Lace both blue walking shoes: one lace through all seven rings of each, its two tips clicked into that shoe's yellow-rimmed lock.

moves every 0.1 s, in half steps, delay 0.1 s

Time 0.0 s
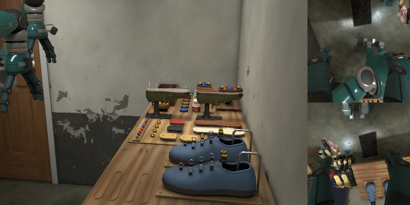C515 R399562476500600500530500595126t500425646i512574647m488574647e376518408 L391543547499600500470500405126t500575645i512426647m488426647e356507610

hold
R498492502e508508502 L498494500e511500505
R498476502e518516504 L496478501500500498500e524494512
R498458502498500498500e519510508 L498460502498500498500e522476511
R498446502e511496513 L498448502e509460506
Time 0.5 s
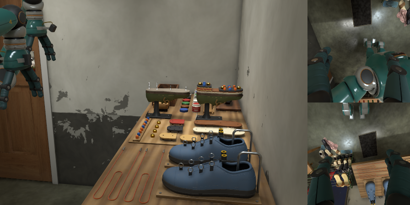C515 R399559476500600500530500595126t500425646i512574647m488574647e378519408 L390540547501600500470500405126t500575645i512426647m488426647e359506611

R498444502e505488513 L496444501e500452500
R498454500500500500500e501486513 L498452500e494450499
R502466500e498490510 L502464498e490448500
R504482499502500502500e494496507 L507478497e488446499
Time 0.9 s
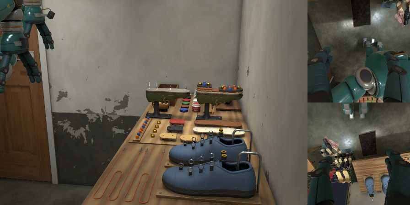C515 R399547477502600499531500595126t500425646i512574647m488574647e379517411 L390528548501600499470500405126t500575645i512426647m488426647e359497611

R504500499e499512504 L509496498502500502500e497466497
R502508498500500502500e503516503
hold
hold
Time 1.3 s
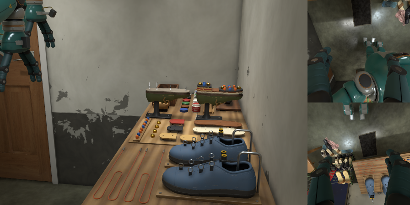C515 R399547476500600500531500595126t500425646i512574647m488574647e379519412 L391528547499600500470500405126t500575645i512426647m488426647e358489611

hold
hold
L500500500
hold
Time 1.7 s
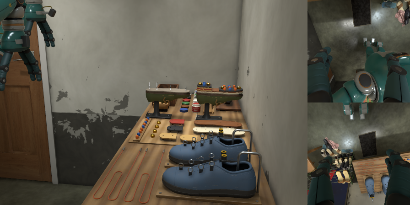C515 R399547476500600500531500595126t500425646i512574647m488574647e379519412 L391527547500600500470500405126t500575645i512426647m488426647e358489611

hold
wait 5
Rt500503499i500509496m500497499
Rt500505501i500521489m500488503
Rt500525507i500524486m500474506
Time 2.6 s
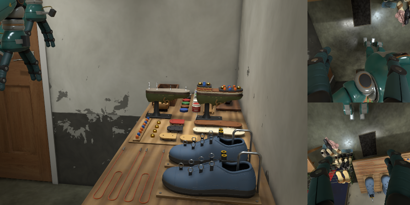C515 R399547476500600499531500595126t500427645i512578645m488571647e379519412 L391527547500600500470500405126t500575645i512426647m488426647e358489611

Rt500533507i500521485m500474505
Rt500534506m500473503
Rt500526501m500474500
Rt500517499m500475498
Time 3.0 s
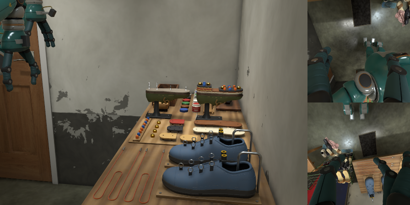C515 R399546476500600499531500595094t500461653i512602630m488542652e379518412 L391527547500600500470500405126t500575645i512426647m488426647e358489611

Rt500511498m500480497
Rt500509498m500486496
Rt500508497m500491496
Rt500509496
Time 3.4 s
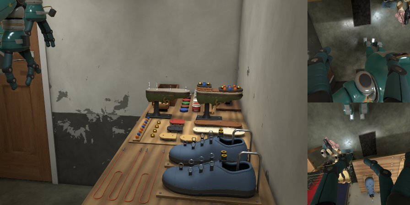C515 R399546476500600499531500595067t500476651i512603628m488518649e379518412 L391527547500600500470500405126t500575645i512426647m488426647e358489611

Rt500509495
R500500498502502500500 Lt500496500i500504500m500504500
R502504490504514501500e490490481 Lt500488500i500512500m500512500
R504508480506530499500e477478464 Lt500488500i500512500m500512500
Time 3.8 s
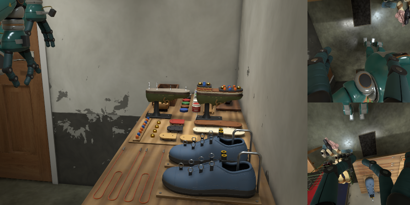C515 R399547476500600500532500595056t500486646i512603628m488515647e379519412 L391527547500600500470500405126t500573646i512429647m488429647e358489611

R505510470507544497500e464466451 Lt500490500i500511500m500511500
R506512464511554496500e451456444 Lt500493500i500511500m500511500
R507516459513566497500e453478438 Lt500494500i500511500m500511500
R506516454515572497500e454494438 Lt500495500i500511500m500511500
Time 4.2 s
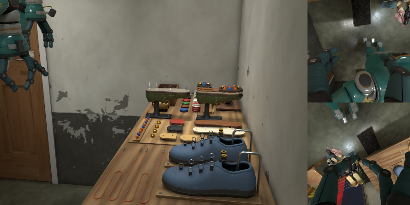C515 R401549470503600506563493578055t500487646i512603628m488515647e372512402 L391527547500600500470500405098t500559646i512444647m488444647e358490611

R507522450515578497500e458510439 Lt500494500i500511499m500511499
R508520448515582495500 Lt500493499i500511494m500511494
R508522448517584496500 Lt500492499i500512489m500512489
R508520448517586496500 Lt500491498i500513485m500513485
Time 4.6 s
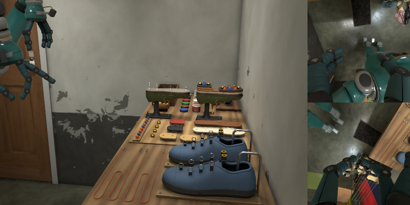C515 R402554459512598514595484528055t500487646i512603628m488515647e362513389 L391527547500600500470500405076t500552646i512459644m488459644e358490611

R508522448517586496500 Lt500491495i500511489m500511489
R507522450517584498500 L500500500t500491492i500510494m500510494
R507520452515580497500 Lt500490489i500510498m500510498
R506518454513576497500 Lt500488489i500511500m500511500
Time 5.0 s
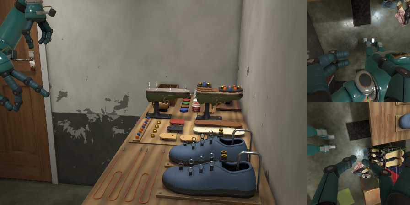C515 R404558449524596515592482465055t500487646i512603628m488515647e352515379 L391527547500600500470500405050t500540639i512473631m488473631e358490611

R505516460513568497500 Lt500490492i500505500m500505500
R506516464513560497500 Lt500492496i500505500m500505500
R505514470511550498500 Lt500494499
R503510478506538499500 Lt500495500
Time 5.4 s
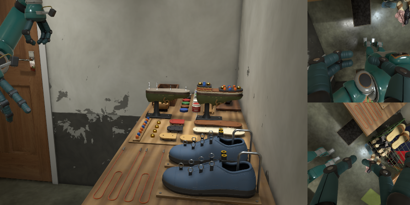C515 R406562440533594510564485425055t500487646i512603628m488515647e345516374 L391527547500600500470500405030t500528629i512481631m488481631e358490611

R502504490504522499500 Lt500497500i500500499m500500499
R501502496 Lt500494498i500503498m500503498
Lt500496500i500500501m500500501
R500500500 Lt500496499i500502500m500502500
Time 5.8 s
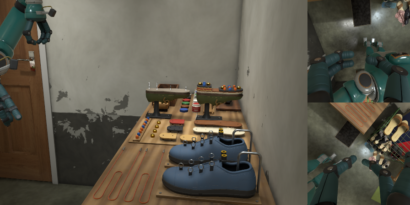C515 R406563438535594508553487416055t500486646i512603628m488515647e344516373 L391527547500600500470500405022t500522629i512483630m488483630e358490611

Lt500498501i500499501m500499501
L498502498498500502500
L497504493495496503500
L495506487490492506500
L492508480483488511500
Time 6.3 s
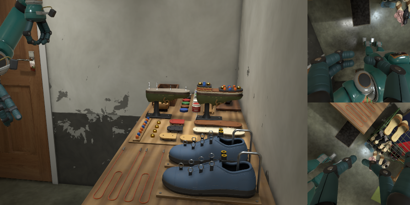C515 R406563438534594508553487416055t500486646i512603628m488515647e344516373 L390527547498600498471498404019t500519630i512483630m488483630e358490611

L488510471478482516500e505516513
L484512462473476520500e505516513
L482508455467472527500e510522519
L479502448464468533500e514528522
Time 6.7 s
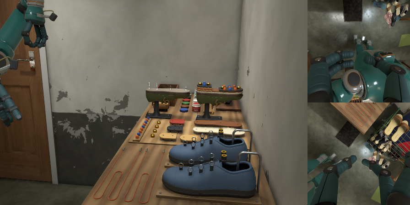C515 R406563438534594508553487416055t500486646i512603628m488515647e344517373 L388530540489598482485481403019t500519630i512482631m488482631e359493613

L478496444462462541500e518534520
L477486437462458551500e522538521
L478474434462456561500e524540520
L482464434461452571500e526546520
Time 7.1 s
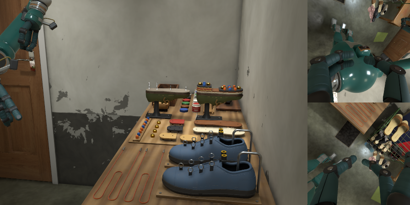C515 R406563438534594508553487416055t500486646i512603628m488515647e344516373 L383528527471582451521456413019t500519630i512482631m488482631e363499618

L490452436465450582500e530552521
L502440439469452593500
L517436442472454604500
L534436448478458616500e541558509
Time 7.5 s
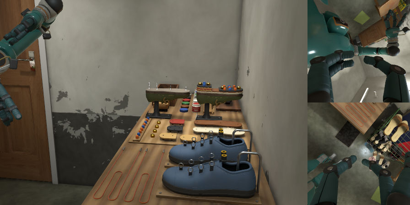C515 R406563438535594508553487416055t500486646i512603628m488515647e343516373 L380517512456542421574466442019t500519630i512482631m488482631e369509621

L551442454483462627500
L565454457490470635500
L579476460496476643500e547558492
L587500458501482648500e546552486
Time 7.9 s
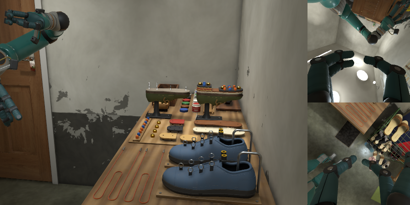C515 R406563438535594508553487416055t500486646i512603628m488515647e344516373 L390504502466493406585541466019t500519630i512482631m488482631e378522623

L593522453507484643500e545544483
L598532455508482627500e547538476
L604534456513476607500e543520475
L601538459516472592500
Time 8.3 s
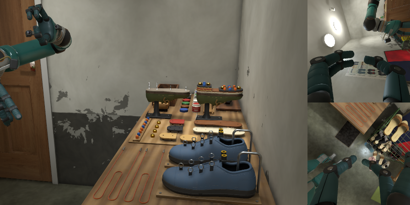C515 R406563438535594508553487416055t500486646i512603628m488515647e344516373 L410506492498476403510596475019t500519630i512482631m488482631e388531619

L588548463520472584500
L573564465522474583500
L557572468525474579500e537488463
L539580474530474575500e533478462
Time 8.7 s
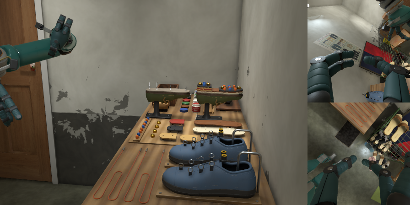C515 R406563438534594508553487416055t500486646i512603628m488515647e344516373 L430518483526498403451586485019t500519630i512482631m488482631e397532612

L523582481534474569500e529470463
L509584490535474563500e528472459
L498580498536474557500e523466460
L490576508537474554500e519464461
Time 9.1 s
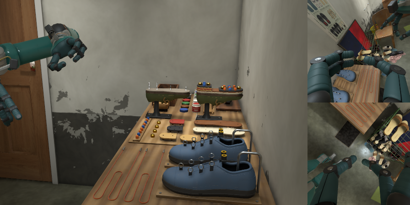C515 R406563438535594508553487416055t500486646i512603628m488515647e344516373 L435537479535536414416553489019t500519630i512482631m488482631e404527603

L484566517537474545500e516468465
L480560524538474539500e514468464
L479550528536474533500e510466463
L479538530535476526500e507464469
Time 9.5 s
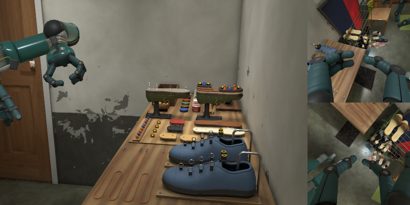C515 R406563438534594508553487416055t500486646i512603628m488515647e344517373 L432553483531569435405525481019t500519630i512482631m488482631e407520596

L478530532532478522500e504466472
L480528532529480519500e505478477
L483516531526482514500e502476480
L486512527522486511500e502478482
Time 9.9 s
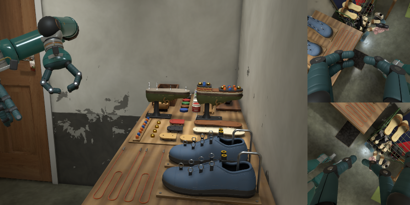C515 R406563438534594508553487416055t500486646i512603628m488515647e344516373 L427560491527587458406515470019t500519630i512482631m488482631e408513590

L489508520517490508500e501484486
L493506515513492507500e502488490
L496504509507494504500
hold
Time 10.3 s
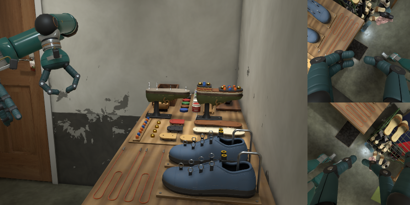C515 R406563438535594508553487416055t500486646i512603628m488515647e343516373 L425563496524593473408513463019t500519630i512482631m488482631e408510587

L500500502
hold
hold
hold
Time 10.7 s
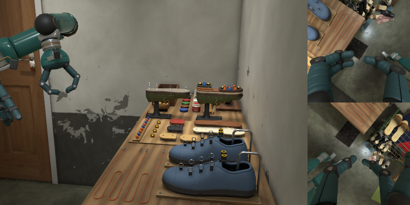C515 R406563438534594508553487416055t500486646i512603628m488515647e343516373 L425563497524594474408513462019t500519630i512482631m488482631e408509587

B503501501
B511504502
B521507504
B530511507
B539515509
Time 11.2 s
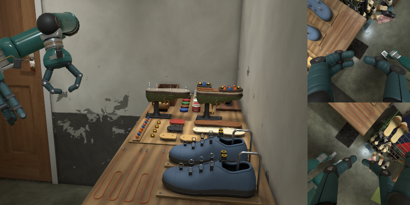C515 R410562439535593508554487417055t500486646i512603628m488515647e349516374 L428562497524593474409513462019t500519630i512482631m488482631e412509588

B547518511
B553519512
B558521513
L502502498 B562523513
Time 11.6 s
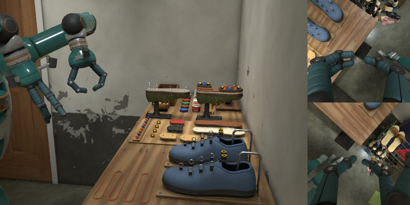C515 R433563443534593509556487418055t500486646i512603628m488515647e373516376 L450563502525593475410513459019t500519630i512482631m488482631e430509592

B564524514
B564524514
B563523515
B560522514
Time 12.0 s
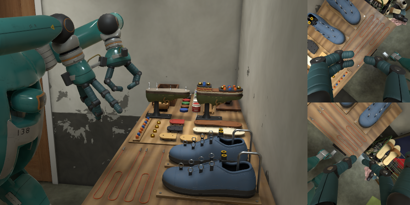C515 R465563450534594510560487421055t500486646i512603628m488515647e408516380 L479563510526594476411513455019t500519630i512482631m488482631e455509599

B556521513
B551519511
B544516510
B536513508
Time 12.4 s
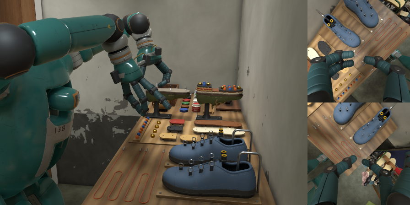C515 R493563457533594512563487423055t500486646i512603628m488515647e438516386 L505563518527594477413513452019t500519630i512482631m488482631e477509606

B528510506
B518507504
B508503502
hold
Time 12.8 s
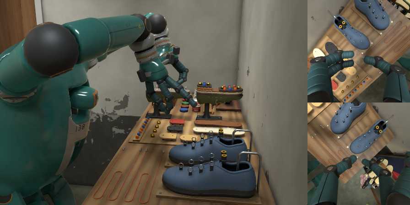C515 R508563462533594512564487424055t500486646i512603628m488515647e454516389 L518563522527594477414513450019t500519630i512482631m488482631e489509610

hold
hold
hold
hold
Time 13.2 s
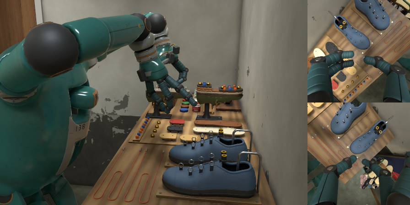C515 R507563461533593512564487424055t500486646i512603628m488515647e454516389 L517563522527594477414513450019t500519630i512482631m488482631e489509610

hold
hold
R498518502 L498518502
R497540503 L497540503
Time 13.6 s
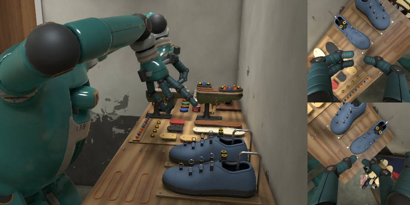C515 R508563462533594512564487424055t500486646i512603628m488515647e454516389 L518563522527594477414513450019t500519630i512482631m488482631e489509610

R495558503 L495558503
R493562503 L493564503502498500500
R493558503500498500500 L493560503
R495548503 L495548503
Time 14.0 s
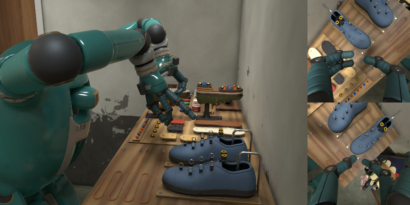C515 R507574462533594512564487424055t500486646i512603628m488515647e455521388 L517574523527594478415513450019t500519630i512482631m488482631e491514610

R498528502 L497526503
L498508502
hold
L500500500
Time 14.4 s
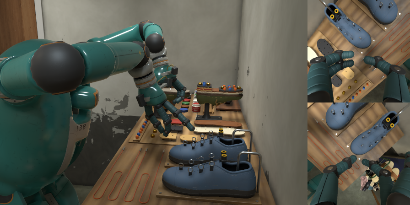C515 R506580463533594512565487425055t500486646i512603628m488515647e456524388 L516580523527594478415513450019t500519630i512482631m488482631e492516610

R500500500
hold
hold
R509504512502482498500 L499502504502502502500
R519510525505460495500 L496504507505504505500
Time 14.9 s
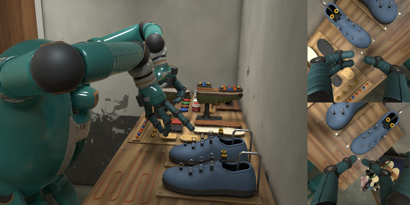C515 R506580463533594513566487426055t500486646i512603628m488515647e456524388 L516580523527594478415513450019t500519630i512482631m488482631e492516610

R527516537510444492500e504518499 L493510511506504510500
R532516542513434489500e508524502 L493512513508506510500
R533516544513432489500 L493516515510506510500
R533518542510432490500 L491520514509506512500
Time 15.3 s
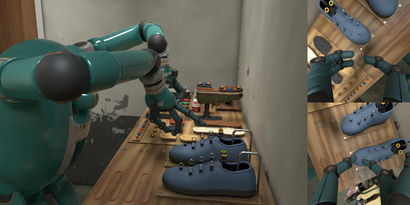C515 R512583472528590533590487459055t500486646i512603628m488515647e458528388 L514582526520596482412510454019t500519630i512482631m488482631e492517610

R533518542511434488500 L490526516511506513500
R533518542513436489500 L490536518512506511500
R532516542510438490500 L490546518512508511500e510514494
R528514539509440490500 L490554518510508510500e508512492
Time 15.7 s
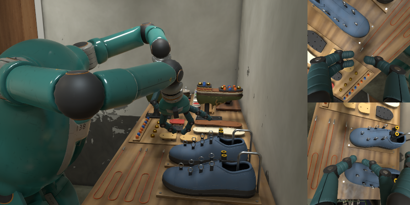C515 R519587481513585551598482505055t500486646i512603628m488515647e464537392 L512589530511599490409506458019t500519630i512482631m488482631e493519609

R522512532508452492500 L492558517510506510500e510518490
R518506520506468493500 L493560515508504508500e512526492
R508510510502484498500 L491570512506504508500
L493570511505504505500
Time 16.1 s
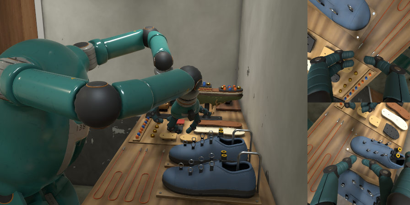C515 R523590487500582558591477533055t500486646i512603628m488515647e471544400 L510602533503600496407501463019t500519630i512482631m488482631e496523608

L496568509505502503500
L494574509505502503500
R500502500500500500500 L497564505
R500500500 L499552504
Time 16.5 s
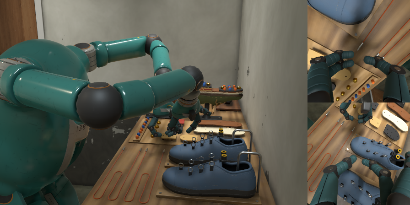C515 R523589488499582558591477534055t500486646i512603628m488515647e472545401 L508617535500600500406500465019t500519630i512482631m488482631e498531606

L499528504500500500500
L498510502
hold
hold
hold
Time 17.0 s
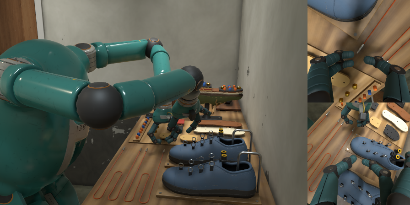C515 R523589488499582558591477534055t500486646i512603628m488515647e472545401 L508622536500600500406500465019t500519630i512482631m488482631e499536605

L500520498502500500500e505504489
L503538497
L502538500
L496530507
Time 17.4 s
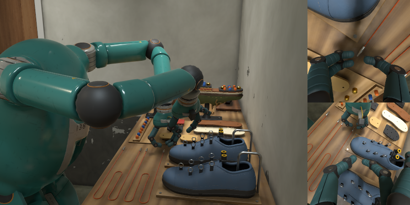C515 R523589488499582558591477534055t500486646i512603628m488515647e472545401 L508627535499600501406500465019t500519630i512482631m488482631e500537603

L498520510
L498516508
L499508504
hold
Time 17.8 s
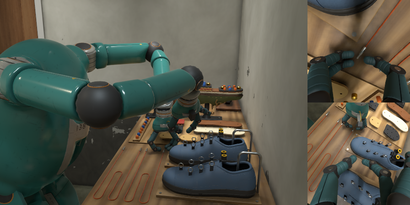C515 R523589488499582558591477534055t500486646i512603628m488515647e472545401 L508631537500600500406500465019t500519629i512483630m488483630e500540604

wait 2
Lt500496500i500504500m500504500
Lt500495500i500505500
Lm500505500
Lt500497501i500504501m500504501
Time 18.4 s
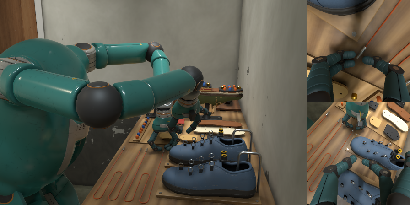C515 R523589488499582558591477534055t500486646i512603628m488515647e472545401 L508631537500600500406500465013t500516629i512486630m488485630e500540604

Lt500497501i500504501m500504501
Li500504501m500504501
Lt500497500i500505500m500505500
Lt500496500i500505500m500505500
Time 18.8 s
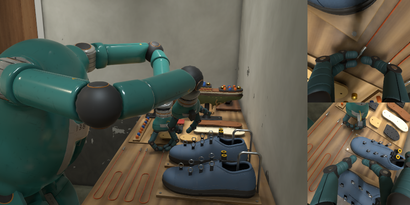C515 R523589488499582558591477534055t500486646i512603628m488515647e472545401 L508631537500600500406500465005t500512629i512490631m488490630e500540604

Lt500496500i500505500m500505500
Lt500496500
Lt500496500
Lt500501500i500501500m500499500
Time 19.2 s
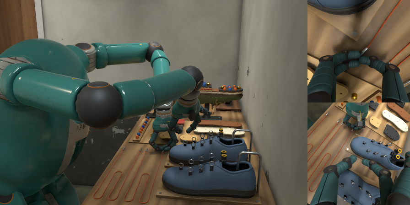C515 R523589488499582558591477534055t500486646i512603628m488515647e472545401 L508631537500600500406500465000t500508629i512495630m488495630e500540604

Lt500500499i500502499m500501499
Lt500499498
Lt500498499i500503499
Lm500501500
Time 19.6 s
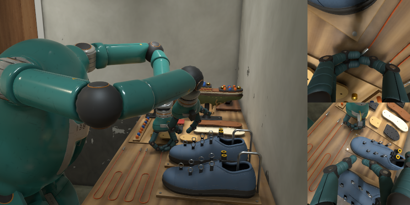C515 R523589488499582558591477534055t500486646i512603628m488515647e472545401 L508631537500600500406500465000t500508628i512495630m488496629e500540604

Lm500501500
hold
hold
L498494498
L498482498
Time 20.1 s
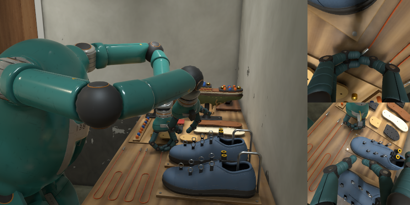C515 R523589488499582558591477534055t500486646i512603628m488515647e472545401 L508631537500600500406500465000t500508628i512495630m488497629e500540604

L501462496
L500452498
L500468500
hold
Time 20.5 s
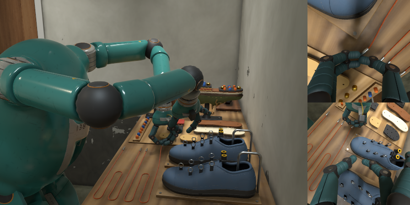C515 R523589488499582558591477534055t500486646i512603628m488515647e472545401 L508623537500600500406500465000t500508629i512495630m488497629e499536605

L500500500
hold
hold
L501476494497498493500m500501500
L505450487497496485500
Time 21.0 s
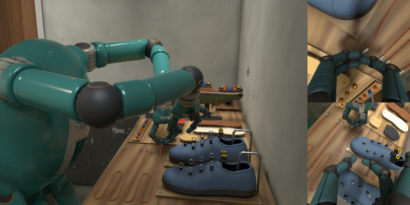C515 R523589488499582558591477534055t500486646i512603628m488515647e472545401 L508623537500600500406500465000t500508629i512495630m488497629e499535605

L509432477495496476500e497458497
R499500496502500500500 L511424468494494470500
R498498483506502510500 L518418455494492464500
R497496469512506521500 L526418440495492460500
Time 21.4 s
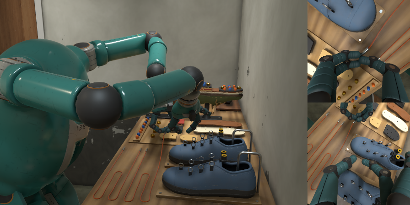C515 R523589487499581559591477534055t500486646i512603628m488515647e471545400 L511608531519598497410517460000t500508629i512495630m488497630e498528605

R497498460518510531500 L531430427495492458500
R498498465521510535500 L532448421494492456500e527480416
R500496484521510533500 L537472418493492457500e527494406
R501496506518508529500 L537492420497492460500
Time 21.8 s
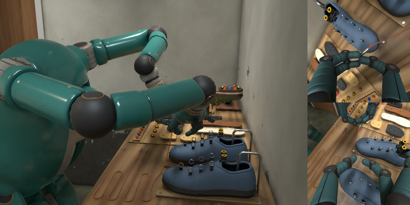C515 R522588480485571569597495526055t500486646i512603628m488515647e469549398 L519594515550587495422542454000t500508629i512495630m488497630e503522592

R504496519514506522500 L532500433497492469500
R504500526509504516500 L522502450497496477500
R507502530504502509500 L512502474499498487500
R507506530e514500520
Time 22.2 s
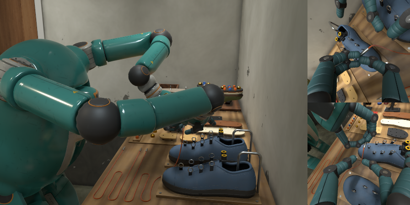C515 R522587484478562576597507522055t500486646i512603628m488515647e471553401 L525593502567574496434556450000t500508629i512495630m488497630e507525573

R506510528e513498517 L500500500
R505510524 L500500500
R503508513
hold
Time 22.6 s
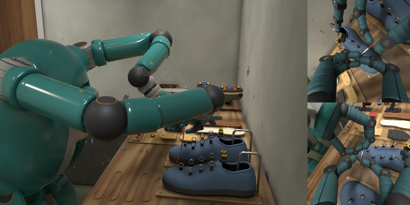C515 R523589490478561576597508522055t500486646i512603628m488515647e474554405 L525593502567574496435557450000t500508629i512495630m488497630e507525572

hold
R500500500
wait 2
R501500504
R502500509500498502500
R503500513500496502500
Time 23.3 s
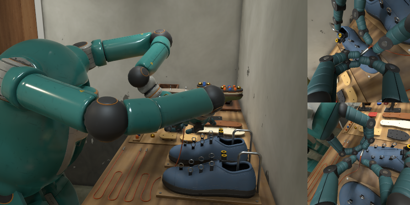C515 R524589490478561576597508522055t500486646i512603628m488515647e474554406 L525593502567574496435557450000t500508629i512495630m488497630e507525572

R503500515
R503498515
R503498513
R502500509
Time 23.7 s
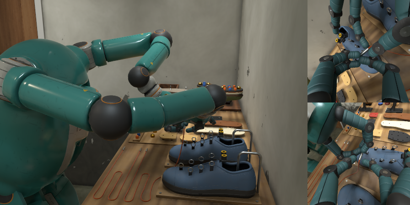C515 R524589493476561575597509523055t500486646i512603628m488515647e476554409 L525593502567574496435557450000t500508629i512495630m488497630e507525572

hold
hold
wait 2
Rt500506499m500491497
hold
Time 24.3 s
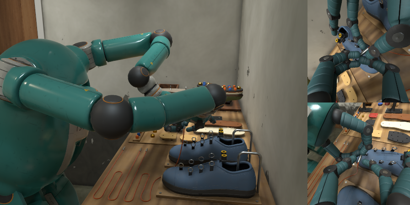C515 R525589494476561575597509523055t500486646i512603628m488515647e477554409 L525593502567574496435557450000t500508629i512495630m488497630e507525572

Rm500491496
Rt500503500m500491496
Rt500505499
Rt500507498
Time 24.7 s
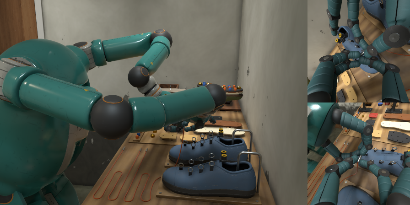C515 R525589494476561575597509523048t500491645i512603628m488508644e477554409 L525593502567574496435557450000t500508629i512495630m488497630e507525572

Rt500509496
Rt500509496
hold
hold
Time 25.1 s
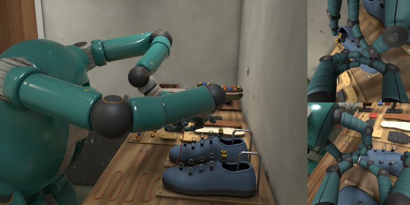C515 R524589494476561575597509523046t500492645i512603628m488508644e477554409 L525593502567574496435557450000t500508629i512495630m488497630e507525572

hold
Li500503498
Lt500499500i500502499
Lt500501500i500499500
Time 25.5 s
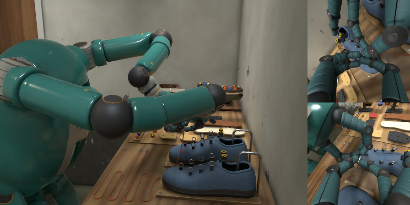C515 R524589494476561575597509523046t500493645i512603628m488508644e477554409 L525593502567574496435557450000t500508629i512495630m488497630e507525572

Lt500502500i500498500m500498500
Lt500503500i500497500m500496500
Lt500504500i500496500m500495500
Lt500509500i500490500m500489501
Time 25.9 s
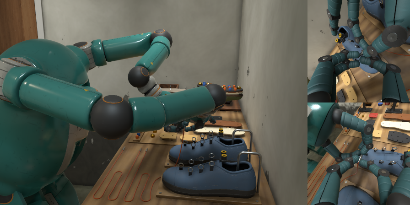C515 R525589494476561575597509523045t500493645i512603628m488508645e477554409 L525593502567574496435557450000t500511629i512493631m488495630e507525572

Li500490500m500489501
Lm500491501
hold
hold
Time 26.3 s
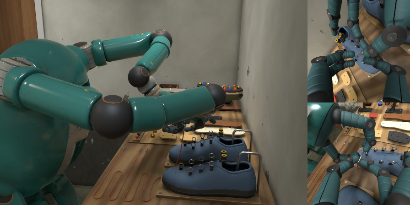C515 R525589494476561575597509523045t500493645i512603628m488508645e477554409 L525593502567574496435557450018t500519629i512483631m488484631e507525572

Lm500499500
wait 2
L502500502
hold
L501500504
R499500496 L497496512
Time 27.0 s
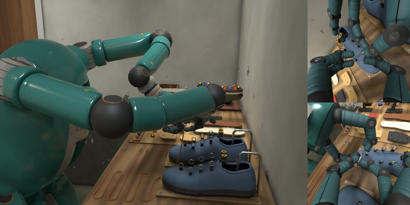C515 R525589494476561575597509523045t500493645i512603628m488508645e477554409 L526593502567574496435557450019t500519629i512483631m488483631e507525572

R498500491 L490486524
R497506493498500489500 L494478538499504506500
R497514503497500475500 L501474549499510514500e481470584
R495528511494502456500 L510474564498516528500e465466611
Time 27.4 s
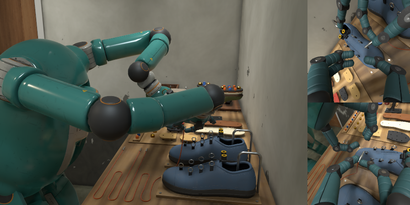C515 R524590493480563575597504523045t500493645i512603628m488508645e476554408 L524590508565576494432555451019t500519629i512483631m488483631e506523578

R492540517490504436500 L517474571497522542500
R489542520492504428500 L521476568496526546500
R489540520493504433500 L519480560496526544500
R493526515495502452500e484496478 L514484540497518530500
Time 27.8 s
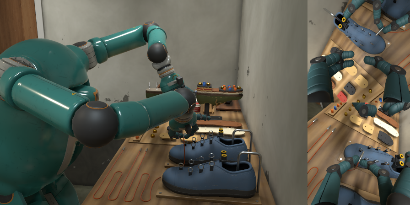C515 R523599497513570571590461522045t500493645i512603628m488508645e469555400 L527586523538591484412530463019t500519629i512483631m488483631e497518603

Re496494491 L507492516497508514500
hold
hold
R502500500500500500500
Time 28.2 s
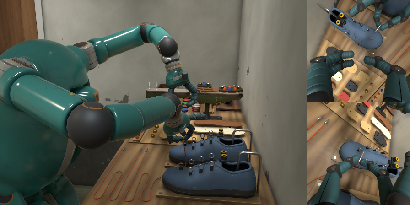C515 R523601498524568570583449522045t500493645i512603628m488508645e467554397 L528584526528594480408520467019t500519629i512482631m488483631e493518609

hold
Lt500502504i500497503m500497503
Lt500514512i500484512m500484512
Lt500533517i500464517m500464517
Lt500547513i500454513m500454513
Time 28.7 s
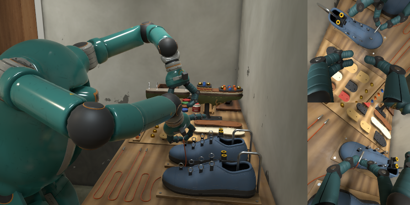C515 R523601498524568570583449522045t500493645i512603628m488508645e467554397 L528584526528594481408521467027t500523634i512478635m488478635e493518609

Li500460504m500460504
Lt500524499
Lt500511498i500489498m500489498
Lt500506498i500496499m500496499
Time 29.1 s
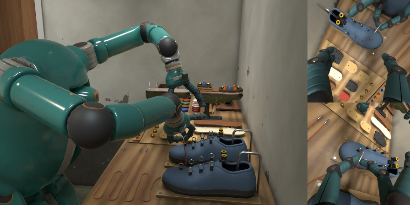C515 R523601498524568570583449522045t500493645i512603628m488508645e467554397 L528584526528594481408521467122t500569647i512430648m488430648e493518609

Lt500502499i500500499m500499499
Lt500489500i500510500m500509500
R500502500 L498502498t500488500i500512500m500512500
R500504500 L499504496t500489500i500511500m500511500
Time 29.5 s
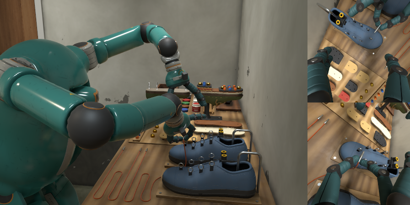C515 R523601498524568570583449522045t500493645i512603628m488508645e467554397 L528584526528594481408521467125t500572646i512430647m488429647e493518609

R500506500 L499506494t500493499i500511499m500510499
R500506502 L499506494t500494500i500511500m500511500
R500506502 L499508494t500495500i500511500m500511500
R500506502 L497510493t500494500i500512500m500512500
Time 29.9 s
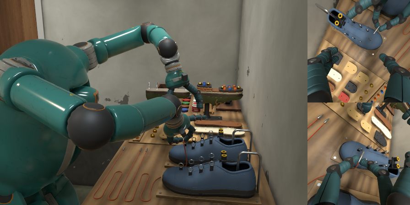C515 R523602498524568570583449522045t500493645i512603628m488508645e468555397 L528585525528594481408521468097t500559646i512445647m488444647e494518608

R502506502 L498512491t500493500i500512500m500511500
R502508502 L498512491t500492500i500512500m500512500
R500508502 L500512492t500492500i500512500m500512500
R500508502 L500514492t500492500i500512500m500512500
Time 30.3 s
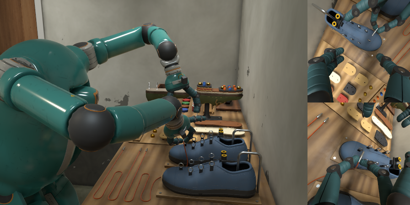C515 R524603499524568570583449522045t500493645i512603628m488508645e468556398 L527587523528594481408521468076t500551646i512459647m488457647e495519607

R500508502 L498514491t500491500i500512500m500512500e505496487
R502508502 L498514491t500491500i500512500m500512500e505496487
R502506502 L498512489500502500500t500489500i500512500m500512500e507504489
R500510502 L498518491t500488500i500512500m500513500
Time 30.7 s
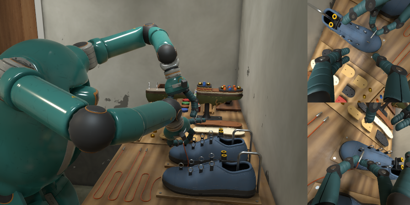C515 R524605499524568570583448522045t500493645i512603628m488508645e468557398 L527590521528594481408521468052t500541646i512473647m488471647e496519604

R502508502 L500516492t500488500i500505500m500506500
R502506502 L500516492t500487500i500505500m500506500
R500506502502500500500 L497516493t500486500
R500506502 L497518493t500497499i500504499m500504499
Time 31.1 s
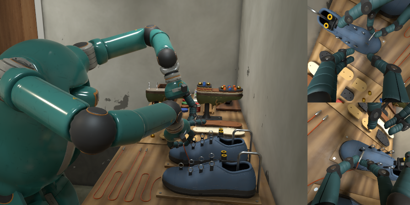C515 R524606500524568570583449522045t500493645i512603628m488508645e468558399 L527594519527594481407520468027t500527646i512482647m488482647e498522603

R501506504 L497520493t500494497i500507498m500507498
R501506504 L499522494t500496499i500502500m500502500
R500508502 L499526494t500491498i500503499m500504499
R500506502 L499528494t500489497i500505498m500506498
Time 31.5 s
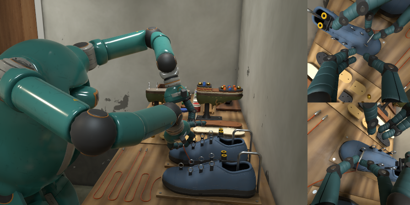C515 R524608500523567570583449522045t500493645i512603628m488508645e468559399 L527598518527594481407520468013t500518644i512488646m488487646e499524601

R500506502 L499526494t500501500i500499500m500499500
R502506502 L499522494t500504502i500496501m500496501
L499520496i500495502
R500502500 L498514498
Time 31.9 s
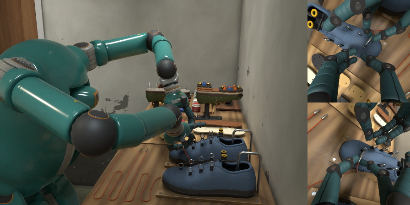C515 R524609501523567570583449522045t500493645i512603628m488508645e468560400 L526604516527594480407520468009t500514644i512488645m488488646e501527599

hold
L500500500
hold
hold
R503500507496502499500 L500506498502496500500
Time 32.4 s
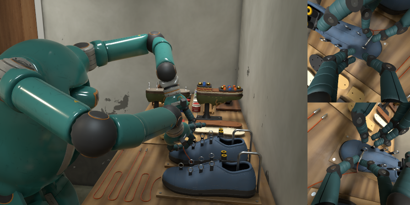C515 R524610501523567570583449522045t500493645i512603628m488508645e468560400 L526605516527594480407520468014t500516645i512485647m488486646e501528599

R503500513494506501500 L499514496504494501500
R504500517 L499516496
R504500517 L498512498
R503498515 L498508498
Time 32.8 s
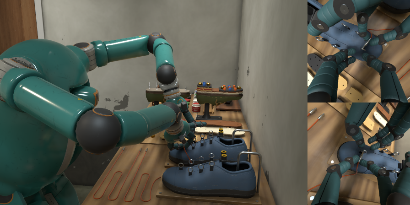C515 R525610504525569568584449521045t500493645i512603628m488508645e470559402 L526608515528595483408521466014t500516645i512485647m488486646e502529597

R503498515 L498508498
R503498513 L500506498
R504498509 L500504498
R503498505
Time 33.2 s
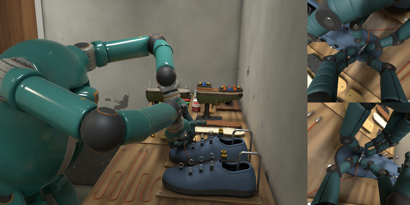C515 R525609507525569568584450521045t500493645i512603628m488508645e472559404 L526609515528595483408521466014t500516645i512485647m488486646e503530596

hold
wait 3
L498502500
hold
hold
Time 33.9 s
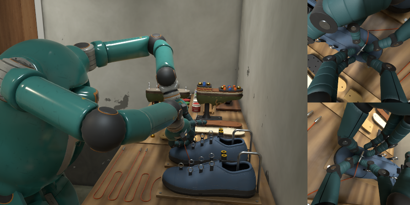C515 R526609507525569568584449521045t500493645i512603628m488508645e472559405 L526609515528595483408521466014t500516645i512485647m488486646e503531596

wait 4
Lt500495500i500505500m500504500
hold
Lt500495500i500505500m500504500
Lt500495500i500506500m500505500
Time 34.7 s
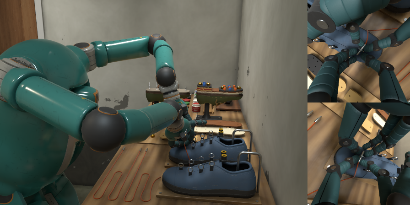C515 R526609507525569568584449521045t500493645i512603628m488508645e472559405 L526610515528595483408521466006t500512645i512489647m488488646e503531596

Lt500495500i500505500
Lt500495500i500506500m500505500
Lt500498500i500502499m500502500
Lt500497498i500504498m500502499
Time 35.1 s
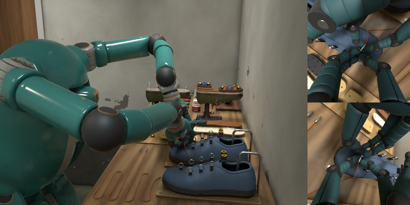C515 R526609507525569568584449521045t500493645i512603628m488508645e472559405 L526610515528595483408521466000t500507646i512493648m488493647e503531596

Lt500496497i500505497m500502498
hold
Lt500495498i500507497m500503499
Rt500490503m500504500
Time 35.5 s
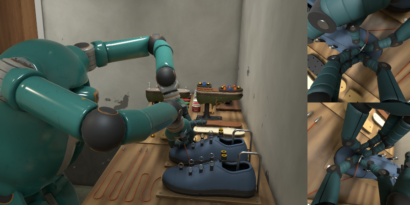C515 R526609507525569568584449521045t500493645i512603628m488508645e472559405 L526610515528595483408521466000t500506644i512493647m488495645e503531596

hold
Rt500491502m500504499 Lt500495498
Rt500493500m500505500 Lm500502499
hold
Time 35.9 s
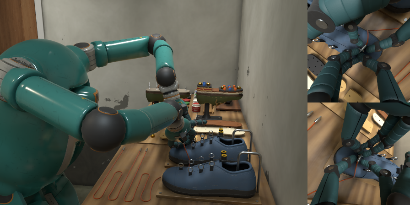C515 R526609507525569568584449521055t500485647i512603628m488512644e472559405 L526610515528595483408521466000t500506644i512493647m488496645e503531596

Rt500494500
hold
Rt500495501
Rt500495503
Rt500499502
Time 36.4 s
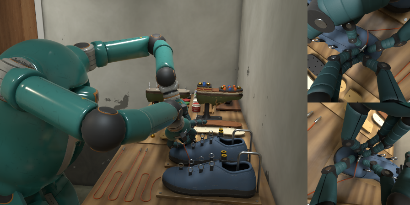C515 R526609507525569568584449521059t500482646i512603628m488515644e472559405 L526610515528595483408521466000t500506644i512493647m488496645e503531596

Rt500503501
Rt500502501
hold
R500500500t500498502 L501500504
R500494500t500494502e500490498 L504500511
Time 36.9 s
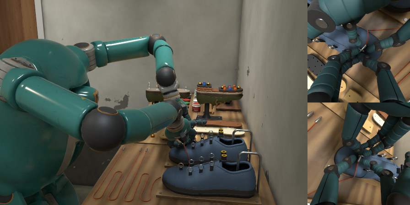C515 R525609507525569568584449521056t500486647i512603628m488515644e472559405 L526610515528595483408521466000t500506644i512493647m488496645e503531596

R498488498t500490503e501486496 L506498518
R499484496t500491501 L505494522
R498482489t500501498m500500501 L505488522504496499500i500507497e494482507
R497480485t500505497m500499501 L504476519515490499500t500497499i500506498m500501500
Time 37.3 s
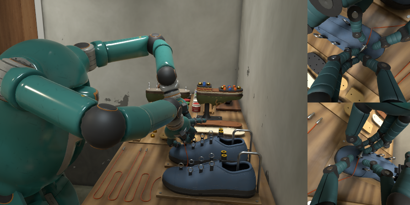C515 R525607506525569568584449521064t500478650i512603628m488515644e472557404 L527609518527595483408520466000t500506644i512494647m488496645e501530599

R496484483t500507497 L502464519523484499500
R498488483t500505498m500499501 L499454520527482498500
R498492489t500504499m500500501 L502448535525484497500t500496498
R499496496t500502499m500500501 L508444557519492498500
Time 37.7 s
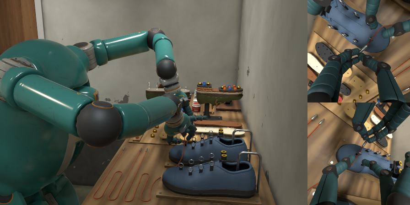C515 R525603503525569568584449521058t500484646i512603628m488515645e471555401 L527602523530595499412527461000t500506645i512494647m488496645e502523595

L512442583513498497500
L517440604511500496500e452466575
L521438617511500496500e440466583
L523436618511502496500
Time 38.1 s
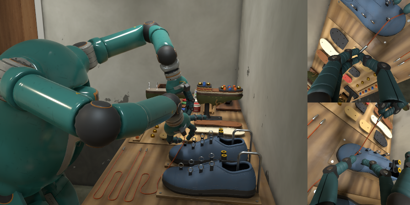C515 R524603502525569568584449521056t500486645i512603628m488515646e470555400 L530589540532594511414534461000t500506645i512494647m488496645e495516605

L523434618507502495500
L521434617502504492500
L520428621499506487500
L519426623500508484500
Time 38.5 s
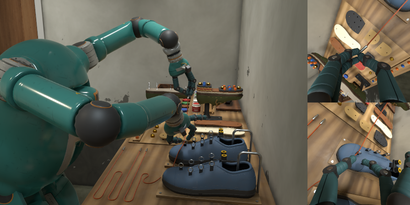C515 R525603502525569568584449521056t500486645i512603628m488515646e470555400 L535575565536592515415539464000t500506645i512494647m488496645e479513623

L521426626498508483500
L520426628498508483500
L520426628498508483500
L520428621498510483500
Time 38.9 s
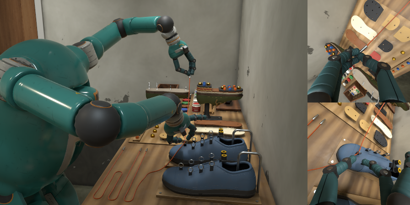C515 R524603502525569568584449521056t500486645i512603628m488515646e470555400 L539559592547588510418548468000t500506645i512494647m488496645e457514638

L518434611498508483500
L516440600500508484500
L513448587499506485500
L511458570498506489500e482510506
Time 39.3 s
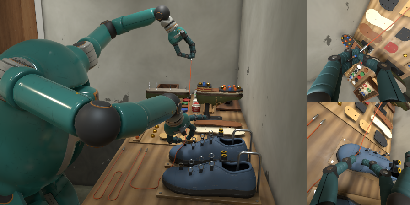C515 R524603502525569568584449521056t500486645i512603628m488515646e470555400 L543544616558581505423557472000t500506645i512494647m488496645e443517643

L508472547499504494500
L505486522
hold
hold
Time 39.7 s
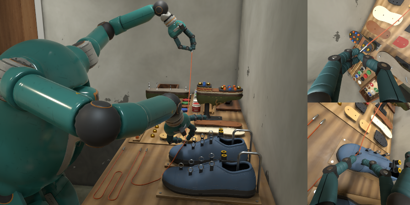C515 R524603502525569568584449521056t500486645i512603628m488515646e470555400 L545538627562578502425560474000t500506645i512494647m488496645e440518643

hold
hold
hold
hold
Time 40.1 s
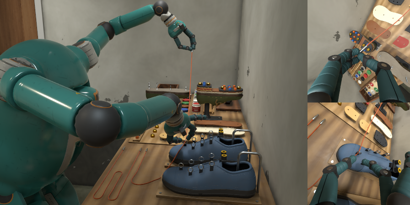C515 R524603502525569568584449521056t500486645i512603628m488515646e470555400 L545538627562578503425561474000t500506645i512494647m488496645e440518643

hold
hold
hold
hold
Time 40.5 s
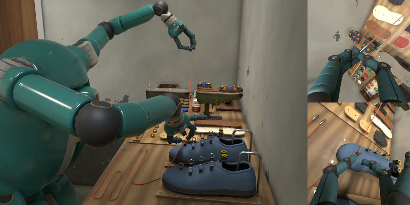C515 R524603502525569568584449521056t500486645i512603628m488515646e470555400 L545538627562578503425561474000t500506645i512494647m488496645e440518643

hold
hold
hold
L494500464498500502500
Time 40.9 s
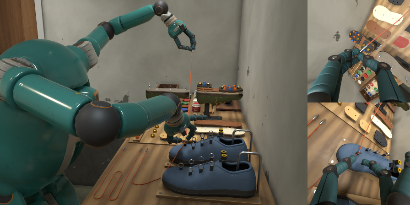C515 R524603502525569568584449521056t500486645i512603628m488515646e470555400 L545538627562578503425561474000t500506645i512494647m488496645e440518643

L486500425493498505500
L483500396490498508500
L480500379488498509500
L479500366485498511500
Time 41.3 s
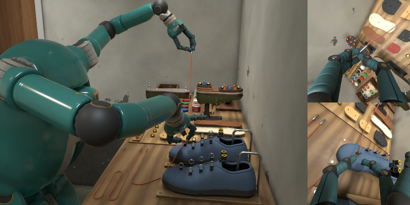C515 R524603502525569568584449521056t500486645i512603628m488515646e470555400 L543538613560580500423557470000t500505644i512495646m488496645e443517643

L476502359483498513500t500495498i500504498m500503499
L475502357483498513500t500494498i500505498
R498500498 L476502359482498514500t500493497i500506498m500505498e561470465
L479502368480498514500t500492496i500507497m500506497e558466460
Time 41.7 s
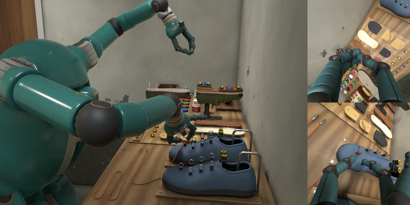C515 R524603502525569568584449521056t500486645i512603628m488515646e470555400 L538538584553584492420547463000t500504644i512497646m488496646e455513638

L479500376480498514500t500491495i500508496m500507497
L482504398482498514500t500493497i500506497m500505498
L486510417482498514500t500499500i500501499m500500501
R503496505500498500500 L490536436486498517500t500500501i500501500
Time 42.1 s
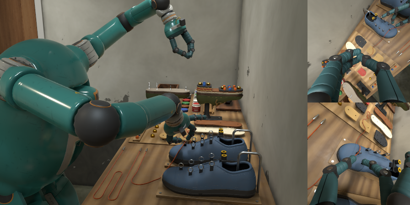C515 R524603502525569568584449521056t500486645i512603628m488515646e470555400 L533539557544588482417533456000t500504644i512497646m488497645e467507629

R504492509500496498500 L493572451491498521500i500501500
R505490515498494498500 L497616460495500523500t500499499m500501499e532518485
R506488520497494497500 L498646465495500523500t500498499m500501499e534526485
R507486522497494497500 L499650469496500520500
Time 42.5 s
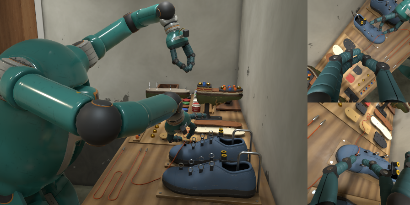C515 R525602504524569568583449523056t500486645i512603628m488515646e471554402 L531554546532592476413517453000t500505645i512496646m488496646e475508624

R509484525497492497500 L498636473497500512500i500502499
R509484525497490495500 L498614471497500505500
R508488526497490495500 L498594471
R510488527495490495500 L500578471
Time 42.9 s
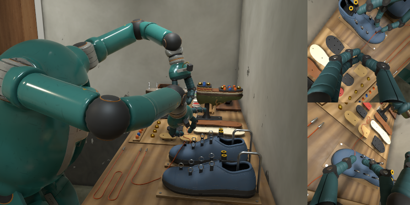C515 R527598509522570568580447529056t500486645i512603628m488515646e475553406 L530583539522594474412507452000t500505645i512496646m488495646e483516620

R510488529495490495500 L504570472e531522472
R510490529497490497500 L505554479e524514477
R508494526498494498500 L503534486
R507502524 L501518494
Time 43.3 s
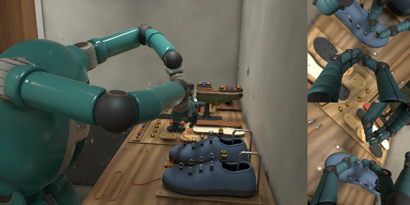C515 R529596515519572567576446537056t500486645i512603628m488515646e479552413 L530598533522594473412507453000t500505645i512496646m488495646e490521615

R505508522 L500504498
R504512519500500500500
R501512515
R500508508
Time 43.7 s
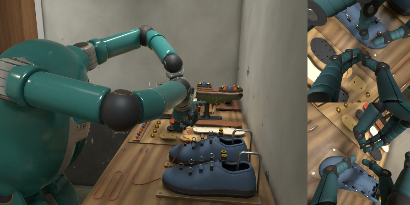C515 R530597520519572567575445538056t500486645i512603628m488515646e481553417 L531600532522594473412507453000t500505645i512496646m488495646e491522614

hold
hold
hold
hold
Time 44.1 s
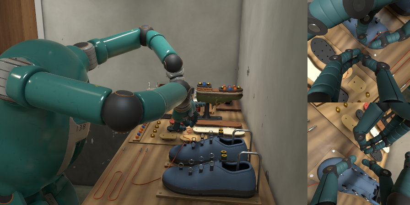C515 R530598521519572567575445538056t500486645i512603628m488515646e481553418 L531600532522594473412507453000t500505645i512496646m488495646e491522614

L507500522503498505500
L516500549508498508500
L525498571514500511500
L530498585517500514500
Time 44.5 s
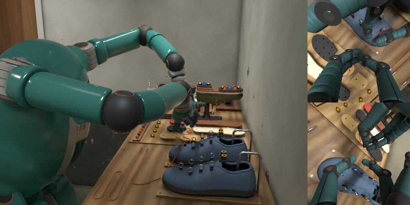C515 R530598521519572567575445538056t500486645i512603628m488515646e481553418 L532600537519595476412506452000t500505645i512496646m488495646e489522616

L532498593517500514500
L533498600519498515500e490494510
L533498598519498515500
L533498591517498514500
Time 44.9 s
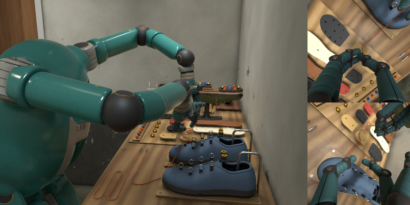C515 R530598521519572567575445538056t500486645i512603628m488515646e481553418 L538600557509599488412502452000t500505645i512496646m488495646e486521619

L526500576515500514500
L518498557512500509500
L509498531507500504500
L504500511
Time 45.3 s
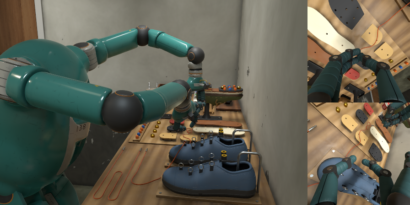C515 R530598521519572567575445538056t500486645i512603628m488515646e481553418 L544600574499600499412499452000t500505645i512496646m488495646e487522619

hold
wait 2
Lt500501501i500499501m500498501
Lt500519506i500481505m500486504
Lt500540508i500464507m500461507
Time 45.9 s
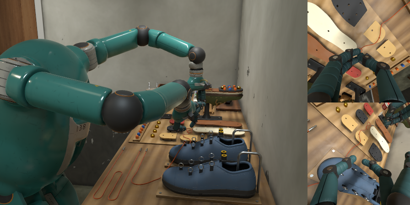C515 R530598521519572567575445538056t500486645i512603628m488515646e481553418 L544600575499600500412499452000t500505645i512496647m488495646e487522619

Lt500555503i500443502m500439501
Lt500547498i500451497m500451499
Lt500530494i500466494m500470495
Lt500518494i500481494m500483495
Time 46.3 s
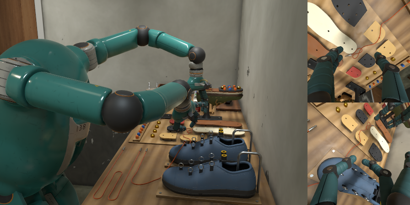C515 R530598521519572567575445538056t500486645i512603628m488515646e481553418 L544600575499600500412499452095t500556652i512445652m488443652e487522619

Lt500512496
Lt500506498m500494498
Lt500504499
R499500496 L498500500500502500500t500491500i500508500m500508500
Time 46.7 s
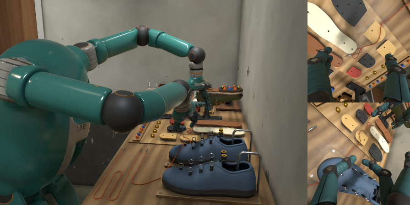C515 R530598521519572567575445538056t500486645i512603628m488515646e481553418 L544600575499600500412499452126t500575646i512427647m488427647e487522619

R499498487498500502500 L496500499500508500500t500488500i500512500m500512500
R499496477497500503500e495488487 L497502497500512500500i500512500
R498496473499500504500e492488482 L495504497500514500500t500491499i500511500m500509499
R494496470499502504500 L493506496500516500500t500493499i500511499m500510499
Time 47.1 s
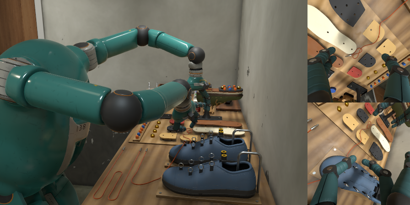C515 R530598518518573566575447538056t500486645i512603628m488515646e481552416 L544600575499600500410499456109t500565646i512438647m488437647e486522620

R493496466499502506500 L490506498502518500500t500494500i500511500m500510500
R494494462498502508500 L490506498500520500500t500494500i500512500m500511500
R495496458498502508500 L492508498500520500500t500493500i500513494m500512497
R496494456499500506500 L492508498500520500500t500492499i500512490m500511494
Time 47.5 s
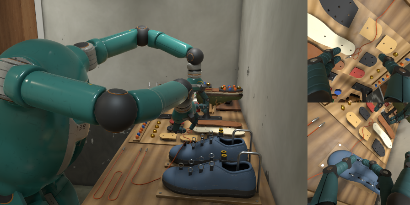C515 R528597511516574565578450538056t500486645i512603628m488515646e478551411 L542601574499600500405499468090t500557646i512451647m488449647e486523620

R494494454498500508500 L491510496500522500500t500491500i500513485m500513488
R494492454498502508500 L491510496500522500500t500491497i500511489m500512486
R493494451496502507500 L491512496500520500500t500491494i500511494m500511490
R493494447496502507500 L490512498500520500500t500491491i500510498m500510495e500500500
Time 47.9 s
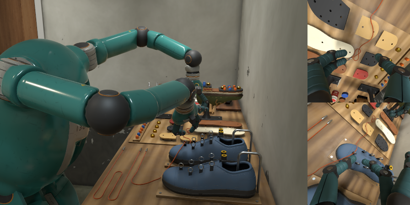C515 R527595501512575564581455537056t500486645i512603628m488515646e474550405 L540603574499600500401499484062t500547645i512469633m488466636e486523621

R493494447498502508500 L490514498500520500500t500488487i500511499m500510499e500500500
R493492447498502510500 L493514496500518500500t500489490i500506500
R493494447496502509500 L490516498500518500500t500491494i500505500m500505500
R495492448496502507500e481486475 L493516496500516500500t500494498m500505500
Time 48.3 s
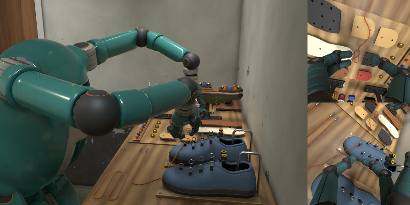C515 R525594490509577563584460537056t500486645i512603628m488515646e470549399 L538606573499600500400499498036t500532632i512480631m488477631e486524621

R493494449498502508500e481486477 L494518499500514500500t500495499
R493494449498502508500 L495518497500514500500t500494500
R495492450498502508500 L497516497500512500500t500496499m500500499
R495496450496502509500 L496520499500508500500t500495499i500503499m500502499
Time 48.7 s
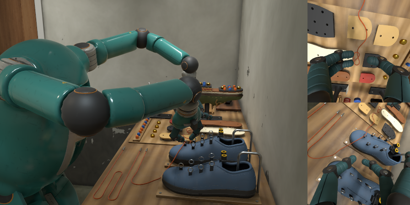C515 R524592479505579561587466537056t500486645i512603628m488515646e465546394 L537609573499600500400499510026t500525630i512482631m488482631e486525621

R494494454496502507500 L498520500500504500500t500499500i500500499m500501500
R494492454498502508500 L498526500t500497499i500502499m500503499
R493494451498502508500 L498534500t500497500i500499500m500499500
R494494454498502508500 L500538500
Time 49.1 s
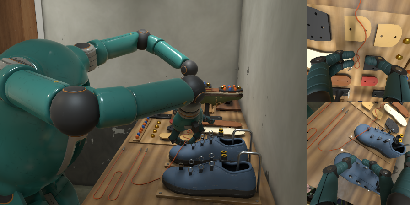C515 R523591468502580559589472536056t500486645i512603628m488515646e462545390 L536614572499600500401499514021t500521629i512483630m488483630e487527621

R495496460499502506500 L502538500t500499501e510508490
R498498471497500503500 L500530500e508504492
R499498487 L500512500e502504498
hold
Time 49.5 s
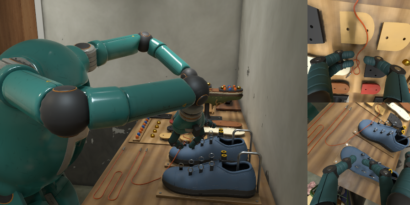C515 R521590459499581558591476535056t500486645i512603628m488515646e459544387 L536622572499600500401499514019t500519629i512483630m488482630e488529619

L500500502
R500500500
hold
hold
L498512502500510500500
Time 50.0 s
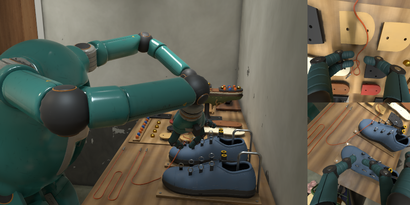C515 R521590459499581558590476535056t500486645i512603628m488515646e459544387 L536622572499600500401499514019t500519630i512483630m488482630e488530620

L496520501500516500500
L496522501500512500500
L498516500
L500514500
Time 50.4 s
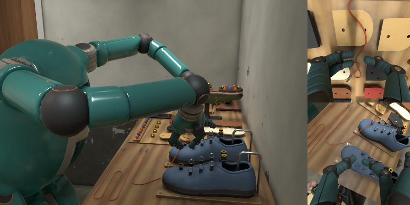C515 R521590459499581558591476535056t500486645i512603628m488515646e459544387 L535625573499600500402499521019t500519630i512483630m488482630e489531619

L500514500
L500516500
L500514500
L500508500
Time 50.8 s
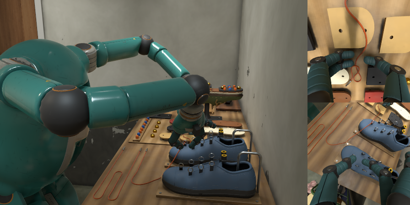C515 R521590459499581558590476535056t500486645i512603628m488515646e459544387 L535628573499600500402499522019t500519630i512483630m488482630e489533619

hold
hold
L500502500
L500504500
L500504500
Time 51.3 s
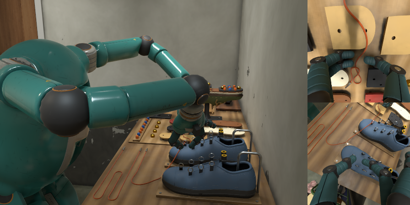C515 R521590459499581558590476535056t500486645i512603628m488515646e459544387 L535630573499600500402499522019t500519630i512483630m488482630e490534619

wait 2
Lt500495500i500504500m500504500
hold
Li500504500m500504500
Lt500497500i500504500m500504500
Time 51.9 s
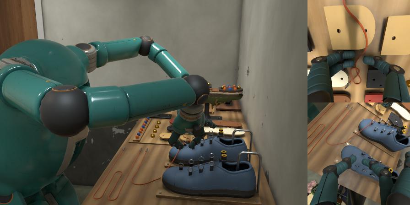C515 R521590459499581558590476535056t500486645i512603628m488515646e459544387 L535630573499600500402499522014t500516629i512485630m488484630e490534619

Lt500497501i500504501m500504501
Li500504500m500504500
Lt500497500i500505500m500505500
Lt500496500i500505500m500505500
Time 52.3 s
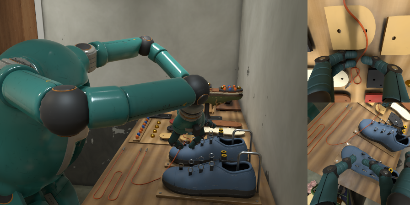C515 R521590459499581558590476535056t500486645i512603628m488515646e459544387 L535630572499600500402499522007t500513630i512489631m488488631e490534619

Lt500496500i500505500m500505500
Lt500496500i500505500m500505500
Lt500496500i500505500m500505500
Lt500496500i500505500m500505500
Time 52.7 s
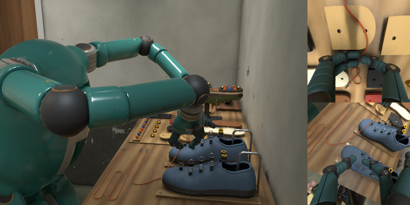C515 R521590459499581558590476535056t500486645i512603628m488515646e459544387 L535630572499600500402499522000t500510629i512495631m488494630e490534619

Lt500496500m500505500
Lt500495500
Li500504499
Lt500499498i500502498m500501499
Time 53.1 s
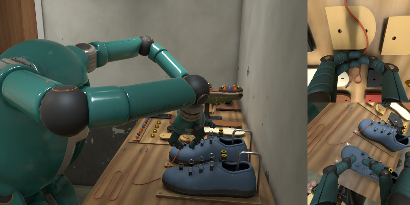C515 R521590459499581558590476535056t500486645i512603628m488515646e459544387 L535630572499600500402499522000t500507631i512496632m488498631e490534619

Lt500497497i500504497m500503498
Lt500495496i500506497m500504497
Lt500495497i500505498
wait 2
L500494502
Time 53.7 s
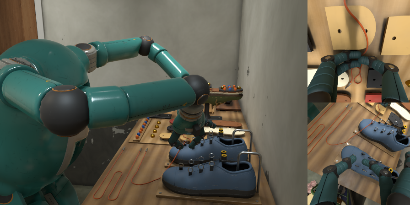C515 R521590459499581558590476535056t500486645i512603628m488515646e459544387 L535630572499600500402499522000t500507630i512497631m488499631e490534619

L500484502
L500466500
L498452500
L500446498
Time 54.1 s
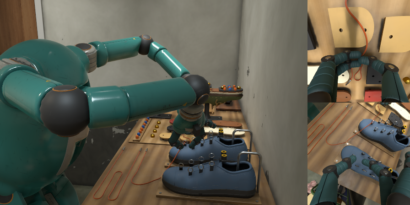C515 R521590459499581558590476535056t500486645i512603628m488515646e459544387 L535626573499600500402499521000t500507630i512497631m488499631e489532620

L500450500
L500468500
hold
hold
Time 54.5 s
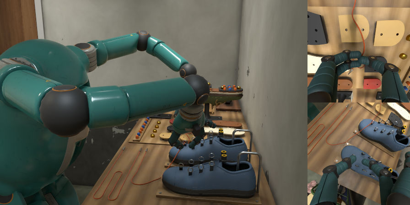C515 R521590459499581558590476535056t500486645i512603628m488515646e459544387 L535616573499600500402499522000t500507630i512497631m488499631e486528621

hold
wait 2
L499470506499500496500e488482508
L497438512500500492500e470468522
L496416516498500489500e461462528
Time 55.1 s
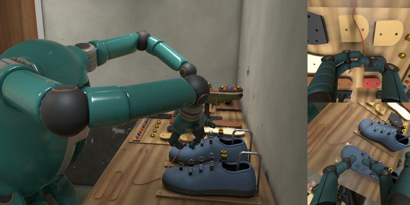C515 R521590459498581558591476535056t500486645i512603628m488515646e459544387 L535614573500600500402500522000t500507630i512497631m488499631e485527622

L495412515498500489500e459464528
L497412512498500489500
L498418508498500491500
L496426507499500494500
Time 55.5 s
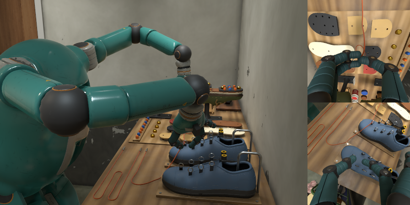C515 R521590459499581558590476535056t500486645i512603628m488515646e459543387 L535595576509600499403509521000t500507630i512497631m488499631e477519627

L497426505499500494500
L497430503497500493500
L498434502498500491500
L498436500498500491500
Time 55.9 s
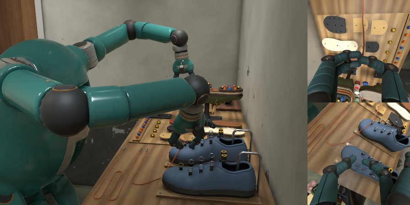C515 R521590459499581558591476535056t500486645i512603628m488515646e459544387 L534579577514599498403514521000t500507630i512497631m488499631e471516630

L497438493498500491500
L496442489498500489500
L495444487499500487500
L492446482499500487500
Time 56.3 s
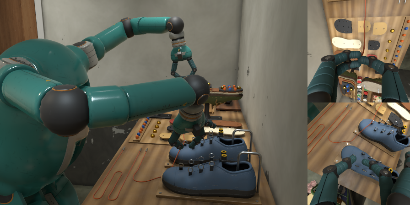C515 R521590459499581558590476535056t500486645i512603628m488515646e459543387 L534566576522598496405522521000t500507630i512497631m488499631e468513631

L491446477499500487500
L491454475498500489500
L491462475498500491500
L495480485
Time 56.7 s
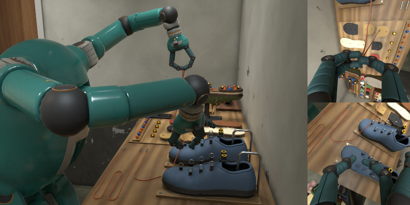C515 R521590459499581558590476535056t500486645i512603628m488515646e459543387 L532555571531595495407531521000t500507630i512497631m488499631e467511631

L499492494498500498500
hold
hold
hold
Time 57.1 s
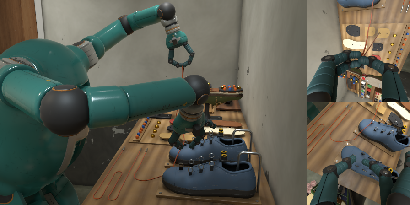C515 R521590459499581558591476535056t500486645i512603628m488515646e459543387 L532552569533594495408533521000t500507630i512497631m488499631e467510631

hold
hold
hold
hold
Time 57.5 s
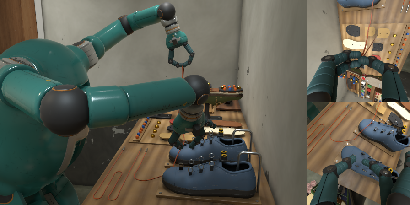C515 R521590459499581558590476535056t500486645i512603628m488515646e459543387 L532552569533594494408533521000t500507630i512497631m488499631e467510631

hold
hold
hold
hold
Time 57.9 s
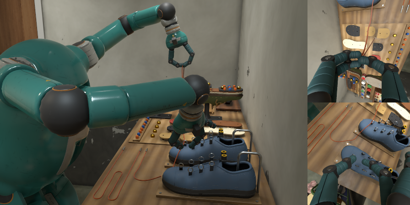C515 R521590459499581558590476535056t500486645i512603628m488515646e459543387 L532552569533594494408533521000t500507630i512497631m488499631e467510631

hold
hold
hold
L487500485e499490496
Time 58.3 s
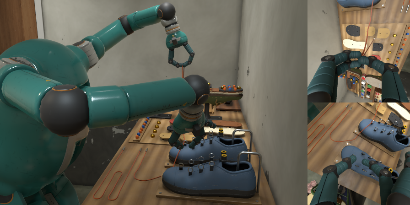C515 R521590459499581558590476535056t500486645i512603628m488515646e459543387 L532552569533594494408533521000t500507630i512497631m488499631e467510631

L475502468
L463502455
L459502448
L459502448
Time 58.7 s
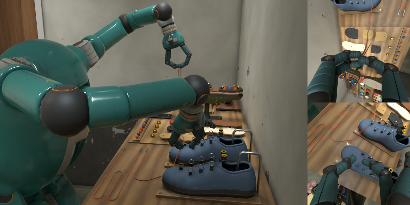C515 R521590459499581558590476535056t500486645i512603628m488515646e459544387 L527552564533594495408534520000t500507630i512497631m488499631e468509630

L461504448
L464506453
L467508458
L470508462
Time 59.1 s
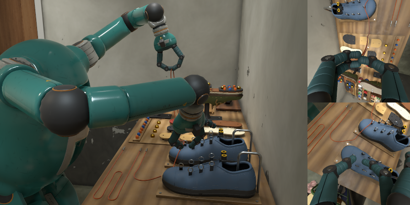C515 R521590459499581558590476535056t500486645i512603628m488515646e459544387 L519553553534594495408534521000t500507630i512497631m488499631e472506625

L470508462
L472510463
L473512463e516484475
L476512468
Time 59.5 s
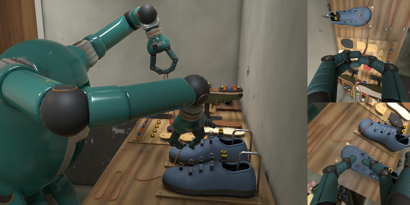C515 R521590459499581558590476535056t500486645i512603628m488515646e459544387 L512555545533594495408534520000t500507630i512497631m488499631e476504621

L480510473
L484510480
L487508485
L494504492
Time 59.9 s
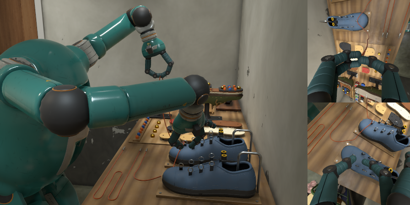C515 R521590459499581558590476535056t500486645i512603628m488515646e459544387 L508557539534594495408534521000t500507630i512497631m488499631e479502616

hold
L500500500
hold
hold
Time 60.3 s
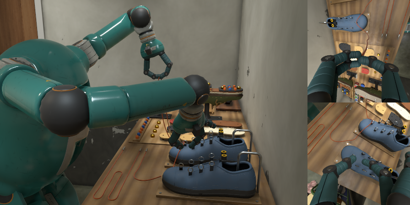C515 R521590459499581558590476535056t500486645i512603628m488515646e459544387 L507558538533594495408534520000t500507630i512497631m488499631e480502616

hold
hold
hold
hold
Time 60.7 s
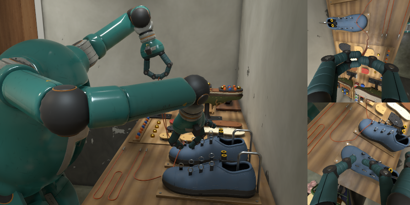C515 R521590459499581558590476535056t500486645i512603628m488515646e459544387 L507558538533594495408534520000t500507630i512497631m488499631e480502616

hold
hold
hold
hold
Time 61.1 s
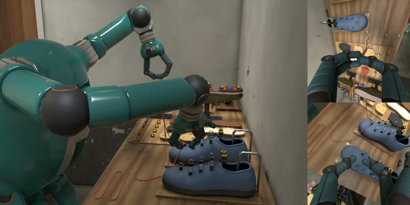C515 R521590459499581558590476535056t500486645i512603628m488515646e459544387 L507558538533594495408534520000t500507630i512497631m488499631e480502616

hold
hold
hold
hold
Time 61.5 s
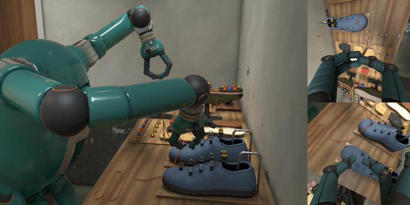C515 R521590459499581558590476535056t500486645i512603628m488515646e459544387 L507558538533594495408534520000t500507630i512497631m488499631e480502616

hold
hold
hold
hold
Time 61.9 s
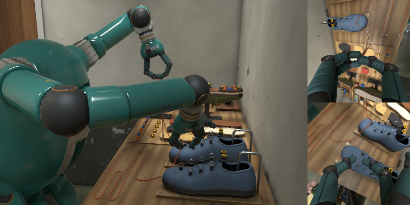C515 R521590459499581558590476535056t500486645i512603628m488515646e459544387 L507558538533594495408534520000t500507630i512497631m488499631e480502616

hold
hold
hold
hold
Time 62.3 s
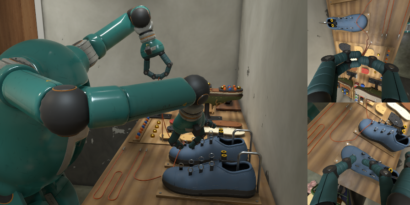C515 R521590459499581558590476535056t500486645i512603628m488515646e459544387 L507558538533594495408534520000t500507630i512497631m488499631e480502616

hold
hold
hold
hold
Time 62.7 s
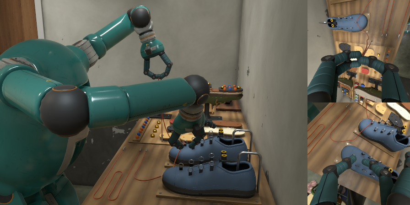C515 R521590459499581558590476535056t500486645i512603628m488515646e459544387 L507558538533594495408534520000t500507630i512497631m488499631e480502616

hold
hold
hold
hold
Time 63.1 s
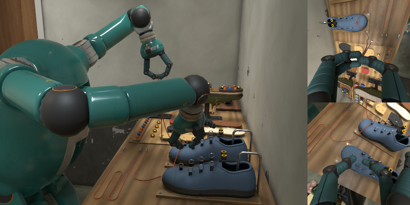C515 R521590459499581558590476535056t500486645i512603628m488515646e459544387 L507558538533594495408534520000t500507630i512497631m488499631e480502616

L497504497502500502500
L495508497501500504500
L493512494501500504500
L492514492501500506500
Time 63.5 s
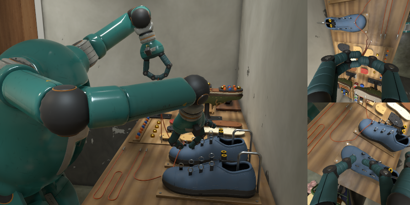C515 R521590459499581558590476535056t500486645i512603628m488515646e459544387 L506559537532595495407532521000t500507630i512497631m488499631e481502615

L492516490501500506500
L492518488501500506500
L493518484503500507500
L494518480503500507500
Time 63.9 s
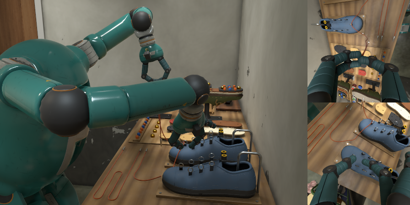C515 R521590459499581558590476535056t500486645i512603628m488515646e459544387 L504563535527596496406527521000t500507630i512497631m488499631e483502613

L493520476501500506500
L494520474501500506500
L494522474501500506500
L492524474501500506500
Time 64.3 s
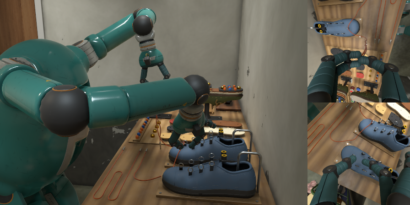C515 R521590459499582558590476535056t500486645i512603628m488515646e459544387 L503567530522597497405522521000t500507630i512497631m488499631e487503607

L492526474501500506500
L494526474
L495528476501500504500
L495530476501500504500e517506471
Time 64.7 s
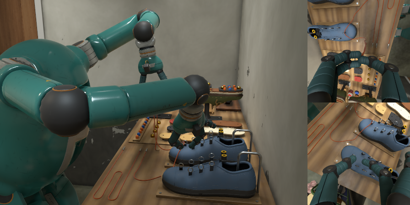C515 R521590459499582558590476535056t500486645i512603628m488515646e459544387 L501573524519598498404519521000t500507630i512497631m488499631e492504601

L494532474499500504500e517508471
L494532474499500504500e517510471
L496534474501500504500
L496534474501500504500
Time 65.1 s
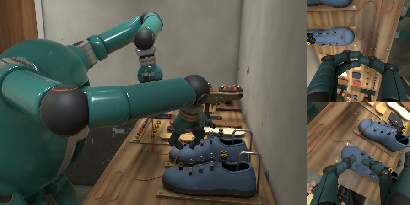C515 R521590459498581558591477535056t500486645i512603628m488515646e459544387 L500580519515599498403515521000t500507630i512497631m488499631e496506594

L494538474501500504500
L494540472501500504500
L494540472499500504500
L494540472499502504500
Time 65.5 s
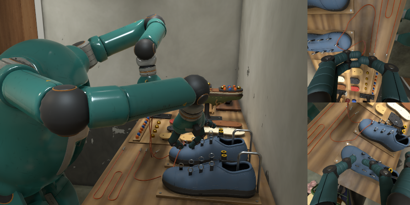C515 R521590459499582558590476535056t500486645i512603628m488515646e459544387 L499588513512599499403512521000t500507630i512497631m488499631e500510587

L494542472501500506500
L494544472
L494546472501500504500e513524462
L494548472501500504500e511524459
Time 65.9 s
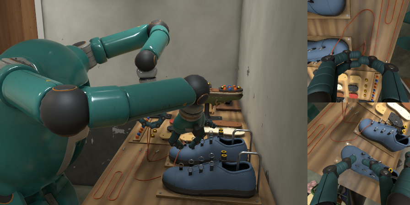C515 R521590459499582558590476535056t500486645i512603628m488515646e459544387 L497597507508600500403508521000t500507630i512497631m488499631e504516579

L494550470499500504500
L494554470499500506500
L494556470501500506500
L494560470501500504500
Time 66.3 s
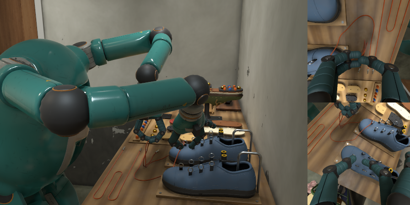C515 R521590459499582558591476535056t500486645i512603628m488515646e459544387 L496608500504600500402504521000t500507630i512497631m488499631e507523571

L496560472501500504500
L496556474501500504500
L497546479499500504500
L498536483
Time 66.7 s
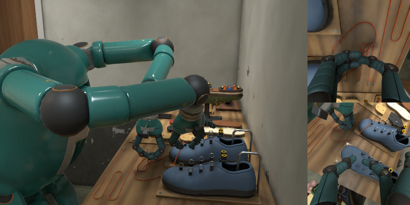C515 R521590459499582558590476535056t500486645i512603628m488515646e459544387 L495621495501600501402500521000t500507630i512497631m488499631e508532563

L498520489500500502500
hold
hold
hold
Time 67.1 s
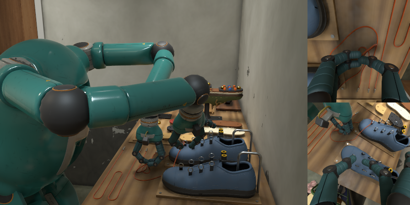C515 R521590459499581558590476535056t500486645i512603628m488515646e459543387 L494624493499600501402499521000t500507630i512497631m488499631e508536560

hold
hold
hold
hold
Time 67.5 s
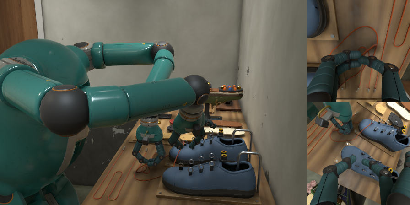C515 R521590459499581558591476535056t500486645i512603628m488515646e459544387 L494624493500600501402499521000t500507630i512497631m488499631e508536560

hold
hold
hold
hold
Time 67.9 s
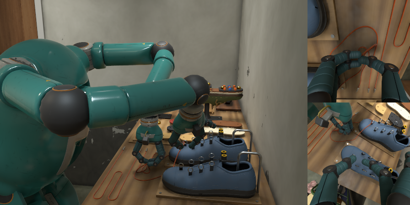C515 R521590459499581558591476535056t500486645i512603628m488515646e459544387 L494624493500600501402499521000t500507630i512497631m488499631e508536560

hold
hold
hold
hold
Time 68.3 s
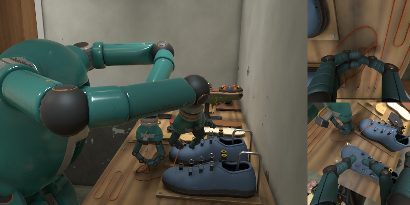C515 R521590459499581558590476535056t500486645i512603628m488515646e459544387 L494624493500600501402499521000t500507630i512497631m488499631e508536560

hold
hold
hold
hold
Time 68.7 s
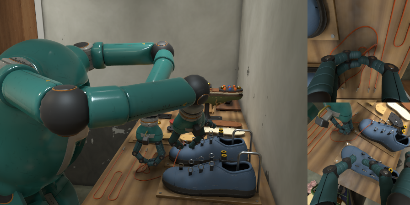C515 R521590459499581558590476535056t500486645i512603628m488515646e459544387 L494624493500600501402499521000t500507630i512497631m488499631e508536560

hold
hold
hold
hold
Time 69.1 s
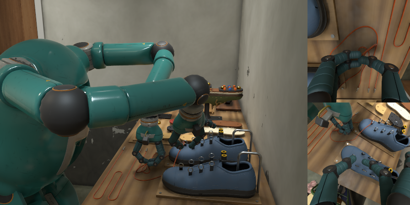C515 R521590459499581558590476535056t500486645i512603628m488515646e459544387 L494624493500600501402499521000t500507630i512497631m488499631e508536560

hold
hold
hold
hold
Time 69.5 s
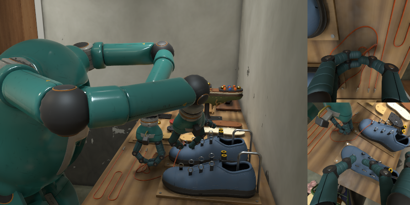C515 R521590459499581558590476535056t500486645i512603628m488515646e459544387 L494624493500600501402499521000t500507630i512497631m488499631e508536560

hold
hold
hold
hold
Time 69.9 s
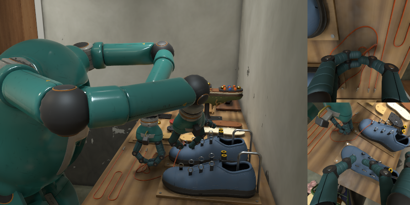C515 R521590459499581558590476535056t500486645i512603628m488515646e459544387 L494624493500600501402499521000t500507630i512497631m488499631e508536560

hold
hold
hold
hold
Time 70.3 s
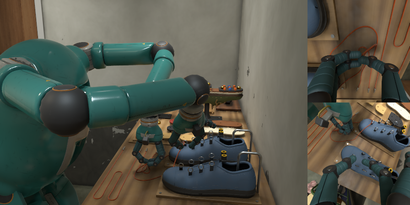C515 R521590459499581558590476535056t500486645i512603628m488515646e459544387 L494624493500600501402499521000t500507630i512497631m488499631e508536560

Lt500498500i500501500m500501501
Lt500512509i500484510m500483511
Lt500537516i500463515m500461516
Lt500545514i500456513m500456513
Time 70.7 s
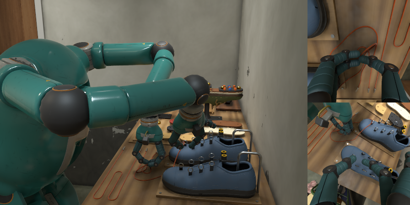C515 R521590459499581558590476535056t500486645i512603628m488515646e459544387 L494624493500600501402499521004t500513635i512490637m488491637e508536560

Lt500535506i500466505m500464505
Li500478501m500478500
Li500489500
Lt500503500
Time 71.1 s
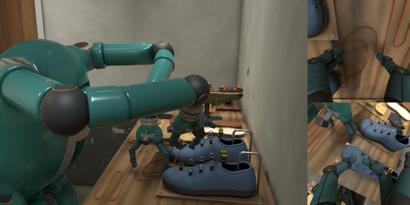C515 R521590459499581558590476535056t500486645i512603628m488515646e459544387 L494624493500600501402499521087t500553646i512449647m488449646e508536560

Lm500498500
hold
L500498500
hold
L500496500
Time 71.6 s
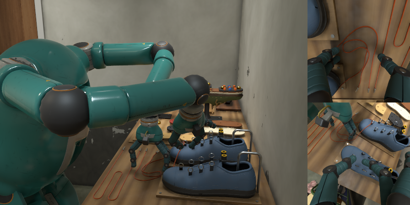C515 R521590459499581558590476535056t500486645i512603628m488515646e459544387 L494624493500600501402499521092t500556646i512446647m488446646e508536560

hold
L500498500e498490498
L500498500e498490498
L500496500e500494500
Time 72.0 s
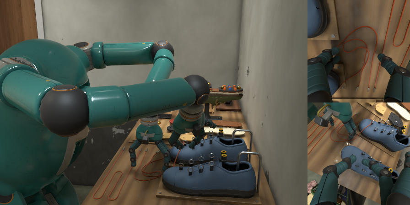C515 R521590459499581558590476535056t500486645i512603628m488515646e459543387 L494624493500600501402499521092t500556646i512446647m488446646e508535560

L500496500
L502494500
L500494500
L500494500
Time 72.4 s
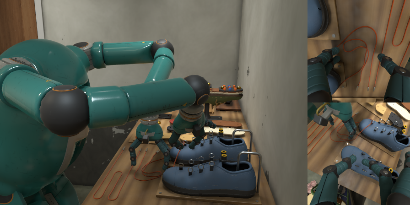C515 R521590459499581558590476535056t500486645i512603628m488515646e459544387 L494623493500600501402499521092t500556646i512446647m488446646e508534560

L500494500
L500494500
L500494500
L500486500
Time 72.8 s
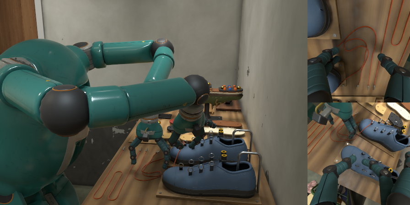C515 R521590459499581558590476535056t500486645i512603628m488515646e459544387 L494621493500600501402499521092t500556646i512446647m488446646e508533560

L500474500
L500458500
L500442500
L498434500
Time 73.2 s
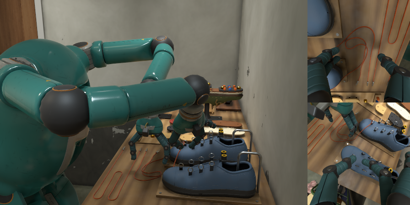C515 R521590459499581558590476535056t500486645i512603628m488515646e459544387 L494616493500600501402500521092t500556646i512446647m488446646e508530561

L500442502
L500458500
L500480500
hold
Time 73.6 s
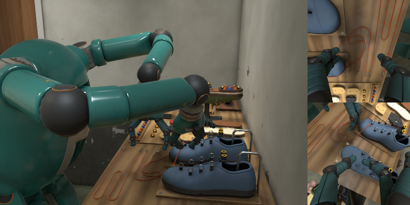C515 R521590459499581558590476535056t500486645i512603628m488515646e459544387 L494604493500600501402500521092t500556646i512446647m488446646e507524564

L500500500
hold
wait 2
R504482511 L503470513500498500500t500491500i500507500m500509500e495474515
R509462523 L506438528500494500500t500486495i500512497m500513496
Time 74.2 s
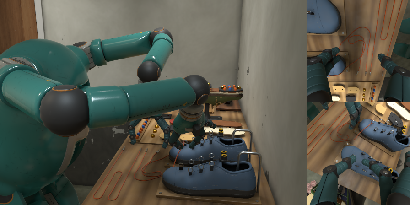C515 R521590459499581558590476535056t500486645i512603628m488515646e459544387 L494603493500600501402499521092t500556646i512446647m488446646e507523564

R513448534 L509414541500490500500t500488496i500512496m500513495
R514450540e527474525 L509414549500488500500t500493496i500513489m500514487
R515458542e527476525 L510428554500486500500t500495495i500513486m500512487
R514472540502502502500e525486524 L512448556500486500500t500490491i500511489m500511491
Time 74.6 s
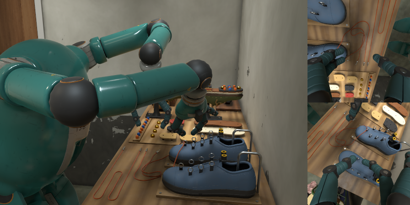C515 R524581466499581558590476535056t500486645i512603628m488515646e463539391 L496587501500600501401500515063t500542642i512460642m488462640e504513574

R514500538 L513480560502486500500t500489489i500510494m500510496
R514516538 L514498563500486500500t500492492i500509498m500510499
R514540536 L514518567500484500500t500496495i500511499m500506499
R513546534 L516524567500484500500t500496499i500505500m500506500
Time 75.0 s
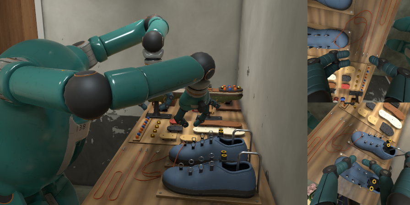C515 R527579474498581558591477535056t500486645i512603628m488515646e468539396 L499581514500600501400500504038t500530631i512474631m488475631e500511588

R508542526 L513530560502488500500t500494500i500505500m500504500
R506532518 L511534550502490500500t500493500e486510544
R504518509 L508540537500492500500t500495500
R502506502 L506548528500494500500t500496500m500501500
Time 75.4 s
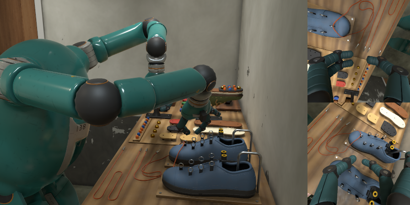C515 R529588480498581559591477534056t500486645i512603628m488515646e471544400 L502587527500600501400500495026t500524630i512481631m488481631e497514600

L507560524500496500500t500496500
L507568522500496500500t500499499i500502499m500502499
L506574520t500498500i500500501m500501500
L504576517500498500500i500500501
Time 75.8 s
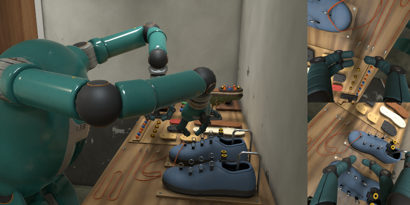C515 R529588480498581559591477534056t500486645i512603628m488515646e472544400 L503599532500600500400500491020t500520629i512482630m488482631e497520604

L503576513500498500500i500499500m500499500e509534498
L502572511
L502560509500498498500
L501548506
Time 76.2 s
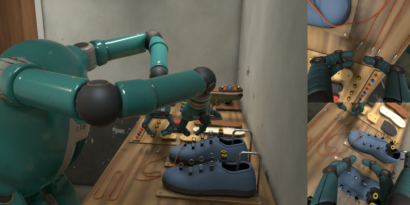C515 R529588480498581559591477534056t500486645i512603628m488515646e472544400 L503615535499600500401499490019t500519630i512482631m488482630e499528604

L502528502
hold
hold
hold
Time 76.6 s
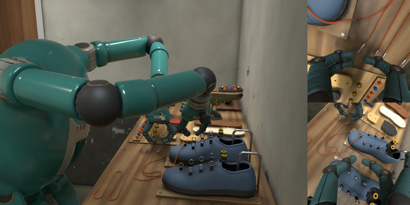C515 R529588480498581559591477534056t500486645i512603628m488515646e472544400 L504622536500600501401500489020t500519630i512482630m488482630e499532604

hold
L499520496500506502500
L499538494500510502500
L500540500500508500500
L499528506
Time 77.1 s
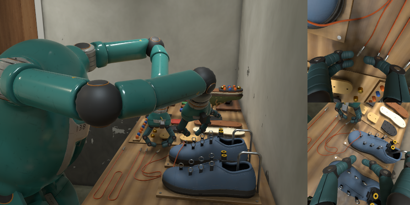C515 R529589480498581559591477534056t500486645i512603628m488515646e472544400 L503627535499600500400499493020t500519630i512482630m488482630e500534602

L498520508
L498514508
L501508504
hold
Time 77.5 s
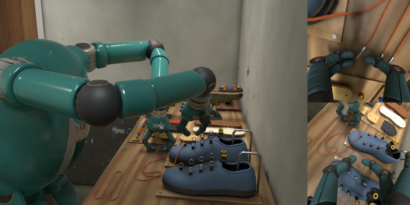C515 R529588480498581559591477534056t500486645i512603628m488515646e472544400 L503631537499600500400499494019t500519629i512482630m488482630e500537603

hold
Lt500496500i500504500m500504500
hold
Lt500496500i500505500m500505500
L500502500t500497500i500504500m500504500
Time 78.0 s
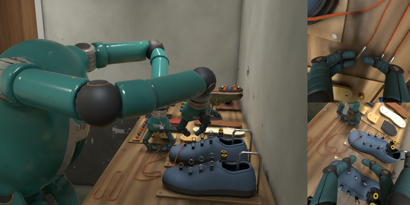C515 R529588480498581559591477534056t500486645i512603628m488515646e472544400 L503631537499600500400499494013t500516629i512485630m488485630e500537603

Li500504501m500504501
Lt500497501i500504501m500504501
Lt500497501i500504501m500504501
Lt500496500i500505500m500505500
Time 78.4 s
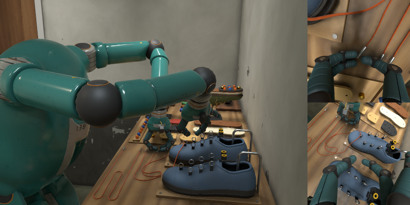C515 R529588480498581559591477534056t500486645i512603628m488515646e472544400 L503631537500600500400500494006t500512629i512489631m488489631e500537603

Lt500496500i500505500m500505500
Lt500496500i500505500m500505500
Lt500496500
Lt500501500i500500499m500499500
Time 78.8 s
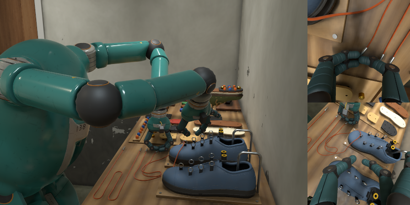C515 R529588480498581559591477534056t500486645i512603628m488515646e472544400 L503631537500600500400500494000t500508629i512494631m488495630e500537603

Lt500499498i500502498m500500499
Lm500501499
Lt500498499
hold
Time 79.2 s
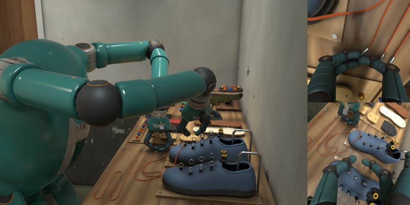C515 R529588480498581559591477534056t500486645i512603628m488515646e472544400 L503631537500600500400500494000t500508628i512494630m488496629e500537603

hold
L500492500
L500482498
L500464498e497472503
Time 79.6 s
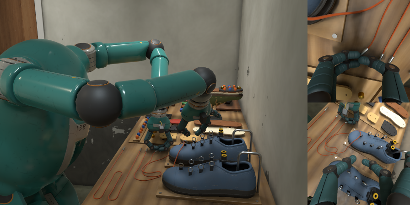C515 R529588480498581559591477534056t500486645i512603628m488515646e472544400 L503630537499600500400499494000t500508629i512494630m488496630e500537603

L498454498
L500468500
L500488500
hold
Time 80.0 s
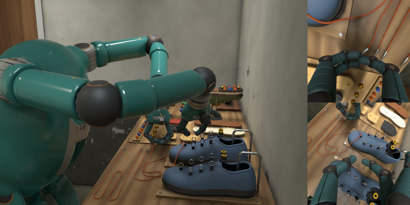C515 R529588480498581559591477534056t500486645i512603628m488515646e472544400 L503623537500600500400500494000t500508629i512494630m488496630e499532604

hold
L500500500
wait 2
L500476508498496498500i500503499
L500448516497492493500
L503422525496488491500
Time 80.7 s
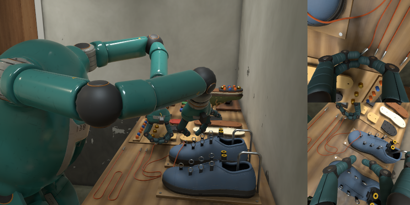C515 R529589480498581559591477534056t500486645i512603628m488515646e472544400 L503621537500600500400500493000t500508629i512494630m488496630e499531605

L503408531496486489500m500501500
L504398536496484489500e447444552
L508394537497484487500e441442550
R500500502 L512390536497486487500
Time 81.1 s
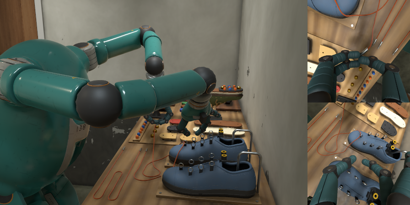C515 R529588480498581559591477534056t500486645i512603628m488515646e472544400 L504602543508600498402508483000t500508629i512495630m488496630e489520616

R501498504502500502500 L514388536496486489500
R501502506503502505500 L517386541498486489500
R501500506505502507500 L523378542499486487500
R500500508504502509500 L528374539499486487500
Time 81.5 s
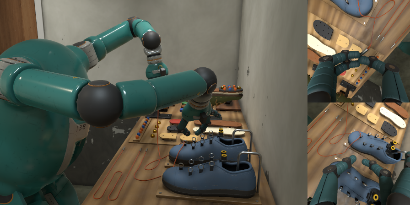C515 R529588481497580560592478534056t500486645i512603628m488515646e472544401 L508578552518598497405517472000t500508629i512495630m488497630e476512625

R500500510506504510500 L530374538498486489500
R499498512506504510500 L531378534498486489500e474474504
R499498512506502512500 L533380528498486489500
R501498513508504512500 L538376521501488488500
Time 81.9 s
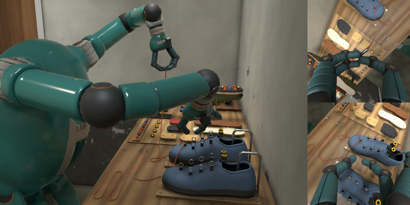C515 R529588483493577563594483531056t500486645i512603628m488515646e473546403 L514551560527596497411524462000t500508629i512495630m488497630e468507629

R501500515509504514500 L545372516501488488500
R500500516509504516500 L555370510501486488500
R500498518511506517500 L558376505501486488500e524454450
R500498518511506517500 L551402499501488488500
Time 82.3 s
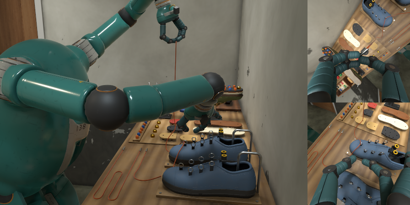C515 R529588486487573567596492528056t500486645i512603628m488515646e475548406 L524523564536593500417532453000t500508629i512495630m488497630e470500623

R500498518507504514500 L542434497501490488500
R500500518506502512500 L528482494500494490500
R500500516505502507500 L515524489500498492500
R501500515505502505500 L506562481499498494500
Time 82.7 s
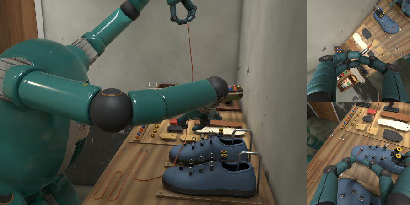C515 R529587491481567572597501524056t500486645i512603628m488515646e477550409 L533509563543590503423538448000t500508629i512495630m488497630e474494616

R501500515505502505500e505498507 L502588472499500494500
R501500513503502507500e505498507 L499612467499500494500
R502498511503502507500e505502507 L494628462499500496500
R501500513503502505500 L493640457499500496500
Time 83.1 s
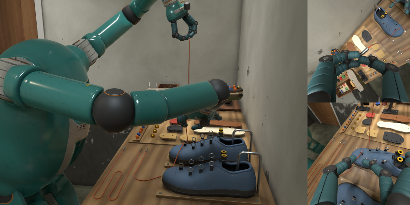C515 R529587494479564574597504523056t500486645i512603628m488515646e478551411 L534526558547588503426541448000t500508629i512495630m488497630e475499619

R501498515503502503500 L492644455499500496500e524526495
R500500516502500502500 L492642453497500495500e531528489
R500500518502500502500 L492638453497500495500e542532477
R499500520 L494628456497500493500e548536468
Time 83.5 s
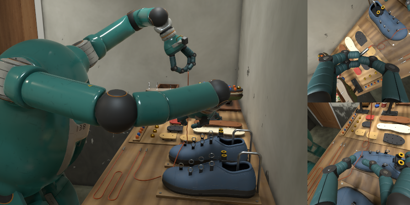C515 R529587497478562576597507522056t500486645i512603628m488515646e479552413 L533557548550586502427544447000t500508629i512495630m488497630e480506618

R500500527 L496612456498502491500e549534464
R501502541 L498600452497506485500
R504498556 L501588451497508477500
R504496564500500500500 L501570457495508476500
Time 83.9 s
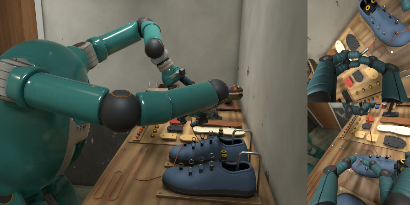C515 R529587503478561576597508522056t500486645i512603628m488515646e481553416 L532582538556583500430548448000t500508629i512495630m488497630e491514610

R504502562e516494547 L502554466496508481500
R505504548 L502530480497506487500
R507506534
R505512524
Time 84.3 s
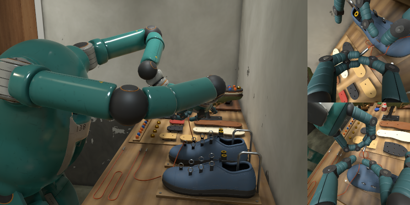C515 R530587516478561576597508522056t500486645i512603628m488515646e484552426 L532593531567574495434556450000t500508629i512495630m488497630e498522604

R505508515
R505506507
hold
hold
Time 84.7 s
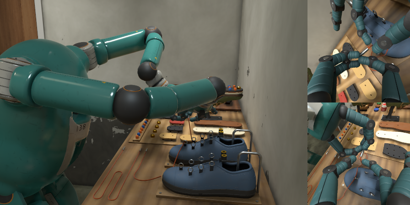C515 R531589519478561576597508522056t500486645i512603628m488515646e485553429 L532593531568574494434556450000t500508629i512495630m488497630e498523604

hold
hold
hold
hold
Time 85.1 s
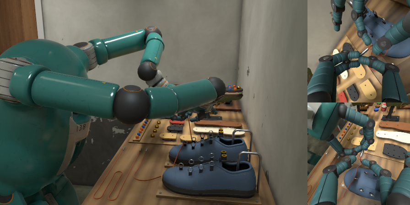C515 R531589519478561576597508522056t500486645i512603628m488515646e485553429 L532593531568574494434556450000t500508629i512495630m488497630e498523604

hold
hold
R502500509502496500500
R502502517504494501500
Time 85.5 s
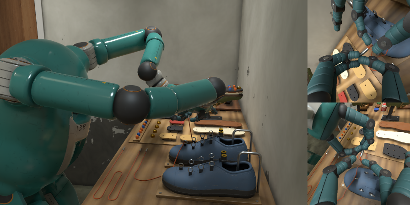C515 R531589519478561576597508522056t500486645i512603628m488515646e485553429 L532593531568574494434556450000t500508629i512495630m488497630e498523604

R503502521
R502500517
hold
hold
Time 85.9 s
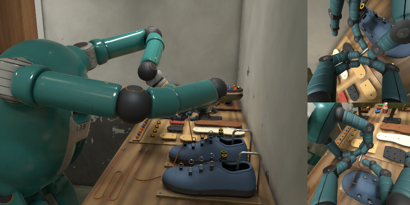C515 R531589523475559577597508525056t500486645i512603628m488515646e486554434 L532593531568574494434556450000t500508629i512495630m488497630e498523604

hold
hold
Li500503498
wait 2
Rt500507500m500491497
hold
Rt500506499m500491496
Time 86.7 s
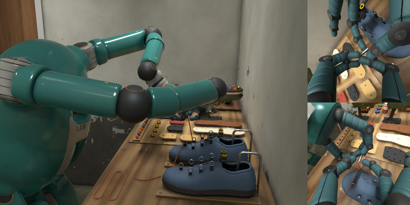C515 R531589523476559577597508525054t500487645i512603628m488513646e486554434 L532593531568574494434556450000t500508629i512495630m488497630e498523604

Rt500503499m500491496
Rt500505498
Rt500506497
Rt500507497
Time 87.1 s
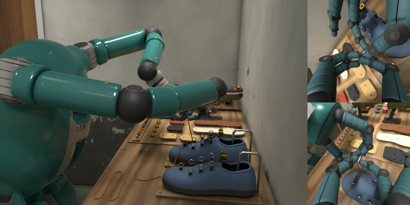C515 R531589523476559577597508525047t500491646i512603628m488507644e486554434 L532593531568574494434556450000t500508629i512495630m488497630e498523604

Rt500508496
Rt500509496
Rt500510496
hold
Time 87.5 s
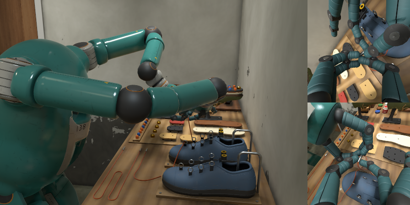C515 R531589523475559577597508525046t500492645i512603628m488508644e486554434 L532593531568574494434556450000t500508629i512495630m488497630e498523604

hold
Lt500499500i500502500
Lt500501500i500501500
Lt500502500i500498500m500498500
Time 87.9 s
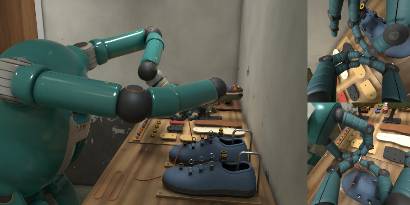C515 R531589523475559577597508525045t500493645i512603628m488509644e486554434 L532593531568574494434556450000t500508629i512495630m488497630e498523604

Lt500503500i500497500m500497500
Lt500504500i500495500m500495500
Lt500508500i500491500m500490500
Lt500508500i500490500m500489501
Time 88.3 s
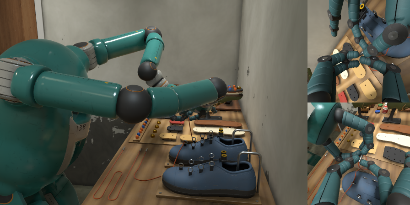C515 R531589523476559577597508525045t500494645i512603628m488509644e486554434 L532593531567574494434556450001t500511629i512492631m488494630e498523604

Lm500491501
hold
hold
hold
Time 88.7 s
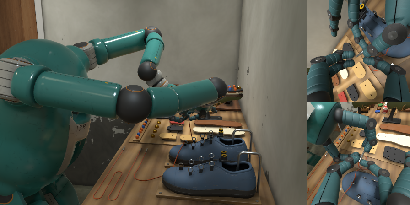C515 R531589523476559577597508525045t500494645i512603628m488509644e486554434 L532593531568574494434556450019t500519629i512482631m488483631e498523604

Lm500499500
hold
L502500502
hold
L501500504
R500500498 L497496512
R500500492 L491488523
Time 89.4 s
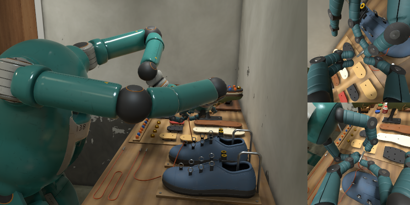C515 R531589523476559577597508525045t500494645i512603628m488509644e486554434 L533593531568574494434556450019t500519629i512482631m488482631e497523604

R498502483499500494500 L491482521502500502500
R494506472501500480500 L497482503503502507500
R491514459500502463500 L504482484504504511500
R487522448502502447500e461504401 L506482473504506517500
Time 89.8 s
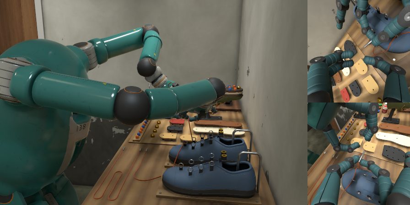C515 R531590520480561577597501525045t500494645i512603628m488509644e485554429 L531591534566575494433555451019t500519629i512482631m488482631e495520608

R486528444502502435500 L506482466505508524500
R485530439501504431500 L508482465504510526500
R483528441502502439500 L508486463504510526500
R482522445502500453500 L508486465504508526500
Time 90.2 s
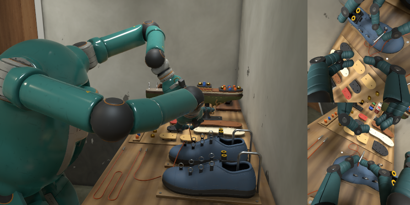C515 R529595508510563577588459522045t500494645i512603628m488509644e475556407 L532587528553585494422545457019t500519629i512482631m488482631e496516603

R487520450502500472500 L507486469503506521500
R490516453e465502463 L508486475502506519500e508488473
R491512457e473498473 L505490479502506517500e506488475
R492508463e476502478 L504490482503504513500
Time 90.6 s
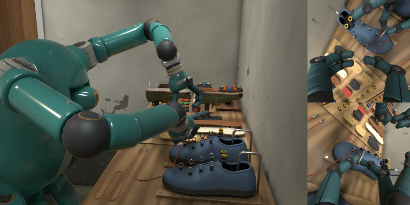C515 R527600497525557578576438521045t500494645i512603628m488509644e464558395 L534584521538592494413533462019t500519629i512482631m488482631e498514597

R493506476e485504486 L503494488502502509500
R498504489e493502494 L501498494
Re498500500
hold
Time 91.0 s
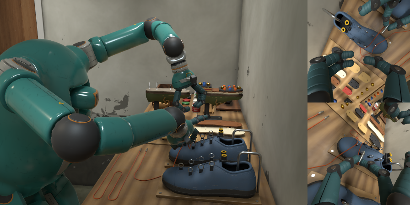C515 R525601491525558578576439521045t500494645i512603628m488509644e461559391 L534583518531595495411527464019t500519629i512482631m488482631e499513594

hold
R500500500
Lt500500501
Lt500506507i500494506m500494506
Lt500523516i500477515m500477515
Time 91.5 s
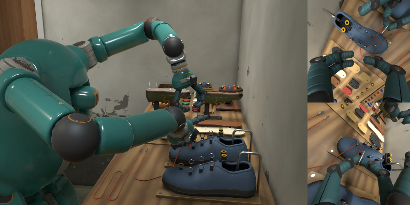C515 R526601491524558578576439521045t500494645i512603628m488509644e461559392 L534583518531595495411527464019t500519629i512482631m488482631e499513594

Lt500541517i500457517m500457517
Lt500544510i500452509m500452509
Lt500531502
Lt500519497i500483497m500483497
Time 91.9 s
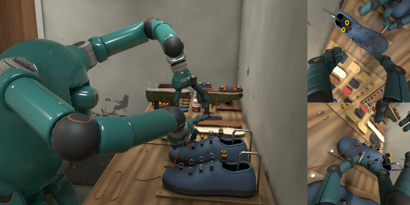C515 R526601491524558578576439521045t500494645i512603628m488509644e461559392 L534583518531595495411527464096t500556648i512443649m488443649e499513594

hold
hold
R500502500 L500500498t500496499i500504500m500504500
R500506500 L499502496t500488500i500513500m500513500
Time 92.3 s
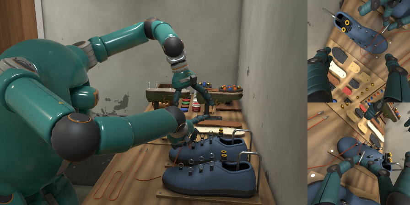C515 R526601491525558578576439521045t500494645i512603628m488509644e461559392 L534583518531595495411527464126t500574646i512426646m488426646e499513594

R500508500 L499504494t500487500
R500508500 L499506494t500490500i500511500m500511500
R500508500500502500500 L499508494t500493500i500512500m500511500
R500510500 L497510493t500495500i500512500m500512500
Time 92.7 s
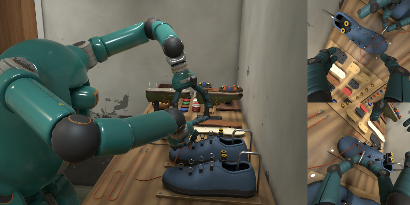C515 R526602491525558578576439521045t500494645i512603628m488509644e461560392 L534584517531595495411527464104t500561646i512440647m488440647e500514593

R500510498 L498510491500502500500t500495500i500512500m500512500
R502510498 L498510491t500494500i500512500m500512500
R502510500 L500512492t500493500i500512500m500512500
R500512500 L500512492t500492500i500512500m500512500
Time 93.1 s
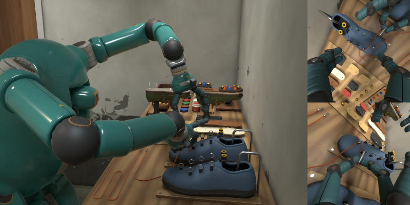C515 R526604491525558578576439520045t500494645i512603628m488509644e461561392 L534586516531595494410527465083t500555646i512454647m488454647e501515591

R500512500 L498514489t500491500i500512500m500512500
R502510498 L498514489t500491500i500512500m500512500
R502510498 L498516491t500491500i500512500m500512500
R502508500 L498516491t500490500i500512500m500512500
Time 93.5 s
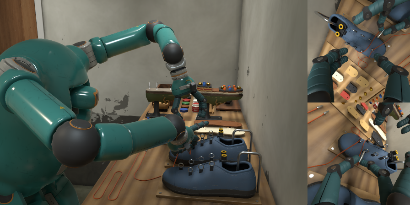C515 R526607491525558578576439521045t500494645i512603628m488509644e461562392 L533589514531595494410527465059t500544646i512468647m488468647e502516589

R502508500 L498516491t500488500i500512500m500512500
R502508500 L500514492498500500500t500488500i500505500m500506500
R502506498 L499516494t500487500i500506500m500506500
R502504500 L499516494t500487500m500504500
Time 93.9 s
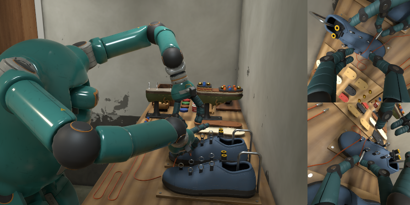C515 R527609491525558578577439520045t500494645i512603628m488509644e461563393 L533592512531595494410527465033t500531646i512481647m488481647e503518587

R504504501 L497518493t500498499i500502499m500502499
R505504503 L500520492t500495498i500506498m500506498
R507504506 L500524492t500498500i500501500m500501500
R511502507 L499526494t500492498i500504499m500504499
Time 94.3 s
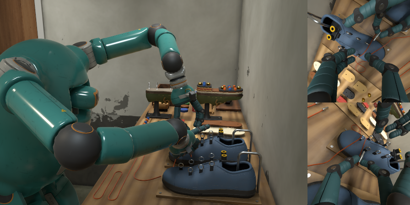C515 R527609491525558578576439521045t500494645i512603628m488509644e461564394 L533596510531595494410527465021t500523645i512485646m488485646e504520586

R510502509 L499528496t500489497i500506498m500506498
R510502510 L499526494t500498501i500499501m500499501
R508502508 L497522493t500500501i500500501m500500501
R507502506 L499518496t500503502i500496502m500496502
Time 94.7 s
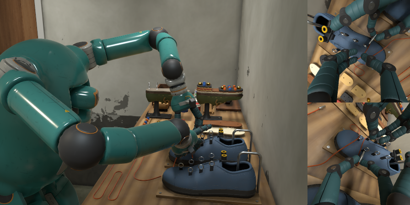C515 R529610493525558578577439520045t500494645i512603628m488509644e463565396 L533602509531595494410527465007t500513643i512489645m488489645e505524584

R503500503 Le501498494
hold
hold
L500500500i500499500m500499500
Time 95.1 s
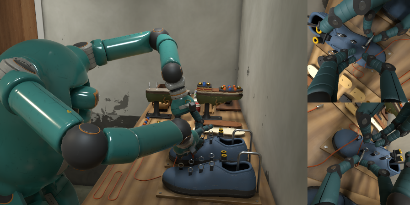C515 R530610494525558578577439520045t500494645i512603628m488509644e464566396 L533604508531595494410527465013t500516645i512486647m488486647e506524583

hold
hold
R502500502500502500500 L498504500
R501500504 L498508500500498500500
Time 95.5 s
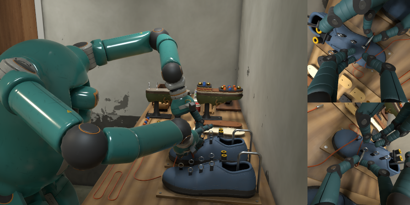C515 R530610494525558578577439520045t500494645i512603628m488509644e464565396 L533604508531595493410527465014t500516645i512485647m488485647e506524583

R501500506 L498510502
R500500508500502500500 L500510500502498500500
R502498511 L500510500
R503498513 L500510498
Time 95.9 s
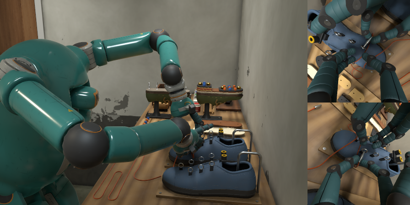C515 R531610495526558577577439519045t500494645i512603628m488509644e464565397 L532606508531595495411527464014t500516645i512485647m488485647e506525582

R505496515 L500508498
R505496515 L500508498
R503496515 L500506498
R501496513 L498506498
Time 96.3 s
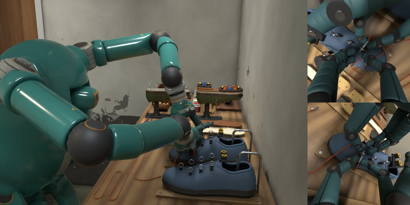C515 R532609498527558577577439519045t500494645i512603628m488509644e466565399 L532608508531595495411527464014t500516645i512485647m488485647e506526581

R500498508
hold
R500500500t500500499
Rt500499499
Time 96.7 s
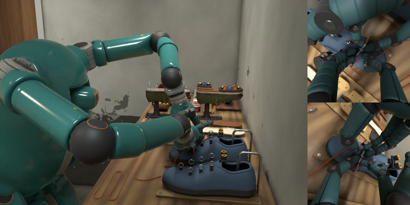C515 R532609500527558577577439519045t500494645i512603628m488509644e467564400 L532609508531595495411527464014t500516645i512485647m488485647e506527581

Rt500498499
hold
Rt500504498
Rt500509497
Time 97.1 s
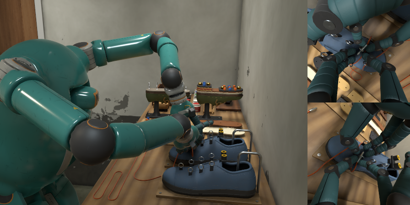C515 R532609500527558577577439519048t500489645i512603628m488506643e467564400 L532609508531595495411527464014t500516645i512485647m488485647e506527581

Lt500496500i500505500m500505500
Lt500495500m500506500
Rt500507497 Lt500495500i500506500
Rt500508496 Lt500495500i500506500m500506500
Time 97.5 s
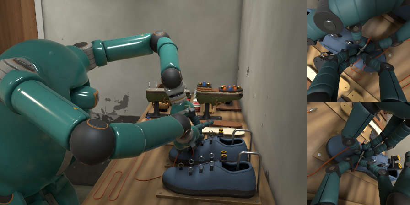C515 R532609500527558577577439519046t500492645i512603628m488507644e467564400 L532609508531595495411527464006t500512645i512488647m488489647e506527581

Lt500495500i500506500m500506500
Rt500510496 Lt500495500i500505500
Rt500511495 Lt500498499i500503499m500502499
Lt500494496i500506496m500504497
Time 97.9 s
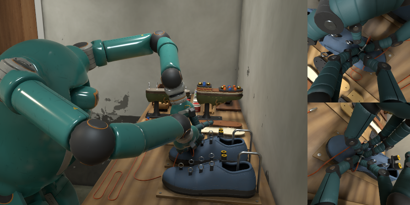C515 R532609500527558577577439519045t500493644i512603628m488508644e467564400 L532609508531595495411527464000t500508646i512492648m488495647e506527581

Lt500490494i500510494m500507495
Lt500490494i500511494m500507496
Li500511495
Rt500491502m500504499 Lt500491496
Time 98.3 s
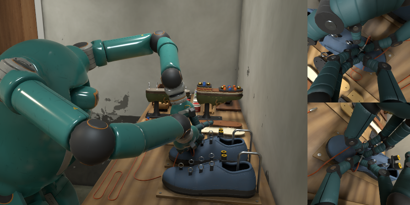C515 R532609500527558577577439519045t500494644i512603628m488509644e467564400 L532608508531595495411527464000t500506644i512493646m488498644e506527581

Rt500492502
Rt500492501
Rt500493501m500505500
Rt500497501m500504501
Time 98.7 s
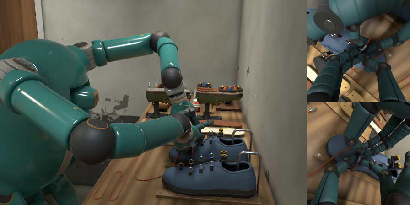C515 R532609500527558577577439519054t500486646i512603628m488512643e467564400 L532609508531595495411527464000t500506644i512493646m488498644e506527581

Rt500499500m500505502
Rt500502500m500506503
Rt500503499
Rm500500501
Rm500497501
hold
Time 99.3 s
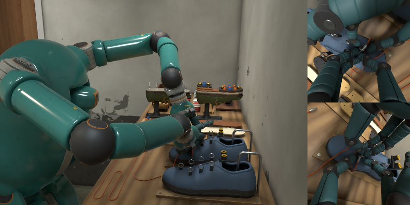C515 R532609500527558577577439519058t500486646i512603628m488519646e467564400 L532609508531595495411527464000t500506644i512493646m488498644e506527581

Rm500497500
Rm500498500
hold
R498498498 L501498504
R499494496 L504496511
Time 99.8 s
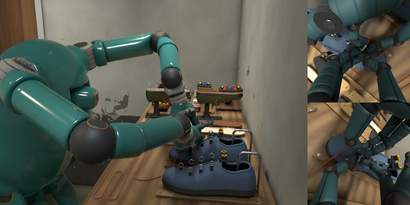C515 R532609500527558577577439519056t500486645i512603628m488515647e467564400 L532609508531595495411527464000t500506644i512493646m488498644e506527581

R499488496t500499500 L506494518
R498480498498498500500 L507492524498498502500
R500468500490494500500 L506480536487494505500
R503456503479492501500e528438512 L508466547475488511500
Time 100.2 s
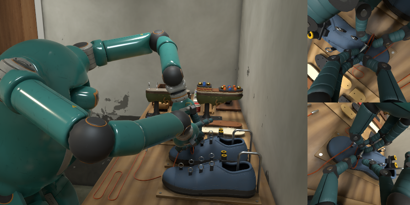C515 R531606499526559577577439521056t500486645i512603628m488515647e467563399 L533607512530595493411526462000t500506644i512493646m488498644e506526585

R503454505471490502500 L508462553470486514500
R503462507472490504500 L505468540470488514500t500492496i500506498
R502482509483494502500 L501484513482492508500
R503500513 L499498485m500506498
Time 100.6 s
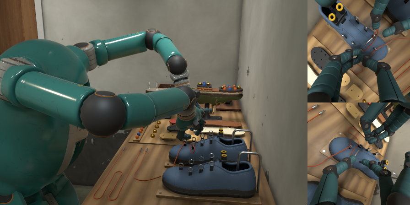C515 R532597500520572566576446536056t500486645i512603628m488515647e473550403 L534600521523594476414509450000t500504643i512497645m488498644e499525603

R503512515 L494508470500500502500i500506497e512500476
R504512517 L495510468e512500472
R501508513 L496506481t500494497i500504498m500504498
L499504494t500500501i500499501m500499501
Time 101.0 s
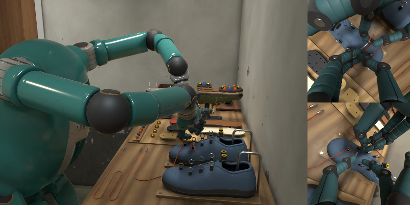C515 R532599503520573566575446537056t500486645i512603628m488515647e475550406 L533601515522594475414507450000t500504643i512498645m488498645e500526600

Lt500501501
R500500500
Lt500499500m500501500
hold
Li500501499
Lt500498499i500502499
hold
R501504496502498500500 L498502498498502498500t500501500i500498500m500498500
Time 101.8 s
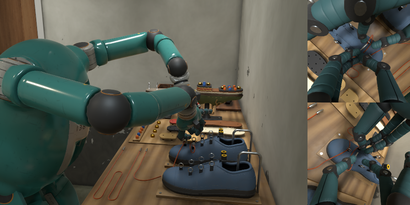C515 R532599503520573566575446537056t500486645i512603628m488515647e475550407 L533601515522594475414507450000t500506645i512496646m488497646e501526599

R502508492504498501500 L499504496499502496500t500507501i500493501m500492501
R503514488506498501500 L497506493499504496500t500510501i500489501m500489501
R503514486508498500500 L498506491499506496500t500509501
R502516484510498500500 L498508491499506494500i500494500m500494500
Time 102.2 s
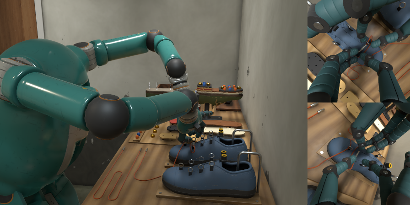C515 R533601502518571568575445536056t500486645i512603628m488515647e474553406 L533602514524593474413509452006t500513646i512489647m488489647e501526599

R502516484510498500500 L498508491499506494500
R501514488508498502500 L498506491499506494500
R502510492506498501500 L499504494
R501506496 L498504498
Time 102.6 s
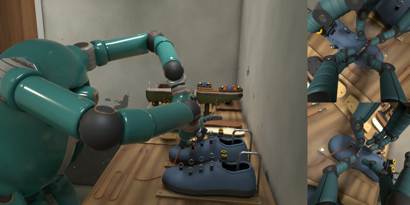C515 R533604499517566573575443534056t500486645i512603628m488515647e472558403 L533604512527592472411513456014t500516646i512485647m488485647e501527598

hold
hold
hold
hold
R500510500500496500500
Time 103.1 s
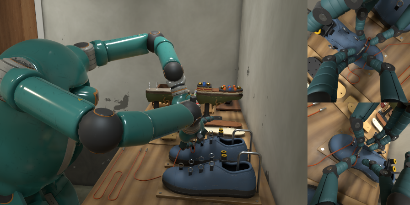C515 R533605498517565574575443534056t500486645i512603628m488515647e471559403 L533604512527592472411513456014t500516646i512485647m488485647e501528598

R500518500500494498500
R500518500
R500514500500498500500
hold
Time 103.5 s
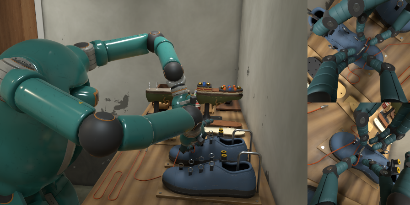C515 R533608498515565574574442536056t500486645i512603628m488515647e471562404 L533604512527592472411513456014t500516646i512485647m488485647e501528598

hold
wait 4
R500502500
hold
hold
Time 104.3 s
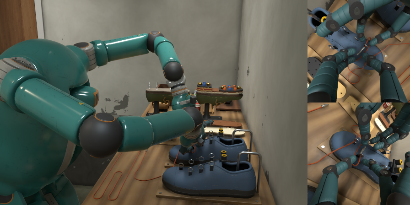C515 R533609498514565574573443536056t500486645i512603628m488515647e471562404 L533604512527592472411513456014t500516646i512485647m488485647e501528598

hold
Rt500507499m500493499
Rm500491497
Rm500491497
Rm500491496
Rm500492496
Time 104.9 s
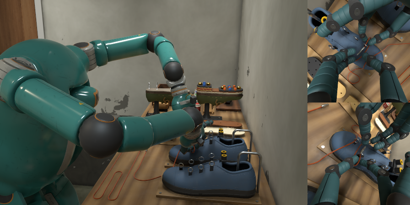C515 R533609498514565574573443536046t500492645i512603628m488507644e471563404 L533604512527592472411513456014t500516646i512485647m488485647e501528598

hold
Rt500501500
Rt500502499
Rt500503498
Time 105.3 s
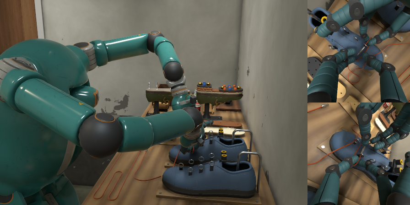C515 R533609498514565574573443536044t500491645i512603628m488503642e471563404 L533604512527592472411513456014t500516646i512485647m488485647e501528598

Rt500504498
Rt500504498
hold
hold
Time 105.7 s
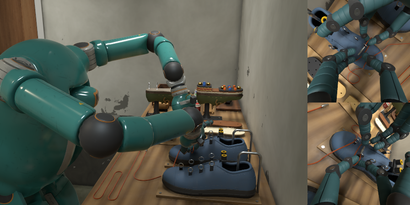C515 R533609498514565574573443536043t500492644i512603628m488503642e471563404 L533604512527592472411513456014t500516646i512485647m488485647e501528598

Rt500503498
hold
Rt500503498
hold
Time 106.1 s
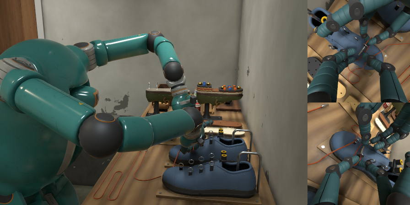C515 R533609498514565574573443536042t500493643i512603628m488502642e471563404 L533604512527592472411513456014t500516646i512485647m488485647e501528598

Rt500503498
R500496502
R498490502t500503498
R496488501
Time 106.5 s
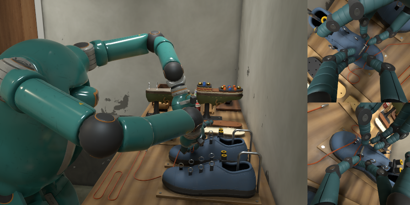C515 R533608499514565574574443536042t500494643i512603628m488502642e471562404 L533604512527592472411513456014t500516646i512485647m488485647e501528598

R496490501
hold
hold
hold
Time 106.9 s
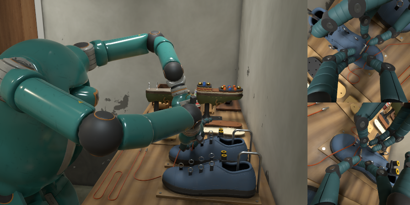C515 R532606499515565574573443536041t500494642i512603628m488502642e471561404 L533604512527592472411513456014t500516646i512485647m488485647e501528598

Rt500503499
R498500500t500503498
hold
R500500500
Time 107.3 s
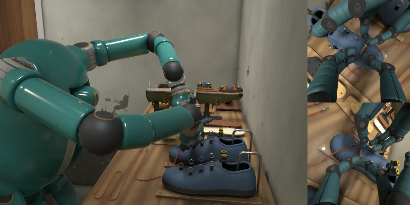C515 R532606499514565574573443536040t500495642i512603628m488502642e471561404 L533604512527592472411513456014t500516646i512485647m488485647e501528598

hold
hold
R500502498
R499502496t500502499
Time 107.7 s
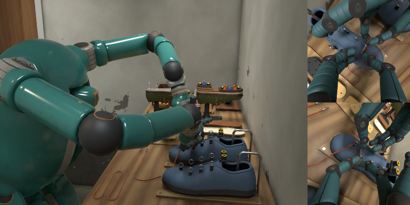C515 R532606499514565574573443536039t500496641i512603628m488502641e471561404 L533604512527592472411513456014t500516646i512485647m488485647e501528598

R497502493
R498502491
R500504492
R499504494
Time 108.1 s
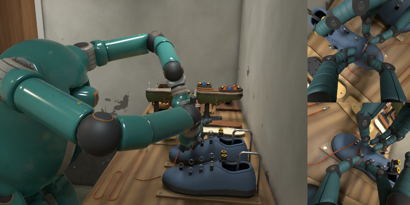C515 R532607498514565574574443536039t500496641i512603628m488501641e470562403 L533604512527592472411513456014t500516646i512485647m488485647e501528598

hold
hold
Rt500502498
hold
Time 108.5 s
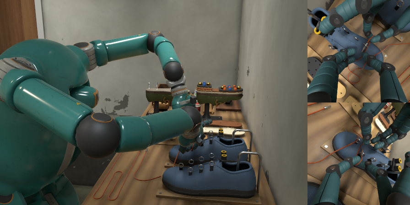C515 R532608497514565574574443536039t500496641i512603628m488501641e470562402 L533604512527592472411513456014t500516646i512485647m488485647e501528598

hold
Rt500502499
hold
R500500498
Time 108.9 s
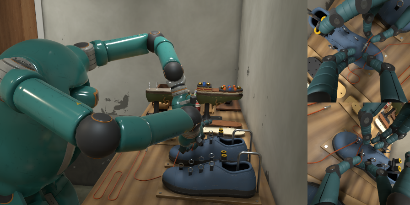C515 R532608497514565574573443536038t500497640i512603628m488501641e470562402 L533604512527592472411513456014t500516646i512485647m488485647e501528598

R498502498 L499500496504502499500
R497506495 L500502492509502498500
R497508493 L498504489511500498500
R497510493 L498504489511500498500
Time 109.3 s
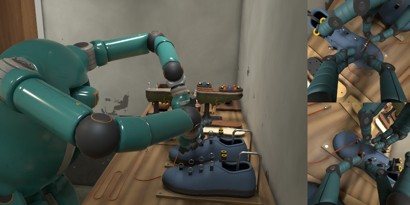C515 R531608496514565574573443536038t500497640i512603628m488501641e470562402 L533604511528593475411515457014t500516646i512485647m488485647e502527596

R497508495 L498502489509500498500
R498506498 L498502491507500497500
hold
R500500500
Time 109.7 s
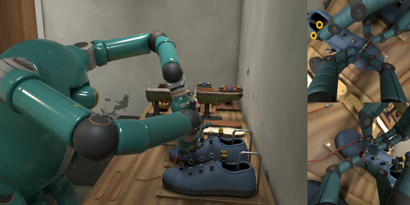C515 R531610495514565574573443536038t500497640i512603628m488501641e469563401 L532605509529594481411519458014t500516646i512485647m488485647e504527591

hold
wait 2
R500504500
R500508500e502498500
R500510500
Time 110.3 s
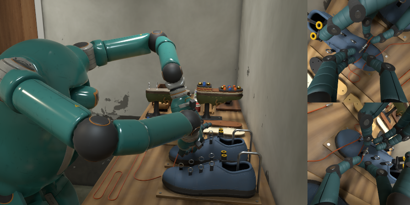C515 R531610495514565574573443536038t500497640i512603628m488501641e469563401 L532605509529594481411519458014t500516646i512485647m488485647e504527591

R502508500
hold
hold
hold
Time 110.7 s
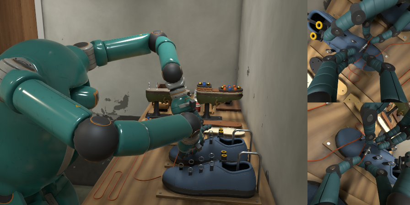C515 R531612495514565574573443536038t500497640i512603628m488501641e469564402 L532605509529594481411519458014t500516646i512485647m488485647e504527591

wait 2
R498492498
R497488495
R499490496
hold
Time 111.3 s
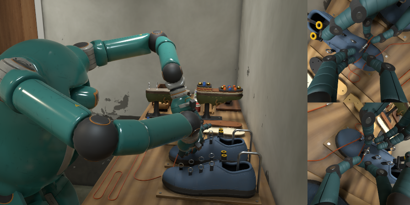C515 R531610495515565574573443536038t500497640i512603628m488501641e469563401 L532605509529594481411519458014t500516646i512485647m488485647e504527591

hold
hold
Rt500496500m500509504
hold
Rm500509504
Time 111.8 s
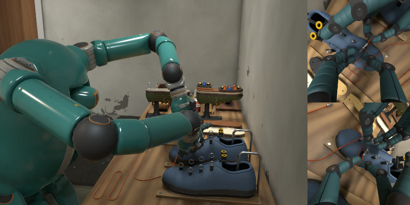C515 R531610495514565574573443536039t500496640i512603628m488502642e469563401 L532605509529594481411519458014t500516646i512485647m488485647e504527591

Rm500508503
hold
hold
Rt500498501
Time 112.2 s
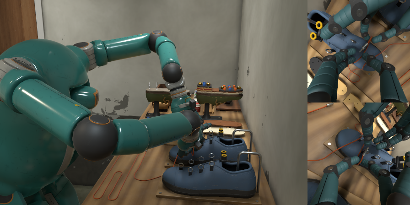C515 R531610495514565574573443536048t500493640i512603628m488513646e469563401 L532605509529594481411519458014t500516646i512485647m488485647e504527591

Rt500497503
Rt500497503
Rt500497503
hold
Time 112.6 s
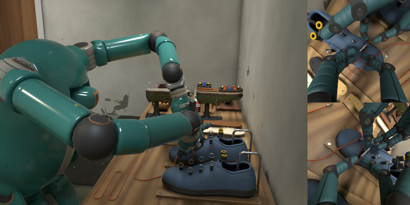C515 R531610495514565574573443536051t500490642i512603628m488514647e469563401 L532605509529594481411519458014t500516646i512485647m488485647e504527591

hold
Rt500499501
Rt500499501
Rt500498501
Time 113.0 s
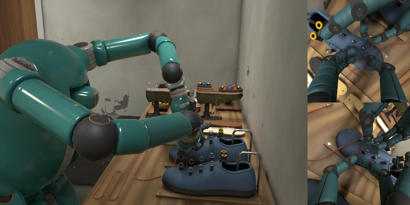C515 R531610495514565574573443536054t500488644i512603628m488514647e469563401 L532605509529594481411519458014t500516646i512485647m488485647e504527591

hold
R500498500
R500486498 L500492500
R499472494 L500482500
R498466483 L500480500
R496466474 L500484500
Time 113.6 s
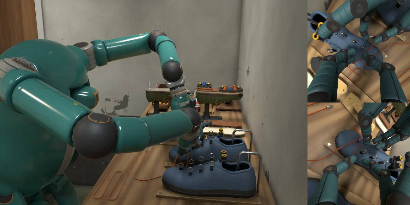C515 R531607494515565574573443536056t500486645i512603628m488514647e468561400 L532603509529594481411519458014t500516646i512485647m488485647e504526591

R494470470 L500486500
R494474470 L500490500
R496486481 L500496500
hold
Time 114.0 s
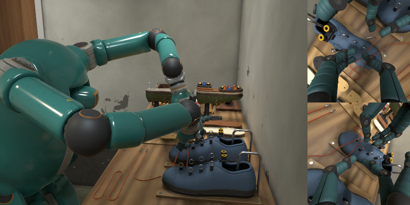C515 R530601488515565574573443536056t500486645i512603628m488514647e466558396 L532600509529594481411519458014t500516646i512485647m488485647e503525591

hold
R500500500
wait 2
R489506487498522518500
R479512477496546538500e487460477
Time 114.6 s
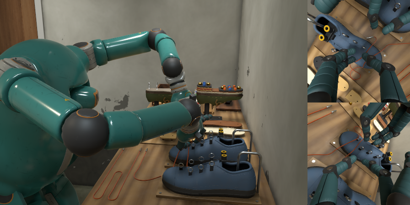C515 R529600487515566574575444535056t500486645i512603628m488514647e465557395 L532600509529594481411519458014t500516646i512485647m488485647e503525591

R473514473496556546500e486450478 Le498492498
R475514476496552544500
R485508484498532526500
R495506495498512510500
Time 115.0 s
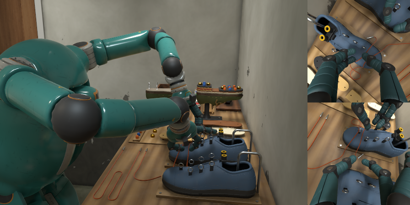C515 R524603481520574565596471504056t500486645i512603628m488514647e462549391 L532600509529594481411520458014t500516646i512485647m488485647e503523591

R500500500500502502500
hold
hold
Rt500486501i500473517m500518500
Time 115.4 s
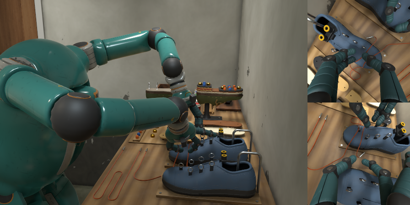C515 R524603481520574564596473502056t500486645i512603628m488514647e462548391 L532600509529594481411519458014t500516646i512485647m488485647e503524591

Rt500472500i500445518m500527500
Rt500472501i500458515m500525501
Rt500469499i500481504m500528500
Rt500471499i500506500m500526499
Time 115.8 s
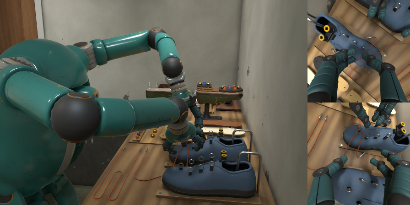C515 R524603481520574564596473502072t500460647i512558647m488539648e462548391 L532600509529594481411519458014t500516646i512485647m488485647e503524591

Rt500468499i500512501m500532499
Rt500481500
Rt500490499i500505500
Rt500497499i500505499m500503499
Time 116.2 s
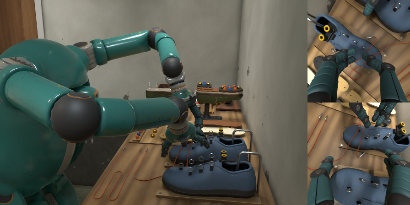C515 R524603481520574564596473502126t500427646i512570647m488573647e462548391 L532600509529594481411519458014t500516646i512485647m488485647e503524591

Rt500503499i500498499m500496499
R500500500500502502500t500512500i500489500m500488500
R500502500501506504500t500512500m500489500
R500502500503506507500t500510500i500489500m500489500
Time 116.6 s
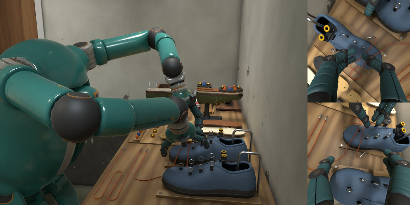C515 R524603481520574564597474501114t500434646i512564647m488566647e462548391 L532600509529594481411519458014t500516646i512485647m488485647e503524591

R500502502503508507500t500507499i500490499m500489499
R502502502501508506500t500505499i500490499m500489499
R502504502501508506500t500505500i500489500m500489500
R502504502503510507500t500506500i500488500m500488500
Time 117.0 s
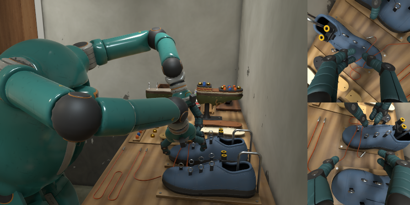C515 R524604481520575564598479495092t500443645i512552646m488553646e462548391 L532600509529594481411519458014t500516646i512485647m488485647e503524591

R502504502505510507500t500508500i500488500m500487500
R500506502502510509500t500509500i500488500m500488500
R501506504502510509500t500509500i500488500m500488500
R501506504503510507500t500509500i500488500m500488500
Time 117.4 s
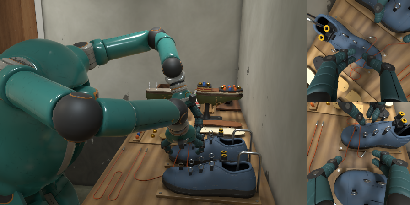C515 R524605482520575564598485487069t500452645i512538647m488539647e463548391 L532600509529594481411519458014t500516646i512485647m488485647e503524591

R501508504503510507500t500509500i500488500m500488500
R501508504503508507500t500510500i500488500m500488500
R503508505503508507500t500512500i500488500m500488500
R503510505503508507500t500512500i500490500m500489500
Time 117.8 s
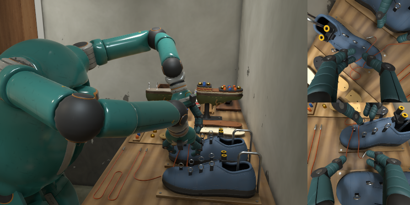C515 R525606483521574564598490480044t500463646i512524647m488525647e463549392 L532600509529594481411519458014t500516646i512485647m488485647e503524591

R501510504501508506500t500512500i500495500m500495500
R501510506501506504500t500512500i500496500m500496500
R503510507502504502500t500506500i500499500m500499500
R503514507502502502500t500503499i500495499m500495499
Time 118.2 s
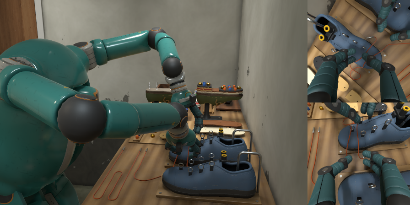C515 R525609484521574564597494475022t500478646i512517647m488517647e464549393 L532600509529594481411519458014t500516646i512485647m488485647e503524591

R503514507500502502500t500503500i500499500m500499500
R503520513t500503499i500498499m500498499
R506528518t500508498i500496499m500496499e515510516
R508536520t500501500i500501500m500500501e516516518
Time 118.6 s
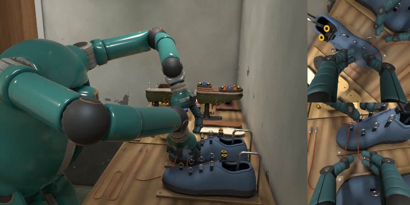C515 R526613487521575563596495474016t500481645i512514646m488514646e466551395 L532600509529594481411519458014t500516646i512485647m488485647e503524591

R508532518t500504499i500497499m500497499e513518517
R504520511t500500502i500503501m500502501e506512512
Rt500500501i500502501m500502500e502502502
hold
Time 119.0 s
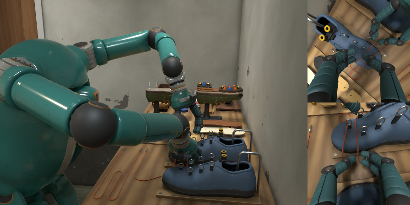C515 R527618490521574563596495474012t500484645i512513646m488513646e468554398 L532600509529594481411519458014t500516646i512485647m488485647e503524591

hold
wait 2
L500500500
hold
R500502502502500500500
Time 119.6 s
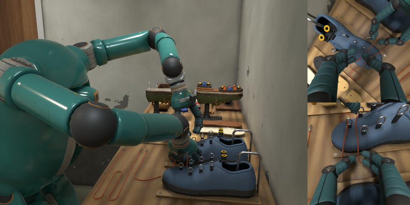C515 R527618489521575563596495474014t500484645i512515647m488515646e469554398 L532600509529594481411519458014t500516646i512485647m488485647e503524591

R501506504506496499500
R502512509513492497500
R502514509
R500512508
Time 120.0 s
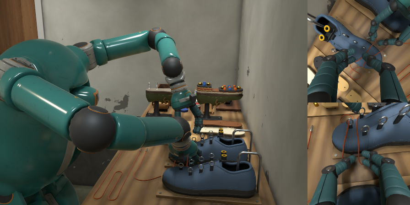C515 R527619491519571567597496477014t500484645i512515647m488515646e468558398 L532600509529594481411519458014t500516646i512485647m488485647e503524591

R503506507500498500500
R501506504
R502502502
hold
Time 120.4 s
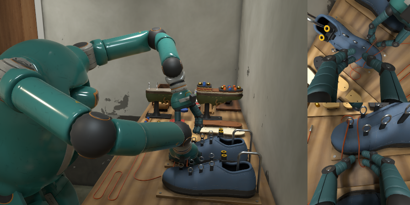C515 R527621492518570569597496478014t500484645i512515647m488515646e468560399 L532600509529594481411519458014t500516646i512485647m488485647e503524591

hold
Rt500505500i500495500m500496500
hold
Rt500505500i500495500m500496500
Rt500505500i500494500m500495500
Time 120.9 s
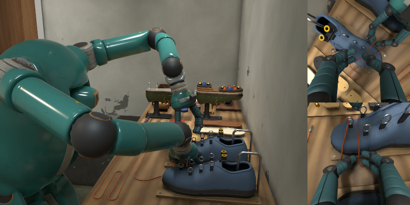C515 R527621492519570569597496478009t500487645i512513647m488513646e468560399 L532600509529594481411519458014t500516646i512485647m488485647e503524591

Rt500505500i500494499m500495500
Rt500505500i500493499m500495500
Rt500505500i500493499m500495500
Rt500505500m500495500
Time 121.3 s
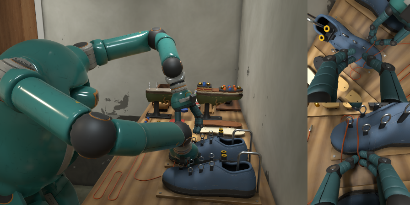C515 R527621492519570569597496478000t500492646i512508647m488508647e468560399 L532600509529594481411519458014t500516646i512485647m488485647e503524591

Rt500506500i500493500m500494500
Ri500493499m500494499
Rt500508496i500493497m500494497
R497496503t500514493i500488495m500489495
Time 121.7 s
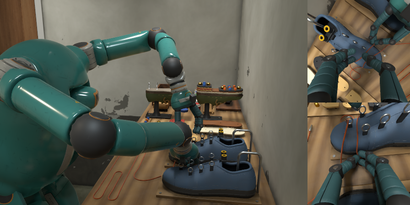C515 R528621492519570569597496478000t500494647i512506649m488505648e468560399 L532600509529594481411519458014t500516646i512485647m488485647e503524591

R496486501t500517491i500485493m500487494
R497472497
R498466491t500513493i500489495m500491496
R496462489t500508496i500494497m500494497
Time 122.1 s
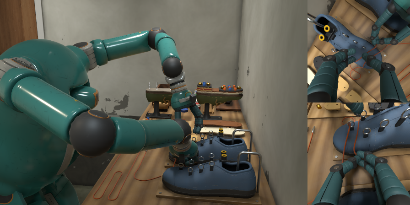C515 R527618492519570569597496478000t500498646i512503647m488502646e468559398 L532600509529594481411519458014t500516646i512485647m488485647e503524591

R492458488t500507497m500495498
R490460491
R489464493e493470486
R491472496e494476490
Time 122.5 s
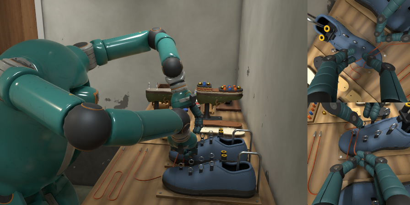C515 R525610489519570569597496478000t500497646i512503647m488502647e466554395 L532600509529594481411519458014t500516646i512485647m488485647e503524591

hold
hold
hold
hold
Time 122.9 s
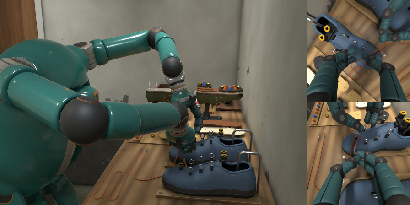C515 R524606489519570569597496478000t500498646i512503647m488502647e465551394 L532600509529594481411519458014t500516646i512485647m488485647e503524591

hold
hold
hold
hold
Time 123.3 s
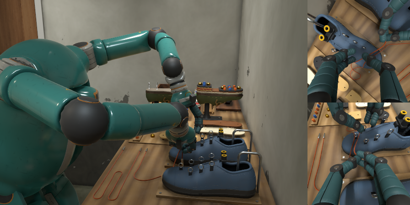C515 R524606489519570569597496478000t500498646i512503647m488502647e465551394 L532600509529594481411519458014t500516646i512485647m488485647e503524591

hold
R475500501500512500500 L483496513503502507500
R449498501500524500500 L464492525508502512500
R434496503500528500500 L450490532509502512500
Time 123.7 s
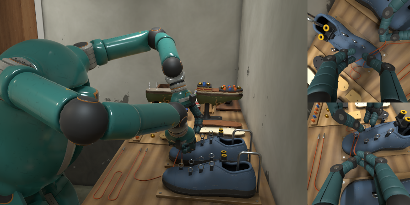C515 R522606489521570568597496475000t500498646i512503647m488502647e464550393 L531600510527594482411518459014t500516646i512485647m488485647e503523592

R431498507500528502500e471506475 L445494535511502515500
R444500512502528502500 L451502534511502515500
R460500515502526500500 L456508529509502514500
R468500522500522500500 L461514526508502512500
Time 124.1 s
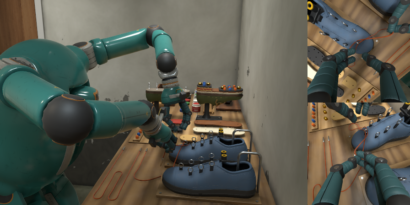C515 R509606490534571562589496455000t500498646i512503647m488502647e459549388 L520599517518598489409512461014t500516646i512485647m488485647e501521596

R472502522500520500500 L464520525508502510500
R476502523500520500500 L464524525508502510500e498502508
R478502526500520500500 L464524525506502512500e497500505
R482502533500520500500 L462524524508502512500e498504508
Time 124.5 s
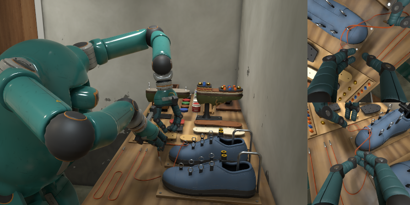C515 R504606494544570556581495442000t500498646i512503647m488502647e459558390 L511602523510599494407507463014t500516646i512485647m488485647e500522598

R489502541500518498500 L459526526508502512500
R493504541500516500500 L464526525508502510500
R496506536500514500500e530530548 L471522520506500508500
R499504522 L483514511503500505500
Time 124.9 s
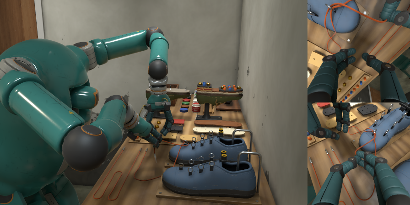C515 R501607502552570549572495431000t500498646i512503647m488502647e465568399 L503608528502600499406501465014t500516646i512485647m488485647e500524599

hold
R500498500500500500500
hold
R500500500
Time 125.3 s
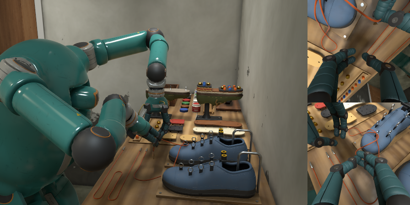C515 R501607504554570547570495428000t500498646i512503647m488502647e467570402 L501609530499600500407500465014t500516646i512485647m488485647e500524600

hold
hold
hold
hold
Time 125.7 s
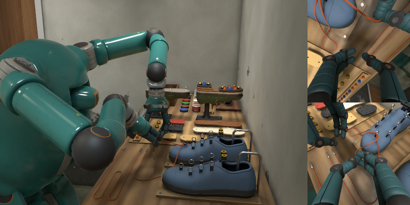C515 R501607504554570548570495428000t500498646i512503647m488502647e467570402 L501609530499600500406500465014t500516646i512485647m488485647e500524600

hold
R502514500
R504528501
R504528499
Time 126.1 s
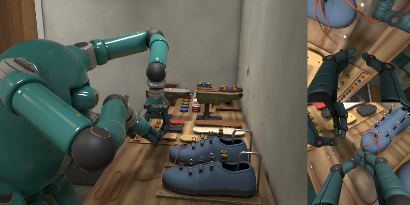C515 R501608504554570548570495428000t500498646i512503647m488502647e467570402 L501609530499600500406500465014t500516646i512485647m488485647e500524600

R502518492
R499512485
R498512481
R499514479
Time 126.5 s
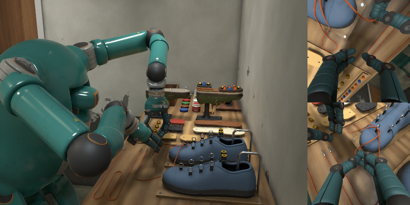C515 R501612503554570548570495428000t500498646i512503647m488502647e464573401 L501609530499600500406500465014t500516646i512485647m488485647e500524600

R499516475
R496520470e477496474
R495522468e476494472
R495524466
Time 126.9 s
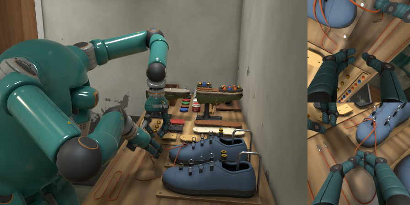C515 R501616498554570547570495429000t500498646i512503647m488502647e460573396 L501609530499600500406500465014t500516646i512485647m488485647e500525600

R496526464
R495524466
R496520472
R497512485
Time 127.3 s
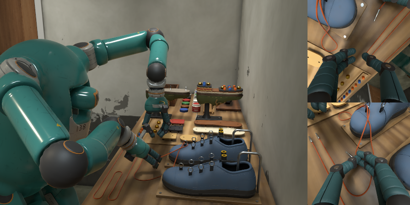C515 R500621490554570547570495429000t500498646i512503647m488502647e454572390 L501609529499600500406500465014t500516646i512485647m488485647e500525600

R499504494
hold
hold
hold
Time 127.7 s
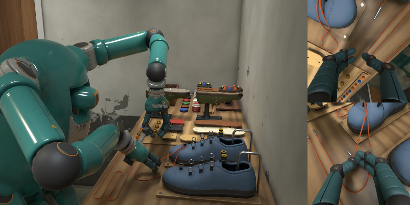C515 R500623488554570547570495429000t500498646i512503647m488502647e452572389 L501609530499600500406500465014t500516646i512485647m488485647e500525600

hold
hold
hold
hold
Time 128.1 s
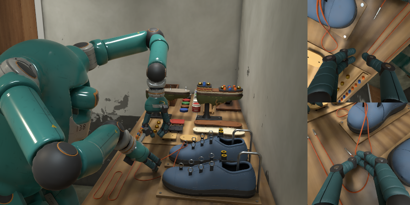C515 R500623488554570547570495429000t500498646i512503647m488502647e452572389 L501609530499600500406500465014t500516646i512485647m488485647e500525600

hold
hold
hold
R500502500
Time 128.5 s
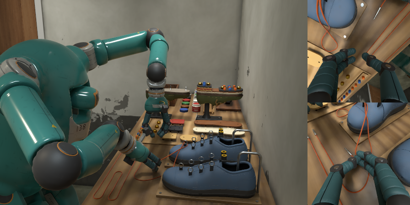C515 R500623488554570547570495429000t500498646i512503647m488502647e452572389 L501609529499600500406500465014t500516646i512485647m488485647e500525600

R500504500e499496504 L500504500
R500504500e492488506 Le495490493
R500502500e486480509 Le490482491
Re481476510 L500500500500500502500e486478491
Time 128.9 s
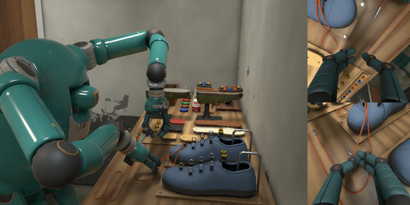C515 R500623488554570547570495429000t500498646i512503647m488502647e451571389 L501610530500600501406500465014t500516646i512485647m488485647e500524599

R498502500e481476510 L498502502e484480490
Re486478509 L500500500500500500500e485484493
R500500500 L500500500e491490496
R498502500
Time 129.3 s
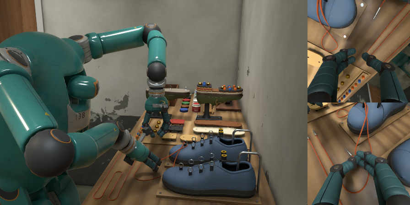C515 R500622488554570547570495429000t500498646i512503647m488502647e447566391 L501609529499600500406499465014t500516646i512485647m488485647e497519597

L500502500
hold
hold
hold
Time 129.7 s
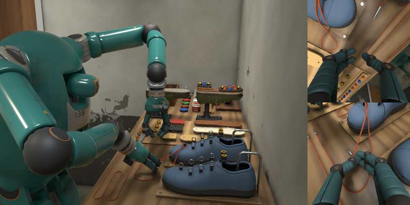C515 R500623488553570548570495429000t500498646i512503647m488502647e447566391 L501610530499600501406499465014t500516646i512485647m488485647e496519597

hold
Rt500505497i500497498m500497498
Rt500494499i500506499m500506500
Rt500483500i500516500m500517500
Rt500479500i500519500m500520500
Rt500480500i500519500m500518500
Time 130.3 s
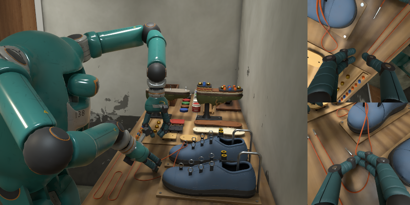C515 R500623488554570547570495429000t500493645i512507646m488507646e447565391 L501609530499600500406499465014t500516646i512485647m488485647e496519597

R502500500t500491500i500509500m500509500
Ri500503500m500503500
Rt500501500
Rt500501500
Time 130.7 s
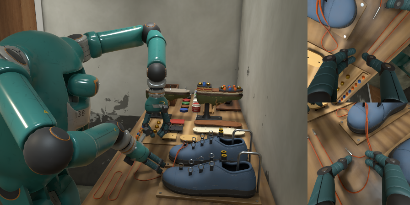C515 R500623488554570547570495428031t500475645i512523646m488523646e447565391 L501609529499600500406499465014t500516646i512485647m488485647e496519597

hold
R500498500
hold
R500498498
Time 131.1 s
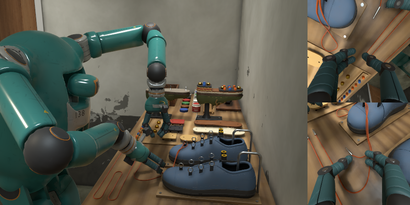C515 R500623488554570548570495429029t500476645i512523646m488523646e447565391 L501609530499600500406499465014t500516646i512485647m488485647e496519597

R500498498
hold
R502496500
R498490498
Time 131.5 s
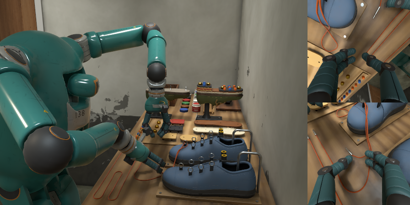C515 R500622488554570548570495429029t500476645i512523646m488523646e447565391 L501609529499600500406499465014t500516646i512485647m488485647e496519597

R491478494
R486464489
R485454484
R484450482
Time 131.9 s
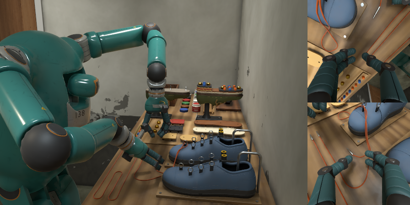C515 R498618487554570547570495428029t500476645i512523646m488523646e446562389 L501609529499600500406499465014t500516646i512485647m488485647e496519597

R486452480
R488456479e488454479
R491458477
R491462477
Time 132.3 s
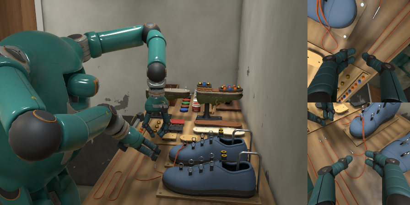C515 R495607483554570547570495429029t500476645i512523646m488523646e444554385 L501609530499600500406499465014t500516646i512485647m488485647e496519597

R492468480
R495478487
hold
hold
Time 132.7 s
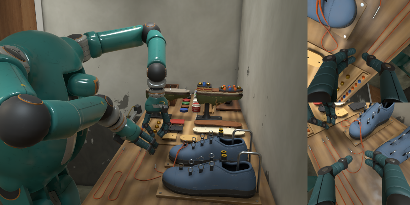C515 R494601478554570547570495429029t500476645i512523646m488523646e441546381 L501609529499600500406499465014t500516646i512485647m488485647e496519597

hold
hold
hold
Lt500503501i500497501m500497501
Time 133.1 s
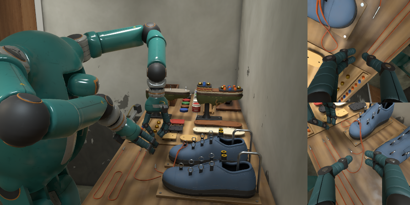C515 R494601478554570548570495429029t500476645i512523646m488523646e441546381 L501609529499600500406499465014t500516646i512485647m488485647e496519597

Lt500517504i500483504m500483504
Lt500536505i500465505m500465505
Lt500551500i500450500m500450500
Lt500540497i500460497m500460497
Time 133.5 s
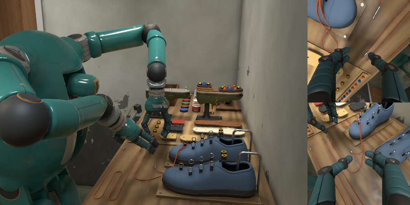C515 R494601478554570547570495429029t500476645i512523646m488523646e441546381 L501609529499600500406499465061t500540651i512462652m488462652e496519597

Lt500526494i500473494m500473494
Lt500512495i500487496
Lm500494498
Lt500502499
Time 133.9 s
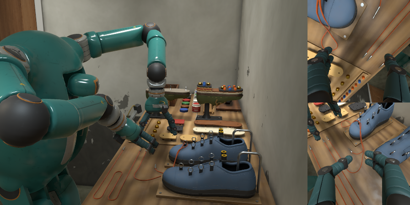C515 R494601478554570547570495429029t500476645i512523646m488523646e441546381 L501609530499600500406499465126t500574646i512427647m488428647e496519597

Rt500506501i500508501m500496501
Ri500510502
Rt500507501i500510502m500495501
Rt500506499i500510501m500494499
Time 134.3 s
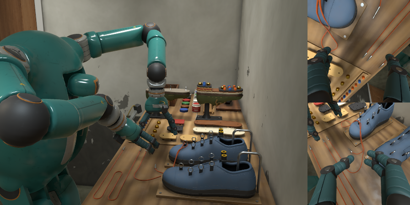C515 R494601478554570548570495429027t500481646i512530648m488520647e441546381 L501609530499600500406499465126t500576645i512426647m488426647e496519597

Rt500504499i500510500m500495499
Ri500510500
Ri500510500
Ri500510500
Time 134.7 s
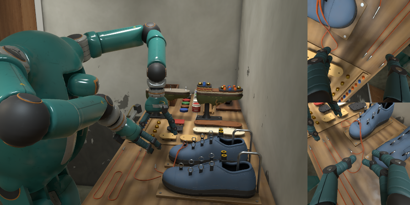C515 R494601478554570548570495429025t500485645i512541648m488515646e441546381 L501609530499600500406499465126t500576645i512426647m488426647e496519597

Ri500510499
Ri500510499
Ri500510499
Ri500510498
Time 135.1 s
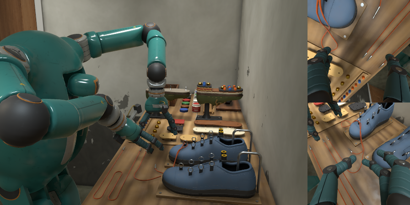C515 R494601478554570547570495429031t500486645i512553648m488515646e441546381 L501609530499600500406499465126t500576645i512426647m488426647e496519597

Ri500510498
R509488498498492500500i500510498 L498486498500498500500t500491500i500509500m500509500
R523466491495478497500i500510497 L498462491500494500500t500487500i500512500m500512500
R536454486491466496500i500510497 L499446485500490500500t500488500i500512500m500511500
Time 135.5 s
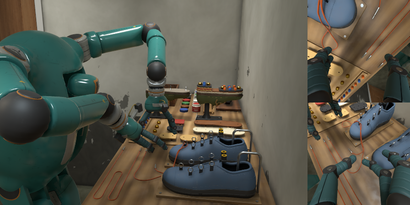C515 R495599478552570549573494432037t500486645i512564646m488515646e441545381 L501607529499600500407499464122t500571646i512431647m488431647e496518597

R540454486491462496500i500510497 L498448481500486500500t500491500i500511500m500511500
R542456487491462494500i500510496 L498452481500486500500t500493500i500511500m500511500
R542460485491462494500i500510496 L498458481500488500500t500494500i500511500m500511500
R544470485491462496500i500509496 L499466479500486500500t500494500i500511500m500511500
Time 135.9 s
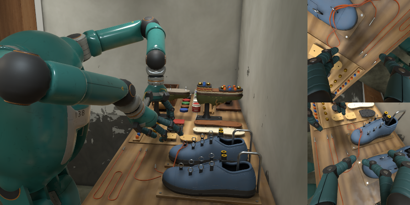C515 R503589476540572557588487455043t500486645i512576642m488515646e442527381 L500596525499600500411500455095t500558646i512446647m488445647e495513596

R544478485491460496500e520502511 L499476477500486500500t500494500i500511496m500511497
R544484487491458496500i500505498e524534510 L497480475500486500500t500493500i500511492m500511493
R553496483487448493500e538564521 L497492467500480500500t500492500i500513486m500512487
R568508481486436491500i500503499e560570542 L496504456500472500500t500491497i500512487m500512486
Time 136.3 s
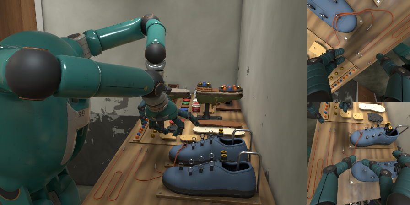C515 R512585473523575561597482485047t500486645i512584639m488515646e447526384 L500591520500600500416500445073t500551646i512460641m488460642e496510592

R570520479486432491500i500503499 L497518452500470500500t500491494i500511492m500511491
R564522482486440491500i500503499 L497528452500472500500t500491491i500510497m500510496
R544512487489460493500i500503499 L497534458500478500500t500489487i500511499m500510499
R518506494495482497500i500503499 L496544470500484500500t500489489i500506499m500506499e511520461
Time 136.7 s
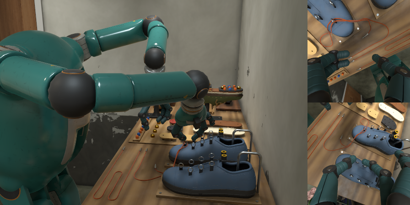C515 R526588469500580560592477531048t500486645i512588637m488515646e460537395 L499595510500600501429500429047t500539639i512474631m488473631e499511582

Ri500503499 L497556479500490500500t500491493i500506500m500506500e509526469
Ri500503498 L496564483500494500500t500494498m500505500e510536474
Ri500503498 L499568485498494500500t500495500i500503500e509542477
Ri500503498 L498574489498494500500t500495500e509546479
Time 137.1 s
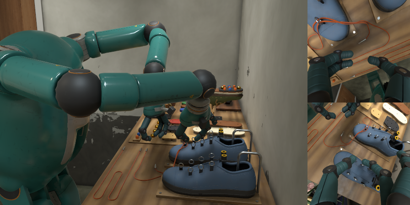C515 R527588468498581559591477535050t500486645i512591636m488515646e463538398 L498608505499600501435500424029t500528630i512481631m488481631e501517574

Ri500502499 L500566492e506540481
L499556496500498500500t500496499i500502499m500502499
Ri500501500 L500536498t500496500i500501500m500500499
L500516500t500498499i500502499m500502499
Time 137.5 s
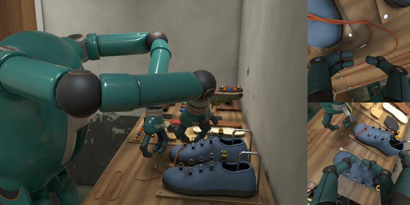C515 R527588468498581558591477535051t500486645i512594634m488515646e463538398 L498621504499600501437500422023t500523629i512483630m488483630e503526570

Ri500502499 L500502500t500495498i500503499m500503499
Ri500502499 Lt500499499i500500499m500501500
Ri500503498 Lt500499501i500498501m500498501
hold
Ri500502498
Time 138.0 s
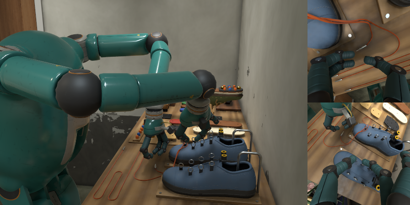C515 R527588468498581558591477535053t500486645i512597633m488515646e463538398 L498622504499600500437500422019t500520629i512483630m488483630e503528570

Ri500502499
hold
L502514498500498500500
Ri500502498 L507534495500496500500
Ri500503498 L505542497
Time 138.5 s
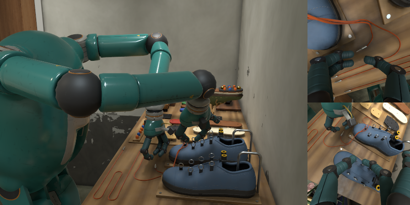C515 R527588468498581558591477535054t500486645i512599631m488515646e463538398 L499624504499600500438500422020t500520630i512482631m488482631e503528569

L498534502
L495522505
Ri500501499 L495518505
Ri500501499 L495512503
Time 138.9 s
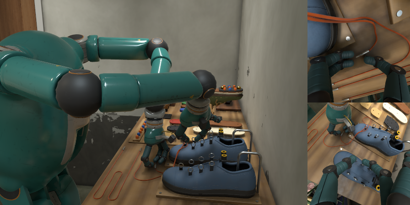C515 R527588468498581558591477535055t500486645i512602629m488515646e463538398 L499630504500600500438500421020t500519630i512482631m488482631e503533568

hold
hold
Lt500495500i500505500m500505500
hold
Lt500495500i500505500
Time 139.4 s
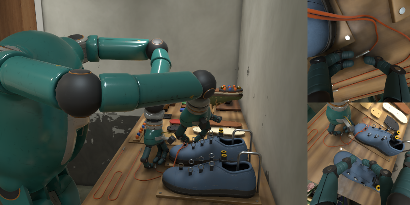C515 R527589468498581558591477535056t500486645i512603628m488515646e463538398 L498631504500600500438500421018t500519629i512483630m488483630e503534568

Lt500497500i500505500m500505500
Lt500497500i500505500
Lm500504500
Lt500497501i500504501m500504501
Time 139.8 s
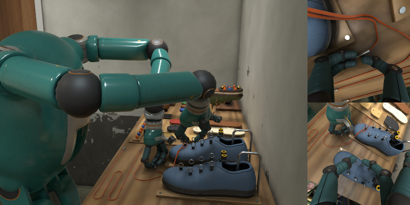C515 R527589468498581558591477535056t500486645i512603628m488515646e463538398 L498631504500600500438500421007t500513629i512489630m488489630e503534568

Lt500497501i500504501m500504501
Lt500496501i500504501m500504501
Lt500496500i500504500m500504500
Lt500496500
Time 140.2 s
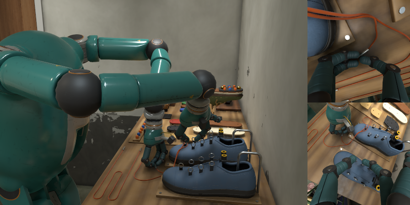C515 R527588468498581558591477535056t500486645i512603628m488515646e463538398 L498631504500600500438500421000t500510630i512494631m488493631e503534568

Lt500500499i500501499m500500499
Lt500499498i500502498m500501499
hold
Lt500498499i500503499m500502499
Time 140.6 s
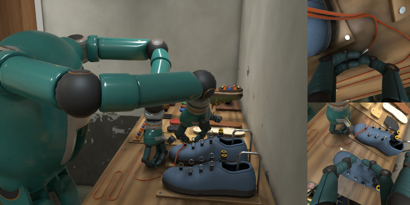C515 R527589468498581558591477535056t500486645i512603628m488515646e463538398 L498631504500600500438500421000t500508629i512495630m488495630e503534568

hold
hold
hold
L500494498
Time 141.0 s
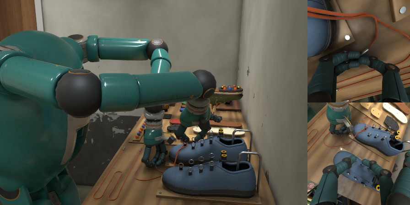C515 R527588468498581558591477535056t500486645i512603628m488515646e463538398 L498631504500600500438500421000t500508629i512495630m488497629e503534568

L500482498
L502464498
L502454500e499464506
L500468500
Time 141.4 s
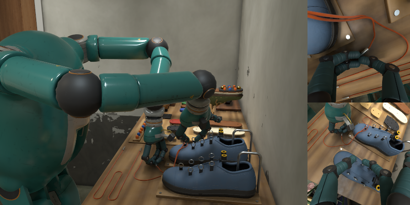C515 R527588468498581558591477535056t500486645i512603628m488515646e463538398 L498627504500600500438500421000t500508629i512495630m488497629e503532569

hold
L500500500
hold
hold
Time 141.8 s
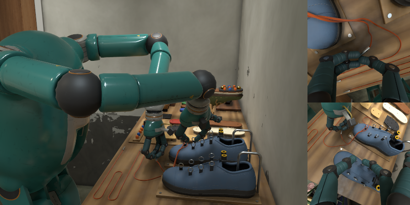C515 R527589468498581558591477535056t500486645i512603628m488515646e463538398 L498623504499600500438500421000t500508629i512495630m488497629e503528569

hold
L504476499502504492500
L511450496504508484500
L520430492505512477500
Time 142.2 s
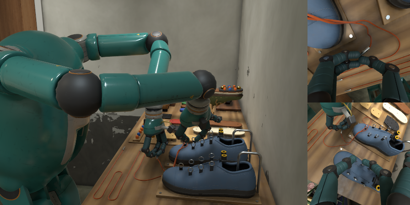C515 R527588468498581558591477535056t500486645i512603628m488515646e463538398 L499620504504600501437503423000t500508629i512495630m488497629e503527569

R500500500502500502500 L526422492507516471500
R500500498508502510500 L540416488506522462500e486428480
R503498497514506522500 L553418485505524458500e484430482
R503498495518508531500 L566428482504524456500e485446484
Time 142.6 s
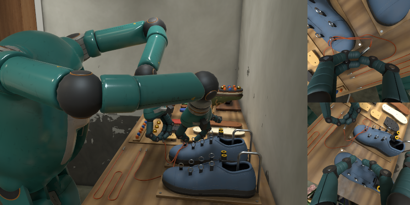C515 R527588468495579561592480533056t500486645i512603628m488515646e463539399 L507603502528596503430522432000t500508629i512495630m488497629e501514566

R504496499521510533500 L572446481504526454500e489464485
R505496513522510532500 L574472482502524455500e495486487
R508496528518508529500 L572492481499522461500e500504492
R509498541513506523500 L563502486497518469500e503514495
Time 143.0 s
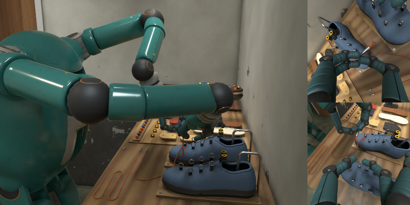C515 R527587470482566573597498525056t500486645i512603628m488515646e467543403 L523593497557582497430546446000t500508629i512495630m488497629e498505563

R509500549511504517500 L548502488497514477500
R508504545506502508500 L524502493499508487500
R508504537 L509500498
R506506528500500500500 L500500500500500498500
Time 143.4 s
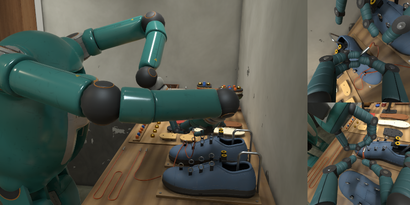C515 R529587479477559578597507523056t500486645i512603628m488515646e471547412 L532593495567573491433555451000t500508629i512495630m488497629e499508563

R505508522
R504506511
hold
R500500500 L500500500
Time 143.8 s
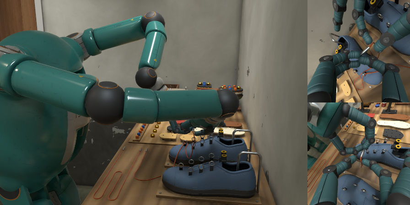C515 R530588483477559578597507523056t500486645i512603628m488515646e473548415 L532593495568573491433556451000t500508629i512495630m488497629e499508562

hold
hold
hold
hold
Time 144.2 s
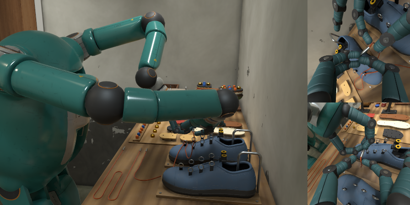C515 R530588483477559578597507523056t500486645i512603628m488515646e473548415 L532593495568573491433556451000t500508629i512495630m488497629e499508562

R502504509504496499500
R504506517507494497500
R506504520506496499500
R505500515
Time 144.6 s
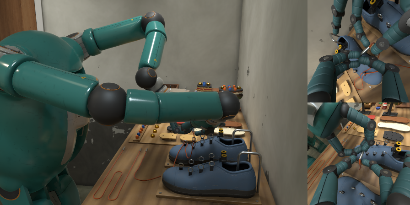C515 R531589485476557579596505526056t500486645i512603628m488515646e474549417 L532593495568573491433556451000t500508629i512495630m488497629e499508563

hold
hold
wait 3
Rt500507500m500491497
hold
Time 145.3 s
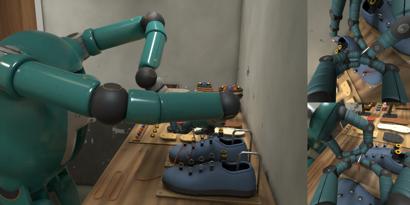C515 R531589487475556579596505526056t500486645i512603628m488515646e475549419 L532593495568573491433556451000t500508629i512495630m488497629e499508563

Rt500506499m500491496
Rt500503499m500491496
Rt500504498
Rt500506497
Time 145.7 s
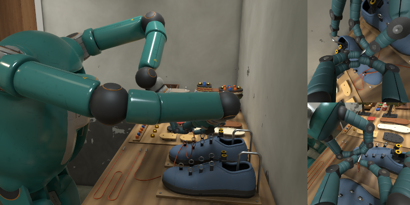C515 R531589487475556579596505526047t500491645i512603628m488508644e475549419 L532593495568573491433556451000t500508629i512495630m488497629e499508563

Rt500508497
Rt500509496
Rt500510496
hold
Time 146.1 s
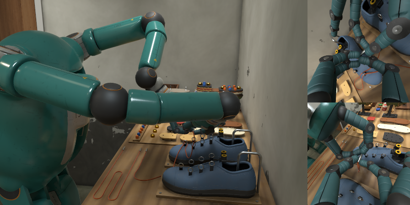C515 R531589487475556579596505526046t500492645i512603628m488508644e475549419 L532593495568573491433556451000t500508629i512495630m488497629e499508562

hold
Lt500499500i500502499
Lt500500499i500501500
Lt500502500i500498500m500498500
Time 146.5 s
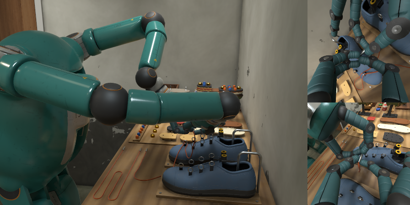C515 R531589487475556579596506526045t500493645i512603628m488509644e475549419 L532593495568573491433556451000t500508629i512495630m488497629e499508563

Lt500503500i500497500m500497500
Lt500504500i500495500m500495500
Lt500508500i500490500m500490501
Lt500508500i500490500m500489501
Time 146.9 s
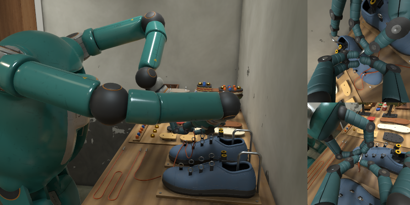C515 R531589487475556579596506526045t500494645i512603628m488509644e475549419 L532593495568573491433556451001t500511629i512492631m488494629e499508563

Lm500491501
hold
hold
hold
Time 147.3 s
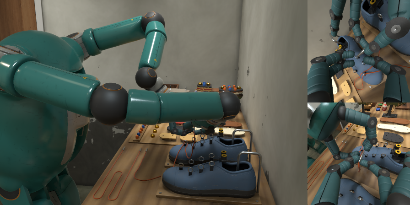C515 R531589487475556579596506526045t500494645i512603628m488509644e475549419 L532593495568573491433556451019t500519629i512483631m488483630e499508563

Lm500499500
hold
L502500502
hold
L501500504
R498500498 L497496512
R498500491 L491488523
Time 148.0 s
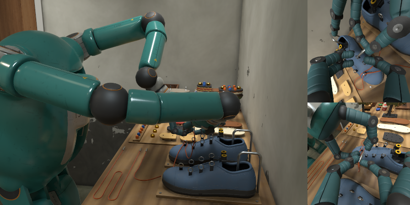C515 R531589487475556579596506526045t500494645i512603628m488509644e475549419 L532593496568573491433556451019t500519629i512482631m488482630e499508563

R497506493500500490500 L492480537501502504500
R498516502500502473500e479502458 L500474547505504515500e488464555
R495530511500506453500e461512436 L508472557510506527500e480456561
R493542515501508433500e443528424 L514470563516508537500
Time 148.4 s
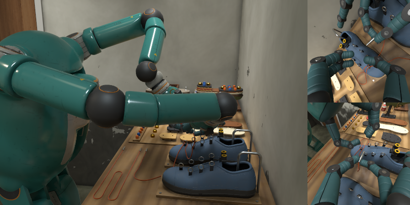C515 R531590486481558579597497526045t500494645i512603628m488509644e472550414 L531590503564576491430553453019t500519629i512482631m488482630e498503571

R492546519504508421500e436542430 L517470561517510543500
R493544521503508423500e441546446 L517474553515510542500
R494532519503506441500e457538466 L512482538511508533500
R496516509503502470500 L506492520
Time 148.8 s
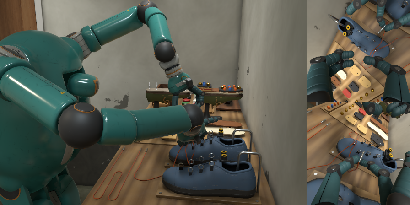C515 R530600490517557580583447520045t500494645i512603628m488509644e460557400 L534584516539592497414535463019t500519629i512482631m488482630e493497583

L501498504503502505500
R502498500
hold
hold
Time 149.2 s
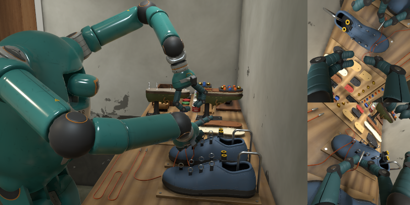C515 R530602491525553581575437518045t500494645i512603628m488509644e458560398 L534583518532595499411529466019t500519629i512482631m488482630e493497584

Lt500501501i500499501m500499501
Lt500508508i500492507m500492507
Lt500523516i500474516m500474516
Lt500544516i500461516m500461516
Lt500545509i500457509m500457509
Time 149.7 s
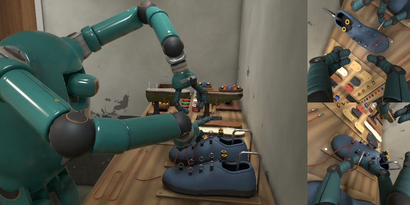C515 R530602491525553581575437518045t500494645i512603628m488509644e458560399 L534583518532595499411530466049t500533642i512467643m488466643e493497584

Lt500532501
Lt500516497i500481498m500481498
Li500491498
Lt500503499
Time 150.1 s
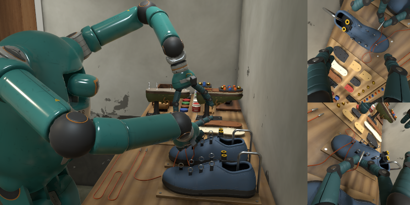C515 R530602491525553581575437518045t500494645i512603628m488509644e458560399 L534583518532595499411530466126t500573646i512429648m488429647e493497584

Lt500495500i500504499m500505499
R500502500 L500500498t500486500i500511500m500512500
R500504500 L499502496i500511500m500511500
R500504502 L499504496t500491500i500511500m500511500
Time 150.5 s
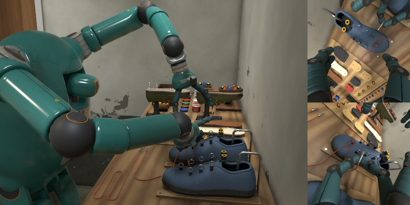C515 R530602491525553581575437518045t500494645i512603628m488509644e458560399 L534583518532595499411530466113t500565646i512435647m488435647e493497584

R500504502500502500500 L499506496t500494500i500510500m500511500
R500506502 L499508494t500495500i500510500m500511500
R500506500 L498510491t500495500i500511500m500511500
R502506502 L498510491t500494500i500510500m500511500
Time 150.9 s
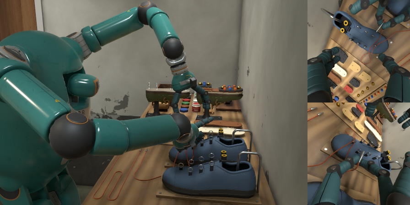C515 R530603491526553580575437518045t500494645i512603628m488509644e458561399 L534584517532595499411530466092t500557646i512447647m488448647e494498583

R502506502 L498510491t500493500i500511500m500511500
R500508502 L500512492t500492500i500511500m500511500
R500508502 L500512492t500492500i500511500m500512500
R502508502 L498514491t500492500i500512500m500512500
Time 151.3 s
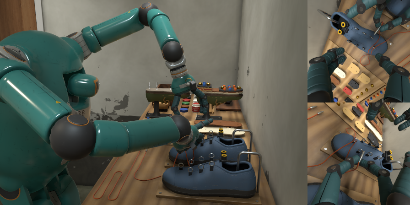C515 R530605492526553580575437518045t500494645i512603628m488509644e458562399 L533587515532595499411530466071t500549646i512460647m488461647e495499581

R502508502 L498514489t500491500i500512500m500512500
R500508502 L498516489t500491500i500513500m500513500
R500508502 L498516491t500489499i500513499m500513499
R499508504 L498516491t500488499i500513499m500512499
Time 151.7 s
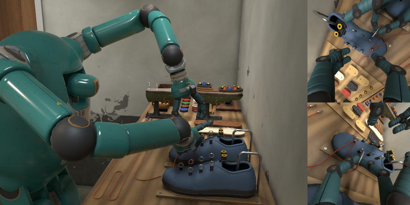C515 R530606492526553580575437518045t500494645i512603628m488509644e458563400 L533590513532595499411530466046t500538646i512474647m488475647e496501578

R499508504 L498516491t500488500i500506500m500506500
R502508502 L500516492t500488500i500505500m500504500
R502506502 L499516494t500488500
R500506502 L499518494t500498499i500503499m500503499
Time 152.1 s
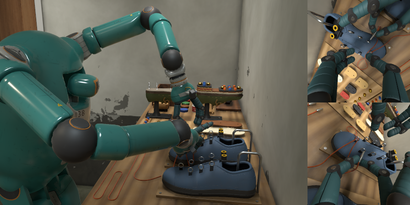C515 R530608493526553580576437518045t500494645i512603628m488509644e458564401 L533594511532595499411530466023t500524646i512483647m488484647e497503576

R500506502 L499522494t500496498i500506498m500506498
R502508502 L497524493t500499500i500501500m500501500
R502506502 L497526493t500493499i500503499m500503499
R502506502 L499528494t500490497i500505498m500505498
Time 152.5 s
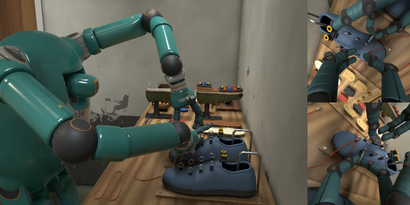C515 R530609494526553580576437518045t500494645i512603628m488509644e458565401 L532598510532595499411530466015t500519645i512487646m488487646e498505574

R502506502 L499526494t500499501i500498501m500497501
R500506502 L499520496t500501501i500500501m500499501e503506486
L500516498t500503502i500496502m500495502
L500510498
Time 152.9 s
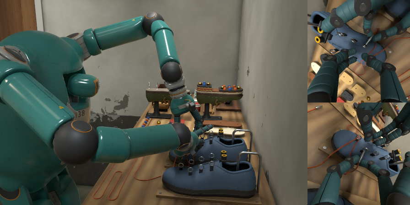C515 R530611494526553580576437518045t500494645i512603628m488509644e458566402 L532603509532595499411530466011t500515645i512487646m488487646e499508572

Lt500501501
hold
hold
R502500502504502501500 L500504500500498500500
L500508500
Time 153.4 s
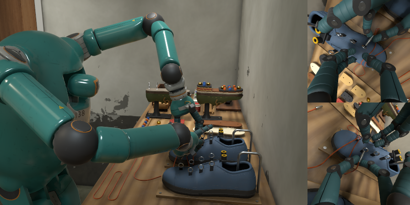C515 R530611494526553581576437517045t500494645i512603628m488509644e458566402 L532604509532595499411530466014t500517646i512485647m488485647e499509571

R501498504504502501500 L498510500498498500500
R503496507504502501500 L500510500
R502498511504502501500 L500510500498498500500
R502498511 L500510498
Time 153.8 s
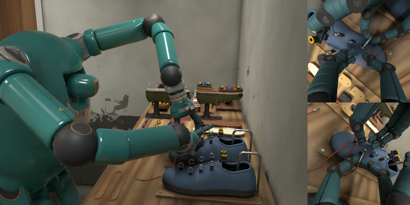C515 R531610495527551582576437514045t500494645i512603628m488509644e458567402 L532607508532595499411529464014t500517646i512485647m488485647e500510571

R503496513 L499508496
R502494517 L498508498
R502494517 L500508498
R503496515 L500506498
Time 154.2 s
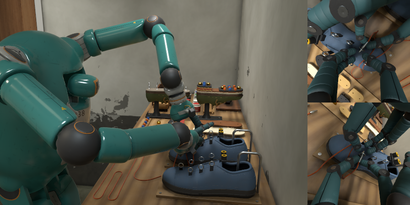C515 R531609498527550582576437514045t500494645i512603628m488509644e459567404 L532608508532595498412529463014t500517646i512485647m488485647e500511570

hold
hold
Rt500500499
Rt500498499
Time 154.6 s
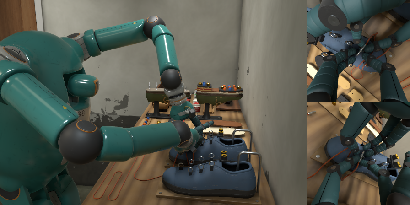C515 R532609500527551582576437514045t500494645i512603628m488509644e460567405 L532609508532595499412529463014t500516646i512485647m488485647e500512570

Rt500498499
hold
Rt500505497
Rt500510496
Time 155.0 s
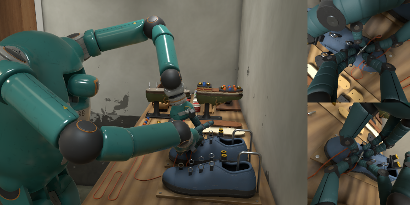C515 R532609500527550582576437514048t500489645i512603628m488506643e460567405 L532609508532595498412529463014t500516646i512485647m488485647e500512570

hold
hold
Rt500507497
Rt500510496 L500502500t500501500
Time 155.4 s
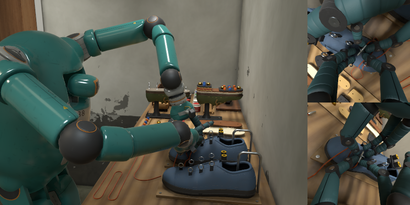C515 R532609500527551582576437514046t500492644i512603628m488507644e460567405 L532609508532595498412529463013t500516646i512485647m488485647e500512570

Rt500511495 Lt500496500i500504500m500504500
Lt500495500i500505500m500505500
Rt500511495 Li500505500m500505500
L500500500t500495500i500506500m500505500
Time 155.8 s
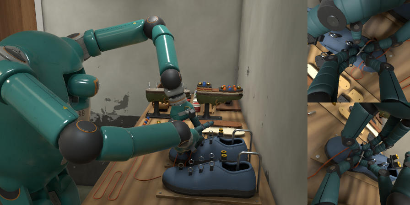C515 R532609500527551582576437514045t500494644i512603628m488509644e460567405 L532609508532595498412529463006t500512645i512489647m488488647e500512570

Lt500495500i500506500m500505500
Lt500495500i500506500m500505500
Lt500499499i500502499m500501499
Lt500497497i500504497m500502498
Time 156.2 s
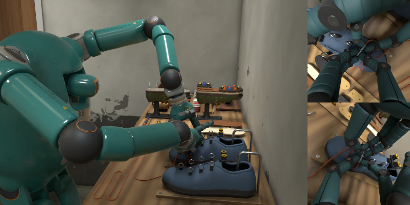C515 R532609500527551582576437514045t500494644i512603628m488509644e460567405 L532609508532595498412529463000t500508646i512493648m488494647e500512570

Lt500493496i500507496m500504497
Lm500505498
Li500507497
Rt500491502m500504500 Lt500496499m500502500
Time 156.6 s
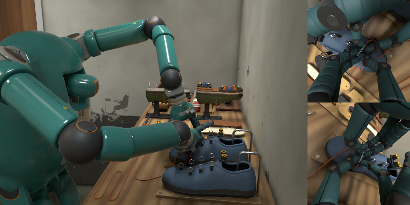C515 R532609500527551582576437514045t500494644i512603628m488509644e460567405 L532609508532595498412529463000t500506644i512493647m488496645e500512570

Rt500492502 Lt500498499i500505498m500500501
Rt500492501m500504499
Rt500492501m500504499 Lt500497499m500501500
Rt500497500m500504499 Lm500501499
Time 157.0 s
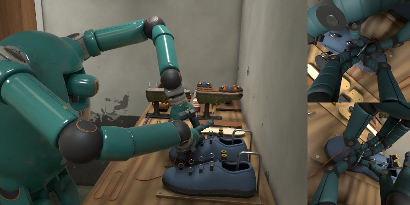C515 R532609500527550582576437514054t500486645i512603628m488511643e460567405 L532609508532595498412529463000t500507644i512493646m488496646e500512570

Rt500500501m500506500
Rt500503500m500505502
Rt500504500m500503502
Rm500500501
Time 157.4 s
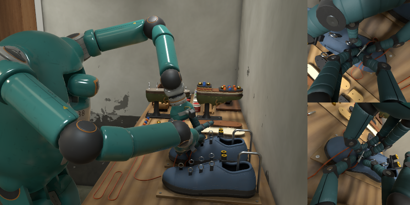C515 R532609500527550582576437514058t500485646i512603628m488517643e460567405 L532609508532595498412529463000t500506645i512493646m488496645e500512570

Rt500501499m500497501
Rt500499500m500496501
hold
Rt500499500m500499501
Rm500500502
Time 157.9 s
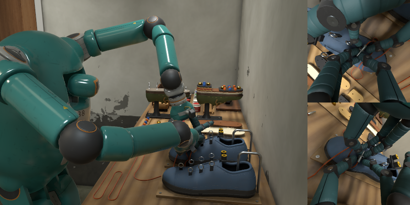C515 R532609500527550582576437514055t500486646i512603628m488514645e460567405 L532609508532595498412529463000t500506645i512493646m488496645e500512570

R500496498 L501498504
R499492496 L502494511
R499488496 L504490517
R498484498498498500500 L505488524498500502500
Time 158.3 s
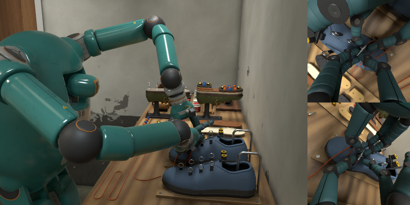C515 R532608499527551582576437514055t500486646i512603628m488515647e460566404 L532608509532595498412529464000t500506645i512493646m488496645e500512571

R500470500488494499500e521452499 L508478537479496510500
R502458502475488501500 L509470549462494516500
R503454505469486501500 L510468554453492518500t500496498i500506498m500501500
R501464506469488503500 L507476543455492518500i500505499
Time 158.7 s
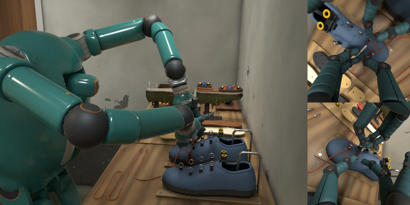C515 R532601499523560577575439526055t500486645i512603628m488514647e464557404 L534603517525595482411515457000t500506645i512493646m488496645e498511586

R502480509481492502500 L503488515471494510500
R503498513 L499500487i500505498e499502504
R503512515 L495508468e510498474
R505510515 L497508467
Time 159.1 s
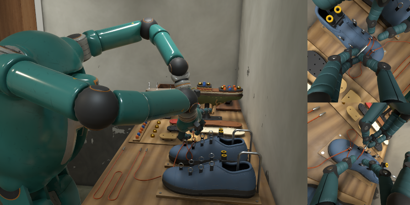C515 R532598501518569570574443536055t500486645i512603628m488514647e469548408 L534601518520592466412501452000t500506644i512494647m488496645e494513600

R503508513 L496506481
R501506506498500500500
hold
hold
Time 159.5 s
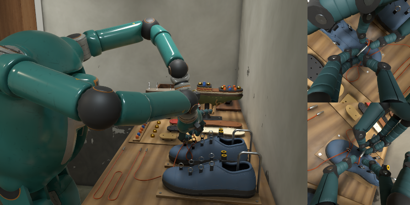C515 R532600503519569570574443536055t500486645i512603628m488514647e470549410 L533602515520592466412502452000t500506644i512494647m488496645e496514596

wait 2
Lt500497499
Lt500498499m500501500
Lt500498500i500504498m500499500
Lt500499500
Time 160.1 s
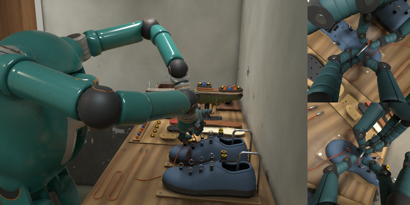C515 R532600503519569570574443536055t500486645i512603628m488514647e470549410 L533602515520592466412502452000t500506645i512494647m488496645e495514596

Li500503499
Lt500498499
R500498500500502500500
R498496508498508502500
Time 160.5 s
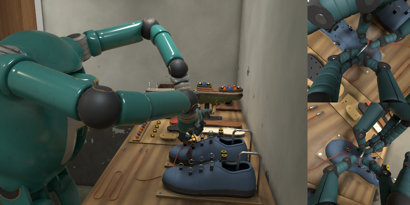C515 R532600503519569570574443536055t500486645i512603628m488514647e470549410 L533602515520592466412502452000t500507645i512493647m488495645e495514596

R496496516494512501500
R498498518494508501500
R501500515
R503502507
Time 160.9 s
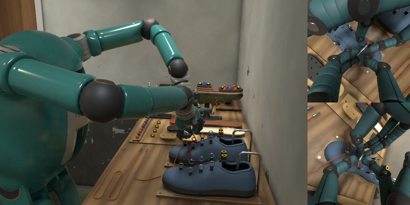C515 R532599506523571567576445533055t500486645i512603628m488514647e471545411 L533602515520592466412502452000t500507645i512493647m488495645e495514596

R502500502
hold
hold
hold
Rt500507499m500491496
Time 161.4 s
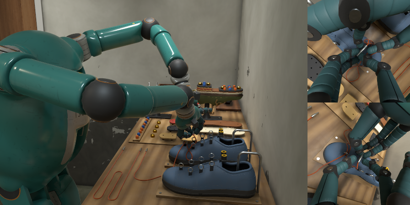C515 R532599507522571566577445533055t500486645i512603628m488514647e472545412 L533602515520592466412502452000t500507645i512493647m488495645e495514596

hold
Rm500491496
Rm500491496
Rt500504499
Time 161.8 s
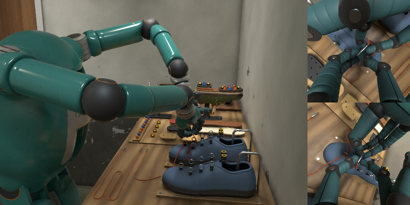C515 R532599507522571566577445533048t500491645i512603628m488509644e472545412 L533602515520592466412502452000t500507645i512493647m488495645e495514596

Rt500506498
Rt500509496
Rt500509496
Rt500509496
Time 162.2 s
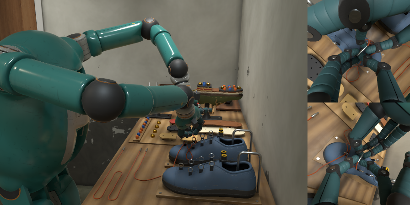C515 R532599507522571566577445533046t500492645i512603628m488508644e472545412 L533602515520592466412502452000t500507645i512493647m488495645e495514596

hold
hold
Lt500499500i500502499
Lt500501500i500501500
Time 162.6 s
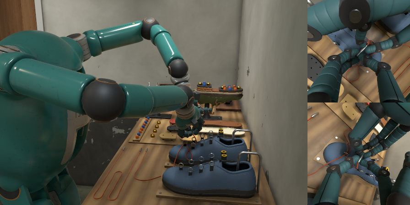C515 R532599507522571566577445533045t500494645i512603628m488509644e472545412 L533602515520592466412502452000t500507645i512493647m488495645e495514596

Lt500502500i500498500m500498500
Lt500503500i500497500m500497500
Lt500504500i500496500m500495500
Lt500507500i500492500m500493501
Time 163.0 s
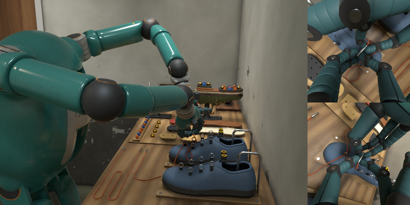C515 R532599507522571566577445533045t500494645i512603628m488509644e472545412 L533602515520592466412502452000t500509645i512491647m488493645e495514596

Li500494500m500493501
hold
L500500500t500504501
Lt500504501m500498500
Lt500505501
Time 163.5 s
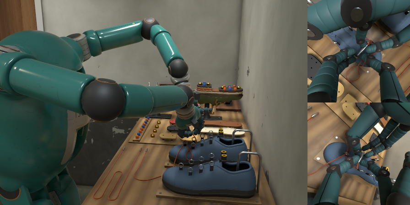C515 R532599507522571566577445533045t500494645i512603628m488509644e472545412 L533602515520592466412502452011t500514645i512485647m488486646e495514596

L500500500
Rt500501498
Rt500500499 L500500502t500504501
R500500500t500500499 L502496509
R498500498t500503498 L504488519t500502501
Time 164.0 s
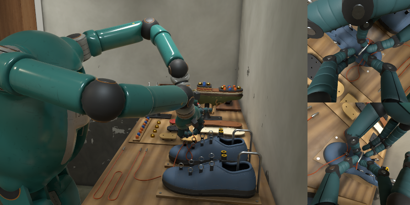C515 R532599507522571566577445533047t500491645i512603628m488507644e472545412 L533602515520592466412502452016t500518645i512485647m488485646e495514596

R513504497496508499500t500505497 L522484528500512498500t500499500
R539508499488522499500t500508496 L555484531502532492500t500497500
R546516504488524499500 L560498526500534490500
R527526506494514501500e515492526 L534518514499518494500
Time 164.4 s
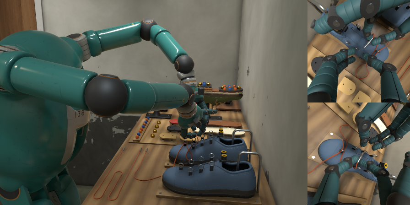C515 R538600506529575560579446528046t500492644i512603628m488507644e473543415 L541599521518591464406505465015t500517646i512485647m488485646e494515600

R507526504 L510524502500506498500
R500510502
R500502500
hold
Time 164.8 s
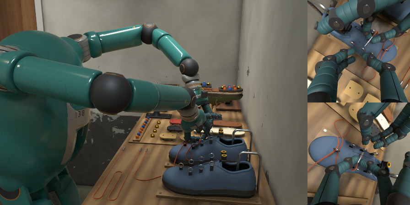C515 R540604507531575558581447526046t500492644i512603628m488507644e475543418 L543602521518591463405506470014t500516646i512485647m488485646e495519601

hold
hold
L498500500
hold
hold
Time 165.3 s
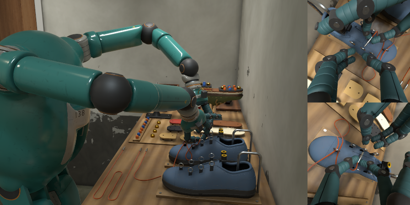C515 R540604507531576558581447526046t500492644i512603628m488507644e475543418 L543602521518591463405506470014t500516646i512485647m488485646e495519601

L500504500
R502498502 L498508498
R503498507 L497512497
R504498509 L497512495
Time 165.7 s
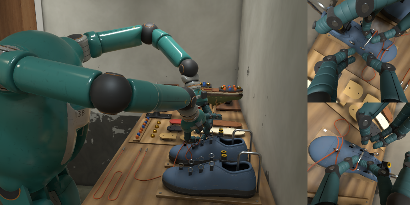C515 R540604507531576558581447526046t500492644i512603628m488507644e475543418 L543603521518591463405506470014t500516646i512485647m488485646e495519600

R505500513 L499512496
R504500517500498498500 L499512496
R506500520 L498510498
R506500518 L498508498
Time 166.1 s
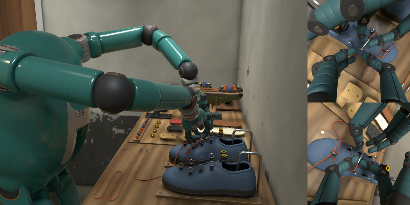C515 R541604510531575558580447527046t500492644i512603628m488507644e476543421 L542606520518591463405506470014t500516646i512485647m488485646e495520600

R503500513 L500506498
hold
hold
hold
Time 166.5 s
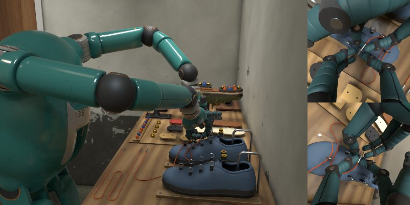C515 R542604513531575558580446527046t500492644i512603628m488507644e477544423 L542607520518591463405506470014t500516646i512485647m488485646e496521599

hold
L500498502
hold
L500498500
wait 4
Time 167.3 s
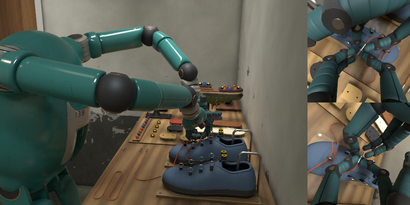C515 R542604513531575558580446527046t500492644i512603628m488507644e477544423 L542607520518591463405506470014t500516646i512485647m488485646e496521599

L498502500
L498504500e501494496
hold
L500500498
hold
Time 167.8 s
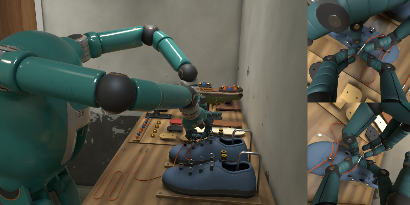C515 R542604513531575558580446527046t500492644i512603628m488507644e477544423 L542607520518591463405506470014t500516646i512485647m488485646e496520599

hold
hold
hold
L500502498
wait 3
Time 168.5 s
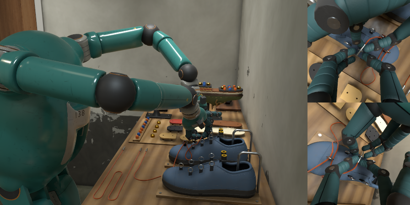C515 R542604513531575558580446527046t500492644i512603628m488507644e477544423 L542607520518591463405506470014t500516646i512485647m488485646e496520598

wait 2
Lt500495500i500506500m500504501
hold
Lt500494500i500506499m500505500
R500500500 L502500500t500494499i500507499m500506499
Rt500509496 Lt500494500m500506500
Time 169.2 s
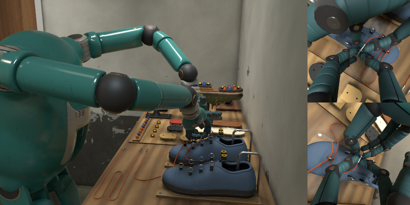C515 R542604513531575558580446527046t500492644i512603628m488507644e477544423 L542607520518591463405506470004t500511646i512490647m488489647e496520598

Rt500511495 Li500501500m500505500
Lt500500499i500502500m500501500
Rt500511495 Lt500498498i500505498m500501498
Lt500495497i500507497m500503498
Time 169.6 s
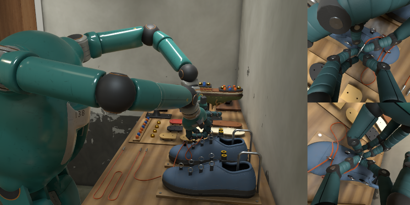C515 R542604513531575558580446527044t500495643i512603628m488509645e477544423 L542607520518591463405506470000t500507645i512492647m488494647e496520598

Li500507497m500504498
Lm500502499
hold
hold
Rt500490503m500504499
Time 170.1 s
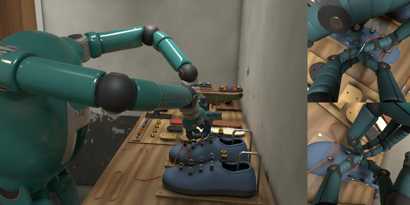C515 R541604513531575558580446527043t500496643i512603628m488510645e477544423 L542608520518591463405506470000t500505644i512493647m488495645e496520598

hold
Rm500504499
Rt500491502m500505501 L498500500t500498499i500504498m500501500
Rt500498500m500502502 Lt500498499i500504498
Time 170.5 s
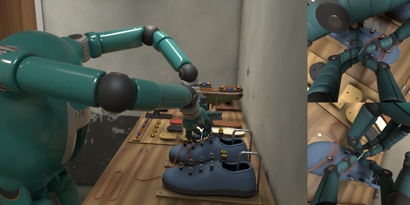C515 R542604513531575558580446527054t500487646i512603628m488514644e477544423 L542607520518591463405506470000t500504644i512494646m488495645e496520598

Rt500501499m500500502 Lt500497499i500505498m500503499
hold
Rm500499501 Lt500496498i500506497m500504498
Lt500496498
hold
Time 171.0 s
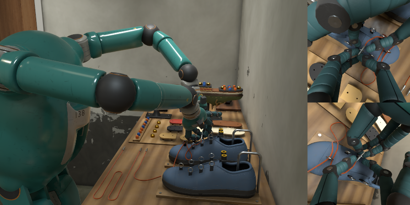C515 R542604513531575558580446527056t500486645i512603628m488515646e477544423 L542607520518591463405506470000t500503644i512494646m488495645e496520598

Lt500496498i500506498
Lm500504499
hold
R498502498511502496500
R498504498524504493500
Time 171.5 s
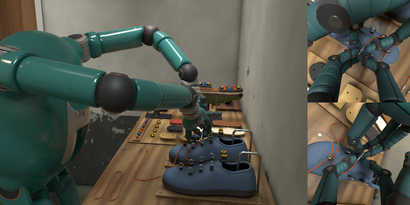C515 R542604513531575558580446527055t500486645i512603628m488515646e477544423 L542607520518591463405506470000t500503643i512494646m488495645e496520598

R497506495535504491500 Li500506497
R497504497539504490500
R497508497535504491500
R497510497530502493500t500499501
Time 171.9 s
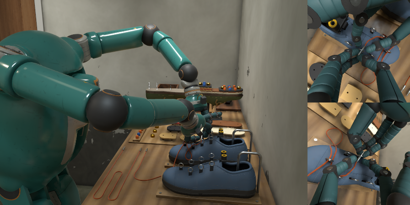C515 R541605512536558572577438511055t500487645i512603628m488515646e472555416 L542608520518591463405506470000t500503643i512495646m488495646e496520599

R498506498518502494500
hold
Rt500498501
Rt500499500
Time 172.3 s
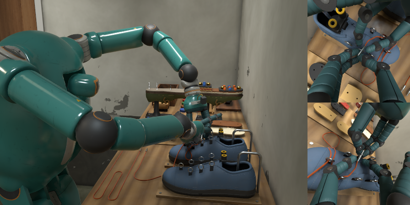C515 R541606512540546579575434501056t500486646i512603628m488515646e467564414 L542608520518591463405506470000t500503643i512495646m488495646e496520599

Rt500500499
Rt500501499
Rt500501498
Rt500502499
hold
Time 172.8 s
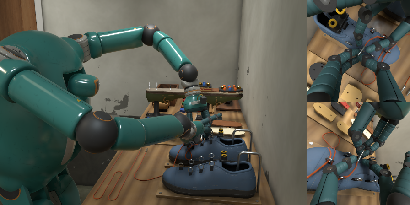C515 R541606512540546579575434501055t500487645i512603628m488515646e467564414 L542608520518591463405506470000t500503643i512495646m488495646e496520599

R497502503t500501501
R497504505t500499502
R497502505t500497503
Rt500494503
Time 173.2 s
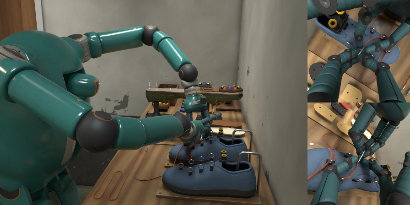C515 R541606512540546579575434501052t500490644i512603628m488515646e467564414 L542608520518591463405506470000t500503643i512495646m488495646e496520598

Rt500492503
Rt500490502
Rt500491501
Rt500493500
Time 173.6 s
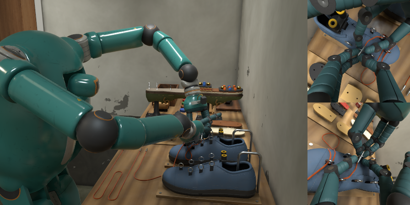C515 R541606512540546579575433501053t500488645i512603628m488514646e467564414 L542608520518591463405506470000t500503643i512495646m488495646e496520598

Rt500493500
hold
Rt500494502m500494499
Rt500503503m500491497
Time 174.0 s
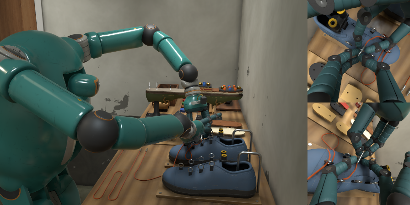C515 R542606513540546579574433501054t500488643i512603628m488514646e467564414 L542608520518591463405506470000t500503643i512495646m488495646e496520599

Rm500491497
Rm500491497
Rm500491496
hold
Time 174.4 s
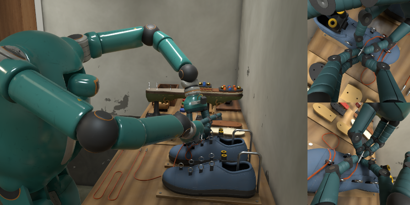C515 R541606513540546579575433501050t500490646i512603628m488512646e467564414 L542608520518591463405506470000t500503643i512495646m488495646e496520598

Rt500501501
Rt500502501
Rt500502501
hold
hold
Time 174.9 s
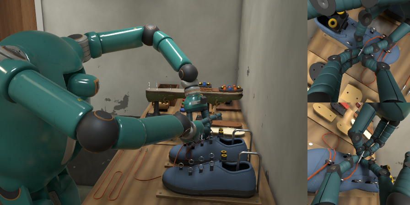C515 R541606513540546579575433501049t500491647i512603628m488512646e467564414 L542608520518591463405506470000t500503643i512495646m488495646e496520599

hold
R496500501
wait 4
Rt500490503
Rt500486504
Rt500484504
Rt500484504
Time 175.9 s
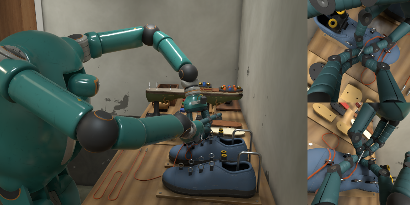C515 R542606512540546579575433501051t500489648i512603628m488511646e467564414 L542608520518591463405506470000t500503643i512495646m488495646e496520599

hold
hold
Rt500487503
Rt500489502
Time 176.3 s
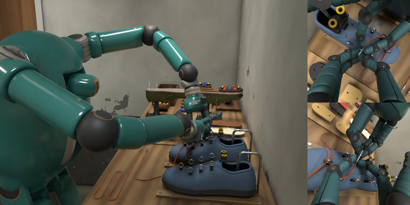C515 R542605512541546579574433501051t500486649i512603628m488504643e467564414 L542608520518591463405506470000t500503643i512495646m488495646e496520598

Rt500492501
Rt500494500m500499500
Rt500496500m500497499
R491504504t500497500m500495498
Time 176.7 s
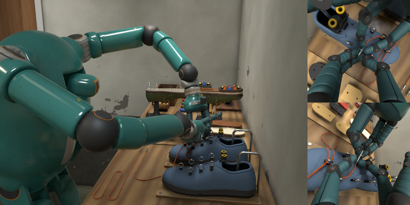C515 R542605512541546579574433501050t500487648i512603628m488504643e467564414 L542608520518591463405506470000t500503643i512495646m488495646e496520598

Rt500499500m500494497
R493502503497498503500m500493497 Li500506498
R493502503495498503500t500500501m500493496
R493500505493500505500t500501502e514470503
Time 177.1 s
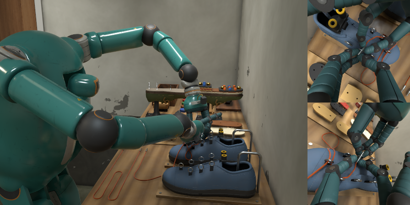C515 R541605512540547579575434502049t500488647i512603628m488504643e467563414 L542608520518591463405506470000t500503643i512495646m488495646e496520598

R495500505491500504500
R495500505491498504500t500501501
R495500503491498502500 Lt500498499i500504498m500502499
R495500503t500500499 Lt500501501i500502499m500499500
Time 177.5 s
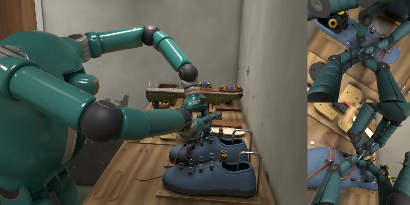C515 R541605512539552576576435506048t500489649i512603628m488505643e470558414 L542608520518591463405506470000t500503643i512495646m488495646e496520598

R495500503498500502500t500498499 Lm500499500
Rt500496500 Lm500501500
Rt500496500 Lm500501500
Rt500497500
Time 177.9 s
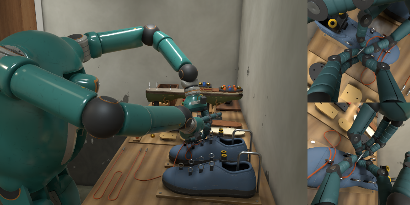C515 R541605512539554574576436507049t500488648i512603628m488504643e471556415 L542608520518591463405506470000t500504644i512494646m488494646e496520598

Rt500498500 Li500503499
Rt500499500
Rt500501500
Rt500502501
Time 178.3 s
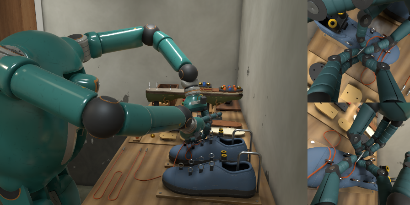C515 R541605512539554574576436507049t500487647i512603628m488504642e471556415 L542608520518591463405506470000t500504644i512494647m488494646e496520598

Rt500504501 Lt500503500i500500499m500499500
Lt500508501i500495500m500494500
Rt500504500 Lt500511501i500491500m500491501
Rt500503498 Lt500509501i500491500
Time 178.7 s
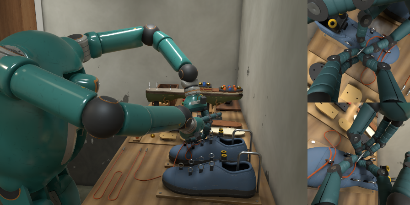C515 R541605512539554574576436507048t500489649i512603628m488505643e471556415 L542607520518591463405506470000t500507645i512493646m488493646e496520598

Rt500500499 Lt500508501
Lt500508501i500497500
hold
Lt500507502m500499500
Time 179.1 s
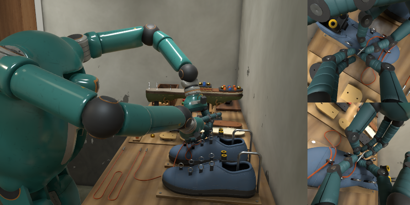C515 R541605512539555574576436507048t500489648i512603628m488505643e471556415 L542607520518591463405506470011t500513644i512484646m488486647e496520598

Rt500498501 Lt500507502
hold
Lt500507502
Rt500498500 Lt500507503
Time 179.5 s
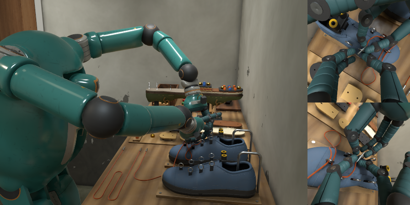C515 R541605512539555574576436507048t500488648i512603628m488505643e471556415 L542607520518591463405506470013t500515644i512484646m488485647e496520599

hold
Rt500499499
R497500505495498503500t500500499m500493496
R497500505489496504500 L497500497500500498500
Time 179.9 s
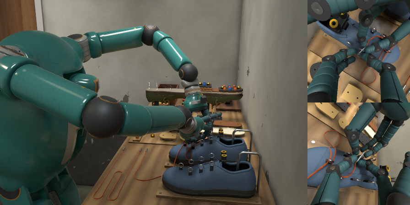C515 R541605512539555574576436507049t500488648i512603628m488504642e471556415 L542607520518591463405506470014t500516645i512484646m488485647e496520599

R499498506480492506500 L496500499503500497500t500507502
R499496506472492508500 L496498499503500497500t500507502
R500496508467490509500 L496498499505502497500
R502494509465490509500 L498498500505502497500
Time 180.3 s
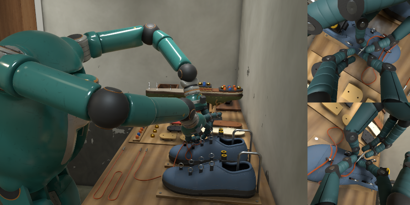C515 R541605512533566568578441519049t500487647i512603628m488504642e474550419 L542607520520591464405509470016t500518646i512484646m488485647e496519598

R501494506469492509500 L500498500503502497500t500503501
R501494506475494509500 L498498500503500497500t500502501
R499496504485496505500t500501499 Lt500500501
Lt500499500
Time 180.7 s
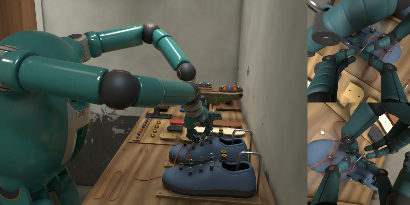C515 R542605513525581553580452535049t500486647i512603628m488503642e479542428 L542606520522592467405512471019t500521647i512484646m488485647e496518597

hold
Lt500498499
L500500502t500497499
Lt500497499
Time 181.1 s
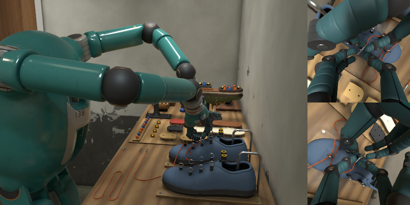C515 R542605513524582551580453537050t500486647i512603628m488503642e479541429 L542606520522592467405512471017t500519646i512484646m488485647e496518597

Lt500498499
L500500500
L500500500500502500500
R500498502 L502500500502508500500
R502498502 L502498500504514501500
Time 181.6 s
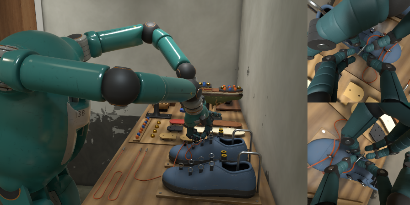C515 R542605513525582551580453537049t500486647i512603628m488503642e479541429 L542606520521592467405512472014t500517646i512484646m488485647e496518597

R502498502 L504498499504516501500
R502498502 L504498499502516500500
R502500502 L502500500502510500500
hold
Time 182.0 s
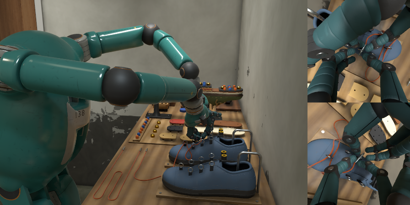C515 R542604514524582551580453537050t500486647i512603628m488502641e479541429 L543606520517593467402512483014t500517646i512484646m488485647e496519597

hold
Rm500494497
Rt500501499m500493496
hold
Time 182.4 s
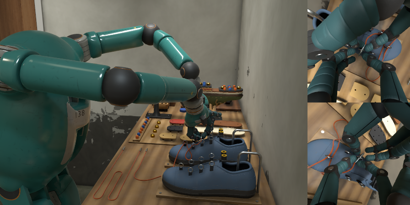C515 R542604514524582551580453537050t500486647i512603628m488502641e480541430 L543606520517593467402512484014t500517646i512484646m488485647e496520597

Rt500501499
hold
L498500500
L496500501
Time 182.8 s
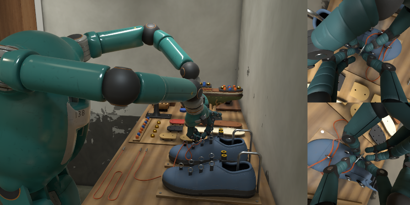C515 R542604514524582551580453537050t500485647i512603628m488501641e480541430 L543606520517593467402512484014t500517646i512484646m488485647e496520597

L494500501
hold
hold
hold
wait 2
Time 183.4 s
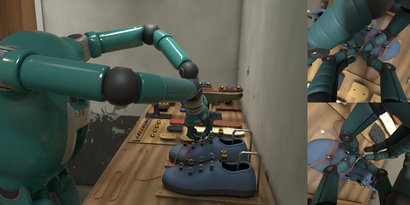C515 R542604514524582551580453537050t500485646i512603628m488501641e480541430 L542606520517593467402512484014t500517646i512484646m488485647e496519597

Lt500495500i500504500m500506500
hold
Lt500495500i500504500m500506500
Lt500495500i500505500m500506499
Lt500495500m500506499
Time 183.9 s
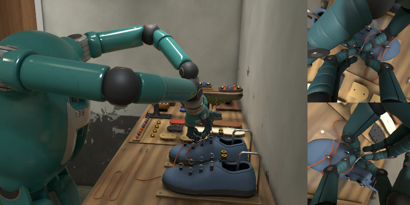C515 R542604514524582551580453537050t500485646i512603628m488501641e480541430 L542606520517593467402512484006t500512646i512488646m488490647e496519597

Lt500495500i500505500
Lt500499500i500501500m500501500
Lt500497498i500503498m500501499
L498500500500502500500m500501499
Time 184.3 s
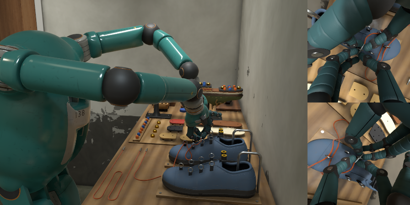C515 R542604514524582551580453537050t500485646i512603628m488501641e480541430 L542606520517593467402512484000t500507646i512490647m488495646e496519597

Lt500498498
L500498500t500498499i500504499m500502500
hold
Rt500497500m500509504
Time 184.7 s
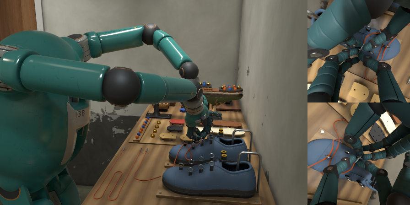C515 R542605514524582551580453537050t500485646i512603628m488501641e480541430 L542606520517593467402512485000t500506644i512490646m488496646e496519597

Rt500496500 Lt500497499m500502499
Rt500495500
Rt500499500m500509504
Rt500501500m500509504 Li500505498
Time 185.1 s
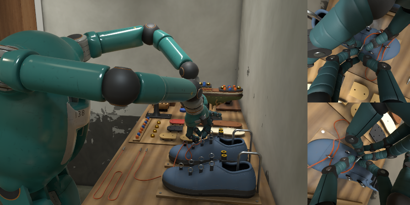C515 R542605514524582551580453537056t500481646i512603628m488505643e479541429 L542606520517593467402512485000t500506644i512491647m488497646e496519597

Rt500503500m500509504
Rm500509504
Rm500509503
Rt500500501
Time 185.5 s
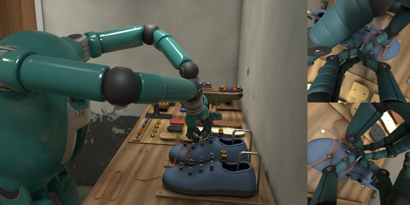C515 R542605513524583551580453537056t500483647i512603628m488508645e479541429 L542606520517593467402512485000t500506644i512491646m488496646e496519597

hold
Rt500498501m500508502
Rt500495502
Rt500493502
R501496504m500505501 L501500504
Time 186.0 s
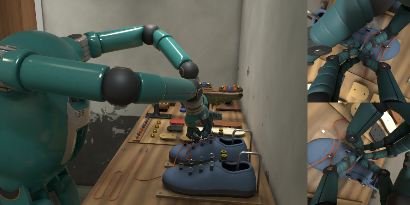C515 R542605513524583551580453537056t500483647i512603628m488510645e479541429 L542606520517593467402512485000t500506644i512491646m488496646e496519597

R500494502t500493501e502490500 L502496509
R498490500 L505492515
R499488496t500499500m500505501 L507486522i500503499
R496486489t500504499m500504501 L506482526500496502500t500499500m500501500
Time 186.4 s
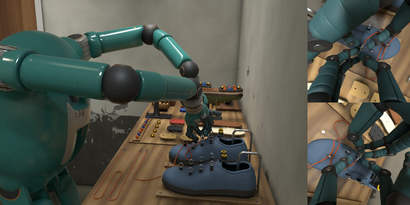C515 R542603513525582551580453537065t500476649i512603628m488513645e480540429 L542605522517593467402512485000t500506645i512492646m488496646e496519599

R496484483t500507498m500501501 L505478524499488506500
R496484481t500507498 L503470523498482510500e489480514
R498488483t500506498 L502464529497478514500t500498499i500502499e486476517
R498492489t500504498m500499500 L504456544500480510500
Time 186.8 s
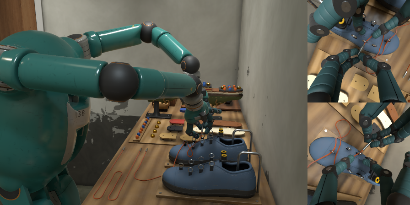C515 R541600510524582551580453537061t500482647i512603628m488516647e479538426 L543600527515593467403508477000t500507645i512492646m488496646e493517602

Rm500499500 L508452563507490504500
R500498500 L514444583511498498500
R500498500 L518438602509502496500
L521434615509502496500e456474551
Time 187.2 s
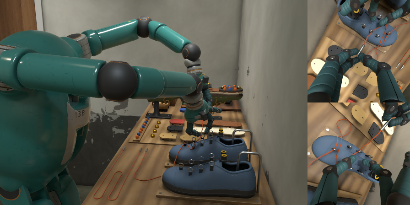C515 R541599509524582551580453537056t500486645i512603628m488515647e478537424 L545590540515595472405506469000t500507645i512492646m488496646e488511609

L523434618511500498500
L521434615509502496500
L521434614504504493500
L521432617498506489500
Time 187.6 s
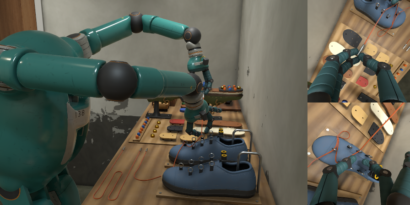C515 R541599509524582551580453537056t500486645i512603628m488515647e478537424 L550575565517596478405510471000t500507645i512492646m488496646e478507620

L520430621499506487500
L522428622499506485500e458492532
L521428617497506485500e470492522
L519434607497508487500e478494514
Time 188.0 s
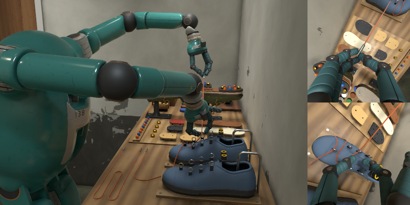C515 R541599509524582551580453537056t500486645i512603628m488515647e478537424 L555560591525594475405519474000t500507645i512492646m488496646e468506629

L517442596499508485500
L514456575500508484500
L508472553497508485500
L504482519494506490500
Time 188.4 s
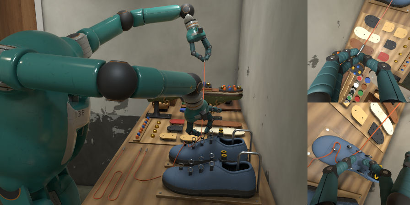C515 R541599509524582551580453537056t500486645i512603628m488515647e478537424 L558548611533590472406528480000t500507645i512492646m488496646e464505631

L496494481490502500500
L489500438487498505500
L484502398484498509500
L478502370481498510500
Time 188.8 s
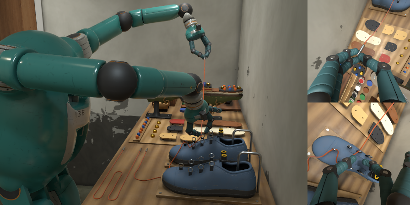C515 R541599509524582551580453537056t500486645i512603628m488515647e478537424 L558546608535587465407529479000t500507645i512492646m488496646e463506632

L474504351481498510500e510490490
L472504342481498510500e514486485
L471504340479498510500e523488479
L473506355479498512500t500497499i500503499
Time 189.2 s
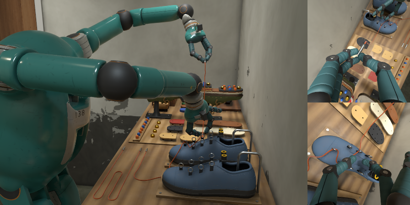C515 R541599509524582551580453537056t500486645i512603628m488515647e478537424 L552546577529584454405519474000t500507645i512492646m488496646e465504630

L477506376477498511500m500502499
R502496502502500500500 L481532401480498516500t500496499i500504499
R503492507506496499500 L485578421486500526500
R506488512511494498500 L492620437491500529500t500496498m500503499e551534466
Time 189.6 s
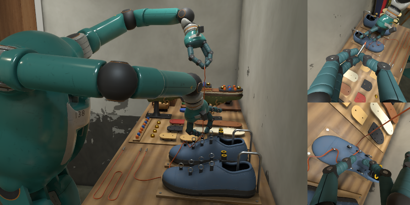C515 R541598509524582552580453537056t500486645i512603628m488515647e478537424 L547549549523579442405506471000t500506645i512492646m488497646e472504625

R509486514513492499500 L495646450493498529500t500495498i500505498e551548466
R509484514515490499500 L496638462496498520500e544552471
R507486514515490499500 L498612471502498509500e532540475
R507490514515490497500 L501588476506496499500i500506498e526526475
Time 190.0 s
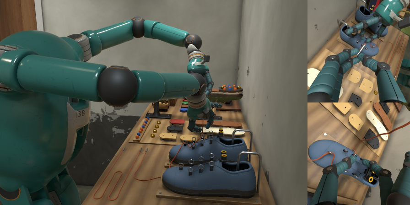C515 R543595512522577560577449538056t500486645i512603628m488515647e478541424 L545577537507578438406485470000t500506645i512492646m488497646e482514618

R507488514515490497500 L503574476507496497500
R508492512515490499500 L502560482506496499500
R507494514511494498500 L503542488504498499500
R505500515506496499500 L504524493
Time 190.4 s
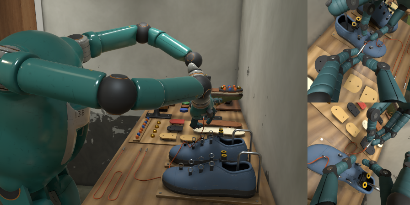C515 R544593515517570570574444537056t500486645i512603628m488515647e478546426 L545594533509581442407487467000t500506645i512492647m488497646e488519613

R504504519
R504510519
R502510519
R501508513
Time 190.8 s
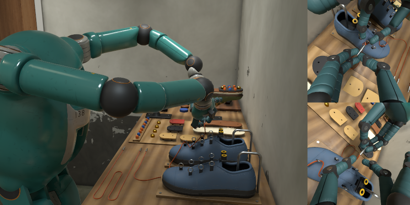C515 R545593519516567572573443537056t500486645i512603628m488515647e478548429 L546597532509581443407488467000t500506645i512492647m488497646e489521612

hold
R500502500
hold
hold
hold
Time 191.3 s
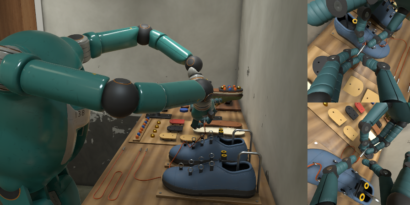C515 R545595520516568572573443537056t500486645i512603628m488515647e479549431 L546597532509581443406488467000t500506645i512492647m488497646e489521612

R499500504504508499500
R496502507507516497500
R496504509507518497500
R498502510507516497500e499490487
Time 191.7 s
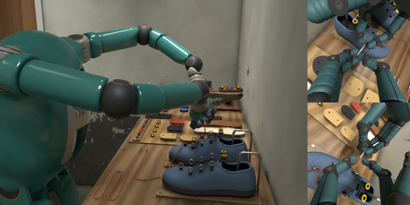C515 R545595521523565572575441530056t500486645i512603628m488515647e478549429 L546597532509581443406488467000t500506645i512492647m488497646e489521612

R499500512
R501498513502502500500
R502498509
hold
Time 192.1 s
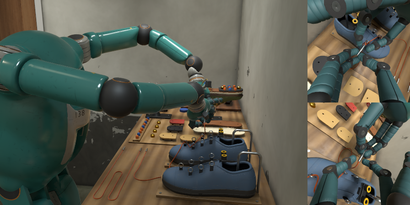C515 R545595524527563573576440524056t500486645i512603628m488515647e478548428 L546597532509581443406488467000t500506645i512492647m488497646e489521612

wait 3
Rt500507500m500491497
hold
Rt500506499m500491496
Rt500503499m500491496
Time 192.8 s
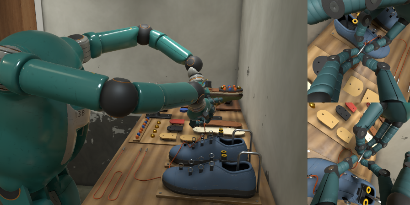C515 R545595524527563573576440524049t500490645i512603628m488509645e478548428 L546597532509581443406488467000t500506645i512492647m488497646e489521612

Rt500505498
Rt500506498
Rt500508497
Rt500509496
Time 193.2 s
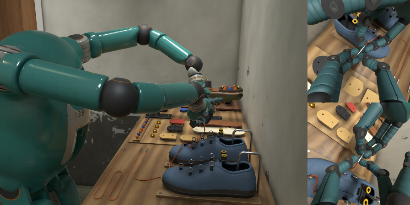C515 R545595524527563573576440524047t500491645i512603628m488508644e478548429 L546597532509581443406488467000t500506645i512492647m488497646e489521612

hold
hold
Lt500497499i500503499m500502499
Lt500501500i500501500m500501500
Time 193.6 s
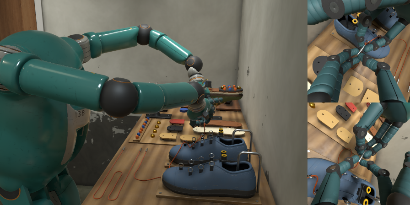C515 R545595524527563573576440524046t500493645i512603628m488508644e478548429 L546597532509581443406488467000t500506645i512492647m488497646e489521612

Lt500502500i500499500m500498500
Lt500503500i500497500m500497500
Lt500504500i500496500m500495500
Lt500508500i500492499m500490500
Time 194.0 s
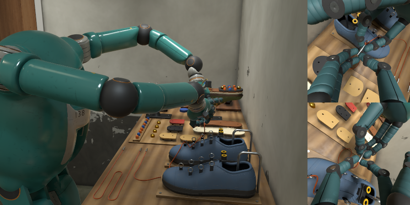C515 R545595524527563573576440524046t500493645i512603628m488509644e478548428 L546597532509581443406488467000t500508645i512491647m488496646e489521612

Li500495499
Lt500505500i500497500
hold
Lt500502501m500498501
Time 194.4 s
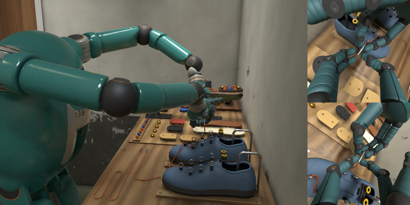C515 R545595524527563573576440524046t500493645i512603628m488509644e478548428 L546597532510581443406488467011t500514645i512485646m488487646e489521612

Lt500502501
L500500502t500503501
hold
L499500504
R498500498 L502496509t500499500
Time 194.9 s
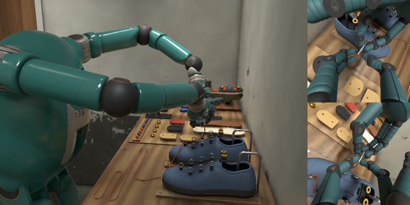C515 R545595524527563573576440524046t500493645i512603628m488509644e478548428 L546597532509581443406488467015t500517646i512485647m488485647e489521612

R498500491 L504490519t500499500
R499500477500498498500 L504484509509496496500
R498500463501494496500 L502482482525490491500
R498500446504490493500 L501480451538484484500e522412423
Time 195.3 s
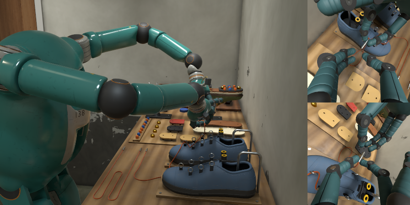C515 R545595521527563573575439525046t500493645i512603628m488509644e478548427 L546595534512584447407491464014t500516646i512485647m488485647e488519613

R497502434504488491500 L500482436548480480500e525394381
R498502428504486491500 L501484431550478477500
R497500423504486491500 L500484426548478476500
R492504416504488493500 L498492428541480481500
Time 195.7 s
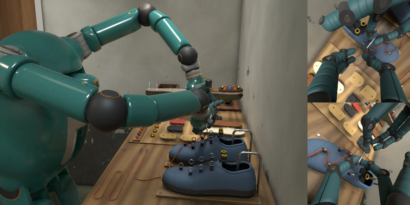C515 R544594507524559577568433530046t500493645i512603628m488509644e473553418 L547591522531593481414520454014t500516646i512485647m488485647e492499590

R488508415e469512448 L496498436525488487500
R489516424e469506454 L493508447
R496532454 L494520464500498500500
R508540483 L496524474
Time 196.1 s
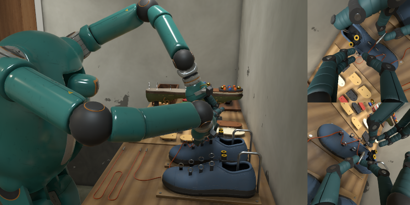C515 R542597490522557579565431532046t500493645i512603628m488509644e466557407 L547592510539592499419534452014t500516646i512485647m488485647e494495566

R514536503 L497526485
R516518510 L499522496
R517504514 L500516500
R515502516 L500512502
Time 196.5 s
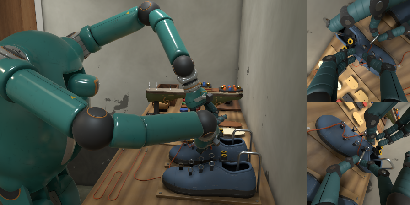C515 R545603490522557579565431532046t500493645i512603628m488509644e466561410 L546597507539592498419533451014t500516646i512485647m488485647e495498562

R510500510
L500502500
hold
hold
hold
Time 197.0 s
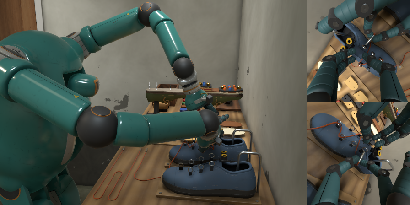C515 R547603492522557579565431532046t500493645i512603628m488509644e468561413 L546598507539592498419533451014t500516646i512485647m488485647e496499562

R500500500500498500500 L500504500
R502500502502498498500 L502508500500502500500
R501500504502498498500 L502510498
R501500506502498500500 L500510498498502500500
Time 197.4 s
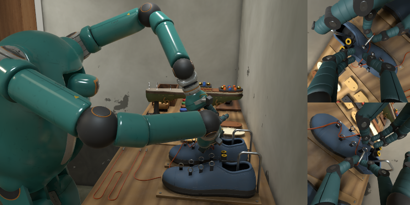C515 R547603492521556580565431532046t500493645i512603628m488509644e468561413 L547599507539592498419533452014t500516646i512485647m488485647e496499562

R500496508 L498510498e501502496
R499496512 L500510498e499502494
R500496516 L501508496e501504494
R502496517 L500508498e501504496
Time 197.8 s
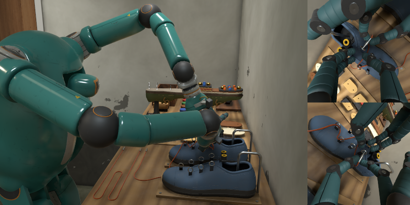C515 R547602494521556580565431532046t500493645i512603628m488509644e469562414 L547601507539592497419533452014t500516646i512485647m488485647e496500561

R500500516 L498510498
R501494513
L498502498
R500500502
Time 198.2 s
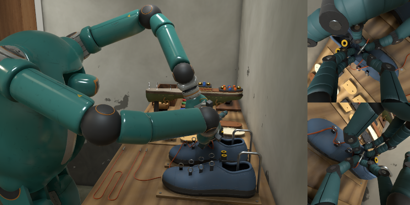C515 R547602497521556580565431532046t500493645i512603628m488509644e470561416 L547602506539592497419533452014t500516646i512485647m488485647e496501560

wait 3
Lt500494500i500505500m500506500
hold
Lt500494500i500505500m500506500
Lt500494500i500506500m500506500
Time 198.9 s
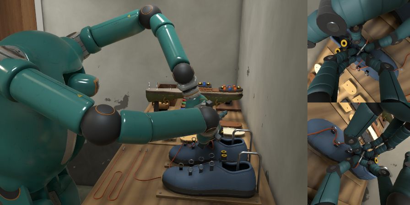C515 R547602497521556580565431532046t500493645i512603628m488509644e470561416 L547602506539592497419533452007t500512646i512488647m488488647e497501560

Lt500494500i500506500m500506500
Li500506500
Lt500498499i500502499m500502499
Lt500495497i500505497m500503498
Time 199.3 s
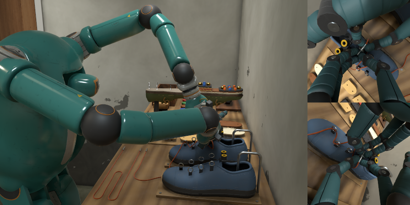C515 R547602497521556580565431532046t500493645i512603628m488509644e470561416 L547602506539592497419533452000t500507646i512492648m488495647e497501560

Lt500492495i500507496m500505497
hold
Lt500492497i500508497m500505498
Rt500491502m500504500
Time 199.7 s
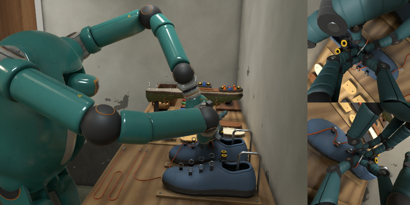C515 R547602497521556580565431532046t500493645i512603628m488509645e470561416 L547602506539592497419533452000t500506645i512492647m488497646e497501560

hold
Rt500492501m500504499
Rt500492501m500504499
Rt500498500m500505500
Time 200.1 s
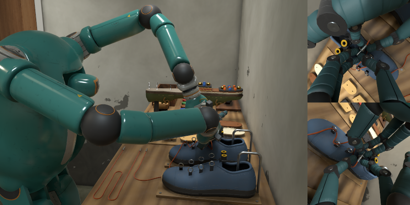C515 R547602497521556580565431532055t500485646i512603628m488511644e470561416 L547602506539592497419533452000t500505645i512492647m488497646e497501560

Rt500501500m500503501
Rm500503502
Rm500500502
Rt500502499
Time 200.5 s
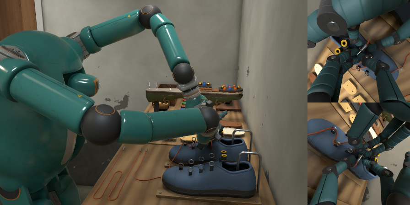C515 R547602497521556580565431532058t500484646i512603628m488516645e470561416 L547602506539592497419533452000t500505645i512492647m488497646e497501560

Rm500499501
Rm500499501 Li500509496
hold
hold
R500496500 L501498506
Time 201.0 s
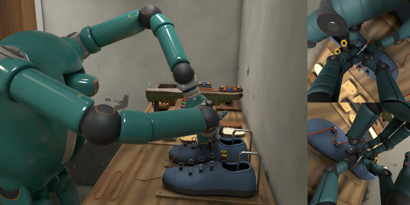C515 R547602497521556580565431532056t500486646i512603628m488515647e470561416 L547602506539592497419533452000t500505645i512492647m488497646e497501560

R500492498 L501496515t500494497i500508497
R499486496 L503492521
R499484494 L505490524m500503499
R500484490 L505482522503500505500
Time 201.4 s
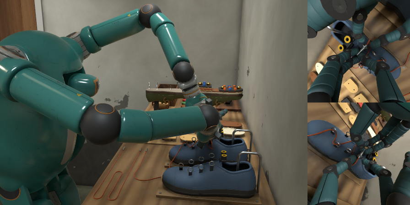C515 R547600497521556580565431532056t500486646i512603628m488515647e470560416 L547601510539592497419533452000t500505645i512492647m488497646e496500563

R499486487 L505474522506500510500t500495498
R497486485 L511464525507498514500i500507497
R496486481 L511456531509498514500
R496488474 L511450550510498509500e489478528
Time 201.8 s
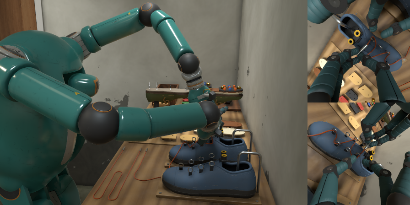C515 R547597494521556580565431532056t500486645i512603628m488515647e469559413 L549595515532595501417529453000t500505645i512492647m488497646e496499567

R495488468498500502500 L513446571510500500500e482464541
R496486462 L518440594511500498500e476462562
R497488460497502503500 L518438613511500498500e472468578
R499486459495502503500 L520432619511500496500e470478588
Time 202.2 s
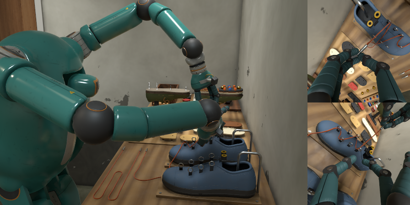C515 R546594487521557579565432533056t500486645i512603628m488515647e467557409 L552583532531595508416531455000t500506645i512492647m488497646e493493577

R497490458495502503500 L520438619511502496500e469490589
R497490458495502503500e492480480 L522442620506504491500e460492594
R499486461497502503500 L521444617501506488500
R499484461497502503500 L519442617498508483500e445510607
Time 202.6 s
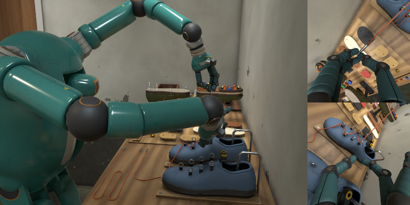C515 R545591478521560577567434534056t500486645i512603628m488515647e465553404 L556569557536593512417537459000t500506645i512493647m488497646e485490596

R497492460495502503500 L518448613498508483500
R499488461495502503500 L515446589498508483500
R497486460 L510440556496508483500
R497488458497502503500 L500430508492506488500
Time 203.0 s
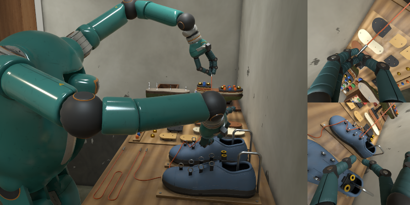C515 R545589469520563575569437534056t500486645i512603628m488515647e463550401 L560557579548588507420547463000t500506645i512493647m488497646e473492616

R497490460495502503500 L492420461489502495500
R499486461495502503500 L486412417486502499500e500466471
R497488460497502503500 L481414385486502499500e509454451
R497488460498502502500 L476428370486500499500e515456442
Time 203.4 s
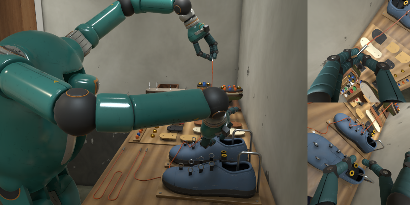C515 R544586461520566573571439535056t500486645i512603628m488515647e461548398 L558540568551586498421547461000t500506645i512493647m488497646e469489618

R497488460496502501500 L475450365485500501500e522466437
R498486456495502503500 L478476362483502502500e527474434
R498484452495502505500 L478492360481500504500e530480429
R498486452497502503500 L481502356480500508500e532486423
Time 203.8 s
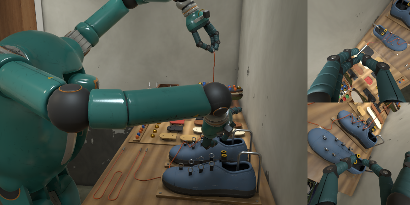C515 R543583451520568571573441536056t500486645i512603628m488515647e459545395 L553531538551585488420541456000t500506645i512493647m488497646e474481604

R496488454497502503500 L482508352480500508500e532492415
R498488463495502503500 L485506357480500506500
R499488475 L487508368480500506500
R499498487 L492528381486500507500
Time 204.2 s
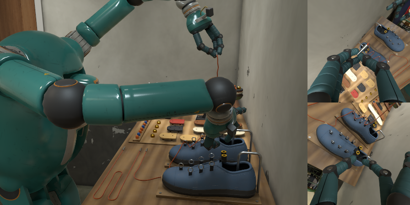C515 R543580443520570568574444536056t500486645i512603628m488515647e458542393 L549532507547585476419531450000t500506645i512493647m488497646e481478586

L498546391490500508500e528520414
L501568396492500506500e525528415
L501588404492500506500e528542420
L502600429492500506500e530550441
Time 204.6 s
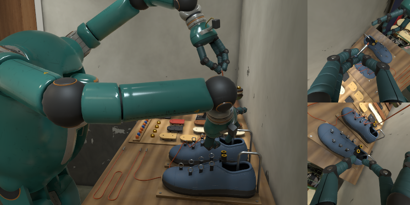C515 R543580442519570568575444536056t500486645i512603628m488515647e458541393 L549544483542586471418522448000t500506645i512493647m488497646e487483568

R501500504 L505600458494500507500e526550465
R503500523 L511602505498500510500e527550498
R508502545 L517600543499500514500e527550525
R512508566 L519594568501500515500
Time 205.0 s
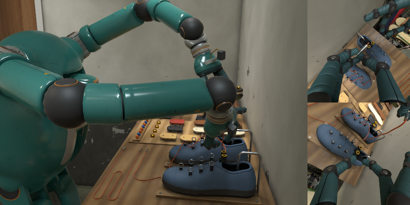C515 R543581444519570568575444536056t500486645i512603628m488515647e458542394 L550566478536588468416515447000t500506645i512493647m488497646e493494559

R514508581e523500526 L519586572503500515500
R514508583e526498529 L510570554503502513500
R515506579e526500530 L503552531504502509500
R514506575 L496536520503502507500
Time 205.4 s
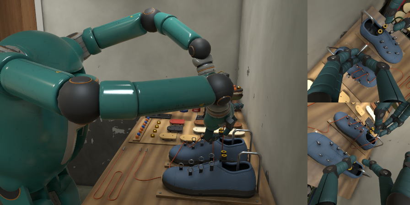C515 R546582461519571568575444537056t500486645i512603628m488515647e463542399 L553583490526592469415507448000t500506645i512492647m488497646e498504568

R512508574 L492534517503502507500
R512508566 L493524513503502505500
R510508556 L496516509
R508508539 L497508503502500502500
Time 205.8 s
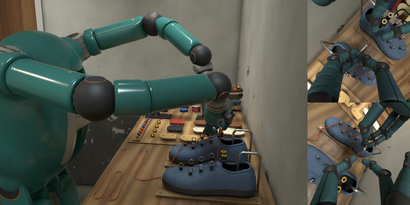C515 R549584476519571568575444536056t500486645i512603628m488515647e469543407 L551589494522593471414505449000t500506645i512492647m488497646e499508569

R504512528
R504512517
R503510513
R501506506
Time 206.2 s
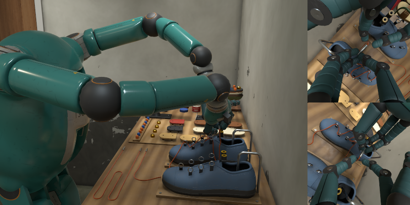C515 R550586482519570568575444536056t500486645i512603628m488515647e471544411 L551590494521593471414504449000t500506645i512492647m488497646e499509570

hold
hold
hold
hold
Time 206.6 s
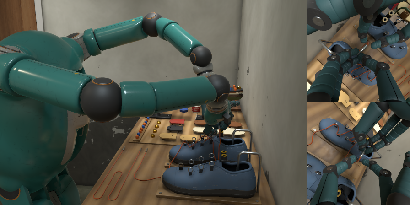C515 R550587482519570568575444536056t500486645i512603628m488515647e471545411 L551590494521593471414504449000t500506645i512492647m488497646e499509570

hold
hold
hold
R503502507500502500500
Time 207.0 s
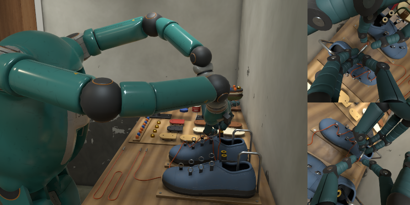C515 R550587482519570568575444536056t500486645i512603628m488515647e471545411 L551590494521593471414504449000t500506645i512492647m488497646e499509570

R503502515498502500500
R502502519
R502500517
R502500509
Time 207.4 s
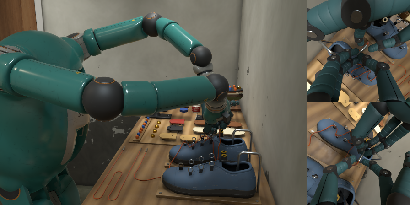C515 R550587485520571567575445536056t500486645i512603628m488515647e472545412 L551590494521593471414504449000t500506645i512492647m488497646e499509569

hold
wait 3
Rt500507499m500491496
hold
Rm500491496
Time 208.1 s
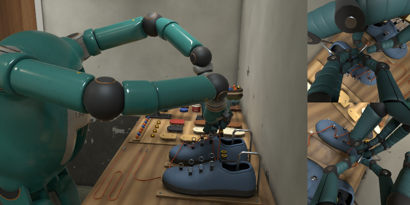C515 R551587486520571567575445536054t500487645i512603628m488513646e473545413 L551590494521593471414504449000t500506645i512492647m488497646e499509570

Rt500504499m500492496
Rt500505499m500491496
Rt500507498
Rt500510496
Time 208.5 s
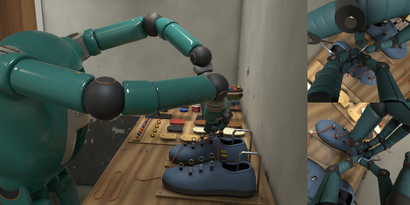C515 R551587486520571567575445536047t500491645i512603628m488508643e473545413 L551590494521593471414504449000t500506645i512493647m488497646e499509570

hold
hold
Lt500497499i500504499m500502500
L500500502t500501500i500501500m500501500
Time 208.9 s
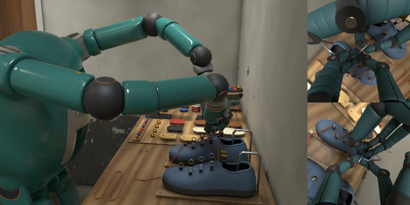C515 R551587486520571567575445536046t500493645i512603628m488508644e473545413 L551590494521593471414504449000t500506645i512492647m488497646e500509570

Lt500502500i500499500m500498500
Lt500503500i500497500m500497500
Lt500503500i500496500m500495500
Lt500508500i500492499m500491500
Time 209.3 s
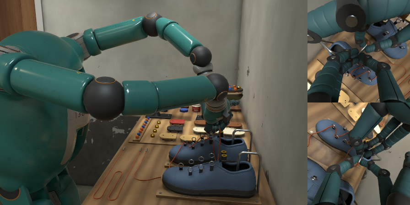C515 R551587486520571567575445536045t500493645i512603628m488509644e473545413 L551590494521593471414504449000t500508646i512491647m488496646e499509570

Lt500508500i500494499m500491500
Li500497500
Li500499500
Lt500502500
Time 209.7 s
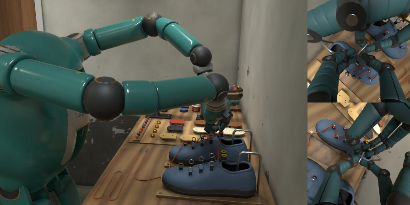C515 R551587486520571567575445536045t500493645i512603628m488509644e473545413 L551590494521593471414504449012t500515646i512485647m488487646e499509570

L500500500
hold
L502500502m500499500
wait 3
R500496500 L500494502
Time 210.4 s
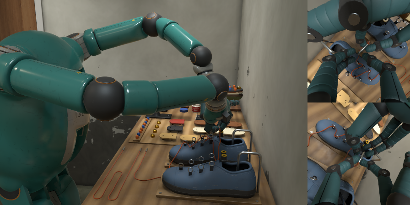C515 R551587486520571567575445536045t500494645i512603628m488509644e473545413 L551590495521593471414504449015t500517646i512485647m488485646e499509570

R500494500e505494489 L500492502e505496507
R500494500e511500478 L500494500e510498510
R500502500500500500500e514516473 L500502500500500500500e517508514
Re514518473 L500494498t500499500e514508518
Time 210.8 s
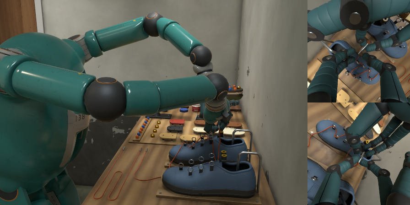C515 R550587486520571567575445536045t500494645i512603628m488509644e474545411 L551590495521594471414504449015t500517646i512485647m488485646e501509571

R502492500e514518476 L500492498e513510515
R500496500e512520482 L500498500e509514512
R500500500e509518488 L500500500e508514510
R500500500e506510491 L500500498e505510505
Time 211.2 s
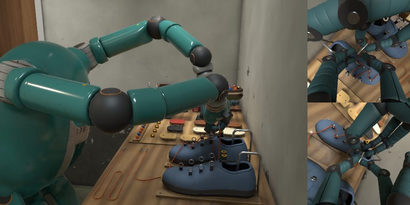C515 R551587486520571567575444536045t500494645i512603628m488509644e477549406 L551590495522593471414504449014t500516645i512485647m488485646e504512574

L500500500e501504504
R500500500
R500498500
hold
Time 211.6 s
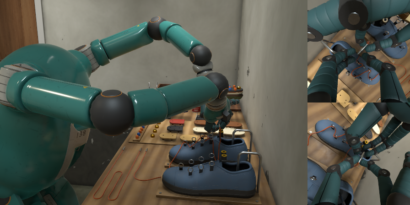C515 R551586486521571567574444536045t500494645i512603628m488509644e477550405 L551589495522593471414504449014t500516645i512485647m488485646e504513575

hold
hold
hold
R499504496500500502500 L503494515t500508500i500493500m500493500
R500504492 L509488533500502502500t500516500i500484500m500484500
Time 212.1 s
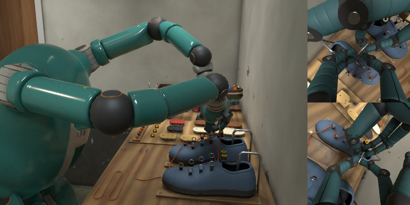C515 R551587486520571567575444536045t500494645i512603628m488509644e477550405 L551589495522593471414504449014t500516645i512485647m488485646e504513575

R500500492491494496500 L524482548494502507500t500523500i500477500m500477500
R501494494482484488500 L542484559491502512500t500526500i500474500m500474500
R502490498470474479500 L561484565486504517500m500481500
R504488501459468472500 L571486567481506522500
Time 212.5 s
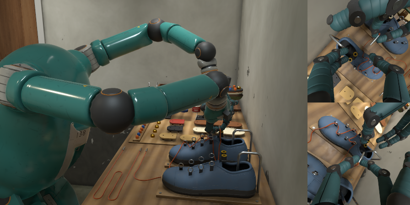C515 R550587484519575564571444544045t500494645i512603628m488509644e478549406 L556586504517593468413498450057t500538646i512464647m488464647e504516583

R504486501452464469500 L564490564480508524500e513550505
R502490502452462469500 L549494554483506521500
R500492508454464469500 L533496544486504515500i500499500
R501496513455466471500 L518504537489504512500
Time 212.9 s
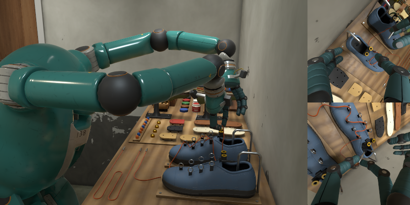C515 R551584484524587543543451576045t500494645i512603628m488509644e481540411 L569583517500589454413477456078t500548646i512453647m488453647e507526585

R505496524454464469500 L513508532491504510500
R506498528454464469500 L510508527492502508500
R507500532454464469500 L508510520494502507500
R507500532455466471500e512468546 L503510513497500505500
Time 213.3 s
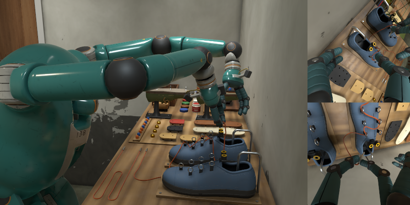C515 R553584488536591520511475596045t500494645i512603628m488509644e484534419 L572584524491585448415467460078t500548646i512453647m488453647e508532584

R505502532455466471500 L499510506
R505502532456466469500 L493510503500500500500
R505506532457466472500 L488514499
R505508532457466472500 L484516496
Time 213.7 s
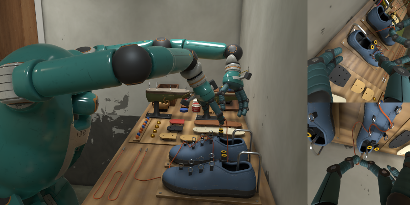C515 R554584494554584502483509598045t500494645i512603628m488509644e487528429 L571586525489584447415464461078t500548646i512453647m488453647e508534584

R506508526465472476500 L482516496
R504510519471476481500 L482514496
R502512511479482485500 L483514494
R501518506484488488500 L481516494
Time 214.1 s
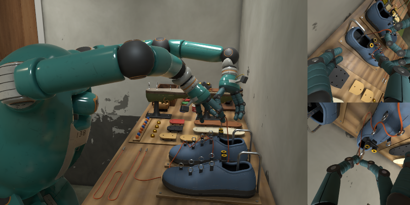C515 R556585500568573494467538586045t500494645i512603628m488509644e488527437 L568589525489584447415464461078t500549646i512453647m488453647e507534589

R501520504489492493500 L483516494
R500520502493496496500 L487512493
R500512502 L493506496e500494502
hold
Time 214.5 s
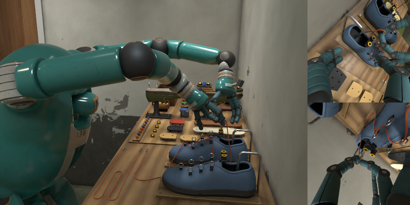C515 R556589501573567492464548580045t500494645i512603628m488509644e489528439 L564592523489584447415464461078t500549646i512453647m488453647e506534592

L500500500
hold
hold
hold
R500500500500498500500 L501478488506488499500
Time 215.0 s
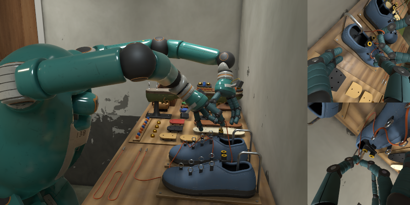C515 R556589501574567492464549580045t500494645i512603628m488509644e489528439 L564593523489584447415464461078t500549646i512453647m488453647e506534592

L499458475513474499500
R500500500500498500500 L499452467517468498500
R500504500500498500500 L497462467519466496500
R500506500 L499480469517468498500
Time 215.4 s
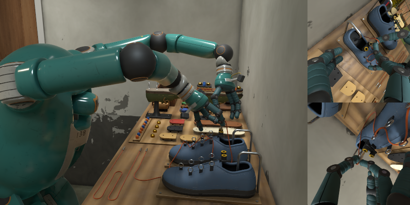C515 R556589501574567493463549579045t500494645i512603628m488509644e489528439 L564586519498588453422469446078t500549646i512453647m488453647e505527591

R500506500 L500496473513474497500
R500506500 L501506480511480498500e499478475
R500504500 L500506484509484498500e499478475
L500504490504490499500
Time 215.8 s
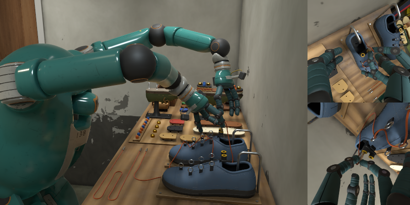C515 R556590501574567493463549579045t500494645i512603628m488509644e489529439 L564584514508593463434477428078t500549646i512453647m488453647e505519585

R500502500
hold
hold
hold
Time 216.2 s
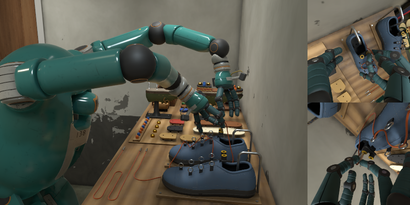C515 R556591501574567493463549579045t500494645i512603628m488509644e489529439 L564585512510593466437479425078t500549646i512453647m488453647e505518584

L500508500
R500502500 L500518500
R500504500 L500524502
L500526502500500502500
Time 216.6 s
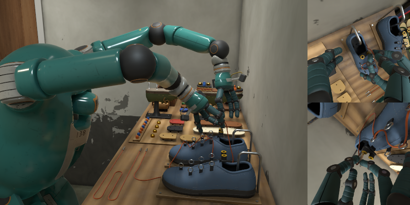C515 R556591501574567493463549579045t500494645i512603628m488509644e489529439 L564587512510593465437479425078t500549646i512453647m488453647e505519584

R500506500 L502524502
R500508500 L502520500500500500500
R500508502 L500520500
R500510502t500501498 L500522500
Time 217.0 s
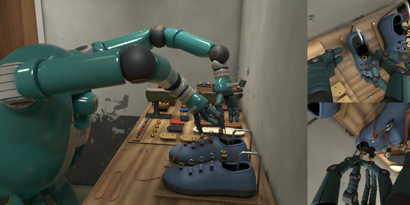C515 R556591501574567493463549579045t500493645i512603628m488508644e489530439 L565591513510593465437478425079t500550645i512453647m488453647e505521584

Rt500499499 L500522502
R502504500 L500524502t500498500
Rt500504498m500495498 L500526502
L500528502t500496501
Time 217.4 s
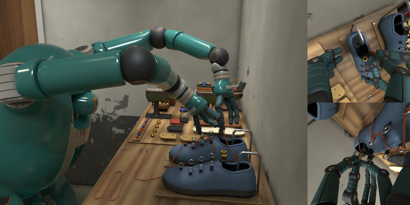C515 R556593501574567493463548579047t500490645i512603628m488505642e489531439 L565593513510593463437477425081t500552645i512453647m488453647e506523585

R504500501t500506497 L499530504t500495501
R504502501 L499532504t500494501
Rt500509496 L499534506t500492502
R504502501 L499536506
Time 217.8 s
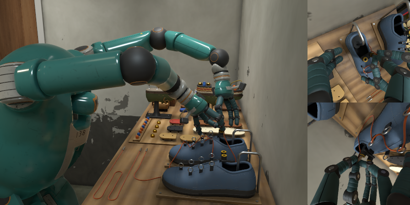C515 R556593501574567493463549579047t500490645i512603628m488505642e489531439 L565593513509592462438476426083t500553644i512453647m488453647e506524585

Rt500511495 Lt500490502
Rt500511495 Lt500488502
Lt500487502
Rt500511495 Lt500487502
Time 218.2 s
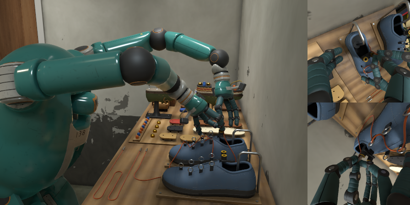C515 R556593501574567493463549579047t500491645i512603628m488506642e489531439 L565594513509592461438474426083t500554645i512453647m488453647e506524586

Lt500486502
Rt500511495 Lt500486502
Lt500487501
hold
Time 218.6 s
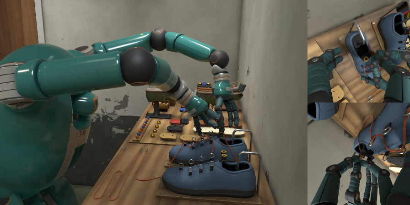C515 R556594501574567493463549579046t500493644i512603628m488508643e489531439 L564594513508592461437474426080t500550646i512453647m488453647e506525586

L502510502t500488501
R502496500t500501499m500495498 L500486500t500488501
Rt500502498 L501470496
R500494500 L503462497t500493500e492468488
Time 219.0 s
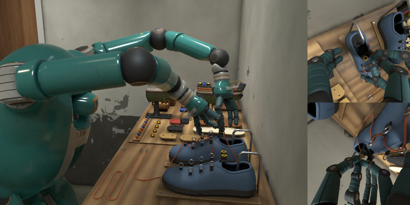C515 R556594501574567493463549579045t500493644i512603628m488509644e489531439 L564593513508593463437476426074t500545646i512453647m488453647e506523585

Rt500504498e498490502 L500470498t500504499e496474491
Rt500505497 Lt500509499e496490499
Rt500506497 Lt500509499
Rt500507497
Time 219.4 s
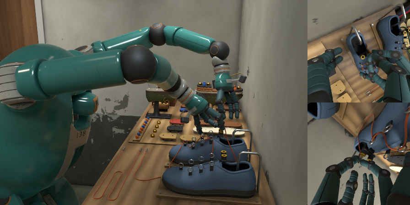C515 R556593501574567493463549579046t500494643i512603628m488510644e489530439 L564587513510593465437479425072t500543646i512453647m488453647e505519584

Lt500503500
hold
hold
L500504500
hold
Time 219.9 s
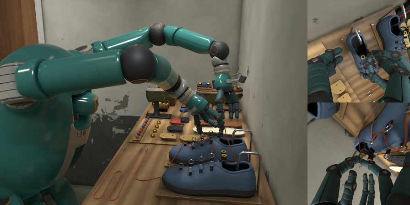C515 R556593501574567493463549579045t500495643i512603628m488511644e489530439 L564587513510593465437479425078t500548646i512453647m488453647e505519584

hold
hold
Rt500492502m500505500
Rm500504499
Rt500492501m500504499
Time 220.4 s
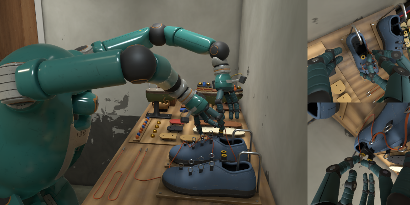C515 R556593501574567493463549579048t500492644i512603628m488512644e489530439 L564587513510593465437479425078t500549646i512453647m488453647e505519584

Rt500493501m500502501
Rt500499500m500499502
Rm500497501
Rm500498501
Rm500499501
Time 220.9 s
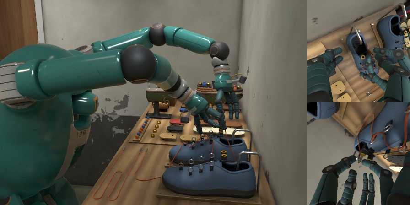C515 R556593501574567493463549579056t500486645i512603628m488514645e489530439 L564587513510593465437479425078t500549646i512453647m488453647e505519584

Rt500500501
Rm500500501
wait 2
R483494502 L501488506
R467484503500500502500 L500476518
R460460497503500515500 L490470543
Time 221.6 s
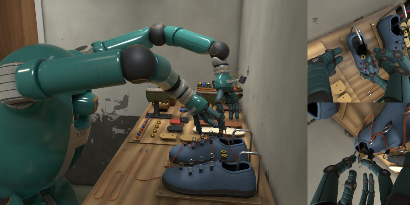C515 R555593501574567493463549579055t500486646i512603628m488513647e489529439 L565587513510593466437479425078t500549646i512453647m488453647e505519584

R461440489505500532500 L477470565
R469424485508500545500 L468472579
R475426482508500547500 L466478576
R486452489505500532500 L479488549e474488543
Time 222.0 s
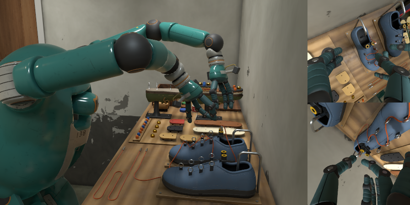C515 R547581499559581496454538580055t500486646i512603628m488513647e486521434 L560580526510593465437479425078t500549646i512453647m488453647e499515596

R495484497503500513500
L500500500
R500504498500500500500
R500500500 L500500500
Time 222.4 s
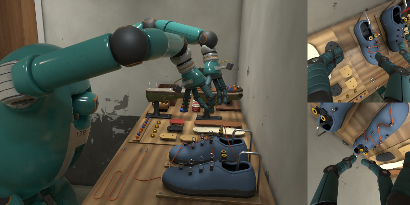C515 R544575498546589498449528581055t500486646i512603628m488513647e485519432 L557579532510593465437479425078t500549646i512453647m488453647e496514602

hold
hold
L502498500
hold
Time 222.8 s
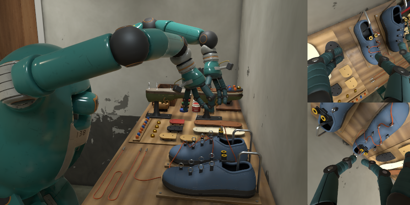C515 R544575498547588498449529581055t500486646i512603628m488513647e485518432 L557578532510593465437479425078t500549646i512453647m488453647e496514602

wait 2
Rt500497501i500499501m500503501
Rt500482505i500492507m500517505
Rt500464505i500482513m500537505
Rt500448500i500475516m500552500
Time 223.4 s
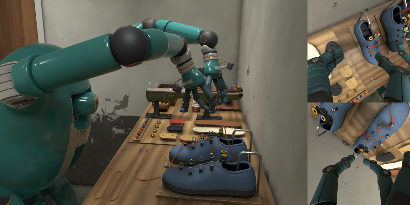C515 R544575498547588498449529581067t500476649i512599632m488522650e485518432 L558578532510593465437479425078t500549646i512453647m488453647e496514602

Rt500458496i500478512m500543496
Rt500472494m500528494
hold
hold
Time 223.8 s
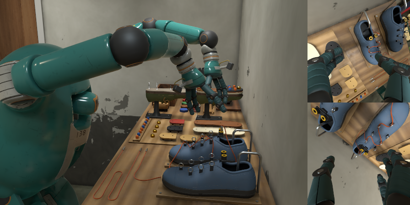C515 R544575498547588498449529581126t500428647i512576646m488571648e485518433 L558578532510593465437479425078t500549646i512453647m488453647e496514602

Rt500498499
Lt500487500i500492500m500510500
Lt500490501i500491499m500507501
Lt500490501i500490499m500507501
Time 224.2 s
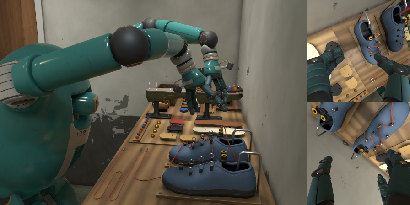C515 R544575498547588498449529581126t500425646i512575646m488573647e485518433 L558578532510593465437479425072t500543646i512449647m488457647e496514602

Lt500492501i500490499m500506501
Lt500491500i500490498m500507500
Lt500491500i500490498m500507500
Lt500491500i500490497m500507500
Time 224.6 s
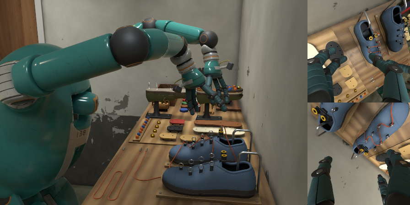C515 R544575498547588498449529581126t500425646i512575646m488573647e485518432 L558578532510593465437479425064t500532647i512438645m488465648e496514602

Lt500491500i500490497m500506500
Lt500491500i500490497m500506501
Lt500491499i500490496m500506500
Lt500492499i500492497m500507500
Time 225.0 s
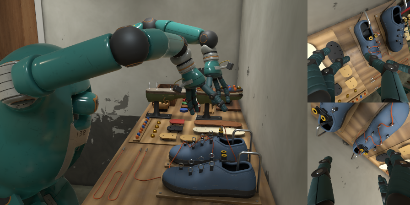C515 R544575498547588498449529581126t500425646i512575646m488573647e485518432 L558578532510593465437479425055t500521647i512426642m488472648e496514602

Lt500494499i500493498m500507500
Lm500507499
R495502503500500502500t500508500i500491500m500492500 L497502505498508498500i500496499m500507499
R487502511501502504500t500512500i500487500m500488500 L491506514497522493500i500496498m500507499
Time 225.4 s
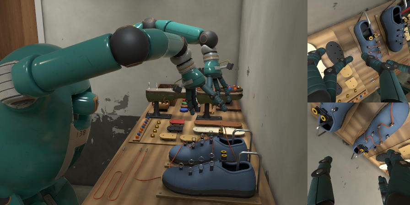C515 R544575498547588498449529581126t500425646i512574646m488573647e485518432 L558578532510593465437479426049t500514646i512417639m488479648e496514602

R477504519500502508500i500488500m500489500 L486510526495536487500i500496498
R469506528500502510500t500509499i500489499m500489499 L484512533491550484500i500496499
R460508534501504513500t500507500i500488500m500489500e504496526 L481516541488560481500i500497499
R455510537501504515500t500506500i500488500m500489500e504496528 L478518544488564479500i500497499
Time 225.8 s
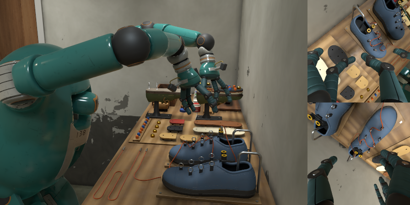C515 R539576503541591498448525582102t500439646i512558646m488558647e486519435 L554580537507591458416483449048t500514646i512413638m488485647e494518608

R450512540500504516500t500506500i500487499m500488500e505498532 L478518544489566477500i500496498
R450514542502504517500t500507499i500488494m500488496e505500532 L478518544489568477500
R445522545502504519500t500508500i500487490m500488492 L477520546489570477500i500497499e486526527
R437530551502506519500t500508500i500487486m500487485 L477520546487572477500i500497499e487522522
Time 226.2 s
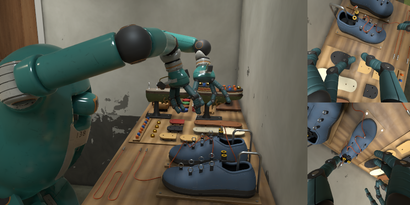C515 R528580511530595498448518584078t500447646i512541643m488543645e487518442 L549584547498586449400495497050t500514646i512409636m488485647e489524618

R429542558503506521500t500509497i500489489m500489487 L477520548487574475500i500497499e492524517
R424556563503506521500t500509493i500490494m500490492 L477520548487576475500i500496498e495522511
R427566559503506521500t500509489i500490498m500490497 L478520542489568477500i500496497
R435566553502504519500t500513487i500489500m500488500 L485514531492552482500i500495497
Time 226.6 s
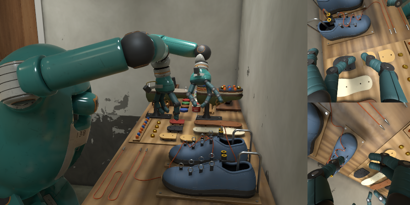C515 R512590524515599498450509586052t500459641i512527631m488529631e488522451 L544588557483582445414515548052t500514646i512404634m488485647e487529622

R445562543503504515500t500511490i500495500m500495500 L492508519494532488500i500496497
R455562535502504511500t500509495i500495500m500495500 L496504507i500496497
R465562527502502509500t500506498 L498502500500504500500i500496497
R470562526503500507500t500505500m500497500 L500500500
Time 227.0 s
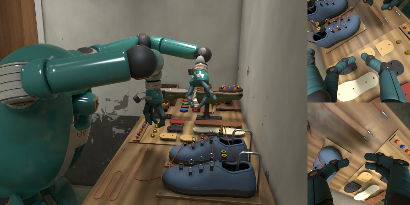C515 R500603533505600499452503588031t500472630i512519631m488520631e490531460 L542590560478581446426523564054t500514646i512399630m488485647e487532623

R472560522501502504500t500508500
R475558519501502504500t500504499i500499499m500499499 Li500500499
R482550514501500504500t500503500i500500499m500499500e498526516 Li500499499
R488542509t500501499i500499499m500498499 Li500497497
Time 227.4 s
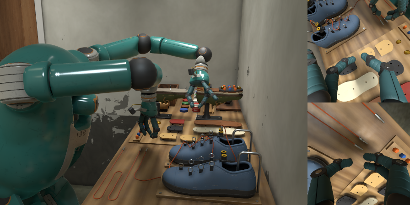C515 R495616537501600500453500588022t500478629i512517630m488518630e490540465 L542590560478581446426522564055t500514646i512397629m488485647e487532622

R492526506t500504499i500497499m500496499 Li500497497
Rt500501500i500500501m500499500 Li500497497
R500502500t500502501i500501501m500501501
hold
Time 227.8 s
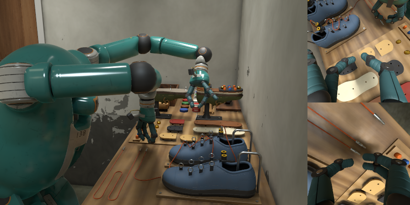C515 R493621538500600500453500588019t500481629i512517630m488516631e490543467 L542590560478581446426522564056t500514646i512395627m488485647e487532622

Rm500502500
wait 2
R500522498502490500500
R500542498502482502500
R502540500500486502500
R506528501
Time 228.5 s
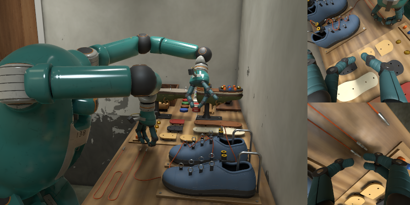C515 R493625538499600501447499585019t500481630i512517631m488518630e490546467 L542590560478581446426522564056t500514646i512395627m488485647e487532622

R507520504
R507516504
hold
Rt500499500
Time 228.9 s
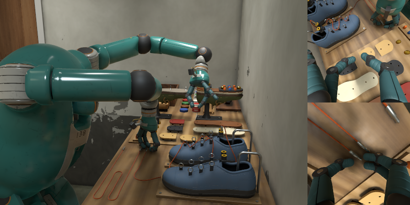C515 R495630539499600500445499584019t500482629i512517630m488518630e489550468 L542590560478581446426522564056t500514646i512395627m488485647e487532622

hold
Rm500500501
R500504500t500503501i500496501m500497501
Rt500504501m500496501
Ri500495500m500495500
Rt500504500i500495500m500495500
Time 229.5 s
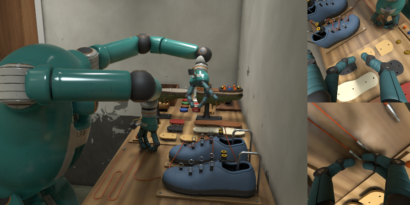C515 R495630539499600500445499584013t500484629i512514631m488515630e489550468 L542590560478581446426522564056t500514646i512395627m488485647e487532622

Ri500495500m500495500
Rt500503500i500495500m500496500
Rt500503501i500496501m500496501
Rt500503501i500496501m500496501
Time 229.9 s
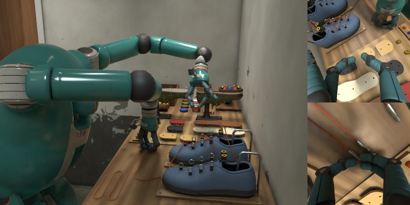C515 R495630539499600500445499584004t500488629i512509630m488510630e489550468 L542590560478581446426522564056t500514646i512395627m488485647e487532622

Rt500503501i500496501m500496501
Rt500504500i500497500m500496500
Rt500504500
Rt500499500m500500499
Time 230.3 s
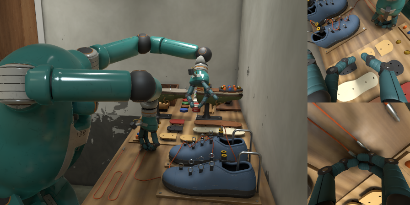C515 R495630539499600500445499584000t500492629i512505631m488505630e489550468 L542590560478581446426522564056t500514646i512395627m488485647e487532622

Rt500501499i500497499m500499500
Rm500499499
Rt500502499
Rm500499499
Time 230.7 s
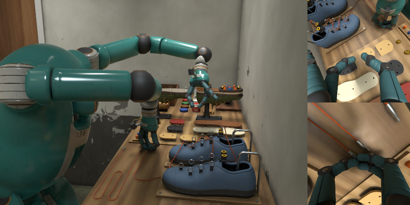C515 R495630539499600500445499584000t500492629i512505630m488504630e489550468 L542590560478581446426522564056t500514646i512395627m488485647e487532622

hold
hold
R498494498
R498484498
R498464500
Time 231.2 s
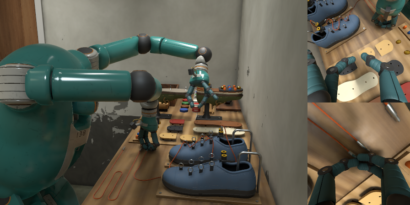C515 R495630539499600500445499584000t500492629i512505630m488504629e489550468 L542590560478581446426522564056t500514646i512395627m488485647e487532622

R498454500
R500468500
R500488500
hold
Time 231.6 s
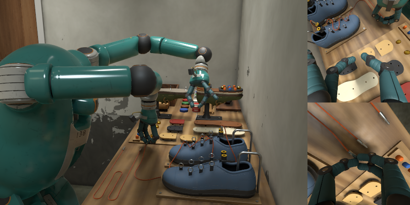C515 R494622539499600500445499584000t500492629i512505631m488504629e490545467 L542590560478581446426522564056t500514646i512395627m488485647e487532622

hold
hold
R498490489502516500500m500499500e503486486
R495476478503534503500e505478468
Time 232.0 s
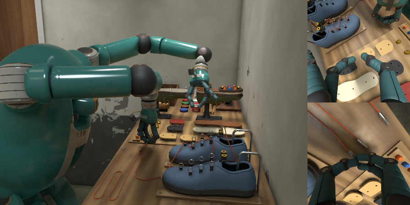C515 R494622538499600500446499584000t500492629i512505631m488504629e490545467 L542590560478581446426522564056t500514646i512395627m488485647e487532622

R493464466507550504500i500497498e507474450
R491456459509562506500e506472438
R490452453509570506500
R491446449509574506500
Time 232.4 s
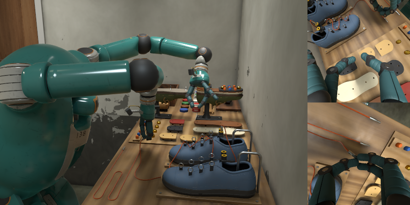C515 R493614531497600506483493598000t500492629i512505630m488503629e491540457 L542590560478581446426522564056t500514646i512395627m488485647e487532622

R491446449508572508500
R491446449507570506500
R493448449508566502500e484460435 L500500498
R495450448508562500500e478454434 L499500496
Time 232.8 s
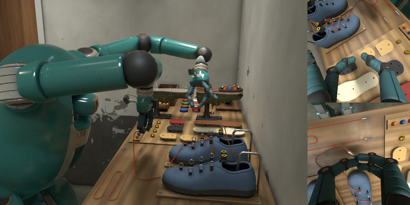C515 R491602520500599514535487593000t500492629i512505630m488503629e490533441 L542590560478581446426522564056t500514646i512395627m488485647e487532622

R496450444507560497500 L498500491500500502500
R499448442507560497500 L496502489499498504500
R502446439507560497500 L497500487499498506500
R504446437507558497500 L497500485499498506500
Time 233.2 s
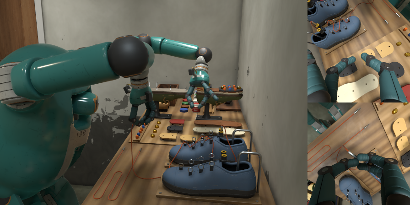C515 R491591508509598518572481567000t500492629i512505630m488503629e485524426 L541590558477580445425521563056t500514646i512395627m488485647e487532622

R506446438507558495500 L496498483501498506500
R509444441507558495500 L494500480500498508500
R513444443507558497500 L495500478498500508500
R516446448505558497500e459460464 L495500478498498508500
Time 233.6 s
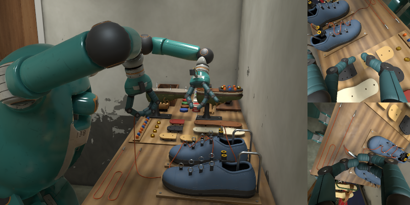C515 R493579494520596517592475530000t500492629i512505630m488503629e476516412 L540590554473579445424517562056t500514646i512395627m488485647e489532620

R518446455505558495500e461460475 L495498478498498508500
R523444460505558495500e465462482 L495498478498498510500
R531444464503560495500 L493504476497498512500
R542432467500564490500 L496492470498496510500
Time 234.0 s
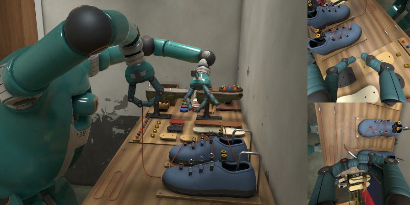C515 R497567484530595510595472487000t500492629i512505630m488503629e468508406 L539590550468576443422513561056t500514646i512395627m488485647e492534618

R551434466500568492500 L493502470499496512500
R559432466500570492500 L491500467497496514500e515498481
R561434467498566489500 L492500463496496516500e515500479
R556442472498560489500 L491498459497496514500
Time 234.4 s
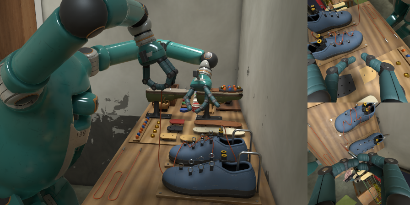C515 R509552477537593494575466443000t500492629i512505630m488503629e465500409 L537589542463572441419506559056t500514646i512395627m488485647e494534615

R546458478498552491500 L489500459497496514500
R534474487497540493500 L489498459497496514500
R523512499498522491500 L489500457499498514500e515524481
R514550511497506487500 L490500455499498514500e515532481
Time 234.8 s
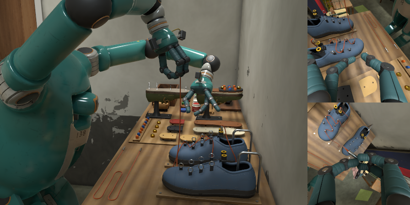C515 R518545473537591480549462421000t500492629i512505630m488503629e466496416 L535589534458567439417499556056t500514646i512395627m488485647e497536610

R513594525497500487500 L488500454497496512500e514528483
R514620538499500487500e542536530 L486498452497496512500e512528484
R513626542498500489500e548542540 L485500449498498510500e512528482
R514620540499498487500e547546546 L485502447499498506500
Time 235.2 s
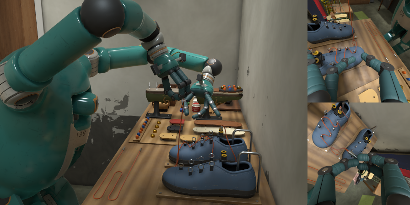C515 R521565479545586477544456421000t500492629i512505630m488503629e472501421 L532588523453562437417492554056t500514646i512395627m488485647e500542607

R516606537498494481500 L485498441
R517594535495490476500 L480498436
R514574530495490476500 L479500438
R511554523496492481500 L484500443
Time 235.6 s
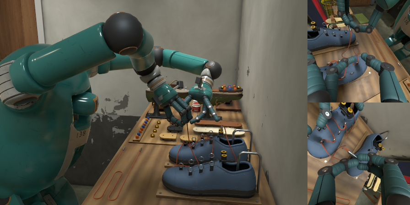C515 R525587487558578477541448425000t500492629i512505630m488503629e482511431 L528588510452561437416491554056t500514646i512395627m488485647e503544601

R506528512498496489500 L490504455
R502510502499498496500 L493506466
L497508477500500502500
L497510485
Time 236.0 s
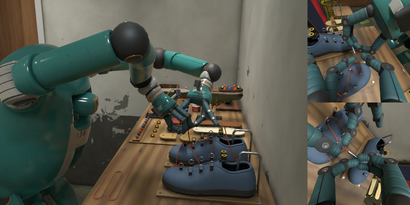C515 R526592489564573478539444427000t500492629i512505630m488503629e485516436 L526589501453561437416491554056t500514646i512395627m488485647e505546596

L499508494
L500502498
hold
hold
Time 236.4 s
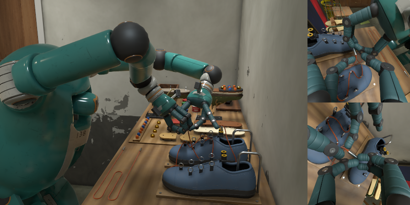C515 R526592489564573478539444427000t500492629i512505630m488503629e485516435 L526590500452561437416490554056t500514646i512395627m488485647e506547594

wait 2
L502502492494504499500
L502504484490508500500
L500504482494508501500
L499502485
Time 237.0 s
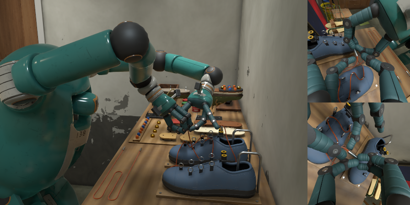C515 R526592489564573478539444427000t500492629i512505630m488503629e485516435 L526591498450558436418493557056t500514646i512395627m488485647e507549593

L498500491
hold
hold
hold
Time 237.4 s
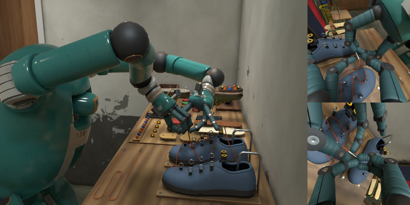C515 R526592489564573478539444427000t500492629i512505630m488503629e485516435 L526591496449558436419493558056t500514646i512395627m488485647e507549591

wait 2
Lt500493499m500506499
Lm500509496
Lm500509496
Lm500509496
Lt500497499m500509496
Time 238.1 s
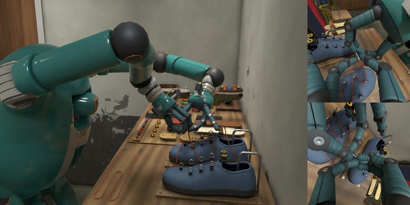C515 R526592489564573478539444427000t500492629i512505630m488503629e485516435 L526591496449558436419493558048t500509645i512395627m488491645e507549591

Lt500495499
Lt500492496
Lt500491496
hold
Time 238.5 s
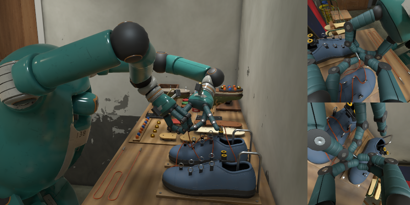C515 R526592489564573478539444427000t500492629i512505630m488503629e485516435 L526591496449558436419493558047t500508645i512395627m488492644e507549591

Lt500491496
hold
hold
Rt500501500i500498499
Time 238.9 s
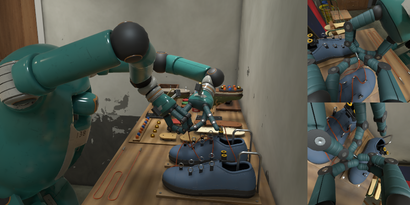C515 R526592489564573478539444427000t500492629i512505630m488503629e485516435 L526591496449558436419493558046t500507645i512395627m488491644e507549591

R500500500t500501500i500499500
Rt500498500i500502500m500502500
Rt500497500i500503500m500503500
Rt500495500i500505500m500505500
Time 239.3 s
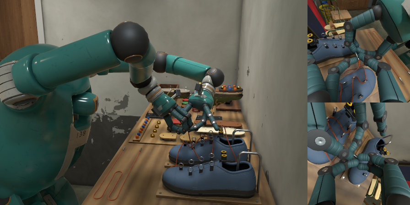C515 R526592489564573478539444427000t500491629i512506631m488504629e485516435 L526591496449558436419493558046t500506645i512395627m488491644e507549591

Rt500492500i500510500m500510501
Rt500493500i500510500m500511501
Rt500495500i500508500m500509501
hold
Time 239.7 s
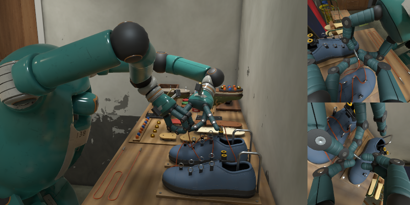C515 R526592489564573478539444427014t500483629i512515631m488514630e485516435 L526591496449558436419493558046t500506644i512395627m488491644e507549591

Rm500503500
Rt500499500
Rm500501500
hold
R500500498
hold
R499500496
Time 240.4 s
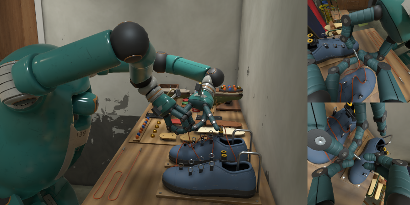C515 R526592489564573478539444427019t500481629i512518631m488518630e485516435 L526591496449558436419493558046t500506644i512395627m488491644e507549591

R494496490 L502500502
R484488482e489482483 L502500509
R485482486500500502500 L502502517497498493500
R496480499501498506500 L502506529492498482500
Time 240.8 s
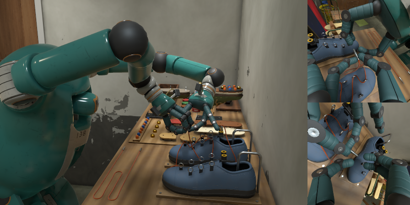C515 R525591486564573478539444427019t500481629i512518631m488518630e484515433 L526591497449558436419493558046t500506644i512395627m488491644e507549591

R507482514501494513500 L505514542485496468500
R515482524502490519500 L507520553476494452500
R520482531501488525500 L507526561472492440500
R523482534502488527500 L505530567471492436500
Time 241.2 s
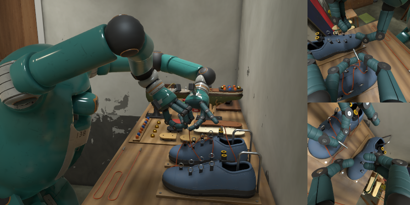C515 R525587488558579481547448428019t500481629i512518631m488518630e482512432 L527594505465560428418518555046t500506644i512395627m488491644e501550605

R521484535502488527500 L505530567474492445500e431514589
R519486533503488523500 L507526561481494459500
R518488529503488521500 L508520553487498475500
R516488522502490519500 L507516549494500488500
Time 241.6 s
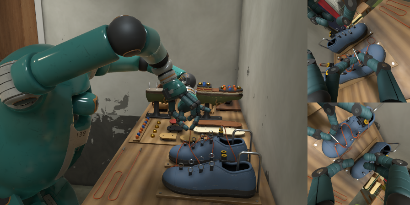C515 R529584496543589487562460432020t500481629i512518631m488518630e484513435 L529599518493554416431558543046t500506644i512395627m488491644e487553624

R514490520500492516500 L507512543
R511490517501494513500e503498521 L506508536
R506494512502496509500e501498513 L504506526
R503496505
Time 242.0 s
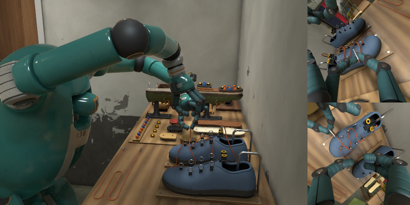C515 R532582501532594490571469436020t500481629i512518631m488518630e485514439 L531602527496552415434563541046t500506644i512395627m488491644e481554629

hold
hold
hold
Rt500498503i500502502m500502503
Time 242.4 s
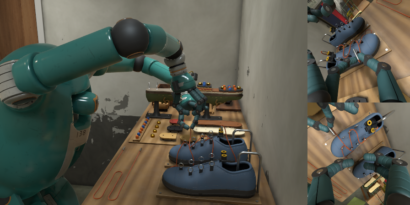C515 R532582501531595491572471437020t500481629i512518631m488518630e485514439 L531602529496552415434563541046t500506644i512395627m488491644e481554630

Rt500487511i500514511m500514511
Rt500469517i500534517m500534517
Rt500455514i500543514m500543514
Rt500459506i500538506m500538506
Rt500473499i500522500
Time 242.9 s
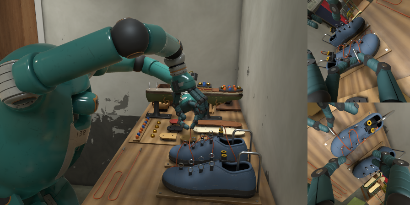C515 R532582501531595491572471437078t500453647i512548648m488548648e485514439 L531602529496552415434563541046t500506644i512395627m488491644e481554629

Rt500487498i500514498m500514498
Rt500495498i500507498
Rm500504499
Rt500508499i500492499m500491499
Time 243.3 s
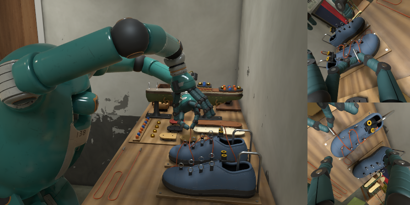C515 R532582501531595491572471437126t500425646i512573647m488573647e485514439 L531602529496552415434563541046t500506644i512395627m488491644e481554629

R502502502t500512500i500489500m500488500 L500504500
R501504504498500500500t500512500i500489500m500489500 L500506500
R501506504t500509500i500489500m500489500 L500508500
R503506507t500507500i500489500m500489500 L502508500
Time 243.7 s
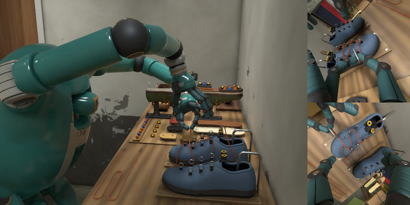C515 R532582502531595490572470437109t500436646i512563647m488562647e485514440 L531603529496552415434563542046t500506644i512395627m488491644e481555629

R503508507t500506500i500489500m500489500 L502510500
R501508506t500506500i500489500m500489500 L502510500
R500510508t500506500i500489500m500489500 L500510500
R502512509t500507500i500489500m500489500 L500510500
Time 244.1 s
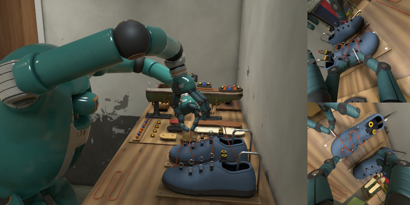C515 R532583503531595490572470437088t500445646i512550647m488550647e486515442 L531605529496552415434563541046t500506644i512395627m488491644e481556629

R502512509t500508500i500489500m500489500 L502510500
R502512509t500509500i500488500m500488500 L502510500
R502514509500498500500t500509500i500488500m500488500 L502510500
R502516509t500509500i500488500m500488500 L502510498
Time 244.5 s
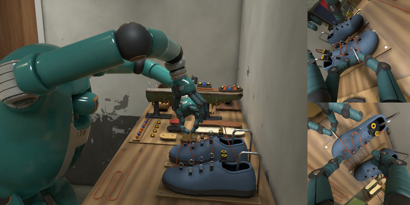C515 R533586505531595490571470437066t500453646i512537647m488537647e486517444 L531607529496552415434563541046t500506644i512395627m488491644e481557629

R500516508t500510500i500487500m500487500 L502510498
R500514508t500512500i500487500m500487500 L502510500502500500500
R502514509t500512500i500492500m500494500 L502508500
R502516509t500513499i500494499m500493499 L502506498
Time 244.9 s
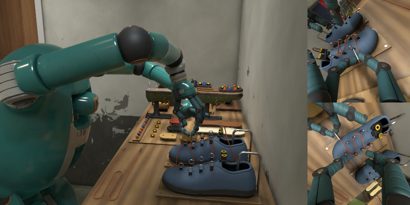C515 R533589507531595490572470437040t500465646i512522647m488522647e487519445 L532609529496552415434563542046t500506644i512395627m488491644e481559628

R503518507t500513499i500496499 L502506498
R501518506t500502499 L502504498
R501520506t500504498i500494498m500494498 L503504497
R501522506t500504500i500499500m500499500 L506504493
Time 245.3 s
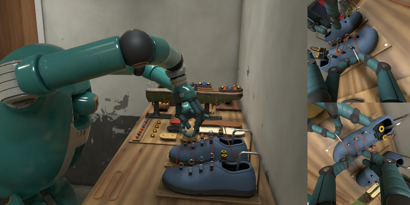C515 R534593508531595490572470437020t500479645i512516646m488516646e488521447 L532610529496552415434562542046t500506644i512395627m488491644e482559628

R503524507t500503501 L506502491
R503526507t500502501m500502501 L507502489
R501528506i500499500m500500501e504510511 L507502489
R501524506t500506498i500496499m500496499 L507502489
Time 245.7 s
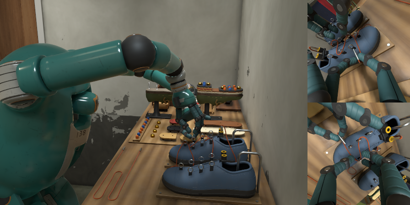C515 R534598510531595490572470437016t500481645i512515646m488514646e489525449 L534611527495553415434562542046t500506644i512395627m488491644e483560626

R501518504t500502499i500499500m500499499 L504502491
R500512502t500501501i500502501m500502500 L504500493
Rt500499501
R500502500m500502501
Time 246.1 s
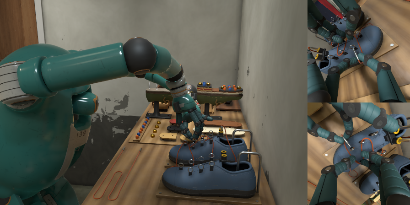C515 R534602511531595490572470437012t500484645i512513646m488513646e489526450 L535612525496553415434562542046t500506644i512395627m488491644e485561625

Ri500501500
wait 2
R500504502500502500500 L500498498500498502500
R499508504 L499498496
R499510504500502500500 L497500495500498500500
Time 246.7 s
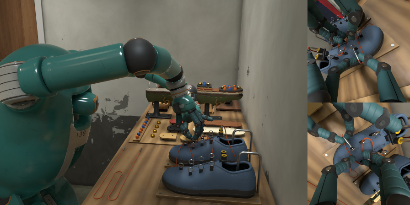C515 R534603511531595490572470437014t500484645i512515647m488515647e489527451 L535611525496552415434562542046t500506644i512395627m488491644e485561625

R500510502500502500500 L497500493498498500500
R500510502500502500500 L496498491
R500510502 L497496487
R502510502 L499496485e508490494
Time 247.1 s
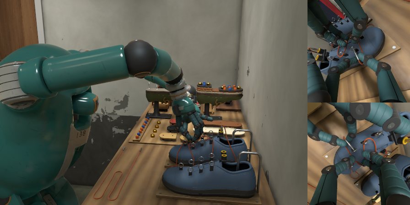C515 R534605511531595490571470436014t500484645i512515647m488515647e490528452 L534611523497552414433562540046t500506644i512395627m488491644e485562625

R502510502 L498496483e510490492
R500508502 L497494485e508494494
R500506502 L497498487e505500495
L499496494e503500497
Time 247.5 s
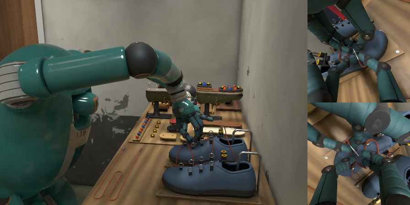C515 R534607512531595490571470436014t500484645i512515647m488515647e490529452 L534610520497552414433562540046t500506644i512395627m488491644e486560623

hold
hold
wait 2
Rt500504500i500495500m500494500
hold
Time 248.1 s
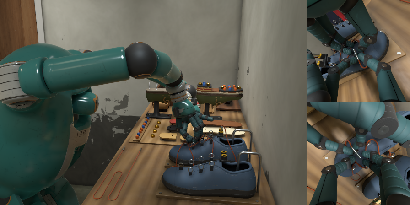C515 R534607512531595490571470436014t500484645i512515647m488515647e490529453 L534610519497552414433562540046t500506644i512395627m488491644e487560623

Rt500504500i500495500m500494500
Rt500504501i500495500m500494500
Rt500504500i500495500m500494500
Rt500505500i500495500m500494500
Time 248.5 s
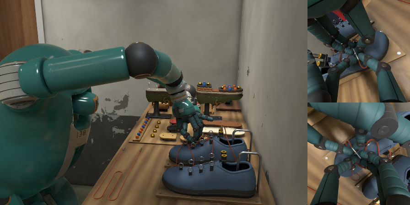C515 R534607512531595490571470436002t500489646i512509647m488508647e490529453 L534610519497552414433562540046t500506644i512395627m488491644e487560623

Ri500498500m500499500
Rt500503498i500497498m500498498
Rt500505497i500495497m500496497
Rm500496498
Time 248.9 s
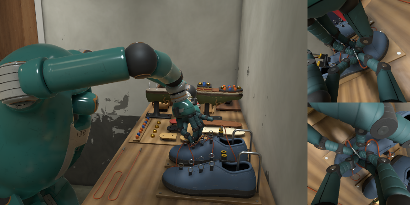C515 R534607512531595490571470436000t500492645i512507647m488504646e490529453 L534610519497552414433562540046t500506644i512395627m488491644e487560623

Rt500505498i500494498m500496499
Lt500509502m500496500
Rt500505498 Lt500508502
Lt500508501m500496499
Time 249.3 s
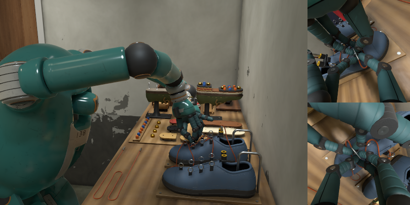C515 R534607512531595490571470436000t500492645i512507646m488502646e490529453 L534610519497552414433562540050t500510645i512395627m488490644e487560623

Rt500506498 Lt500507501m500496499
Lt500503500m500495499
Lt500499500m500497502
Rt500506497i500493497m500496498 Lm500500501
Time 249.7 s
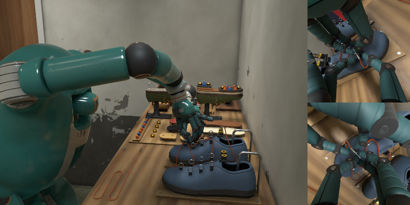C515 R534607512531595490571470436000t500493645i512507647m488502646e490529453 L534610519497552414433562540059t500517646i512395627m488485643e487560623

Lm500502501
Lm500502501
Rt500506497 Lt500499499
Rt500507497
Lm500499501
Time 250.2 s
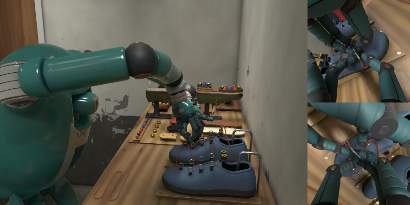C515 R534607512531595490571470436000t500493645i512507647m488502645e490529453 L534610519497552414433562540056t500514645i512395627m488486646e487560623

hold
R498500498 Li500498498
R500498492t500506498 L502496502
R499494485t500505498m500497499 L501490504
R498490481 L501486504
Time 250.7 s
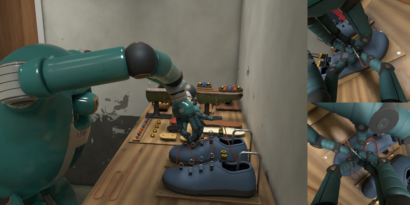C515 R534607511531595490571470436000t500493645i512507647m488502645e490529452 L534609519497552414433562540057t500514645i512394626m488485646e487560623

R496482470510504500500i500494498 L500478502506502499500
R494474456531508501500 L500464498519506496500
R490468446547510500500e475492365 L499454494526510492500
R489468448551512499500e465502365 L500456492529512490500
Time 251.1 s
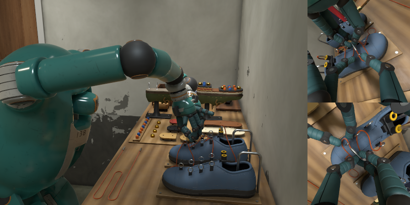C515 R533602504531595502568480430000t500493645i512507647m488502646e489527440 L534603520496559419436560548057t500514645i512393625m488485646e488555623

R492478472541510501500e472510407 L499472494524510493500
R500494502520504501500 L498492489
R505508524 L497508487
R507512532 L498512483
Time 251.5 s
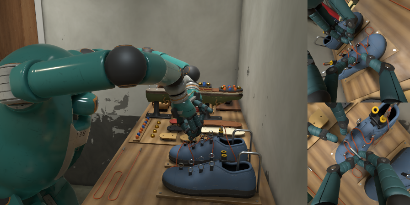C515 R532599500532592523564497423000t500493645i512507647m488502646e484528421 L533599518494570428441555559057t500514645i512393625m488485646e492547619

R504510526 L497510485
R501504513
L500500498
hold
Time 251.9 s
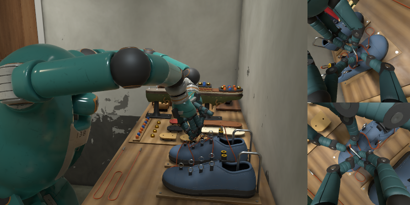C515 R533601505532592523564497423000t500493645i512507647m488502646e486530425 L533601516494569428441555559057t500514645i512393625m488485646e493548618

L500500500
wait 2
L498500491506498499500i500501501
L496500483509496498500
L496498481507496497500i500501501
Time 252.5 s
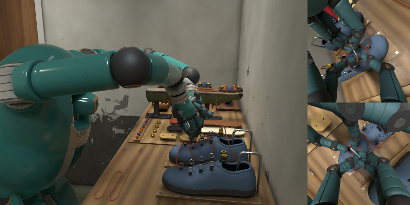C515 R533601505532592523564497423000t500493645i512507647m488502646e486530425 L533601514495571430441554560057t500514645i512394626m488485646e493548617

L497500485i500501501
Li500501501
hold
L500500500i500501501
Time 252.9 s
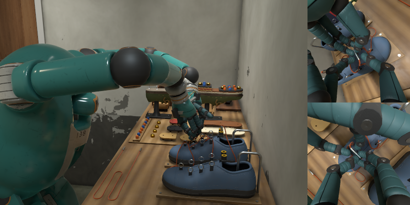C515 R533601505532592523564497423000t500493645i512507647m488502646e486530425 L532601512496573432440553560056t500514645i512395627m488485646e495546615

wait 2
Lt500494499m500509496
hold
Lm500509496
Lt500497500m500508497
Lt500495500m500508497
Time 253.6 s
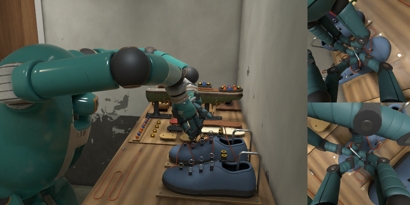C515 R533601505532592523564497423000t500493645i512507647m488502646e486530425 L532601512496573432440553560049t500509645i512395627m488491644e495546615

Lt500493499
Lt500490496
Lt500490496
Lt500492496
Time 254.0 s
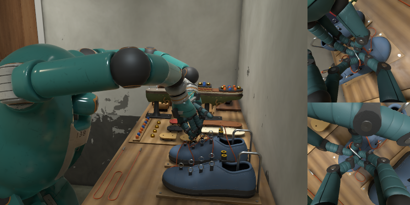C515 R533601505532592523564497423000t500493645i512507647m488502646e486530425 L532601512496573432440553560047t500508646i512395627m488492644e495546615

Lt500494497
hold
hold
Rt500502499i500496498m500499499
Rt500501500i500499500m500499500
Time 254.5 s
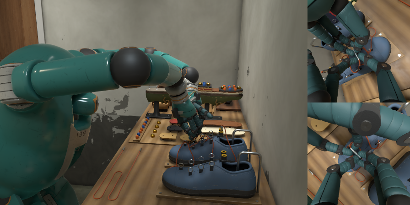C515 R533601505532592523564497423000t500493645i512507647m488502646e486530425 L532601512496573432440553560046t500507645i512395627m488492644e495546615

Rt500498500i500502500m500502500
Rt500497500i500503500m500503500
Rt500496500i500504500m500504500
Rt500492500i500508499m500511500
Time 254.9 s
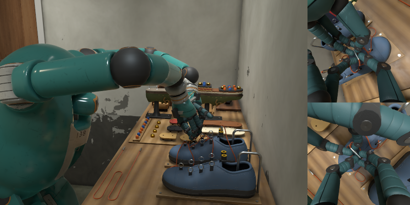C515 R533601505532592523564497423000t500491645i512509647m488503646e486530425 L532601512496573432440553560046t500507645i512395627m488492644e495546615

Rt500494500i500506500m500510501
Rt500495501i500504500m500508501
Rt500495501
Rm500502500
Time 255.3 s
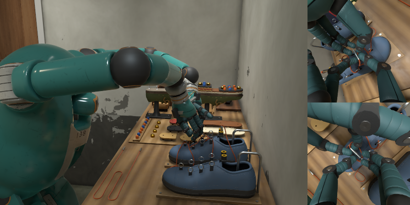C515 R533600504532592523564497423010t500486645i512515647m488513646e486530425 L532601512496573432440553560047t500508646i512395627m488492644e495546615

Rt500495501
R500502500t500495501m500501500
R500502498
R498500498
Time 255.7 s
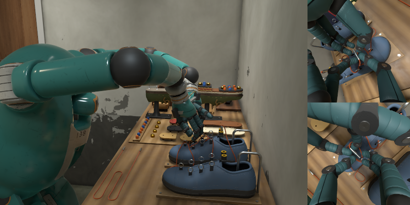C515 R533600504532592523564497423013t500485645i512515647m488515646e486530425 L532601512496573432440553560047t500508646i512395627m488492644e495546615

R498496491t500496502
R496490483 L502500502
R513486470498488498500t500499501 L514502503502492498500
R542486458496464491500t500502499 L535508498509476496500e509478486
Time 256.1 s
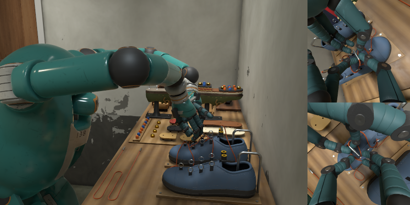C515 R532600502532592523564497423017t500481646i512515647m488515646e485529423 L533601512496573431440553560047t500508645i512395627m488492644e495546615

R549498464496462491500t500503499 L537516492510474494500
R527518481499478496500 L521526490505484497500
R507524495 L503526495
R500514500
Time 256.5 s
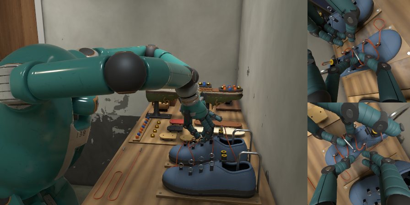C515 R540600496530591528579493439015t500483646i512515647m488515646e484532418 L539604511508576436433552553046t500508645i512395627m488492644e497544612

L500502500
L500502500
hold
hold
R500502502 L500502500500502500500
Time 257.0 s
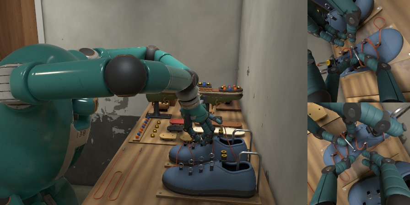C515 R540601496530591528579492439015t500483646i512515647m488515646e484533418 L539606511508576436433552553046t500507645i512395627m488492644e497545612

R500506502 L500502498498504500500
R500510500 L499502494
R500510500500498498500 L500502492498502500500
R502508502 L500502490
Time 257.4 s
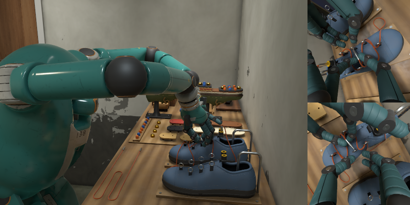C515 R540603496530591528579492439015t500483646i512515647m488515646e484534418 L539606510507576435434552554046t500507645i512395627m488492644e497545612

R500508502 L501500488
R500508502 L500500484
R500508502 L500500482
R502506502 L500500484
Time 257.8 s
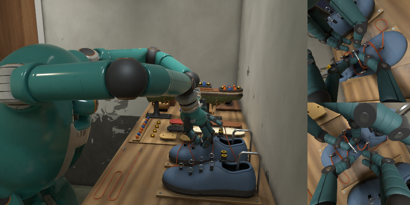C515 R540605497531591528579492440015t500483646i512515647m488515646e484535418 L539606507507575435435553554046t500507645i512395627m488492644e498546610

R500506502 L499500487
R500504502 L499500494
hold
hold
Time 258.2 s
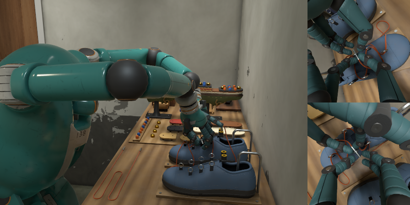C515 R540606497531591528579492440015t500483646i512515647m488515646e484536419 L539606505507575435435553554046t500507645i512395627m488492644e500546608

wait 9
R500502500
R500504500e501494504
hold
hold
hold
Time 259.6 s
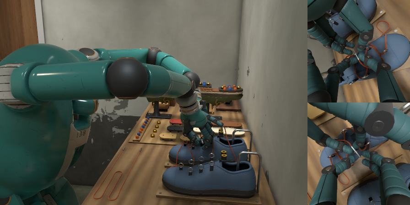C515 R540606497531591528579492440015t500483646i512515647m488515646e484535419 L539606505507575435435553554046t500507645i512395627m488492644e500546608

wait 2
Rt500505500i500494500m500495500
hold
Rt500505500i500494500m500495500
Rt500505500i500494500m500495500
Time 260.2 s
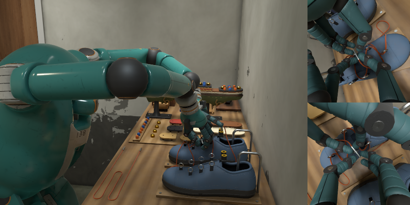C515 R540606497531591528579492440006t500487646i512511647m488511647e484535419 L539606505507575435435553554046t500507645i512395627m488492644e500546608

Rt500505500i500494500m500495500
Rt500505500i500494499m500495500
Rt500505500i500499499m500495500
Rt500500499m500495500
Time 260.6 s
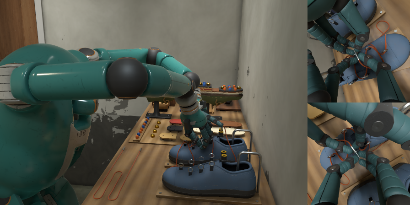C515 R540606497531591528579492440000t500492646i512507648m488506647e484535419 L538606505507575435435553554046t500507645i512395627m488492644e500546608

Rt500499500m500495500
Rt500504498i500494498m500498498
Rt500509497i500492497m500497497
Rt500507497i500493498m500499498 Lt500510502m500496499
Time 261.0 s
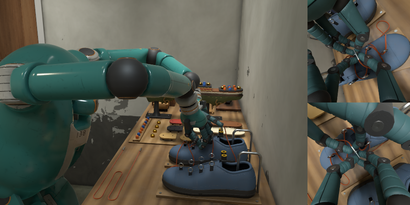C515 R540606497531591528579492440000t500493646i512507647m488503646e484535419 L539606505507575435435553554046t500507645i512395627m488492644e500546608

Rt500505498i500495498
Lt500510502
Lt500508501m500494501
Lt500500499m500496502
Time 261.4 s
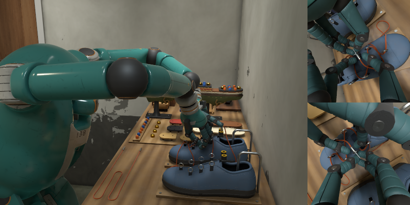C515 R540606497531591528579492440000t500494645i512506647m488503646e484535419 L539606505507575435435553554058t500517647i512395627m488488643e500546608

Lt500496498m500499502
Lt500494497m500501501
Lt500497499m500501501
Lm500500501
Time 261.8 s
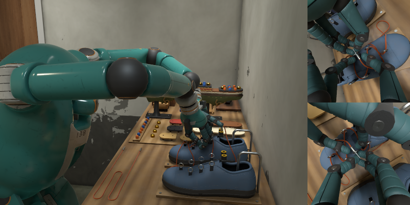C515 R540606497531591528579492440000t500494645i512506647m488503646e484535419 L539606505507575435435553554056t500514645i512395627m488486645e500546608

hold
Lm500500501
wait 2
L498500500
L496500499
hold
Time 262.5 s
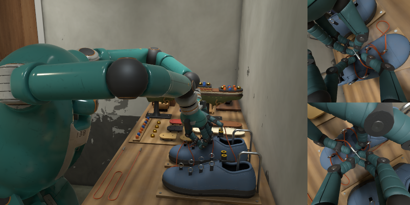C515 R540606497531591528579492440000t500494645i512506647m488503646e484535419 L538606505507575435434553554056t500514645i512395627m488486646e500546608

R500500500 Lm500499501
hold
hold
Lt500493499m500508498
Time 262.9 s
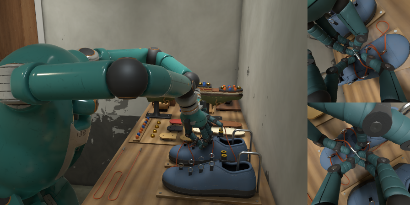C515 R540606497531591528579492440000t500494645i512506647m488503646e484535419 L538606505507575435434553554057t500514645i512395627m488485647e499546608

Lm500509496
hold
Lt500496499m500508497
Lt500496499
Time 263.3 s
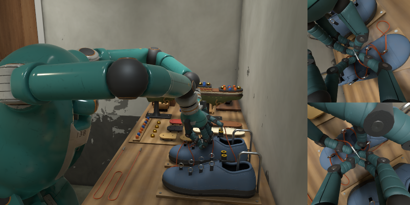C515 R540606497531591528579492440000t500494645i512506647m488503646e484535419 L539606505507575434434553554049t500508645i512395627m488487646e500546608

Lt500496499
Lt500496499
Lt500495498m500507497
Lt500495497
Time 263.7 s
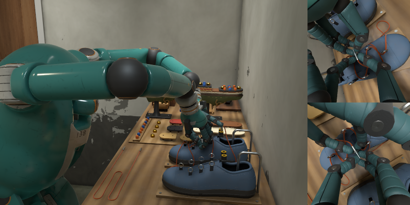C515 R540606497531591528579492440000t500495645i512506647m488504646e484535419 L538606505507575435434553554047t500506644i512395627m488487646e499546608

Lt500497498
Lt500499498
Lt500501499
Lt500501499
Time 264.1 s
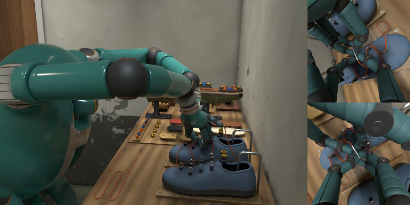C515 R540606497531591528579492440000t500495645i512506647m488504646e484535419 L538606505507575435434553554047t500506644i512395627m488487646e499546608

L498498502t500500498
L500498502t500498498
L500498502t500496498
Lt500494498
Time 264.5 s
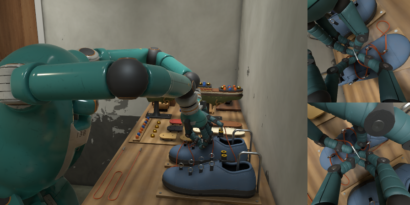C515 R540606497531591528579492440000t500495645i512506647m488504646e484535419 L539606505507575435435553554048t500506642i512395627m488487646e500546608

Lt500493498
Lt500494499
hold
Lt500496500
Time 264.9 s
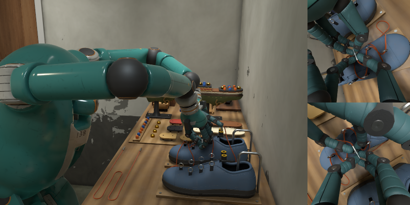C515 R540606497531591528579492440000t500495645i512506647m488504646e484535419 L538606505507575435434553554045t500503643i512395627m488487646e500546608

Rt500503499 Lt500497499
Rt500500499i500499499m500501500 Lt500498498
Rt500494500i500504500m500507501 Lt500501499
Rt500490500i500508500m500511501 Lt500503499
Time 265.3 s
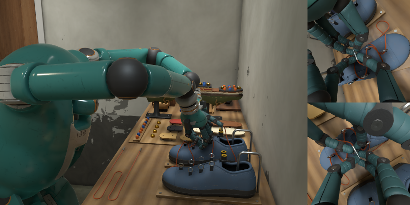C515 R540606497531591528579492440000t500494645i512507647m488504646e484535419 L539606505507575435434553554045t500504643i512395627m488487646e499546608

Rt500490501i500509500 Lt500503499
R500500500i500506500
Rt500498500m500503500 Lt500499498
Lt500496498
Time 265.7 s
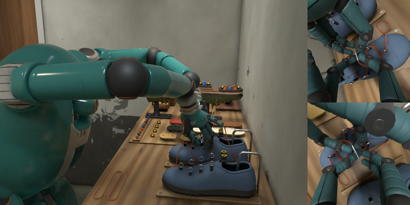C515 R540606497531591528579492440014t500484646i512515647m488514647e484535419 L539606505507575435435553554048t500507642i512395627m488488646e500546608

Lt500494499
Lt500495501
Lt500497502
Lt500497502
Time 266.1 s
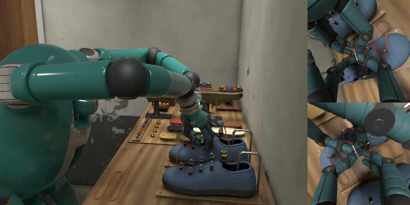C515 R540606497531591528579492440014t500484645i512515647m488515647e484535419 L539606505507575435435553554045t500504642i512395627m488487646e500546608

hold
R500496500 Lt500498498
R500494500 Lt500503499
Lt500506500
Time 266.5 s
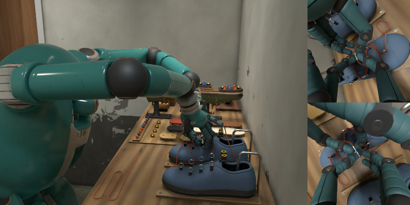C515 R540606497531591528579492440014t500484645i512515647m488515647e484535419 L539606505507575435434553554045t500504644i512395627m488487646e499546608

Lt500506500
hold
Lt500499499
Lt500497499
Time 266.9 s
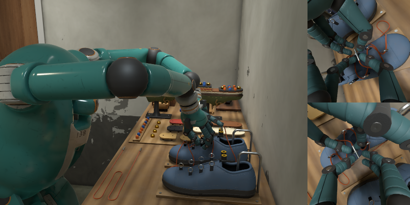C515 R540605497531591528579492440014t500484645i512515647m488515647e484535419 L539606505507575435435553554051t500510644i512395627m488488646e500546608

Lt500497500
R500500500502500502500
R498500502503502505500 Lt500499501
R498502502505504507500
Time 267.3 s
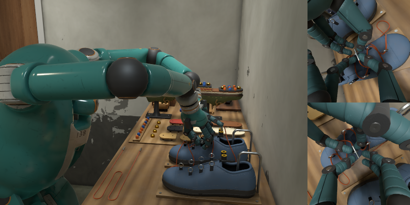C515 R540605497530591529579493440014t500484645i512515647m488515647e484535419 L539606505507575435435553554048t500507644i512395627m488488646e500546608

R498502502504506509500
R498502502504506509500
hold
hold
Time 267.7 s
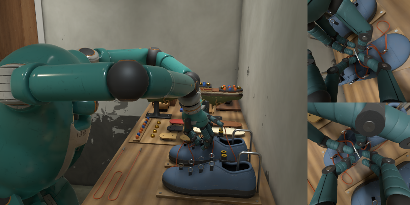C515 R539606497525592531577500436014t500484645i512515647m488515647e485536419 L539606505507575435435553554047t500506644i512395627m488488646e500546608

R500500502t500499500
hold
hold
hold
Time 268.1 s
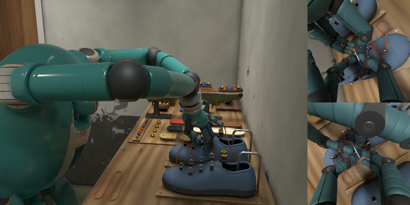C515 R539606498525592531577500436014t500484645i512515647m488515647e485536419 L539606505507575435435553554047t500506644i512395627m488488646e500546608

hold
hold
Rt500498501
hold
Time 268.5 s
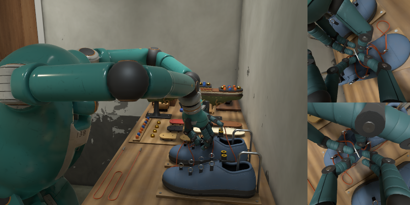C515 R539606498525592531577500436014t500484645i512515647m488515647e485536419 L539606505507575435435553554047t500506644i512395627m488488646e500546608

hold
hold
Lt500506500m500505498
Rt500498501 Lm500503498
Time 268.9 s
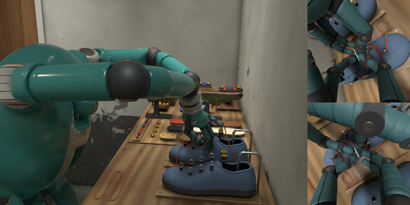C515 R539606497525592531577500436014t500484645i512515647m488515647e485536419 L539606505507575435435553554048t500507644i512395627m488488646e500546608

Lm500501498
Lm500499498
Lm500499499
Rt500497501 Lm500499500
Lt500501501m500500501
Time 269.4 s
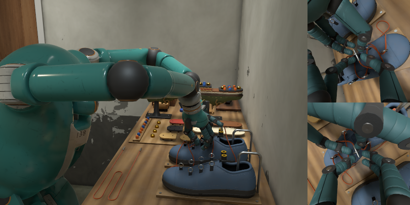C515 R539606498525592531577500436014t500484645i512515647m488515647e485536419 L538606505507575435434553554054t500512644i512395627m488486645e499546608

hold
Lt500501501m500501501
hold
Lt500501500
hold
R500500500500502502500t500496501
R500498502497510503500 L500498502
R497498503495518505500 L499498504
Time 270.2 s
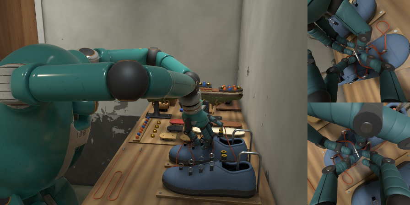C515 R539606497525592530577500436014t500484646i512515647m488515647e485536419 L538606505507575435435553554056t500514645i512395627m488486646e499546608

R497496505495522505500 L499496504
R499496506495522505500 L499496504
R499496506497514503500
R499500504498506502500 Lm500499500
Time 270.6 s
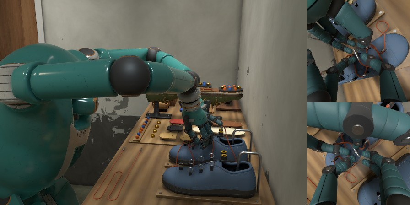C515 R539605498526594523567500426014t500484645i512515647m488515647e486534423 L538605506507575435434553554056t500514645i512395627m488486646e499546609

hold
hold
hold
Rt500504500i500495500m500495500
Rt500505500
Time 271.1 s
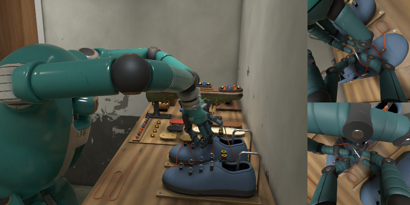C515 R539605498526594522565500424015t500483646i512515647m488515647e486533424 L538605506507575435435553554057t500514645i512395627m488485646e499546609

Rt500505500i500495500m500494500
Rt500505500i500495500m500494500
Rt500505500i500495500m500494500
Rt500506500i500495500m500495500
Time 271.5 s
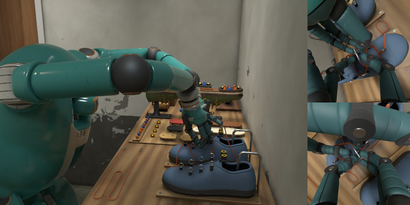C515 R539605498526594521565500424003t500489646i512509647m488508647e486534424 L538605506507575435435553554057t500514645i512395627m488485646e499546609

Rt500502499i500499499m500498499
Rt500505497i500496498m500496498
Rt500504498
Rt500503499i500497499m500498499
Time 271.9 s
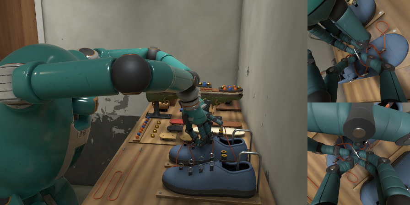C515 R539605498526594521565500424000t500492645i512507646m488504646e486534424 L538605506507575435435553554057t500514645i512395627m488485646e499546609

Rm500499500
R500498500 Li500499499
R500498498 L502496500
R499496494 L502494500
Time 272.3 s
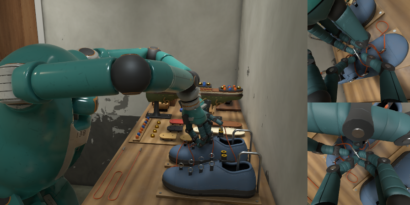C515 R539605498526594521565500424000t500493645i512507646m488503646e486533424 L538605506507575435435553554057t500514645i512395627m488485646e499546609

R496496489 L502492502
R494494482 L499492504
R493490476 L501490504
R493484468509498498500 L502484502498506502500
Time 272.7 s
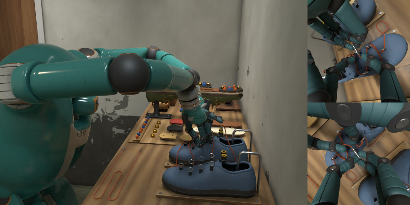C515 R538604495526594521565500424000t500493645i512507646m488503646e485533422 L539603507507575435435553554057t500514645i512395627m488485646e499545609

R492474455525492491500e460500421 L504476499491516504500
R493470449534490487500 L505472497487522505500
R495470452536488486500 L505470495485524505500
R498480471529490490500 L502480490487518505500
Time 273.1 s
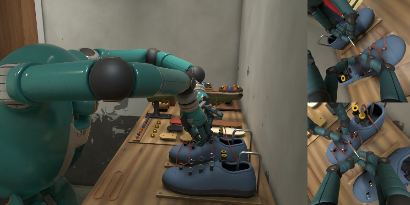C515 R537598486530587539569508428000t500493645i512507646m488503646e478533407 L539598506497571429440555558057t500514645i512395627m488485646e499547609

R502494498515496495500 L499496485493510503500
R505506524 L498508483e507500487
R507510534 L498512483
R506508528 L499508487
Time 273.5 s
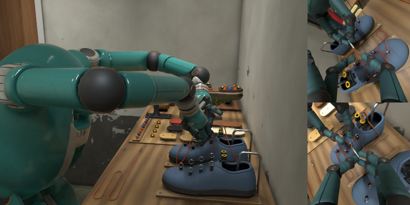C515 R537597487532581549572513432000t500493645i512507646m488503646e473537400 L539597503491567426443557559057t500514645i512395627m488485646e500550607

L497504493
hold
L500500500
hold
hold
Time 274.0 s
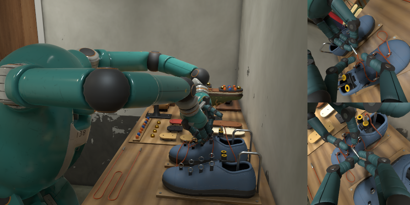C515 R538598490532581549572513431000t500493645i512507646m488503646e475537403 L539598502491567427443557559057t500514645i512395627m488485646e501550606

hold
L498502491489496502500i500501501
L495504485483494502500
L493504484487498503500
L495498485
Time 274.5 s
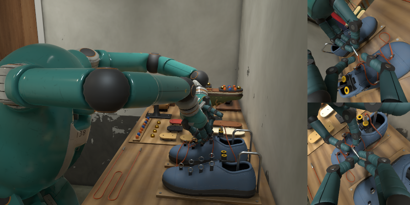C515 R538598490532581549572513431000t500493645i512507646m488503646e475537403 L538598500492562422441560554057t500514645i512395627m488485646e500553607

hold
hold
hold
hold
hold
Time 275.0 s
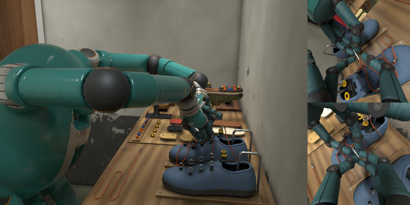C515 R538598490532581549572513431000t500493645i512507646m488503646e475537403 L538598498491560421441561553056t500514645i512396627m488485646e500554606

hold
Lt500493500m500509497
hold
Lm500509496
Lt500497499m500509496
Lt500495498m500509496
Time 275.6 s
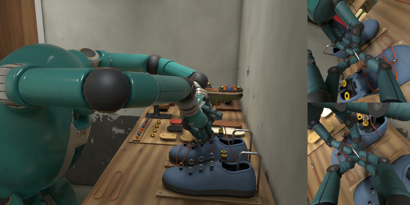C515 R538598490532581549572513431000t500493645i512507646m488503646e475537403 L538598498491560421441561553048t500509646i512396627m488492644e500554606

Lt500494497m500509496
Lt500492497
Lt500492496m500509496
Lt500491496
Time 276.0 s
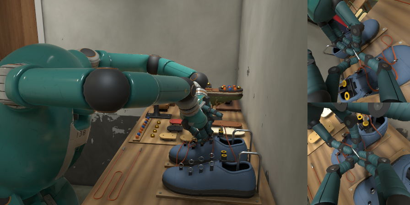C515 R538598490532581549572513431000t500493645i512507646m488503646e475537403 L538598498491560421441561553047t500508645i512396627m488493644e500554606

hold
hold
Rt500501500i500498500
Rt500499500i500499500m500499500
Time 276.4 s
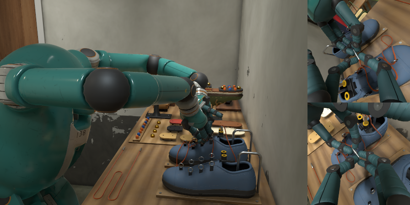C515 R538598490532581549572513431000t500493645i512507646m488503646e475537403 L538598498491560421441561553046t500508645i512396627m488493644e500554606

Rt500498500i500502500m500502500
Rt500497500i500503500m500503500
Rt500496500i500505500m500505500
Rt500493500i500507500m500510500
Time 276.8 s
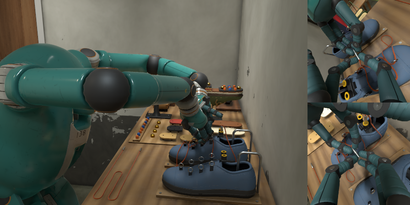C515 R538598490532581549572513431000t500490645i512509647m488505646e475537403 L538598498491560421441561553046t500508645i512396627m488493644e500554606

hold
hold
Rm500504501
hold
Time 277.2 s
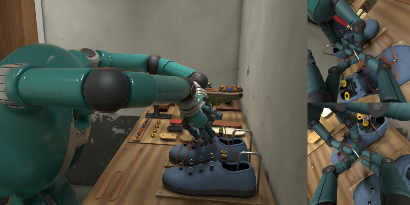C515 R538598489532581549572513431013t500484645i512515647m488514646e475537403 L538598498491560421441561553046t500508645i512396627m488493644e500554606

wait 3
Rt500499501
R500500502494500501500
R499498504483502502500t500498501
R499496506472504504500
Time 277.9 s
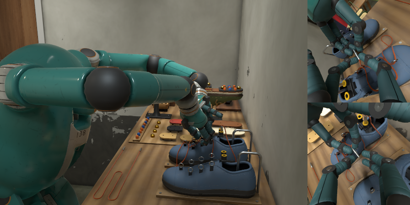C515 R538598490532583546571511431013t500484646i512515647m488515647e476537403 L538598498491561421441561553046t500508645i512396627m488493644e500554606

R499496506466506507500
R499496506461506508500e530456566
R499496506459506507500
R499494506462506506500
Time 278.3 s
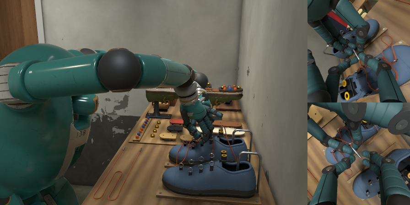C515 R537597490529593522569496427015t500483646i512515647m488515647e481529414 L538598498491560421441561553046t500508645i512396627m488493644e500554606

R499496506466504505500t500500499
R499496504476502505500
Rt500501500
Rt500501500
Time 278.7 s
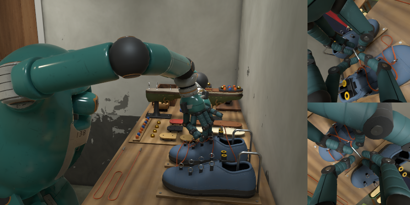C515 R537596491526597501567483428015t500483645i512515647m488515647e485524427 L538598498491560421441561553046t500508645i512396627m488493644e500554606

hold
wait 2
R502502500
R504502499
hold
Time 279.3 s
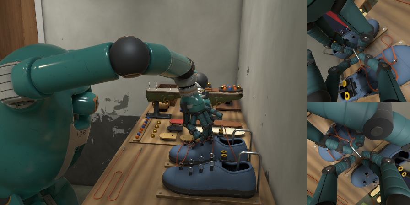C515 R537596491526597502567483428014t500484645i512515647m488515647e485524427 L538598498491560421441561553046t500508645i512396627m488493644e500554606

hold
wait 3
Rt500505500i500495500m500495500
hold
Rt500505500i500495500m500494500
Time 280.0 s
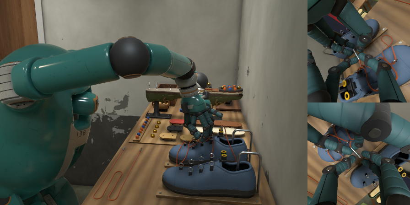C515 R538596490526597502567483428010t500486646i512513647m488513647e485524427 L538598498491560421441561553046t500508645i512396627m488493644e500554606

Rt500505500i500494500m500494500
Rt500505500i500495500m500494500
Rt500505500i500494500m500495500
Rt500502499i500498499m500498499
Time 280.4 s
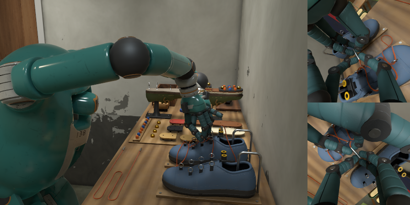C515 R538596490526597502567483428000t500492646i512508647m488507647e485524427 L538598498491560421441561553046t500508645i512396627m488493644e500554606

Rt500504498i500496498m500497498
Rt500505497i500495497m500497498
Rt500506497i500494497m500496498
hold
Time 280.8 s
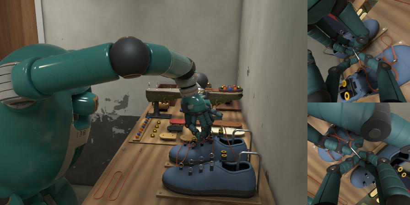C515 R538596490526597502567483428000t500493645i512507647m488504646e485524427 L538598498491560421441561553046t500508645i512396627m488493644e500554606

Rt500505498i500494498 Lt500507501m500495500
Lt500506500m500496499
Lm500496499
Lt500506500m500494501
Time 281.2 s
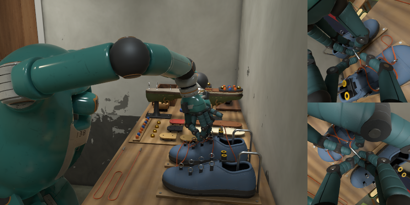C515 R538596490526597502567483428000t500493645i512507647m488503645e485524427 L538598498491560421441561553052t500512645i512396627m488490643e500554606

Lt500502500m500495502
Lt500499500m500498502
hold
Lm500501501
Lt500499500m500500501
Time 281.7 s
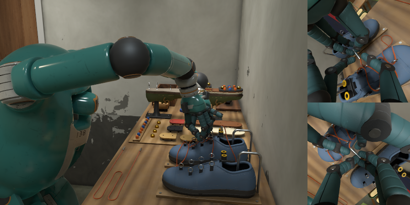C515 R538596490526597502567483428000t500493645i512507647m488503645e485524427 L538598498491560421441561553056t500514645i512396627m488485645e500554606

Lt500501500m500500501
Lt500501500m500500501
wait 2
R499496487 L501498506i500499499
R496488470498502500500 L501496515
R493474449494502499500 L503492515
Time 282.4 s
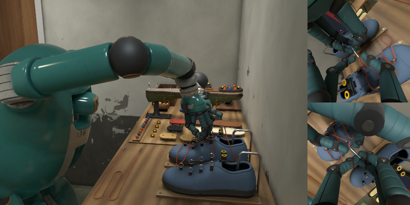C515 R538596489526597501567483428000t500493645i512507647m488503645e485524427 L538598499491560421441561553057t500514645i512395627m488485647e500554606

R489460430490502500500e472464459 L501486513
R484446408482504498500 L502482511
R479434395476506499500 L502480509
R476428388474506498500 L503482507
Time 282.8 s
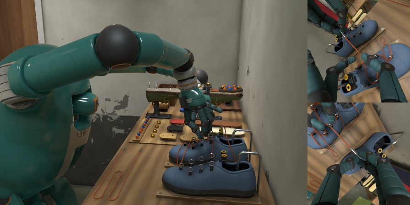C515 R535586472527596491565475428000t500493645i512507647m488503645e480518418 L538595502491561421441561553057t500514645i512395627m488485647e499553608

R477428386476506497500 L501486504
R477428382483500492500e430464431
R478430380491494488500e414472419
R476430380495492485500e404484417
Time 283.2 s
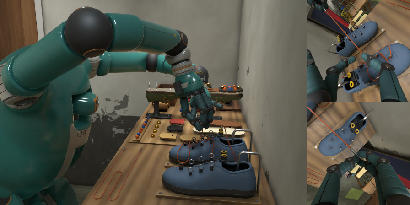C515 R530571447532592477562462432000t500493645i512507647m488503645e467509405 L538592503491560421441561553057t500514645i512395627m488485647e499552609

R477434384497492485500e403498423
R482448408496492483500e415504440
R489462442498492483500
R498480491507496489500
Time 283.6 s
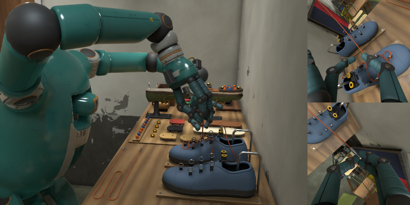C515 R526558424545587478561452437000t500493645i512507647m488503645e447508388 L538592502491560421441561553057t500514645i512395627m488485647e499552609

R508494539517500496500
R518502584523500499500
R523504614525500499500
R525506633525500497500e563486549
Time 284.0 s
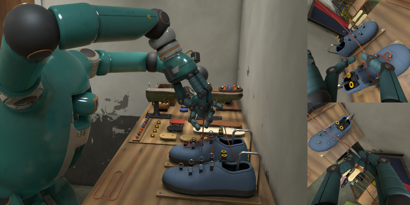C515 R528557435548587489560458432000t500493645i512507647m488503645e447508388 L538592502491561421441561553057t500514645i512395627m488485647e499552609

R524506639527502498500e563486555
R522506628527502498500e556496550
R520512609529500500500e548506542
R515532586526500512500 L500498498502498498500
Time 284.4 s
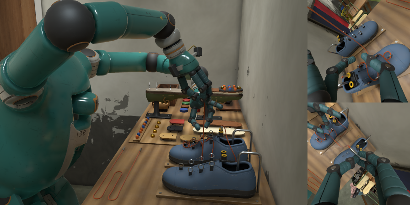C515 R533558464549587506559472424000t500493645i512507647m488503645e460506399 L538593503491560421440561553057t500514645i512395627m488485647e499552609

R513552569522502521500 L503494497504498499500
R512578554517502524500 L503498497506498499500
R513590544514500522500 L503498495509498498500
R511590533508498512500e534544520 L503498495509498498500
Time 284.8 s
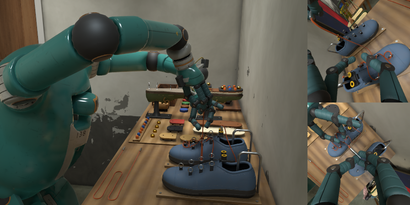C515 R536571478535592518560493421000t500493645i512507647m488503645e470512407 L539592502493563423440559554057t500514645i512395627m488485647e499550608

R511584525e528534521 L501500494509500498500
R512576521498498500500i500493497e524530520 L503502495509500498500e507482489
R511574517e524534520 L503508497508498500500
R509552512498498500500e515524514 L505500495506498499500
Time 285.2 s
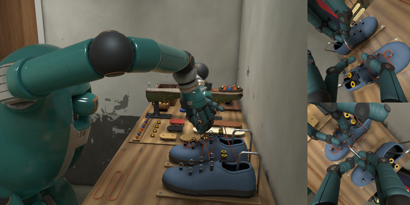C515 R538589484531593520562496421000t500493645i512507647m488503645e477520412 L540593501494569427441556558057t500514645i512395627m488485647e501547606

R505540507500498500500e510518509 L501508494504500499500
R503518503e503508503 L499510487
Re500506498 L498512483
L498510481
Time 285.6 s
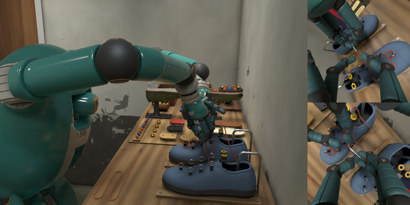C515 R539596485531593520562496422000t500493645i512506647m488503645e480524414 L540594499495570429441555559057t500514645i512395627m488485647e502546604

L496512483
L498506489
hold
hold
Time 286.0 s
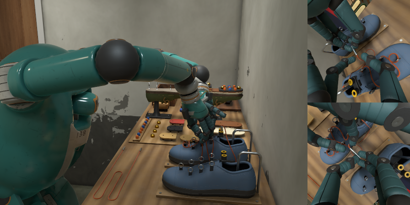C515 R539596485531593520562496422000t500493645i512506647m488503645e480525414 L539596496495570429441555559057t500514645i512395627m488485647e503547602

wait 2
L498500500i500501501
L497500493500498500500
L497498487498498502500
L495498485
L499500487
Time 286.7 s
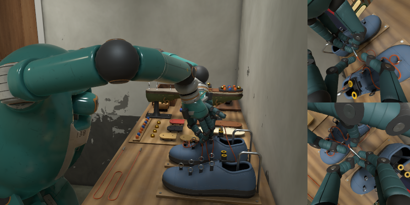C515 R539596485532593520562496422000t500493645i512506647m488503645e480525414 L539596495495570429440555558056t500514645i512396627m488485647e503547601

L500500492
hold
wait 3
Lt500493500m500509497
hold
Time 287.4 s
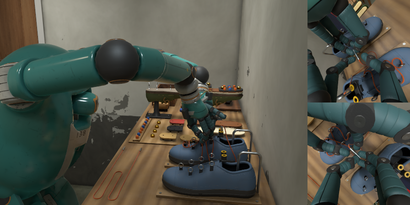C515 R539596485531593520562496422000t500493645i512506647m488503645e480525414 L539596493495570428440555558056t500514645i512396628m488485647e504547600

Lt500494499m500509496
Lt500497499m500509496
Lt500495498
Lt500494497
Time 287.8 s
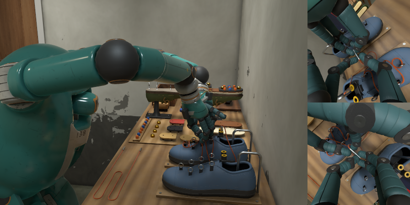C515 R539596485531593520562496422000t500493645i512506647m488503645e480525414 L539596493495569428440555558048t500509645i512396628m488492644e504547600

R500500500 Lt500492497
Lt500491496
Lt500491496
Lt500491496
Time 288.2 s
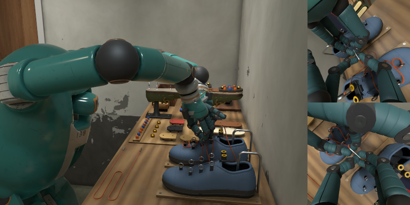C515 R539596485531593520562496422000t500493645i512506647m488503645e480525414 L539596493495570428440555558046t500508645i512396628m488492644e504547600

hold
hold
Rt500502500i500497499m500499500
Rt500499500i500499500m500499500
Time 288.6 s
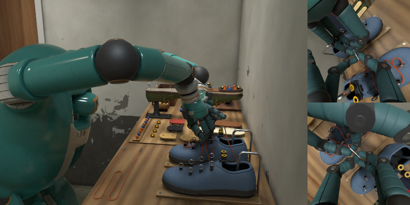C515 R539596485531593520562496422000t500493645i512506647m488503645e480525414 L539596493495570428440555558046t500506645i512396628m488491644e504547600

Rt500499500i500502500m500502500
Rt500497500i500503500m500503500
Rt500496500i500504500m500505500
Rt500492500i500508500m500509501
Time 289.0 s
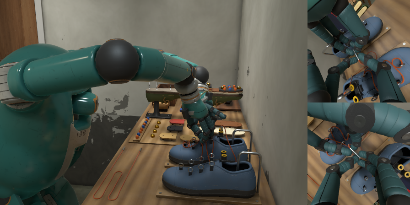C515 R539596485531593520562496422000t500491645i512508647m488504645e480525414 L539596493495570428440555558046t500506645i512396628m488491644e504547600

Rt500494500i500506500m500508501
Rm500507501
Rt500497501
Rt500496501
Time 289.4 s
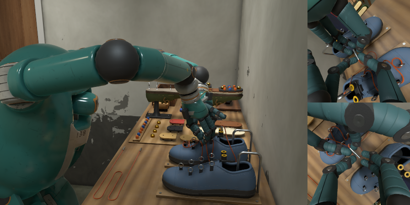C515 R539596485532593520562496422011t500486645i512515647m488513646e480525414 L539596493495570428440555558046t500506645i512396628m488491645e504547600

hold
R500500500t500496501m500501500
R498500498t500496501
R498500498t500496501 Lt500500499
R498496491 L500500502t500501499
R498488481 L501500506t500501499
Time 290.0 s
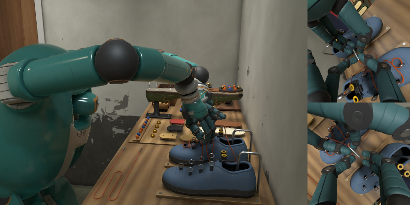C515 R539596485531593520562496422015t500483645i512515647m488515647e480525414 L539596493495570428440555558046t500507645i512396628m488491644e504547600

R501482488494500499500t500501500 L505500522498500500500t500498498
R509480514486500497500t500502500 L512502540493504496500t500494497
R518482545475502494500 L517504561487506495500t500490496
R527482570465502492500e541472620 L523502579481510494500
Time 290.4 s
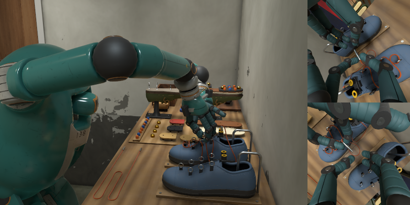C515 R539592484533593516563492422016t500482646i512515647m488515647e480522415 L540596497495568427441558557048t500510645i512396628m488494644e502549603

R531484581465502492500e535476635 L527500588481510494500
R529488578471502493500e526490629 L526502592485508495500t500494498
R522496566480502496500e517504604 L521506587491506496500t500493497
R514506555490500498500e510510574 L514514581t500492496
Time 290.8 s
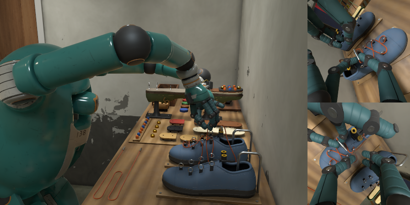C515 R546589499537593494560471426015t500483646i512515647m488515647e486518441 L545596515493558419447567552046t500507644i512396628m488492644e495555614

R509514543 L513524558t500491496
R505524532 L513540525t500491496
R504526519 L513540499t500490496e507518485
R503524507 L513524487e513510480
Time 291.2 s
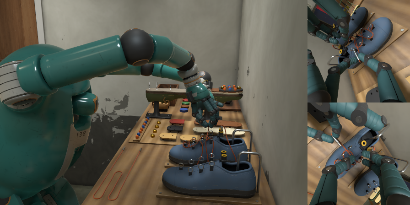C515 R548592509538592489560467427015t500483646i512515647m488515647e488521453 L548601527492557418449568552045t500506644i512396628m488491644e491558618

R500516500 L514508483500500500500e513504480
R498514498 L511506480
R500508500 L508502483
hold
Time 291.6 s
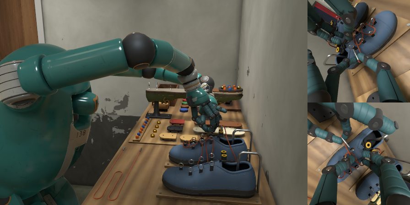C515 R548596510538592490560467427015t500483646i512515647m488515647e489523454 L551604524492556418449568552045t500505644i512396628m488490645e494560614

hold
hold
hold
hold
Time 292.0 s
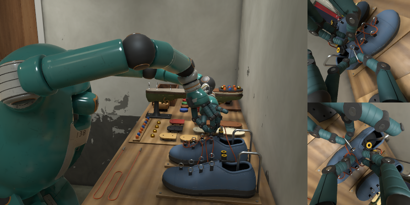C515 R548596510538592490560467427015t500483646i512515647m488515647e489524454 L551604523492556418449568552044t500505644i512396628m488490645e494560614

R500504500502502500500 L498500500498498502500
R500506500502502498500 L498500498495496503500
R500510500502502498500 L497498497
R500510500502504498500 L497498493496498501500
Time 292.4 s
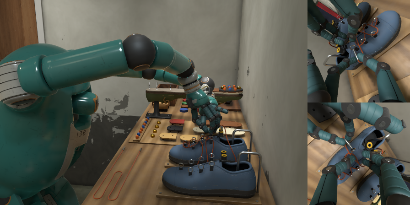C515 R548597510538592490559467426015t500483646i512515647m488515647e489524454 L551605523493555417447569550044t500504644i512396628m488490645e494561614

R500510500 L498498491
R500508502 L496498489
R502508502 L495496487
R502508502 L493496484
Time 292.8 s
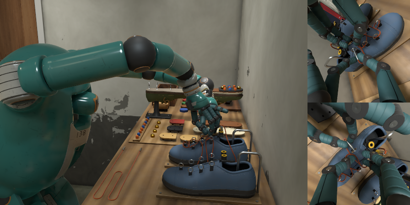C515 R548599510539592490558468425015t500483646i512515647m488515647e489525454 L550604521493553416446569548044t500504644i512396628m488490645e494562614

R502508502 L493496484
R499506504 L497496487
L498498491
hold
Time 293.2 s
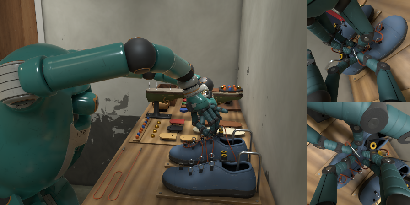C515 R548601510539592490558468425014t500484646i512515647m488515647e489526455 L549603518493554416446569548044t500505644i512396628m488490645e494561613

R500500500 Lt500501499
Lt500503500
Lt500505500
Lt500502499
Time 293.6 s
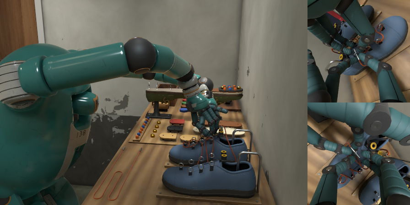C515 R548601510539592490558468425014t500484646i512515647m488515647e489526455 L549603518493554416446569548047t500509645i512396628m488493644e494561613

Lt500498498
Lt500492497
hold
R500500502
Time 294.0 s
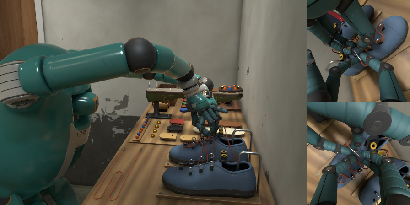C515 R548601510539592490558468425014t500484646i512515647m488515647e489526455 L549603518493553416446569548048t500510644i512396628m488494643e494561613

R499500504 Lt500494498
Lt500490496
Rt500499500 Lt500489495
Lt500489495
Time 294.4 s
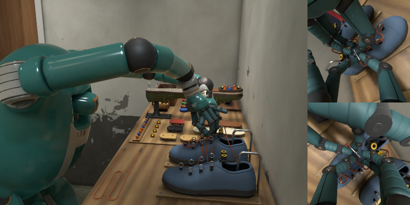C515 R548601511539592490558468425014t500484646i512515647m488515647e489526455 L549603518493554416446569548046t500508644i512396628m488493644e494561613

Lt500489495
hold
hold
Rt500504500i500494499m500495500
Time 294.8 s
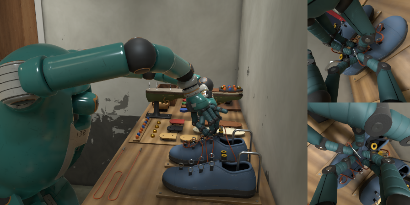C515 R548601511539592490558468425014t500484645i512515647m488515647e489526455 L549603518493554416446569548044t500505643i512396628m488491645e494561613

hold
Rt500505500i500494500m500495500
Rt500505500i500495500m500495500
Rt500505500i500495500m500495500
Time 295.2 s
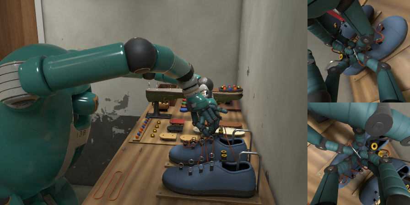C515 R548601511539592490558468425004t500489645i512510647m488511647e489526455 L549603518493554416446569548044t500505643i512396628m488491645e494561613

Rt500505500i500495500m500495500
Rt500505500i500500499m500495500
Rt500499500i500500499m500495500
Rt500502499i500496499m500499499
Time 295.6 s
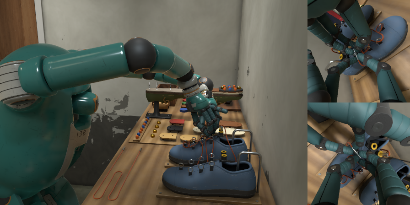C515 R548601511539592490558468425000t500493646i512509647m488505647e489526455 L549603518493554416446569548044t500505643i512396628m488491645e494561613

Rt500505497i500493498m500498498
Rt500508497i500492498m500497498
Lt500510503m500496499
Ri500493497
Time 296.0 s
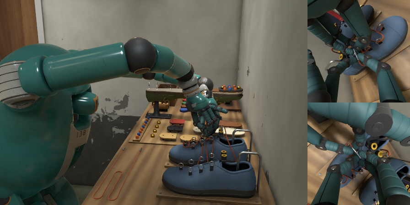C515 R548601511539592490558468425000t500494645i512508647m488503646e489526455 L549603518493554416446569548044t500505643i512396628m488490645e494561613

Ri500492497 Lt500509502
Lt500508501m500495500
Lt500503501m500493502
Lt500501500m500491503
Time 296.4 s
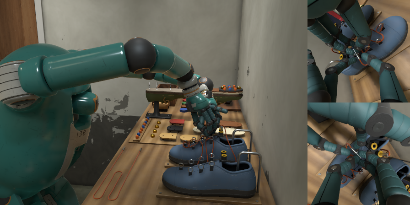C515 R548601511539592490558468425000t500494645i512507647m488503646e489526455 L549603518493553416446569548057t500516646i512396628m488488643e494561613

Lt500498500m500493503
hold
L500500498m500496502
Lm500497502
Lt500501500m500498502
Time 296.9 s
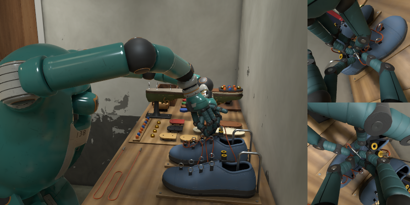C515 R548601511539592490558468425000t500494645i512507647m488503646e489526455 L549603518493554416446569548057t500515646i512396628m488486644e494561613

Lm500499502
hold
R499500496 L500498498i500499499m500499501
R496498489 L500496500m500498501
R496494483 L500490502m500497501
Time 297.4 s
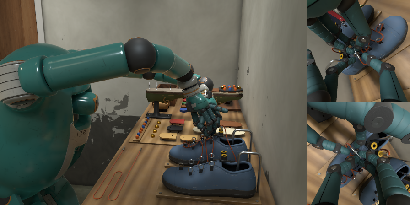C515 R548601510539592490558468425000t500494645i512507647m488503646e489526455 L549603518493553416446569548058t500516646i512395627m488487645e494561613

R494492480 L501486506
R495484476499498504500 L502486511t500499500
R498472473498496510500 L503486515t500498500m500500501
R502462472496496516500 L504486517t500498499
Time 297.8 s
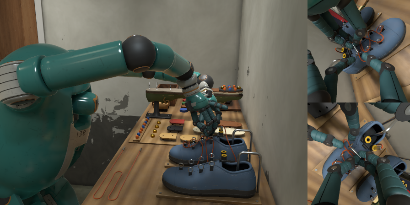C515 R547598506537592491559469426000t500494645i512507647m488503646e489525450 L549600520493553416446569548059t500516646i512395627m488485646e494560614

R504460472496496518500 L502486517
R502468480496496516500 L501490513
R500486490 L501496506
R500498498
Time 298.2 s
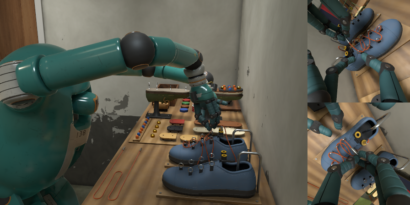C515 R547591501527596489565474428000t500494645i512507647m488503646e488522448 L550597523493554416446569548057t500514646i512395627m488485646e493559616

hold
hold
hold
R495486476498500500500e494484480 L504496509502498500500
R491470449494500499500e488468462 L508494520
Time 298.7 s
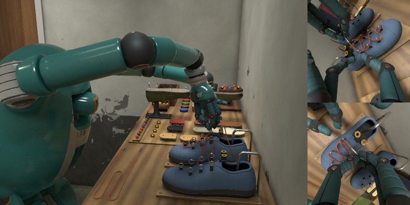C515 R547591500527596489565474429000t500494645i512507647m488503646e488523448 L550597523493554416446569548057t500514645i512395627m488485646e493559616

R486456425492500500500t500505498e482462445 L509488531504500501500
R483450412489500502500i500493497e477460439 L510488537506500501500
R483446404487500501500 L513486542506498501500
R483444402486500499500 L514484546506498501500e496476509
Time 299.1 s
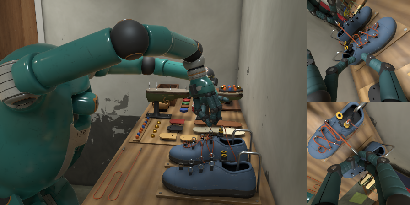C515 R544581483527595483565469431000t500494646i512507647m488503646e485515437 L552595530494556418445567550057t500514645i512395627m488485646e492556617

R480448399489498495500 L515482551508500502500
R478450397494494490500 L517482553508500500500
R481454410497492485500 L517484553508498502500
R487446438498492483500e447472437 L518480555508498502500
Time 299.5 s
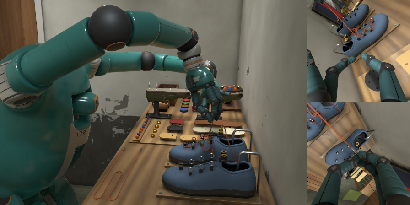C515 R540570462533592478565461435000t500494646i512507647m488503646e476508420 L555592541494561421444564553057t500514645i512395627m488485646e491552619

R497430497504494482500e468468480 L518480557508498502500
R507416559512494482500e488468516 L518482557508498502500
R518418609517494481500e511472550 L518482557508498502500
R524436637518494484500e526476576 L518484557508500502500
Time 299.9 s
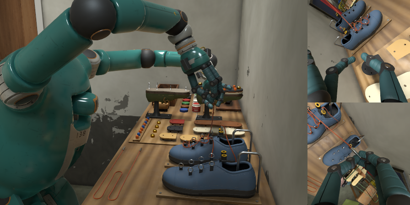C515 R540554465547587485562455436000t500494646i512507647m488503646e468501413 L559588553494565424443560556057t500514645i512395627m488485646e491549620

R531464651525496489500e537492588 L519480562508500500500
R536490656530500494500e543512592 L520480564508498502500
R540508650531502497500e544526594 L518484557508498502500
R541512645529500498500e540532597 L515484544506498501500
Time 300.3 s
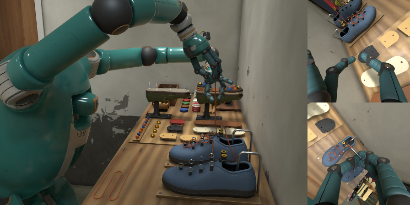C515 R547548498552585501560464429000t500494646i512507647m488503646e476500432 L563584567494569428441556558057t500514645i512395627m488485646e492546619

R542538631522500501500e535542598 L507490524504500501500
R544566614518500504500e533554598
R542590587515500505500
R537604555513500507500 L498504489
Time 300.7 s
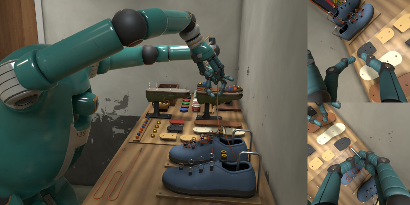C515 R556558525550585515561477424000t500494646i512507647m488503646e483509454 L565582571494571430441555560057t500514645i512395627m488485646e493544617

R524598501511500517500 L490506442
R509586459509500525500 L481510393e495500503
R499566451505500522500 L479510383e501498496
R491552467501498515500 L482508399
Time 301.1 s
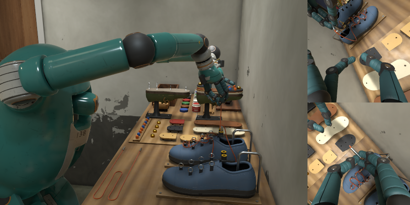C515 R560578524538590521563491423000t500494646i512507647m488503646e488523457 L562584556494571430441554560057t500514645i512395627m488485646e493545617

R487542483498498508500 L484508418
R489534487499498506500 L487504429
R490524490 L489506440
R494516492499500504500 L491508451
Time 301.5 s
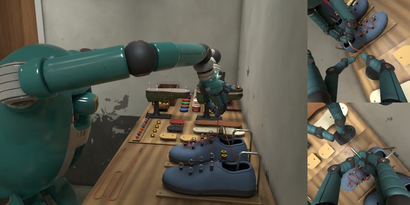C515 R557586520532592521564495424000t500494646i512507647m488503646e490528453 L559585539494571430441554560057t500514645i512395627m488485646e495545615

R497508497 L494510464
L496512474
L498512483
L499510487
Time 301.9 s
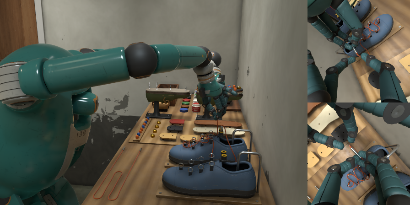C515 R557588520531593520564496423000t500494646i512507647m488503646e490529452 L558587532494571430441554560057t500514645i512395627m488485646e497547612

L499506494
L498502498
hold
hold
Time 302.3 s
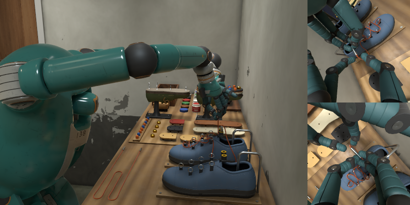C515 R557588520531593520564496423000t500494646i512507647m488503646e490529452 L557588530494571430441554560057t500514645i512395627m488485646e497548612

hold
hold
hold
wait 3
L500500490511498496500i500501501
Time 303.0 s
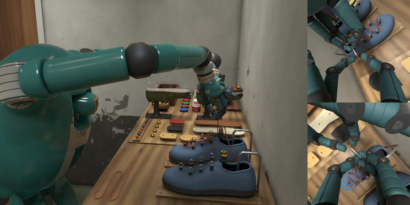C515 R557588520531593520564495423000t500494646i512507647m488503646e490529452 L557588530494571430441554560057t500514645i512395627m488485646e497548612

L498500481517496496500e507472489
L497500479513498497500
L498502483
L498502489502500500500
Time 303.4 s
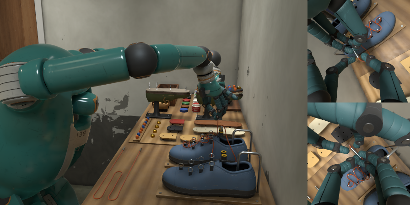C515 R557588520531593520564496423000t500494646i512507647m488503646e490529452 L557588528497577436441551563056t500514645i512396627m488485646e498544610

hold
hold
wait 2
Lt500493500m500509497
Lt500493500
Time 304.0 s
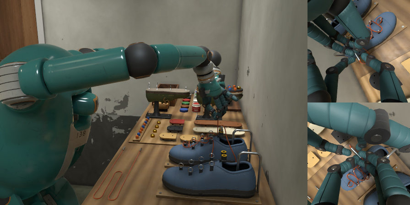C515 R557588520531593520564495423000t500494646i512507647m488503646e490529452 L557589526497577437441550564056t500514645i512396628m488485646e499544609

Lt500494499m500509496
Lm500509496
Lt500496498
Lt500495497
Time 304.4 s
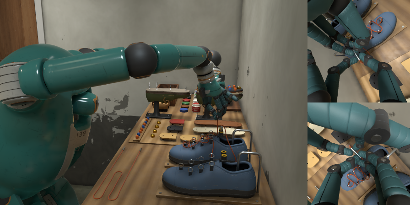C515 R557588520531593520564496423000t500494646i512507647m488503646e490529452 L557589526497577437441550564048t500509645i512396628m488491644e499544609

R500500500 Lt500494497
Lt500493497
Lt500491496
Lt500490496
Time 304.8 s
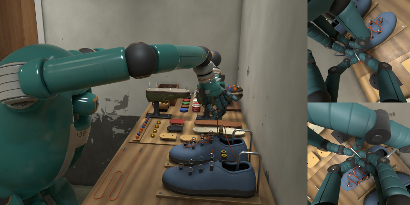C515 R557588520531593520564496424000t500494646i512507647m488503646e490529452 L557589526497577437441550564047t500508645i512396628m488492644e499544609

hold
hold
Rt500502499i500496498m500499499
Rt500499500i500499500m500499500
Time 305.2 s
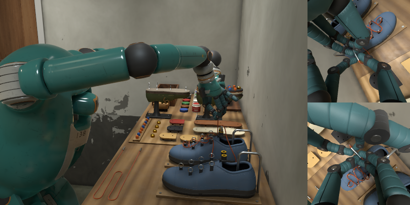C515 R557588520531593520564495423000t500494646i512507647m488503646e490529452 L557589526497577437441550564045t500506645i512396628m488491644e499544609

R500500498t500498500i500501500m500502500
Rt500497500i500503500m500503500
Rt500496500i500504500m500505500
Rt500492500i500508499m500509500
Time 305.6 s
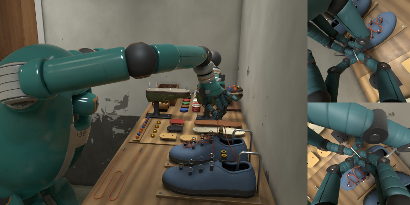C515 R557587520531593520564496423000t500491646i512509648m488504646e490529452 L557589526497577437441550564045t500506644i512396628m488490644e499544609

Ri500506499m500509501
hold
Rt500496501i500501500 Lt500501499
Rt500496500m500502500 Lt500502499
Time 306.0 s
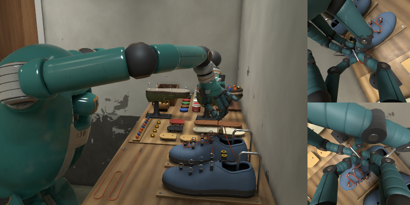C515 R557587519531593520564495423011t500486645i512515647m488513646e490529452 L557589526497577437441550564045t500506644i512396628m488490644e499544609

Rt500496500 Lt500503499
R498500500t500497500m500501500 Lt500499499
R498500498t500500501 Lt500494497
Rt500501500 Lt500489496
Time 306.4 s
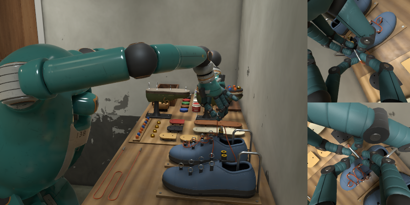C515 R556588520531593520564496424016t500482645i512515647m488515646e490529451 L557589526497577437441550564049t500511645i512396628m488494643e499544609

R500500498
Rt500501500 Lt500494498
Lt500492497
Lt500491496
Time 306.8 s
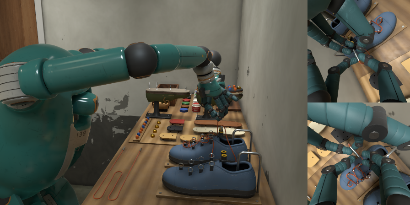C515 R556587519531593520564495424015t500483645i512515647m488515646e490529451 L557589526497577437441550564046t500507644i512396628m488492644e499544609

Lt500490495
R498496489t500491500i500508500m500509500e498490491 L500500502t500490495
R496488474t500483500i500517500m500517500e496484474 L501500506
R500482455504500501500t500476500i500524500m500524500e494486454 L503498507503504495500
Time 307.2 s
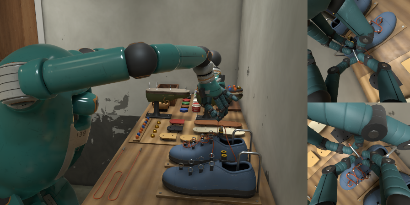C515 R556587518531593520564496424017t500482646i512517647m488516646e490528450 L557589526497577437441550564045t500505643i512396628m488490644e499544609

R510484439509498506500t500475500i500526500m500526500 L503496505509510488500
R525484424516496510500 L502490502516518475500
R540484413524494514500 L502486500524528465500
R540486413527494516500 L502486498530534458500
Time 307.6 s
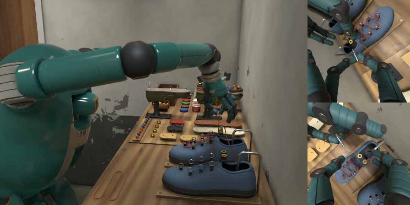C515 R558584506527592527565503424072t500455646i512544647m488544647e489528439 L557588528500581442451551571044t500504643i512396628m488490645e499542609

R534490422525494516500 L501488496533536454500
R522496437522496513500 L499492494533536452500
R510502455516496510500 L498494489531536454500
R502504464513498507500 L498496483531536456500
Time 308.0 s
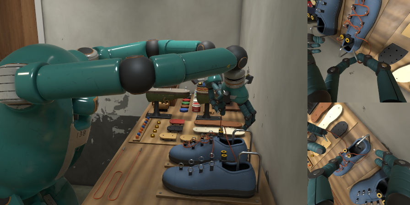C515 R565581490515588545567524430079t500452646i512547647m488548647e489536433 L558586528516590460489542590044t500504643i512396628m488490645e499536608

R499506469511498507500 L496498474531536456500
R500510473509498506500 L495500468531534456500
R500510482505498503500 L495500468531534456500e509486479
R498510491503498503500 L495500468531534456500e509488479
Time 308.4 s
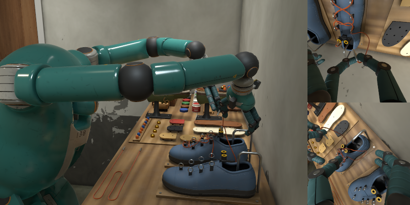C515 R565582483510584553567534434079t500452646i512547647m488548647e489539431 L558585523537589473525518595044t500504643i512396628m488490645e500533605

R494510499 L495502468528534457500e509492479
R491512504 L495506468528534457500
R488514508 L495508468530534458500
R486516509e494500480 L496508472527532461500
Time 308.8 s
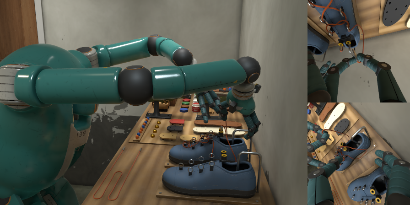C515 R564585483508584554567536435079t500452646i512547647m488548647e489541429 L558585516559578479549486586044t500504643i512396628m488490645e502532600

R485516511 L497508479522526466500
R485514511 L497512485516520475500
R485516513 L498516489512514482500
R485516511 L499518494509510488500
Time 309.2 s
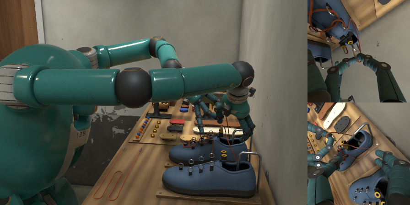C515 R561588485508584554567535435079t500452646i512547647m488548647e487542426 L557587511572565478558459570044t500504643i512396628m488490645e504534597

R488514509 L500520498506506491500
R492510508 L500516500503504495500
hold
hold
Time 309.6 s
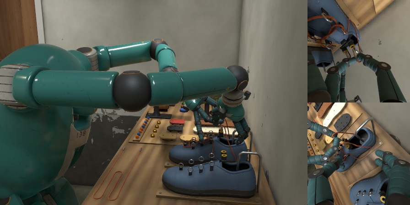C515 R559591487509584554567535434079t500452646i512547647m488548647e487543423 L557591510576561477559451564044t500504643i512396628m488490645e505536596

hold
hold
hold
R503480513494514501500 L503500503499498504500
R509460525487526503500 L503500503496498509500
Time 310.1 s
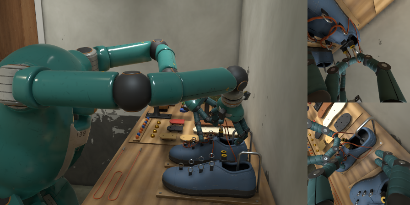C515 R559591487509584553566535434079t500452646i512547647m488548647e487543423 L557591510576561477559451564044t500504643i512396628m488490645e505536596

R511450533483532502500 L503500503496498509500
R511462533483534504500 L503504505496500509500
R509480531485532503500 L502506502499500506500
R509498525485526503500 L502508500
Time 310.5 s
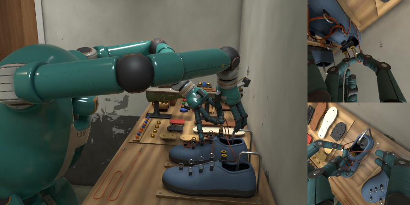C515 R561582494518590539547527416079t500452646i512547647m488548647e488534430 L558591511572566476561457566044t500504643i512396628m488490645e504536597

R508506520487520501500 L500508498
R507506516492516500500 L500506500
R502504509
hold
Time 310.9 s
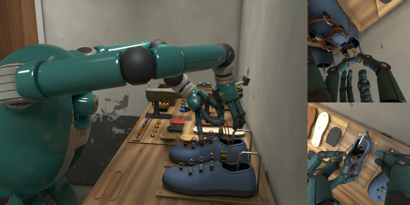C515 R563583497522593529534521408079t500452646i512547647m488548647e489530437 L558593511571566476562457566044t500504643i512396628m488490645e504536597

R500500500500500500500
hold
hold
R500510500
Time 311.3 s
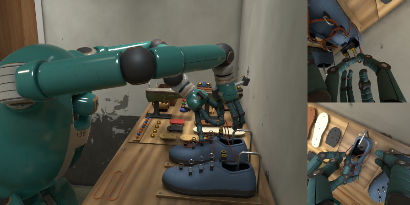C515 R563583498522593529534521408079t500452646i512547647m488548647e489530438 L558593511571566476562457566044t500504643i512396628m488490645e504536597

R500518500500500502500
R500524498
R500524498e502504502 L500502500
R500524500 L500504498
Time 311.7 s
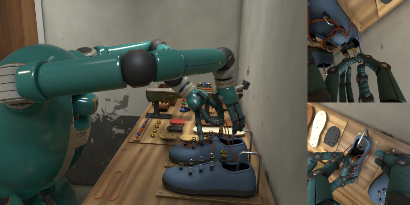C515 R563587497521593529534521408079t500452646i512547647m488548647e489532438 L558593511571566476562457566044t500504643i512396628m488490645e504536597

R500518500 L500508498
R498522500 L500510500
R500522500 L500506500
R500522500 L500504500t500501500
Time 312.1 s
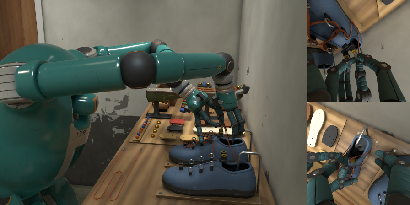C515 R563590497521593530534522408079t500451645i512547647m488548647e489533437 L558594511571566476562457566044t500504643i512396628m488490645e504537597

R500526500 Lt500501499
R500528500 L502502498t500501499
R498528498 L504502499t500497498m500506498
R497530497t500503501 Lt500496499
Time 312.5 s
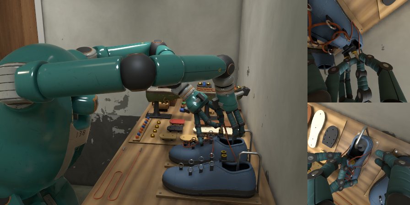C515 R563591497522592532534523409082t500448645i512547647m488548647e489534437 L557595511571566476562457566047t500508643i512396628m488493644e505537597

R497534497t500504501 L504500501
R498530500t500505501 L504498501t500497500
R496530499 Lt500498499
Rt500506501 Lm500506497
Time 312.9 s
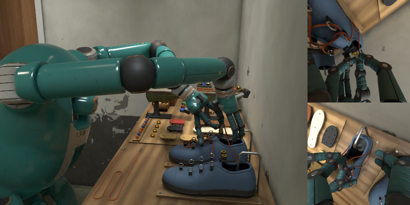C515 R563593497522592533533524409082t500448645i512547647m488548647e489535436 L557595511571566476562457566046t500507644i512396628m488491645e505538597

Rt500507502 Lm500505498
Rt500508502
hold
Rt500509501
Rt500509501
R498526500t500510501
R498506500
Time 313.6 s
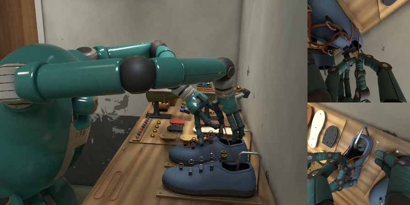C515 R563593497522592533533525409081t500449645i512547647m488548647e489536435 L557595511571566476562457566046t500507644i512396628m488491645e505538597

R498482502 L502496500
R499468504t500508501 L502496502
R501460504 L500496502t500497499
R500474502t500498500 Lt500495498
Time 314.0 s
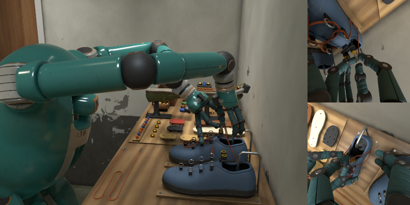C515 R563588497521593530534522408073t500458646i512547647m488548647e489533437 L558594511572566476562457566046t500506643i512396628m488491645e505538597

Rt500494499 Lt500494497m500505498
Rt500494499 Lt500494497
Rt500496499
hold
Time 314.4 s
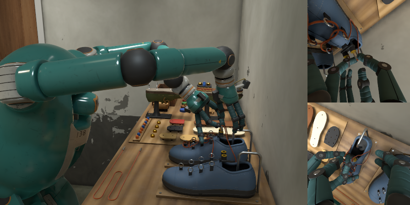C515 R563586497521593529534521408078t500453646i512547647m488548647e489531438 L558594511572566476561457566044t500504643i512396628m488491645e505537597

Rt500499500
hold
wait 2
Lt500508502m500496499
hold
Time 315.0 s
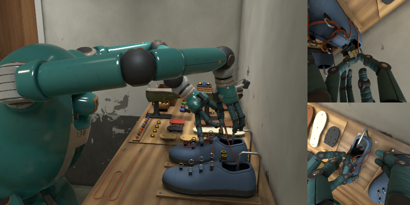C515 R563586497521593529534521408079t500451645i512547647m488548647e489531438 L558594511571566476562457566044t500505643i512396628m488491645e505537597

Lm500496499
Lt500507501m500495500
Lt500503501m500497501
Lt500501500m500499501
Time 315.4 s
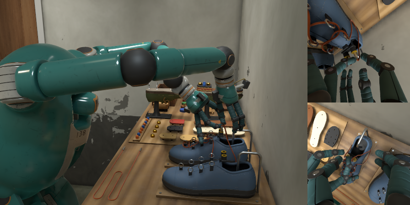C515 R563586497521593529534521408079t500451645i512547647m488548647e489531438 L558594511571566476562457566056t500514645i512396628m488486644e505537597

Lt500499500m500502501
Lm500503501
hold
Lm500501502
Lm500500501
hold
R498500500 L498500502
R497490493 L483494504
R494478482 L468484507500500502500
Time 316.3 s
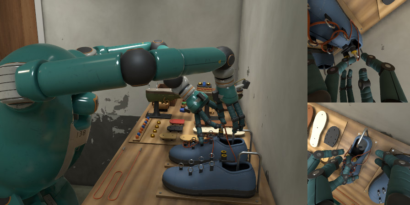C515 R562586497521593529534521408079t500451645i512547647m488548647e489531438 L558594511571566476562457566055t500514645i512396628m488487646e505537597

R477470464e484472453 L464462514502500517500
R457470447 L468440524507500532500
R442472438 L477424528509500543500
R442478440 L484426525508500547500
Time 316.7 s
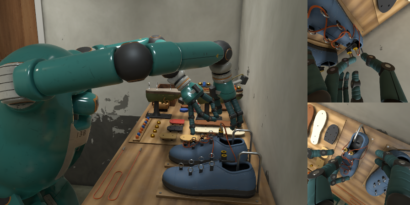C515 R558580490522593529534521408079t500451645i512547647m488548647e486526428 L551587515563574478566463565055t500514645i512396628m488487646e502530601

R463488463 L491452514505500532500e490462500
L495484505
R500502500 L500500502
L500502500500500502500
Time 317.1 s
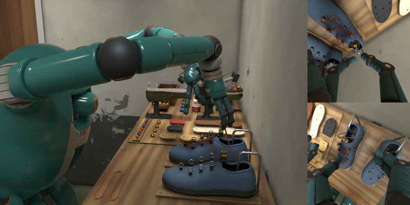C515 R549577482522593529534521408079t500451645i512547647m488548647e481524416 L548577518545587481573476564055t500514645i512396628m488487646e499522601

hold
hold
hold
R500500502
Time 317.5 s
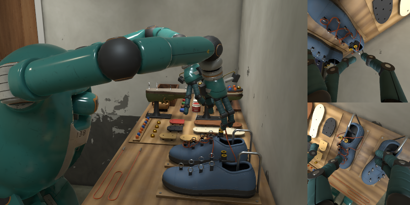C515 R550577482521593529534521408079t500451645i512547647m488548647e481524417 L548577518545588481573477564055t500514645i512396628m488487646e500522601

Lt500503502i500501501m500497501
Lt500518506i500508507m500483505
Lt500540506i500519514m500464505
Lt500549501i500525516m500448500
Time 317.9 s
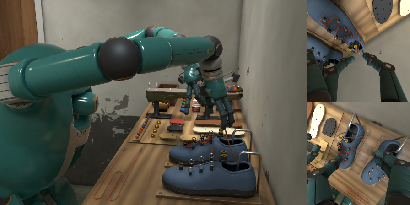C515 R550577482521593529534521408079t500451645i512547647m488548647e481524417 L548577518545588481573477564068t500524649i512400631m488478650e500522601

Lt500544495i500523513m500457496
Lm500471494
Li500507503m500487496
Lt500504498
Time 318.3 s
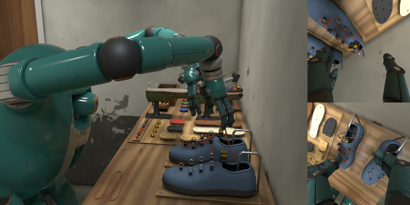C515 R550577482521593529534521408079t500451645i512547647m488548647e481524417 L548577518545588481573477564126t500573647i512424646m488429648e500522601

hold
Rt500513500i500508500m500490500
Rt500510501i500510499m500493501
Rt500509501i500510499m500493501
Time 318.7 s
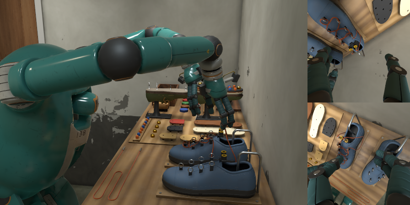C515 R550577482521593529534521408073t500457646i512551647m488544647e481524417 L548577518545588481573477564126t500574646i512426647m488426647e500522601

Rt500508501i500510498m500494501
Rt500508501i500510498m500493501
Rt500509500i500510497m500493500
Rt500509500i500510497m500493500
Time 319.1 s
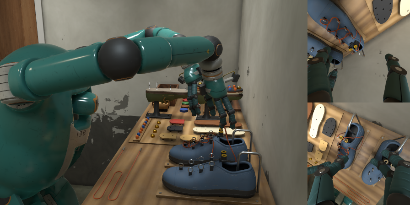C515 R550577482521593529534521408065t500467647i512563645m488536648e481524417 L548577518545588481573477564126t500575646i512426647m488426647e500522601

Rt500509500i500510497m500493500
Rt500509500i500510497m500493500
Rt500509499i500509497m500493500
Rt500509499i500507497m500493500
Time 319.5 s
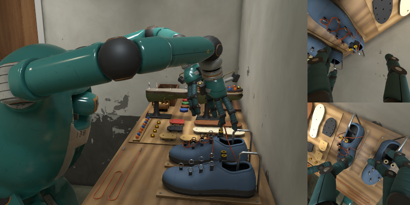C515 R550577482521593529534521408056t500478647i512575642m488528648e481524417 L548577518545588481573477564126t500575646i512426647m488426647e500522601

Ri500506498m500493500
Rm500493499
Ri500504499m500493499
Ri500504499m500494499
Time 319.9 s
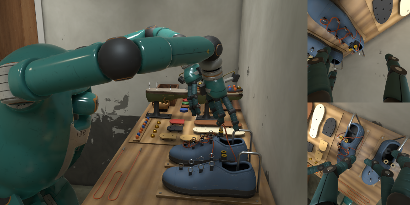C515 R550577482521593529534521408048t500485646i512582639m488520647e481524417 L548577518545588481573477564126t500575646i512426647m488426647e500522601

R500498500
Ri500504499
Ri500504499
Ri500504499
Ri500504498
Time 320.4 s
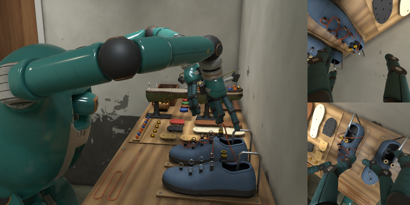C515 R550577482521593529534521408049t500486646i512588638m488515647e481524417 L548577518545588481573477564126t500575646i512426647m488426647e500522601

R502502498i500504498 L500502500
R502506498i500505498e499494504 L500504500
R500506500i500504498e496488507 Le497486495
Ri500504498e493484511 Le491478494
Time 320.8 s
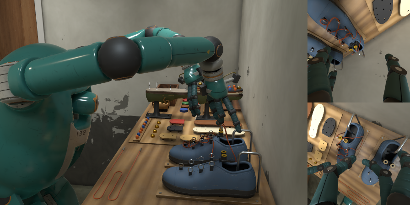C515 R550577482521593529534521408052t500486646i512594635m488515647e481523417 L548577518545587481573476564126t500575646i512426647m488426647e500522601

R498500500i500505497e491484512 L500502500e491478494
R500498500i500505497e491484512 L500500500e491480494
R500502500i500505496e496492509 L500502500e495488497
R500502500i500504496
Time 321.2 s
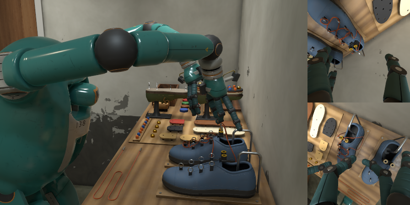C515 R550577482521593529534521408055t500486646i512600632m488515647e479519419 L548577518545587481573477564126t500575646i512426647m488426647e497517600

R500502500
hold
L500496500
hold
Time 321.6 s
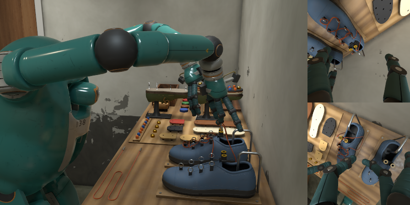C515 R550577482521593529534521408056t500486646i512603628m488515647e479519419 L548577518544588481573477564126t500575646i512426647m488426647e497517600

R495500495498494498500 L496500501500494500500t500493500i500507500m500507500
R487504485499484494500 L487500505500480502500t500488500i500512500m500512500
R477506474502472490500 L478502507499466506500t500489500m500511500
R467510464503462486500 L470504507500454510500t500491499i500510499m500511499
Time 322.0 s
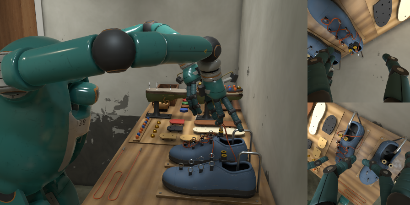C515 R548578480522593530542519411056t500486646i512603628m488515647e478520417 L546577519545588485567478571113t500566646i512435647m488435647e497516599

R464512459502456482500 L463506510499444512500t500494500i500510500m500511500
R461514456502450482500 L458506513499436512500t500495500i500511500m500511500
R457514453502446482500 L453508516499430512500t500494500i500512500m500512500e508488467
R456514451502446480500 L451508516497428514500t500493500i500511499m500512497e508490467
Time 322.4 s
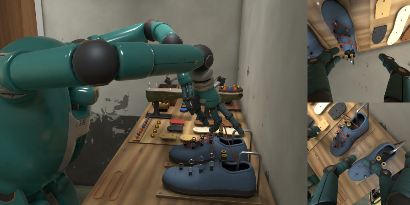C515 R540580471521589540571513431056t500486646i512603628m488515647e471524404 L538579522540591503532482593092t500558646i512448647m488448647e499515594

R458512451502448480500 L453508516497428514500t500492500i500511494m500512493e506494473
R461516454504450482500 L453514516499428514500t500492500i500512488m500513486e508500475
R465510457502450482500 L455512517497430512500t500492498i500512485m500511487e505502487
R464516459502452484500 L453518518492430508500t500491494i500511489m500510491e502506502
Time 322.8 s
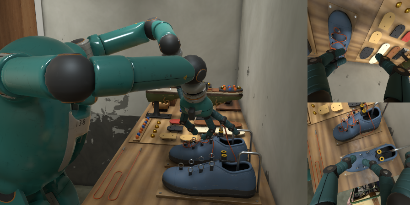C515 R531583461517585549593502463056t500486646i512603628m488515647e461529392 L527581526525595520482484597067t500549646i512464639m488465637e500513588

R464512459502452484500 L450520520487428505500t500491491i500510495m500510497e496504516
R462512459502452482500 L448524521485426503500t500490488i500510499m500509499e494508525
R463516457502452482500 L444532522485424505500t500489489i500511500e494516534
R465514457502452484500 L444534522485424505500t500491493i500505500m500506500e492516535
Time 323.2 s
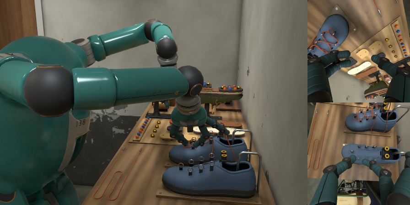C515 R523586452509583555599490498056t500486646i512603628m488515647e453534385 L516586530511597521435491575042t500536635i512476631m488477631e500515591

R468512462502456484500 L446536523487424503500t500493497i500505500m500505500
R473510467501462486500 L448538521487428503500t500494499
R476510472500470490500 L450542520487434503500t500495500
R484506482502478492500 L453542518489442502500t500493500
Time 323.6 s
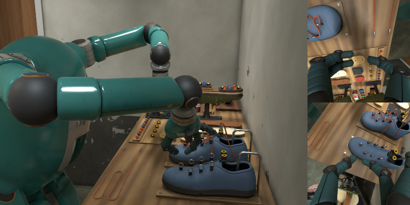C515 R516588444501582558594479528056t500486646i512603628m488515647e448537381 L504594535500599514405495531027t500526630i512482631m488482631e498519599

R490502490501486496500 L457542517491450502500t500494500
L460548515492456500500t500499499i500500499
L463552516493460496500t500498499i500502499m500502499
L464558514495462495500t500498500i500499500m500500499e496524520
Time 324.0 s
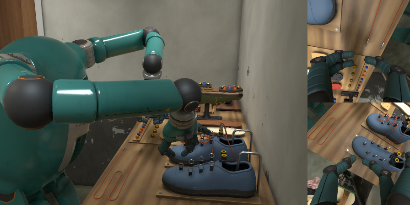C515 R514589442498581558590476536056t500486646i512603628m488515647e446537380 L494604538496600506400496496022t500521629i512483631m488482631e496524606

L466560513495466497500i500499500e497528512
L469560511495470497500m500499500
L473554510497476497500
L480544508498482498500
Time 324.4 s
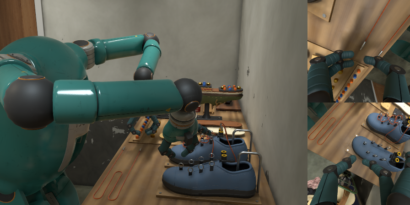C515 R514589442498581558591477535056t500486646i512603628m488515647e446538380 L487616541498600502404499472020t500519630i512482630m488482630e495530609

L487532505498488500500
L493516503
hold
hold
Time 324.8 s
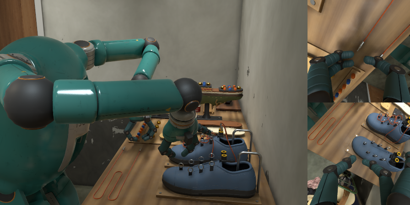C515 R514589442498581558591476535056t500486646i512603628m488515647e446538380 L484622541499600500406499465020t500519630i512482630m488482630e495535610

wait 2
L504520493500500498500
L507540489
L503540495
L501528504
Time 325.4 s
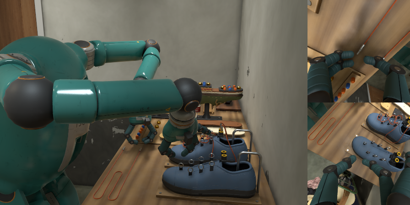C515 R514589442498581558591477535056t500486646i512603628m488515647e446538380 L485626540499600501406500465020t500519630i512482630m488482630e496539608

L496520507
R500500500 L497516505
hold
hold
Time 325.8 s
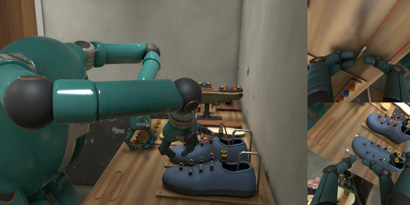C515 R514588442498581558591476535056t500486646i512603628m488515647e446538380 L485631541499600500406500465019t500519629i512482630m488482630e496542609

Lt500496500i500504500m500504500
hold
Lt500496500i500504500m500504500
Lt500497501i500504501m500504501
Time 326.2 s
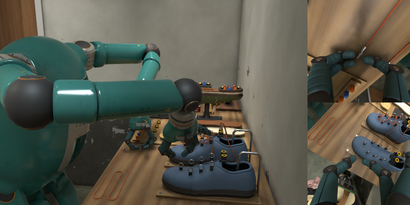C515 R514589442498581558591477535056t500486646i512603628m488515647e446538380 L485631541499600500406500465013t500516629i512485630m488485630e496542609

Lt500497501i500504501m500504501
Li500504501m500504501
Lt500497500i500505500m500505500
Lt500496500i500505500m500505500
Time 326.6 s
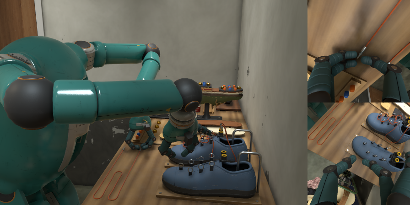C515 R514589442498581558591476535056t500486646i512603628m488515647e446538380 L485631541500600500406500465006t500513629i512489631m488489630e496542609

Li500505500m500505500
Lt500496500i500505500m500504500
Lt500496500
Lt500499500i500500501
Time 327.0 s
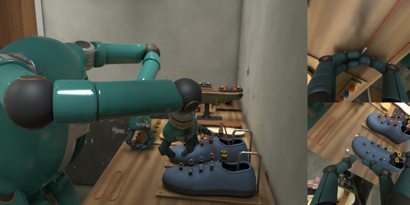C515 R514589442498581558591476535056t500486646i512603628m488515647e446538380 L485631541500600500406500465000t500508629i512494630m488495630e496542609

Lt500500499i500501499
Lt500499498i500502498m500501499
Li500502499
Lt500498499m500501499
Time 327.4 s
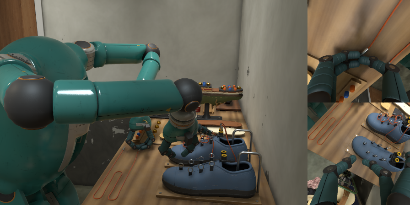C515 R514589442498581558591477535056t500486646i512603628m488515647e446538380 L485631541500600500406500465000t500508628i512495630m488496630e496542609

Li500502500m500501500
hold
hold
L500494500
L500482498
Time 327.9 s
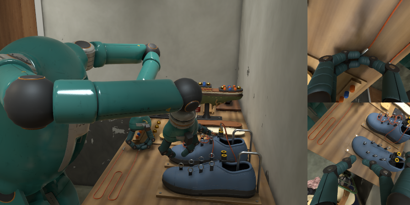C515 R514589442498581558591476535056t500486646i512603628m488515647e446538380 L485631541499600500406500465000t500508628i512495630m488497629e496542609

L502464498i500503499e500470502
L500454500m500501500e497462503
L500468500
hold
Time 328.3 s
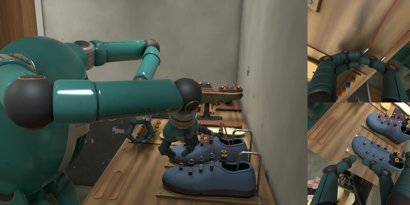C515 R514588442498581558591476535056t500486646i512603628m488515647e446538380 L485623541500600500406500465000t500508629i512495630m488497630e495537609

L500500500
hold
hold
L506474481498498491500
L513446460496496481500
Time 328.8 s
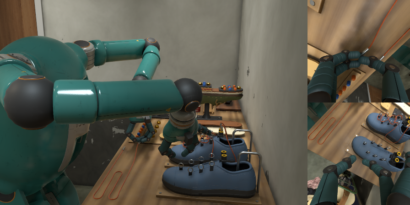C515 R514589442498581558591476535056t500486646i512603628m488515647e446538380 L485623541500600500406500465000t500508629i512495630m488497630e495536609

L519430443497494475500
L521430433497494475500
R499500496502500502500 L525436424496494474500
R498500489505502507500 L526446420497494475500e528470412
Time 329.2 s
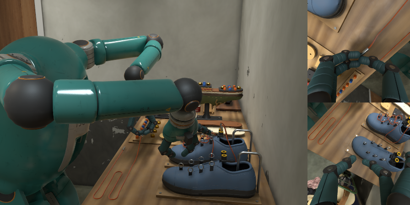C515 R514589442498581558591476535056t500486646i512603628m488515647e446538380 L489610530516599499409514462000t500508629i512495630m488497630e500530600

R498500481508504512500 L529454416497496475500e524472405
R497498477509506516500 L531456411497496477500e518476404
R497498475510506519500e507502504 L533462407497494477500e512482402
R497496477510506519500 L533466407497494477500e504484400
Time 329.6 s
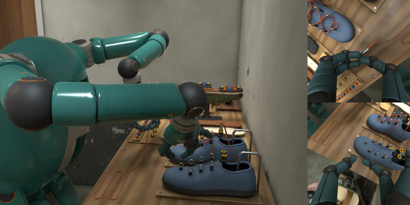C515 R514588439493578562593483532056t500486646i512603628m488515647e447539380 L496599512534594498414530458000t500508629i512495630m488497630e505525580

R498498481510506519500 L533476407499496479500e499490403
R499500485510506519500 L531486409499498479500e496498409
R499498494509504516500 L533494409499498479500e490504409
R502498500507504514500 L534498405499496479500e484506408
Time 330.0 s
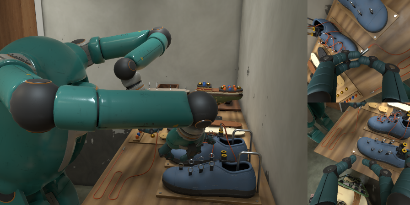C515 R513587435486572568596494527056t500486646i512603628m488515647e449540382 L504594492549587498422543455000t500508629i512495630m488497630e505522559

R503500507507504514500 L535500401498496481500e478510407
R502500509507504514500 L535504399498496481500e474514408
R502498511507504514500 L534502405498498481500e470514415
R504498511506504512500 L531500417498498483500e469514427
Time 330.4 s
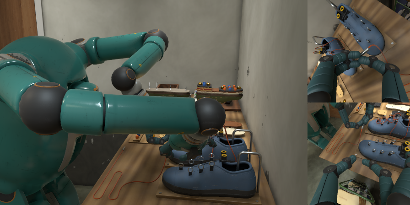C515 R513587436480566573597502524056t500486646i512603628m488515647e451542384 L512593471561579500430553452000t500508629i512495630m488497630e501525539

R503500515505502507500 L524500438499498487500e473512447
R504500517503502505500 L515502460498500491500e481508465
R505504522 L506500481
R506508526
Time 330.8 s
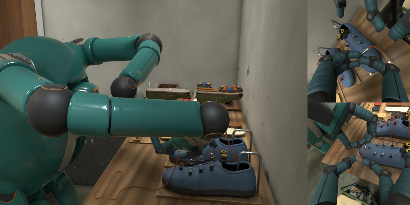C515 R514587439478562575597508522056t500486646i512603628m488515647e454543385 L517593457568573500436559451000t500508629i512495630m488497630e495527526

R506508528
R507508524
R505506515
hold
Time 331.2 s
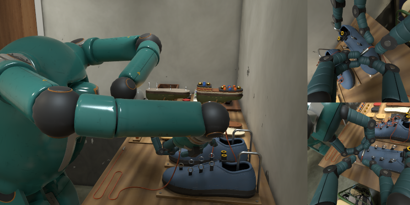C515 R515588444478562575597508522056t500486646i512603628m488515647e456544387 L518593456569573499436559451000t500508629i512495630m488497630e495527526

hold
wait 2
R502504509502496498500
R507506516504492499500
R506504518
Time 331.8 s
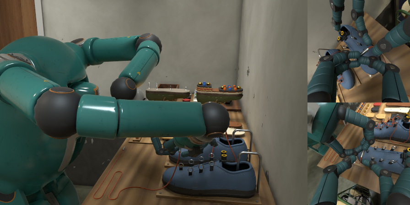C515 R516589445477561576597508523056t500486646i512603628m488515647e456545387 L517593456568573499436559451000t500508629i512495630m488497630e495527526

R505500515502498500500
hold
hold
hold
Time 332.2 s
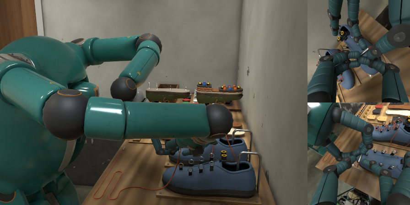C515 R516589448475560576596507526056t500486646i512603628m488515647e459546390 L518593456568573499436559451000t500508629i512495630m488497630e495527526

Li500503498
hold
hold
Rt500507499m500491497
hold
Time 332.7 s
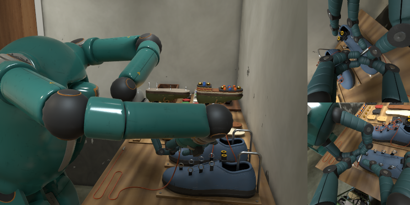C515 R516589448475560576596507526056t500486646i512603628m488515647e459546390 L518593456568573499436559451000t500508629i512495630m488497630e495527526

Rm500491497
Rt500503499m500491496
Rt500504499m500491496
Rt500506497
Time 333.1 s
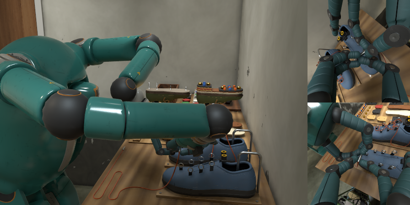C515 R516589448475560576596507526048t500491645i512603628m488508644e459546389 L518593456568573499436559451000t500508629i512495630m488497630e495527526

Rt500509496
Rt500510496
Rt500511495
Rt500511495 L500500500
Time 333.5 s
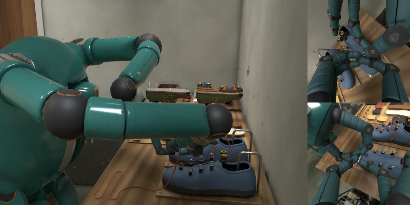C515 R516589448475560576596507526046t500492645i512603628m488507644e459546389 L518593456568573499436559451000t500508629i512495630m488497630e495527526

hold
hold
Lt500499500i500502499
L500500500t500501500i500501500
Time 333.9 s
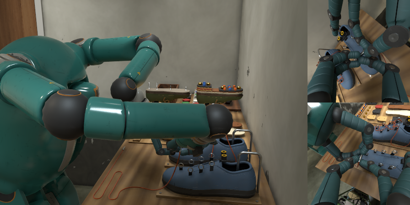C515 R516589448475560576596507526045t500493645i512603628m488509644e459546389 L518593456568573499436559451000t500508629i512495630m488497630e495527526

Lt500502500i500498500m500498500
Lt500503500i500497500m500497500
Lt500504500i500495500m500495500
Lt500508500i500490500m500489500
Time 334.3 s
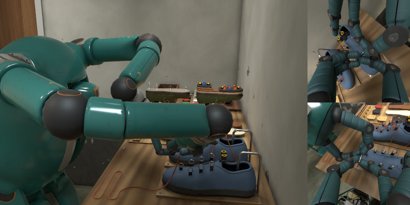C515 R516589448475560576596507526045t500494644i512603628m488509645e459546389 L518593456568573499436559451000t500510629i512494630m488496630e495527526

Lt500508500i500489500m500488501
Li500492500
hold
hold
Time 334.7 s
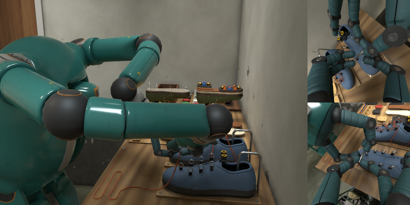C515 R516589448475560576596507526045t500494644i512603628m488509645e459546389 L518593456568573499436559451017t500518629i512483630m488484630e495527526

Lm500499500
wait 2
L500500502
L502500502
L501500504
R500500498 L498496510
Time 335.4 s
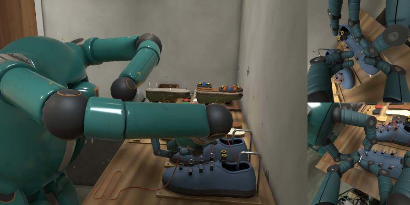C515 R516589448475560576596507526045t500494644i512603628m488509645e459546389 L518593456568573499436559451020t500519629i512482631m488482631e495527526

R498500491 L491488521
R497504493498500491500 L494480536499502506500
R496514501497502477500 L501476549498508516500
R493526513496504456500e449492462 L511474562495516530500
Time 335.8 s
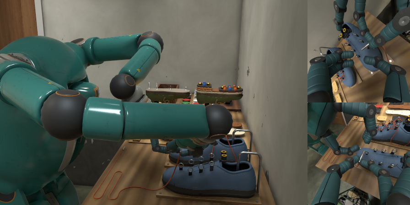C515 R516590447477561576597505526045t500494644i512603628m488509645e458546389 L516591461567574498435558451020t500519629i512482631m488482631e497525531

R492536519492506437500 L517472571492524543500
R491540521489506430500 L521476572493528548500
R491540523491506432500 L520480564494526546500
R494528517495504450500 L515486542494520534500e507504577
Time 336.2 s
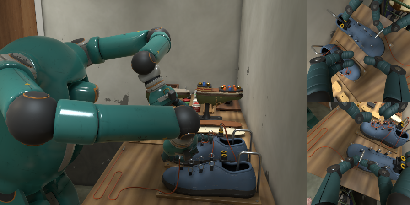C515 R515597451506569572592467523045t500494644i512603628m488509645e444545380 L519586475543589486415535461020t500519629i512482631m488482631e505523557

R496512507499502475500 L508494518496510516500
hold
hold
hold
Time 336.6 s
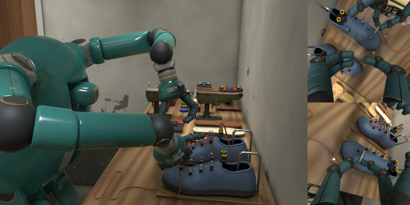C515 R515601453524567571582447522045t500494644i512603628m488509645e438546376 L520585480527594480407520468020t500519629i512482631m488482631e506523567

Lt500502503i500498502m500498502
Lt500512511i500486511m500486511
Lt500531517i500466517m500466517
Lt500545514i500457514m500456514
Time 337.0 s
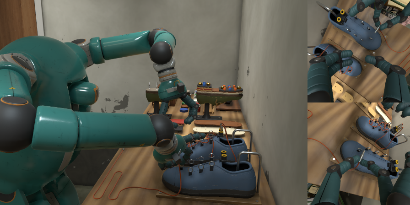C515 R515601453524567571582447522045t500494644i512603628m488509645e438546376 L520585480527594480407520468034t500526636i512474638m488475638e506523567

Lt500543506i500462506m500462506
Lt500526500m500478500
Lt500512498i500486498m500487498
hold
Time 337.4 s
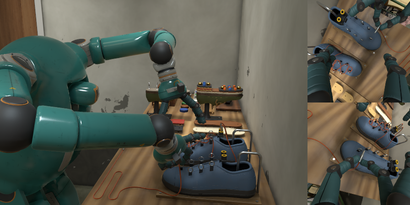C515 R515601453523567571582447522045t500494644i512603628m488509645e438546376 L520585480527594480407520468124t500573647i512431648m488432648e506523567

Lt500502499i500496499
Lt500493499i500508499m500508499
L498502498t500489500i500512500m500511500
R500502500 L499504496t500489499i500511499m500510499
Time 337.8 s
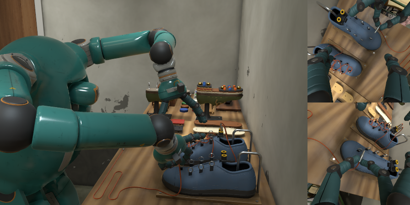C515 R515601453523567571582447522045t500494644i512603628m488509645e438546376 L520585480527594480407520468121t500570646i512432647m488432647e506523567

R500504502 L499504494t500491499i500511499m500510499
R502506502 L499506494t500493500i500511500m500511500
R502506502 L497508493t500494500i500512500m500512500
R500506500 L497510493t500494500i500513500m500512500
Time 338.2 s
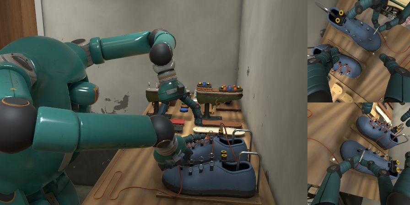C515 R515602453523567571582447522045t500494644i512603628m488509645e438547377 L520586479527594480407520468096t500559646i512446647m488445647e506524566

R500508502 L500510492t500493500i500512500m500512500
R500508502 L500512492500500502500t500492500i500512500m500512500
R500508502 L498512491t500492500i500512500m500512500
R502506502 L498512491t500491500i500512500m500512500
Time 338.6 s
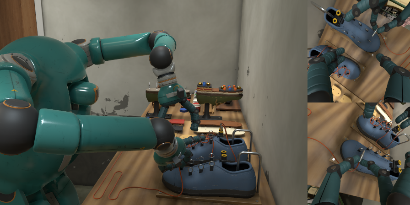C515 R515603454524567571582447522045t500494644i512603628m488509645e438548377 L520588477527594480407519468073t500551646i512460647m488460647e506525564

R502508502 L498514491t500491500i500512500m500512500
R500508502 L500516492t500491500i500512500m500512500
R500508502500502502500 L498516491t500489500i500512500m500512500
R500506502 L498514491t500488500i500512500m500512500
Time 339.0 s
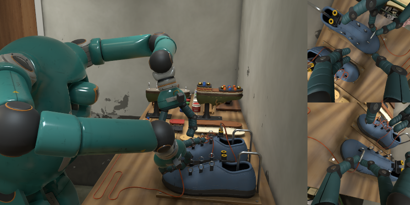C515 R515605454523567571582448522045t500494644i512603628m488509645e439549377 L519591475527594480407519468049t500540646i512474647m488474647e506527562

R501506504 L498514491t500488500i500505500m500505500
R502508502 L500516492t500488500i500505500m500506500
R502508502 L500516492t500487500i500503500
R500506502 L497518493t500498499m500502499
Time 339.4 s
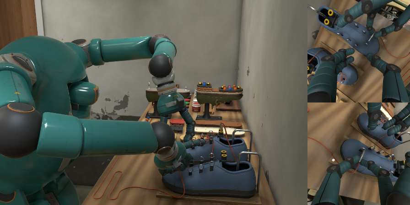C515 R515606455523567570583448522045t500494644i512603628m488509645e439549377 L519594474527594480407519468025t500525646i512483647m488482647e506529560

R500506502 L497520493t500495498i500506498m500506498
R500506502 L499524494t500498500i500501500m500501500
R502506502 L499526494t500493499i500503499m500504499
R502506502 L499526494t500490497i500505498m500506498e500508490
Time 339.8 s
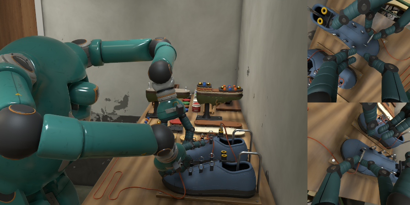C515 R515608455524567570583448522045t500494644i512603628m488509645e439550378 L519599472527594480407519468016t500520645i512486646m488486646e506532558

R502506502 L499526494t500498501i500498501m500499501
R500506502 L499524494t500500501i500499500m500499500
R500504502 L499520496t500503502i500496502m500495502
L498514498i500498501m500497501
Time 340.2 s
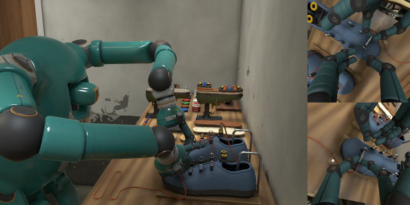C515 R516609455524567570583448522045t500494644i512603628m488509645e440551378 L519604471527594480407519468011t500515645i512487646m488487646e506535556

hold
Li500499500
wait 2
R503500507494504501500 L500506498502494498500
R504502511489510502500e516472504 L498512498507492495500
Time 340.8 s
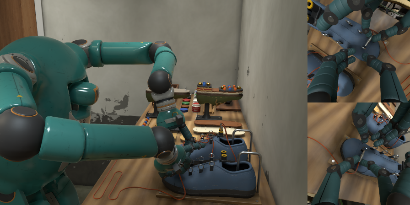C515 R515609456524567570583448522045t500494644i512603628m488509645e440551378 L518606471527594480407519468014t500516645i512485647m488485647e506536556

R505500515491508502500 L498514498505494497500
R505500515 L498512498
R504498517t500500499 L498510498
R504498517t500499499 L500510498
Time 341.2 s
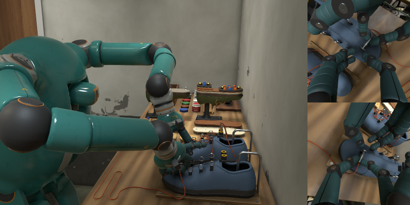C515 R516609458526571565584450520045t500494644i512603628m488509645e443548379 L518608470529594484409522465014t500516645i512485647m488485647e506537553

R503498515t500498499 L500506498
R504498511t500501498 L500504498
R503498507t500505497
Rt500510496
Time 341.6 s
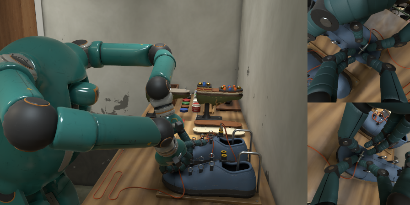C515 R517609461526571565584450520048t500490645i512603628m488506643e445548380 L518610470529594484409522465014t500516645i512485647m488485647e506538552

hold
hold
Rt500505499
Rt500508497
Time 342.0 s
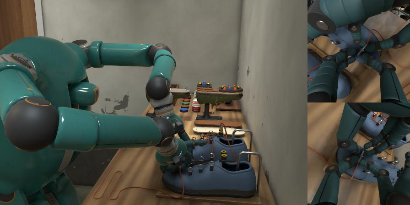C515 R517609462526571565584450520046t500492644i512603628m488507644e445548380 L518610470529594484409522465014t500516645i512485647m488485647e506538552

Rt500510496
hold
Rt500510495 Lt500496500i500504500m500504500
Lt500495500i500505500m500505500
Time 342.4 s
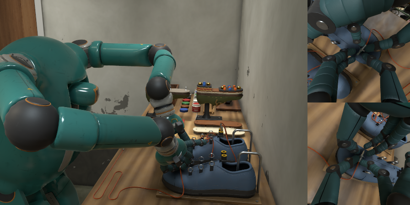C515 R517609462526571565584450521045t500493644i512603628m488509644e445548380 L518610470529594484409522465014t500516645i512485647m488485647e506538552

Lt500495500i500505500m500505500
Lt500495500i500505500m500505500
Lt500495500i500505500m500505500
Lt500495500i500505500m500506500
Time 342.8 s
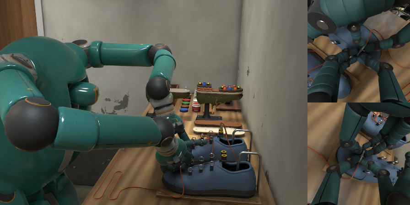C515 R517609462526571565584450520045t500494644i512603628m488509645e445548380 L518610470529594484409522465003t500511645i512490647m488490647e506538552

Lt500499499i500502499m500502499
Lt500497498i500504498m500502498
Lt500496497m500502498
Lt500495498i500505498m500503499
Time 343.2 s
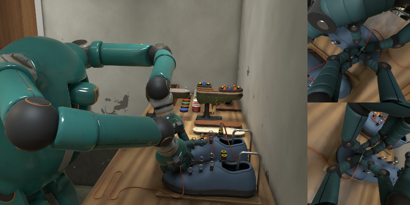C515 R517609462526571565584450521045t500494644i512603628m488509645e445548380 L518610470529594484409522465000t500508645i512492647m488495646e506538552

hold
Rt500491502m500504500
Rt500492502
Rt500492501m500504499 Li500506498
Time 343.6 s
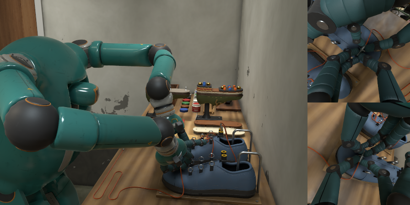C515 R517609462526571565584450520046t500493644i512603628m488510645e445548380 L518610470529594484409522465000t500507645i512492647m488496645e506538552

Rt500492501m500504500
Rt500499499m500503501
Rt500502499m500502502 Lt500495498m500502499
Rt500505499
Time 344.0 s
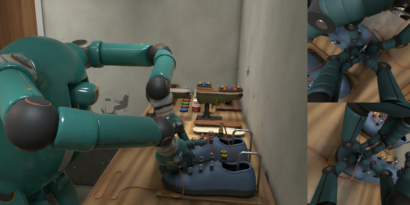C515 R517609462526571565584450520057t500484645i512603628m488514644e445548380 L518610470529594484409522465000t500507645i512493647m488496645e506538552

Rt500502500
Rt500499501m500499501
hold
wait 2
R498496500i500499501 L501498504
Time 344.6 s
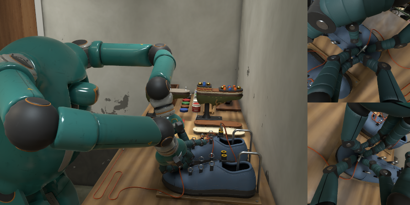C515 R517609462526571565584450520056t500486645i512603628m488515647e445548380 L518610470529594484409522465000t500506645i512493647m488497645e506538552

R498490498 L504496511
R499486496 L506494518
R499486494 L505492522502498500500
R496484489 L503484521508492500500
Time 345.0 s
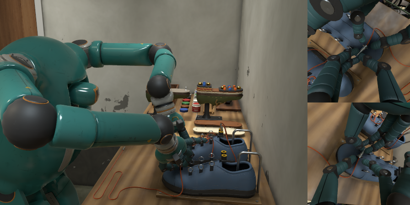C515 R517607461526571565584450520055t500486646i512602629m488515647e445547380 L519609472529594484409522464000t500506645i512493647m488497645e506537555

R495484485 L504472519514484501500
R496486483 L499462520518480500500e493462476
R497488485 L500454529518478500500
L503448548517486498500
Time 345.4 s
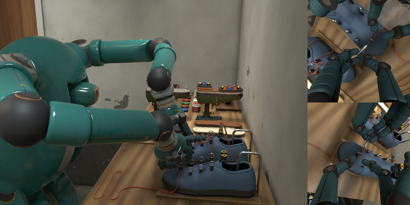C515 R516604458526571565584450520055t500486646i512602629m488515647e443545378 L520602477530595498414526457000t500506645i512493647m488497645e506532553

R498500498 L511446570515494497500
L518442594511500496500
L520438611511500498500e497452596
L523436618511500498500e489450602
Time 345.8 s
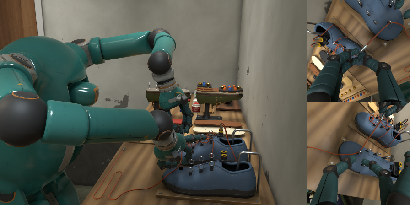C515 R516603457526571565584450521055t500486646i512602629m488515647e442544378 L522590495532594508416532456000t500506645i512493647m488497645e506524561

R500500500 L522434620509502496500e480452604
L521436617506504493500t500496499i500507497
L521430615501504488500
L520428619499506485500
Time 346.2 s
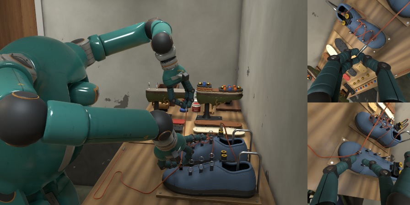C515 R516603457526571565584450521055t500486646i512602629m488515647e442544378 L527576520537592512417538459000t500506645i512493647m488497645e501514585

L521426626499508485500
L522424628497508485500e416478627
L522424628498508483500e405484620
L522426622498508483500e400494605
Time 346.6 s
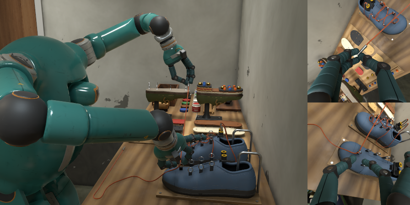C515 R516603457526571565584450521055t500486646i512602629m488515647e442544378 L532560547547588507420546463000t500506645i512493647m488497645e487509612

L519430615498508483500e402502587
L519434607497508485500
L515442596499506485500
L513454579499506487500
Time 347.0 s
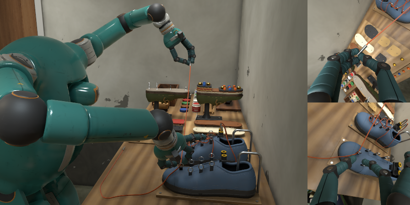C515 R516603457526571565584450521055t500486646i512602629m488515647e442544378 L536545571557582502423555466000t500506645i512493647m488497645e466508631

L511462562498504489500
L507480534
L504494511
hold
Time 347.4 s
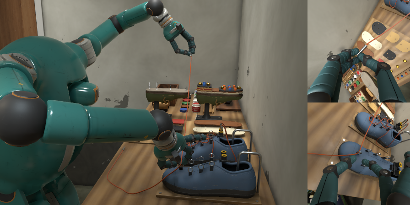C515 R516603457526571565584450521055t500486646i512602629m488515647e442544378 L538538581562578500426559468000t500506645i512493647m488497645e454510638

hold
hold
hold
hold
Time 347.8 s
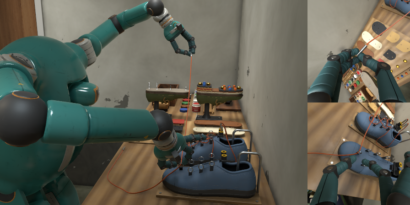C515 R516603457526571565584450521055t500486646i512602629m488515647e442544378 L538538581562578500426559468000t500506645i512493647m488497645e455510638

L500500500
hold
hold
hold
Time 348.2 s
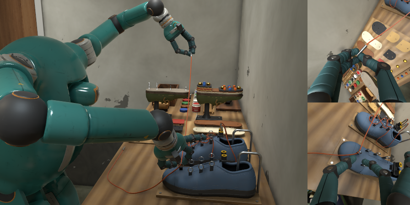C515 R516603457526571565584450521055t500486646i512602629m488515647e442544378 L538538581562578500426559468000t500506645i512493647m488497645e455510638

hold
hold
hold
hold
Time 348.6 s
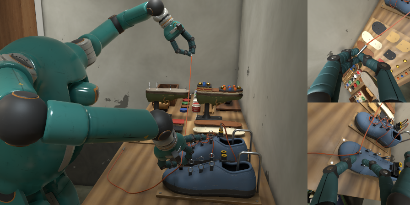C515 R516603457526571565584450521055t500486646i512602629m488515647e442544378 L538538581562578500426559468000t500506645i512493647m488497645e455510638

hold
L494500462497500503500
L487500423493500505500
L482500391490500508500
R502500498 L479500376488498509500e574476445
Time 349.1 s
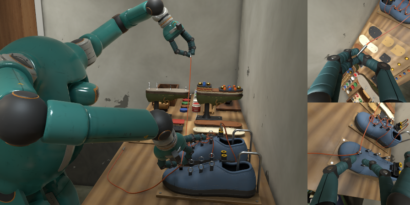C515 R516603457526571565584450521055t500486646i512602629m488515647e442544378 L536539571560580497425556466000t500506645i512493647m488497645e460509635

L476500363485498511500e578468429
L475500355483498513500
L474502353483498513500
L473502355483498513500
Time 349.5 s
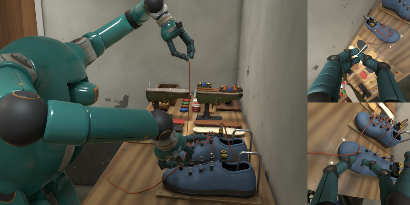C515 R516603457526571565584450521055t500486646i512602629m488515647e442544378 L531539541554584490421545459000t500506645i512493647m488497645e477503620

R500500500 L476502363480498514500e556480406
L477504374480498514500
R500500500 L481502395481498512500
L485508414483498513500
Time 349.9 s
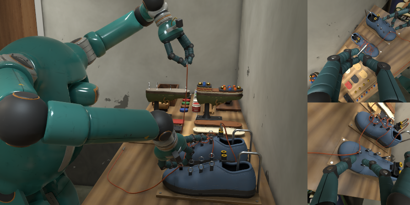C515 R516603457526571565584450521055t500486646i512602629m488515647e442545378 L526540512546587480418532452000t500506645i512493647m488497645e490500600

R501498504 L490538436486498517500
R502494509500498498500 L493574451491500521500
R505490515498494498500 L495616460493500523500e530550476
R508486520498492498500 L496644464495500521500
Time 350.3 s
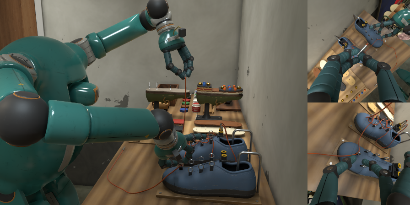C515 R517602458526571566584450521055t500486646i512602629m488515647e442545378 L523551498534590473416516449000t500506645i512493647m488497645e496504590

R507486522499492496500 L496650470496500520500
R507486522499492496500 L497640475497500514500
R509484525499492496500 L499614477
R509486525499490496500 L501592478500502502500e514544474
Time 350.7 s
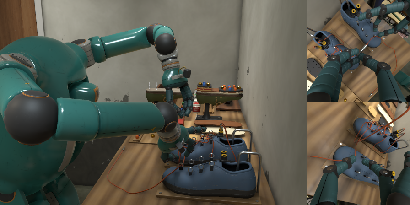C515 R518599463524571566581448527055t500486646i512602629m488515647e446545380 L522581492522593470414504448000t500506645i512493647m488497645e503519585

R508488526499488496500 L504578480
R510488529499488494500 L506570483502502500500
R510488529499492496500 L505554487
R508494526498494498500 L504534491500502498500
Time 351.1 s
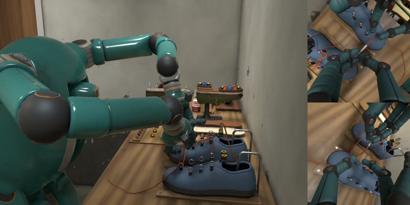C515 R520597469521570568576445534055t500486646i512602629m488515647e450545383 L522598488521593471414504450000t500506645i512493647m488497645e506528580

R507502524498496498500 L501514496
R505508522e516498512 L500506500
R502510519
R503510515
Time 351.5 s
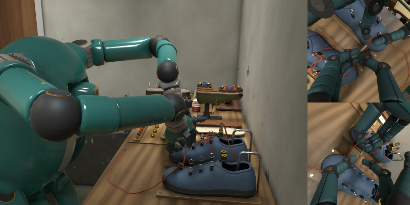C515 R522597474520571568575444536055t500486646i512602629m488515647e454546386 L523601487522593470413505450000t500506645i512493647m488497645e506531578

R502508509
hold
hold
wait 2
R501504506506496499500i500501500
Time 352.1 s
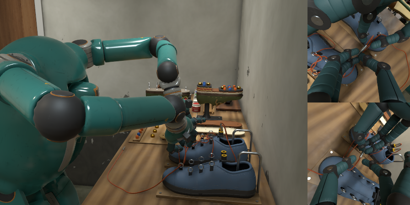C515 R522598476520571568575444536055t500486646i512602629m488515647e456546387 L523601487522593470413505450000t500506645i512493647m488497645e506531578

R501506513511494498500
R503504513
R504500511
R502498509500498500500i500501499
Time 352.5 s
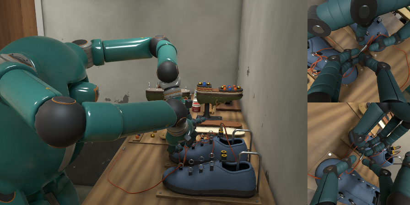C515 R522599478519567571574442535056t500486646i512604628m488515647e456549388 L523601487522593470413504450000t500506645i512493647m488497645e506531578

R499500504
hold
hold
hold
Rt500507499m500494499
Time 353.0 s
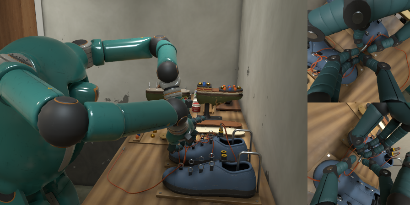C515 R522599479518567572573442536057t500486646i512604627m488515647e457549388 L523601487522593470413505450000t500506645i512493647m488497645e506531578

Ri500499500m500491496
Rm500491496
Rm500491496
Rt500504499m500491496
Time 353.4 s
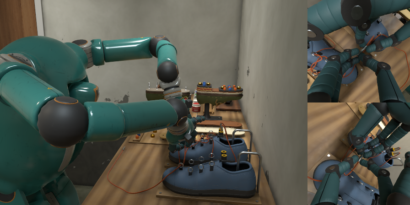C515 R522599479518567572573442536048t500491645i512603628m488509645e457549388 L523601487522593470413504450000t500506645i512493647m488497645e506531578

Rt500505498i500499501
Rt500509496i500499501
Rt500510496
Rt500510495
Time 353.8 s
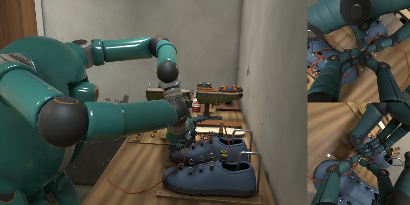C515 R522599479518567572573442536046t500492645i512602629m488508644e457549388 L523601487522593470413504450000t500507645i512493647m488497645e506531578

hold
hold
Lt500498499i500503499m500501500
Lt500499500i500501500m500501500
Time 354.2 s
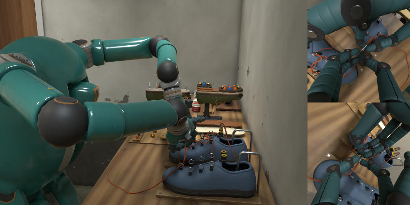C515 R522599479518567572573442536044t500494644i512602629m488509645e457549388 L523601487522593470413504450000t500507645i512493647m488497645e506531578

Lt500502500i500498500m500498500
Lt500503500i500497500m500497500
Lt500504500i500496500m500495500
Lt500508500i500493500m500492501
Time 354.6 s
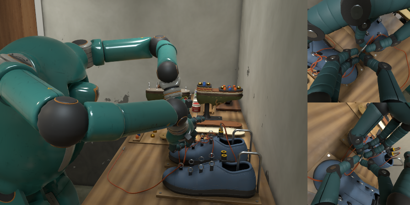C515 R522599479518567572573442536044t500494644i512602629m488509645e457549388 L523601487522593470413504450000t500509645i512491647m488495645e506531578

Lm500492501
hold
Lm500496500
Lm500498500
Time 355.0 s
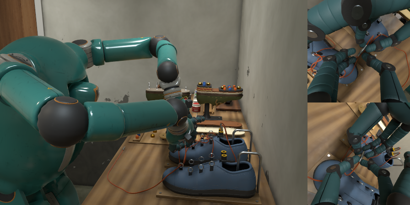C515 R522599479518567572573442536044t500494644i512602629m488509645e457549388 L523601487522593470413505450013t500516645i512485647m488486646e506531578

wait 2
L500500502
L499500504
R500500498 L502496511
R499500494 L504488519
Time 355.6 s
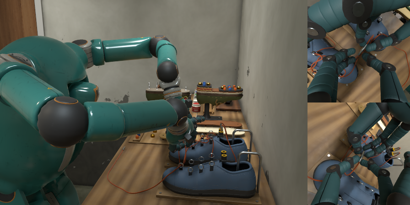C515 R522599479518567572573442536044t500494644i512602629m488509645e457549388 L523601488522593470413505450014t500516645i512484647m488485646e506531578

R497498493498502502500 L508478539498500502500
R495494495494506501500 L510468564496500501500
R492488498489510502500 L515460587491500502500e470476598
R490482500485512503500 L515456604487500503500e455474617
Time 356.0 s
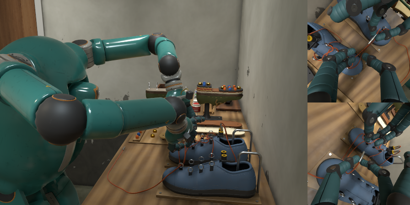C515 R522598477520570569574443535044t500494644i512602629m488509645e456548387 L525595498521592468413503450014t500516645i512484647m488485646e504529588

R490466508489508502500 L518456613485500503500e442480622
R489450522496504499500 L517460615485500503500e431488616
R491430533 L517464606485500503500e425486604
R490418543500500498500 L514472593485500503500
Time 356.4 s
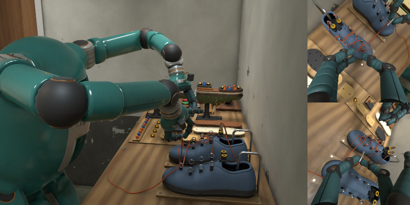C515 R519589480524574563577446535044t500494644i512602629m488509645e457540387 L528586522520589458414495450014t500516645i512484647m488485646e492525613

R491418549501498496500e520456519 L511480576487500503500
R490420551 L511484558489500504500
R489428551503500497500 L509490541491500502500
R487428550503500495500 L507492532491500502500
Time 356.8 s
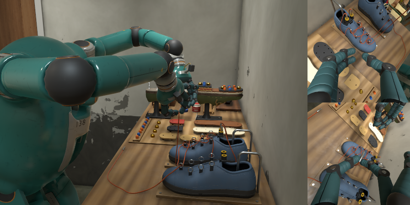C515 R517572490525573564575444535044t500494644i512602629m488509645e461530391 L530582536517585450414488451014t500516645i512484647m488485646e479523627

R488428542501500494500 L504496526494500501500
R491426533 L504498517
R494422517501498496500e501460513 L502498509498500502500
R499412496501498494500e487456501
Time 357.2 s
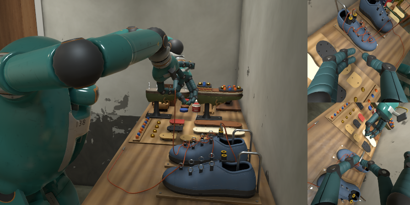C515 R515557499528572564573441534044t500494644i512602629m488509645e464523396 L531581541517583446414486451014t500516645i512484647m488485646e474523630

R503404478501500494500 L500500500500500500500
R501402467501500494500
R503406462
R503420462501498496500
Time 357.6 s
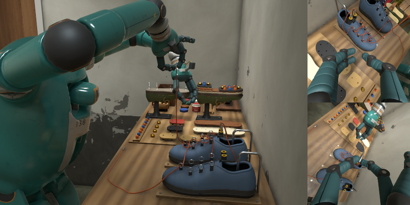C515 R515536494530570565570437534044t500494644i512602629m488509645e460515395 L531581541517582446414485451014t500516645i512484647m488485646e474523631

R502446472
R501476488
hold
hold
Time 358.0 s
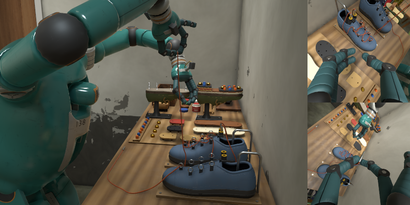C515 R515526489531569565569437534044t500494644i512602629m488509645e458512394 L531581541517582446414485451014t500516645i512484647m488485646e474523631

hold
hold
hold
hold
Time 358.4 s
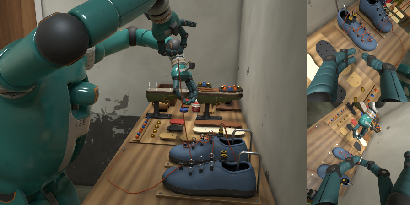C515 R515526489531569565569437534044t500494644i512602629m488509645e458512394 L531581541517582446414485451014t500516645i512484647m488485646e474523631

hold
hold
hold
hold
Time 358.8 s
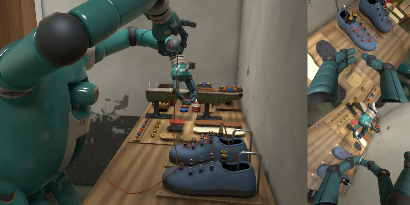C515 R515527489531569565569437534044t500494644i512602629m488509645e458512394 L531581541517582446414485451014t500516645i512484647m488485646e474523631

hold
hold
hold
hold
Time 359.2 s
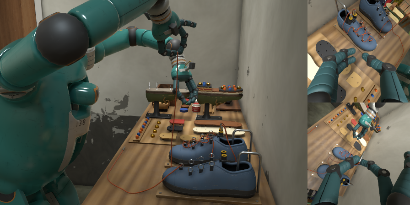C515 R515527489531569565569437534044t500494644i512602629m488509645e458512394 L531581541517582446414485451014t500516645i512484647m488485646e474523631

hold
hold
R516518502 L500500498
R536536504 L499500496502500498500
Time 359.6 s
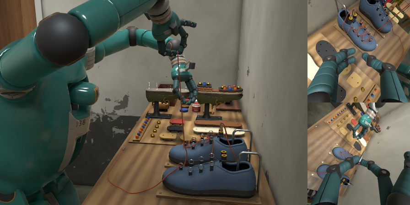C515 R516527489531569565569436534044t500494644i512602629m488509645e458512394 L531581541517582446414485451014t500516645i512484647m488485646e474523631

R552554506498502502500e525518516 L500500492
R558560505498502502500 L498500489504500499500
R557564503499500504500 L497500487
R554568496 L497500485504500499500
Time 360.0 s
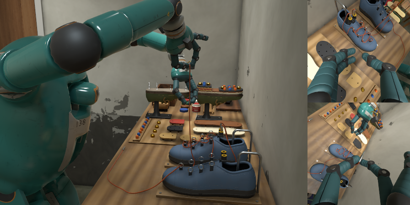C515 R527538490530570565570438535044t500494644i512602629m488509645e463516397 L531581540518584448414488451014t500516645i512484647m488485646e475523630

R551564491499502504500 L498500483504500499500
R548562488499502504500 L498500481504500499500
R543560489499502504500 L497502479
R540562488499500504500e517526514 L497504477504500499500
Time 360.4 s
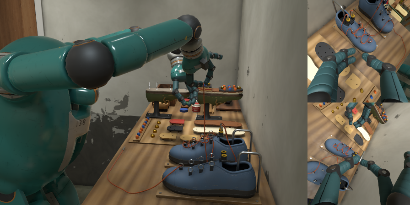C515 R537552488528571564573441535044t500494644i512602629m488509645e468524400 L531581536518585451414490451014t500516645i512484647m488485646e478523627

R533560491499500504500 L497506475506500499500
R522562493499502504500 L496506472
R505562495499502504500 L496504470504500499500
R491564496499500504500 L496506470506500499500
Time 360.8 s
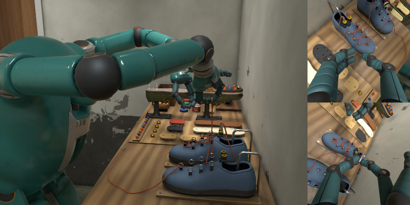C515 R544565487526573564575443534044t500494644i512602629m488509645e471531403 L530582530519586453414492450014t500516645i512484647m488485646e482524624

R479564495499500504500 L495506468506500499500
R471562491499500504500 L496506464506500499500
R467560492e482518480 L494508462507500497500e526494465
R467556492500500502500 L494510462507500497500
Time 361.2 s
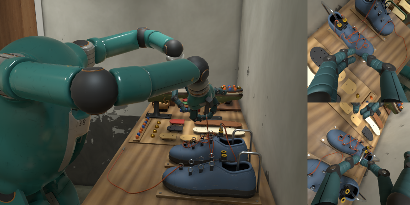C515 R539579486524574563576446535044t500494644i512602629m488509645e470537400 L529584523519589458414495450014t500516645i512484647m488485646e488524618

R465552490 L493512457506500499500
R461554489 L492518453506500499500
R462550487 L493520449507500497500
R462544487 L493520447507500497500
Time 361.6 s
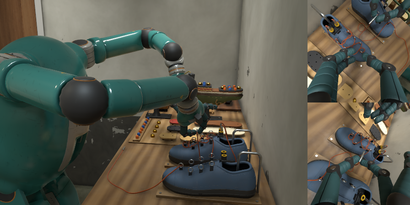C515 R531591483523574563577446535044t500494644i512602629m488509645e465541395 L528587514520590462413498450014t500516645i512484647m488485646e494524609

R466536488 L494520454506500499500
R471528491 L494516464
R484516496 L496510481502500500500
L499504494
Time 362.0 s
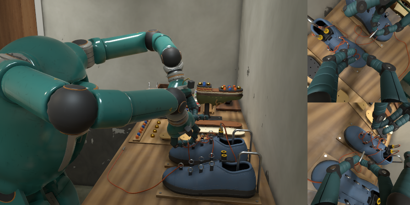C515 R524598481523574563577446535044t500494644i512602629m488509645e461544391 L526591505521592466413501450014t500516645i512484647m488485646e500526599

hold
R500500500
hold
hold
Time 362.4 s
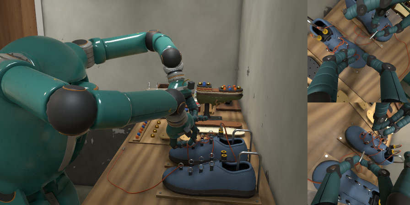C515 R524598481523574563577446535044t500494644i512602629m488509645e460544391 L526591505521592466413501450014t500516645i512484647m488485646e500526598

R498500483508500500500 L499500477509504496500
R494500464517502498500 L500502453520506492500e524482421
R490502442521502497500e448520459 L500506428529508488500
R486502433523502497500 L499508416532508487500
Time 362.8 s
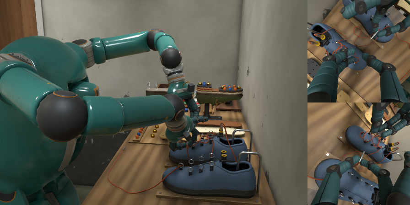C515 R523598476524569568576443530044t500494644i512602629m488509645e456547388 L527591499523594474412509453014t500516645i512484647m488485646e503525590

R486500425525502497500 L498510409531508489500
R483502420523502499500 L496512409529508490500
R483502420519500498500 L493514412523506491500
R485502423513500499500 L492516418514504493500e481506393
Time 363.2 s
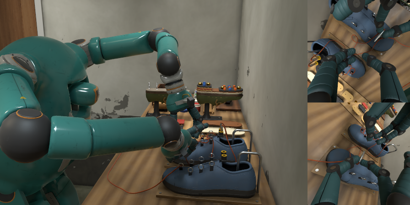C515 R520598460526556579576438519044t500494644i512602629m488509645e443553379 L527594480530595494411526463014t500516645i512484647m488485646e506523560

R485510423506500499500 L490518426507502495500e479510411
R485516429 L490520436e481516430
R492532455 L492522455
R502542484 L496518472
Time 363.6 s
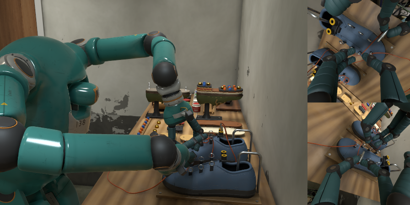C515 R517600445526552581575436516044t500494644i512602629m488509645e433555375 L525598465532595499411530465014t500516645i512484647m488485646e502526540

R508546500 L499516485
R510542502e512518509 L500514492
R511526505 L499514496
R514512509 L498516498
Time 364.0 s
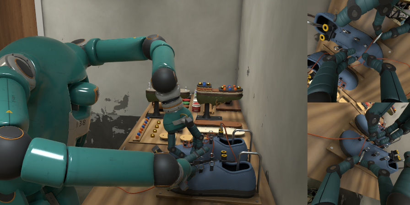C515 R518609444526552581575436517044t500494644i512602629m488509645e434560377 L524601462533595498411530465014t500516645i512484647m488485646e500529536

R515506514 L500514500
R517504514 L500510500
R510500509 L500506500
R503500503
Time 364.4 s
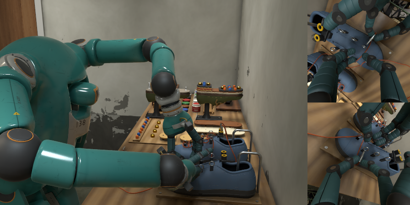C515 R522610447526552581575436517044t500494644i512602629m488509645e437562379 L524604462532595498411530465014t500516645i512484647m488485646e500530535

hold
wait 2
R500500502 L500504502
R501498504 L500508500
R501498506 L500512500
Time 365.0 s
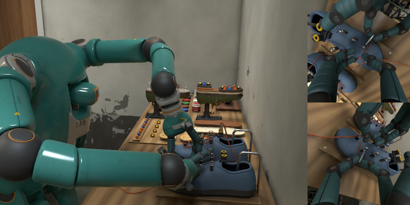C515 R522610447526552581575436517044t500494644i512602629m488509645e438562379 L524604462533595498411530465014t500516645i512484647m488485646e501531536

R503498507 L500512500500500502500
R502498509 L500512500
R503496513 L500510498
R502494517 L500508498
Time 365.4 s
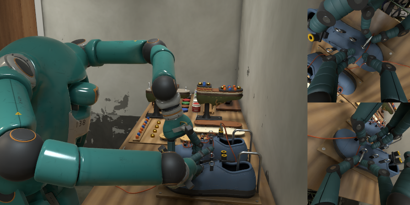C515 R522610448526552581575436517044t500494644i512602629m488509645e438562379 L524607462532595498411529465014t500516645i512484647m488485646e501532535

R502494517502502500500 L498508498
R503496515 L498508498
R504496511500500500500 L498506498
R503496507
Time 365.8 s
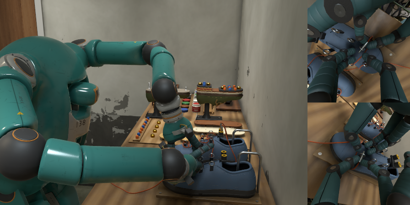C515 R523609452527552581576436515044t500494644i512602629m488509645e439562380 L524608461532595498411529465014t500516645i512484647m488485646e500534535

hold
hold
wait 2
L502498498
hold
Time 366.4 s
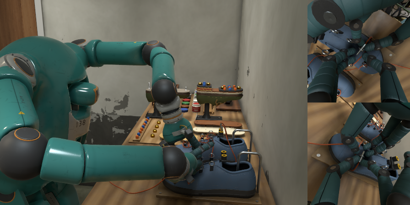C515 R523609453526552581576436516044t500494644i512602629m488509645e440562380 L524609461532595498411529465014t500516645i512484647m488485646e500534535

L500498498
hold
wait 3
Lt500496500i500506499m500504500
hold
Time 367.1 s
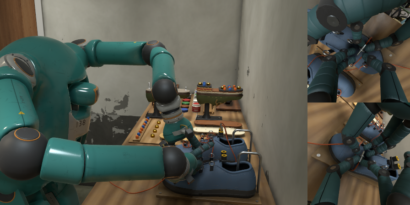C515 R523609453526552581576436516044t500494644i512602629m488509645e440562380 L524608461532595498411529465014t500516645i512484647m488485646e500534534

Lt500495500m500504500
Lt500495500i500505500m500504500
Lt500496500m500504500
Lt500495500i500504500m500504500
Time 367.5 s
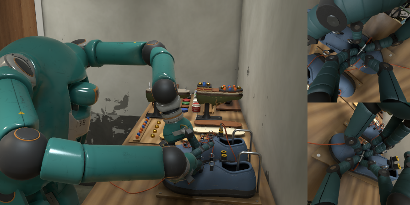C515 R523609453526552581576436516044t500494644i512602629m488509645e440562380 L524608461532595498411529465002t500510645i512491646m488490646e500534534

Lt500496500i500505500m500504500
Lt500499500i500501500m500501500
Lt500497498i500504498m500502499
Lt500495497i500505497m500503498
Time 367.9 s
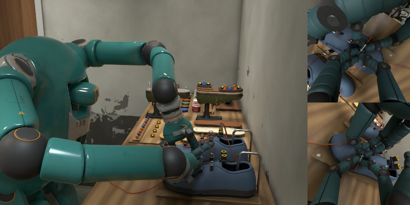C515 R523609453526552581576436516044t500494644i512602629m488509645e440562380 L524608461532595498411529465000t500508646i512492647m488494646e500534534

hold
Lt500494498i500506498m500503499
Lt500495498
hold
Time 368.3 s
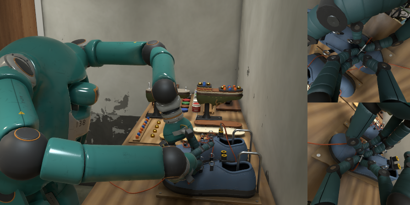C515 R523609453526552581576436516044t500494644i512602629m488509645e440562380 L524608461532595498411529465000t500507645i512492647m488496645e500534534

Li500507497
Rt500492502m500504499
hold
Rt500492501m500504499
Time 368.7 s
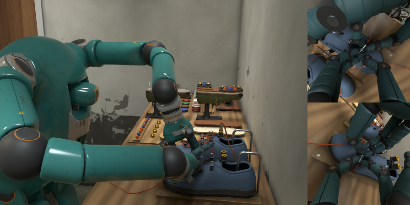C515 R523609453526552581576436516048t500491645i512602629m488511644e440562380 L524608461532595498411529465000t500507645i512493647m488496645e500534534

Rt500492501m500505500
Rt500498500m500503502
Rt500502499m500501502
Rt500503499m500499501
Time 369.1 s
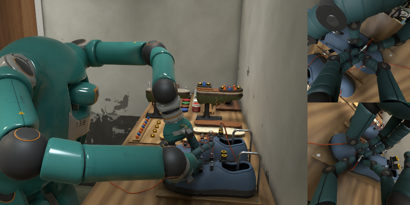C515 R523609453526552581576436516058t500484646i512602629m488516645e440562380 L524608461532595498411529465000t500507645i512493647m488496645e500534534

Rm500499501
hold
Rm500500501
Rt500500501
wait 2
R498498498i500499501 L501498504
R498494498 L504496511
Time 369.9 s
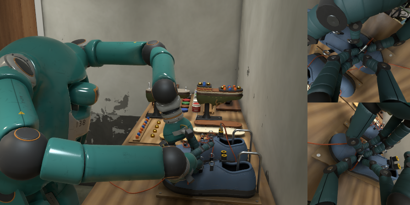C515 R523609453526552581576436516055t500486646i512602629m488515646e440562380 L524608461532595498411529465000t500507645i512493647m488496645e500534534

R499488496 L506492518
R498482498498500500500 L507490524498498502500
R500470500485496501500 L508480537482492506500e520482564
R501458504473492502500 L508470547469488511500
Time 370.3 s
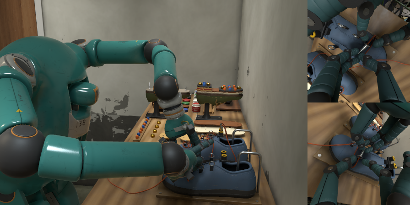C515 R523606452526553581576437517055t500486646i512601630m488515646e439560379 L525607465531595496411527463000t500507645i512493647m488497645e502533538

R503452507467490503500 L508464555462486514500
R502464509466490505500 L502472544462486516500t500496499i500506498
R504478509479494501500 L501486515477490511500
R503498513492498500500 L497500485
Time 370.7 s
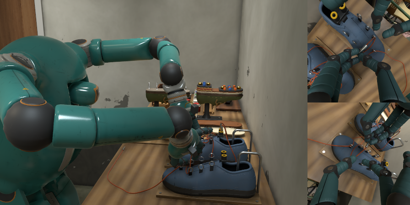C515 R523597453520571568575444536055t500486646i512601630m488515646e445548380 L526600474523594474414507449000t500507645i512493647m488497645e506531561

R503512515 L495508468t500495498i500507497
R504512517 L495508468500500500500
L496506481
hold
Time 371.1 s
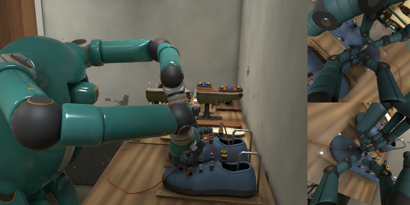C515 R524599456520572567575445537055t500486646i512601630m488515646e448548382 L525602468522594473414506449000t500507645i512493647m488497645e506533558

R500500500 Lt500494497
hold
hold
R503500507504500499500i500502499e504498501
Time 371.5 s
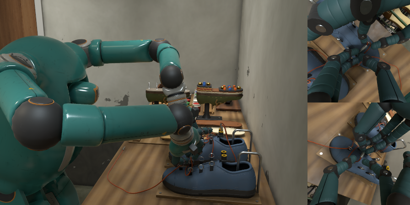C515 R524599457520572567575445537055t500486646i512601630m488515646e448548382 L525602468522594473414506449000t500506645i512493647m488497645e506533557

R505500513508498500500
R505500515i500502498
R503500513
R500500508
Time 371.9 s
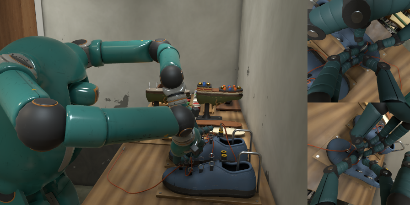C515 R525599459519569569574443536055t500486646i512603629m488515646e449549383 L525602468522594473414506449000t500506645i512493647m488497645e506533558

hold
hold
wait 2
Rt500507498m500491496
hold
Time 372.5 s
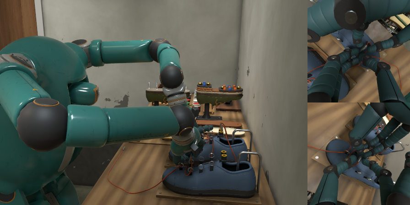C515 R525599460519569569574443536056t500486646i512603628m488515646e450549383 L525602468522594473414506449000t500506645i512493647m488497645e506533558

Rt500505499m500491496
Rt500503500m500492497
Rt500505499m500492496
Rt500507498
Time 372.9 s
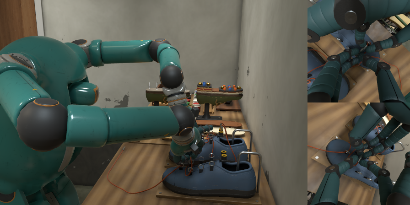C515 R525599460519569569574443536048t500491646i512603628m488508643e450549383 L525602468522594473414506449000t500506645i512493647m488497645e506533557

Rt500510496
Rt500510495
Rt500509496
hold
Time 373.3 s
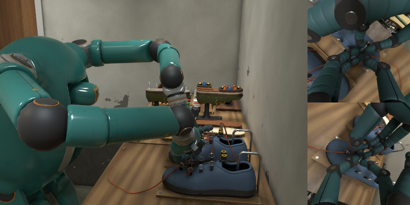C515 R525599460519569569574444536046t500493645i512603628m488509643e450549383 L525602468522594473414506449000t500506645i512493647m488497645e506533557

hold
Lt500498499i500504499
Lt500501500i500501500m500501500
Lt500502500i500499500m500498500
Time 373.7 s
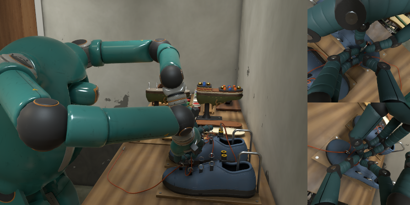C515 R525599460519569569574444536045t500494645i512603628m488509643e450549383 L525602468522594473414506449000t500507645i512492647m488497645e506533558

Lt500503500i500497500m500497500
Lt500503500i500496499m500495500
Lt500508500i500493499m500492501
Lm500492501
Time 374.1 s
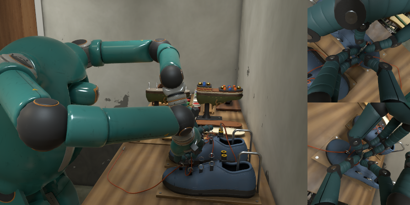C515 R525599460519569569574444536045t500494645i512603628m488509643e450549383 L525602468522594473414506449001t500510645i512489647m488493645e506533558

Li500496500m500493501
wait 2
Lt500502501
L502500500
L502500502t500502501
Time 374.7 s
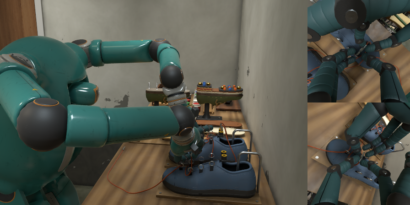C515 R525599460519569569574444536045t500494645i512603628m488509643e450549383 L525602468522594473414506449013t500515645i512485646m488485646e506533558

L501500504t500502501
R500500500 L500496508
R499500496 L502490519t500499500
R512504494494510501500 L521486523497514497500e503490533
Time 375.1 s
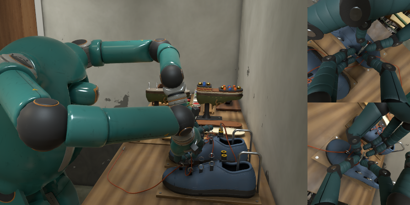C515 R525599460519569569574443536045t500494645i512603628m488509643e450549383 L525601469522594473414506449015t500517646i512485646m488485646e507533559

R534508493481530502500 L554488525492538492500e502502548
R539514499480534499500 L560500518492542492500
R524522503488518499500 L535518510495524495500
R505526503 L506528501
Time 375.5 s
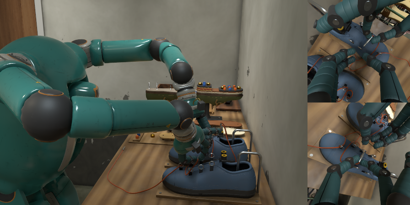C515 R530601459530576558580447529045t500494645i512604628m488509643e452544384 L534599473520591465406507467014t500516646i512485646m488485646e507533567

R500512500
hold
hold
R500500500
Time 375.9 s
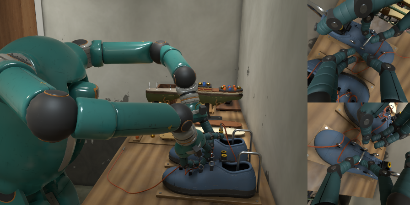C515 R531604459530577556580448528045t500494645i512603628m488509643e453545385 L534602473519591463405508470014t500516646i512485646m488485646e507536567

hold
hold
R500500500502498498500 L502504500500502502500
R500500502507496497500 L502508500498502502500
R501500504509496498500 L500512500496502501500
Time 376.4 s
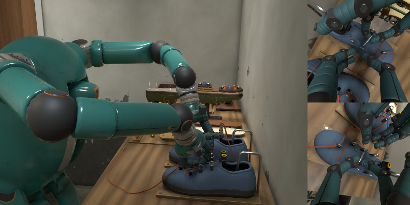C515 R531604459530576557580447528045t500494645i512603628m488509643e453546385 L535603473519591463405508471014t500516646i512485646m488485646e507536567

R501500506507496497500 L500512498496502501500
R502500511 L500510498498502502500
R503500513 L500508498
R505500515 L498508498
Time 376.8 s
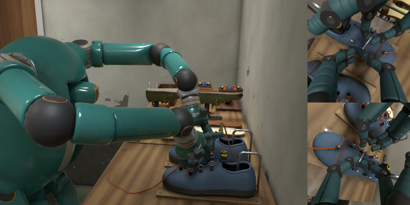C515 R531604460530573561578445528045t500494645i512603628m488509643e453548385 L535605473517590461404506472014t500516646i512485646m488485646e507539568

R505500515 L498510498
R505500515 L498508498
R505500513
L500502500
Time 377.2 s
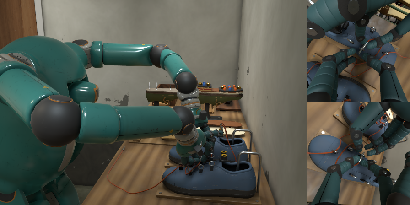C515 R532604464530573561578445528045t500494645i512603628m488509643e455548387 L534607473517590461404506472014t500516646i512485646m488485646e507540567

hold
hold
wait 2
L500498500
L498496500
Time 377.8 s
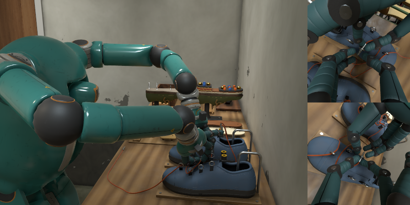C515 R533604465530573561578445528045t500494645i512603628m488509643e455548387 L534607473517590461404506472014t500516646i512485646m488485646e507540567

hold
hold
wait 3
Lt500494499i500505500m500504500
hold
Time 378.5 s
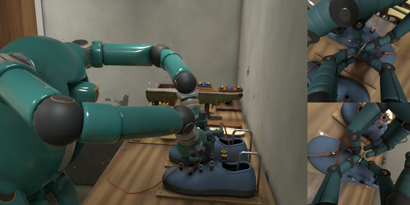C515 R533604464530573561578445528045t500494645i512603628m488509643e455548387 L534607472517590461404506472014t500516646i512485646m488485646e507540567

Lt500494500i500505500m500504500
Lt500496500i500505500m500504500
Lt500496500i500505500m500504500
Lt500495500i500505500m500504500
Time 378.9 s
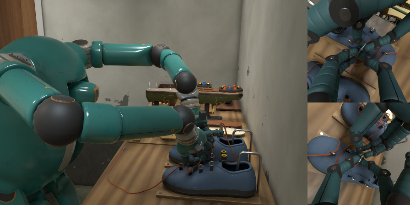C515 R533604464530573561578445528045t500494645i512603628m488509643e455548387 L534607472517590461404506472002t500509645i512490647m488490646e507540567

Li500501500m500505500
Lt500499500i500502499m500501500
Lt500497498i500505498m500501499
Lt500495497i500508497m500502498
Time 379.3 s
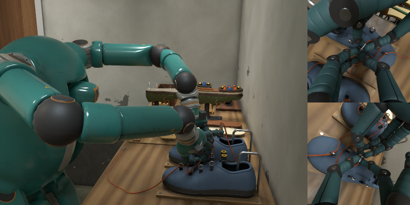C515 R533604464530573561578445528045t500494645i512603628m488509643e455548387 L534607472517590461404506472000t500507646i512491647m488494646e507540567

Li500507497
Lt500498499i500503499m500501500
Lt500501501i500499500m500499501
Lt500502501i500498500m500497501
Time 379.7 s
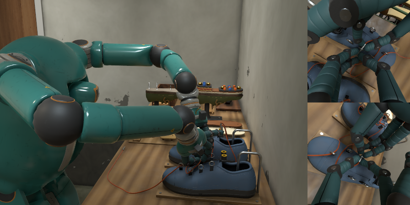C515 R533604465530573561578445528045t500494645i512603628m488509643e455548387 L534607472517590461404506472000t500506645i512492647m488495645e507540567

Lt500503500i500497500m500496501
Lt500504500i500496500m500495501
Lt500509500i500493500m500492500
Lt500507500i500495500m500494500
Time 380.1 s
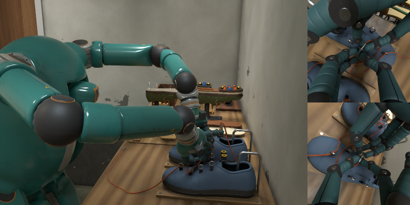C515 R533604464530573561578445528045t500494645i512603628m488509643e455548387 L534607472517590461404506472003t500510646i512488647m488490647e507540567

hold
Li500500499
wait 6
L500502498
hold
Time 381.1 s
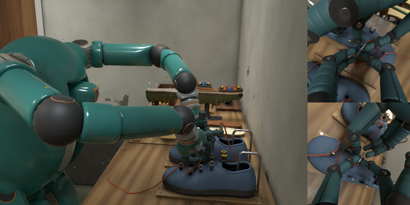C515 R533604464530573561578445528045t500494645i512603628m488509643e455548387 L534607472517590461404506472013t500516646i512485646m488485646e507540567

L500502498
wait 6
Lt500495500i500504500m500505500
hold
Lt500495500i500504500
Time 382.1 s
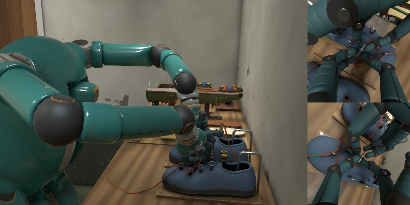C515 R533604464530573561578445528045t500494645i512603628m488509643e455548387 L534607472517590461404506472012t500515646i512486646m488486646e507540567

Lt500495500i500504500m500505500
Lt500495500i500504500m500505500
Lt500495500i500504500m500505500
Li500505500m500504500
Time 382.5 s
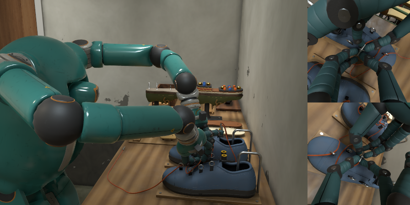C515 R533604464530573561578445528045t500494645i512603628m488509643e455548387 L534607472517590461404506472000t500509646i512490646m488492647e507540567

Lt500498499i500501500m500501500
Lt500495497i500504498m500502498
Lt500494496i500505497m500503498
Lt500494497
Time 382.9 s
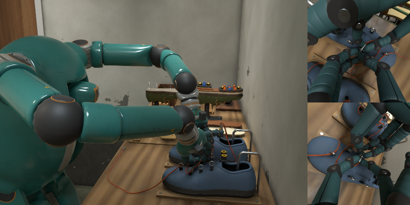C515 R533604464530573561578445528045t500494645i512603628m488509643e455548387 L534607472517590461404506472000t500507646i512491647m488495646e507540567

Rt500489503m500504499 Lt500494498i500506498m500503499
hold
Rt500488503m500504499 Lm500503499
Rt500491501m500506501
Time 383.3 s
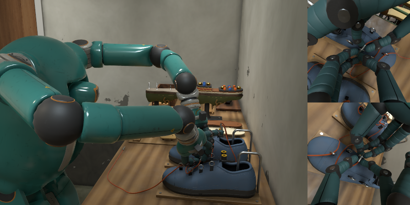C515 R533604465530573561578445528052t500488647i512603628m488511642e455548387 L534607472517590461404506472000t500505645i512492647m488496646e507540567

Rt500499499m500502502
Rt500503498m500499501
Rt500505498m500497501
Rm500498501
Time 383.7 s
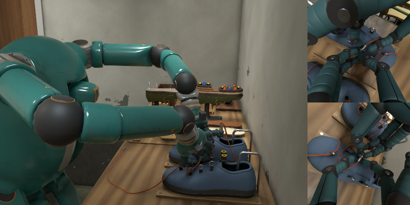C515 R533604465530573561578445528060t500482647i512603628m488515644e455548387 L534607472517590461404506472000t500505645i512492647m488496646e507540567

Rm500496501
Rm500499501
Rm500502502
hold
Rm500504502
R500498500i500499501m500505502 L502500502
R500492500m500505502 L504500509
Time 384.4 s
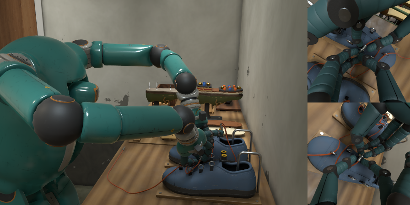C515 R532604464530573561578445528055t500486645i512603628m488513646e455548387 L534607472517590461404506472000t500505645i512492647m488496646e507540567

R500488500m500505501 L507500516
R498484498 L510500521
R498484491m500499500 L506492520511494498500
R497482485m500498499 L500476516528480494500t500495498i500507497
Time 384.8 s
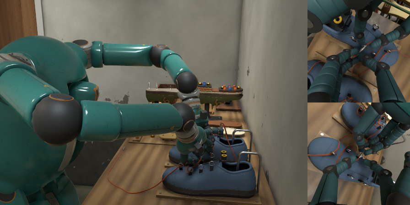C515 R532602464530573561578445528057t500486646i512603629m488517647e455547387 L535607475517590461404506472000t500505645i512492647m488496646e507540570

R496484483m500497499 L495458515543470491500e497432434
R496488483 L493446521549466491500e488426415
R497492487m500499500 L496442536543472489500
L504436556528486492500
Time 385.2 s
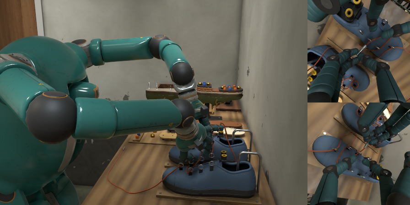C515 R531599461530573561578445528056t500486646i512603629m488515647e453546385 L535600480527596491412521458000t500506645i512492647m488496646e506528558

L512444585517496496500
L521438607511500496500
L523436616511500498500e489450594
L523436618511500498500
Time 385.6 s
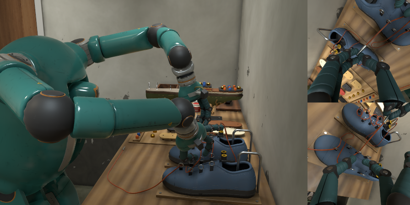C515 R531598460530573561578445528056t500486646i512603629m488515647e452545384 L538586497532594508416532457000t500506645i512492647m488496646e505518566

L523436618507502495500
L522440620502506490500
L521442624499508485500
L522444628498508483500e442476618
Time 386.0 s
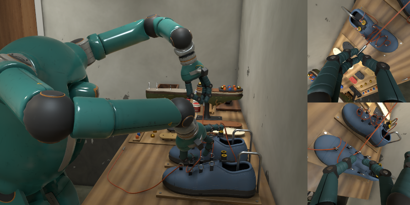C515 R531598460530573561578444528056t500486645i512603629m488515647e452545384 L543573523536593511416537460000t500506645i512492647m488496646e499510588

L521444624498508483500
L519442615498508483500
L516442594497508485500
L511438568499506487500
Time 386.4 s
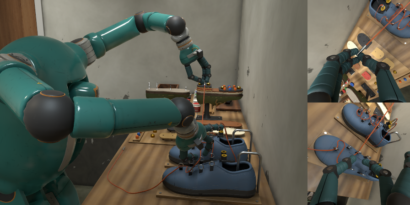C515 R531598460530573561578445528056t500486646i512603629m488515647e452545384 L547560549548587506419547464000t500506645i512492647m488496646e485507613

L504432526498504491500
L496424483495502497500
L489418440494500501500
L484414406494500501500e529456435
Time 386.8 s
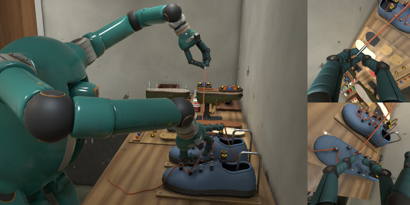C515 R531598460530573561578445528056t500486646i512603629m488515647e452545384 L548546556554584502421551466000t500506645i512492647m488496646e479505619

L481418385494500501500e534450415
L478426378491500502500e531452407
L477442376491500504500e529464406
L478450372487500503500e524468405
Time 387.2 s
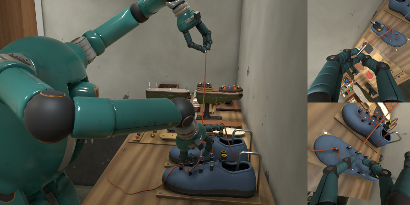C515 R531599460530573561579445528056t500486646i512603629m488515647e452546384 L545529534553585498421548463000t500506645i512492647m488496646e486495603

L477462368485498505500e521474398
L475470365482498506500e517482399
L478476378480500506500e511490414
L484482406480500506500e505496442
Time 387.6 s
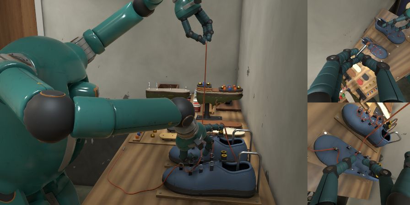C515 R531598460530573561578445528056t500486646i512603629m488515647e452545384 L540520505550586490420541457000t500506645i512492647m488496646e490489581

L490504444482500508500e506504473
L496534474485500511500
L500570492489498514500
L502608498491498514500
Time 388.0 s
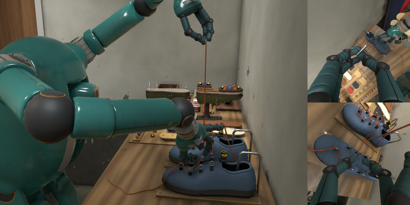C515 R531598460530573561578444528056t500486646i512603629m488515647e452545384 L537520490545587479418531452000t500506645i512492647m488496646e492490573

L502626498491500514500
L502630498493500513500e525556524
R502498500 L500620500493498513500
R502496502 L500606500495498513500
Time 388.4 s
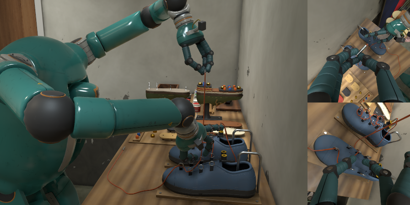C515 R532598460530573561578445528056t500486646i512603629m488515647e452546384 L537546490535590473415519450000t500506645i512492647m488496646e498502578

R503494507502496500500 L500598500496500516500
R506488512502494500500 L502592498497500514500
R508488512502494502500 L502586498497500512500
R507486514502494500500 L500580498498500510500e510538500
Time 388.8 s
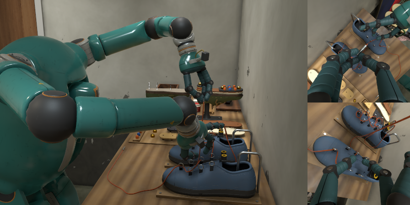C515 R532597461528573562578445529056t500486646i512603629m488515647e453546385 L537567490526592471414508449000t500506645i512492647m488496646e502513580

R507488514502494500500 L501576496499500506500e509532496
R507488514502492500500 L500572490500502502500
R509490514502490500500 L502570484502502500500
R511488515504490501500e517498514 L505564477
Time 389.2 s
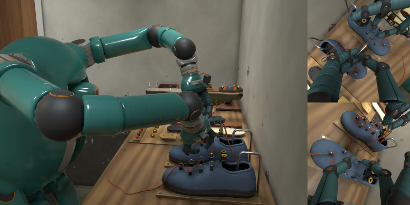C515 R533594464524572565577445532056t500486646i512603629m488515647e456546387 L537584489521593470414503449000t500506645i512492647m488496646e505522579

R509492516504492501500 L505556477
R507494516502494500500 L502542482
R507498516 L500522490
R506504520500498500500 L501508496
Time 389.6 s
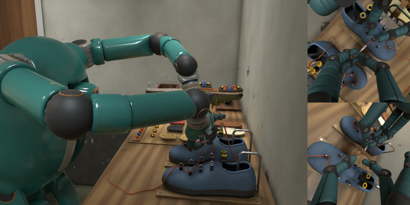C515 R535592468520571568575444536056t500486646i512603629m488515647e460546390 L537596484521593470414504450000t500506645i512492647m488496646e506528573

R506510520
R504512517
R501510513
Lt500496498i500508496
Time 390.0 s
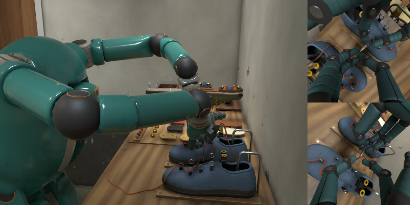C515 R537594472519571568575444537056t500486646i512603629m488515647e462548393 L538597484521593470414504450000t500506645i512492647m488496646e507529573

hold
hold
hold
hold
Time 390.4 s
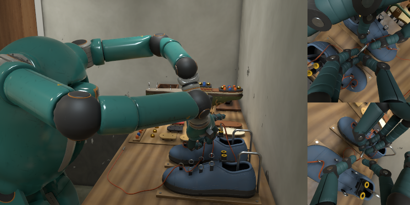C515 R536594472519571568575444536056t500486646i512603629m488515647e463548393 L537597483521593470414504450000t500506645i512493646m488497645e507529573

R501502506i500501499
R503502513502500498500
R503500515
R503500513
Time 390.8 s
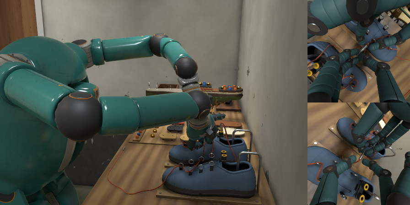C515 R537595474520570569574444536056t500486646i512603628m488515647e463548394 L538597483521593470414504450000t500506645i512493646m488497645e507529573

R502500509
R501500504
Lt500495498i500506498
hold
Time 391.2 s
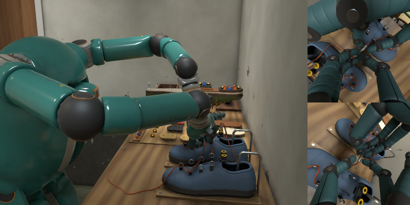C515 R537595476520570569574444536056t500486645i512603628m488515647e464549395 L538597483521593470414504450000t500506645i512493646m488497645e507529573

hold
Rt500507499m500491496
hold
Rm500491496
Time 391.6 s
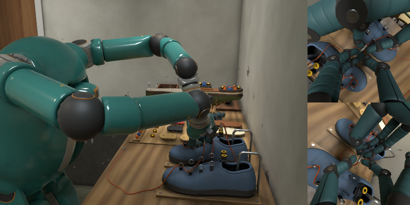C515 R537595476520570569574444536051t500489645i512603628m488511645e464549395 L538597483521593470414504450000t500506645i512492646m488497645e507529573

Rm500492496
Rt500504499m500491496
Rt500506498
Rt500510496
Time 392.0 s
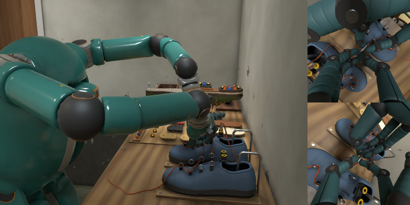C515 R537595476520570569574444536047t500491645i512603628m488507643e464549395 L537597483521593470414504450000t500506645i512493646m488497645e507529573

Rt500511495
hold
hold
Lt500497499i500503499m500501500
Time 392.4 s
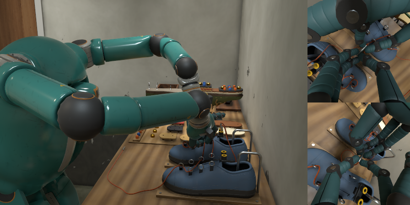C515 R537595476520570569574444536045t500493645i512603628m488508644e464549395 L538597483521593470414504450000t500506645i512492646m488497645e507529573

Lt500501500i500501500m500501500
Lt500502500i500499500m500498500
Lt500503500i500497500m500497500
Lt500504500i500496500m500495500
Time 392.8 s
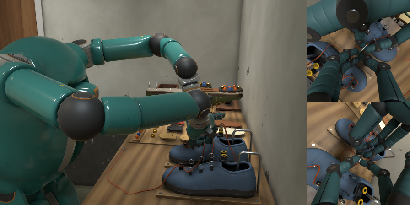C515 R537595476520570569574444536045t500494645i512603628m488509644e464549395 L538597483521593470414504450000t500508646i512491647m488496646e507529573

Lt500509500i500492500m500491501
Lt500507500i500494500m500492501
Li500497500m500494501
Lt500503500m500496500
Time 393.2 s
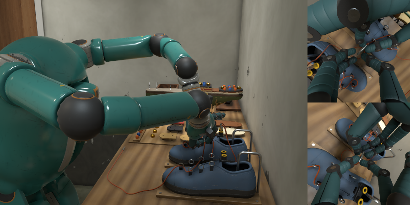C515 R537595476520570569574444536045t500494645i512603628m488509644e464549394 L538597484521593470414504450011t500514645i512485647m488488647e507529573

Lt500503500
L500500500
Lt500503501
L502500502t500503501
hold
R498500498 L502496509
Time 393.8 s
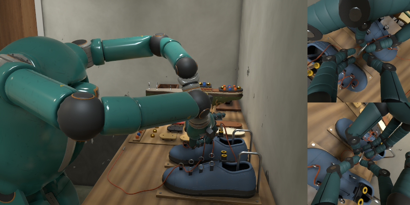C515 R537595476520570569574444536045t500494645i512603628m488509644e464549394 L538597484521593470414504450015t500517645i512485647m488485646e507529573

R498500491 L504490519
R497500477502500498500 L504484511505500497500t500499500
R497500460507498495500 L502480484512500492500
R496502438512496492500 L501480451522498486500t500498500e497468415
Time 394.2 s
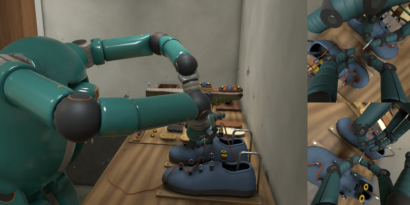C515 R537594473520569570574442535045t500494645i512603628m488509644e463549393 L538595486523593472414506450016t500518646i512485647m488485646e506528575

R494504417515492489500 L505482425529496480500
R492502408515492487500e454524469 L503484415532496478500
R490504408515494489500e457520474 L498490418526496483500
R489504413510496492500e466514480 L496494429517498487500
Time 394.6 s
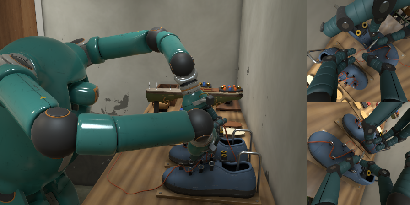C515 R535595455522559578567433532045t500494645i512603628m488509644e454554387 L539591471536593492417528451014t500516646i512485647m488485646e504522551

R488512419e471508483 L494504443
R491528441 L493516459
R503540470 L494522470
R513540497 L498524481
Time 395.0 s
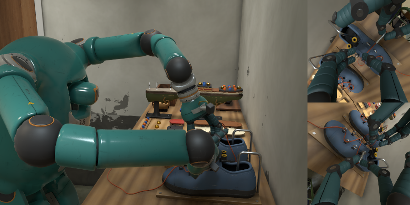C515 R533598440522556580565430531045t500494645i512604628m488509644e447557383 L538593460539592497419533453014t500516646i512485647m488485646e499524534

R517524508 L500524492
R518510512 L500518498
R517504514 L498514500
R511502513 L500508500
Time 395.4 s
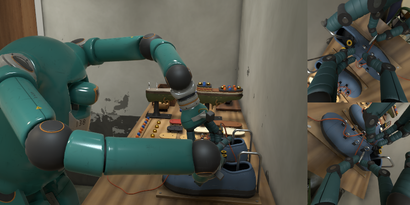C515 R537603442522556580565430531045t500494645i512604628m488509644e451560386 L538597458539592497419533453014t500516646i512485647m488485646e498527531

hold
L500500500
hold
R500500500
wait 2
R500500502502498500500 L500504500498500500500
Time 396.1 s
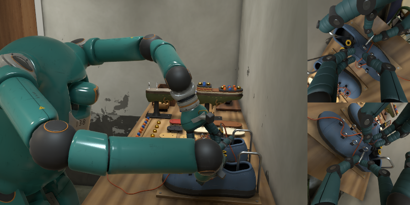C515 R538603443522556580565431531045t500494645i512604628m488509644e452561387 L538598458539592497418533453014t500516646i512485647m488485646e498528531

R501500504502496498500 L500506500
R501498506502496498500 L500510500498502500500
R500498508502496500500 L500510500498502502500
R500496510502498500500 L500510500
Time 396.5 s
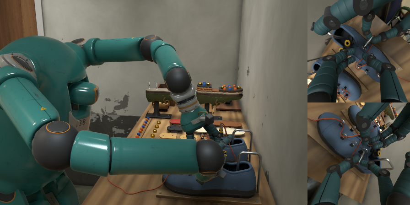C515 R538603444520555581564430531045t500494645i512604628m488509644e453561388 L538599458540592495418533453014t500516646i512485647m488485646e499529532

R501496513 L500510498
R501496515 L498510498
R500496516 L498508498
R501498515 L498506498
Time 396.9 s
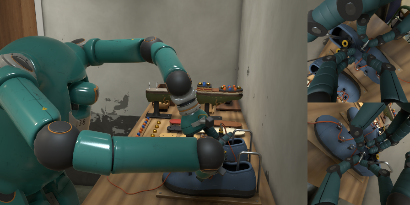C515 R538602447520554582564430531045t500494645i512604628m488509644e453562389 L538601457539592495418532453014t500516646i512485647m488485646e499530532

R501498513 L500506498
hold
hold
R500500500
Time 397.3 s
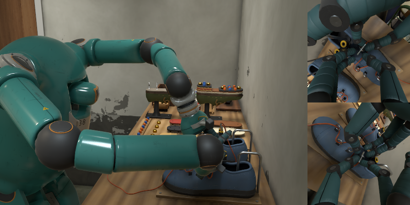C515 R538602449520554582564430531045t500494645i512604628m488509644e454562389 L538602457539592495418532453014t500516646i512485647m488485646e499531531

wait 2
Lt500495500i500505500m500505500
hold
Lt500495500i500505500
Lt500495500i500506500m500505500
Lt500495500i500505500m500505500
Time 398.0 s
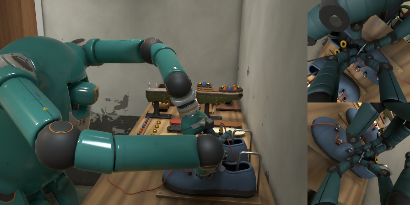C515 R538602449520554582564430531045t500494645i512604628m488509644e454562389 L538602457539592495418532453004t500511646i512489647m488489646e499531531

Lt500495500i500506500m500505500
Lt500499500i500502500m500501500
Lt500497498i500504498m500501499
Lt500494496i500506496m500503498
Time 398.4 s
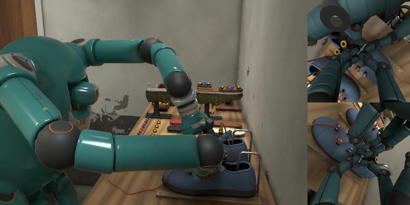C515 R538602449520554582564430531045t500494645i512604628m488509644e454562389 L538602457539592495418532453000t500508646i512492648m488493647e499531531

Li500506497
Lt500494498i500507498m500503499
Rt500491501m500504499
Li500507497
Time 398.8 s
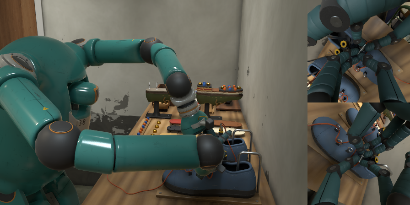C515 R538602449520554582564430531045t500494645i512604628m488509644e454562389 L538602457539592495418532453000t500506645i512492647m488496645e499531531

Rm500504499
Rt500493501m500505500
Rt500498501m500504501
Rt500500501m500504502
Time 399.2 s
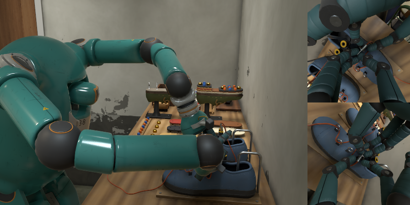C515 R538602449520554582564430531058t500483646i512604628m488513643e454562389 L538602457539592495418532453000t500506645i512493647m488496645e499531531

Rt500502500
Rm500503502
hold
Rt500501500m500504502
Rm500505502
hold
Rm500506502
R500498502t500499500i500499501m500505501 L499500504
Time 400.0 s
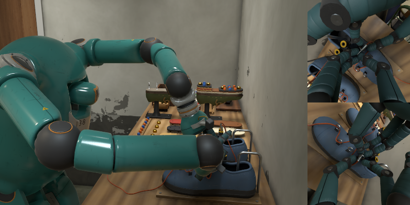C515 R538602449520554582564430531056t500485646i512604628m488514643e454562389 L538602457539592495418532453000t500506645i512493647m488496645e499531531

R500494500 L500498508
R500488498 L502494517
R499486494t500501500m500498501 L503492521
R498484489t500501499m500498500 L505484524502500500500
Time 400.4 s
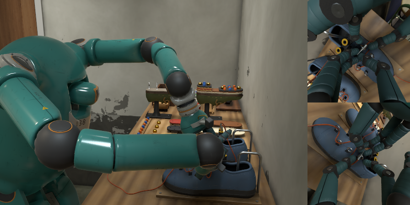C515 R538601448520554582564430531059t500484646i512603629m488518644e454561389 L538602459539592495418532453000t500506645i512493647m488496645e499530533

R497484485m500498500e496484491 L507472524507500506500
R498484483t500501499m500498500 L510462527512498511500e498476500
R498486483 L509458525515496514500e491476486
R497490487m500498500 L507466516514498511500
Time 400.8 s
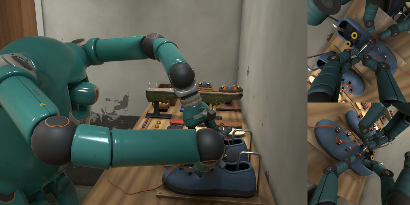C515 R538597446520554582564430531057t500486645i512603629m488516645e453558387 L540596464535594499417531454000t500506645i512493647m488496645e500527536

Rm500498500 L501484506
hold
Rm500498500
L502500500
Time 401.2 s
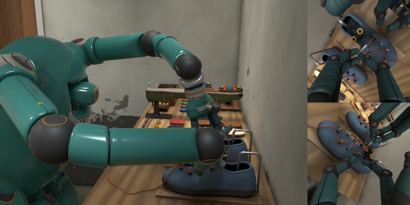C515 R537596444520554582564430531055t500486645i512603629m488514645e452558387 L540592467530595505416529455000t500506645i512493647m488496645e499525534

Rm500499501
Rm500500501
R503492507493504505500 L500500500494500501500
R503476521481510512500m500501501 L502502502483500504500t500496498
R505464534474512515500 L503502505472500508500
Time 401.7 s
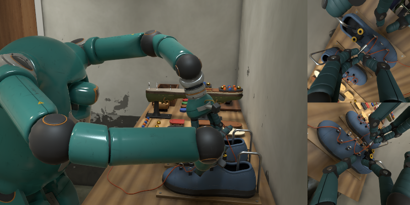C515 R537596444520556580565431532055t500486645i512603629m488513646e453557387 L540592467530595504416529454000t500506645i512493647m488496645e500525535

R505466542474512517500m500501501 L503504507465502509500
R506480544481510512500 L501502504468502507500
R509496541 L502502502474502506500
R506506528498500502500 L500500500482500506500
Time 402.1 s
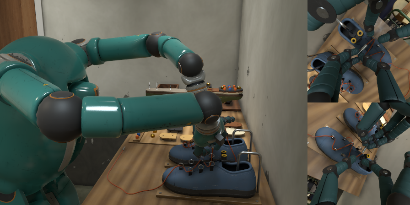C515 R539590453520571567575444537055t500486645i512603629m488514647e457546388 L540592467525595482414513450000t500506645i512493647m488496645e504527549

R503506513 L500500500491500504500
hold
hold
hold
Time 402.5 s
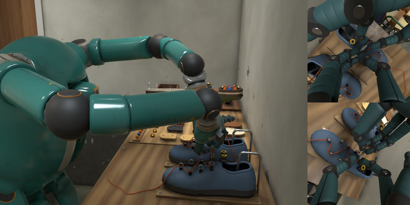C515 R539591456519572566575445538055t500486645i512603629m488514647e459547390 L540592467522594474414507450000t500506645i512493647m488496645e505529554

hold
R500502502509502498500i500501499
R501504506517502496500
R502504511513502497500
R503500513
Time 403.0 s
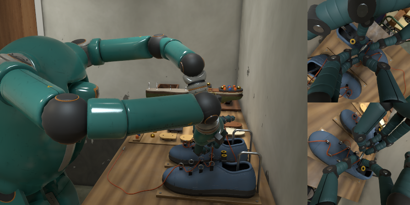C515 R539591457521568571574442533056t500486645i512603628m488514647e458549389 L540593467522594474414507450000t500506645i512493647m488496645e505529554

hold
hold
hold
hold
hold
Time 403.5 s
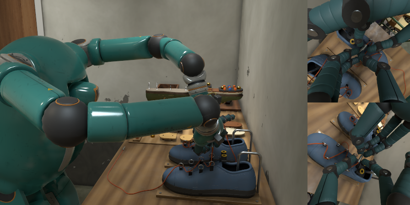C515 R540591459522566572574441532056t500486645i512603628m488514647e458550390 L540592467522594474414507450000t500506645i512493647m488496645e505529554

hold
Rt500507499m500491496
hold
Rm500491496
Rt500503500m500491496
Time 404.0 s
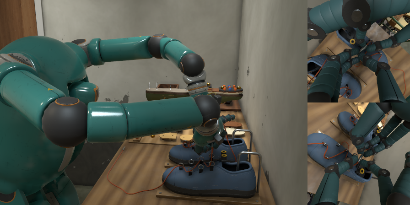C515 R540591459522566572574441532048t500491645i512603628m488509644e458550390 L540593467522594474414507450000t500506645i512493647m488496645e505529554

Rt500505499
Rt500507498
Rt500511495
hold
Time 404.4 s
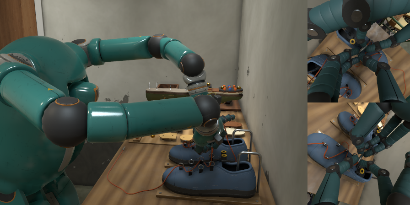C515 R540591459522566572574441532047t500492645i512603628m488508644e458550390 L540593467522594474414507450000t500506645i512493647m488496645e505529554

hold
Lt500498499i500503499m500501500
Lt500501500i500501500m500501500
Lt500502500i500499500m500498500
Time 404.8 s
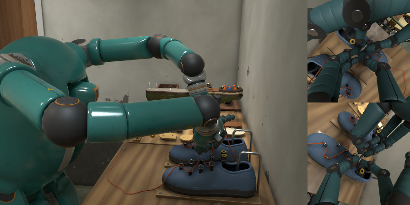C515 R540591459522566572574441532045t500493645i512603628m488509644e458550390 L540592467522594474414507450000t500507645i512492647m488496645e505529554

Lt500503500i500497500m500497500
Lt500504500i500496500m500495500
Lt500508500i500492500m500492501
Li500494500m500492501
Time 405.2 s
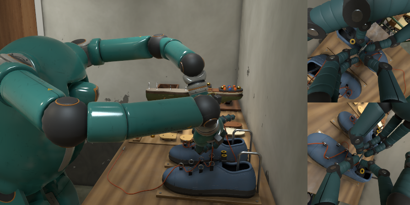C515 R540591459522566572574441532045t500494644i512603628m488509644e458550390 L540592467522594474414507450002t500511645i512489647m488493645e505529554

hold
Li500499499
Lm500498500
hold
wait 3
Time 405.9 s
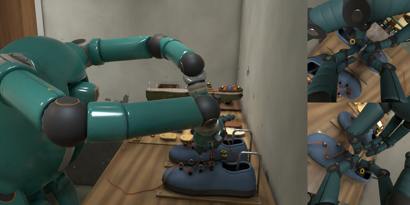C515 R540591459522566572574441532045t500494644i512603628m488509644e458550390 L540592467522594474414507450014t500516645i512485646m488485646e505529554

hold
L500502498
hold
hold
L500502500
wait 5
Lt500496500i500504500m500504500
hold
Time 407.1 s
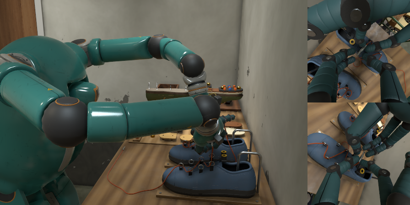C515 R540591459522566572574441532045t500494644i512603628m488509644e458550390 L540593467522594474414507450014t500516645i512485646m488485646e505529553

Lt500496500m500504500
Lt500496500i500504500m500504500
Lt500496500i500504500m500504500
Lt500496500i500504500m500504500
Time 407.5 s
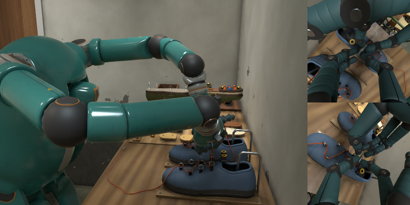C515 R540591459522566572574441532045t500494644i512603628m488509644e458550390 L540593467522594474414507450004t500511645i512489646m488490646e505529553

Lt500496500i500504500m500505500
Lt500496500i500504500m500505500
Lt500499500i500501500m500500499
Lt500497498i500503498m500501499
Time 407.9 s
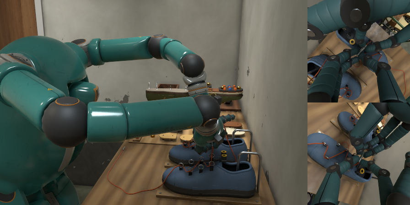C515 R540591459522566572574441532045t500494644i512603628m488509644e458550390 L540593467522594474414507450000t500507646i512492647m488495647e505529553

Lt500495497i500505497m500502498
hold
Lt500495498i500505498m500503499
Rt500492501m500504499
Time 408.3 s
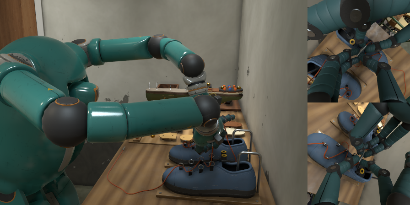C515 R540591459522566572574441532045t500494644i512603628m488509644e458550390 L540593467522594474414507450000t500506645i512493646m488496645e505529553

hold
Rt500492501m500504499
Rt500493501m500506501
Rt500499500m500503502
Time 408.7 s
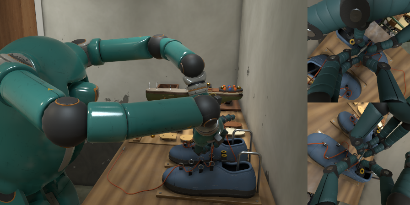C515 R540591459522566572574441532055t500486645i512603628m488513643e458550390 L540593467522594474414507450000t500506645i512493646m488496645e505529553

Rt500502499m500500501
Rm500498501
Rm500499501
Rt500500501
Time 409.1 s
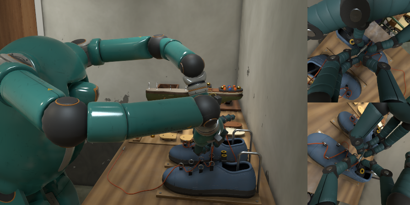C515 R540591459522566572574441532055t500486645i512603628m488514645e458550390 L540593467522594474414507450000t500506645i512493646m488496645e505529553

Rm500501502
hold
Rm500500501
hold
R498494498t500500499i500499501 L500496508
R499484496 L503490521
R499478487 L507480541505500497500t500497499i500504499m500501500e501476531
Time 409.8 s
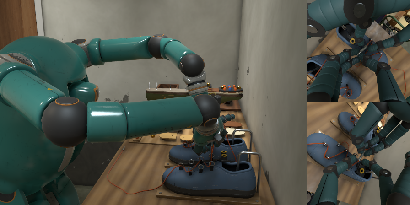C515 R540590458522566572574441532056t500486645i512603628m488515647e458550389 L540592468522594474414507450000t500506645i512493646m488496645e506529554

R496478474 L510470558513500495500t500499500i500503500m500499501e499464531
R495482458 L513456571524498493500i500503499e496454526
R494486443e483486484 L514448583535498491500e492448517
R494488435e483484486 L516440592540498488500m500501500e488442516
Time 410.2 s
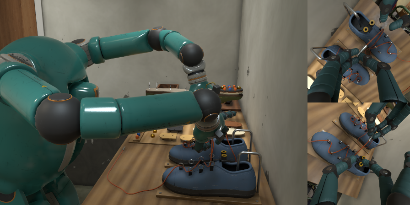C515 R539586452522566572574441532056t500486645i512603629m488515647e456548387 L543585481527595486415517450000t500507645i512493647m488495646e505522560

R494486429498500500500 L519436599542498487500e486444517
R492494428 L518438611532500487500t500496498i500504498m500502499e487452550
R494496429498500502500 L521438626512506482500e480452604
R495492431 L523432626501510478500t500495498m500502499e470458631
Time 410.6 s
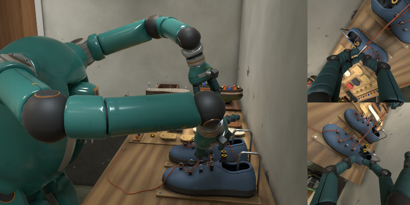C515 R537584436522567571574441532055t500486645i512603629m488515647e452545384 L547571504537593510418537457000t500507645i512493646m488496646e503511567

R494494435498498502500 L516436610497510479500i500504499e466470615
R494496435 L509430561493508484500
R495498441498500500500 L500426502490506491500t500497499
R496498446498500500500 L490420446487504495500t500498499
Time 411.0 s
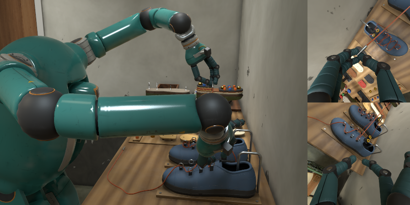C515 R536583423521568571574442534055t500486645i512603629m488515647e450544383 L550557523549587503420546461000t500506645i512493647m488496646e496503591

R497496452 L484420408486502497500i500504499m500501500
R498496456498500502500 L480430389486502497500t500498499m500500499
R498496456 L478448380486502497500m500500499e503476413
R497496452 L478468378484502498500m500501500e501484412
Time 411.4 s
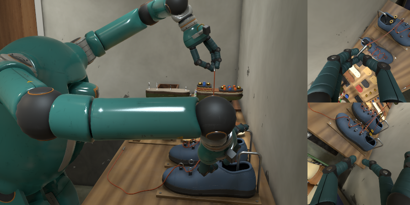C515 R535582412521569570575443534055t500486645i512603629m488515647e450544383 L547541503552585493421545458000t500506645i512493647m488496645e496498581

R495496448 L481488375481500502500e502496410
R496496444498500500500 L482500371478500505500
R496502444 L483510367480500508500
R499494451498500500500 L486504370480500506500
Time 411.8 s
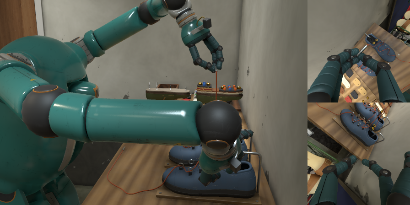C515 R534581401520569569575443535055t500486645i512603629m488515647e452543384 L543539475549585481420536452000t500507645i512493647m488496646e496497561

R496496462 L487506376480500506500t500496499i500504498
R497498479 L491516387482500506500i500505498m500502499e483524412
L497530397488500506500t500495498e476528408
R500500498 L501550404492500506500t500494498i500506498m500503499
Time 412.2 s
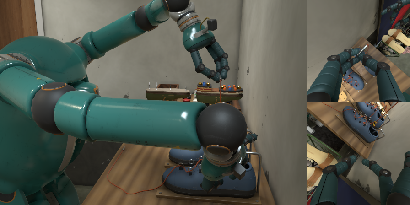C515 R534581394521569569574443535055t500486645i512603629m488515647e455542386 L541542449545584471418526448000t500506645i512493647m488496646e494502540

L504570409492500506500
L505586425493498505500t500495498i500506497
L506590446493498505500i500507497
R501502513 L509586479494500509500
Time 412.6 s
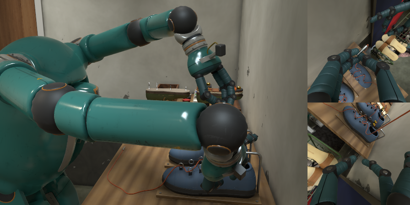C515 R534581394521569569575443535055t500486645i512603629m488515647e455542386 L541557431541585467418519447000t500506646i512493647m488497646e488514520

R507504532 L514584520499500512500
R510506556e486500491 L518578547501500515500e539530546
R514508575e486500491 L519572560503500515500
R512506581 L514560555503500515500
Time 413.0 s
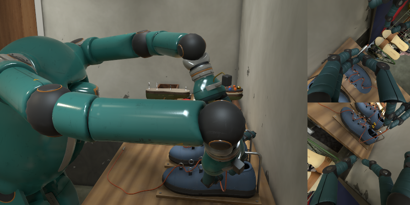C515 R536581402520570569575443535055t500486645i512603629m488515647e453543385 L543575435533588466416511446000t500506646i512493647m488497646e492524522

R512510581 L504554538504502511500
R513506577500500500500 L497542522504504509500
R513506577 L496536520505502507500
R513506571 L495530515505502505500
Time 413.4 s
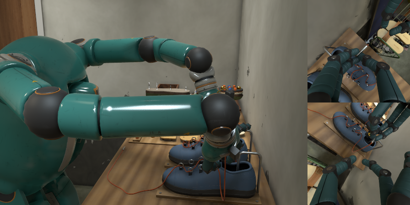C515 R538583419520570568575444536055t500486645i512603629m488515647e452544384 L544586443525591468415505448000t500506646i512493647m488497646e497529529

R513508560e510500509 L493520511503502505500
R510508547 L495512505
R507508534
R503512523
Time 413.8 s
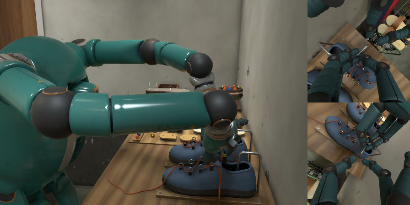C515 R541585431520570568575444535055t500486645i512603629m488515647e455544386 L543590445522593470414504449000t500506646i512493647m488497646e498532531

R503512515
R502510509
hold
hold
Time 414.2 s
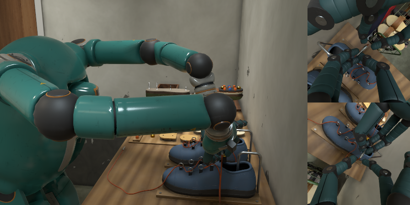C515 R541587434520570569575444535055t500486645i512603629m488515647e456546387 L543590445522593470414504449000t500506646i512493647m488497646e498532531

hold
hold
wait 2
R501502506507502497500i500501500
R501502513513506497500
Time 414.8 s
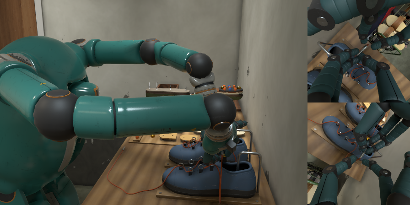C515 R541587434520570569575444535055t500486645i512603629m488515647e456546387 L543590445522593470414504449000t500506646i512493647m488497646e498532531

R501502515511504498500
R503498513
R504498511
hold
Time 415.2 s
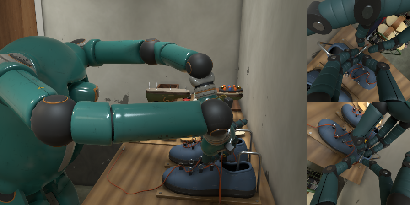C515 R542587437523565572575441530056t500486645i512604628m488515647e455548386 L543590445522593470414504449000t500506646i512493647m488497646e498532531

hold
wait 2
Rt500507500m500491497
hold
Rm500491497
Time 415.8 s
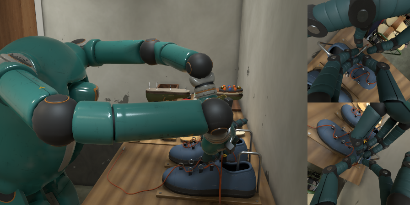C515 R542587438523565572575441530054t500487645i512603628m488513646e455548387 L543590445522593470414504449000t500506646i512493647m488497646e498532531

Rt500503499m500491496
Rt500505498
Rt500506497
Rt500508496
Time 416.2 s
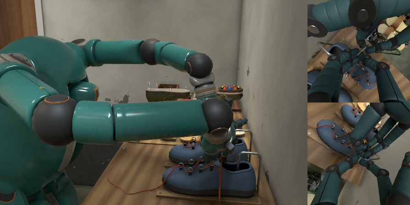C515 R542587438523565572575441530047t500491645i512603628m488508645e455548387 L543590445522593470414504449000t500506646i512493647m488497646e498532531

Rt500509496
Rt500510495
Li500505498
Lt500497499i500504499m500501500
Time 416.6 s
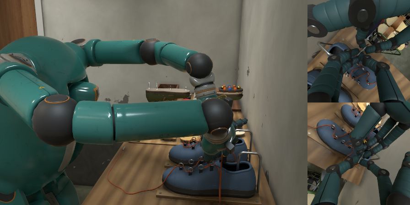C515 R542587438523565572575441530046t500493644i512603628m488509645e455548387 L543590445522593470414504449000t500506645i512494647m488497646e498532531

hold
Lt500498499i500503499
L500500502t500499499i500501499m500501499
Lt500501500i500499500m500500499
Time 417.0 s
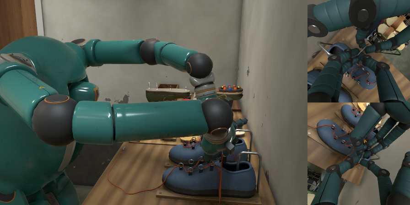C515 R542587438523565572575441530045t500494644i512603628m488509645e455548387 L543589445522593470414504449000t500506646i512494647m488496646e498532531

Lt500502500i500498500m500498500
Lt500503500i500497500m500496500
Lt500504500i500495500m500495500
Lt500508500i500493500m500491501
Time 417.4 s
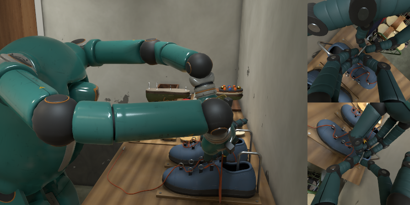C515 R542587438523565572575441530045t500495643i512603628m488510645e455548387 L543590445522593470414504449000t500508646i512492647m488495646e498532531

Lt500507500m500492501
hold
Rt500500499 Lt500504500m500497500
R500500502t500502498 Lt500504501
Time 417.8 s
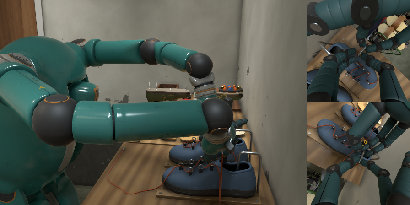C515 R542587438523565572575441530045t500495643i512603628m488510645e455548387 L543590445522593470414504449011t500514645i512486647m488486647e499532531

hold
Rt500505497 Lt500503501
Rt500508496 L500500500
Rt500510495 L502500500
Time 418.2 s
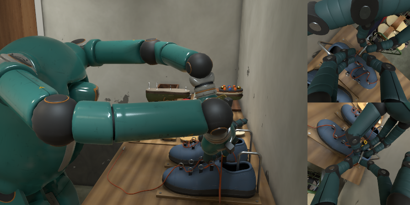C515 R542587437523565572575441530046t500492643i512603628m488508645e455548387 L543590445522593470414504449013t500516645i512485647m488485647e499532531

L502500502t500503501
hold
Lt500503500
hold
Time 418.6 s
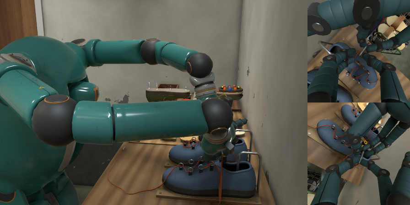C515 R542587438523565572575441530044t500495642i512603628m488510645e455548387 L543589446522593470414504449015t500517646i512485647m488485647e499531532

Lt500501500
Lt500499500
R500498500 L500498500t500498500
R500494500e499498494 L500494500t500498500e505496503
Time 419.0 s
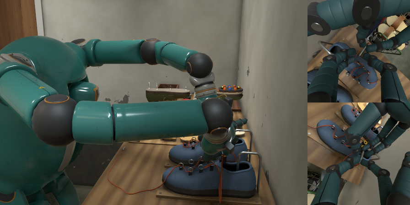C515 R542587438523565572575441530044t500496642i512603628m488510645e455548387 L543589446522593470414504449016t500519646i512485647m488485647e499531532

Re501504488 Le515500507
Re502516484 Lt500499500e522510511
Re502520484 Le524512512
R500496498e501520486 L500496500e521512509
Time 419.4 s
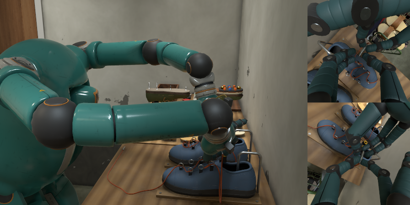C515 R542587438523565572575441530044t500496642i512603628m488510645e455550385 L543590446522593470414504449014t500517646i512485647m488485647e501532533

R500498498e501518488 Le515514505
R500500500e501514494 L498500500
Re500506498 L500500500
hold
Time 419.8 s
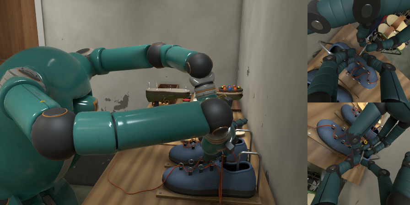C515 R542587438523565572575441530044t500496642i512603628m488510645e456554382 L543590446522593470414504449014t500516646i512485647m488485647e505535535

hold
hold
hold
R501502496 L502494517t500504500i500496500m500496500
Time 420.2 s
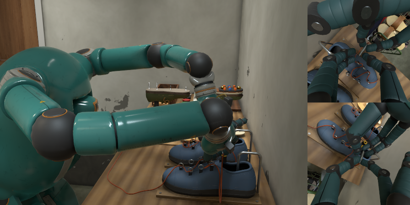C515 R542587438523565572575441530044t500496642i512603628m488510645e456553382 L543589446523593470414504449014t500516646i512485647m488485647e505535535

R499502494 L509488535500500502500t500512500i500488500m500488500
R499498494491494494500 L527484551497502505500t500520500i500480500m500480500
R501494496481488485500 L544484559491504512500t500525500i500474500m500474500
R502490498468478476500 L559482565485506519500t500522500i500477500m500477500
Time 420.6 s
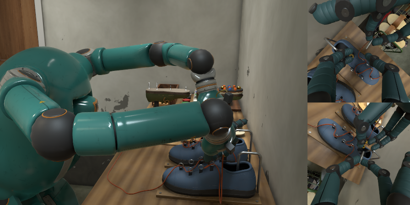C515 R542587437523566571573440533044t500496642i512603628m488510645e456553382 L545587452521593469414502449034t500527646i512475647m488475647e507535541

R502488498458472470500 L568486569483506523500
R502486500451468464500 L564488564483506523500i500493499
R502490502451468464500 L549492554483506521500
R503494507453468465500 L533498544486506517500
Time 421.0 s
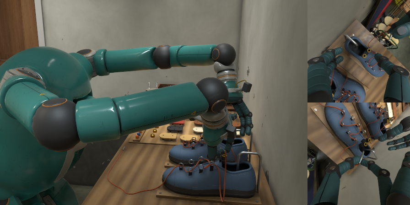C515 R542585436527579555551440562044t500496642i512603628m488510645e456548383 L558584466505590457413483454077t500548646i512453647m488453647e510539550

R503496513453470465500 L518504539491504514500
R505498522452470467500e507476506 L511506531493502511500
R506498530452470467500 L508508526494502509500
R507498532455470465500 L505510522494502507500
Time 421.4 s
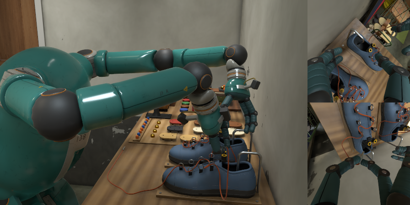C515 R543584438539586532519458589044t500496642i512603628m488510645e457543383 L563583474494586450414469458079t500549646i512453646m488453647e511543553

R507500532455470465500 L505508513495502505500
R507502532454470467500 L499512506
R507504532454470467500 L492514500
R507506530454470467500 L488512499e504500517
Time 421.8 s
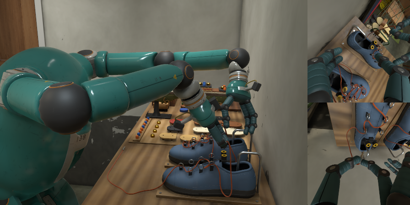C515 R545584444556582513491490599044t500496642i512603628m488510645e460542385 L563586477489584447415464461079t500549646i512453646m488453647e511545555

R506506530456470468500 L484514496
R504506526462474471500 L482514496
R504510519470482477500 L482516496
R503514513477486483500 L483516494
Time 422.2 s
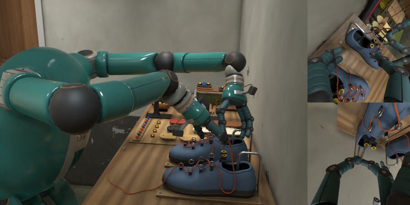C515 R547585450572569502472526593044t500496642i512603628m488510645e463543388 L560589477490584447415465461079t500549646i512453646m488453647e512546559

R503518507484490488500 L483516494
R502520502490492491500 L483514492
R500520502493494494500 L487512493
R500512502 L493508496
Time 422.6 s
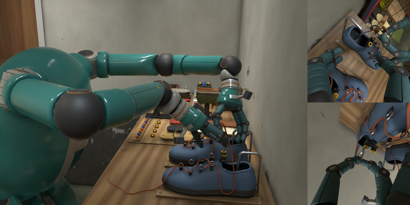C515 R548588452579562500468541586044t500496642i512603628m488510645e464546389 L556592475490584447415465461079t500549646i512453646m488453647e512548562

hold
hold
hold
hold
R500502500 L499478487506488499500
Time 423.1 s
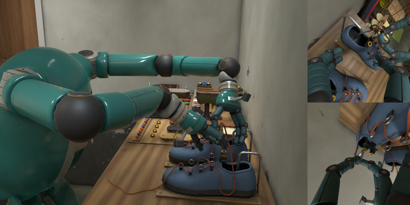C515 R548589452579561500467542585044t500496642i512603628m488510645e464547389 L556593475489584447415465461079t500549646i512453646m488453647e512549562

R500502500500500498500 L499458475513474497500
R500502498 L497452467517468496500
R498504498502500498500 L498462465519466498500
R500506500 L499480469517470498500
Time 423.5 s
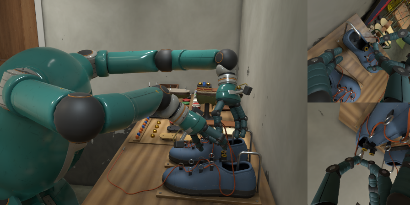C515 R548590452580560500468542585044t500496642i512603628m488510645e464548388 L556586471499588453422470446079t500549646i512453646m488453647e512542558

R500506500 L500496473513474497500
R500506500 L501506480511478498500
R500506500 L501506486508484500500
L500504492504492499500
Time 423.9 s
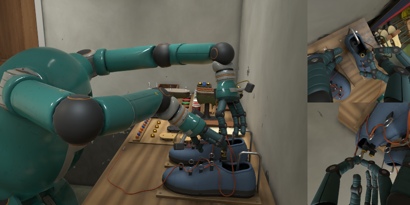C515 R548591452580560501468542585044t500496642i512603628m488510645e464548388 L556584465509593463434478428079t500549646i512453646m488453647e510537549

hold
hold
L500500500
hold
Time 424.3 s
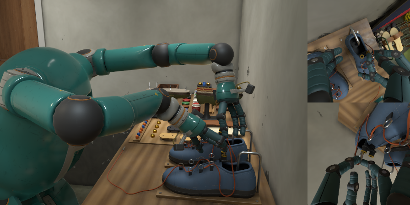C515 R548591452580560501468542585044t500496642i512603628m488510645e464549388 L556585464510593466437479425079t500549646i512453646m488453647e509536547

hold
L500510500
L500518500
L502524500
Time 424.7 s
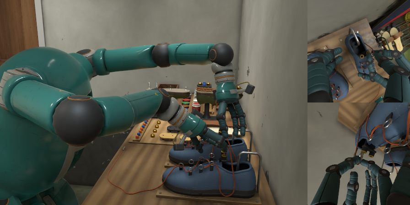C515 R548591452580560501468542585044t500496642i512603628m488510645e464549388 L556585464511593465437479425079t500549646i512453646m488453647e509537547

R500504500 L502524500
R500506500 L500522500
R500508502 L500520500e502502498
R500508500 L500520502
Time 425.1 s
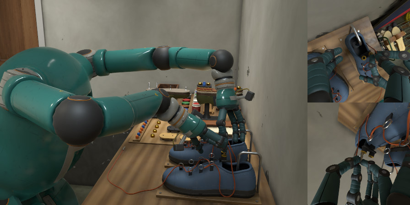C515 R548592452580560501468542585044t500496642i512603628m488510645e464549388 L556590464510593465437479425079t500549646i512453646m488453647e510539548

R502508500t500500501i500500499 L502520502
L500522500502500500500t500499500
Rt500502500 L500522500
R502504498t500505498i500501500 L500524500
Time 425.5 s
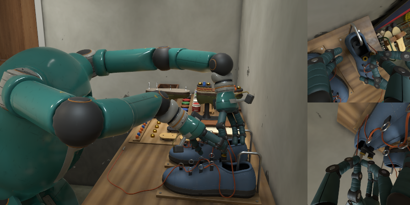C515 R548593452580560501468542585045t500494643i512603629m488509645e464550388 L556592464510593464437478425080t500550645i512453646m488453647e510540549

Rt500507496i500499501 L500526502t500497500
Ri500500501 L500524502
R502498500 L499526504
R502500500 L499526504t500495501
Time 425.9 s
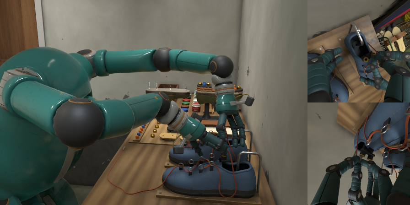C515 R548594452580560501468541585045t500494643i512603629m488510645e464550388 L556594464510593463437477426081t500551645i512453646m488453647e510541549

L499528504
R502500500 Lt500494502
Lt500493502
Lt500492502
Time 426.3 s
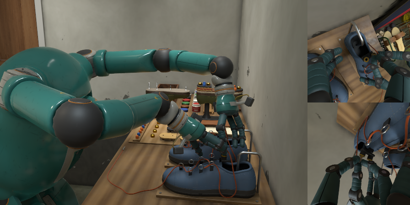C515 R548594452580560501468541585045t500495643i512603628m488510645e464550388 L556594465509592462437476426082t500552644i512453646m488453647e510542550

hold
Lt500491502
Rt500500501i500501499m500493497
L500524502t500491501
Rt500501500 L500506502t500491501
R502498498 L500482500t500490501
R503496497t500503498 L500466498
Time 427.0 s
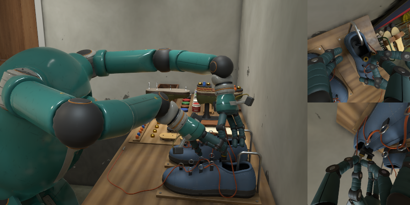C515 R548594453580560501468541585047t500493644i512604628m488509645e464550388 L556594465509592462437476426079t500549646i512453646m488453647e510541550

Rt500504497i500499500 L500460498
R500496498t500505497 L498474498t500503499
Rt500506497 Lt500506499
R500498500t500508496 Lt500507499
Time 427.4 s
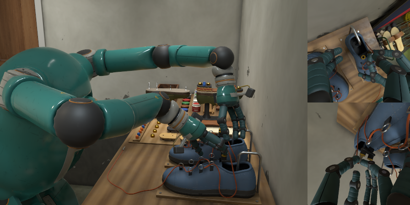C515 R548593452580560501468542585045t500494643i512603628m488510645e464550388 L556587464510593465437479425072t500542646i512453646m488453647e510538548

Rt500508496i500499501
hold
hold
hold
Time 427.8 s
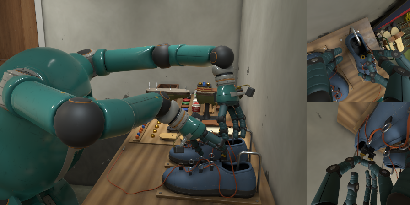C515 R548593452580560501468542585043t500496642i512602629m488512646e464550388 L556587464510593466437479425078t500548645i512453646m488453647e509537547

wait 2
Rt500492502m500503500
Rm500504500
Rt500492501m500505499 L500502500
Rt500493501m500502500
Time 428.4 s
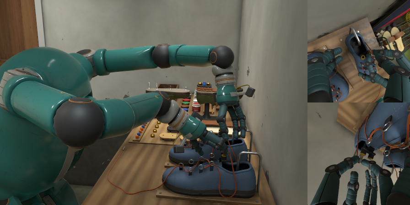C515 R548593452580560501468542585049t500492643i512602629m488513646e464550388 L556587464510593466437479425078t500548645i512453646m488453647e509537547

Rt500498500m500499501 L500502500
Rm500497501
Rt500501501
Rt500500501
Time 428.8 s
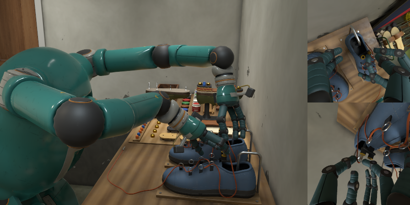C515 R548593452580560501468542585055t500487644i512602629m488515646e464550388 L556587464510593466437479425078t500548645i512453646m488453647e509537547

Rt500499501
Rt500499501
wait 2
R483494502e495490497 L500488508
R466484505500500502500e490480491 L500476518
R459460499503500515500 L491470541
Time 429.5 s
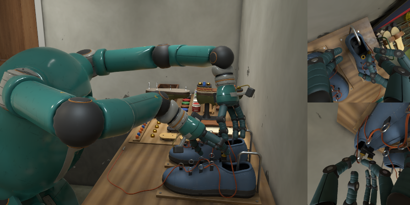C515 R547593452580560501468541585055t500486646i512602629m488513646e463549388 L556586465510593466437479425078t500548645i512453646m488453647e510537548

R461442489505500532500 L479474565
R469422483506500544500 L470470579e504472601
R475424484508500547500 L466478578
R484450490507500532500 L477488548
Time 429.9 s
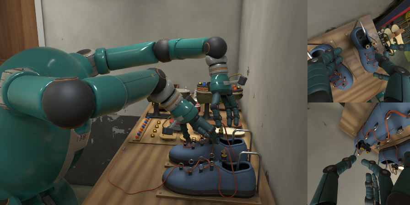C515 R538582451567575503461532586055t500486646i512602629m488513646e460537386 L552580477511593466437480425078t500548645i512453646m488453647e511533563

R495484497 L490500516
R500500498
L502498498
Rm500500501
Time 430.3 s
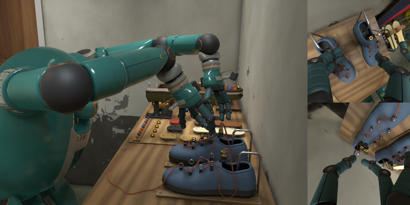C515 R536576449555583505456523587055t500486646i512602629m488513646e460533387 L549579483510593466437479425079t500548645i512453646m488453647e510531571

Rt500492503i500496503m500509503
Rt500472506i500488510m500528506
Rt500453503i500478514m500543503
Rt500453498i500476514m500546498
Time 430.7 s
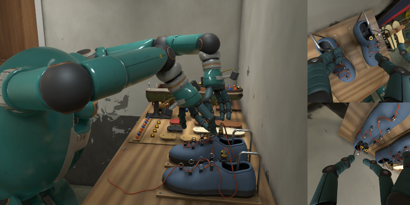C515 R536576450555583505457523587067t500477649i512598632m488522650e460533387 L549578483510593466437479425079t500548645i512453646m488453647e510531571

Rt500464494m500537495
Rt500480494m500522495
Rt500491497
Rt500497499
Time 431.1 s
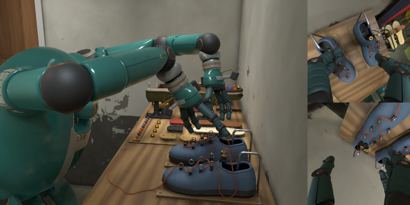C515 R536576450555583505457523587126t500428647i512576646m488570648e460533387 L549578483510593466437479425079t500548645i512453646m488453647e510531571

Lt500489500i500493500m500510500
Li500496500m500509500
Lt500491501i500490499m500508501
Lt500493501i500490499m500506501
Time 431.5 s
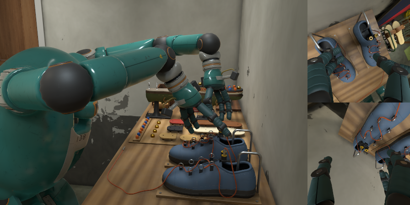C515 R536576450555583505457523587126t500424646i512575646m488574647e460533387 L549578483510593466437479425070t500541646i512449647m488459647e510531571

Lt500493501i500490498m500506501
Lt500492501i500490498m500507500
Lt500492500i500490497m500507500
Lt500491500i500490497m500507500
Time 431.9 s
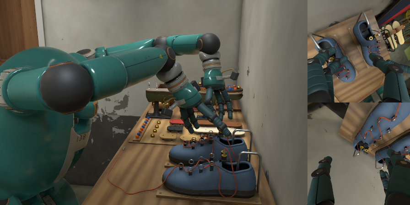C515 R536576450555583505457523587126t500424646i512575646m488574647e460533387 L549578483510593466437479425063t500533647i512438645m488466648e510531571

Lt500491500i500490497m500507500
Lt500491500i500490497m500507500
Lt500491499i500492497m500507500
Lt500492499i500494498m500507500
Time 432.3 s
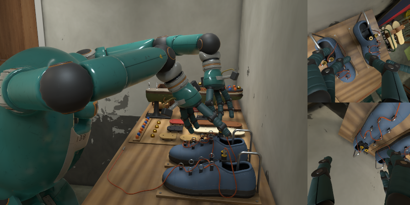C515 R536576450555583505457523587126t500424646i512575646m488574647e460533387 L549578483510593466437479425055t500522647i512426642m488474648e510531571

Li500495498m500507499
Lm500507499
Li500497499m500506499
Li500497500
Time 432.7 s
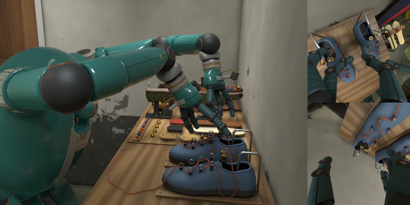C515 R536576450555583505457523587126t500424646i512575646m488574647e460533387 L549578483510593466437479425046t500514646i512419639m488482647e510531571

L500498500
Li500497500
Li500496499
Li500496498
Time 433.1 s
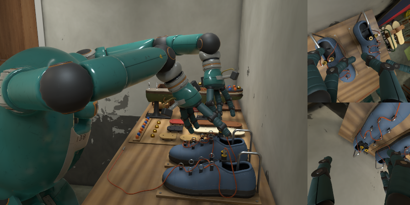C515 R536576450555583505457523587126t500424646i512575646m488574647e460533387 L549578483510593466437479425047t500514646i512414639m488486647e510531571

Li500495498
R493502511500498502500t500509500i500490501m500492500 L499502514498508498500i500496498
R481502531499496506500t500512500i500487501m500488500 L497506542496524491500i500496498
R466504552498492510500t500511500i500488500m500489500 L495512577493542486500i500496498
R454506569499490514500t500509499i500490499m500489499 L494514599491554484500
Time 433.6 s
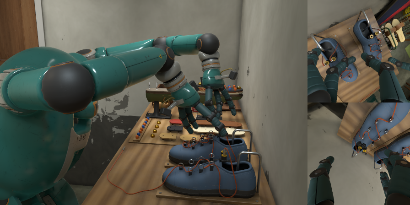C515 R534576452554584506455523586117t500432646i512566647m488566647e461532388 L549579487510593464431480431049t500514646i512409636m488486647e510532576

R447510580498490518500t500507500i500490500m500489500 L493516611490562481500i500497498
R442510585496490518500t500506500i500489500m500489500 L492516617488566479500i500497498e462528614
R439512589496488518500t500506500i500488500m500488500e547488554 L492518615488566479500e456522603
R439514589498488520500t500507499i500489497m500488496e546488558 L492516607490562479500i500498499e459524583
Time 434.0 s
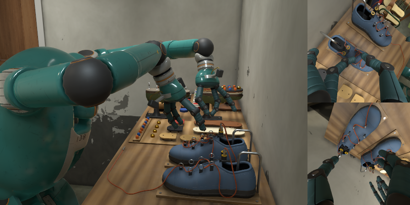C515 R523578468543590508446519582094t500442646i512553647m488553647e469531396 L547582510504588453406488469051t500514646i512405634m488486647e504539600

R442516585498488518500t500508500i500488492m500488492 L492514597492558482500i500498499e463520563
R445520582496490518500t500508500i500487486m500487485 L494514589491554484500i500498499
R445522582495490515500t500508497i500488487m500489487 L495512587491550484500i500498499
R444528584495490515500t500509494i500490492m500490492 L495516587491550484500i500498499
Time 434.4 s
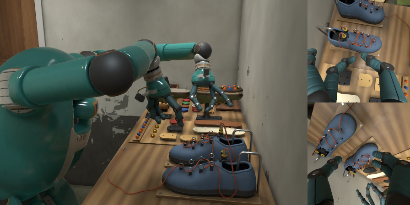C515 R510581487531595508438514577069t500451646i512537639m488536639e479529409 L545585531494584447401501511053t500514646i512402632m488486647e496543615

R444530586495490515500t500509490i500490496m500490497 L495514585491550484500i500497498
R444532584496490516500t500513487i500491499m500488500 L494512579493548484500i500497498
R445536582496490516500t500511490i500494500m500495500 L496512571493542486500i500497497
R445538580497490514500t500509494i500495500m500495500 L496510563495536487500i500498498
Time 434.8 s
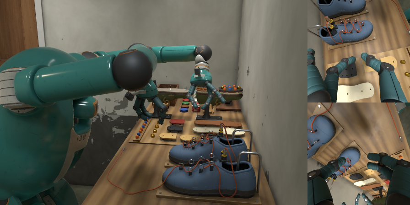C515 R497588505519598506431509572043t500464636i512524631m488524631e488532427 L544588549484582445412513545054t500514646i512399630m488486647e490546622

R450540575497492512500t500506498i500495500m500497500 L497508549496530489500
R454540569498492510500t500505500 L499504533497520493500
R457542562498494510500t500505500e508522576 L498504518498512498500
R460548559496494509500i500500499m500499499e504524571
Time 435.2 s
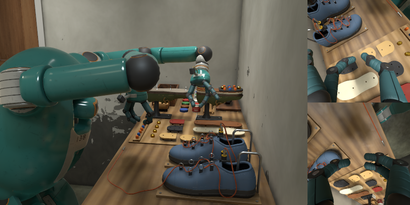C515 R486596521510599504426505567028t500474630i512519631m488519631e492536446 L543589560479581446425522562055t500514646i512397628m488486647e488547624

R463552555496494507500t500505498i500498499m500497499e501528568
R463558553499496506500t500501500i500499500m500499500e498534563
R466560552499496506500t500503498i500497499m500497499 Le500494500
R469560546499496506500t500503500i500501500m500501500
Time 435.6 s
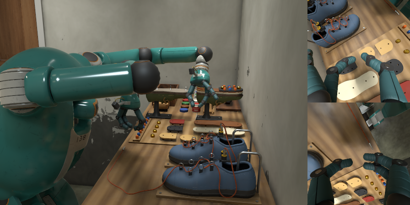C515 R477607533504600502423502564021t500478629i512517630m488517630e492542461 L543589561478581446426522564055t500514646i512397628m488486647e488547624

R475552537499496504500
R479544528499498504500t500501501i500502501
R485530519
R494514509
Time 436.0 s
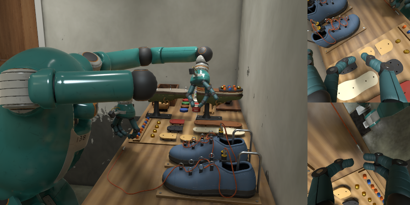C515 R472619542500600500421500562019t500481629i512518630m488517630e490550471 L543589561478581446426522564055t500514646i512397628m488486647e488547624

hold
hold
hold
hold
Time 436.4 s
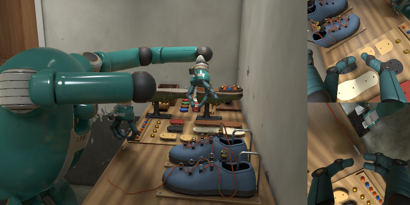C515 R471621543500600500421500562020t500481629i512518631m488518630e490551472 L543589561478581446426522564055t500514646i512397628m488486647e488547624

R499522496500504500500
R497542493500508500500
R498540498500506500500
R503528503
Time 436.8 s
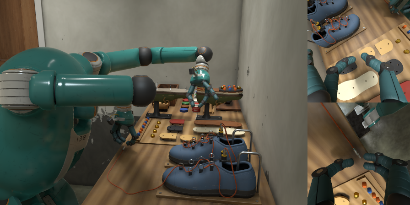C515 R471626542500600500424500565020t500481629i512518631m488518630e490554472 L543589561478581446426522564055t500514646i512397628m488486647e488547624

R505520507
R505516505
R503508503
hold
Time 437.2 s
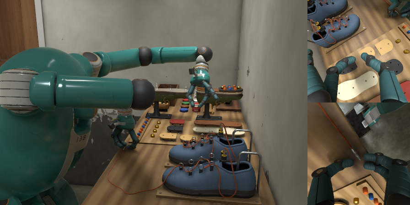C515 R471630543500600500424500565019t500481629i512518630m488518630e489557473 L543589561478581446426522564055t500514646i512397628m488486647e488547624

hold
Rt500505500i500495500m500496500
hold
Rm500496500
Rt500503501i500496501m500496501
Ri500496501m500496501
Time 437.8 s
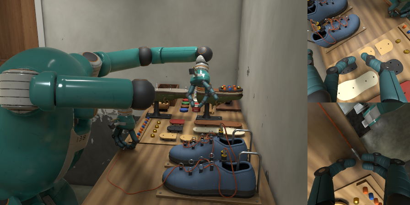C515 R472630543500600500424500565011t500485629i512514630m488514630e489557473 L543589561478581446426522564055t500514646i512397628m488486647e488547624

Rt500503501i500496501m500496501
Rt500503500i500495500m500495500 L502500500
Rt500504500i500495500m500495500
Rt500504500i500495500m500495500
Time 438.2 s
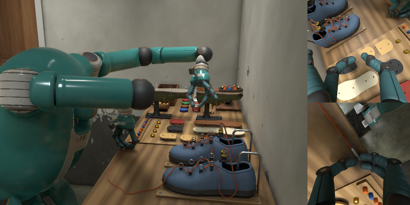C515 R471630543500600501424500565004t500488629i512509631m488510631e489557473 L543589561478581446426522564055t500514646i512397628m488486647e488547624

Rt500504500m500496500
Rt500504500
Rt500500499i500499500m500500499
Rt500501498i500498498m500499499
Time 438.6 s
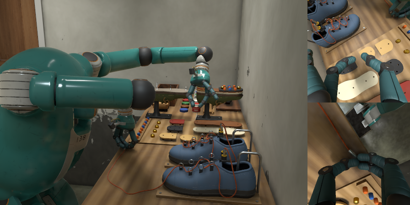C515 R472630543500600500424500565000t500492629i512506631m488505630e489557473 L543589561478581446426522564055t500514646i512397628m488486647e488547624

hold
Rt500502499i500497499m500498499
hold
hold
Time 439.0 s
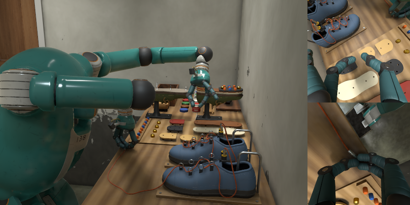C515 R471630543500600500424500565000t500492628i512506630m488504629e489557473 L543589561478581446426522564055t500514646i512397628m488486647e488547624

R498494498
R498482498
R498464498
R500454500
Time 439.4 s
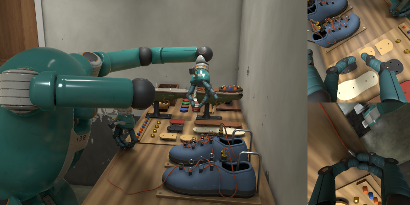C515 R471628543500600500424500565000t500492629i512505630m488503629e489556472 L543589561478581446426522564055t500514646i512397628m488486647e488547624

R500468500
R500488500
hold
hold
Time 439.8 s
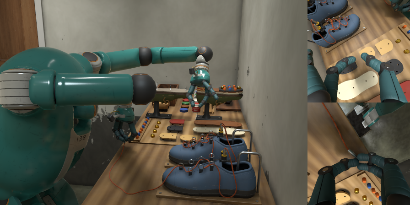C515 R471622543500600500424500565000t500492629i512505630m488503629e490553472 L543589561478581446426522564055t500514646i512397628m488486647e488547624

hold
R494488480502518502500m500499500
R491476459503538505500e510484457
R489466440503554507500
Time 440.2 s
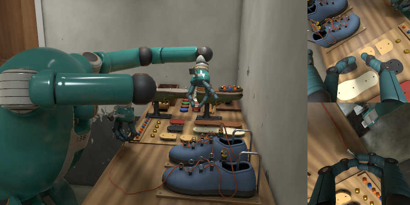C515 R471621542499600501427499569000t500492629i512505630m488503629e490552470 L543589561478581446426522564055t500514646i512397628m488486647e488547624

R486458427505566507500 L500498498
R484456425505568507500
R491470451503544505500 L502498500
R496490483
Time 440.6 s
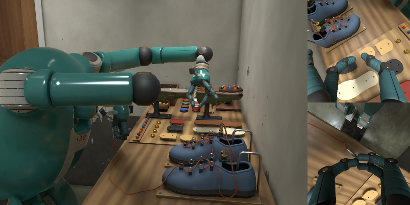C515 R468613527497600505464494593000t500492629i512505630m488503629e493548454 L543589561478581446426522564055t500514646i512397628m488486647e488547624

R500500500500502502500
hold
hold
hold
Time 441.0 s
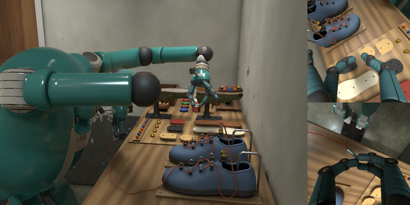C515 R468611525496600506471493595000t500492629i512505630m488503629e493548451 L543589561478581446426522564055t500514646i512397628m488486647e488547624

R515484487502514500500
R533468473502530502500
R544454459503542503500
R550444452505550503500
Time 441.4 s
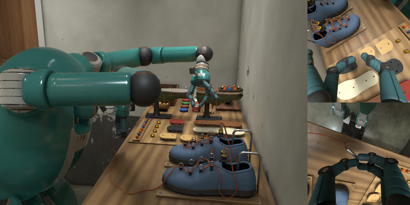C515 R471608522496600507482492598000t500492629i512505630m488503629e493546446 L543589561478581446426522564055t500514646i512397628m488486647e488547624

R549440447505556505500
R545440447505558505500
R535442446508556502500 L499500496
R527442445508556500500e469460427 L498500491
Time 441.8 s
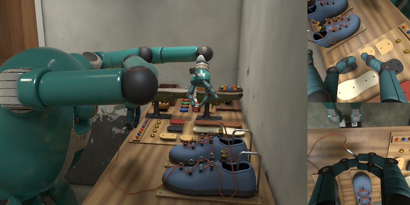C515 R481596511497599513522488597000t500492629i512505630m488503629e490541430 L543589561478581446426522564055t500514646i512397628m488486647e488547624

R519442443507556497500 L496500483500498502500
R513442441507556497500 L495500476499498504500
R510444439507558497500 L493502470499500506500
R508442436506560499500 L492500463499500506500
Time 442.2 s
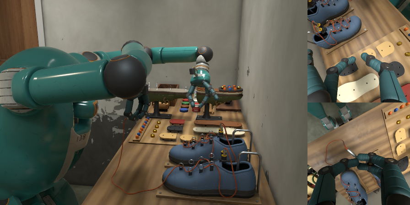C515 R486583499505598519559482579000t500492629i512505630m488503629e482532414 L542589558477581446425521563055t500514646i512397628m488486647e489547623

R507442434506560499500 L491498457498498508500
R506442430509560498500 L490498453498498508500
R508442428509560498500 L489500450498498508500
R508442428507560497500 L489502450498498508500
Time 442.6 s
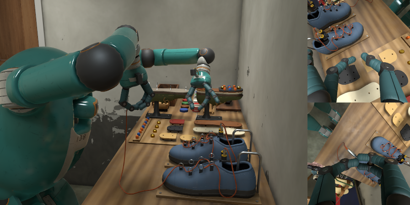C515 R488571485516597520587477544000t500492629i512505630m488503629e471525400 L540589549473579445424518562055t500514646i512397628m488486647e492549620

R510444427507560497500 L489500448498498508500
R513444423507560497500e428470457 L488500446498498510500e517502477
R518440412505562495500 L487500440498498510500
R522436402502566492500 L485500431497496512500
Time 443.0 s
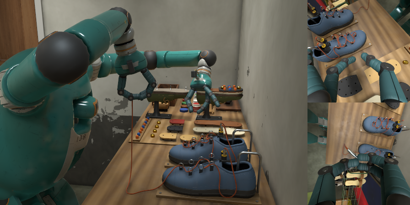C515 R490558468526595516596473500000t500492629i512505630m488503629e456519389 L538589537469576443422514561055t500514646i512397628m488486647e496550615

R527432391500570492500 L483500420497496514500
R530432386500570492500 L483500414497496514500
R531436388500568492500 L482500408497496514500
R534444397500562492500 L480500407496496516500e527508445
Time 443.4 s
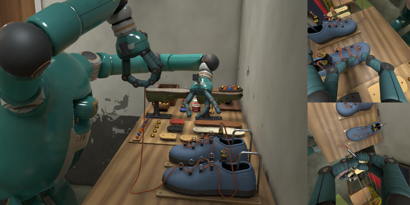C515 R496544445537593502582468453000t500492629i512505630m488503629e442515383 L534589521464572441420508559055t500514646i512397628m488486647e501553607

R533458419500550492500 L480500409496496516500
R531476444499538494500 L482500416497496512500
R529506472498520491500 L482502424498498510500
R526536492496506489500 L483500429498498510500
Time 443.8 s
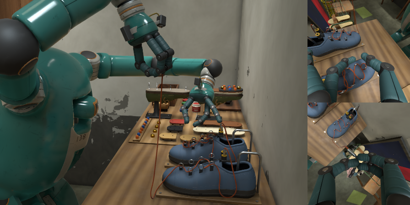C515 R502535427539591488557466425000t500492629i512505630m488503629e439514382 L530589501458567439418500557055t500514646i512397628m488486647e507555595

R526572504496502489500 L484500433498496510500
R526600512498500491500 L486500435498496510500
R525618518500498492500e502530490 L487500438498498510500e510504455
R522626521500498492500e510530492 L487500440498498508500e508500455
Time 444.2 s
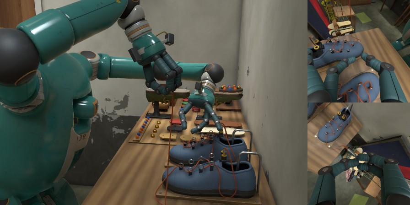C515 R508548427545588484551460424000t500492629i512505630m488503629e439519380 L526588486454563437417495555055t500514646i512397628m488486647e510558584

R519622523500500492500e521534497 L485500439e506502456
R519612527498500489500 L483498439497500503500e504502454
R518606537495496485500 L480502436500500502500
R520596546493492478500 L480498434
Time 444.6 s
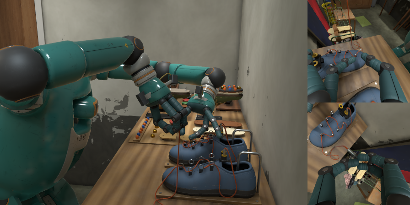C515 R513574432551584484549456425000t500492629i512505630m488503629e443526379 L523589473452560436417491555055t500514646i512397628m488486647e511558574

R518580547493490476500 L481500438
R514558540495490478500 L484500445
R507530522 L487502456
R503510507 L493508468
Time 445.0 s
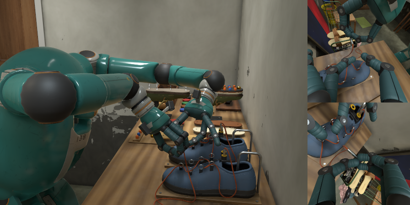C515 R518591441565574483545445430000t500492629i512505630m488503629e454537382 L519588460452560436417491555055t500514646i512397628m488486647e512558563

L497510477
L499508485
L502504492
R500498500 L500502498
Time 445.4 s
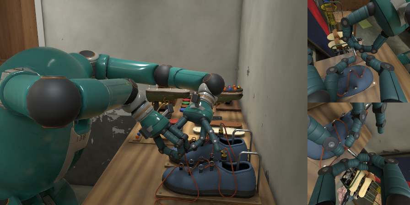C515 R518592442566573484545444431000t500492629i512505630m488503629e455538383 L518590454452560436417491555055t500514646i512397628m488486647e511559558

hold
hold
hold
hold
L501504494491506502500
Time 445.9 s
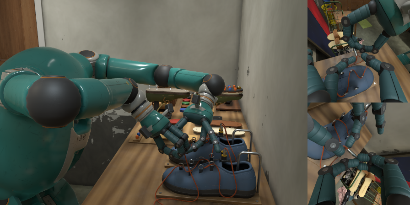C515 R518592442566573484545444431000t500492629i512505630m488503629e455538383 L518590454452560436417492555055t500514646i512397628m488486647e511559558

Ri500497498 L501508488485512505500
L499506485489510504500
L499500487
hold
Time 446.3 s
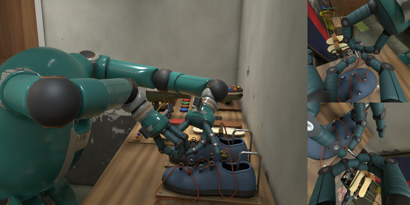C515 R518592442566573484545444431000t500492629i512505630m488503629e455538383 L518591452447555435420494560055t500514646i512397628m488486647e510562554

L498500498
L500500498
hold
hold
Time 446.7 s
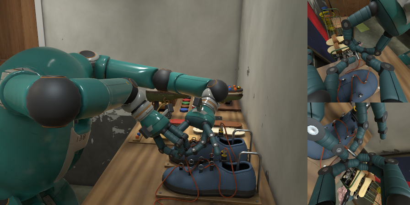C515 R518592442566573484545444431000t500492629i512505630m488503629e455538383 L518591451447555435420494560055t500514646i512397628m488486647e510562553

hold
L500498500
hold
L502498500
hold
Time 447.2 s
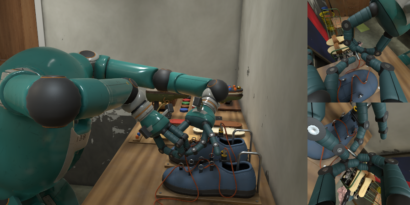C515 R518592442566573484545444431000t500492629i512505630m488503629e455538383 L518591451447555435420494560055t500514646i512397628m488486647e510562553

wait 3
Lt500493499m500509497
hold
Lm500509497
Lt500497499m500509496
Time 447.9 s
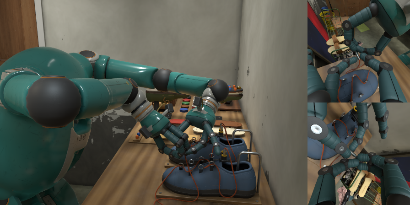C515 R518592442566573484545444431000t500492629i512505630m488503629e455538383 L518591451447555435420494560048t500510645i512397628m488491645e510562553

Lt500495498
Lt500494497
L500500500t500491496
Lt500490496
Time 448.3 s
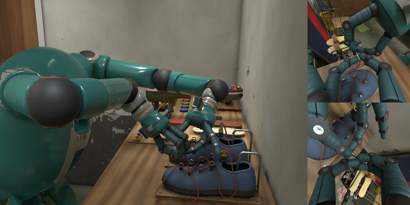C515 R518592442566573484545444431000t500492629i512505630m488503629e455538383 L518591451447555435420494560047t500509645i512397628m488493644e510562553

Lt500489495
hold
hold
R500504500 L500502500e500494500
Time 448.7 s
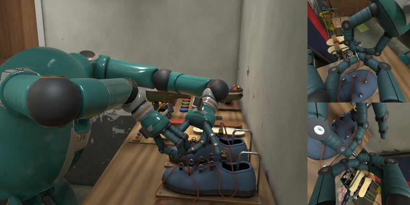C515 R518592442566573484545444431000t500492629i512505630m488503629e455538383 L518591451447555435420494560045t500507645i512397628m488491645e510562553

Re499492504 L500504500e495488497
Re497482505 Le488484491
Re494478507 Le480480487
R500502502e494482507 L500502500e480480487
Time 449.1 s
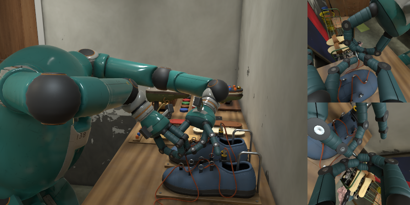C515 R518592442566573484545444431000t500492629i512505630m488503629e455536383 L518591451447555435420494560045t500506644i512397628m488491645e509560552

R500500500e495486505 L500498500e484484488
R498502500500500500500 Le491494494
R500500500 L500502500
hold
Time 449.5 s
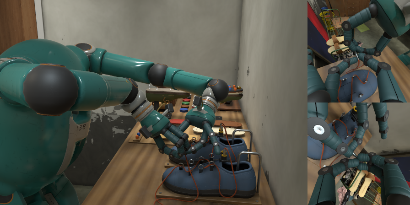C515 R518592442566573484545444430000t500492629i512505630m488503629e453533384 L518590451447555435420494560045t500506644i512397628m488491645e505556550

hold
hold
hold
hold
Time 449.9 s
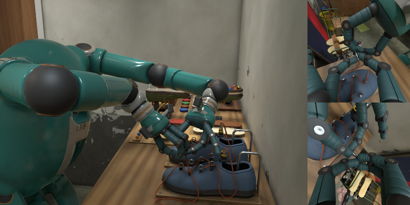C515 R518592442566573484545444430000t500492629i512505630m488503629e454533384 L518591451447555435420494560045t500506644i512397628m488491645e505557550

Rt500501500i500498499
Rt500501500i500499500
Rt500499500i500501500m500501500 L500498500
Rt500497500i500503500m500503500
Rt500496500i500504500m500505500
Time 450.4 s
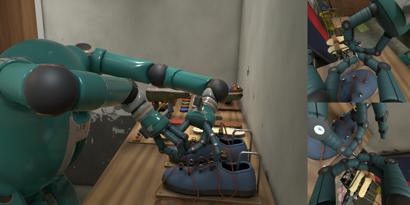C515 R518592442566573484545444430000t500492629i512506631m488503630e454533384 L518591451447555435420494560045t500506644i512397628m488491645e505557550

Rt500493500i500508500m500509500
Rt500492500i500510500m500512501
hold
Rt500496500
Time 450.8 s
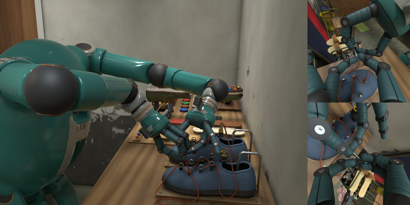C515 R518592442566573484545444430013t500484629i512514630m488513630e454533384 L518590451447555435420494560044t500506644i512397628m488491645e506557550

hold
Ri500501500
Ri500501500m500501500
hold
R498500498
hold
R498498498
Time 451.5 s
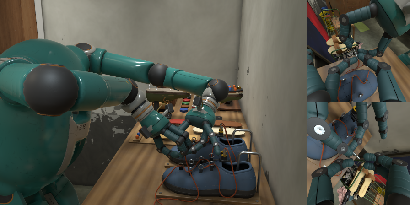C515 R518592442566573484545444430020t500481629i512518631m488518631e453533384 L518590451447555435420494560044t500506644i512397628m488491645e506557550

R495494493 L502498502
R487488483 L503498507
R484482482500498502500 L503500515497498495500
R493482494501498506500 L503506525493496484500
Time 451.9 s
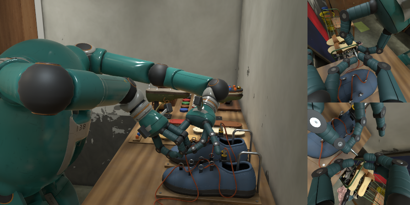C515 R517591440566573484545444430020t500481629i512518631m488518631e451532383 L518590452447555435420494560044t500506644i512397628m488491645e506556551

R506482510502498511500 L504512536486494470500
R516484522500496516500 L508520547480490454500
R518484529501494521500 L507526553475486445500
R519484533503494525500 L505528559472484440500e485514628
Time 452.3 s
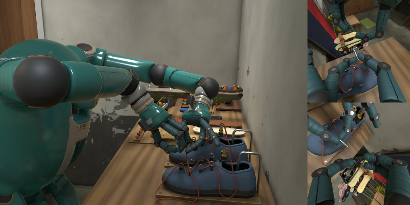C515 R517587441561578485551448431020t500481629i512518631m488518631e451529383 L520593458463558427419517555044t500505644i512397628m488491645e507559568

R519484533502494527500 L503528560474486443500
R520486531501494525500 L503524558478490454500
R519486527501496523500 L505518552484494470500
R517488524502496519500e528486529 L506516546493498486500
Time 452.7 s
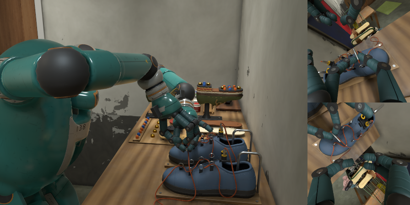C515 R520584448545588489562459433020t500481629i512518631m488518631e459526390 L521599471493552415429557540044t500505644i512397628m488491645e502563592

R514488522502496517500 L507512543499500496500
R511490517501496513500 L506508538
R508496512502498511500 L504510530
R505496507 L501504515
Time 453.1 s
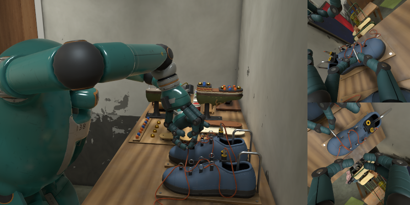C515 R523582453534594491569469435020t500481629i512518631m488518631e465524395 L523601480498549413432563538044t500505644i512397628m488491645e498565601

hold
hold
hold
Rt500496504i500503504m500504504
Rt500483514i500517513m500517513
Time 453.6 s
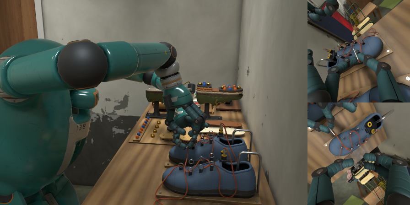C515 R524582454532595492570471435020t500481629i512518631m488518631e466524396 L523602482498549413432563538044t500505644i512397628m488491645e497565603

Rt500463518i500538517m500538517
Rt500452512i500548512m500548512
Rt500462503i500535504m500535504
Rt500478497i500520498m500520498
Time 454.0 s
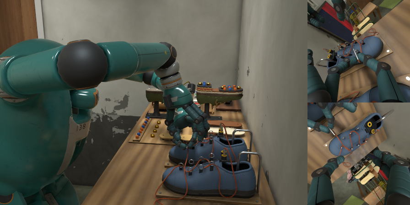C515 R524582454532594492570471435088t500447648i512552649m488552649e466524396 L523602482498549413432563538044t500505644i512397628m488491645e497565602

Rt500491498i500509498m500509498
hold
hold
Rt500502500i500499500m500499500 L500502500
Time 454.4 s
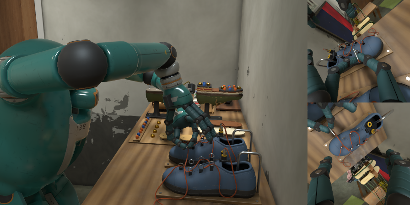C515 R524582454532594492570471435126t500425646i512574647m488574647e465524396 L523602482498549413432563538044t500505644i512397628m488491645e497565602

R502502502t500511500i500490500m500490500 L502504500
R503504505t500512500i500488500m500488500 L502506500
R503506507t500510499i500490499m500489499 L500508502
R501508506t500508499i500490499m500490499 L500510502
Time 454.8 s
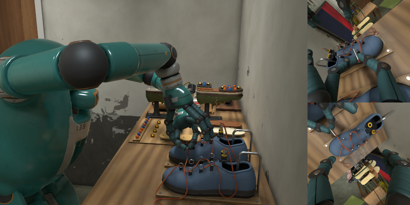C515 R524582455532595492570471435110t500436646i512563647m488563647e466524397 L523603482498549413432563538044t500505644i512397628m488491645e497566602

R501510506t500506500i500489500m500489500 L502510500
R500510508t500506500i500488500m500488500 L502510498
R502510509t500506500i500488500m500487500 L502510500
R502512509500500502500t500507500i500488500m500488500 L502510500
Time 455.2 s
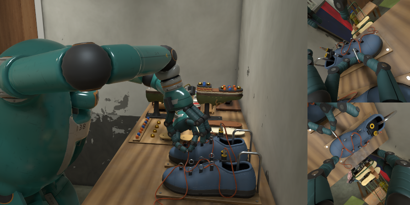C515 R524584456532594492570471435090t500443646i512550647m488550647e467525398 L523605482498549413432563538044t500505644i512397628m488491645e496567602

R502514509t500508500i500488500m500488500 L502510500
R502514509t500508500i500488500m500488500 L502512500
R502514509t500509500i500488500m500488500 L502512500
R502516509t500509500i500488500m500488500 L502510498
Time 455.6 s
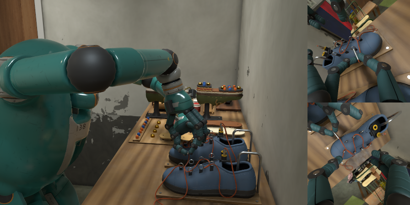C515 R525587458531595492570471435066t500453646i512536647m488536647e469526399 L524608482498549413432563538044t500505644i512397628m488491645e496569602

R502516509t500509500i500488500m500488500 L502508498
R502516509t500511500i500488500m500488500 L502508500
R500514508t500512500i500488500m500488500 L502508500500498502500
R500516508t500512500i500495500m500495500 L502506498
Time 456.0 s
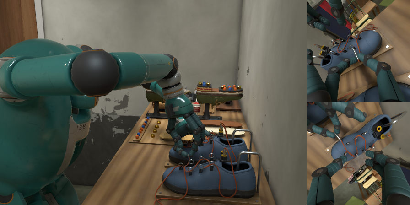C515 R525590460531595492570471435041t500464646i512522647m488522647e470528401 L524609482498549413432563538044t500505644i512397628m488491645e495571601

R502516509t500512500i500494500m500495500 L502504498
R503520507t500513500i500497500 L505504497
R501522506t500502499i500497499m500497499 L505504495
R501524506t500505498i500494498m500494498 L506504493
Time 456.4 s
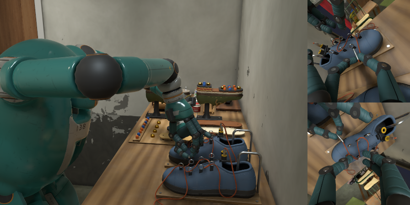C515 R525594462531595492570471435020t500479646i512516647m488516647e472530402 L525610482498549413431563537044t500505644i512397628m488491645e495571601

R501526506t500502500i500499500m500499500 L507502489
R501528506t500507498i500497499m500497499e506508508 L507502487
R501526506t500510497i500495498m500495498 L505502489
R501520506t500501501i500502501m500502501 L504502491e506498491
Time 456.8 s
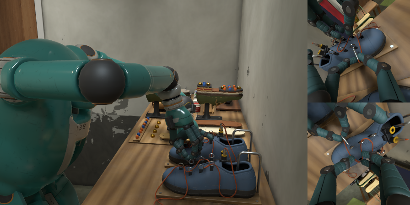C515 R526600463531595492570471435012t500483644i512513646m488513646e473533403 L526611479498549413431563537044t500505644i512397628m488491645e496572598

R499518504t500499501i500500501m500501501 L504502493e506498491
Rt500497502i500504502m500504502 L503500495e503498495
R502502500 Le500500498
hold
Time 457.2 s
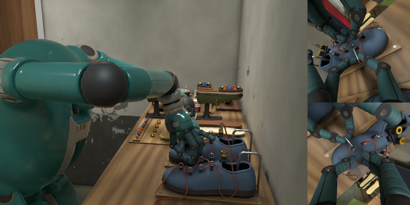C515 R526603464531595492570471435012t500484645i512513646m488514646e474535404 L527611478498549413432563537044t500505644i512397628m488491645e497572597

hold
Ri500501500m500501500
hold
R500500500
R500506502498500500500 L497500497502500498500
R500514502496502499500 L494500492505500497500
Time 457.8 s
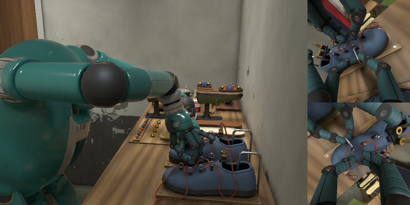C515 R526603464531595492570471435014t500484645i512515647m488515647e474535404 L527611478498549413431563537044t500505644i512397628m488491645e497572597

R500516502 L493498486
R500512502 L495496485
R501510504 L495496485
R501510504 L497496485
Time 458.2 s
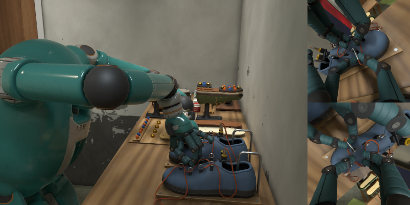C515 R526606464531594490569470435014t500484645i512515647m488515647e475536405 L526611475498551414432563538044t500505644i512397628m488491645e498570595

L497496485
R500504500 L499496487
L499496494
hold
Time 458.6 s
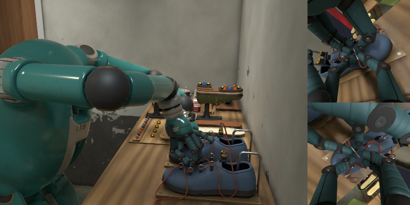C515 R526607465531594490569470435014t500484645i512515647m488515647e475537406 L525610472498551414432563538044t500505644i512397628m488491645e500570593

Lt500500499
Lt500501499
Lt500501499
hold
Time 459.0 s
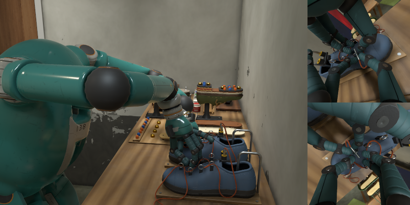C515 R526607465531594490569470435014t500484645i512515647m488515647e475537406 L525610472498551414432563538046t500509644i512397628m488493644e500570592

Lt500495497
Lt500491496
hold
R498500502
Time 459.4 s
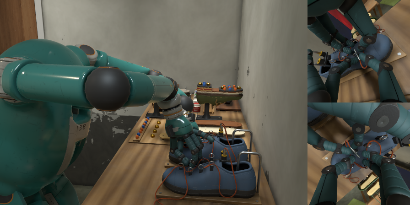C515 R526607465531594490569470435014t500484645i512515647m488515647e475537406 L525610472498551414432563538046t500508644i512397628m488493644e500570592

Lt500496499
R498500502 Lt500493498
Lt500490496
hold
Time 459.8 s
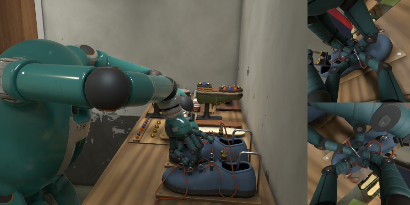C515 R525607465531594490569470435014t500484645i512515647m488515647e475537406 L525610472498551414432563538045t500507644i512397628m488492644e500570592

Lt500490496
Lt500491496
hold
hold
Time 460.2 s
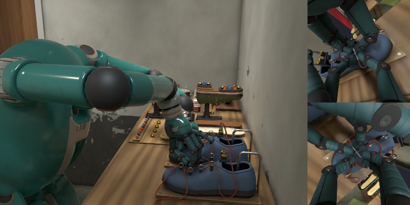C515 R525607465531594490569470435014t500484645i512515647m488515647e475537406 L525610472498551414432563538044t500505644i512397628m488490645e500570592

Rt500504500i500495500m500495500
hold
Rt500504500i500494500m500495500
Rt500504500i500494500m500494500
Rt500504501i500494500m500495500
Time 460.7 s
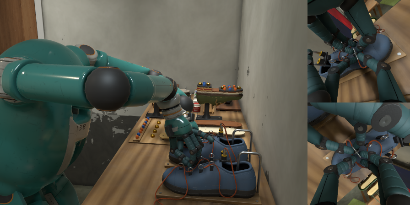C515 R525607465531594490569470435005t500488645i512511647m488510647e475537406 L525610472498551414432563538044t500505644i512397628m488490645e500570592

Rt500504500i500499499m500494499
Rt500505500i500500499m500494500
Rt500506500m500495500
Rm500495500
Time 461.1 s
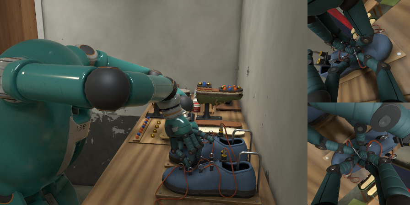C515 R525607465531594490569470435000t500493646i512509647m488504647e475537406 L525610472498551414432563538044t500505644i512397628m488490645e500570592

Rt500502499i500496499m500499499
Rt500504496i500493497m500496497
Rt500505496 Lt500510503m500496500
Rt500507497i500493498m500495498
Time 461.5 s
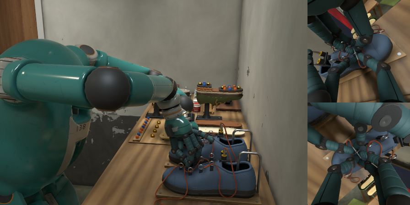C515 R525607465531594490569470435000t500494645i512509647m488503646e475537406 L525610472498551414432563538044t500505644i512397628m488490645e500570592

Lt500510502m500496499
Lt500509501m500496499
Lt500503501m500495500
Lt500499500m500497501
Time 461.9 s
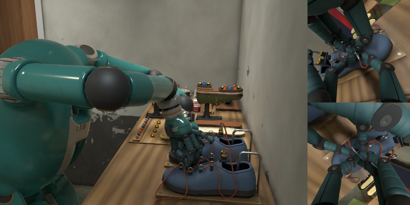C515 R525607465531594490569470435000t500494645i512508647m488502646e475537406 L525610472499551414432563538058t500517647i512397628m488486644e500570592

Lm500500502
Lt500498499m500502501
Lm500502501
Lt500499499
Lm500500501
hold
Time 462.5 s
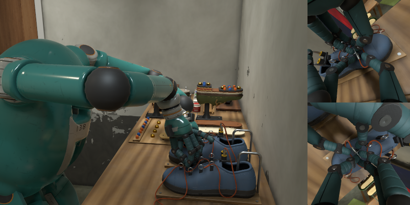C515 R525607465531594490569470435000t500494645i512508647m488502646e475537406 L525610472498551414432563538056t500514646i512397628m488485646e500570592

hold
R499498496 L500498502
R498494489 L501494504
R498492481 L501488504
R496488474504500501500 L502482502502502500500e506480501
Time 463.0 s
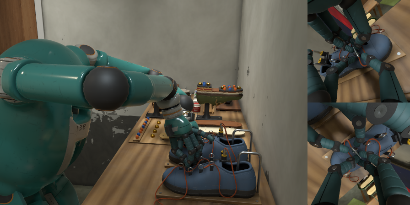C515 R525606463531594490569470435000t500494645i512508647m488502646e475537405 L525609473499551414432563538056t500514646i512397628m488485647e500569593

R494480462520502501500t500506498i500493497 L502470498513508497500
R493470451539504501500 L501458496524514493500
R491468449547506500500 L499456494531516491500
R495472458547506500500 L502462492530516493500
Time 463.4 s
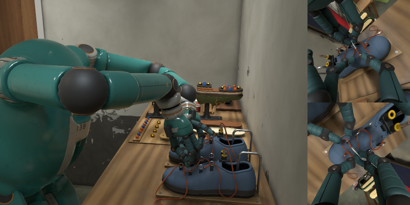C515 R524601455531595507568483429000t500494646i512508647m488502646e465536394 L525602473495561421437560550056t500514646i512397628m488485647e503561591

R499486485529504500500 L500480490519510496500
R504500511510502500500e497498497 L499500487
R506510530 L497512485
R507510532 L498512483
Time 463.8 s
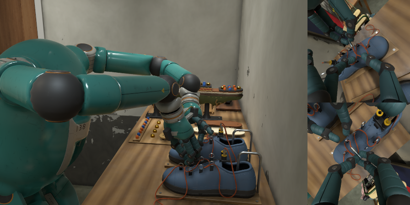C515 R524599454531592523566496425000t500494646i512508647m488502646e456536386 L525600471492570429442555561056t500514646i512397628m488485647e506553584

R503506521 L497506487
hold
R500500500
L500502500
hold
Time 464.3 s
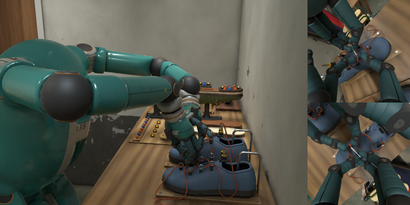C515 R524600458531592523566496425000t500494646i512508647m488502646e459537388 L525601469492570429442555561056t500514646i512397628m488485647e506554582

hold
hold
L497498493500496498500
L497498487502494498500
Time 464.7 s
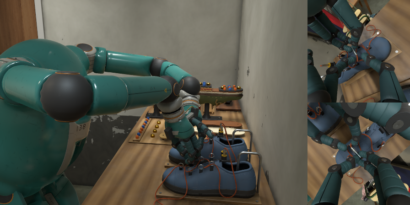C515 R524600458531592523566496425000t500494646i512508647m488502646e459537388 L525601469492570429442555560056t500514646i512397628m488485647e506555582

L495498485
L499500485
L500500492
hold
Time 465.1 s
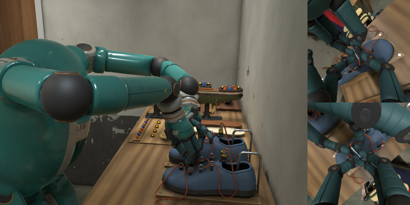C515 R524600458531592523566496425000t500494646i512508647m488502646e459537388 L524601466494571430441555560056t500514646i512397628m488485647e507553579

Ri500492497m500495498
hold
hold
hold
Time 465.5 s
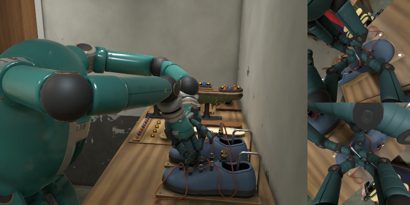C515 R524600458531592523566496425000t500494646i512508647m488502646e459537388 L524601466494571429441555560056t500514646i512397628m488485647e507553579

Lt500493499m500509497
hold
Lm500509496
Lt500496499m500509496
Lt500495499
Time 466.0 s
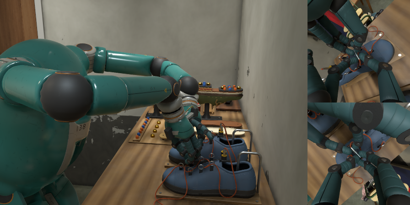C515 R524600458531592523566496425000t500494646i512508647m488502646e459537388 L524601466494571429441555560048t500509645i512397628m488492644e507553579

Lt500493498
Lt500490496
hold
hold
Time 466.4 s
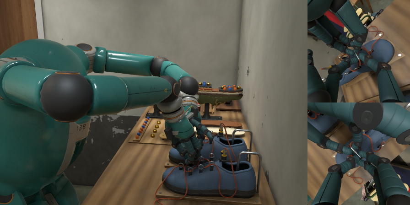C515 R524600458531592523566496425000t500494646i512508647m488502646e459537388 L524601466494571429441555560046t500508645i512397628m488492644e507553579

Rt500503499i500496499m500498499
Rt500499500i500499500m500499500
Rt500498500i500501500m500502500
Rt500497500i500503500m500503500
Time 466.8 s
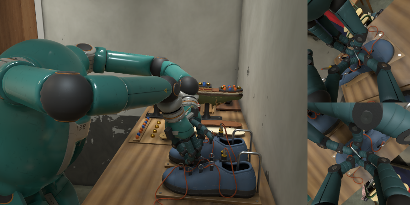C515 R524600458531592523566496425000t500493646i512508648m488503647e459537388 L524601466494571430441555560045t500507645i512397628m488491644e507553579

Rt500496500i500504500m500504500
Rt500492500i500508499m500510500
Rt500492499m500510500
Rt500495499i500503499
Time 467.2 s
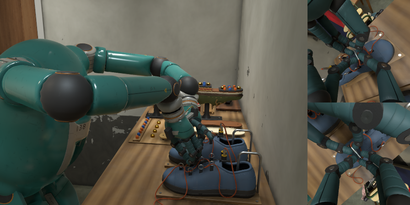C515 R524600458531592523566496425007t500487646i512514647m488509647e459537388 L524601466494571429441555560045t500506645i512397628m488491644e507553579

hold
Rt500499500m500502500
hold
R500500498
R499500496
hold
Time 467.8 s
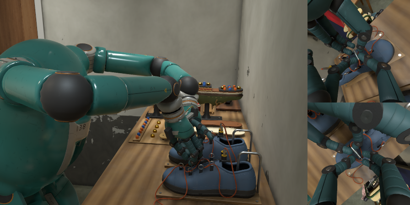C515 R524600457531592523566496425014t500484645i512516646m488515647e459537388 L524601466494571429441555560045t500506645i512397628m488491644e507553579

R498496491 L500500502
R496488481 L501500504
R512486466501488496500 L513502499505490497500
R542488452500468492500 L532508487512472494500
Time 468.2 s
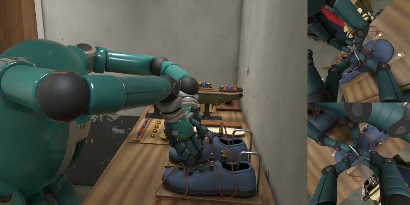C515 R524599455531592523566496425014t500484645i512516646m488515647e457536387 L524601466494571429441555560045t500506645i512397628m488491644e507553579

R547502455498466489500 L533514479513470495500e508466463
R526520477499482494500 L520524484507484497500e504486472
R507524495 L506524493502494498500e501504488
R502512502
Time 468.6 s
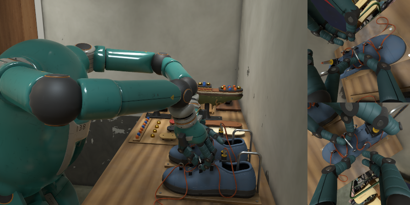C515 R531600447531591528579493439014t500484645i512516646m488515647e456538385 L530604463508576435434553553045t500506645i512397628m488491645e508549574

hold
hold
hold
hold
hold
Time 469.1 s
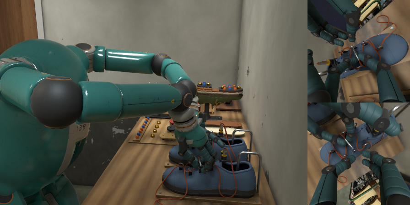C515 R531601448531591528579492439014t500484645i512516646m488515647e456539385 L530606463509576435433553553045t500506645i512397628m488491645e508550573

R498506502 L501500496498502500500
R498512502 L500500492498502502500
R499514504 L499500487
R501512504 L500500484
R502510502 L500500484
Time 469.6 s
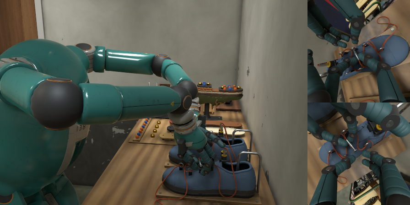C515 R531603448531591528579492439014t500484645i512516646m488515647e456540385 L530606461507575434434553553045t500506645i512397628m488491645e508550572

R500508502 L500500484
R500504502 L499500485
R500504502 L499502487
hold
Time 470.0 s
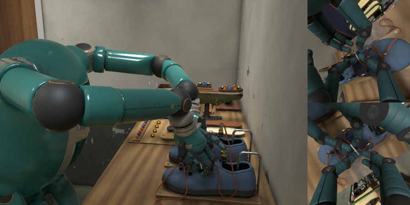C515 R531605449531591528579492439014t500484645i512516646m488515647e456541385 L530606458507575434434553553045t500506645i512397628m488491645e508551569

L500500498
hold
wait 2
Rt500505500i500495500m500495500
hold
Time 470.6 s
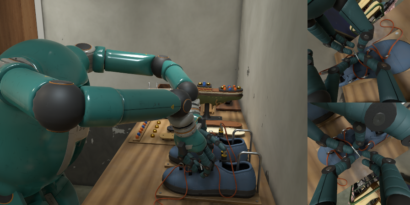C515 R531605449531591528579492439014t500484645i512516646m488515647e456541386 L530606457507575434434553553045t500506645i512397628m488491645e508551568

Rt500505500m500495500
Rt500505500i500495500m500495500
Rt500505500i500495500m500495500
Rt500505500i500495500m500495500
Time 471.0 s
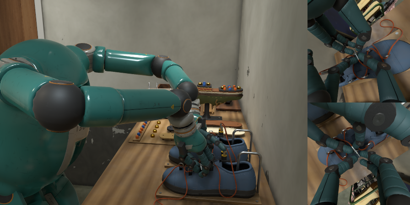C515 R531605449531591528579492439002t500490645i512510647m488509647e456541386 L530606457507575434434553553045t500506645i512397628m488491645e508551568

Rt500505500i500499500m500495500
Rt500500499m500494500
Rt500501499i500498499m500499499
Rt500505498i500494498m500497498
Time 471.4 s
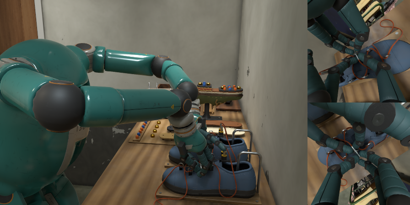C515 R531605449531591528579492439000t500493646i512509647m488503647e456541386 L530606457507575434434553553045t500506645i512397628m488491645e508551568

Rt500507498i500493498m500497498
Rt500505498i500495498m500498499 Lt500510503m500496500
hold
Lt500510502m500496499
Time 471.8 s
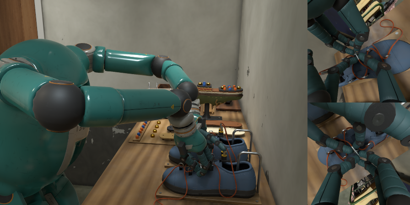C515 R531605449531591528579492439000t500494645i512508647m488503646e456541386 L530606457507575434434553553049t500510646i512397628m488490644e508551568

Rt500504499 Lt500508501m500495500
Lt500503499m500496501
Lt500503499m500498501
Lt500501499
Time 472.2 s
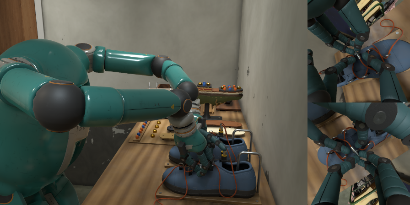C515 R531605449531591528579492439000t500494646i512508647m488503646e456541386 L530606457508575434434553553059t500517647i512397628m488485645e508551568

Lt500499499
Lt500498500
Lt500496501
Rt500504498 Lt500494501
Rt500505498i500495498 Lt500494500
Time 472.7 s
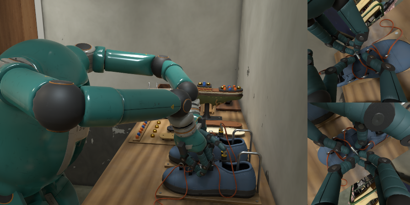C515 R531605449531591528579492439000t500494646i512508647m488503646e456541386 L530606457507575434434553553058t500516647i512397628m488485645e508551568

Lt500496501
R501500496 L500498498t500502500i500500501m500500501
R502500490m500497499 L502494502t500502499m500501501
R502498482 L501488506t500502499i500499500
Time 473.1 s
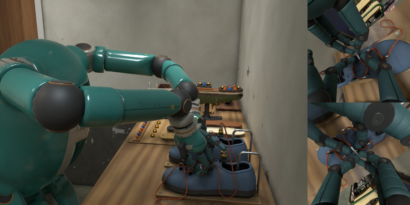C515 R531605448531591528579492439000t500494646i512508647m488503646e456541385 L530605457507575434434553553055t500513647i512397628m488485645e508551568

R499498477 L500486508t500502500
R497490479491504502500 L500484510t500501499i500498498
R493478484476514507500 L501484515t500500499m500500501
R491460486461522508500i500494498e533452528 L502484517i500498498
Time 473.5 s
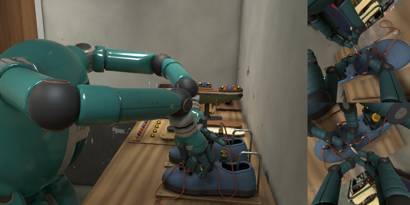C515 R531604443530592523577490437000t500494646i512508647m488503646e455540384 L530602459508575434434553553056t500515646i512397629m488486646e508549570

R491446484453528508500t500505497 L504486517
R489438467459522507500t500506497 L503490513
R486438444472510504500m500496498
R482440416483504502500i500493497
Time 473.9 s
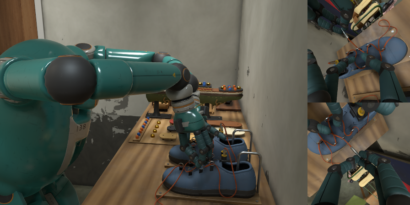C515 R528592437527596491567474431000t500494645i512508647m488503646e461530390 L531600462507575434434553553056t500514646i512396628m488485647e508548573

R481438395489500502500
R479438385489498502500
R479436383489500502500e433468468
R479436383492498498500
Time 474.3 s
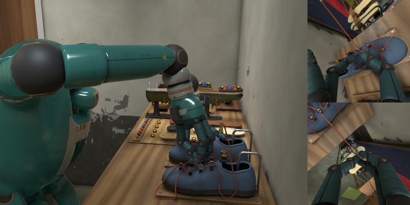C515 R524579414526595482568469433000t500494645i512508647m488503646e450524383 L531600462507575434434553553056t500514646i512396628m488485647e508548573

R479434385495496493500
R477434384496494489500
R477430382495494487500
R477432384495494485500
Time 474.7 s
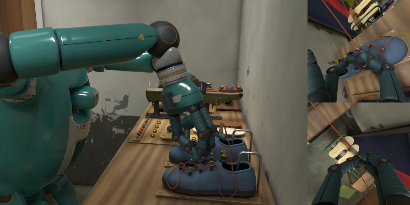C515 R520565389532592480568463437000t500494645i512508647m488503646e433519377 L531600462507575434434553553056t500514646i512396628m488485647e508548573

R479438395497492485500
R483450414497492485500
R487464438496492483500
R497478479501494486500 L500500500
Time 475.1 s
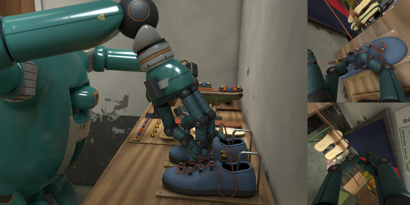C515 R516552369544588480566454441000t500494645i512508647m488503646e419517374 L531600462507575434434553553056t500514646i512396628m488485647e508548573

R504492526512496494500
R515500577521500499500
R524504620525502499500e532496505
R530504650527502500500e547494509
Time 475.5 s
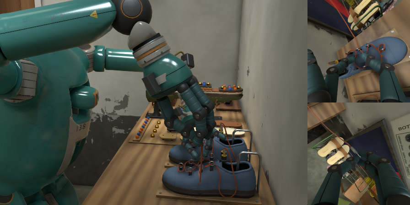C515 R517551378548587490565457438000t500494645i512508647m488503646e417517374 L531600462507575434434553553056t500514646i512396628m488485647e508548573

R531504663527500500500e559492513
R528506658529500500500
R524506637529502500500
R520526609527502508500 L501496496500502500500
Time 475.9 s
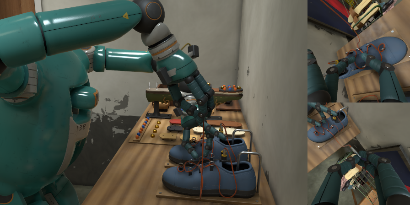C515 R523552411548587507565470430000t500494645i512508647m488503646e428516376 L531600462507575434434553553056t500514646i512396628m488485647e508548573

R516558584524502520500 L500492492498504500500
R515590561521502525500 L501488486498508502500
R514612546517500524500 L504484480498510502500
R510614537511500517500e542534512 L505482479496512501500
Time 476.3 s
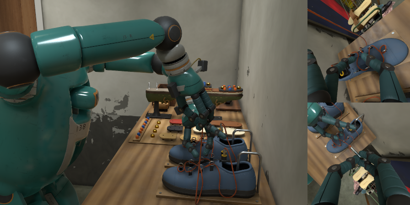C515 R527566429535591521566491425000t500494645i512508647m488503646e440519380 L531598460504574433436553555056t500514646i512396628m488485647e508548572

R510598529e529526509 L502484480495512503500
R509580525 L502488482495512503500
R510574519498500500500 L504492484496512501500
R511564515 L504492482496510501500
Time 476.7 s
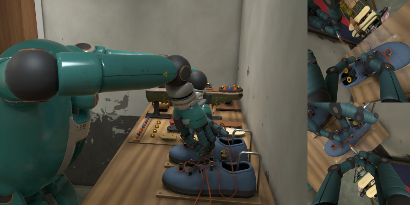C515 R529587435531592523566497425000t500494645i512508647m488503646e448526382 L531595456497572431440554559056t500514646i512396628m488485647e508550567

R508546510498500500500 L502494482496508501500
R505524505 L500498482
R502510502 L498504481
L496510481
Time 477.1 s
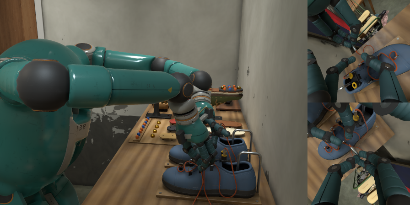C515 R530595437531593522566496425000t500494645i512508647m488503646e451531383 L532594452493570429442555560056t500514646i512396628m488485647e508552563

L496512483
L497510487
hold
hold
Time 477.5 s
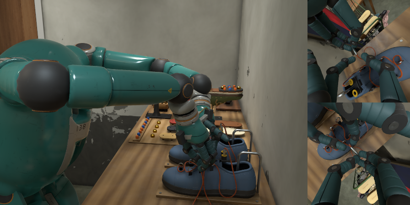C515 R530595437531593522566496425000t500494645i512508647m488503646e451531383 L531596448493570429442555560056t500514646i512396628m488485647e508553560

hold
hold
hold
L498500491506496499500i500497497e501482488
L498502483511492498500e501472478
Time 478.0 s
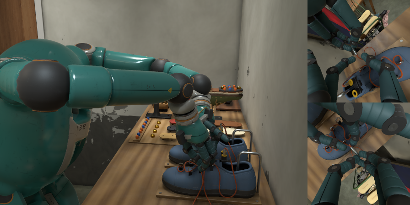C515 R530595437531593522566496425000t500494645i512508647m488503646e451531383 L531596448494571430442555560056t500514646i512396628m488485647e508553560

L496500481e499480477
L499502487i500499499
L499498494
L498500498
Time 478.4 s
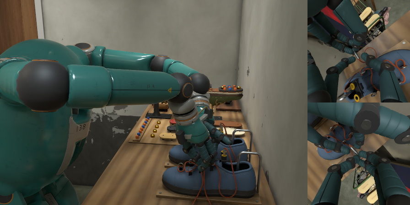C515 R530595437531593522566496425000t500494645i512508647m488503646e451531383 L531596445496574433441553561057t500514646i512394626m488485647e508549556

hold
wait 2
Lt500493499m500509496
hold
Lm500509496
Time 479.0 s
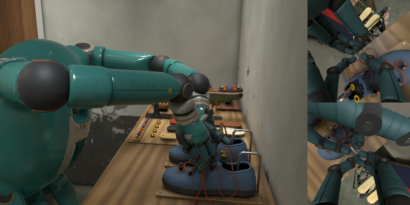C515 R530595437531593522566496425000t500494645i512508647m488503646e451531383 L530596445496574433441553561052t500511645i512394626m488489645e508549555

Lt500496499m500509496
Lt500495499
Lt500493498
Lt500490495
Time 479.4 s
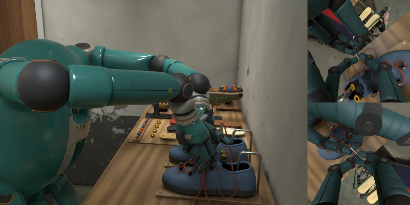C515 R530595437531593522566496425000t500494645i512508647m488503646e451531383 L530596445496574433441553561048t500509646i512394626m488492644e508549555

Lt500491496
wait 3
Rt500505498m500497499
Rt500502499i500497499m500499499
Rt500499500i500501500m500501500
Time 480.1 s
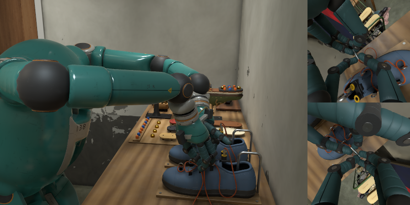C515 R530595437531593522566496425000t500494645i512508647m488503646e451531383 L530596445496574433441553561047t500507645i512394626m488491644e508549555

Rt500498500i500502500m500502500
Rt500497500i500503500m500503500
Rt500496500i500504500m500504500
Rt500491500i500508500m500510501
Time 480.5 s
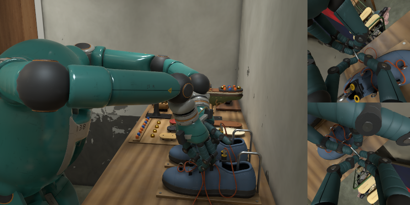C515 R530595437531593522566496425000t500492646i512510647m488505646e451531383 L530596445496574433441553561047t500507645i512394626m488491644e508549555

Rt500493500i500505500
Ri500502500
hold
Rm500502500
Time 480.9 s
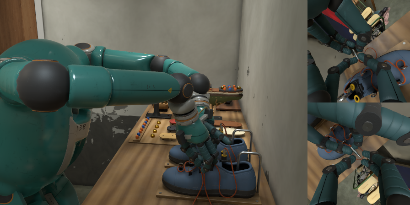C515 R530595437531593522566496425013t500484646i512516647m488514647e451531383 L530596445496574433441553561047t500507645i512394626m488491644e508549555

R500500498
hold
R498500498
R499500496
R498494489 L501500504
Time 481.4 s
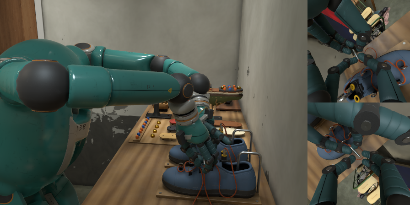C515 R530595437531593522566496425014t500484646i512515647m488515647e451531383 L530596445496574433441553561047t500507645i512394626m488491644e508549555

R496486481 L502500511
R506480508486502499500 L510500537490502498500
R523478550468506495500 L521502572479508495500
R537478590457508490500e593474577 L533504608472512496500
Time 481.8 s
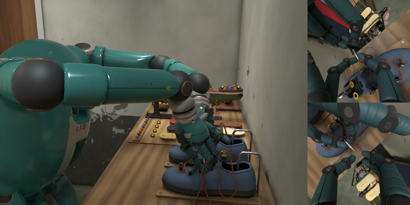C515 R530593435531593519566493425014t500484646i512515647m488515647e451530383 L531596448496572431442555560047t500507645i512394626m488491644e508550559

R542482606455508490500e604472602 L536504623470514495500
R531490591469506493500 L528508613479510495500
R516504563486504497500 L516514592490504498500
R508518539 L512526554
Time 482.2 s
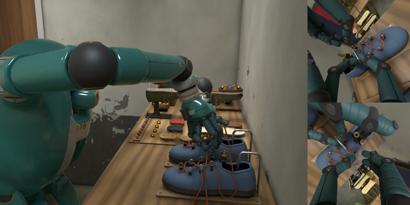C515 R538589454537592490560468427014t500484646i512515647m488515647e471525402 L538597472493558419448568553047t500507645i512394626m488491644e504562584

R506526528 L512542519
R502526517 L513540495
R501522506 L514522485e505506479
R500516500 L513506480
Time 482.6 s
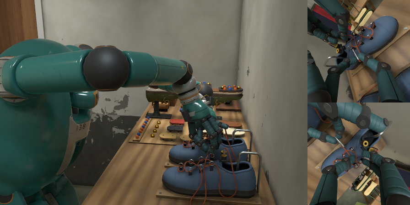C515 R539594460537592489560467427014t500484646i512515647m488515647e475528407 L540604478492557418449568552047t500507645i512394626m488491644e502567588

R500512500 L509502479500500500500
R500506500 L505502487
hold
hold
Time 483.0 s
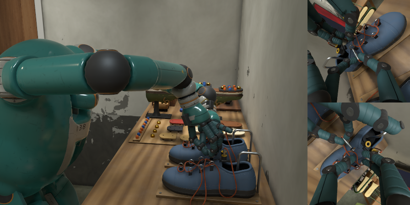C515 R539596461538592489560467427014t500484646i512515647m488515647e476529407 L542605474492557418449568552047t500507645i512394626m488491644e503567583

L500498500
hold
hold
R500504500500498498500 L500500498
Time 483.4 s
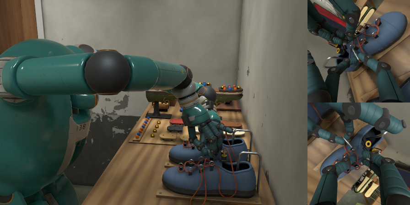C515 R539596460538592489560467427014t500484646i512515647m488515647e476529407 L542605474492557418449568552047t500507645i512394626m488491644e503567583

R500506500 L499500496498502500500
R500510500 L497500493
R502510500500498500500 L497500493498502500500
R502510502 L498496491
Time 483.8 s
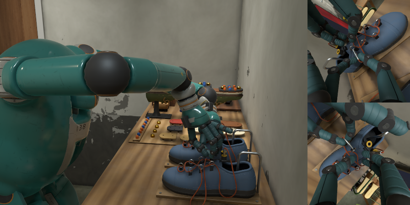C515 R539598461539592490560467427014t500484646i512515647m488515647e475530407 L542605473491556418449569552047t500507645i512394626m488491644e503568583

R500510502 L497496487
R500510502 L495496485
R500508502 L495496485
R502506502 L495496485
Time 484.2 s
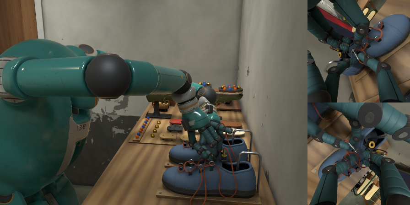C515 R540600461539592490561467428014t500484646i512515647m488515647e476531407 L541604471491556417450569552047t500507645i512394626m488491644e503568581

R502504502 L497498487
L497500493
R500502500
Lt500500498
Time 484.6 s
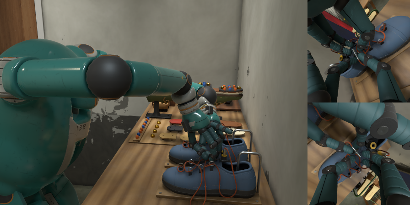C515 R540601461539592490561467428014t500484646i512515647m488515647e476532408 L541603469491556417450569552047t500507645i512394626m488491644e504567579

Lt500501499
Lt500501499
Lt500497498
Lt500493497
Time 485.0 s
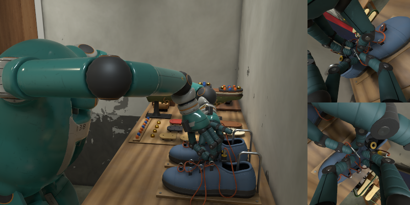C515 R540601461539592490561467428014t500484646i512515647m488515647e476532408 L540603468491556417450569552049t500510645i512394626m488494643e504567579

Lt500489495
Rt500505500i500495500m500495500
Ri500494500m500494500
Rt500505500i500494500m500494500 Lt500495498
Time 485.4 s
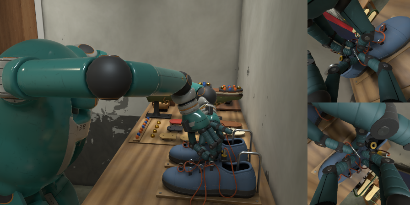C515 R540601461539592490561467428010t500486646i512513647m488514647e476532408 L541603469491556417450569552047t500507644i512394626m488492644e504567579

Rt500505500i500494500m500494500 Lt500492496
Rt500505500i500494500m500494500 Lt500491496
Rt500505500i500494500m500494500 Lt500490495
Rt500503498i500497498m500498498 Lt500489495
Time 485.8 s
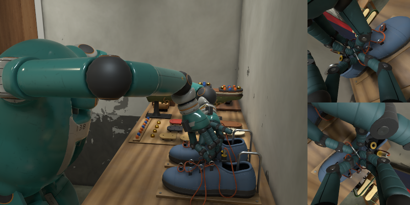C515 R540601461539592490561466428000t500492646i512507648m488507647e476532408 L541603469491556417450569552046t500507644i512394626m488492644e504567579

Rt500505497i500494497m500497498
Rt500505497i500494496m500498498
Rt500506498i500493497m500497499
Rm500497499
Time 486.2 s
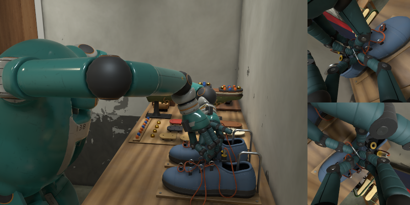C515 R540601461539592490561466428000t500493645i512507647m488504646e476532408 L540603469491556417450569552046t500505643i512394626m488491644e504567579

Lt500508502m500496499
Ri500493497
Lt500508501
Lt500507500m500495499
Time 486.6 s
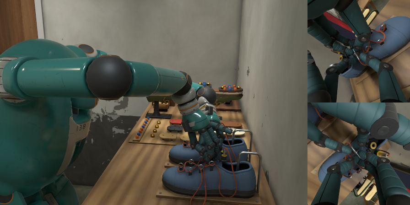C515 R540601461539592490561466428000t500493645i512507647m488503645e476532408 L541603469491555417450569552053t500512645i512394626m488489643e504567579

Lt500503500m500494500
Lt500500501m500492502
Lt500498500m500492502
Lt500498500m500498502
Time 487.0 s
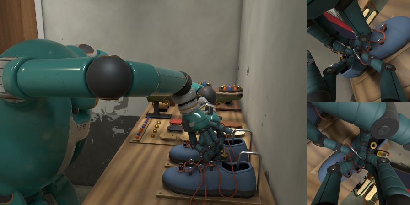C515 R540601461539592490561467428000t500494645i512507647m488503645e476532408 L541603469491556417450569552059t500515645i512394626m488483643e504567579

Lm500504501
Lm500504501
Lm500504501
hold
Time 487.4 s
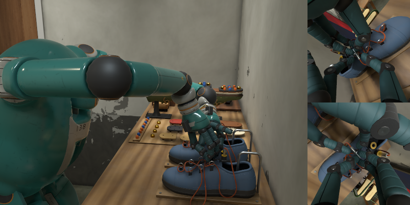C515 R540601461539592490561467428000t500494645i512507647m488503645e476532408 L541603469491556417450569552057t500514645i512394626m488484645e504567579

Lm500502501
R500498498 L500498500i500499499
R497498493 L500496500m500502500
R497496487e492490490 L500492502m500502500
R496492483 L501488504
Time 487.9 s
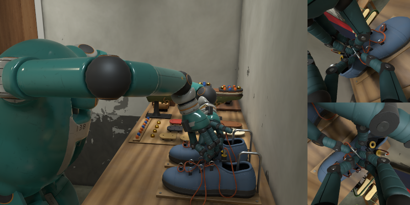C515 R539601460539592490561467428000t500494645i512507647m488503645e476532407 L541603469491556417450569552057t500514645i512393625m488486646e504567579

R495488478 L503484507m500500501
R495482476501498506500 L502484509m500499501
R499474475499496512500 L502484511
R504462472498496516500 L502486517m500499500
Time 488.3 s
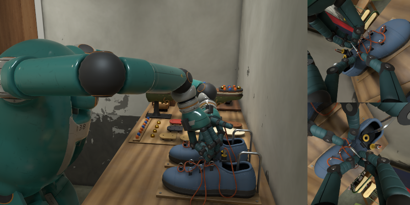C515 R539597456536593490562468428000t500494645i512507647m488503645e473530404 L541600470491556417450569552057t500514645i512393625m488486647e504566581

R501458467498496518500 L505488522
R497452452495496513500 L506488526502500500500
R492450437490498506500 L508488528
R485446414489500502500e459466464 L509486533504500501500e501482521
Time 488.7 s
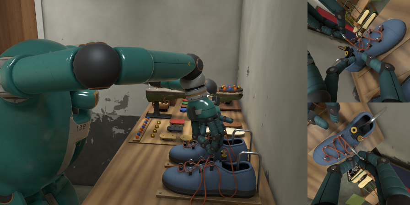C515 R538588447526596488567473431000t500494645i512507647m488503645e471525402 L542597475491556418450569552057t500514645i512393625m488486646e504564584

R482444399490500500500e447466455 L510488537506498501500e501478523
R480440391488500499500e443470454 L513486542506498501500e499480524
R478440388488498499500e440476456 L515488544505498503500e496484526
R477442384491496494500e427480451 L515486551505498503500
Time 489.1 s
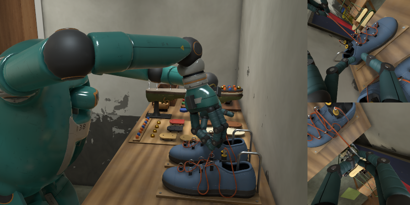C515 R534576425527594481568467434000t500494645i512507647m488503645e461519393 L545594484492559420448566554057t500514645i512393625m488486646e503560589

R476440378495492487500 L516482555506498501500
R478440390496490481500 L516480557508498502500
R482440418496490481500 L516480555508498502500
R494434472502494484500 L515484551506498501500
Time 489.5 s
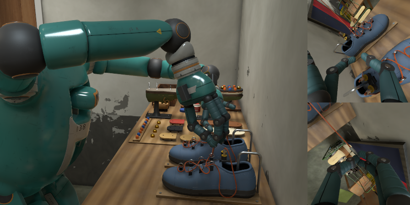C515 R529563401538590479567458439000t500494645i512507647m488503645e443516382 L548590495492563423446563556057t500514645i512393625m488486646e502557596

R504428528509496488500 L515486544504500501500
R513426571510496490500 L513488542504500501500
R517428596510498490500e529470525 L512488538506498501500
R518442609512498491500 L512488536506498501500
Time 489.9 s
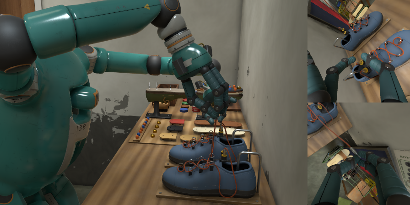C515 R531547409547587486565455439000t500494645i512507647m488503645e439513381 L551588505492565425445560558057t500514645i512393625m488486646e501554600

R521460614514496491500 L512488538504498501500
R525482614518498494500 L511488541503498503500
R527496617519500496500 L515486544506498501500e495478515
R528502619521500499500 L515484544506500501500
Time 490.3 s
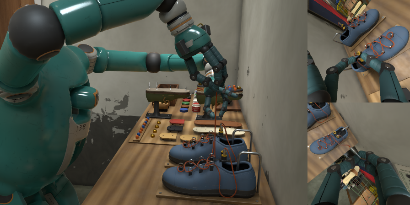C515 R536540433552585496564459435000t500494645i512507647m488503645e449508388 L553585514493568427444557559057t500514645i512393625m488486646e500551603

R530504622523500499500e558494550 L513486544506498501500
R531508616520500501500e556498552 L510490537
R529510607518500500500e550500550 L508492526504500501500
R529524597516500502500e548506550 L503496513
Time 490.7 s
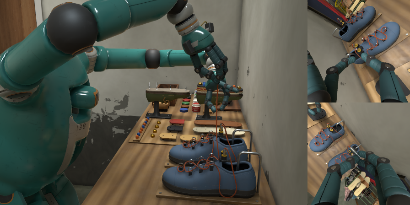C515 R542541459552585509564469429000t500494645i512507647m488503645e461507399 L556582522493570429443555561057t500514645i512393625m488486646e499547606

R531538589512500503500
R533560581509500504500
R532576575507500504500
R526584555508500502500
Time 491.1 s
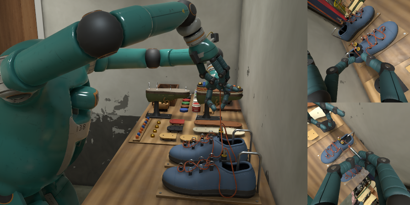C515 R549551478549585516564477427000t500494645i512507647m488503645e472511411 L556582523492571430443554561057t500514645i512393625m488486646e499547606

R519582533509500504500 L501502496
R513576499508500510500 L497504477
R507570471505500513500e500534484 L492504455
R500564453503500515500e493528476 L488506434
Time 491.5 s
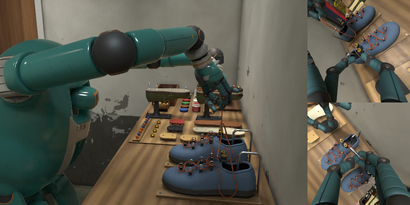C515 R552568483544587521565485426000t500494645i512507647m488503645e478520415 L556582520492571430443554561057t500514645i512393625m488486646e499547605

R495558450503500515500e492528474 L485506421
R492552461503500513500 L484510418
R490544473500502510500 L485508421
R487538483498502508500 L487506423
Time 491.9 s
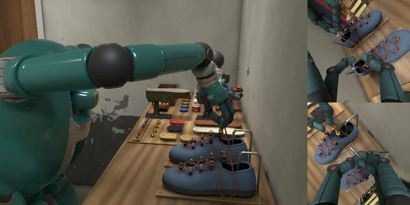C515 R551581474535591522566493425000t500494645i512507647m488503645e477526410 L553584504492571430443554562057t500514645i512393625m488486646e503548597

R487534487498500508500 L486506425e515498454
R490526491 L488506436e511496459
R493516494502500502500 L490506446e508500467
R497508497 L493510459
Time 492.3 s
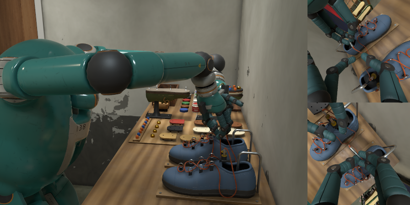C515 R549587471532592521566495425000t500494645i512507647m488503645e476529408 L550585489492571430443554561057t500514645i512393625m488486646e506549588

R498504500500500502500 L494512472
L496510481
L499510487
L499508494
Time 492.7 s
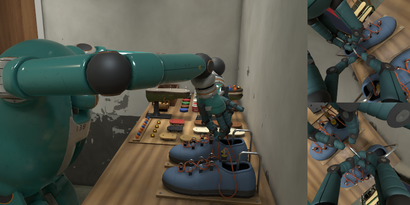C515 R548588471531593522566496425000t500494645i512507647m488503645e476530408 L549587483492571430443554561057t500514645i512393625m488486646e507550583

hold
hold
hold
hold
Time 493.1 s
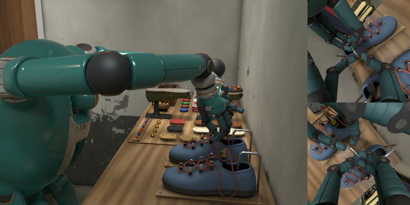C515 R548588471531593522566496425000t500494645i512507647m488503645e476530408 L549588482493571430443554561057t500514645i512393625m488486646e507550582

hold
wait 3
L498498491504494499500i500501501
L496498483509490498500
L494496480i500501501
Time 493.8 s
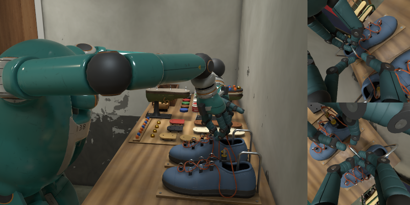C515 R548588471531593522566496425000t500494645i512507647m488503645e476530408 L549588482494572431442554561057t500514645i512393625m488486646e507550582

L496500483i500502501
L498500489i500502501
L499500496i500502501
hold
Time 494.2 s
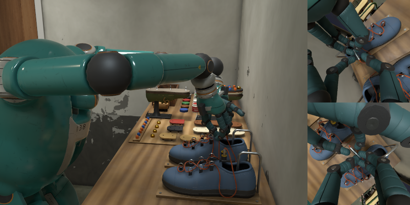C515 R548588471531593522566496425000t500494645i512507647m488503645e476530408 L548588478496574433441552561056t500514645i512396627m488486646e508548579

Li500501501
Li500501501
hold
Li500500501
hold
Lt500493499i500499499m500507499
Lm500509496
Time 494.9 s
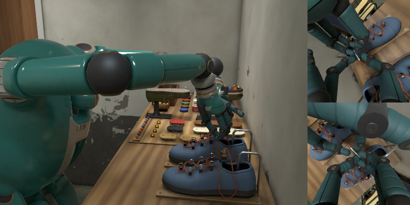C515 R548588471531593522566496425000t500494645i512507647m488503645e476530408 L548588478496574433441553561055t500514645i512397629m488486646e508548580

Li500497497m500509497
Lt500497500i500497497m500509496
Lt500496500m500509496
Lt500494499i500497497
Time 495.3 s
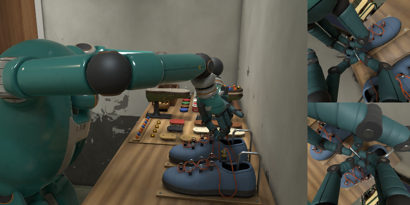C515 R548588471531593522566496425000t500494645i512507647m488503645e476530408 L548588478496574433441553561047t500509645i512398630m488491645e508548580

Lt500491496
Li500497497
Lt500493497i500497497
Lt500494497
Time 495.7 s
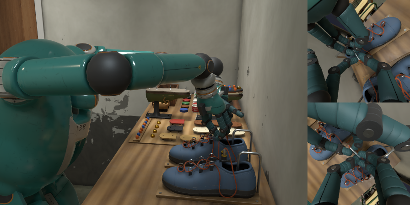C515 R548588471531593522566496425000t500494645i512507647m488503645e476530408 L548588478496574433441553561045t500507645i512398630m488492645e508548580

hold
hold
Rt500502499i500497499m500499500
R500500498t500501500i500499500m500499500
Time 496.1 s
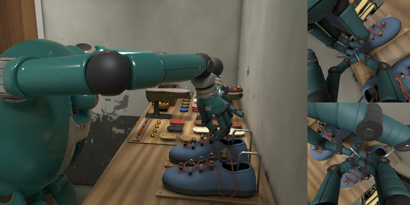C515 R548588471531593522566496425000t500494645i512507647m488503645e476530408 L548588478496574433441553561045t500507645i512398629m488491645e508548580

Rt500498500i500502500m500502500
Rt500497500i500503500m500503500
Rt500496500i500504500m500505500
Rt500492500i500508500m500509501
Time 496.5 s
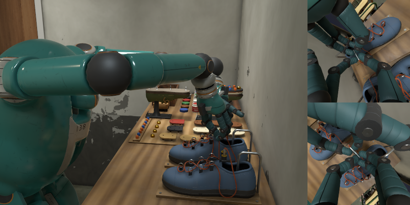C515 R548588471531593522566496425000t500492645i512509647m488504646e476530408 L548588478496574433441553561045t500507645i512398629m488491645e508548580

Ri500506500m500508501
Rm500507501
Rm500504500
hold
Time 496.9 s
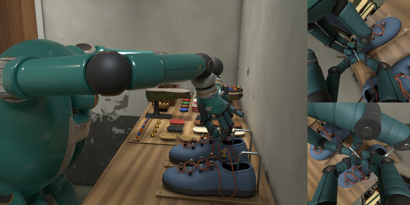C515 R548588471531593521566496425012t500485645i512515647m488513647e476530408 L548588478496574433441553561045t500507645i512397629m488491645e508548580

Rt500498500
R498500500
R498500498i500500499
hold
R500500498
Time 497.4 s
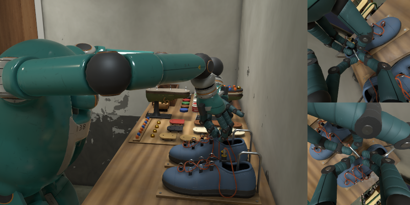C515 R548588471531593522566496425015t500483645i512515647m488515646e476530408 L548588478496574433441553561045t500507645i512397629m488491645e508548580

Rt500501500
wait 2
R498492483t500491500i500509500m500509500 L501500504
R496484464502500500500t500482500i500518500m500518500 L503500507502500498500
R504480446505500503500t500475500i500525500m500525500 L503496507506506491500
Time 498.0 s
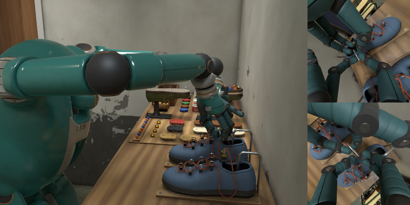C515 R548587469531593521566495425017t500482645i512517646m488517646e475530407 L548588479496574433441553561045t500507645i512397629m488491645e508548580

R517482432513498507500t500475500i500525500m500525500 L501492504512514482500
R533482419520496513500 L502490502521526470500
R540486413525496516500 L502488498530534460500
R539488421525496516500t500497500m500504500 L503488497535538455500e503446468
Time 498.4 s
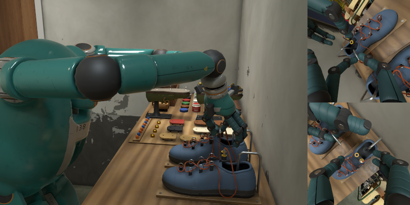C515 R551583455525592530567506426072t500454646i512544647m488544647e472532402 L549587480500580440455553571045t500507645i512397629m488491645e508544578

R530492433522496513500 L501490496535538453500
R514498446518498510500 L499492494533536452500
R503502458514498509500 L497496485532536456500
R502506466510498509500 L495498476532536456500
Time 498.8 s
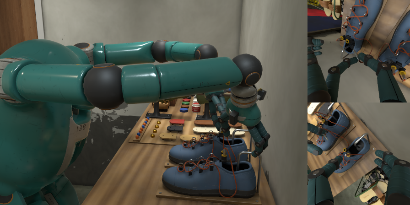C515 R557581441514587546568526431079t500451646i512547646m488547647e475536405 L550585480515590460495542591045t500507645i512397629m488491645e509534571

R500508471509500506500 L496498472532536456500
R499510479507500504500 L494500470532536456500
R499510485505500503500 L493500468532536456500
R497510495 L493502468531536456500
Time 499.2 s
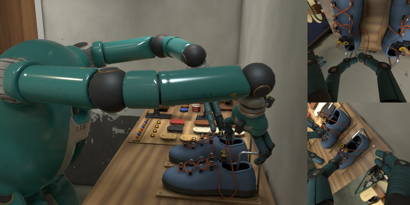C515 R557583435510584553567534434079t500451646i512547646m488547647e477539408 L549585475536590475530514594045t500507645i512397629m488491645e508528562

R493510503 L495504468531536456500e488476454
R490512506 L493506468531534456500
R486514507 L493504468530534458500
R484520509 L493512476526528465500
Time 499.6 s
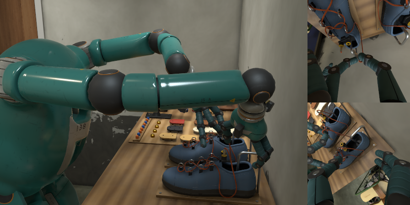C515 R556584435509584554567535434079t500451646i512547646m488547647e476540407 L549585468559579482553479582045t500507645i512397629m488491645e506524552

R486514509e483500476 L498510481521522472500
R485514513 L499514487515518479500
R485514511 L499518494509512486500
R487514511 L498520498507508489500
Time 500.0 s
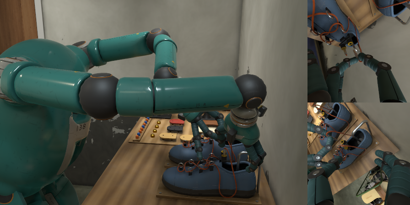C515 R552588437509584554566535434079t500451646i512547646m488547647e473541402 L548587463572567482560454566045t500507645i512397629m488491645e504524545

R490512510 L498518498506506493500
R494508507 L500512500
L500504500
hold
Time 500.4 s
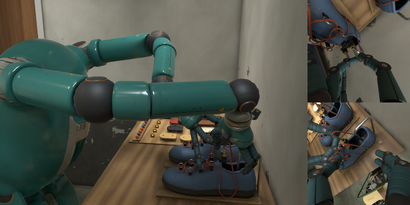C515 R550591439509584554566535434079t500451646i512547646m488547647e471542400 L548590463574564481560448561045t500507645i512397629m488491645e504525544

hold
hold
R503480513494512501500
R507460524487524503500 L500502500
R509452531483530502500 L500504500
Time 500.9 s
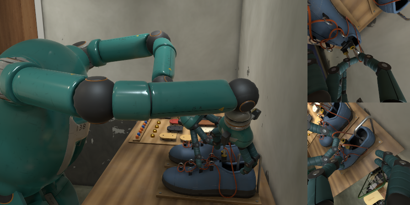C515 R550590440510585552564534431079t500451646i512547646m488547647e471541399 L548591463574564481560449561045t500507645i512397629m488491645e504525544

R511462533483534504500 L500506500502498500500
R509480531483532502500 L500506500
R508498526485526503500 L500506500500500500500
R508508520489520502500 L500506500
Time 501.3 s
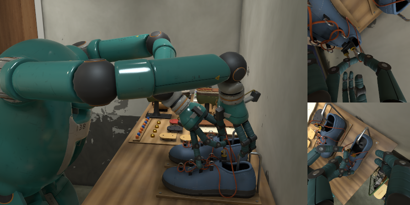C515 R553582446519591537545525414079t500451646i512547646m488547647e471532401 L548592463574565482560448561045t500507645i512397629m488491645e504526543

R507508516493516503500 L500506500
hold
R502500502498502500500
hold
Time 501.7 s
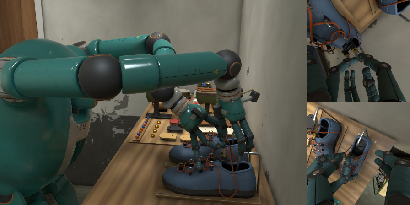C515 R554583449521593529534521408079t500451646i512547646m488547647e473531403 L548593463574564482560448561046t500507645i512397629m488492644e504527543

R500500500
hold
hold
R500508500
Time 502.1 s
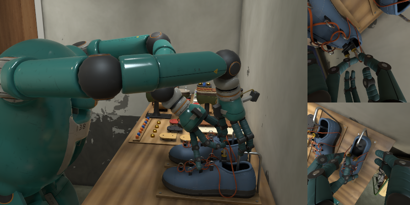C515 R554583449522593529534520408079t500451646i512547646m488547647e473531403 L548593463574564482560448561046t500507645i512397629m488492644e504527543

R500516500
R500524500
R502524500502500502500e502504502 L500502500
R500524498 L500506500
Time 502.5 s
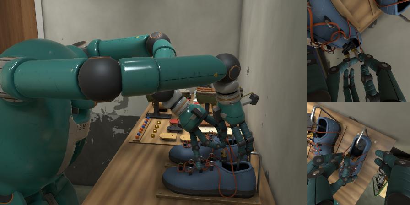C515 R554586449522593529534520408079t500451646i512547646m488547647e473532403 L548593463574564482560448561046t500507645i512397629m488492644e504527543

R500520498 L502506498
R500522498 L500508498
R500524498498500500500 L500506498t500498498i500497497
R500524500 L502504498
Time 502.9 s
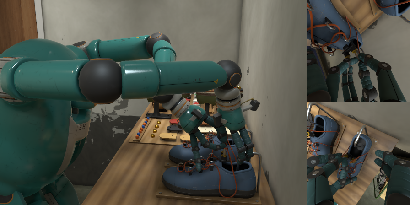C515 R554590449521593530534522409080t500450645i512547646m488547647e473533403 L548594463574564482560448561046t500508645i512397629m488492644e504528543

R498524500t500502500
R498528500 L502500498
R498530498t500504501 L502500498t500496498i500498498m500505498
R498532498
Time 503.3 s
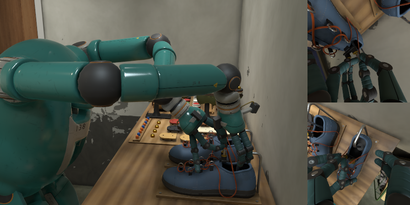C515 R554591449522592532534523409081t500449644i512547646m488547647e473535403 L548595463574565482560449561048t500510645i512395627m488494643e504528543

R498534498 L502500498
R497536497t500507502
R497536495 L503500497
Rt500508502 Lm500504498
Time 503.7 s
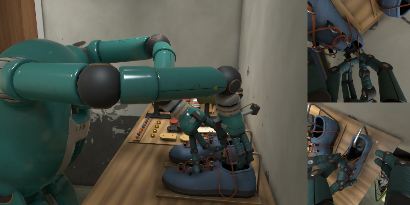C515 R554592449522592533534525409082t500448645i512547646m488547647e473536402 L547596463574565482560449561049t500510645i512394626m488494643e504529543

Rt500509502 L502494498500500498500
Lm500504498
Rt500510501 L502494498
hold
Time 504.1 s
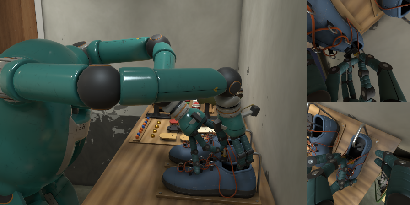C515 R554592449522592533534525409081t500449645i512547646m488547647e473536402 L548596463574564482560448561048t500509645i512394626m488493643e504529543

Rt500510501
hold
R497526497t500510501
R498506500
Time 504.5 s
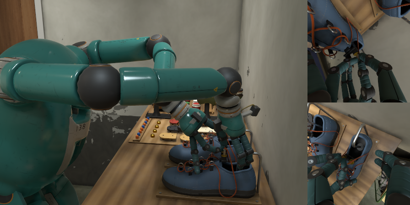C515 R554592449522592534534525409080t500450645i512547646m488547647e473536402 L548596463574564482560448561048t500509645i512394626m488493644e504529543

R498484502 L500494500
R500468502t500508501 L500494502
R500462500 L500494502t500498499m500506498
R502474502t500497500
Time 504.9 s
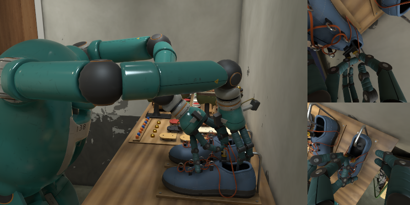C515 R554588449521593530534522409071t500459646i512547646m488547647e473534403 L548595463575564482560448561048t500508644i512394626m488491644e504528543

Rt500493499 Lm500505498
Rt500493499
R500502500t500495499
hold
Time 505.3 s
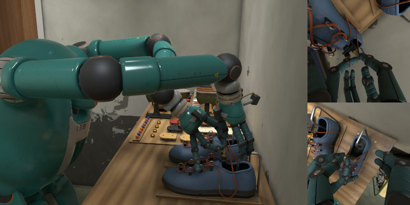C515 R554585449521593529534521408077t500453646i512547646m488547647e473532403 L548594463575564482560448561048t500508644i512394626m488491644e504528543

hold
L500504500
L500506502
hold
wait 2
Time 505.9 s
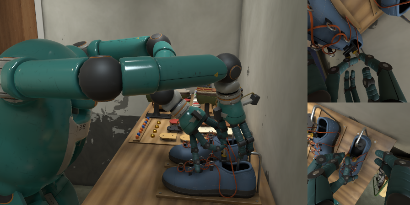C515 R554585449521593529534521408079t500451645i512547646m488547647e473532403 L548594463575564482559448561048t500509644i512394626m488492644e504528543

Lt500505499m500496499
hold
L500502500t500505499
Lt500503500m500495500
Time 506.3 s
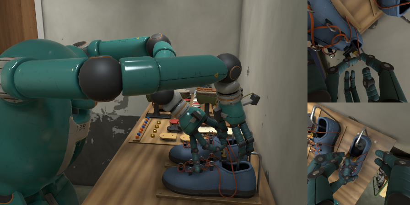C515 R554586449521593529534521408079t500451645i512547646m488547647e473532403 L548595463575564482560448561052t500512644i512394626m488490643e504528543

Lt500501501m500497502
Lt500499501m500500502
Lm500503501
Lm500502501
Lm500500501
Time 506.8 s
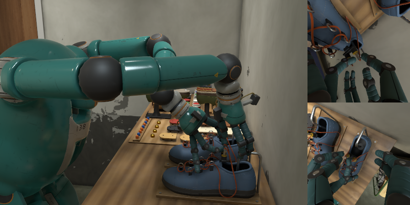C515 R554586449521593529534521408079t500451645i512547646m488547647e473532403 L548595463575564482560448561055t500513644i512394626m488488645e504528543

Lt500500501m500499502
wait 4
L500500500
L500498500
hold
hold
hold
R498488491 L483494502
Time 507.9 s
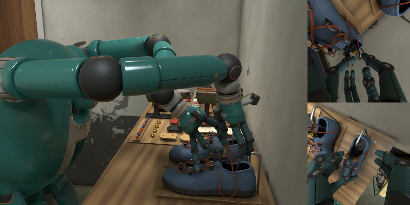C515 R554586449521593529534521408079t500451645i512547646m488547647e473532403 L548594463575564482560448561056t500514646i512394626m488487647e504528543

R494476482 L468486507502500502500e497478503
R475468464 L463462516503500515500e498458518
R457470447 L468440524505500532500
R444474438e443478444 L475426527508500545500
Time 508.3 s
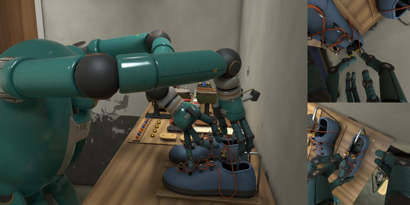C515 R552581445521593529534521408079t500451645i512547646m488547647e471530400 L543591465572567483562450561056t500514646i512394626m488487647e504523545

R441478442 L482426527510500547500
R461486463 L490452516507500532500
hold
L500500500
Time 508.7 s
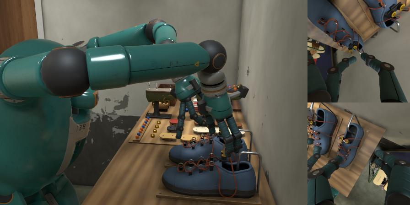C515 R541577434522593529534521408079t500451645i512547646m488547647e459526390 L538577470549586487574466559056t500514646i512394626m488487647e503515552

L502500500
hold
hold
R490492491 L493492511t500523500i500554523m500477500
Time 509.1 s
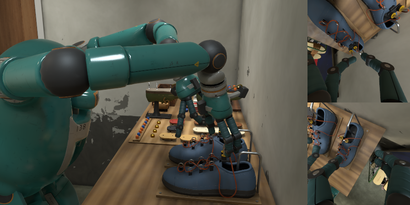C515 R541577434521593529534521408079t500451645i512547646m488547647e460526390 L538577470549586487574467559056t500514646i512394626m488487647e503515551

R479482483 L485482521t500532500i500559522m500469500
R466470476 L476470532t500531500i500546514m500469500
R459466474 L473466539t500518499i500520500m500481499
R457464472 L472464543
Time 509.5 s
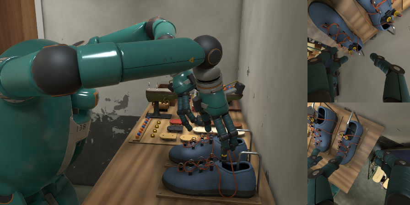C515 R537573431521593529534521408079t500451645i512547646m488547647e456525387 L535574474549586487574467559070t500541646i512446648m488461647e503512556

R459466472 L472466541
R466472476 L476472535i500501500
R474478480 L482478527
R486488489 L491488514
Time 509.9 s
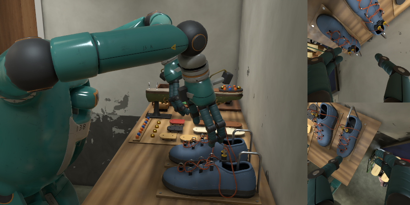C515 R529566425522593529534520408079t500451645i512547646m488547647e447522382 L529566482549586487574467559079t500549645i512452647m488452647e502507565

L497496505
R500500500
hold
hold
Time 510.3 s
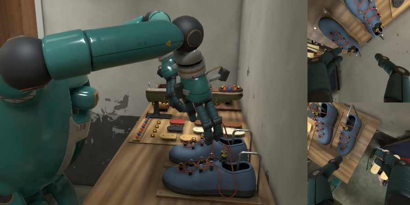C515 R527564423521593529534521408079t500451645i512547646m488547647e445521381 L528565484549586487574467559079t500549645i512452647m488452647e501506567

hold
hold
hold
hold
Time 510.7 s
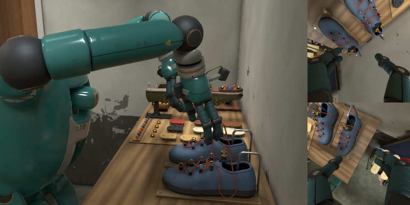C515 R527564423521593529534521408079t500451645i512547646m488547647e445521381 L528565484549586488574467559079t500549645i512452647m488452647e501506567

hold
hold
hold
hold
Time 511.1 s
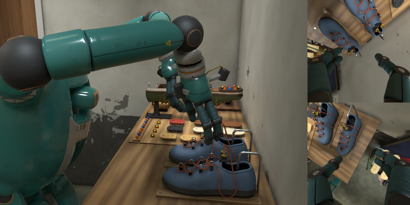C515 R527564423521593529534521408079t500451645i512547646m488547647e445521381 L528565484549586488574467559079t500549645i512452647m488452647e501506567

done
